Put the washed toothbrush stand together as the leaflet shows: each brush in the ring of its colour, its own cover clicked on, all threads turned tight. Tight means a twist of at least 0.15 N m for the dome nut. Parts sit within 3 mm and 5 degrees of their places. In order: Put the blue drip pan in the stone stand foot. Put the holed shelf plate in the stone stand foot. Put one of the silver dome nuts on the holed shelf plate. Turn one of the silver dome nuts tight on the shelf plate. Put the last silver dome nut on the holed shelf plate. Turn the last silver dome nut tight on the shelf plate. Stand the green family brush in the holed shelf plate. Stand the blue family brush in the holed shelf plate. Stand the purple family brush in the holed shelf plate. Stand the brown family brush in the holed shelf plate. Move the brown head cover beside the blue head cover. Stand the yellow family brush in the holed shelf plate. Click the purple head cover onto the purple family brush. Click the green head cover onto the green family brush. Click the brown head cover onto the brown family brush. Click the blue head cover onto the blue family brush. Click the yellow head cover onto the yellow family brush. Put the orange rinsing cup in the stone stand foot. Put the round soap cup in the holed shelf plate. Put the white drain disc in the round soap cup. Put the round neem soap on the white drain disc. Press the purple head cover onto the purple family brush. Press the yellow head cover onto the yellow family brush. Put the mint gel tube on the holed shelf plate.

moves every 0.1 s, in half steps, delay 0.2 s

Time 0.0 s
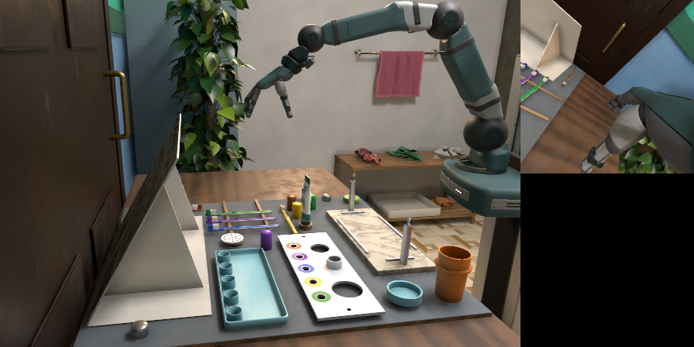C516 R508539548500600500400500505096t515488623i521606624m504606625e624475547

hold
Rm500498500
Ri498500500m500481499
Ri496500500m500456485
Ri495500500m501445462
Rm502460457
Ri498500500m502483470
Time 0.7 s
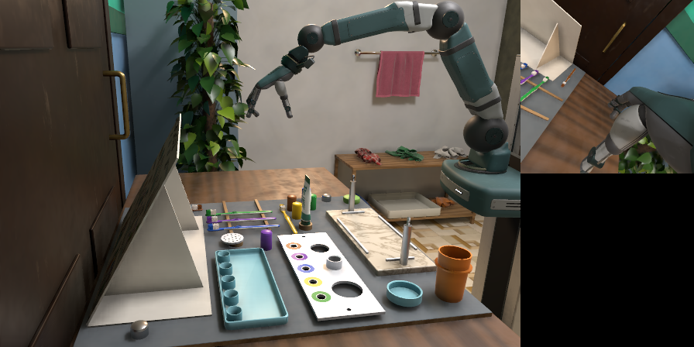C516 R508539548500600500400500505085t515488623i518605624m504571617e624475547

hold
Rm500499493
Rm500500495
B505500500
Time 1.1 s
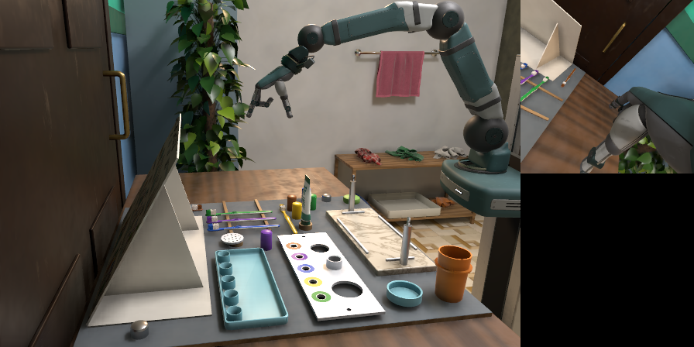C516 R508539548500600500400500505072t515488623i516605624m506544578e624475547

B517500500
B529500500
B531500500
B521500500
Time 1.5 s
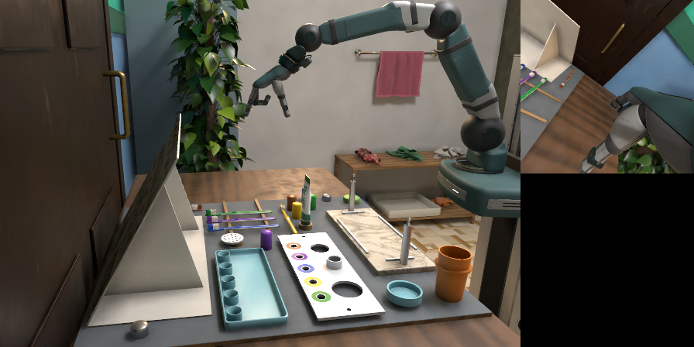C516 R504538548500600500400500505072t515488623i516605624m506544575e622475548

hold
hold
hold
hold
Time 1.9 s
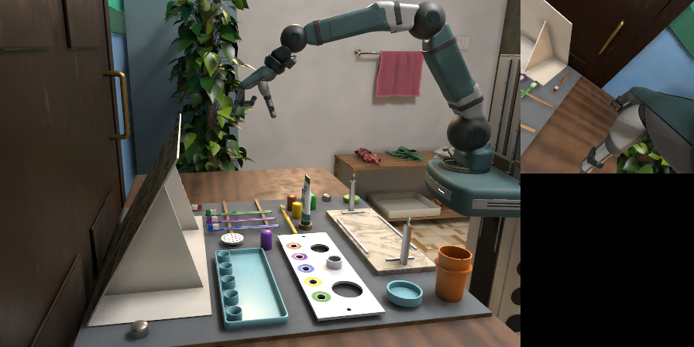C516 R497539549500600500400500505072t515488623i516606624m506544575e613475548

hold
hold
R501508474498498501500
R501520446497494500500
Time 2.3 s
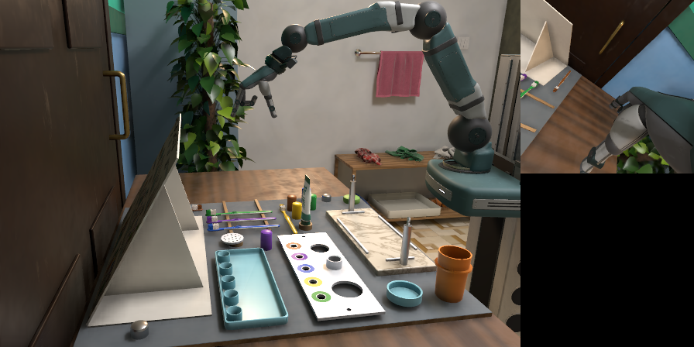C516 R496539549500600500400500505072t515488623i516606624m506544575e613475548

R500532412496490501500
R499538387494490502500
R502544370490490503500
R502546365488492501500
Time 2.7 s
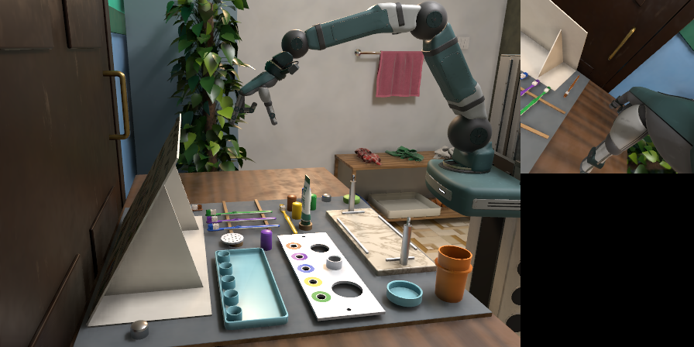C516 R496544536500600497400500500072t515488623i516606624m506544575e613475546

R502546365487492503500
R504546364486494501500
R504546364484496499500
R503546362484496499500
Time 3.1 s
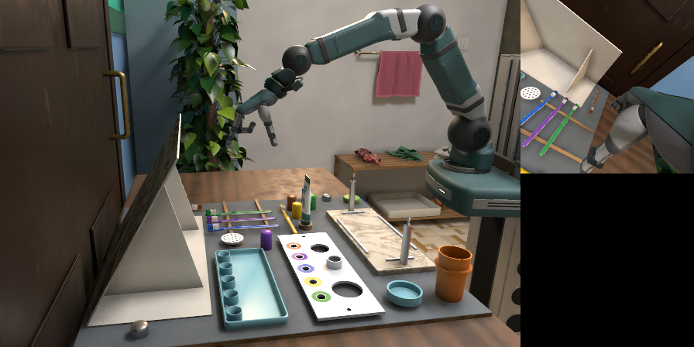C516 R496553509499599489400498494072t515488623i516606624m506544575e609478539

R501548363484496499500
R504546364483498501500
R502546365483498501500
R502546365484498499500
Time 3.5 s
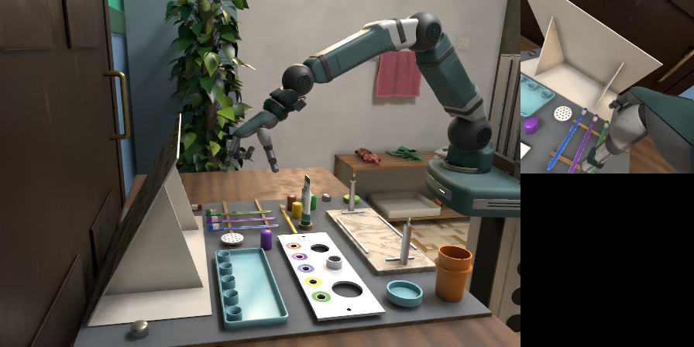C516 R496563482500598479400498491072t515488623i516606624m506544575e603483529

R502548365485498497500
R502548365485498497500
R502546365486496498500
R502544368488496497500
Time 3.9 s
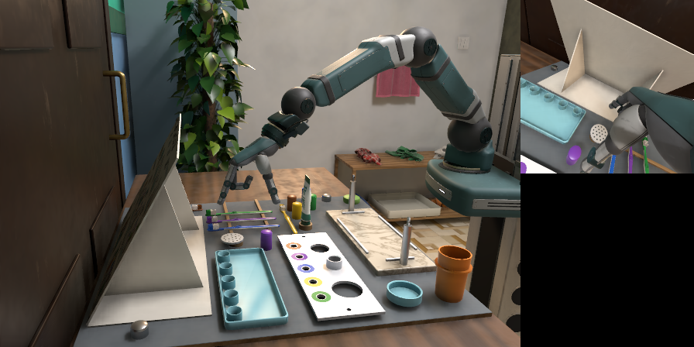C516 R496572454502595469401499490072t515488623i516606624m506544575e597492518

R502540380489496499500
R501536399492496499500
R501526426494496499500
R501516452
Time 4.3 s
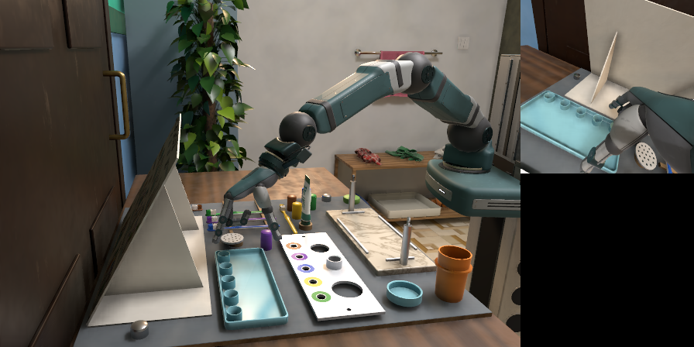C516 R496581428505592462401500487072t515488623i516606624m506544575e591507505

R500506477
hold
R500500497498500501500
hold
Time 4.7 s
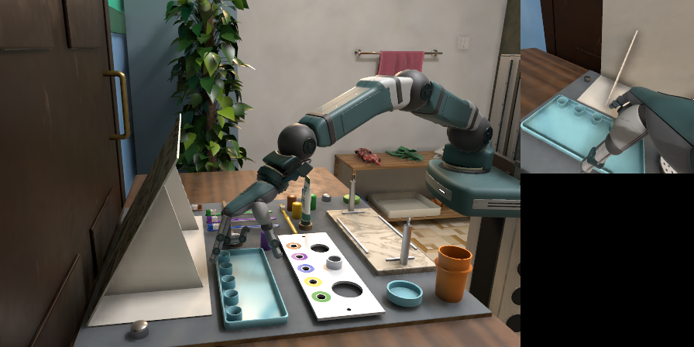C516 R495584420506592460401500485072t515488623i516606624m506544575e589517500

R500500500
hold
hold
R500502500497504500500
R500508497494506499500
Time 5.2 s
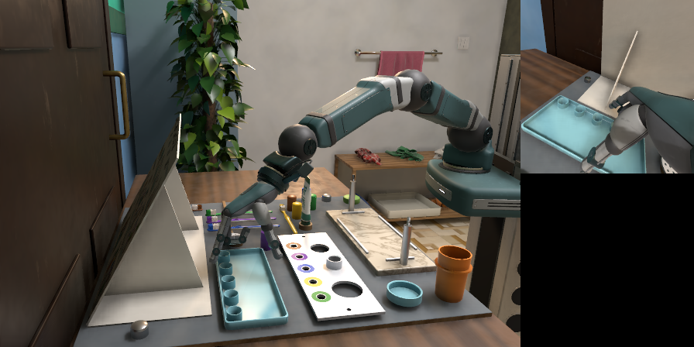C516 R495584419506591460401500485072t515488623i516606624m506544575e589517500

R501520492
R502530486497500500500
R502536483
R502532486500498500500
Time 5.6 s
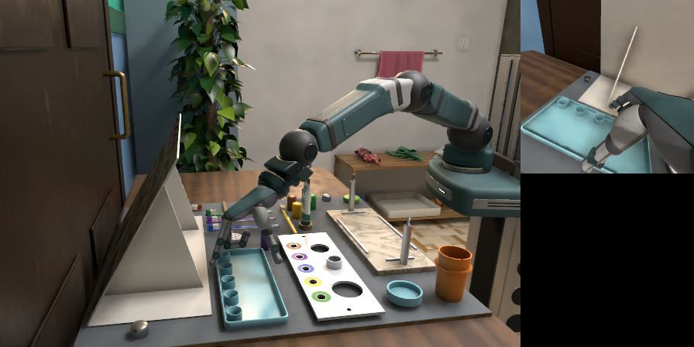C516 R496587418505590457401500487072t515488623i516606624m506544575e589518499

R501526489
R501516492
R500508497
R500502500
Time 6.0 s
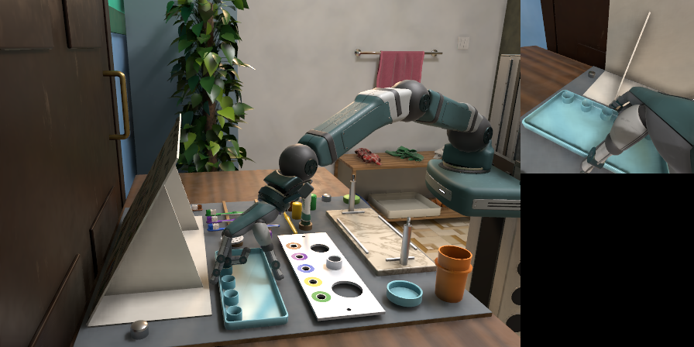C516 R496593415506590457401500486072t515488623i516606624m506544575e588524497

hold
Ri500495501
hold
Rt500503501i500499500
Rt500510503i500495502m500500498
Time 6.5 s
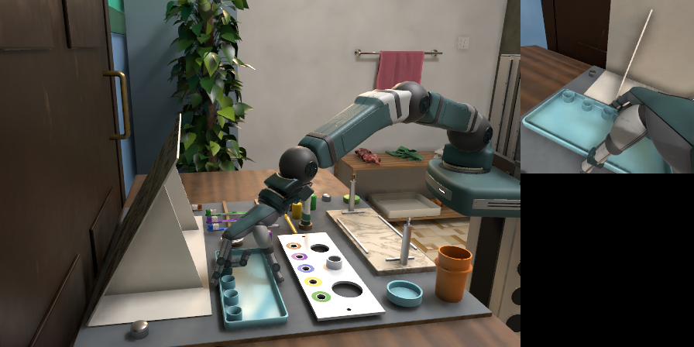C516 R496593415506590457401500486072t515487623i516605624m506544575e588524497

R500500500t500517504i500488503m500500497
Rt500517504i500485504m500500497
Rt500520504i500482504m500500497
Rm500500497
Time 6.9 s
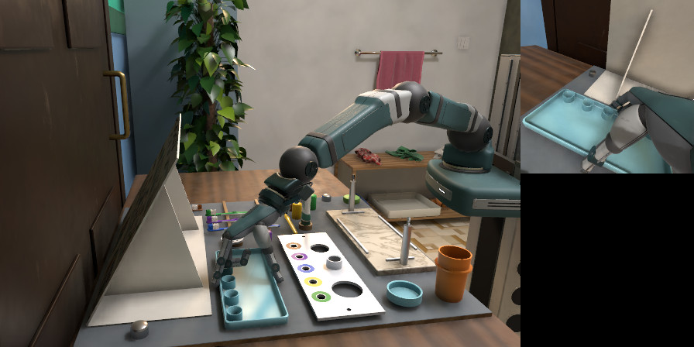C516 R496593415506590457401500486069t515489624i516603625m506544573e588524497

Rm500500497
Rm500500497
hold
R502500499m500500497
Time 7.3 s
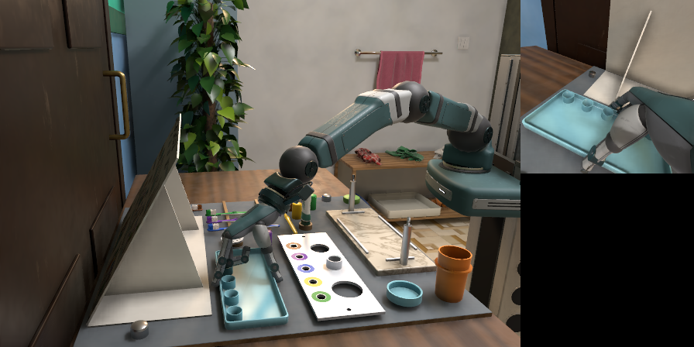C516 R496593415506590457401500486069t515489623i516602625m506544568e588524497

R504478502
R510450507m500500497
R534418524
R560402545
R577396557m500501499
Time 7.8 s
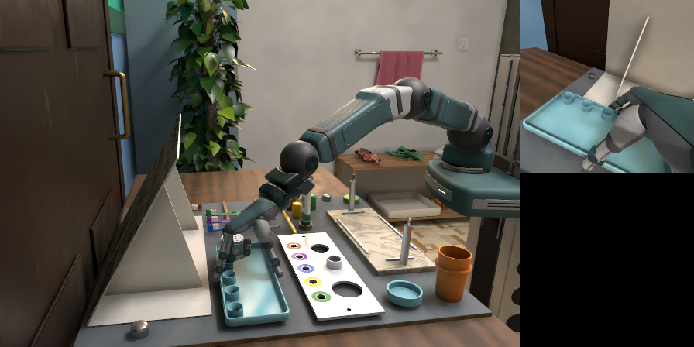C516 R497587416506590457401500486068t515490624i515602625m506544564e591515499

R582398561
R585402561
R589404563500500497500
R594408567
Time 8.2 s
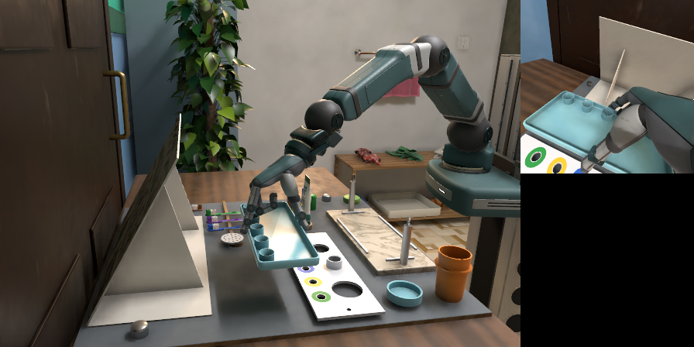C516 R510569426505590456401499486069t515490624i515602625m506545563e602495507

R595414568
R600426572
R604440574
R610464577
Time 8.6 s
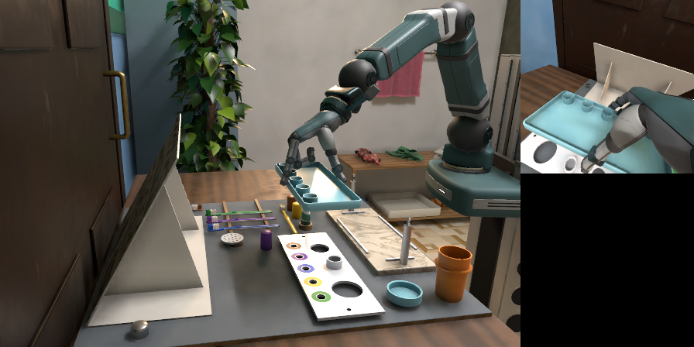C516 R529551439506590456401500487069t515490624i515602625m506545563e620476521

R609494580502498499500
R598542571
R582584558
R558616539500500497500
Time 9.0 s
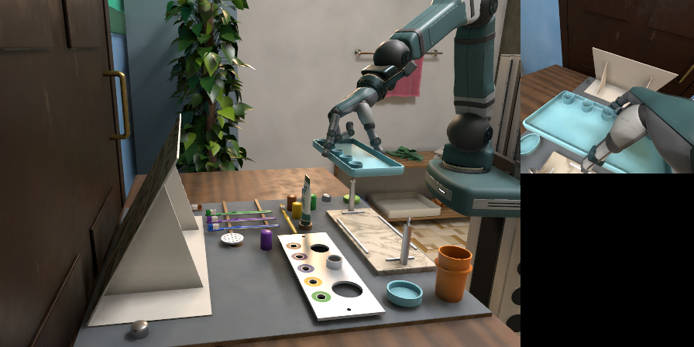C516 R551543455506589456401500486069t515490624i515602625m506545563e640467537

R539628525500500497500
R522626516
R513614510
R506590505
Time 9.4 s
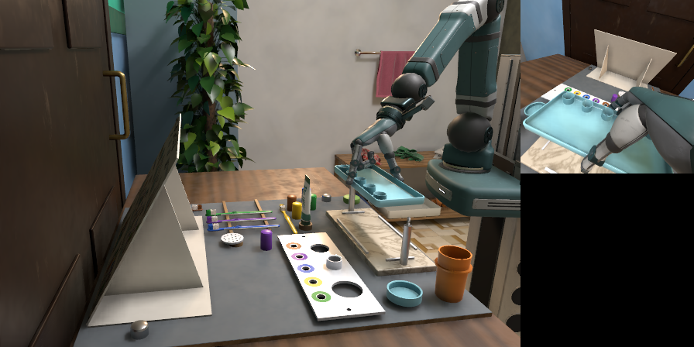C516 R564564464507589455401501486069t515490624i515602625m506545563e643466539

R502564503
R501534502
hold
hold
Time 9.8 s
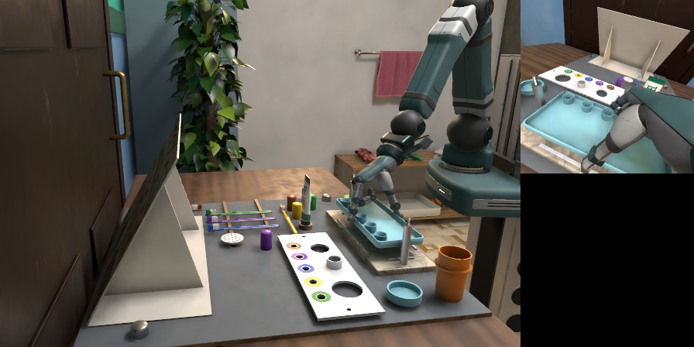C516 R566584465507589456401501486069t515490624i515602625m506545563e633469531

hold
hold
hold
hold
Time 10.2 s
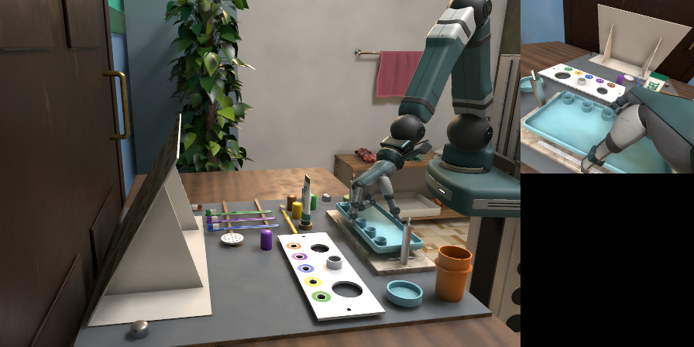C516 R566585465507589456401501486069t515490624i515602625m506545563e632470530

R500500503498502501500
R500504503497502502500t502520504i500484503
R500512503
R500518500
R500518500
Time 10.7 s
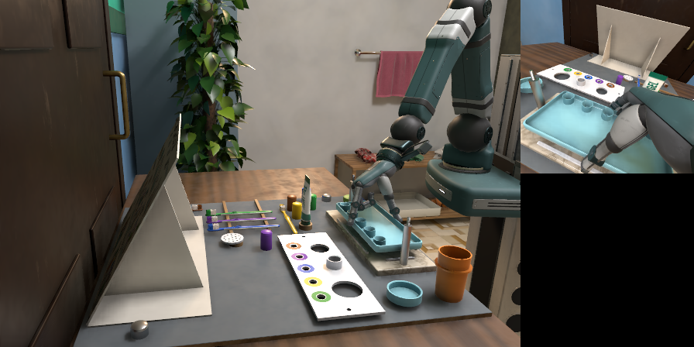C516 R566585465506589455401500486069t515490624i515602625m506545563e632470530

R500514500
Rt499518503i500482504
hold
hold
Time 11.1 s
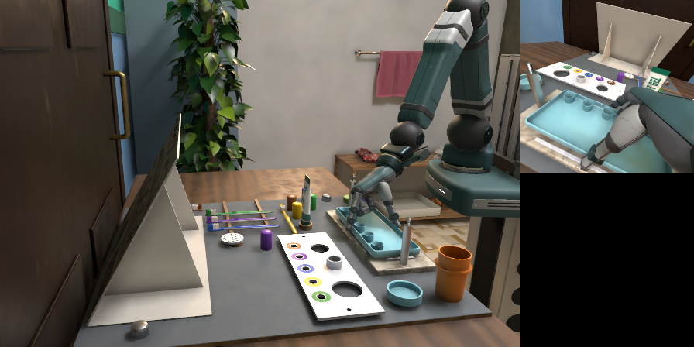C516 R566589465506589454401500487068t516491624i516603624m506545563e629471528

hold
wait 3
R503492498
R503480498
R503482498499500498500
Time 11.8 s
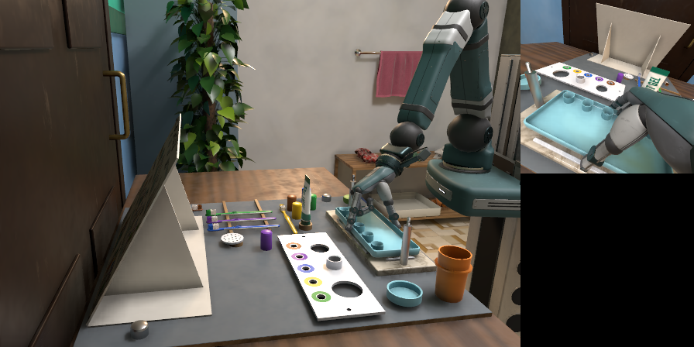C516 R565589466505589454401499487069t516490624i516603625m506545563e629471528

hold
R500498500
hold
hold
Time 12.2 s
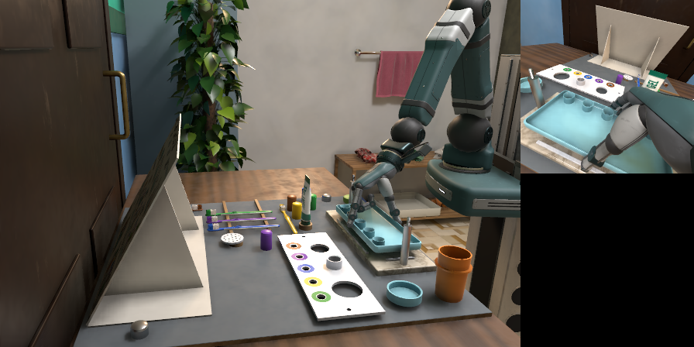C516 R566586465506589454401500487068t515491624i515603625m506545563e631470529

hold
hold
R503496500
R504496499501498502500
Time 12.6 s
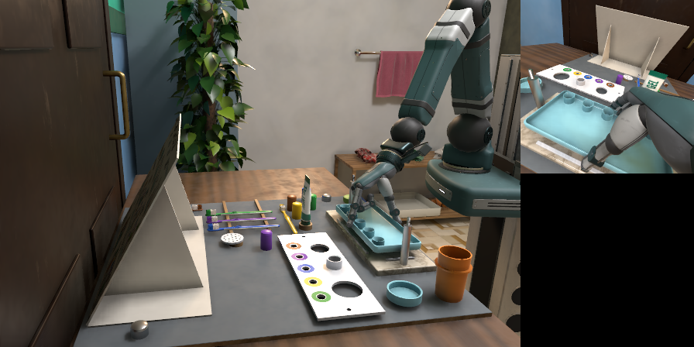C516 R566586465506589454401500487068t515491624i515603625m506545563e631470529

R504506499
R502516499
R500518500
R500514500
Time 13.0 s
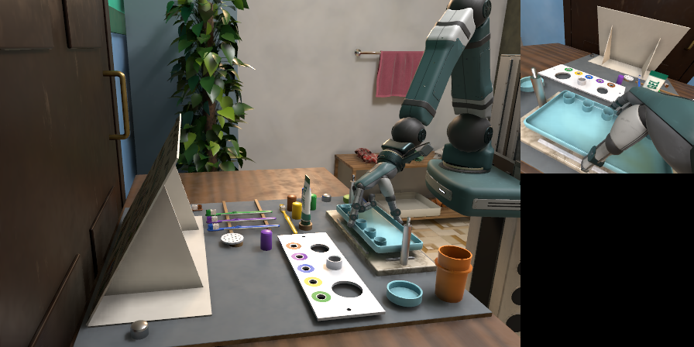C516 R566587465506589455401499486068t515491624i515603625m506545563e630470529

hold
hold
hold
hold
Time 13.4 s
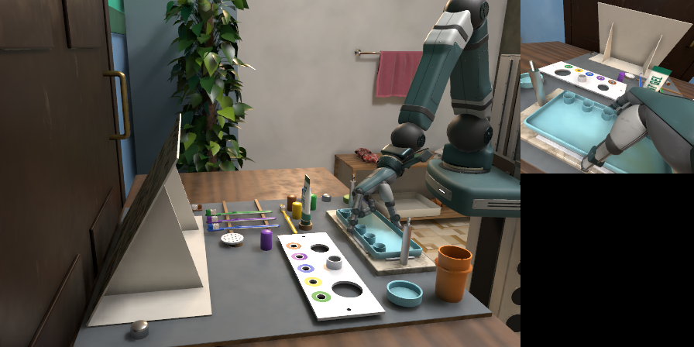C516 R566589465506589455401499486068t515491624i515603625m506545563e629471527

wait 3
R500500500t500509502i501491502
Rt499500500i500501500
Rt500498499i500502499
Rt501497499i500503499
Rt501498499
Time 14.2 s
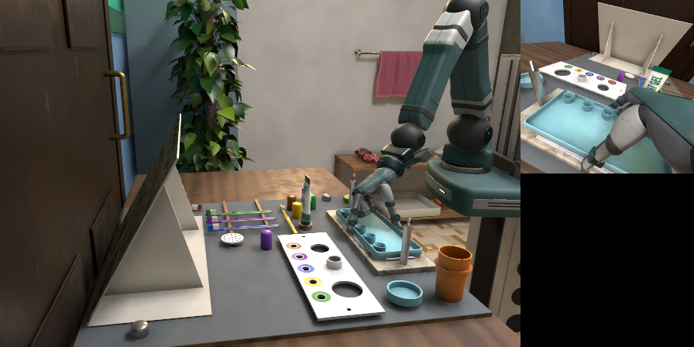C516 R566589465506589455401499486071t515489623i515604624m506545563e629471527

hold
R500500500t500499500i500501500m500499502
Rm500499506
Rt500501500m500498507
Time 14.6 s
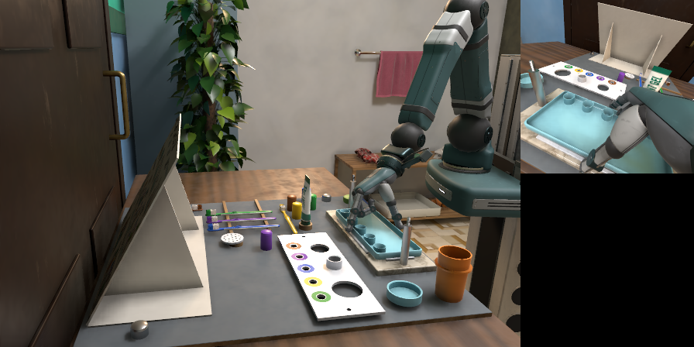C516 R566589465506589455401499486073t516487623i515606623m506545563e629471527

Rm500499507
R500486500i500499500m500500505
R500458500
R500436500m500501502
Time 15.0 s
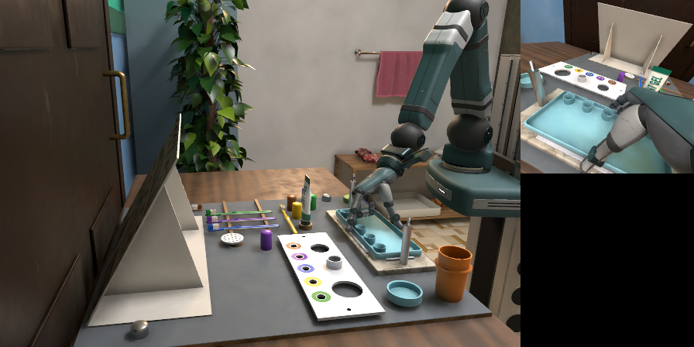C516 R566589465506589455401499486072t515487622i515606623m506543571e629471527

R501426502
R500440500
R500468500
hold
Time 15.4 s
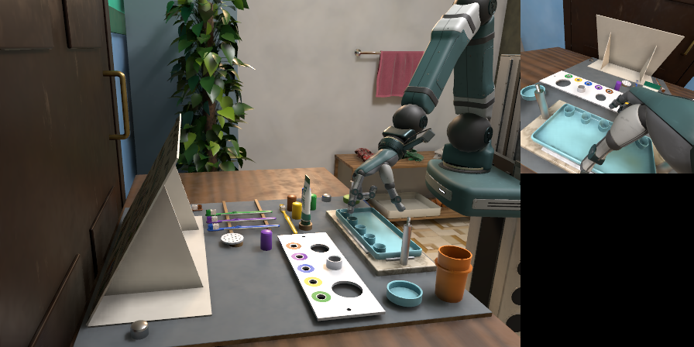C516 R566576465506589454401499486072t515488622i515605623m506544574e637468534

hold
hold
hold
hold
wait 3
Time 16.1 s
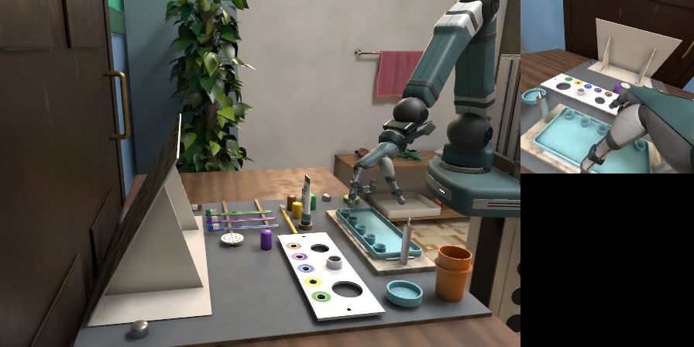C516 R566574465506589455401499486072t515488622i515605623m506544574e639467536

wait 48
Ri501501500m500500505
Ri503501501m499505524
Ri505500501m498529545
Ri505499501m497553543
Rm499549524
Ri501500500m501530505
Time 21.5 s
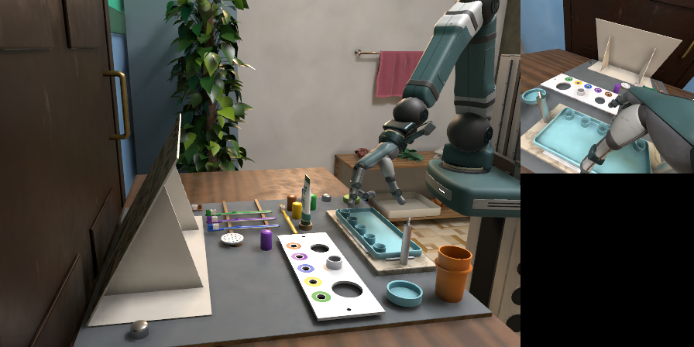C516 R566574465506589455401499486085t515488622i520606624m503570620e639467536

Rm501517500
hold
hold
hold
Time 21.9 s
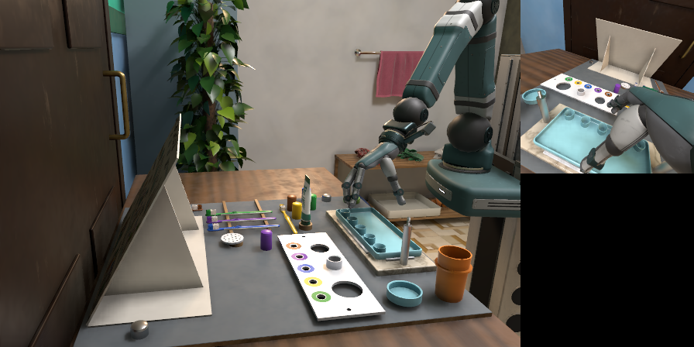C516 R566574465506589455401499486096t516489623i521604625m504603626e639467536

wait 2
R486504478504494502500t500517502i500490501m500489500
R468510454511484504500t500519502i500488501m500488500
R446520423523468510500t500516501i500488500m500489500
R430524402532456516500t500512500i500491499m500489500
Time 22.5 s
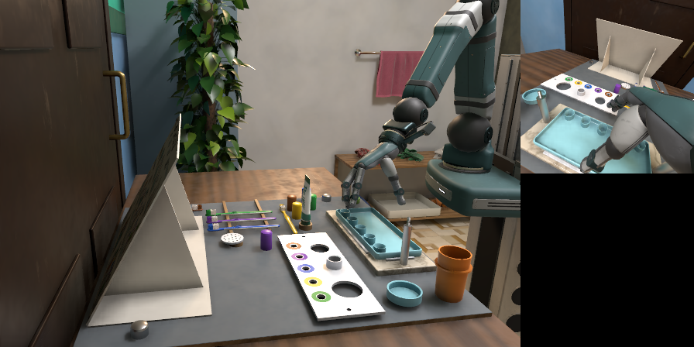C516 R565574464506589455401499485096t516492623i521602626m504604626e638467535

R422526388539446521500t499512500i500490500m500489500
R421526387540442520500t500507500i500489500m500488500
R432524398533448517500t500504500i500494500m500489500
R443520415524460515500t500503500i500496500m500495500
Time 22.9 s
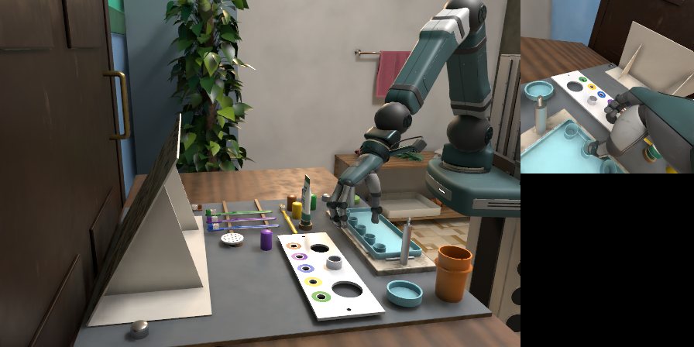C516 R552579447507597478410497457060t515512624i521586625m504588626e623475520

R458514439513474510500t500499500m500500499
R472508461508486507500t500504499i500495499m500499499
R487504480502494503500t500501500i500498500m500497500
Rt500505500i500497500m500497500
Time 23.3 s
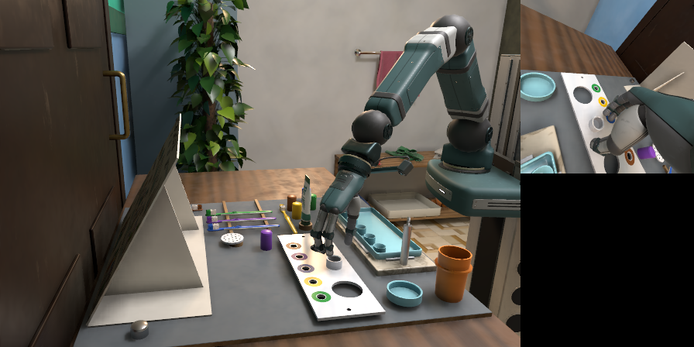C516 R539584430502600499427500432048t515516624i521579626m504579625e612487507

Rt500499500i500500501m500501500
Rt500499500m500499500
Ri500501500m500499500
hold
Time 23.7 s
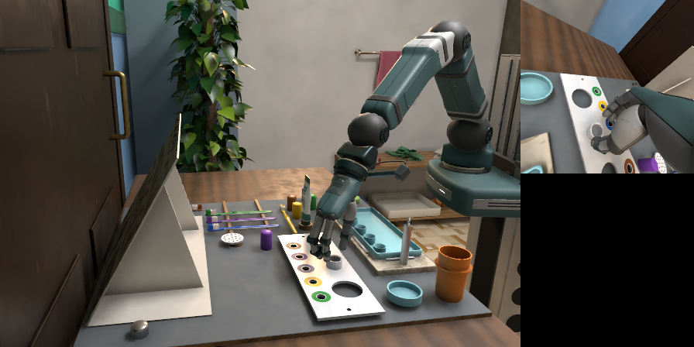C516 R537584427500600500429500430043t515518624i521576626m504578625e610489505

hold
R503502500500498500500
R506508501
R506516501
R503522500
R500522500
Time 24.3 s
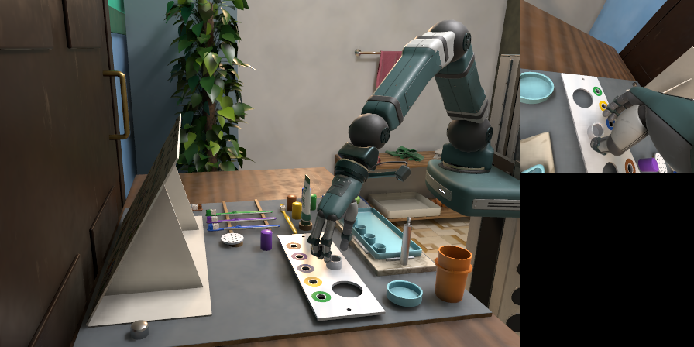C516 R538585427500600500429500430044t515517624i521576626m504576625e610490504

R500518500
hold
R500504500
hold
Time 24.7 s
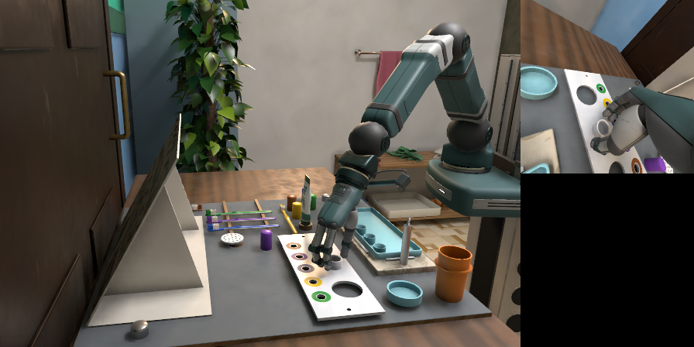C516 R538589427500600500429500430044t515517624i521576626m504576625e609491504

Rt500512500i500487500m500488500
hold
Rt500511500i500491500m500489500
Rt500499500i500495500
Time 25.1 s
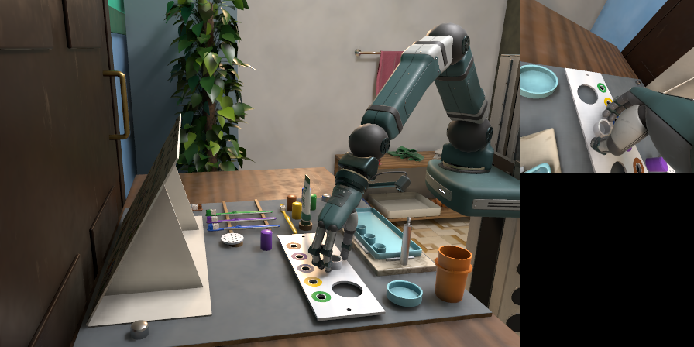C516 R538590427500600500429500430032t515523624i521570626m504570625e609491503

Rt500506498i500493498m500498499
Rt501516495i500488496m500496498
Rt502524492i499486495m500495497
Rt502522493
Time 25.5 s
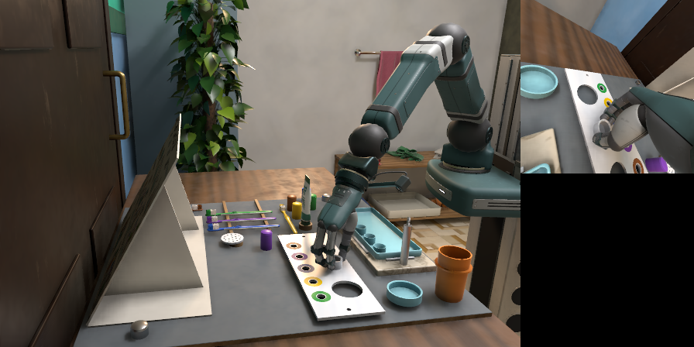C516 R538590427500600500429500430023t515526624i521563626m504564625e609491503

Rt502523493i499485495m500493497
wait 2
Rt502521493i499486495
Rt502519494i499487496
R500484503t502518495i499488496m500494498
R500460503
R502428503t502517495
R504398505501498502500t502518495
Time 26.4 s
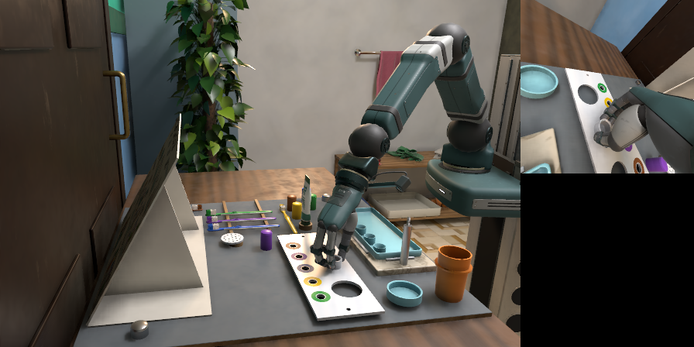C516 R538589427500600500429500430021t515528624i521563625m504565625e609491504

R510378513i500487496
R516370521
R530378535
R545390552
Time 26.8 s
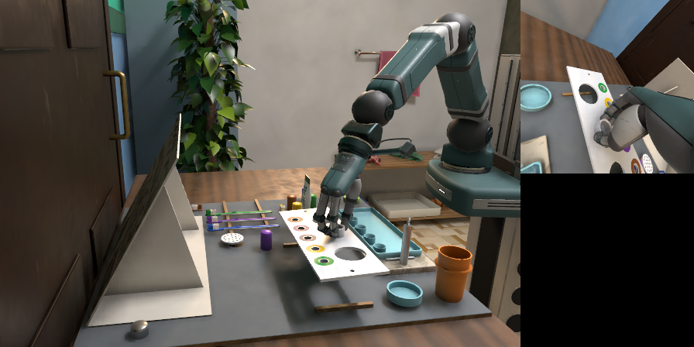C516 R539570428499600500430500429021t515528624i521563625m504565625e615484509

R562420571
R577458587
R583500595t502517495i499489496m501494498
R583530598503500500500
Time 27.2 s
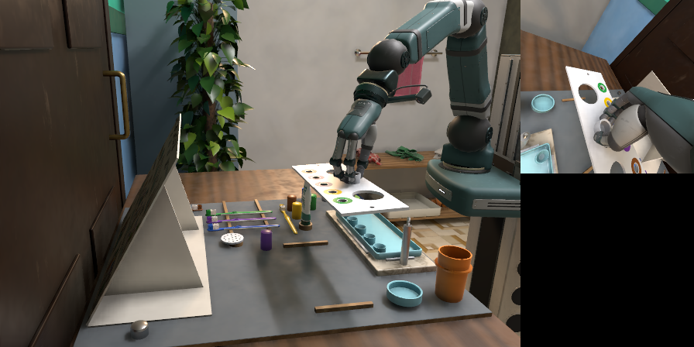C516 R548548438499600500430499429021t515528624i522563626m504565625e627473521

R574548587
R562554571
R546548553
R531534537
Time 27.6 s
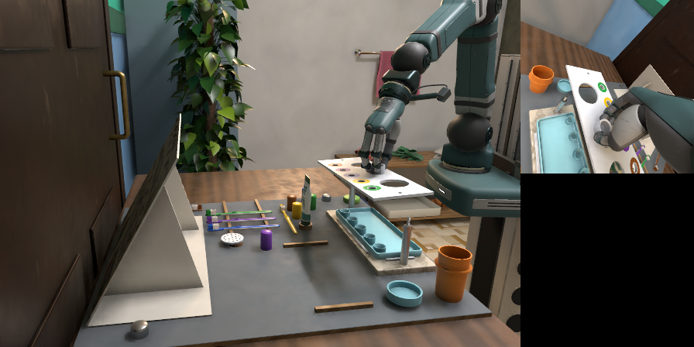C516 R564552457498600500430499429021t515528624i522563625m504565625e642467536

R516520521
R506508508
hold
hold
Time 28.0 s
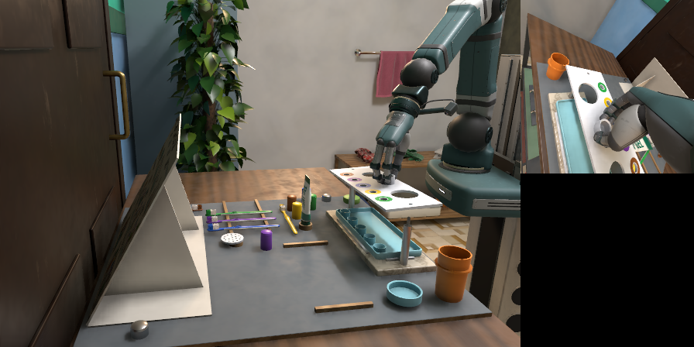C516 R572560465498600501429500429021t515528624i522563625m504565625e647466541

hold
hold
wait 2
R492476509501500502500
R483454518502500506500
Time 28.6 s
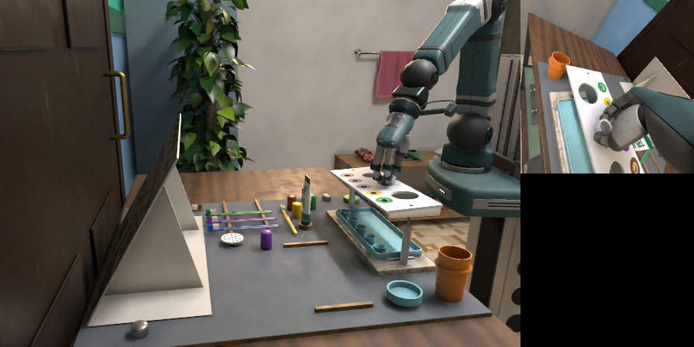C516 R572560465499600502429500429021t515528624i522563625m504565625e647466541

R478438524502498509500i499488496m500493497
R479440526503498508500
R487460515
R493484508501500502500
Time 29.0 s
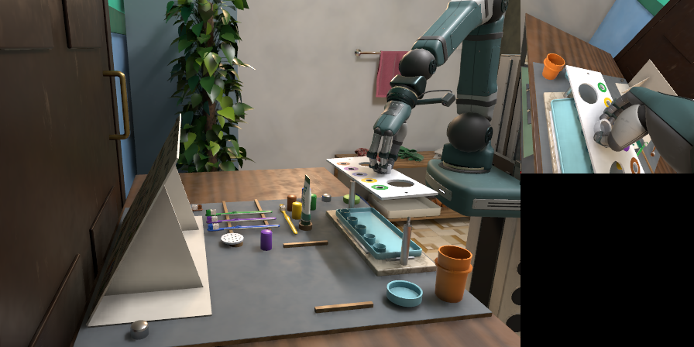C516 R569551468495600502430498428021t515528624i522563625m504565625e651466545

hold
hold
hold
R500500500
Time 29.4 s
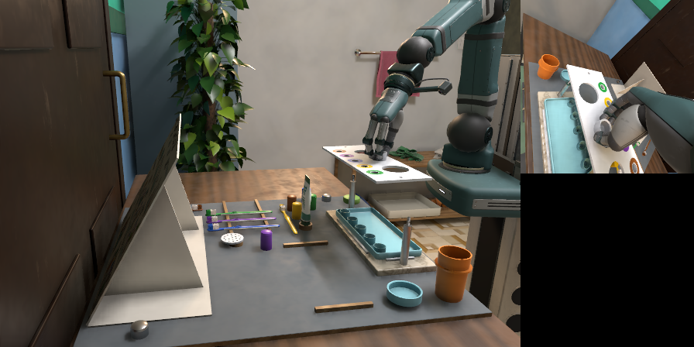C516 R568548470494600503430498428021t515528624i522563625m504565625e651466545

B500500497
B500500488
B500500474
R500498503 B500500460
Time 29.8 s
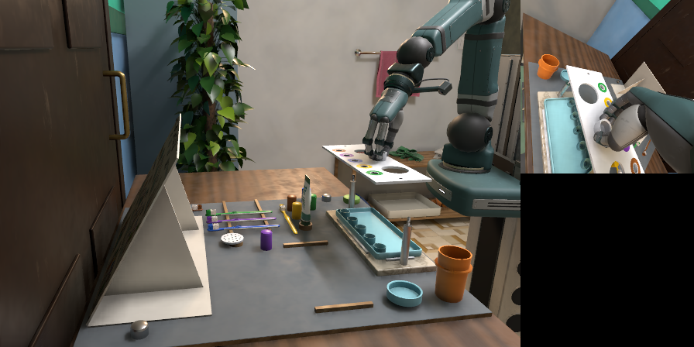C516 R567548470494600503430498428021t515528624i522563625m504565625e651466545

R498498504 B500500448
B500500438
B500500430
B500500424
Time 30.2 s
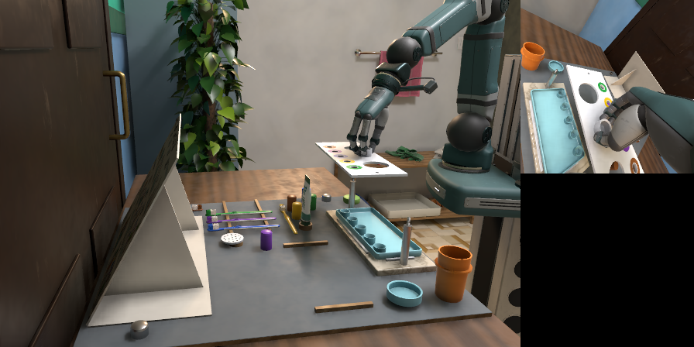C516 R559548483494600504422498438021t515528624i522563625m504565625e651466548

B500500421
B500500421
B500500423
B500500427
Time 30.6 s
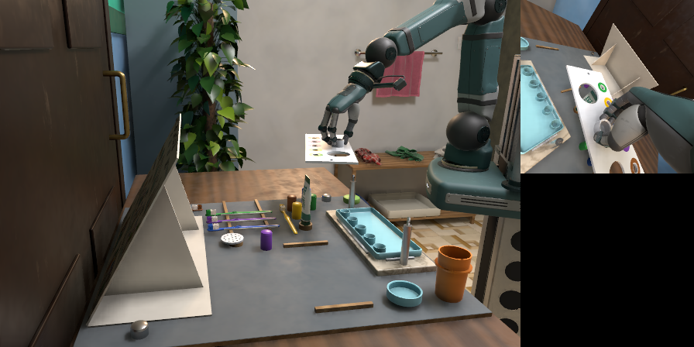C516 R548548508495600505410498456021t515528624i522563625m504565625e652466551

B500500434
B500500443
B500500455
B500500468
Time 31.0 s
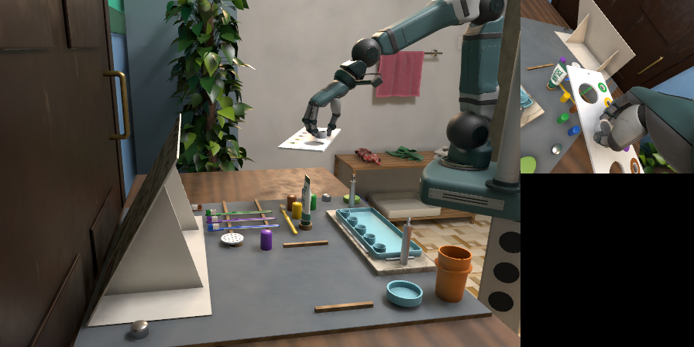C516 R543548530496600506404498473021t515528624i522563625m504565625e653466554

R500500500 B500500482
B497500493
B486500500
R502498499 B474500501
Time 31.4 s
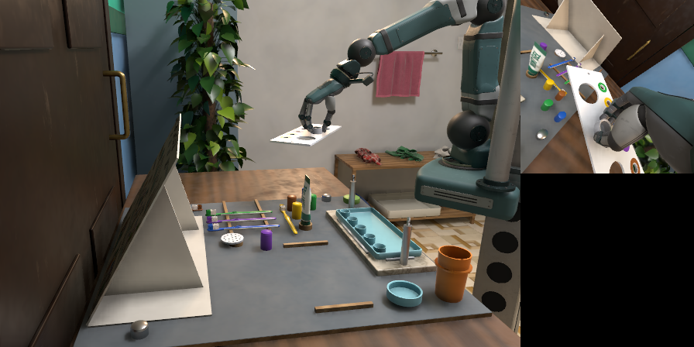C516 R542548543497600506401498483021t515528624i522563625m504565625e654466555

B470500501
B478500501
B491500504
Rt503518495m501492497 B500500512
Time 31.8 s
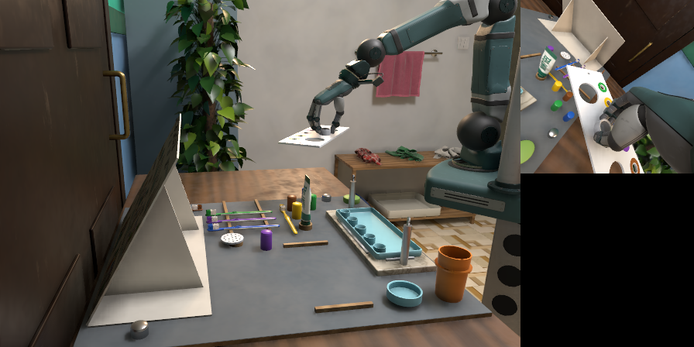C516 R549548537497600506401498483021t515528624i522563625m504565625e661466550

B502500526
R502498499 B500500540
B499500553
R502498499 B500500562
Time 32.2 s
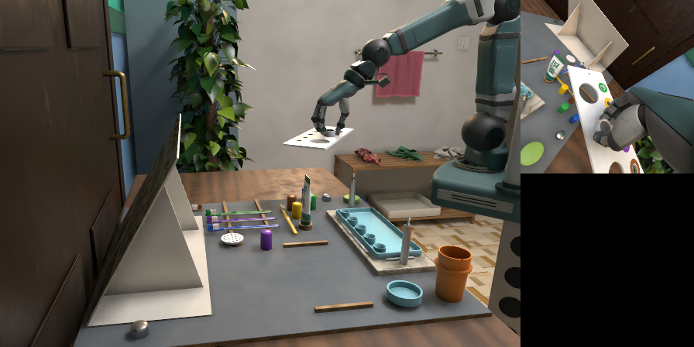C516 R550548532497600506402498480021t516528624i522563625m505564625e662466548

B501500571
B500500576
R500498500 B500500579
B500500579
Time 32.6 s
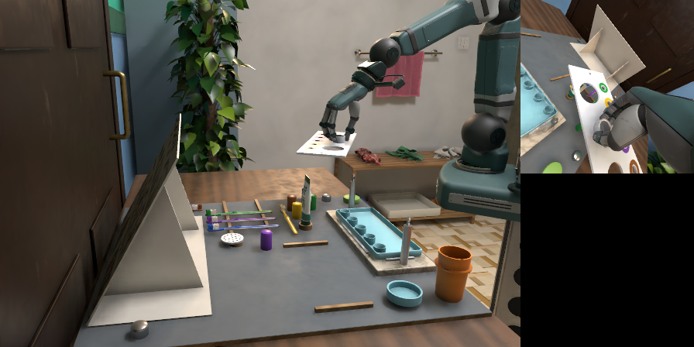C516 R553548510496600505407498463021t516528624i522563625m505564625e661466546

B500500577
B500500572
B500500565
Rt501518495m500493497 B500500555
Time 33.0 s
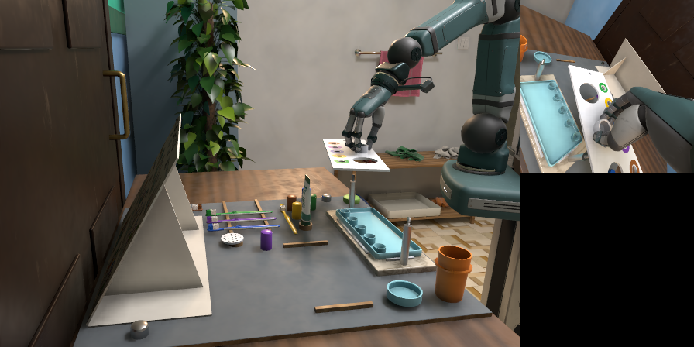C516 R563548484495600504418498443021t516528624i522563625m505564625e660466542

B500500543
B500500530
R498500501 B500500516
R498498504
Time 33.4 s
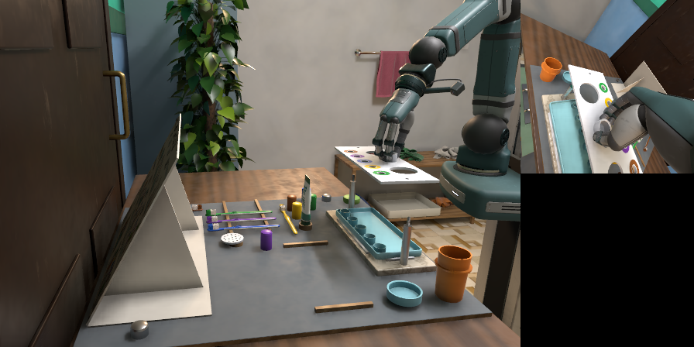C516 R573548466494600504428498431021t516528624i522563625m504564625e659466539

hold
R500498500
hold
hold
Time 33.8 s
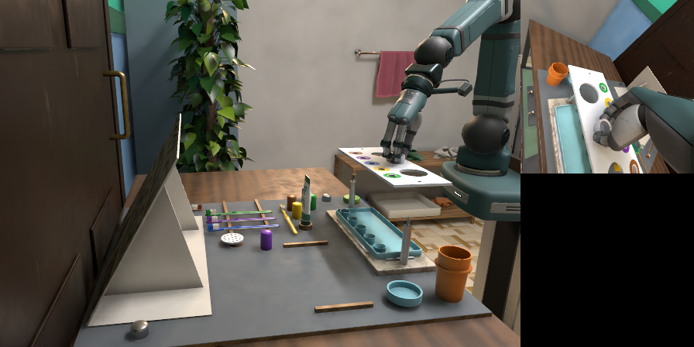C516 R575548464494600503430498429021t516528624i522563625m504564625e659466539

hold
R497516502
R492534503
R489546506500502500500t500517495
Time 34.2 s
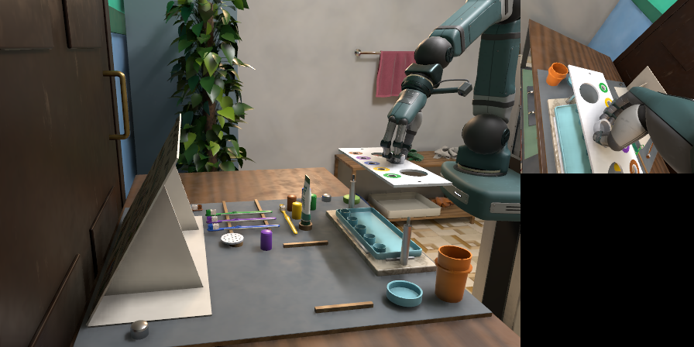C516 R575549464494600503430498429021t516528624i522563625m504564625e659466539

R488548507
R489540506501502502500
R494530505
R497514502
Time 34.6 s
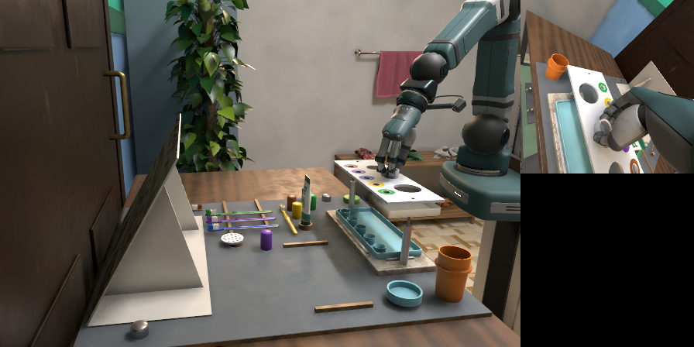C516 R573557464494600504429498430021t516528624i522563625m504564625e656466536

hold
R498498501
hold
hold
hold
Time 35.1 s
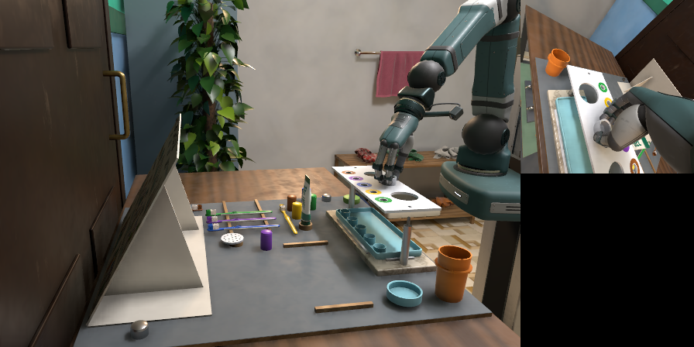C516 R572560465494600504429498430021t515528624i522563625m504564625e654466535

hold
R500502500
R500506500
R498510501501498502500
R498510501
R500510500
R500510500
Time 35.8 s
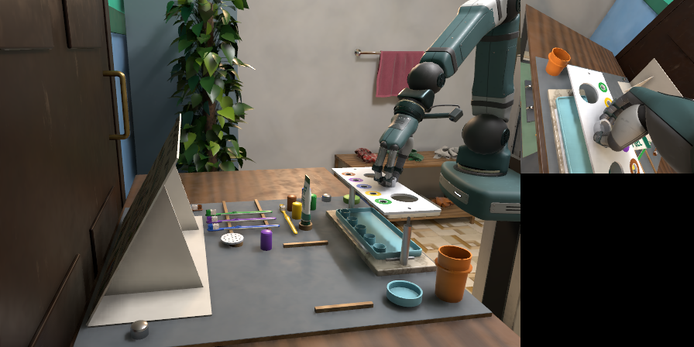C516 R572561465493600504429498429021t515528624i522563625m504564625e653466534

R500510500
R500510500
R501510502
R501510502
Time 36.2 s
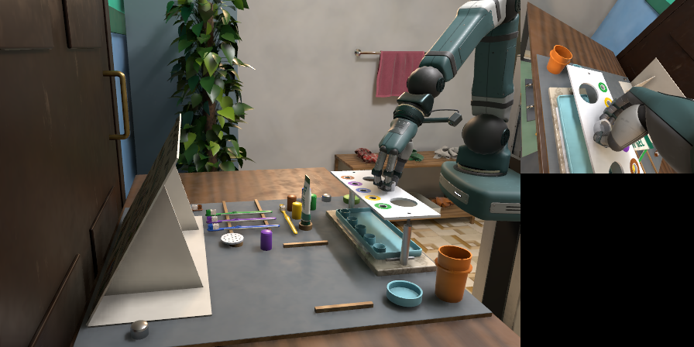C516 R572564465493600505430498429021t515528624i522563625m504564625e652466533

R498510501
R498510501
R498510501
R500510500
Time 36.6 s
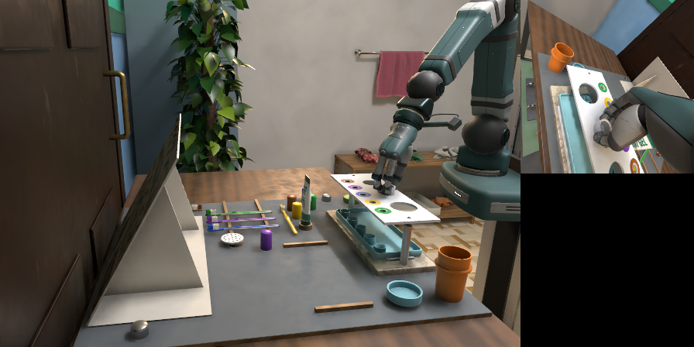C516 R572566465493600505430498429021t515528624i522563625m504564625e651466533

R500508500
hold
hold
Rt501514496i499491497m500494497
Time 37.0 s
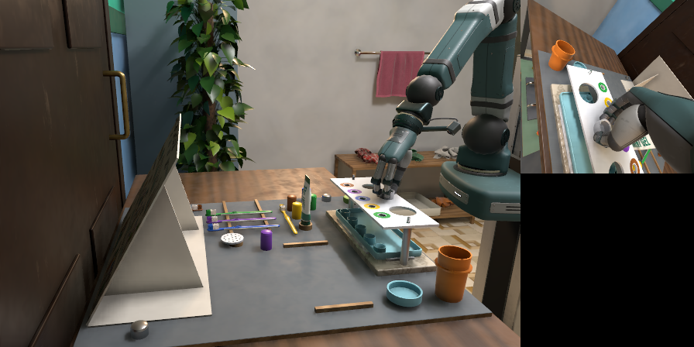C516 R572568465493600505429498429021t515528624i522563625m504564625e650467532

Rt500505499i499497499m500498499
Rt500499500i500501500m500501500
Rt500497500i500503500m500503500
R500500500502500499500t500495500i500505500m500505500
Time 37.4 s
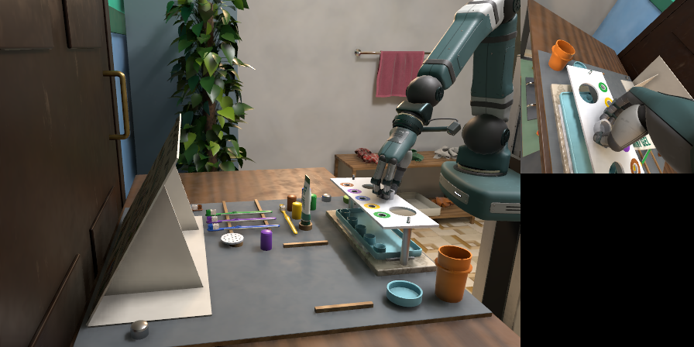C516 R572568465493600504430498429022t515527624i521564625m504565625e650467532

Rt500489500i500513500m500511500
Rt500492500i500511500
Rt500496500i500506500m500506500
hold
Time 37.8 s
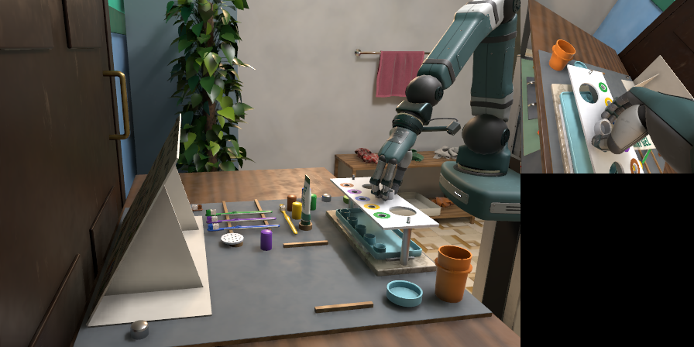C516 R572568465494600505430499429039t515519624i521573626m504573625e650467531

hold
R501496502
R501476502
R500456500
R498462501
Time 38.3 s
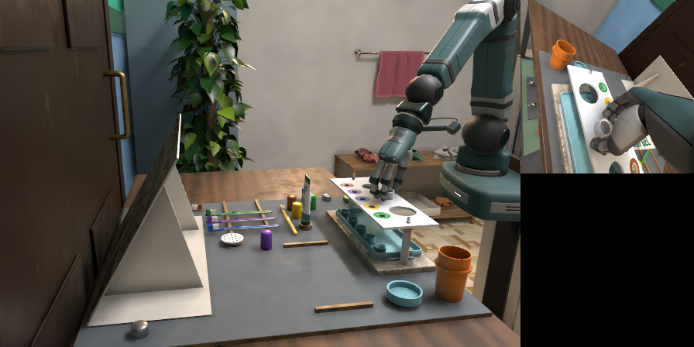C516 R572568465494600505430499429044t515517624i521576625m504577625e650467532

hold
R500498500
hold
hold
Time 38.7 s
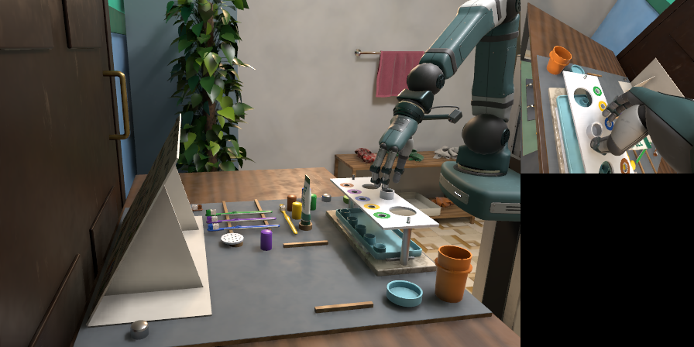C516 R572562465494600505430499429044t515517624i521576625m504577625e653466534

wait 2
Rt500499500i500502500m500499500
Rt500493501i499509501m500491497
Rt500483501i497519501m501475479
Rt500477500i495524499m502469459
Rt500480498i495516498m501480461
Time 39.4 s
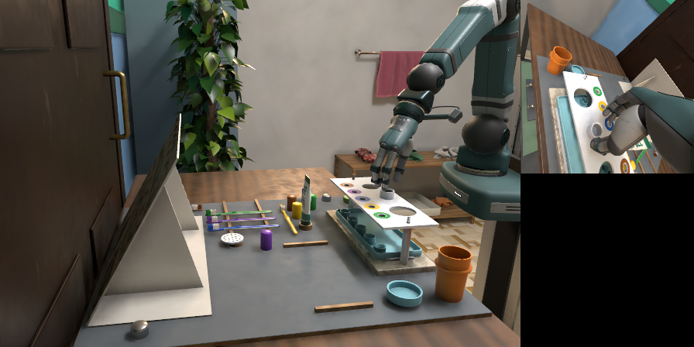C516 R572562465494600505430499429048t515513625i521582626m504570623e653466534

Rt500487497i497510497m501492476
Rt500493498m501499489
Rm500499494
Rm500500496
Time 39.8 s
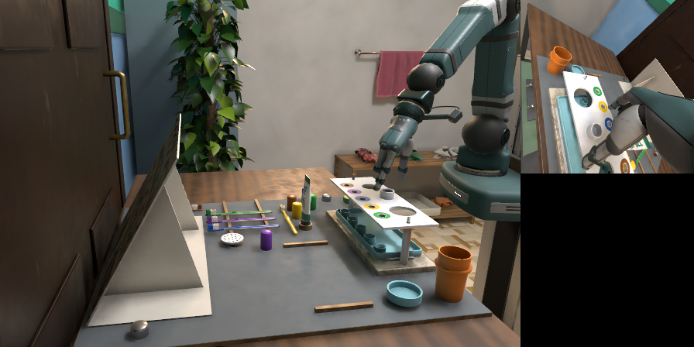C516 R572562465494600505430499429067t515491624i516602625m506544581e653466534

hold
hold
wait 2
R503498480500496500500t500512502i499492501
R509494456499492498500t500517502i499487501
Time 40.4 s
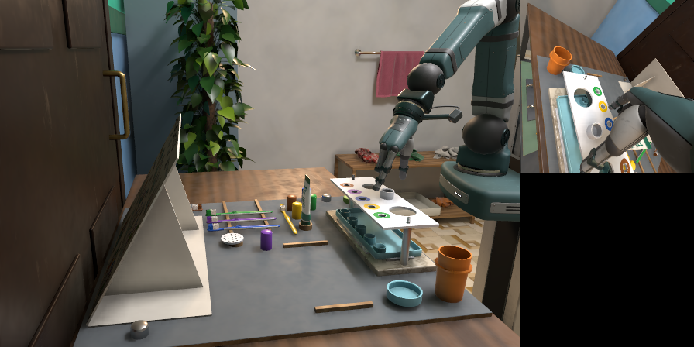C516 R572562465494600505430499429071t515487623i516603625m506543575e653466534

R516492425498490497500t500515501i500490500
R520490404496488495500t500510500
R523488389496486495500t500510500i500494499
R526486382496488495500t500511500i500490500
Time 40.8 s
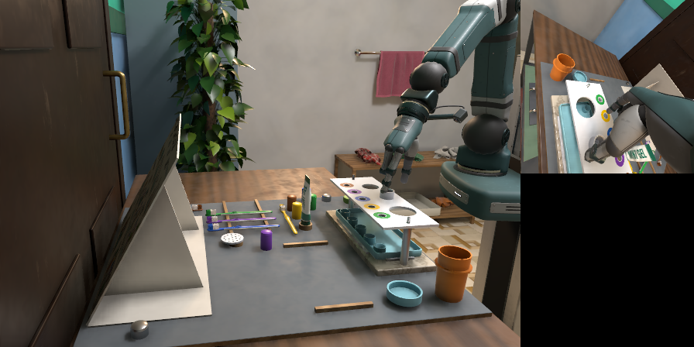C516 R574561457494600504433499426049t515503625i515590627m506543575e651467531

R527486381495490494500t500510500i500489500
R526488387495490494500t500509500i500489500
R524490406495492496500t500500499i500497499
R519492430496494498500t501510498i501488498m500500497
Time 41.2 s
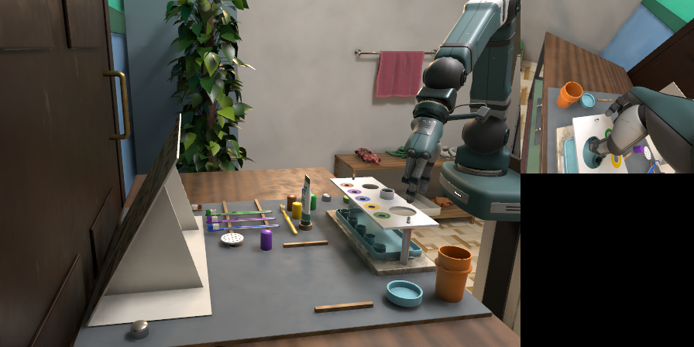C516 R578558434498600502439500421032t515515625i515581626m506543575e644469520

R512494460t500503500i500497500m500500499
Rt500499500i500501500
Rt500508499i500492499m500500499
Rt500501500i500499500m500500501
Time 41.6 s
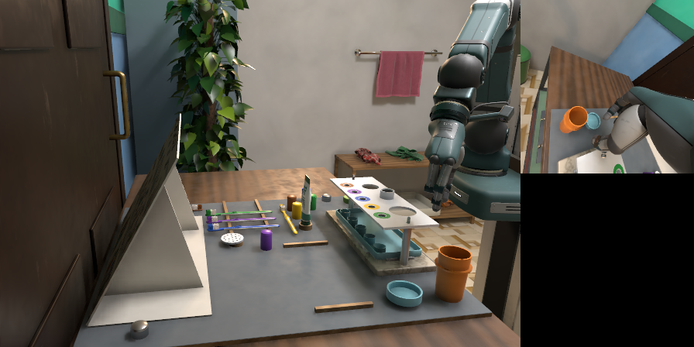C516 R581556419500600500443500418019t516523624i516570625m506543573e641472513

Rt500507499i500494499m500500499
Rt500496501i500505501m500500502
B500500499
B500500494
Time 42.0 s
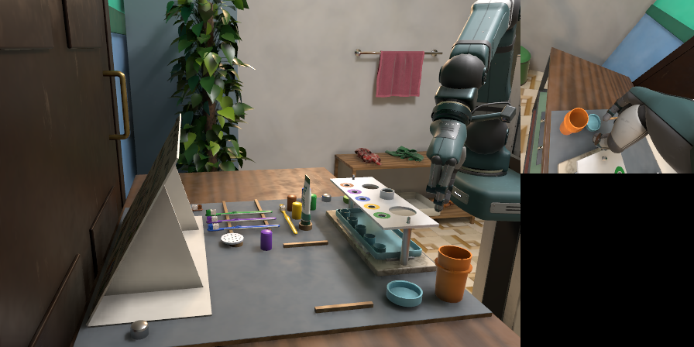C516 R581556419500600500443500418015t515526624i516568624m506543573e641472512

R500500500 B500500486
B500500477
R498500501 B500500469
B500500462
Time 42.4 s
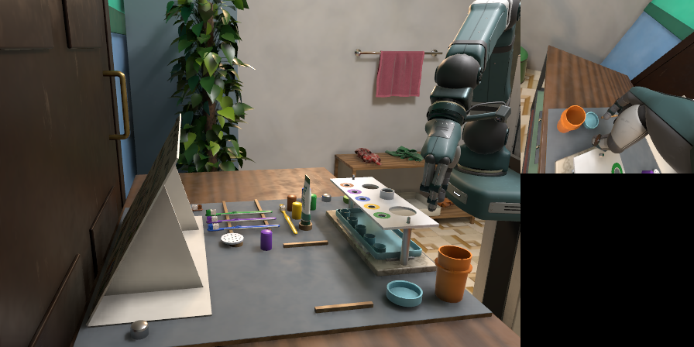C516 R578556421500600500441500419021t515522625i516572625m506543575e641472513

B500500455
B500500449
R498500501 B500500442
B500500436
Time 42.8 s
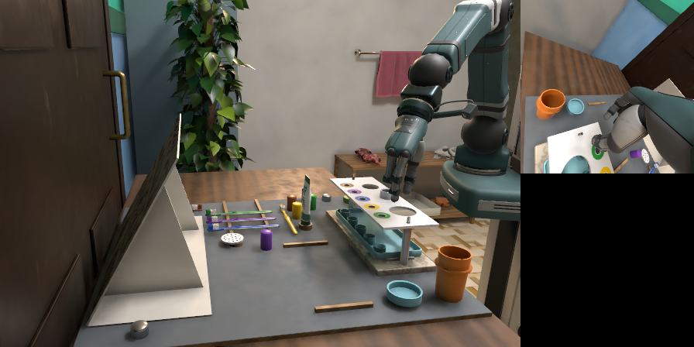C516 R563556435500600500431500428021t515522625i516572625m506543575e638472518

B500500431
B500500426
B500500422
R500500503 B500500419
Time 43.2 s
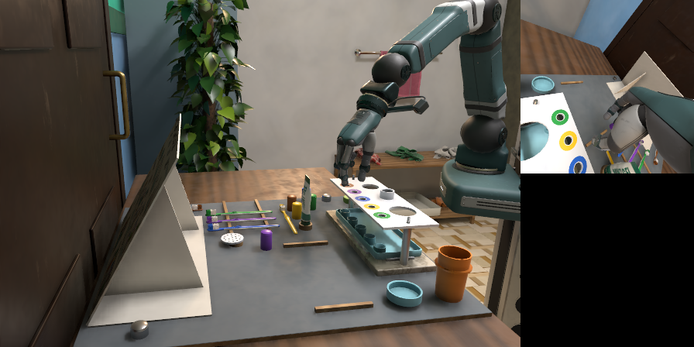C516 R547557455500600500420500440021t515522625i516572625m506543575e635472524

B500500416
B500500413
B500500412
B500500411
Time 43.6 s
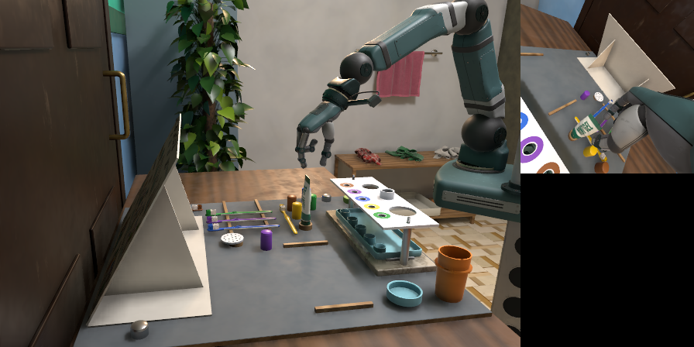C516 R530557492500600500407500464021t515522625i516572625m506543575e632472536

B500500411
B500500411
B500500413
B500500415
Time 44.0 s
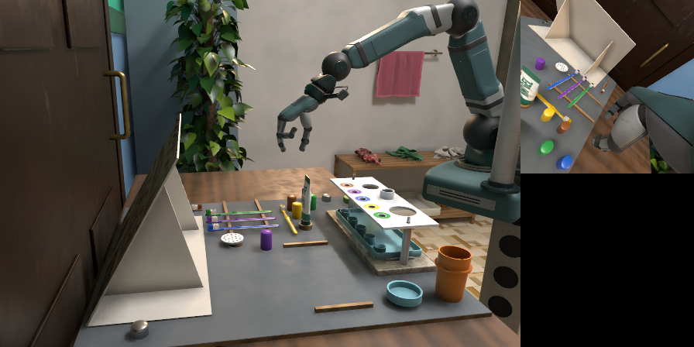C516 R523557526500600500401500485021t515522625i516572625m506543575e633472544

B500500418
B500500421
B500500425
B500500430
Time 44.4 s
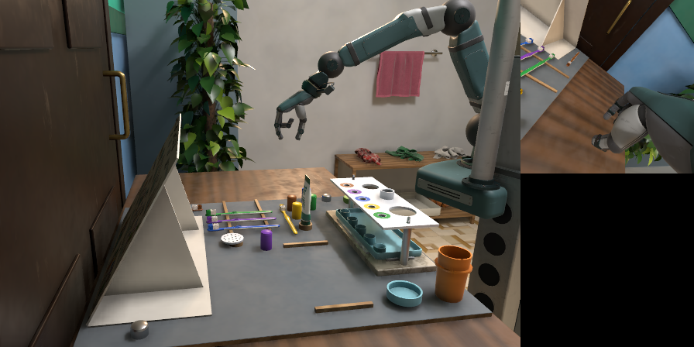C516 R524557563500600500400500510021t515522625i516572625m506543575e635472555

B500500435
R500498500 B500500441
B500500447
B500500454
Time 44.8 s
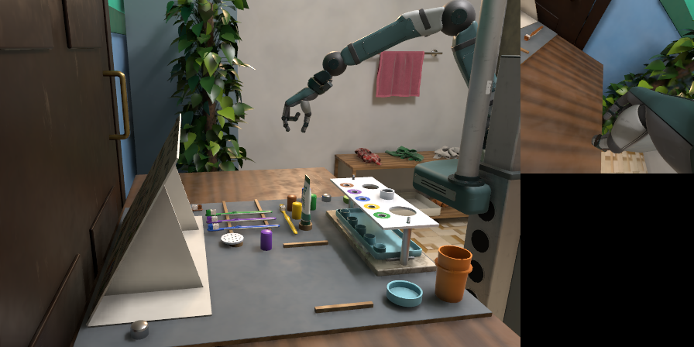C516 R532557592500600500404500529021t515522625i516572625m506543575e639472562

R502500499 B500500461
B500500468
R499500498 B500500475
B500500483
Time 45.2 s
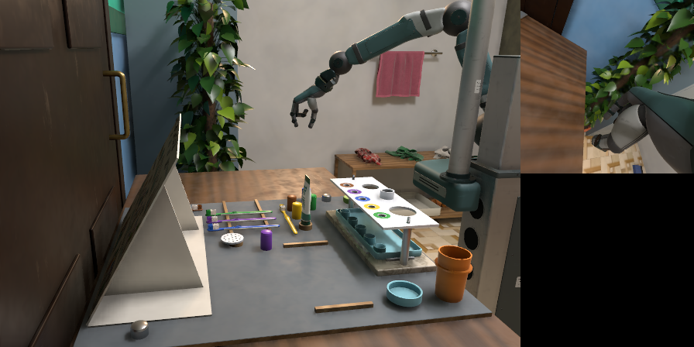C516 R540556609500600500409500541021t515522625i516572625m506543575e643472567

R499500498 B500500492
hold
hold
hold
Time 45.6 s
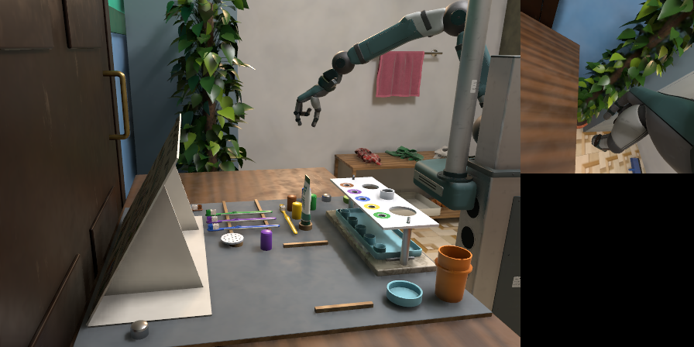C516 R542556615499600500410500545021t515522625i516572625m506543575e644472569

B499500500
B494500499
B485500498
B475500497
B464500495
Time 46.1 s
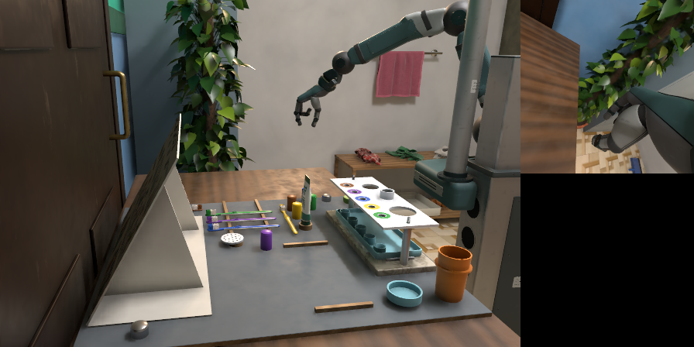C516 R542557615500600500411500545021t515522625i516572625m506543575e644472568

B455500494
B447500493
B440500492
B435501491
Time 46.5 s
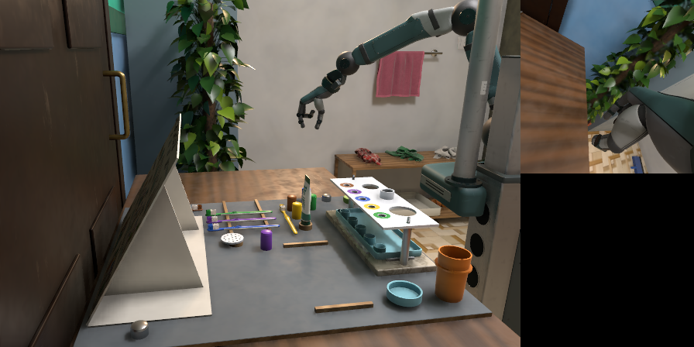C516 R545556600500600500411500546021t515522625i516572625m506543575e646472549

B431501491
B428501491
B427501492
B428501491
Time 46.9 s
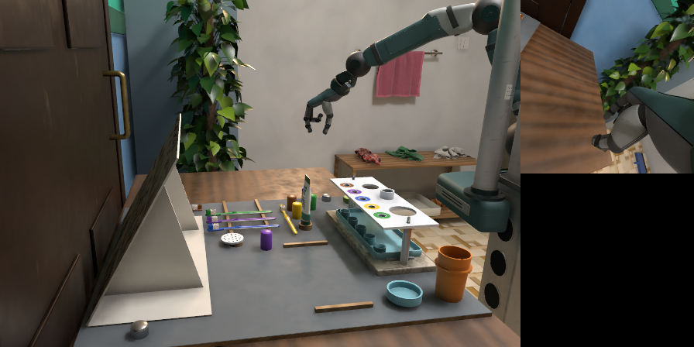C516 R548556580499600500412500548021t515522625i516572625m506543575e648472530

B430500492
B434500493
B440500492
B447500492
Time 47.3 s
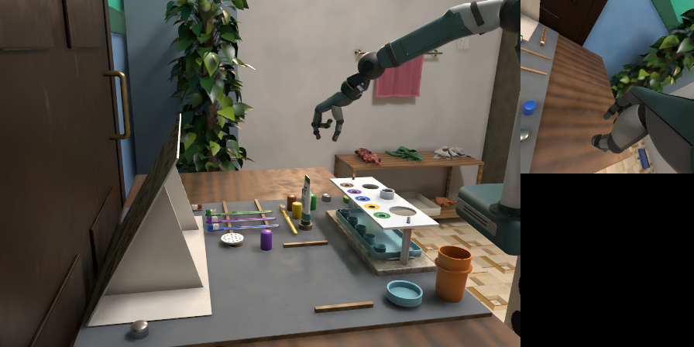C516 R551556553499600500413500550021t515522625i516572625m506543575e650472501

B455500494
B464500495
B474500496
B484500498
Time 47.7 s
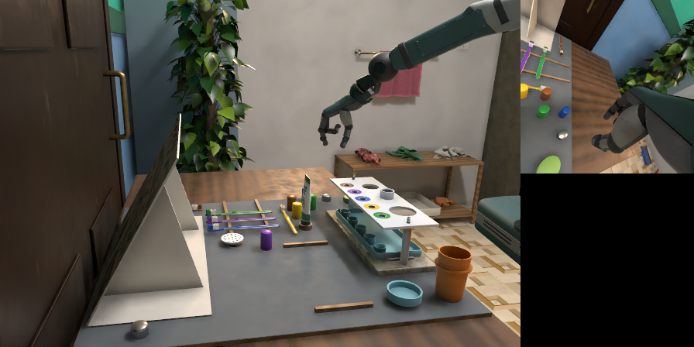C516 R554556531499600500414499552021t515522625i516572625m506543575e651472476

B493500501
B499500507
B501500518
B501500530
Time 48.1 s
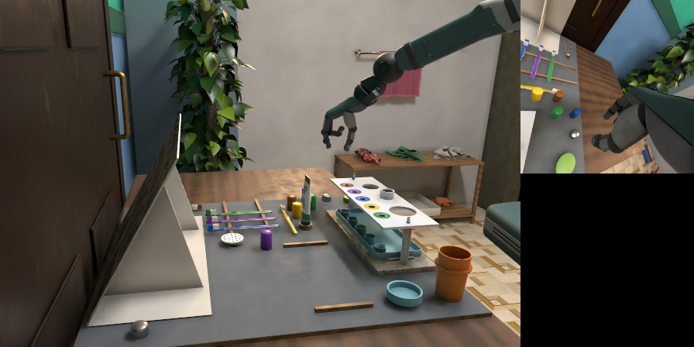C516 R554556526499600500415499552021t515522625i516572625m506543575e652472471

R499500496 B500500541
B500500551
R499500498 B500500560
R499498498500500500500 B500500568
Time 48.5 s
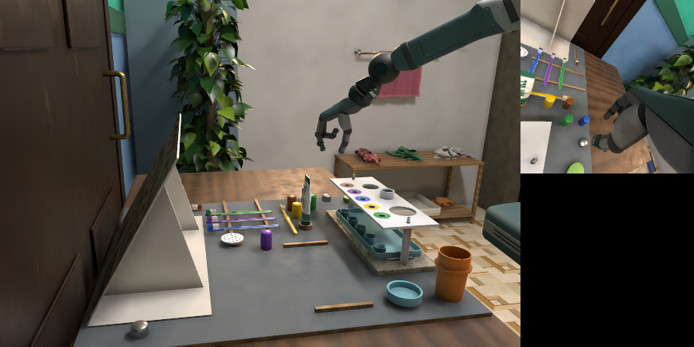C516 R547557514499600500410500544021t515522625i516572625m506543575e648472468

B500500574
B500500579
R500500500 B500500582
B500500583
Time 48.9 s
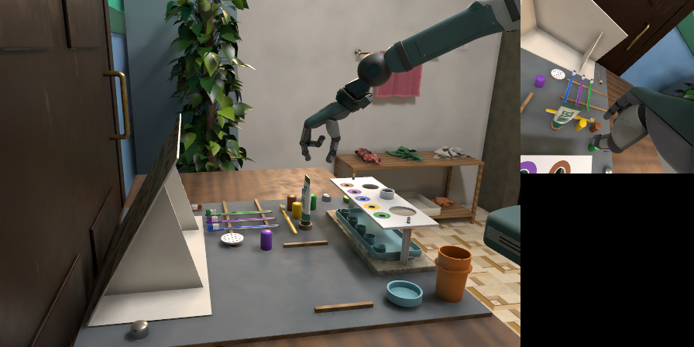C516 R536556490500600500404500528021t515522625i516572625m506543575e644472463

B500500584
B500500583
B500500580
B500500574
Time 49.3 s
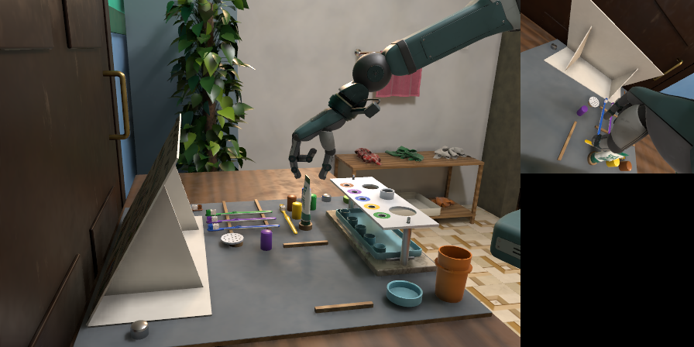C516 R528556455500600500400500505021t515522625i516572625m506543575e639472454

B500500568
B500500560
B500500552
B500500542
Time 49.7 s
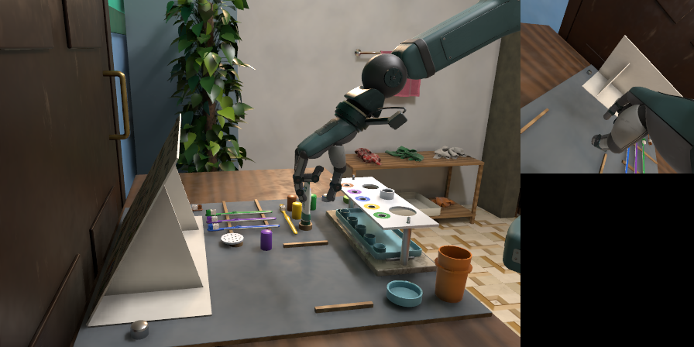C516 R528556422500600500401500483021t515522625i516572625m506543575e637472445

R501500502 B500500531
B500500519
R500500503 B500500508
hold
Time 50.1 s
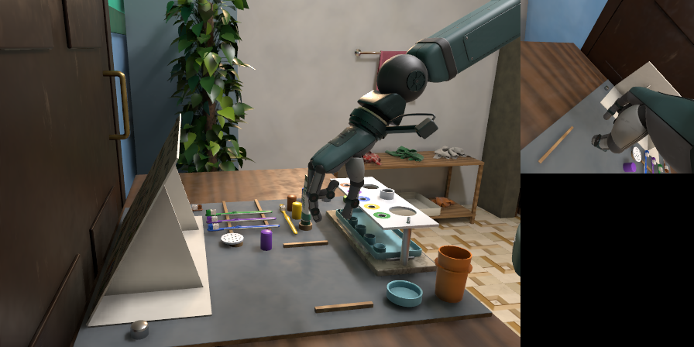C516 R531556403500600500404500471021t515522625i516572625m506543575e637472439

hold
hold
R504494525500504500500
R506490554500510500500
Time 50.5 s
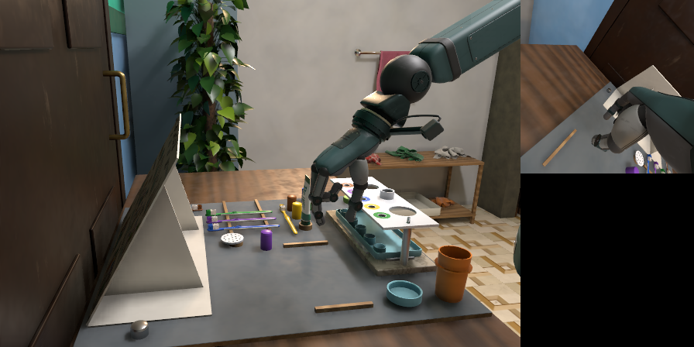C516 R532556401500600500405500470021t515522625i516572625m506543575e637472439

R511490590500516500500
R513494616500522500500
R517500633500526500500
R517502641500528500500
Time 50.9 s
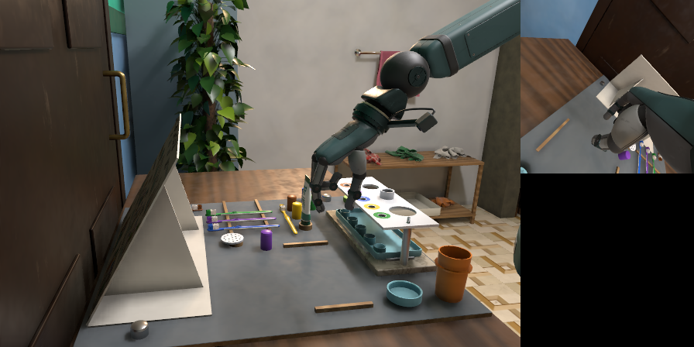C516 R534555417499600499402499480021t515522625i516572625m506543575e642470443

R514506640502528499500
R514508643502530499500
R515510645502530499500
R516512646502530499500
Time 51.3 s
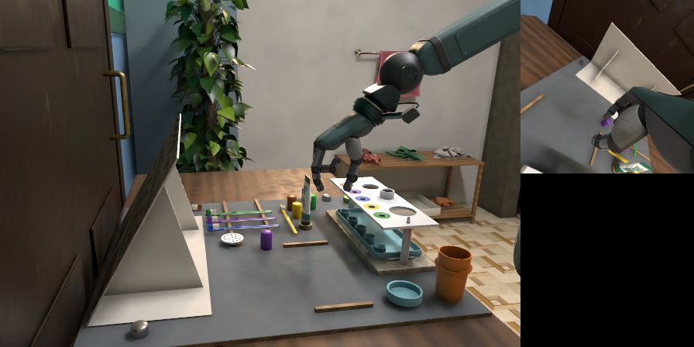C516 R537556440500600499400499497021t515522625i516572625m506543575e647468448

R516514646502530499500
R516516646502530499500
R517518648502530499500
R517520648501530502500
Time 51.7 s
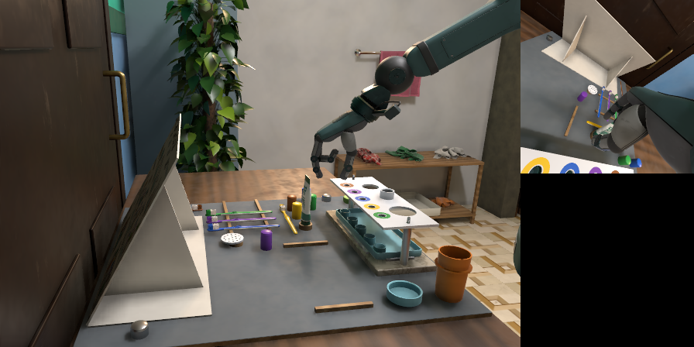C516 R541559472500600499402500521021t515522625i516572625m506543575e648468453

R517524648501530502500
R518528645502528499500
R518536642502528499500
R517542638502526499500
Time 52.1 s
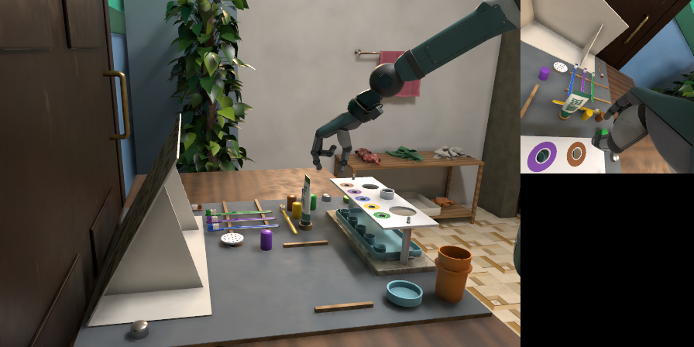C516 R545563496500600499408500539021t515522625i516572625m506543575e646469458

R517546621501522502500
R516550596503516500500
R510546563503510500500
R507538535500506500500
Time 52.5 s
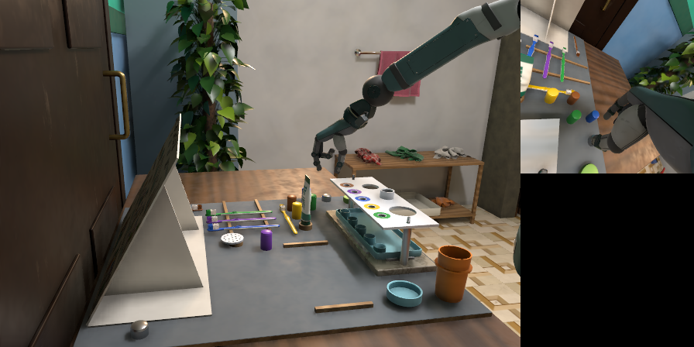C516 R548571521500600499416501554021t515522625i516573625m506543575e639473467

R502520516
R503506508
R502500503
hold
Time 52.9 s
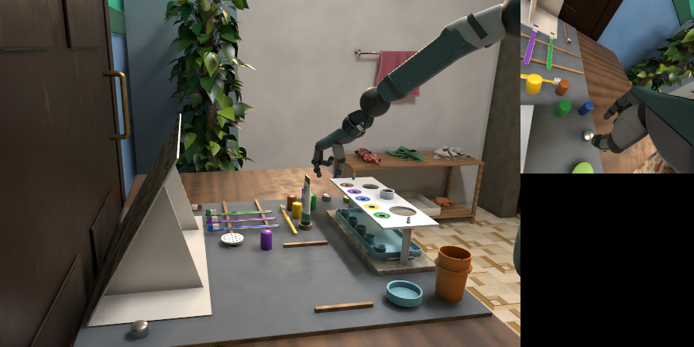C516 R549577527500600499418501557021t515522625i516573625m506543575e635476472

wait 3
R498518501501500502500
R497534502
R498548501
R500548500
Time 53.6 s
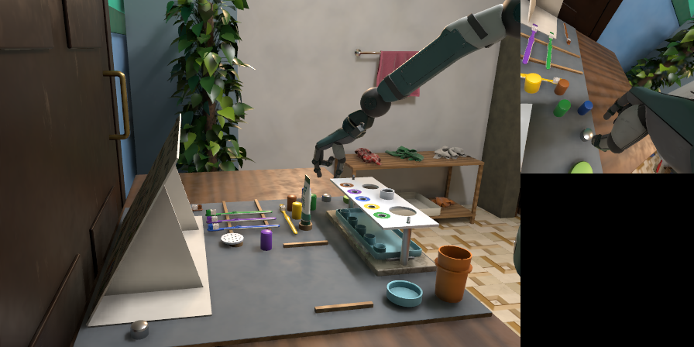C516 R549578527500600500418500557021t515522625i516573625m506543575e635476473

R502548499
R500542500
R501532502
R501520502
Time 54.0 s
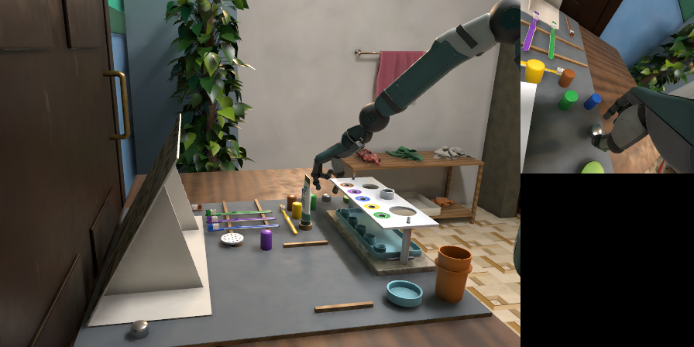C516 R549590527500600500418500557021t515522625i516573625m506543575e629480476

R500510500
hold
R500500500
Rt500508500i500494500
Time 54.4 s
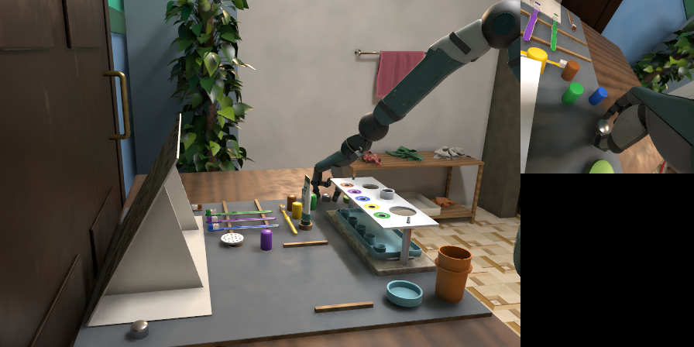C516 R549593527500600500418500557021t515522625i516573625m506543575e628481477

Rt500512500i500488500
Rt500506500i500488500
Rt500500499i500497500
Rt500505498i500495498m500500499
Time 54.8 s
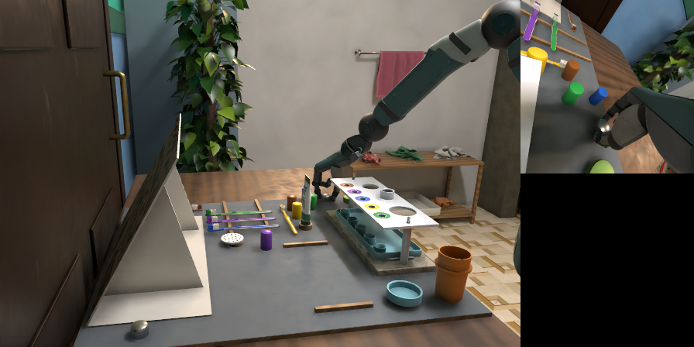C516 R549593527500600500418500557011t515528625i516566626m506543575e628481477

Rt501512497i501492497m500500497
Rt501516496i502488496
Rt501514496m500500497
Rt501514496i502487496m500500497
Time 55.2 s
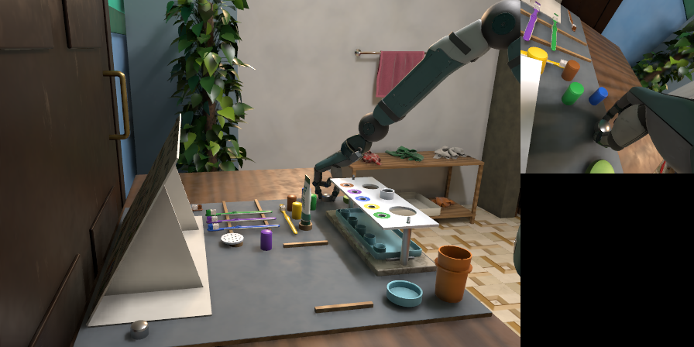C516 R549593527500600500418500557010t515529624i515565625m506543573e628481477

Rt501511497i501489497m500500497
Rt500507499i500493498m500500497
R500496500t500506499i500494499m500500497
R502476496500498500500m500500497
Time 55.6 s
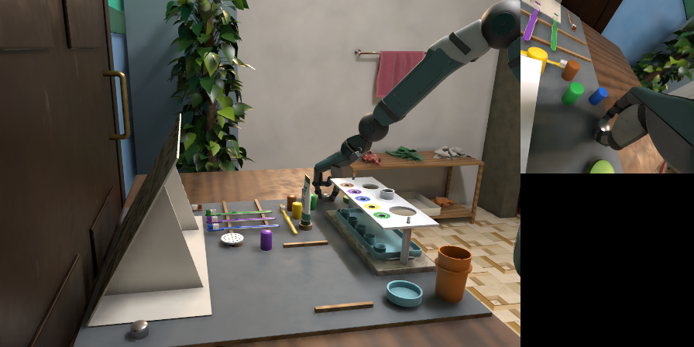C516 R549593527500600500418500557010t516529624i516565625m506543569e628481477

R504450489
R514422466500496500500i501493498m500501498
R525406441500492500500
R534402419500488500500
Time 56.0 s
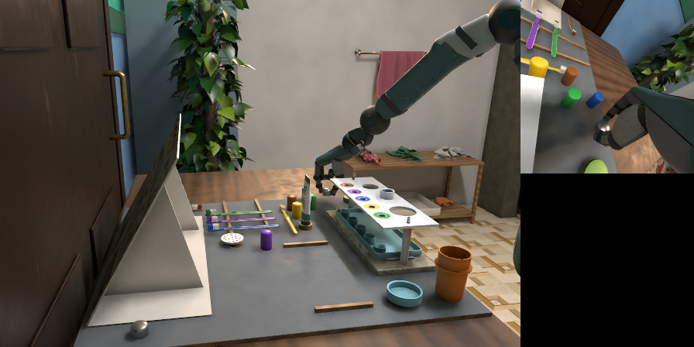C516 R549587526499600500417499556011t515529625i515566626m506544566e631479475

R539410410499488498500t500509498i501492498
R536428412499488498500t500510497i501490497m500500499
R530446421499488498500t500511497i502489497
R522470440499490498500t500512497i502488497m500500498
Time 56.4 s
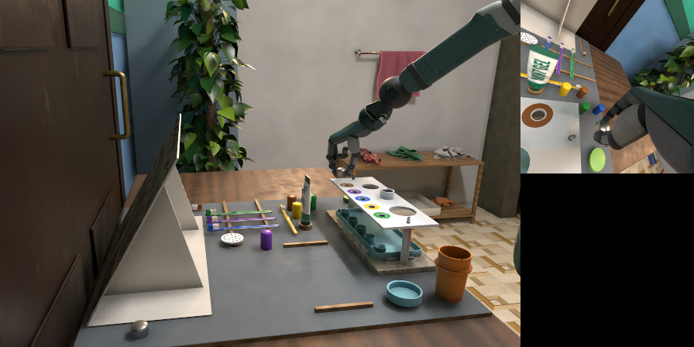C516 R556568510499600501413499550011t515529625i515565626m506545565e646470462

R514490459499494498500t500513496i502487496
R506500478t501513496
hold
Rm500501500
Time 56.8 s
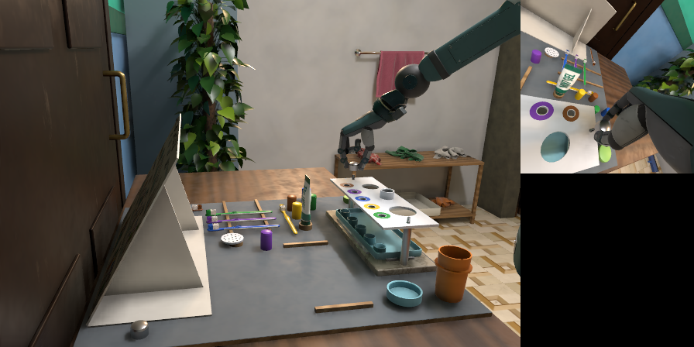C516 R561563499500600500410499545010t515529624i515565625m506544563e657467455

hold
hold
R500500500500500500500
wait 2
R499502498
R499504496
R499508496
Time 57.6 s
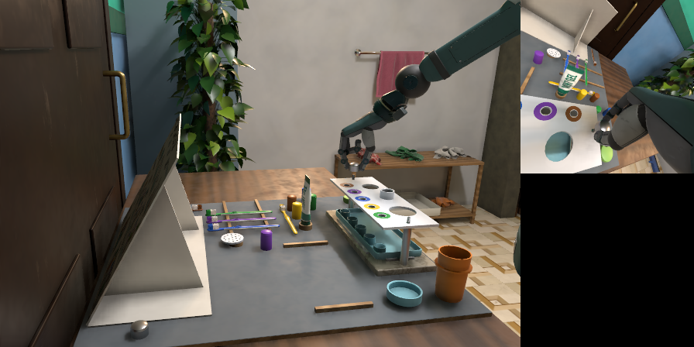C516 R560563499500600500410500545011t515529624i515565625m506545563e657467455

R500510497
R499510498500500500500
R500510500
R500510500
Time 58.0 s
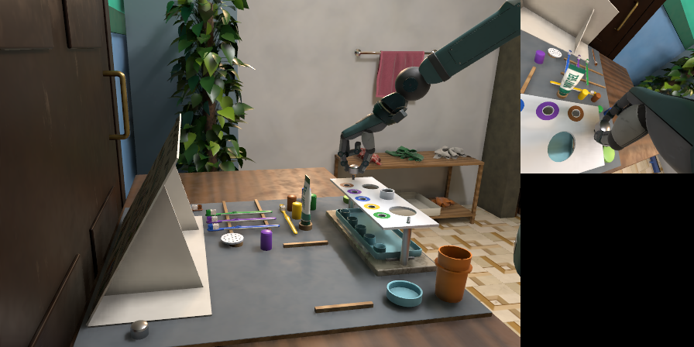C516 R560564498500600500410500544011t515529624i515565625m506545563e656467455

R500510500
R500510500
R502512499
R502510499
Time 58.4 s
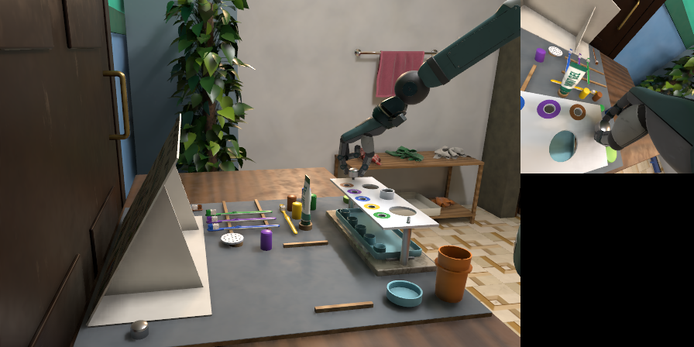C516 R560566498500600500410500544011t515529624i515565625m506545563e655467456

hold
R500504500
hold
hold
R500500500
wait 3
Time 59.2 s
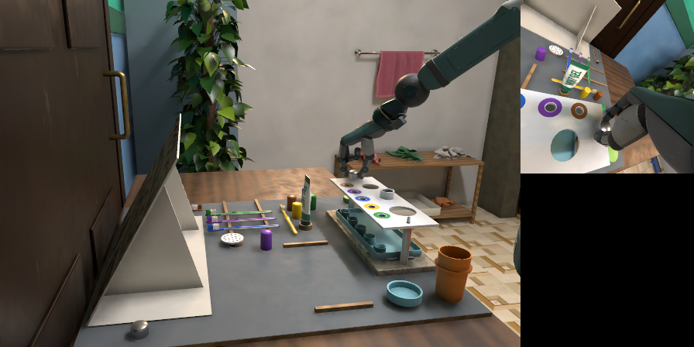C516 R560568498500600500410500544010t515530624i515564625m506545563e654467456

R500500500
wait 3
Rt500510498i502490498
Rt500503499i501497499
Rt500499500i500501500
Rt500497500i499503500
Rt500495500i499505500
Rt500496500i500504500
Rm500499503
Rm500498507
Rt500499500m500498507
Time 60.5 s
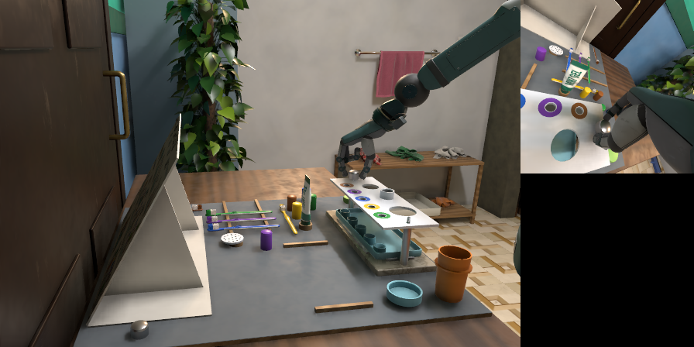C516 R560568498500600500410500544018t515525624i515569625m506545563e654467456

R501504502m500499507
R498508504m500500502
R489506509m500500502
R480502510m500500502
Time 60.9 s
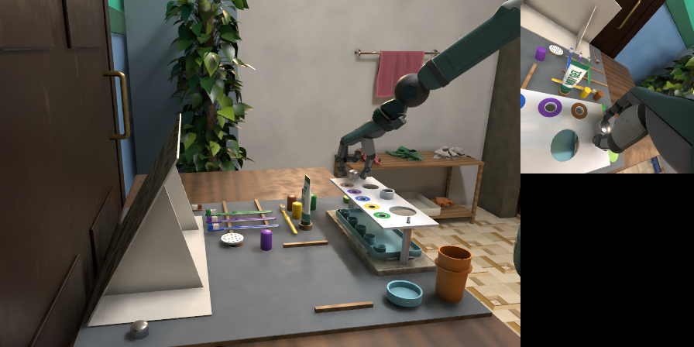C516 R560568498500600500410500544018t515524624i515570625m507543571e654467456

R480502503500498500500i500501500
R484500492500496500500m500501502
R485500487500496500500t502506500
R488502484500496500500t503508500
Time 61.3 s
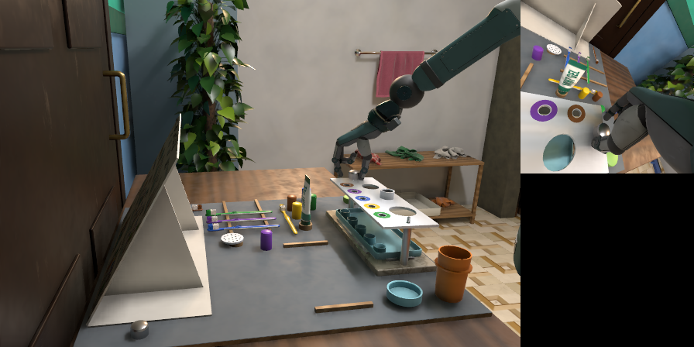C516 R558569499500600500410500544024t514518625i515571625m507543573e651468458

R516502478t503506499i500499500
R543502474t502509498i501494499m500500499
R540502487t501511498i501489498m500500497
R519500505500504500500t500506499i501492498
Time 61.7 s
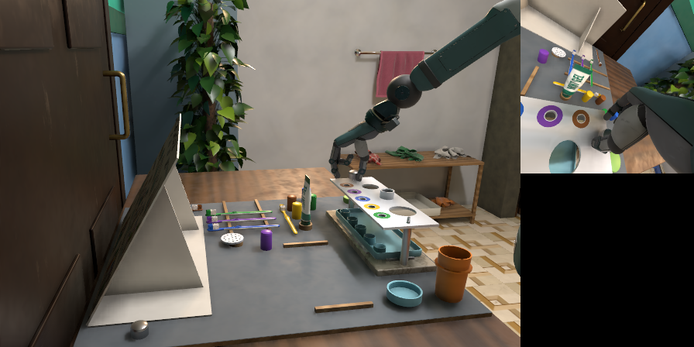C516 R557568496500600500409500542021t515521625i515571625m507544574e652468457

R506502518t499496501i499503501m500500501
R509500521500506500500i498505501
R513500523500506500500i498505501
R514502522i498500500
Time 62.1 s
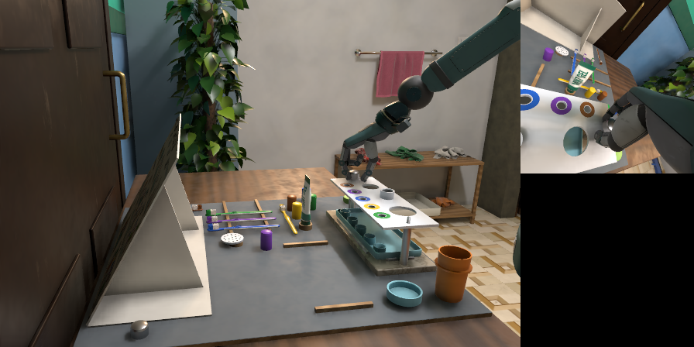C516 R561569495500600500410500543012t515529623i517568625m507544572e656467455

R516502518499504498500
R513502517499506498500i499497499
R484500525i500495499
R453500528500500500500
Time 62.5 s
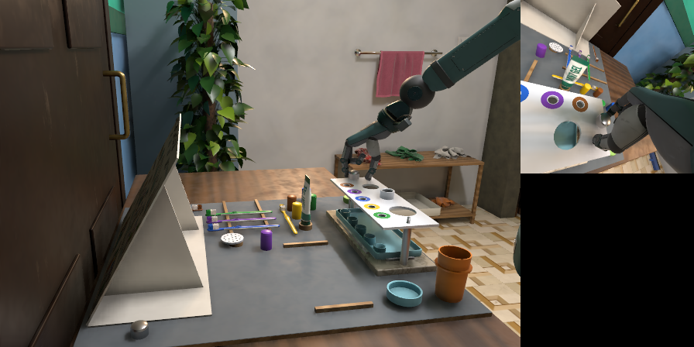C516 R564569499500600500411500546021t515523624i514575626m507544574e656467455

R458502514t501500500i501498500
R482500493501496502500i501499500
R497498482501496502500
R495500481500496500500t504504500
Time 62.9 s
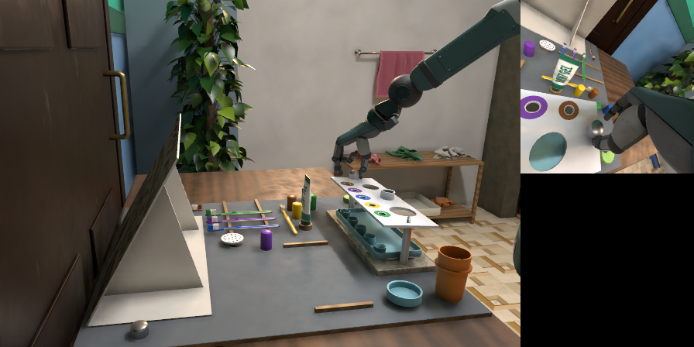C516 R558569503501600499412501547022t513520624i514571625m507544574e651468458

R491500482500496500500t506505500
R488500481501496502500t507506500
R485500484501496502500t508508500
R489500486500496500500t507510499
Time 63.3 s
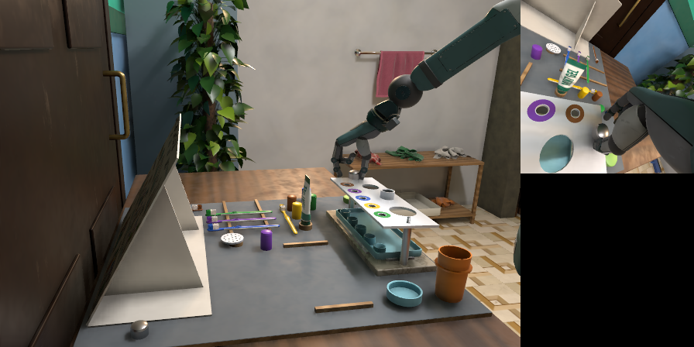C516 R557569499501600500410501543025t511518625i515571625m507544574e651468458

R516502478t505511499
R544502472
R542502486500502500500t500505499
R519500505500504500500
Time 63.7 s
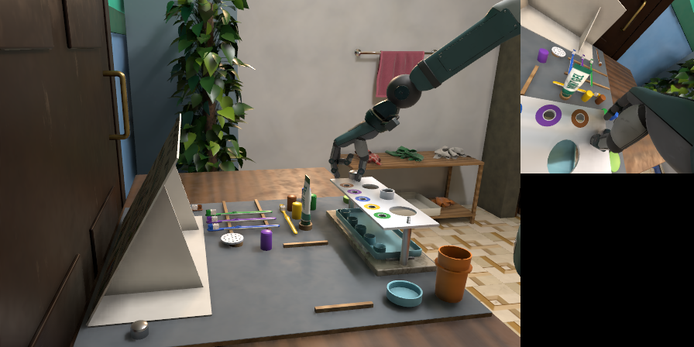C516 R557569496501600500409501541019t518524624i515572625m507544574e652468457

R503502518500504500500t497497500
R507500520500504500500t497495501
R510500520500506500500t497495501i499498500
R512502519
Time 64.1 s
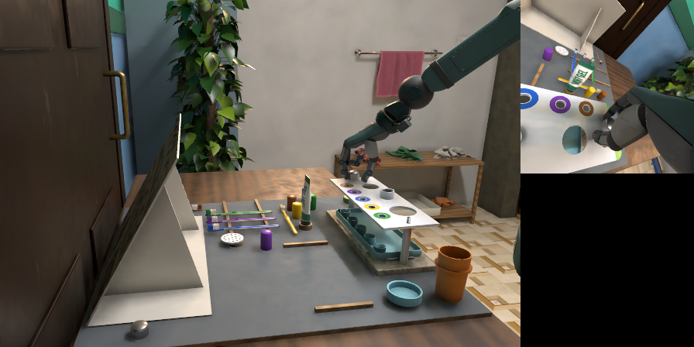C516 R562569495500600500410500543015t518528624i516572625m507544574e656467455

R516502518499506498500i499495500
R513502517t499499500i500494500
R485502524i500493499
R455500527i501494499
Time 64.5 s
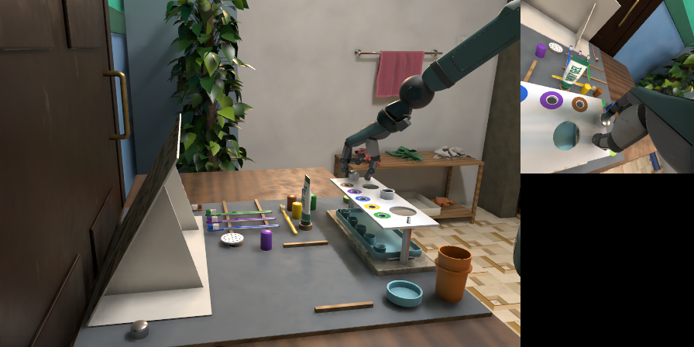C516 R564569499500600500411500546020t516524625i515574626m507544574e656467455

R460500513t500499500i501499500
R484500495501496502500i500502500
R497498482i500503500
R494500482501496502500t504504500
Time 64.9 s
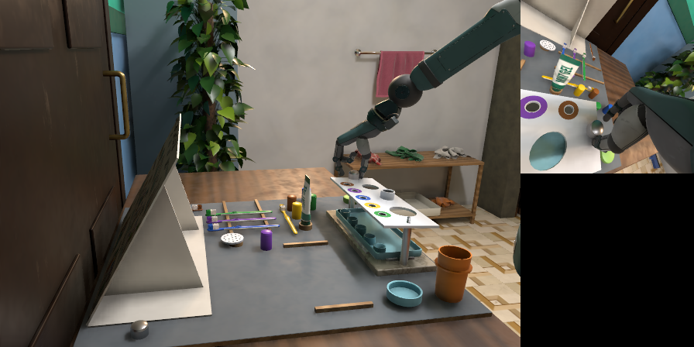C516 R558569503501600499412501547021t513519625i515568625m507544574e651468458

R491500482500496500500t505505499
R489500483500496500500t506507499
R491500489t507508499
Rt506510499
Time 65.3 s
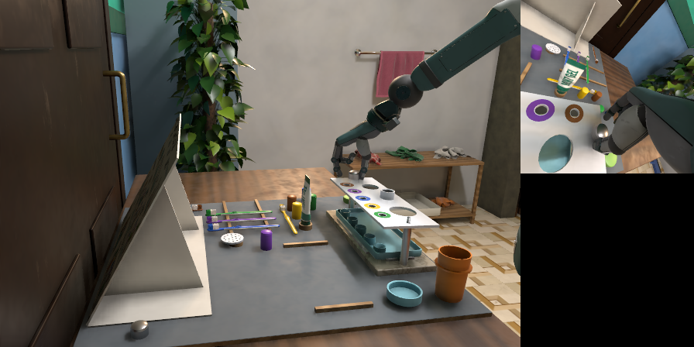C516 R558569500500600500410500544025t511517625i515571625m507544574e651468458

Rt504510499
Rt503511499
Rt501511499
hold
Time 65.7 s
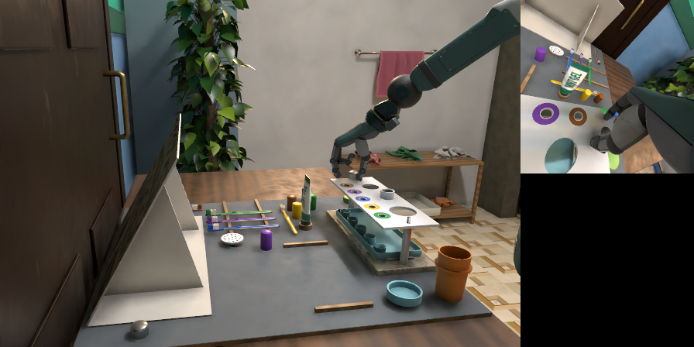C516 R557569498500600500410500543023t517519625i515571625m507544574e651468458

Rt499510498
R494500499t498510498
R488498494501498502500
R495498486501496502500t497510498i500499500
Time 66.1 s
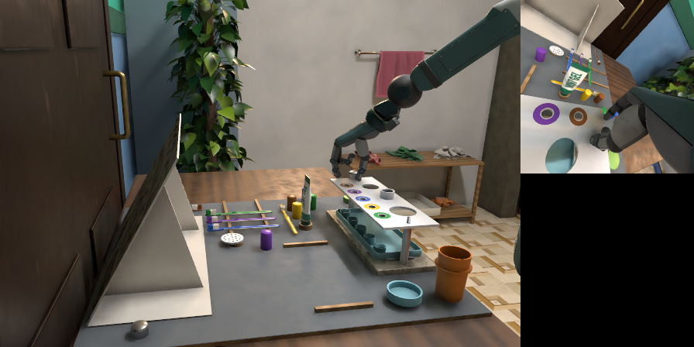C516 R557569498501600500410501543021t518521625i515571625m507544574e651468457

R523498475t496510498i500498500
R545498476
R535498493500502500500t498500500
R513500510500504500500t500494501
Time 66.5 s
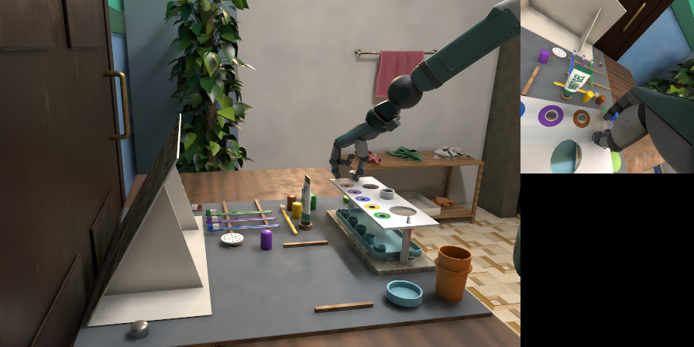C516 R557568496500600500409500541014t516529623i515571625m507544574e653467456

R503502518500504500500t500493502
R506500518500506500500t500494501
R509498518
R513500517500506500500
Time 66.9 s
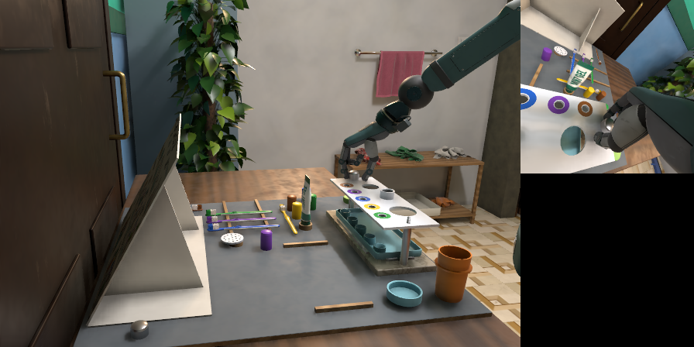C516 R562568496499600500410499543017t515526624i515572626m507544574e656467455

R518500517
R506500518500504500500i500496499
R472500526i501495499
R454500525i501495499
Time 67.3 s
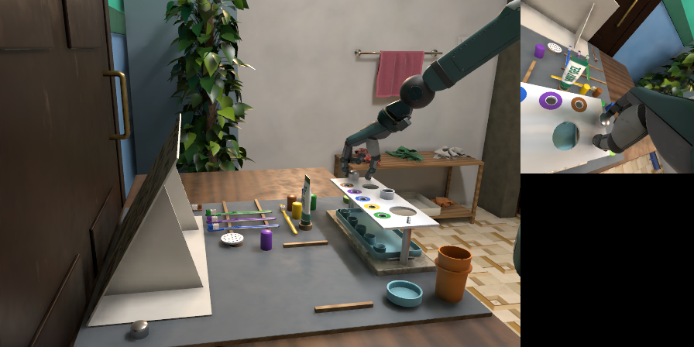C516 R564568499499600500411499546021t514523624i515574626m507544574e656467456

R466502508500498500500i500499500
R489498489500496500500t501501500i500501500
R495498481500496500500t504505500
R491500482500496500500
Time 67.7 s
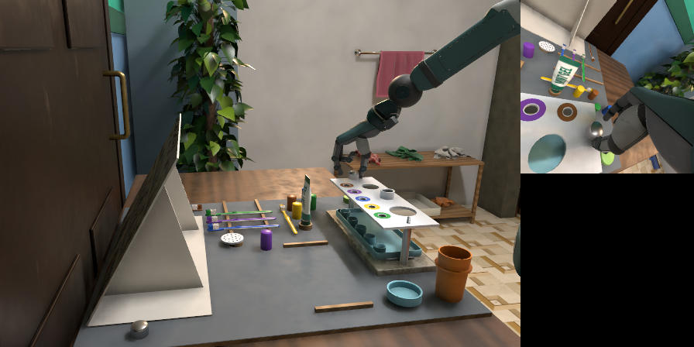C516 R558568502500600500411500546022t511519624i516569625m507544574e651468458

R489500483501496502500t507507500
R488500484501496502500t507509499
R483498485500496500500t507511499
R495498484500496500500t504512498
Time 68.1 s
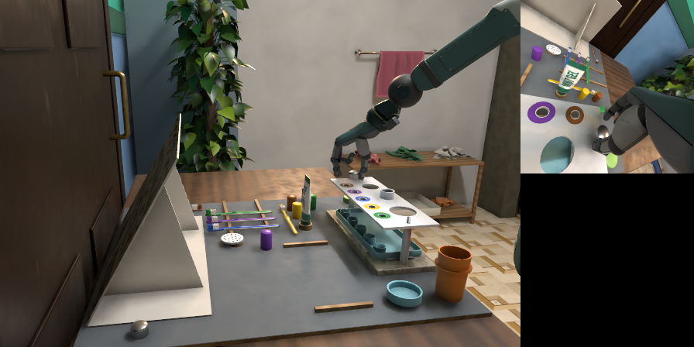C516 R557568499500600500410500544025t512516625i516570625m507544574e651468458

R527500477t502511498
R547500476t499507499
R534498492500502500500t497498500
R511500511500504500500t496495501
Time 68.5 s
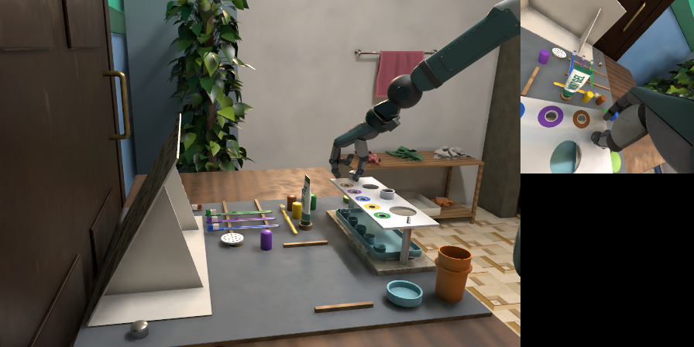C516 R559568495500600500409500541014t519528623i516570625m507544574e655467455

R502502519500504500500t497494501i499501500
R506500518500504500500
R512500519500506500500
R513500517500506500500
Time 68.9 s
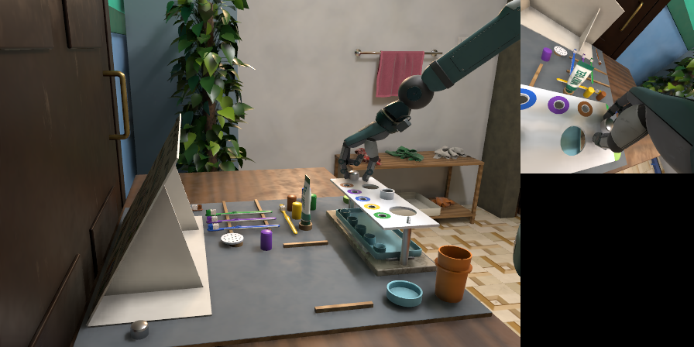C516 R561568496499600500410499543018t516525624i516571625m507544574e656467455

R515500516500506500500i500496500
R505500519
R474500525i500494500
R454500525
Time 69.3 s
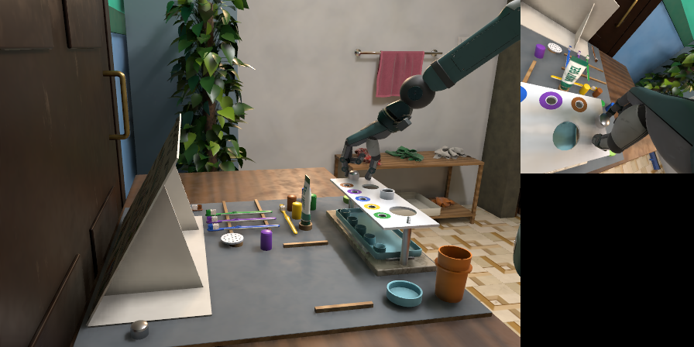C516 R564568499499600500411499546021t515523624i515574625m507544574e657467455

R466502508499498498500i501500500
R487498490500496500500i500501500
R495498481501496502500t503505500
R493500480501496502500t505506500
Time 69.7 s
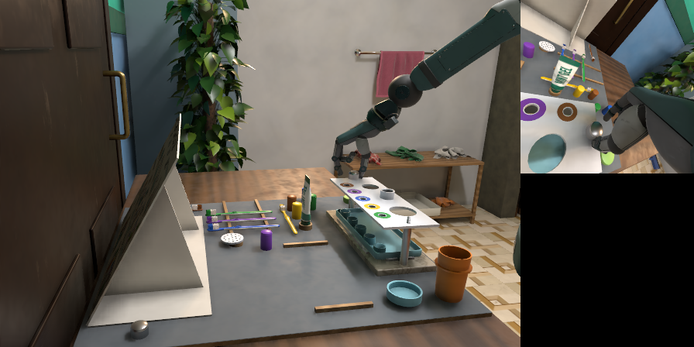C516 R558568503500600500412500547023t513518625i515569625m507544574e651468458

R489500483500496500500t507507500i500501500
R488498484500496500500t507509499
R483498485500496500500t507511499
R495498484t505512498
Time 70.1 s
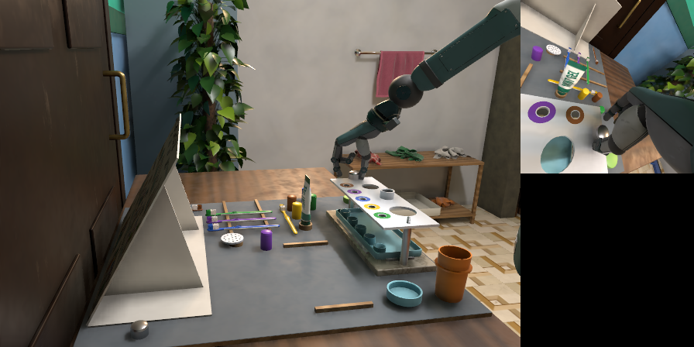C516 R557568499500600500410500544025t512517625i515570625m507544574e651468458

R527500477501498502500t502511498
R547500476
R534498492500502500500t497498500
R511500511499504498500t496495501
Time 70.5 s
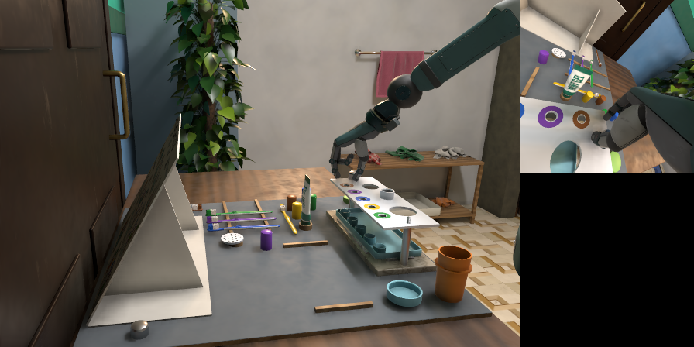C516 R557568496500600500409500542015t519527624i515571625m507544574e653467456

R502502519499504498500t497494501
R505500516500504500500
R506500511
Ri499498499
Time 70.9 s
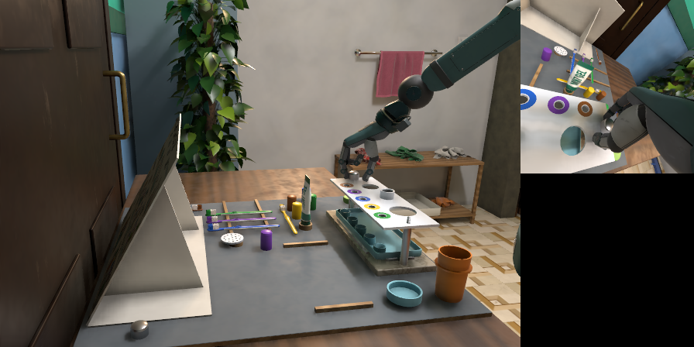C516 R561568496500600500410500543018t516525624i516572626m507544574e656467455

Ri499497499
hold
Ri500496500
Ri500495500
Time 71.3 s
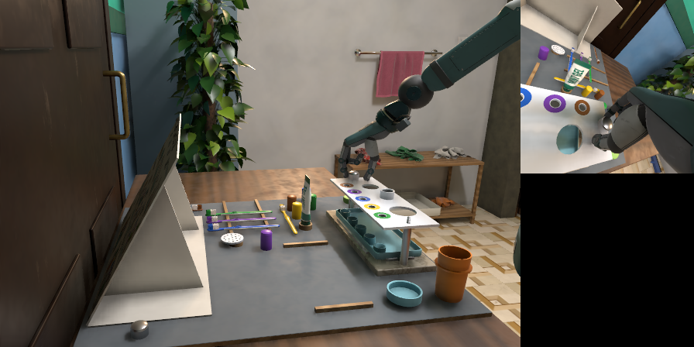C516 R562568497499600500410499544021t516523624i515573625m507544574e656467455

hold
R506500505
R513500510499504498500i500494499
R518500517
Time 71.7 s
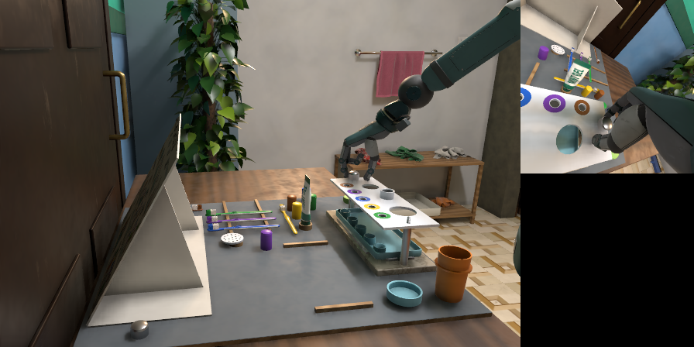C516 R562568497499600500410499544021t516523624i515573626m507544574e656467455

R519500515499504498500i501493499
R502500519500504500500
R468500527500502500500i501493499
R454500522i501495499
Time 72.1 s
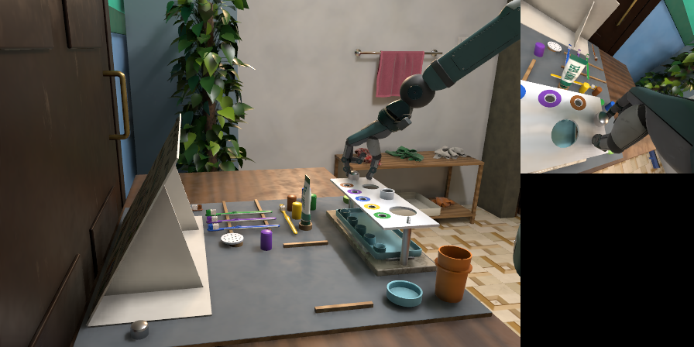C516 R565568500500600500412500547020t516523624i515572626m507544574e656467456

R470500503500496500500i500502500
R492498486i500504500
R495498481501496502500t502503500i499504501
R494500482500496500500
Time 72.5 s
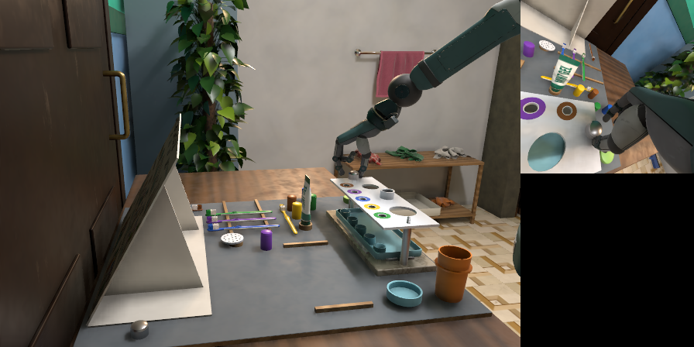C516 R558568503501600500411501546020t513520624i516567625m507544574e651468458

R491500482500496500500t505505500
R487500483500496500500t506506500
R483500485500496500500t506508500
R502498483t504509499
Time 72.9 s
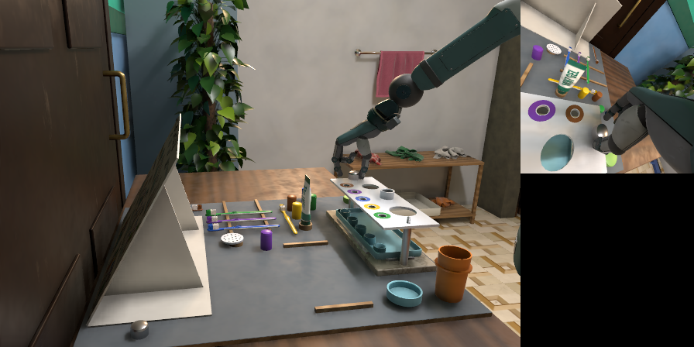C516 R558568499500600500410500544024t512518625i515571626m507544574e651468457

R535498476t502509499
R547498479
R529500495500502500500t498499500
R507502512500504500500t497497500
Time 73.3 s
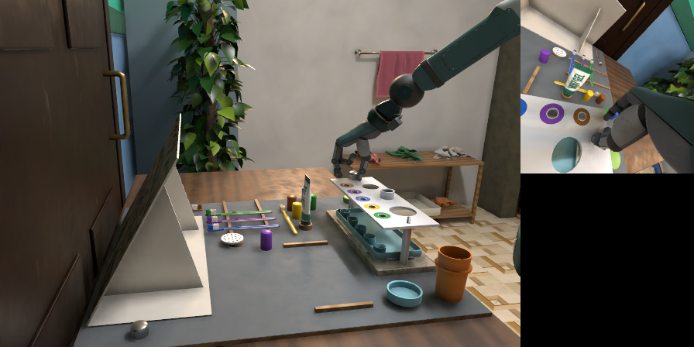C516 R559568496500600500409500542017t518525624i515571626m507544574e654467456

R505502519t498496500i500497499
R509500521500504500500t499498500i500497499
R511500521499506498500i500495499
R515500519499506498500
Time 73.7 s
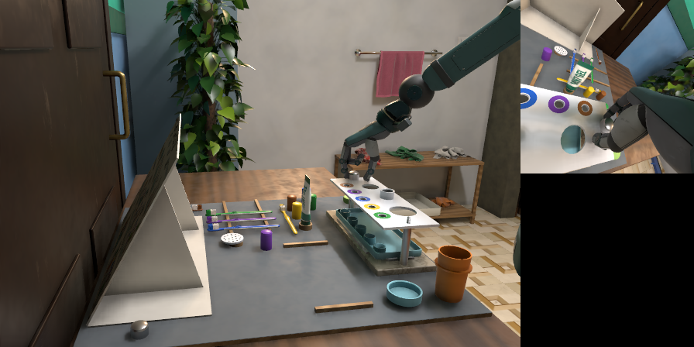C516 R562568496500600500410500543020t516524624i515574626m507544574e656467455

R518500517500506500500i500493499
R500502520
R466502528i501492499
R454500522i500495499
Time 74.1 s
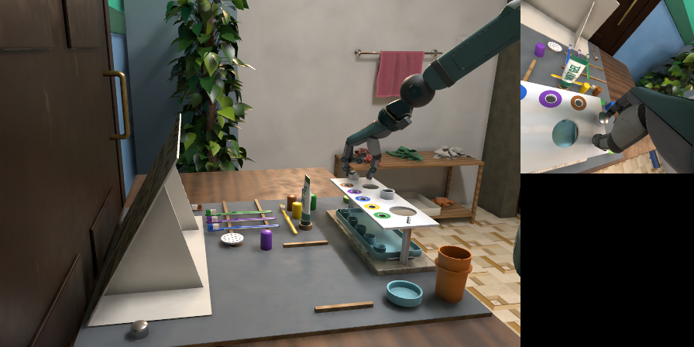C516 R564568499500600500411500547021t516523624i515574626m507544574e657467455

R472500503500498500500i500501500
R492498486500496500500i500503501
R495498481500496500500i500503501
R491500482500496500500
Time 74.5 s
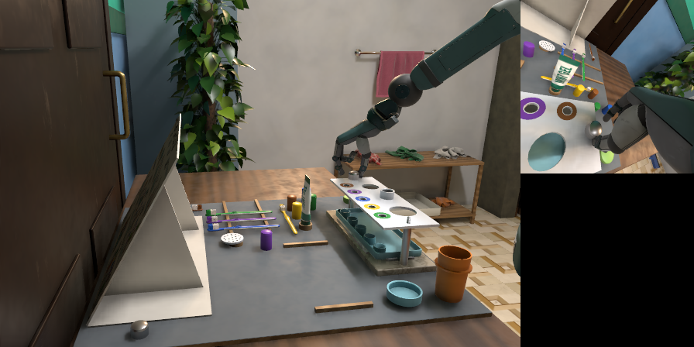C516 R559568503500600500412501547020t513521624i515567625m507544574e651468458

R491500482501496502500t505504500
R488500484501496502500t506506500
R485498487500496500500t506508500
R501498482500496500500t505509499
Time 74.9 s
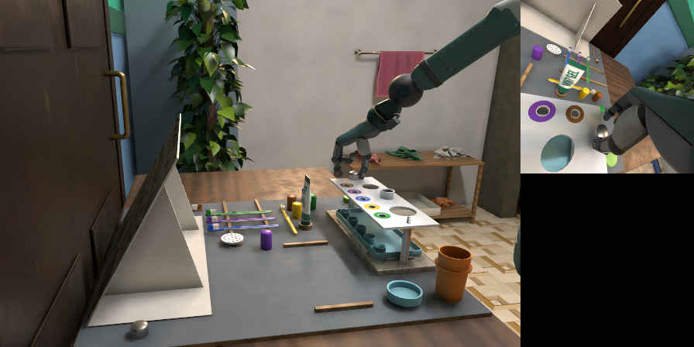C516 R557568499500600500410500543024t513518625i515570626m507544574e651468457

R533498474t503509499
R547500479500500500500t500506499
R529500498500502500500t498499500
R508502514500504500500t497497500
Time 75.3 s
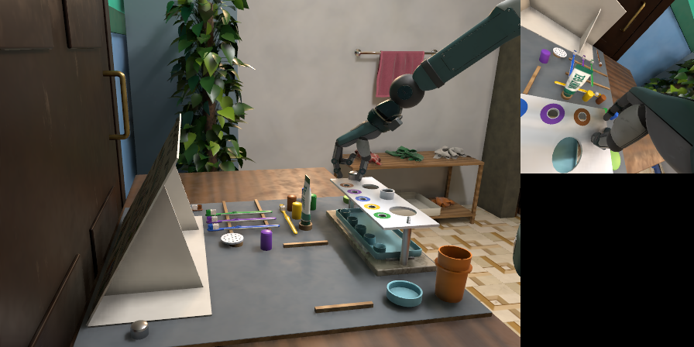C516 R560568495500600500409500541016t518526624i515570626m507544574e656467455

R505502519499506498500t497496500
R510500520499506498500
R511500521i499496499
R515500519500504500500i499494499
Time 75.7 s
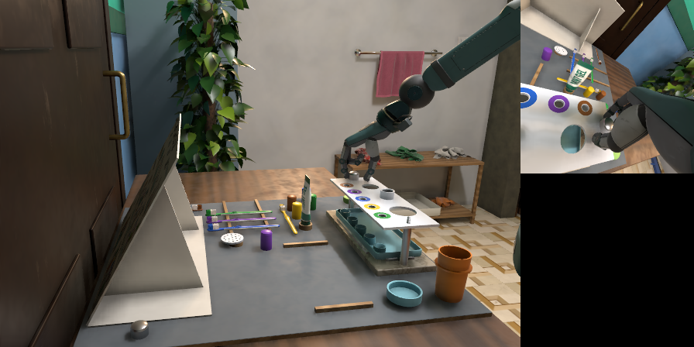C516 R562568496500600500410500543020t516524624i516574626m507544574e656467455

R518500517500506500500
R500500520i500493499
R466500528i501492498
R453502524i501496499
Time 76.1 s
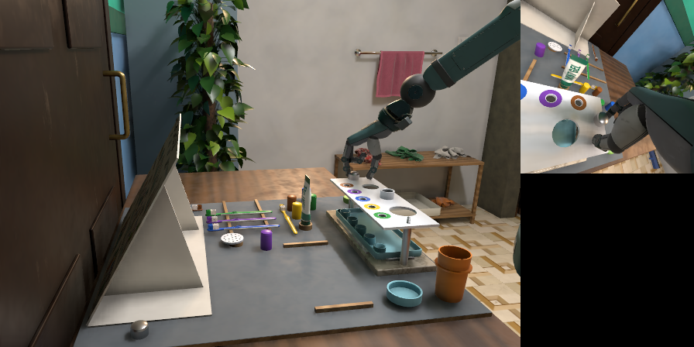C516 R565568499500600500411500546021t515523624i514574626m507544574e657467455

R470502503500498500500i500501500
R494500489i500503501
R501498492501498502500t503502500
hold
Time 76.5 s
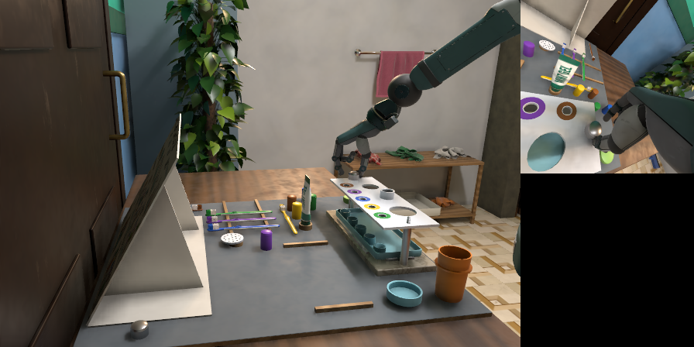C516 R558568503501600500411501547020t513521624i515568624m507544574e651468458

Rt505503500
Rt506503500
R496498495t506504500
R492498486500498500500t507504500
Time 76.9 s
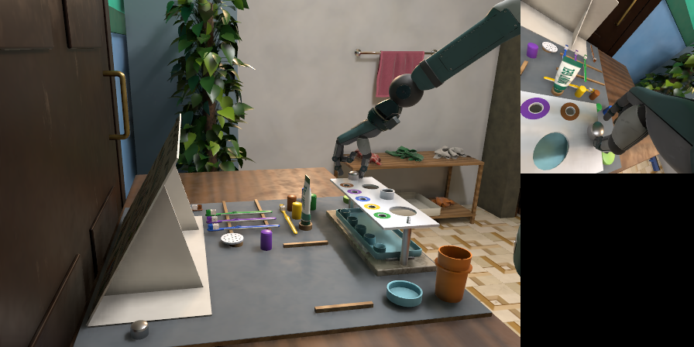C516 R558568502500600500411500546021t512521624i515570625m507544574e652468458

R488498481500496500500t507505500
R488498481500496500500t508507500
R485498484500496500500t506509499
R485498487500496500500t503510499
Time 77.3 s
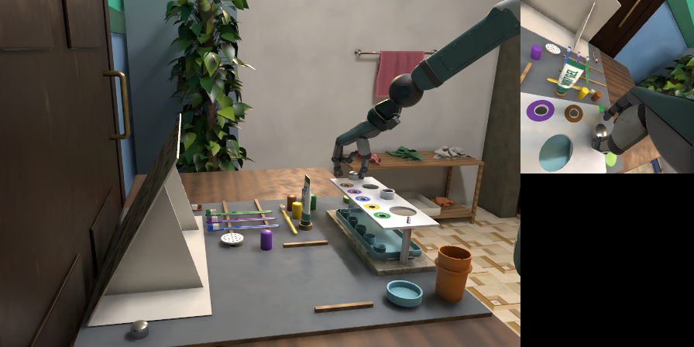C516 R557568499500600500410500544024t516518625i515570625m507544574e651468457

R502500483t500509498
R536500475t498505499
R547498479t497499500
R529498495500502500500t496496501
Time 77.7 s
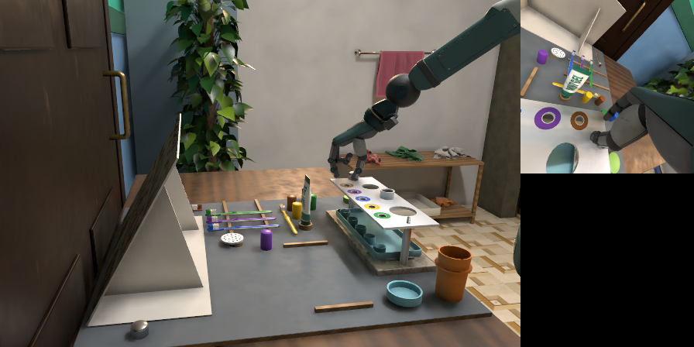C516 R557568496500600500409500541014t520527624i515570625m507544574e653467456

R507502512500504500500t497495500
R503502520500504500500t498497500
R509500521500506500500
R510500520i499499500
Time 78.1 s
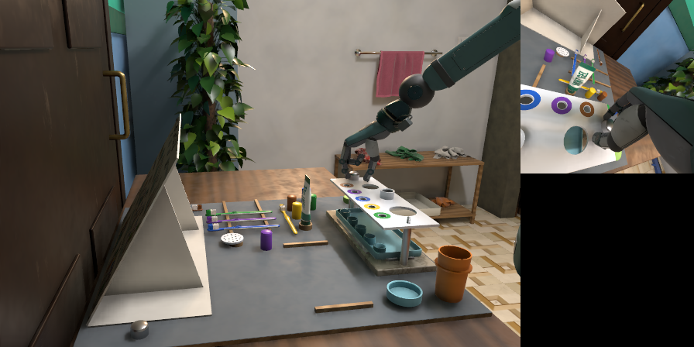C516 R562568495500600500409500542018t516525624i516571625m507544574e656467455

R513500517499506498500
R518500517i499496499
R500500520500504500500i500494499
R466500528
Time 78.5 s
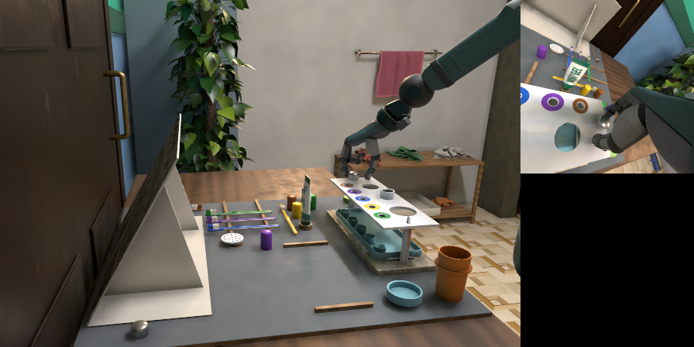C516 R563568498500600499411500546021t515523624i515575626m507544574e657467455

R454502522500500500500
R471502505500498500500i501500500
R492498486500496500500i500501500
R494498482501496502500t503505500
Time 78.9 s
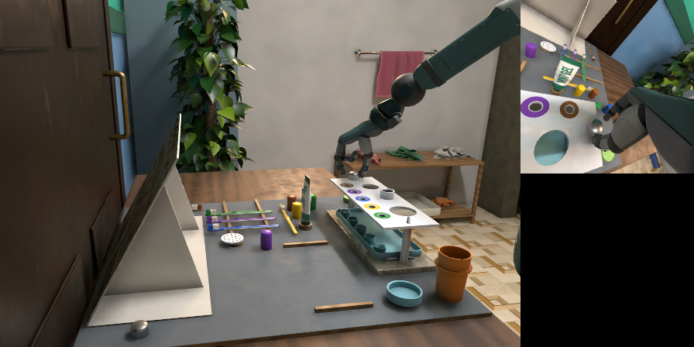C516 R559568503500600499412501547021t514520624i515569625m507544574e652468458

R491500482500496500500t505506500
R489498483500496500500t506508500
R488498484500496500500t506509499
R485498487501496502500t505510499
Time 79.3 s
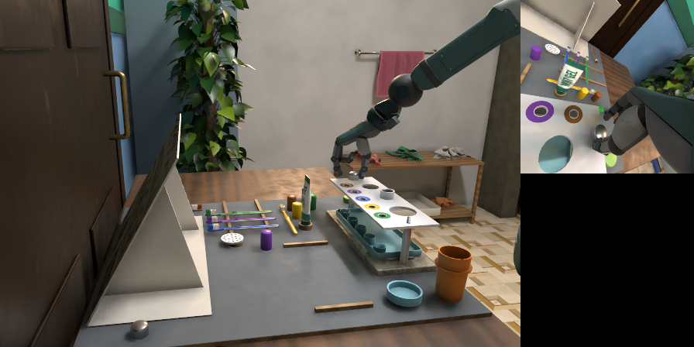C516 R557568500500600500410501544025t512517625i515570625m507544574e651468458

R501498482501496502500t502510498
R533500474t500509499
R547500479500500500500t498504499
R529498498500502500500t498497500
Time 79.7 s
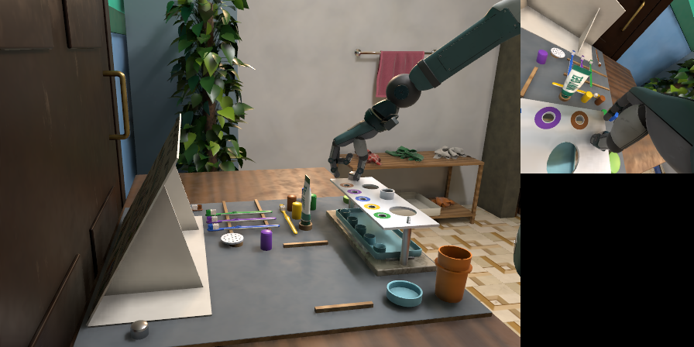C516 R556568496500600500409500542018t518524624i515570625m507544574e651468457

R508500514499504498500t498495501
R502500519499504498500
R507500520500506500500
R512500519i500498500
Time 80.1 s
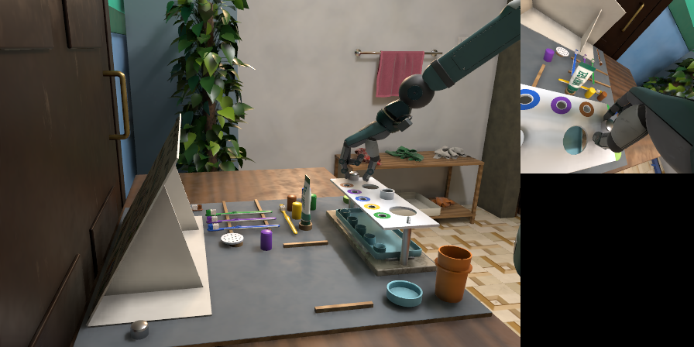C516 R562568495500600500409500542017t516525624i515571625m507544574e656467455

R515500519500506500500
R518500517i500496500
R500500520500504500500i500494500
R468500527
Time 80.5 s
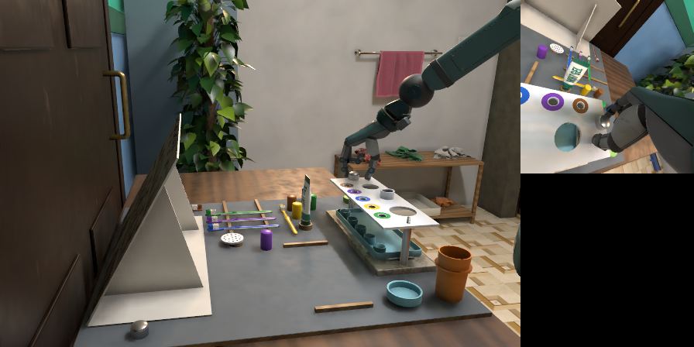C516 R563568498500600500411500545021t516523625i515575626m507544574e656467455

R454502522i500495499
R470502503500498500500i500500499
R490498487500496500500i500502500
R494498482500496500500
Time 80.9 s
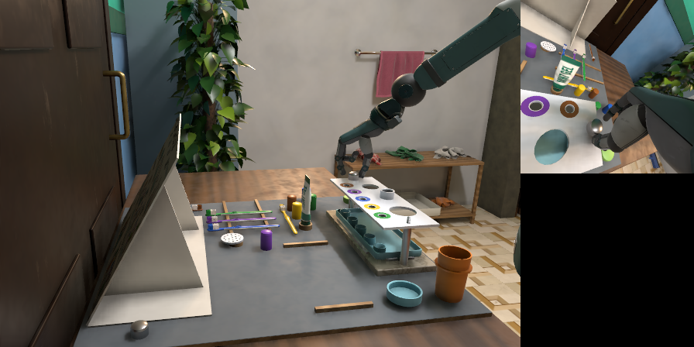C516 R558568503500600499412501547022t514519625i515568625m507544574e651468458

R491500482500496500500t505506499
R489498483501496502500t506507499
R488498484501496502500t506509499
R483498485500496500500t505510499
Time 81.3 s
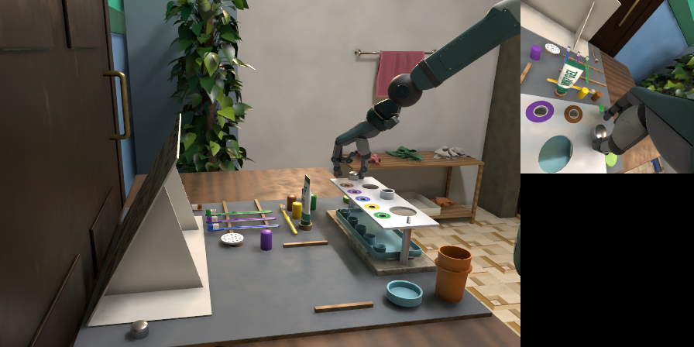C516 R557568500501600499410501544025t511517625i515571626m507544574e651468458

R501498482500496500500t503511499
R533498474
R546498475t499505499
R529500485t497497500
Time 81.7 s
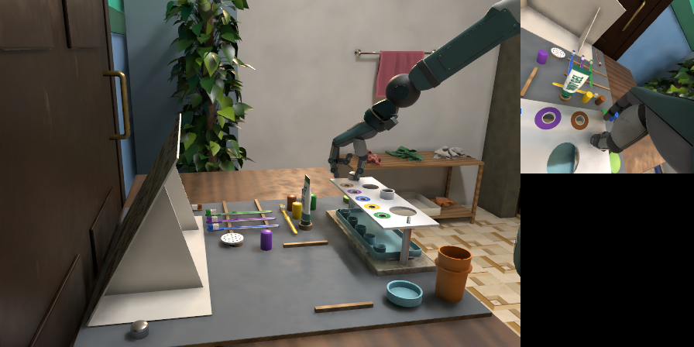C516 R556568496500600500409501542018t518524624i515571626m507544574e651468457

Rt497495501
hold
R502498499
R501498504
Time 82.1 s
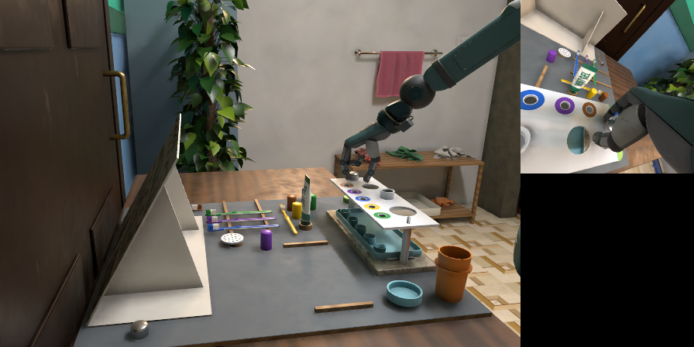C516 R562568493500600500409500541017t516525624i515571626m507544574e657467455

R501500512500502500500
R503500518500504500500
R506500521500506500500
R509500521
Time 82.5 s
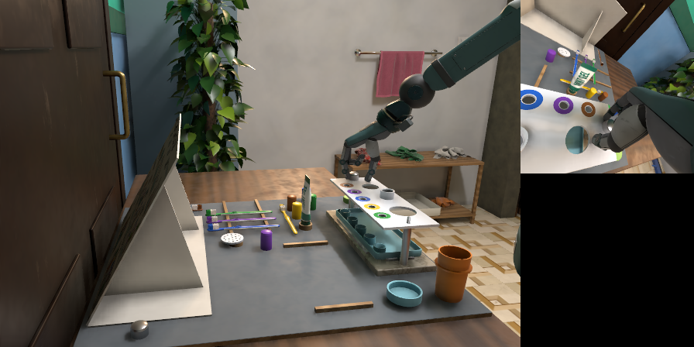C516 R562568494500600500409500542019t515523625i515571626m507544574e656467455

R510500520500504500500i499497499
R515500519500506500500
R518500517i500494499
R502500519500504500500i500493499
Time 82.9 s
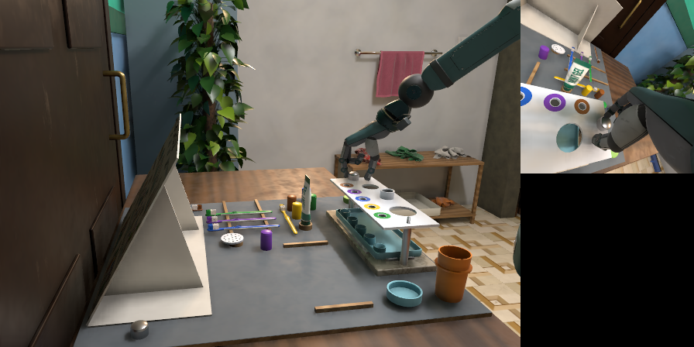C516 R563568498500600500411500545021t515523625i515575626m507544574e656467455

R468498527
R454500522i500495499
R471502505500498500500i500501500
R492498486500496500500
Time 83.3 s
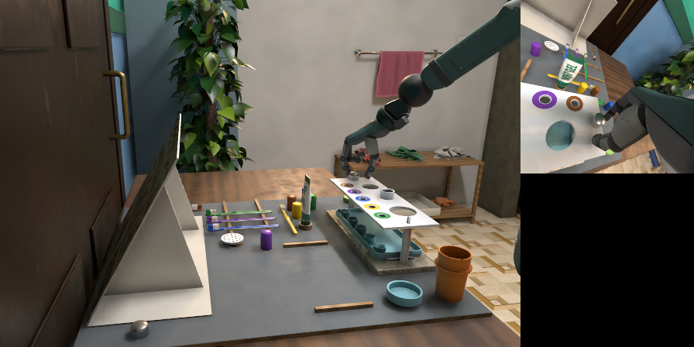C516 R562568501500600500412500547018t515523625i515569625m507544574e654467457

R495498481500494500500
R491498482t504504499
R489498483501496502500t506505499
R487498483501496502500t507507499
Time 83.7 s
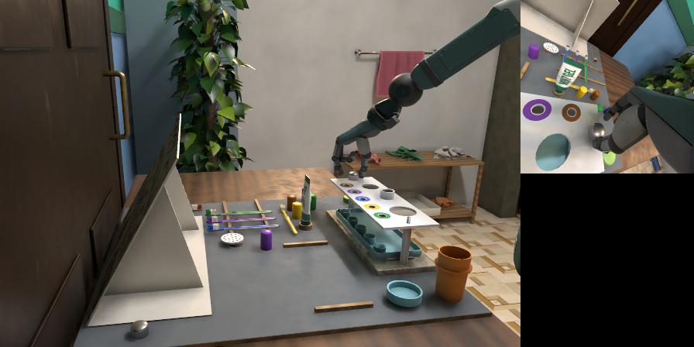C516 R558568501501600500411501545022t511519625i515570625m507544574e651468458

R485498484500496500500t507510499
R501498482t504510499
R533498474500498500500t502509499
R547500479t500504499
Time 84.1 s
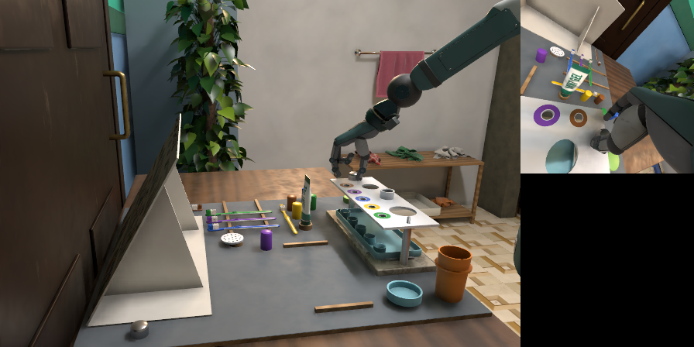C516 R556568497501600500409501542023t517519625i515570625m507544574e651468457

R530500497500502500500t497498500
R508500514500504500500t497496501
R505502519500506500500i500499500
R510500520500506500500
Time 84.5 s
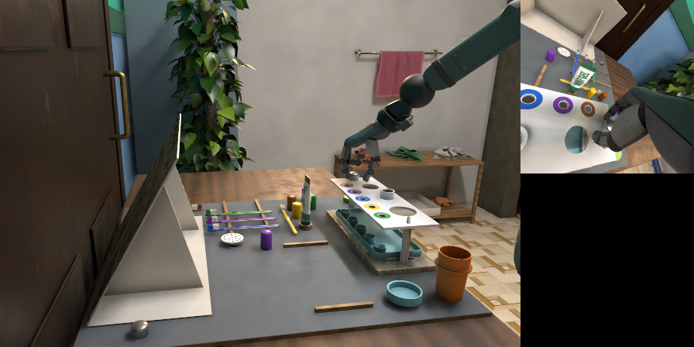C516 R562568494500600500409500542016t518527624i515572625m507544574e656467455

R512500519t499499500i499497500
R513500520500506500500i499495500
R516500518i500493500
R499500518500504500500i501492499
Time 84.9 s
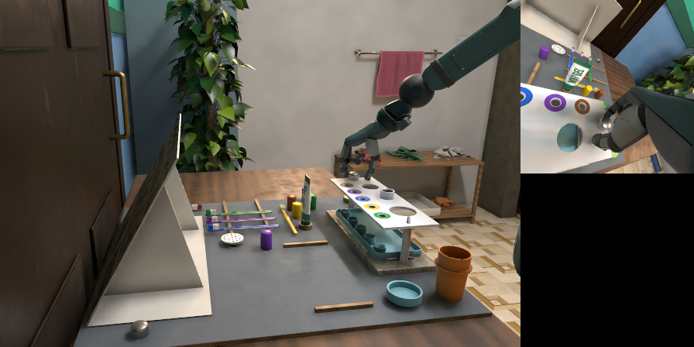C516 R563568497500600500410500544021t516523625i515576626m507544574e656467455

R468500527i501492499
R454500522i500494499
R471500505500498500500i500501500
R492498486500496500500i500503500
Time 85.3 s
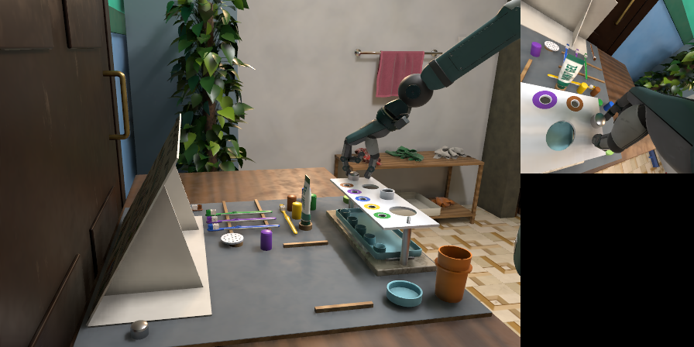C516 R562568501500600500412500547018t515523624i515569625m507544574e654467457

R495498481500496500500
R491500482500496500500t504505500
R489498483500496500500t506506499
R488498484500496500500t507508499
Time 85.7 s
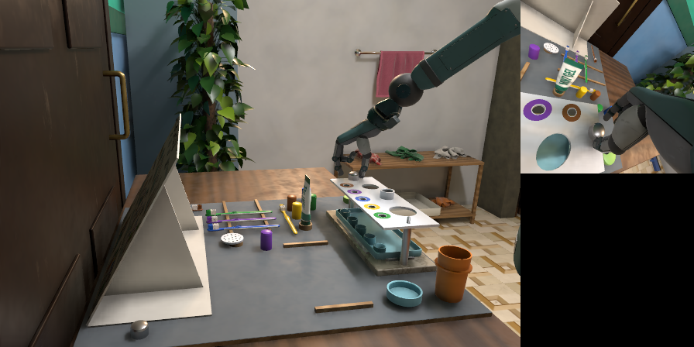C516 R558568501501600500411501545023t511519625i515570625m507544574e652468458

R485500487501496502500t505509499
R499500483501496502500t502509499
R533498474
R546498475t499503499
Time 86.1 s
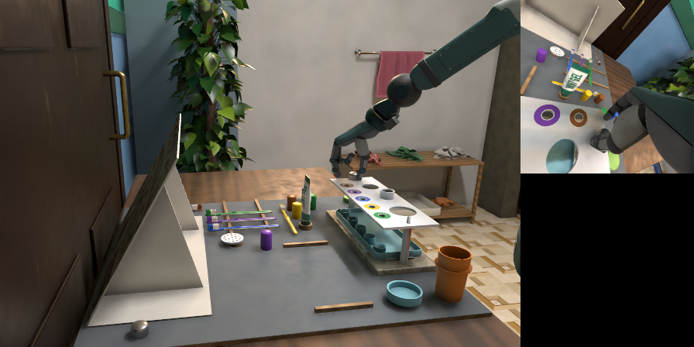C516 R556568497501600500409501542021t518521625i515570625m507544574e651468457

R531498484t498497500
Rt497496501
hold
hold
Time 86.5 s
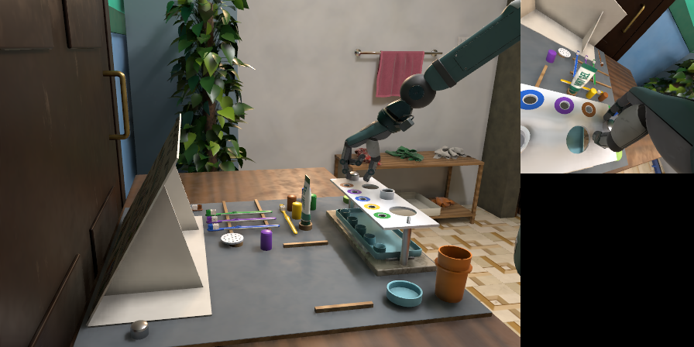C516 R562568493500600500409500541016t517526624i515571625m507544574e657467454

R500500510500502500500
R501502517500504500500
R503502520500504500500
R507500522500506500500
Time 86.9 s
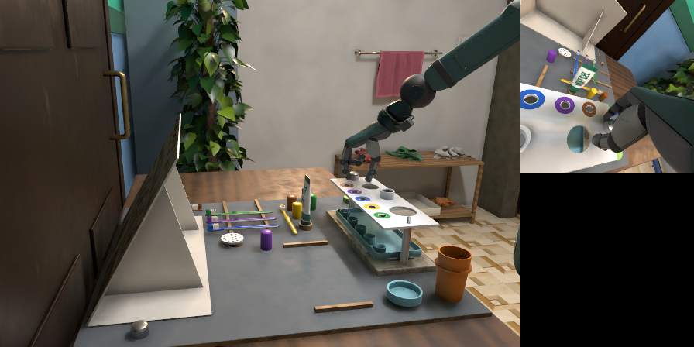C516 R562568494500600500409500542019t515523625i516571625m507544574e657467455

R511500524i498501500
R514500525500506500500
R516502521500506500500i498497500
R513500517i499495500
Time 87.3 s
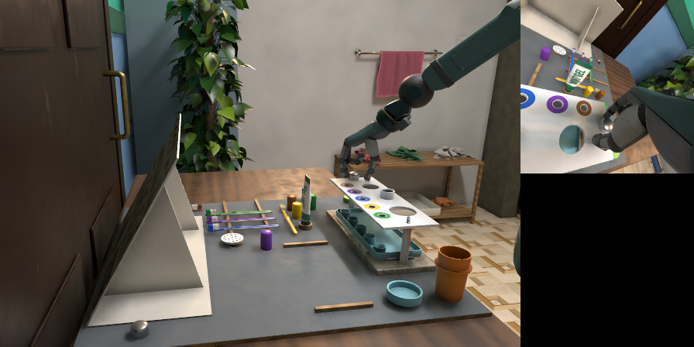C516 R562568497500600500410500544021t515523625i516574626m507544574e656467455

R485500524i500494500
R455500527i500495499
R458502514i501499500
R482500493500498500500
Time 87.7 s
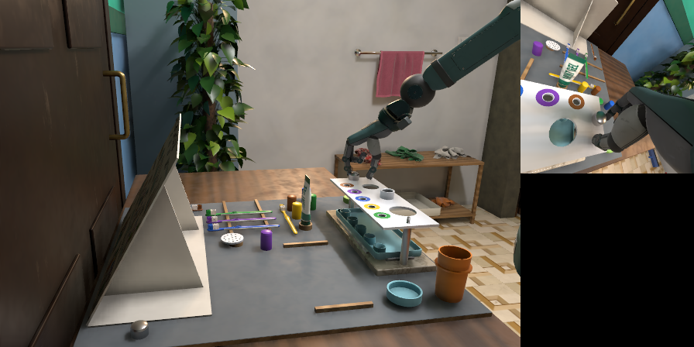C516 R563568501500600500412500547019t515523625i514571626m507544574e655467456

R497496482500496500500
R494498482500496500500t505504500i500501500
R491500482500496500500t508504500
R488498481501496502500t509506499
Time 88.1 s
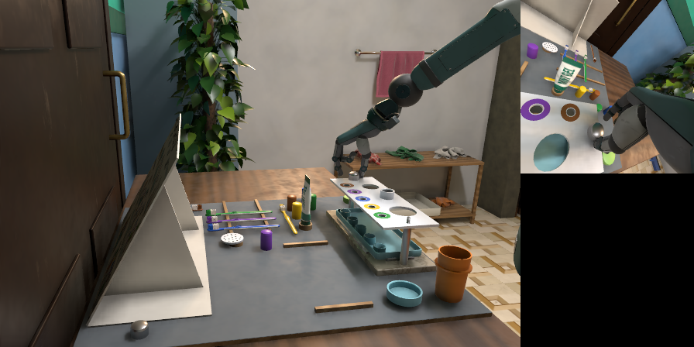C516 R558568501501600500411501545022t509520625i515570626m507544574e651468458

R485498484501496502500t508508499
R489498486500496500500t506510498
R517500479t502509499
R545500473t499506499
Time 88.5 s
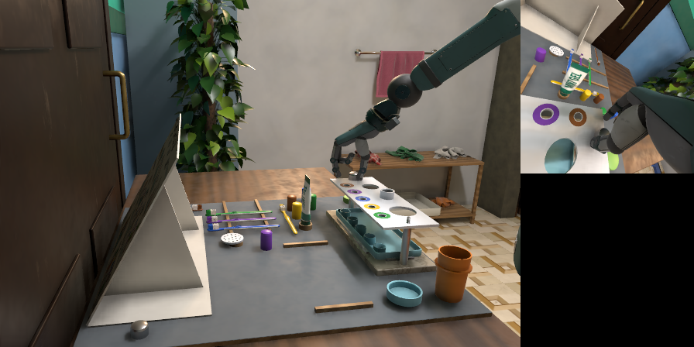C516 R556568498500600500409500542023t517519625i515571626m507544574e651468457

R542498486500502500500t497500500
R519498505500504500500t496496501
R503502518500504500500
R506500521500504500500
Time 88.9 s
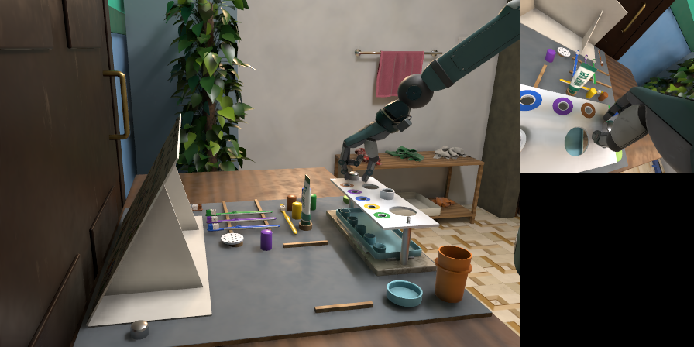C516 R562568494500600500409500542016t518527624i515572626m507544574e656467455

R510500523500506500500i499499499
R513500520500506500500i499496499
R515500516500506500500
R512500516i500494499
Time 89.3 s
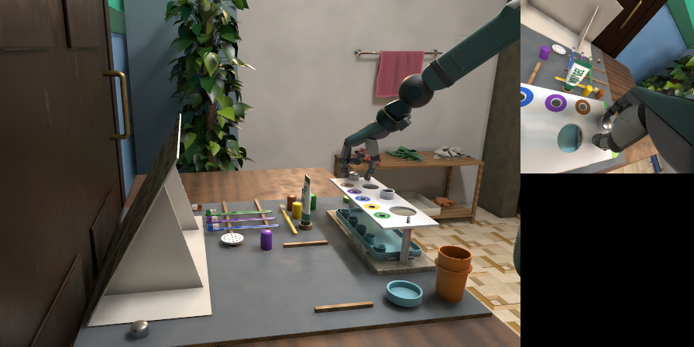C516 R563568497500600500410500544021t516523625i515574626m507544574e656467455

R483500523i501493499
R457500526
R468502502500498500500i500499500
R499500473500494500500i500502501
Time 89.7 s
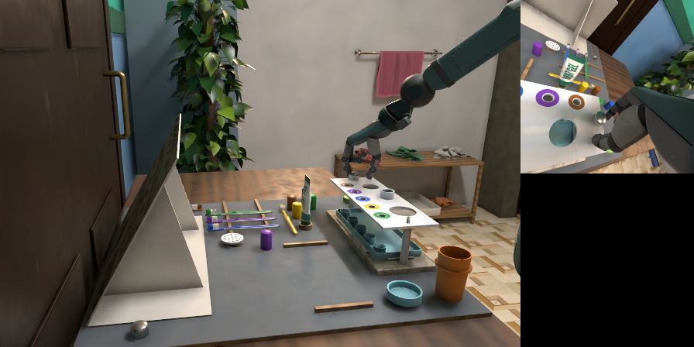C516 R563568501500600500412500547019t515523625i515570625m507544574e655467456

R513498470
hold
hold
hold
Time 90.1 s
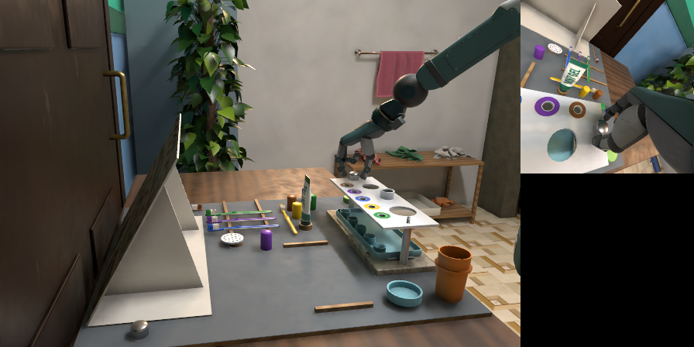C516 R560568498500600500410500544020t515522625i515571626m507544574e654467456

hold
hold
hold
Rt500506500i500494500
hold
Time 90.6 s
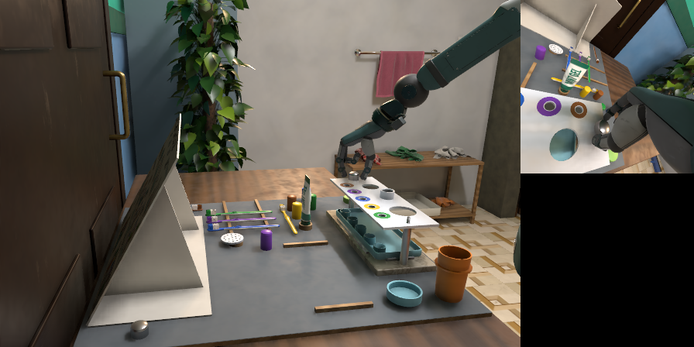C516 R560568498500600500410500544020t515523625i515571626m507544574e654467456

Rt500506500i500493500
Rt500505500i500493500
Rt500502499i500497499
Rt500507498i501492497m500500499
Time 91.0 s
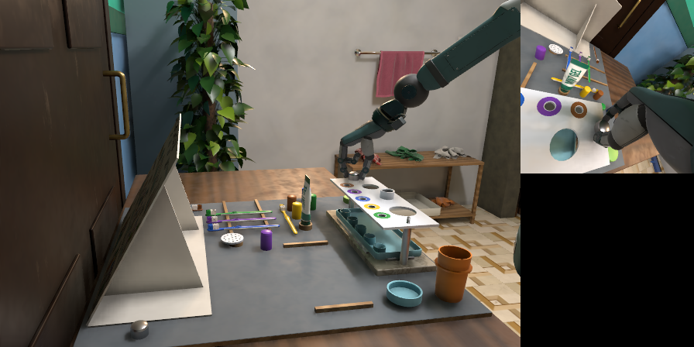C516 R560568498500600500410500544012t515528625i515565626m507544574e654467456

Rt501513496i502487495m500500497
Rt502517495i503484495
Rt502516495m500500497
Rm500500497
Ri502484495m500500497
Rm500500497
hold
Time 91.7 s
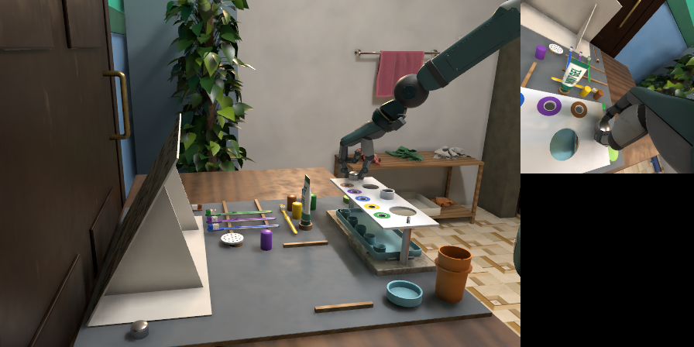C516 R560568498500600500410500544009t515530624i516564625m507544570e654467456

Rm500500497
hold
Rm500500497
hold
hold
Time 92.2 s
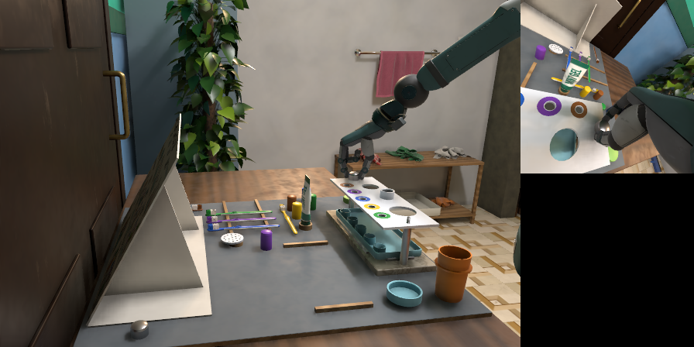C516 R560568498500600500410500544009t515529624i516563625m507544565e654467456

Rm500501499
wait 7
R500498500
hold
hold
Rt501508498i501492498m500500501
Rt500496500i500504500m500500502
Rt498496500i501505500m500500503
Rt493498500i506503500m500500503
Rt488502500i512498500
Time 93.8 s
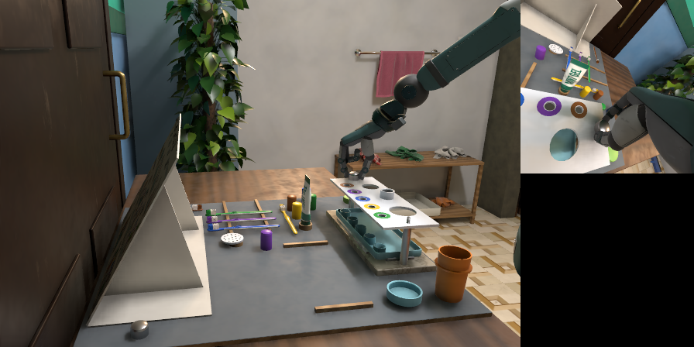C516 R560568498500600500410500544012t515528624i516564626m507545564e654467456

Rt486506500i513494500m500500502
Rt491508500i509492500
Rt500510500i501490499m500500502
Rt509514499i494486497
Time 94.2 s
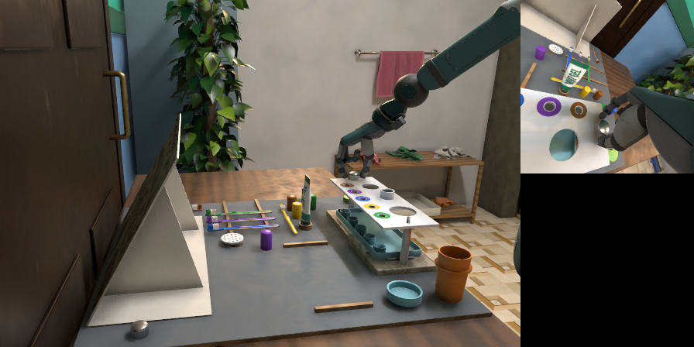C516 R560568498500600500410500544012t503528624i527565626m507545567e654467456

Rt513516497i492484494
Rt515510499i494489496
R500498500t514510498i494489495
Rt514511498i493489495
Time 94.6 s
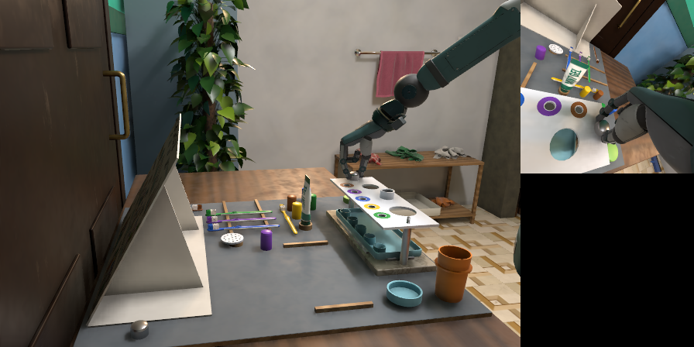C516 R560568498500600500410500544000t502535624i528556625m507545569e654467456

Rt515512496m500500501
Ri494488494
Rt516514495i494488494
Rt516514495i494487494
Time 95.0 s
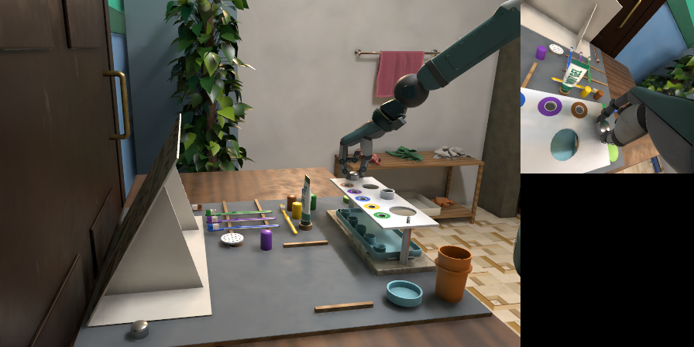C516 R560568498500600500410500544003t503533624i525558626m507545569e654467456

Rt517516495
Ri498486495
Rt513498501i497504501
Rt513495501i497507501
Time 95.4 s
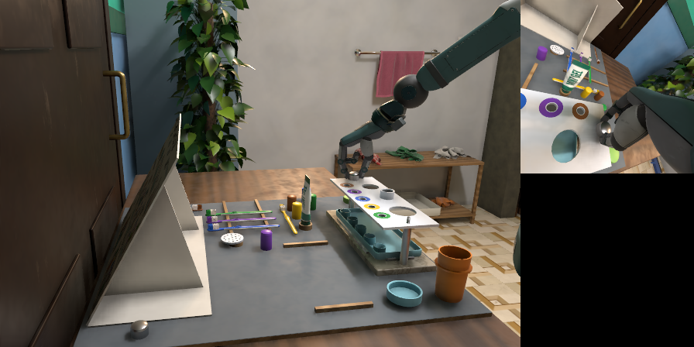C516 R560568498500600500410500544007t504530623i518560625m507545570e654467456

Rt510496500
Rt498497500i503503500
Rt489501500i510499499
Rt485505500i514495499
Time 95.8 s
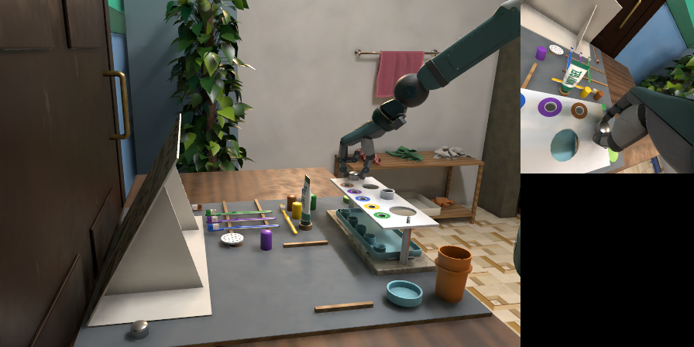C516 R560568498500600500410500544016t515525624i516567626m507545570e654467456

Rt487508500i513493500
Rt495509500i505492500
Rt505513499i496488497
Rt512515498i491484495
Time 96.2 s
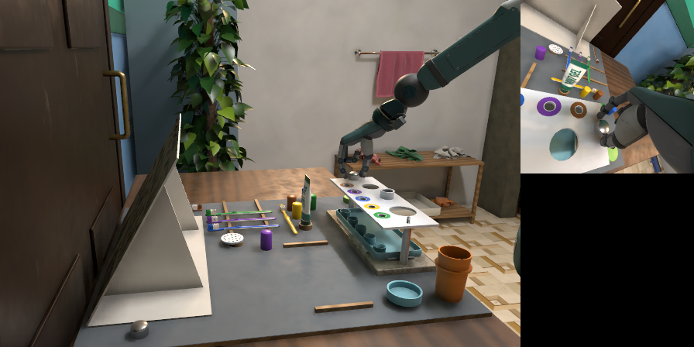C516 R560568498500600500410500544006t500532624i531561626m507545570e654467456

Rt515510499i493488496
hold
Rt514510498i494488495
Rt515511497
R500500500t516512496i494488494
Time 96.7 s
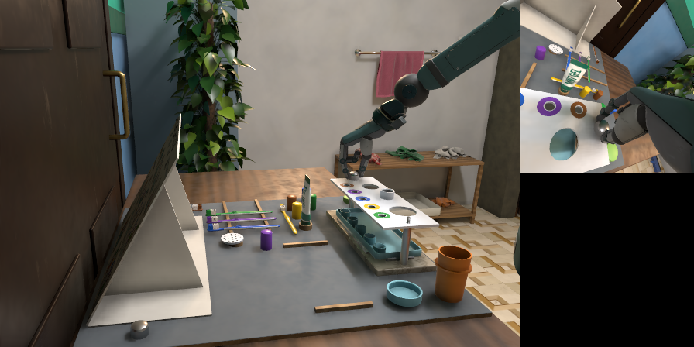C516 R560568498500600500410500544002t503534625i527558626m507545570e654467456

Rt516514495i494488494
Ri494487494
Rt515516495
Rt515517495i497486495
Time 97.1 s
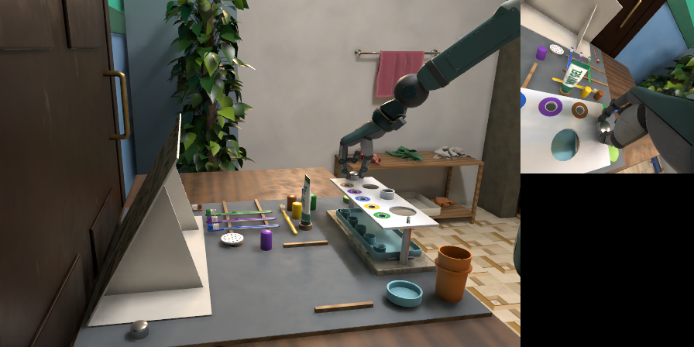C516 R560568498500600500410500544006t505532624i523559625m507545570e654467456

Rt512516495i499486495
Rt511509498i498493498
Rt512499500i498503500
Rt511495500i497507500
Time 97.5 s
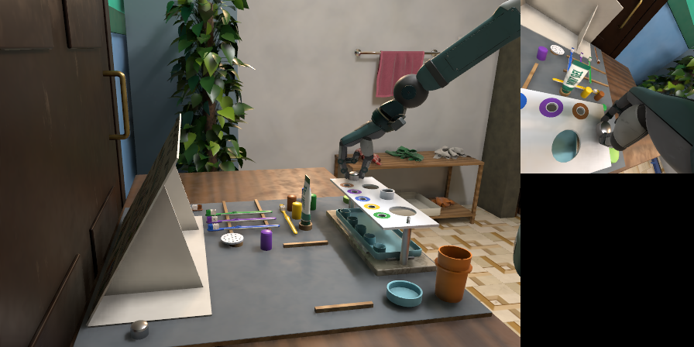C516 R560568497500600500410500544008t505530624i517561625m507545570e654467456

Rt505496500
Rt500497500i499503500
Ri501501500
hold
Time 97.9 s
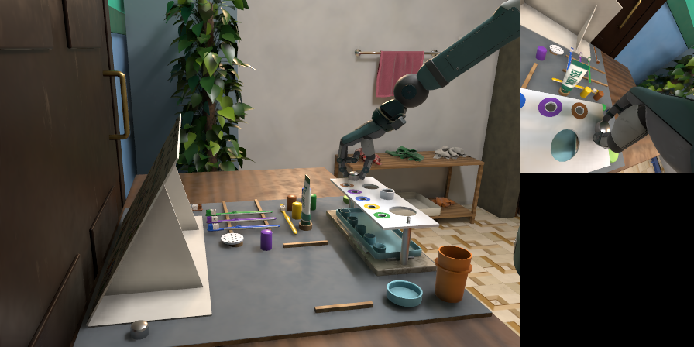C516 R560568498500600500410500544016t516525624i515567625m507545570e654467456

Ri499500500
Ri500501500m499500502
hold
Rt499498501i500503500m499500502
Rt500497501i500504500m500500502
Rt500497500
Rm500499501
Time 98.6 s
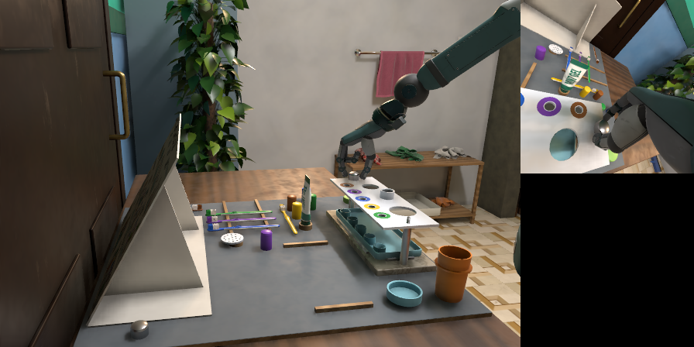C516 R560568498500600500410500544018t515524624i515569625m506545572e654467456

Rm500499501
R500482500
R500458500
R500458500
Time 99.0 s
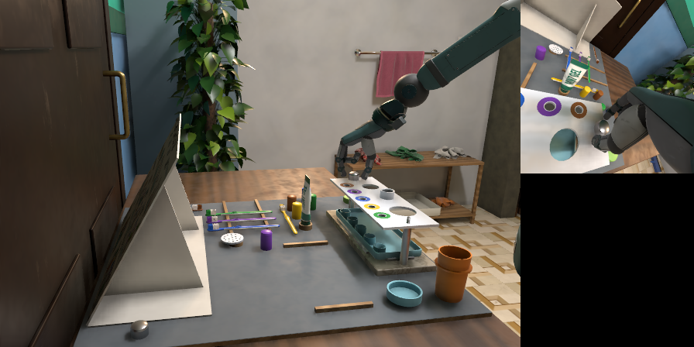C516 R560568498500600500410500544022t515521624i515573625m506544574e654467456

R500478500
hold
R500500500
hold
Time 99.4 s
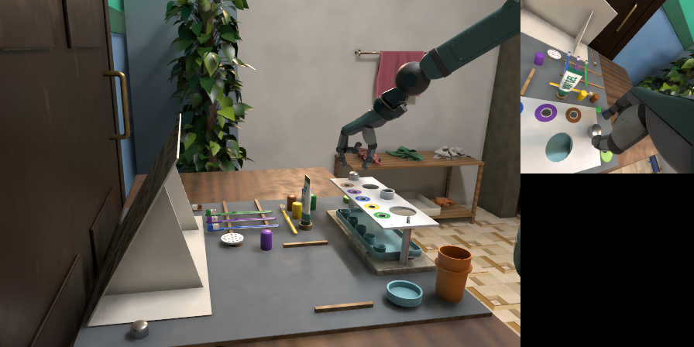C516 R560561498500600500410500544022t515521624i515573625m506544574e657466455

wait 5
R500502500
hold
hold
hold
R493484485498498501500
R482466466497494502500
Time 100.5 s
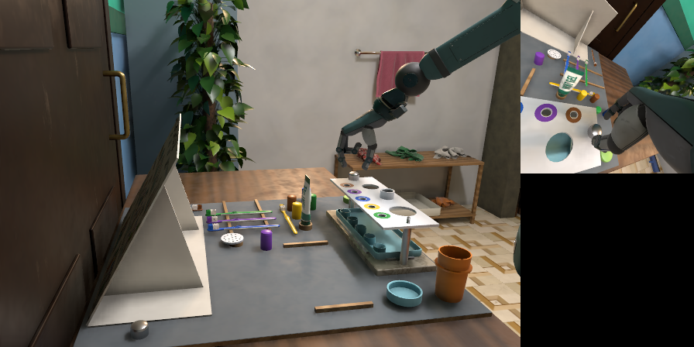C516 R560562498500600500410500544022t515521624i515573625m506544574e657466455

R467448440496492505500
R455440418493488508500
R446438403492488509500
R440440395490488510500
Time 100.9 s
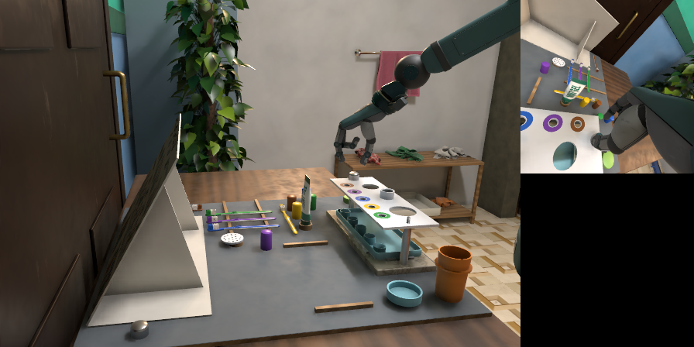C516 R557556492498600498409499541022t515521624i515573625m506544574e659466453

R436446390489490511500
R435450389486492511500
R432456388484494512500
R429462388483496511500
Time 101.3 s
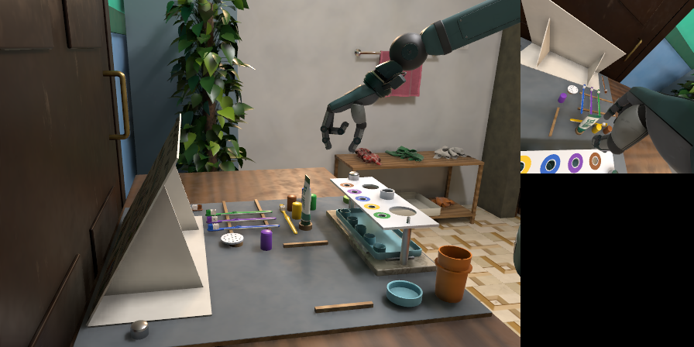C516 R545544472492599492406495534022t515521624i515573625m506544574e659466451

R428468386481496512500
R425474386480498510500
R424484387479500511500
R422492388477500510500
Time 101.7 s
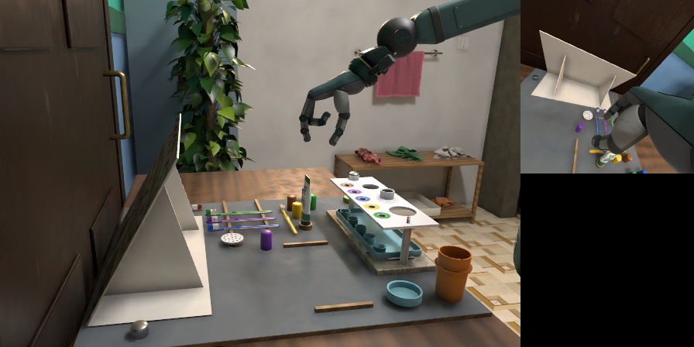C516 R530535451485597481405492532022t515521624i515573625m506544574e652467450

R421502390477502510500
R417510392477502510500
R415522396476504508500
R416532400476506508500
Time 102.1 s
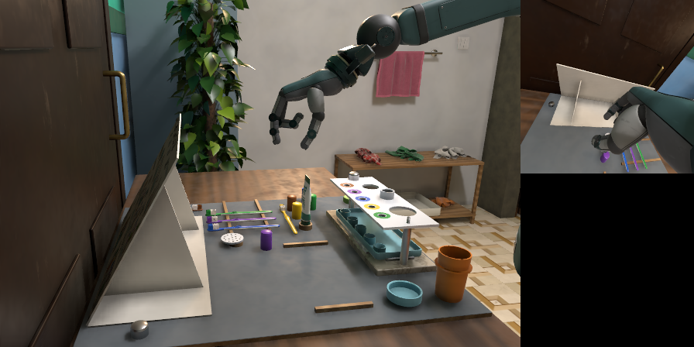C516 R514533429479592468406491533022t515521624i515573625m506544574e639471447

R415546406476506508500
R415556412476506508500
R416570420475508507500
R417580428476508505500
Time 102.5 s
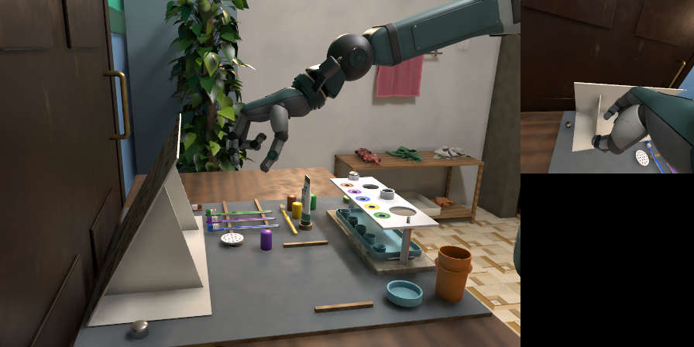C516 R496538409474585454408492537022t515521624i515573625m506544574e622480440

R420588438476508505500
R422596444479508506500
R428606455479508506500
R432610464481508505500
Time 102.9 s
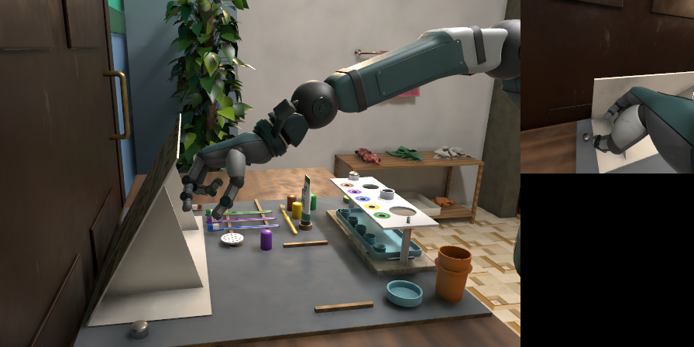C516 R478553393469576443410495543022t515521624i515573625m506544574e605496433

R441602472484508502500
R451590479487506503500
R463574488491504504500
R471560492492504503500
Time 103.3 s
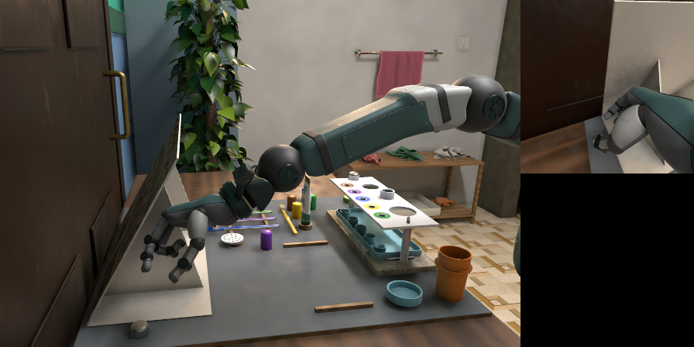C516 R464574384464568436412499548022t515521624i515573625m506544574e592519428

R483534498
hold
hold
hold
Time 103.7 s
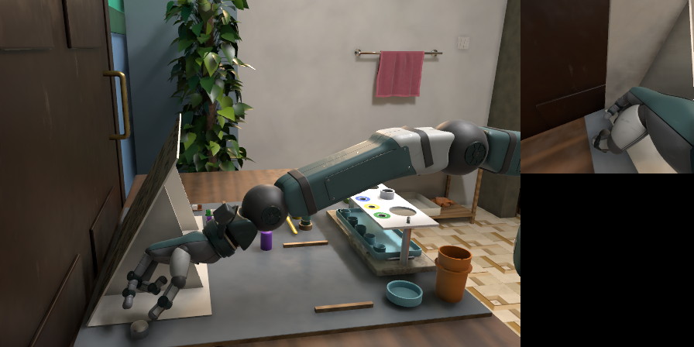C516 R458586382462565434414500550022t515521624i515573625m506544574e588535427

hold
hold
hold
R497514500
R496528501
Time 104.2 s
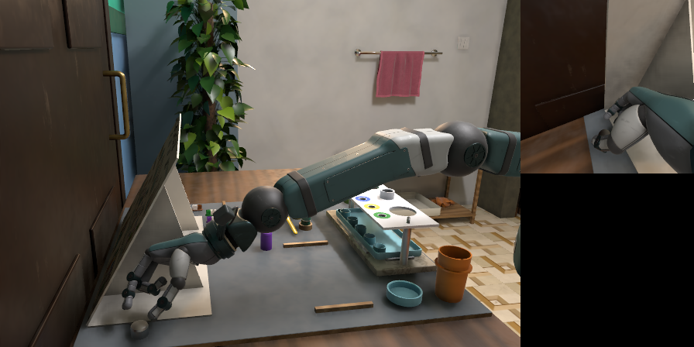C516 R458586382461564434414500551022t515521624i515573625m506544574e588535427

R496534501
R498530501
R500522500
R500518500
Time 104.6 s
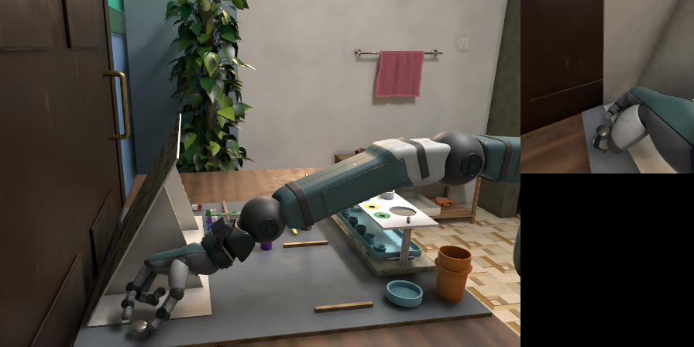C516 R458591382461564434414500551022t515521624i515573625m506544574e587540427

hold
hold
Rt500505500i500494500
Rt500511500i500488500
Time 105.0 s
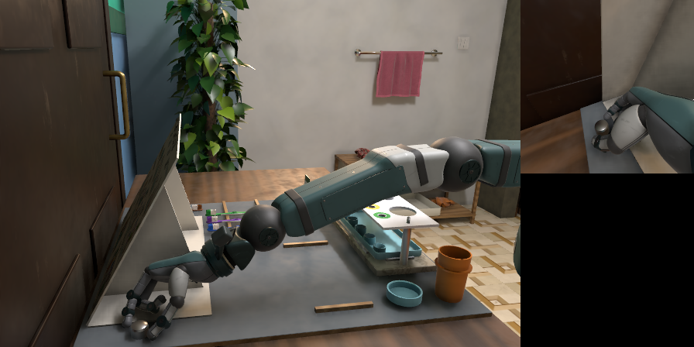C516 R458594382461564434414500551022t515521624i515573625m506544574e587542427

Rt499511500i500488500
Rt500502500i500497499
Rt500504499i501495498m500500498
Rt500505498i501494497m500500497
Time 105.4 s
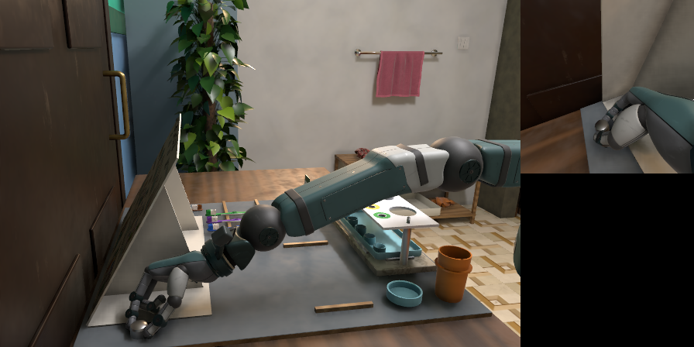C516 R458594382461564434414500551011t515528625i515564626m506544574e587542427

Rt500507498i501492498m500500497
Rm500500497
Rt500506499i500495499m500500497
Rm500500497
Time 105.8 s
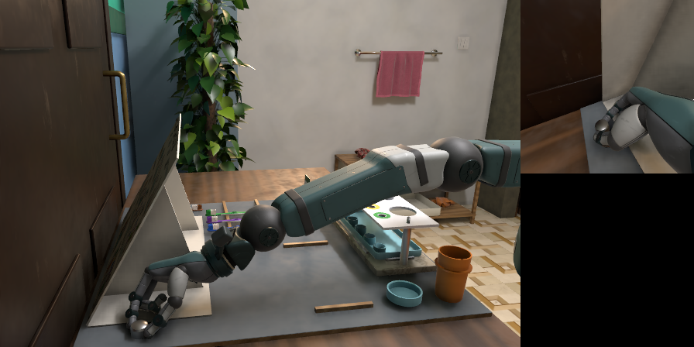C516 R458594382461564434414500551011t516528624i516563625m506544571e587542427

Rm500500497
R503498500m500500497
R514484499
R535470496500498500500
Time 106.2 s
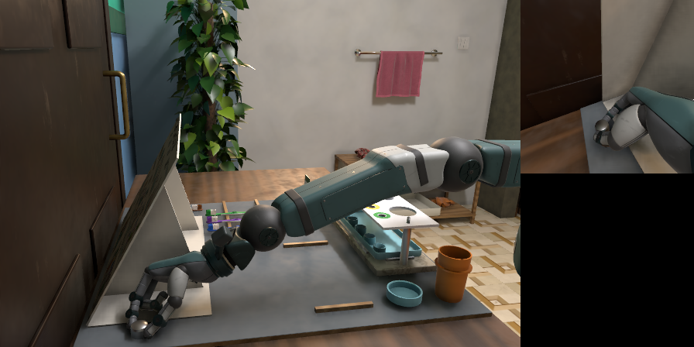C516 R458594382461564434414500551011t516528624i515563625m506544567e587542427

R567456492500496500500i501494499
R596456487500494500500t500508498i501492498m500501499
R616454484500492500500t501509498i502491498m500501498
R627452481502492499500t501511497i502490497
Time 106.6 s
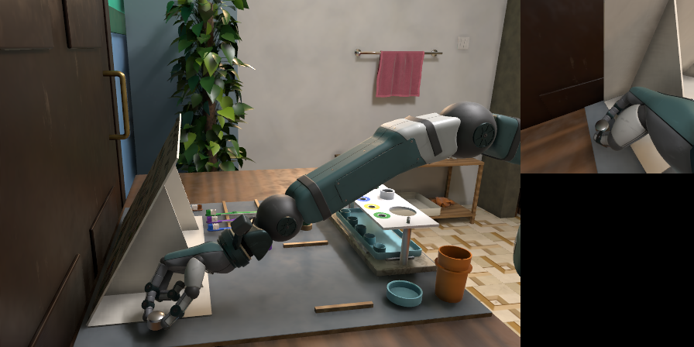C516 R470587381462564433413500549011t515528624i515564625m506544565e593519427

R631450478502490499500t501512497i502488497
R633448476502490499500t501512497i501488496m500500499
R633450476500488497500
R633450476500488497500
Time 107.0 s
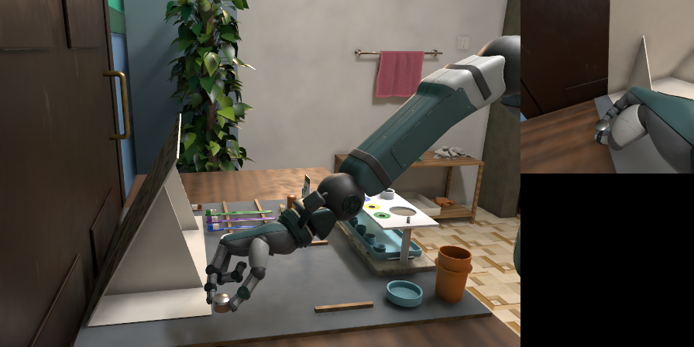C516 R496577377466564431410499543010t515529624i516563625m506545564e608495427

R635450475500488497500t502512497
R633448473502486499500
R632450475502486499500
R632450475499486498500
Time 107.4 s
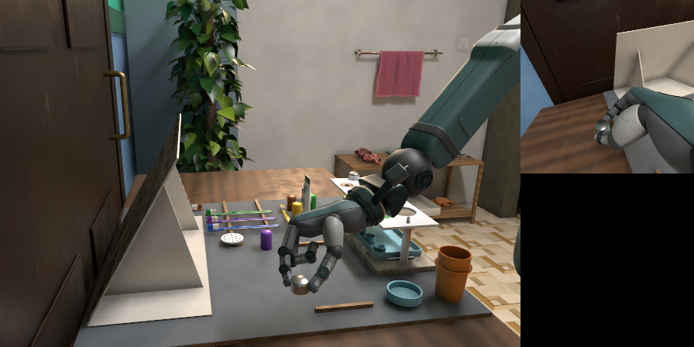C516 R523567373472564429407499536010t515529624i515563625m506545563e627479430

R614456478499486498500
R591466481502488499500
R556480485502492499500
R527490489
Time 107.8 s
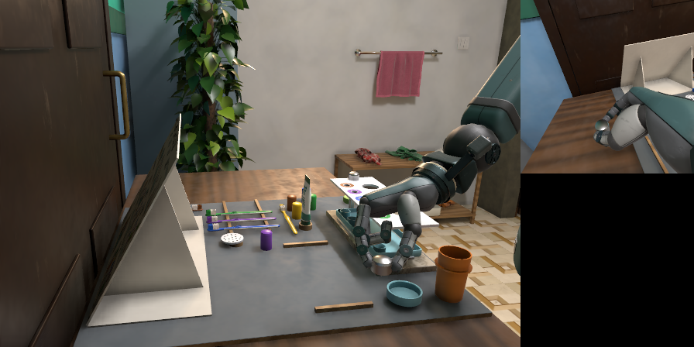C516 R544559370478564426404499528010t516529624i515563625m506545563e641472434

hold
hold
R500500497
hold
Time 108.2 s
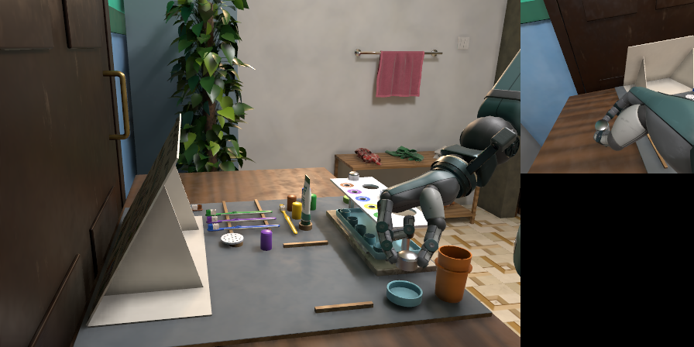C516 R549557368480564426403500526010t516529624i515563625m506545563e647469436

R500500500500500500500 B500500499
B500500492
B500500480
B500500465
B500500453
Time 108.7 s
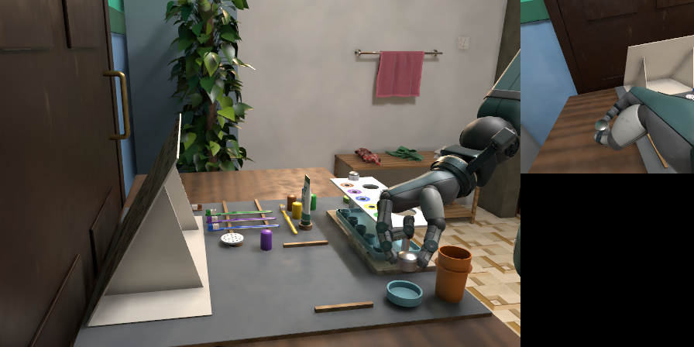C516 R548557370479564426404500527010t516529624i515563625m506545563e647469437

R500500503 B500500442
Rt501512497i502489497 B500500434
Rt500508498i501493498 B500500427
Rt500505499i500496499 B500500422
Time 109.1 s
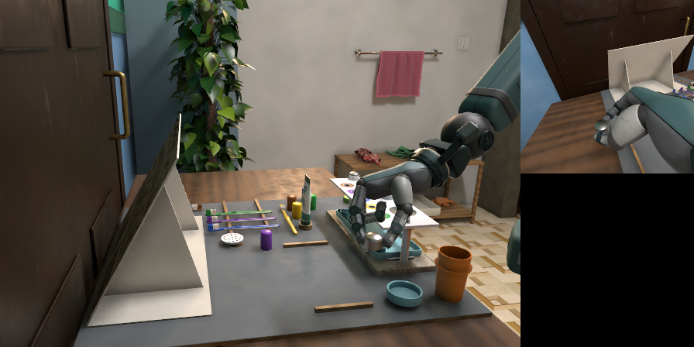C516 R540557389469564430409500540010t516529624i515563625m506545563e647469442

R498498501m500500501 B500500419
R500498503t501506499i501494499 B500500419
Rt501508498i501492498 B500500421
Rt501509498i501491498 B500500425
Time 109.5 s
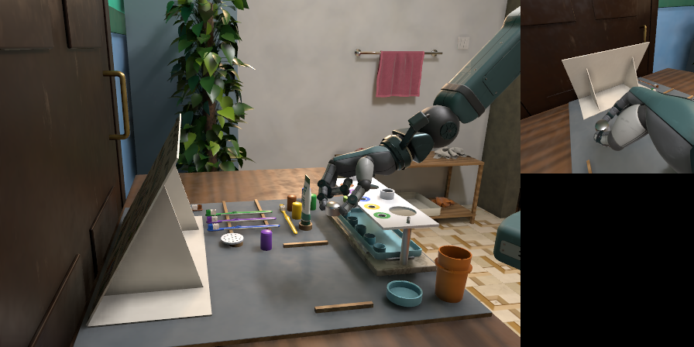C516 R533557417456564437418500557011t515529624i515564625m506545563e647470448

R500500500t501510497i502489497m500500499 B500500432
Rt501507498i501492498 B500500441
Rt501504499i501494499 B500500451
Rm500500501 B500500463
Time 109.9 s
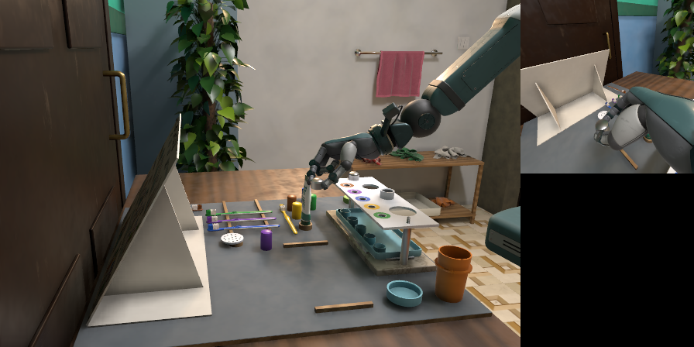C516 R531557450443564448432500574010t515529624i515564626m507545564e650469454

R502500499 B500500476
R500500497i501494498m500500502 B500500489
hold
hold
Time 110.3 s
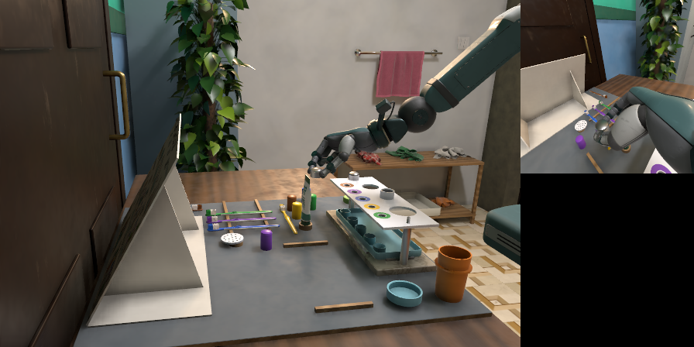C516 R534557466438564455441500581011t516529624i515564626m507545564e652470458

R500498500
hold
hold
hold
hold
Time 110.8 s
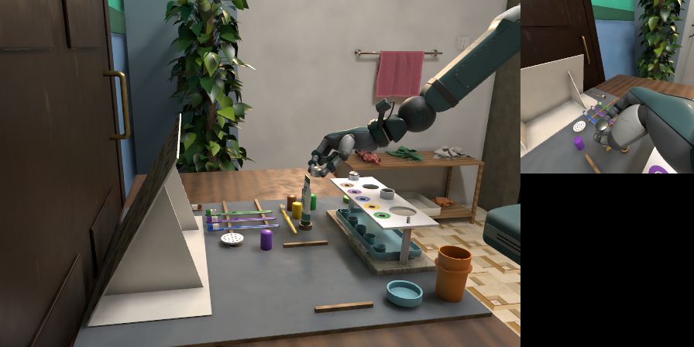C516 R534557467438564455441500581011t516529624i515564625m507545565e652469458

B505500500
B515500500
B527500500
B538500500
B548500500
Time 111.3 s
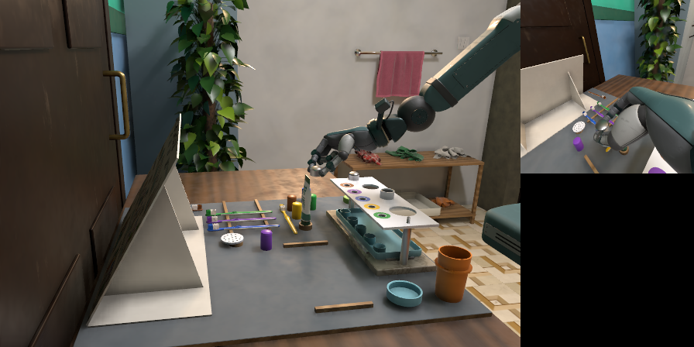C516 R533557469438564455441499581011t516529624i515564625m507545565e652469460

Rt501507498i501494498 B556500501
Rt501508498i501492498m500500499 B563500501
Rt501509498i501491498 B568500501
Rt501510497i502489497 B571500501
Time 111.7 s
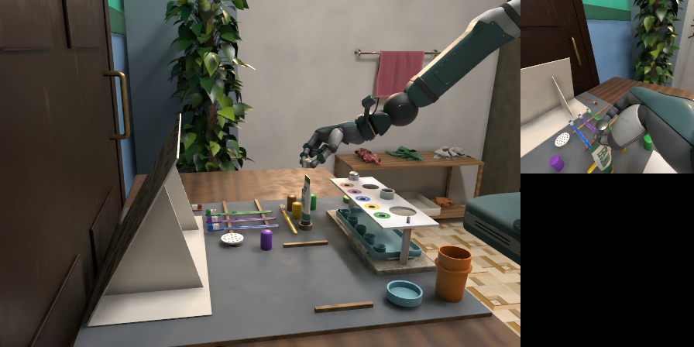C516 R530557487438564455441500581011t516529624i515564625m507545565e648469478

Rt500506499i501493499m500500499 B570500501
Ri500494499 B568500501
Rt501507499i501493498 B564500501
Rt501508498i501491497 B559500501
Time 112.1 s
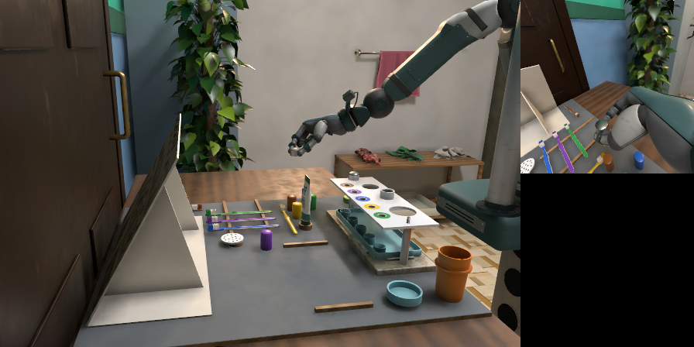C516 R525557515438564455441500581010t516529624i516564626m507545564e643469506

Rt501510497i502490497 B550500501
Rt501511497i501489497 B541500501
Rt501507498i501493498 B530500500
Rt501505499i501495499 B518500500
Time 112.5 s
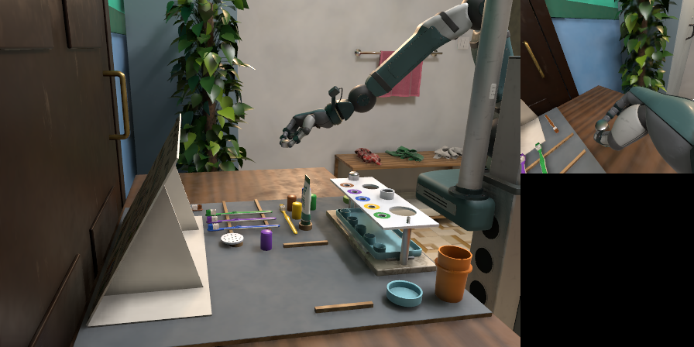C516 R520557540438564455441500581010t515529624i515563625m507545563e638469534

Rm500500501 B507500501
B501500508
B499500520
R500500500 B500500534
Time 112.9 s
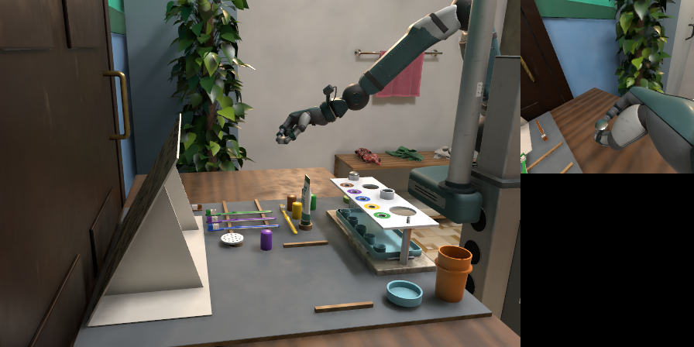C516 R519557547438564455441500581011t516529624i515564626m507545563e637469539

Rm500500501 B500500546
Rt501507498i501493498 B500500557
R500498497t501508498i501491497m500500499 B500500566
Rt501509498i501490497 B500500573
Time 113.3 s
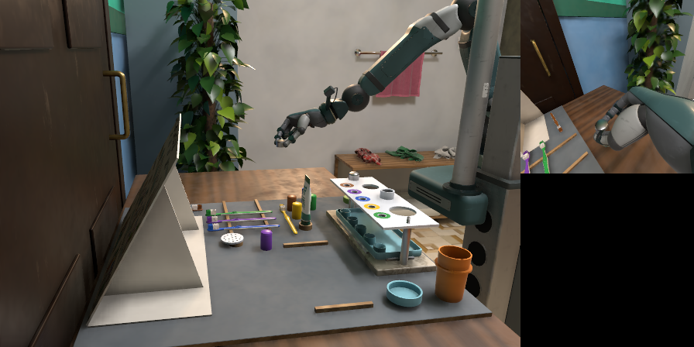C516 R517557534442564450434500575011t516529624i516564626m507545564e636470536

Rt501511497i501489497 B500500578
Rt501508498i501492498 B500500580
Rt501505499i501495499 B500500581
R500500500500500500500t500506498i501493498 B500500579
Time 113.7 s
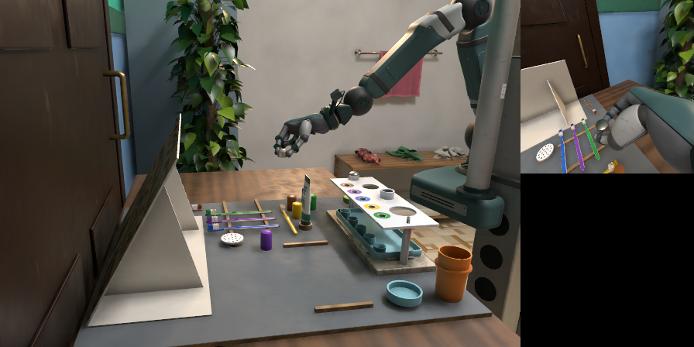C516 R517557503454564439420500560010t516529624i515563625m507545563e633469530

Rt500508498i501492498 B500500575
Rt500509497i501490497 B500500568
Rt501511497i502489497 B500500560
R501500502t502512497i502488496 B500500550
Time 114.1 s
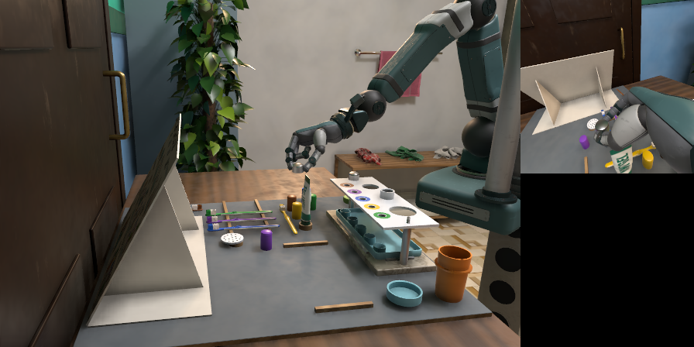C516 R526557467470564429408500539010t515529624i515564625m507545563e632470521

B500500538
Ri502489497 B500500525
R500498503t501507499i501494499 B500500512
Rt500505499i500496499
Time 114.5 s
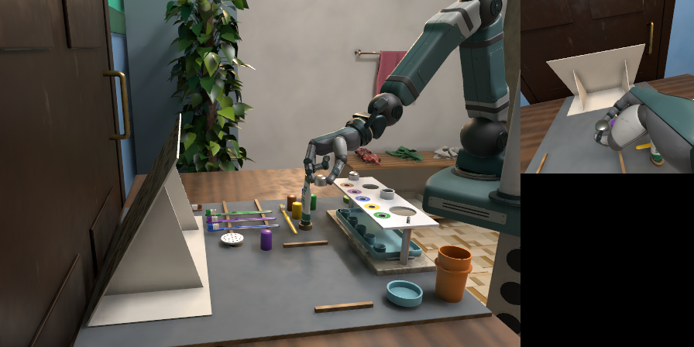C516 R534557450479564426404500527010t516529624i515563625m507545563e632470517

Ri500495499m500500501
R500500500
hold
hold
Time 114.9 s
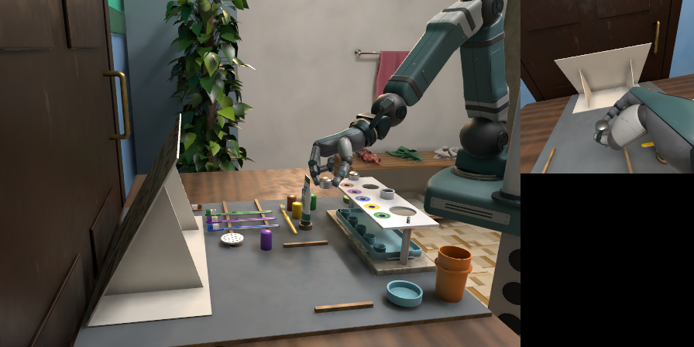C516 R535557448481564426403500525010t515529624i515564626m507545564e632469517

R520502493500496500500
R542508483500492500500
R571512471500488500500
R589516462500482500500
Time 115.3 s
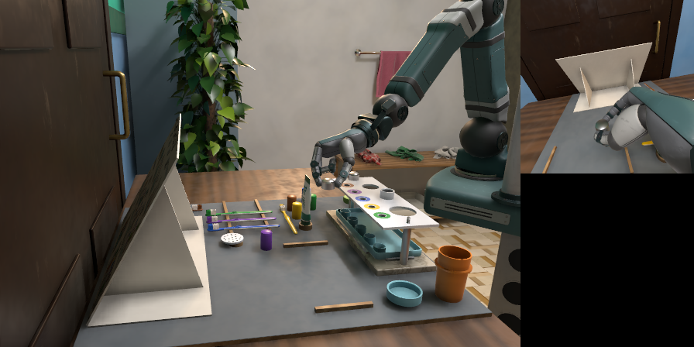C516 R539558446483564426403500523010t515529624i515565626m507545564e633469517

R603518454500478500500
R606518451499478498500t501506499i501492498m500500501
R596516457499480498500t501507498i502491497m499500500
R579512465499482498500t501508498i502490497m500500499
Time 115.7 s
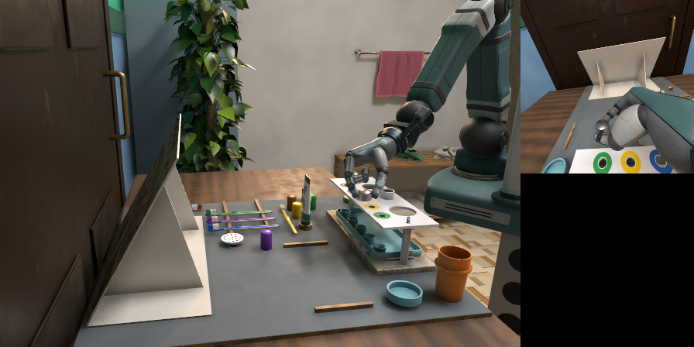C516 R558561438492564424400500510010t515529624i515564626m507545564e639468517

R558510473500486500500t501510497i502489497
R540506480502490499500t501512497i501489497
R521504489t501510497i501490497
R509500496t501506499i501494499
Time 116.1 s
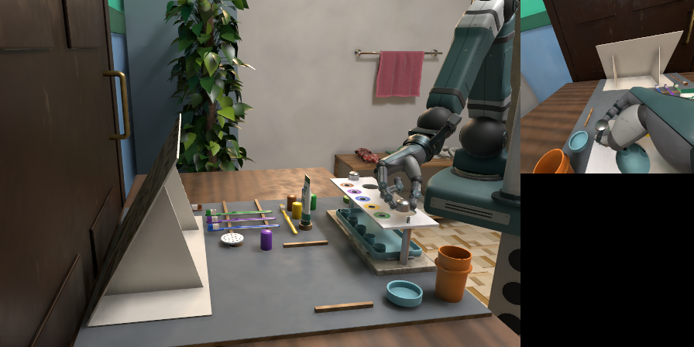C516 R570563433499564424400500501010t515529624i516564625m507545563e641467517

Rt501504499i501495499
Rm500500501
hold
hold
hold
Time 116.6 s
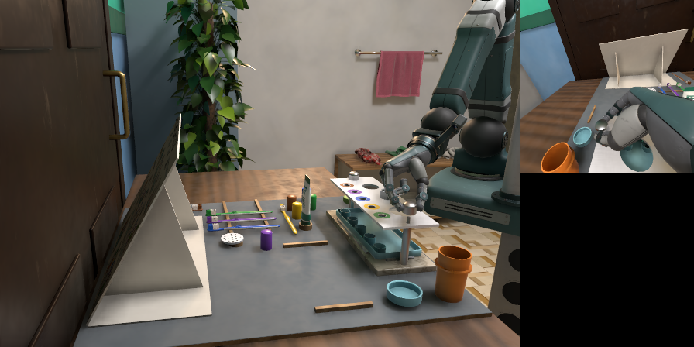C516 R572564432501565424400500499011t516529624i515564626m507544564e642467517

R500502500
R502506499
R502510499498500501500
R502510499
R500510500
R500510500
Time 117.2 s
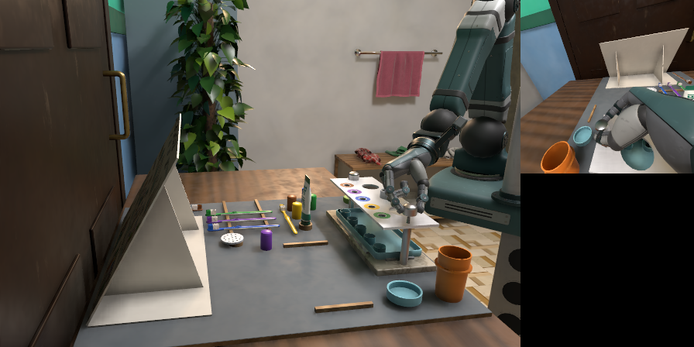C516 R572565431501564424400500499011t516529624i515564626m507544564e641468516

R500510500
R500510500
R501512502
R500512500
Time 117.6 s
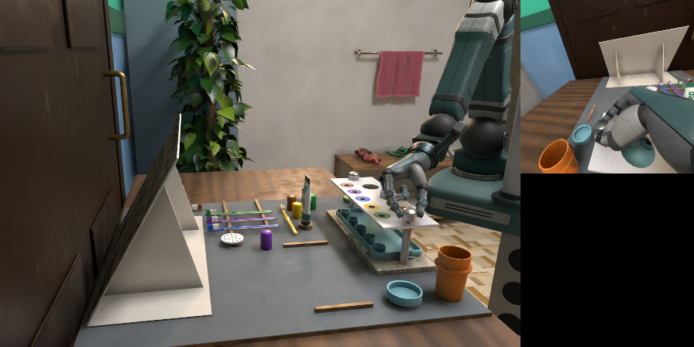C516 R572567431501564423400500499011t516529624i515564626m507544564e640468515

R500508500t500506499m500500501
Rt500507498i501493498
R500500500t500509498i501491498m500500499
hold
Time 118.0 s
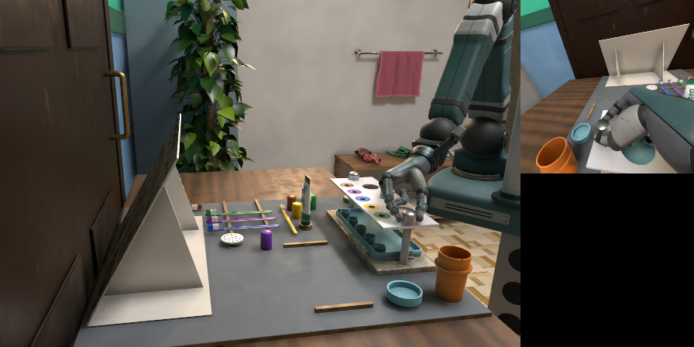C516 R572569431501564423400500499010t516529624i516564625m507544564e638469514

hold
Ri501491497
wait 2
Rt500506499i501495499
R502500499t500501500i500499500
Rt500498500i500502500
Rt500496500i500503500
R500500500t500494500i500506500m500500502
Rt500496500i500506500m500499506
Ri500504500m500500506
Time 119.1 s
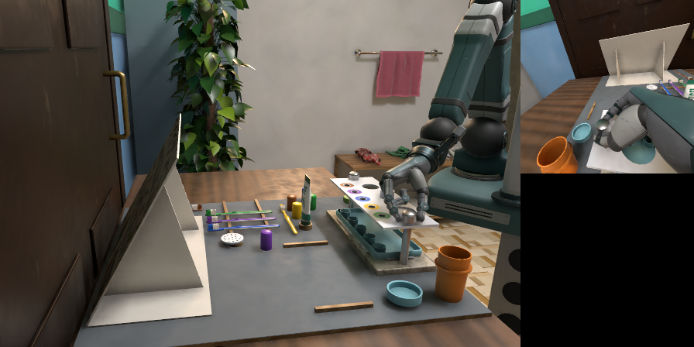C516 R572569431501564423400500499016t516525624i515567626m507544564e638469514

Rt499499500i500501500m499500506
Rm499500505
Rm500500502
R500498500504498502500m500500502
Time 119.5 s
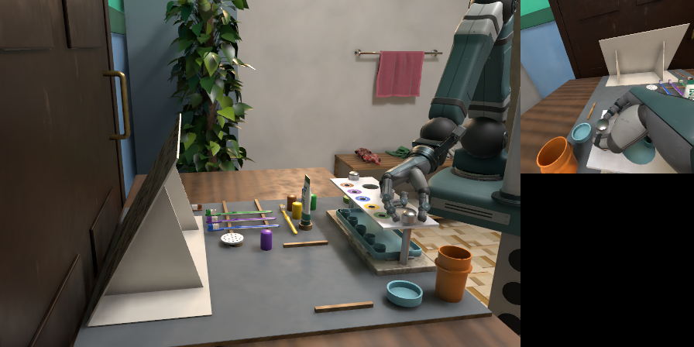C516 R572569431501564423400500499020t516523624i515571626m506544571e638469514

R500496497516488508500m500500502
R501494494531480514500
R501494494541472517500
R500494493545466519500
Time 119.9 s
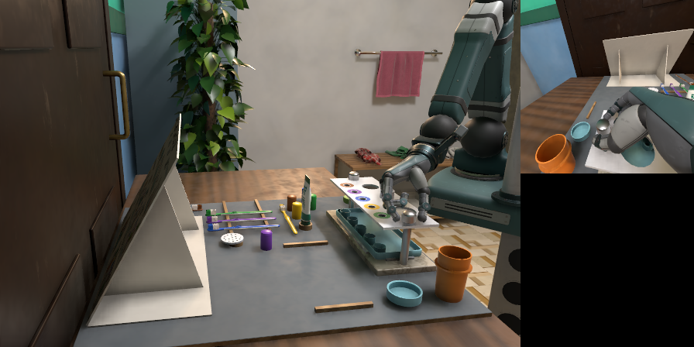C516 R572568431502570428400496494020t515523624i515571626m506543574e639468514

R500494493546462520500
R500496493545460519500
R501498492543460517500
R501498492541458517500
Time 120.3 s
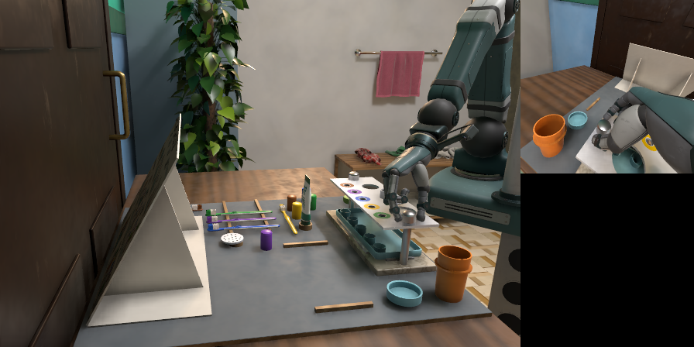C516 R572568431506591459407490464019t516523624i515571626m506543574e640468515

R501498492541456517500
R502498493539456515500
R502498493533460513500
R502498493524470509500
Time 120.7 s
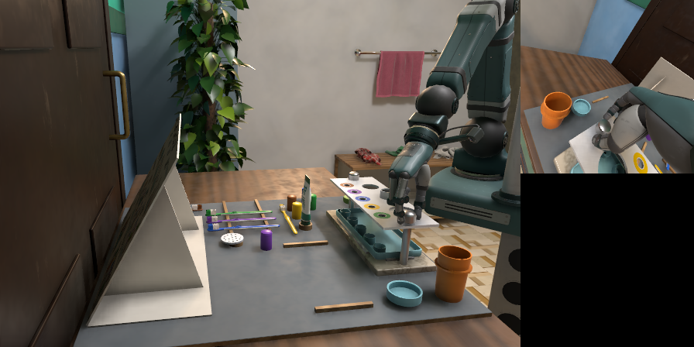C516 R572568430503599489424495435020t515523624i515571626m506543574e639469513

R502502496512484503500
R498502494
R490502487
R488500481
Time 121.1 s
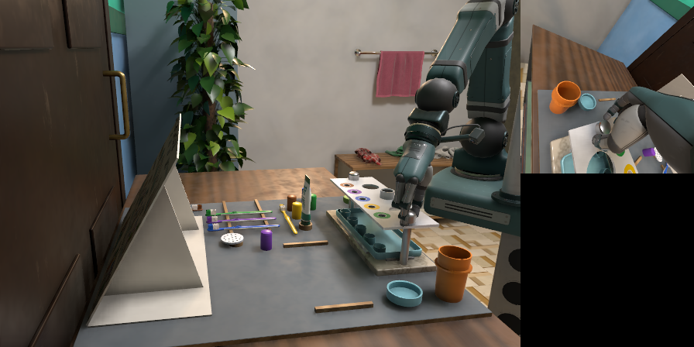C516 R572568430501600500434501425020t515523624i515571626m506543574e638469511

R497500482500498500500
R505500484498496501500t501505500
R508500481498496501500t502507500
R516500491498496501500t502509500
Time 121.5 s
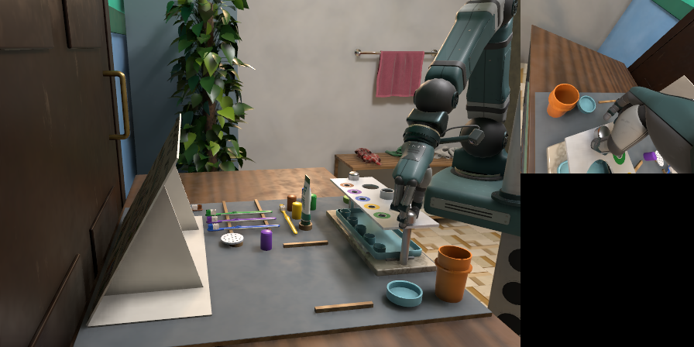C516 R571568427501600501435501424026t514517625i515571626m506543574e636470509

R530500520t501510499
R535500539500500500500t500508499
R517498532500502500500t500502499
R493500513500504500500t500498500
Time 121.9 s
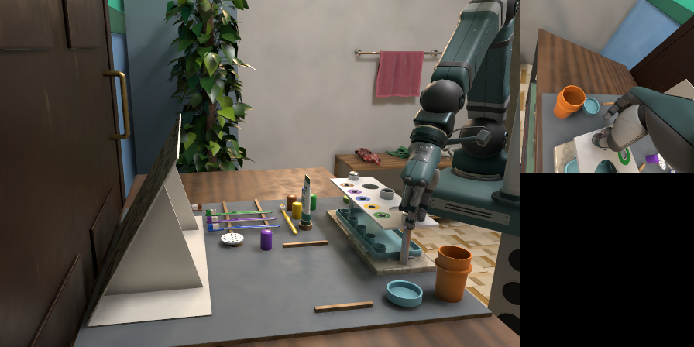C516 R576568429500600500436500423017t516526624i515571626m506543574e639469512

R482500506502504499500t499497500
R483500511502504499500
R487500515500504500500t499498500
R488500517500504500500t500499500i499497499
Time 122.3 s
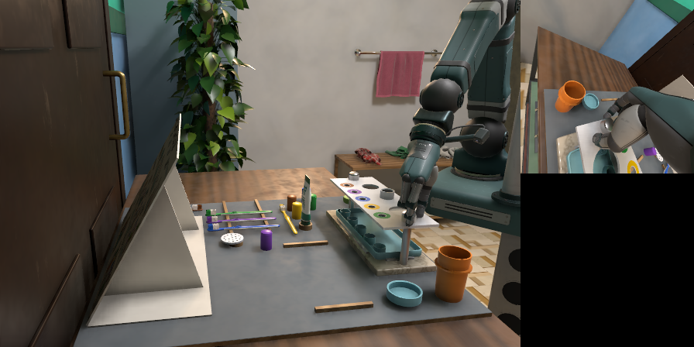C516 R574568431500600500435500424019t515524624i516572626m506544574e639469512

R489500519500504500500
R483500511500504500500i499495499
R468500482i500494499
R465500461
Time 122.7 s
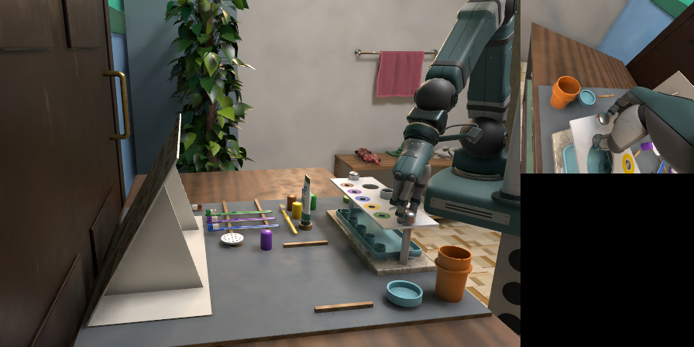C516 R572568434500600500432500426020t515523624i515574625m506544574e639469513

R483500468500498500500i501500500
R507498487
R518498491498496501500
R517500487500496500500t505506500
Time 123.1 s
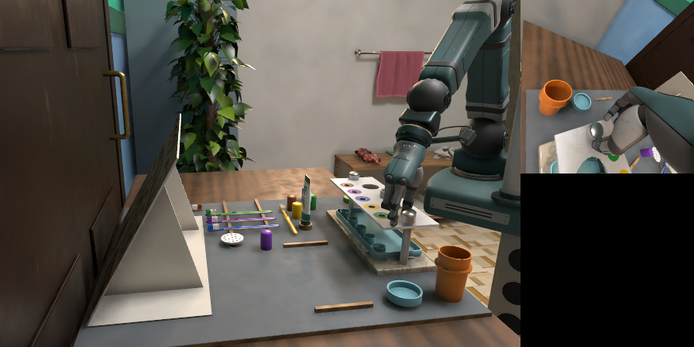C516 R567568429501600500432501426023t512518624i515570625m506543574e635470509

R515500486500496500500t506507500
R512500483498496501500t507509500
R510498480498496501500t506511499
R516498491t504512499
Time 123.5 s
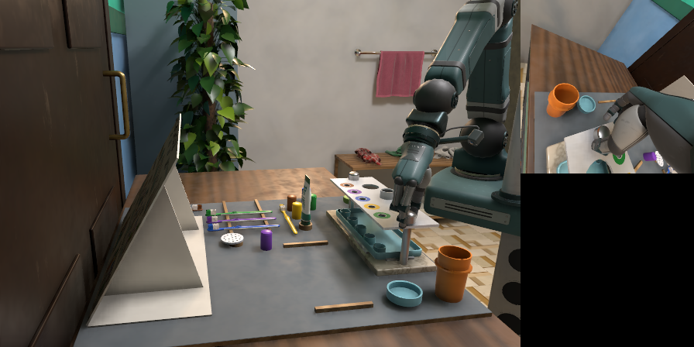C516 R571568427500600500435500424025t514517625i516570625m506544574e636470508

R530500520500498500500t502511498
R536500540t500507499
R517498532500502500500t497498500
R495500514t497495501
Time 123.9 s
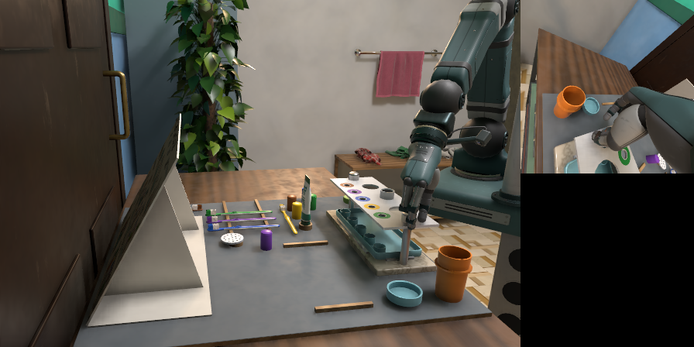C516 R576568429500600500436500423013t519529624i516570625m506544574e639469512

R490500503t497494501
Ri499500500
Ri499500501
hold
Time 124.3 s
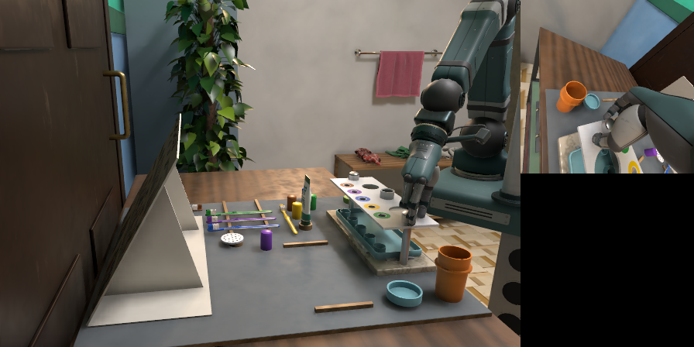C516 R576568431500600500435500424018t516524625i516571625m506544574e639469512

R497500502500502500500
R490500507
R484502512500504500500
R482502516500506500500i499498499
R485500517i499497499
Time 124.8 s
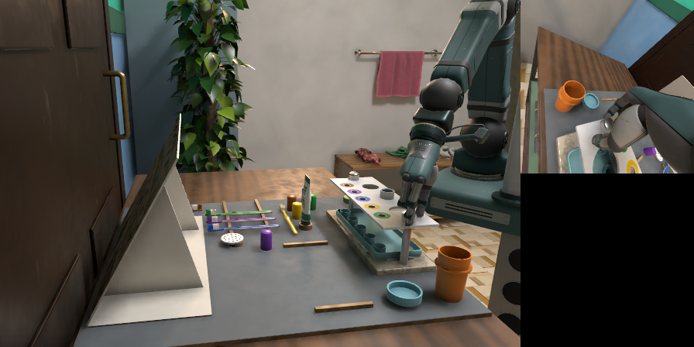C516 R574568432500600500434500425021t515523625i515573626m506544574e639469513

R489500519500504500500i499496499
R484500509500504500500i500495499
R470500480
R465500461i501498500
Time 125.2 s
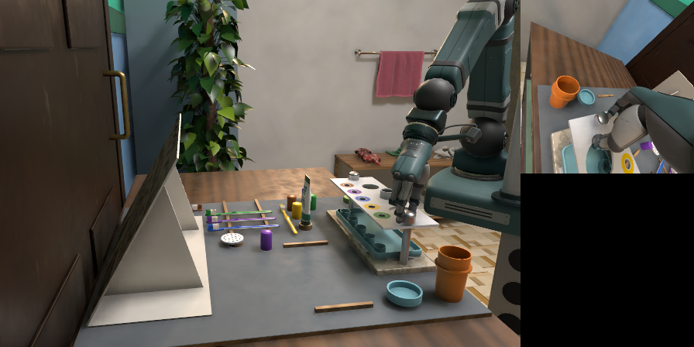C516 R572568435500600500432500427020t515523625i514572626m506544574e639469513

R484502469500498500500i500501500
R507498487498496501500i500501500
R516498491498496501500t502505499i500501500
R516500488500496500500t505505499
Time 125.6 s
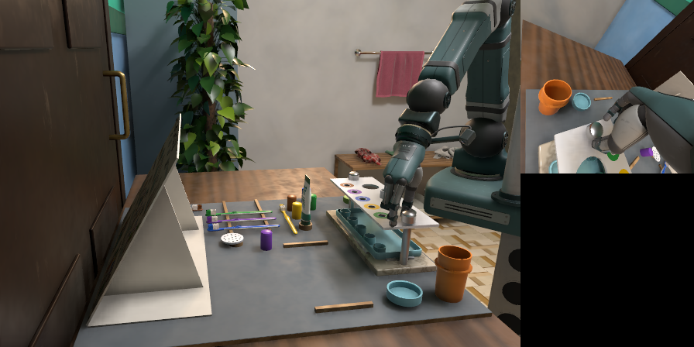C516 R567568429501600500432501426023t512519625i515570625m506544574e635470509

R516500485500496500500t507506499
R515498483498496501500t508509499
R510498480498496501500t508511499
R514498492t506512499
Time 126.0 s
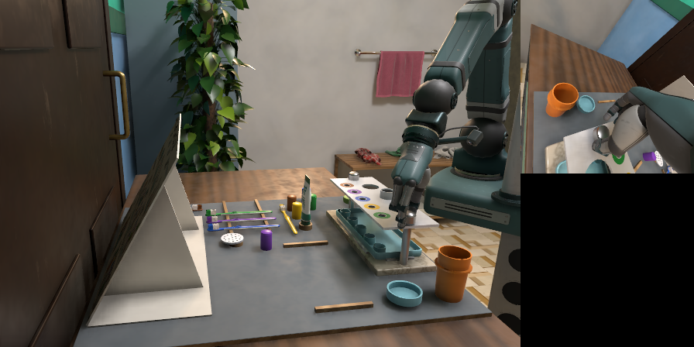C516 R571568427500600500435500424026t512516625i515570625m506544574e636470509

R530500520500498500500t503512499
R535500539t500508499
R517498532500502500500t497499500
R492500516500504500500t496495500
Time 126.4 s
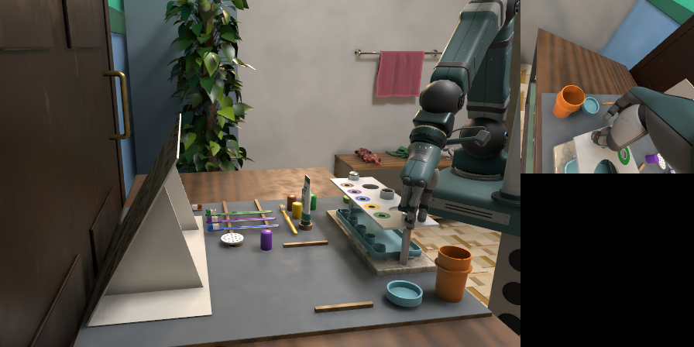C516 R576568429500600500436500423013t520529624i515570625m506544574e639469512

R483500508502504499500t497494501
R483500511502504499500
R484500515500504500500
R485500517500504500500t499500500
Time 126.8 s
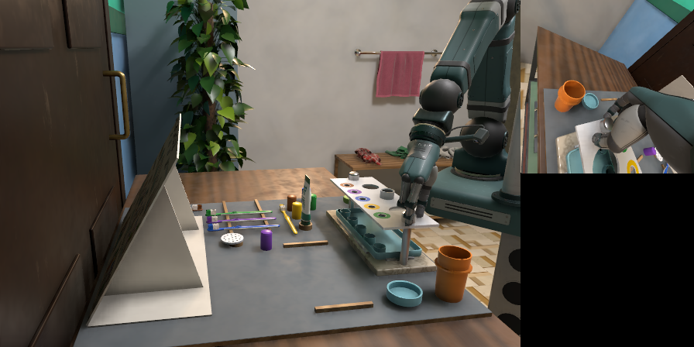C516 R574568431500600500435500424019t516524624i515573626m506544574e639469513

R487500520500506500500i499496500
R484500509
R470500480i500496500
R465500461i500499500
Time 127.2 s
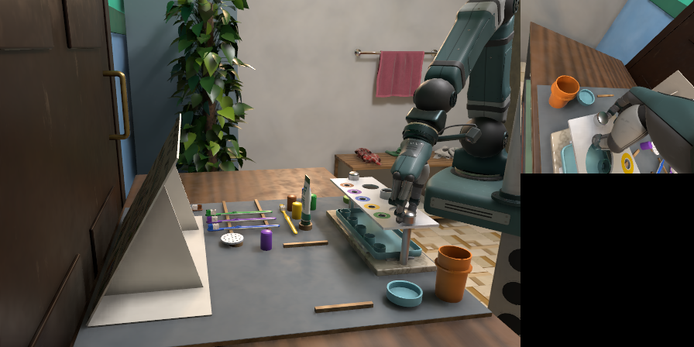C516 R572568435500600500432500427020t515523624i515572626m506544574e639469513

R484502469500498500500
R509498486500496500500i500501500
R517498489t503504500
R516500488500496500500t505504500
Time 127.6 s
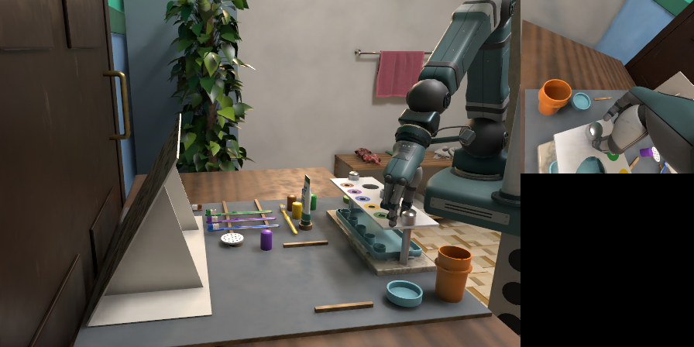C516 R567568429500600500432500426022t512520625i515570626m506544574e635470509

R515500486498496501500t507506500
R513500485498496501500t508508500
R510498480t508510499
R514498489500496500500t507512499
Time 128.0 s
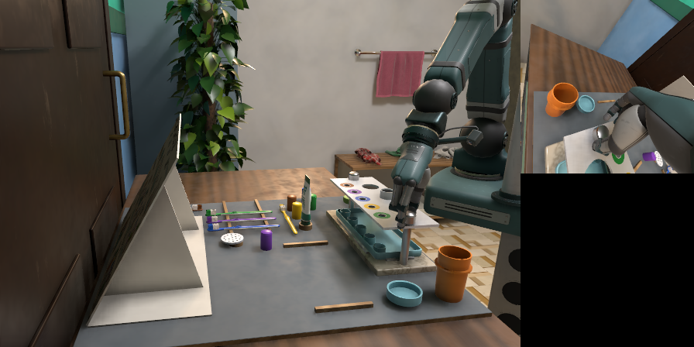C516 R570568427500600500435500424026t512516625i515571626m506544574e636470509

R530500520t504512498
R536500540t501509498
R517498532500502500500t497500500
R493500513500504500500t496496501
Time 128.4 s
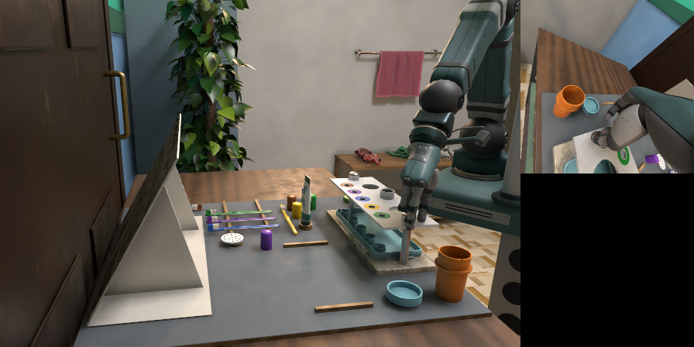C516 R575569428500600500436500423015t520527624i515571626m506544574e637470510

R482502506500506500500t496495501
R484500512t498496500
R485498517500504500500t499498500
R485500517502504499500i500497499
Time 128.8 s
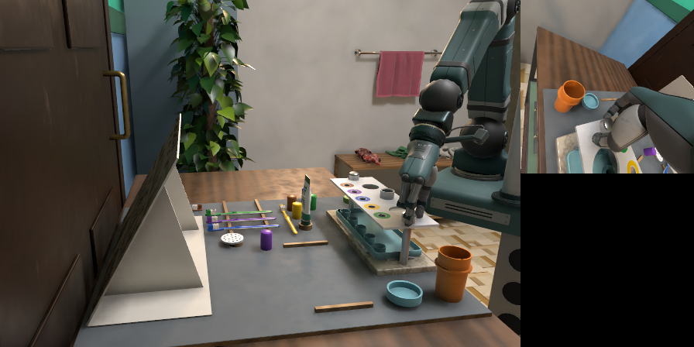C516 R574568431500600499434499425018t516524624i515572626m506544574e639469512

R487500520502506499500
R484500509i500496499
R470500480i500496499
R462500461i500498500
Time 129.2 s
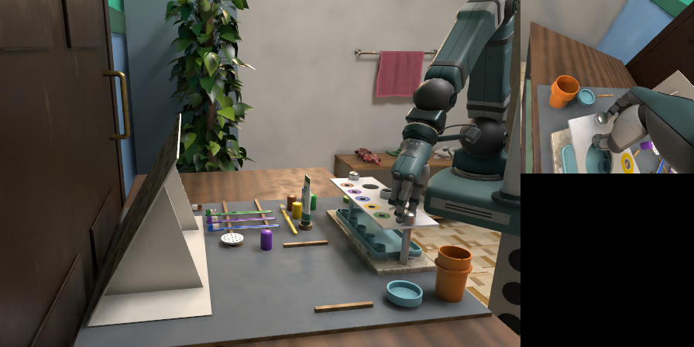C516 R572568435500600500432500427020t515523624i515572625m506544574e639469513

R474502472i500500501
Ri500501501
R499498498498500501500i500501500
Rt502504500
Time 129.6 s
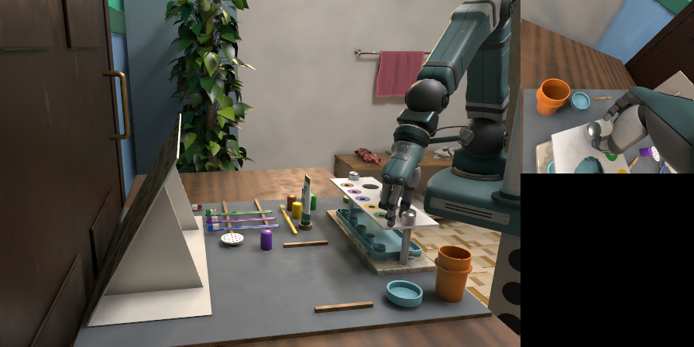C516 R566568430501600501432501427022t514519625i515570626m506544574e635470509

R503498498t502505500
R511498494498498501500t503507499
R517498492498496501500
R519498488500496500500t506507499
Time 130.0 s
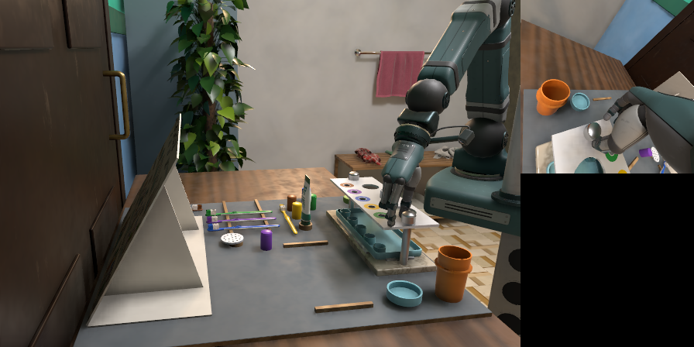C516 R567568429500600500432500426022t511520625i515571625m506544574e635470509

R517498487500496500500
R515498483t511509499
R512498483498496501500t512511499
R509498478t510514498
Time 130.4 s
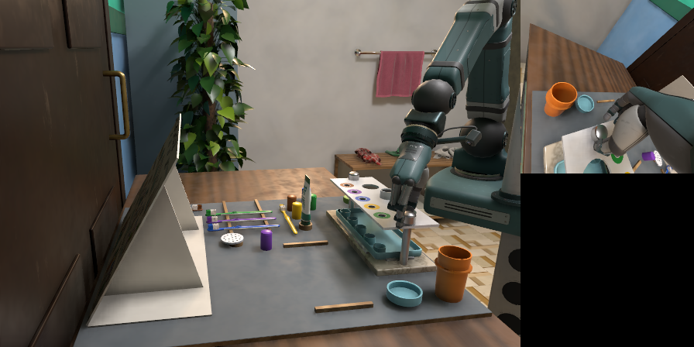C516 R570568428500600500435500424025t510517624i515571625m506544574e636470509

R514498489500496500500t504514498
R530498520t500510499
R536500540500500500500t496499501
R516498533t495493501
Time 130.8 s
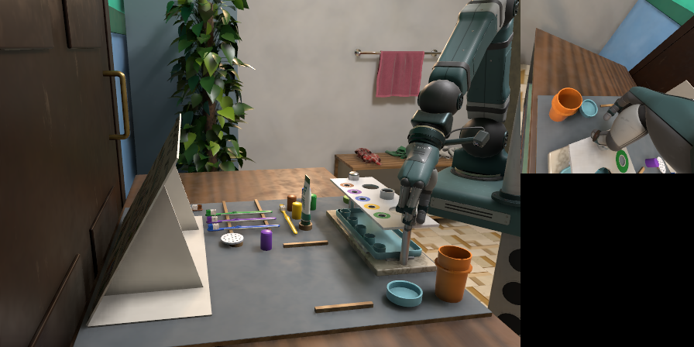C516 R574568426500600500437500423012t521530623i515571625m506544574e637470510

R491500514500504500500t495493501
R483500508
R486500511500504500500
R485500514500504500500t499499500
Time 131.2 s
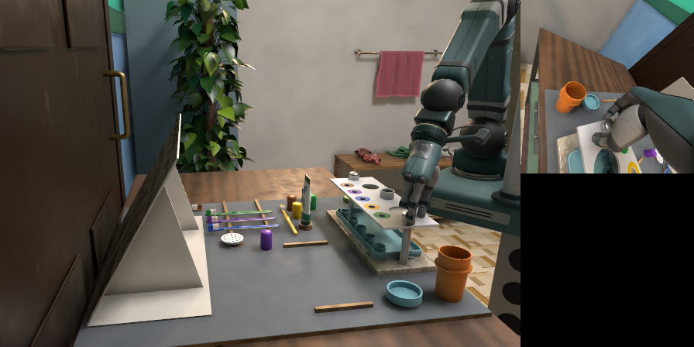C516 R575568431499600499435499424018t516524624i515571625m506544574e640469513

R487500515500506500500
R489500519i500497500
R484500509500504500500
R469500479i500496499
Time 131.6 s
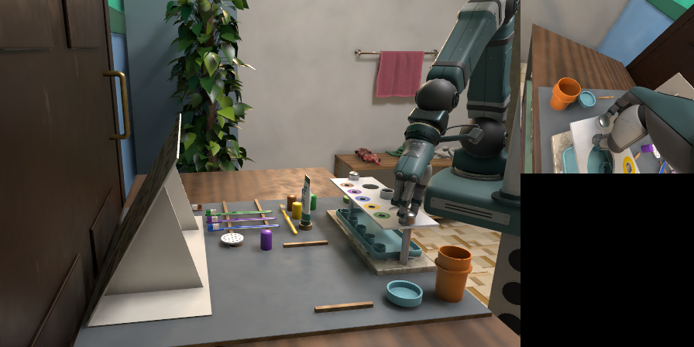C516 R572568433500600499433499426020t515523624i515573626m506544574e639469513

R466500458
R486500468502498499500i499500500
R507498487500496500500i500501501
R516498491498496501500t504506500
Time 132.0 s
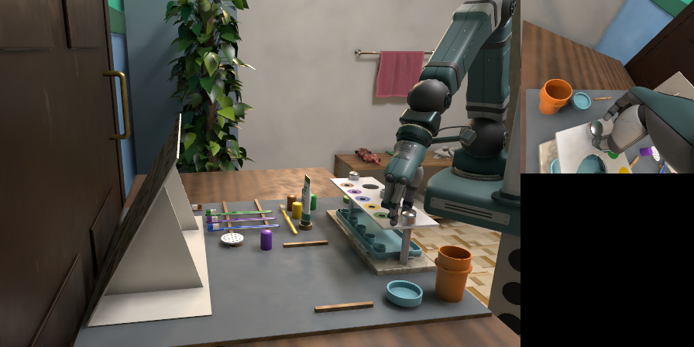C516 R567568429500600500432500427023t513519625i515570625m506544574e635470510

R516498488498496501500t506506500
R516498485500496500500t508508500
R512498483500496500500t509510499
R510498480t508512498
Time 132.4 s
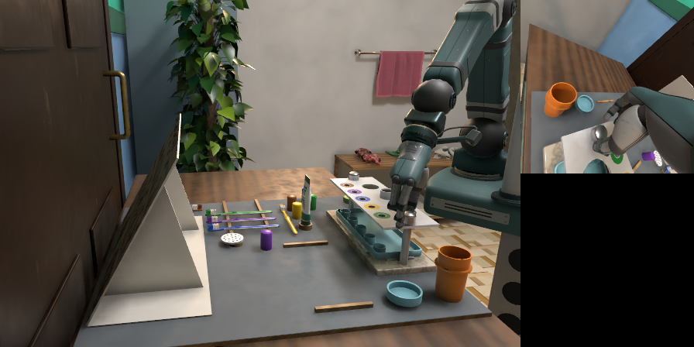C516 R570568428500600500434500425026t510516625i515571626m506544574e636470509

R516498491498498501500t505513498
R530500520498498501500t501512498
R535500539t499505499
R517498532500502500500t496497501
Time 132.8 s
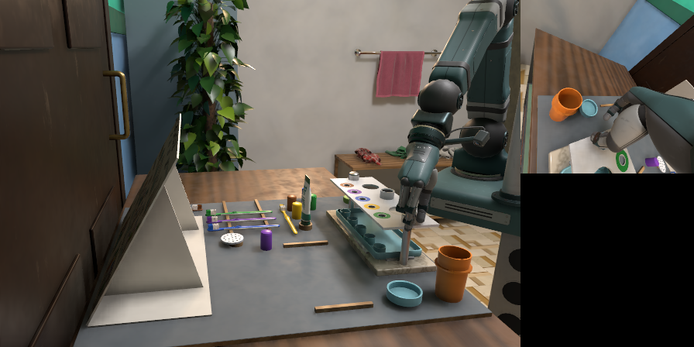C516 R573568425500600500436500423016t520526624i515571626m506544574e636470508

R492500516502504499500t496494501
R480502507502504499500
R484500509500504500500i500500499
R488500514500504500500i499499499
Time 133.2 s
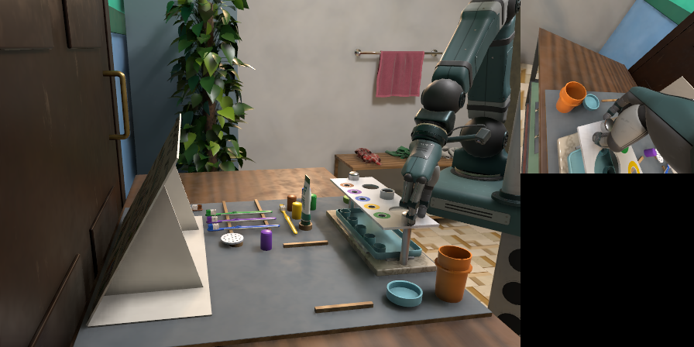C516 R575568431500600499435499424017t516525624i516571626m506544574e640469513

R488500517500504500500
R489500519500504500500i500497499
R483498508500504500500
R469498479i500496499
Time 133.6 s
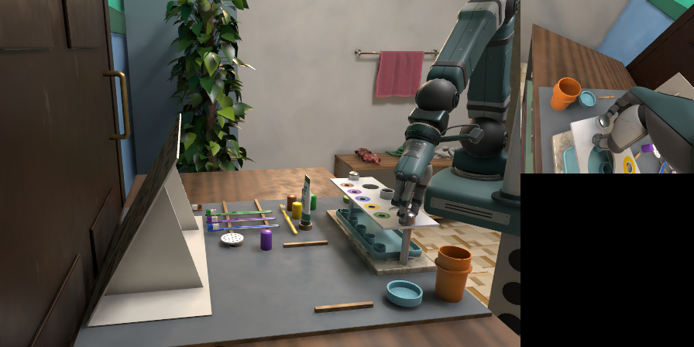C516 R572568433500600499433499426020t515524624i515574625m506544574e639469513

R465500461i500498500
R484502469500498500500i500500501
R508498484498496501500
R517498489498496501500
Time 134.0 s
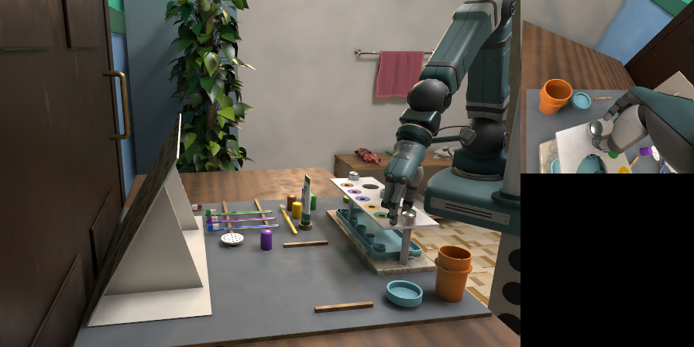C516 R567568429500600500432500427023t513519624i515570625m506544574e636470510

R516500488500496500500t506506500
R515498486500496500500t508508500
R512498483500496500500t509510500
R510498480498496501500t508512499
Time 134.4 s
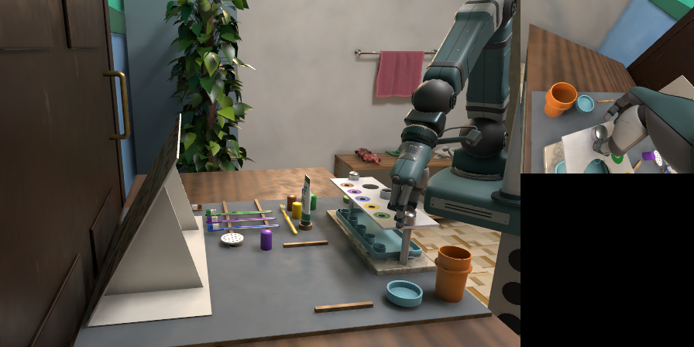C516 R570568428500600500434500425026t510516625i515571626m506544574e636470509

R505498481t505513499
R503500488t501511498
R502500496t499507499
R503500500500500500500t497501500
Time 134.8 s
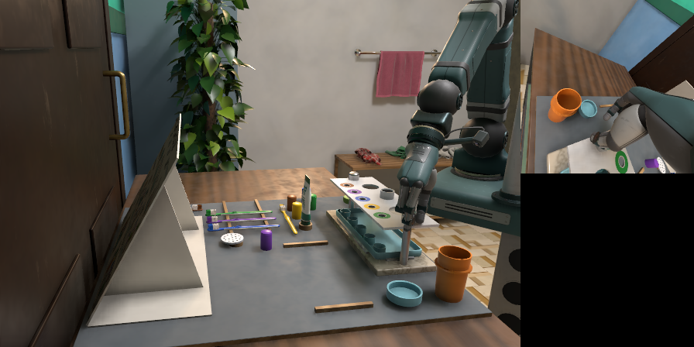C516 R572568424500600499436499423016t520526624i515571626m506544574e636470508

Rt496495501
Rt496493501
R501500502t496493501
R517500522t496495500
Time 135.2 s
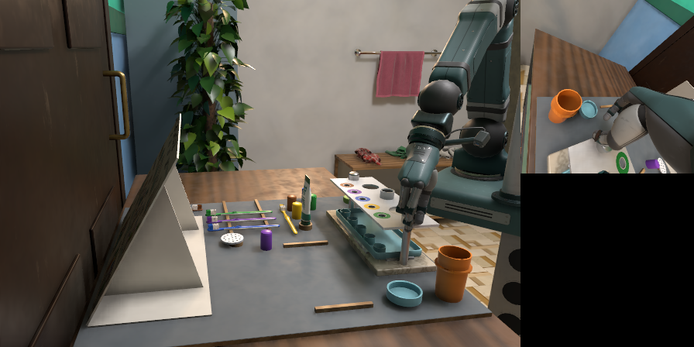C516 R572568424500600499436499423016t518526624i515571626m506544574e636471508

R534500544502498499500t496496500
R526498543502500499500
R503498523502502499500t499500500
R484502509502504499500t501501500
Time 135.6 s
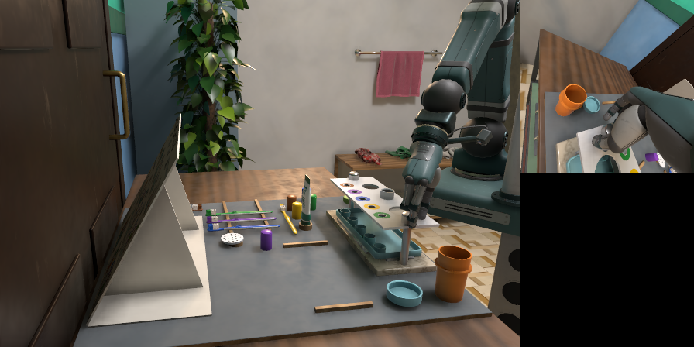C516 R576568430500600500436500423021t514521625i515571626m506544574e638469511

R482500509500504500500t501502500
R485500514500504500500t501501500
R487500515500504500500
R486500518500504500500i499496499
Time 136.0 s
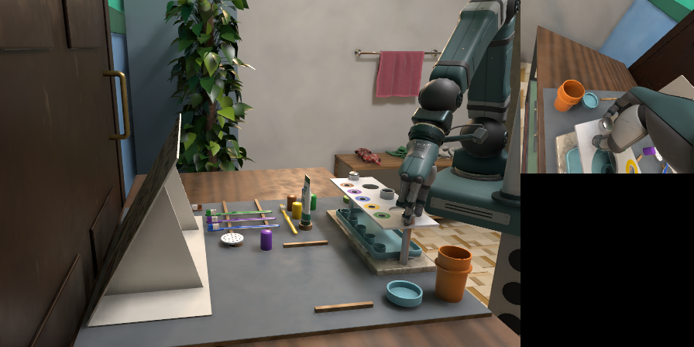C516 R574568432500600500434500425021t514522625i516573626m506544574e639469513

R487500520500504500500
R478500497i500495499
R463498465i500495499
R472500461i500499500
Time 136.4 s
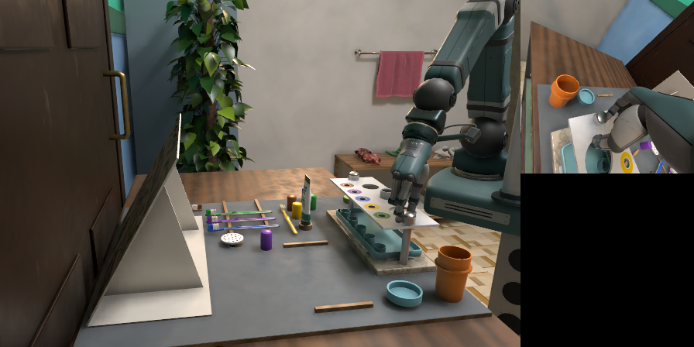C516 R572568435500600500432500426020t515523625i515572625m506544574e639468513

R496500478500498500500i500501500
R516498491498496501500
R517500489t504505499
R516500488500496500500t506506499
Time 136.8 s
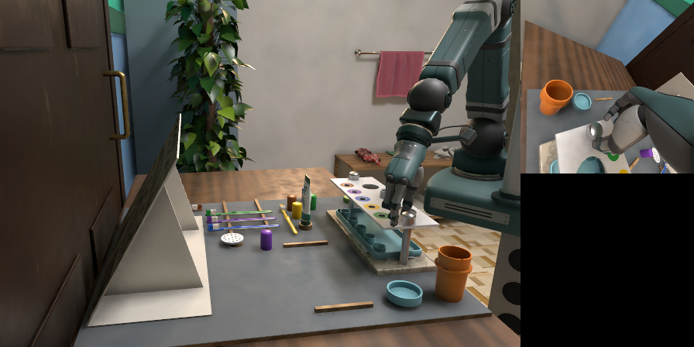C516 R568568429500600501433501426023t512519625i515570625m506544574e635470509

R513498485500496500500t507508499
R511498481500496500500t507509499
R511498481t506511499
R521498504498498501500t503512499
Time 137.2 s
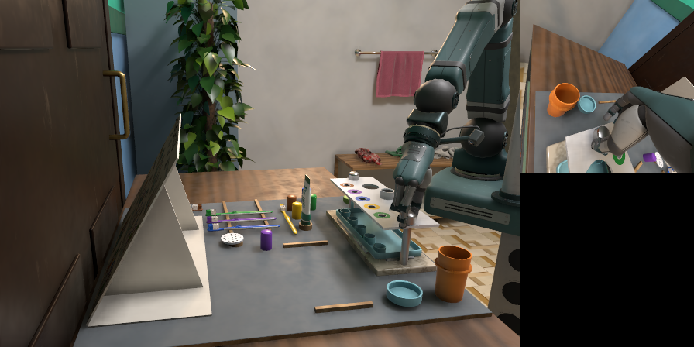C516 R571568427500600501435501424025t514517625i515571625m506544574e636470509

R537498535t501510499
R528498539t498503500
R504500522500502500500t497496500
R486502508502504499500
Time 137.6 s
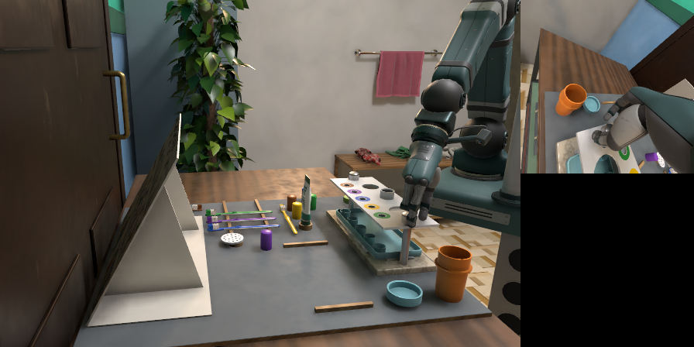C516 R576568430500600500437500423014t519528624i515571625m506544574e639469511

R482500509502504499500t498496500
R484498515500504500500
R485500517500506500500
R486500518i500496500
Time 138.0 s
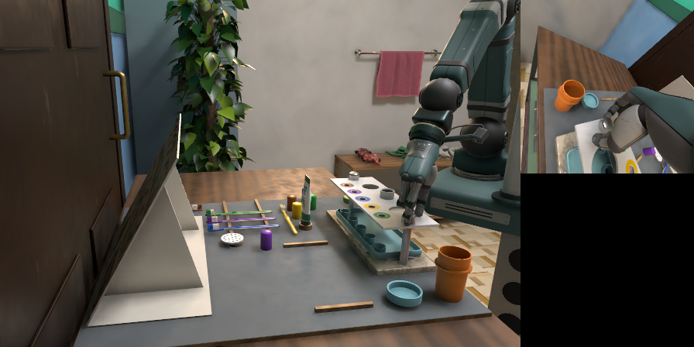C516 R574568432500600500435500424020t516524624i515573625m506544574e639469513

R489500519500504500500
R478500497i500494500
R464500467
R472502461i500499500
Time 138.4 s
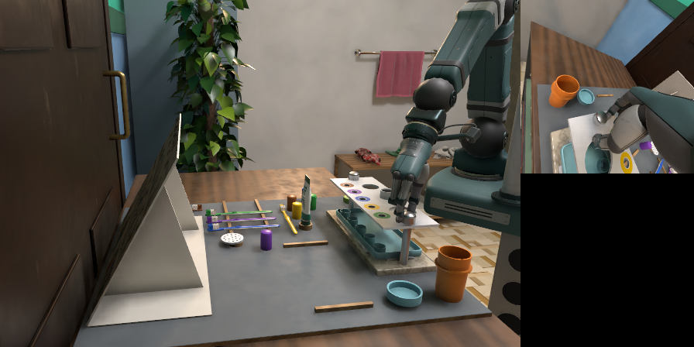C516 R572568435500600500432500426019t515523624i515572626m506544574e639468513

R496500478500498500500i500501500
R516498491500496500500i500502500
R517500489500496500500
R515498486500496500500t505505501
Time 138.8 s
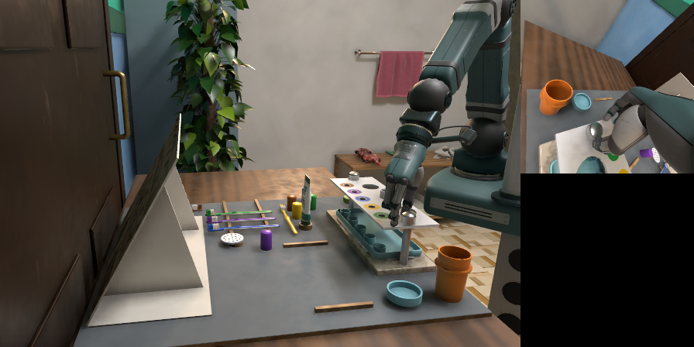C516 R568568429500600500433500426022t512520624i515570626m506544574e635470509

R513498485t507507500
R512498483498496501500t508509500
R511498481498496501500t507511499
R522498503t504512499
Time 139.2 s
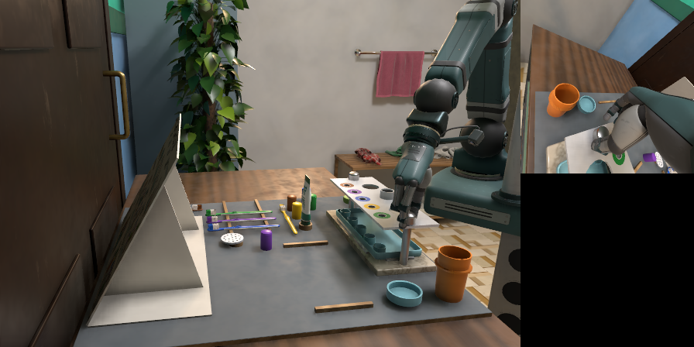C516 R571568427500600501435501424026t514517625i515571626m506544574e636470509

R536500533t501510499
R528500539t498502500
R503498523500502500500t496496500
R484502509502504499500
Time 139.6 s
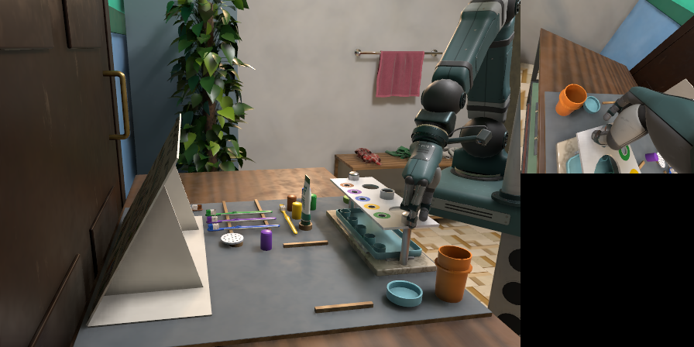C516 R576568430500600500436500423014t519528624i515571626m506544574e638469511

R482500509502504499500t498496500
R485500514500504500500t499498500
R487500515500504500500
R490500513500504500500i499497499
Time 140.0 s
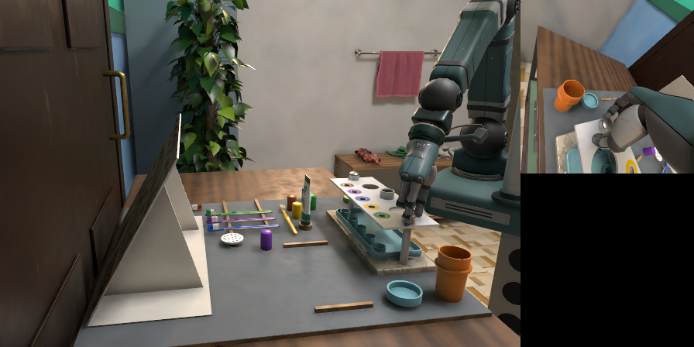C516 R574568432500600500435500424020t516524624i516573626m506544574e639469512

Ri499496499
Ri500495499
Ri500495499
Ri500494499
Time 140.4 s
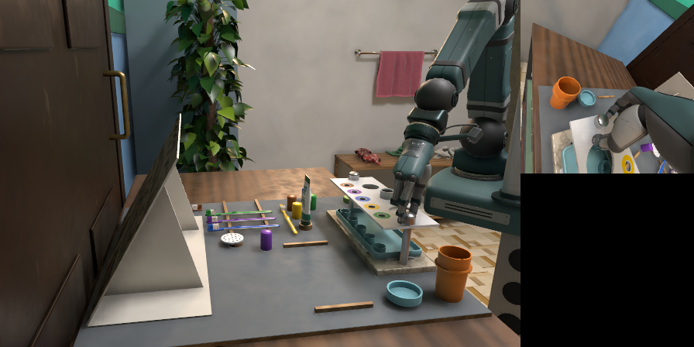C516 R572568433500600500433500426020t515523624i515573625m506544574e639469513

R499500508500502500500
R495500514502504499500i501494499
R481500495i501494500
R466500466i501495500
R474502462500498500500i500499500
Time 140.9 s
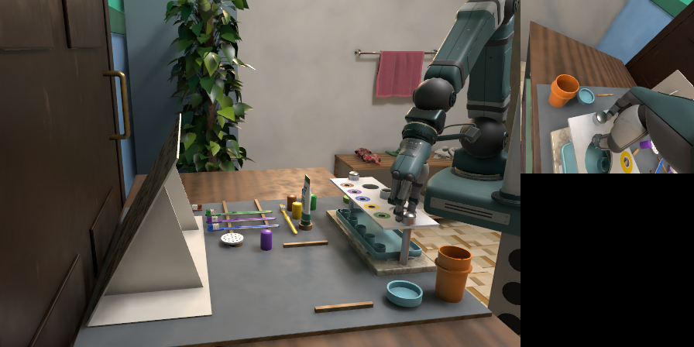C516 R571568435501600500432501427019t515523624i515571625m506544574e639468513

R497500480i500502500
R516498491498496501500i500504501
R517500489498496501500t503504500
R515498486500496500500t504505500
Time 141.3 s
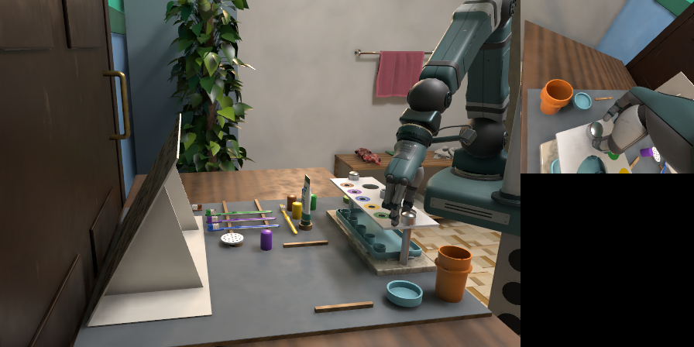C516 R568568430501600501433501426021t512520625i515569625m506544574e635470509

R513498485500496500500t506506500
R511498481500496500500t506508499
R511498481498496501500t505510499
R524498505t503511498
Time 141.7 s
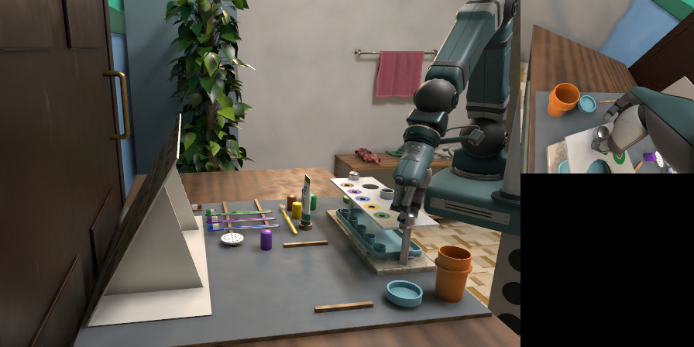C516 R571568427501600501436501424025t515517625i516571626m506544574e636470508

R537500535t501510498
R528498539t499503499
R503500523500502500500t498497501
R484502509502504499500t498495501
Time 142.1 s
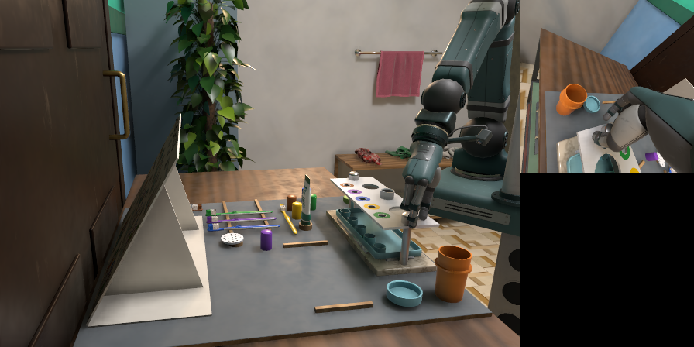C516 R576568430500600500436500423014t518528623i516571626m506544574e639469511

R482500509502504499500t498496501i499499499
R485500514500504500500
R485500517500506500500i499497499
R486500518i499495499
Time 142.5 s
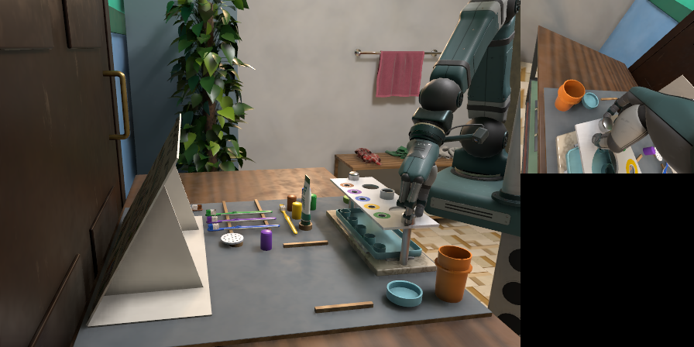C516 R574568432500600501435500424020t516523624i516574626m506544574e639469513

R487500520500504500500
R478500497i500494499
R464500467i501494499
R472500461i501498500
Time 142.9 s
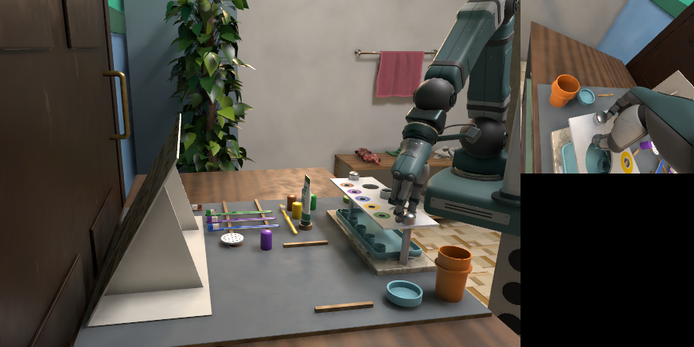C516 R572568435500600500432500426020t515523625i514572625m506544574e639468513

R496500478500498500500i500501501
R514498492500496500500
R517500489500496500500t503505499
R516500488500496500500t504505499
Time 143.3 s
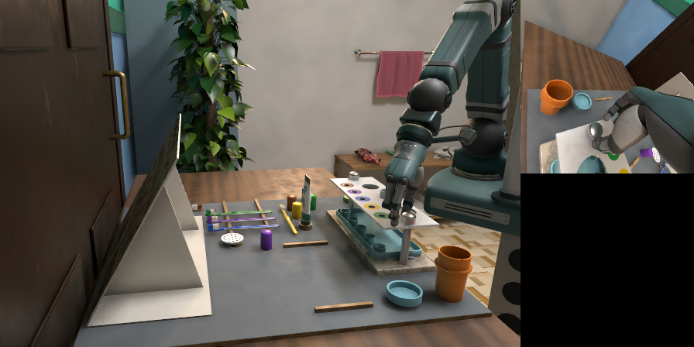C516 R568568429500600501433501426023t512519625i515570625m506543574e635470509

R515498486498496501500t506507499
R511498481498496501500t506509499
R511498481t506510499
R522498503500498500500t504511499
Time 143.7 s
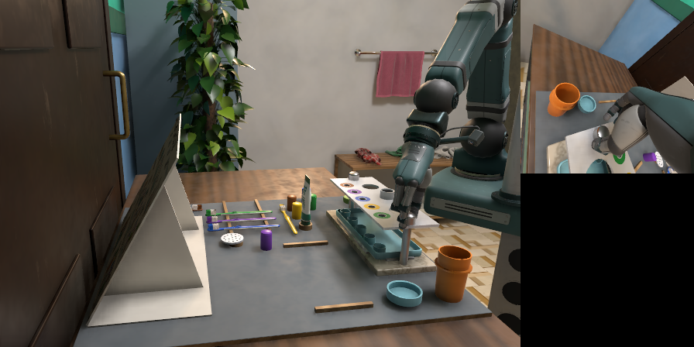C516 R571568427500600501435501424025t514518625i515571626m506543574e636470509

R537498535t501510499
R528498539t498502500
R503500523500502500500t497497501
R486502508500504500500t497495501
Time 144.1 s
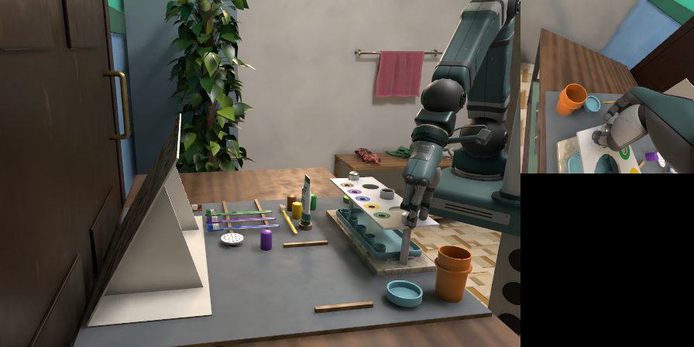C516 R576568430500600500437500423014t518528624i515571626m506543574e638469511

R482500509500506500500
R484500515i500499499
R485500517502504499500i500497499
R487500520502506499500
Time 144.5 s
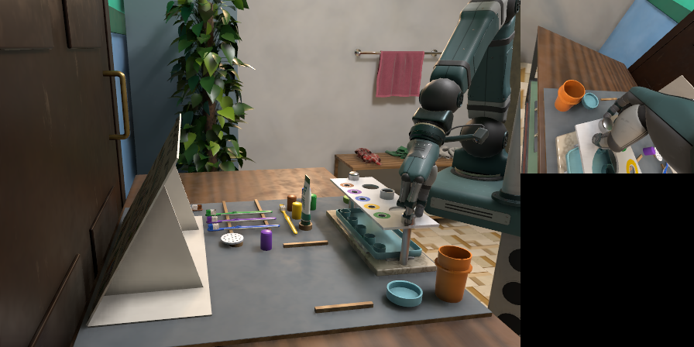C516 R574568432500600500435500424020t515524625i515574626m506544574e639469513

R487500520i500494499
R478500497
R464500467i500493499
R472500461i500498500
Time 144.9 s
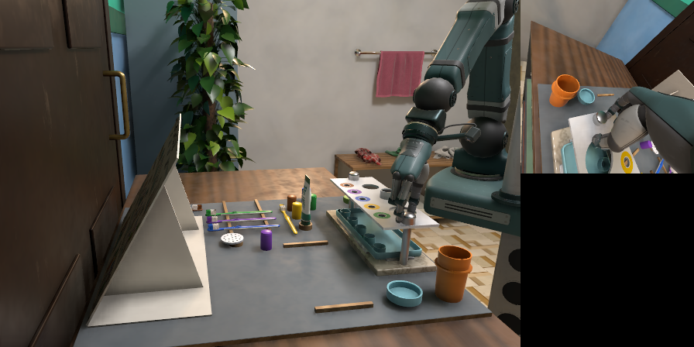C516 R571568434500600501432501426019t515523625i515571625m506544574e638469513

R496500478500498500500i500501501
R510498493
Rt503505499i500501500
R502500499498500501500t504506499
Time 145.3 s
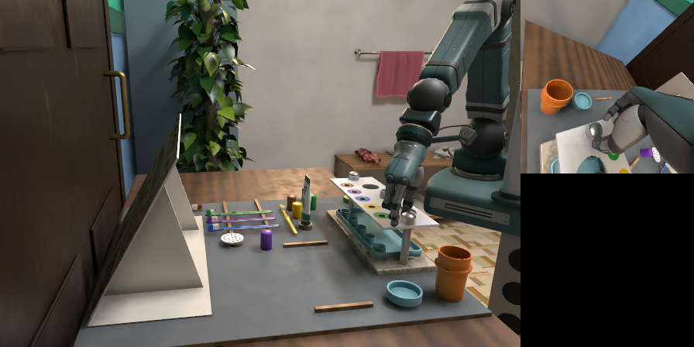C516 R568568429501600501433501426023t512519625i515570625m506544574e635470509

Rt505506499
Rt506507499
R500498497t506507499
R504498492
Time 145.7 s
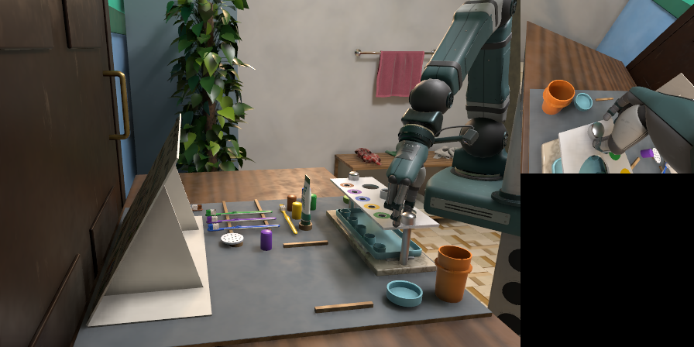C516 R568568429500600501433501426022t512520624i515570625m506544574e635470509

R510496487498498501500t507508499
R514496482498496501500t508509499
R513496480498496501500t508512499
R510498480500496500500t506513498
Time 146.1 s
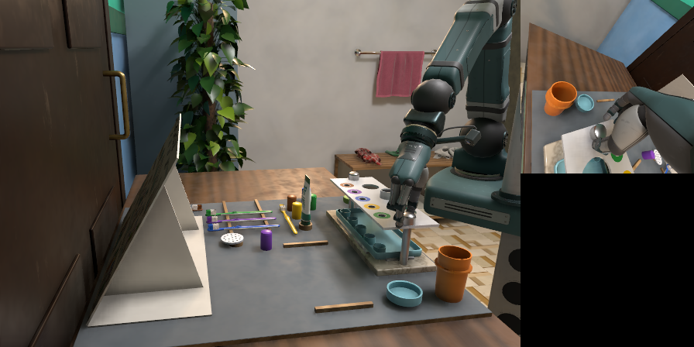C516 R570568428500600500434500425025t513517625i515570625m506544574e636470509

R508498481t502513498
R520498507500498500500t499510498
R538500536t497504499
R529498541t496495501
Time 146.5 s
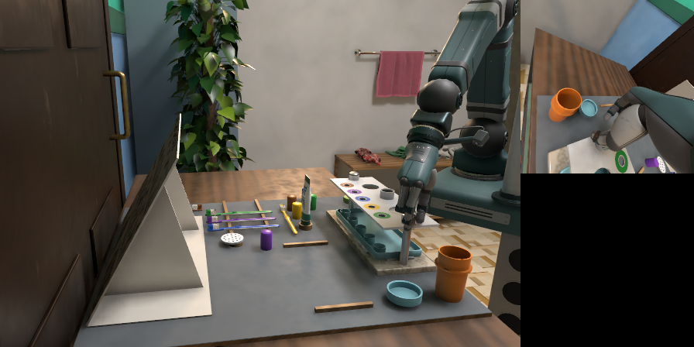C516 R572568424500600500436500423013t521529623i515570625m506544574e636470508

R503498520500502500500t496492502
R483502508500504500500
R482502509500504500500
R487500513500504500500
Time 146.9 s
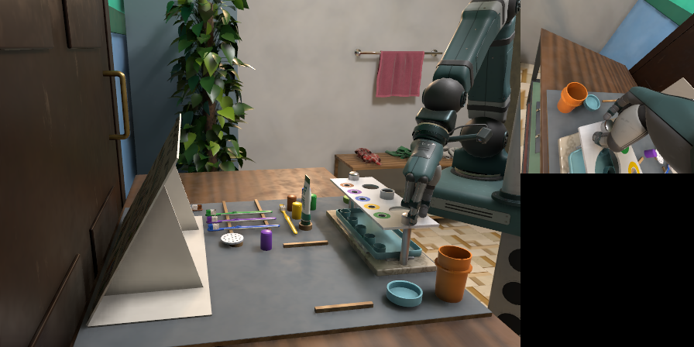C516 R576568430500600500436500423017t516525624i515571625m506544574e640469513

R487500515502504499500i499499500
R486500518500506500500
R489500519i499497500
R479500496500502500500
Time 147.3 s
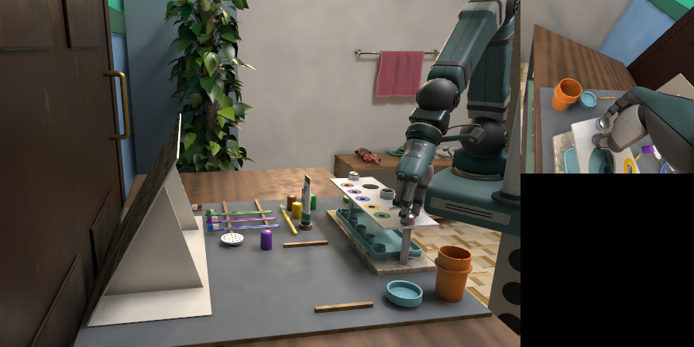C516 R572568433500600500433500426020t516523625i515573626m506544574e639469513

R463498465i500497500
R471500462
R496500478500498500500i501500500
R514498489498496501500t502505499
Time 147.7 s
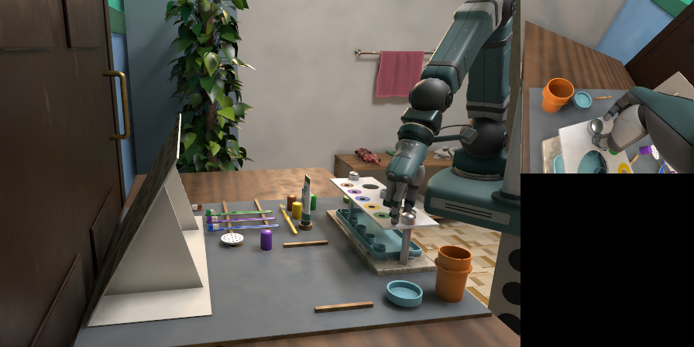C516 R567568429500600500432501426023t513518625i515570626m506544574e635470509

R517500489498496501500t504507499
R517498487500496500500t507508499
R515498483500496500500t508510499
R511498481t508511499
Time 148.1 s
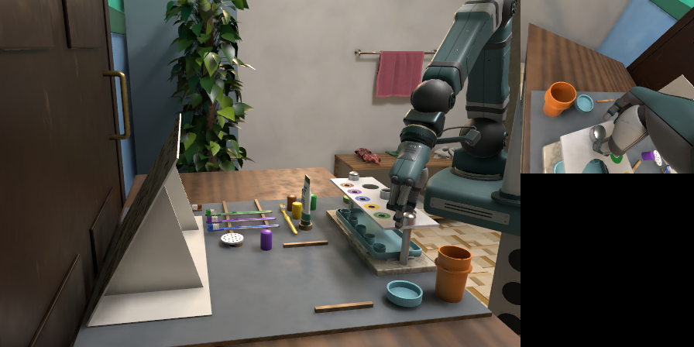C516 R570568428500600500434500425026t510516625i516571626m506544574e635470509

R508498481498498501500t508513499
R521498504500498500500t505514498
R537498535500498500500t501510498
R528498539500500500500t498501500
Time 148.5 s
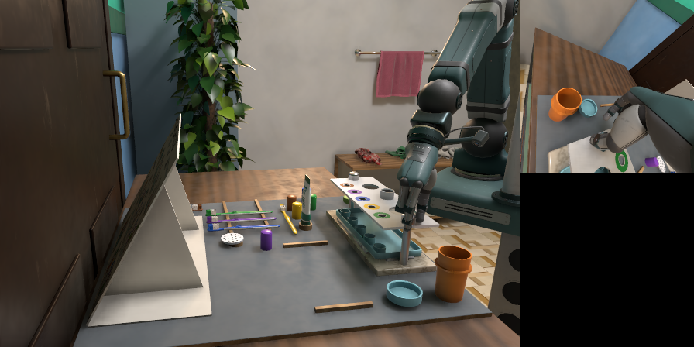C516 R573568425500600500436500423016t519526624i516571626m506544574e637470509

R504500522500502500500t496495501
R486502508500504500500t496494501
R483500508500504500500t497495501i499500500
R485498514500504500500
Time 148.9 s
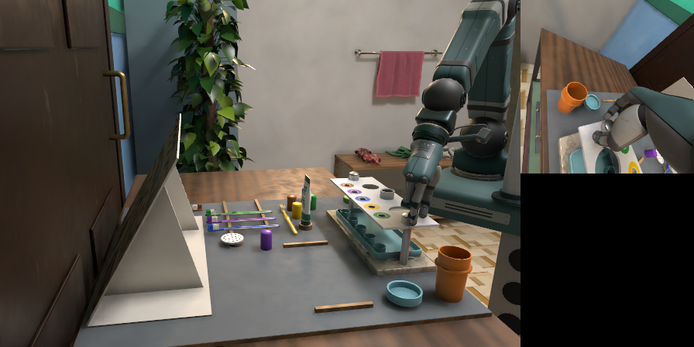C516 R576568431500600500436500423016t517526624i516571626m506544574e640469512

R487500515500504500500
R488500517500504500500i500498499
R488500517500504500500i500497499
R476500495i500496499
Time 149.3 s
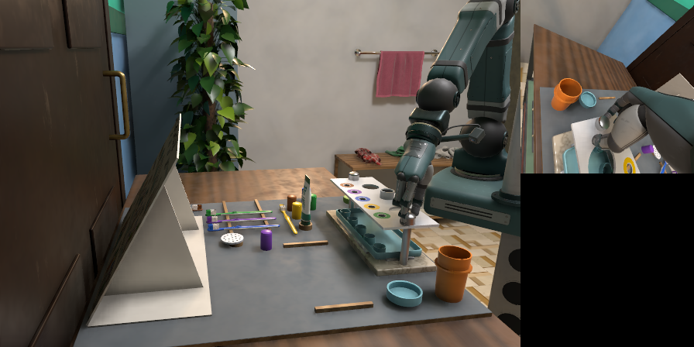C516 R573568433500600500434500425021t515523625i515573626m506544574e639469513

R464500467i500496499
R484500467500498500500i500499500
R521500489500496500500
R532496503500496500500
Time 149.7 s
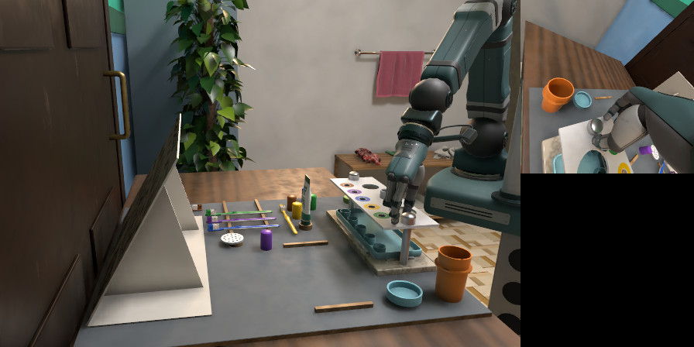C516 R568568430500600500432500426021t514521625i515570625m506544574e636470511

R518498501500498500500t504504499
Rt501501499
hold
Rt500499500
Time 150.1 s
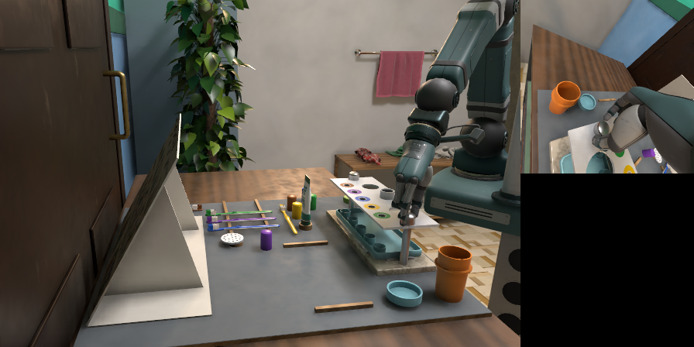C516 R572568430500600500434500425019t515523624i515571625m506544574e637469511

R501500502
hold
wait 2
R500500503
hold
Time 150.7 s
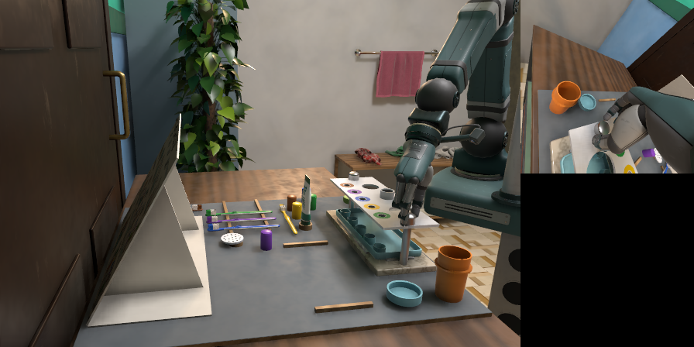C516 R572568430500600500434500425020t515523624i515571625m506544574e638469511

R500500503
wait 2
Rt500504500i500496500
hold
Rt500504500i500496500
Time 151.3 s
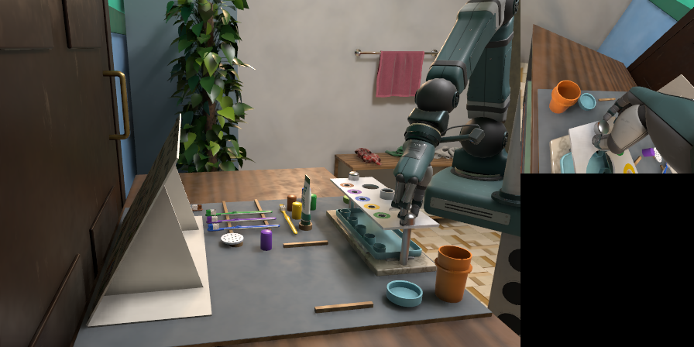C516 R572568430500600500434500425019t515523624i515570625m506544574e638469511

Rt500503500i500495500
Rt500503500
Rt500499500i500495500
Rt500502499i500497499
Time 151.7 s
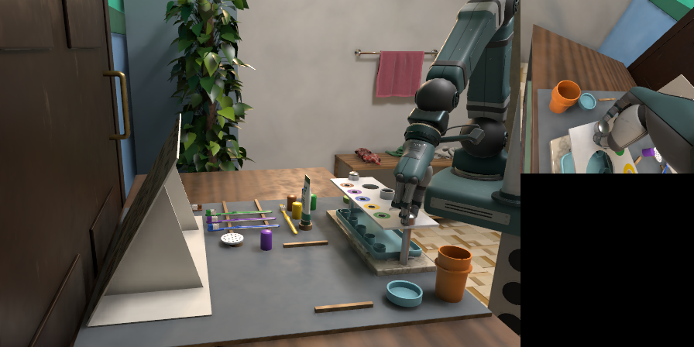C516 R572568430500600500434500425013t515527624i515565625m506544574e638469511

Rt500508498i501492497m500500498
Rt501515497i502487496m500500497
Rt501515496i502486495m500500497
Ri502486496m500500497
Rt501514496m500500497
Rm500500497
Rm500500497
hold
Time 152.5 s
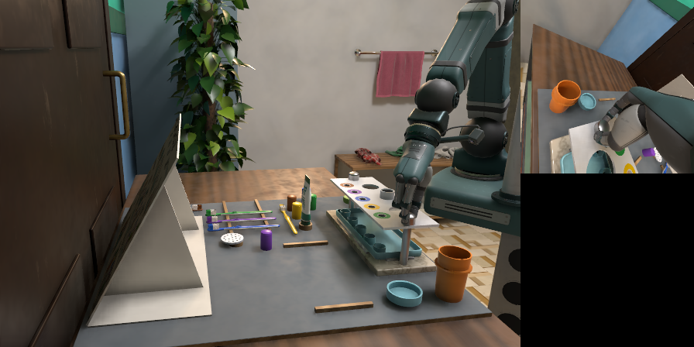C516 R572568430500600500434500425010t515529624i515563625m506544570e638469511

Rm500500497
hold
Rm500500497
hold
hold
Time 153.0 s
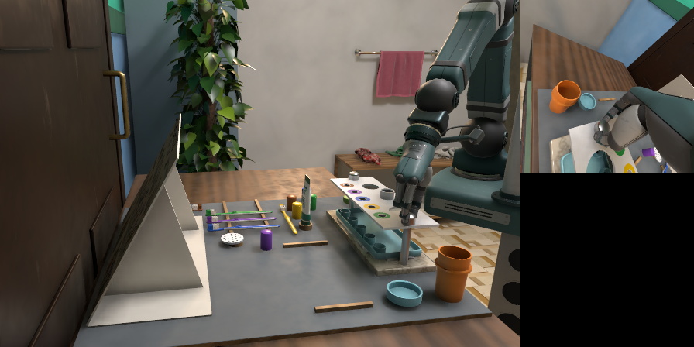C516 R572568430500600500434500425010t515529624i515563625m506544566e638469511

Rm500501499
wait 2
Rt501508498i502492498m500499502
Rt500496500i500504500m500499503
Rt498495500i501505500
Rt493497500i506503500m500500503
Rt488502500i512498500
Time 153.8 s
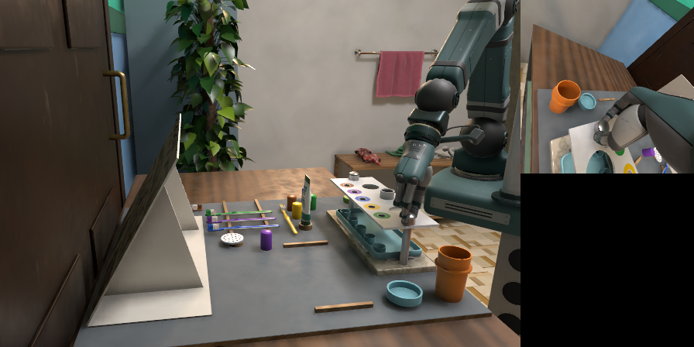C516 R572568430500600500434500425011t516528624i516564625m506544565e638469511

Rt486506500i513494500m500500502
Rt491508500i509493500
Rt500510500i501491499m500500501
Rt508514498i494486496m500500501
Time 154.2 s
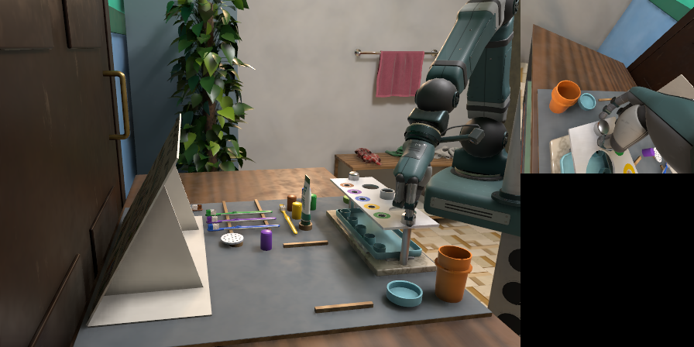C516 R572568430500600500434500425012t504527624i527564625m506544568e638469511

Rt512516497i492484494m500500501
R500500500t514510499i494488496m500500501
Rt514510498
Ri493489495m500500501
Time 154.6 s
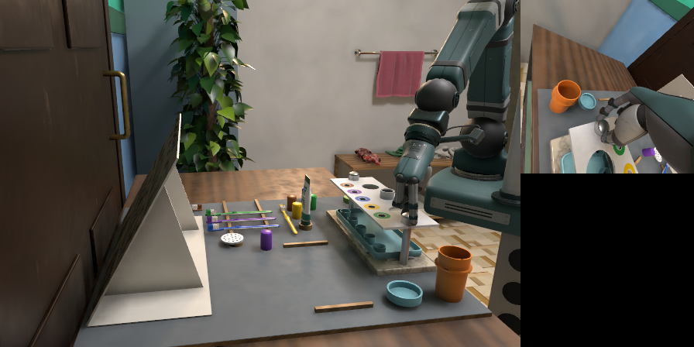C516 R572568430500600500434500425001t503534624i528556625m506544569e638469511

Rt513512496
Rt514513496i493488494
Rt514514495i494487494
Rt515515495
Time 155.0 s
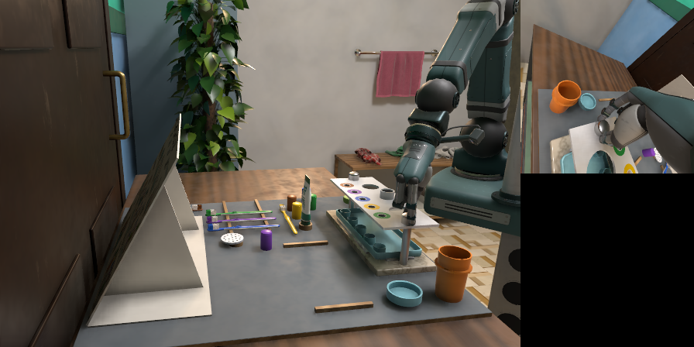C516 R572568430500600500434500425005t505531624i524559625m506544570e638469511

Rt514516495
Rt514517495i498486495
Rt509498500i496503500
Rt508495500i497506500
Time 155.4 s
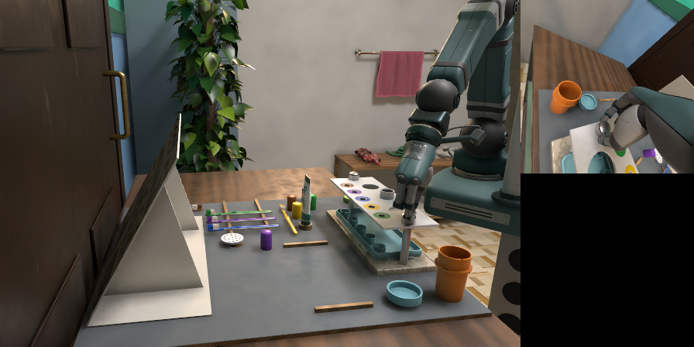C516 R572568430500600500434500424008t507529624i518561625m506544570e638469511

Rt506496500i499506500
Rt498498500i504503500
Rt490501500i509499500
Rt486505500i513495500
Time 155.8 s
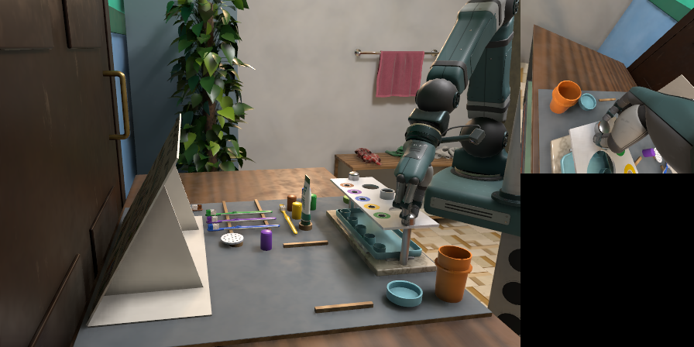C516 R572568430500600500434500425015t515525624i516567625m506544570e638469511

Rt487507500i511493500
Rt496509500i505492499
Rt506513499i497488497
Rt512516498i492484495
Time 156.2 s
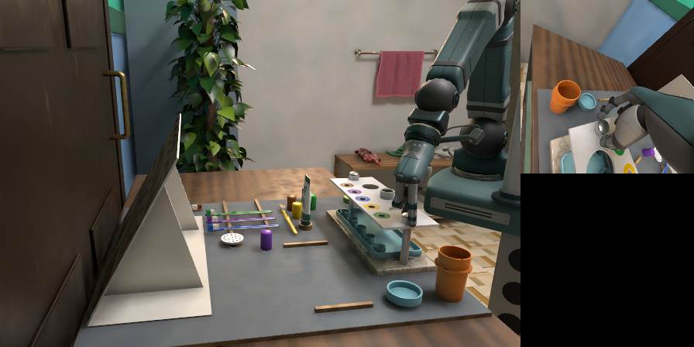C516 R572568430500600500434500425008t500530624i530562625m506544570e638469511

Rt515511499i493487496
Rt514510498
Ri494488495
Rt513512496i493488494
Rt514513496i493488494
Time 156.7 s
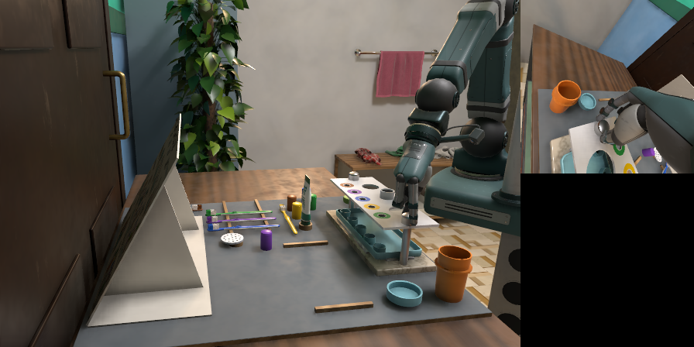C516 R572568430500600500434500425002t504533625i528557625m506544570e638469511

Rt515514495i493488494
Rt515515495i494487494
Rt515516495
Ri497485494
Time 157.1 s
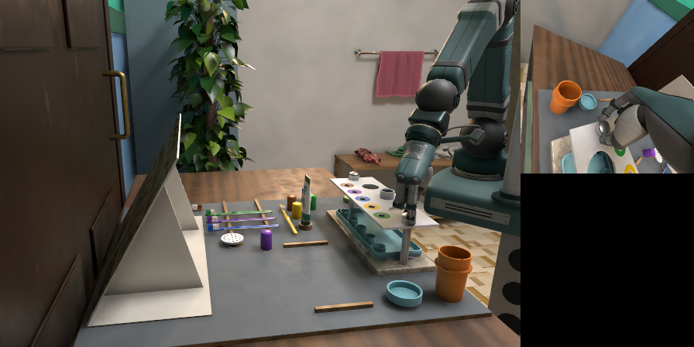C516 R572568430500600500434500425005t505531624i523559625m506544570e638469511

Rt508499500i496502500
Rt508496500i497504500
Rt507496500i499506500
Rt501498500i502503500
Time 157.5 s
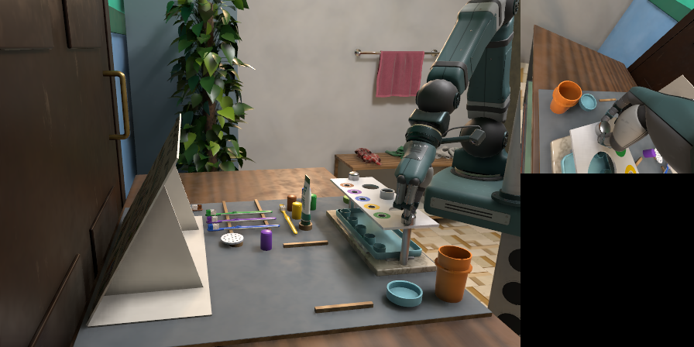C516 R572568430500600500434500424011t510527624i516563625m506544570e638469511

Rt493500500i508501500
Rt487503500i512496500
Rt486507500i513493500
Rt492508500i507492500
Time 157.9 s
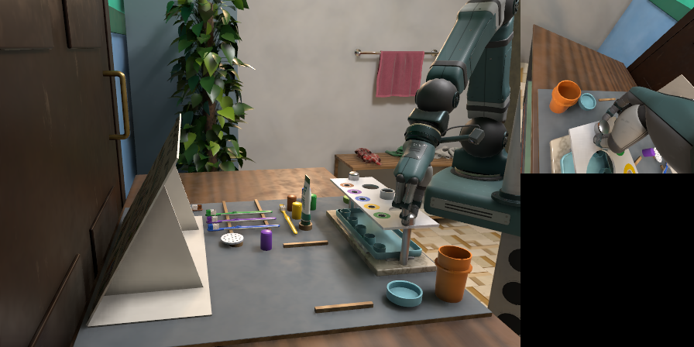C516 R572568430500600500434500425015t510525624i521567625m506544570e638469511

Rt502511499i500490498
Rt510514498i493486495
Rt513515497i492485494
Rt514510499i493488496
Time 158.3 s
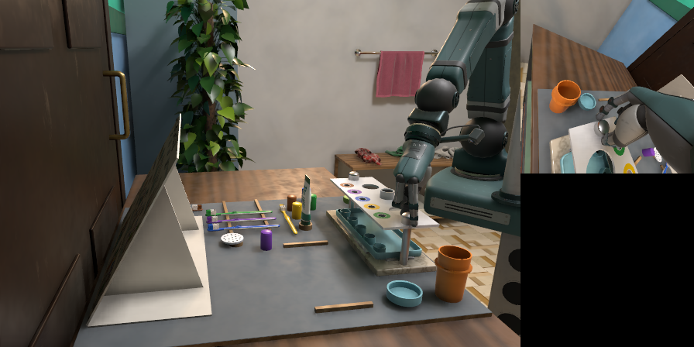C516 R572568430500600500434500425002t501534624i529557625m506544570e638469511

hold
Rt514511498i494488495
Rt514512496i494488494
Ri494488494
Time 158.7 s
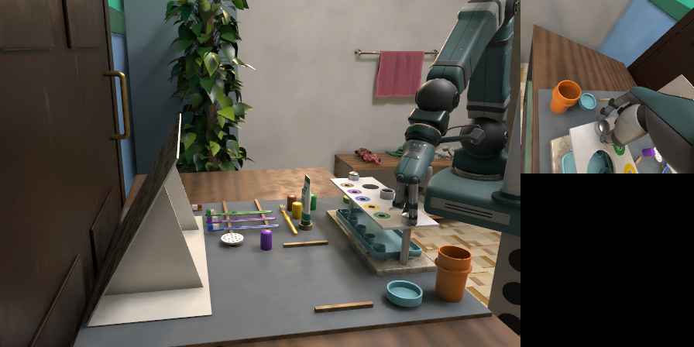C516 R572568430500600500434500425003t503533624i527557625m506544570e638469511

Rt515514495i494488494
hold
Ri496486495
Rt512517495i498486495
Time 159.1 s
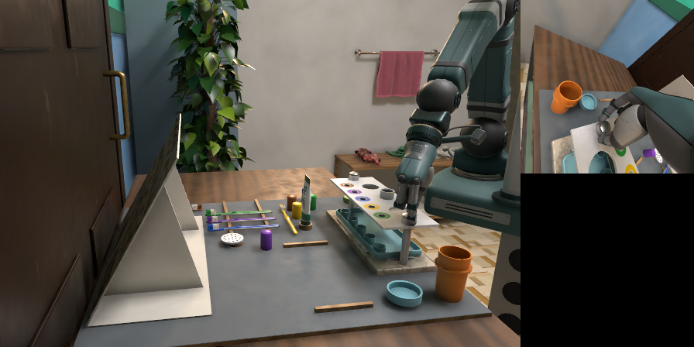C516 R573568430500600500434500424006t507530624i523559625m506544570e638469511

Rt505498500i497503500
Rt505495500i499506500
Rt503495500
Rt497499500i505502500
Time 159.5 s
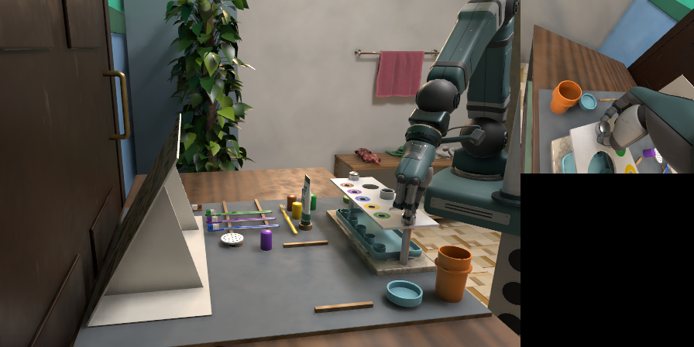C516 R572568430500600500434500425009t509529624i519562625m506544570e638469511

Rt490502500i509498500
Rt488506500i512495500
Rt491507500i508493500
Rt499509500i502492499
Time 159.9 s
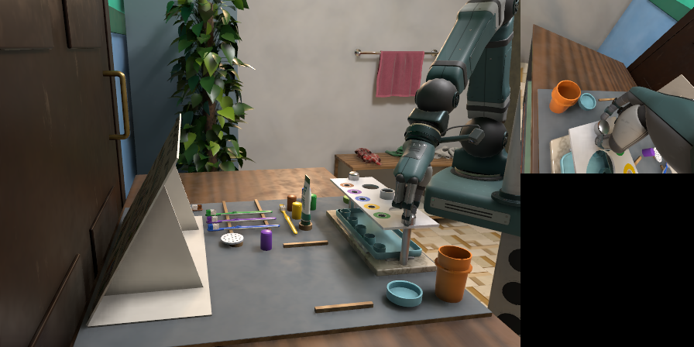C516 R572568430500600500434500425015t508525624i523566625m506544570e638469511

Rt507513499i495487497
Rt512516497i492484494
Rt514511499i493488496
hold
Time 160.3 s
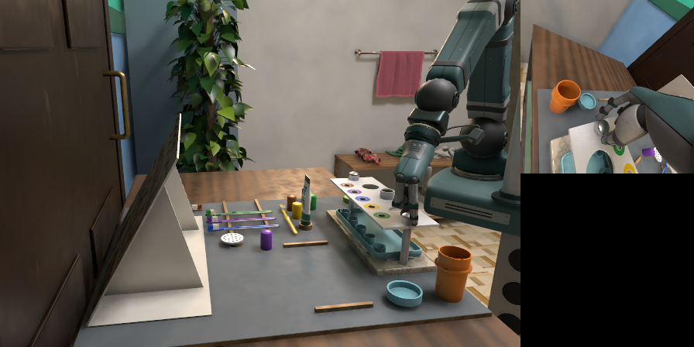C516 R572568430500600500434500425002t501533624i529557625m506544570e638469511

Rt513510498
hold
hold
Rt512512497i494489495
Rt513513497
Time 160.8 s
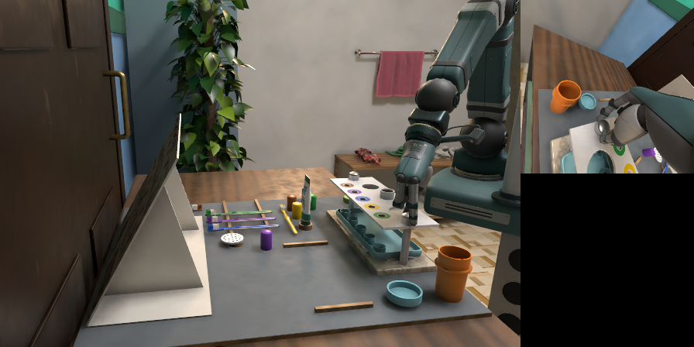C516 R572568430500600500434500425003t504532624i527557625m506544570e638469511

hold
hold
Rt507516496
Rt502509498i499495497
Rt497500499i502503499
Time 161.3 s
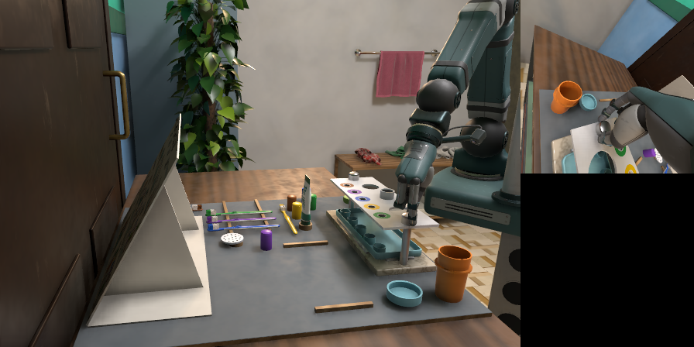C516 R573568430500600500434500424006t507531625i524558625m506544570e638469511

Rt497497499i503506500
Rt500496499i500506500
Rt505496500i495505501
Rt510496500i491504500
Rt510497500i491502500
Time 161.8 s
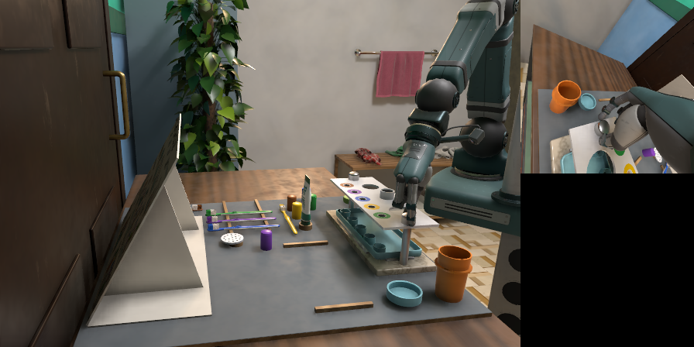C516 R572568430500600500434500425011t504528624i526564625m506544570e638469511

Rt499501500i501500500m500500501
Rt502500500i498501500m500500504
Ri497501500
Rt504505500i496499500
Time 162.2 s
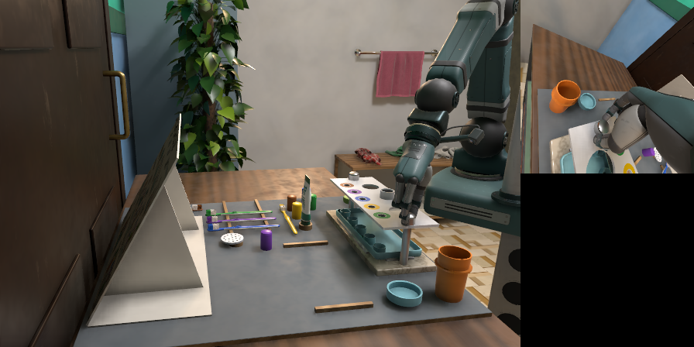C516 R572568430500600500434500425016t513525624i518567625m506544570e638469511

Rt501504500i498497500
Ri500496500
Rt500498500i500496500
Rt501502500i501498500
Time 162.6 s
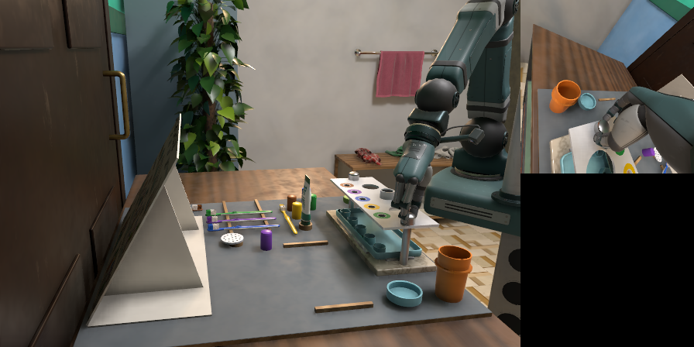C516 R572568430500600500434500425013t515527624i515566625m507544574e638469511

Rt501509498i501493498m500500498
Rt502516496i502488496m500500497
Rt502516496i502486496m500500497
Rt501513497i501488497m500500497
Rt500508498i500493498m500500497
Rt500506499i500494499m500500497
Rm500500497
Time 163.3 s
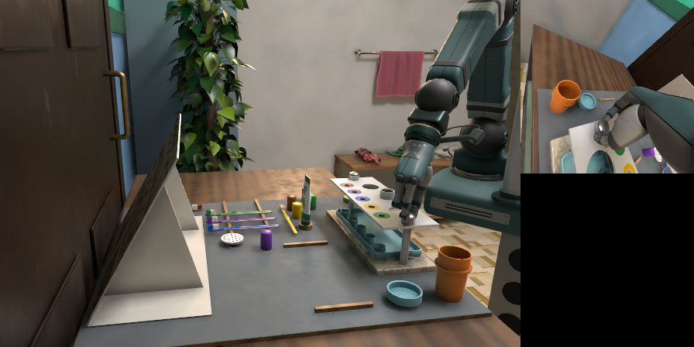C516 R572568430500600500434500425010t515529624i516564625m507544571e638469511

Rm500500497
Rt501507498i501494498m500500497
hold
hold
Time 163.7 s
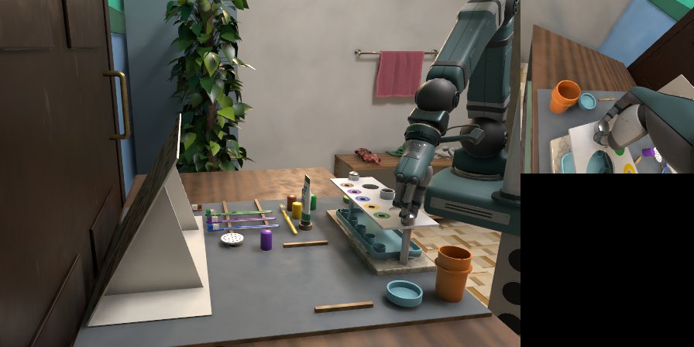C516 R572568430500600500434500425011t515528624i515565626m507544566e638469511

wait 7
Rt501510497i502490497m500500501
Rt500497500i500503500m500500502
Rt499495500i501505500m500500503
Rt494497500i506504500m500500503
Rt488501500i512499500m500500503
Rt485506500i514494500
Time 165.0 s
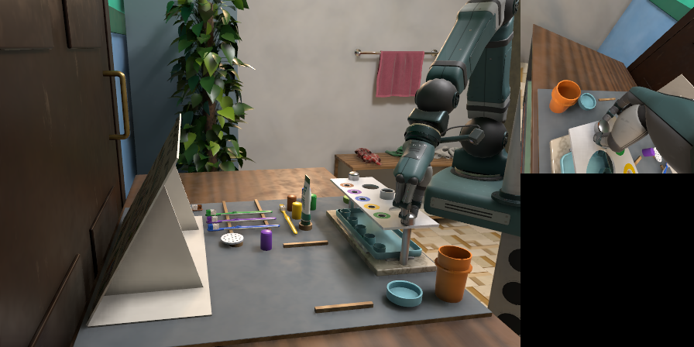C516 R572568430500600500434500425016t515525624i516568625m507544567e638469511

Rt489508500i510492500m500500502
Rt498510500i502491499
Rt507514499i494487497
Rt512516498i491484495m500500501
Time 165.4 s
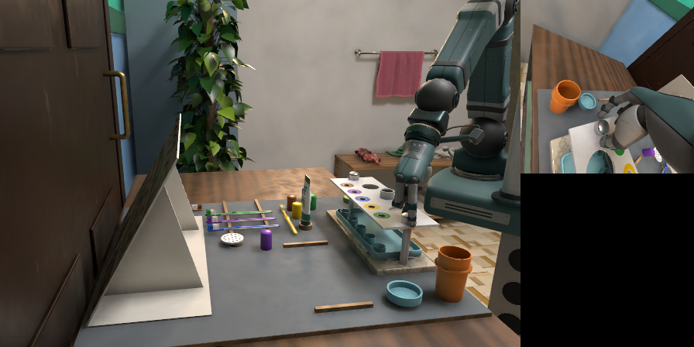C516 R572568430500600500434500425010t500529624i531563625m507544570e638469511

Rt514510499i494489496
Ri495490496
Rt514510498i494490496
Rt514511497i493490495
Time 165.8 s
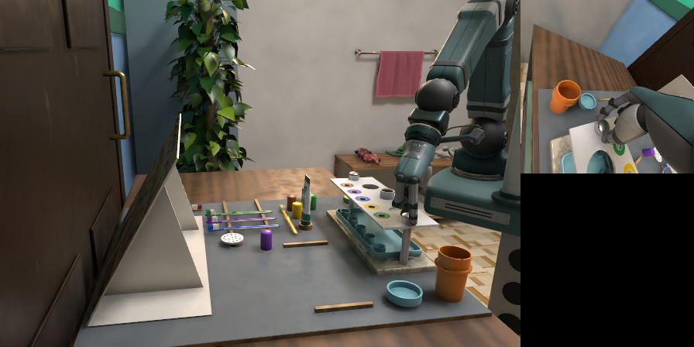C516 R572568430500600500434500425001t501534624i528557625m507544571e638469511

Rt514512496
Rt515513495i495488494m500500501
Rt515514495i496488495
Rt515515495i496487495
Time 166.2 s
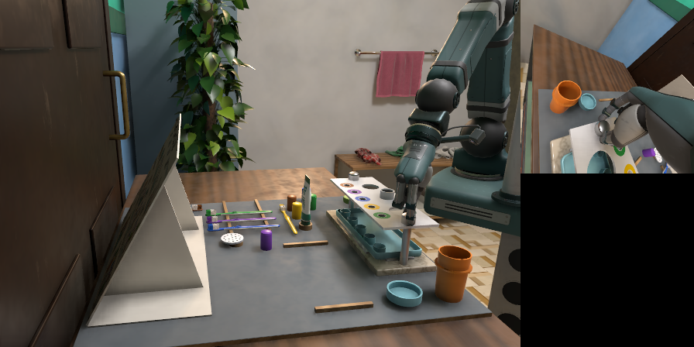C516 R572568430500600500434500425005t504532624i523560625m507544571e638469511

hold
Rt508498500i496504500
Rt507495500i497507500
Rt506495500i498507500
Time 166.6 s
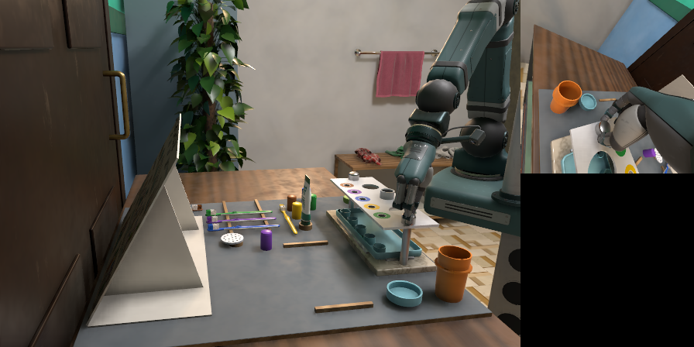C516 R572568430500600500434500425008t508530624i518561625m507544572e638469511

Rt498497500i503504500
Rt490500500i509500500
Rt485505500i514495500
Rt487508500i513493500
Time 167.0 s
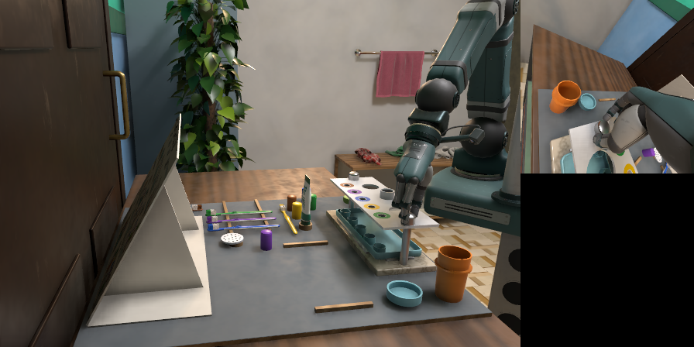C516 R572568430500600500434500425017t514524624i516569625m507544572e638469511

Rt495509500i506492500
Rt504512499i497488498
Rt511515498i492484495
Rt514510499i493488496
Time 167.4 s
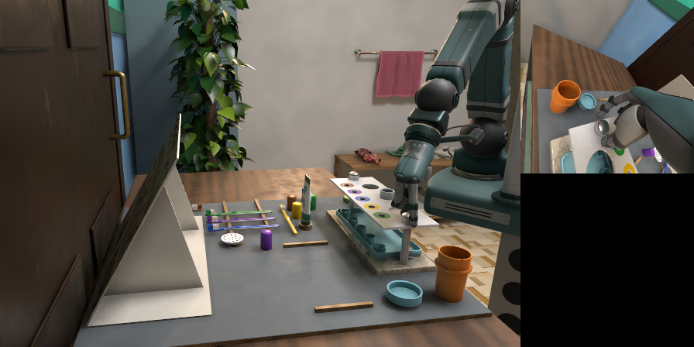C516 R572568430500600500434500425007t499531624i532562625m507544572e638469511

hold
Rt514510499i494490496
Rt513511497i493490495
Rt513512496
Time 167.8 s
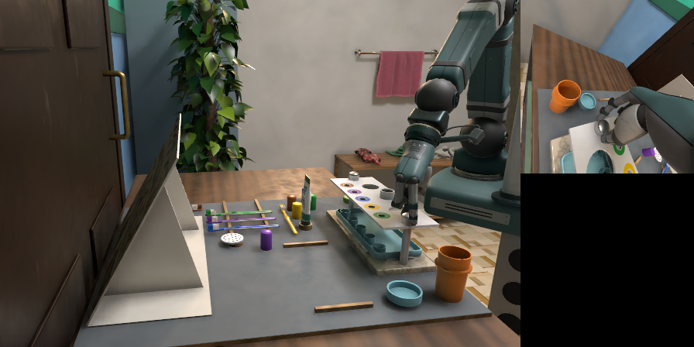C516 R572568430500600500434500425002t503533624i528557625m507544572e638469511

Rt514513496i493489495
Rt515514495
Rt515515495i496488495
Ri497487495
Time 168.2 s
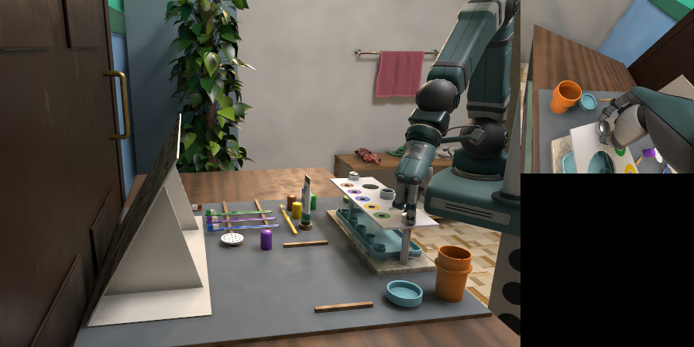C516 R572568430500600500434500425006t505531624i521560625m507544572e638469511

Rt510498501i496504501
Rt507496500i497506500
Rt506495500i498507500
Rt500497500i501504500
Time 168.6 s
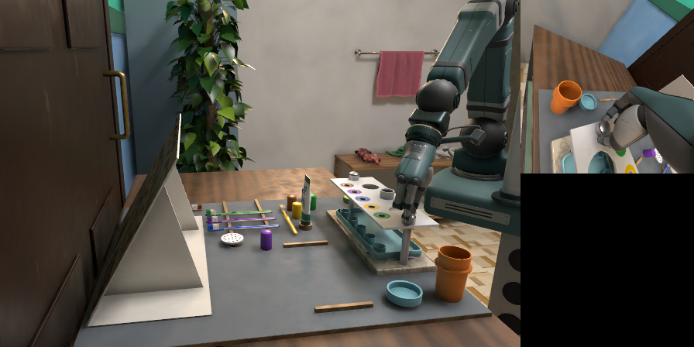C516 R572568430500600500434500424009t509529624i517562625m507544572e638469511

Rt493499500i507501500
Rt487503500i513497500
Rt486507500i514493500
Rt491508500i509492500
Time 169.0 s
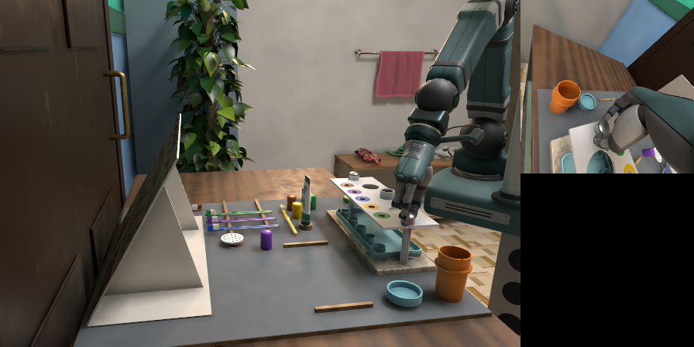C516 R572568430500600500434500425017t512524624i518569625m507544572e638469511

Rt501511500i501490499
Rt509514498i493486496
Rt512515498i491485495
Rt514509499i494490496
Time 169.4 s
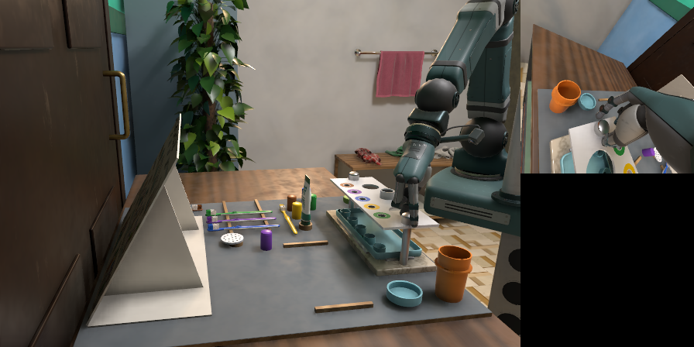C516 R572568430500600500434500425004t499533624i531560625m507544572e638469511

Rt514509499i495490496
Rt515510498i495490496
Rt513512497i494490495
Rt514512496i494490495
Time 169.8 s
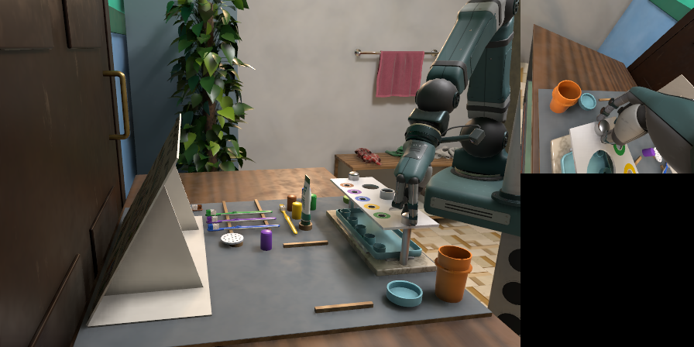C516 R572568430500600500434500425002t503533625i527557625m507544572e638469511

Rt515513495i494489494
Rt515514495i494488495
Ri495488495
Rt512516495
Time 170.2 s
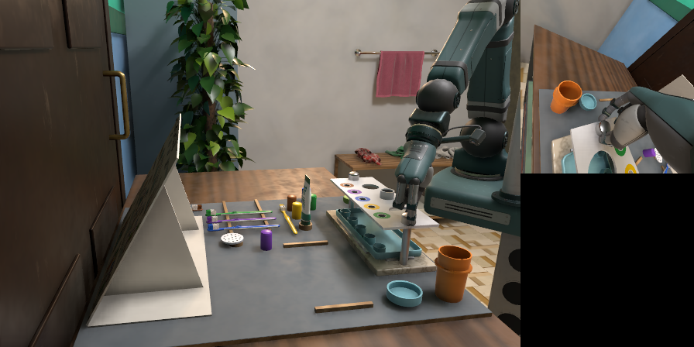C516 R573568430500600500434500425006t507530624i523560625m507544572e638469511

Rt506498500i497505500
Rt506495500i498508500
Rt504495500i499507500
Rt497497500i505503500
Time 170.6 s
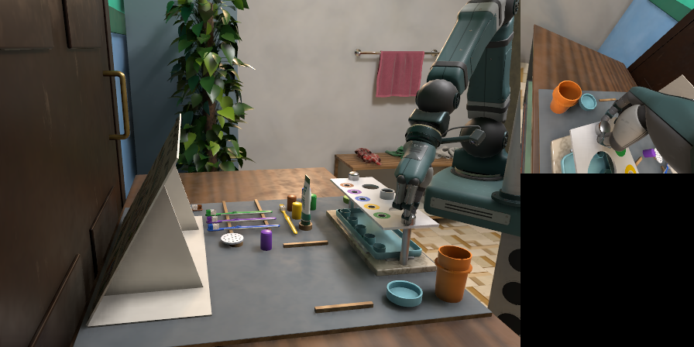C516 R572568430500600500434500424010t510528624i517562625m507544572e638469511

Rt490501500i511498500
Rt486506500i514494500
Rt488508500i511493500
Rt496510500i503492500
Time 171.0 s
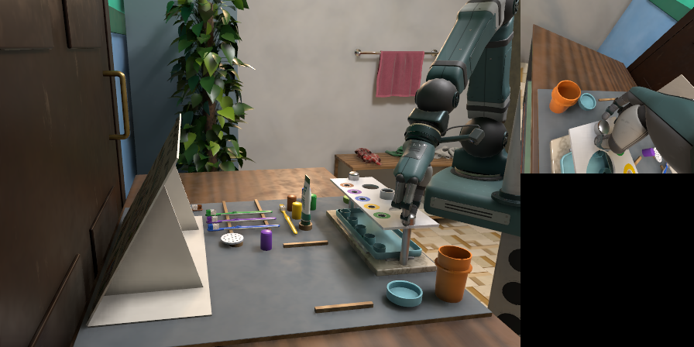C516 R572568430500600500434500425017t509524624i522568625m507544572e638469511

Rt506513499i495488498
Rt512516498i491484495
Rt514510499i493489496
Ri495490496
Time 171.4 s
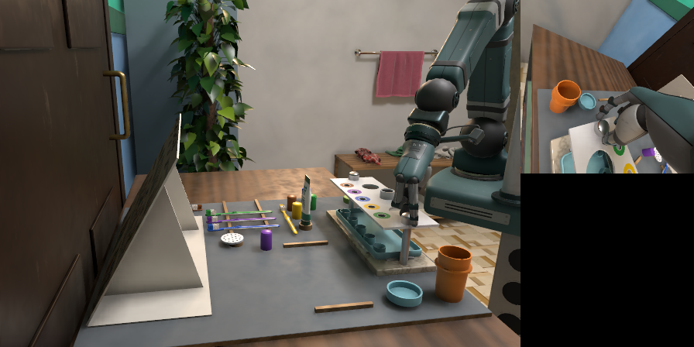C516 R572568430500600500434500425002t500534624i529558625m507544572e638469511

Rt514509499
Ri496490496
Rt514510498i495490496
hold
hold
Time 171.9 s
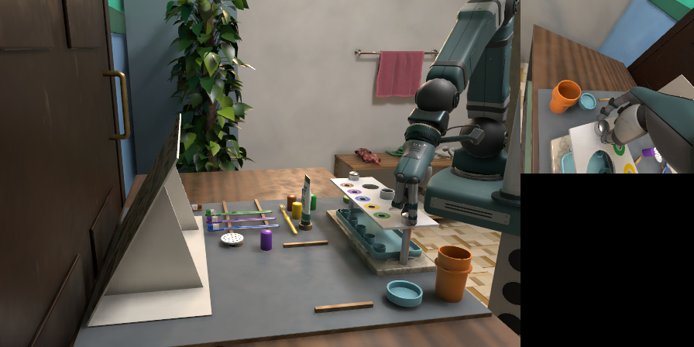C516 R572568430500600500434500425003t503533625i527558625m507544572e638469511

Ri495489495
Rt513513497
Rt501499500i500503500
Rt499497500i502505500
Rt498496500i503506500
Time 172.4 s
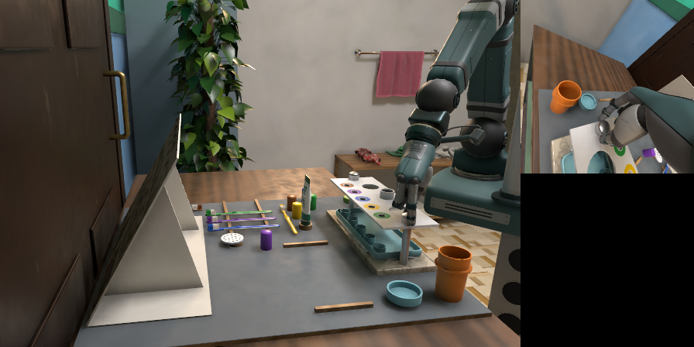C516 R572568430500600500434500425005t504532624i524559625m507544572e638469511

Ri503503500
Rt497500500i504500501
Rt496503500i505497500
Rt495504500i504496500
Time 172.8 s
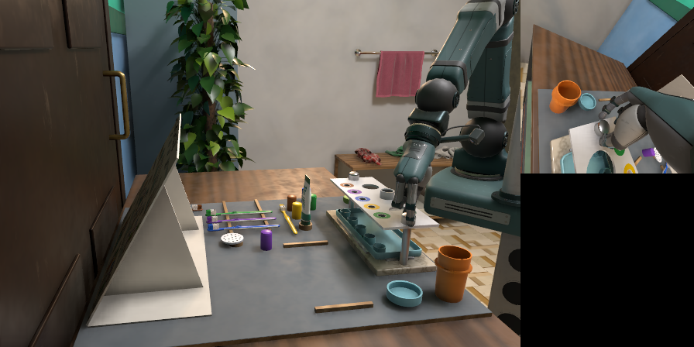C516 R572568430500600500434500425012t503528624i527565625m507544572e638469511

Rt499505500i501495500
Rt505509499i496491498
Rt511514498i492486496
Rt513515498i492486495
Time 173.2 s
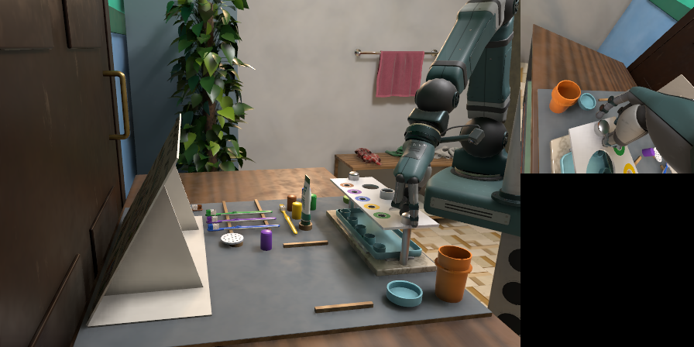C516 R572568430500600500434500425006t498531624i532561625m507544572e638469511

Rt514509499i494490496
hold
hold
hold
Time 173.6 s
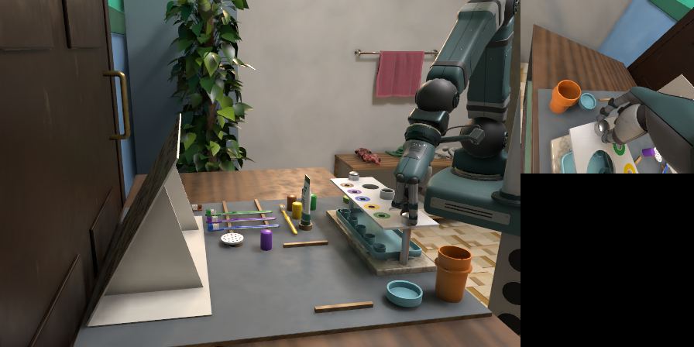C516 R572568430500600500434500425001t501535624i528557625m507544572e638469511

Rt513510499
Ri496490496
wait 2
Ri495490496
Rt506511498i496492497
Rt500503499i501500499
Rt496497499i505505500
Rt498496500i503507501
Rt503494500i497508501
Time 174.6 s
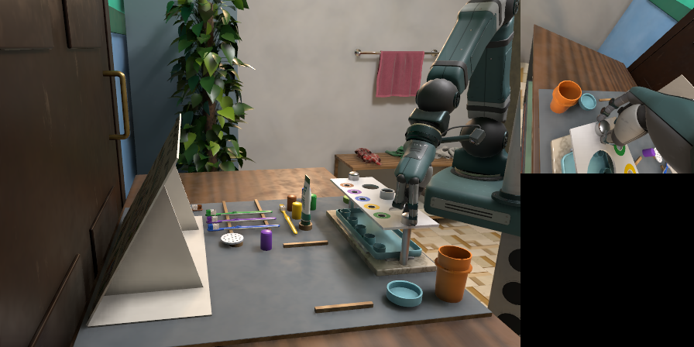C516 R572568430500600500434500425003t502533624i527558625m507544572e638469511

Rt510493500i490507500
Rt513494500i487505500
Rt499501500i501500500
Rt501500500i499501500m500500501
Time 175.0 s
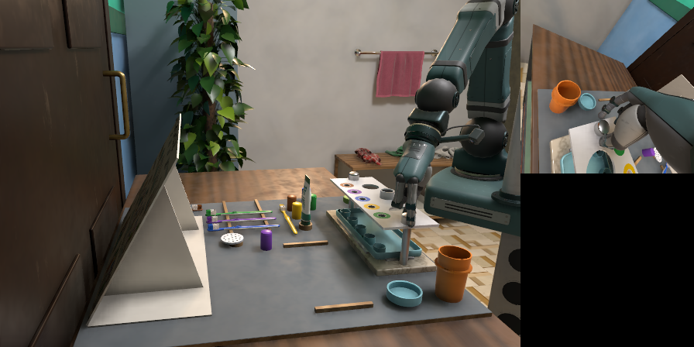C516 R572568430500600500434500425013t505527624i525566625m507544572e638469511

Rt505499500i495501500m499500502
hold
Rt505507500i496498500
Rt501506500i499495500
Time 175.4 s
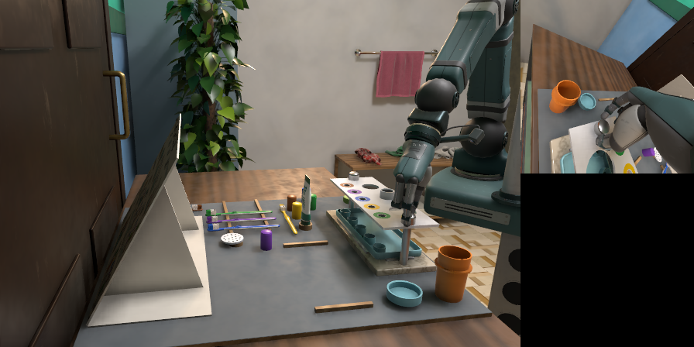C516 R572568430500600500434500425016t510525624i520569625m507544573e638469511

Ri499495500
Rt500499500i500494500
Rt500503499i500497499
Rt501510498i501492498m500500499
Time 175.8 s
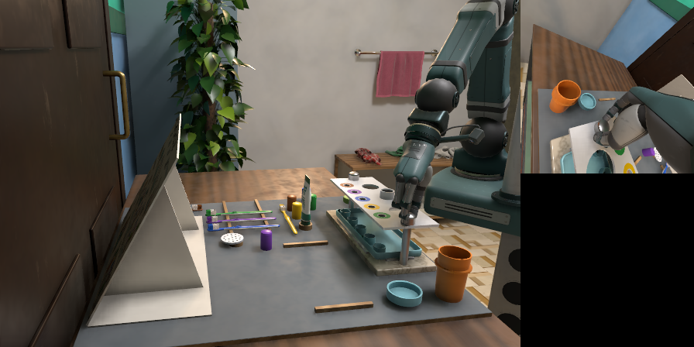C516 R572568430500600500434500425013t515527625i515565626m506544574e638469511

Rt502516496i502487496m500500497
Rt501518495i502485495
Ri502484495m500500497
Rm500500497
Rm500500497
Rm500500497
hold
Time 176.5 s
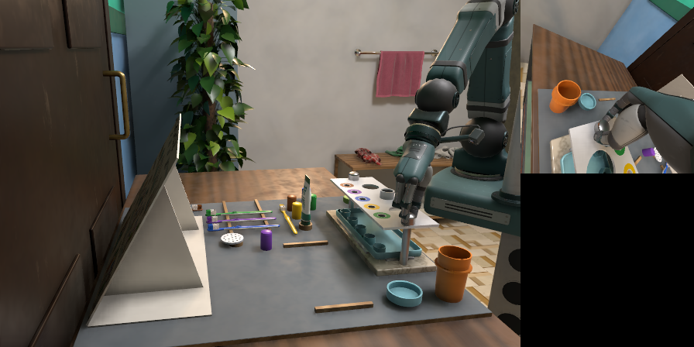C516 R572568430500600500434500425010t515529625i515564625m506544569e638469511

Rm500500497
hold
Rm500500497
hold
hold
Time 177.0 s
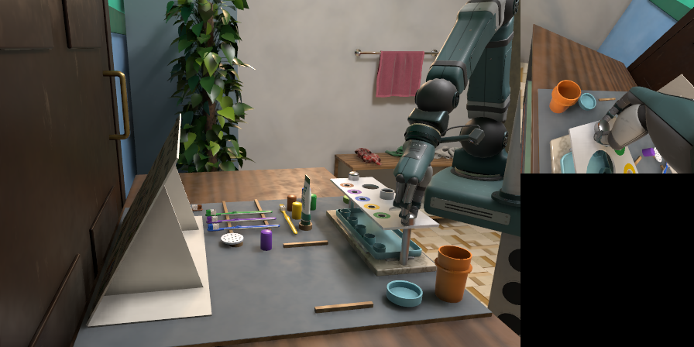C516 R572568430500600500434500425010t515529625i515564625m506544565e638469511

Rm500501499
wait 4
Rt501510497i502490497m500500501
Rt500497500i500503500m500500502
Rt499495500i501505500m500500503
Rt494497500i506503500
Rt488502500i512499500m500500502
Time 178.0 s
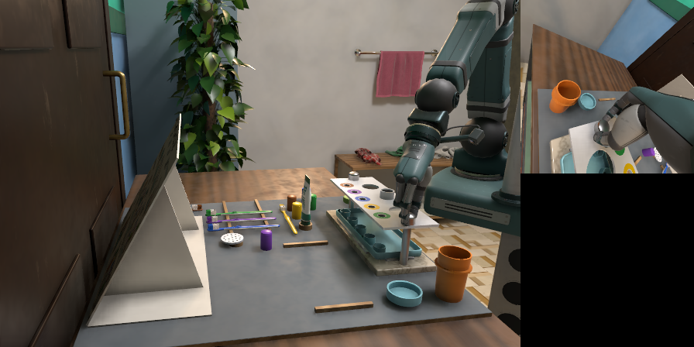C516 R572568430500600500434500425014t515527625i515566625m506545564e638469511

Rt485506500i513494500m500500502
Rt489508500i509493500
Rt499510500i502491499m500500502
Rt508514499i495487497
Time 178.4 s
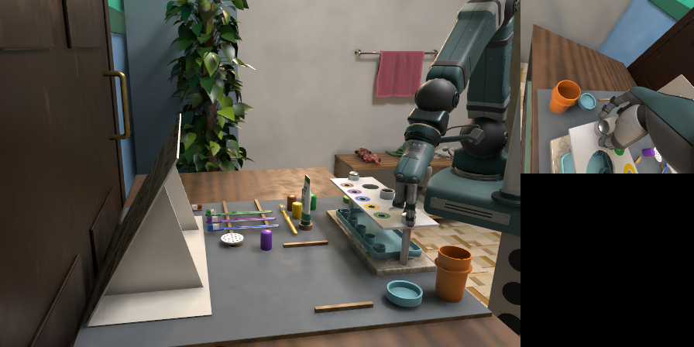C516 R572568430500600500434500425011t501528625i529564625m506545567e638469511

Rt512516498i492484495
Rt515510499i494489496
Ri494489496
Rt514511498m500500501
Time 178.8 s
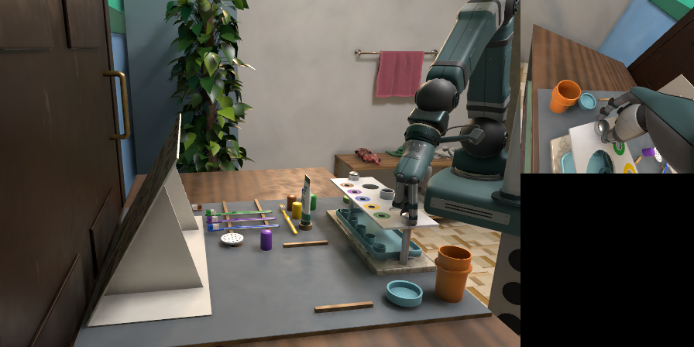C516 R572568430500600500434500425002t501534625i527558625m506545569e638469511

Rt514512497i494489495
Rt514513496i494488495
Rt515514495i494488494
Rt515515495i495487494
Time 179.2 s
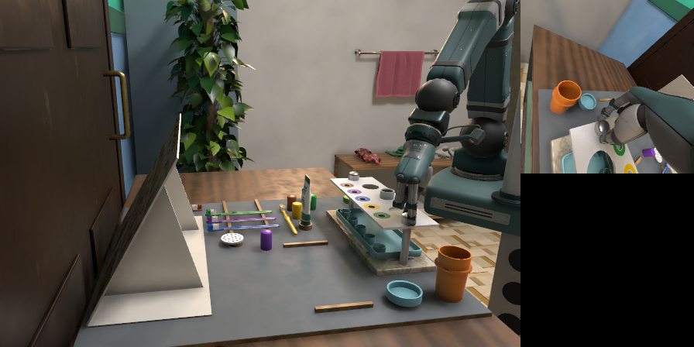C516 R572568430500600500434500425005t504532625i525559625m506545570e638469511

Rt515516495i496487494
hold
Rt510497501i496503501
Rt510494501i498506501
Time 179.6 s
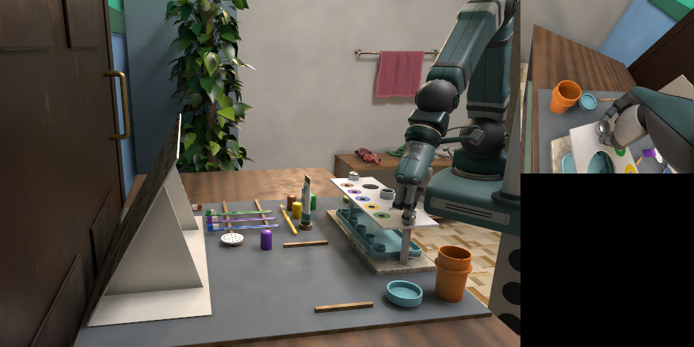C516 R572569430500600500434500425007t505531624i518561625m506545570e638469511

Rt507495500i499507500
Rt499498500i504504500
Rt491501500i509500500
Rt486505500i513495500
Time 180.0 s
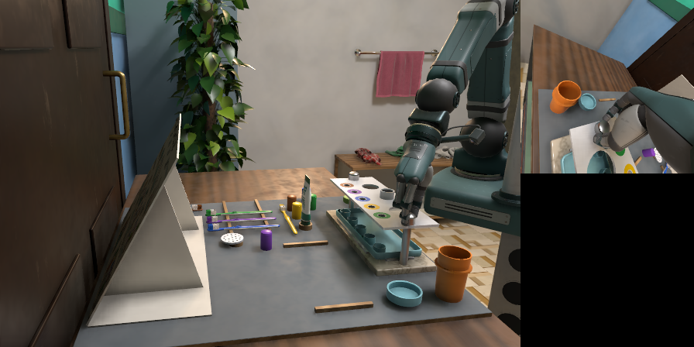C516 R572568430500600500434500425016t514525625i516568625m506545570e638469511

Rt487507500i512493500
Rt494509500i505492499
Rt504512499i497488497
Rt512516498i492484495
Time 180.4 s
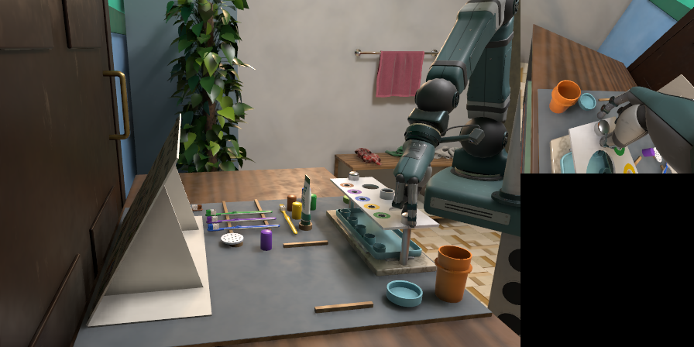C516 R572568430500600500434500425010t499529625i530563626m506545570e638469511

Rt515511499i493488496
hold
Rt515510498
Rt515511497i494489495
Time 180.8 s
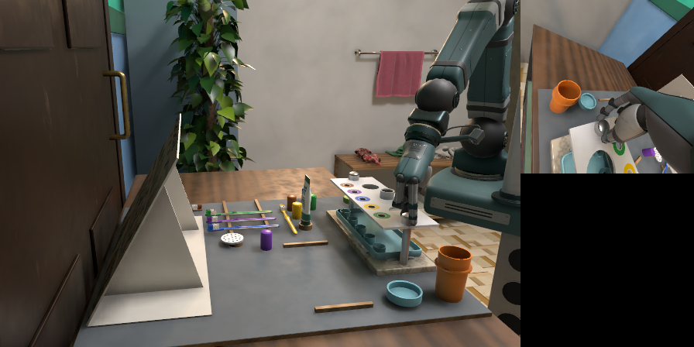C516 R572568430500600500434500425002t501534625i527558625m506545570e638469511

Rt515513496
Ri494488495
Rt515515496i495488495
Rt515516495i496487495
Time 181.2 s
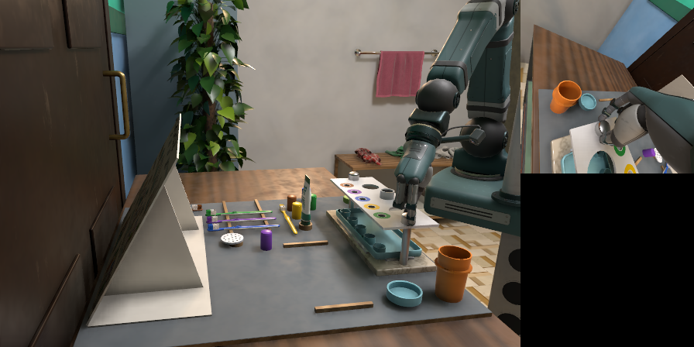C516 R572568430500600500434500425006t504532624i523560625m506545570e638469511

Ri497486495
Rt510498500i495503500
Rt510496501i497505500
Rt507495500i498507500
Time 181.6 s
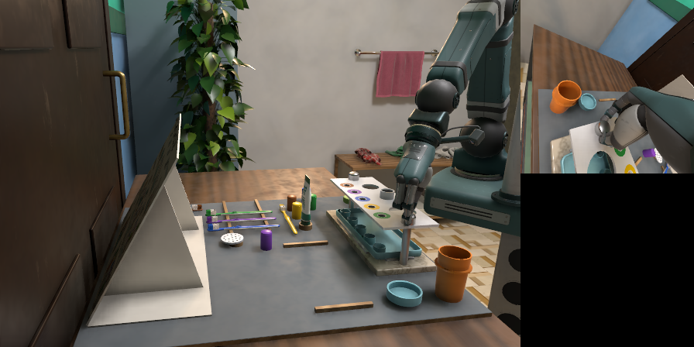C516 R572568430500600500434500425009t508529624i517562625m506545570e638469511

Rt501497500i501504500
Rt494499500i507501500
Rt487503500i512497500
Rt486507500i514494500
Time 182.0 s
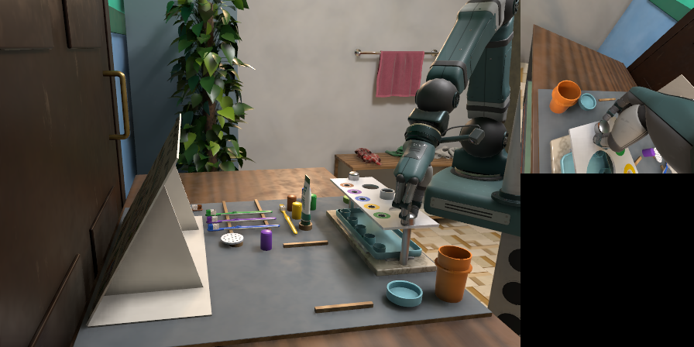C516 R572568430500600500434500425017t514525625i516568625m506545570e638469511

Rt491508500i508493500
Rt501511499i501490498
Rt510515498i494486496
Rt513516498i492484495
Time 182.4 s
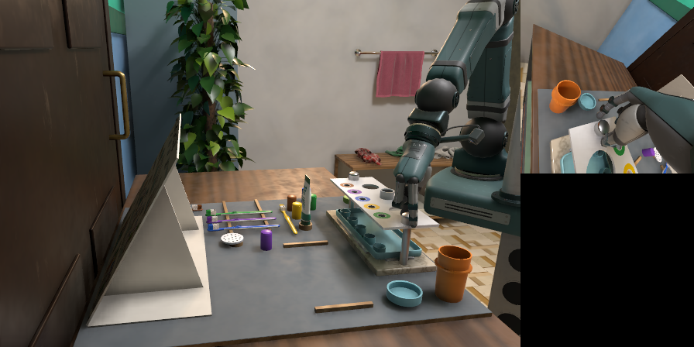C516 R572568430500600500434500425005t500533625i530560625m506545570e638469511

Rt514510499i493489496
hold
Rt514511497
Rt514513497i494489495
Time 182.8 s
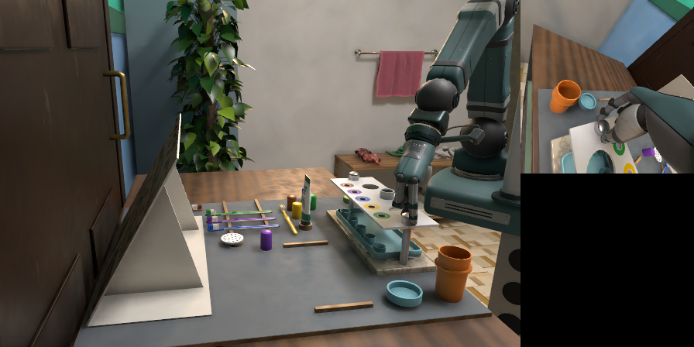C516 R572568430500600500434500425003t502534625i527557625m506545570e638469511

Rt515513496i494489495
Rt515514496i494489495
Rt515516495i495488495
Ri496487495
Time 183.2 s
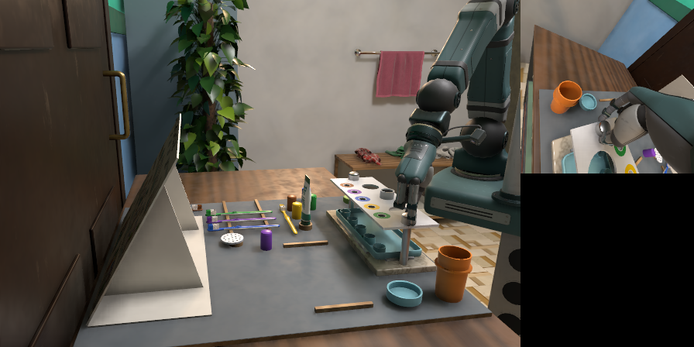C516 R573568430500600500434500424007t507530625i522560625m506545570e638469511

hold
Rt506498500i496504500
Rt507495500i497507500
Rt505495500
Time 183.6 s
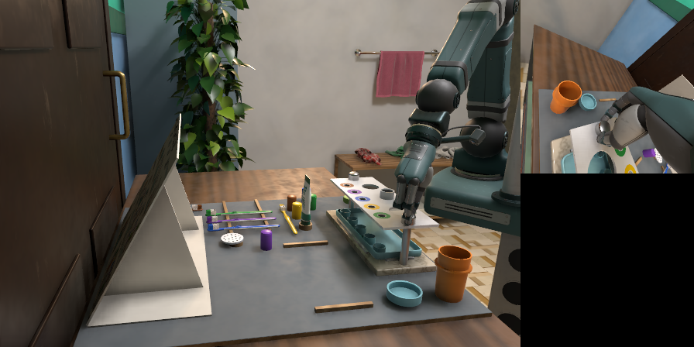C516 R572568430500600500434500424009t509529625i518562625m506545570e638469511

Rt497498500i504503500
Rt489502500i510499500
Rt486506500i514495500
Rt488507500i512493500
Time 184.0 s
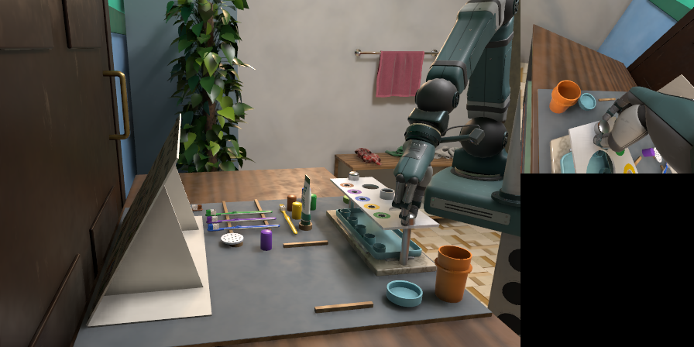C516 R572568430500600500434500425017t509525625i520568625m506545570e638469511

Rt497509499i504491499
Rt507513499i496487497
Rt513516498i492484495
Rt514510499i493489496
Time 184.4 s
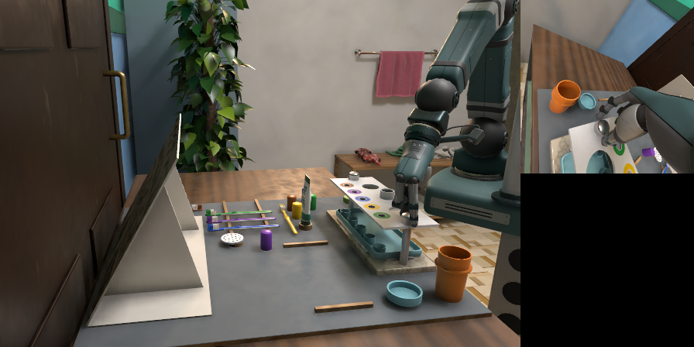C516 R572568430500600500434500425004t500533625i530559625m506545570e638469511

Rt514510499
hold
Ri495490496
Rt513512498
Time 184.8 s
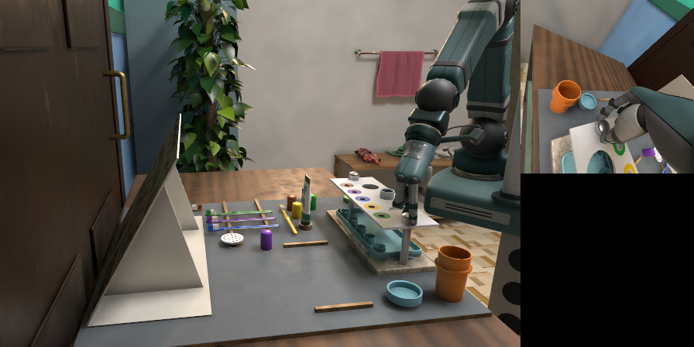C516 R572568430500600500434500425003t503533625i527557625m506545570e638469511

Rt513512497
Ri495489495
Rt513513497
hold
Rt508517496
Rt504509498i499495498
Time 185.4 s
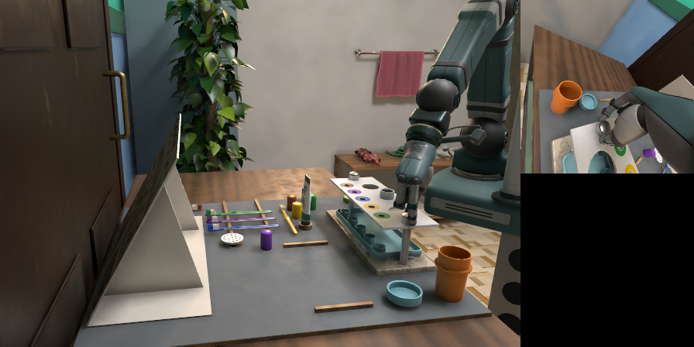C516 R573568430500600500434500424006t506531625i524558625m506545570e638469511

Rt499499499i501504500
Rt498496499i502507500
Rt500496500i499507501
Rt504496500i496506500
Rt508496500i492504500
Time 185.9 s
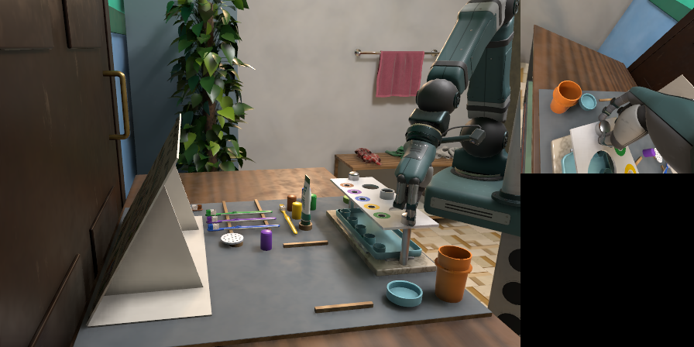C516 R572568430500600500434500425010t505529625i525563625m506545570e638469511

Rt509497500i492502500
Rt499501500i501500500
Rt502500500i499500500m500499504
Rt503500500i498500500
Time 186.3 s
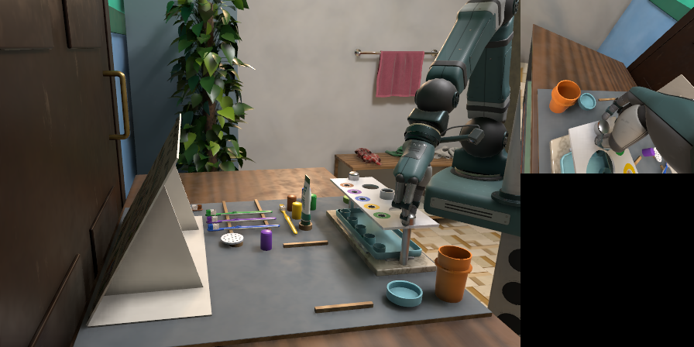C516 R572568430500600500434500425018t512524625i517569625m506545570e638469511

Rt504496500i496504500m500499504
hold
hold
hold
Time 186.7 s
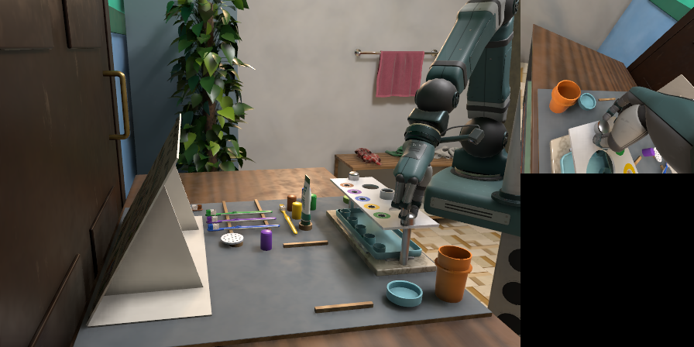C516 R572568430500600500434500425018t515524625i516570625m506544574e638469511

R500498500
R500480500
R500456500
R501458502
hold
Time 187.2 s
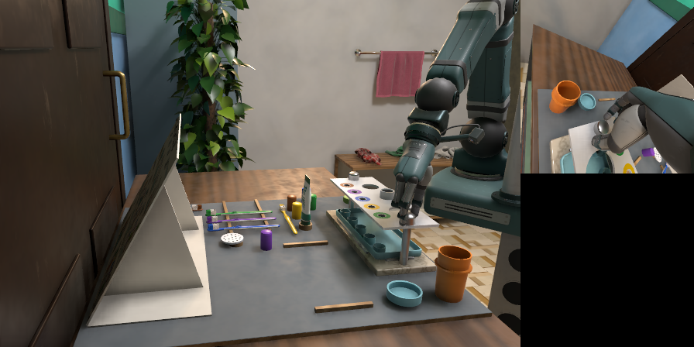C516 R572567430500600500434500425022t515521625i515572625m506544575e638469512

hold
hold
hold
hold
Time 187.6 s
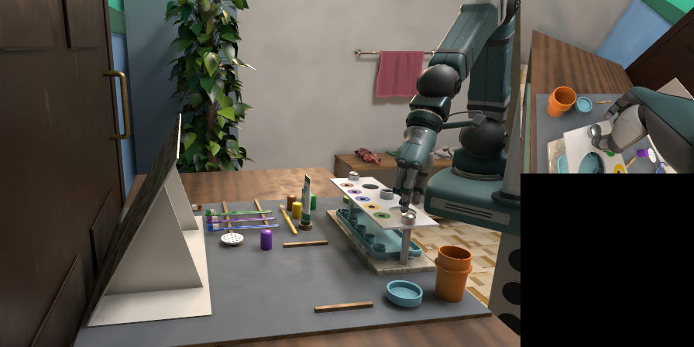C516 R572562430500600500434500425022t515521625i515572625m506544575e640468514

hold
R477502513500506500500t500501500i500499500
R451506528500512500500
R420512546502520499500
R398514561502526499500
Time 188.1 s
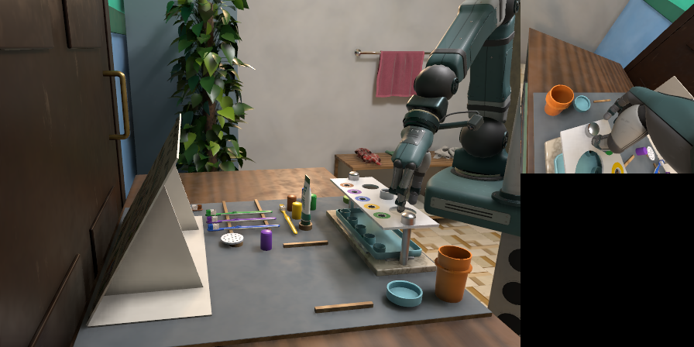C516 R568562433500600500431500427021t515522625i515572625m506544575e638469513

R384516569502528499500
R376516572502528499500
R373518574502528496500
R374518576502528496500
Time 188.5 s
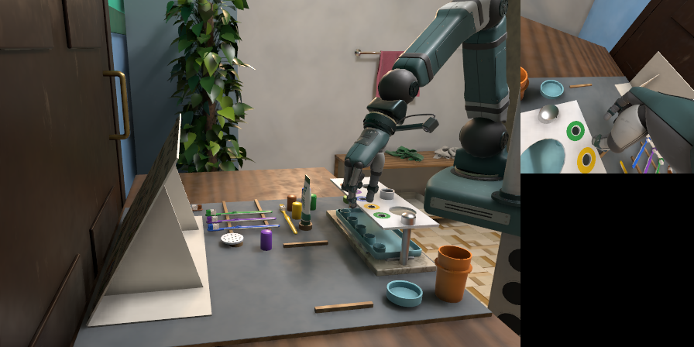C516 R549565444502600501420502439021t515522625i515572625m506544575e632470512

R374520576500526497500
R374518576500526497500
R376520578500524497500
R376520578500522497500
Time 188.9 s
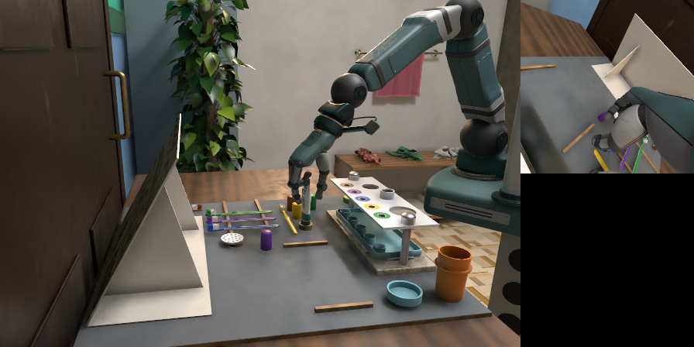C516 R525569458505600501410505456021t515522625i515572625m506544575e619476510

R376520578500522497500
R374522576500520497500
R376524575500520500500
R380524574500518500500
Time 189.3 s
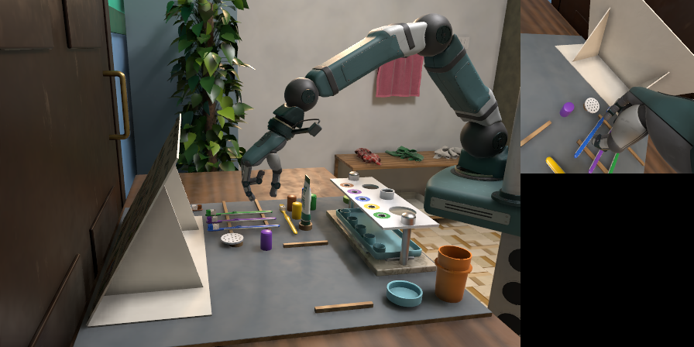C516 R500573473509600500405509471021t515522625i515572625m506544575e602486511

R393522567500516500500
R410522556500512500500
R436522539500508500500
R459518526
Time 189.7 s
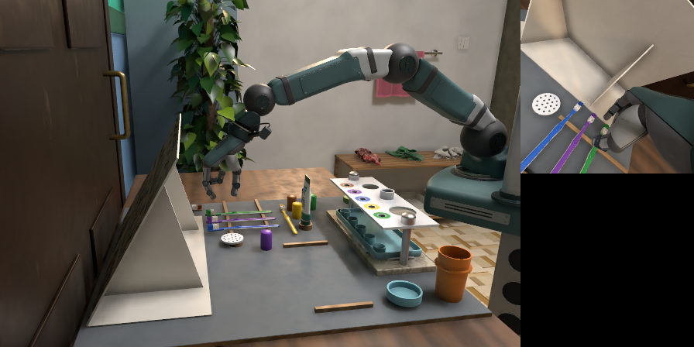C516 R477578487511599499402511483021t515522625i515572625m506544575e586502514

R481510515500502503500
hold
hold
R500498500500500500500
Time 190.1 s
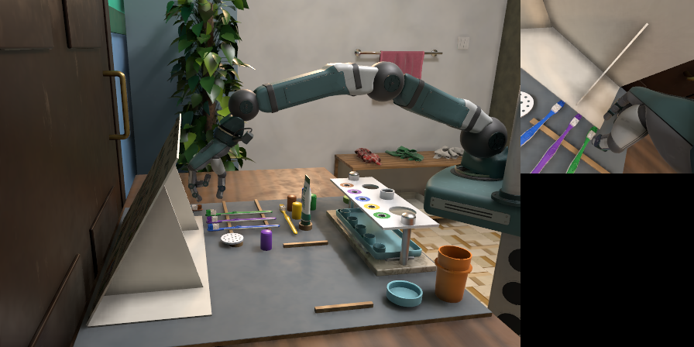C516 R470581492511599499402510486021t515522625i515572625m506544575e579513516

hold
R500500500
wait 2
R500514500
R498528501
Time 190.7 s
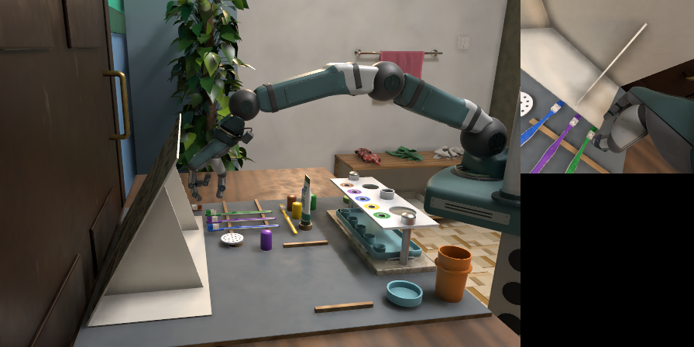C516 R470581492511599499402510486021t515522625i515572625m506544575e579513516

R500536500
R501536502
R503530500
R503524500t500501500
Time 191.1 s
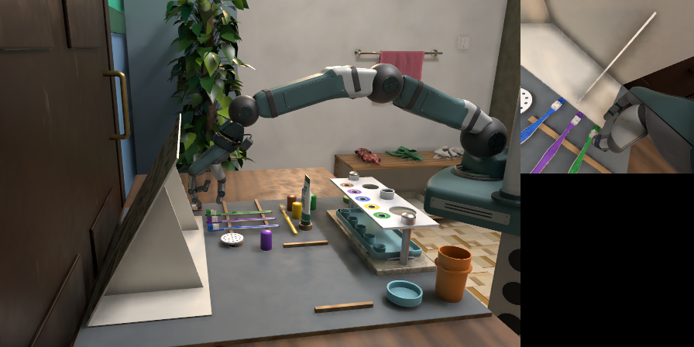C516 R470585492511599499402510486021t515522625i515572625m506544575e578515516

R502514499t500505499i500496499m500500499
R500506500t500503500i500497500m500500499
Rt500504499i500496499
Rt500503500i500498500m500500501
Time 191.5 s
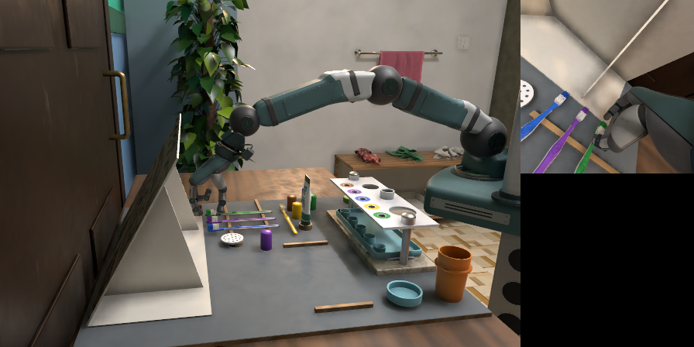C516 R470590492511599499402510486019t515523624i515571625m506544574e578516516

Rt500505500i500494500m500500501
Rt500503500i500498500m500500499
Rt501507498i501493498m500500497
Rt501510497i502491497
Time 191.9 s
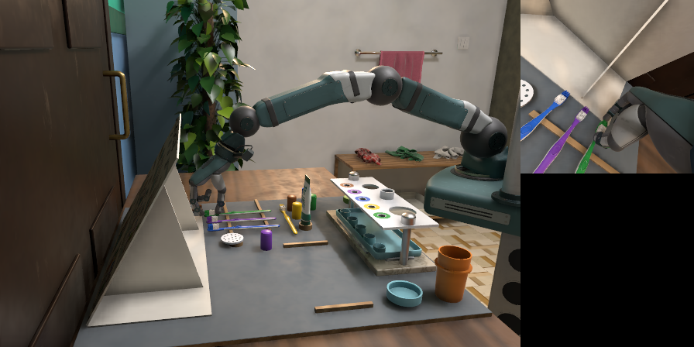C516 R470591492511599499402510486013t515528624i515567625m506543574e578516516

Ri501491498m500500497
Rt501510498i501491498m500500497
Rm500500497
Ri501490498m500500497
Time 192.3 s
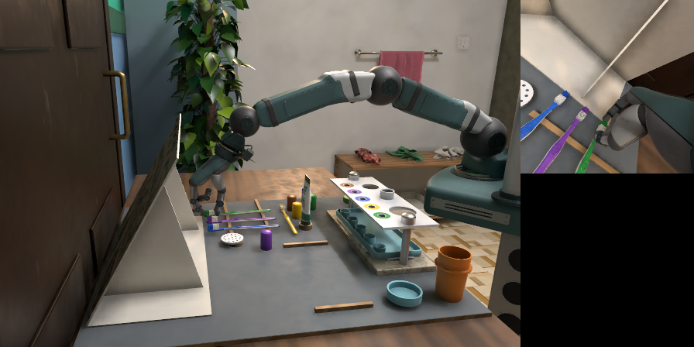C516 R470591492511599499402510486010t516529624i516565625m506544571e578516516

Rm500500497
hold
R503496500t500510497i501490497m500500497
R508476501498500504500
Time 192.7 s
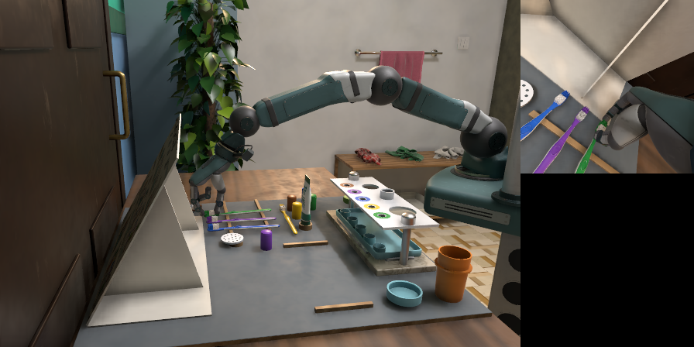C516 R470591492511599499402510486010t516530624i516565625m506544567e578516516

R518450501497500512500
R534426502493500530500m500501498
R550412502490498546500
R560404502488498560500
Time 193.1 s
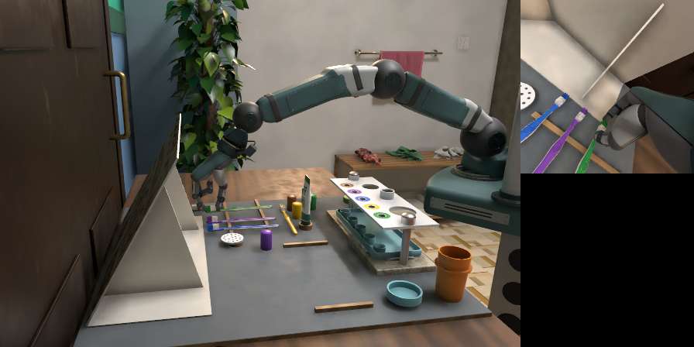C516 R472584492504600498401504486010t515530624i515565625m507544564e584503517

R564402504485498569500
R565404503484498575500
R565408503482498579500
R562410503484498581500
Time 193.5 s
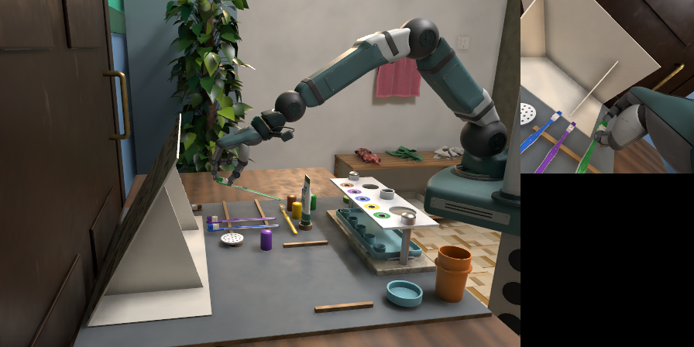C516 R481567492467594491407466486010t515530624i515565625m507545563e601485519

R560412502482498582500
R558408501481498580500
R560404499481498577500
R556408500485498567500
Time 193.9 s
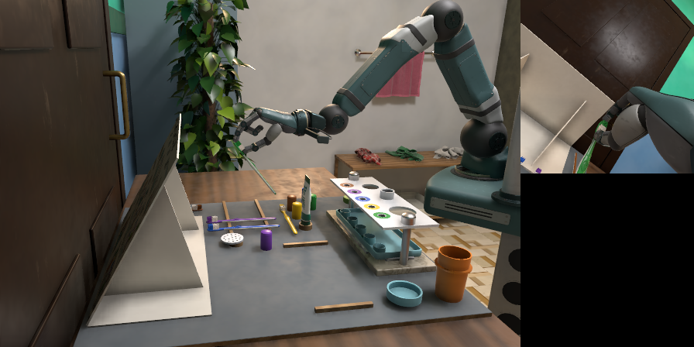C516 R494543492418553480447416493010t515530624i515565625m507545563e613477521

R544422499489498549500
R527448499493498530500
hold
R500496500
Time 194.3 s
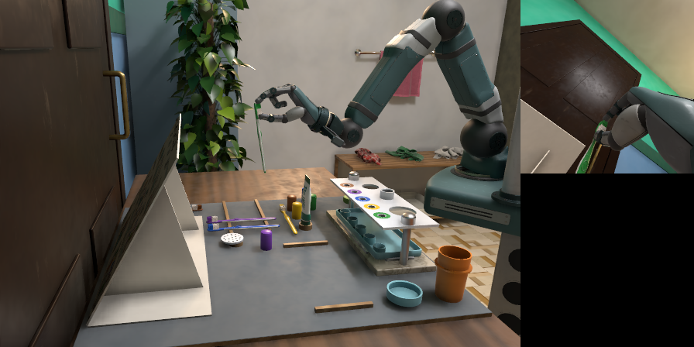C516 R504525492404517476483402500010t515530624i515565625m507545563e613476521

hold
hold
B497500500
B490500500
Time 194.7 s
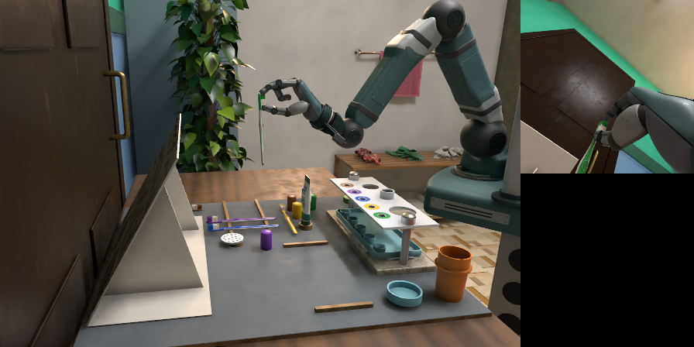C516 R505522492404511476489401501010t515530624i515565625m507545563e613477521

R502500499 B479500500
B467500500
B456500500
B447500500
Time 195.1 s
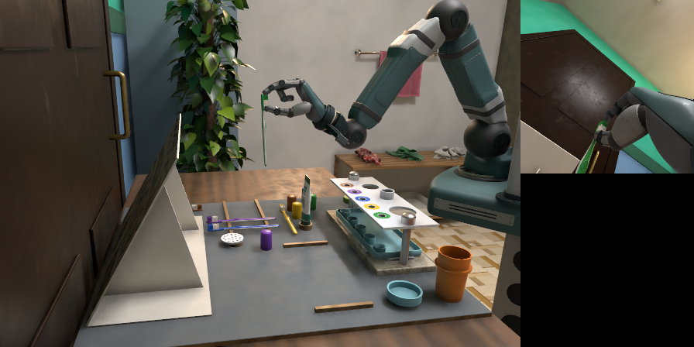C516 R509522489404511476489401501010t515530624i515565625m507545563e619477516

B439500500
B434500500
B431500500
B430500500
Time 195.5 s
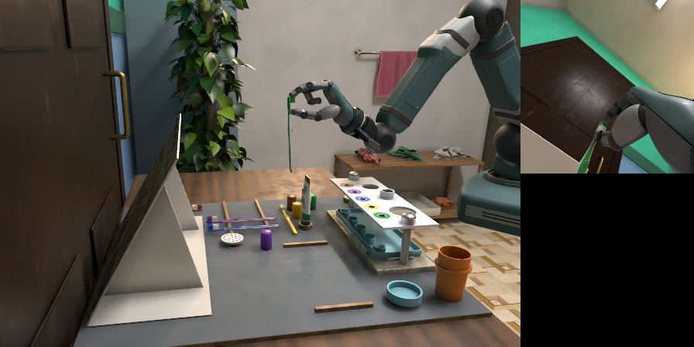C516 R524522476404511476489401501010t515530624i515565625m507545563e632477505

B431500500
B434500500
B439500500
B446500500
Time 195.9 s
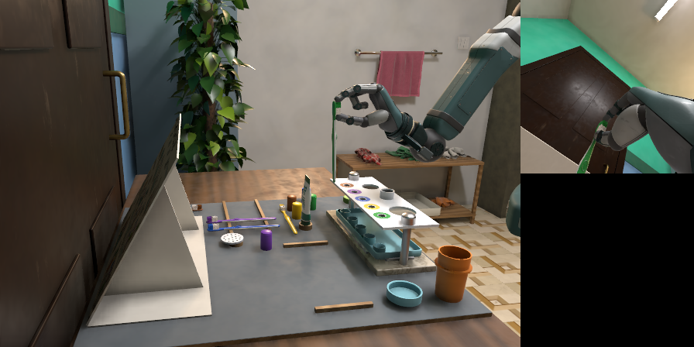C516 R545522458404511476489401501010t515530624i515565625m507545563e653477486

B455500500
B466500500
B477500500
hold
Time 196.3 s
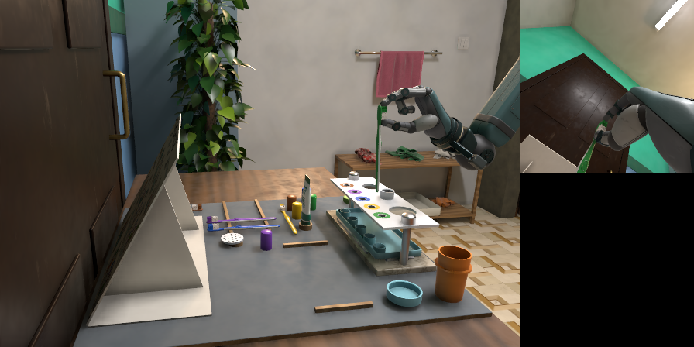C516 R563522443404511476489401501010t515530624i515565625m507545563e671477472

hold
hold
hold
hold
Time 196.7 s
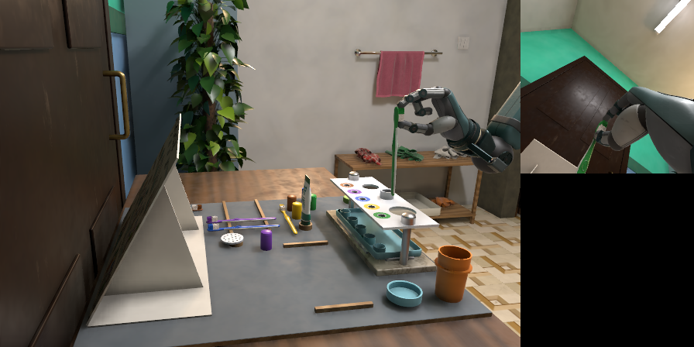C516 R567522439404511476489401501010t515530624i515565625m507545563e675477468

hold
R497518502500500503500
R495534504500502507500
R492540506499502508500
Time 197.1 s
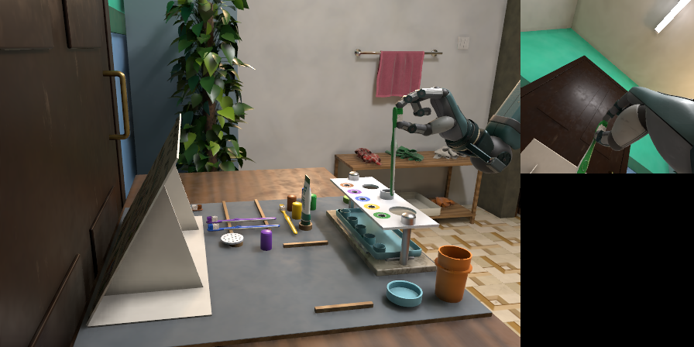C516 R567522439404511476489401501010t515530624i515565625m507545563e674477468

R494532505500502507500
R497518502
hold
hold
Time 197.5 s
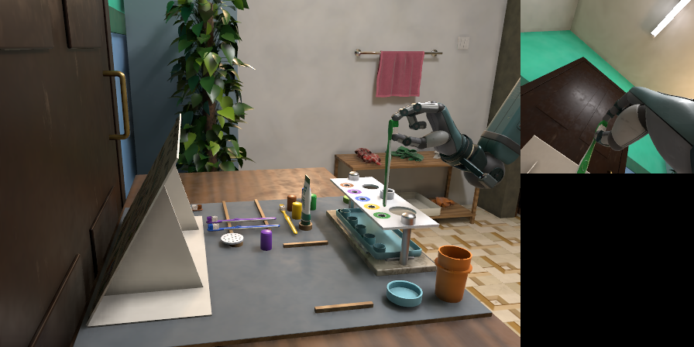C516 R566529440403506477493400501010t515530624i515565625m507545563e668481467

hold
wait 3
R502514499500500503500
R502530499
R502542499
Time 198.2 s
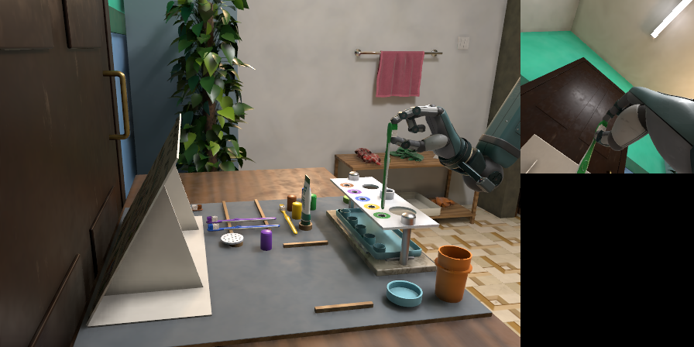C516 R566530440403506477494400501010t515530624i515565625m507545563e666483466

R500544500
R500546500
R500546500
R500546500
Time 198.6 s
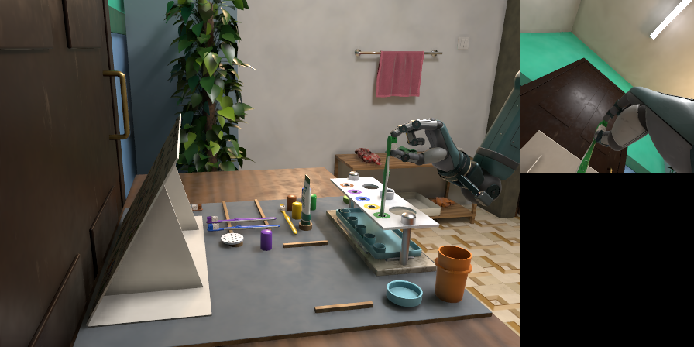C516 R566537440403505477495400501010t515530624i515565625m507545563e661487465

R500546500
R500544500
R500540500
R500530500
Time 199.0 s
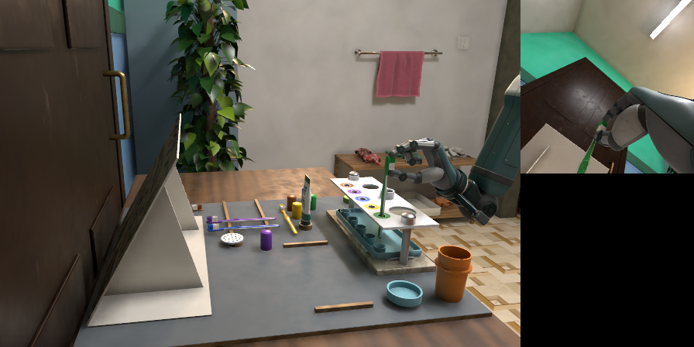C516 R566547440403505477495400501010t515530624i515565625m507545563e655493464

R500520500
R500510500
hold
hold
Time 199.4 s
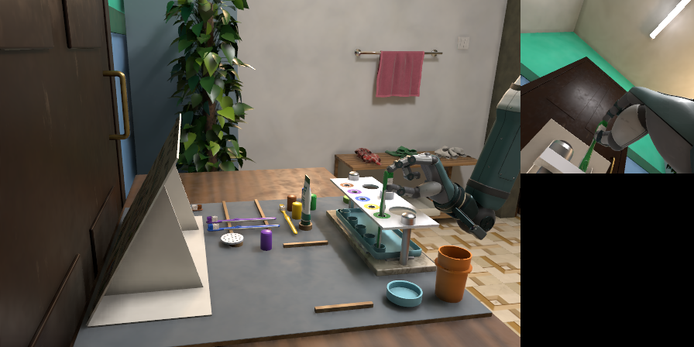C516 R566553440403505477495400501010t515530624i515565625m507545563e651497463

Rt501505499i501495499
Rt500499500i500499500
Rt500498500i500502500
Rt500496500i500504500
Rt500496500i500504500
Rt500496500m500500501
Rt500496500m500499505
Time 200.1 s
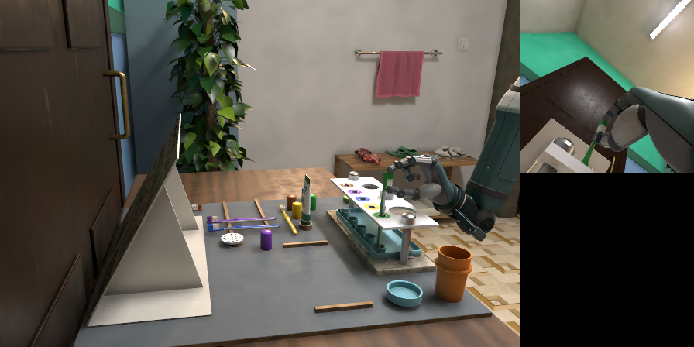C516 R566554440403505477495400501014t515527624i515568625m507545563e651498463

Ri500501500m500500506
R510500503m500500506
R523500507m500500506
R534498509m500499504
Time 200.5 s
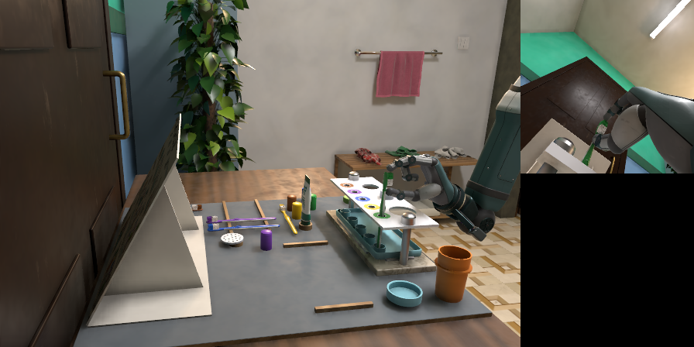C516 R566554440403505477495400501020t515523624i515571625m507544567e651498463

R540500510m500499503
R533500507m500500502
R516500505
hold
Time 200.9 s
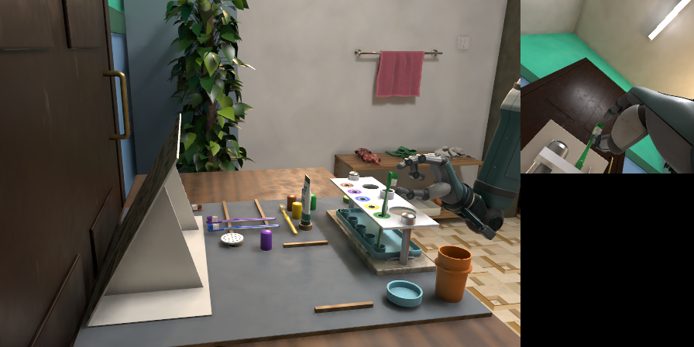C516 R572554441403505477495400501020t515522624i515572625m507543573e653496463

hold
hold
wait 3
R504500525502506493500
R506498554506512485500
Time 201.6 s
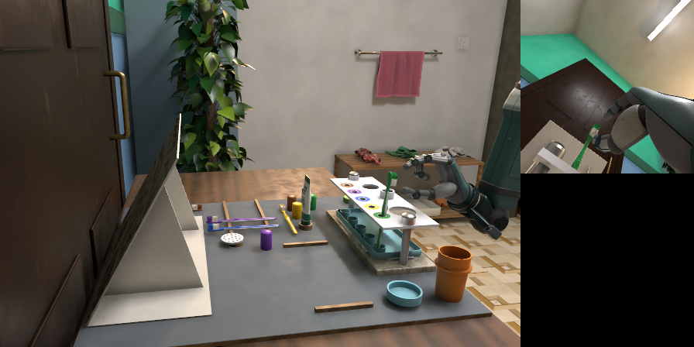C516 R574554442403505477495400501020t515522624i515572625m507544574e653495463

R508496590508520471500
R508496612512524456500
R507494628513528442500
R508494635513530432500
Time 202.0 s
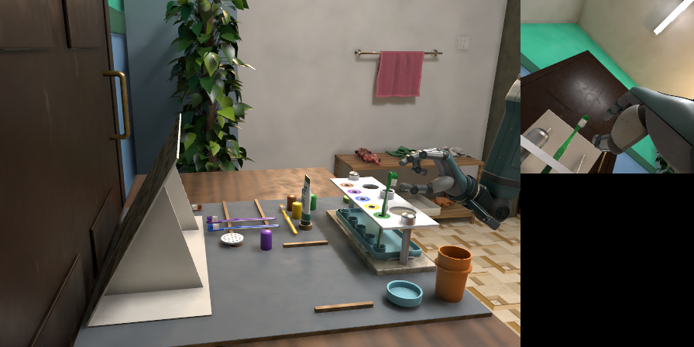C516 R575554452402516485484401498020t515522624i515572625m507544574e658489468

R507494638512530423500
R506494639509528420500
R505494642504528416500
R504494643501526416500
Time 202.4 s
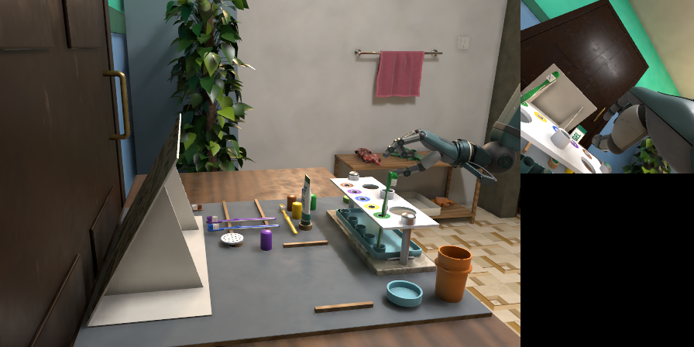C516 R577555479418557506442418498021t515522624i515572625m507544574e683472478

R503494646498524418500
R502496647493522422500
R503498649489522430500
R504500643488520441500
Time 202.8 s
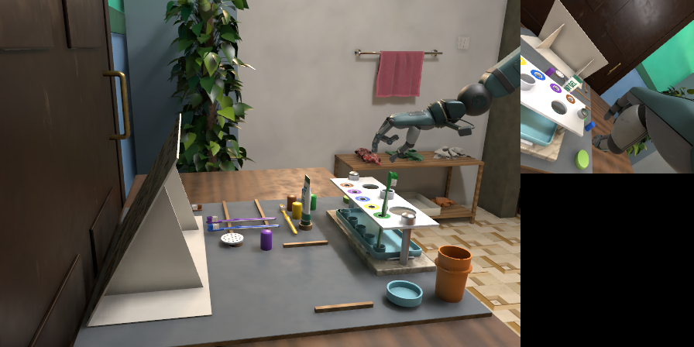C516 R580556510471594516406469513021t515522624i515572625m507544574e694469483

R505502622488518459500
R505502595492514473500
R505502556497506487500
R504500525
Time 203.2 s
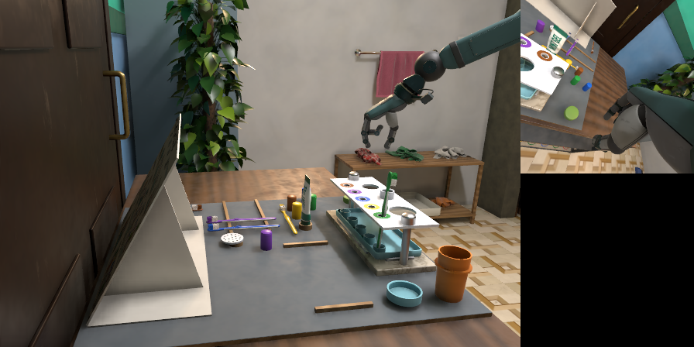C516 R583556533507599509404504526021t515522624i515572625m507544574e685473491

hold
R500500503
hold
hold
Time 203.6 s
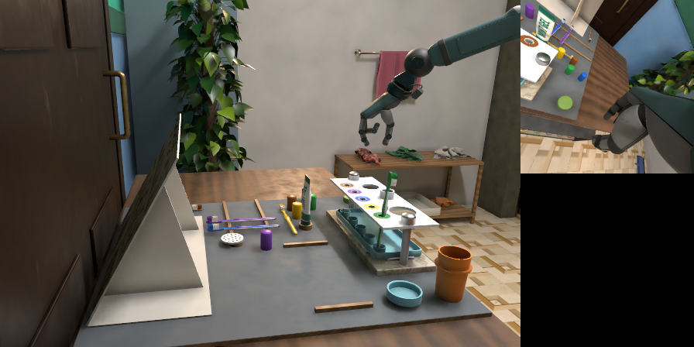C516 R584556539513599507405510528021t515522624i515572625m507544574e681475494

B501500503
B504500510
B510500521
B516500532
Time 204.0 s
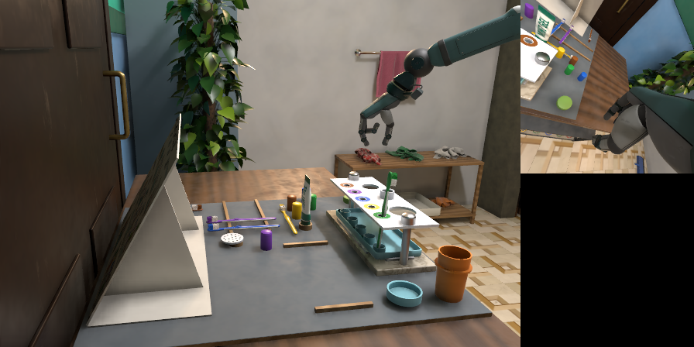C516 R583557539512599508405510528021t515522624i515572625m507544574e681475494

R497500500 B521501543
R499500498 B525501554
B529502562
R499500498 B532502569
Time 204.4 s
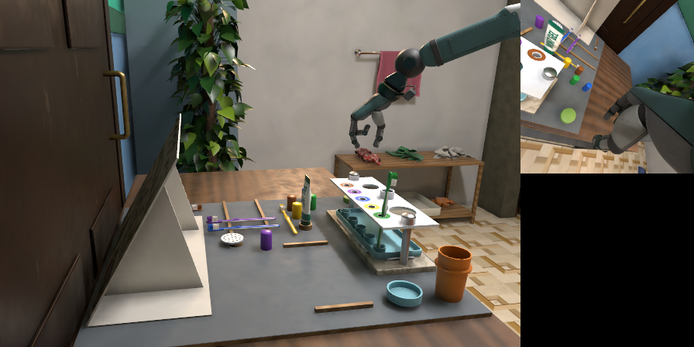C516 R573557531512599509403510520021t515522624i515572625m507544574e675475494

B535502575
B537503579
B539503583
B540503583
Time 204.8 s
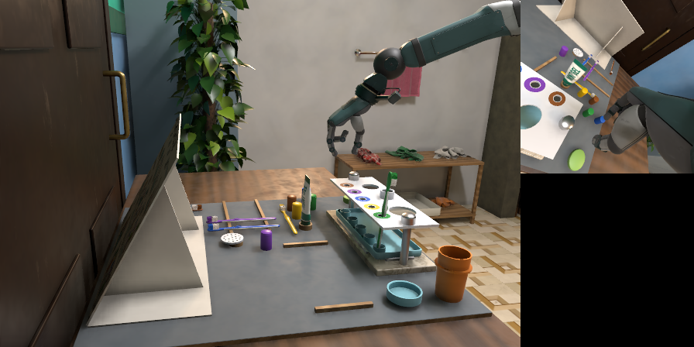C516 R553556507510599511400510501021t515522624i515572625m507544574e660475490

B540503582
B539503581
B537503578
B534503572
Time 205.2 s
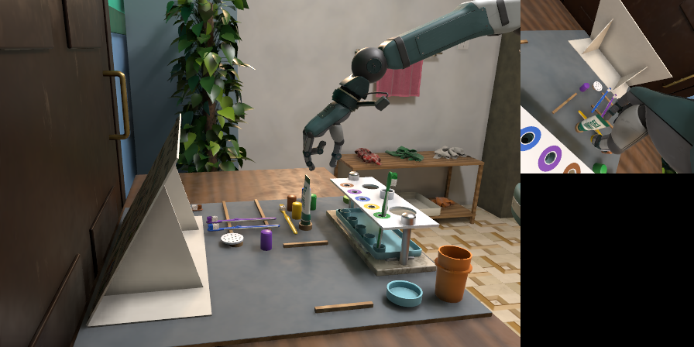C516 R534556469507599513404510475021t515522624i515572625m507544574e639475480

B531502566
B527502557
R500500500 B523502549
B519501539
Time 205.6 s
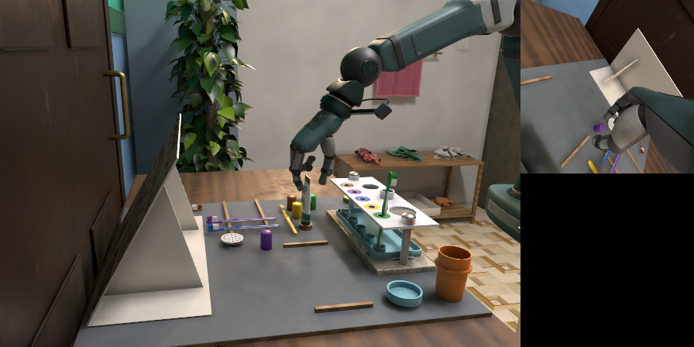C516 R526556438504599514411510456021t515522624i515572625m507544574e628475470

R501500502 B514501527
R500500503 B508501516
R500498503
R501498502
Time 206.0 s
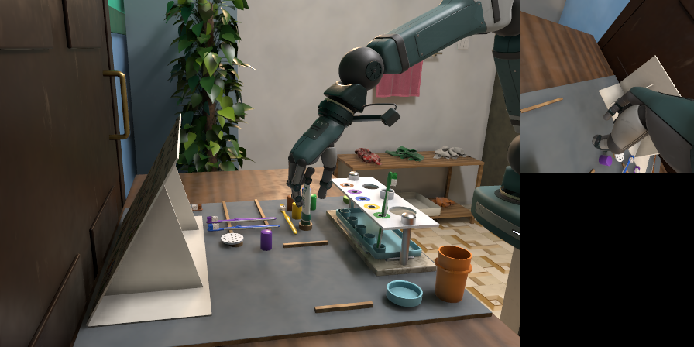C516 R524557422503599514416510447021t515522624i515572625m507544574e623475466

hold
hold
R484506515500504500500 B500500500
R464514535500510500500
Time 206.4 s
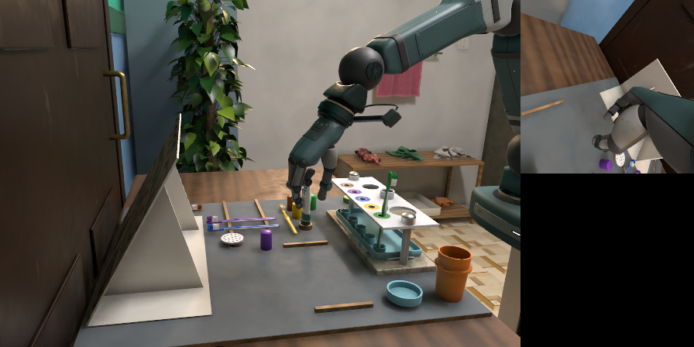C516 R524557421502599514416510446021t515522624i515572625m507544574e623475465

R438524557499516498500
R420532574499520498500
R409536585500522500500
R405536590498522501500
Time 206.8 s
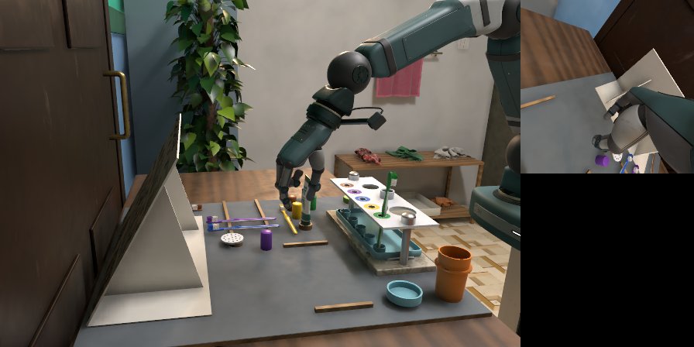C516 R518559427504599514413510452021t515522624i515572625m507544574e618477466

R406536592498522501500
R405536593498522501500
R405538593500520500500
R408536591498520501500
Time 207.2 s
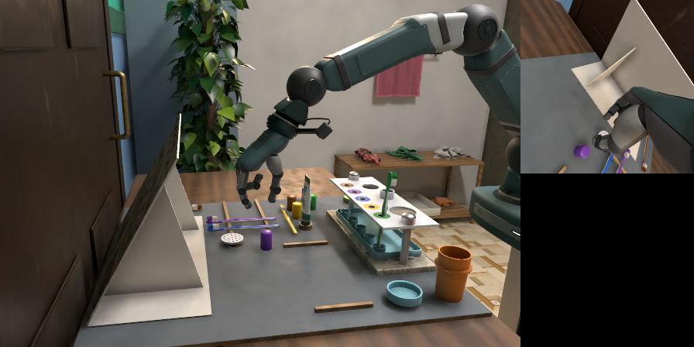C516 R500566444507599512407511466021t515522624i515572625m507544574e605486469

R420532579498516501500
R433526567498512501500
R452518549500508500500
R468512534500506503500
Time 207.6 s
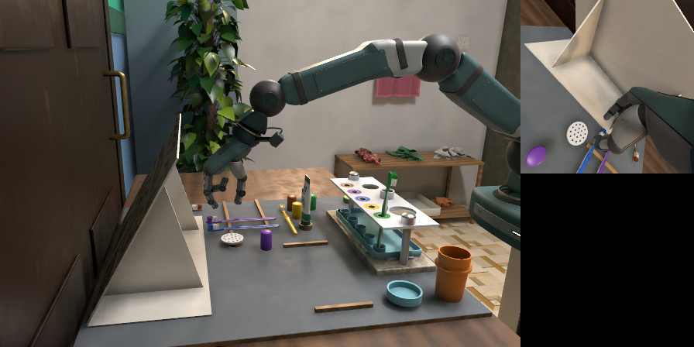C516 R482574462509599510403511479021t515522624i515572625m507544574e591500474

R483506518
hold
R498500501500500500500
hold
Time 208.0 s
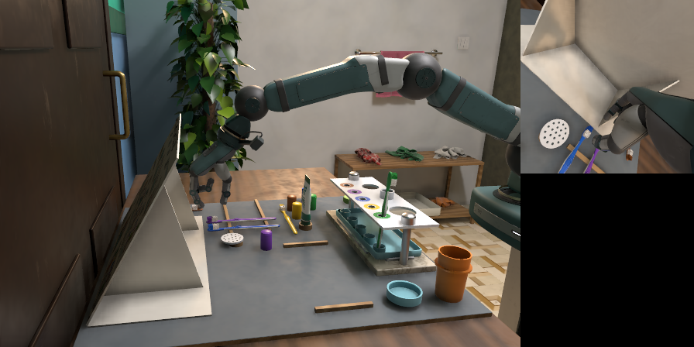C516 R475577469509599509402510484021t515522624i515572625m507544574e585508477

hold
hold
hold
R501518502
R500538503
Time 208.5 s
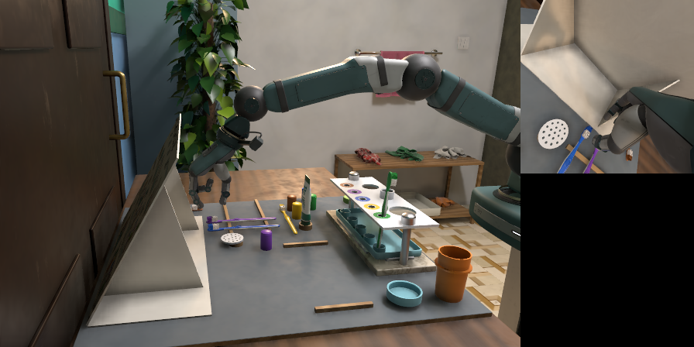C516 R474577469509599509402511484021t515522624i515572625m507544574e585508477

R500552503
R500554500
R502546499
R500534500
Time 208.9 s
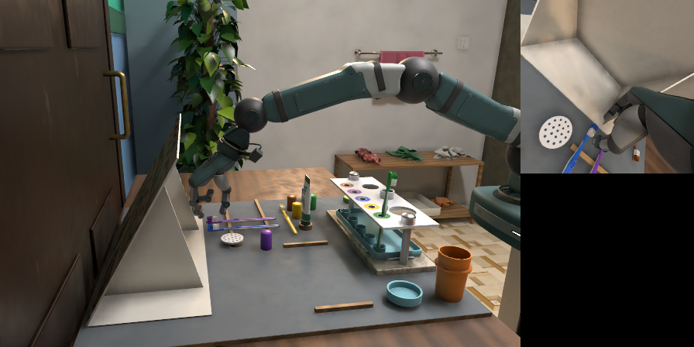C516 R474584470509599509402511484021t515522624i515572625m507544574e584510477

R500518500t501504500i501496500
R500508500t500503500i500497500
R500502500t500503500i500496500
Rt500503500i499496500
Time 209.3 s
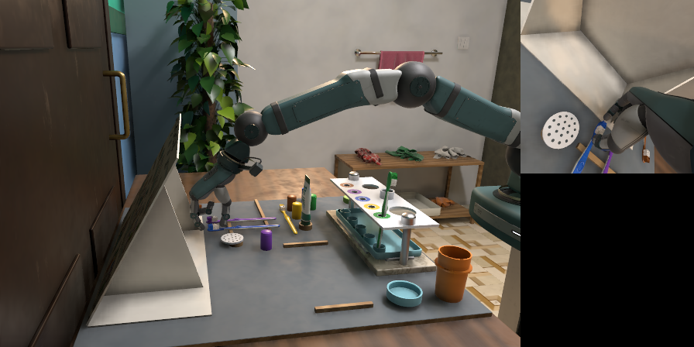C516 R474590470509599509402511484018t515524624i516570625m507544574e583512477

Rt500505500i500494500
Rt500504500i500496499m500500499
Rt500508499i501492498m500500497
Rt501510497i502489496
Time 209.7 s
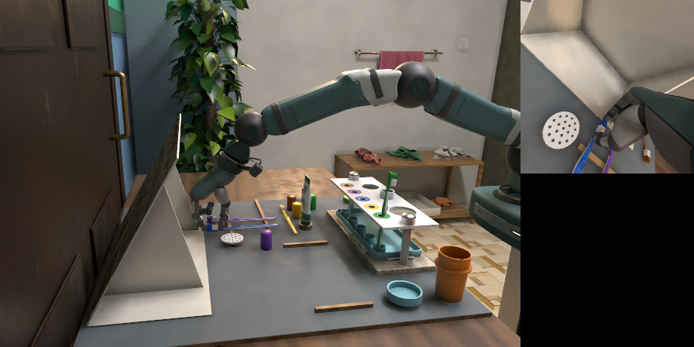C516 R474591470509599509402510484012t515527624i515566626m507544574e583512477

Rt501510497i502490497m500500497
Rt501511497i502489497m500500497
Rm500500497
Rm500500497
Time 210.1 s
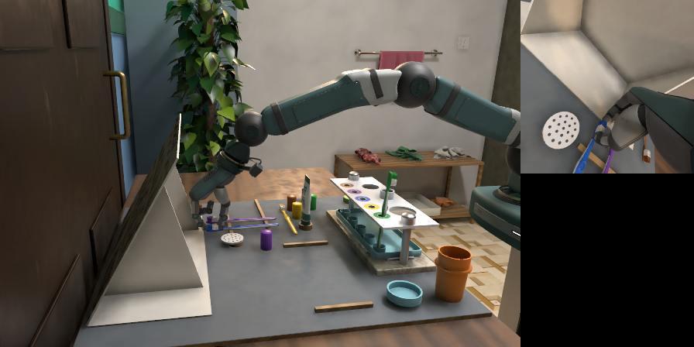C516 R474591470509599509402510484011t515528624i516564625m507544570e583512477

Rm500500497
hold
R502496499m500500497
R507480500501500504500
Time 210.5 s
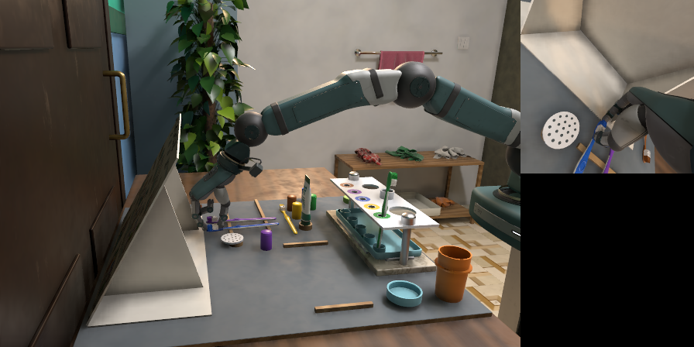C516 R474591470509599509402510484011t515528624i516564625m507544566e583512477

R516456498500500510500
R534424492497500525500i501490497m500501498
R553404487494500542500
R566392485493500556500
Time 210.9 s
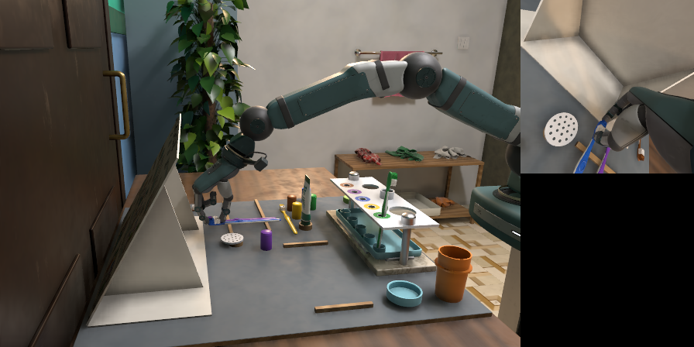C516 R476585469504600509402505483011t515528624i516564625m507544564e585507477

R572392485490500566500
R571398484488500570500
R569402485486500574500
R565406486486500574500
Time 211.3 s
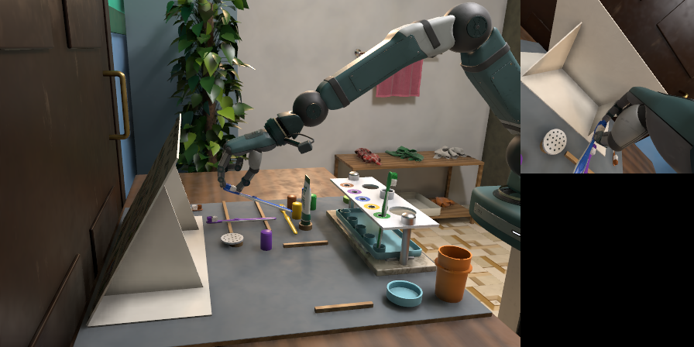C516 R488563466462593504408463485011t515528624i516564625m507545563e607483477

R563408487484498575500
R562406485484496575500
R563404484485496572500
R561404484485494567500t502512497
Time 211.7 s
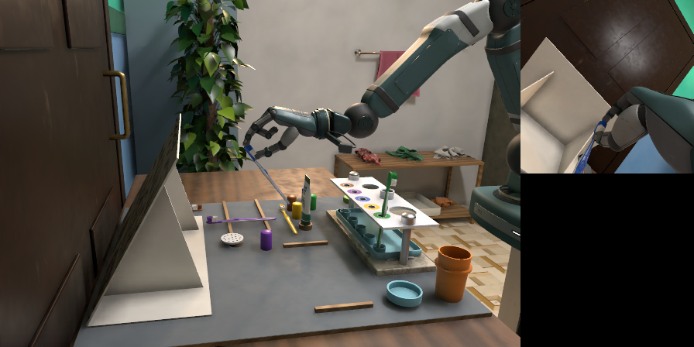C516 R500541463421561496440421490011t515528624i516564625m507545563e623473477

R556406485487494558500
R543422487490494543500
R531440488493496530500
R515468493
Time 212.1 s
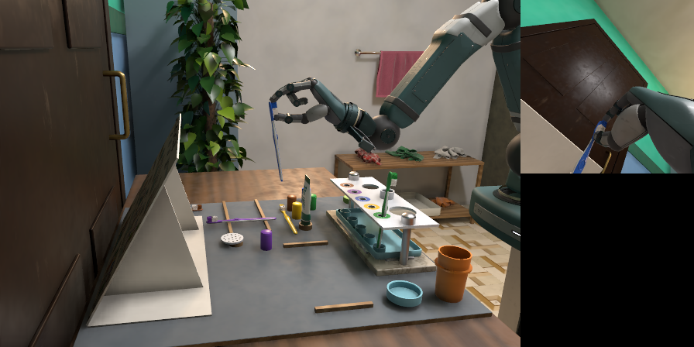C516 R512520459403520489480402496011t516529624i516564625m507545563e627472477

hold
hold
hold
hold
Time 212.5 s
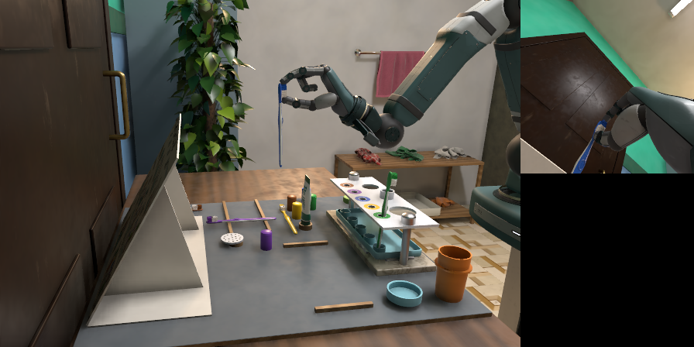C516 R515513458401511488489401498011t516529624i516564625m507545563e629471477

R517498479500496503500
R537498456500490503500
R561494428500484500500
R576494409499478498500
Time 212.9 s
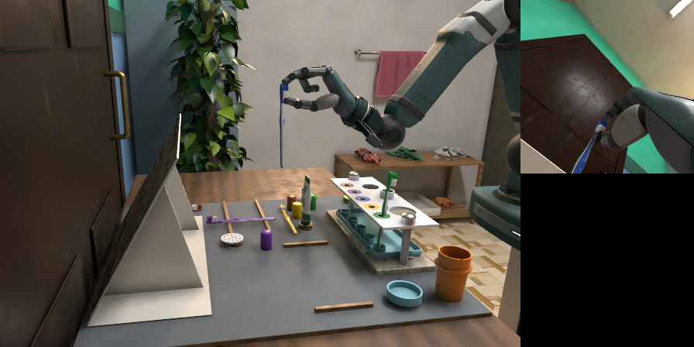C516 R517513455402510486490400498011t516529624i516564625m507545563e629471476

R588494398500474500500
R591496392500472500500
R592494389500470500500
R592492387500468500500
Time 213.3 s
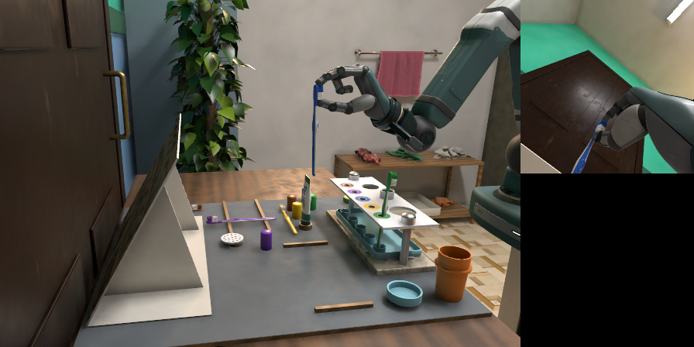C516 R532512437405510471491401496011t516529624i516564625m507545563e638468474

R592494387500466500500
R592494387500466500500
R592494387500466500500
R594494385500466500500
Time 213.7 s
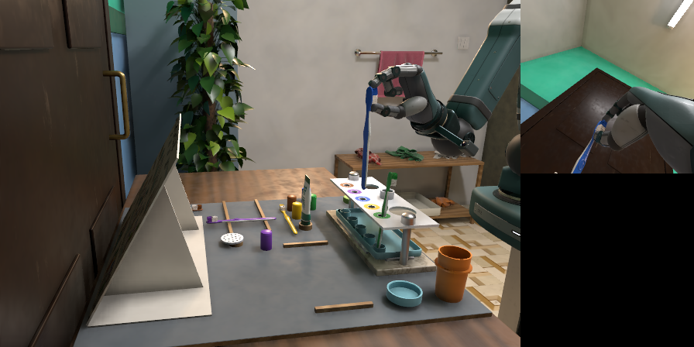C516 R550511414413510451491401494011t516529624i516564625m507545563e646467474

R594494385500464500500
R595492384500466500500
R595494384500466500500
R595494384500466500500
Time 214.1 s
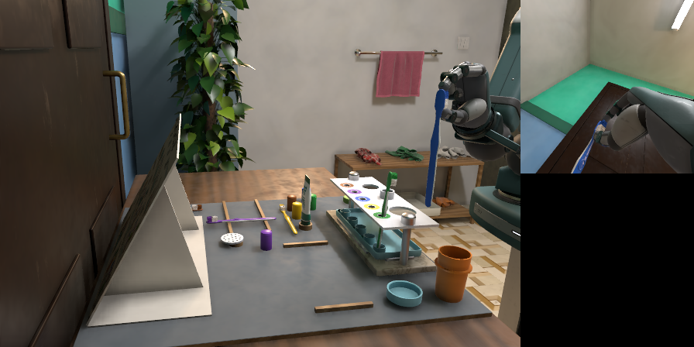C516 R568510392427510433493401493011t516529624i516564625m507545563e649466472

R596494386500466500500
R596492386500468500500
R595494387500470500500
R591494392500472500500
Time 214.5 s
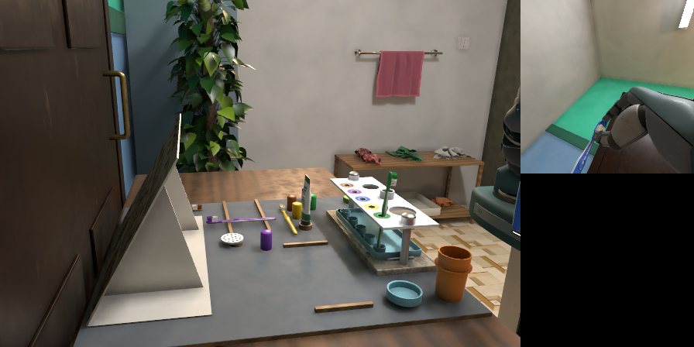C516 R587508369443510418495400491011t516529624i516564625m507545563e649467468

R581496408500476500500
R564496429502482499500
R538498458
R518498484500496500500
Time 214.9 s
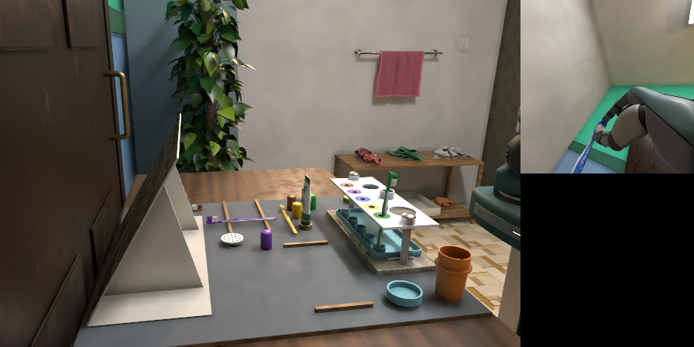C516 R604507347459510409497401490011t516529624i516564625m507545563e649469458

hold
hold
hold
hold
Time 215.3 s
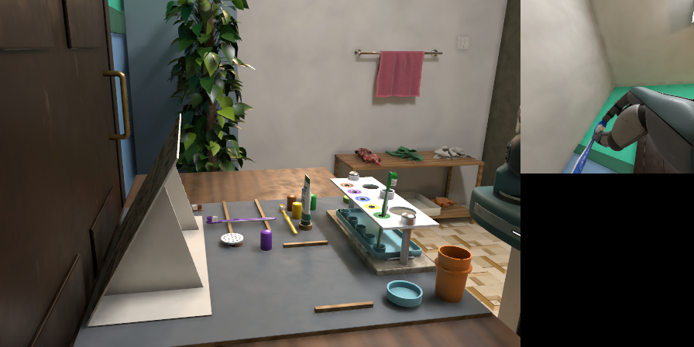C516 R606507345461510408497401490011t516529624i516564625m507545563e649469457

B500500496
B500500486
B500500470
R498500501 B500500454
B500500441
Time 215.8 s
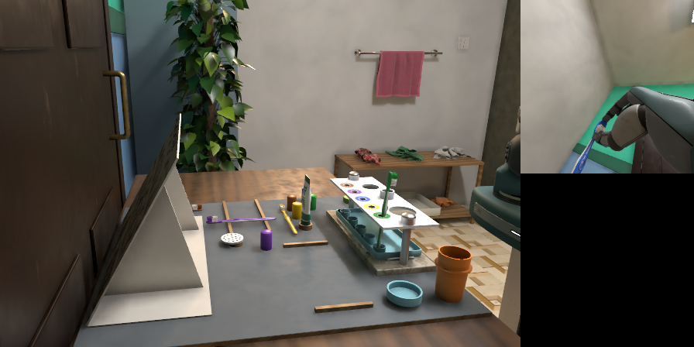C516 R603507346459510409497401490011t516529624i516564625m507545563e648469457

R498500501 B500500431
R498500501 B500500426
B500500425
B500500428
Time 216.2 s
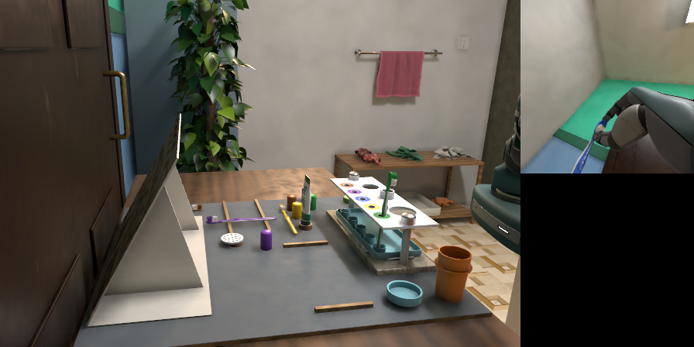C516 R577507363442510420495401491011t516529624i516564625m507545563e644469463

B500500435
B500500446
B500500459
B500500474
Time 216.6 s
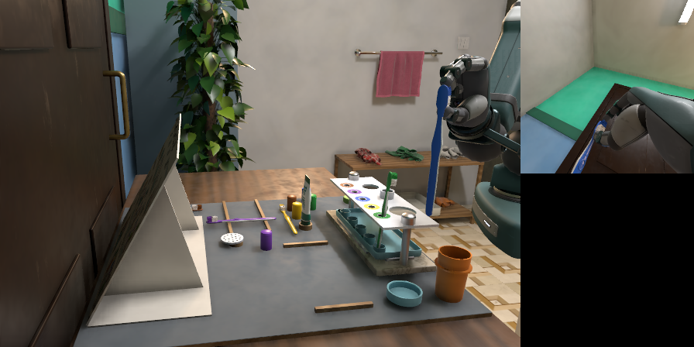C516 R558507382429510431493401492011t516529624i516564625m507545563e641469468

R502500499 B500500489
B499500493
B497500487
R500498500 B494500476
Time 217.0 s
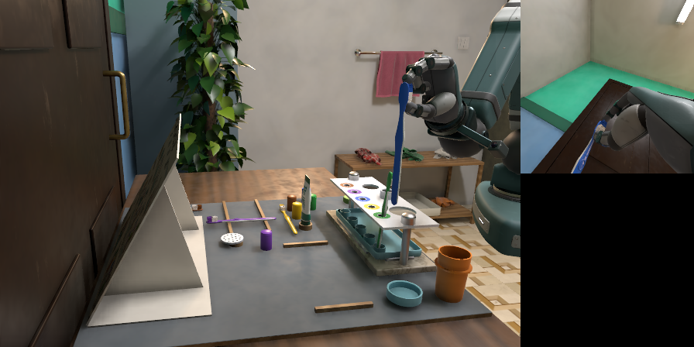C516 R552507389424510436493401493011t516529624i516564625m507545563e640469471

R498498501 B492500467
B490500458
B488501449
R501500502 B486501441
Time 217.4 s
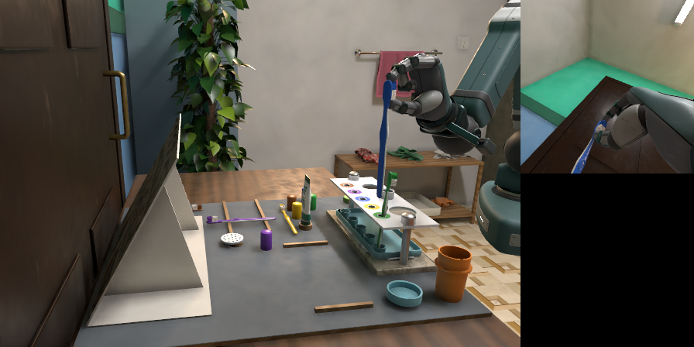C516 R547507398420510441492401493011t516529624i516564625m507545563e641469472

R501500502 B485501435
B483501430
B482501424
B481501420
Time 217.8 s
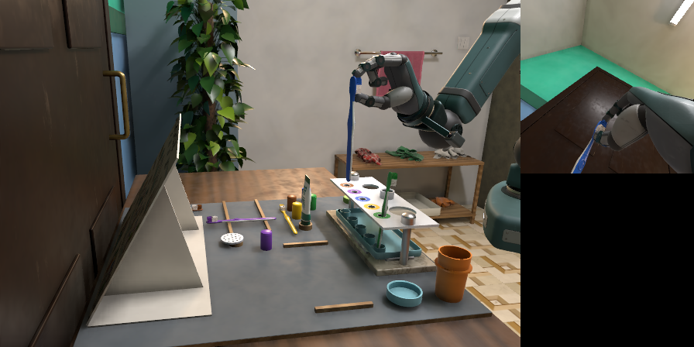C516 R540507419411510456491401495011t516529624i516564625m507545563e645469475

R500500503 B481502417
R500500503 B480502414
B480502414
B479502415
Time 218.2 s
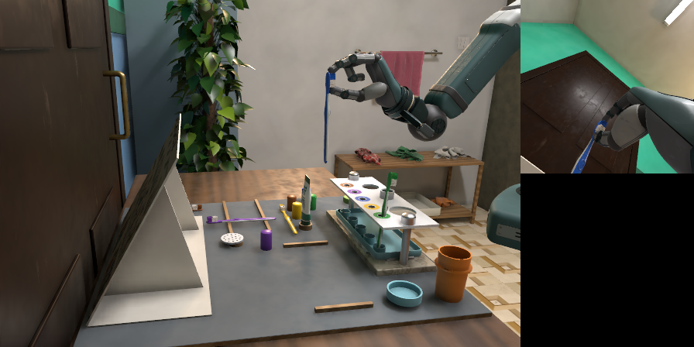C516 R536507448403510478490401497011t516529624i516564625m507545563e651469479

B480502416
B480502418
B482502421
B482501425
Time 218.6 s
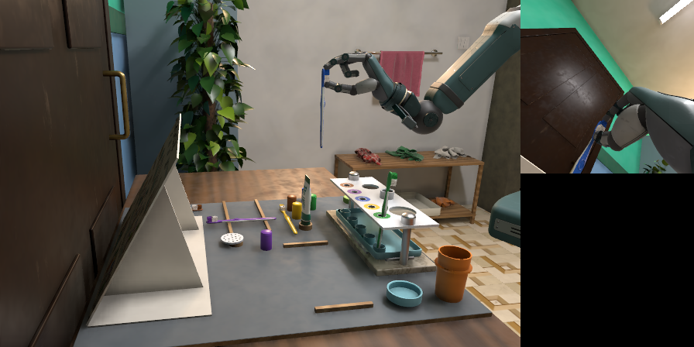C516 R539507479401510502490401499011t516529624i516564625m507545563e658469481

B484501431
B485501436
R500500500 B487501442
B488501451
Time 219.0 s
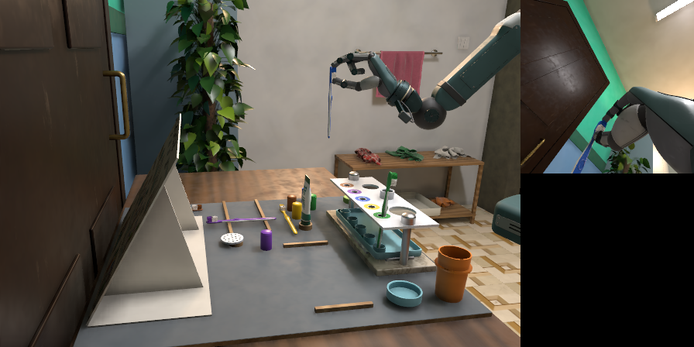C516 R548507504403510523490401502011t516529624i516564625m507545563e665469481

B490501459
B493501468
R500500500 B495501477
B497501487
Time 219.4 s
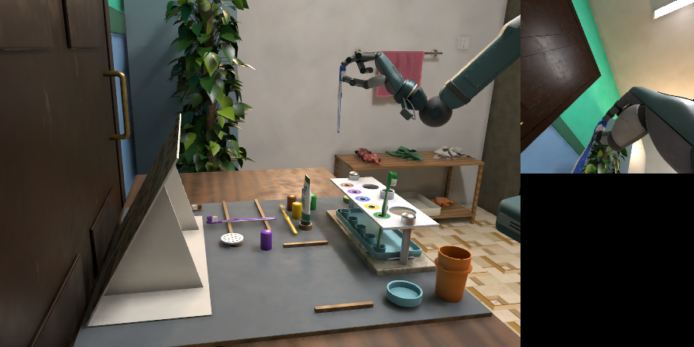C516 R557507520408510537490401503011t516529624i516564625m507545563e670469480

R499498496
R499498498
Ri501491498
hold
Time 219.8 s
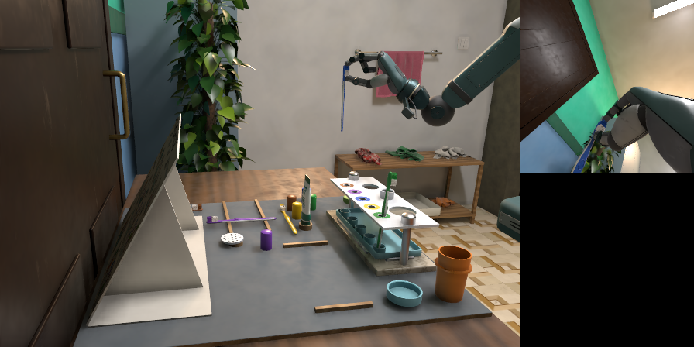C516 R559507522408510538490401503011t516529624i516564625m507545563e671469480

hold
hold
R500502500 B500500500
R500512500e500512500
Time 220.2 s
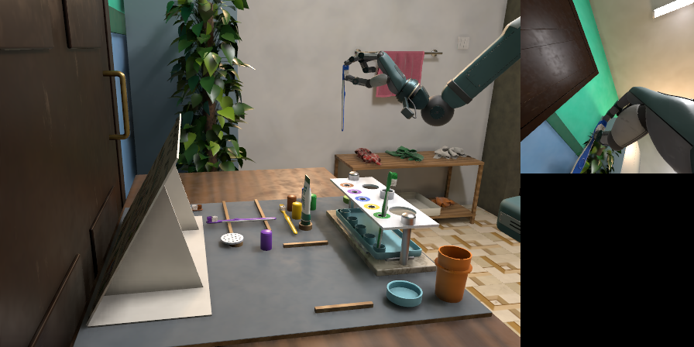C516 R559507523408510539490401503010t516530624i515565625m507545563e671469480

R500528500e500528500
R500544500e498542501
R500552500e494546502
R500552500e494546502
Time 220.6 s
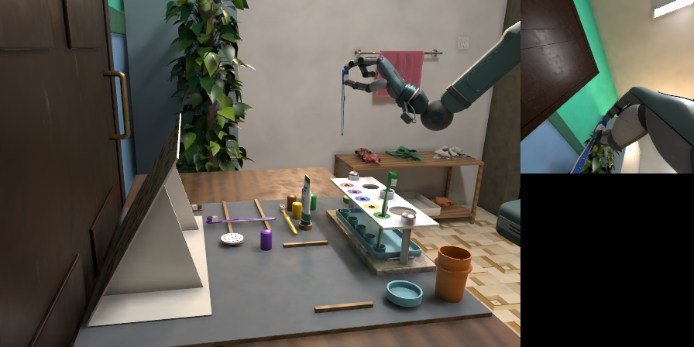C516 R558511523408510539490401503010t516530624i515565625m507545563e671472480

R500548500e497544502
R502542499e502542499
R502542499e502542499
R500540500e502542499
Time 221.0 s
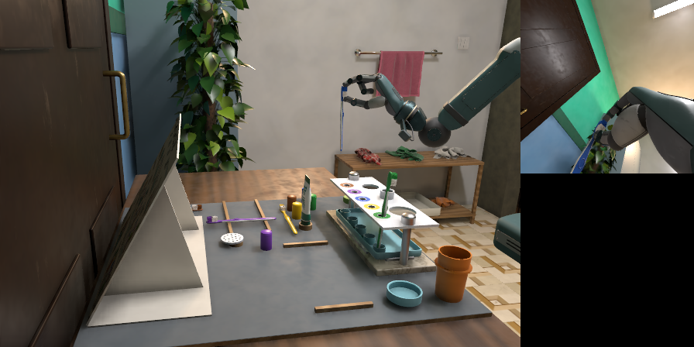C516 R558521523408510539490401503010t516530624i515565625m507545563e670481481

R500538500t500511497i501489497e502542499
R500530500e508540497
Re508526497
hold
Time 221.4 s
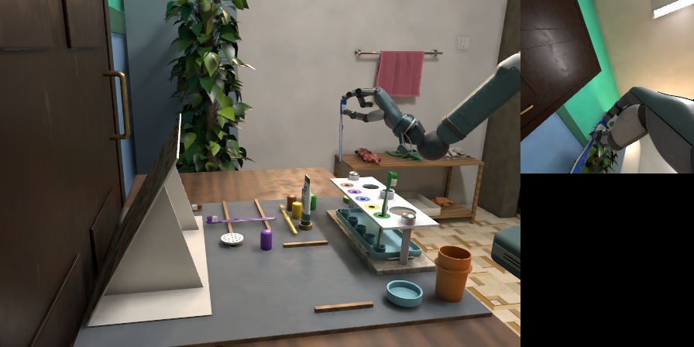C516 R559530522408510538490401503010t516530624i515565625m507545563e670490481

hold
hold
R500502500
R502500499500500500500
R502486486500498500500
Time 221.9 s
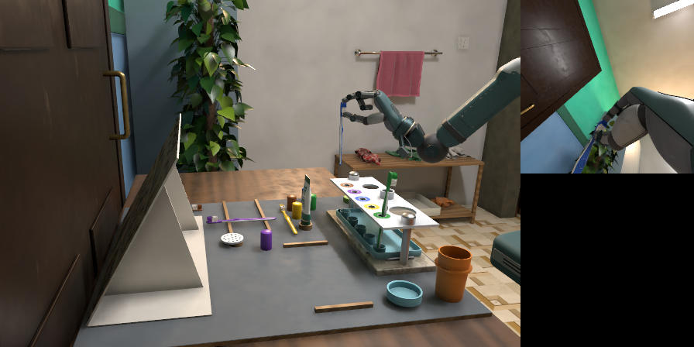C516 R558531522408510538490401503010t515530624i515565625m507545563e671493480

R503470465500494500500
R507466427500486500500
R510474394500480500500
R511484373500474503500
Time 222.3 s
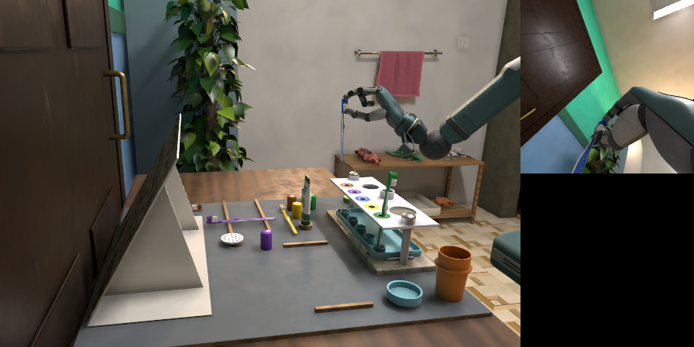C516 R559527518407510536490401503010t515530624i515565625m507545563e673492479

R512494365500472503500
R510504361498470501500
R509510360500470500500
R508516373500472500500
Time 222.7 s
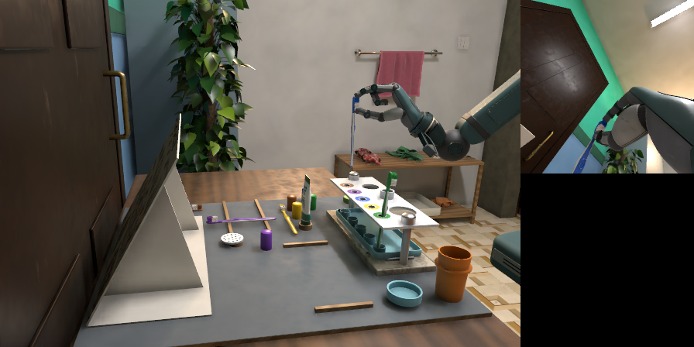C516 R561524492402509519491400501010t515530624i515565625m507545563e681490473

R507520391501476502500
R505522421498482501500
R503520448500488500500
R501512472500494500500
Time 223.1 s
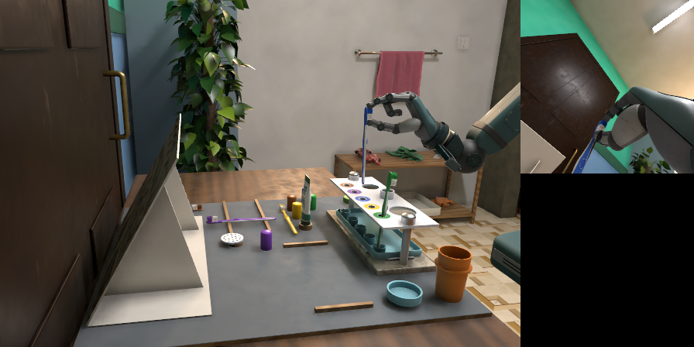C516 R562527469400509502491400500010t515530624i515565625m507545563e682490471

hold
hold
hold
hold
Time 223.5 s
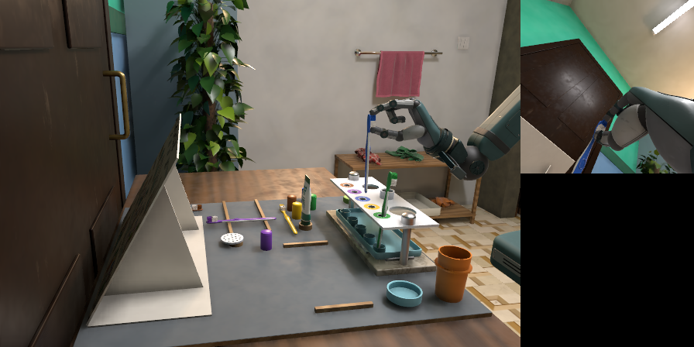C516 R562529464400509498491400499010t515530624i515565625m507545563e679490470

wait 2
R500506500502500506500
R500514497504502509500
R499524498
R500530500
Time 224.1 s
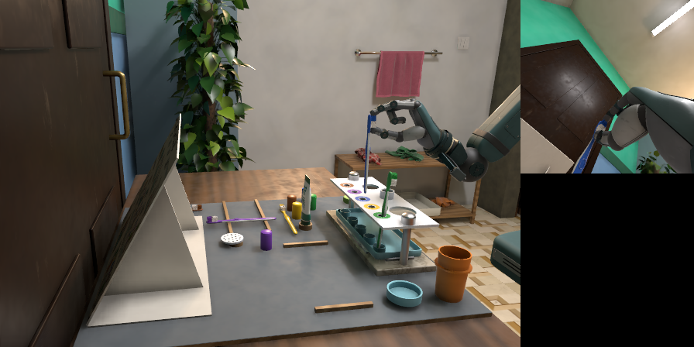C516 R562530464400506498494400499010t515530624i515565625m507545563e678491470

R500538500
R500544500
R500546500
R500544500
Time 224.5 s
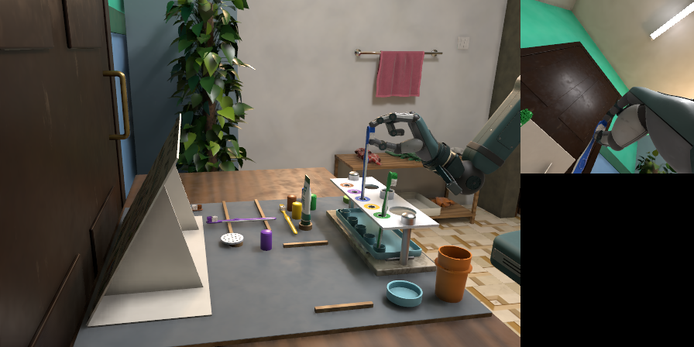C516 R562537463400505499495400498010t515530624i515565625m507545563e671492470

R500546500
R500544500
R500542500
R500538500
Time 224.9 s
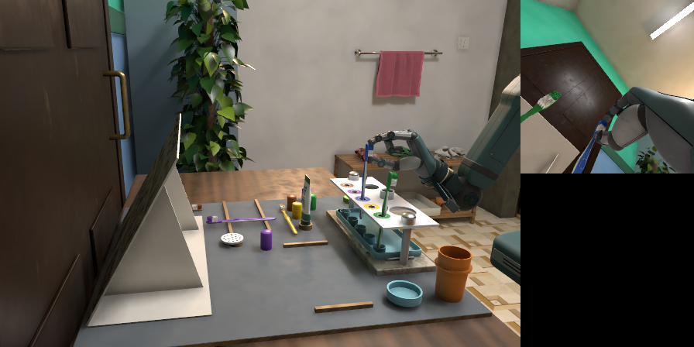C516 R562546463400505499495400498010t515530624i515565625m507545563e662495470

R500528500
R500518500
R500510500
hold
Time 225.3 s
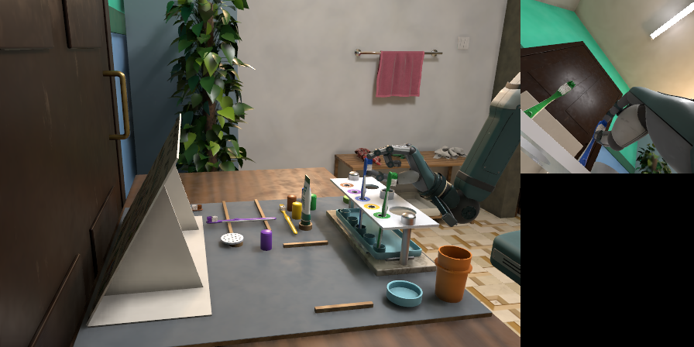C516 R562554463400505499495400498010t515530624i515565625m507545563e654499469

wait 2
Rt500505499i501494499
Rt500499500i500499500
Rt500498500i500502500
Rt500496500i500504500
Rt500494500i500505499m500499503
Rm500499507
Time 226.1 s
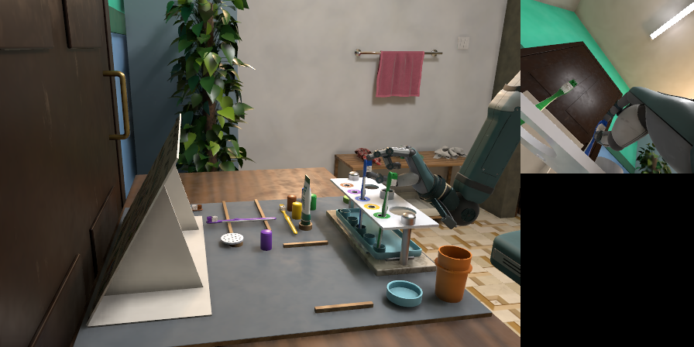C516 R562554463400505499495400498013t515529624i515568626m507545563e654499469

Rt500496501m500498507
Ri501500500m499500506
R508498501m499500505
R523498500
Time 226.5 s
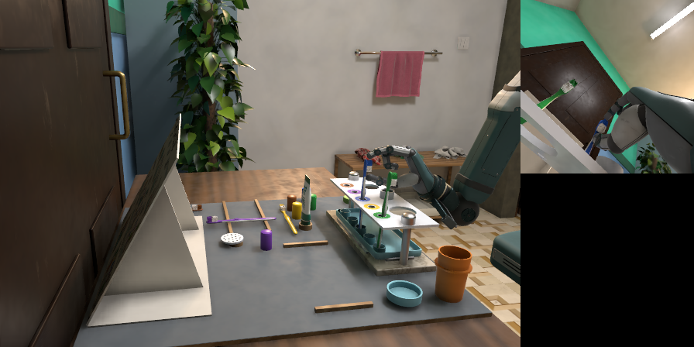C516 R562554463400505499495400498020t515523624i515573625m507543569e654499469

R536500500
R541500501
R534500502
R518500501m500500501
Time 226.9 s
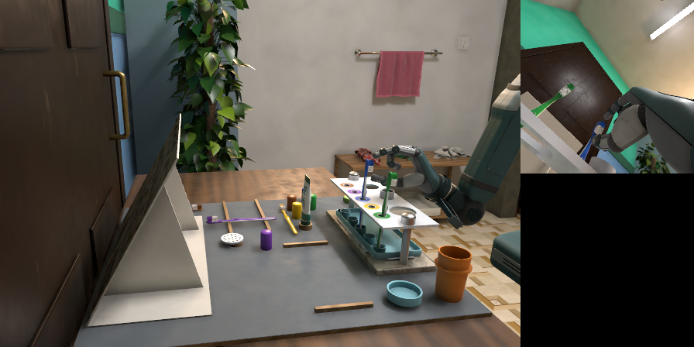C516 R566554463400505499495400498021t515522625i516572625m506543573e656498469

hold
R500500500
hold
hold
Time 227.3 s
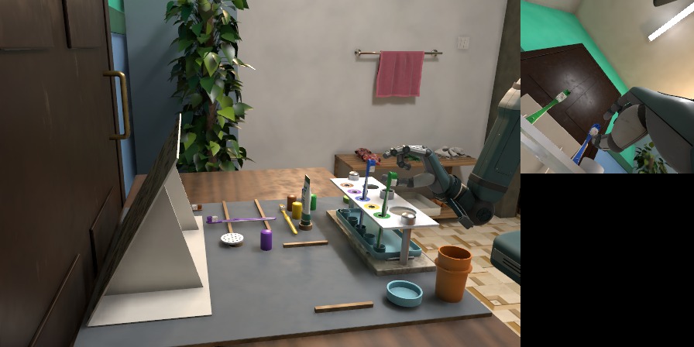C516 R570554464400505499495400498020t515522625i516572625m506543574e658497469

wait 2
R501500517500504500500
R499500538500508500500
R500500563500514500500
R500500578500518500500
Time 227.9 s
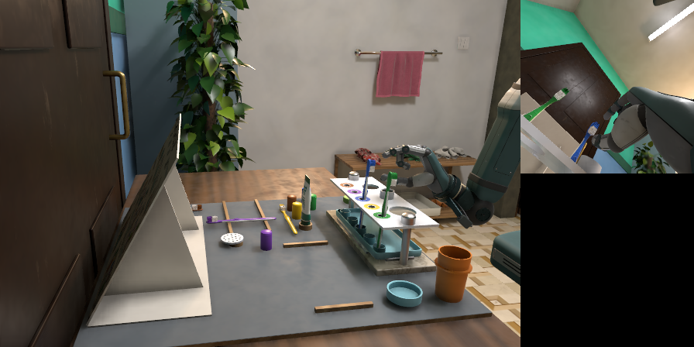C516 R570554466400505501495400498020t515522625i516572625m506543574e658497470

R501500577500518500500
R500500563500514500500
R501500537500508500500
hold
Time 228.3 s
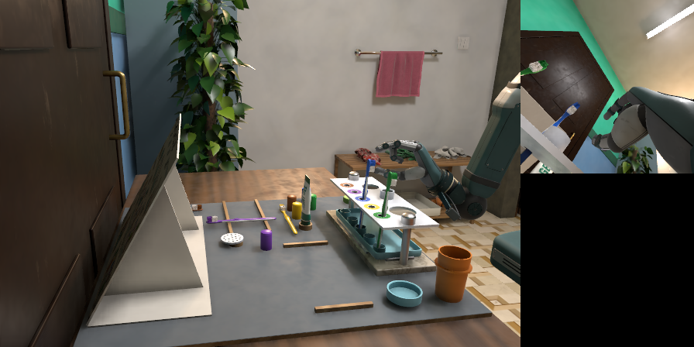C516 R571554480401505512495400498020t515522625i516572625m506543574e658497474

hold
hold
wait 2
R501494502
R500482500e503486500
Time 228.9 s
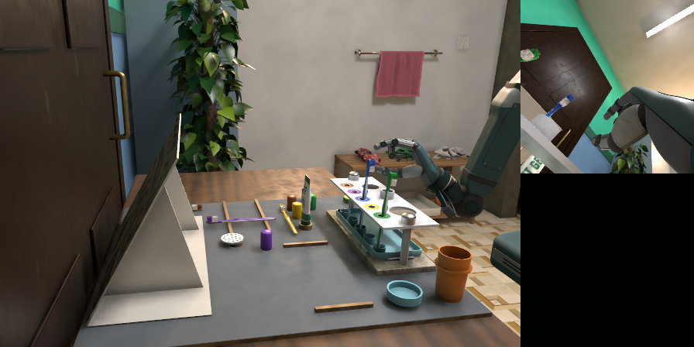C516 R571554483401505515495400499020t515522625i516572625m506543574e658497475

R500466500e500468500
R500452500e502454499
R501444502e509450498
R501446502e509450498
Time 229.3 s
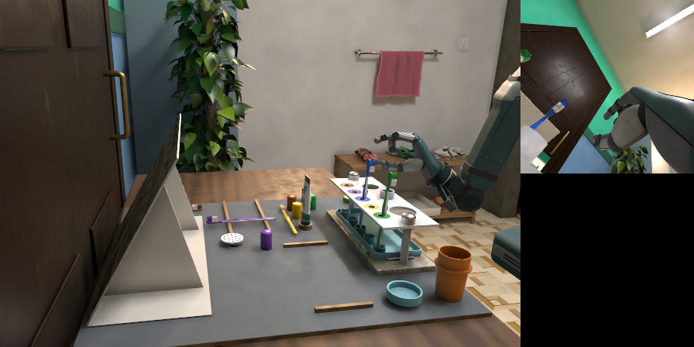C516 R571549483401505515495400499020t515522625i516572625m506543574e659494475

R500452500e503454500
R500456500e500456500
R500462500e491460502
R502476499e484472502
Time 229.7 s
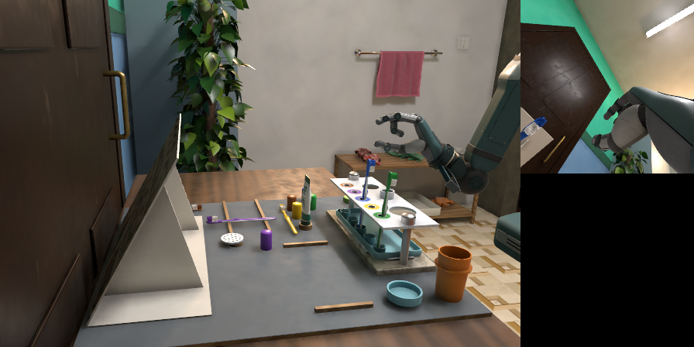C516 R571537483401505515495400499020t515522625i516572625m506543574e660482475

R500492500e487488503
Re496500501
hold
hold
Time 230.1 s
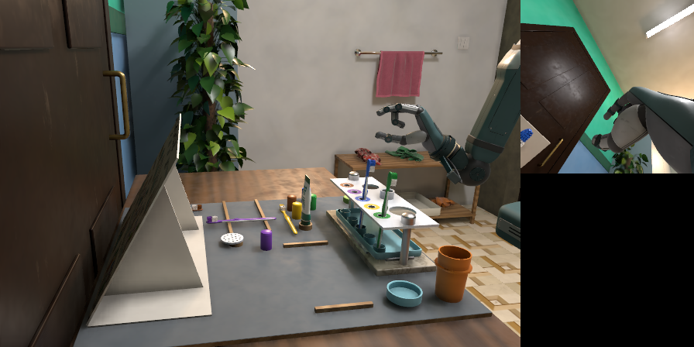C516 R571535483401505515495400499020t515522625i516572625m506543574e658478475

hold
B503500503
B511500510
B523500520
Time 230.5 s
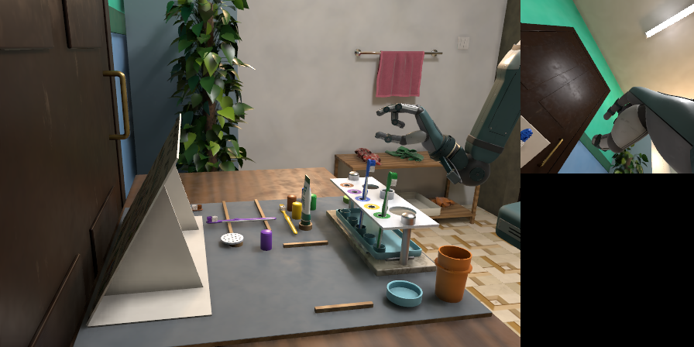C516 R571534483401505515495400499020t515522625i516572625m506543574e658478475

R500500503500500500500 B535501531
B545502540
R500500500 B554502548
B561503552
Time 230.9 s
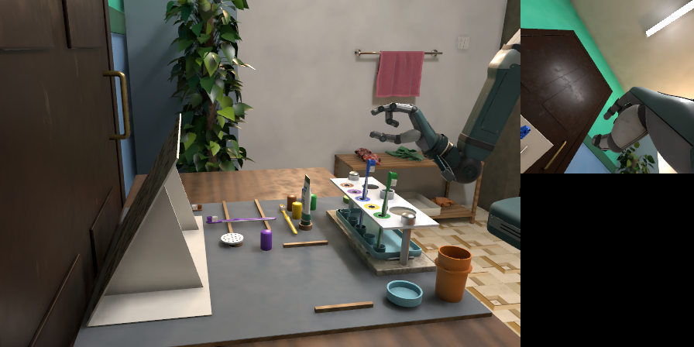C516 R566534485400505506495400498020t515522625i516572625m506543574e654478485

R500500500 B566503558
B569504561
B570504562
B569504561
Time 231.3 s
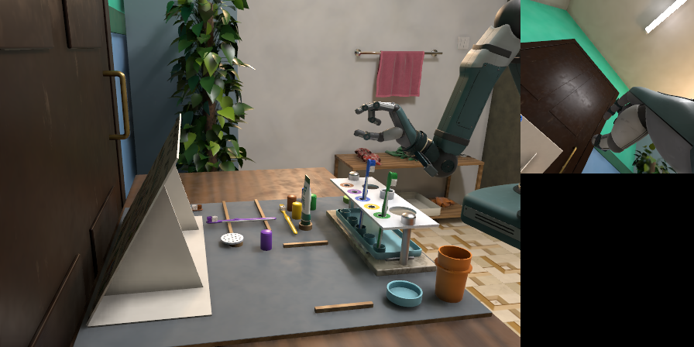C516 R558534489400505492495400497020t515522625i516572625m506543574e647478498

B566504557
B560503553
B552502545
B544502538
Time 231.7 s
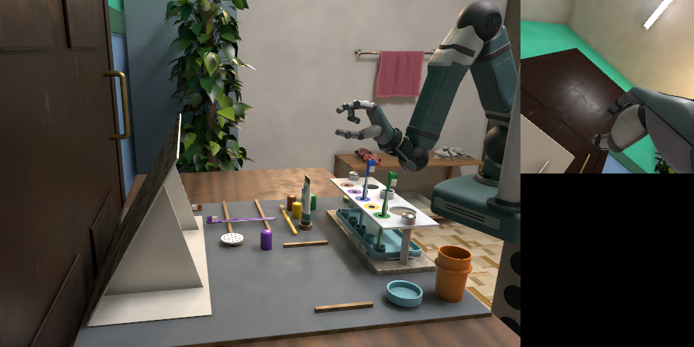C516 R548534492403505475496400497020t515522625i516572625m506543574e633478516

B534501530
R500500500 B522501519
B509501509
B502501512
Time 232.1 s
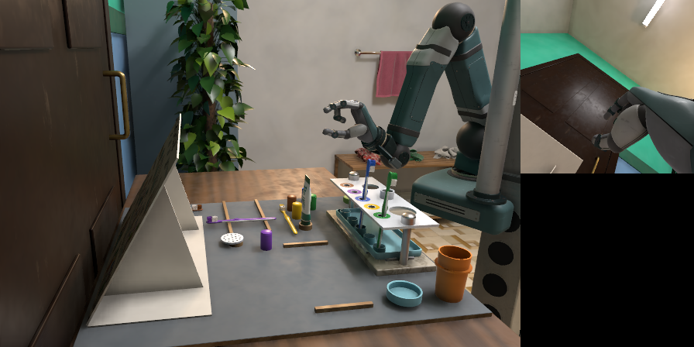C516 R541534493406505465496400496020t515522625i516572625m506543574e621478528

R500500500 B499501527
R500500500 B500501546
B500501557
B500501556
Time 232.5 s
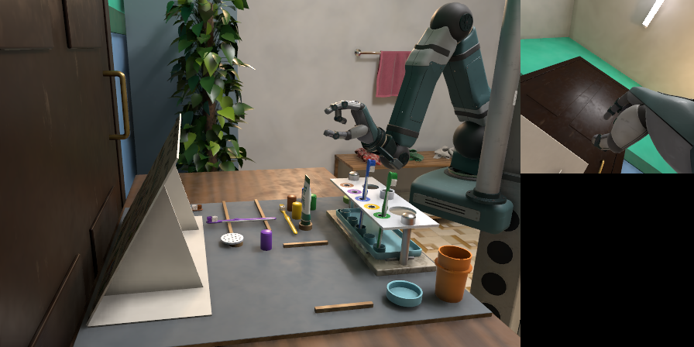C516 R543535487408505461496400496020t515522625i516572625m506543574e621478527

B499501546
B500501528
hold
R500500503
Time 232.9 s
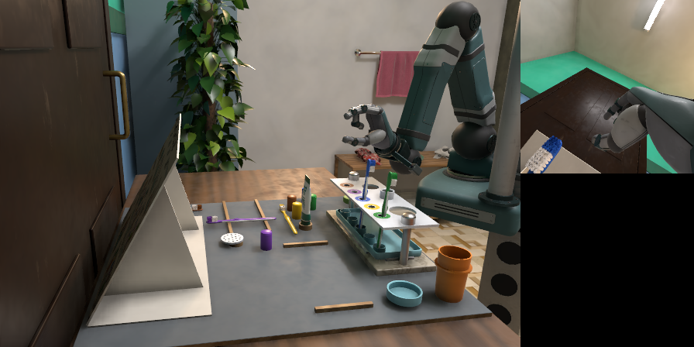C516 R551534469415505447497400495020t515522625i516572625m506543574e622478520

hold
hold
hold
R477512503504502492500
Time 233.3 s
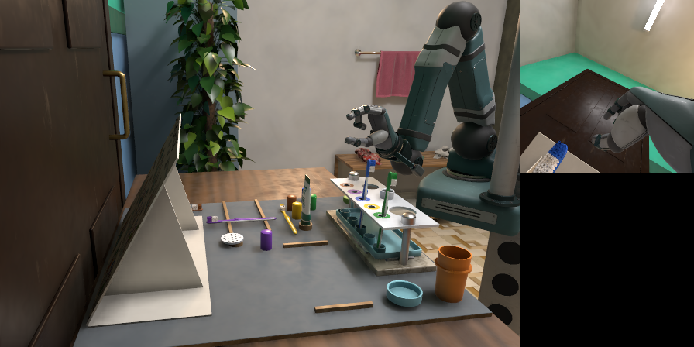C516 R551534470415505447497400496020t515522625i516572625m506543574e622478520

R452526506509506483500
R419542509516510468500
R397552513522512453500
R381558516527514437500
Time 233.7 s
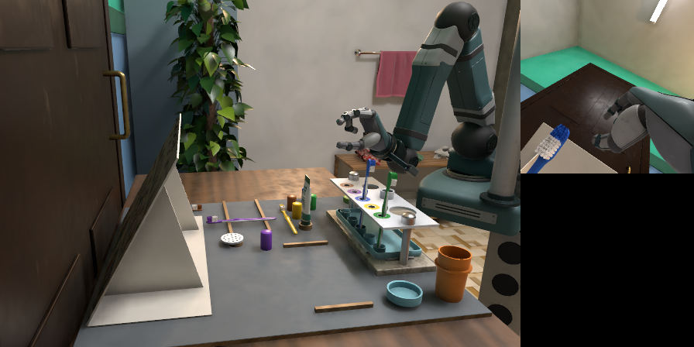C516 R541540471415518451485402490020t515522625i516572625m506543574e621478521

R375560518530514427500
R375558518530514421500
R375556518528514418500
R375558518527514417500
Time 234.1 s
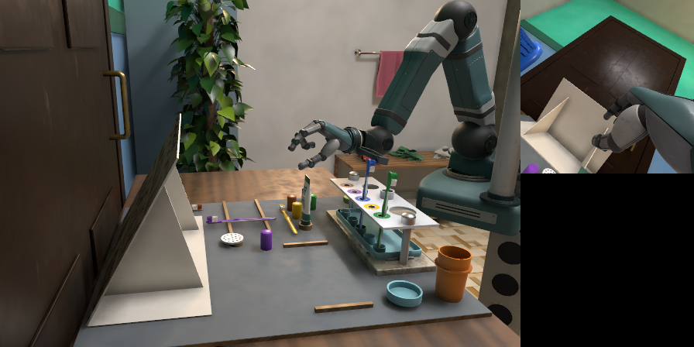C516 R517554474431563466441423477020t515522625i516572625m506543574e622477526

R373558519525516418500
R381556518521514426500
R388554518519514435500
R398552518514512446500
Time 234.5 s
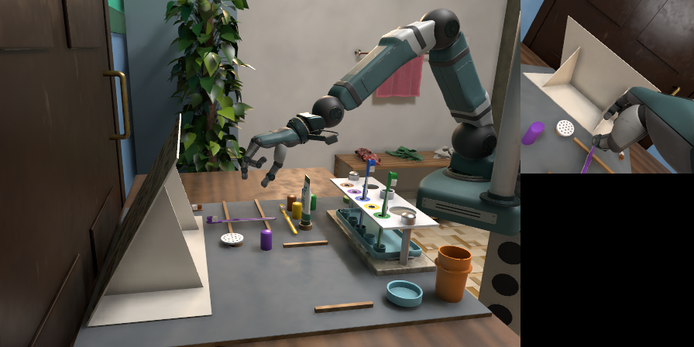C516 R496566477469593482410465475020t515522625i516572625m506543574e612482524

R408548518513510457500
R423542514508508468500
R440532511505506481500
R460520508501504489500
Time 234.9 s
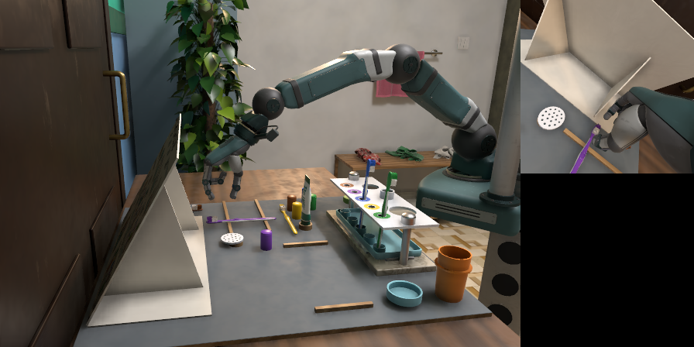C516 R478577480504600492402503481020t515522625i516572625m506543574e589503520

R482506503502502496500
hold
hold
hold
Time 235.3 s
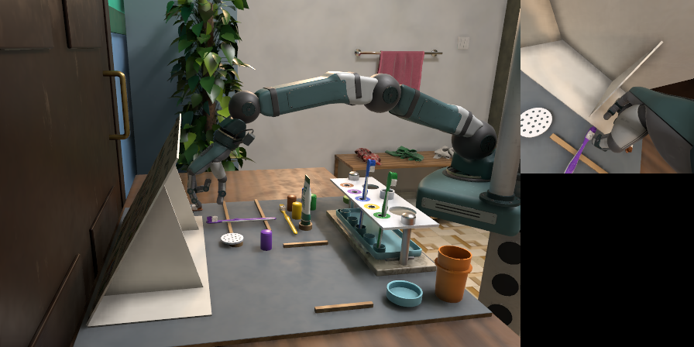C516 R471581482512599494402511484020t515522625i516572625m506543574e578521518

hold
R500500500
R500500500500500500500
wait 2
R500514500
R502528499
R504538499
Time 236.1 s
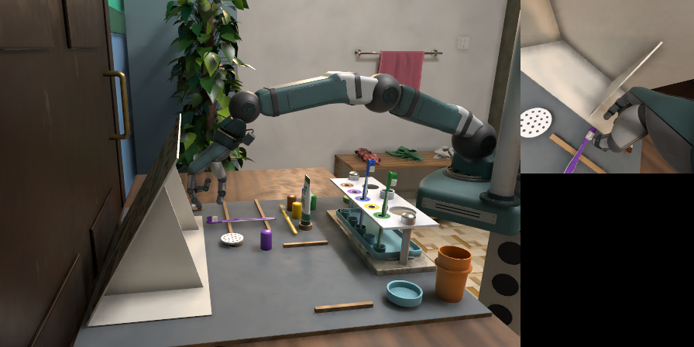C516 R471581482512599494402511484020t515522625i516572625m506543574e578521518

R506534498
R504530499
R503522498t500503499i499497500
R502514499t500506499i500497500m500501500
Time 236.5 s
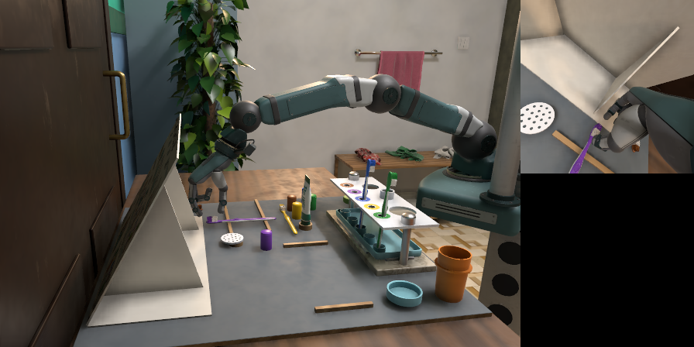C516 R472588481512599494402511484020t515522625i516572625m506543574e578521518

R500506500t500502500i500497500
Rt500503500i500498500
R500500500t500499500i500501500
Rt500504499i500496499m500500499
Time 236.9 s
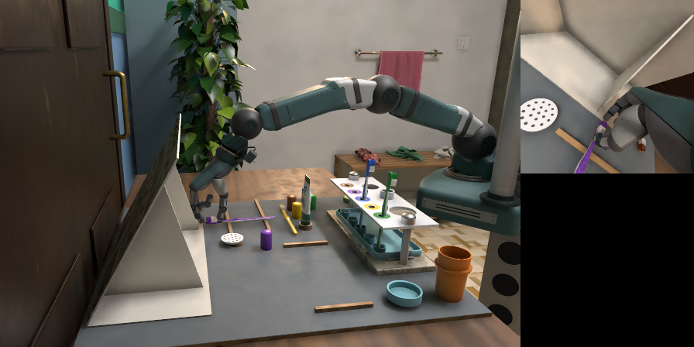C516 R472591481512599494402511484016t515526624i516570625m506544574e578521517

Rt500504500i500496500m500500501
Ri500490500m500500501
Rt500499500i500497500
Rt500503499m500500499
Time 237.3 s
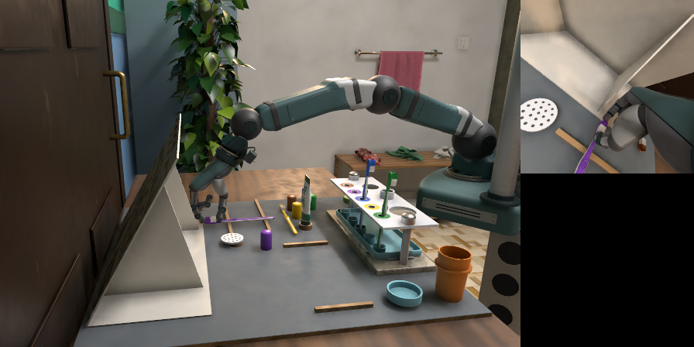C516 R472591481512599494402511484012t515528624i516567625m506544574e578522517

Rt501510498i501496498m500500497
Rt501512497i501493498
Rt501510497m500500497
Rt501511497i501489497m500500497
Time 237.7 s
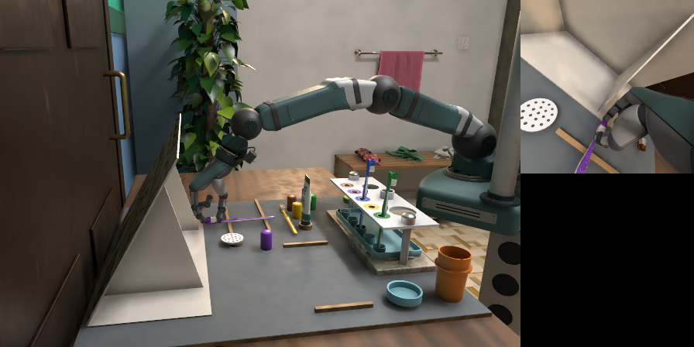C516 R472591481512599494402511484011t515529624i516566625m506544573e578522517

Rm500500497
Rt500510498m500500497
Rm500500497
hold
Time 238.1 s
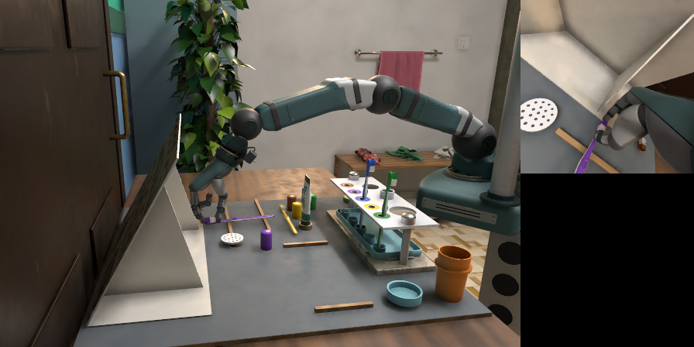C516 R472591481512599494402511484009t515530624i515566625m506544569e578522517

R501496502t501510497m500500497
R508474504499500506500
R517448509497500512500m500500497
R531426517493498528500
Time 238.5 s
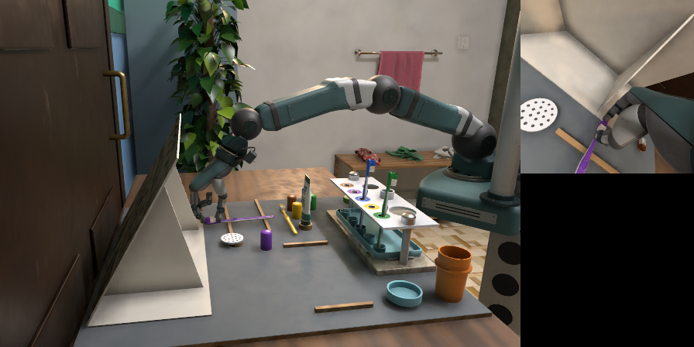C516 R472591481512599494402511484010t515530624i515566625m506544566e578521518

R545420526491498537500
R557414532489498549500m500501499
R568406536485498562500
R576402540483498576500
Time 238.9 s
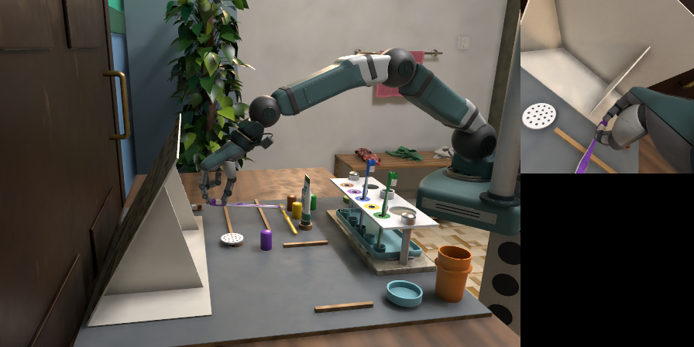C516 R477578484494599490402493483009t515530624i515566625m506544563e589502521

R577404542482500582500
R576410540483500583500
R572412538485502582500
R573410540485502582500
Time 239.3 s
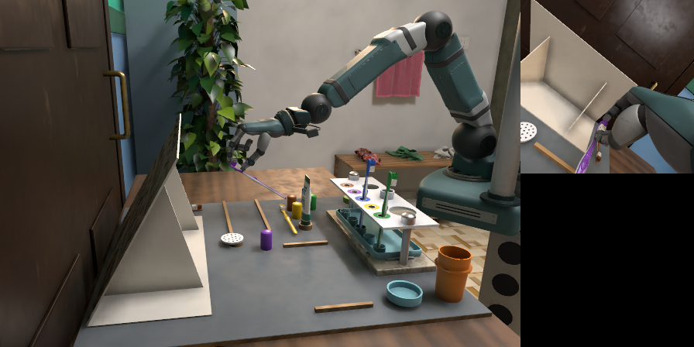C516 R490557491447582480419444485010t515530624i515566625m506545563e611481529

R573406540485504579500
R569410538486504571500
R557422532490504553500
R538442524494504535500
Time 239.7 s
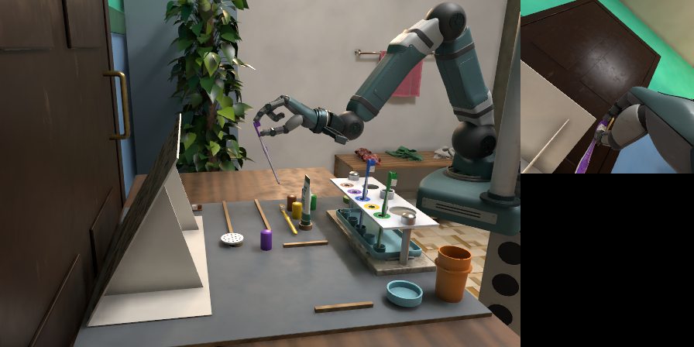C516 R505536499411537476463407494010t515530624i515566625m506545563e619477531

R517470512
hold
hold
hold
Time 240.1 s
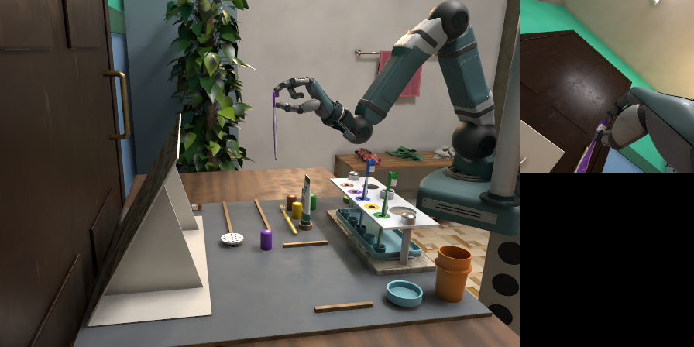C516 R514522504403511477489401498010t515530624i515566625m506545563e621476533

R500500500
hold
R500494500500500503500
R501486502496500505500
R501486502
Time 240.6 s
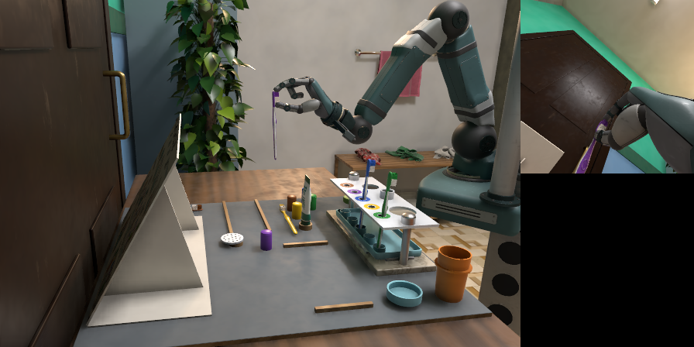C516 R513522504403511477489401499010t515530624i515566625m506545563e621476533

hold
hold
hold
B499500500
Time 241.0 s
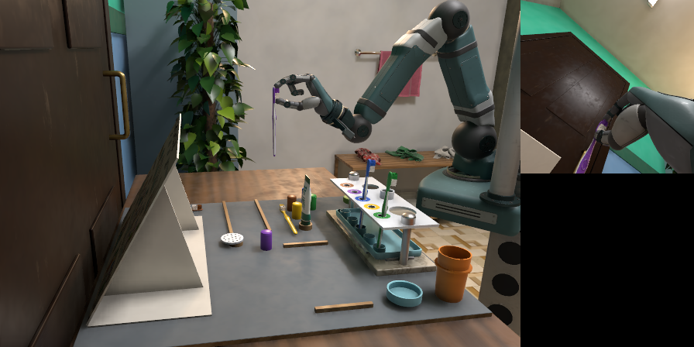C516 R513520504403508477492400500010t515530624i515566625m506545563e621476533

B490500500
B476500501
R503498498 B461500506
B450499513
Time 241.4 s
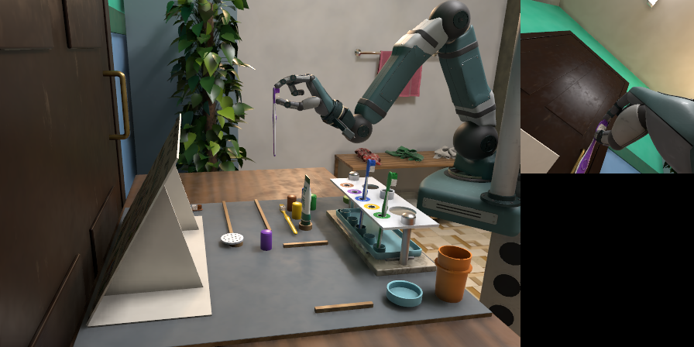C516 R516520505403508479491400500010t515530624i515566625m506545563e625476531

R500500500500500500500 B442498512
B438498511
B439497509
B445497507
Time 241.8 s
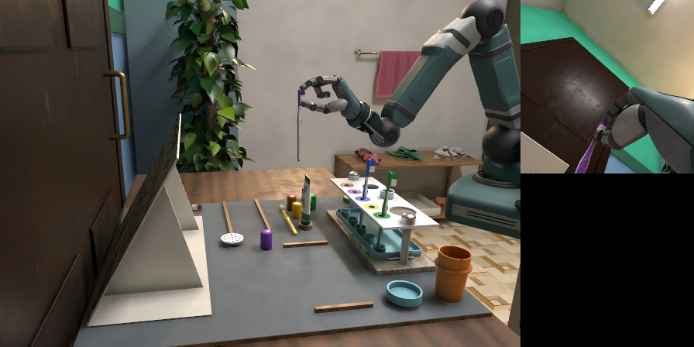C516 R533520488403508478491400500010t515530624i515566625m506545563e641476515

B455497505
B468497501
R498500501 B483497501
hold
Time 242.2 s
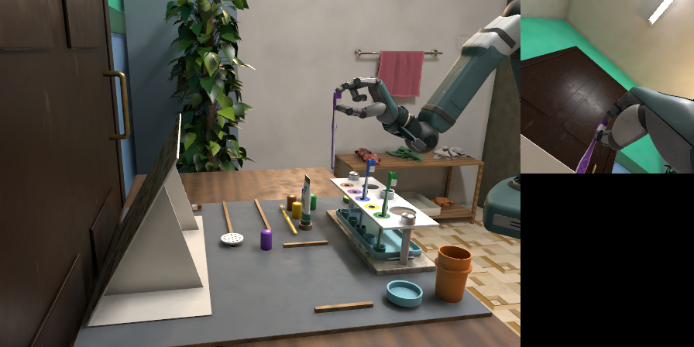C516 R548520473403508477492400500010t515530624i515566625m506545563e656476502

hold
hold
hold
hold
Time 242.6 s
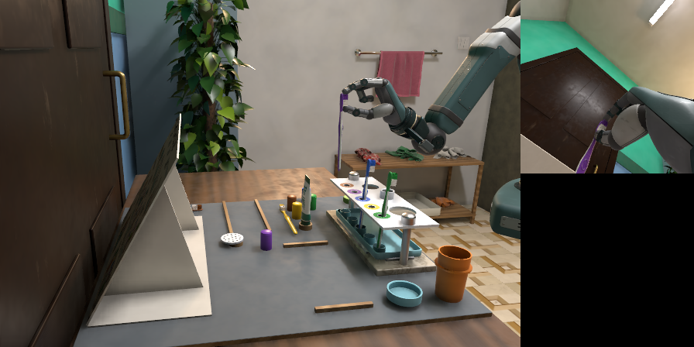C516 R549520473403508477491400500010t515530624i515566625m506545563e657476501

B500500500
R500506500e500506500
R500520500e500520500
R500536500e500536500
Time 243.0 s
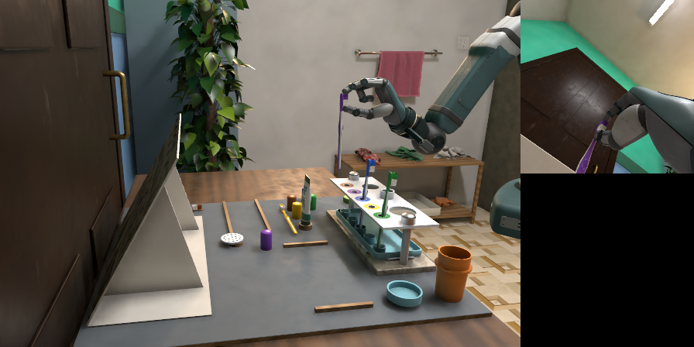C516 R549520473403508477492400500010t515530624i515566625m506545563e657476501

R500550500e496546498
R500554500e493548498
R500550500e494546499
R500544500e497544500
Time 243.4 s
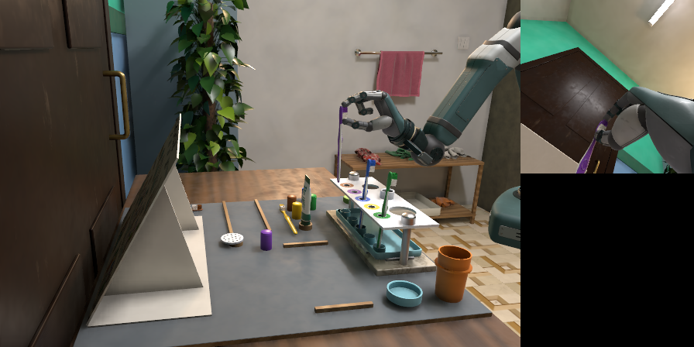C516 R549528473403508477492400500010t515530624i515566625m506545563e656482501

R501542502e500542500
R500538500e504540502
R500524500e512534503
hold
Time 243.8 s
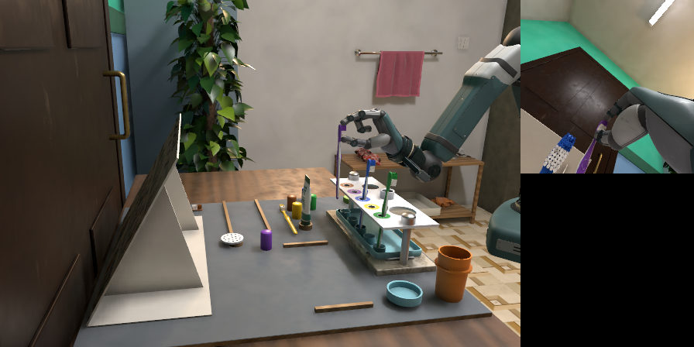C516 R549538473403508477491400500010t515530624i515566625m506545563e655492501

hold
hold
hold
hold
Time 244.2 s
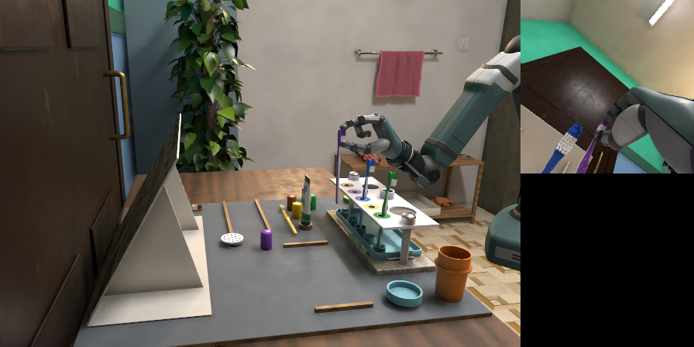C516 R549539473403508477492400500010t515530624i515566625m506545563e657496501

R504474502
R510448503
R533438510
R552452515
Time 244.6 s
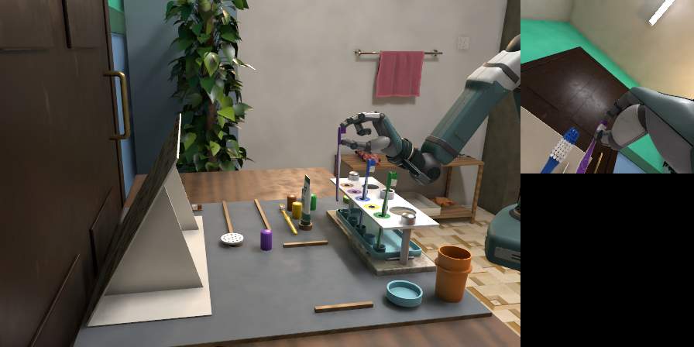C516 R549536473403508477492400500010t515530624i515566625m506545563e658495502

R555480516
R540504512
R518512507
hold
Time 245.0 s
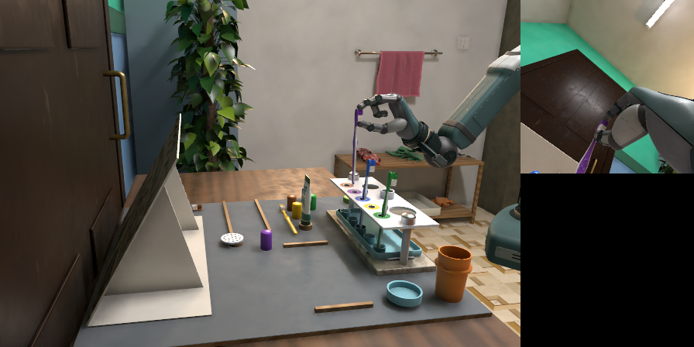C516 R559529475403508477491400500010t515530624i515566625m506545563e672491505

R500500500
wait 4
R500506500500500503500
R502512499501500504500
R500522500501500504500
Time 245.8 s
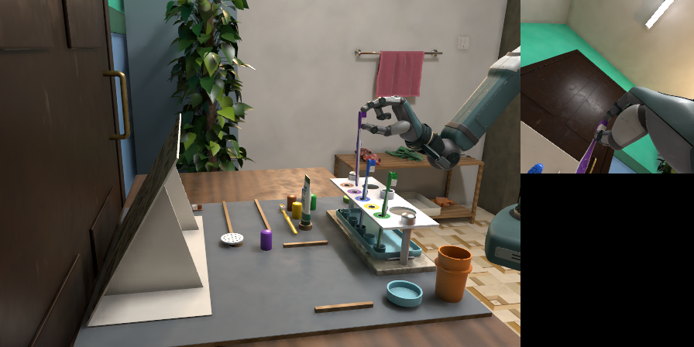C516 R560530476403508477491400500010t515530624i515566625m506545563e673491505

R500530500
R500540500t500509498
R500542500
R500544500
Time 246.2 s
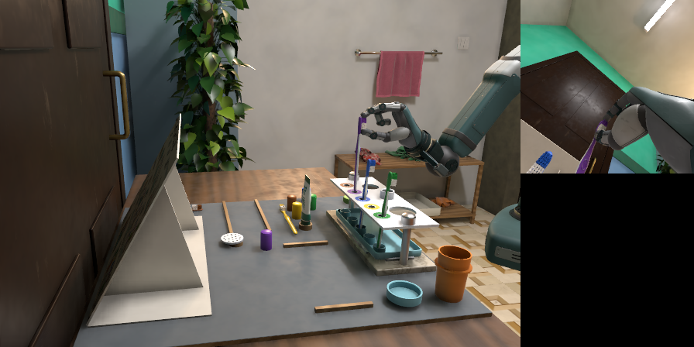C516 R560534476403506477494400500010t515530624i515566625m506545563e668492504

R500546500
R500546500
R500544500
R500540500
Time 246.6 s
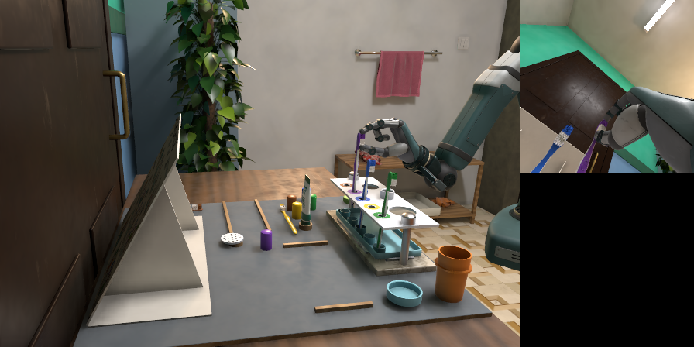C516 R560543476403506477494400500010t514530624i515566625m506545563e660495502

R500536500
R500528500
R498520501
R500510500
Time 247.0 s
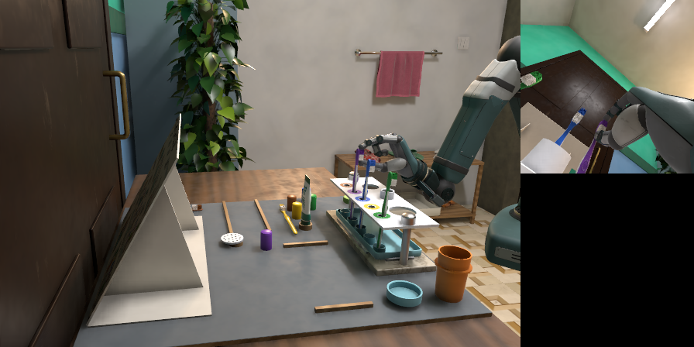C516 R560551475403506477494400500010t514530624i515566625m506545563e652498500

hold
R500502500
hold
Rt500507498i501491498
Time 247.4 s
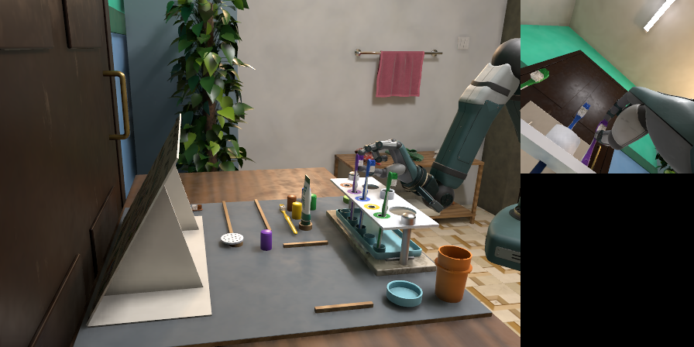C516 R560554475403506477494400500010t515531624i515566625m506545563e649499500

Rt500502499i500497499
Rt500499500i500501500
Rt500496500i500503500
Rt500494500i500504500
Rt500493500i500505500m500499505
R500500500500500500500t501495500i501503500m500499506
Ri501500500m500500506
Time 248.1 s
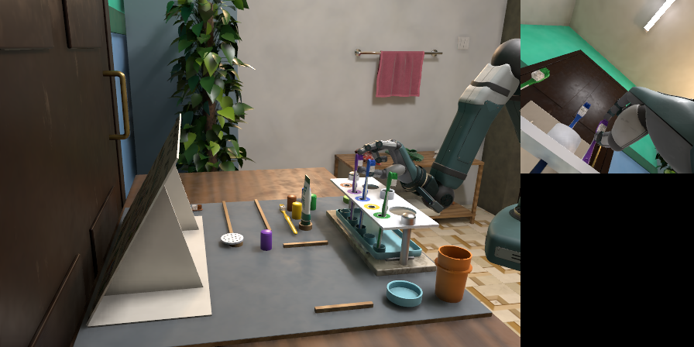C516 R560554475403506477494400500015t514527624i515570625m506545563e649499500

R503500500m500500506
R516498505t500499500i500499500m500500505
R529498508m500500504
R539500511
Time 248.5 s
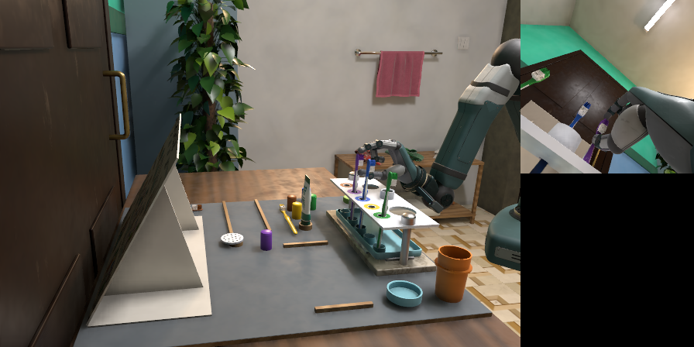C516 R560554476403506477494400500020t515523624i516572625m506544571e650499500

R539502511m500500501
R526500508
hold
hold
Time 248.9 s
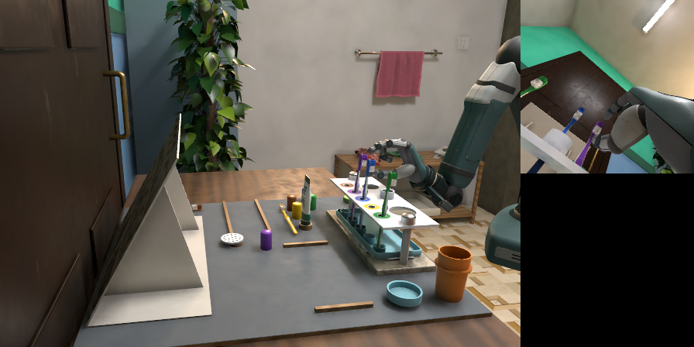C516 R567554477403506477494400500021t515522624i516572625m506544574e653498501

hold
hold
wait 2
R500474500
R500446500
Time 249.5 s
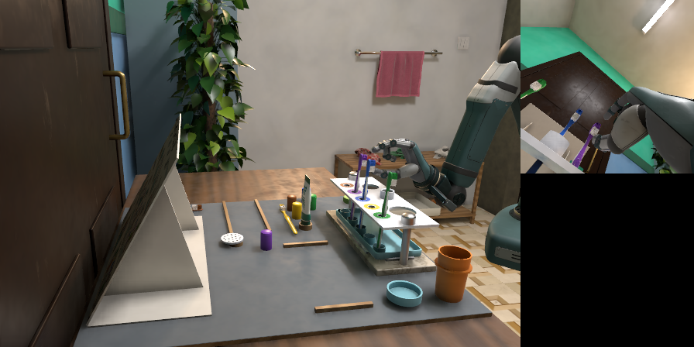C516 R568554478403506477494400500021t515522624i516572625m506544574e653497501

R503428500
R500432500
R500454500
hold
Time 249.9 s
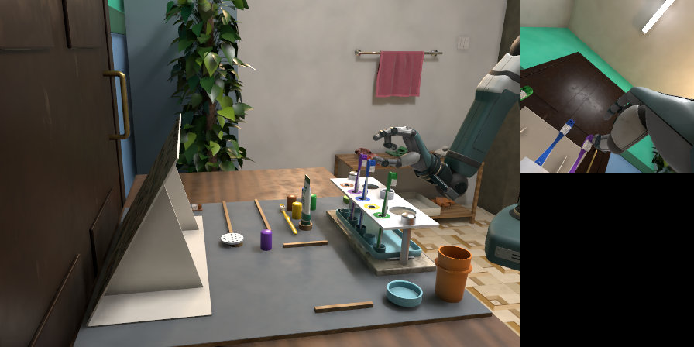C516 R568545478403506477494400500021t515522624i516572625m506544574e663494503

hold
hold
R500498500
R500492500e500494500
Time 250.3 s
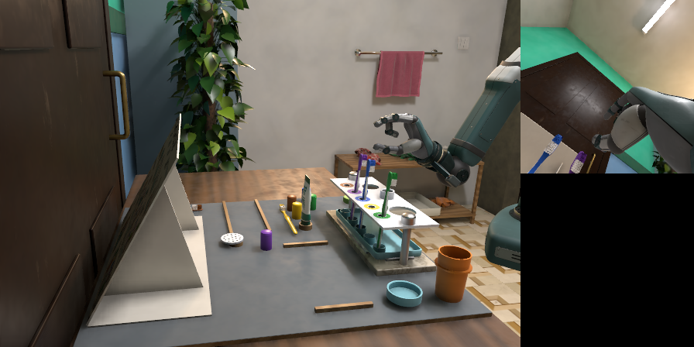C516 R568540477403506477494400500021t515522624i516572625m506544574e669492504

R500482500e500482500
R500470500e497468500
R500460500e500458500
R500448500e507454502
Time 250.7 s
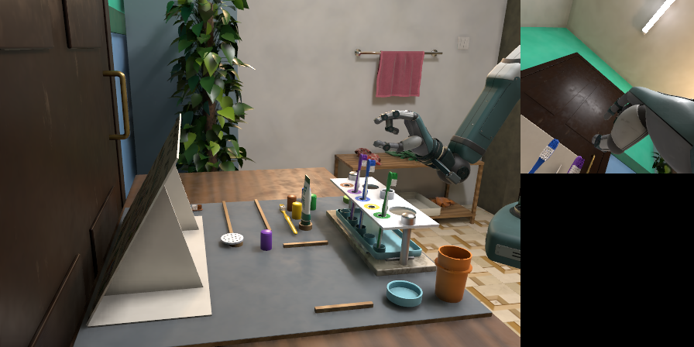C516 R568537477403506477494400500021t515522624i516572625m506544574e669490504

R501446502e512454503
R501450502e507456502
R500456500e500456500
R500458500e497456500
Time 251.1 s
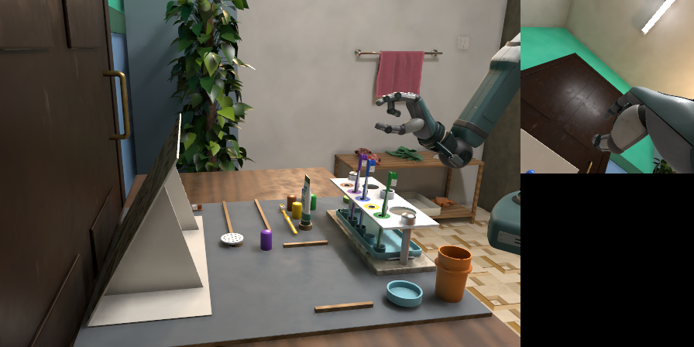C516 R568527478403506477494400500021t515522624i516572625m506544574e671481505

R500456500e500456500
R500456500e500456500
R500456500e500456500
R500456500e500456500
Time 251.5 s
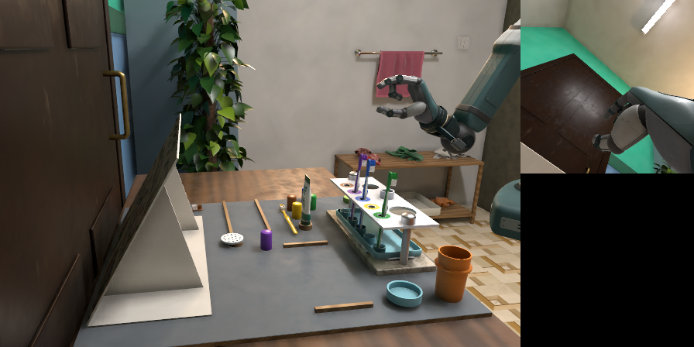C516 R568518477403506477494400500021t515522624i516572625m506544574e671472505

R500458500e500456500
R500458500e497458500
R500460500e497458500
R500458500e500458500
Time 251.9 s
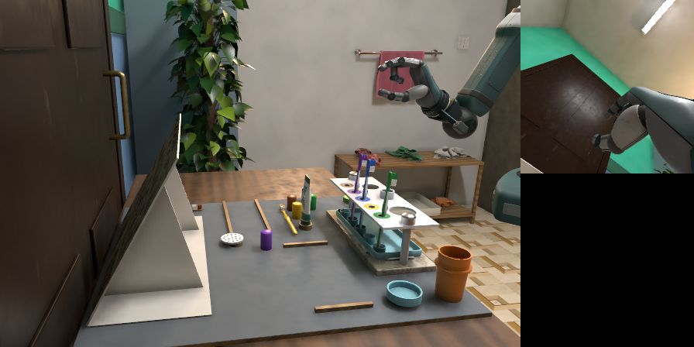C516 R568509477403506477494400500021t515522624i516572625m506544574e671463505

R501458502e500458500
R501462502e496458498
R500470500e485460497
R498482501e488474497
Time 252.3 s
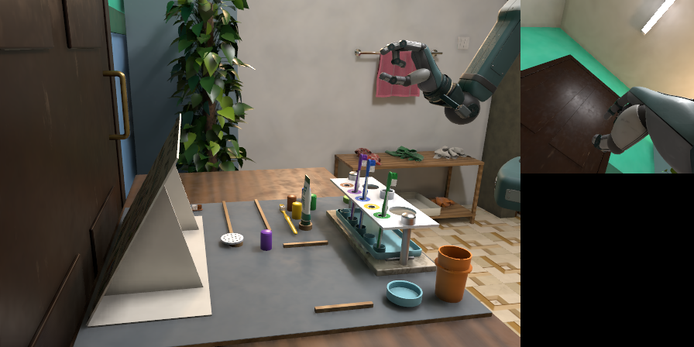C516 R568500477403506477494400500021t515522624i516572625m506544574e671455505

hold
hold
hold
hold
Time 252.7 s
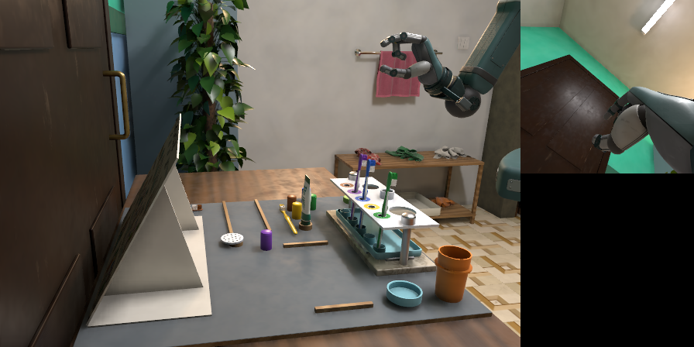C516 R568497478403506477494400500021t515522624i516572625m506544574e668449504

hold
B503500500
B514500500
B530500501
R495502504 B545500501
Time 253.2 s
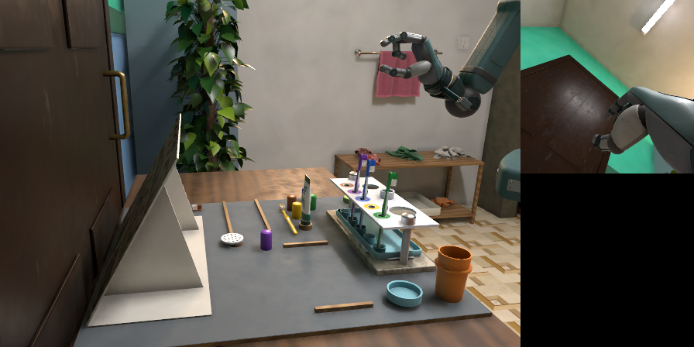C516 R568497478403506477494400500021t515522624i516572625m506544574e669449504

B554500501
B556500501
B552500502
B542500501
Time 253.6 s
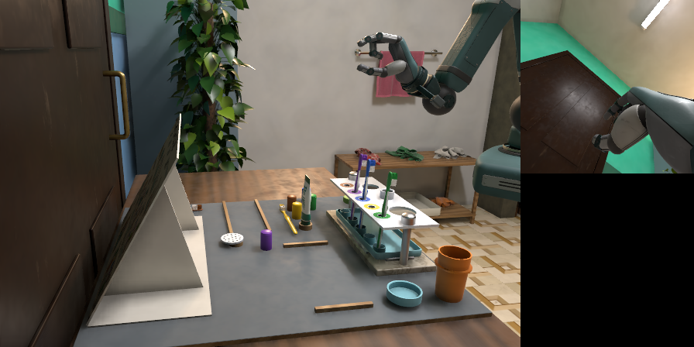C516 R556497488403506477494400500021t515522624i516572625m506544574e656449515

B527500501
hold
hold
hold
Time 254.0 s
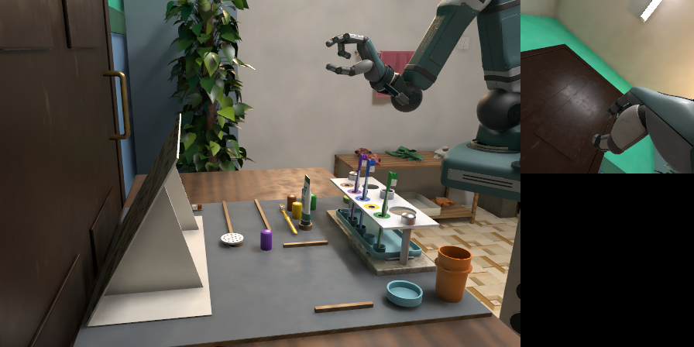C516 R542497500403506477494400500021t515522624i516572625m506544574e643449526

hold
hold
hold
R483518501502502496500
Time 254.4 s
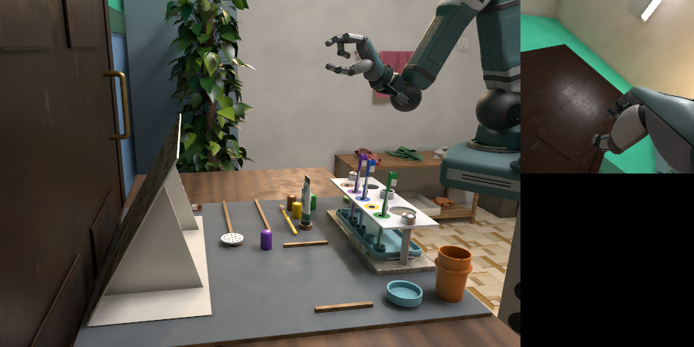C516 R542497499403506477494400500021t515522624i516572625m506544574e643449526

R461540502506504491500
R437566503510506480500
R422584504514508472500
R411592505519510465500
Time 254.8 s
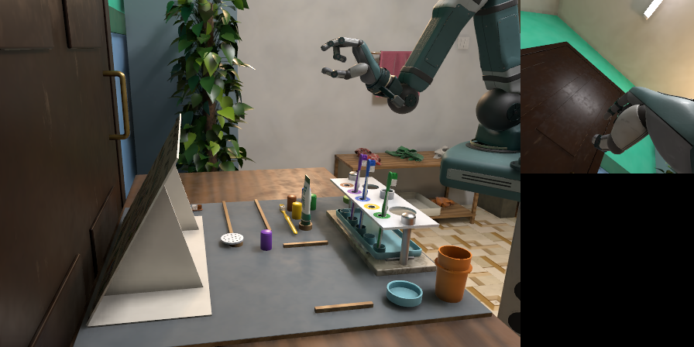C516 R539501500403509478491400499021t515522624i516572625m506544574e639450526

R405596505522510460500
R405596505525508453500
R406596506525508451500
R405596507527506449500
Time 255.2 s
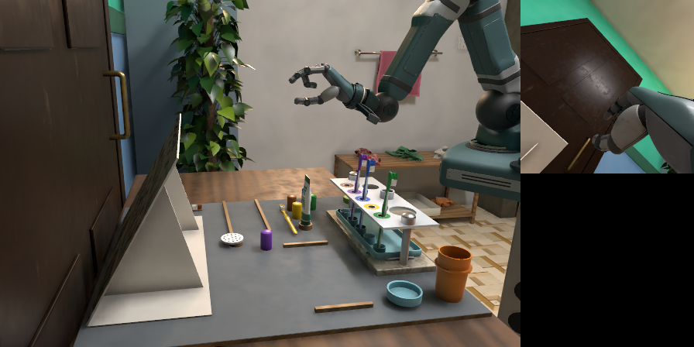C516 R521520501407533487469406488021t515522624i516572625m506544574e626455524

R404598506528504448500
R402596504527502447500
R402596504527500447500
R401596505525498448500
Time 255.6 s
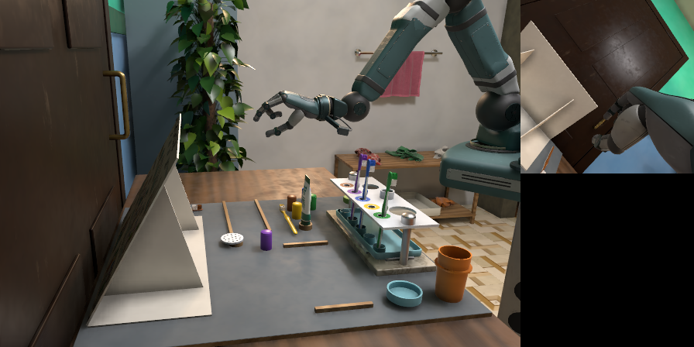C516 R502542502423564499438426475021t515522624i516572625m506544574e616461523

R401598505524496452500
R402598504519496455500
R404598503517496459500
R414588503513496467500
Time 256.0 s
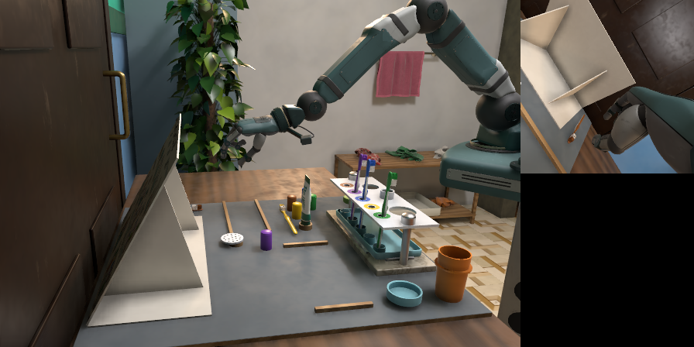C516 R482563504451587511417458464021t515522624i516572625m506544574e600475522

R427576503510496477500
R450554503506498485500
R467534503504498492500
R483514501
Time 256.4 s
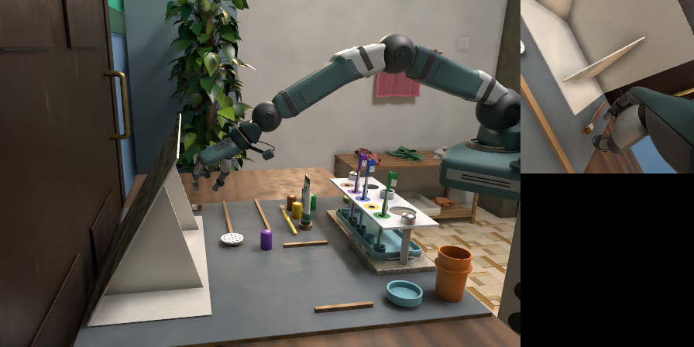C516 R465581505473594519410483459021t515522624i516572625m506544574e584500521

hold
R500500500
hold
hold
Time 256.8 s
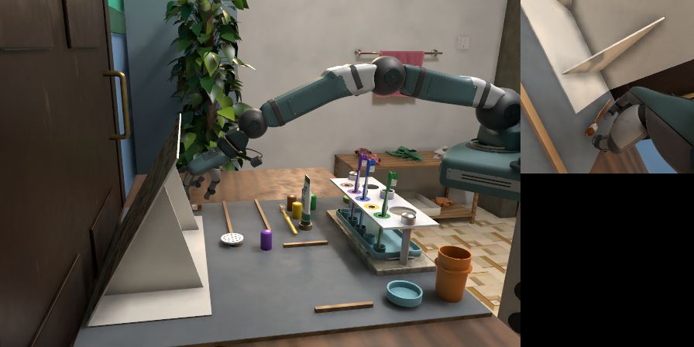C516 R461586506477595521410488458021t515522624i516572625m506544574e581510521

hold
hold
R498514501
R497528502
R497532502
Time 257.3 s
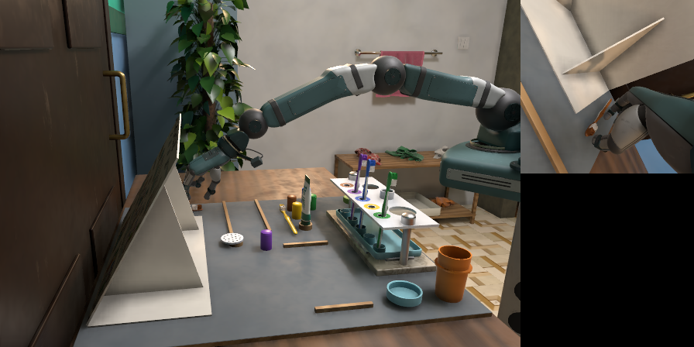C516 R461586506477595521410487458021t515522624i516572625m506544574e581510521

R498524501500500500500t500503500i500496500
R500518500i500497500
R500512500
R500504500t500502500i500497500
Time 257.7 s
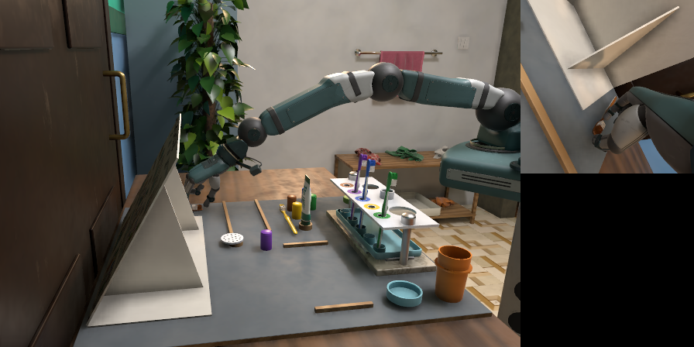C516 R461592506477595521410487458019t515523624i516570625m506544574e580514521

Rt501507499i501493499m500500497
R500504500t501510498i501490497
Rt501511498i501490498m500500497
Rt501510498m500500497
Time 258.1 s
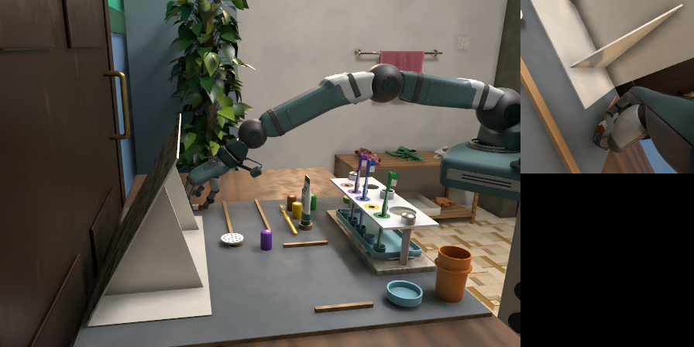C516 R461593506477595521410488458013t515526624i516566625m506544572e580515521

Rm500500497
Rt502511498i501492498m500500497
Ri501491498m500500497
Rm500500497
hold
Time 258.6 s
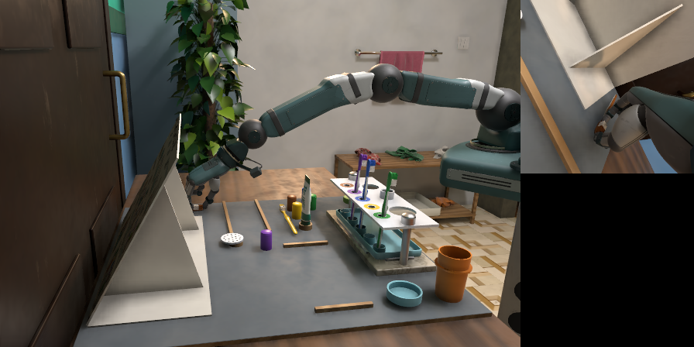C516 R461593506477595521410487458011t515527624i516564625m506544568e580515521

Rm500500497
hold
R500500500499502498500
R501480502496506498500
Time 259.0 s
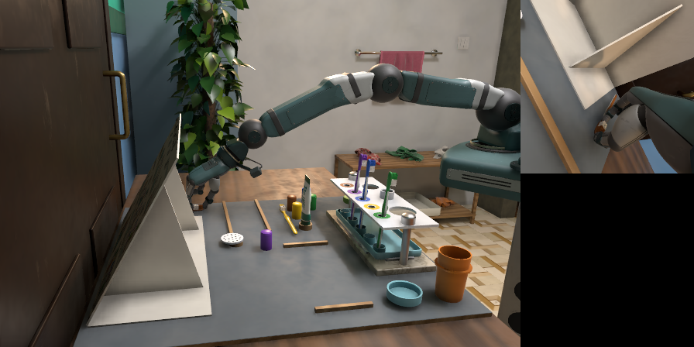C516 R461593506477595521410487458011t515527624i516564625m507544564e580515521

R504454502489512499500i501491497m500501499
R516426501478522497500t501507498i500494498
R530416500466532496500t501504499i500497499m500501500
R540418500460540493500m500500502
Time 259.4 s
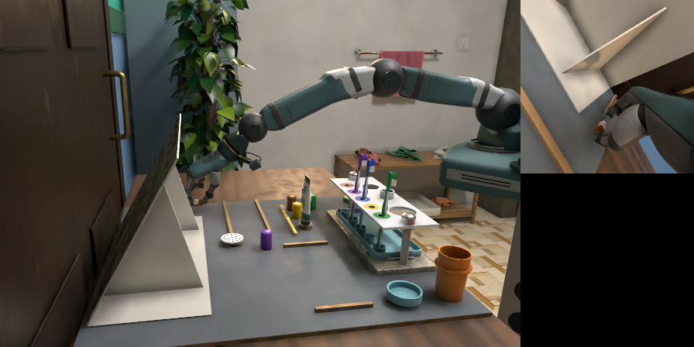C516 R462587506479596516408486464011t515528624i516564625m506545563e580511521

R546428500457542493500t500504499
R547440502458542492500t500505499i500495499
R548448501458540492500t500507499i501494499
R548452501457540493500t501508498i501492498m500500499
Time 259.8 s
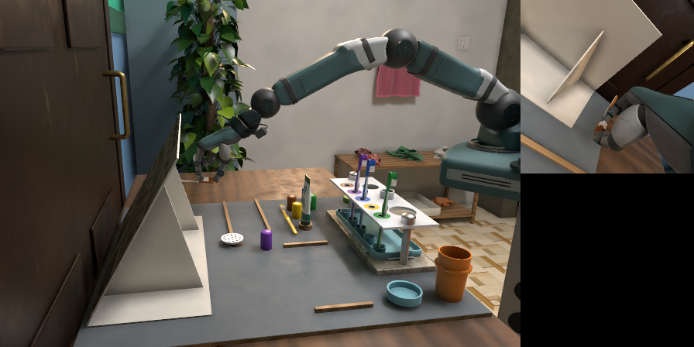C516 R470571505483598493402483495012t515528624i516565625m506545564e587493522

R550456500458540494500t501509498i502491498
R550460500458540494500t501507498i501492498
R550464500458540492500t500506499i500494498
R549466498458540492500t500507498i500493498
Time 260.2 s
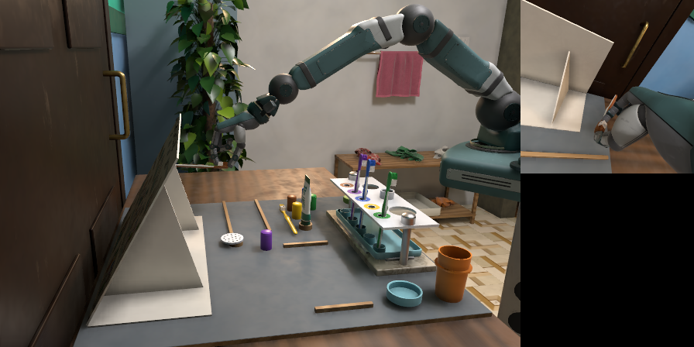C516 R481561504480592466406492532011t515528624i516565625m507545563e598476524

R549466498457540493500t501509498i501492498
R549468498458540494500t501510497i502491497
R550470500460540493500t501510497i502490497
R550472500458538492500t501507498i501494498
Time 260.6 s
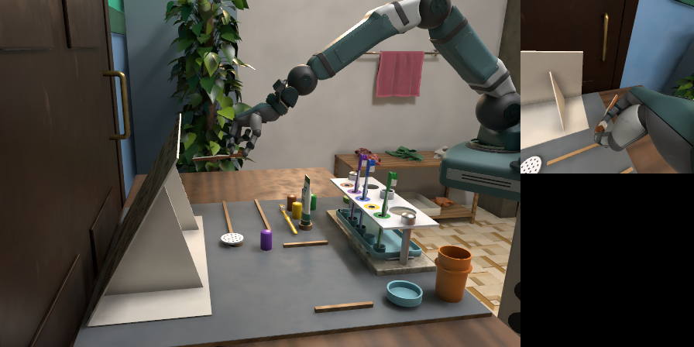C516 R490554502473581449417507555011t515528624i515565625m507545563e605469524

R550474497458538492500t500505499i500495499
R552474495458538494500t501507499i501494499
R552474495458538494500t501508498i501492498
R554474494458538492500t501507498i501493498
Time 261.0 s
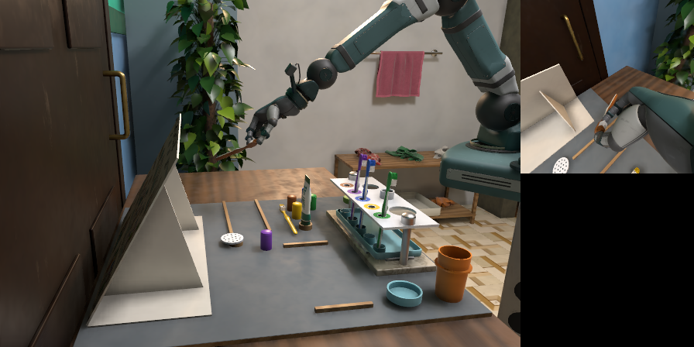C516 R501547501457563435438532571012t515528624i516565625m507545563e618460525

R554474494458536492500t500505499i500494499
R555474493458536492500t501507499i501493499
R555474493460536490500t501508498i501492498
R557474492460534490500t501507498i501493498
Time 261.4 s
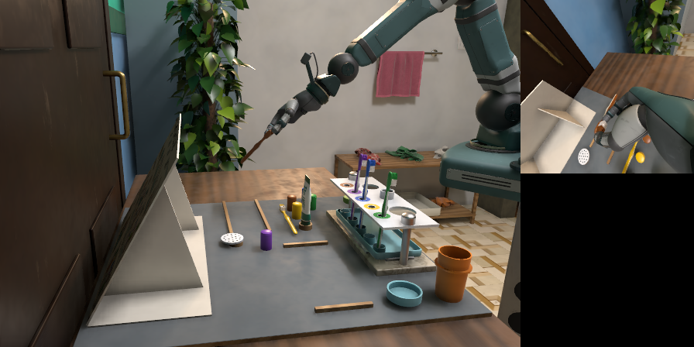C516 R510542500444547432456553573012t514528624i515565625m507545563e626455525

R558474491460534490500t501508498i501492498
R563474490460534490500t501509498i501491498
R563472490459534489500t501511497i501490497
R567470489459534489500
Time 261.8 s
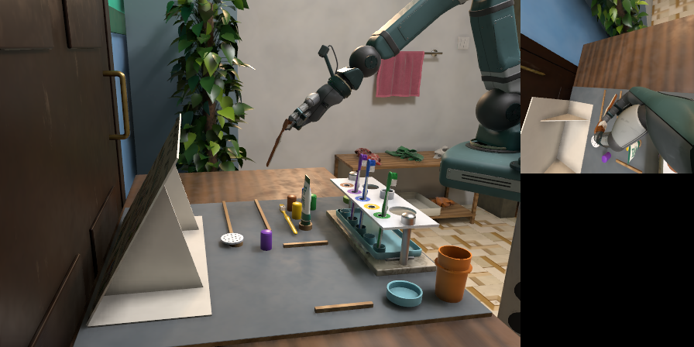C516 R521536499429531436477575562012t515528624i516564625m507545563e638451526

R570468487459532489500t501512497i501489497
R577466486460530488500
R579464485463528488500
R573468487469522489500
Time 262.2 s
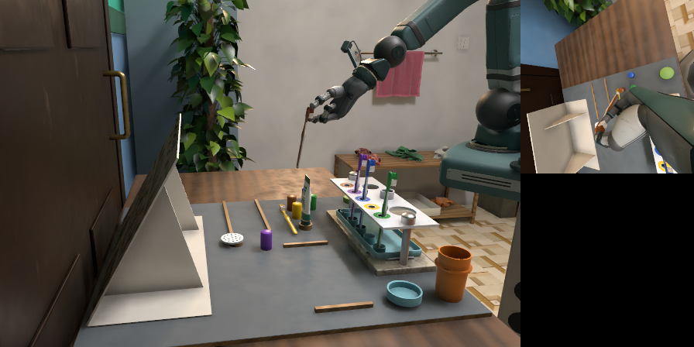C516 R535529497417519448496591540011t514528624i515564625m507545563e652447528

R561474488478516491500
R537484492488508494500
R514494495496502498500
Rt501509498i502490497m500501499
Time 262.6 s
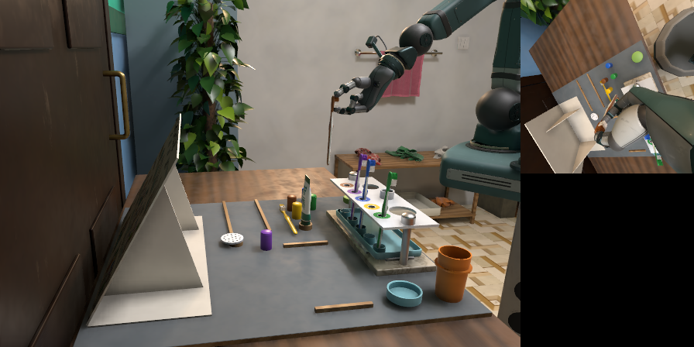C516 R549523496411515457506598521011t514529624i515564625m507545563e669447533

Rt500506499i501494499
Rt501505499i501495499m500500501
Rm500499502
Rt501505499m500499503
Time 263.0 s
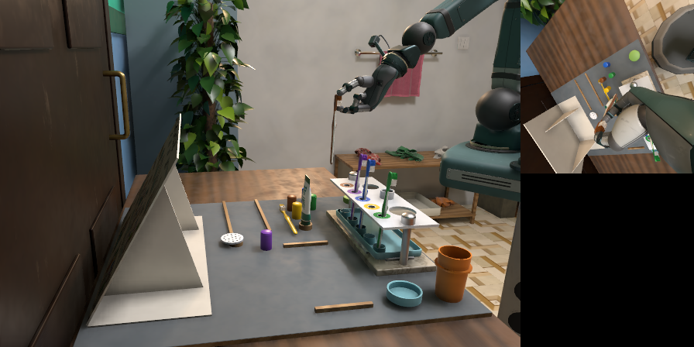C516 R549523495411515457507598520012t514528624i515565625m507545562e670447533

R500498497
hold
hold
hold
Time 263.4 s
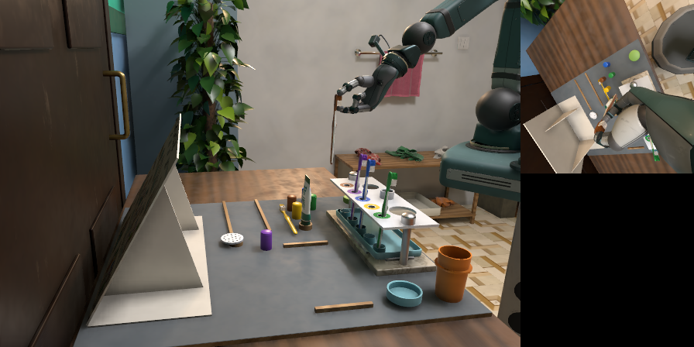C516 R549522495411515457507598520012t514528624i515565625m507544565e670447534

B496500500
B484500500
R502500499 B469500500
B459500500
B462500500
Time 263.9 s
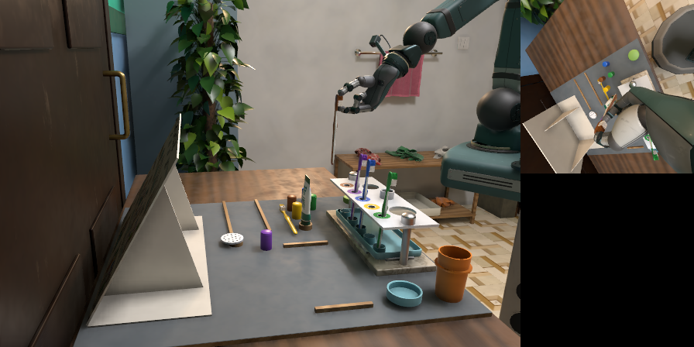C516 R550523494411515457507598520012t514528624i515565625m507544565e672447532

B474500499
hold
hold
hold
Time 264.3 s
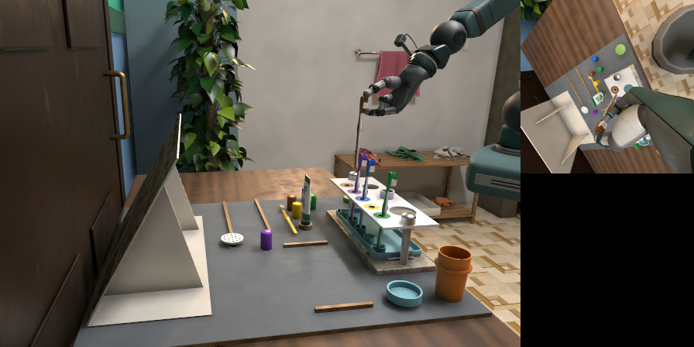C516 R562522484411515457506598520012t514528624i515565625m507544565e683447523

hold
hold
hold
hold
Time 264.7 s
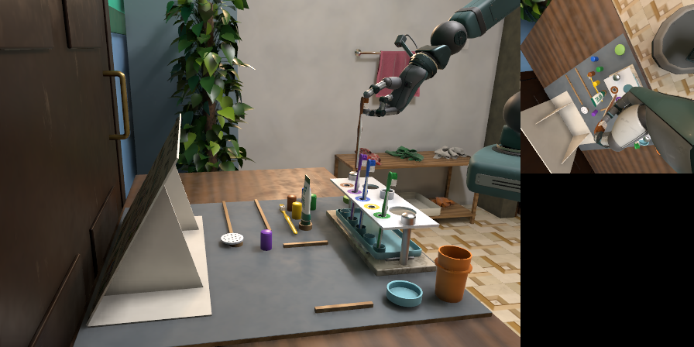C516 R562523484411515457507598520012t514528624i515565625m507544565e683447522

hold
R490518507497506500500
R484534515493510500500
R481538517493510500500
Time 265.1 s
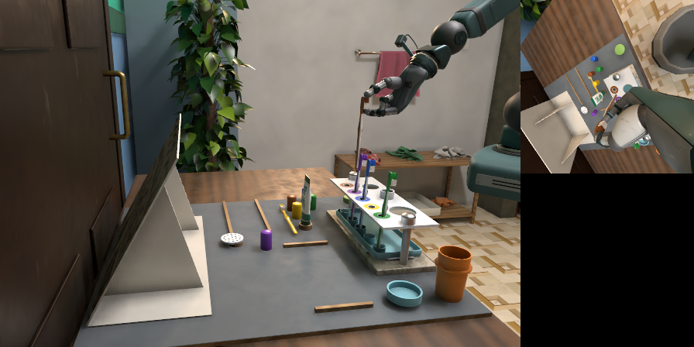C516 R562523484411515457507598520012t514528624i515565625m507544565e683447522

R485530514496508501500
R492516509
hold
hold
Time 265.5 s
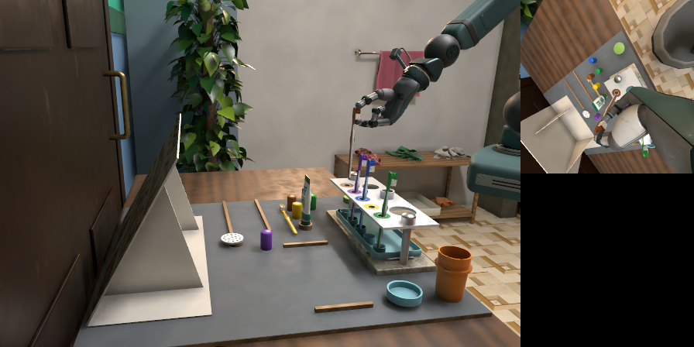C516 R559530487408513462508599515012t514528624i515565625m507544565e677447520

hold
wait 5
R500500503
hold
hold
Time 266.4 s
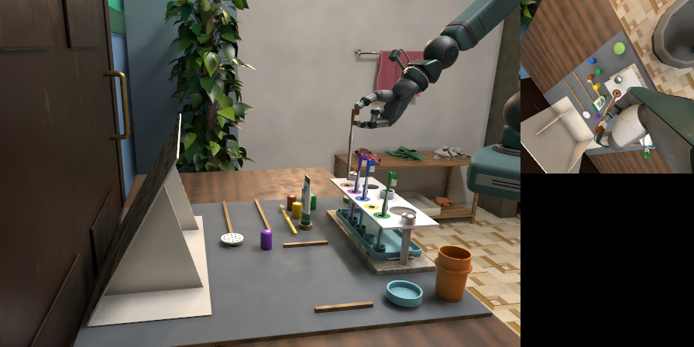C516 R558530487408513463508599515012t514528624i515565625m507544565e677447520

hold
R500516500499502498500
R497530500
R497542500
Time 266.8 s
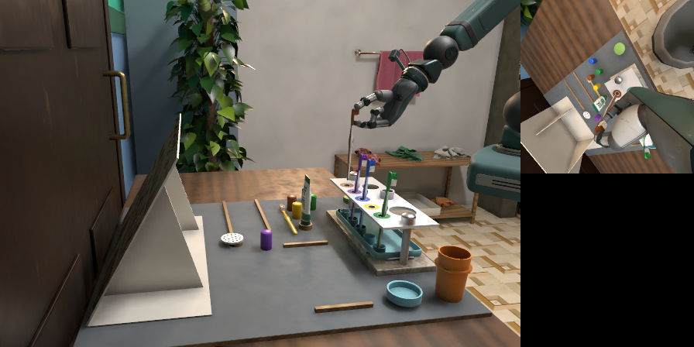C516 R558530488408513463507599515012t514528624i515565625m507544565e677447520

R500546500
R503548500
R500546500
R500546500
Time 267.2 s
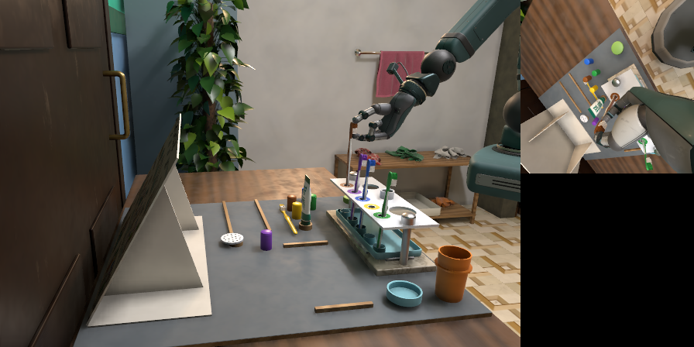C516 R558539488408513463508599515012t514528624i515565625m507544565e671447518

R501546502
R501544502
R500540500
R500530500
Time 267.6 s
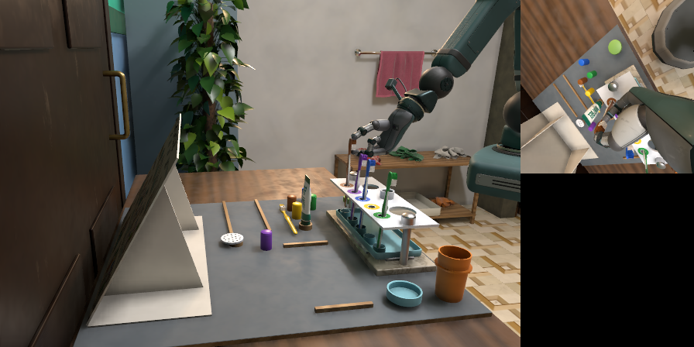C516 R558548488408513463508599515012t514528624i515565625m507544565e663448516

R501520502
R501510502
hold
Rt500508499
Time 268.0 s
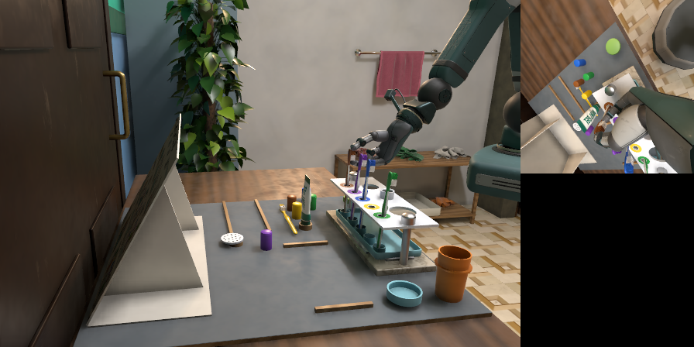C516 R558554488408513463508599515012t514527624i516564625m507544565e657449514

R500502500t500510498i501494498m500500499
Rt500508499i501495499
Rt500503500i500499500
Rt500499500i500502500m500500501
Rt500497499i500504500m500500501
Rt500495499i500506500
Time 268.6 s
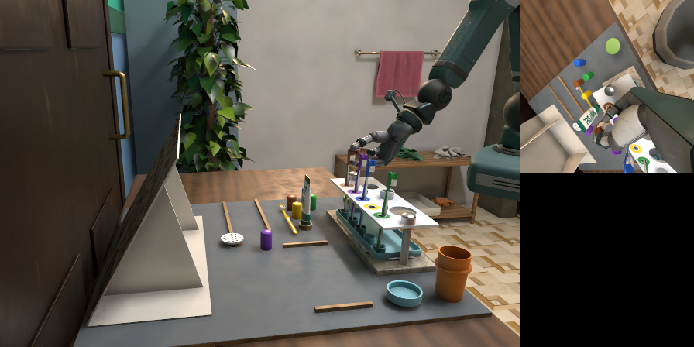C516 R558554488408513463508599515014t514525625i516563625m507544565e657449514

Rt501496499i500506500m500499503
Rt501498500i499505500m500500506
Rt501500500m500500506
R504500502t500501500m500500505
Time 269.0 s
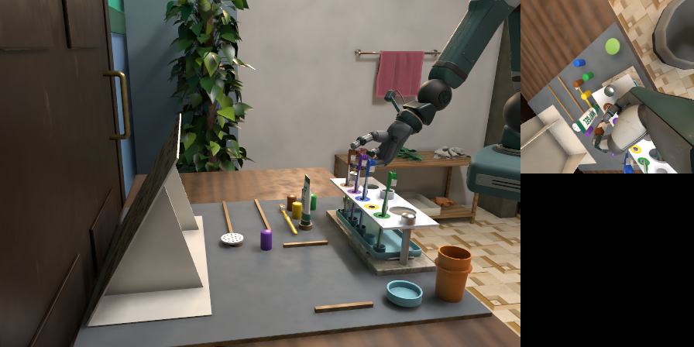C516 R558554488408513463508599515021t515521624i516570625m507544567e657449514

R523500510
R541498517498502501500m500500502
R534500514
R515500506500500500500
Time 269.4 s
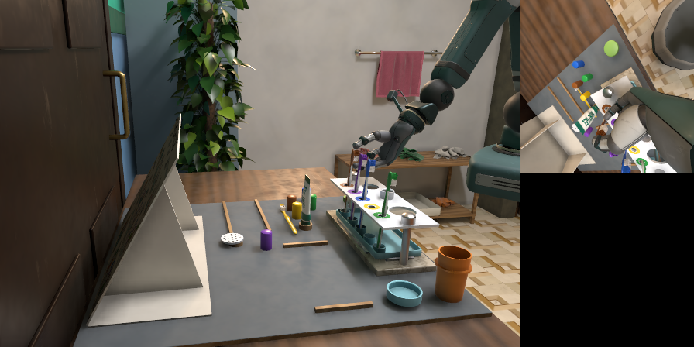C516 R562554489408513464508599515021t515521624i515572625m507543573e660448515

hold
hold
hold
hold
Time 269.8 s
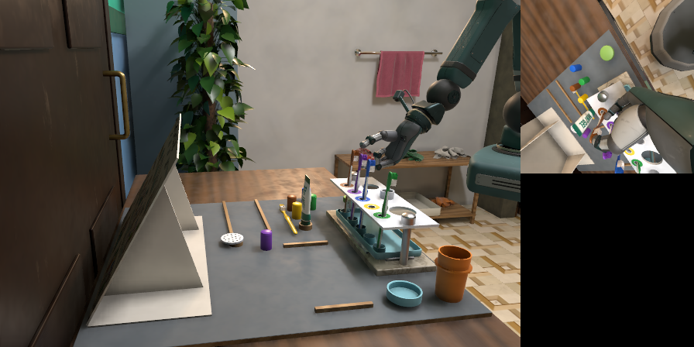C516 R564554490408513464508599515021t515521624i515572625m507544574e662448516

hold
R479486509500504500500t500499500i500501500
R456472518503506500500
R432462529511500501500
R422462537524490505500
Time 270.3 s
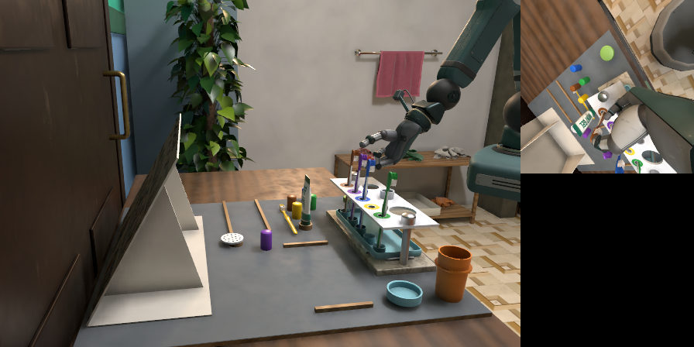C516 R563553491407513465508599515022t515521624i515572625m507544574e662448516

R425468537539476505500
R438478535549464505500
R447486530553458507500
R452490529555456506500
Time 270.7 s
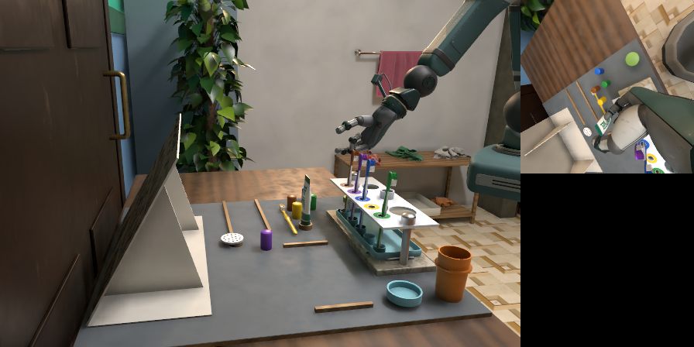C516 R547546497411519458503594535023t515521624i515573625m507544574e657449517

R454494525554454504500
R457498523554452501500
R459504522554452501500
R460508520552450503500
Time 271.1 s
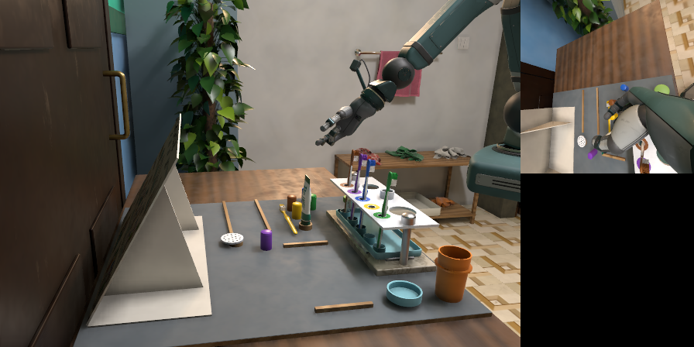C516 R539545501424533444487577563023t515521624i515573625m507544574e652450517

R463512518551448501500
R467514516553448500500
R470520513552446498500
R470524510552444498500
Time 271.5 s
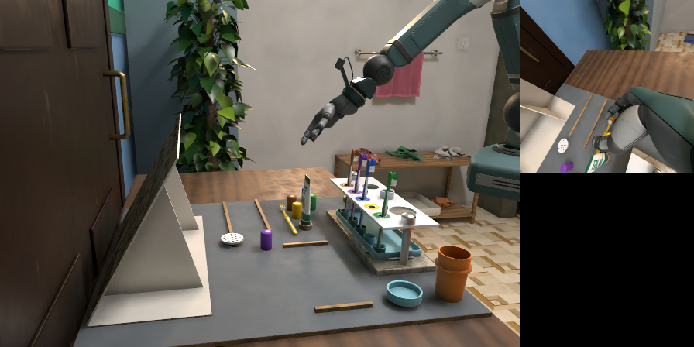C516 R531547505449559438458546578023t515521624i515573625m507544574e642453519

R473528508552442498500
R476530505550440500500
R481534502550440500500
R484536499550440500500
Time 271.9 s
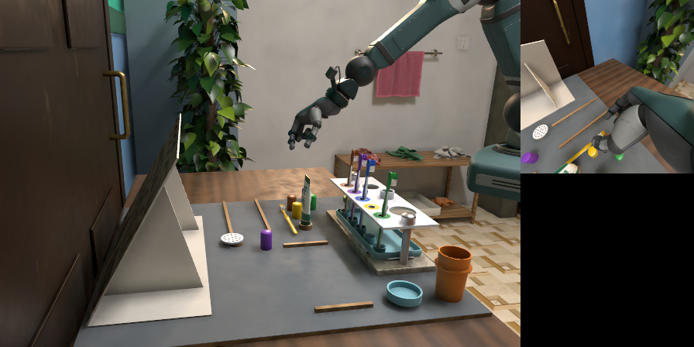C516 R526553507471579446432523569023t515521624i515573625m507544574e636456519

R486540498549438498500
R488544497547438499500
R492546496544442499500
R496546495538448501500
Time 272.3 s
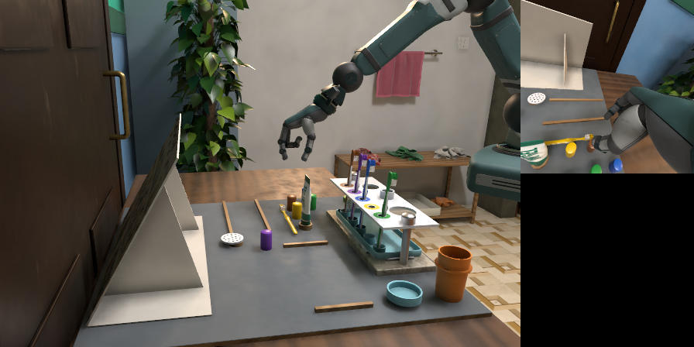C516 R524561509492595469408505538023t515521624i515573625m507544574e629461519

R498540497530458500500
R499532496520470500500
R500518497510484500500
hold
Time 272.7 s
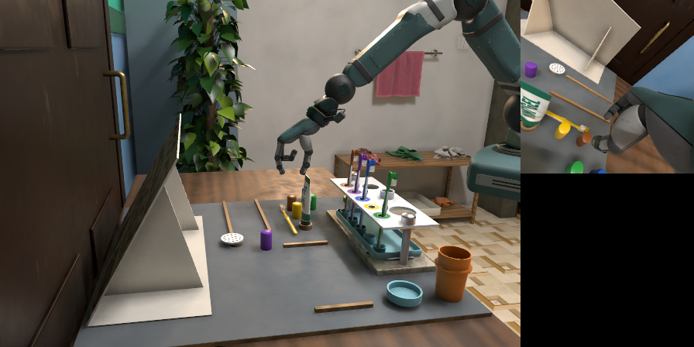C516 R523570509500600495400500502023t515521624i515573625m507544574e622465518

hold
R500500500500500500500
hold
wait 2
R501516502
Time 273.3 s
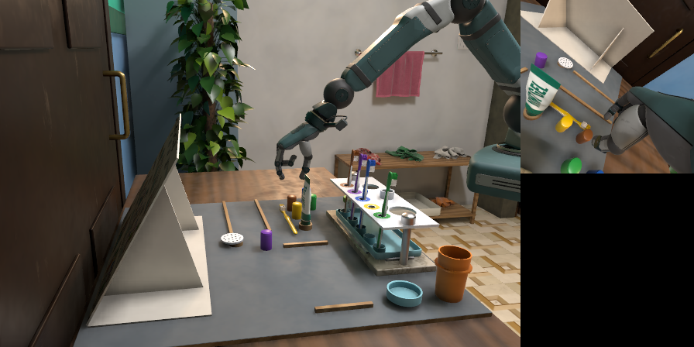C516 R523573509500600500400500495023t515521624i515573625m507544574e621466517

R501532502
R501546502
R500548500
R501548502
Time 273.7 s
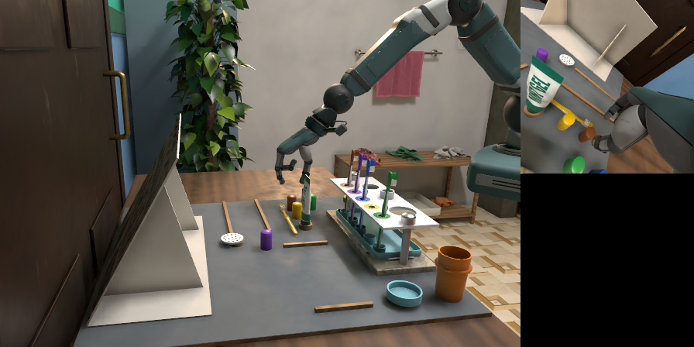C516 R523577509500600500400500495023t515521624i515573625m507544574e620468517

R500540500
R500530500
R502520499
R500510500
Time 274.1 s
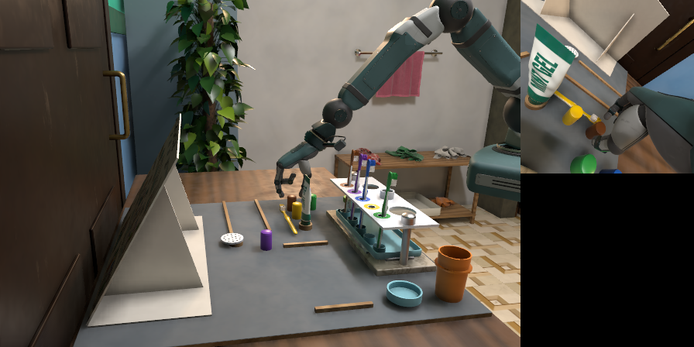C516 R523587509500600500400500495023t515521624i515573625m507544574e615472517

R500504500
hold
Rt500505500i500495500
Rt500512500i500489500
Ri500489500
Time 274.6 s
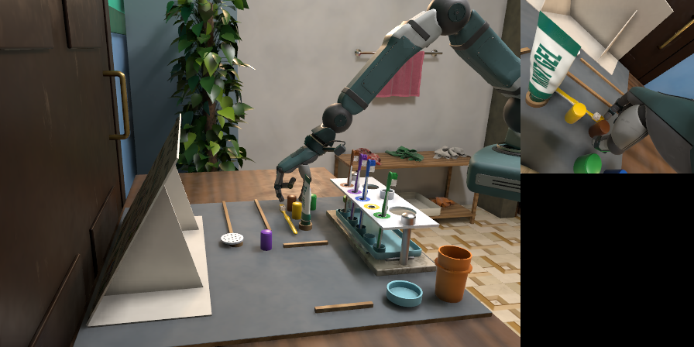C516 R523588509500600500400500495023t515521624i515573625m507544574e614473517

Rt500504500i500495500
Rt501504498i501495498
Rt501512496i502488496m500500497
Rt502519493i503481493
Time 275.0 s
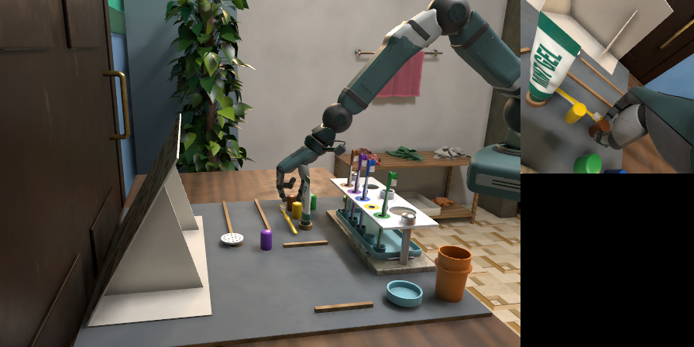C516 R523588509500600500400500495010t515529625i515565626m507544574e614473517

Rt502518494i503482494m500500497
Rt501518494m500500497
Ri503481494m500500497
Rm500500497
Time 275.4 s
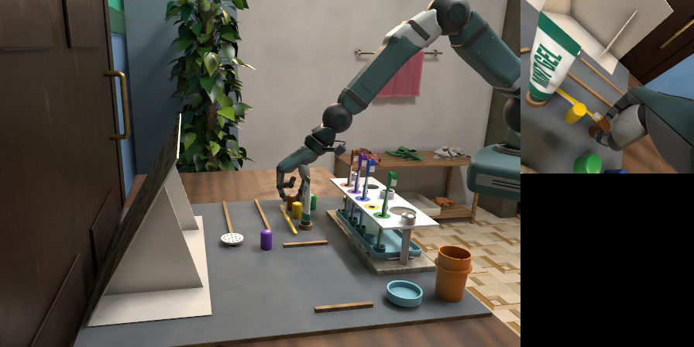C516 R523588509500600500400500495008t516530623i515563625m507544571e614473517

Ri503481493m500500497
hold
R500498503500502500500m500500497
R500488513500504500500
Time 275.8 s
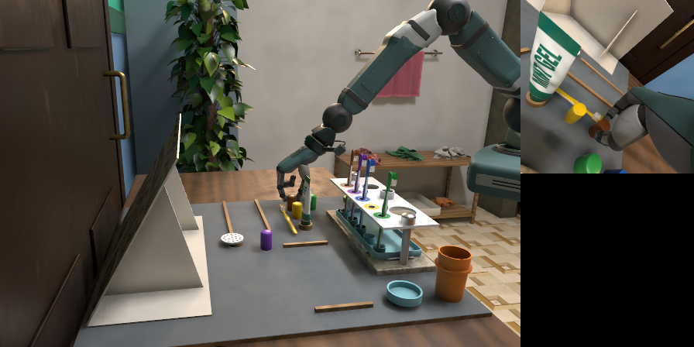C516 R523588509500600500400500495008t515530623i515563625m507544566e614473517

R495476526500506500500m500500497
R491476547500508500500
R490482563500512500500
R491488557500510500500
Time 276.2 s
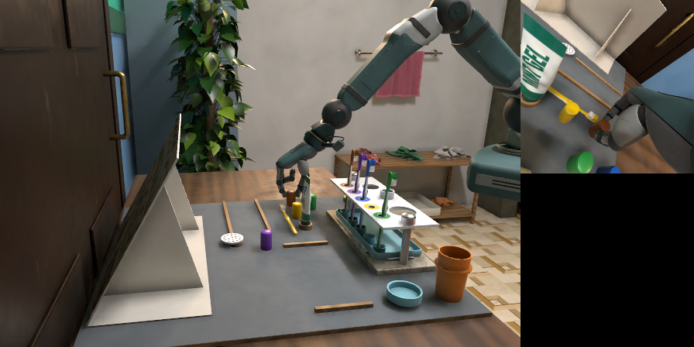C516 R522585512500600500400500498008t515530623i515563625m507544564e615472518

R493490540500508500500
R497496522
hold
hold
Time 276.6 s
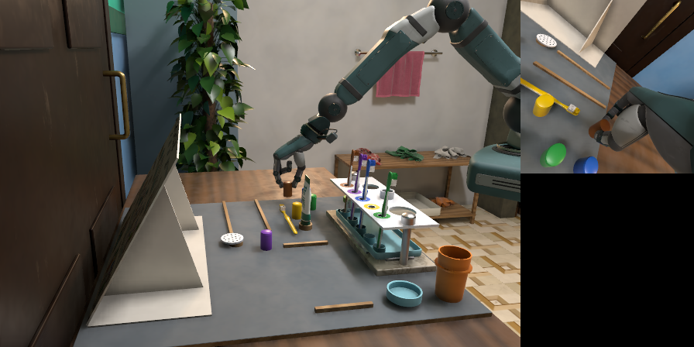C516 R521583522500600499400500505008t515530623i515563625m507544563e615472522

hold
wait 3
R500512500
R499524498
R499526498
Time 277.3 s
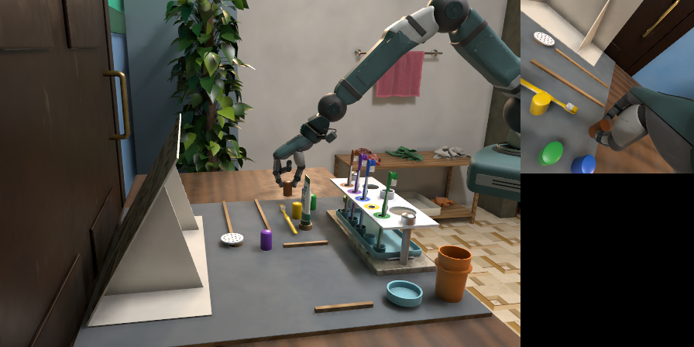C516 R521583523500600500400500505008t515530623i515563625m507544563e615472522

R499518498501498502500
hold
R501504502
hold
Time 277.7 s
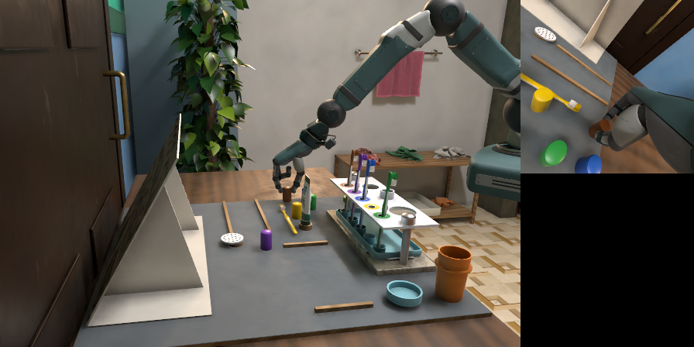C516 R520587523500600500400500504008t515530623i515563625m507544563e613474522

hold
Rt501514496i502486495m500501500
R500496500499500498500t501505499i501495499
R500484500t500499500i500501500m500499500
R500468500t500497500i500503500m500499500
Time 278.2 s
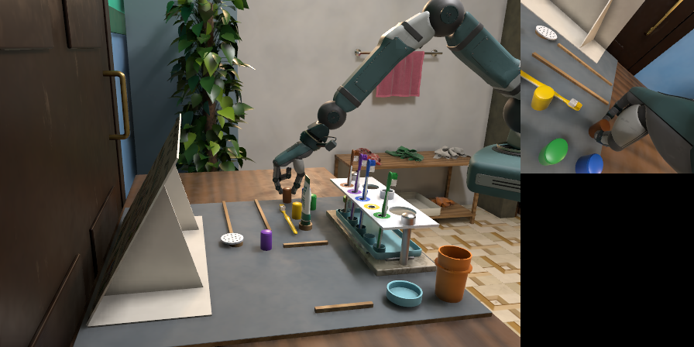C516 R520588523500600500400500504009t515530624i515563625m507545563e613474523

R500458500t500495500i500505500
R500458500t500492500i500508500m500500505
R500474500t500494500m499500508
R500488500m499500508
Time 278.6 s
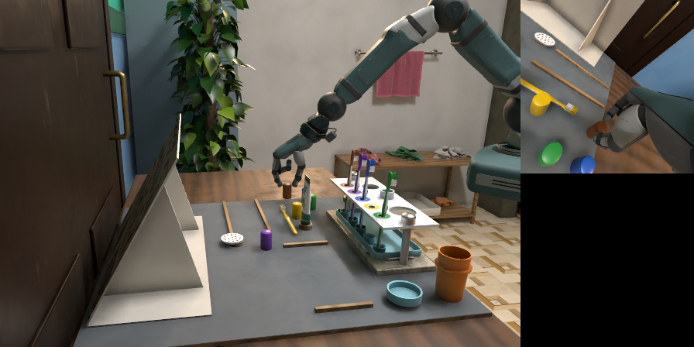C516 R520580523500600500400500504017t515524624i515569625m507543564e616471522

Ri500501500m499500506
Rt500500501
Rm500500502
hold
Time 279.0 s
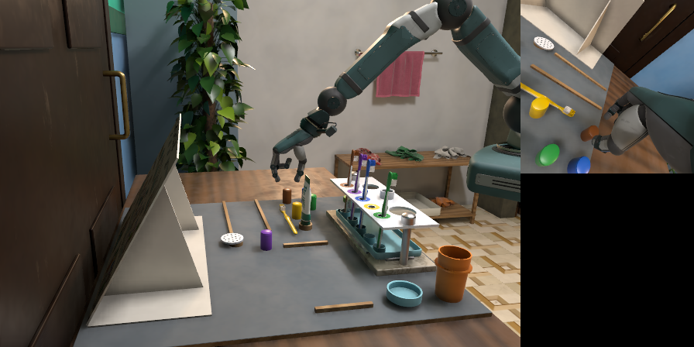C516 R520579523500600500400500504022t515521624i515573625m506543573e617470522

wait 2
B503500496
B512500484
B524499467
R498502507 B537498450
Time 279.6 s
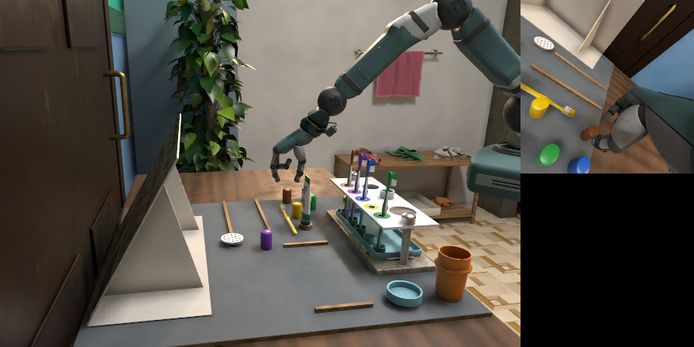C516 R520579523500600500400500505022t515521625i515573625m506543573e617470523

B546497439
R500502503 B552497432
R500502500500502500500 B553497430
R501500502 B552497432
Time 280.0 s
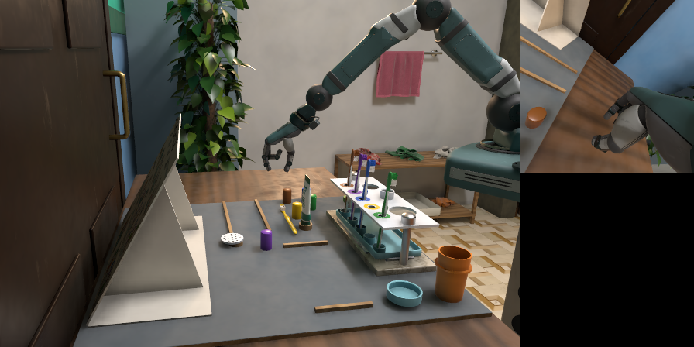C516 R514579554500600500402500517022t515521625i515573625m506543573e610470541

R501498502500500500500 B546497439
R502498499 B537498450
B525499467
R501498494
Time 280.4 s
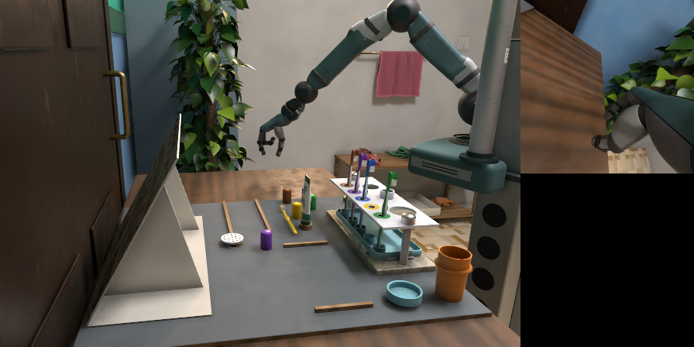C516 R511579602500600500407501537022t515521625i515573625m506543573e602470571

R499498496 B503500505
B499500522
R500498500 B500500539
R500500500 B500500554
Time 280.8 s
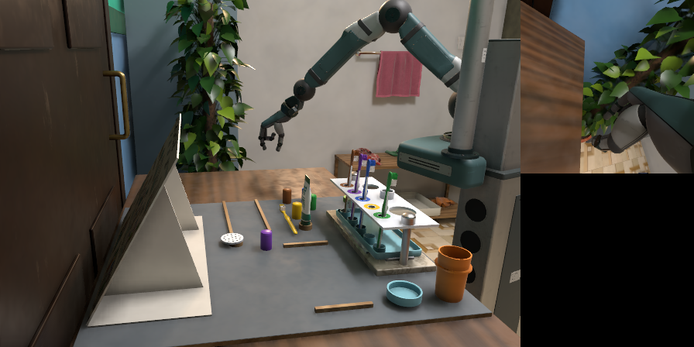C516 R511579615500600500409501541022t515521625i515573625m506543573e601470579

B500500565
R500500497 B499500571
B500500571
B500500567
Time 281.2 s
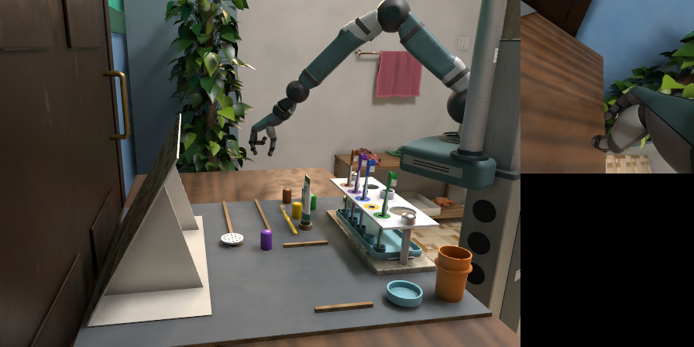C516 R502579593500600500404500528022t515521625i515573625m506543573e596470570

R500500503500500500500 B500500558
B500500545
B500500529
R500500503
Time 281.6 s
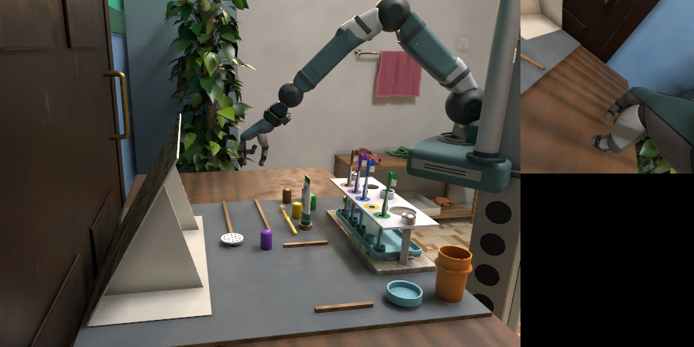C516 R495579562500600500400501509022t515521625i515573625m506543573e592470557

hold
R501500502
hold
hold
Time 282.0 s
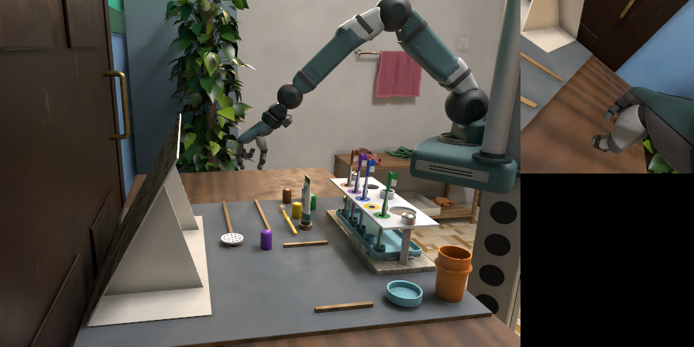C516 R495579553500600500400500504022t515521625i515573625m506543573e591470554

R502500496t500502500
R512500476500498500500t500506500i500496500
R525500451497494500500
R542498417496490501500i500495500
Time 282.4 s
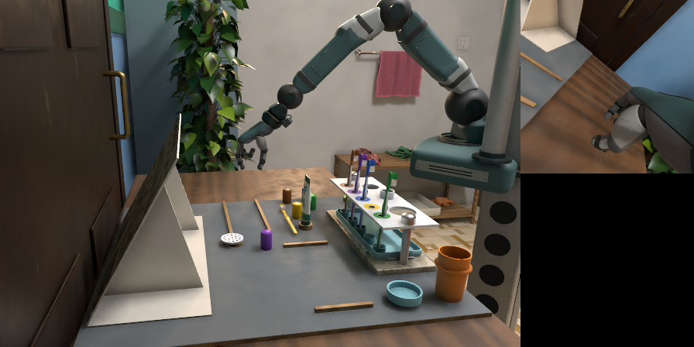C516 R495579554500600500400500504022t515521625i515573625m506543573e591470554

R555498390493488500500i500499500
R561498375490488500500t500506499i500494499
R561498373489488499500t500501500i500498500
R557498383492488499500t500504499i500496499
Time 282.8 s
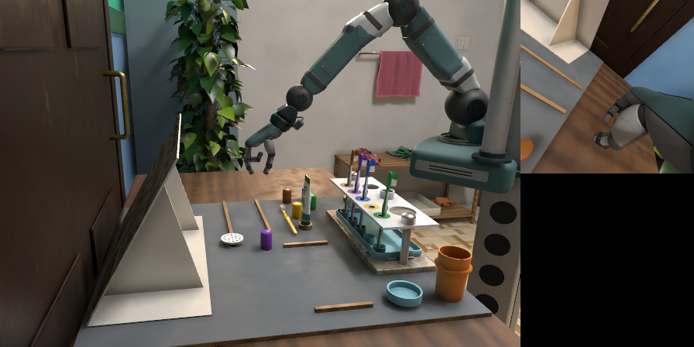C516 R502579538500600497400500498014t515527625i515569625m506543573e596466548

R549500397493488498500t500498500i500500501
R536500422494490499500
R524500449497494500500
R512500473497496500500
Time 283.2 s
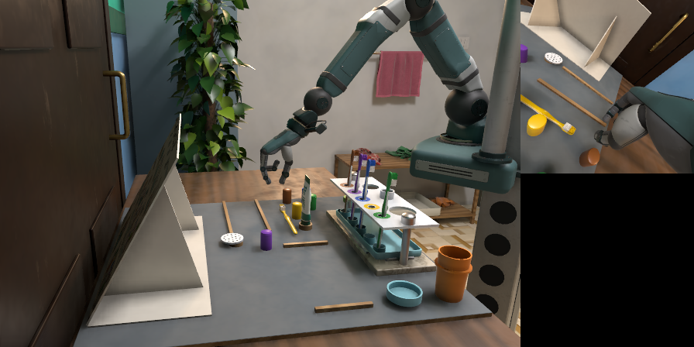C516 R513579515501600491401500489009t515530624i516566625m506543573e601463540

Rt500499500
Rm500500501
hold
R502500499500500500500
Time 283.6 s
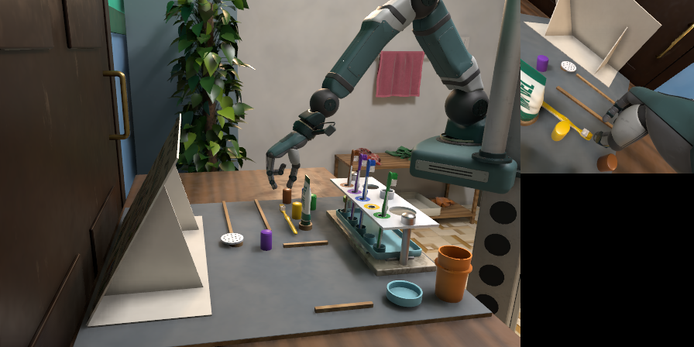C516 R516579508501599490401500486012t515528624i516566626m506543574e602463538

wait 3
R499514498
R500532497
R501544494500498500500
R501546494
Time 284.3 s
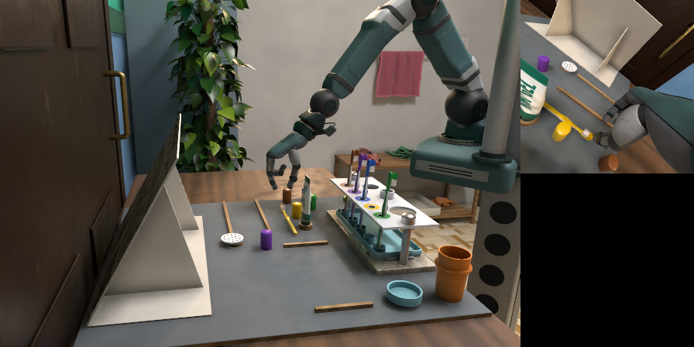C516 R516581508501599490401500486013t515527624i516566626m506543574e600464537

R502542496
R502538496
R500528497
R500520497
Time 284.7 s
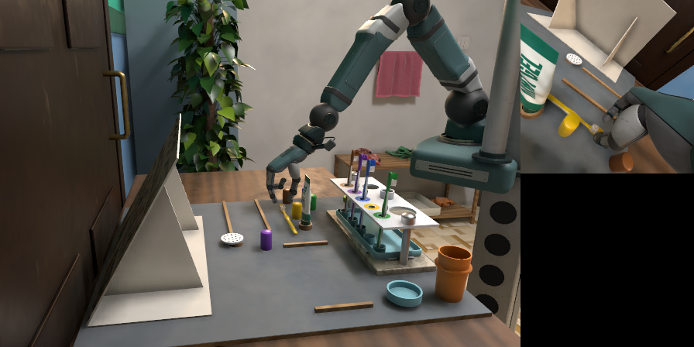C516 R516589507502599490401500485013t515527624i516566626m506543574e596468536

R500510500
hold
hold
Rt500505500i500493499
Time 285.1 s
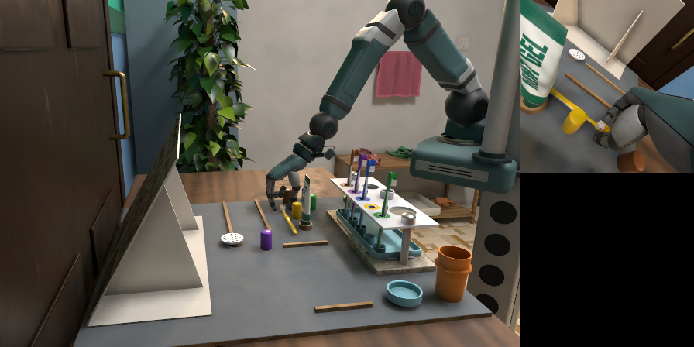C516 R516593506501599489401500485013t515527624i516566626m506543574e594470535

hold
Ri500494500
Rt500504500i500496500
Rt500504500i500495500
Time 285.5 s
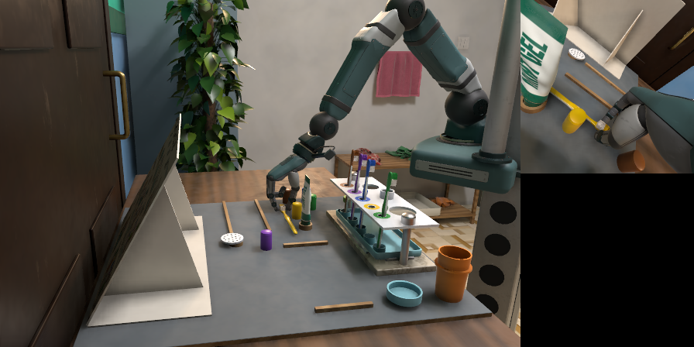C516 R517593507501599489401500485006t515531624i516560625m506543574e594470535

Rt500504500i501494500
Rt500502499i500497499
Rt500506498i501493497m500500498
Rt501511496i502490495m500500497
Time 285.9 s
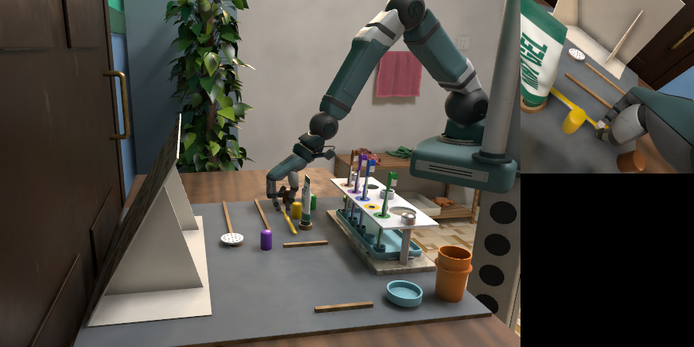C516 R516593507501599489401500485002t515533625i516557626m506543574e594470535

Rt501512496i502490496m500500497
Ri502489496m500500497
Rm500500497
Rm500500497
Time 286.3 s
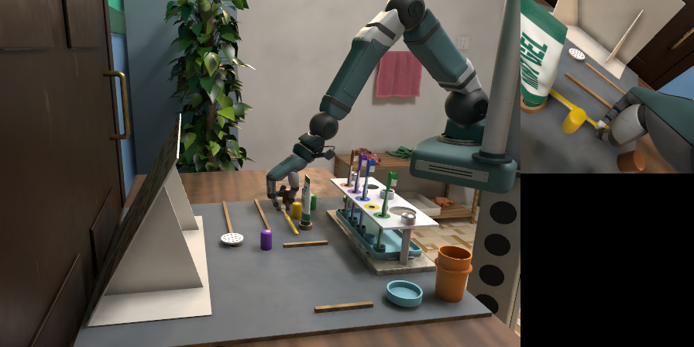C516 R517593507501599489401500485000t515535624i516556625m506543571e594470535

Rm500500497
hold
R499496498500498500500m500500497
R490480493502496503500
R478456484505490506500m500500497
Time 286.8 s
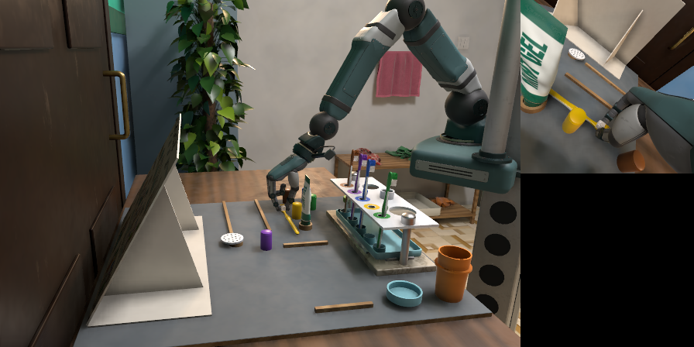C516 R517593507501599490401500485000t515535624i516557625m506544567e594470535

R469430463509476516500
R467408440517462525500
R482398421522448536500t502511497m500501498
R503394412528440544500
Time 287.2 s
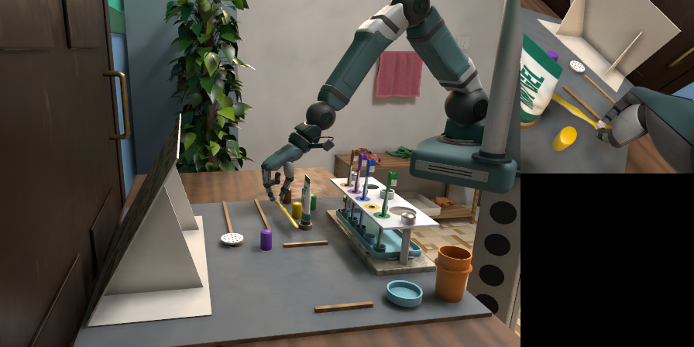C516 R511583502495600495404494473000t515535624i516556625m506544564e596468535

R526396409532436551500
R542400410533436556500
R556406412535438562500
R564410416536440563500
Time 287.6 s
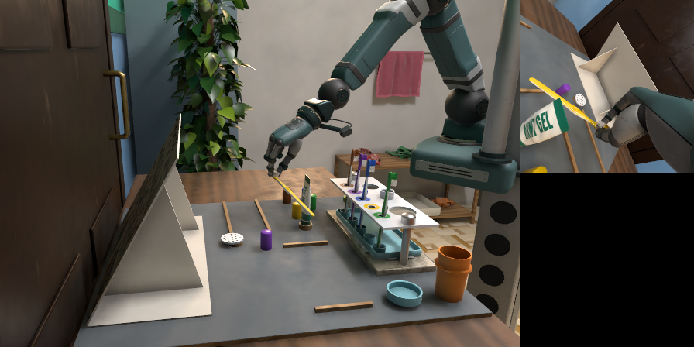C516 R511561485463593507429477433001t515535624i516556625m506545563e607461532

R572414420535444566500
R579418422534448567500
R589422429529454568500
R597426439527458568500
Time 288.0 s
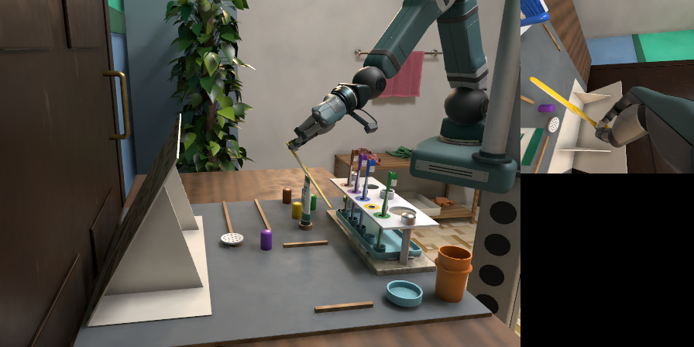C516 R522541468423564504475476406001t515535624i516556625m506545563e621454532

R608436457523464563500
R612446475519470554500
R600468502513480540500
R574490521508488527500
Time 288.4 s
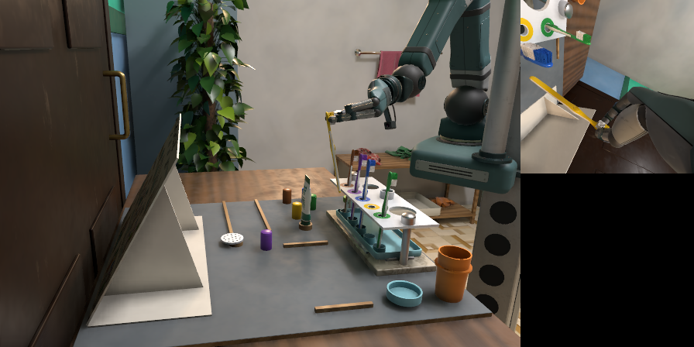C516 R542525456404524488510492401001t515535624i516556625m506545563e632450535

R540502520503494513500
hold
R503502500
R500500500500500500500
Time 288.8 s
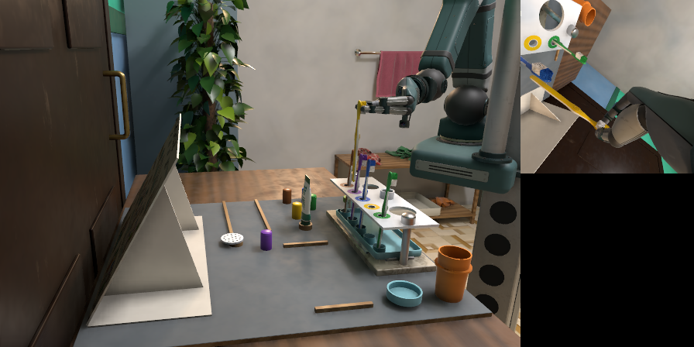C516 R554522459402508481519500402001t515535624i516556625m506545563e640448541

B499500500
B491500500
B478500500
B469500500
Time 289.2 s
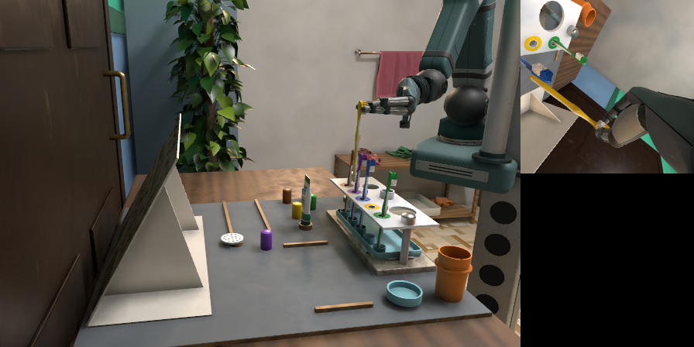C516 R555522458402508481519500402001t515535624i516556625m506545563e641448540

B471500500
hold
hold
hold
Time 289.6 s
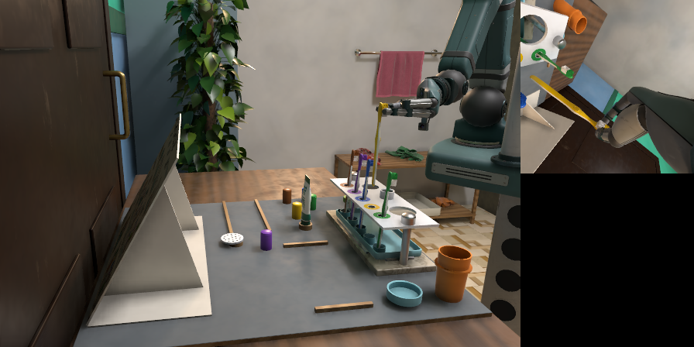C516 R564522451402508481519500402001t515535624i516556625m506545563e649448533

hold
hold
hold
hold
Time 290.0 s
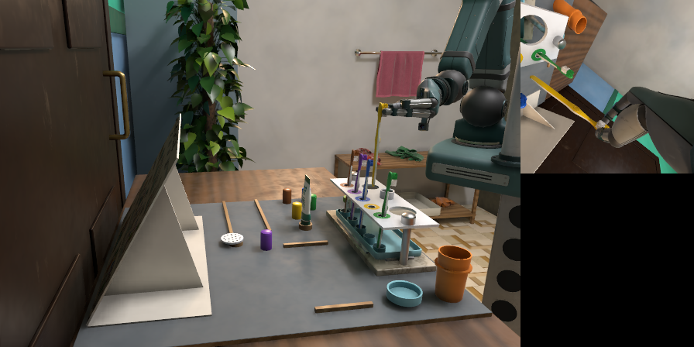C516 R563522451402508481519500402001t515535624i516556625m506545563e648448533

R500518500498500501500
R500534500497500500500
R498540501497500500500
R501532502
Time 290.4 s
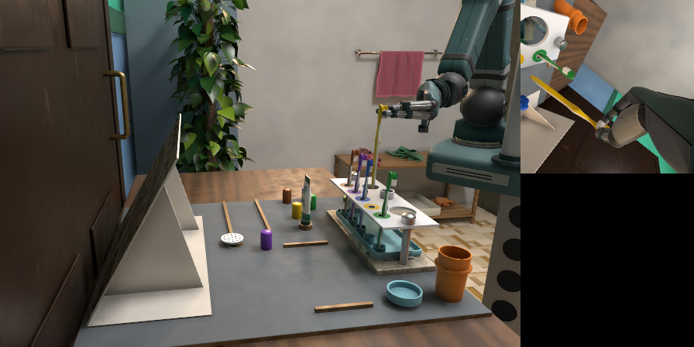C516 R563524451402508481519499402001t515535624i516556625m506545563e647448532

R501518502498500501500
hold
hold
hold
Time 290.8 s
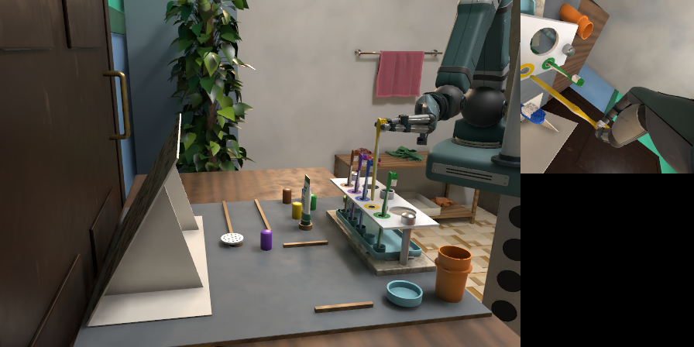C516 R563530451402507481518498402001t515535624i516556625m506545563e643450528

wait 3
R502516499
R502530499
R502542499
R503544500
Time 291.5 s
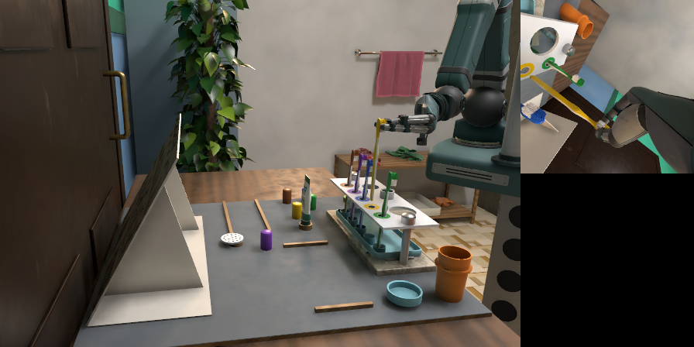C516 R563530451402507481519498402001t515535624i516556625m506545563e642450527

R501546502
R500548500
R500548500
R500546500
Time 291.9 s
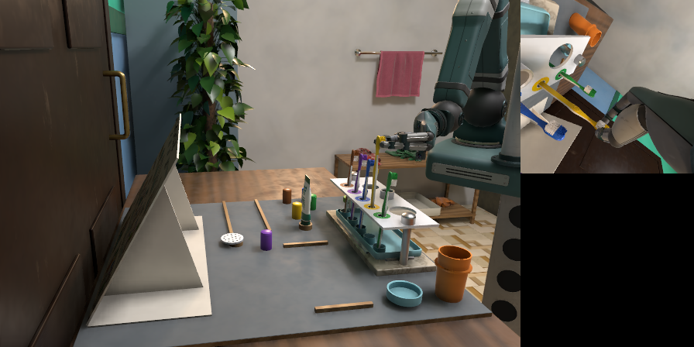C516 R563539451402508481519498402001t515535624i516556625m506545563e636454520

R500542500
R500540500
R500530500
R500520500
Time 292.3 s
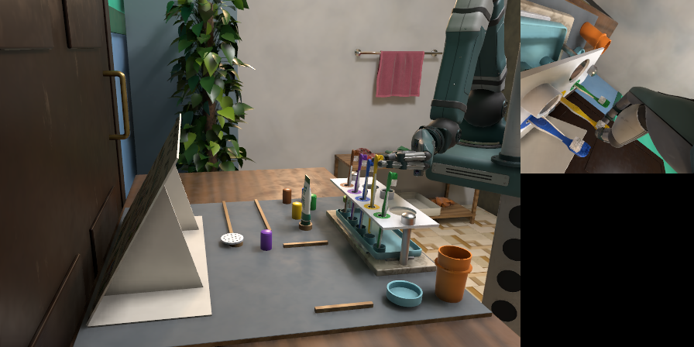C516 R563549451402507481519498402001t515535624i516556625m506545563e629459512

R501510502
hold
R500502500500500497500
hold
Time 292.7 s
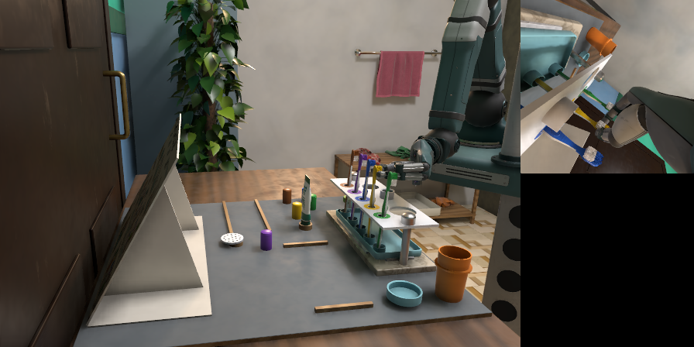C516 R563554451402507481519498402001t515535624i516556625m506545563e626462509

hold
Rt503508498i501492498
Rt501503499i500497499
Rt500499500i500501500
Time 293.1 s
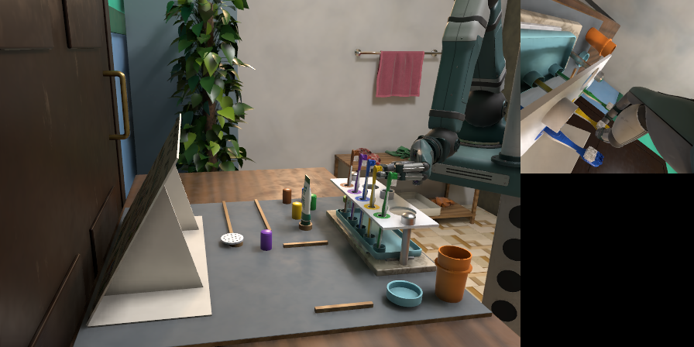C516 R563554451402508481519498402001t515535624i516557625m506545563e626461509

Rt500497500i500503500
Rt500495500i500505500
Rt500493500i499508500m500499505
Rt500496500m500499504
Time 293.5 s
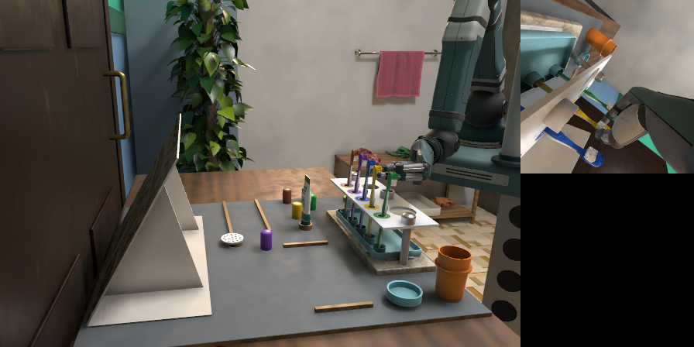C516 R563554451402508481519498402005t515532624i516559625m506545562e626461509

Rm500499507
R506498501i500501500m500500504
R525496506500496500500
R544496512500494500500m500500502
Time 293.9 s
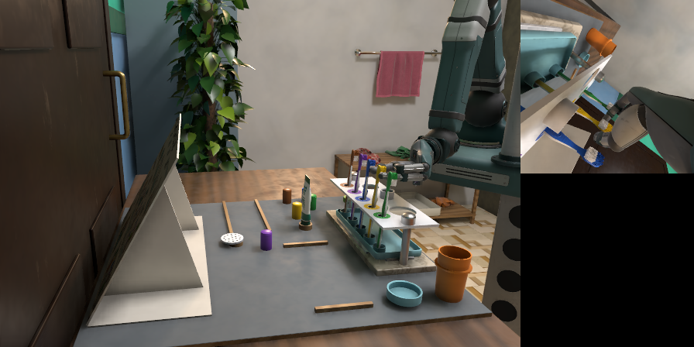C516 R563554451402508481519498402012t515527624i515567626m506543569e626461509

R534496509m500500502
R515498503m500500502
Rm500500502
Rm500500502
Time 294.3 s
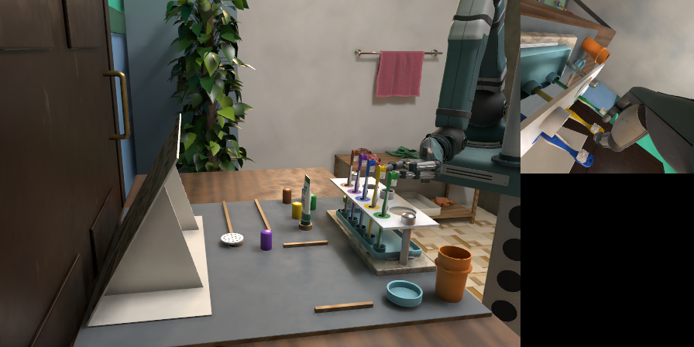C516 R569553453403508478521498402013t515527624i515567626m507543571e629460510

R500500500m500500502
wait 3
R492478499499502496500t501494500i500506500
R476456498499504486500
R440448498498512471500
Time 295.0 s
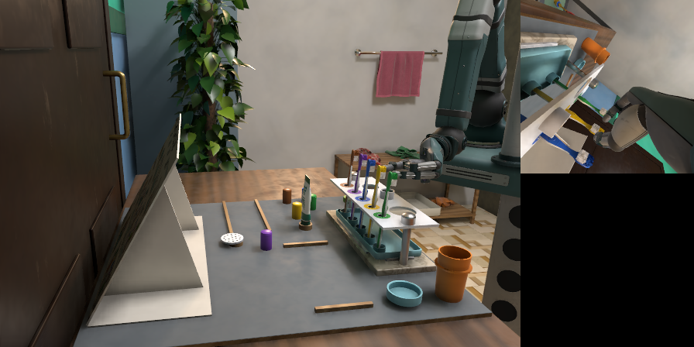C516 R569553453403509478522498402013t515527624i515567626m507543574e629460510

R406456496497520457500
R380476494493528445500t500499500
R370496494491532436500
R368518495491536432500
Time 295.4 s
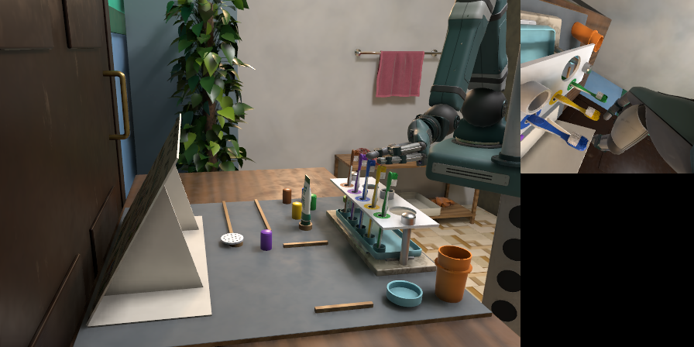C516 R558545452404526486513493401021t515522624i515572626m507543574e635454520

R368532495489540430500
R374548496488544431500
R379560497487546434500
R391578495488546441500
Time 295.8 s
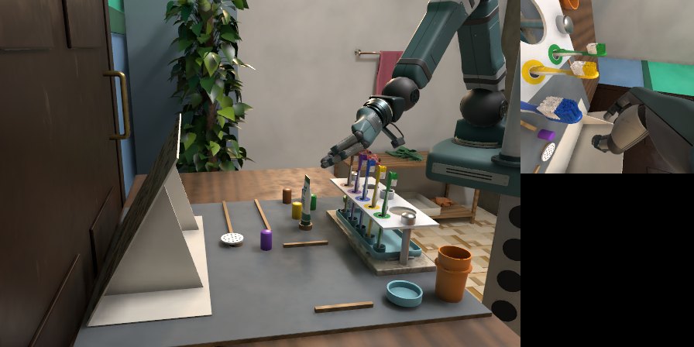C516 R532549452425566504483486402022t515521624i515573626m507543574e626457519

R405590497488542449500
R430592498492536460500
R456584498495526471500
R477566500497516482500
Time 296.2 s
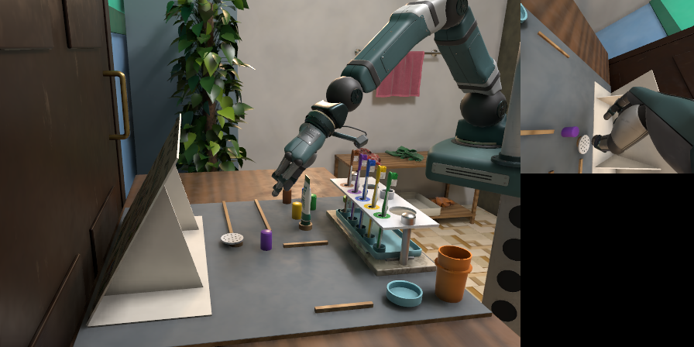C516 R511565452462591515448493415022t515521624i515573626m507543574e607472512

R490546500497510490500
R498524501
hold
hold
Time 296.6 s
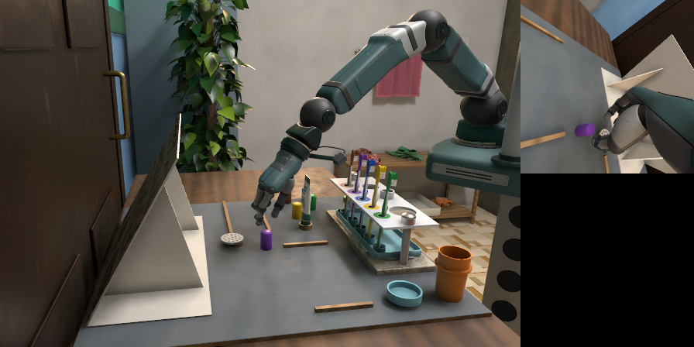C516 R506579452480596517437500423022t515521624i515573626m507543574e598484508

hold
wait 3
R500514500
R498528501
R498534501
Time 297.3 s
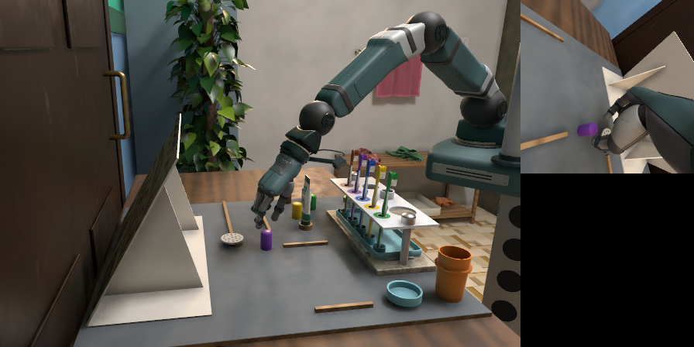C516 R506580452480597517436500423022t515521624i515573626m507543574e598485508

R500528500
R500522500
R500516500
hold
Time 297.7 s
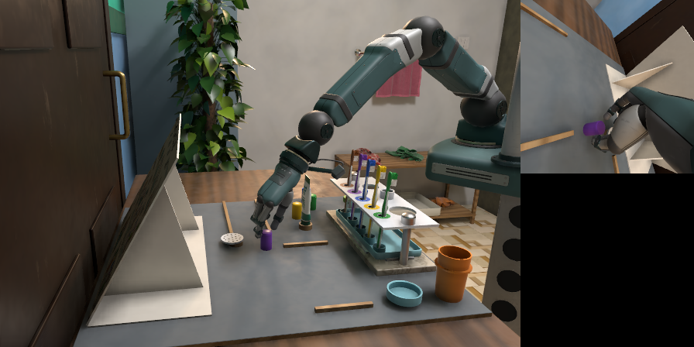C516 R506586452480597517436500423022t515521624i515573626m507543574e596488507

hold
Rt500505500i500493500
R500500500t500511500i500487500
Rt499511500
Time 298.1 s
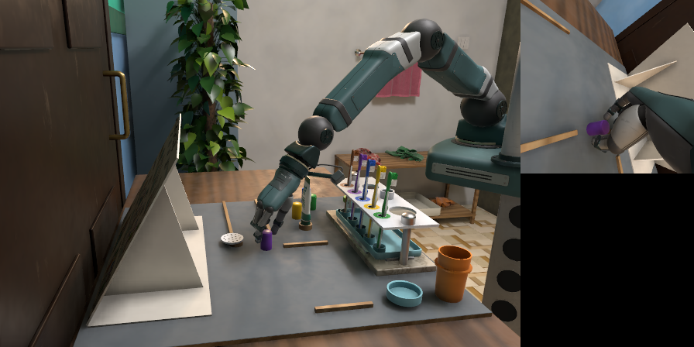C516 R506588452480596517436500423021t515521624i515572626m507543574e596489507

Rt499509500
Rt501502499i501494498
Rt502510496i502486495m500500498
Rt503517494i504480492m500500497
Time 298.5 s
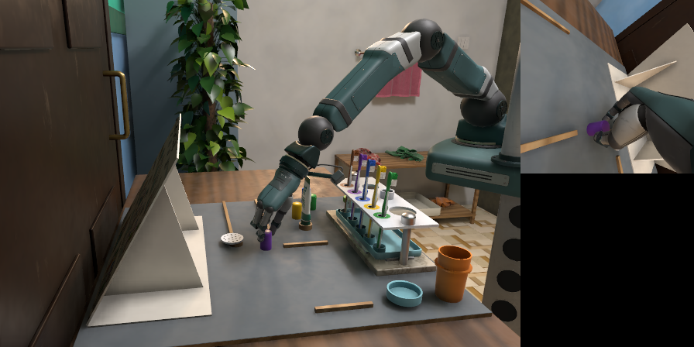C516 R506588452480596517436500423010t514529625i515564626m507543574e595489506

Rt502521493i503481493m500500497
Rt502522493i503481493m500500497
Rm500500497
Rm500500497
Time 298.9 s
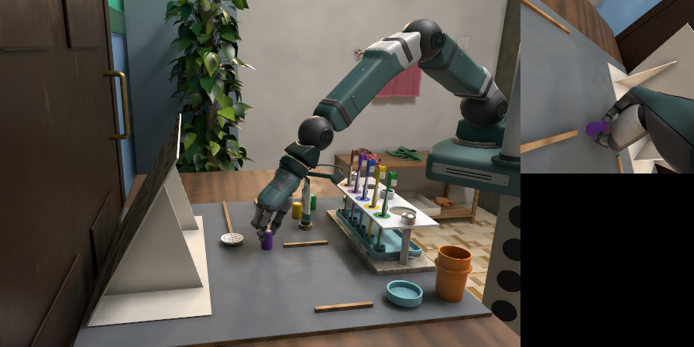C516 R506588452480597517436500423009t515528624i515561625m507543571e595489506

R501496502m500500497
R509474506
R522450509t503521494m500500497
R549422521
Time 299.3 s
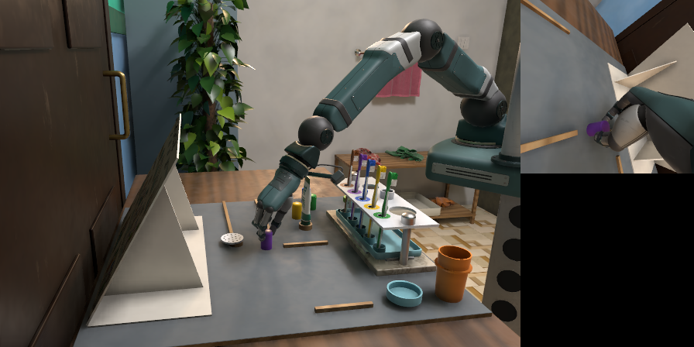C516 R506588452480596517436500423009t514528624i515561625m507543568e596489507

R573406532
R589398540502498499500m500501498
R596398543502496499500
R600402545
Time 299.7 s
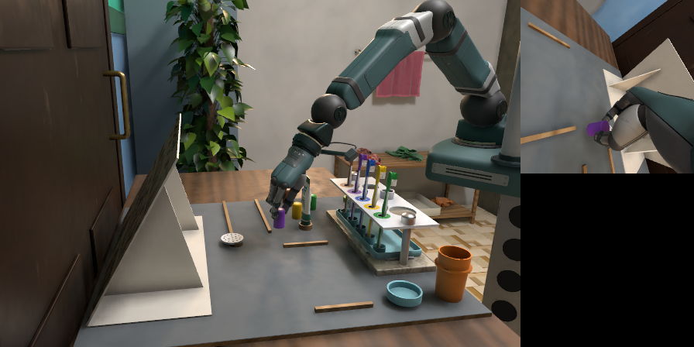C516 R514574456479597516436499423009t515529624i515561625m507544565e604475511

R602404545500498497500
R604406547500496497500
R604412547
R598424543502496499500
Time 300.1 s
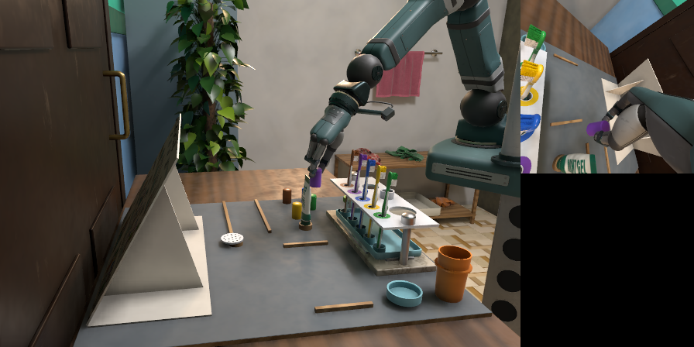C516 R535554464479596515438499421009t515529624i515561625m507545563e624457523

R586442537503496498500
R562472528
R538496516500498497500t504521493m500501499
R518506507
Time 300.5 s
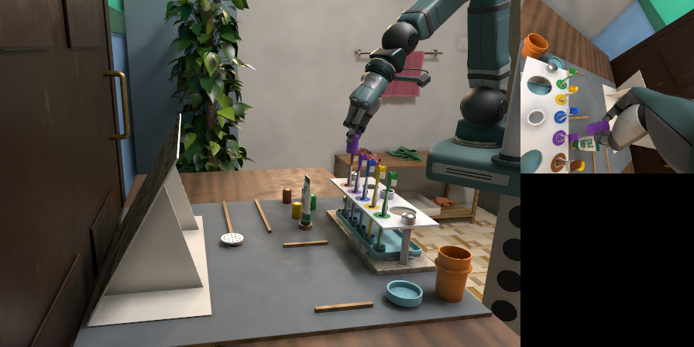C516 R555538473478596515441499419009t515529624i515561625m507545563e645448536

hold
R501500502502500499500
R500500500
hold
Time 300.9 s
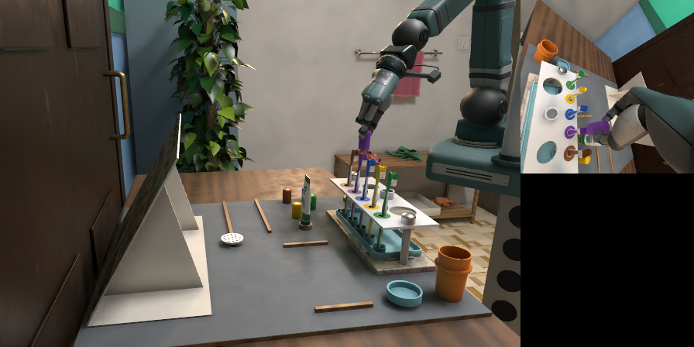C516 R560538475479597515441500419010t516529624i515561625m507545562e650447538

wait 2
R500502500
R501506502
R501510502501498502500
R501510502
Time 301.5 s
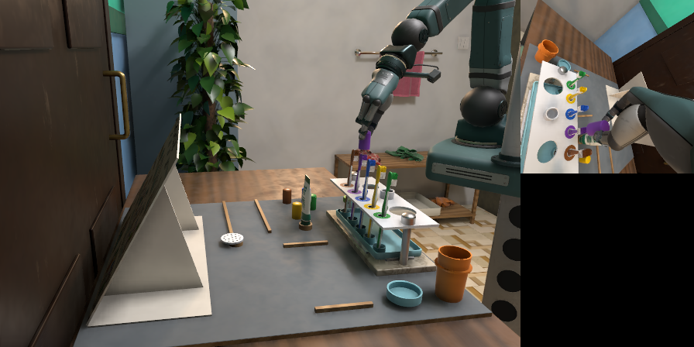C516 R560538475479597515441500419010t516529624i515561625m507546562e649447538

R500510500
R500510500
R500512500
R500512500
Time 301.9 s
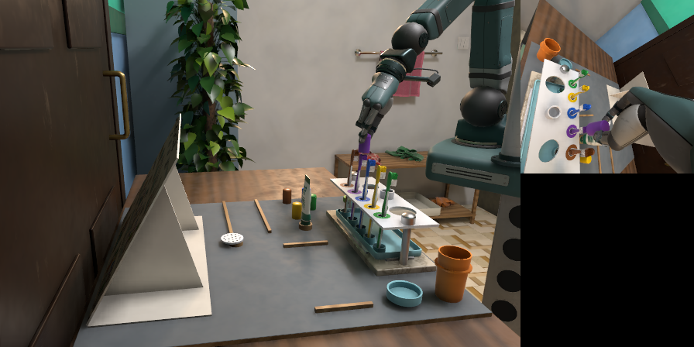C516 R560540475478596516442500418010t516529624i515561625m507546562e649448538

R500510500
R497510500
R497510500
R496510498
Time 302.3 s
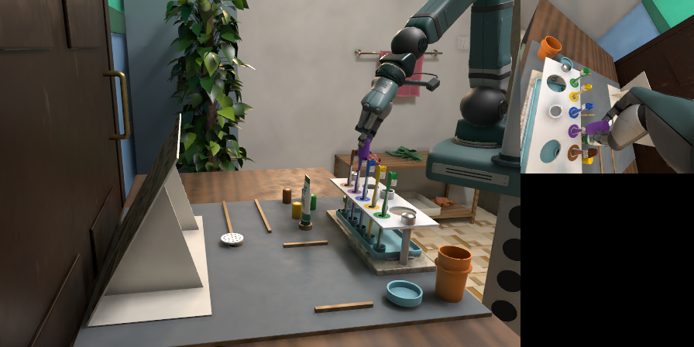C516 R560543475478596516442500418010t516529624i515561625m507546562e647448537

R496510498
R494510499
R494510499
R494510499
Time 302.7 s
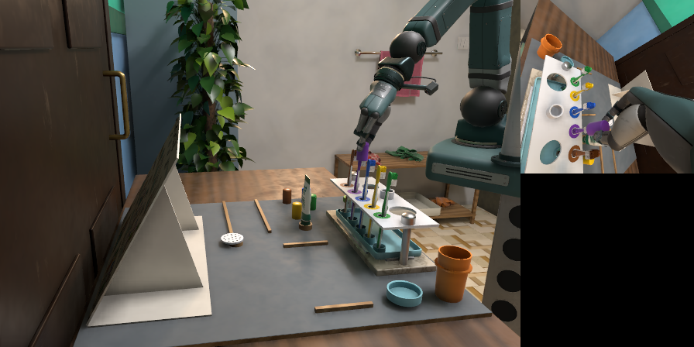C516 R559545475478596516442500418010t516529624i515561625m507546562e646448536

R494510499
R494510499
R497510500
R498510501
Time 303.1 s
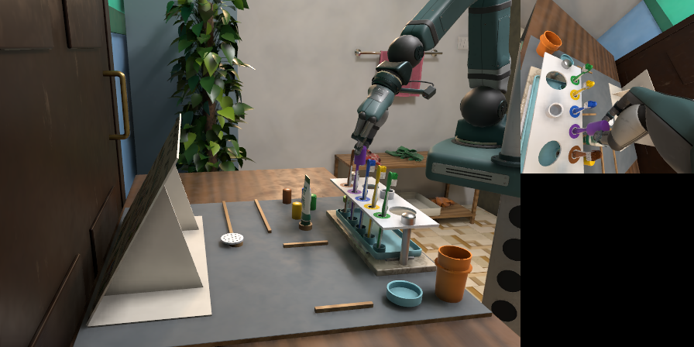C516 R558547475478596516442500419010t516529624i515561625m507546562e644448535

R500510500
R500512500
R500512500
R500510500
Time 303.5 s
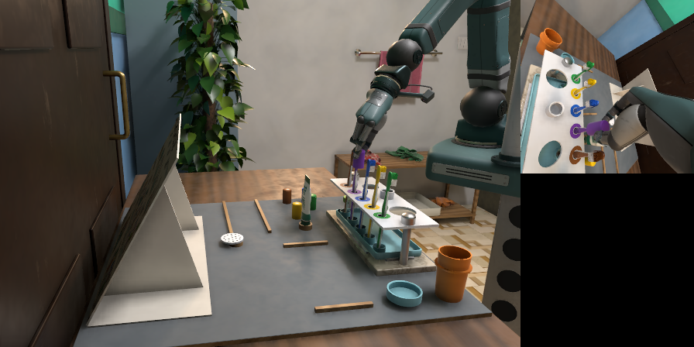C516 R557549474478596516442500419010t516529624i515561625m507546562e643449534

R500508500
R500508500
R500500500
hold
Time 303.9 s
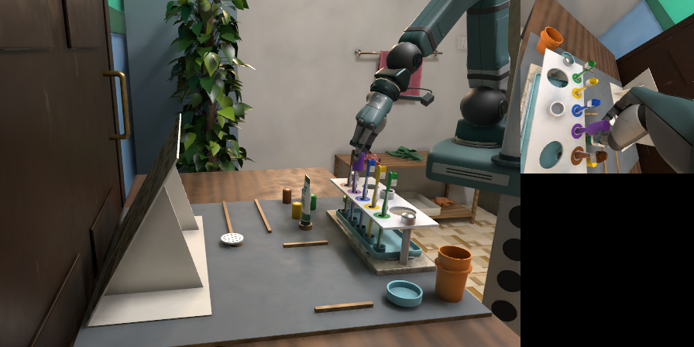C516 R557550474478596516442500419010t516529624i515562625m507546562e642449533

hold
hold
hold
hold
R507502502500498503500
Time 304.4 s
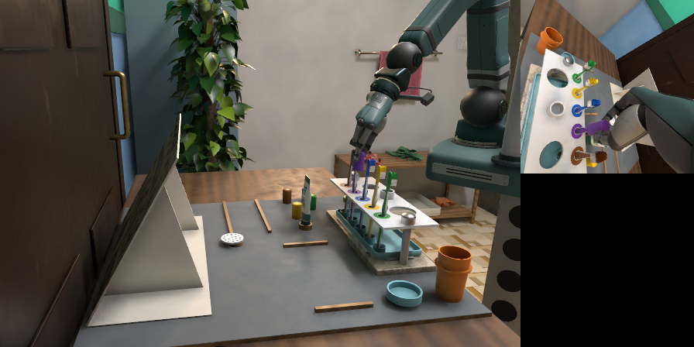C516 R557550474478596516442500419010t516529624i515562625m507546562e642449533

R512502506499496506500
R511502504
R506502501501498502500t501516495i502485495
Rt500505499i501495499
R500502500t500499500i500501500
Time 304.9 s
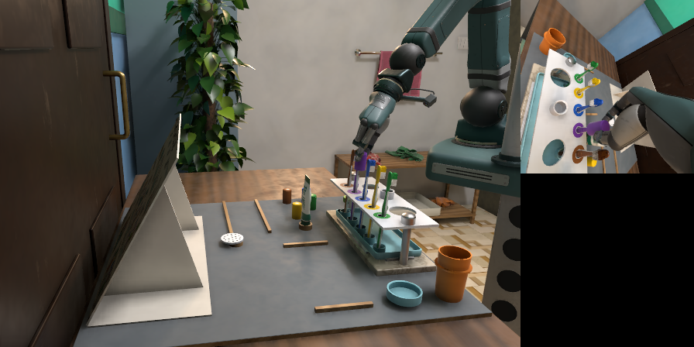C516 R559550475475596515443499418010t516529624i515562625m507546562e644449534

Rt500497500i500503500
Rt500496500i500505500
Rt500491500i500511500m500499505
Rt500494500i500508500m500498507
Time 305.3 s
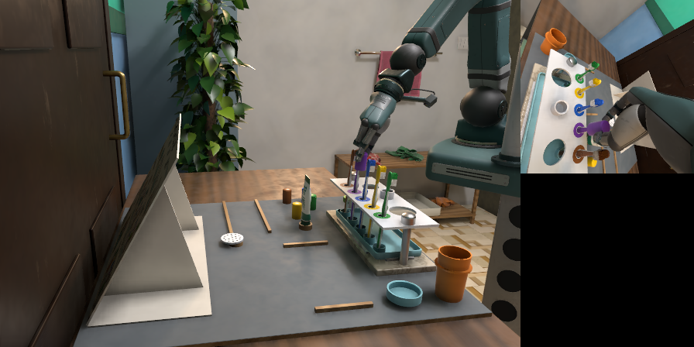C516 R559550475475596515444499417013t515527624i515564626m507546562e644449534

Rt500497500m499498507
Rm499500506
Rt500501500m500500505
R500496500m500500502
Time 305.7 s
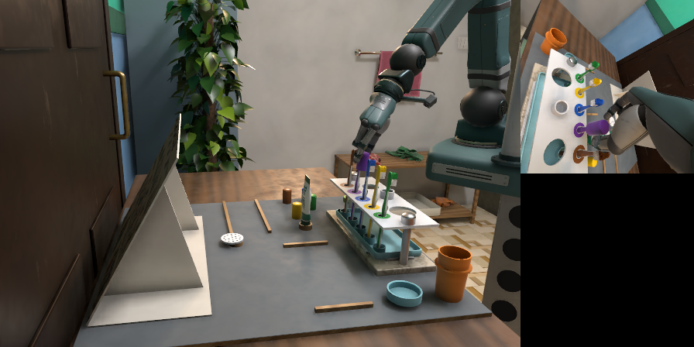C516 R559550475475596515444499417023t515520624i515573626m506543570e644449534

R500484500m500500502
R500470500
R500460500
R500460500
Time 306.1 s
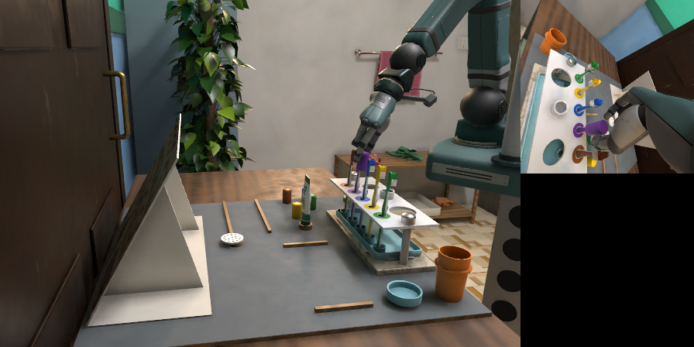C516 R559548475475596515444499417023t515521624i515573626m506543573e645448535

R500474500
hold
hold
hold
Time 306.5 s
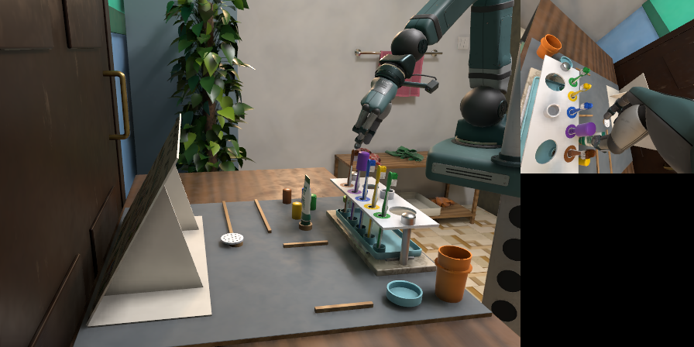C516 R559542475475596515444499417023t515521624i515573626m506543574e648448537

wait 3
R506502501499504496500
R510508503498506494500
R507522502498506494500
R503536500
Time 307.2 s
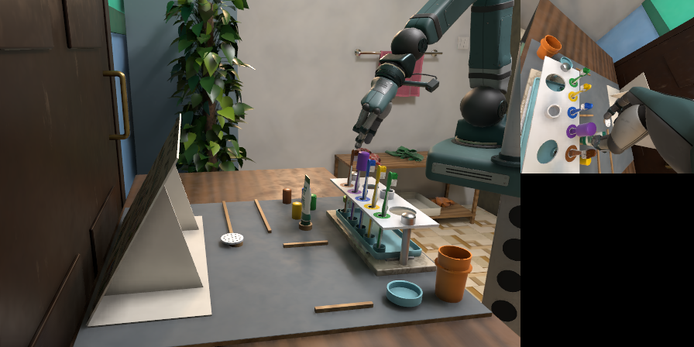C516 R559542475477596515443499418023t515521624i515573626m506543574e648448537

R500538500
R500528500
R501514502
hold
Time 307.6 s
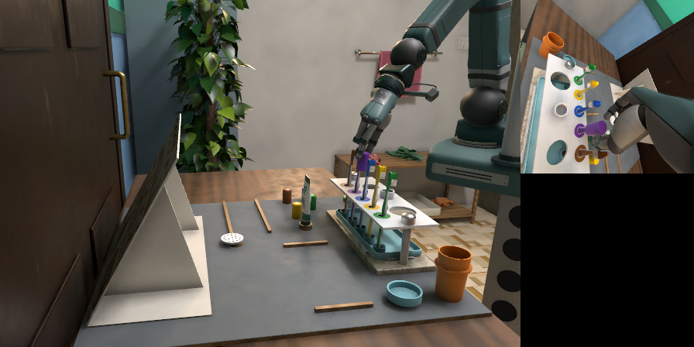C516 R560549475479597515441500419023t515521624i515573626m506543574e645448535

hold
Rt500506500i500494500
Rt500512500i500488500
Ri500487500
Rt500502499i500497499
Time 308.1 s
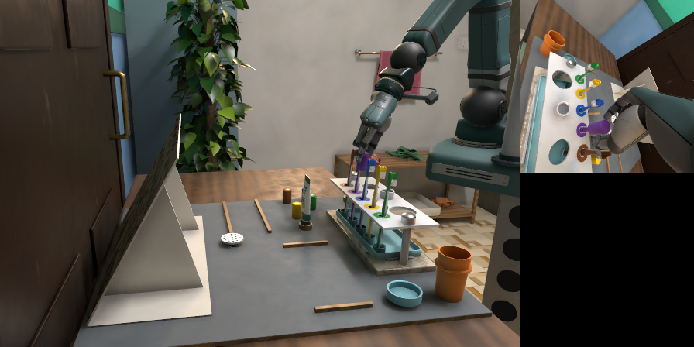C516 R560550475479597515441500419021t515522624i515572626m506543574e645448535

Rt500505499i501494498m500500498
Rt500506498m500500497
Rm500500497
Rt501507498i501494498m500500497
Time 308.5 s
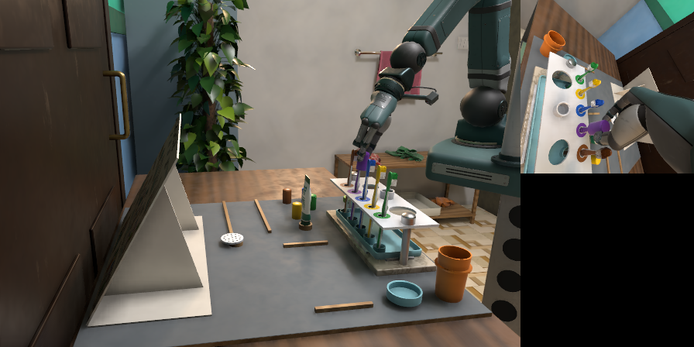C516 R560550475479597515441500419011t515528624i515564625m506544574e645448535

Rm500500497
Rm500500497
Rm500500497
R500500500
R500502500m500500497
R499502498501498502500
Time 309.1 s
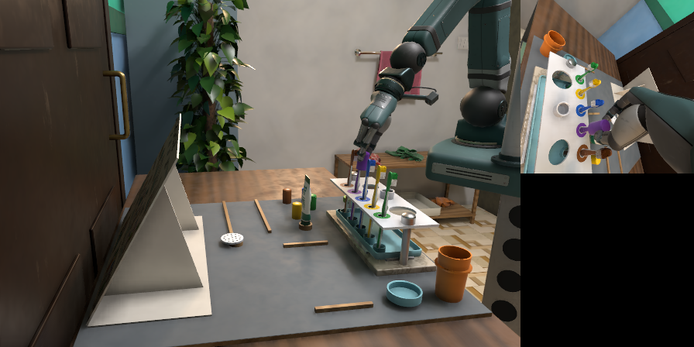C516 R560550475479597515441500419009t515530624i516564625m506544567e645448535

R494502499
R489502499500500500500
R485502497500502500500
R485502497
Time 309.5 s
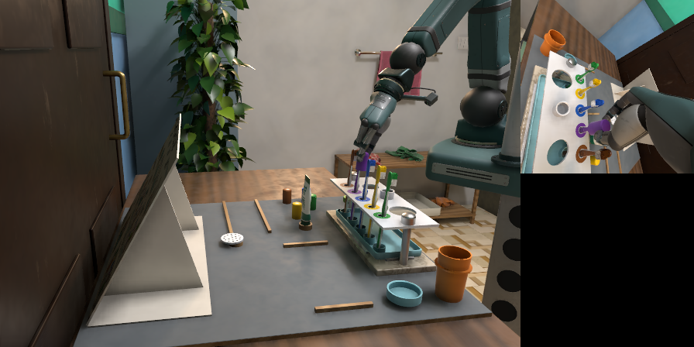C516 R559550475479596515442500419009t515530624i516564625m506544565e644449534

R485502497500502500500
R486502498
R492502499
R498502501
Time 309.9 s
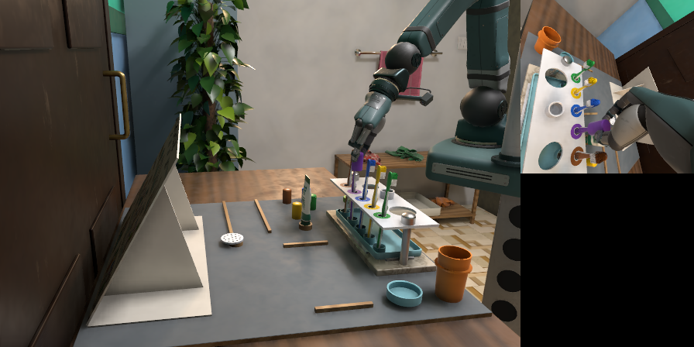C516 R556550474479597516441500419009t515530624i516564625m506544565e642449533

R507502502
R515502503
R520502503500498500500
R518502504
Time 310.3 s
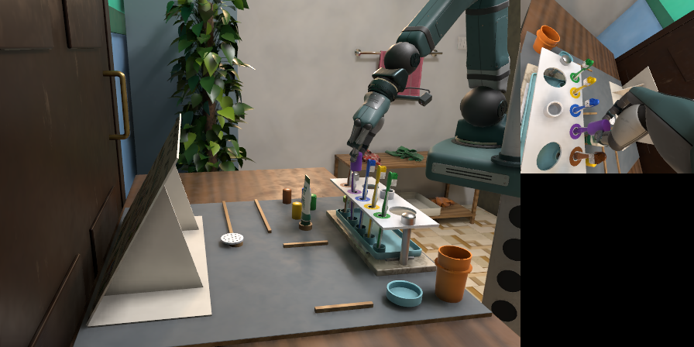C516 R556550474479597516441500419009t515530624i516564625m506544565e642449533

R511502501
hold
hold
hold
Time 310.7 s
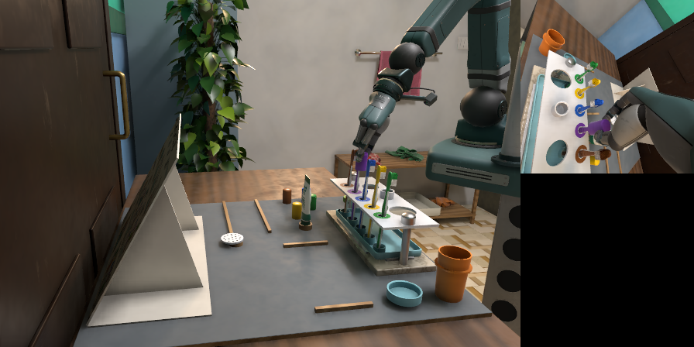C516 R559550475479597515441500419009t515530624i516564625m506544565e644449534

Rt501503500i500497500
R500500500t501500500i500500501
R500488500t500498500i500502500
R500476500t500496500i500504500
R500464500t500493500i500506499m500500502
R501462502i500506500m500498504
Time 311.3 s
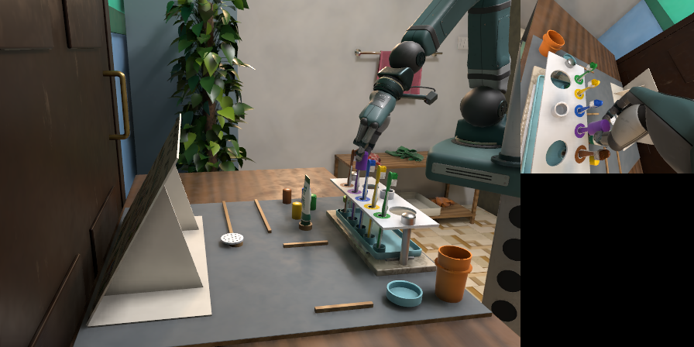C516 R559548475479597515441500419013t515527624i516567626m506544565e645448535

R500476500m500500506
R500490500t500498500m500500506
Rm500501505
hold
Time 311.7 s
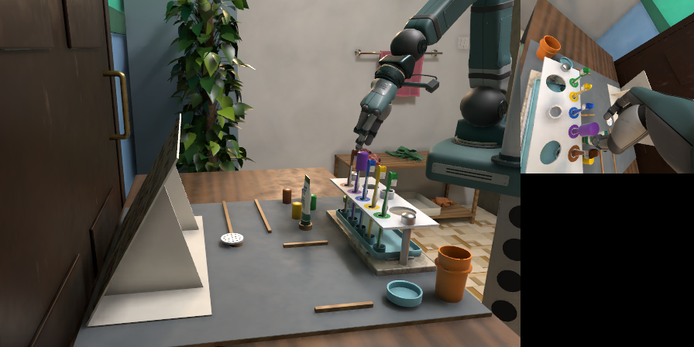C516 R559543475479597515441500419021t515522624i516572625m506543570e647448537

hold
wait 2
R488492517500504500500
R475488537500510500500
R457510566500518500500
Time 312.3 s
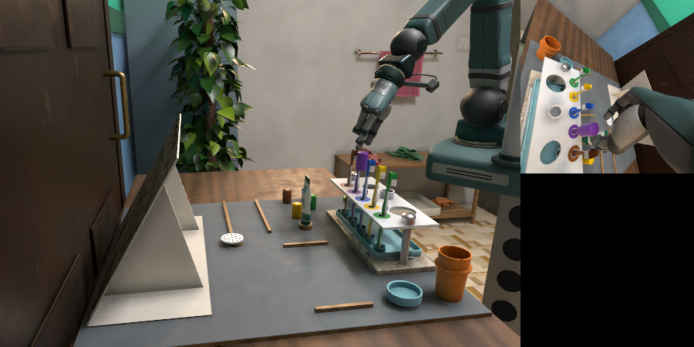C516 R559543475479597515441500419022t515521624i516573625m506543574e647448537

R443542587500524500500
R435570595500528500500
R435584595500526500500
R441596591501524502500
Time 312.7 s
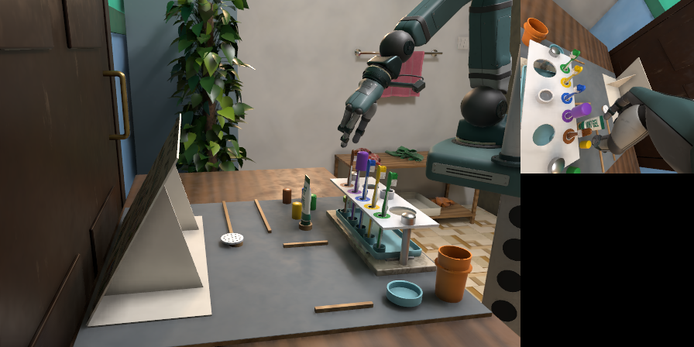C516 R552545486481597518433500426022t515521624i516573625m506543574e645448537

R448602583501520502500
R458600567501516502500
R469592549501512502500
R482570529
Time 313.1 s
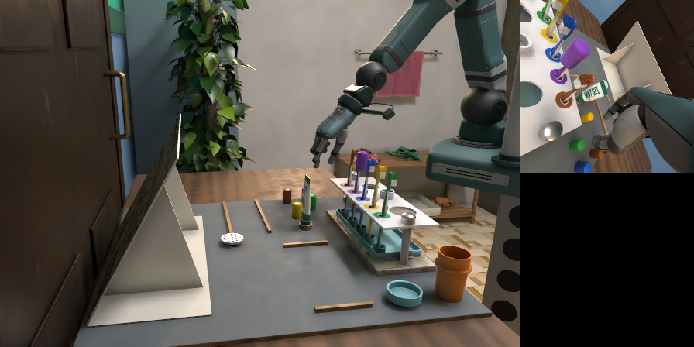C516 R541564504485597520421500439022t515521624i516573625m506543574e630452535

R492548516
R498524507
R500508503500502500500
hold
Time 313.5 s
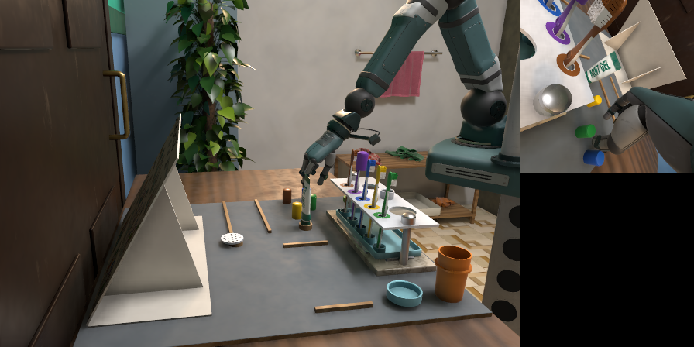C516 R536579510485597522418500443022t515521624i516573625m506543574e618458533

hold
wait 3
R501514502
R501528502
R501534502
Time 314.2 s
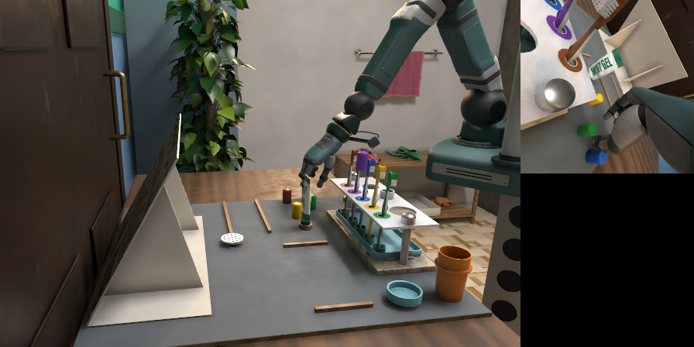C516 R536580511486597521418500443022t515521624i516573625m506543574e617458533

R500530500
R500524500
R500516500
hold
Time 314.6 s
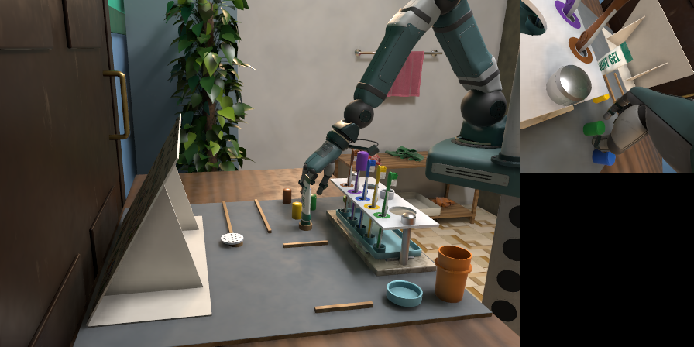C516 R537586511486597521417500444022t515521624i516573625m506543574e613461532

hold
R500500500
Rt500511500i500488500
hold
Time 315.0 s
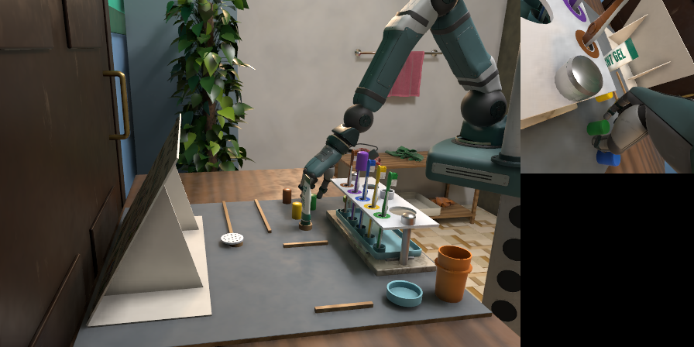C516 R537588511486597521417500444022t515521624i516573625m506543574e612462532

Rt500511500i500491500
Rt500499500i500497499
Rt500506498i501490497m500500499
Rt501514495i502483494m500500497
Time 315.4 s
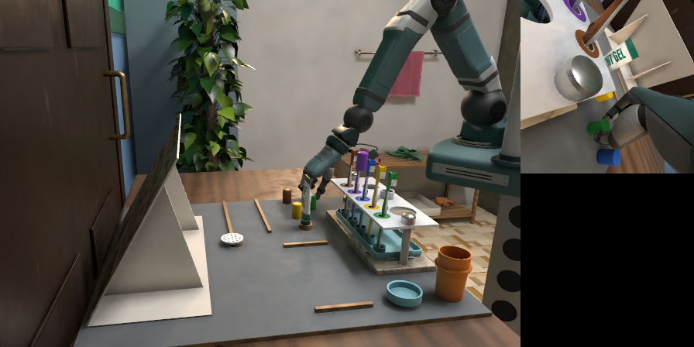C516 R536588511486597521417500443010t515529625i515565626m506543574e611462532

Rt502521493i503479492
Rm500500497
Rm500500497
Rm500500497
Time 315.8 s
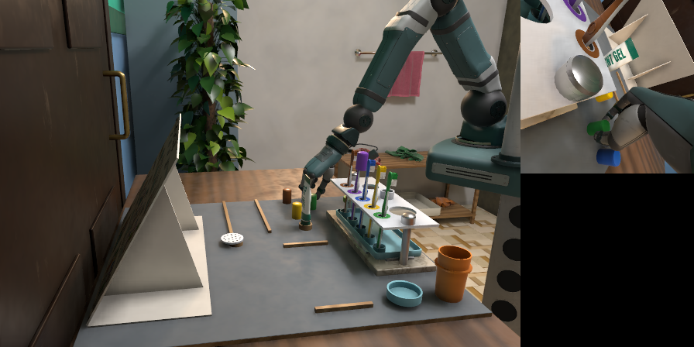C516 R536588511486597521417500444009t515529624i515562625m507544570e611462532

Rm500500497
hold
Rm500500497
R500486500
R500462500m500500497
R503432498501498502500
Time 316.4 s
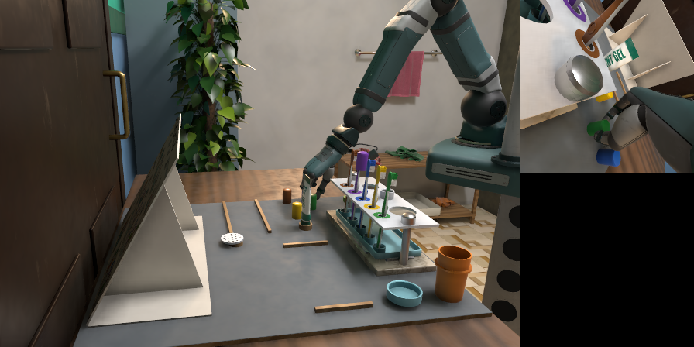C516 R536588511486597521417500443009t515529624i515562625m507544566e611462532

R504404492
R509384483500496500500m500501499
R514376472500494500500
R518380458500490500500
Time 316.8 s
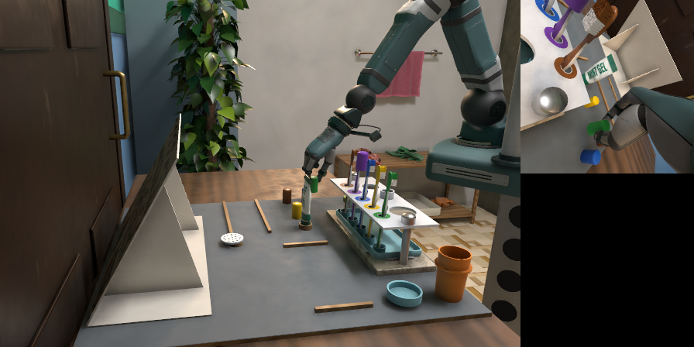C516 R537573510484596521418500442009t515529624i515562625m507544564e621456534

R525388441500486500500
R533400424502482499500
R539414410500478497500
R545432398499476498500
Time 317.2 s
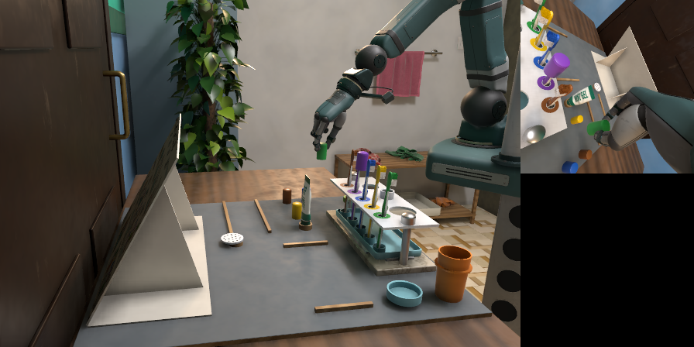C516 R542546498482596520425499434009t515529624i515562625m507545563e641449537

R549450387500472500500
R553468379500470500500
R555482375499470498500
R557496373499472498500
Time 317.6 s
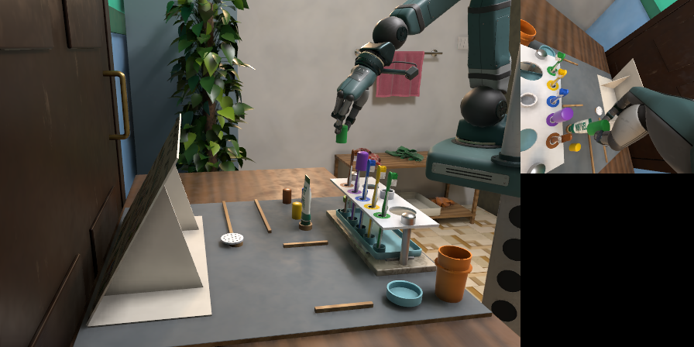C516 R549535480479596517436500423009t515529624i515562625m507545563e645448537

R558508372499472498500
R554514380497474500500
R548518398498478501500
R539518422499484498500
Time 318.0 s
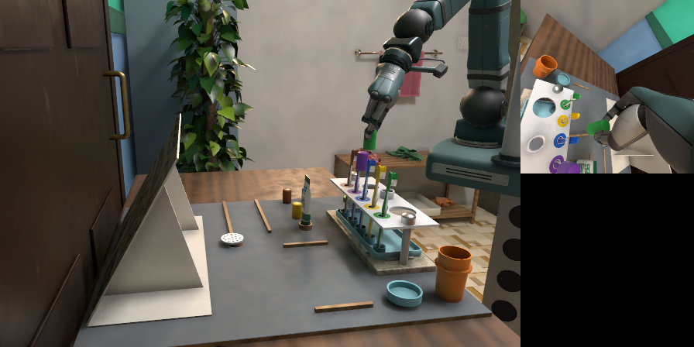C516 R559535455477596513453501412009t515529624i515562625m507545563e643449531

R529516445499490498500
R519510465
R509504483498496501500
hold
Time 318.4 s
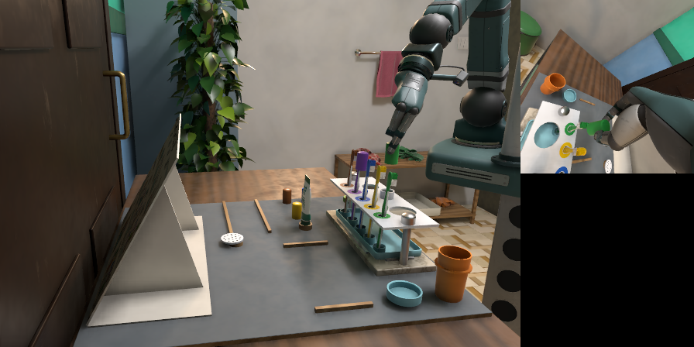C516 R565538441476597510461500408009t515529624i515562625m507545563e640451525

R502502499
hold
hold
hold
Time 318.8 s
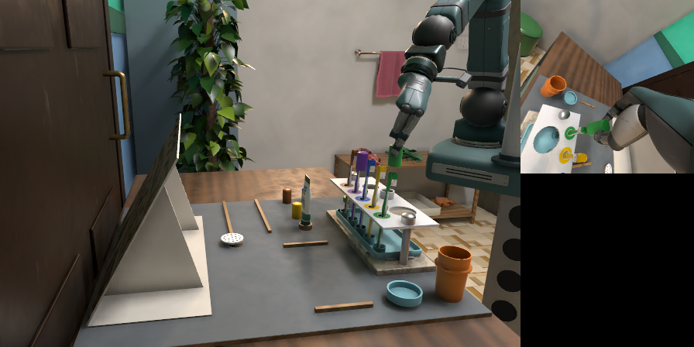C516 R566538440475596510463500407009t515529624i515562625m507545563e640451524

hold
R500502500
R500506500
R501508502t501520494
R501510502
R501510502498500501500
R500512500
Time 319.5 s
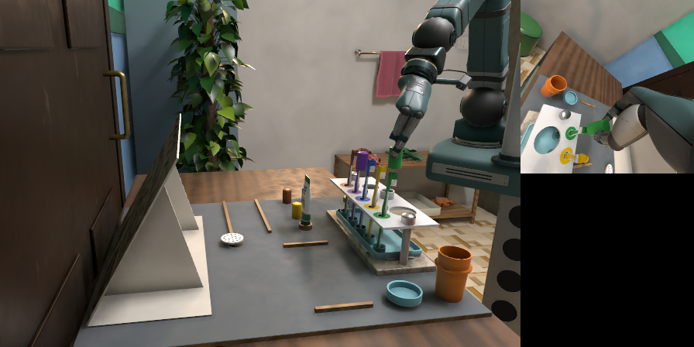C516 R566539440475596510463500407009t515529624i515562625m507545563e640452523

R500510500
R500510500
R498510501
R497512500
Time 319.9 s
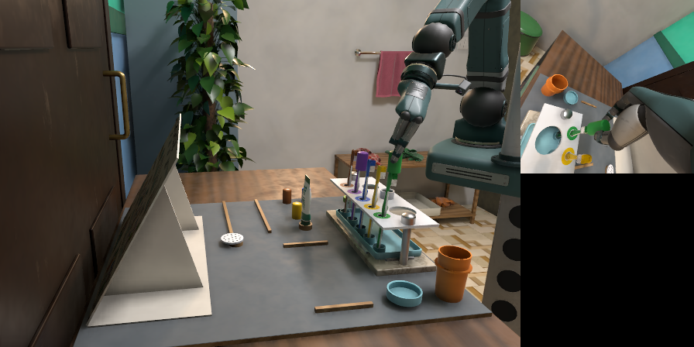C516 R566542440475596509463499407009t515529624i515562625m507545563e639452523

R497510500
R494510499
R494508499
R494510499
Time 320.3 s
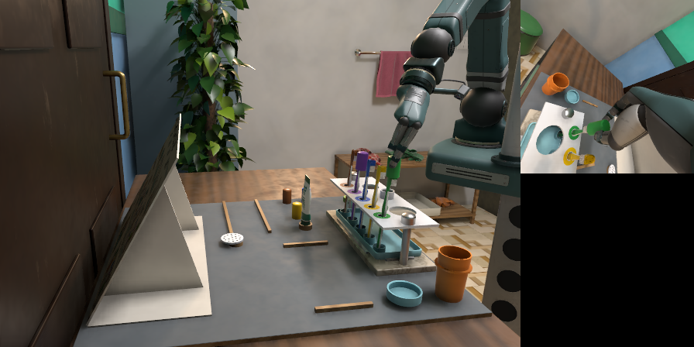C516 R566544440475596509462499407009t515529624i515562625m507545563e638452522

R496510498500500500500
R497510500
R494510499
R494510499500502500500
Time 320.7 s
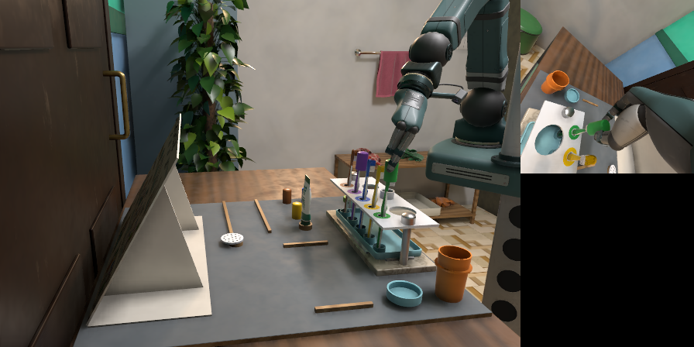C516 R565546439475596509462499407009t515529624i515562625m507545563e637453521

R496510498
R500510500
R500510500
R500512500
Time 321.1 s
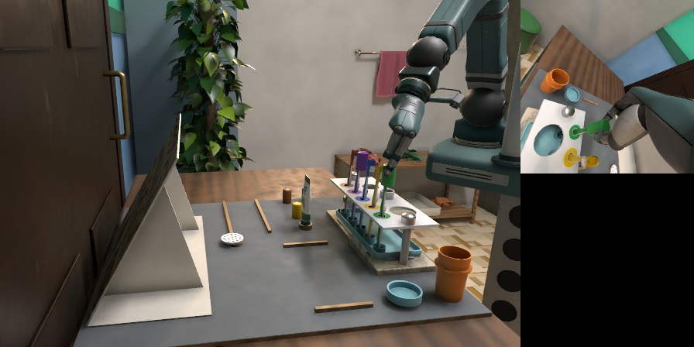C516 R563548439475596509462499408009t515529624i515562625m507545563e636454520

R500512500
R501510502
R500508500
hold
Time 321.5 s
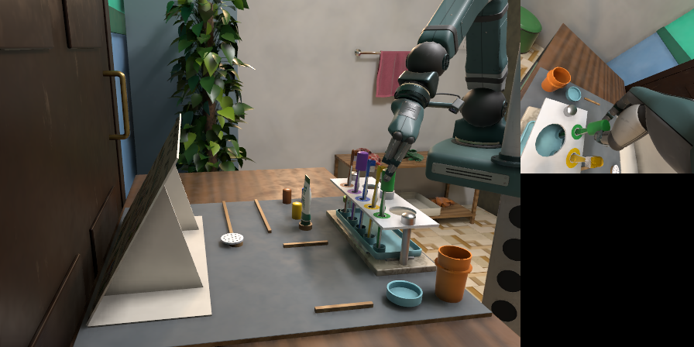C516 R563550439475596510462499408009t515530624i515562625m507545563e635454519

R500506500
R500500500500500500500
hold
hold
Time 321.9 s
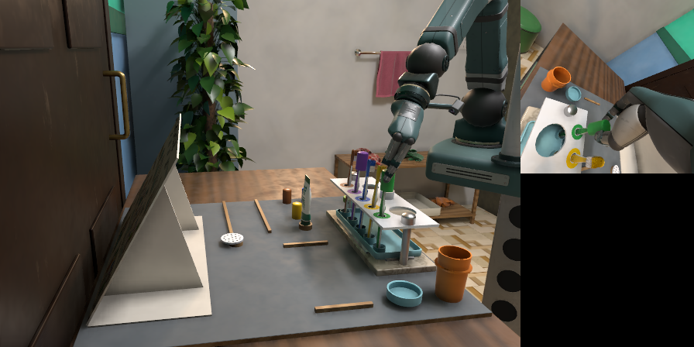C516 R563550439475596509462499408009t514530624i515562625m507545563e635454519

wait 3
R493502500502506493500
R486500501501510489500
R487500500501510492500
R496502501500504497500
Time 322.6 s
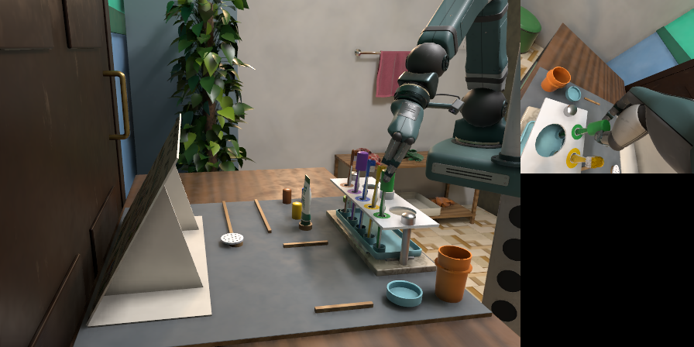C516 R563550439476597510460500408009t514530624i515562625m507545563e635454518

R507502502500496503500
R514502505499492508500
R518502507497490512500
R519502505497490512500
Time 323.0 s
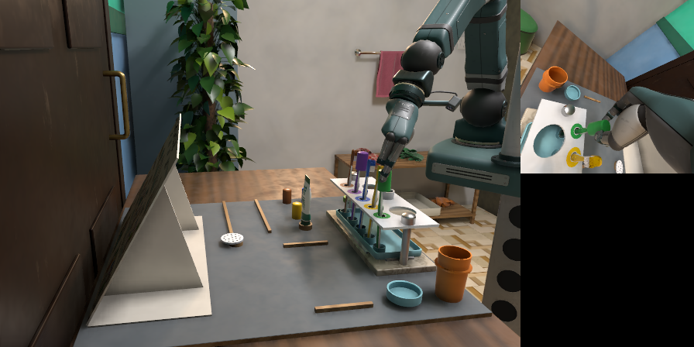C516 R562550439479597511458501409009t515530624i515562625m507545563e634455518

R512502503
R506502501500498503500t501515495i503485495
Rt500505499i501495499
Rt500499500i500501500
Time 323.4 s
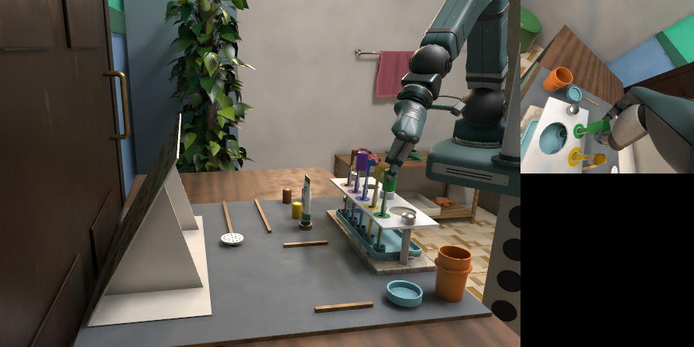C516 R565550440472596508463497407009t515530624i515562625m507545563e637453520

Rt500497500i499503500
Rt500495500i500505500
Rt501491500i500509500m500498503
Rt501494500m500499507
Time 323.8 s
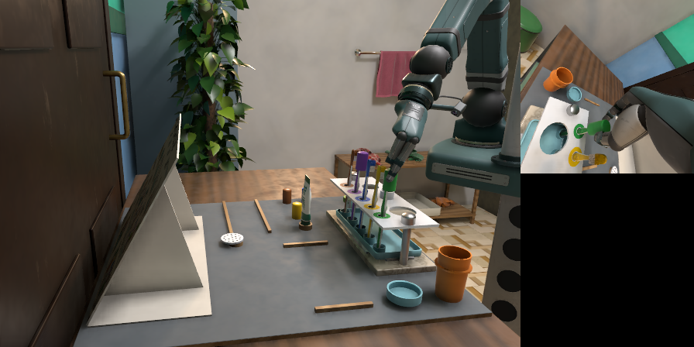C516 R565551440472596508463497407012t514527624i515565626m507545563e637453520

Ri500504500m499499509
hold
Rm500500504
R500496500
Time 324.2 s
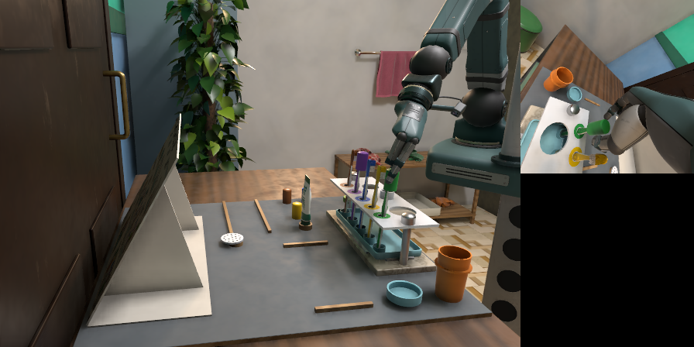C516 R565551440472596508463497407023t515520624i515573626m507543570e637453520

R500484500t500501500
R500470500
R500460500m500500501
R500460500
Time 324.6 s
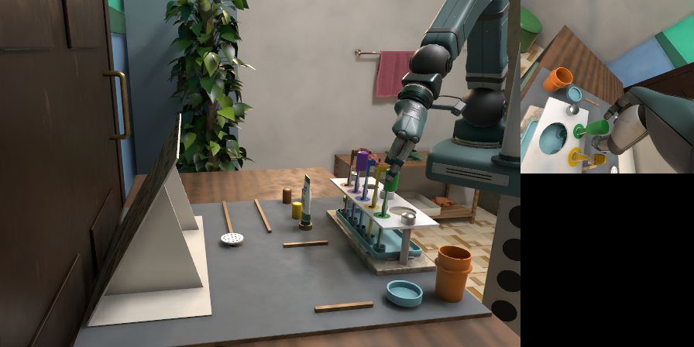C516 R565549440472596507463496407023t515520624i515573626m507543573e638453521

R500474500
R501490502
hold
R500500500
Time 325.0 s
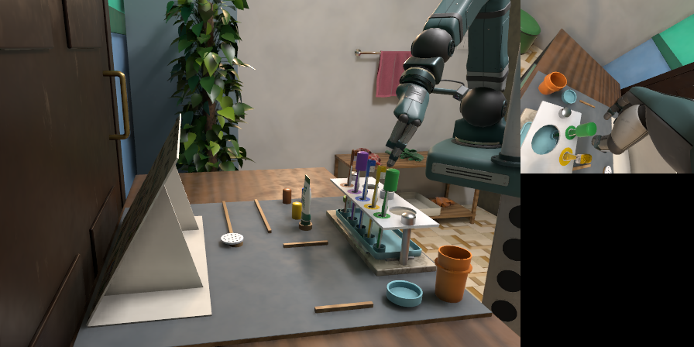C516 R565542440472596507463496407022t515521624i515573626m507543574e639452523

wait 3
R493482513500502500500
R482468532500506500500
R463474566500514500500
R447496596500522500500
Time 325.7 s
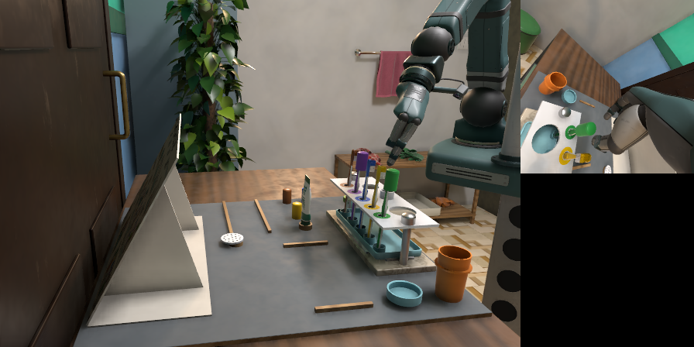C516 R564541441472596508463497407022t515521624i515573626m507543574e640452524

R435518613500526500500
R432530618500528500500
R432540618500530500500
R433544619499530498500
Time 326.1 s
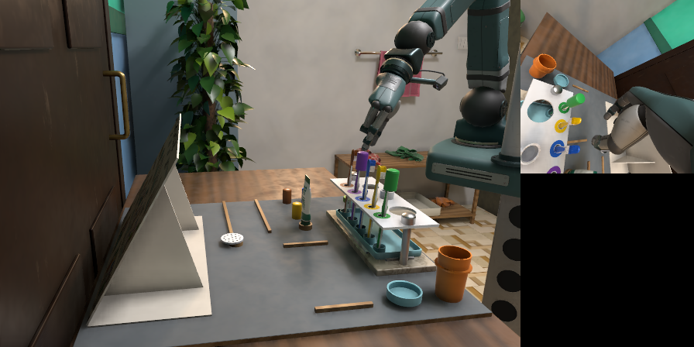C516 R556539458473596511451496413022t515521624i515573626m507543574e641450530

R431550621496538495500
R428552620491546489500
R428556620486552485500
R431558621483556485500
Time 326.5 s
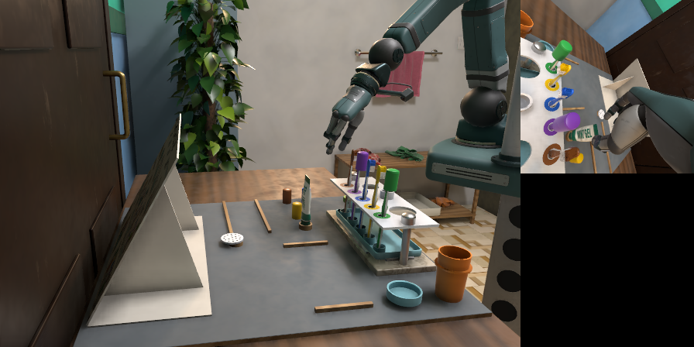C516 R543548481478596515432496427022t515521624i515573626m507543574e637450533

R433560619482558486500
R436562617481556489500
R442558605484548492500
R454552588488536494500
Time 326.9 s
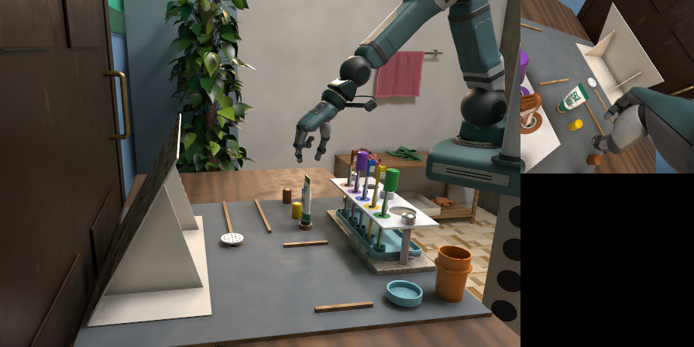C516 R529561506495600508407498463022t515521624i515573626m507543574e622455535

R467540563493524498500
R479530541496514498500
R490516523
R497506510500502500500
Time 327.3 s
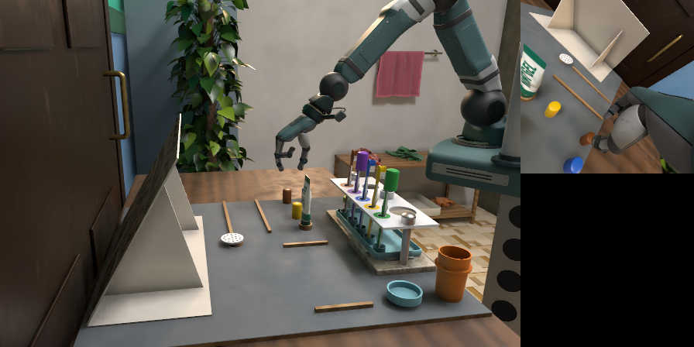C516 R522570520500600501401500484022t515521624i515573626m507543574e615459538

hold
hold
hold
hold
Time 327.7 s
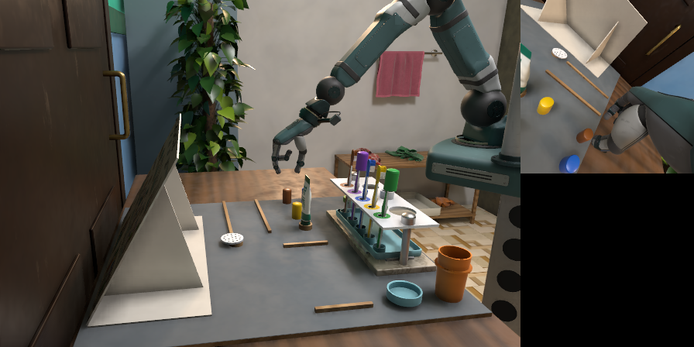C516 R521573523501600500401501487022t515521624i515573626m507543574e613460539

hold
R498516501
R498534501500500503500
R498546501
R500548500
R500546500
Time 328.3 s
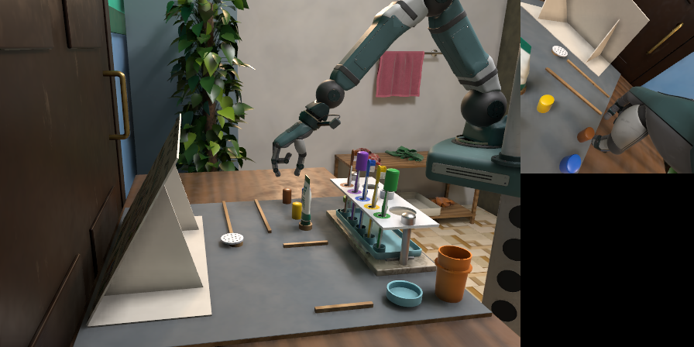C516 R520576523500600500401500487022t515521624i515573626m507543574e611461538

R500542500
R500532500
R500520500
R501510502
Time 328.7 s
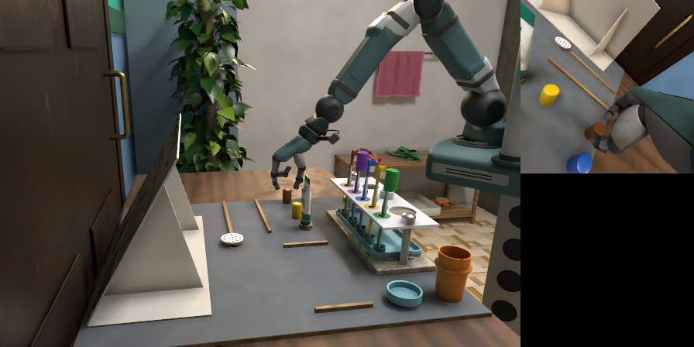C516 R520586523499600500401499487022t515521624i515573626m507543574e604466538

hold
hold
Rt500505500i500493500
Rt500511500i500487500
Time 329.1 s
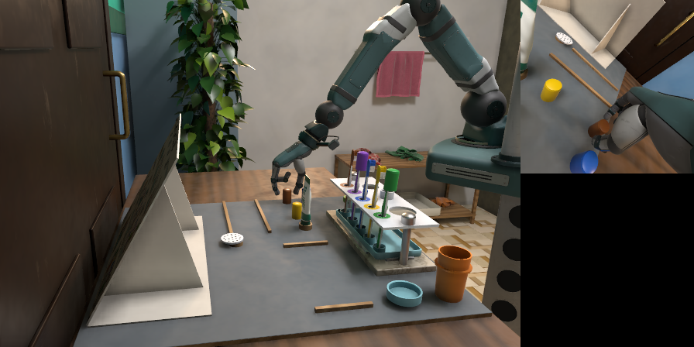C516 R520588523499600500401499487022t515521624i515573626m507543574e604467538

R500500500t500511500i501488500
Rt500509500
Rt500502499i500495498
Rt501509497i502487496m500500498
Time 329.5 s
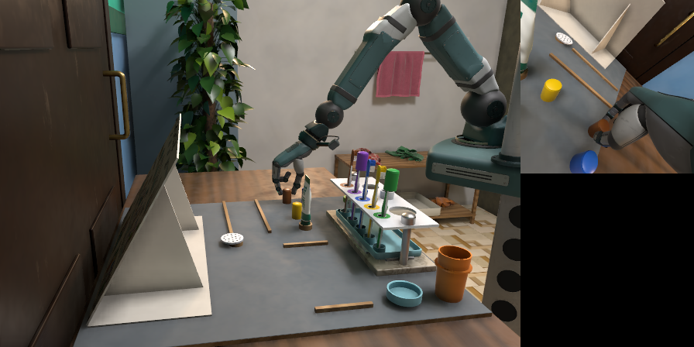C516 R520588523499600500401499487010t515529625i515564626m507543574e604467538

Rt502517494i503480493m500500497
Rt502520493i503480492m500500497
Rt502522493i503479492m500500497
Rm500500497
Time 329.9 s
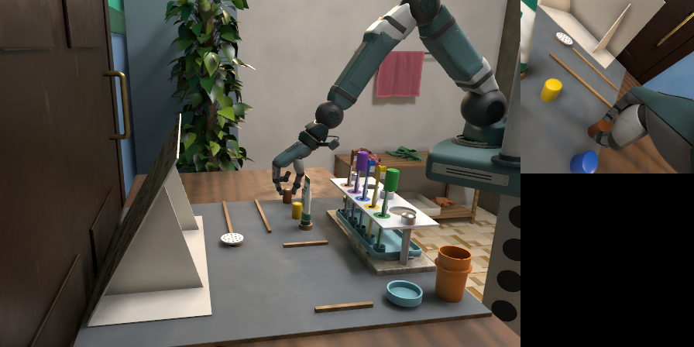C516 R520588523499600500401499487009t515528624i515561625m507543572e604467538

Rm500500497
R502496499t503522493m500500497
R505474496
R510448490500498500500m500500497
R528420474500494500500
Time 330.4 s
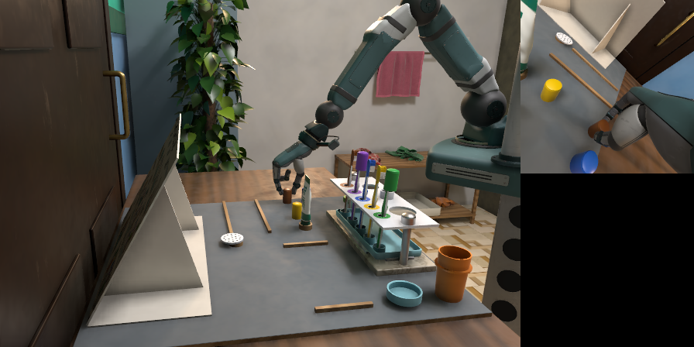C516 R520588523499600500401499487009t515529624i515561625m507543568e604467537

R546402455500490500500m500500497
R558394441502486499500
R566396435500482497500
R571402428500482497500m500501499
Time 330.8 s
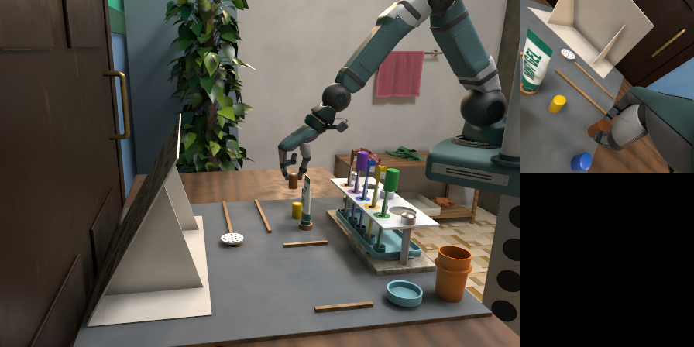C516 R525573518499600500401499483009t515529624i515561625m507544565e615459537

R573404424499480498500
R576406422500478500500
R578412420500476500500
R574428423500478497500
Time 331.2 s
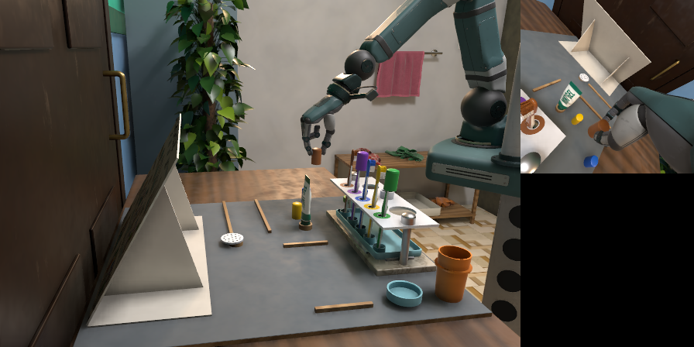C516 R540550502499600500405499469009t515529624i515561625m507544563e640449538

R566448432500480497500
R548476448499486498500
R532500466499492498500
R515508481499496498500
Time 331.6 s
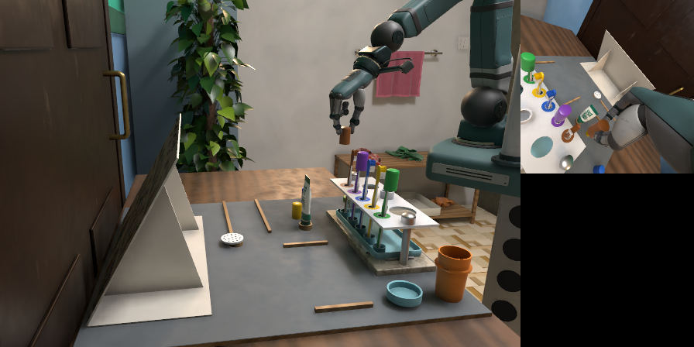C516 R553538490499600500410499456009t515529624i515561625m507544563e649447540

hold
hold
hold
hold
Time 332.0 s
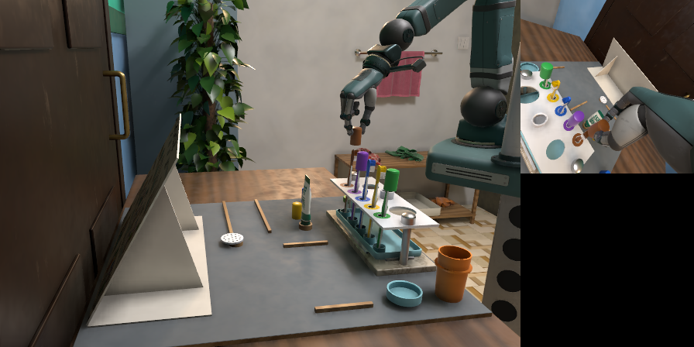C516 R556538486499600500412499453009t515529624i515561625m507544563e651447540

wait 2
R500502500
R500506500
R502508499
R502510499499502498500
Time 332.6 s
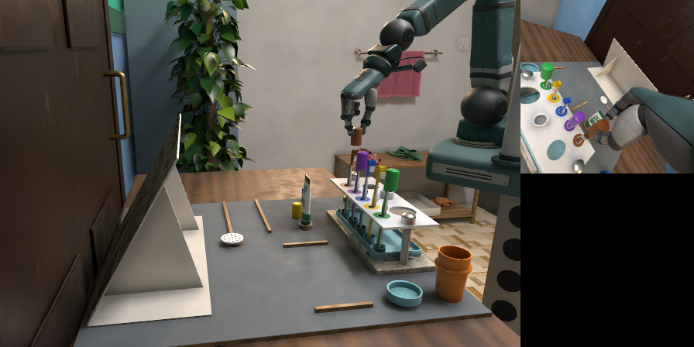C516 R557538486500600500412499453009t515529624i515561625m507544563e651447540

R501510502
R501510502
R500510500
R500510500
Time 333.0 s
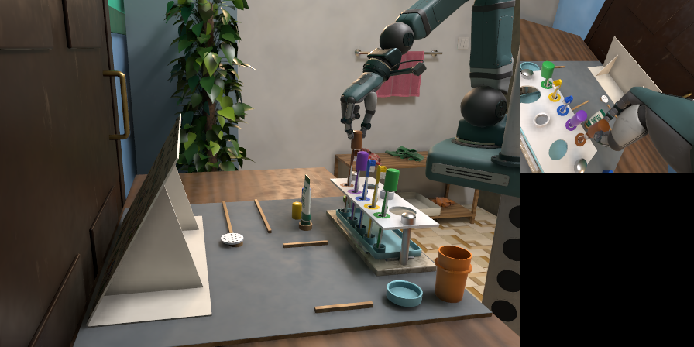C516 R557540486500600499411500453009t515529624i515561625m507544563e650447540

R498510501
R498510501
R497510502
R497510502
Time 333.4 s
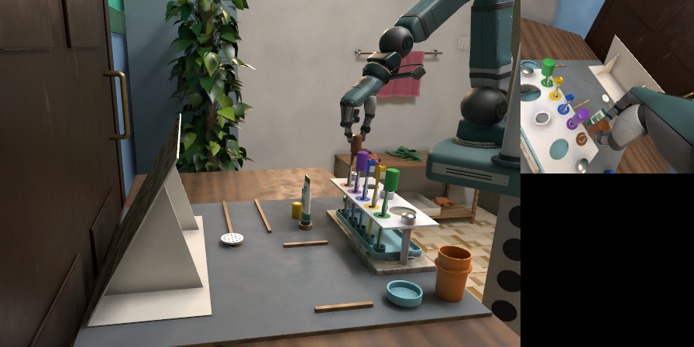C516 R557543486500600499411500454009t515529624i515561625m507544563e649448539

R495510504500502500500
R495510504
R496510501
R496510501
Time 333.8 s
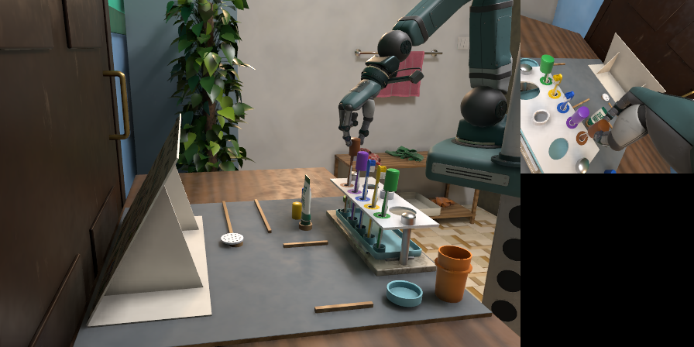C516 R556545486500600499411500454009t515529624i515561625m507544563e647448539

R497510502
R495510504
R497510502
R498510501
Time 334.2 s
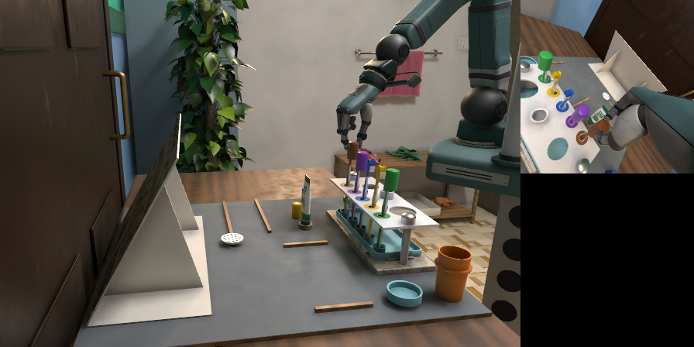C516 R555547486500600500411500454009t515529624i515561625m507544563e646448538

R500510503
R500512503
R500512500
R500512500
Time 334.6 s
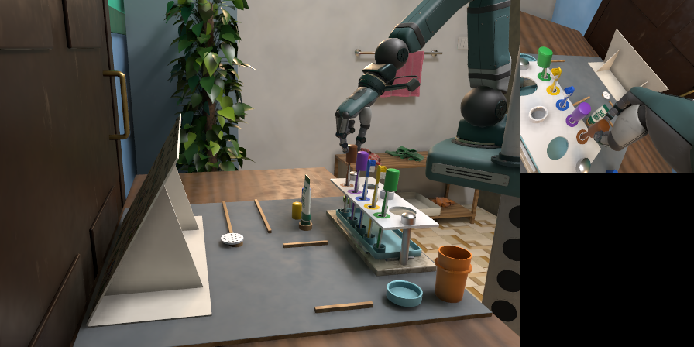C516 R555549487500600500411500455009t515529624i515561625m507544563e645448537

R500508500t503522493i503480493
hold
R500500500500500500500
hold
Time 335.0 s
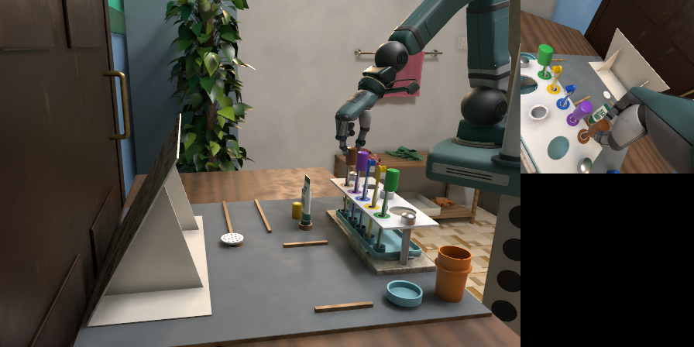C516 R555550487500600499411500455009t515529624i515561626m507544563e644448537

hold
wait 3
R507502502500500503500
R511502504498498507500
R511502504
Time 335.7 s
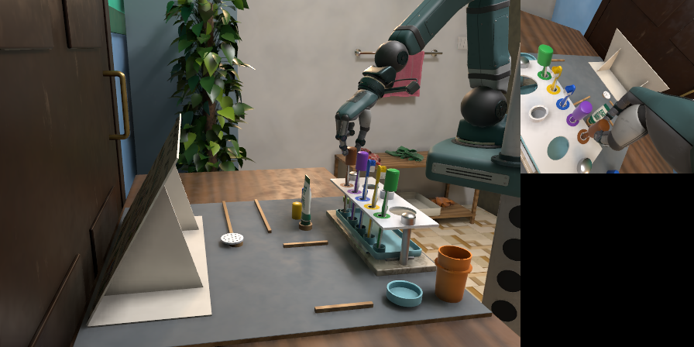C516 R555550487500600499411499454009t515529624i515562626m507544563e644448537

Rt502516495i503484495
Rt501506499i501495499
Rt500499500i500501500
Rt500497500i500503500
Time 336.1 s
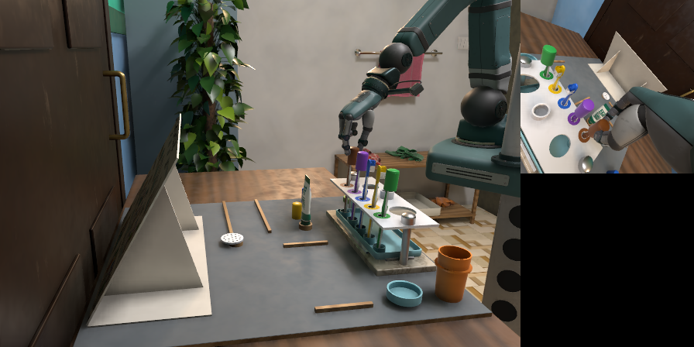C516 R556550487497600498411496454009t516529624i515562626m507544563e646448538

Rt500495500i500505500
R500500500t500490500i500511499m500501503
Rt500493500i500509499m500499504
Rt500497500i500505500m499500506
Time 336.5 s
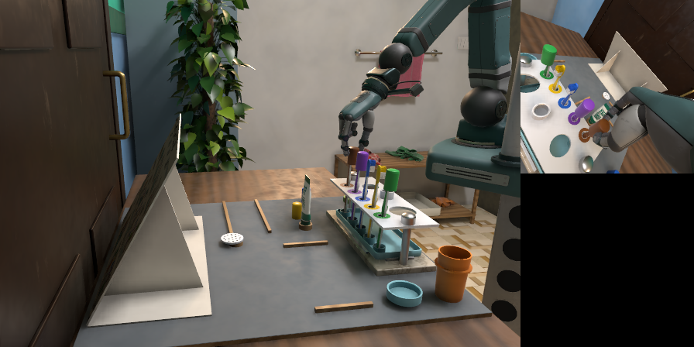C516 R556550487497600499411496454016t515525624i515567626m507545563e646448538

R500496500t500501500m499500506
R500474500i500499500m499500506
R500454500
R501462502m500499503
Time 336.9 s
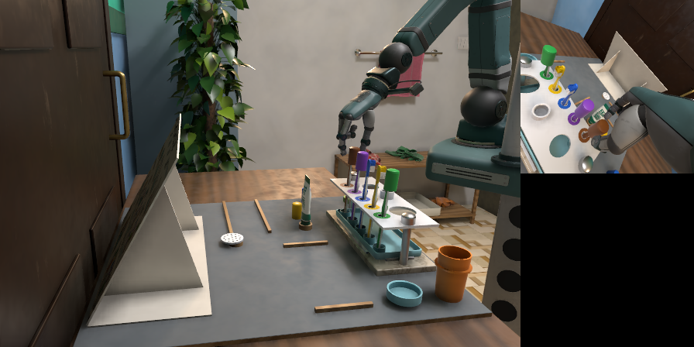C516 R556550487497600499411497454024t515520624i515574626m506544570e646448538

hold
hold
hold
hold
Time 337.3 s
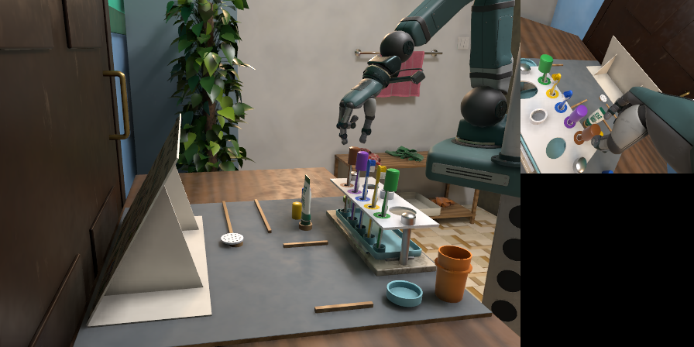C516 R556544487497600498411496454022t515521624i515573625m506543574e649447540

R500500500
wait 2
R491514514501502502500
R482532532504502502500
R467554553508502504500
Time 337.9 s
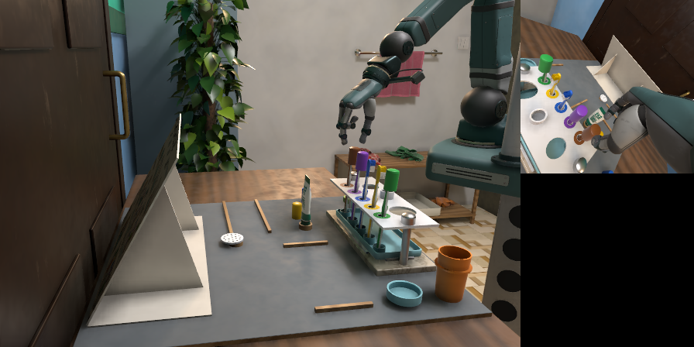C516 R556544487497600498411496454022t515521624i515573625m506543574e649447540

R457568568512502506500
R450578579516500508500
R449582585519496508500
R450584586519494508500
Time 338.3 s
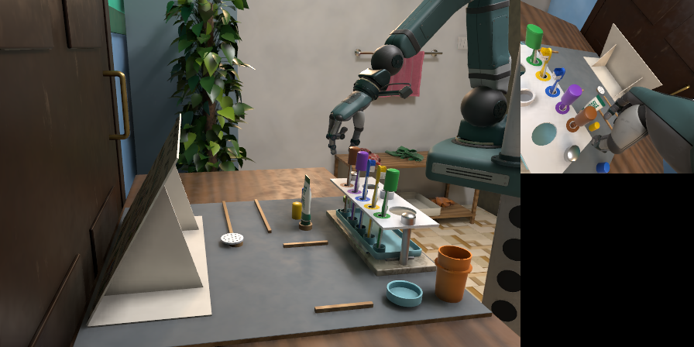C516 R550553497494600504411497455022t515521624i515573625m506543574e642449538

R449582585519496508500
R454572575516498505500
R463558564512500503500
R472540546508500504500
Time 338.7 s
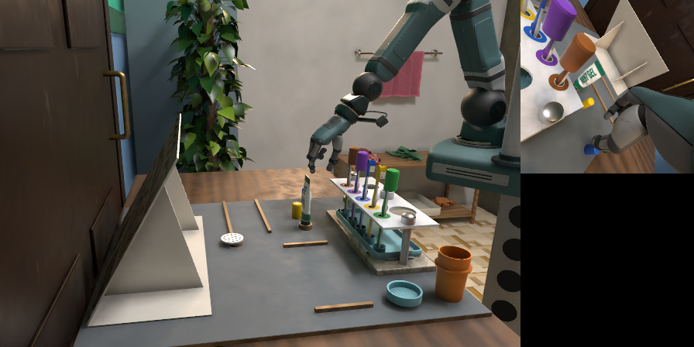C516 R540570513489598516412498452022t515521624i515573625m506543574e627453537

R482526532505502504500
R491512517
hold
R500500503
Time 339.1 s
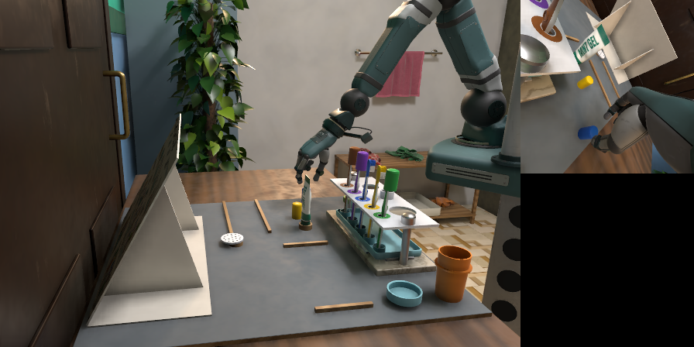C516 R534580523488597522412500452022t515521624i515573625m506543574e617458537

hold
hold
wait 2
R501512502
R500526503
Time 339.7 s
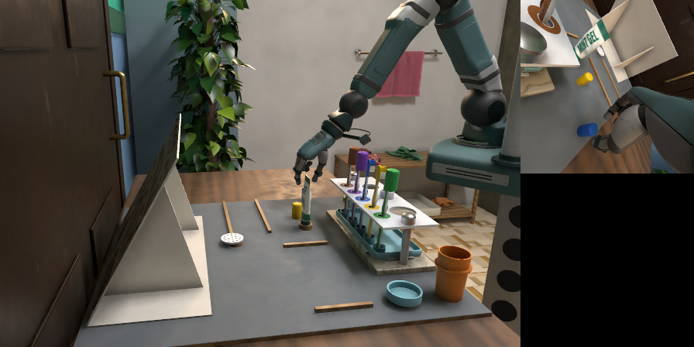C516 R534580524488597523412500453022t515521624i515573625m506543574e617458538

R500534503
R501530502
R503522500
R500516500
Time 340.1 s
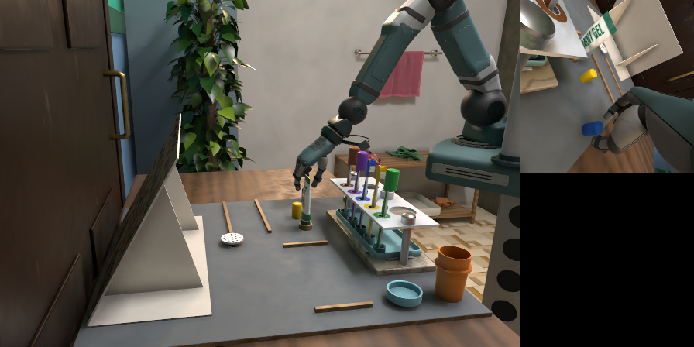C516 R534585524488597523412500453022t515521624i515573625m506543574e613460537

hold
hold
hold
Rt500512500i500489500
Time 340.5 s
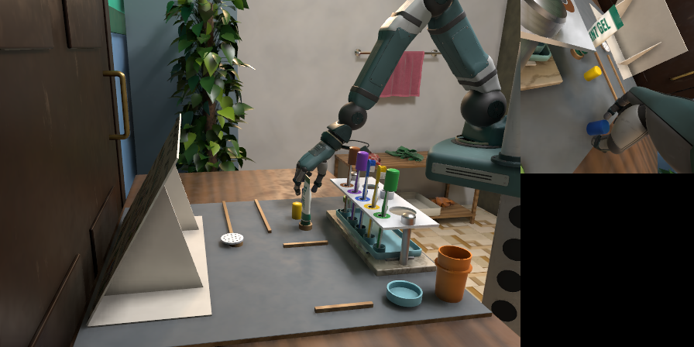C516 R534588525488597523412500453022t515521624i515573625m506543574e611462537

hold
Rt499511500i500488500
Rt500505498i500494498m500500499
Rt501512496i502487496m500500497
Rt503520492i504481492
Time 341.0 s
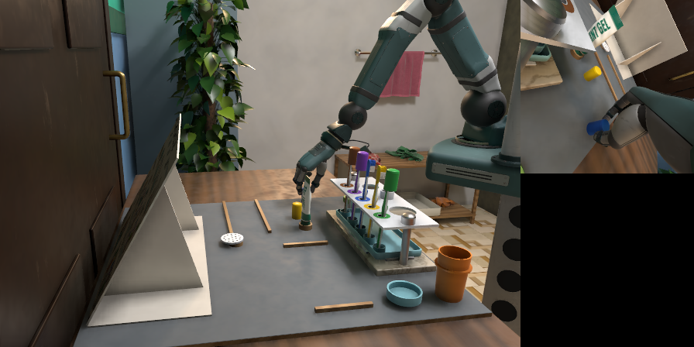C516 R534588524488597523412500453010t515529625i515565626m506543574e611462537

Ri503482493m500500497
Rt502515496i502486496m500500497
Rt501509498i500491498m500500497
Rm500500497
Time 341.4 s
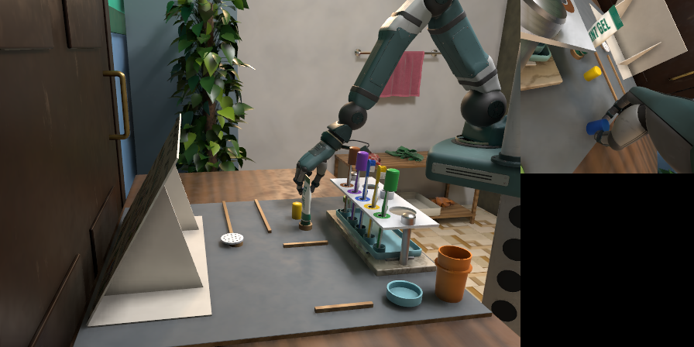C516 R534588524488597523412500453008t515530624i516564625m506543571e611462537

Rm500500497
R500486500m500500497
R502462499
R503428498m500500497
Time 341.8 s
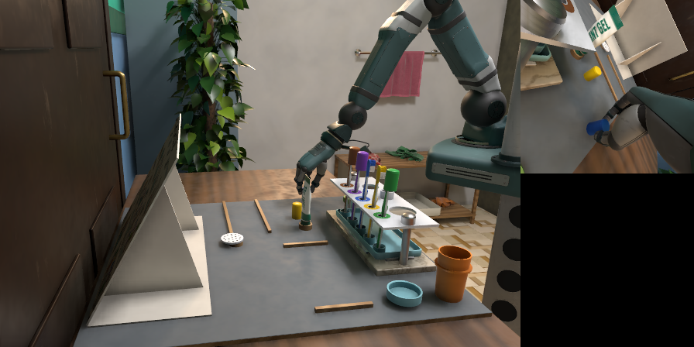C516 R534588524488597523412500453009t515529624i515564625m506543567e611462537

R504396492500498500500
R508378484500496500500t502511497i502490497m500501498
R514370472502492499500
R522374456500490497500t501513497i502488496m500501499
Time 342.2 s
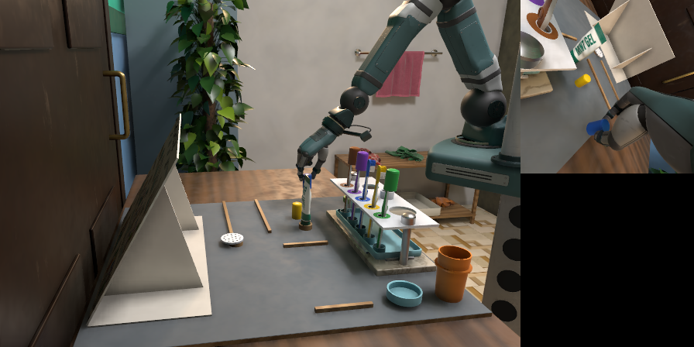C516 R534575524487597523412500452009t515529624i515564625m506543564e621456538

R528382441499486498500t501515496i502486496
R536396422500480500500t501517495i502484495
R545414405500476500500t502519494i503482494
R552436390499472498500t502521493i503480493
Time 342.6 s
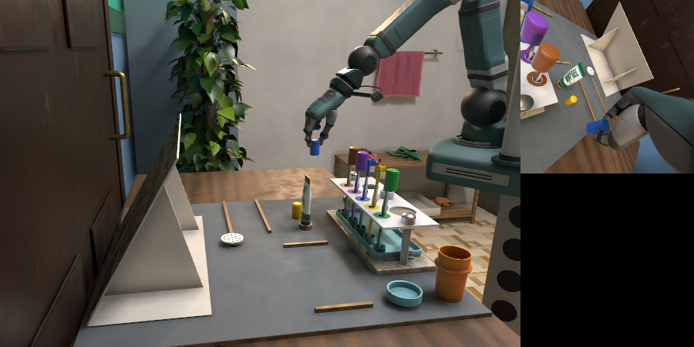C516 R538549516486597522416500446009t515530624i515564625m506545563e640449540

R557458381499470498500
R560478374499468498500
R562496370499468498500
R561510375499470498500
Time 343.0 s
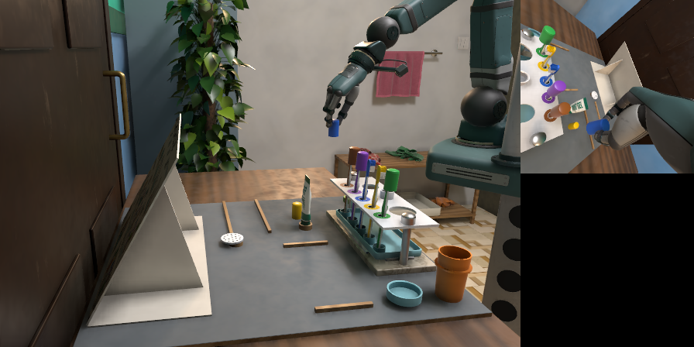C516 R549534492481596519429500430009t515530624i515564625m506545562e650447540

R555518390499474498500
R543520414500480500500
R531518438500486500500
R521512461500492500500
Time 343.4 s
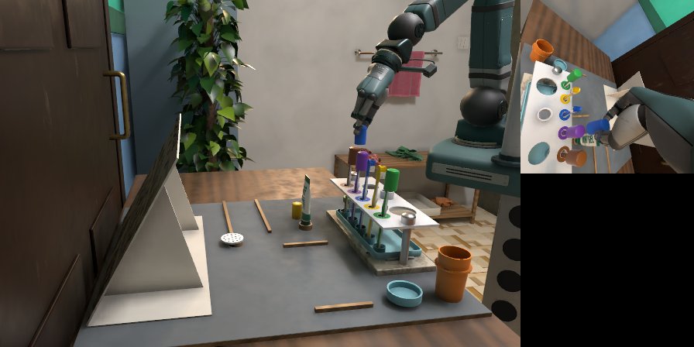C516 R558535472479597515443501418009t515530624i515564625m506545562e648448537

Rt502517495i503483494
R504502492t502511497i502489497
R502502496498500501500t501509498i501491498
hold
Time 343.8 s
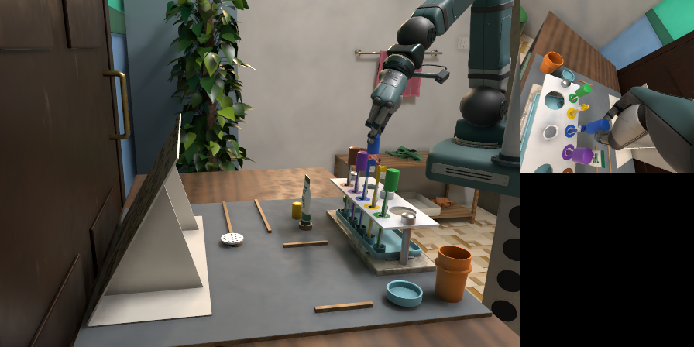C516 R562538464478597514449501414009t515530624i515564625m506545562e646448534

hold
hold
hold
R501502502
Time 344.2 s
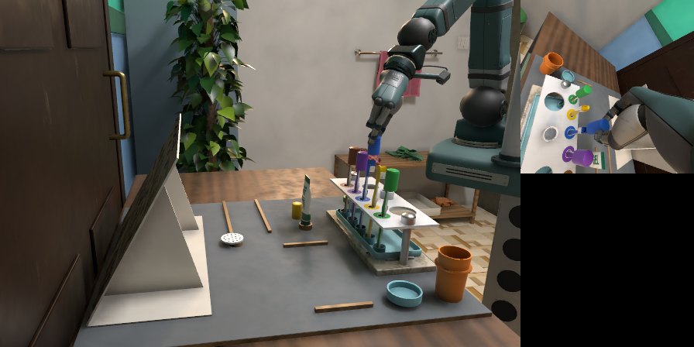C516 R562538463478597513449500414010t515530624i515564626m506545562e646448534

R501504504497502502500
R501506504495502504500
R500508503
R500510500
R500512500
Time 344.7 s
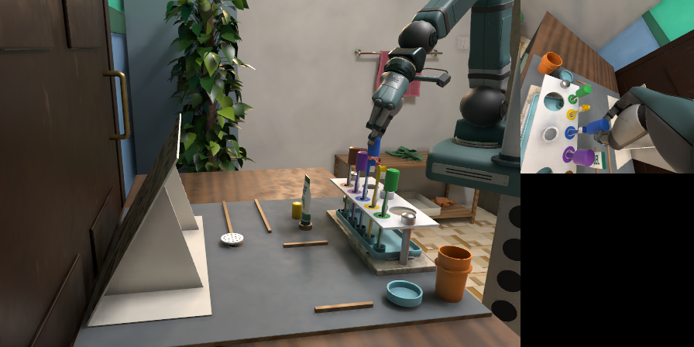C516 R562539464476596511448497415010t515530624i515564626m506545562e647448535

R500512500
R500510500
R498510501
R497510500
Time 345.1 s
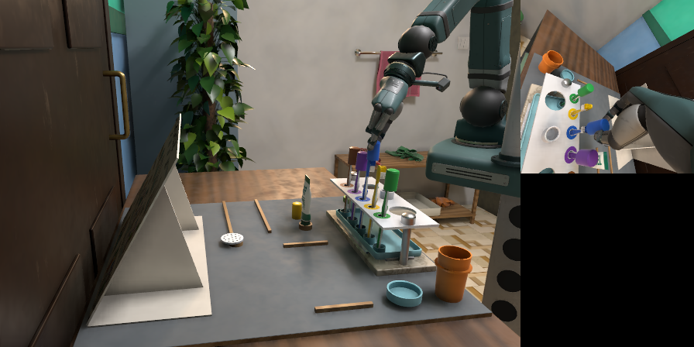C516 R562542464476596511448497415010t515530624i515564626m506545562e646448534

R497510500
R496510498498500501500
R497510500
R496510501
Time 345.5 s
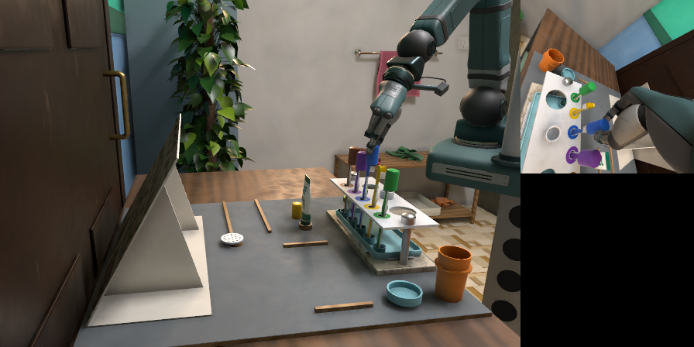C516 R561543463476596512448497415010t515530624i515564626m506545562e645449533

R496510501
R496510498500500500500
R496510498
R496510498
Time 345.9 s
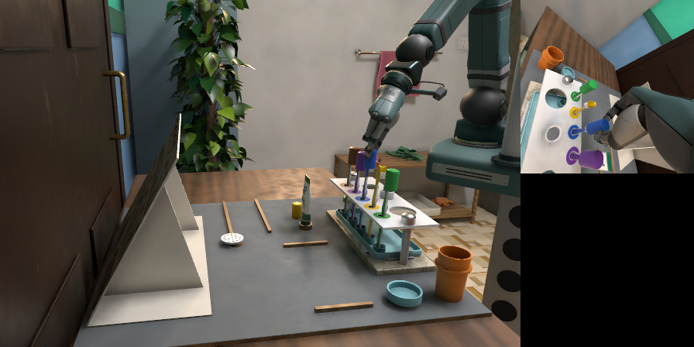C516 R560546463475596511448497415010t515530624i515564626m506545562e644449532

R497510500
R498510501
R498510501
R500510500
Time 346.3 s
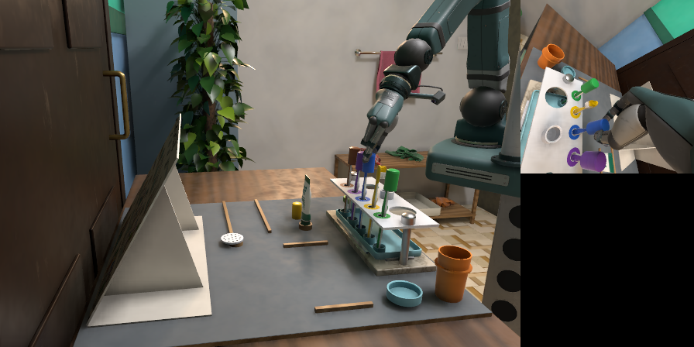C516 R560548463475596511448497415010t515530624i515564626m506545562e642450531

R500512500
R501512502
R501508502
Ri502489497
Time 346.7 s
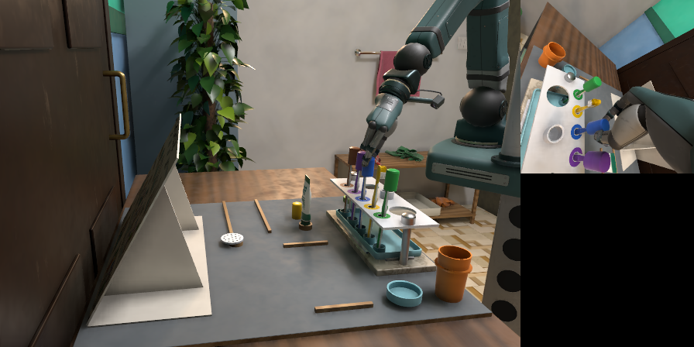C516 R560550463475596511448497415010t515530624i515564626m506545562e641450530

Rt501512497i502487496
Rt502514496i503485495
Rt502516495i503483494
R502504499501498502500t502520493i503481493
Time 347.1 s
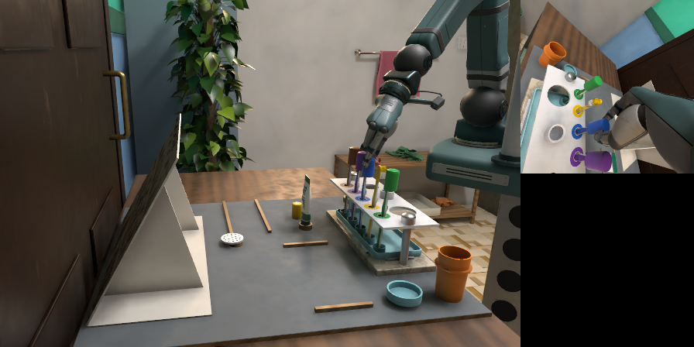C516 R560550463475596511448497415009t515530624i515564625m506545562e641450530

R509502498502492506500t502521493i503480493
R512500499502492506500
R507500500501494504500
Rt501510497i501490497
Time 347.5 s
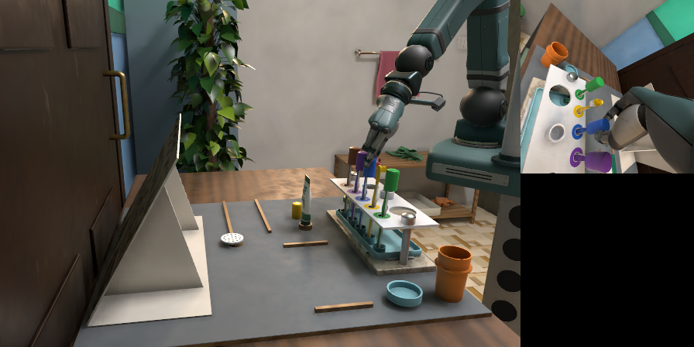C516 R561550463473596511451496413008t515530624i515563625m506545562e641450530

Rt500500499i500499500
Rt500498500i500502500
Rt500496500i500504500
Rt500493500i500508500m500500502
Rt500492500i500508500m500499507
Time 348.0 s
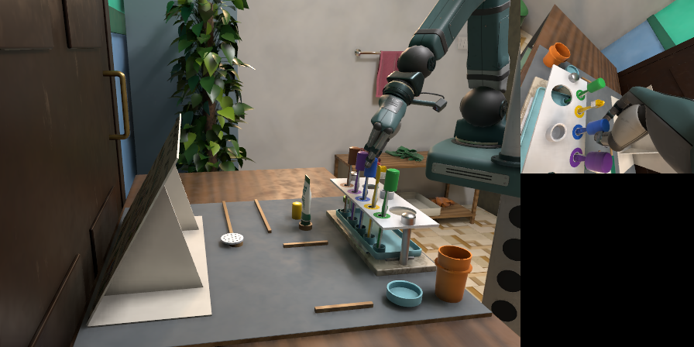C516 R561550463471595511452496412012t515528624i515565625m506545562e642450531

Rt500495500i500505500m500498508
Rt501498500i500501500m500499507
R500486500m500500505
R500462500
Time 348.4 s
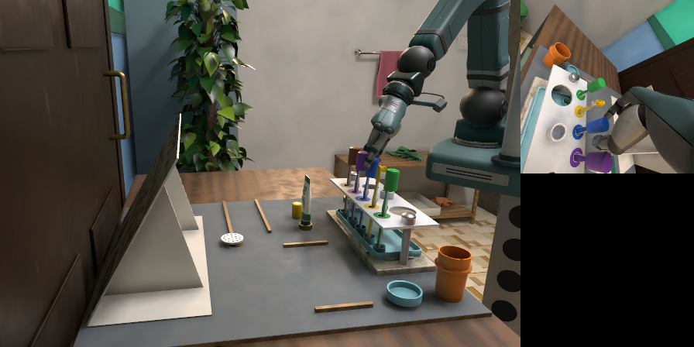C516 R561550463471595511452496412022t514521624i515573625m506543569e642450531

R500456500
R500474500m500501501
R500494500
R500500500m500500501
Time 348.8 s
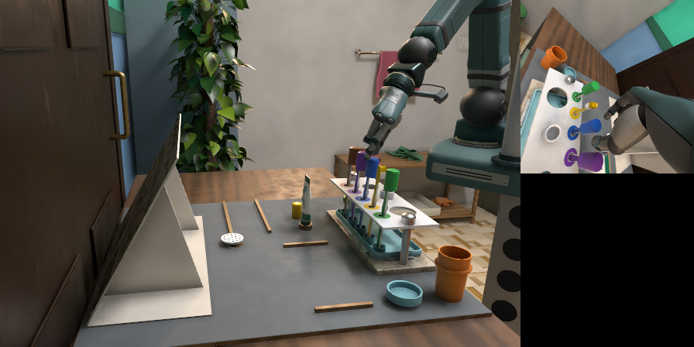C516 R561545463471595511452496412023t515520624i515573625m506543573e644449533

hold
hold
hold
hold
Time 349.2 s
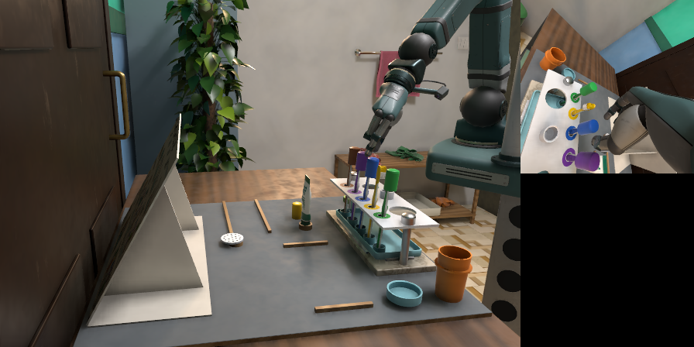C516 R561544463471595511452496412023t515520624i515573625m506543574e645449533

R491488517495510496500
R481478537488524494500
R464476568477544490500
R448480593469560486500
R439492607459574483500
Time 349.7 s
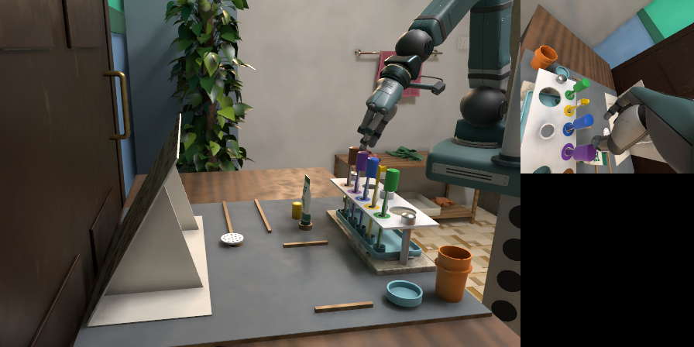C516 R559541467475596509442492419023t515520624i515573625m506543574e646448535

R435504613452582484500
R437520611446582486500
R440534606446580489500
R446554597444576490500
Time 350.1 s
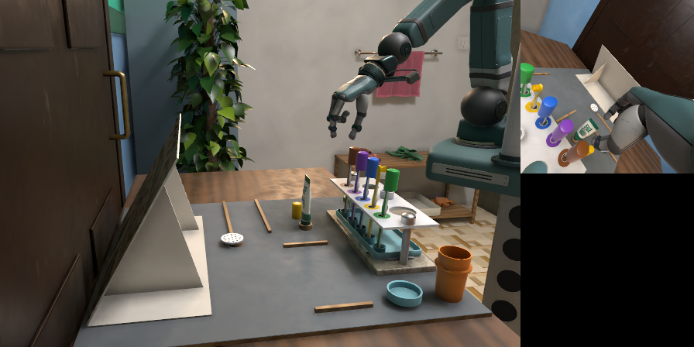C516 R548540487486598488409482463023t515520624i515573625m506543574e648448539

R448570587442572494500
R455592572444566495500
R463608556445558497500
R475606537453544498500
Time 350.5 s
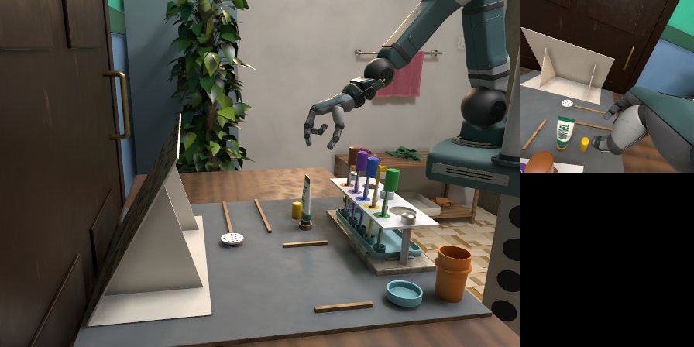C516 R536554505476586455404488527023t515520624i515573625m506543574e636450539

R485594519464530500500
R492570509477518500500
R495548504487510500500
R498522501
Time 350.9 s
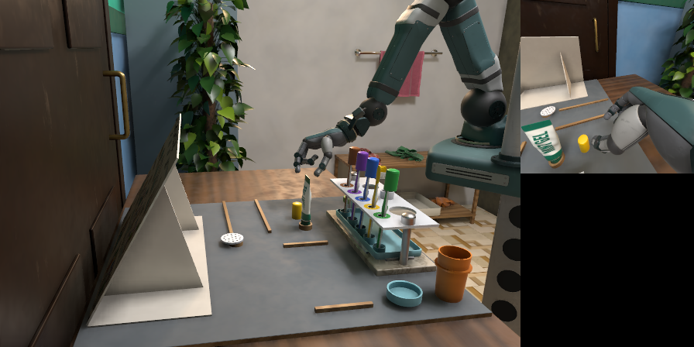C516 R532571508465573441413498550023t515520624i515573625m506543574e620457536

hold
hold
hold
hold
hold
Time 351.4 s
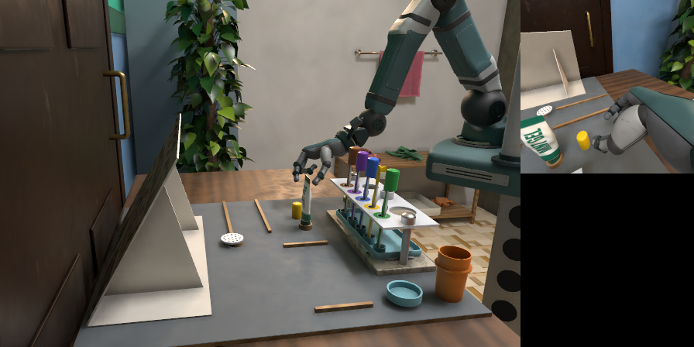C516 R532575509464571440414500552023t515520624i515573625m506543574e613460535

hold
R493516488498498501500
R486530475498496501500
R482540466500494500500
R483540465500494500500
R483538465500494500500
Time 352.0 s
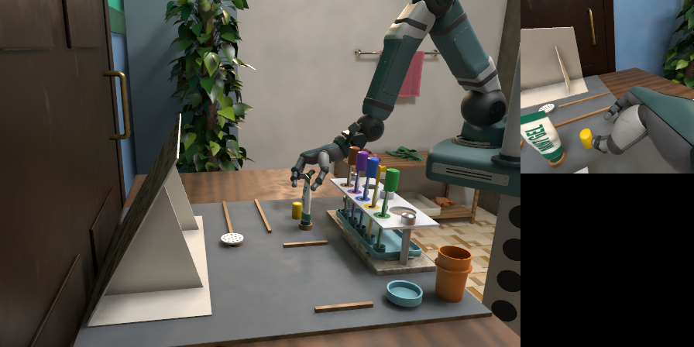C516 R530579505464571439414500550023t515520624i515573625m506543574e610463534

R483536468500494500500
R488528474
R494518482500498500500
R496508491
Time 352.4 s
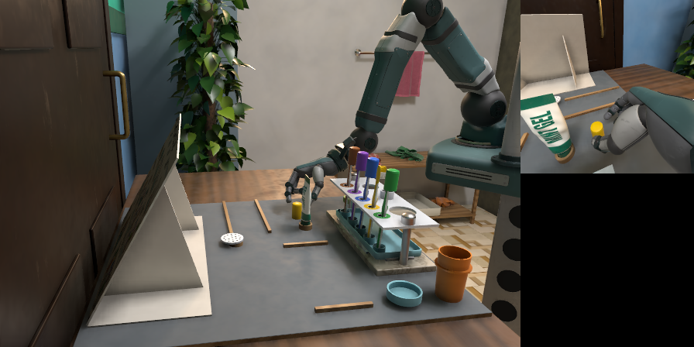C516 R526587498467571437411500546023t515520624i515573625m506543574e602470529

R499504498500500500500
R500500500
Rt500505500i500494500
Rt500511500i501488500
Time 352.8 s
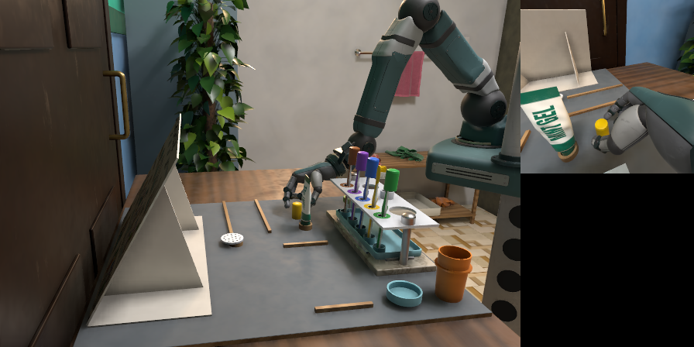C516 R526589497468571437411500546023t515520624i515573625m506543574e600472528

Rt500511500i501488500
Rt500509501i500494500
Rt500501500i500496499
Rt500508497i501488496m500500498
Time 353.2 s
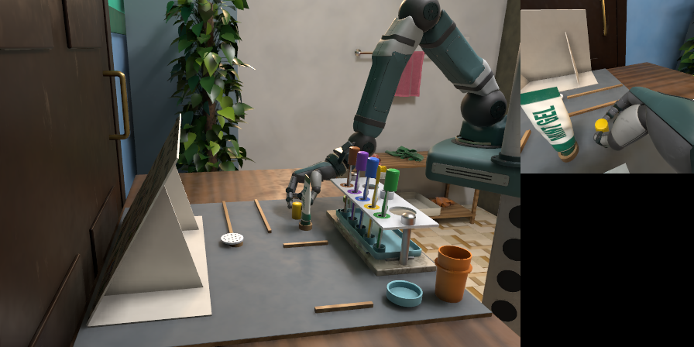C516 R526589497468571437411500546010t515528624i516564626m506543574e600472528

Rt501516494i503481493m500500497
Rt502519493i504480492m500500497
Rt502521493i504480493m500500497
Rm500500497
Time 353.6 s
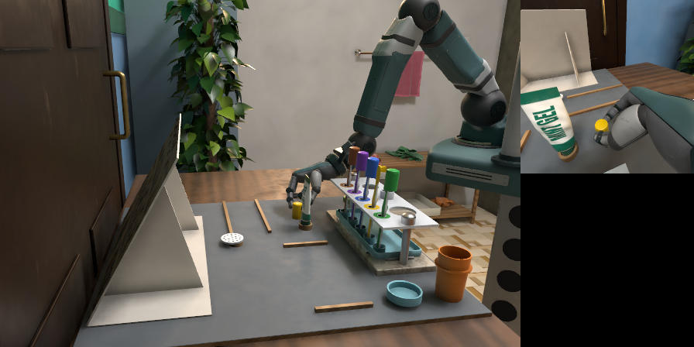C516 R526589497468571437411500546009t515529624i516562625m506543572e600472528

Rm500500497
Ri501479492m500500497
hold
R500496500t504520494m500500497
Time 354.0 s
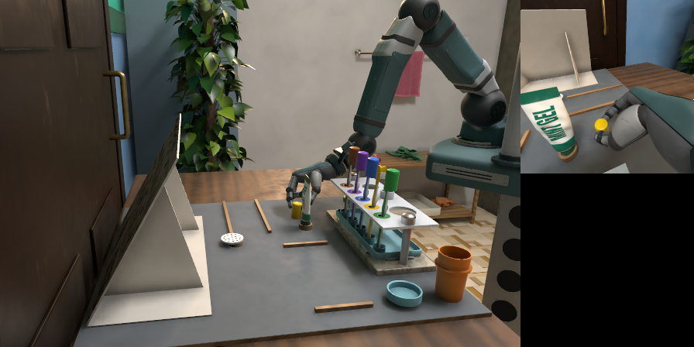C516 R526589497468571437411500546008t514529624i518562626m506543568e600472528

R500476500
R502448499m500500497
R505416496
R508392494500498500500
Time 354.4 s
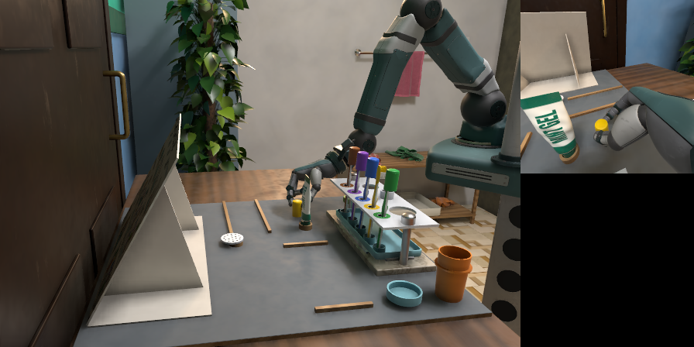C516 R526586497468571437411501546009t516529624i515561625m507544565e602471528

R512378486500496500500t501521493m500501499
R519374478500494500500
R528378468500492500500
R537384456500488500500
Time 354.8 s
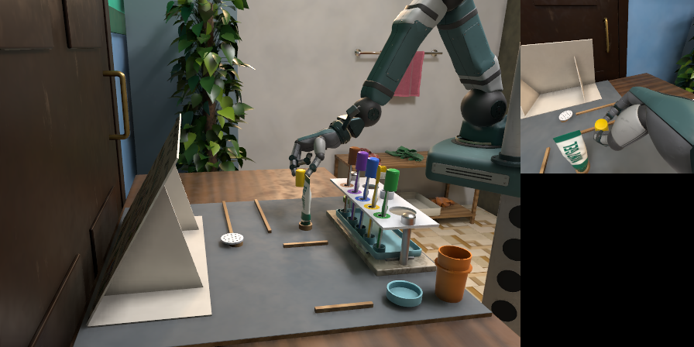C516 R527564495469570436410500544009t516529624i515561625m507544563e617459532

R551396441500484500500
R561410428500480500500
R572432417500478500500
R578454408500474500500
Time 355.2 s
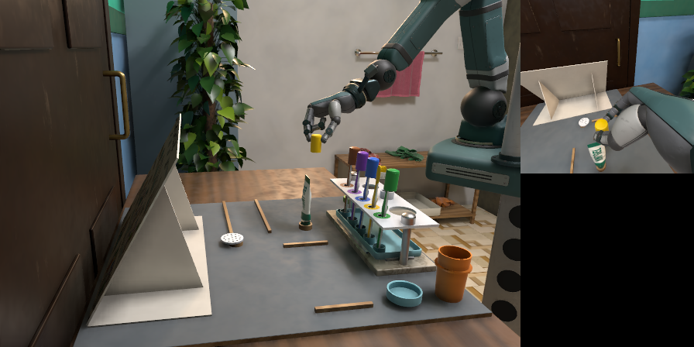C516 R536541485474571434407500536009t516529624i515561625m507545563e637450537

R583480401499472498500
R585500400499472498500
R576516412499476498500
R562526427500480500500
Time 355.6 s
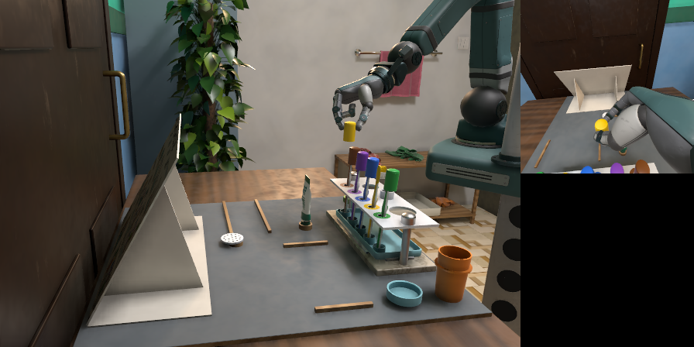C516 R551533467486571431402500520009t516529624i515561625m507545563e649448539

R544528449500486500500
R527524467500492500500
R515516483499496498500
hold
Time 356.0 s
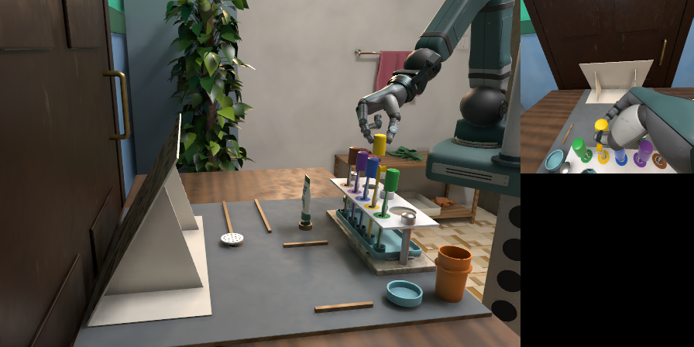C516 R562537455495571430400500507009t516529624i515561625m507545563e648448536

hold
hold
hold
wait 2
R500502500501498502500
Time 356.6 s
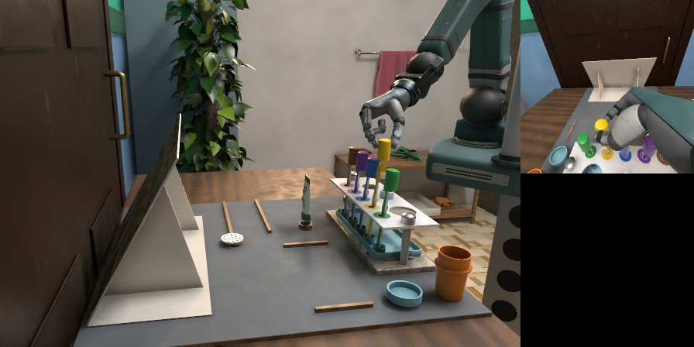C516 R563538453496571429400500506009t516529624i515561625m507545563e647448535

R500506497502496506500
R500510497502496506500
R499510498
R500510500
R500510500
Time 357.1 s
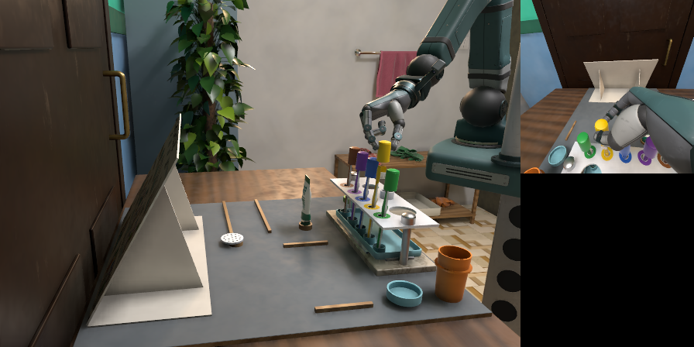C516 R563540453495571430400498504009t516529624i515561625m507545563e646448534

R500512500
R500510500
R500510500
R498510501
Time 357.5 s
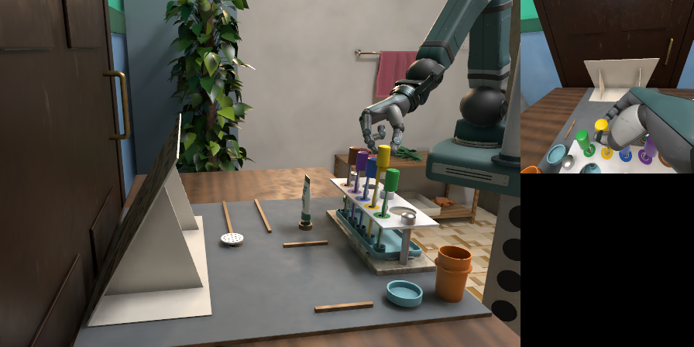C516 R563542453495571430400497504009t516529624i515561625m507545563e645449533

R497510500
R494510499
R494510499
R494510499
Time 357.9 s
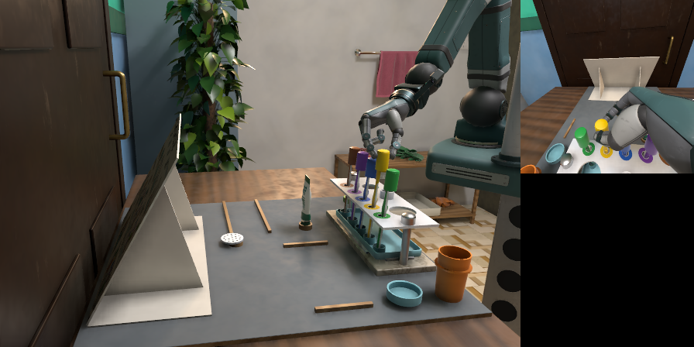C516 R563544453495571430400497504009t516529624i515561625m507545563e643449532

R496510501
R496510501500500500500
R496510501
R494510499
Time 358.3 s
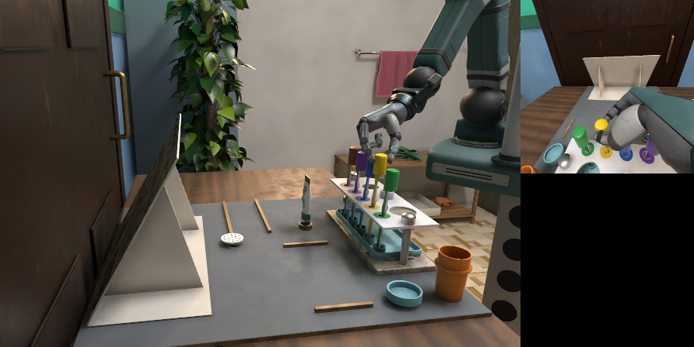C516 R562546453495572430400497504009t516529624i515561625m507545563e641450531

R496510498
R497510500500500500500t500521493
R500510500
R501510502
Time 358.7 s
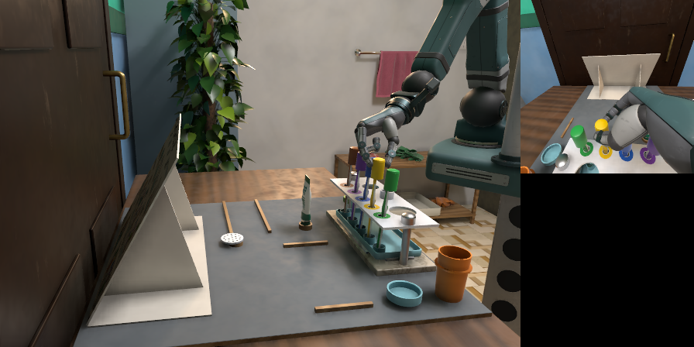C516 R561548452495572430400497504009t516529624i515561625m507545563e640450529

R500510500
R500512500
R500510500
R500500500
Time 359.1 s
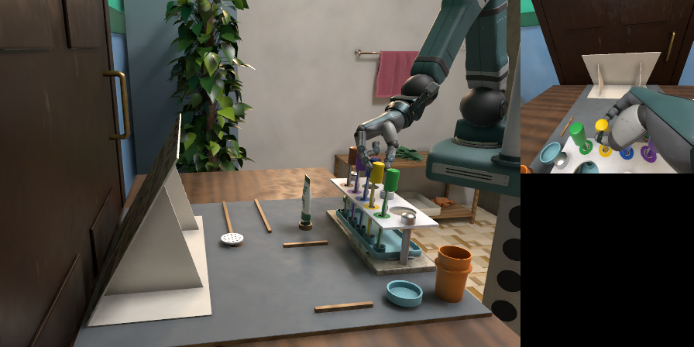C516 R561550452495572430400497504009t514529624i515562625m507545563e638451528

hold
hold
hold
hold
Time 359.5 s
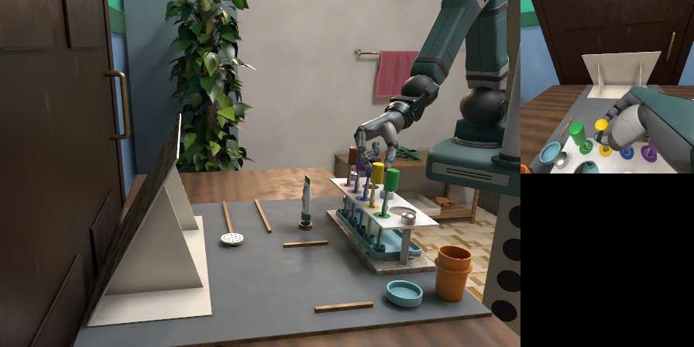C516 R561550452495571430400497504009t515529624i515562625m507545563e638451528

hold
R491500502501504494500
R484500502501506489500
R486500501503506490500
R494500502500502497500
R505500504498498504500
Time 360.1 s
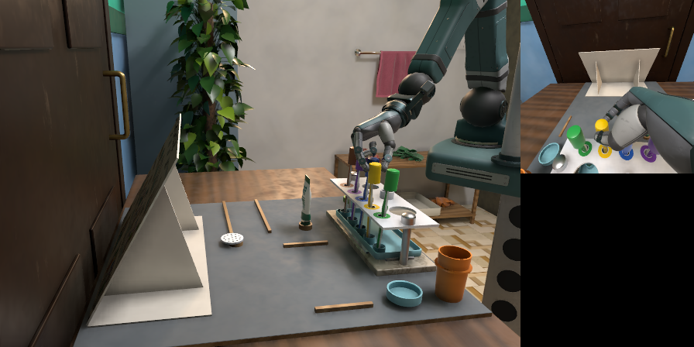C516 R559550452496572431400502507009t515529624i515562625m507545563e638451528

R512500506497496510500
R518502507497496512500
R518502507497496512500
hold
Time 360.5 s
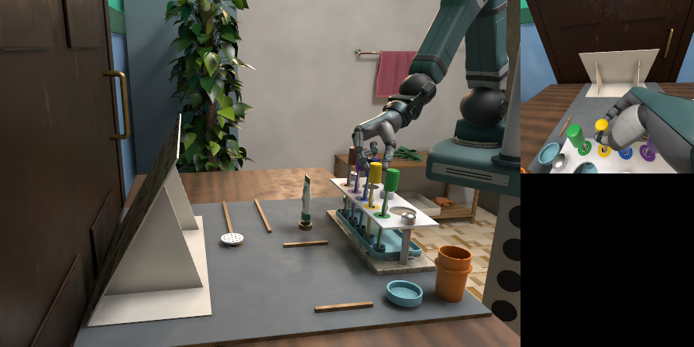C516 R560550453495571430400499506009t514529624i515562625m507545563e638451528

R504500499498498504500t502516496i503485495
R502500499t501505499i501495499
R500500500500500500500t500499500i500501500
Rt499497500i499503500
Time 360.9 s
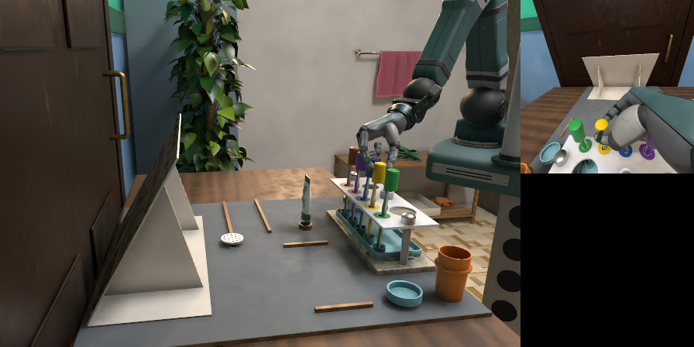C516 R562551453493570429400494504009t515529624i516562626m507545563e639451528

Rt499495500i499504500
Rt500491500i500510500m500501503
Rt500494500m500499504
Ri500505499m500498508
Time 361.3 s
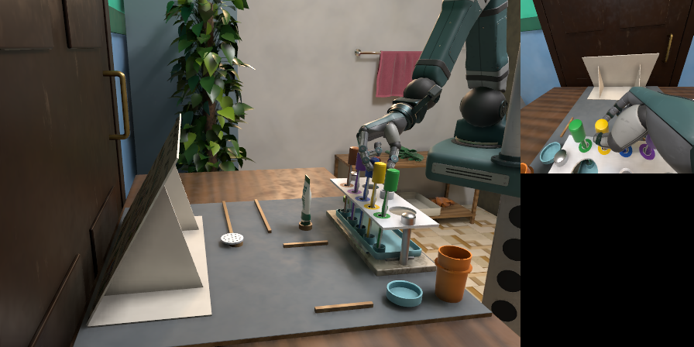C516 R562551454493570429400494504016t514525624i515566626m507545563e639451528

Rt501500500m500499508
hold
R500498500
R500488500m499501503
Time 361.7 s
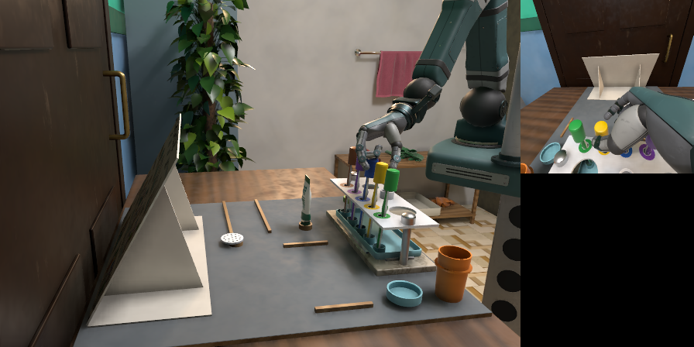C516 R562550454493570429400494504023t515520624i515573625m507543572e639451528

R500472500
R502460499m500500501
R503458500
R500472500
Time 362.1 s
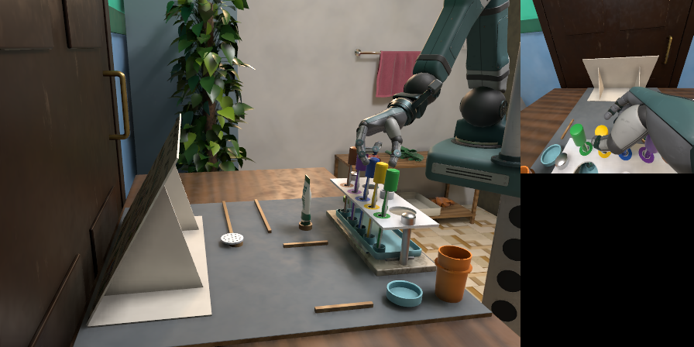C516 R562547454493570429400494504023t515521624i515573625m506544575e641450530

hold
hold
hold
hold
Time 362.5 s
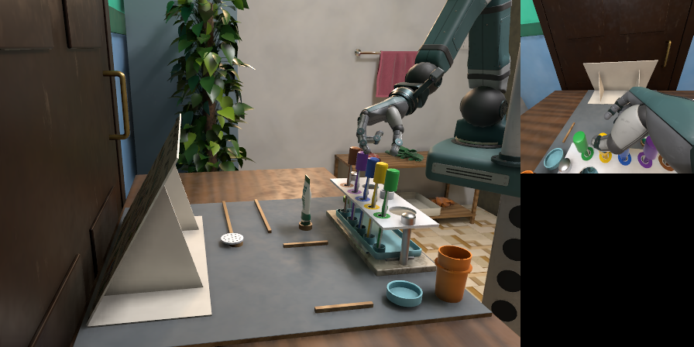C516 R562542454493570429400494504023t515521624i515573625m506544575e644449533

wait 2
Rt500499500i500501501
Rt500492502i501509502m499501511
Rt499481502i502519502m498509532
Rt500476500i502526499m497538546
Rt500476497i505521497m498559536
Ri505513497m500551517
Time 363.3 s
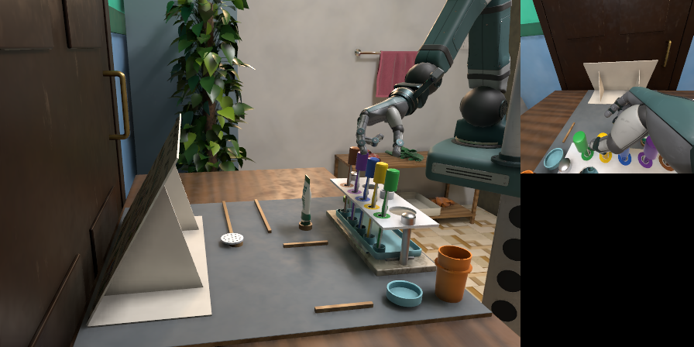C516 R562542454493570429400494504046t515507626i516588627m505547598e644449533

Rm501526503
Ri501504499m501510499
hold
hold
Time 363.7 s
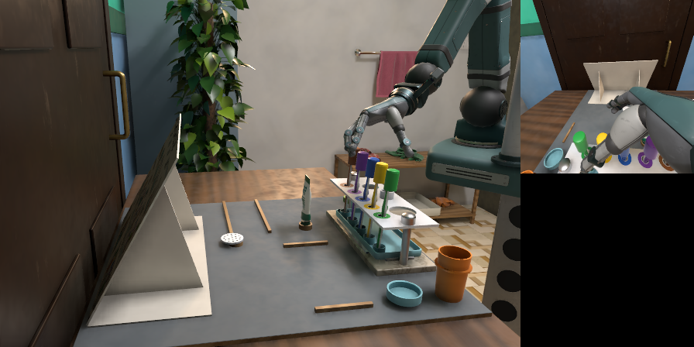C516 R562542454493570429400494504096t515488623i521605624m504604626e644449533

R500488500t500516501i500489501m500488500
R500480500i500485501
R501482502t500513500i500487500m500488500
Rt500511500i500489500m500488500
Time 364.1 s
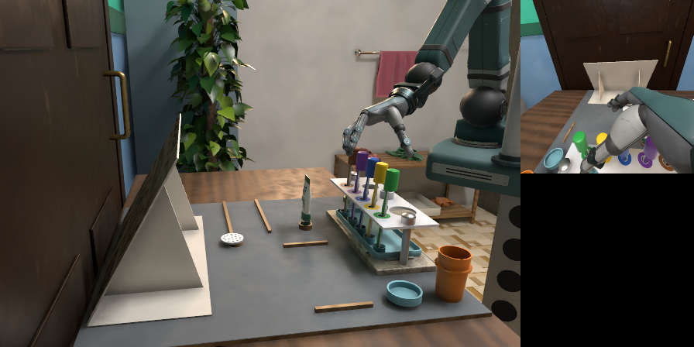C516 R562542454493570429400494504096t515492624i521602625m504603625e644449533

Rt500514500i500488500m500488500
Rt500514500i500488500m500488500
Rt500511500i500488500m500488500
Rt500509500i500488500m500488500
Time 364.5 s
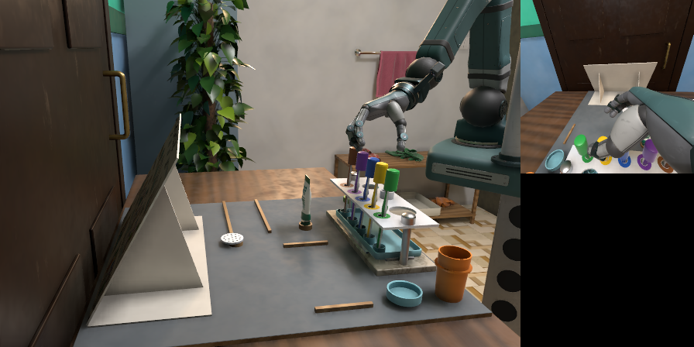C516 R562539454493570429400494504060t515510624i521584625m504586625e646448534

Rt500509500i500488500m500488500
Rt500509500m500488500 B496500500
Rt500503500i500495500m500495500 B483500500
Rt500503500i500497500m500496500 B468500500
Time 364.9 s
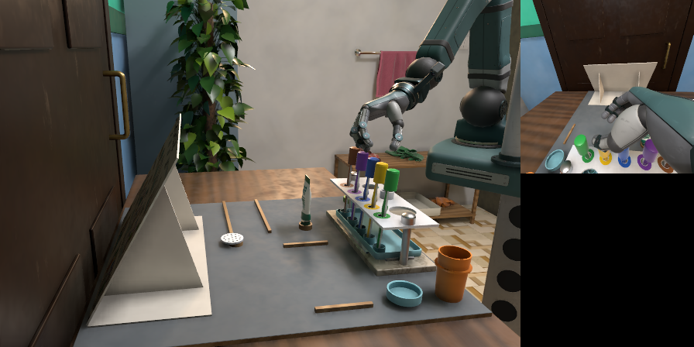C516 R562539454493570429400494504031t515523624i521569625m505571625e646448534

Rm500499500 B459500500
Rt501509498i500494498m500496499 B461500500
Rt500503499i500497499m500499499 B473500500
Rt500501500i500501500m500499500
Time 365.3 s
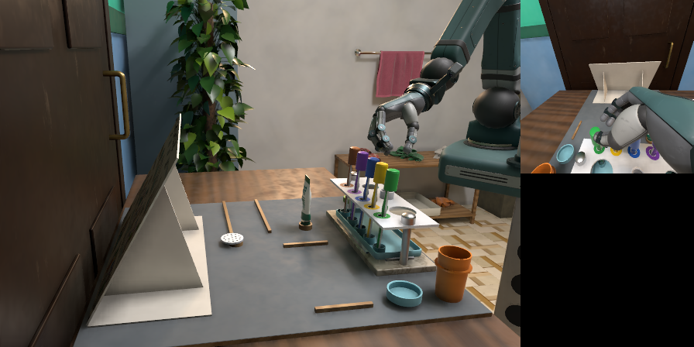C516 R572539445493570429400494504020t515529624i521563625m505564625e657448525

Rt500501500i500501500
Rt500506498i500497499m500498499
Rt500499501i500501501m500500501
Rm500501500
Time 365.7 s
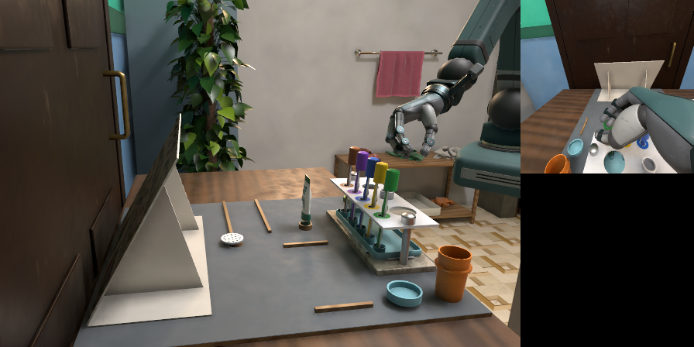C516 R575539443493570429400494504014t516533624i521561624m505562625e659448523

R500500500
Rt500498500
hold
hold
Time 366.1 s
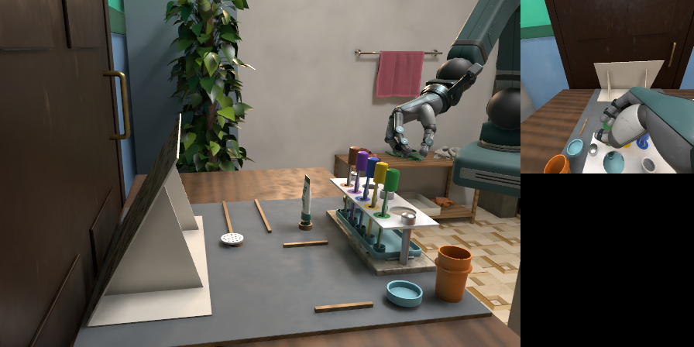C516 R576539442493570429400494504016t515531625i521562626m505563625e659448523

hold
R508512484507492502500
R515526463516482505500
R522540440533466510500
R530550427548452514500
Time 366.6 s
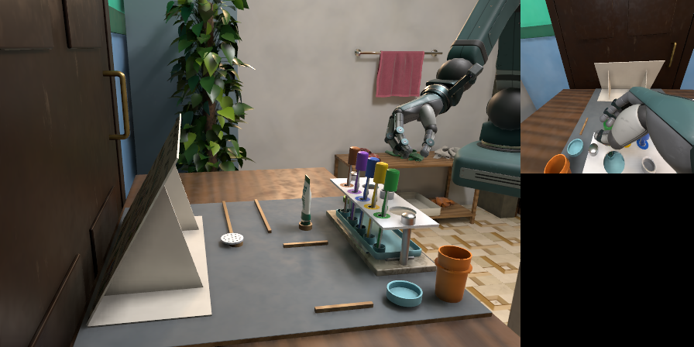C516 R576540441494571430400494502017t515531624i521562626m505563625e659448522

R535554418553442517500
R535554418553440517500
R533550424545444516500
R530544434534454512500
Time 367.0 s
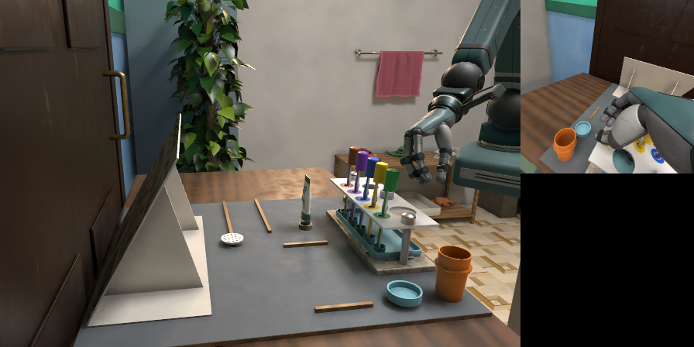C516 R581550429505589454405490470017t515531624i521562626m505563625e652452513

R524532452522468509500
R518522468511482504500
R511510484504492502500
R505504494
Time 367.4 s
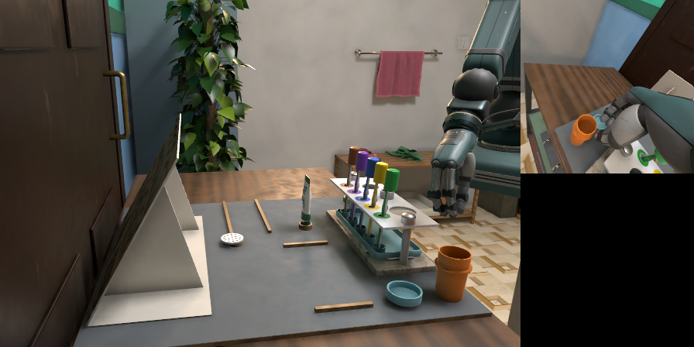C516 R587560416507598482422495437017t515531624i521562626m505563625e646457501

hold
hold
hold
hold
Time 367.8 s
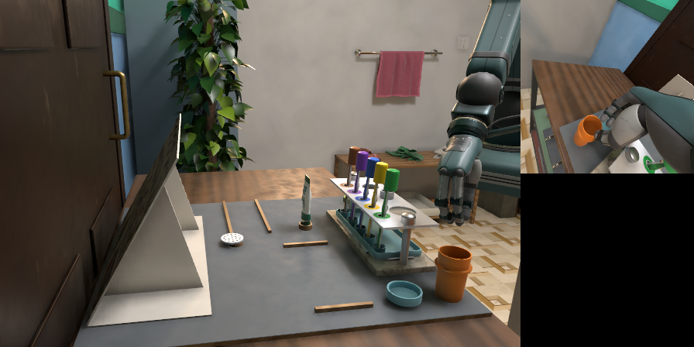C516 R588562414507598484424495436017t515531624i521562626m505563625e646458500

hold
R503514498500498500500
R505532494
R506546491
R504548492500498500500
R505544494
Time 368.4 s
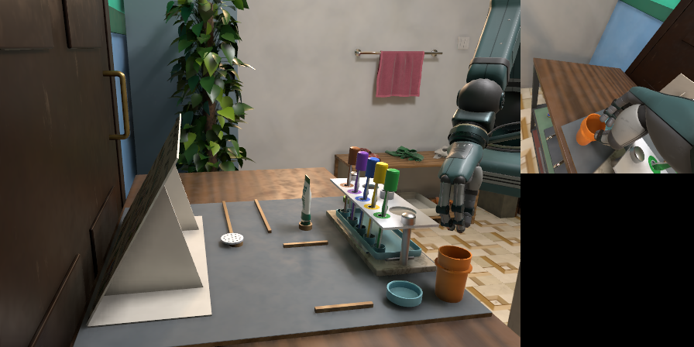C516 R588566414508598484424495435017t515531624i521562626m505563625e645459498

R505540494
R504532495
R502520496
hold
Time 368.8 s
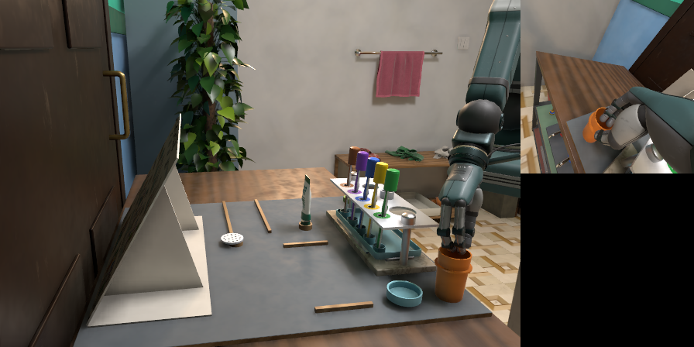C516 R589575412508598484425495434017t515531624i521562626m505563625e642463493

R500502500
hold
Rt500505500i500494500m500496500
hold
Rt500505500i500494499m500496500
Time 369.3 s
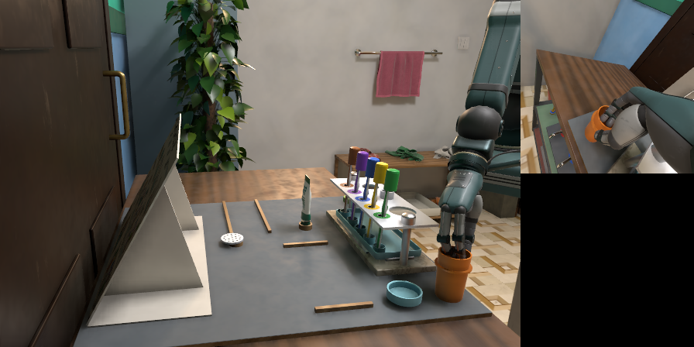C516 R589577412508598484425495434015t515531624i521561626m505562625e641464492

Rt500504500i500494499m500496500
Rt500504500i500495500m500496500
Rt500504500i500496500m500496500
Rt500499500m500496500
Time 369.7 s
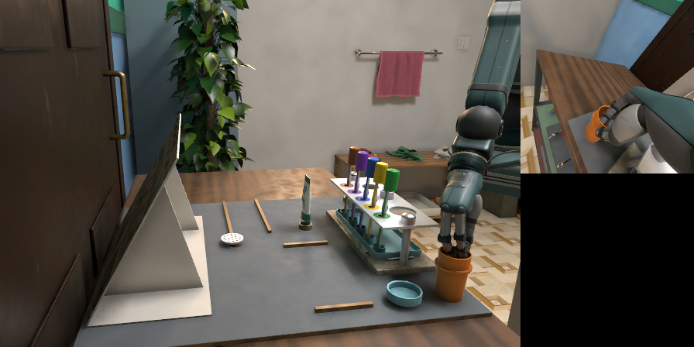C516 R589577412508598484425495434004t515537624i521554625m505557625e641464492

Rt500502499m499500500
Rt500507497i500496498m500500499
Rt501513496i499493498m500499499
Rt501514495i499492497m500496498
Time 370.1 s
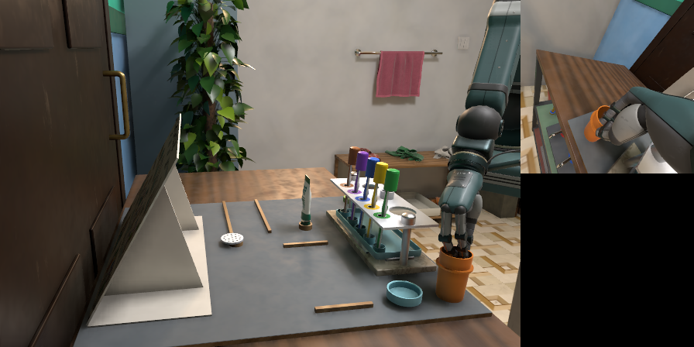C516 R589576412508598484425495434002t515537624i521553625m504555625e641464492

hold
Rt501512496i499492496
hold
hold
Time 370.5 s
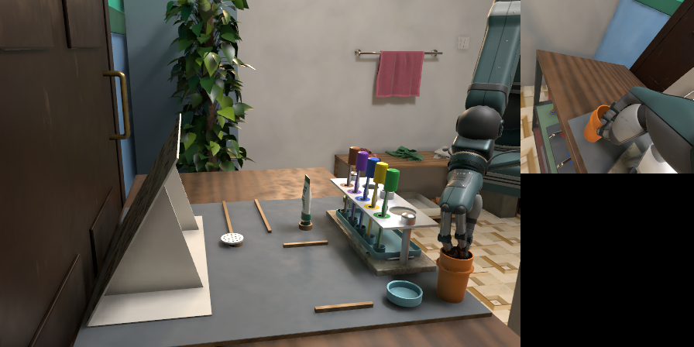C516 R589576412508598484425495434000t515539624i521552625m504556625e641464492

R501476502
R502450503
R508422514
R517408529
R529402551498500501500
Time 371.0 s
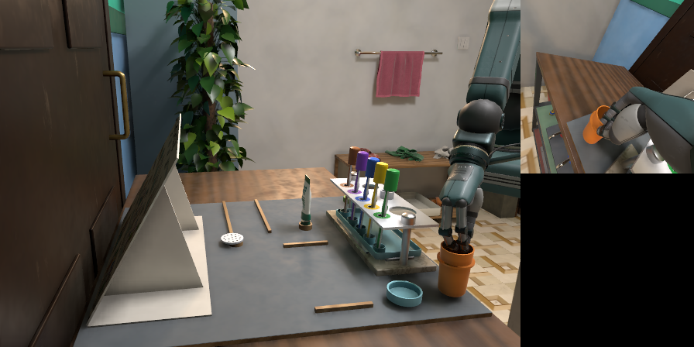C516 R590572412508598484425495434000t515539624i520552625m504556625e643462494

R539406571498502501500
R539412584
R531416590500506500500
R510424596500510500500
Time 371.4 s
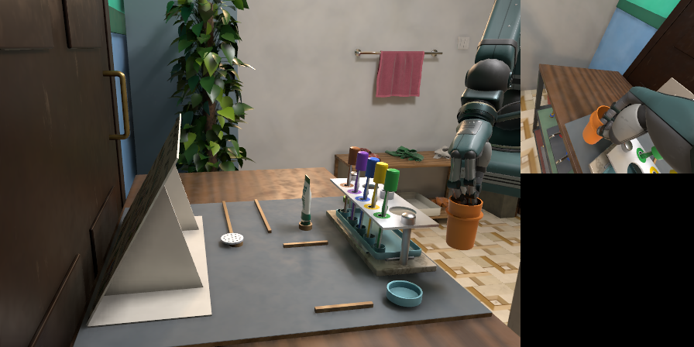C516 R595553421507598482424493435000t515539624i520552625m504556625e654452509

R487440598500516500500
R449482582501520502500
R419524559501522502500
R413550531501518502500
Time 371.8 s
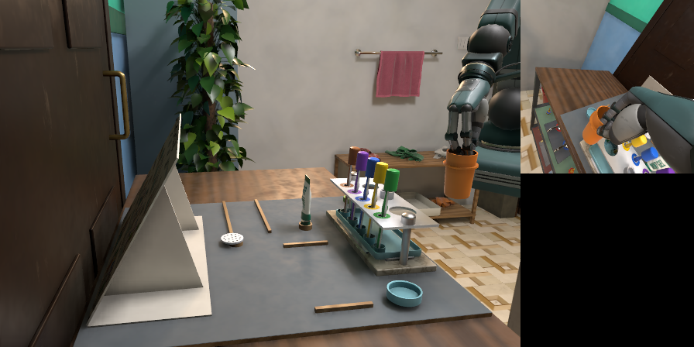C516 R598537440504598481420492441000t515539624i520552625m504556625e668447528

R428554515500514500500
R452544506
R471534505501504502500
R487518503
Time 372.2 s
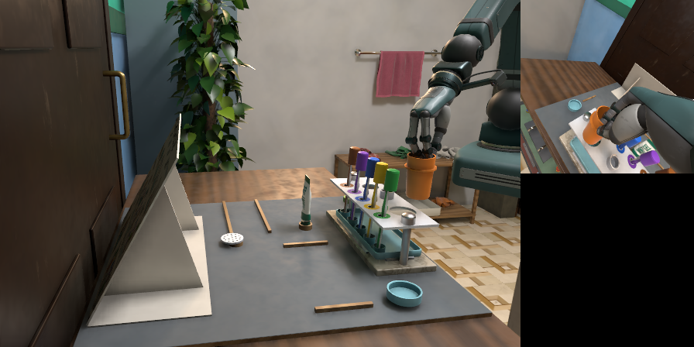C516 R583544447502598480413492451000t515539624i520552625m504556625e661448524

hold
R498502501
hold
R498500501
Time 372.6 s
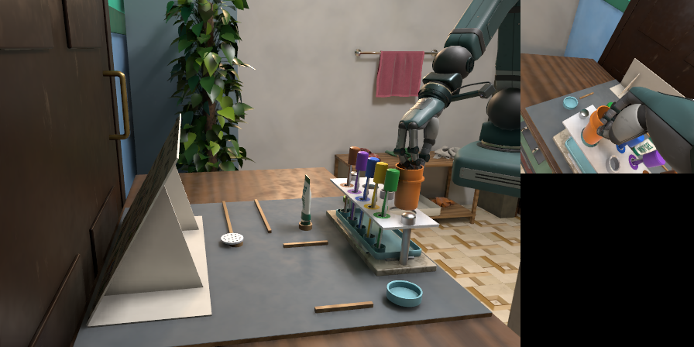C516 R580549448501598481412491452000t515539624i520552625m504556625e658449521

hold
hold
hold
R500504503497502502500m501495497
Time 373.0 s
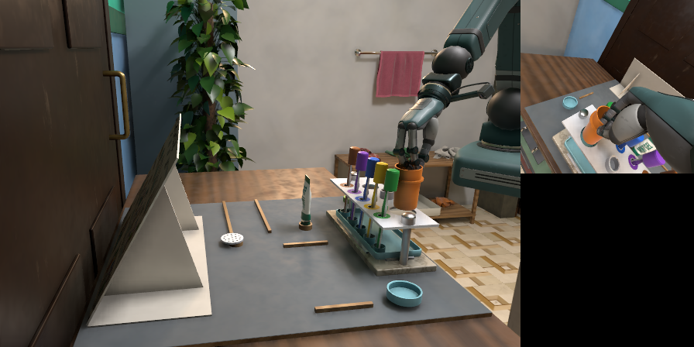C516 R580549448501598481412491452000t515539624i520552625m504556625e657449521

R499508506492504503500
R499518506
R500526503497502502500
R500536500
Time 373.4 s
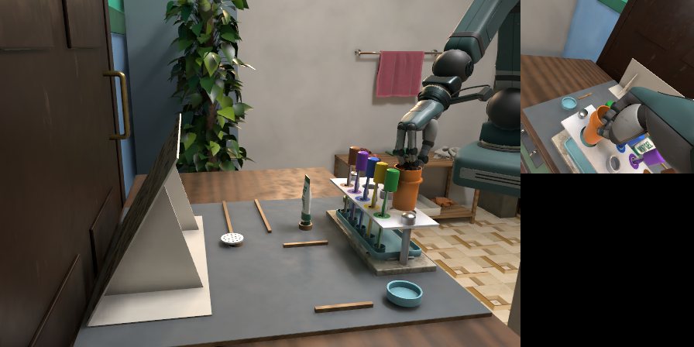C516 R579551449499598478412489454000t515539624i520552625m505555624e657449521

R500540500
R500540500
R500540500
R500536500
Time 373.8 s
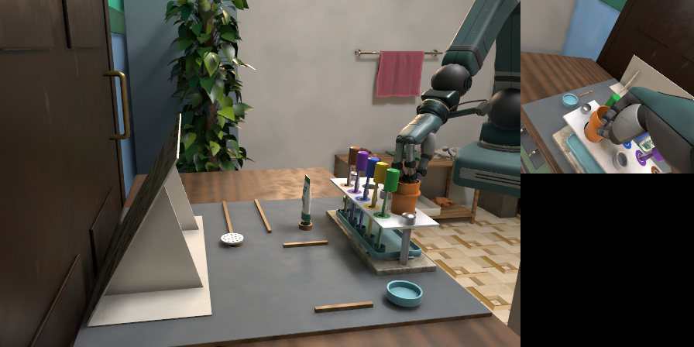C516 R579557449498597477412488455000t515539624i520552625m505555624e654450518

R500532500
R501524502
R501516502
R500508500
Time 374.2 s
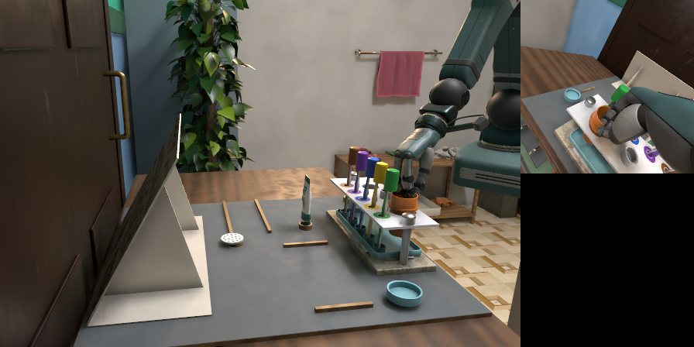C516 R579565448498597477412488455000t515539624i520552625m505555624e650452515

R500502500
hold
hold
Rt501506498i500496498m500498499
Rt500501500i500499500m500499500
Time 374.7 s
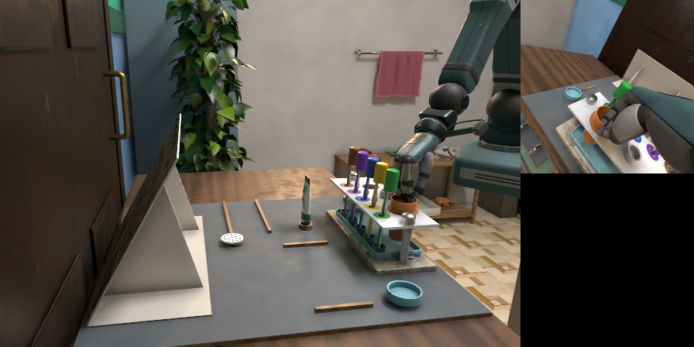C516 R579566449498597477412488455000t515539624i520552625m505555624e648452514

Rt500498500i500502500m500502500
Rt500496500i500504500m500504500
Rt500493500i500510500m500507500
Rt500493500
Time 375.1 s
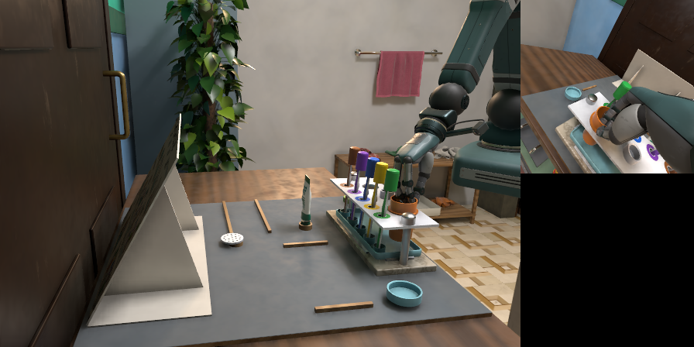C516 R579566449498597477412488455003t515537624i520554625m505556625e648452514

Rt500496500i500505500
Ri501501500
R500486500
R500458500
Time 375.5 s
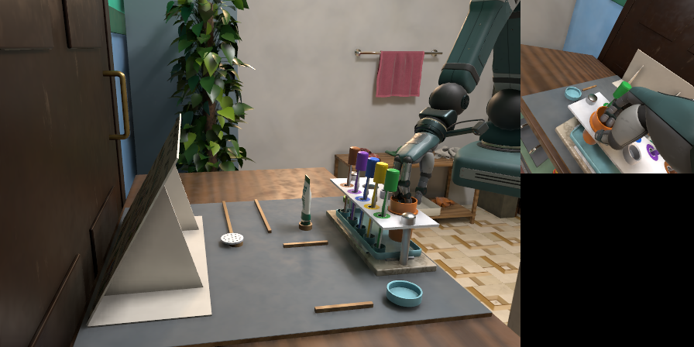C516 R579566449498597477412488455017t515531624i520563625m505563625e648452514

R500434500m499500500
R501426502
R500442500
R500470500
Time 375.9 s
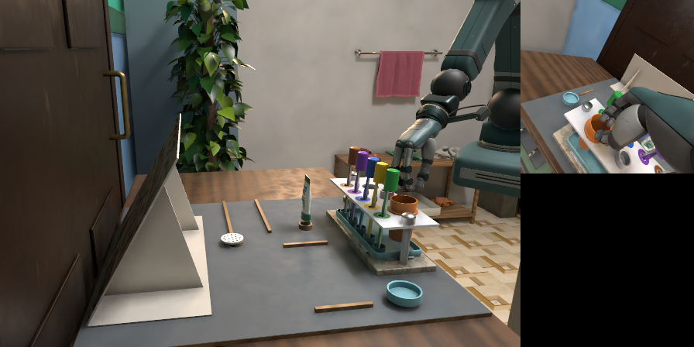C516 R579557449498597477412488455017t515531624i521563625m504563625e653451517

R500492500
hold
hold
hold
hold
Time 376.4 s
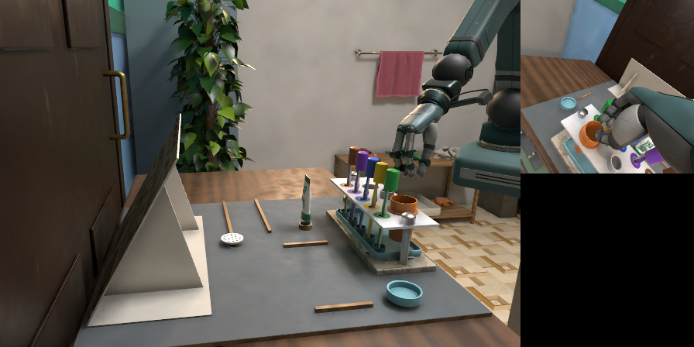C516 R579551449498597477412488455017t515531624i521563625m504563625e657449521

hold
R498474491503498500500i500501500
R493452475504492499500
R485452434508484501500
R474476394510476503500
R468516373512472503500
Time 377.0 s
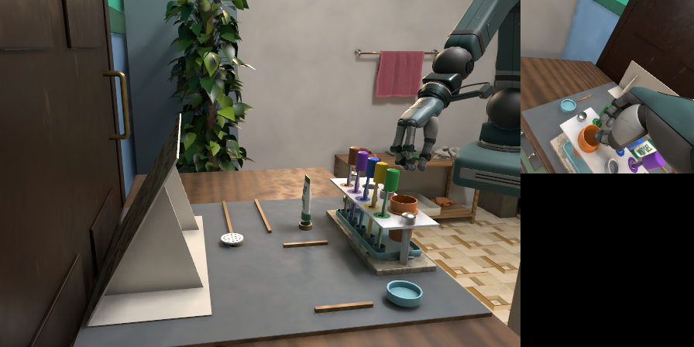C516 R579546447499598479413488453017t515531624i521563625m504563625e658449521

R470554375514472505500
R475586388514474505500
R480606405514476505500
R486612433511480504500
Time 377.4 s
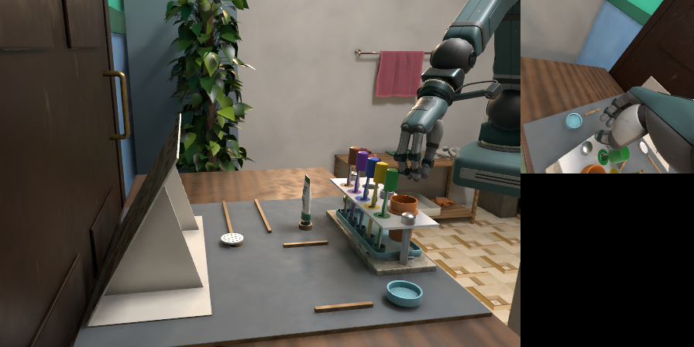C516 R572548424500599488423492437017t515531624i521563625m504563625e646455507

R493604458506486505500
R498580481502492503500
R501556492501496502500
R502528499
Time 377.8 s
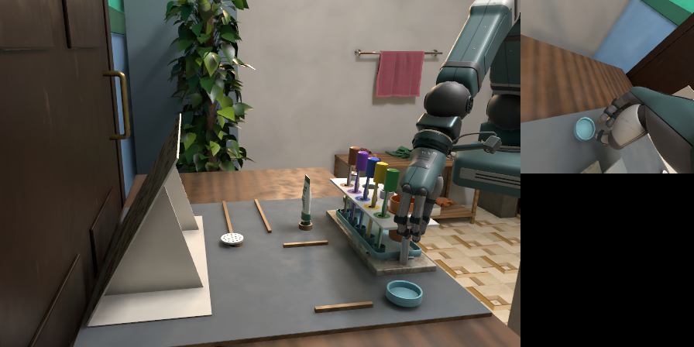C516 R568570410499600497433497426017t515531624i521564625m504563625e634469490

R500510500
hold
hold
hold
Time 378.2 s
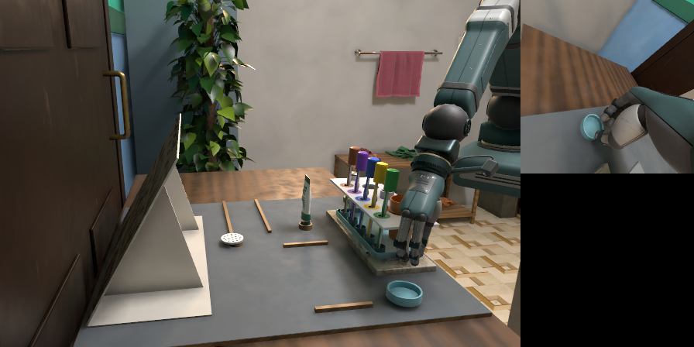C516 R568577409498600498434497425017t515531624i521564625m504563625e632472487

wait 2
R501514502
R501530502498498501500
R501544502
R500546500
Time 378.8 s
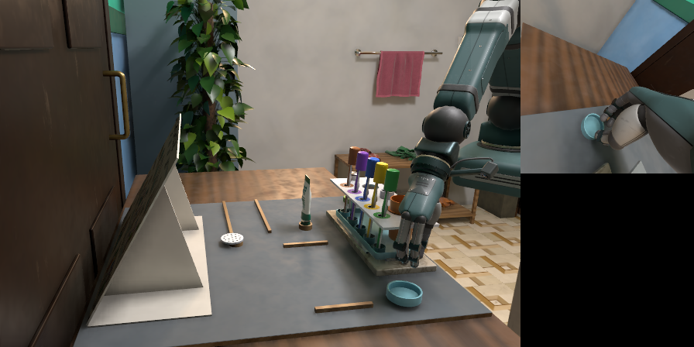C516 R569579409498600498434497425017t515531624i521564625m504563625e632473487

R500542500500500500500
R500534500
R501526502
R500518500
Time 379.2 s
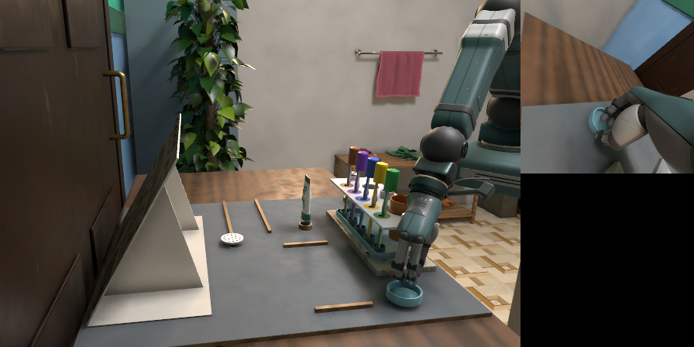C516 R568589409498600498435497424017t515531624i521564625m504563625e629478484

R500510500
hold
hold
Rt500504500i500495500m500496500
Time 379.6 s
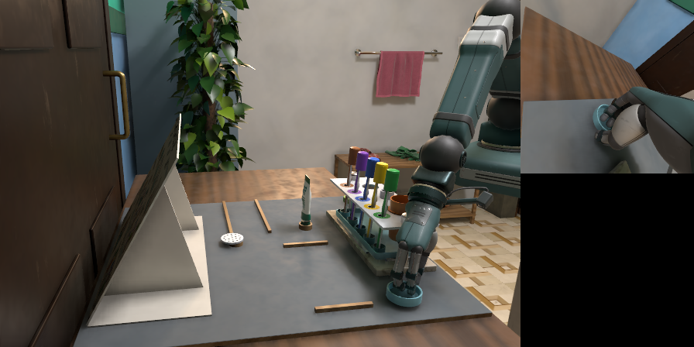C516 R568591409497600497435496424017t515531624i521564625m504563625e628479483

hold
Ri500495500m500496500
Rt500503500i500495500m500496500
Rt500503500i500495500m500496500
Rt500503501i500495500m500496501
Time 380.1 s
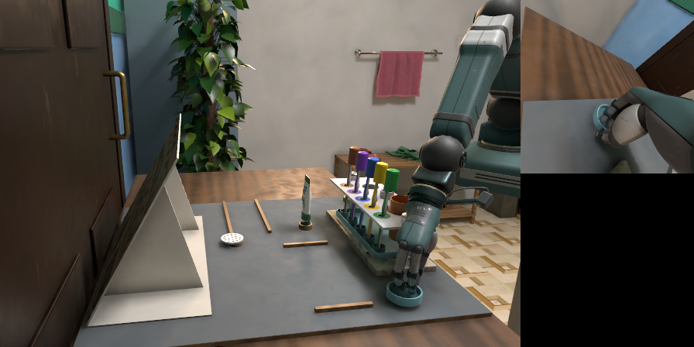C516 R568591409497600497435496424010t515534624i521559625m504559625e628479483

Rt500503500i500494499m500496500
Ri500496500m500495500
Rt501505498i499497499m500499499
Rt501510496i499495497m501499498
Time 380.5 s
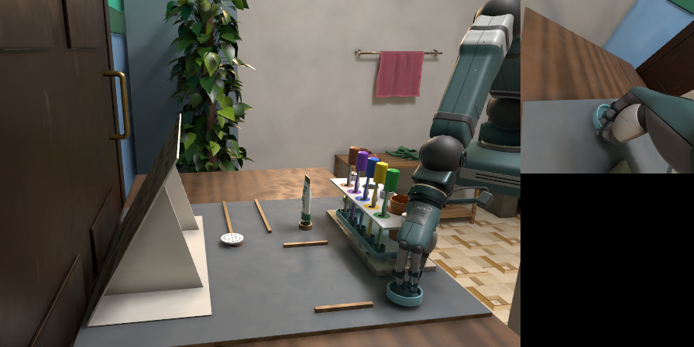C516 R568591409497600497435496424002t515537625i522554626m504554626e628479483

Rt502514495i499492496m501498498
hold
hold
R501472502t501511496
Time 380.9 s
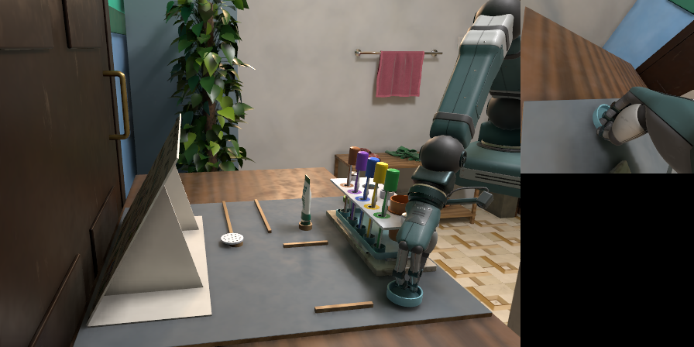C516 R568591409497600497435496424000t515539624i521553625m504554625e628479483

R501440502
R504406505
R506388511
R510374520500502500500
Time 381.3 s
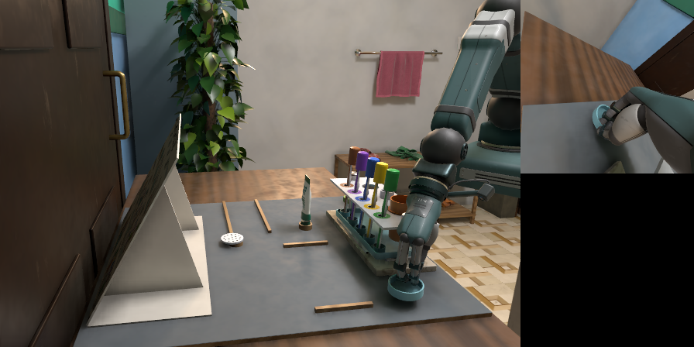C516 R569583409497600497435496424000t515539624i521553625m505554625e631473487

R514370532
R520374545498502501500
R526382561500504500500
R534398580500506500500
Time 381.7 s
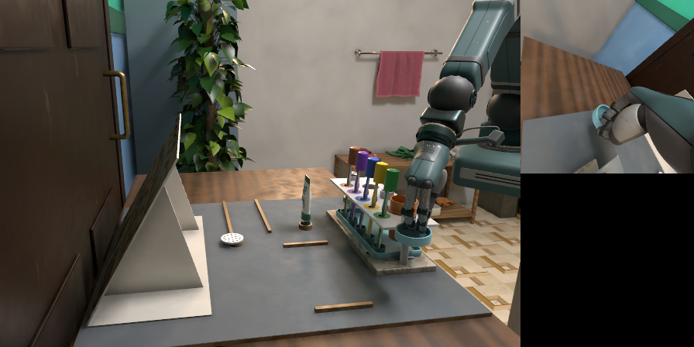C516 R571558414497600497434495425000t515539624i521553625m505554625e641460499

R541416597500506500500
R546442613500508500500
R546466623502510499500
R544492630502514499500
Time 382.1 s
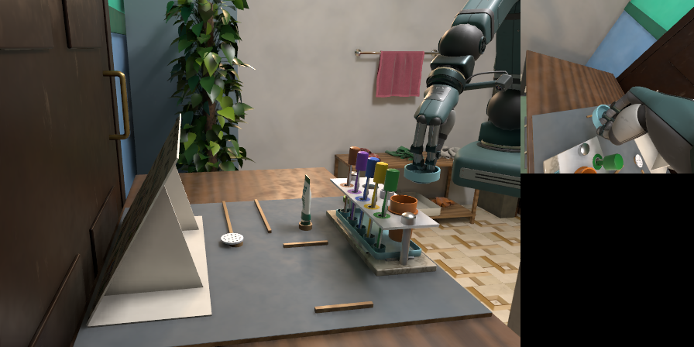C516 R579538431496600495431494428000t515539624i521553625m505554625e656450517

R540510631500516500500
R535530632500518500500
R528544629502520499500
R518560625502522499500
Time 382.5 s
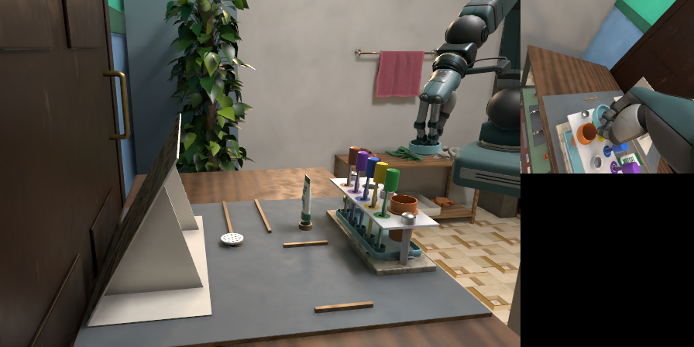C516 R587536453495600495425493434000t515539624i521553625m505554625e668447530

R503570619503526500500
R477582605503528500500
R451586588503528500500
R428574550503520500500
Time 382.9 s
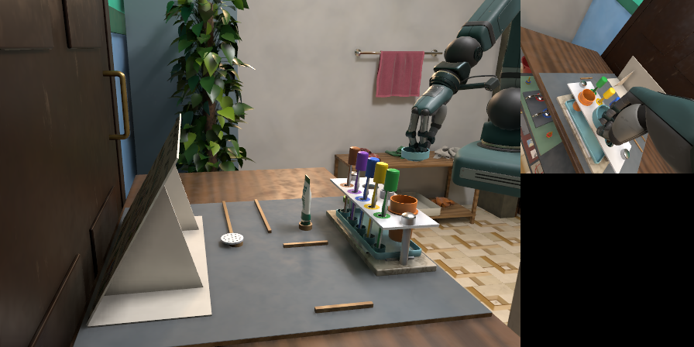C516 R592547477494600496416493447000t515539624i521553625m505554625e679447538

R418552518501512502500
R429530496501506502500
R448516492
R474506495
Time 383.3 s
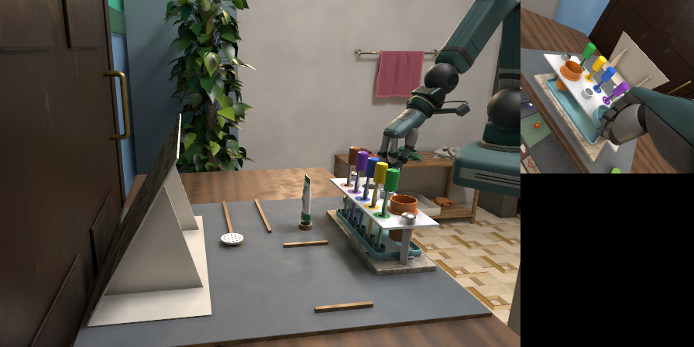C516 R578562488494600497409493460000t515539624i521553625m505554625e660448528

hold
R498500501
hold
hold
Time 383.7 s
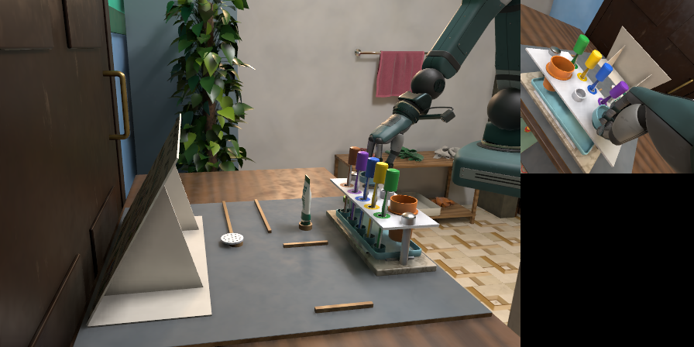C516 R574563487493600497409493460000t515539624i521553625m505554625e657448527

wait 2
R501502502501498504500
R500506503501494512500
R500510503500494513500
R501510502
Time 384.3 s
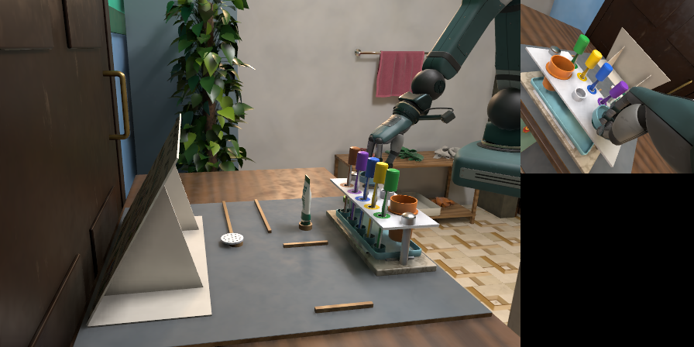C516 R573564487490599498410490458000t515539624i521553625m505554625e657448527

R500510500
R500510500
R500510500
R500510500
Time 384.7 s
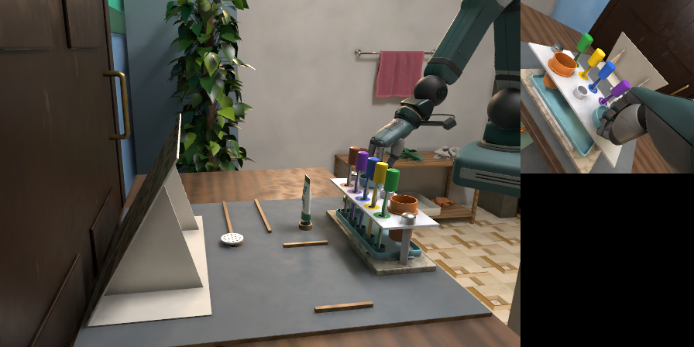C516 R573566487487599497411487457000t515539624i521553625m505554625e655449526

R500508500
R500508500
R501506502
R501504502
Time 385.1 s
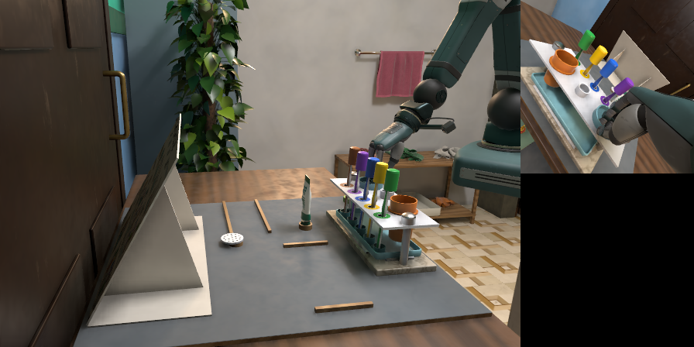C516 R573568487487599497411487457000t515539624i521553625m505554625e653449525

Rt502510497m500496498
R500504500
hold
R500500500500500500500
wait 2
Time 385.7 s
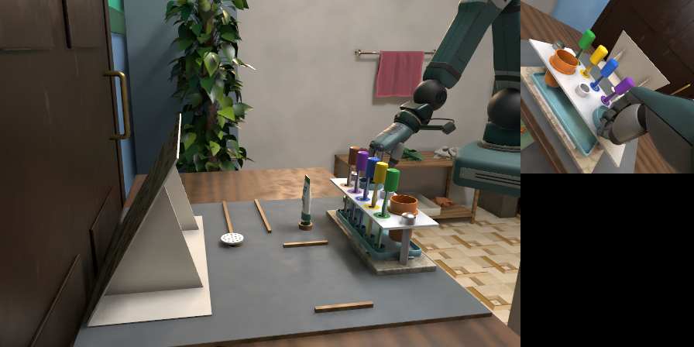C516 R573568487487599497411487457000t515539624i521553625m505554625e653449525

hold
R500500500
hold
hold
hold
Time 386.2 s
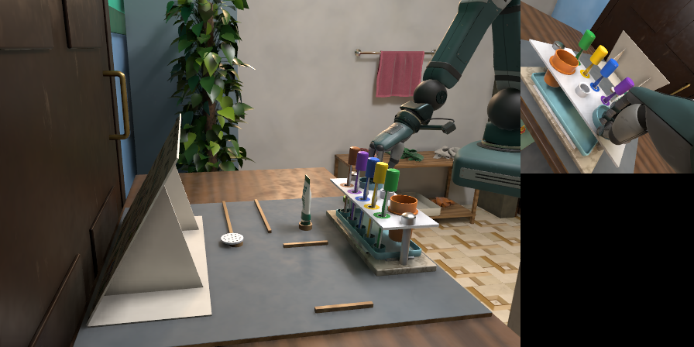C516 R573568487487599497411487457000t515539624i521553625m505554625e653449525

Rt502508498i500495498m500497499
Rt500502500i500498500m500499500
Rt500499500i500501500m500501500
Rt500497500i500503500m500503500
Rt500495499i500509500m500506499
Rt500492500i500511500m500508500
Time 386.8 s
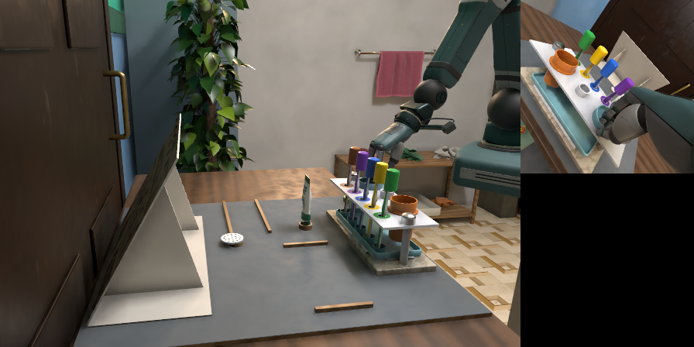C516 R573568487487599497411487457001t515538624i521554626m505555625e653449525

Rt500495500i500507500
hold
R500494500
R504474502
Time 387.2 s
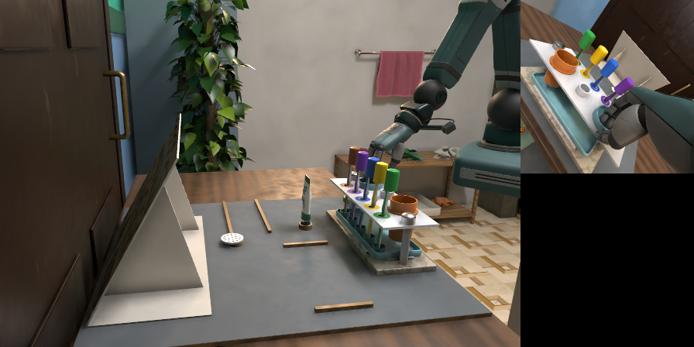C516 R573568487487599497411487457017t515531624i521564625m505563625e653449525

R507460502
R507470502
R503488500
hold
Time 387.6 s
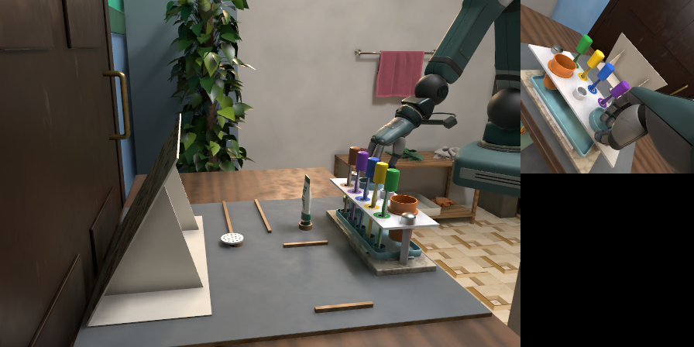C516 R574564487486599497411487457018t515531624i521564625m505564625e658448527

hold
hold
hold
hold
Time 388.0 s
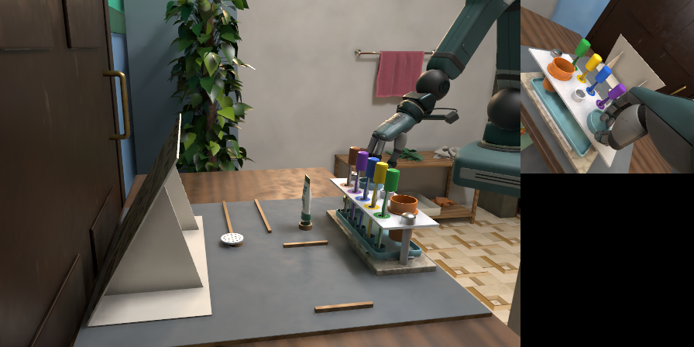C516 R574562487487599497411487457018t515531624i521564625m505564625e659448528

R509488506
R520478510
R524474512
R520480510
R509488506
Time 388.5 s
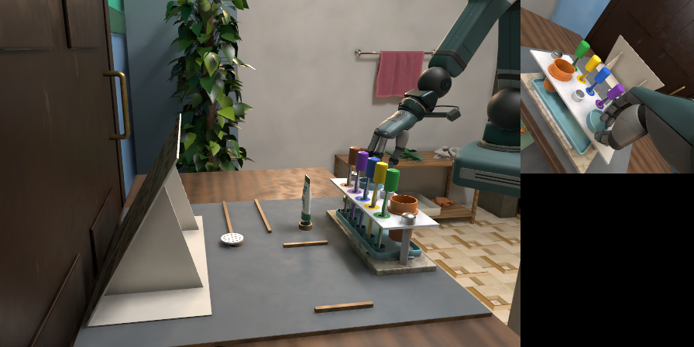C516 R576560488486599497411487457018t515531624i521564625m505564625e663447529

hold
hold
hold
Rt500498501i499502501m500499500
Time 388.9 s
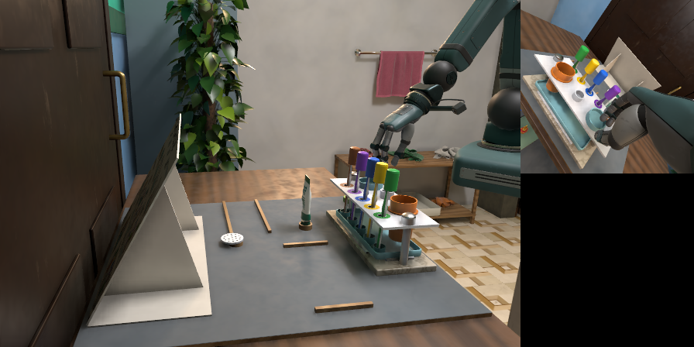C516 R579557489487599497411487457018t515531624i521564625m505564625e668447531

Rt500490502i499512502m500492494
Rt500475503i497526502m501481476
Rt500466500i495534499m501483462
Rt500469496i495528496m502492462
Rt500481496i497516496m501497477
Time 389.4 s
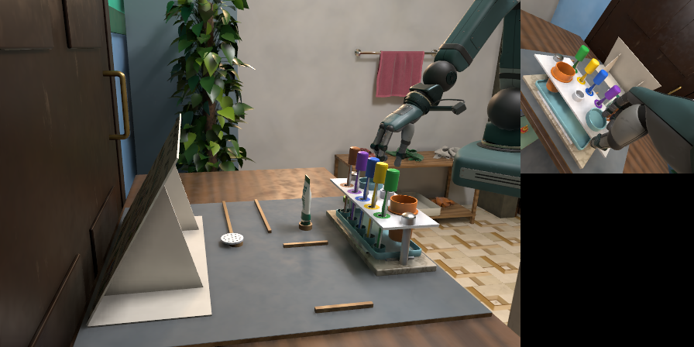C516 R579557489487599497411487457038t515513627i519583628m505548609e668447531

hold
Rm500500494
Rm500501496
R500486500503498500500t500511501i499489501
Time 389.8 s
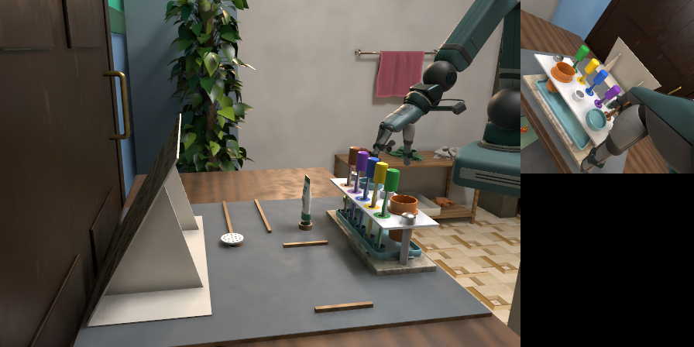C516 R579557489487599497411487457070t515488623i515605624m506542578e668447531

R497462500504494502500
R484436492508490504500t500514501i500487501
R462416484512484506500t500512500i500488500
R431420472517480509500t500502500i500497500
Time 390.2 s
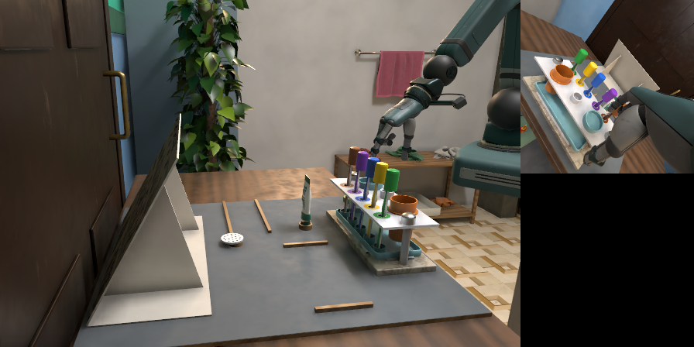C516 R578552489486599499412487455056t515498624i515594625m506544574e670447533

R404444463521476511500t500506500i500493500m500500498
R388478455524474512500t500501500i500499500m500499500
R381506453525472513500t501507500i501493500m500500499
R384526453525472516500t500503500i500499500m500500501
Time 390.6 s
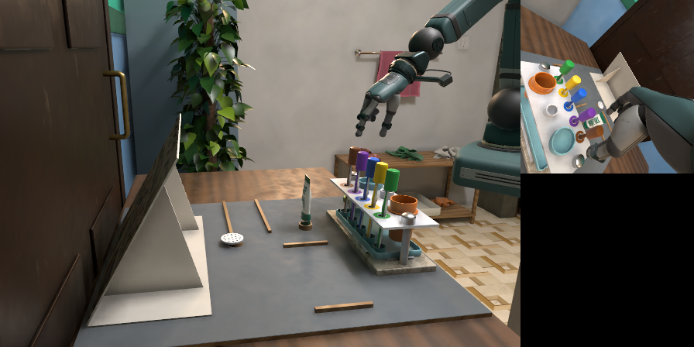C516 R562538484479597509421489440043t515506625i515585625m506544573e667447531

R385540455525472516500t500503500i500496500
R389550457522474516500t499500500i500502500
R390558458521476514500
R393564459517480512500t500499500i500502500
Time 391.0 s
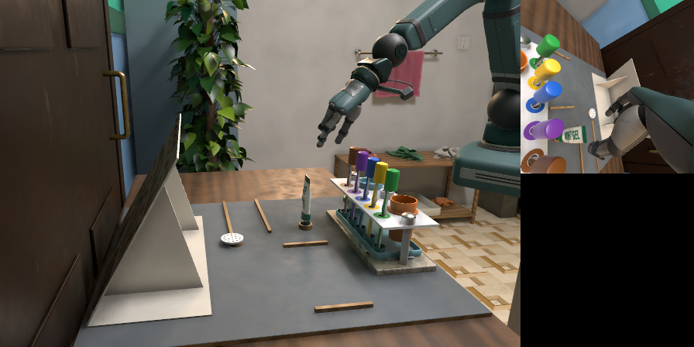C516 R538544475468592521435495424037t515510625i515582625m506543574e645452521

R393568459513486510500
R397572461508492507500
R401578463
R405584465
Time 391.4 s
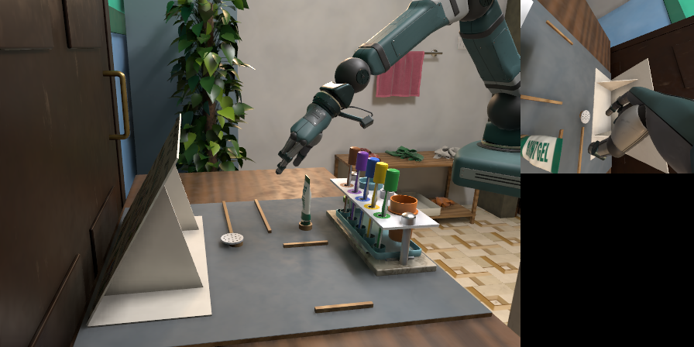C516 R515556467459587527445500416039t515510625i515584625m506543574e623465512

R408588465
R420588471
R437582477
R461568485
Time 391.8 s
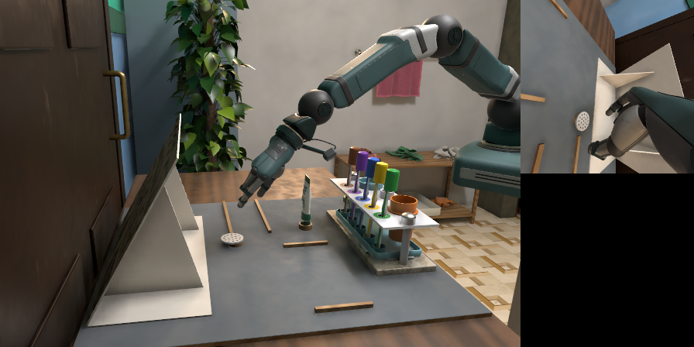C516 R493576460459587528446502416039t515509625i515584625m506543574e602492503

R478550491
R492532496
R499514498498500501500
hold
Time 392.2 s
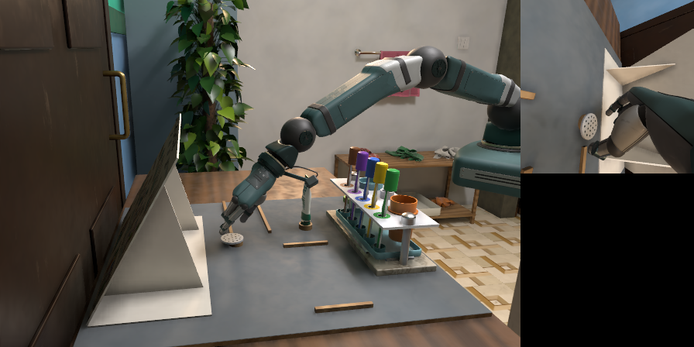C516 R488587458458587528446501416039t515509625i515584625m506543574e597505501

R500500500
hold
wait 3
R500514500
R500526500498502501500
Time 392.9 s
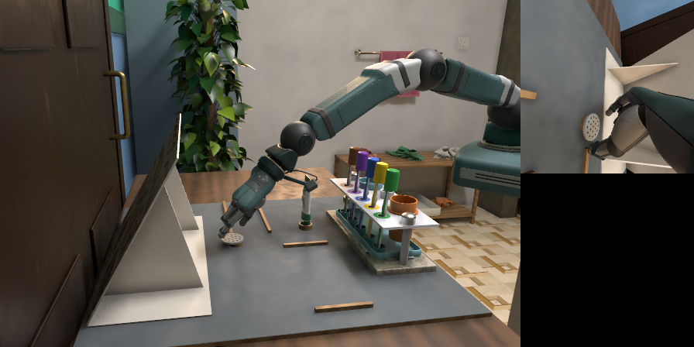C516 R488587458458586528445500416039t515509625i515584625m506543574e597505501

R500530500
R500520500
R500510500500500500500
hold
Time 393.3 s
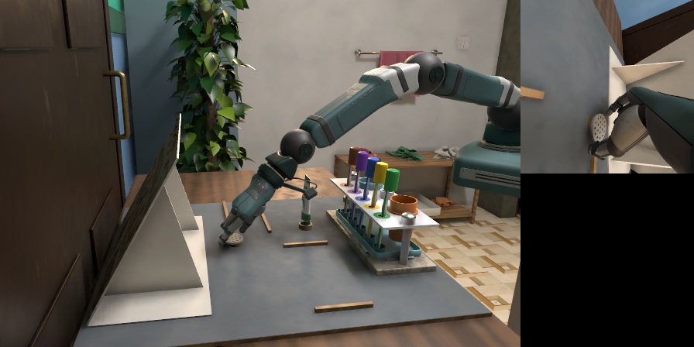C516 R487592458458587527445499417039t515509625i515584625m506543574e596508501

hold
Rt500505500i500494500
Rt500511500i500488500
Rt500511500
Rt500504500i500495500
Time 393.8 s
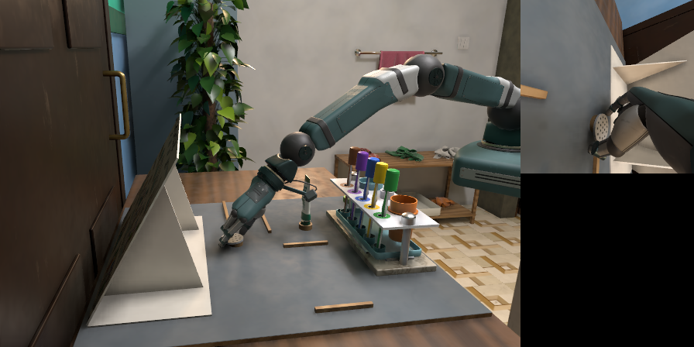C516 R487593458458587527445500417038t515510625i515582626m506543574e596508501

Rt500501499
Rt501504499i501493499m500500497
hold
Rt501508499i501492498m500500497
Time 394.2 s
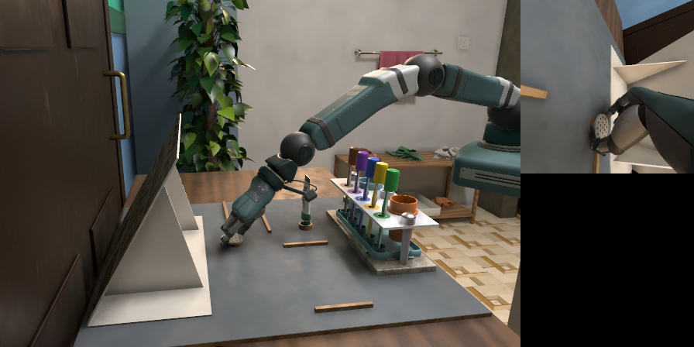C516 R487593458458587527445500417030t515515625i515576626m506543574e596508501

Rt500508499i500493499m500500497
Rm500500497
Rm500500497
R501496502
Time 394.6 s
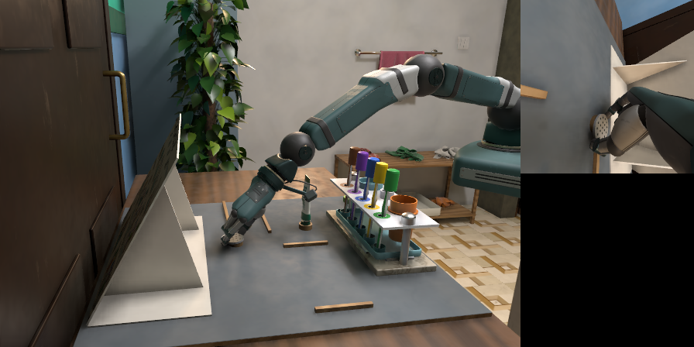C516 R487593458458587527445500417029t515515624i515575625m506544570e596508501

R501474502i501492499m500500497
R505446504
R519414508
R537392515m500501498
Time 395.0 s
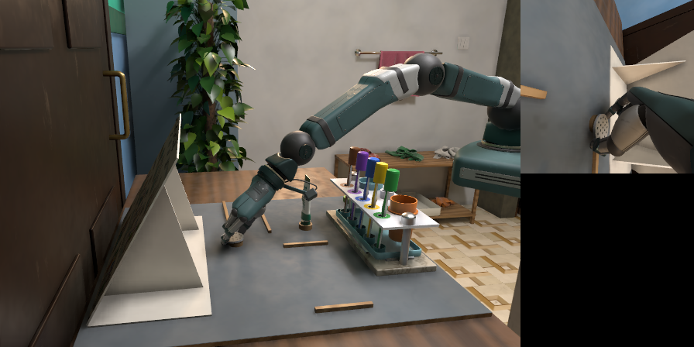C516 R487591458458587527445500417029t515516624i515576625m506544567e597507501

R557384522
R575392528
R590402535
R599412540
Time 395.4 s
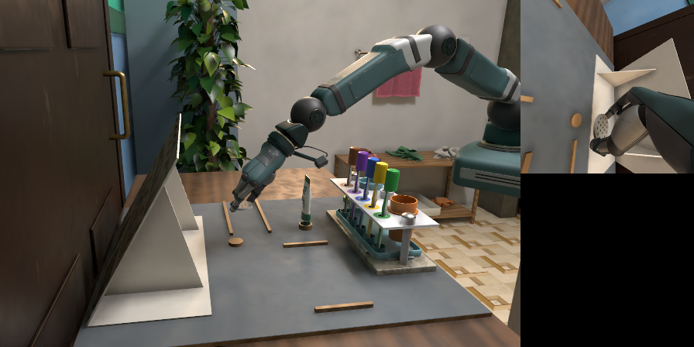C516 R494571460457586527445499416029t515516624i515575625m506544564e604489504

R607422544502498499500
R611430546
R615438545
R618446546
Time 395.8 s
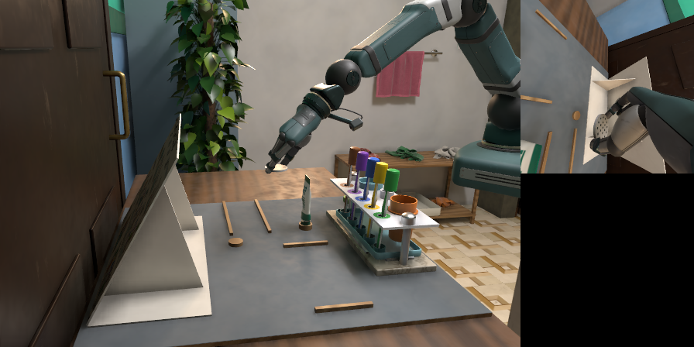C516 R517551469456586527446499416029t515516624i515575625m506545564e627462514

R622454548502498496500
R623462549
R625470548500498497500t499507499
R626482547500498497500
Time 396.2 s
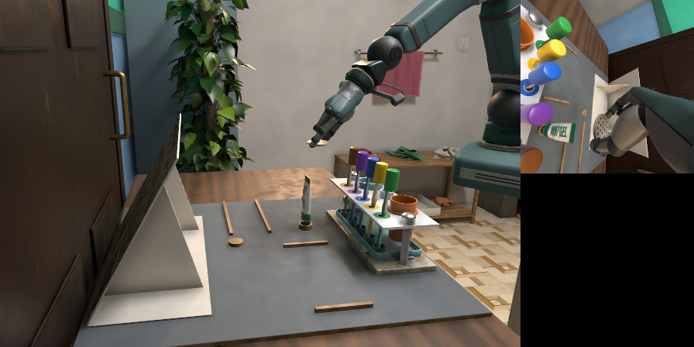C516 R538541476456586526447499415029t515516624i515575625m506545564e644452521

R628498546500496497500
R620520542500496497500
R587562524500496497500
R544598504500496497500
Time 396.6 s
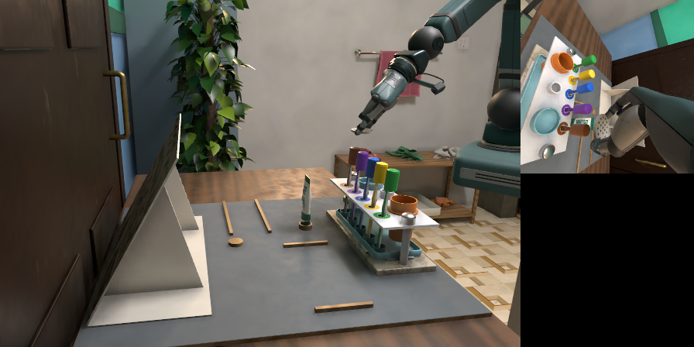C516 R564537485456586525449499414030t514516624i515575625m506545564e668447532

R493606485
R466590476
R462564476
R469542483
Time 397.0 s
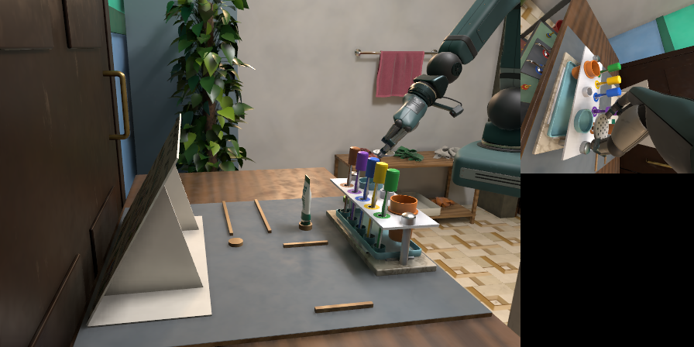C516 R573556486456587524451500413030t514515624i515575625m506545564e662448528

R483520491
hold
hold
hold
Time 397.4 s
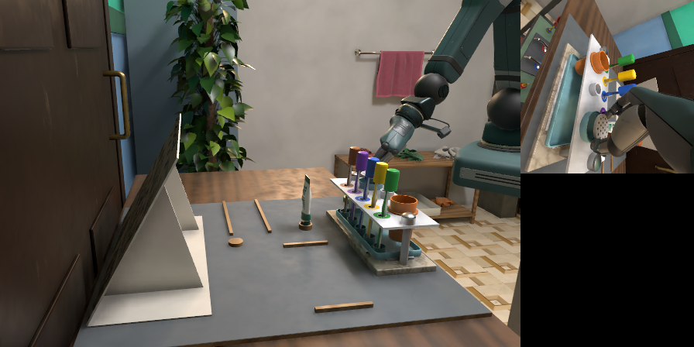C516 R568563484457587524451500413030t514515624i515575625m506545564e654449524

hold
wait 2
R503506500500500503500
R503512500
R502512499
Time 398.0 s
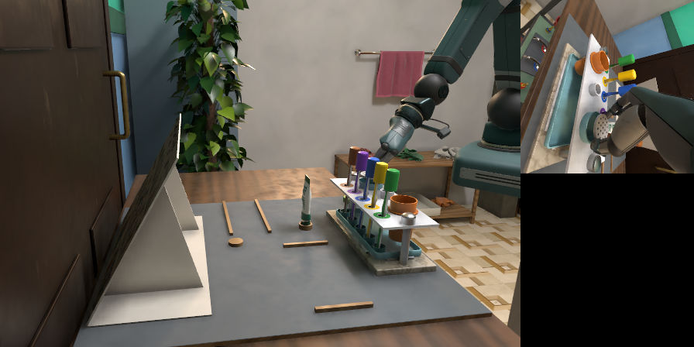C516 R568563484457587524451500413030t514515624i515575625m506545564e654449524

hold
hold
hold
Rt501503500i501496500
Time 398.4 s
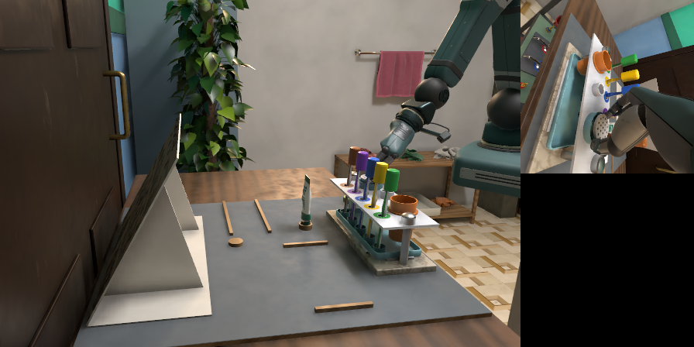C516 R568565483456586524451499413030t514515624i515575625m506545564e652450523

Rt500501500i500499500
Rt500498500i500502500
Rt500496500i500504500
Rt500493500i500508500m500499503
Rt500495500m500499506
Rt501498500i500504500m500499507
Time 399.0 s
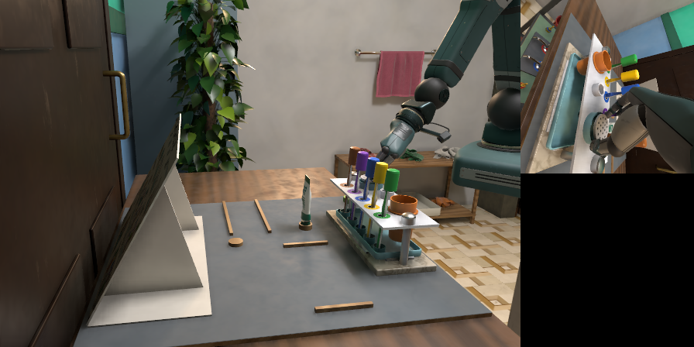C516 R568565483456586524451499413033t514513624i515578626m506545564e652450523

Rm500500506
R506488498500498500500m500500504
R517468492500496500500t500501500
R521462491500496500500
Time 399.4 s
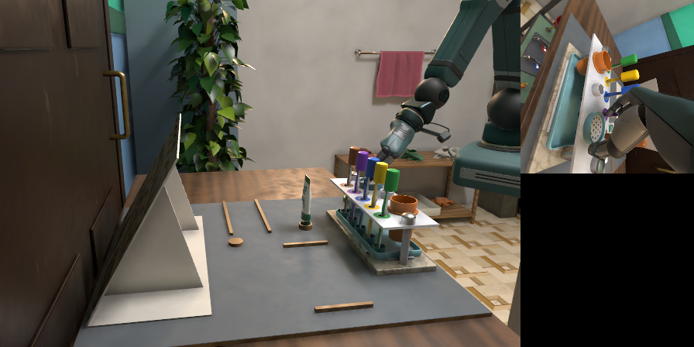C516 R568565483456586524451499413040t515509624i515584626m506543571e652450523

R514478495m500500501
R503494498
R499500498500500500500
hold
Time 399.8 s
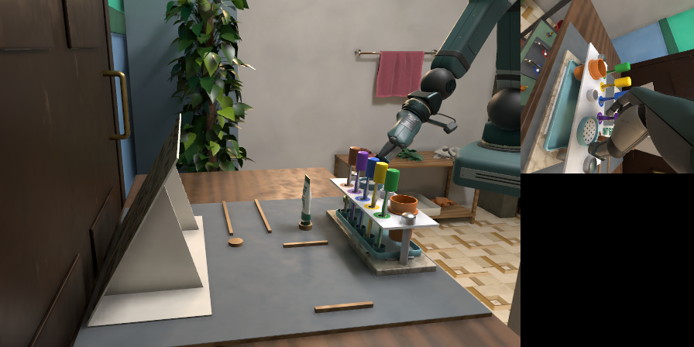C516 R571559482455586523453499412039t515510624i515584626m506543574e658448526

hold
hold
hold
R497490522500506500500t500503500i500498500
R493478550500512500500t501507500i501494500m500500497
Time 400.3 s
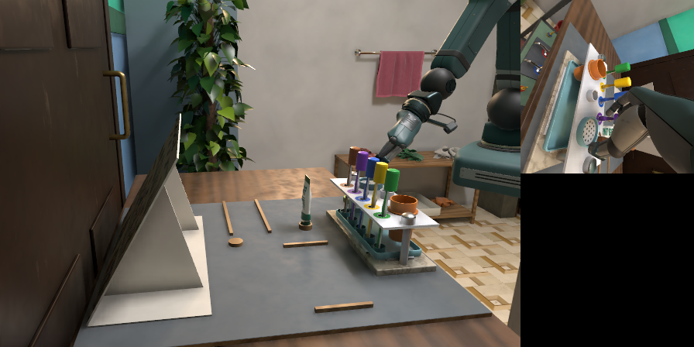C516 R571559482455586523453499412039t515510624i515584626m506543574e658448526

R488472587500522500500t500502500i500499500m500501500
R484476613500528500500t500498500m500500501
R480502629502532499500
R478534630502534499500
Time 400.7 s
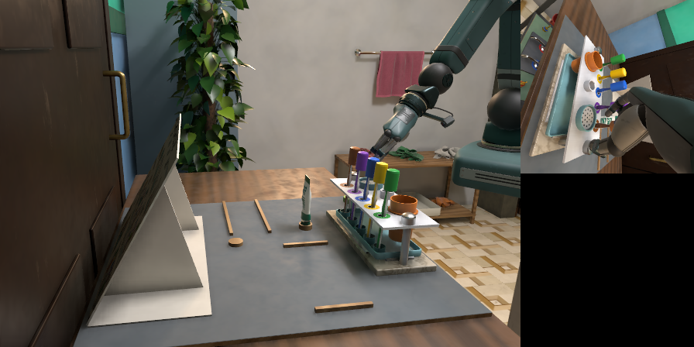C516 R570556491457586526446498416033t515514624i515580626m506544573e663447529

R479574611502528499500
R486602587502522499500
R491612557502514499500
R496606534
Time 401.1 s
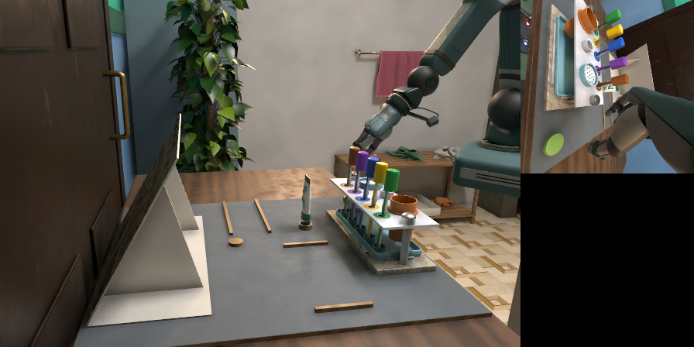C516 R567565517465587535428499431037t515511624i515583626m506543574e654449530

R498582517503502500500
R499556508
R501526504
hold
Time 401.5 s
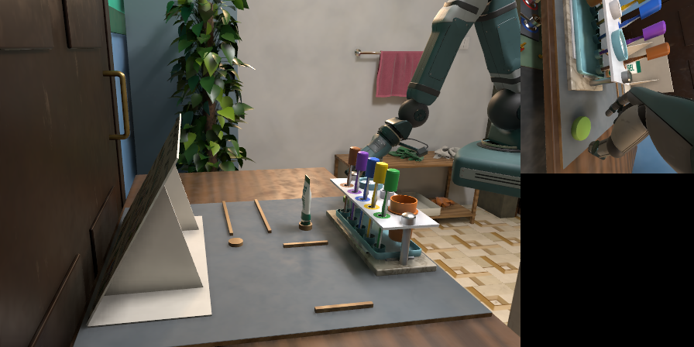C516 R566584523467587538425500434037t515511624i515583626m506543574e635455529

hold
R500500500
hold
hold
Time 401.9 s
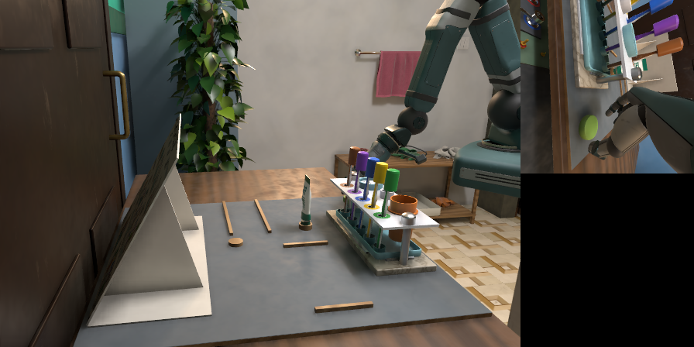C516 R566586523467586538425500434037t515511624i515583626m506543574e634456528

hold
R501516502
R501532502498502501500
R501534502
R500526500
hold
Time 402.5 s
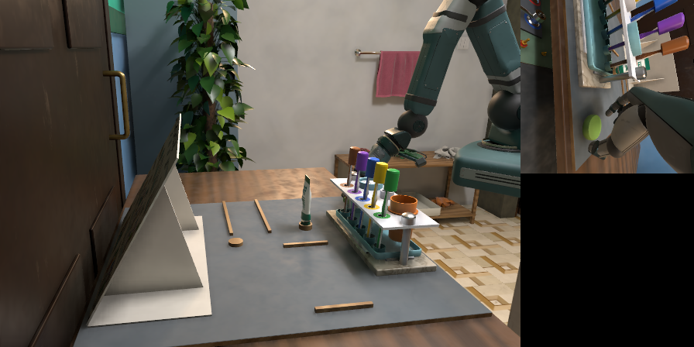C516 R566589523467586538424500435037t515511624i515583626m506543574e630458528

hold
hold
Rt500512500i500489500
hold
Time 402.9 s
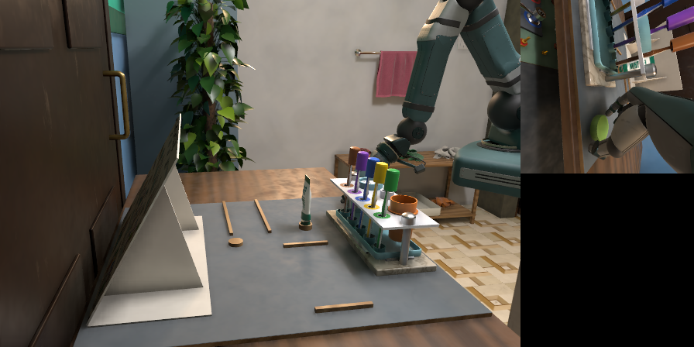C516 R566592523467587538424499435037t515511624i515583626m506543574e627460528

Rt500503500i500496500
Rt500504499i501496499m500500499
Rt500508499i501492498m500500497
Rt501509499i501491499
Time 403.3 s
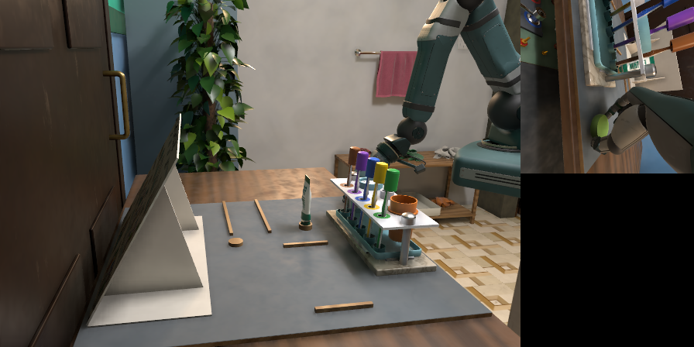C516 R566592523467587538424499435026t515518624i515576626m506543574e627460528

Rt501510499i501491499m500500497
Rm500500497
Rm500500497
Rm500500497
hold
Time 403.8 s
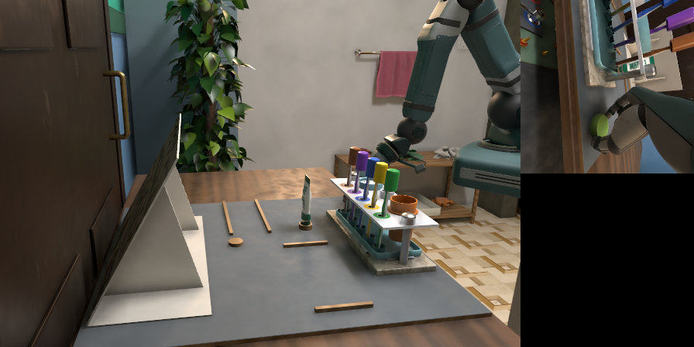C516 R566592523467587538424499435025t515519624i515574626m506543570e627460528

R500486500m500500497
R500460500
R500426500m500500497
R500396500
R502382496500498500500
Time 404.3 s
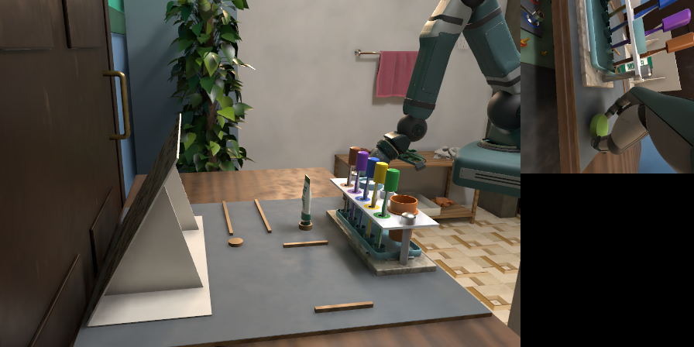C516 R566587523467587538424499435025t515519624i515574626m506544566e635455529

R503380488502496499500m500501499
R504402459500490497500
R505438418499478498500
R506472387500470500500
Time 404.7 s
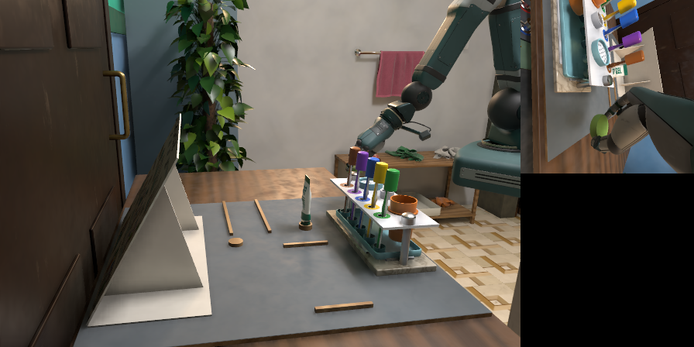C516 R567566522466586537425500434025t515519624i515574626m506544564e656448531

R507490371500466500500
R509500377500470500500
R510508394497476500500
R508514418497482500500
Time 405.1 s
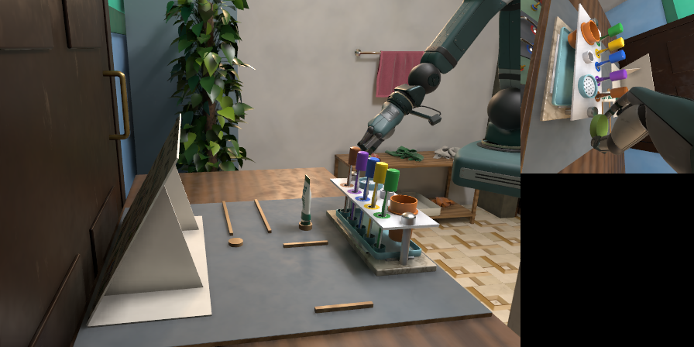C516 R567558502461586531438500421025t515519624i515574626m506544563e662447530

R507518444500488500500
R504514466500492500500
hold
R502502493
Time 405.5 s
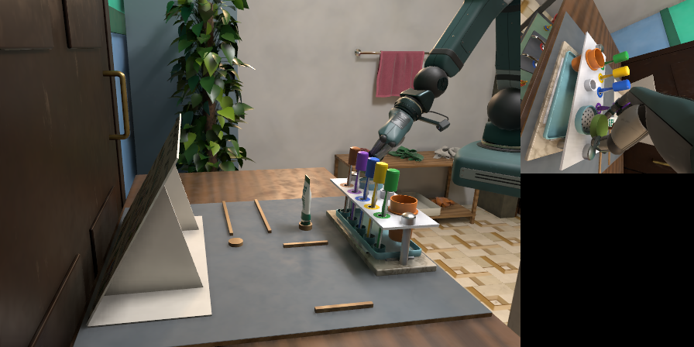C516 R568560486457587525449500414025t515519624i515574626m506544563e657448526

hold
hold
hold
hold
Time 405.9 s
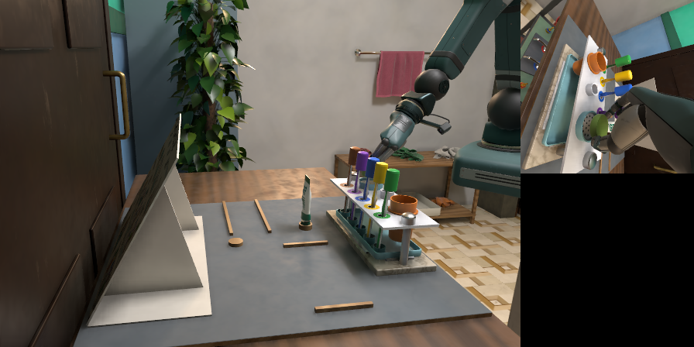C516 R568561484457587525451500413025t515519624i515574626m506544563e656449525

hold
R501512502498500501500
R501520502
R500522500
R499516498
hold
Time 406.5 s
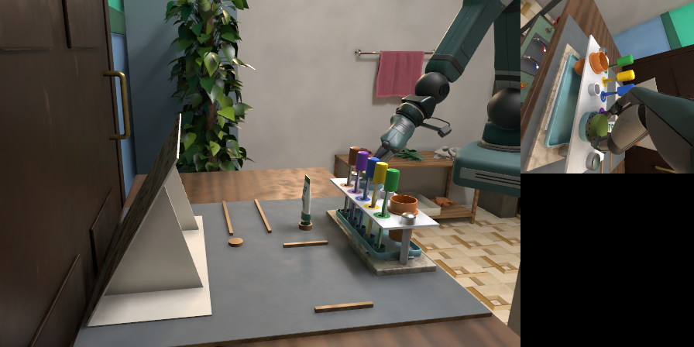C516 R568563484456587524451499413025t515519624i515574626m506544563e654449524

hold
R501500502
hold
Rt501507499i500493499
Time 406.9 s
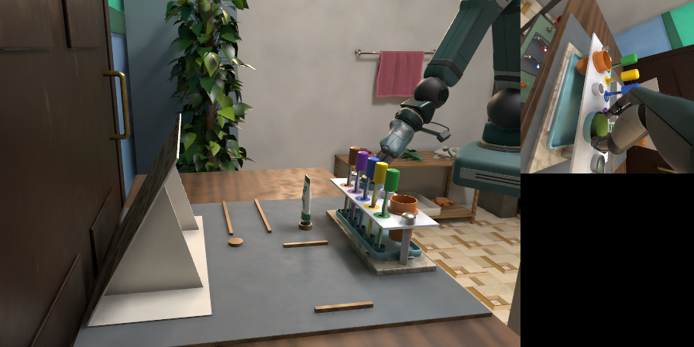C516 R568565484456587524451499413025t515519624i515574626m506544563e652450523

Rt500502500i500498500
Rt500499500i500501500
Rt500497500i501503500
Rt500495500i500505500
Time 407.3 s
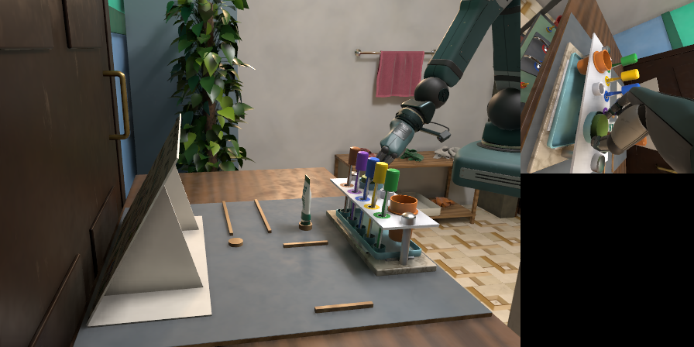C516 R568565484456587524451499413026t515519624i515575626m506544563e652450523

Rt500492500i500508500m500499505
Rt500494500i500505500m500499507
Rm500499507
R502496499t500499500m500500506
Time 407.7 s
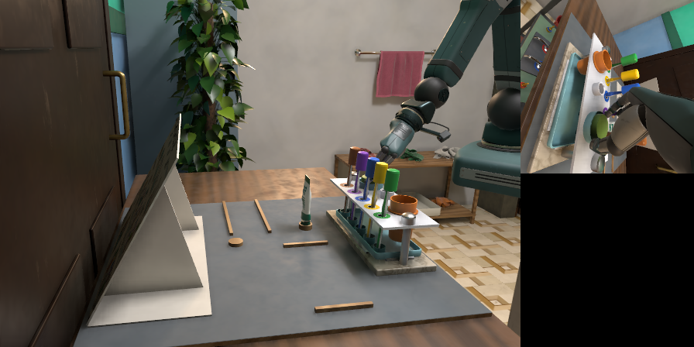C516 R568565484456587524451499413033t515514625i515580626m506544564e652450523

R511478494500498500500
R520462490500496500500
R518468491500496500500m500500501
hold
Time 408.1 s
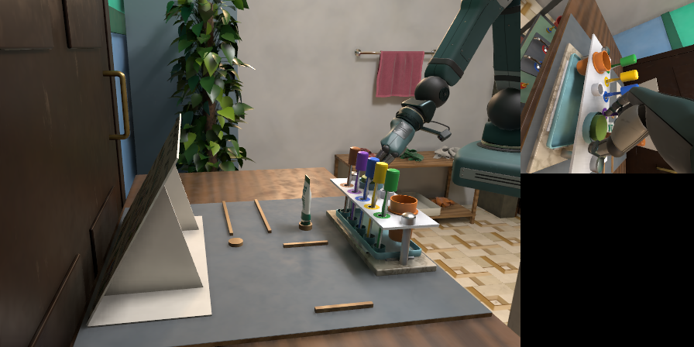C516 R569564483456587524451499413038t515510625i516583626m506543573e654449524

hold
R500500500
hold
hold
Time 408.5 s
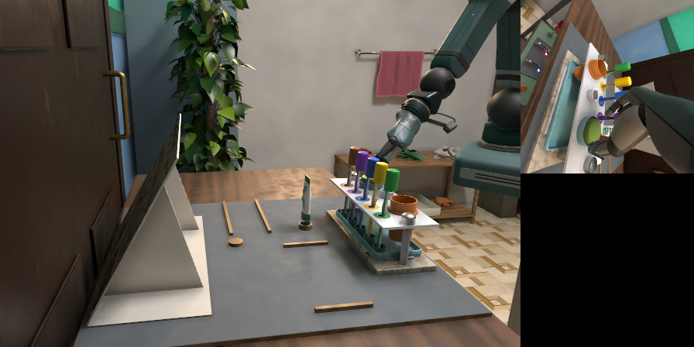C516 R571560482456587523453499412038t515510625i516583626m506543574e658448526

hold
R500472500t500506500i500495500
R497440500t500502500i500499500
R496400498t500506499i500494499m500500499
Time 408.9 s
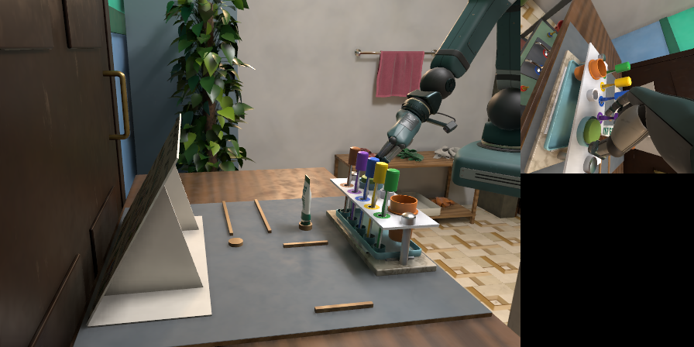C516 R571559482456587523453499412037t515511625i516583626m506543574e660448527

R490380493t500504500i500495500m500500501
R471382482t500504500
R454410470502498499500t500504500i500496500m500500501
R449482466t499500500i500499500
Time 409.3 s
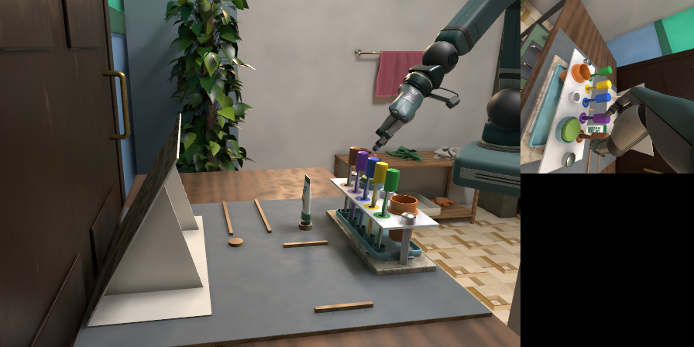C516 R570542482455587523453499412029t515516624i516577625m506543574e669447532

R458546472t500503499i500495499m500500499
R475566484t500502500i500499500m500501500
R490550493t500503500i500497500m500500499
R499524498t500501500i500501500m500500501
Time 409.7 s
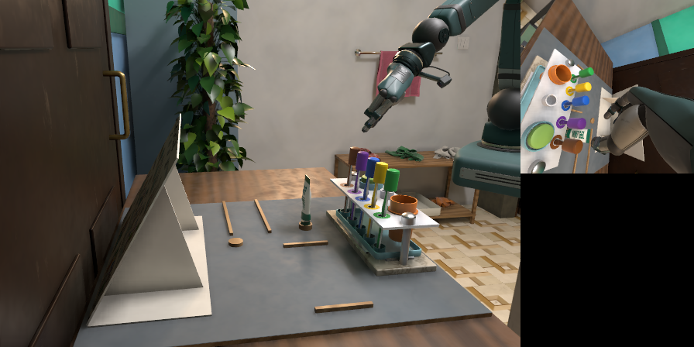C516 R560537475456587523454501411023t515519624i516572625m506543574e661448527

hold
hold
R503500500
Rm500500499
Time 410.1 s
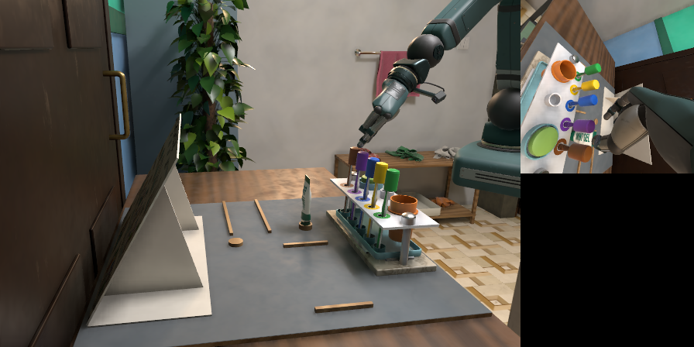C516 R560542475456587523454500411022t515521624i516572625m506543575e659448526

hold
hold
R500514500
R501528502
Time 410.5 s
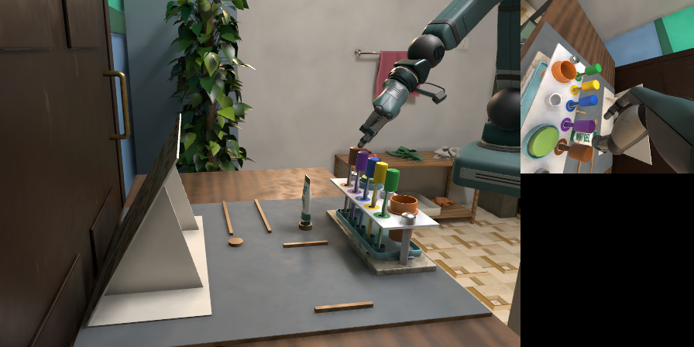C516 R560542475456587523454500411022t515521624i516573625m506543574e659448526

R501536502
R500532500
R500524500
R500516500
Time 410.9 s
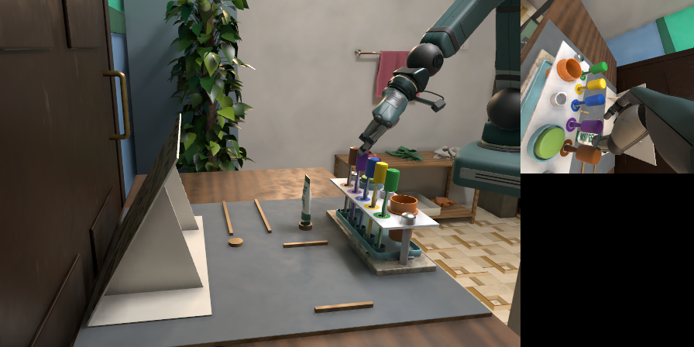C516 R560547475456587523454500411022t515521624i516573625m506543574e657448525

R500508500
hold
hold
Rt500511500i500490500
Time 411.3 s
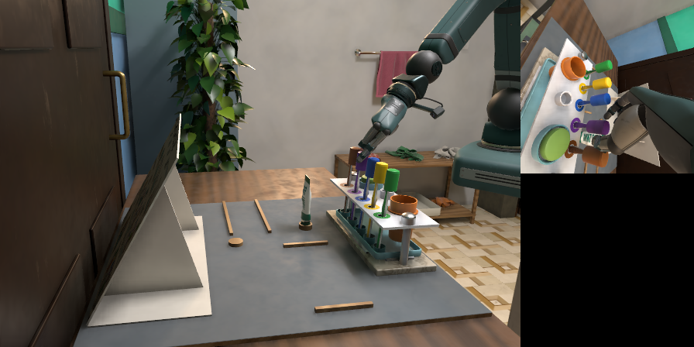C516 R560550475456587523454500411022t515521624i516573625m506543574e655449524

hold
Rt500510500i500489500
Rt500500499i500499500
Rt501503498i501495498m500500498
Rm500500497
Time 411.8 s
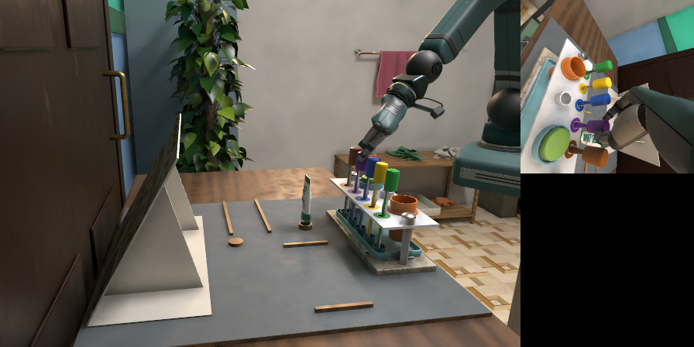C516 R560550475456587523454500411010t515529624i515565626m506543574e655449524

Rt500507499i500494498m500500497
Ri500495499m500500497
Rm500500497
Rm500500497
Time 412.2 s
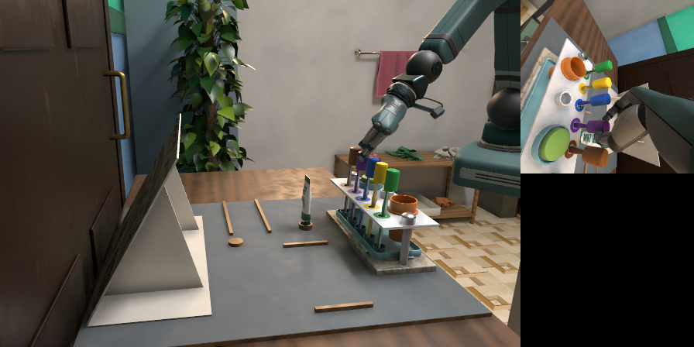C516 R560550475456587523454500411010t516528623i516564625m506543571e655449524

hold
Rt501505499m500500497
R503502500
hold
R500500500498504497500m500501498
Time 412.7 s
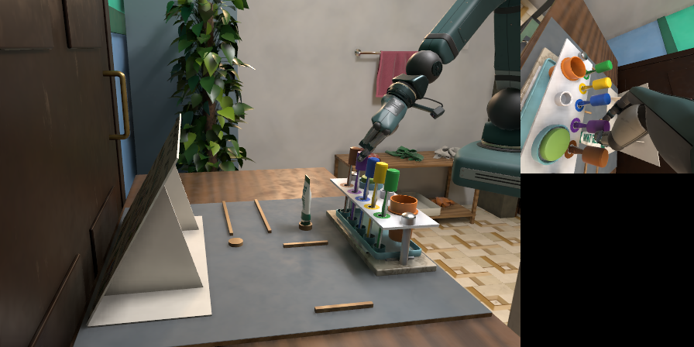C516 R560550475456587523454500411010t515529624i515564625m507544567e655449524

R497500500498506494500
R497500500497506492500
R498500501497508492500
R498500501495508494500
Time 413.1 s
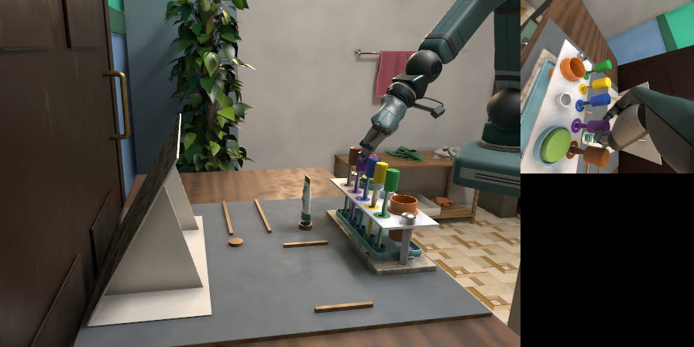C516 R560550475458588523452500412010t515529624i515564625m507544564e654449524

R498500501496506495500
hold
Rt500503499i500497499
Rt500501500i500499500
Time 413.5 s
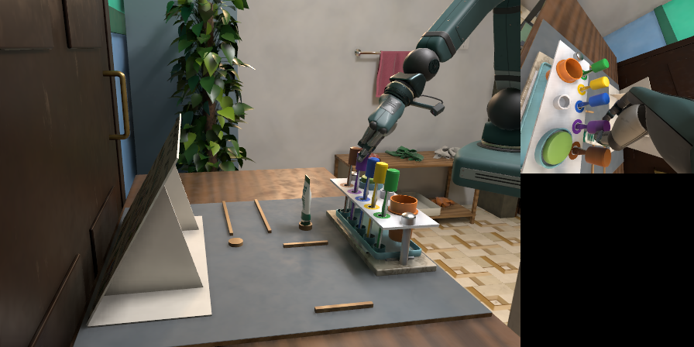C516 R560550475463590523447500415010t515529624i515564625m507545564e654449524

Rt500498500i500502500
Rt500496500i500504500
Rt500493500i500507500m500500502
Ri500506500m500498504
Rm500499507
Rm500500506
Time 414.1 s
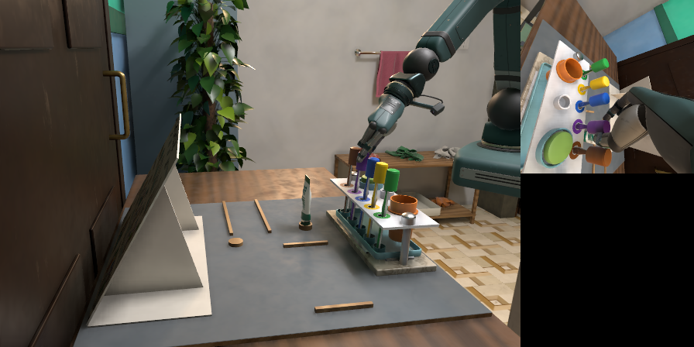C516 R560551475463590523447500415017t515525624i515569625m507545565e654449523

R500492500m500501505
R500480500
R500468500m499500502
R500462500
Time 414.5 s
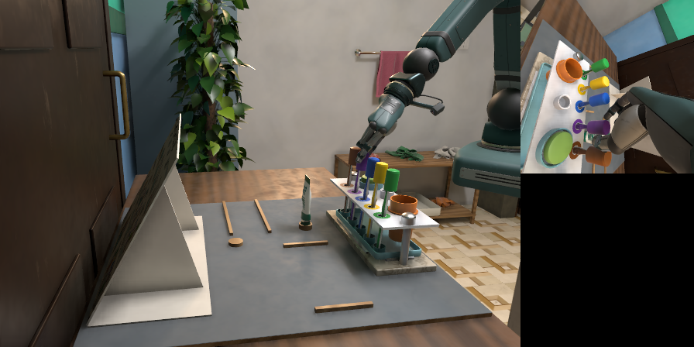C516 R560550475463590523447500415022t515521624i515572625m507544572e654449524

R500470500m500500501
R500484500
hold
hold
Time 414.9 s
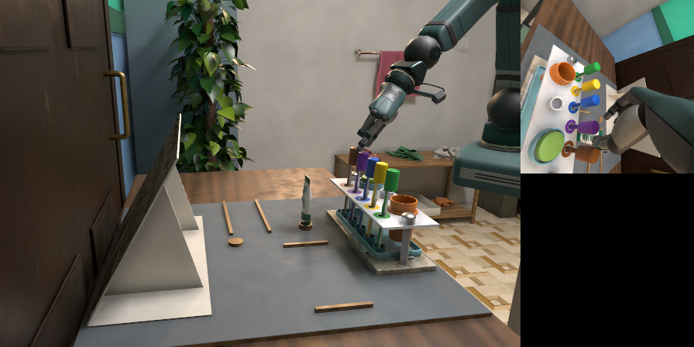C516 R560544475463590523447500415022t515521624i515572625m506544574e657448525

hold
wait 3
R505496474496500495500
R509494443493502488500
R513494415489504483500
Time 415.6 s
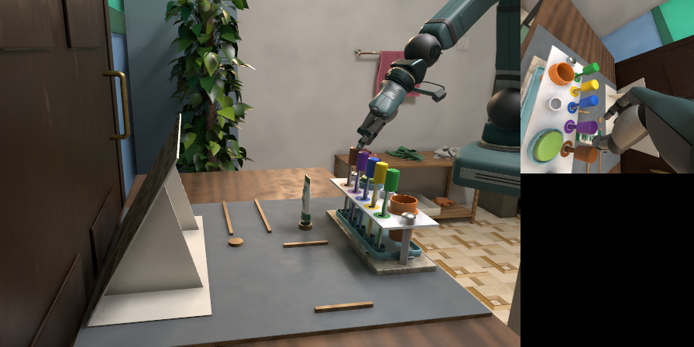C516 R560543475464590522447500415022t515521624i515573625m506544574e658448526

R515494405487508480500
R515494418489506483500
R512496443494502489500
R508498471
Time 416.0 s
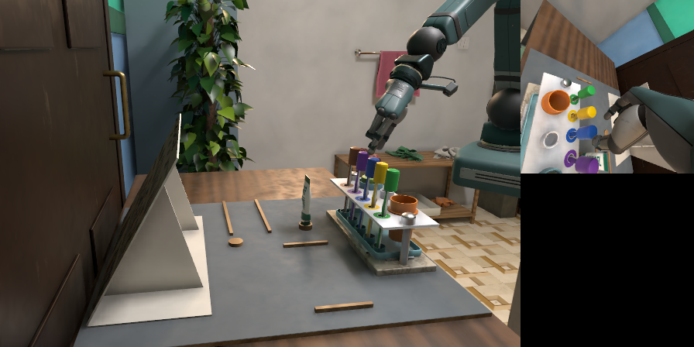C516 R563542458476596516444500417022t515521624i515573625m506544574e653450521

R504498489
hold
hold
hold
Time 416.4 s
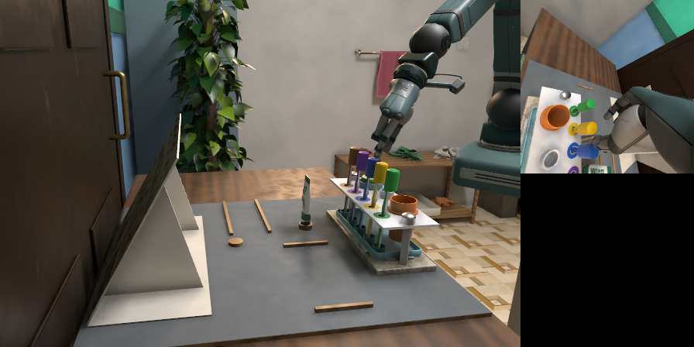C516 R564542452479597515444501417022t515521624i515573625m506544574e651451518

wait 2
R502514499
R502528499497502500500
R502534499
R500532500500500500500
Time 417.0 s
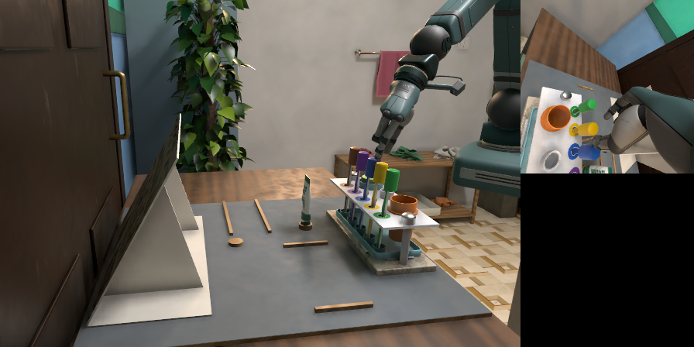C516 R564543452479597515444500417022t515521624i515573625m506544574e651451518

R500524500
R500518500
hold
hold
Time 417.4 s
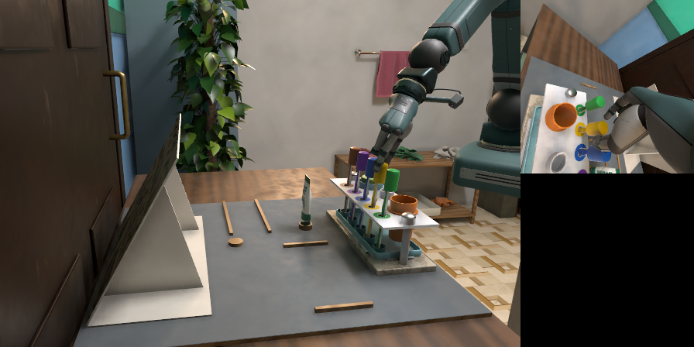C516 R564549452479597515444500417022t515521624i515573625m506544574e649452516

hold
R501500502t500511500i500489500
hold
Rt500511500i500489500
Rt501502499i501498499m500500499
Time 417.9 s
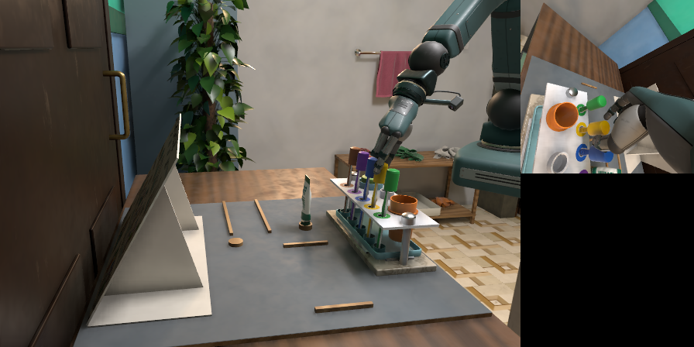C516 R564550452479597515444500417014t515526624i515567625m507544574e648452516

Rt501505498i501495498m500500497
hold
Rt501508498i501492498m500500497
Rm500500497
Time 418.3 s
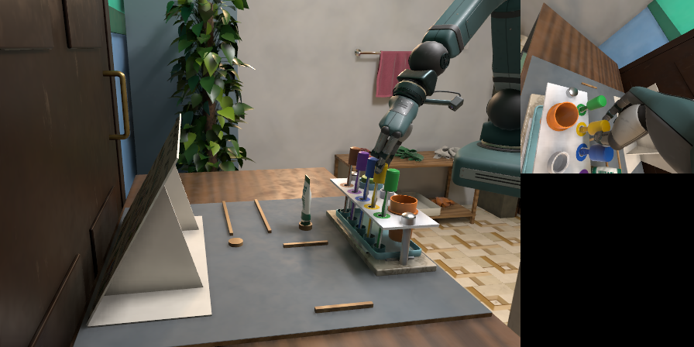C516 R564550452479597515444500417011t515529624i515565625m507544573e648452516

Rm500500497
Rt500507499m500500497
hold
R500500500m500500497
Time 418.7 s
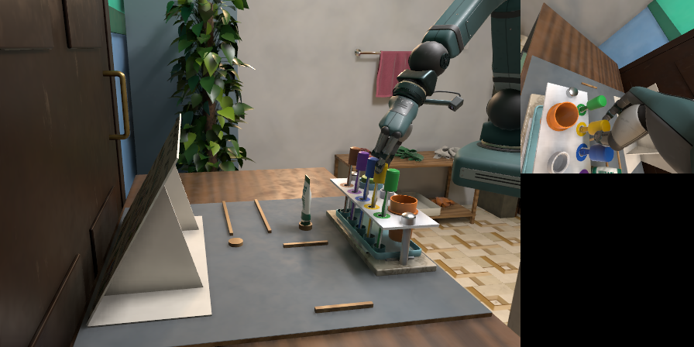C516 R564550452479597515444500417010t515529624i515564625m507544569e648452516

R500502500
R498502497
R494502495
R488502494
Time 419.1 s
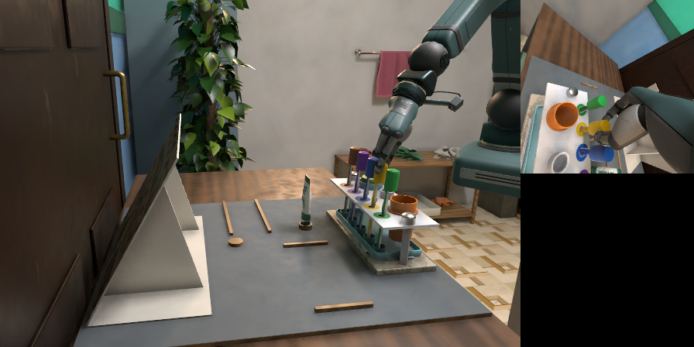C516 R564550452479597515444500417010t515529624i515564625m507544566e648452516

R485502494
R486502491
R487502493
R491502494
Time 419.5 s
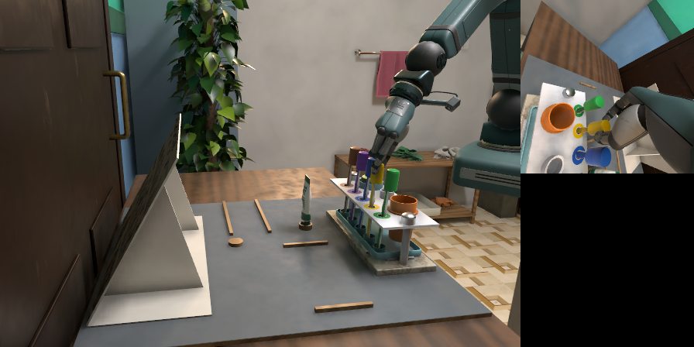C516 R561550451479597515444500417010t514529624i515564625m507544565e647453514

R495502496498500501500
R503502500
R511502504
R515502506
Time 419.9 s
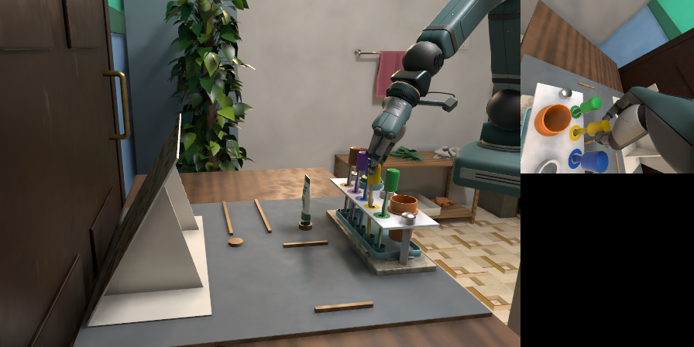C516 R560550450479597515444500417010t514529624i516564625m507544565e645453513

R518502507
R514502505t503507499m500501499
hold
hold
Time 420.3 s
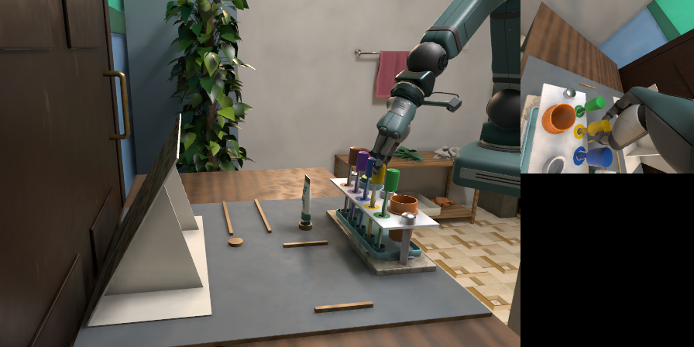C516 R563550451478597514444499417010t514529624i516564625m507544565e647453515

hold
R503502500502498499500t500504499i500497499
Rt499500500i500499500
R500490500t500498500i500502500
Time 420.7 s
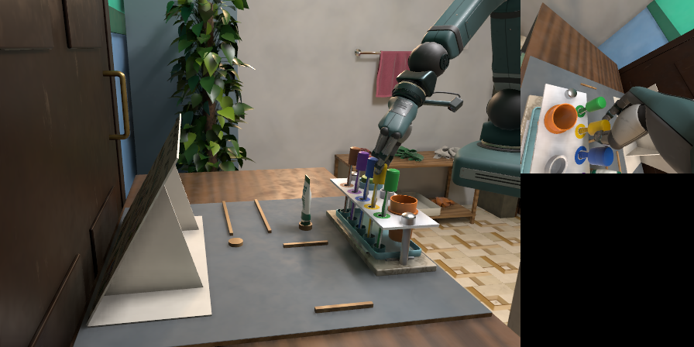C516 R563550451479597514444500417011t515529625i516564625m507545564e648452515

R498476501t500496500i500504500
R500464500t500492500i500508500m500500502
R500462500t500493500m500499505
R500474500i500503500m500500506
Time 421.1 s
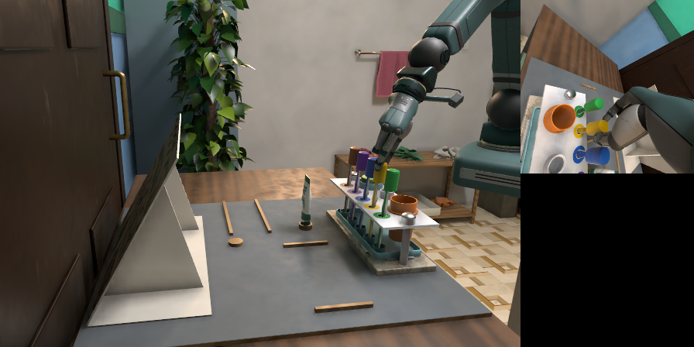C516 R564546451479597515444500417017t515525625i515569625m507545565e649452516

Rt501499500m499500506
Rm499499505
hold
hold
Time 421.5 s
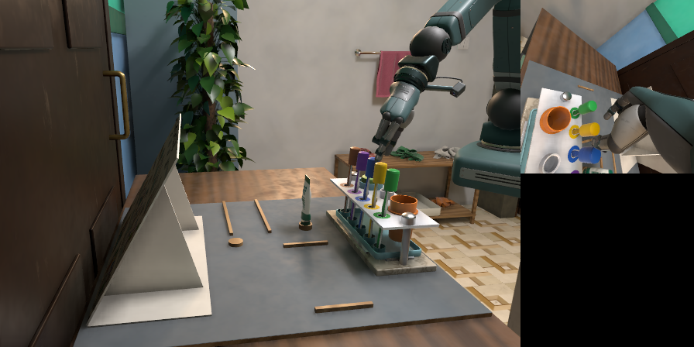C516 R564543451479597515444500417023t515520625i515573625m506544572e650451517

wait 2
Rt500499500i500502501m500500502
Rt499492501i500510502m500501512
Rt499481501i501519501m499510532
Rt500474499i504526498m498538546
Rt501477497i505521497m498559536
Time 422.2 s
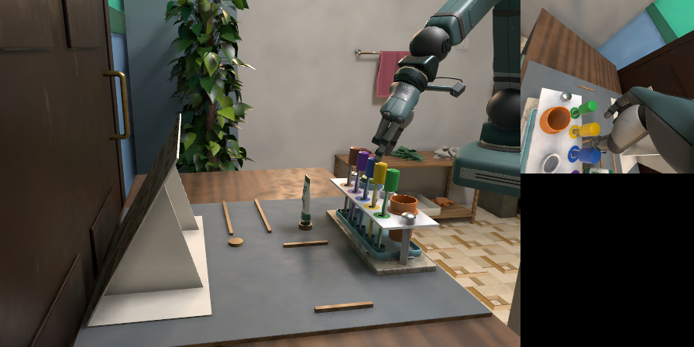C516 R563543451479597515444500417030t515516625i515580627m506543582e650451517

Rt501484497i504513497m499551517
Ri502506499m500527503
Rm500510500
hold
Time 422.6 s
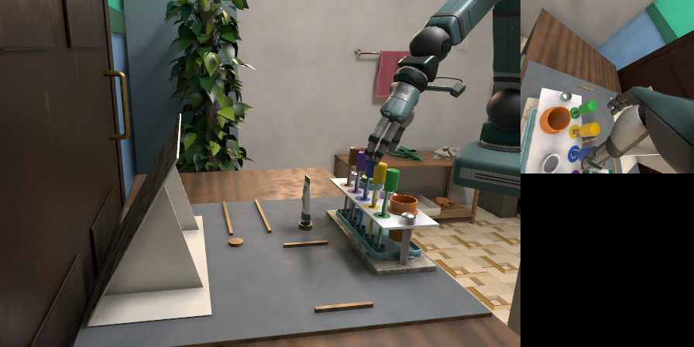C516 R563543451479597515444500417096t515488623i521605624m504603626e650451517

Rm500502499
hold
R493496508499504498500t500517502i500488502m500488500
R477486520495514496500i500488501
R456482541488530491500t500514501i500487500m500488500
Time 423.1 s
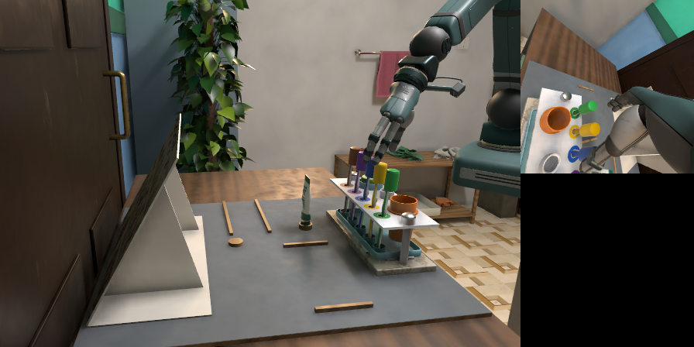C516 R563543451479597515444500417096t516488623i521606624m504606625e650451517

R433488564480550487500t499510500i500490500m500489500
R415500580472566483500t499510500i500488500m500488500
R404510589464576482500t500511500i500488500m500488500
R404524591461580482500t500509500i500489500m500488500
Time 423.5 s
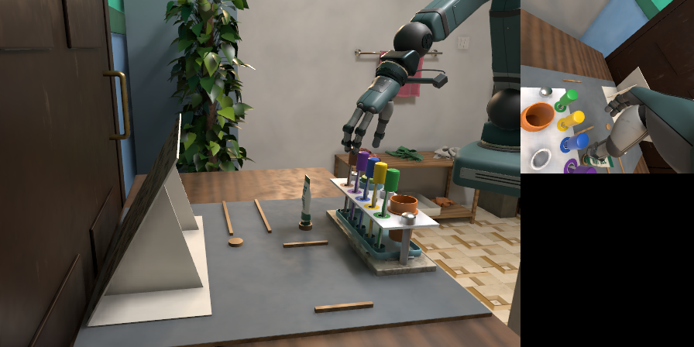C516 R554541460489599508424497435066t515507625i521588626m504589626e648451519

R405538590461578485500t500509500i500488500m500488500
R421552578465566487500t500509500i500488500m500488500
R443560557473550491500t500510500i500494500m500494500
R466556534482532496500t500504500i501496500m500495500
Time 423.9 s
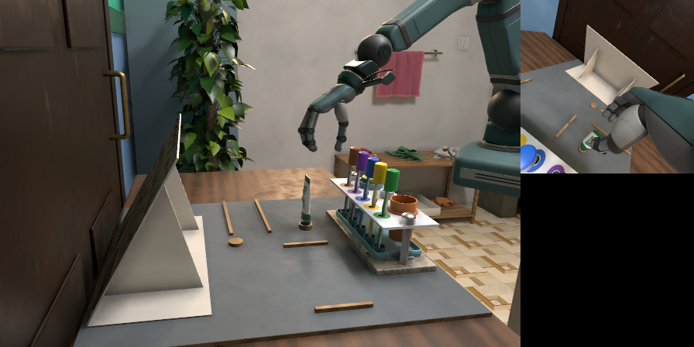C516 R536546477500599484401497485039t515519625i521572626m504573626e639454520

R481546517489518499500t500501499m500498499
R492530509t501505498i500495499m500496499
R498514504t500502500i500499500m500499500
hold
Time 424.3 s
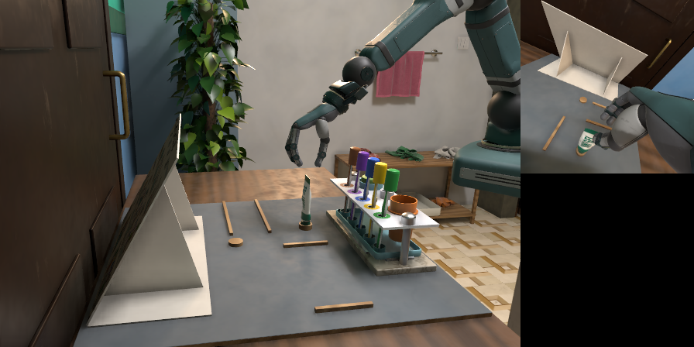C516 R529557482499596472400500506027t515525624i521567626m504567625e630459520

hold
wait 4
R499514496
R500530493497502500500
R500538490
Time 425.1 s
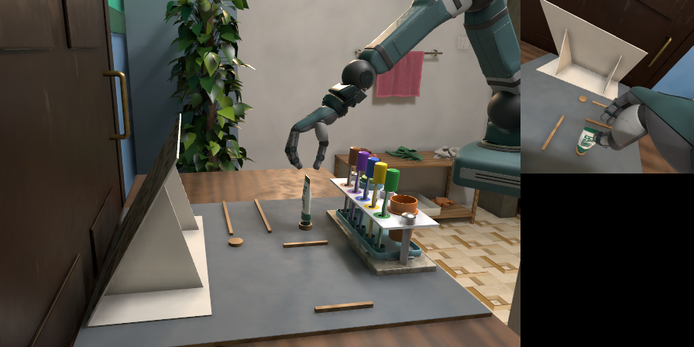C516 R529558482498596472400500506024t515527625i521566626m504566625e629459520

R500534490500500500500
R500526493500498500500
R499518496
R500510497
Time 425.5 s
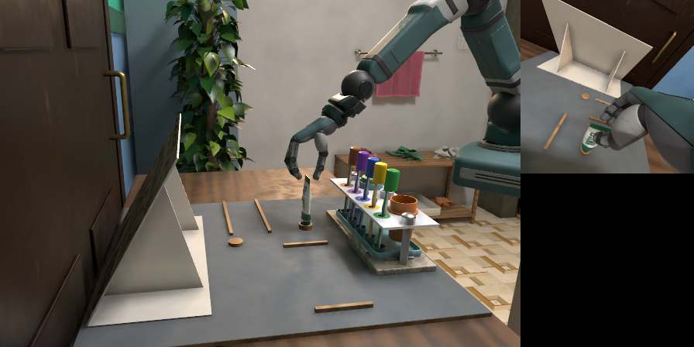C516 R529564480498596471400500506024t515527625i521566626m504566625e626462519

hold
hold
Rt500506500i500494500m500495500
hold
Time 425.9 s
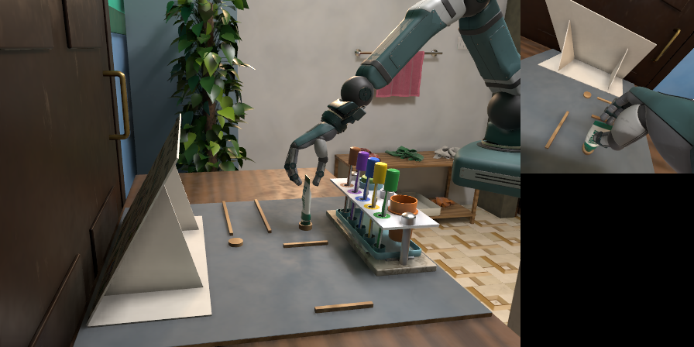C516 R529567479499596471400500506024t515527625i521566626m504566625e625463518

Rt500506500i500494500m500495500
Rt500506500i500494500m500495500
Rt500505500i500494500m500495500
Rt500506500i500493500m500494500
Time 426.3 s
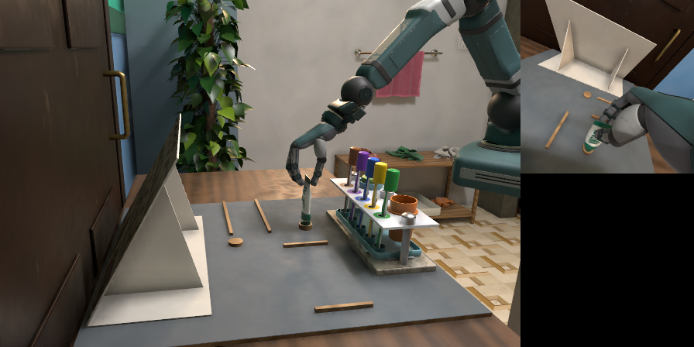C516 R529567479499596471400500506010t515534625i521559626m504560626e625463518

Rt500502500i500494500m500494500
Rt500505498i499496498m500499499
Rt501513495i499493496m501498498
Rt502520492i499490495m501497497
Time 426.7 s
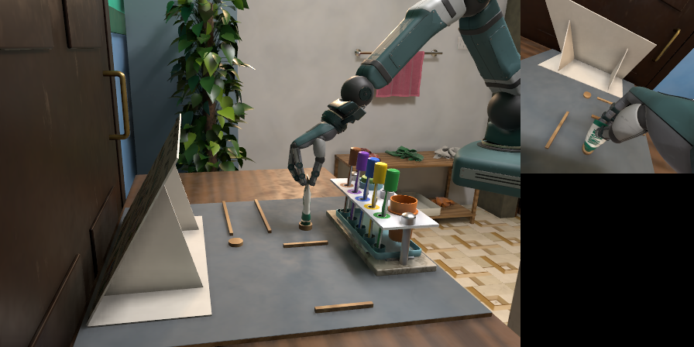C516 R529566479499596471400500506004t515535625i521553626m504556626e625463518

Rt502519492i499489495m500495497
Rt502518493i499488495m500493497
hold
hold
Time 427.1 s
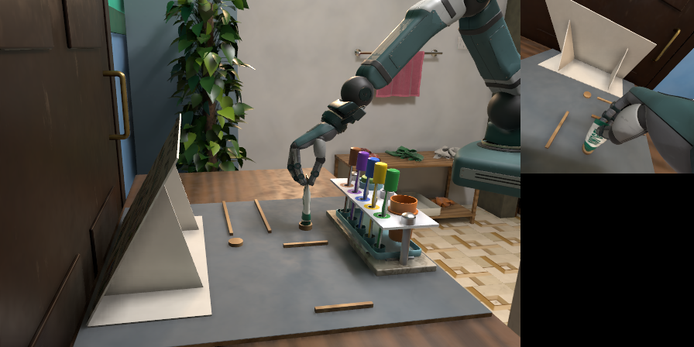C516 R529567479499596471400500506002t515539624i521554625m504557625e625463518

R500474500
R504444499
R518410497500498500500
R534390492500496500500
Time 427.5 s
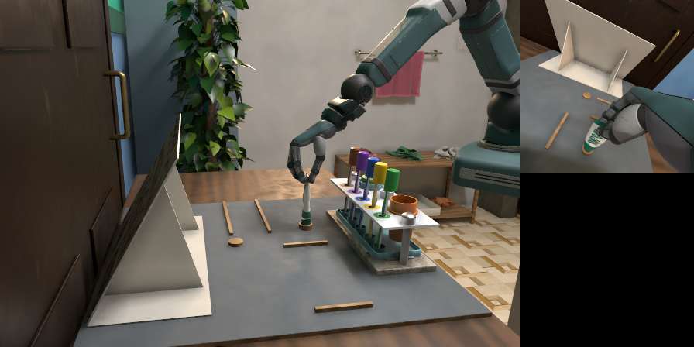C516 R529564479499596471400500506002t515538624i522554625m504556625e625462518

R546378485500494500500
R555378480500492500500
R561380478502490499500
R566382477502490499500
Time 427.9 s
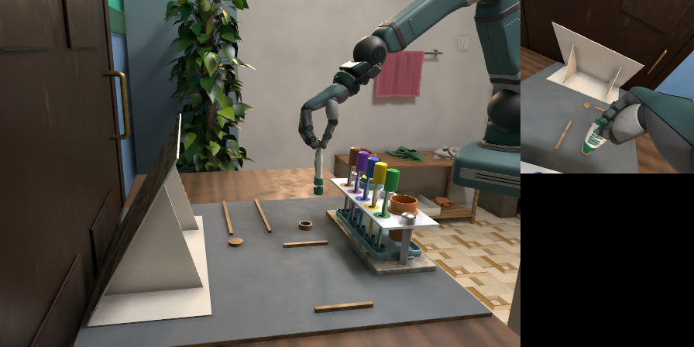C516 R538538477499596471400500502002t515538624i522554625m504556625e643453523

R573384474499490498500
R579392472499488498500
R593414467500486500500
R600448463502482499500
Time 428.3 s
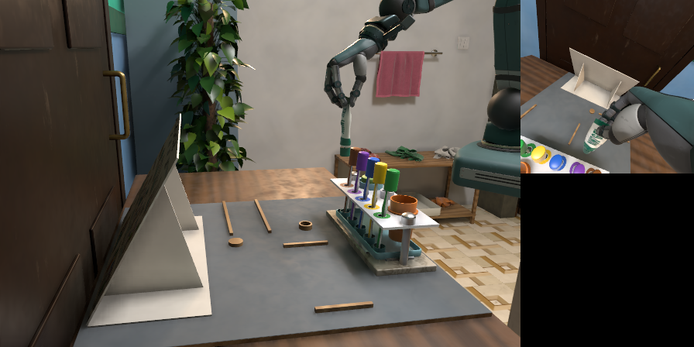C516 R550517473501596471400500496002t515538624i522554625m504556625e655449526

R588518468500484497500
R565582476500488497500
R537610482
R519604488
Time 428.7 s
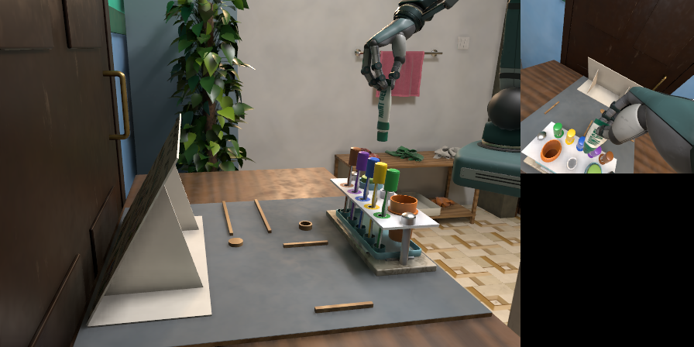C516 R569516467504596472401500485002t516538624i522554625m504556625e669447532

R509580496
R504554499
R503528500
hold
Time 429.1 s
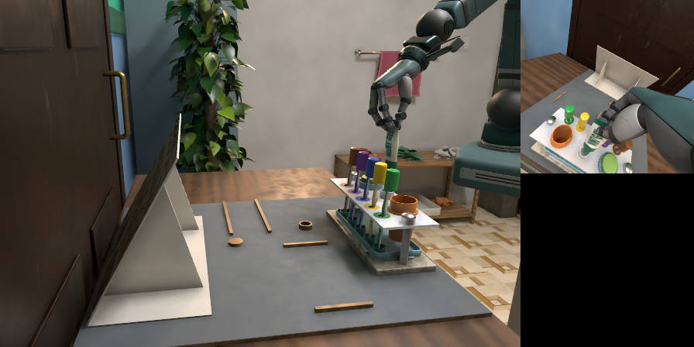C516 R571532465505596472401501483002t516538624i522554625m504556625e666447530

hold
hold
hold
hold
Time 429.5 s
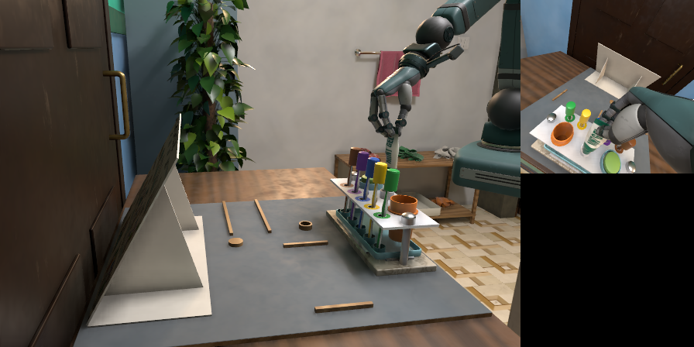C516 R572535465505596472401501483002t516538624i522554625m504556625e665447529

hold
R500484500
R500470500
R500474500
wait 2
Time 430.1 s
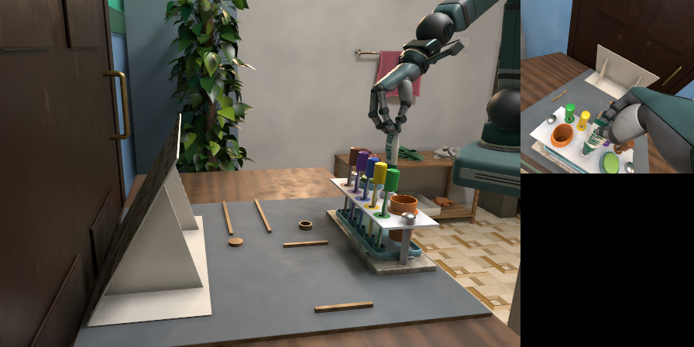C516 R572532465505596472401501483002t516538624i522554625m504556625e666447530

hold
B499500500
B490500500
B476500500
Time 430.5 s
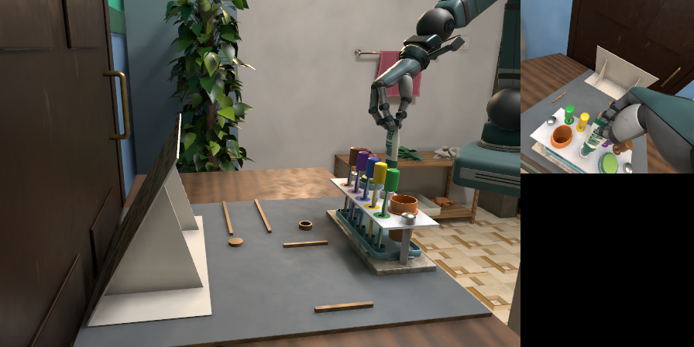C516 R571530465505596472401501483002t516538624i522554625m504556625e667447530

B463500499
B459500499
B465500500
B481500500
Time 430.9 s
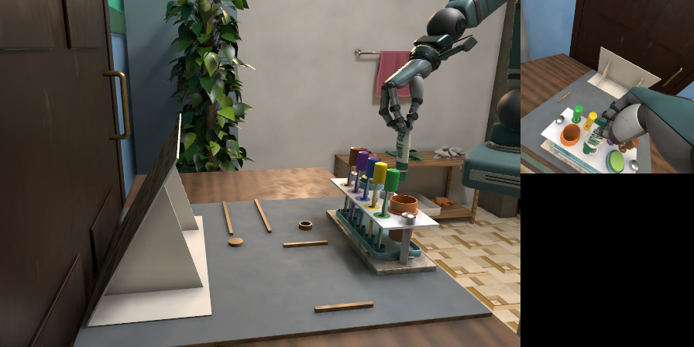C516 R578530460505596472401501483002t516538624i522554625m504556625e673447525

hold
hold
hold
hold
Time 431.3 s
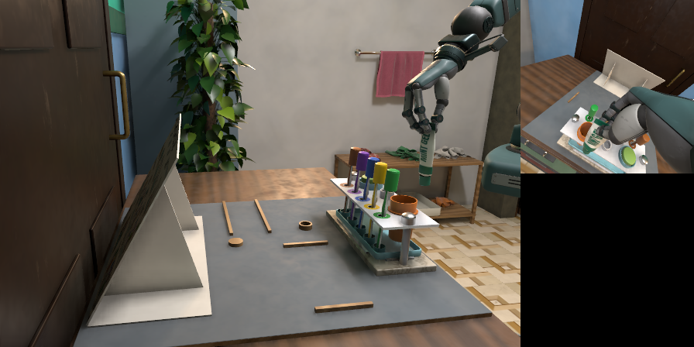C516 R585530454505596472401500484002t516538624i522554625m504556625e680447519

hold
hold
R484504515498504501500
R465510530500510503500
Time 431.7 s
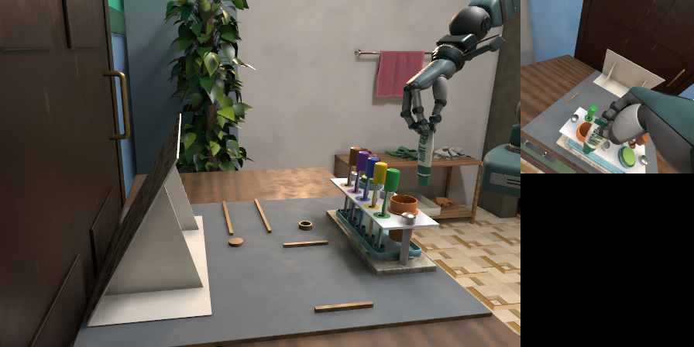C516 R585530454505596472401501484002t516538624i522554625m504556625e680447519

R448516545499512506500
R445518547498514507500
R456516541499512506500
R467510530500508503500
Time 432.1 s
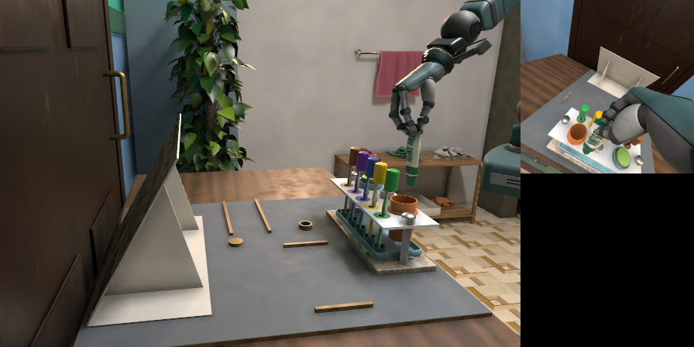C516 R579532459502596471401499489002t516538624i522554625m504556625e678447518

R482504519
hold
hold
hold
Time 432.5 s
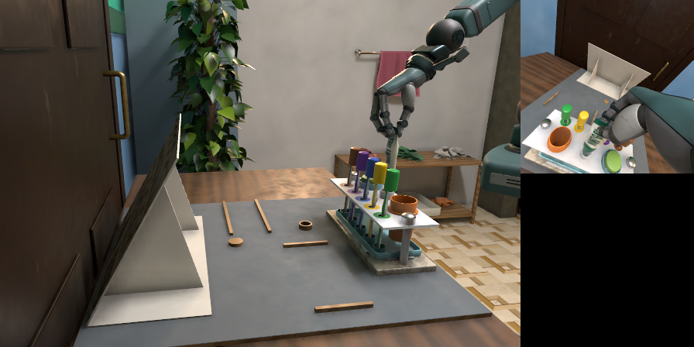C516 R572535465498596470400496495002t516538624i522554625m504556625e674448517

hold
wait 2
R500502497501498502500
R501504494502494503500
R502508493504492505500
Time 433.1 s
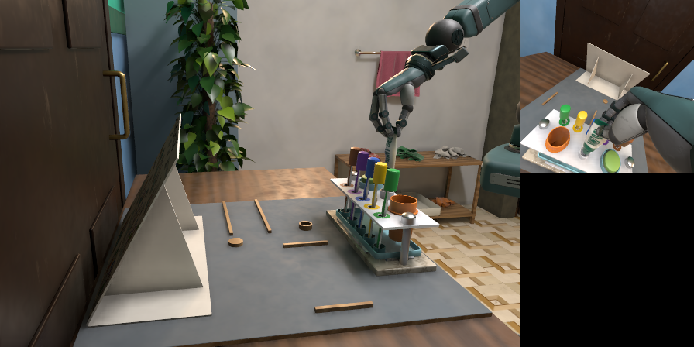C516 R571535466498596471400496495002t516538624i522554625m504556625e674448517

R502510496
R502510499
R502510499
R502510499
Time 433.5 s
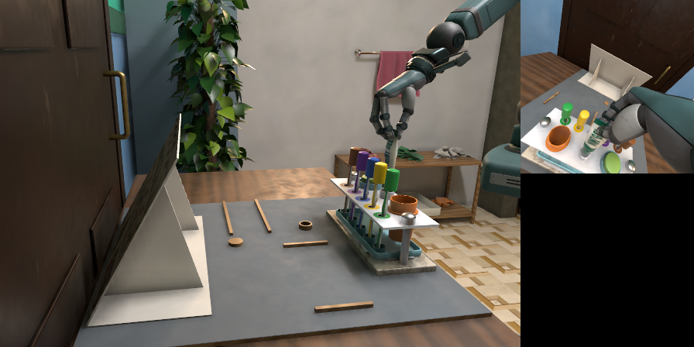C516 R572536465497596472401494491002t516538624i522554625m504556625e673448517

R500510500
R500510500
R500510500
R500510500
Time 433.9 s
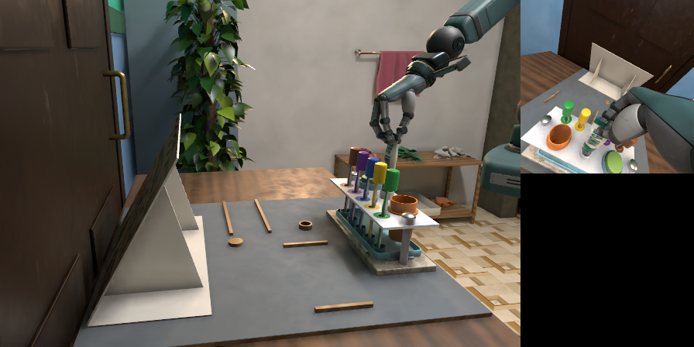C516 R572538464497596472401494491002t516538624i522554625m504556625e673448516

R501510502
R501512502
R500510500
R500508500
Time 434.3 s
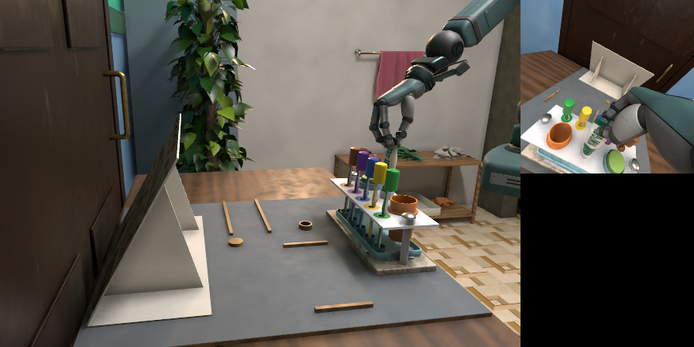C516 R572541465497596472401494491002t516538624i522554625m504556625e671448516

R500504500
hold
R500504500
hold
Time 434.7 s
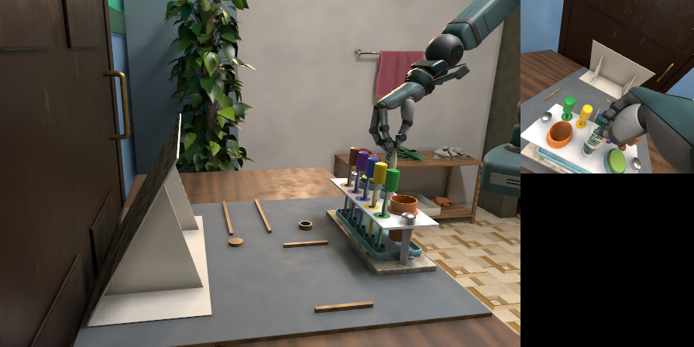C516 R572542465496596472401494491002t516538624i522554625m504556625e671448516

Rt501511497i499491497m500496498
Rt500503499i500498499m500499499
Rt500499500i500502500m500502500
Rt500497500i500504500m500504500
Rt500494500i500509500m500507500
Rt500489500i500513500m500510500
Rt500492500i499508500m500506500
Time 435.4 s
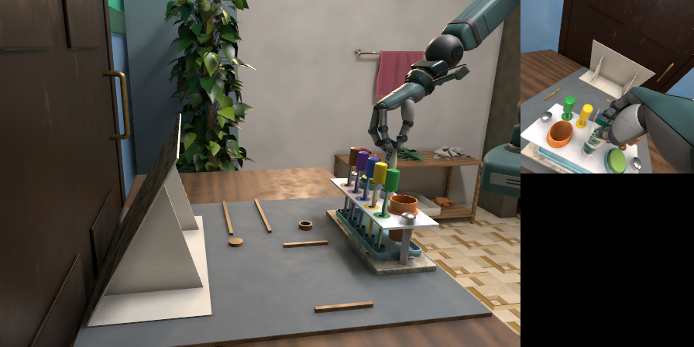C516 R572542464497596472401494491008t516536624i522557626m504559625e671448516

hold
Rt500499500
hold
R500494500
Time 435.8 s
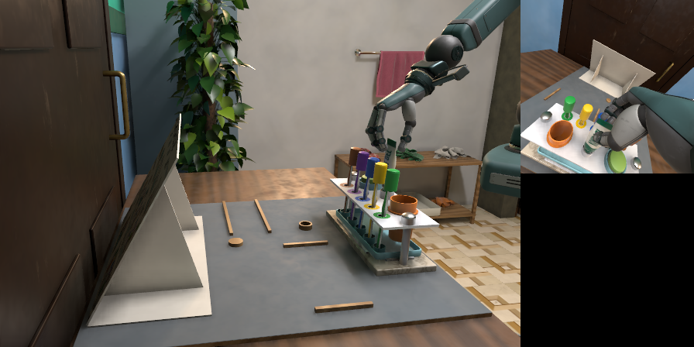C516 R572542464497596472401494491025t515527624i521567626m504566625e671448515

R500482500
R500468500
R501458502
R501460502
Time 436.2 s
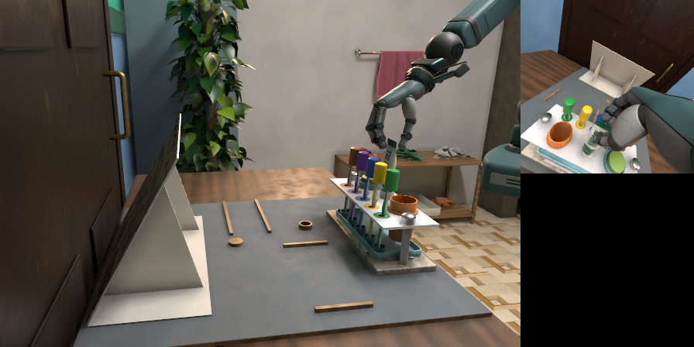C516 R572540464497596472401494491025t515527624i521567626m504566625e671448516

R500476500
hold
hold
hold
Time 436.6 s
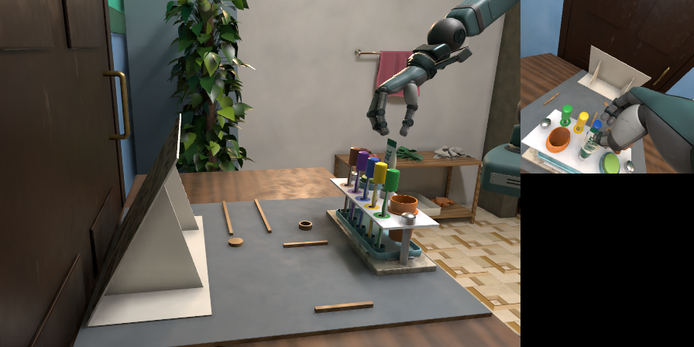C516 R572534465497596472401494491025t515527624i521567626m504566625e675448517

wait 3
R500466500
R500434500
R501422502
R501436502
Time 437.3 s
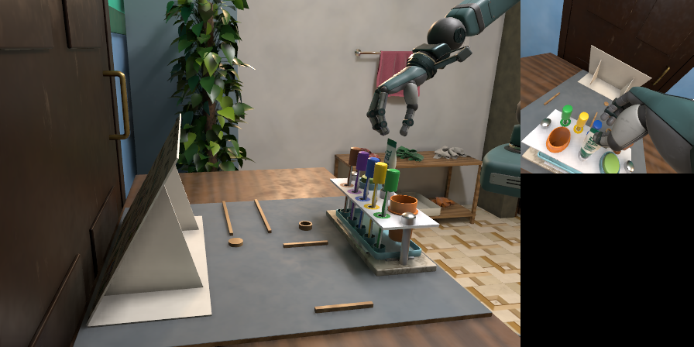C516 R572530464497596472401494491025t515527624i521567626m504566625e677447518

R500464500
R500486500
hold
hold
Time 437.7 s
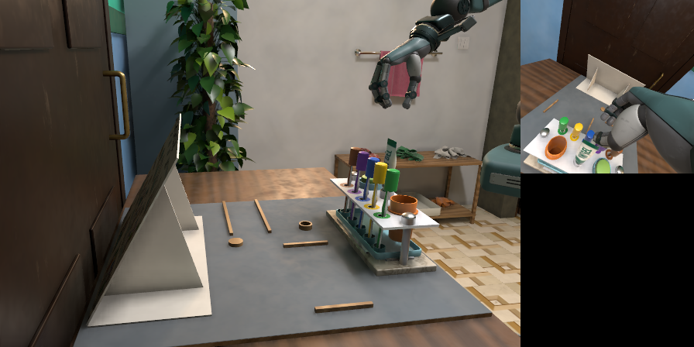C516 R572519465497596472401494491025t515527624i521567626m504566625e680447520

hold
hold
hold
hold
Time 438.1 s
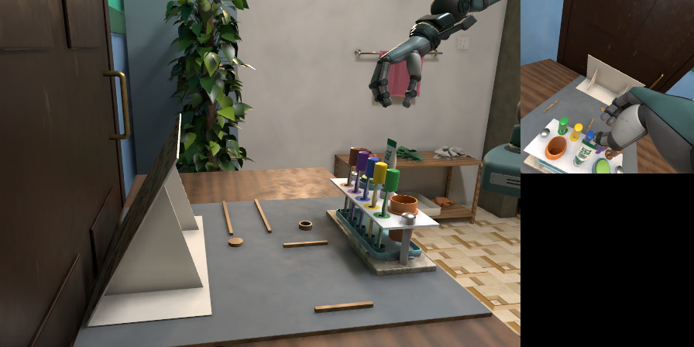C516 R572519465497596472401494491025t515527624i521567626m504566625e680447520

hold
hold
hold
hold
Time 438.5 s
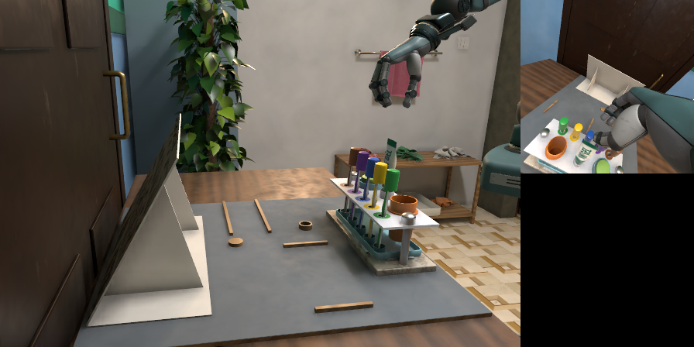C516 R572519465497596472401494491025t515527624i521567626m504566625e680447520

done
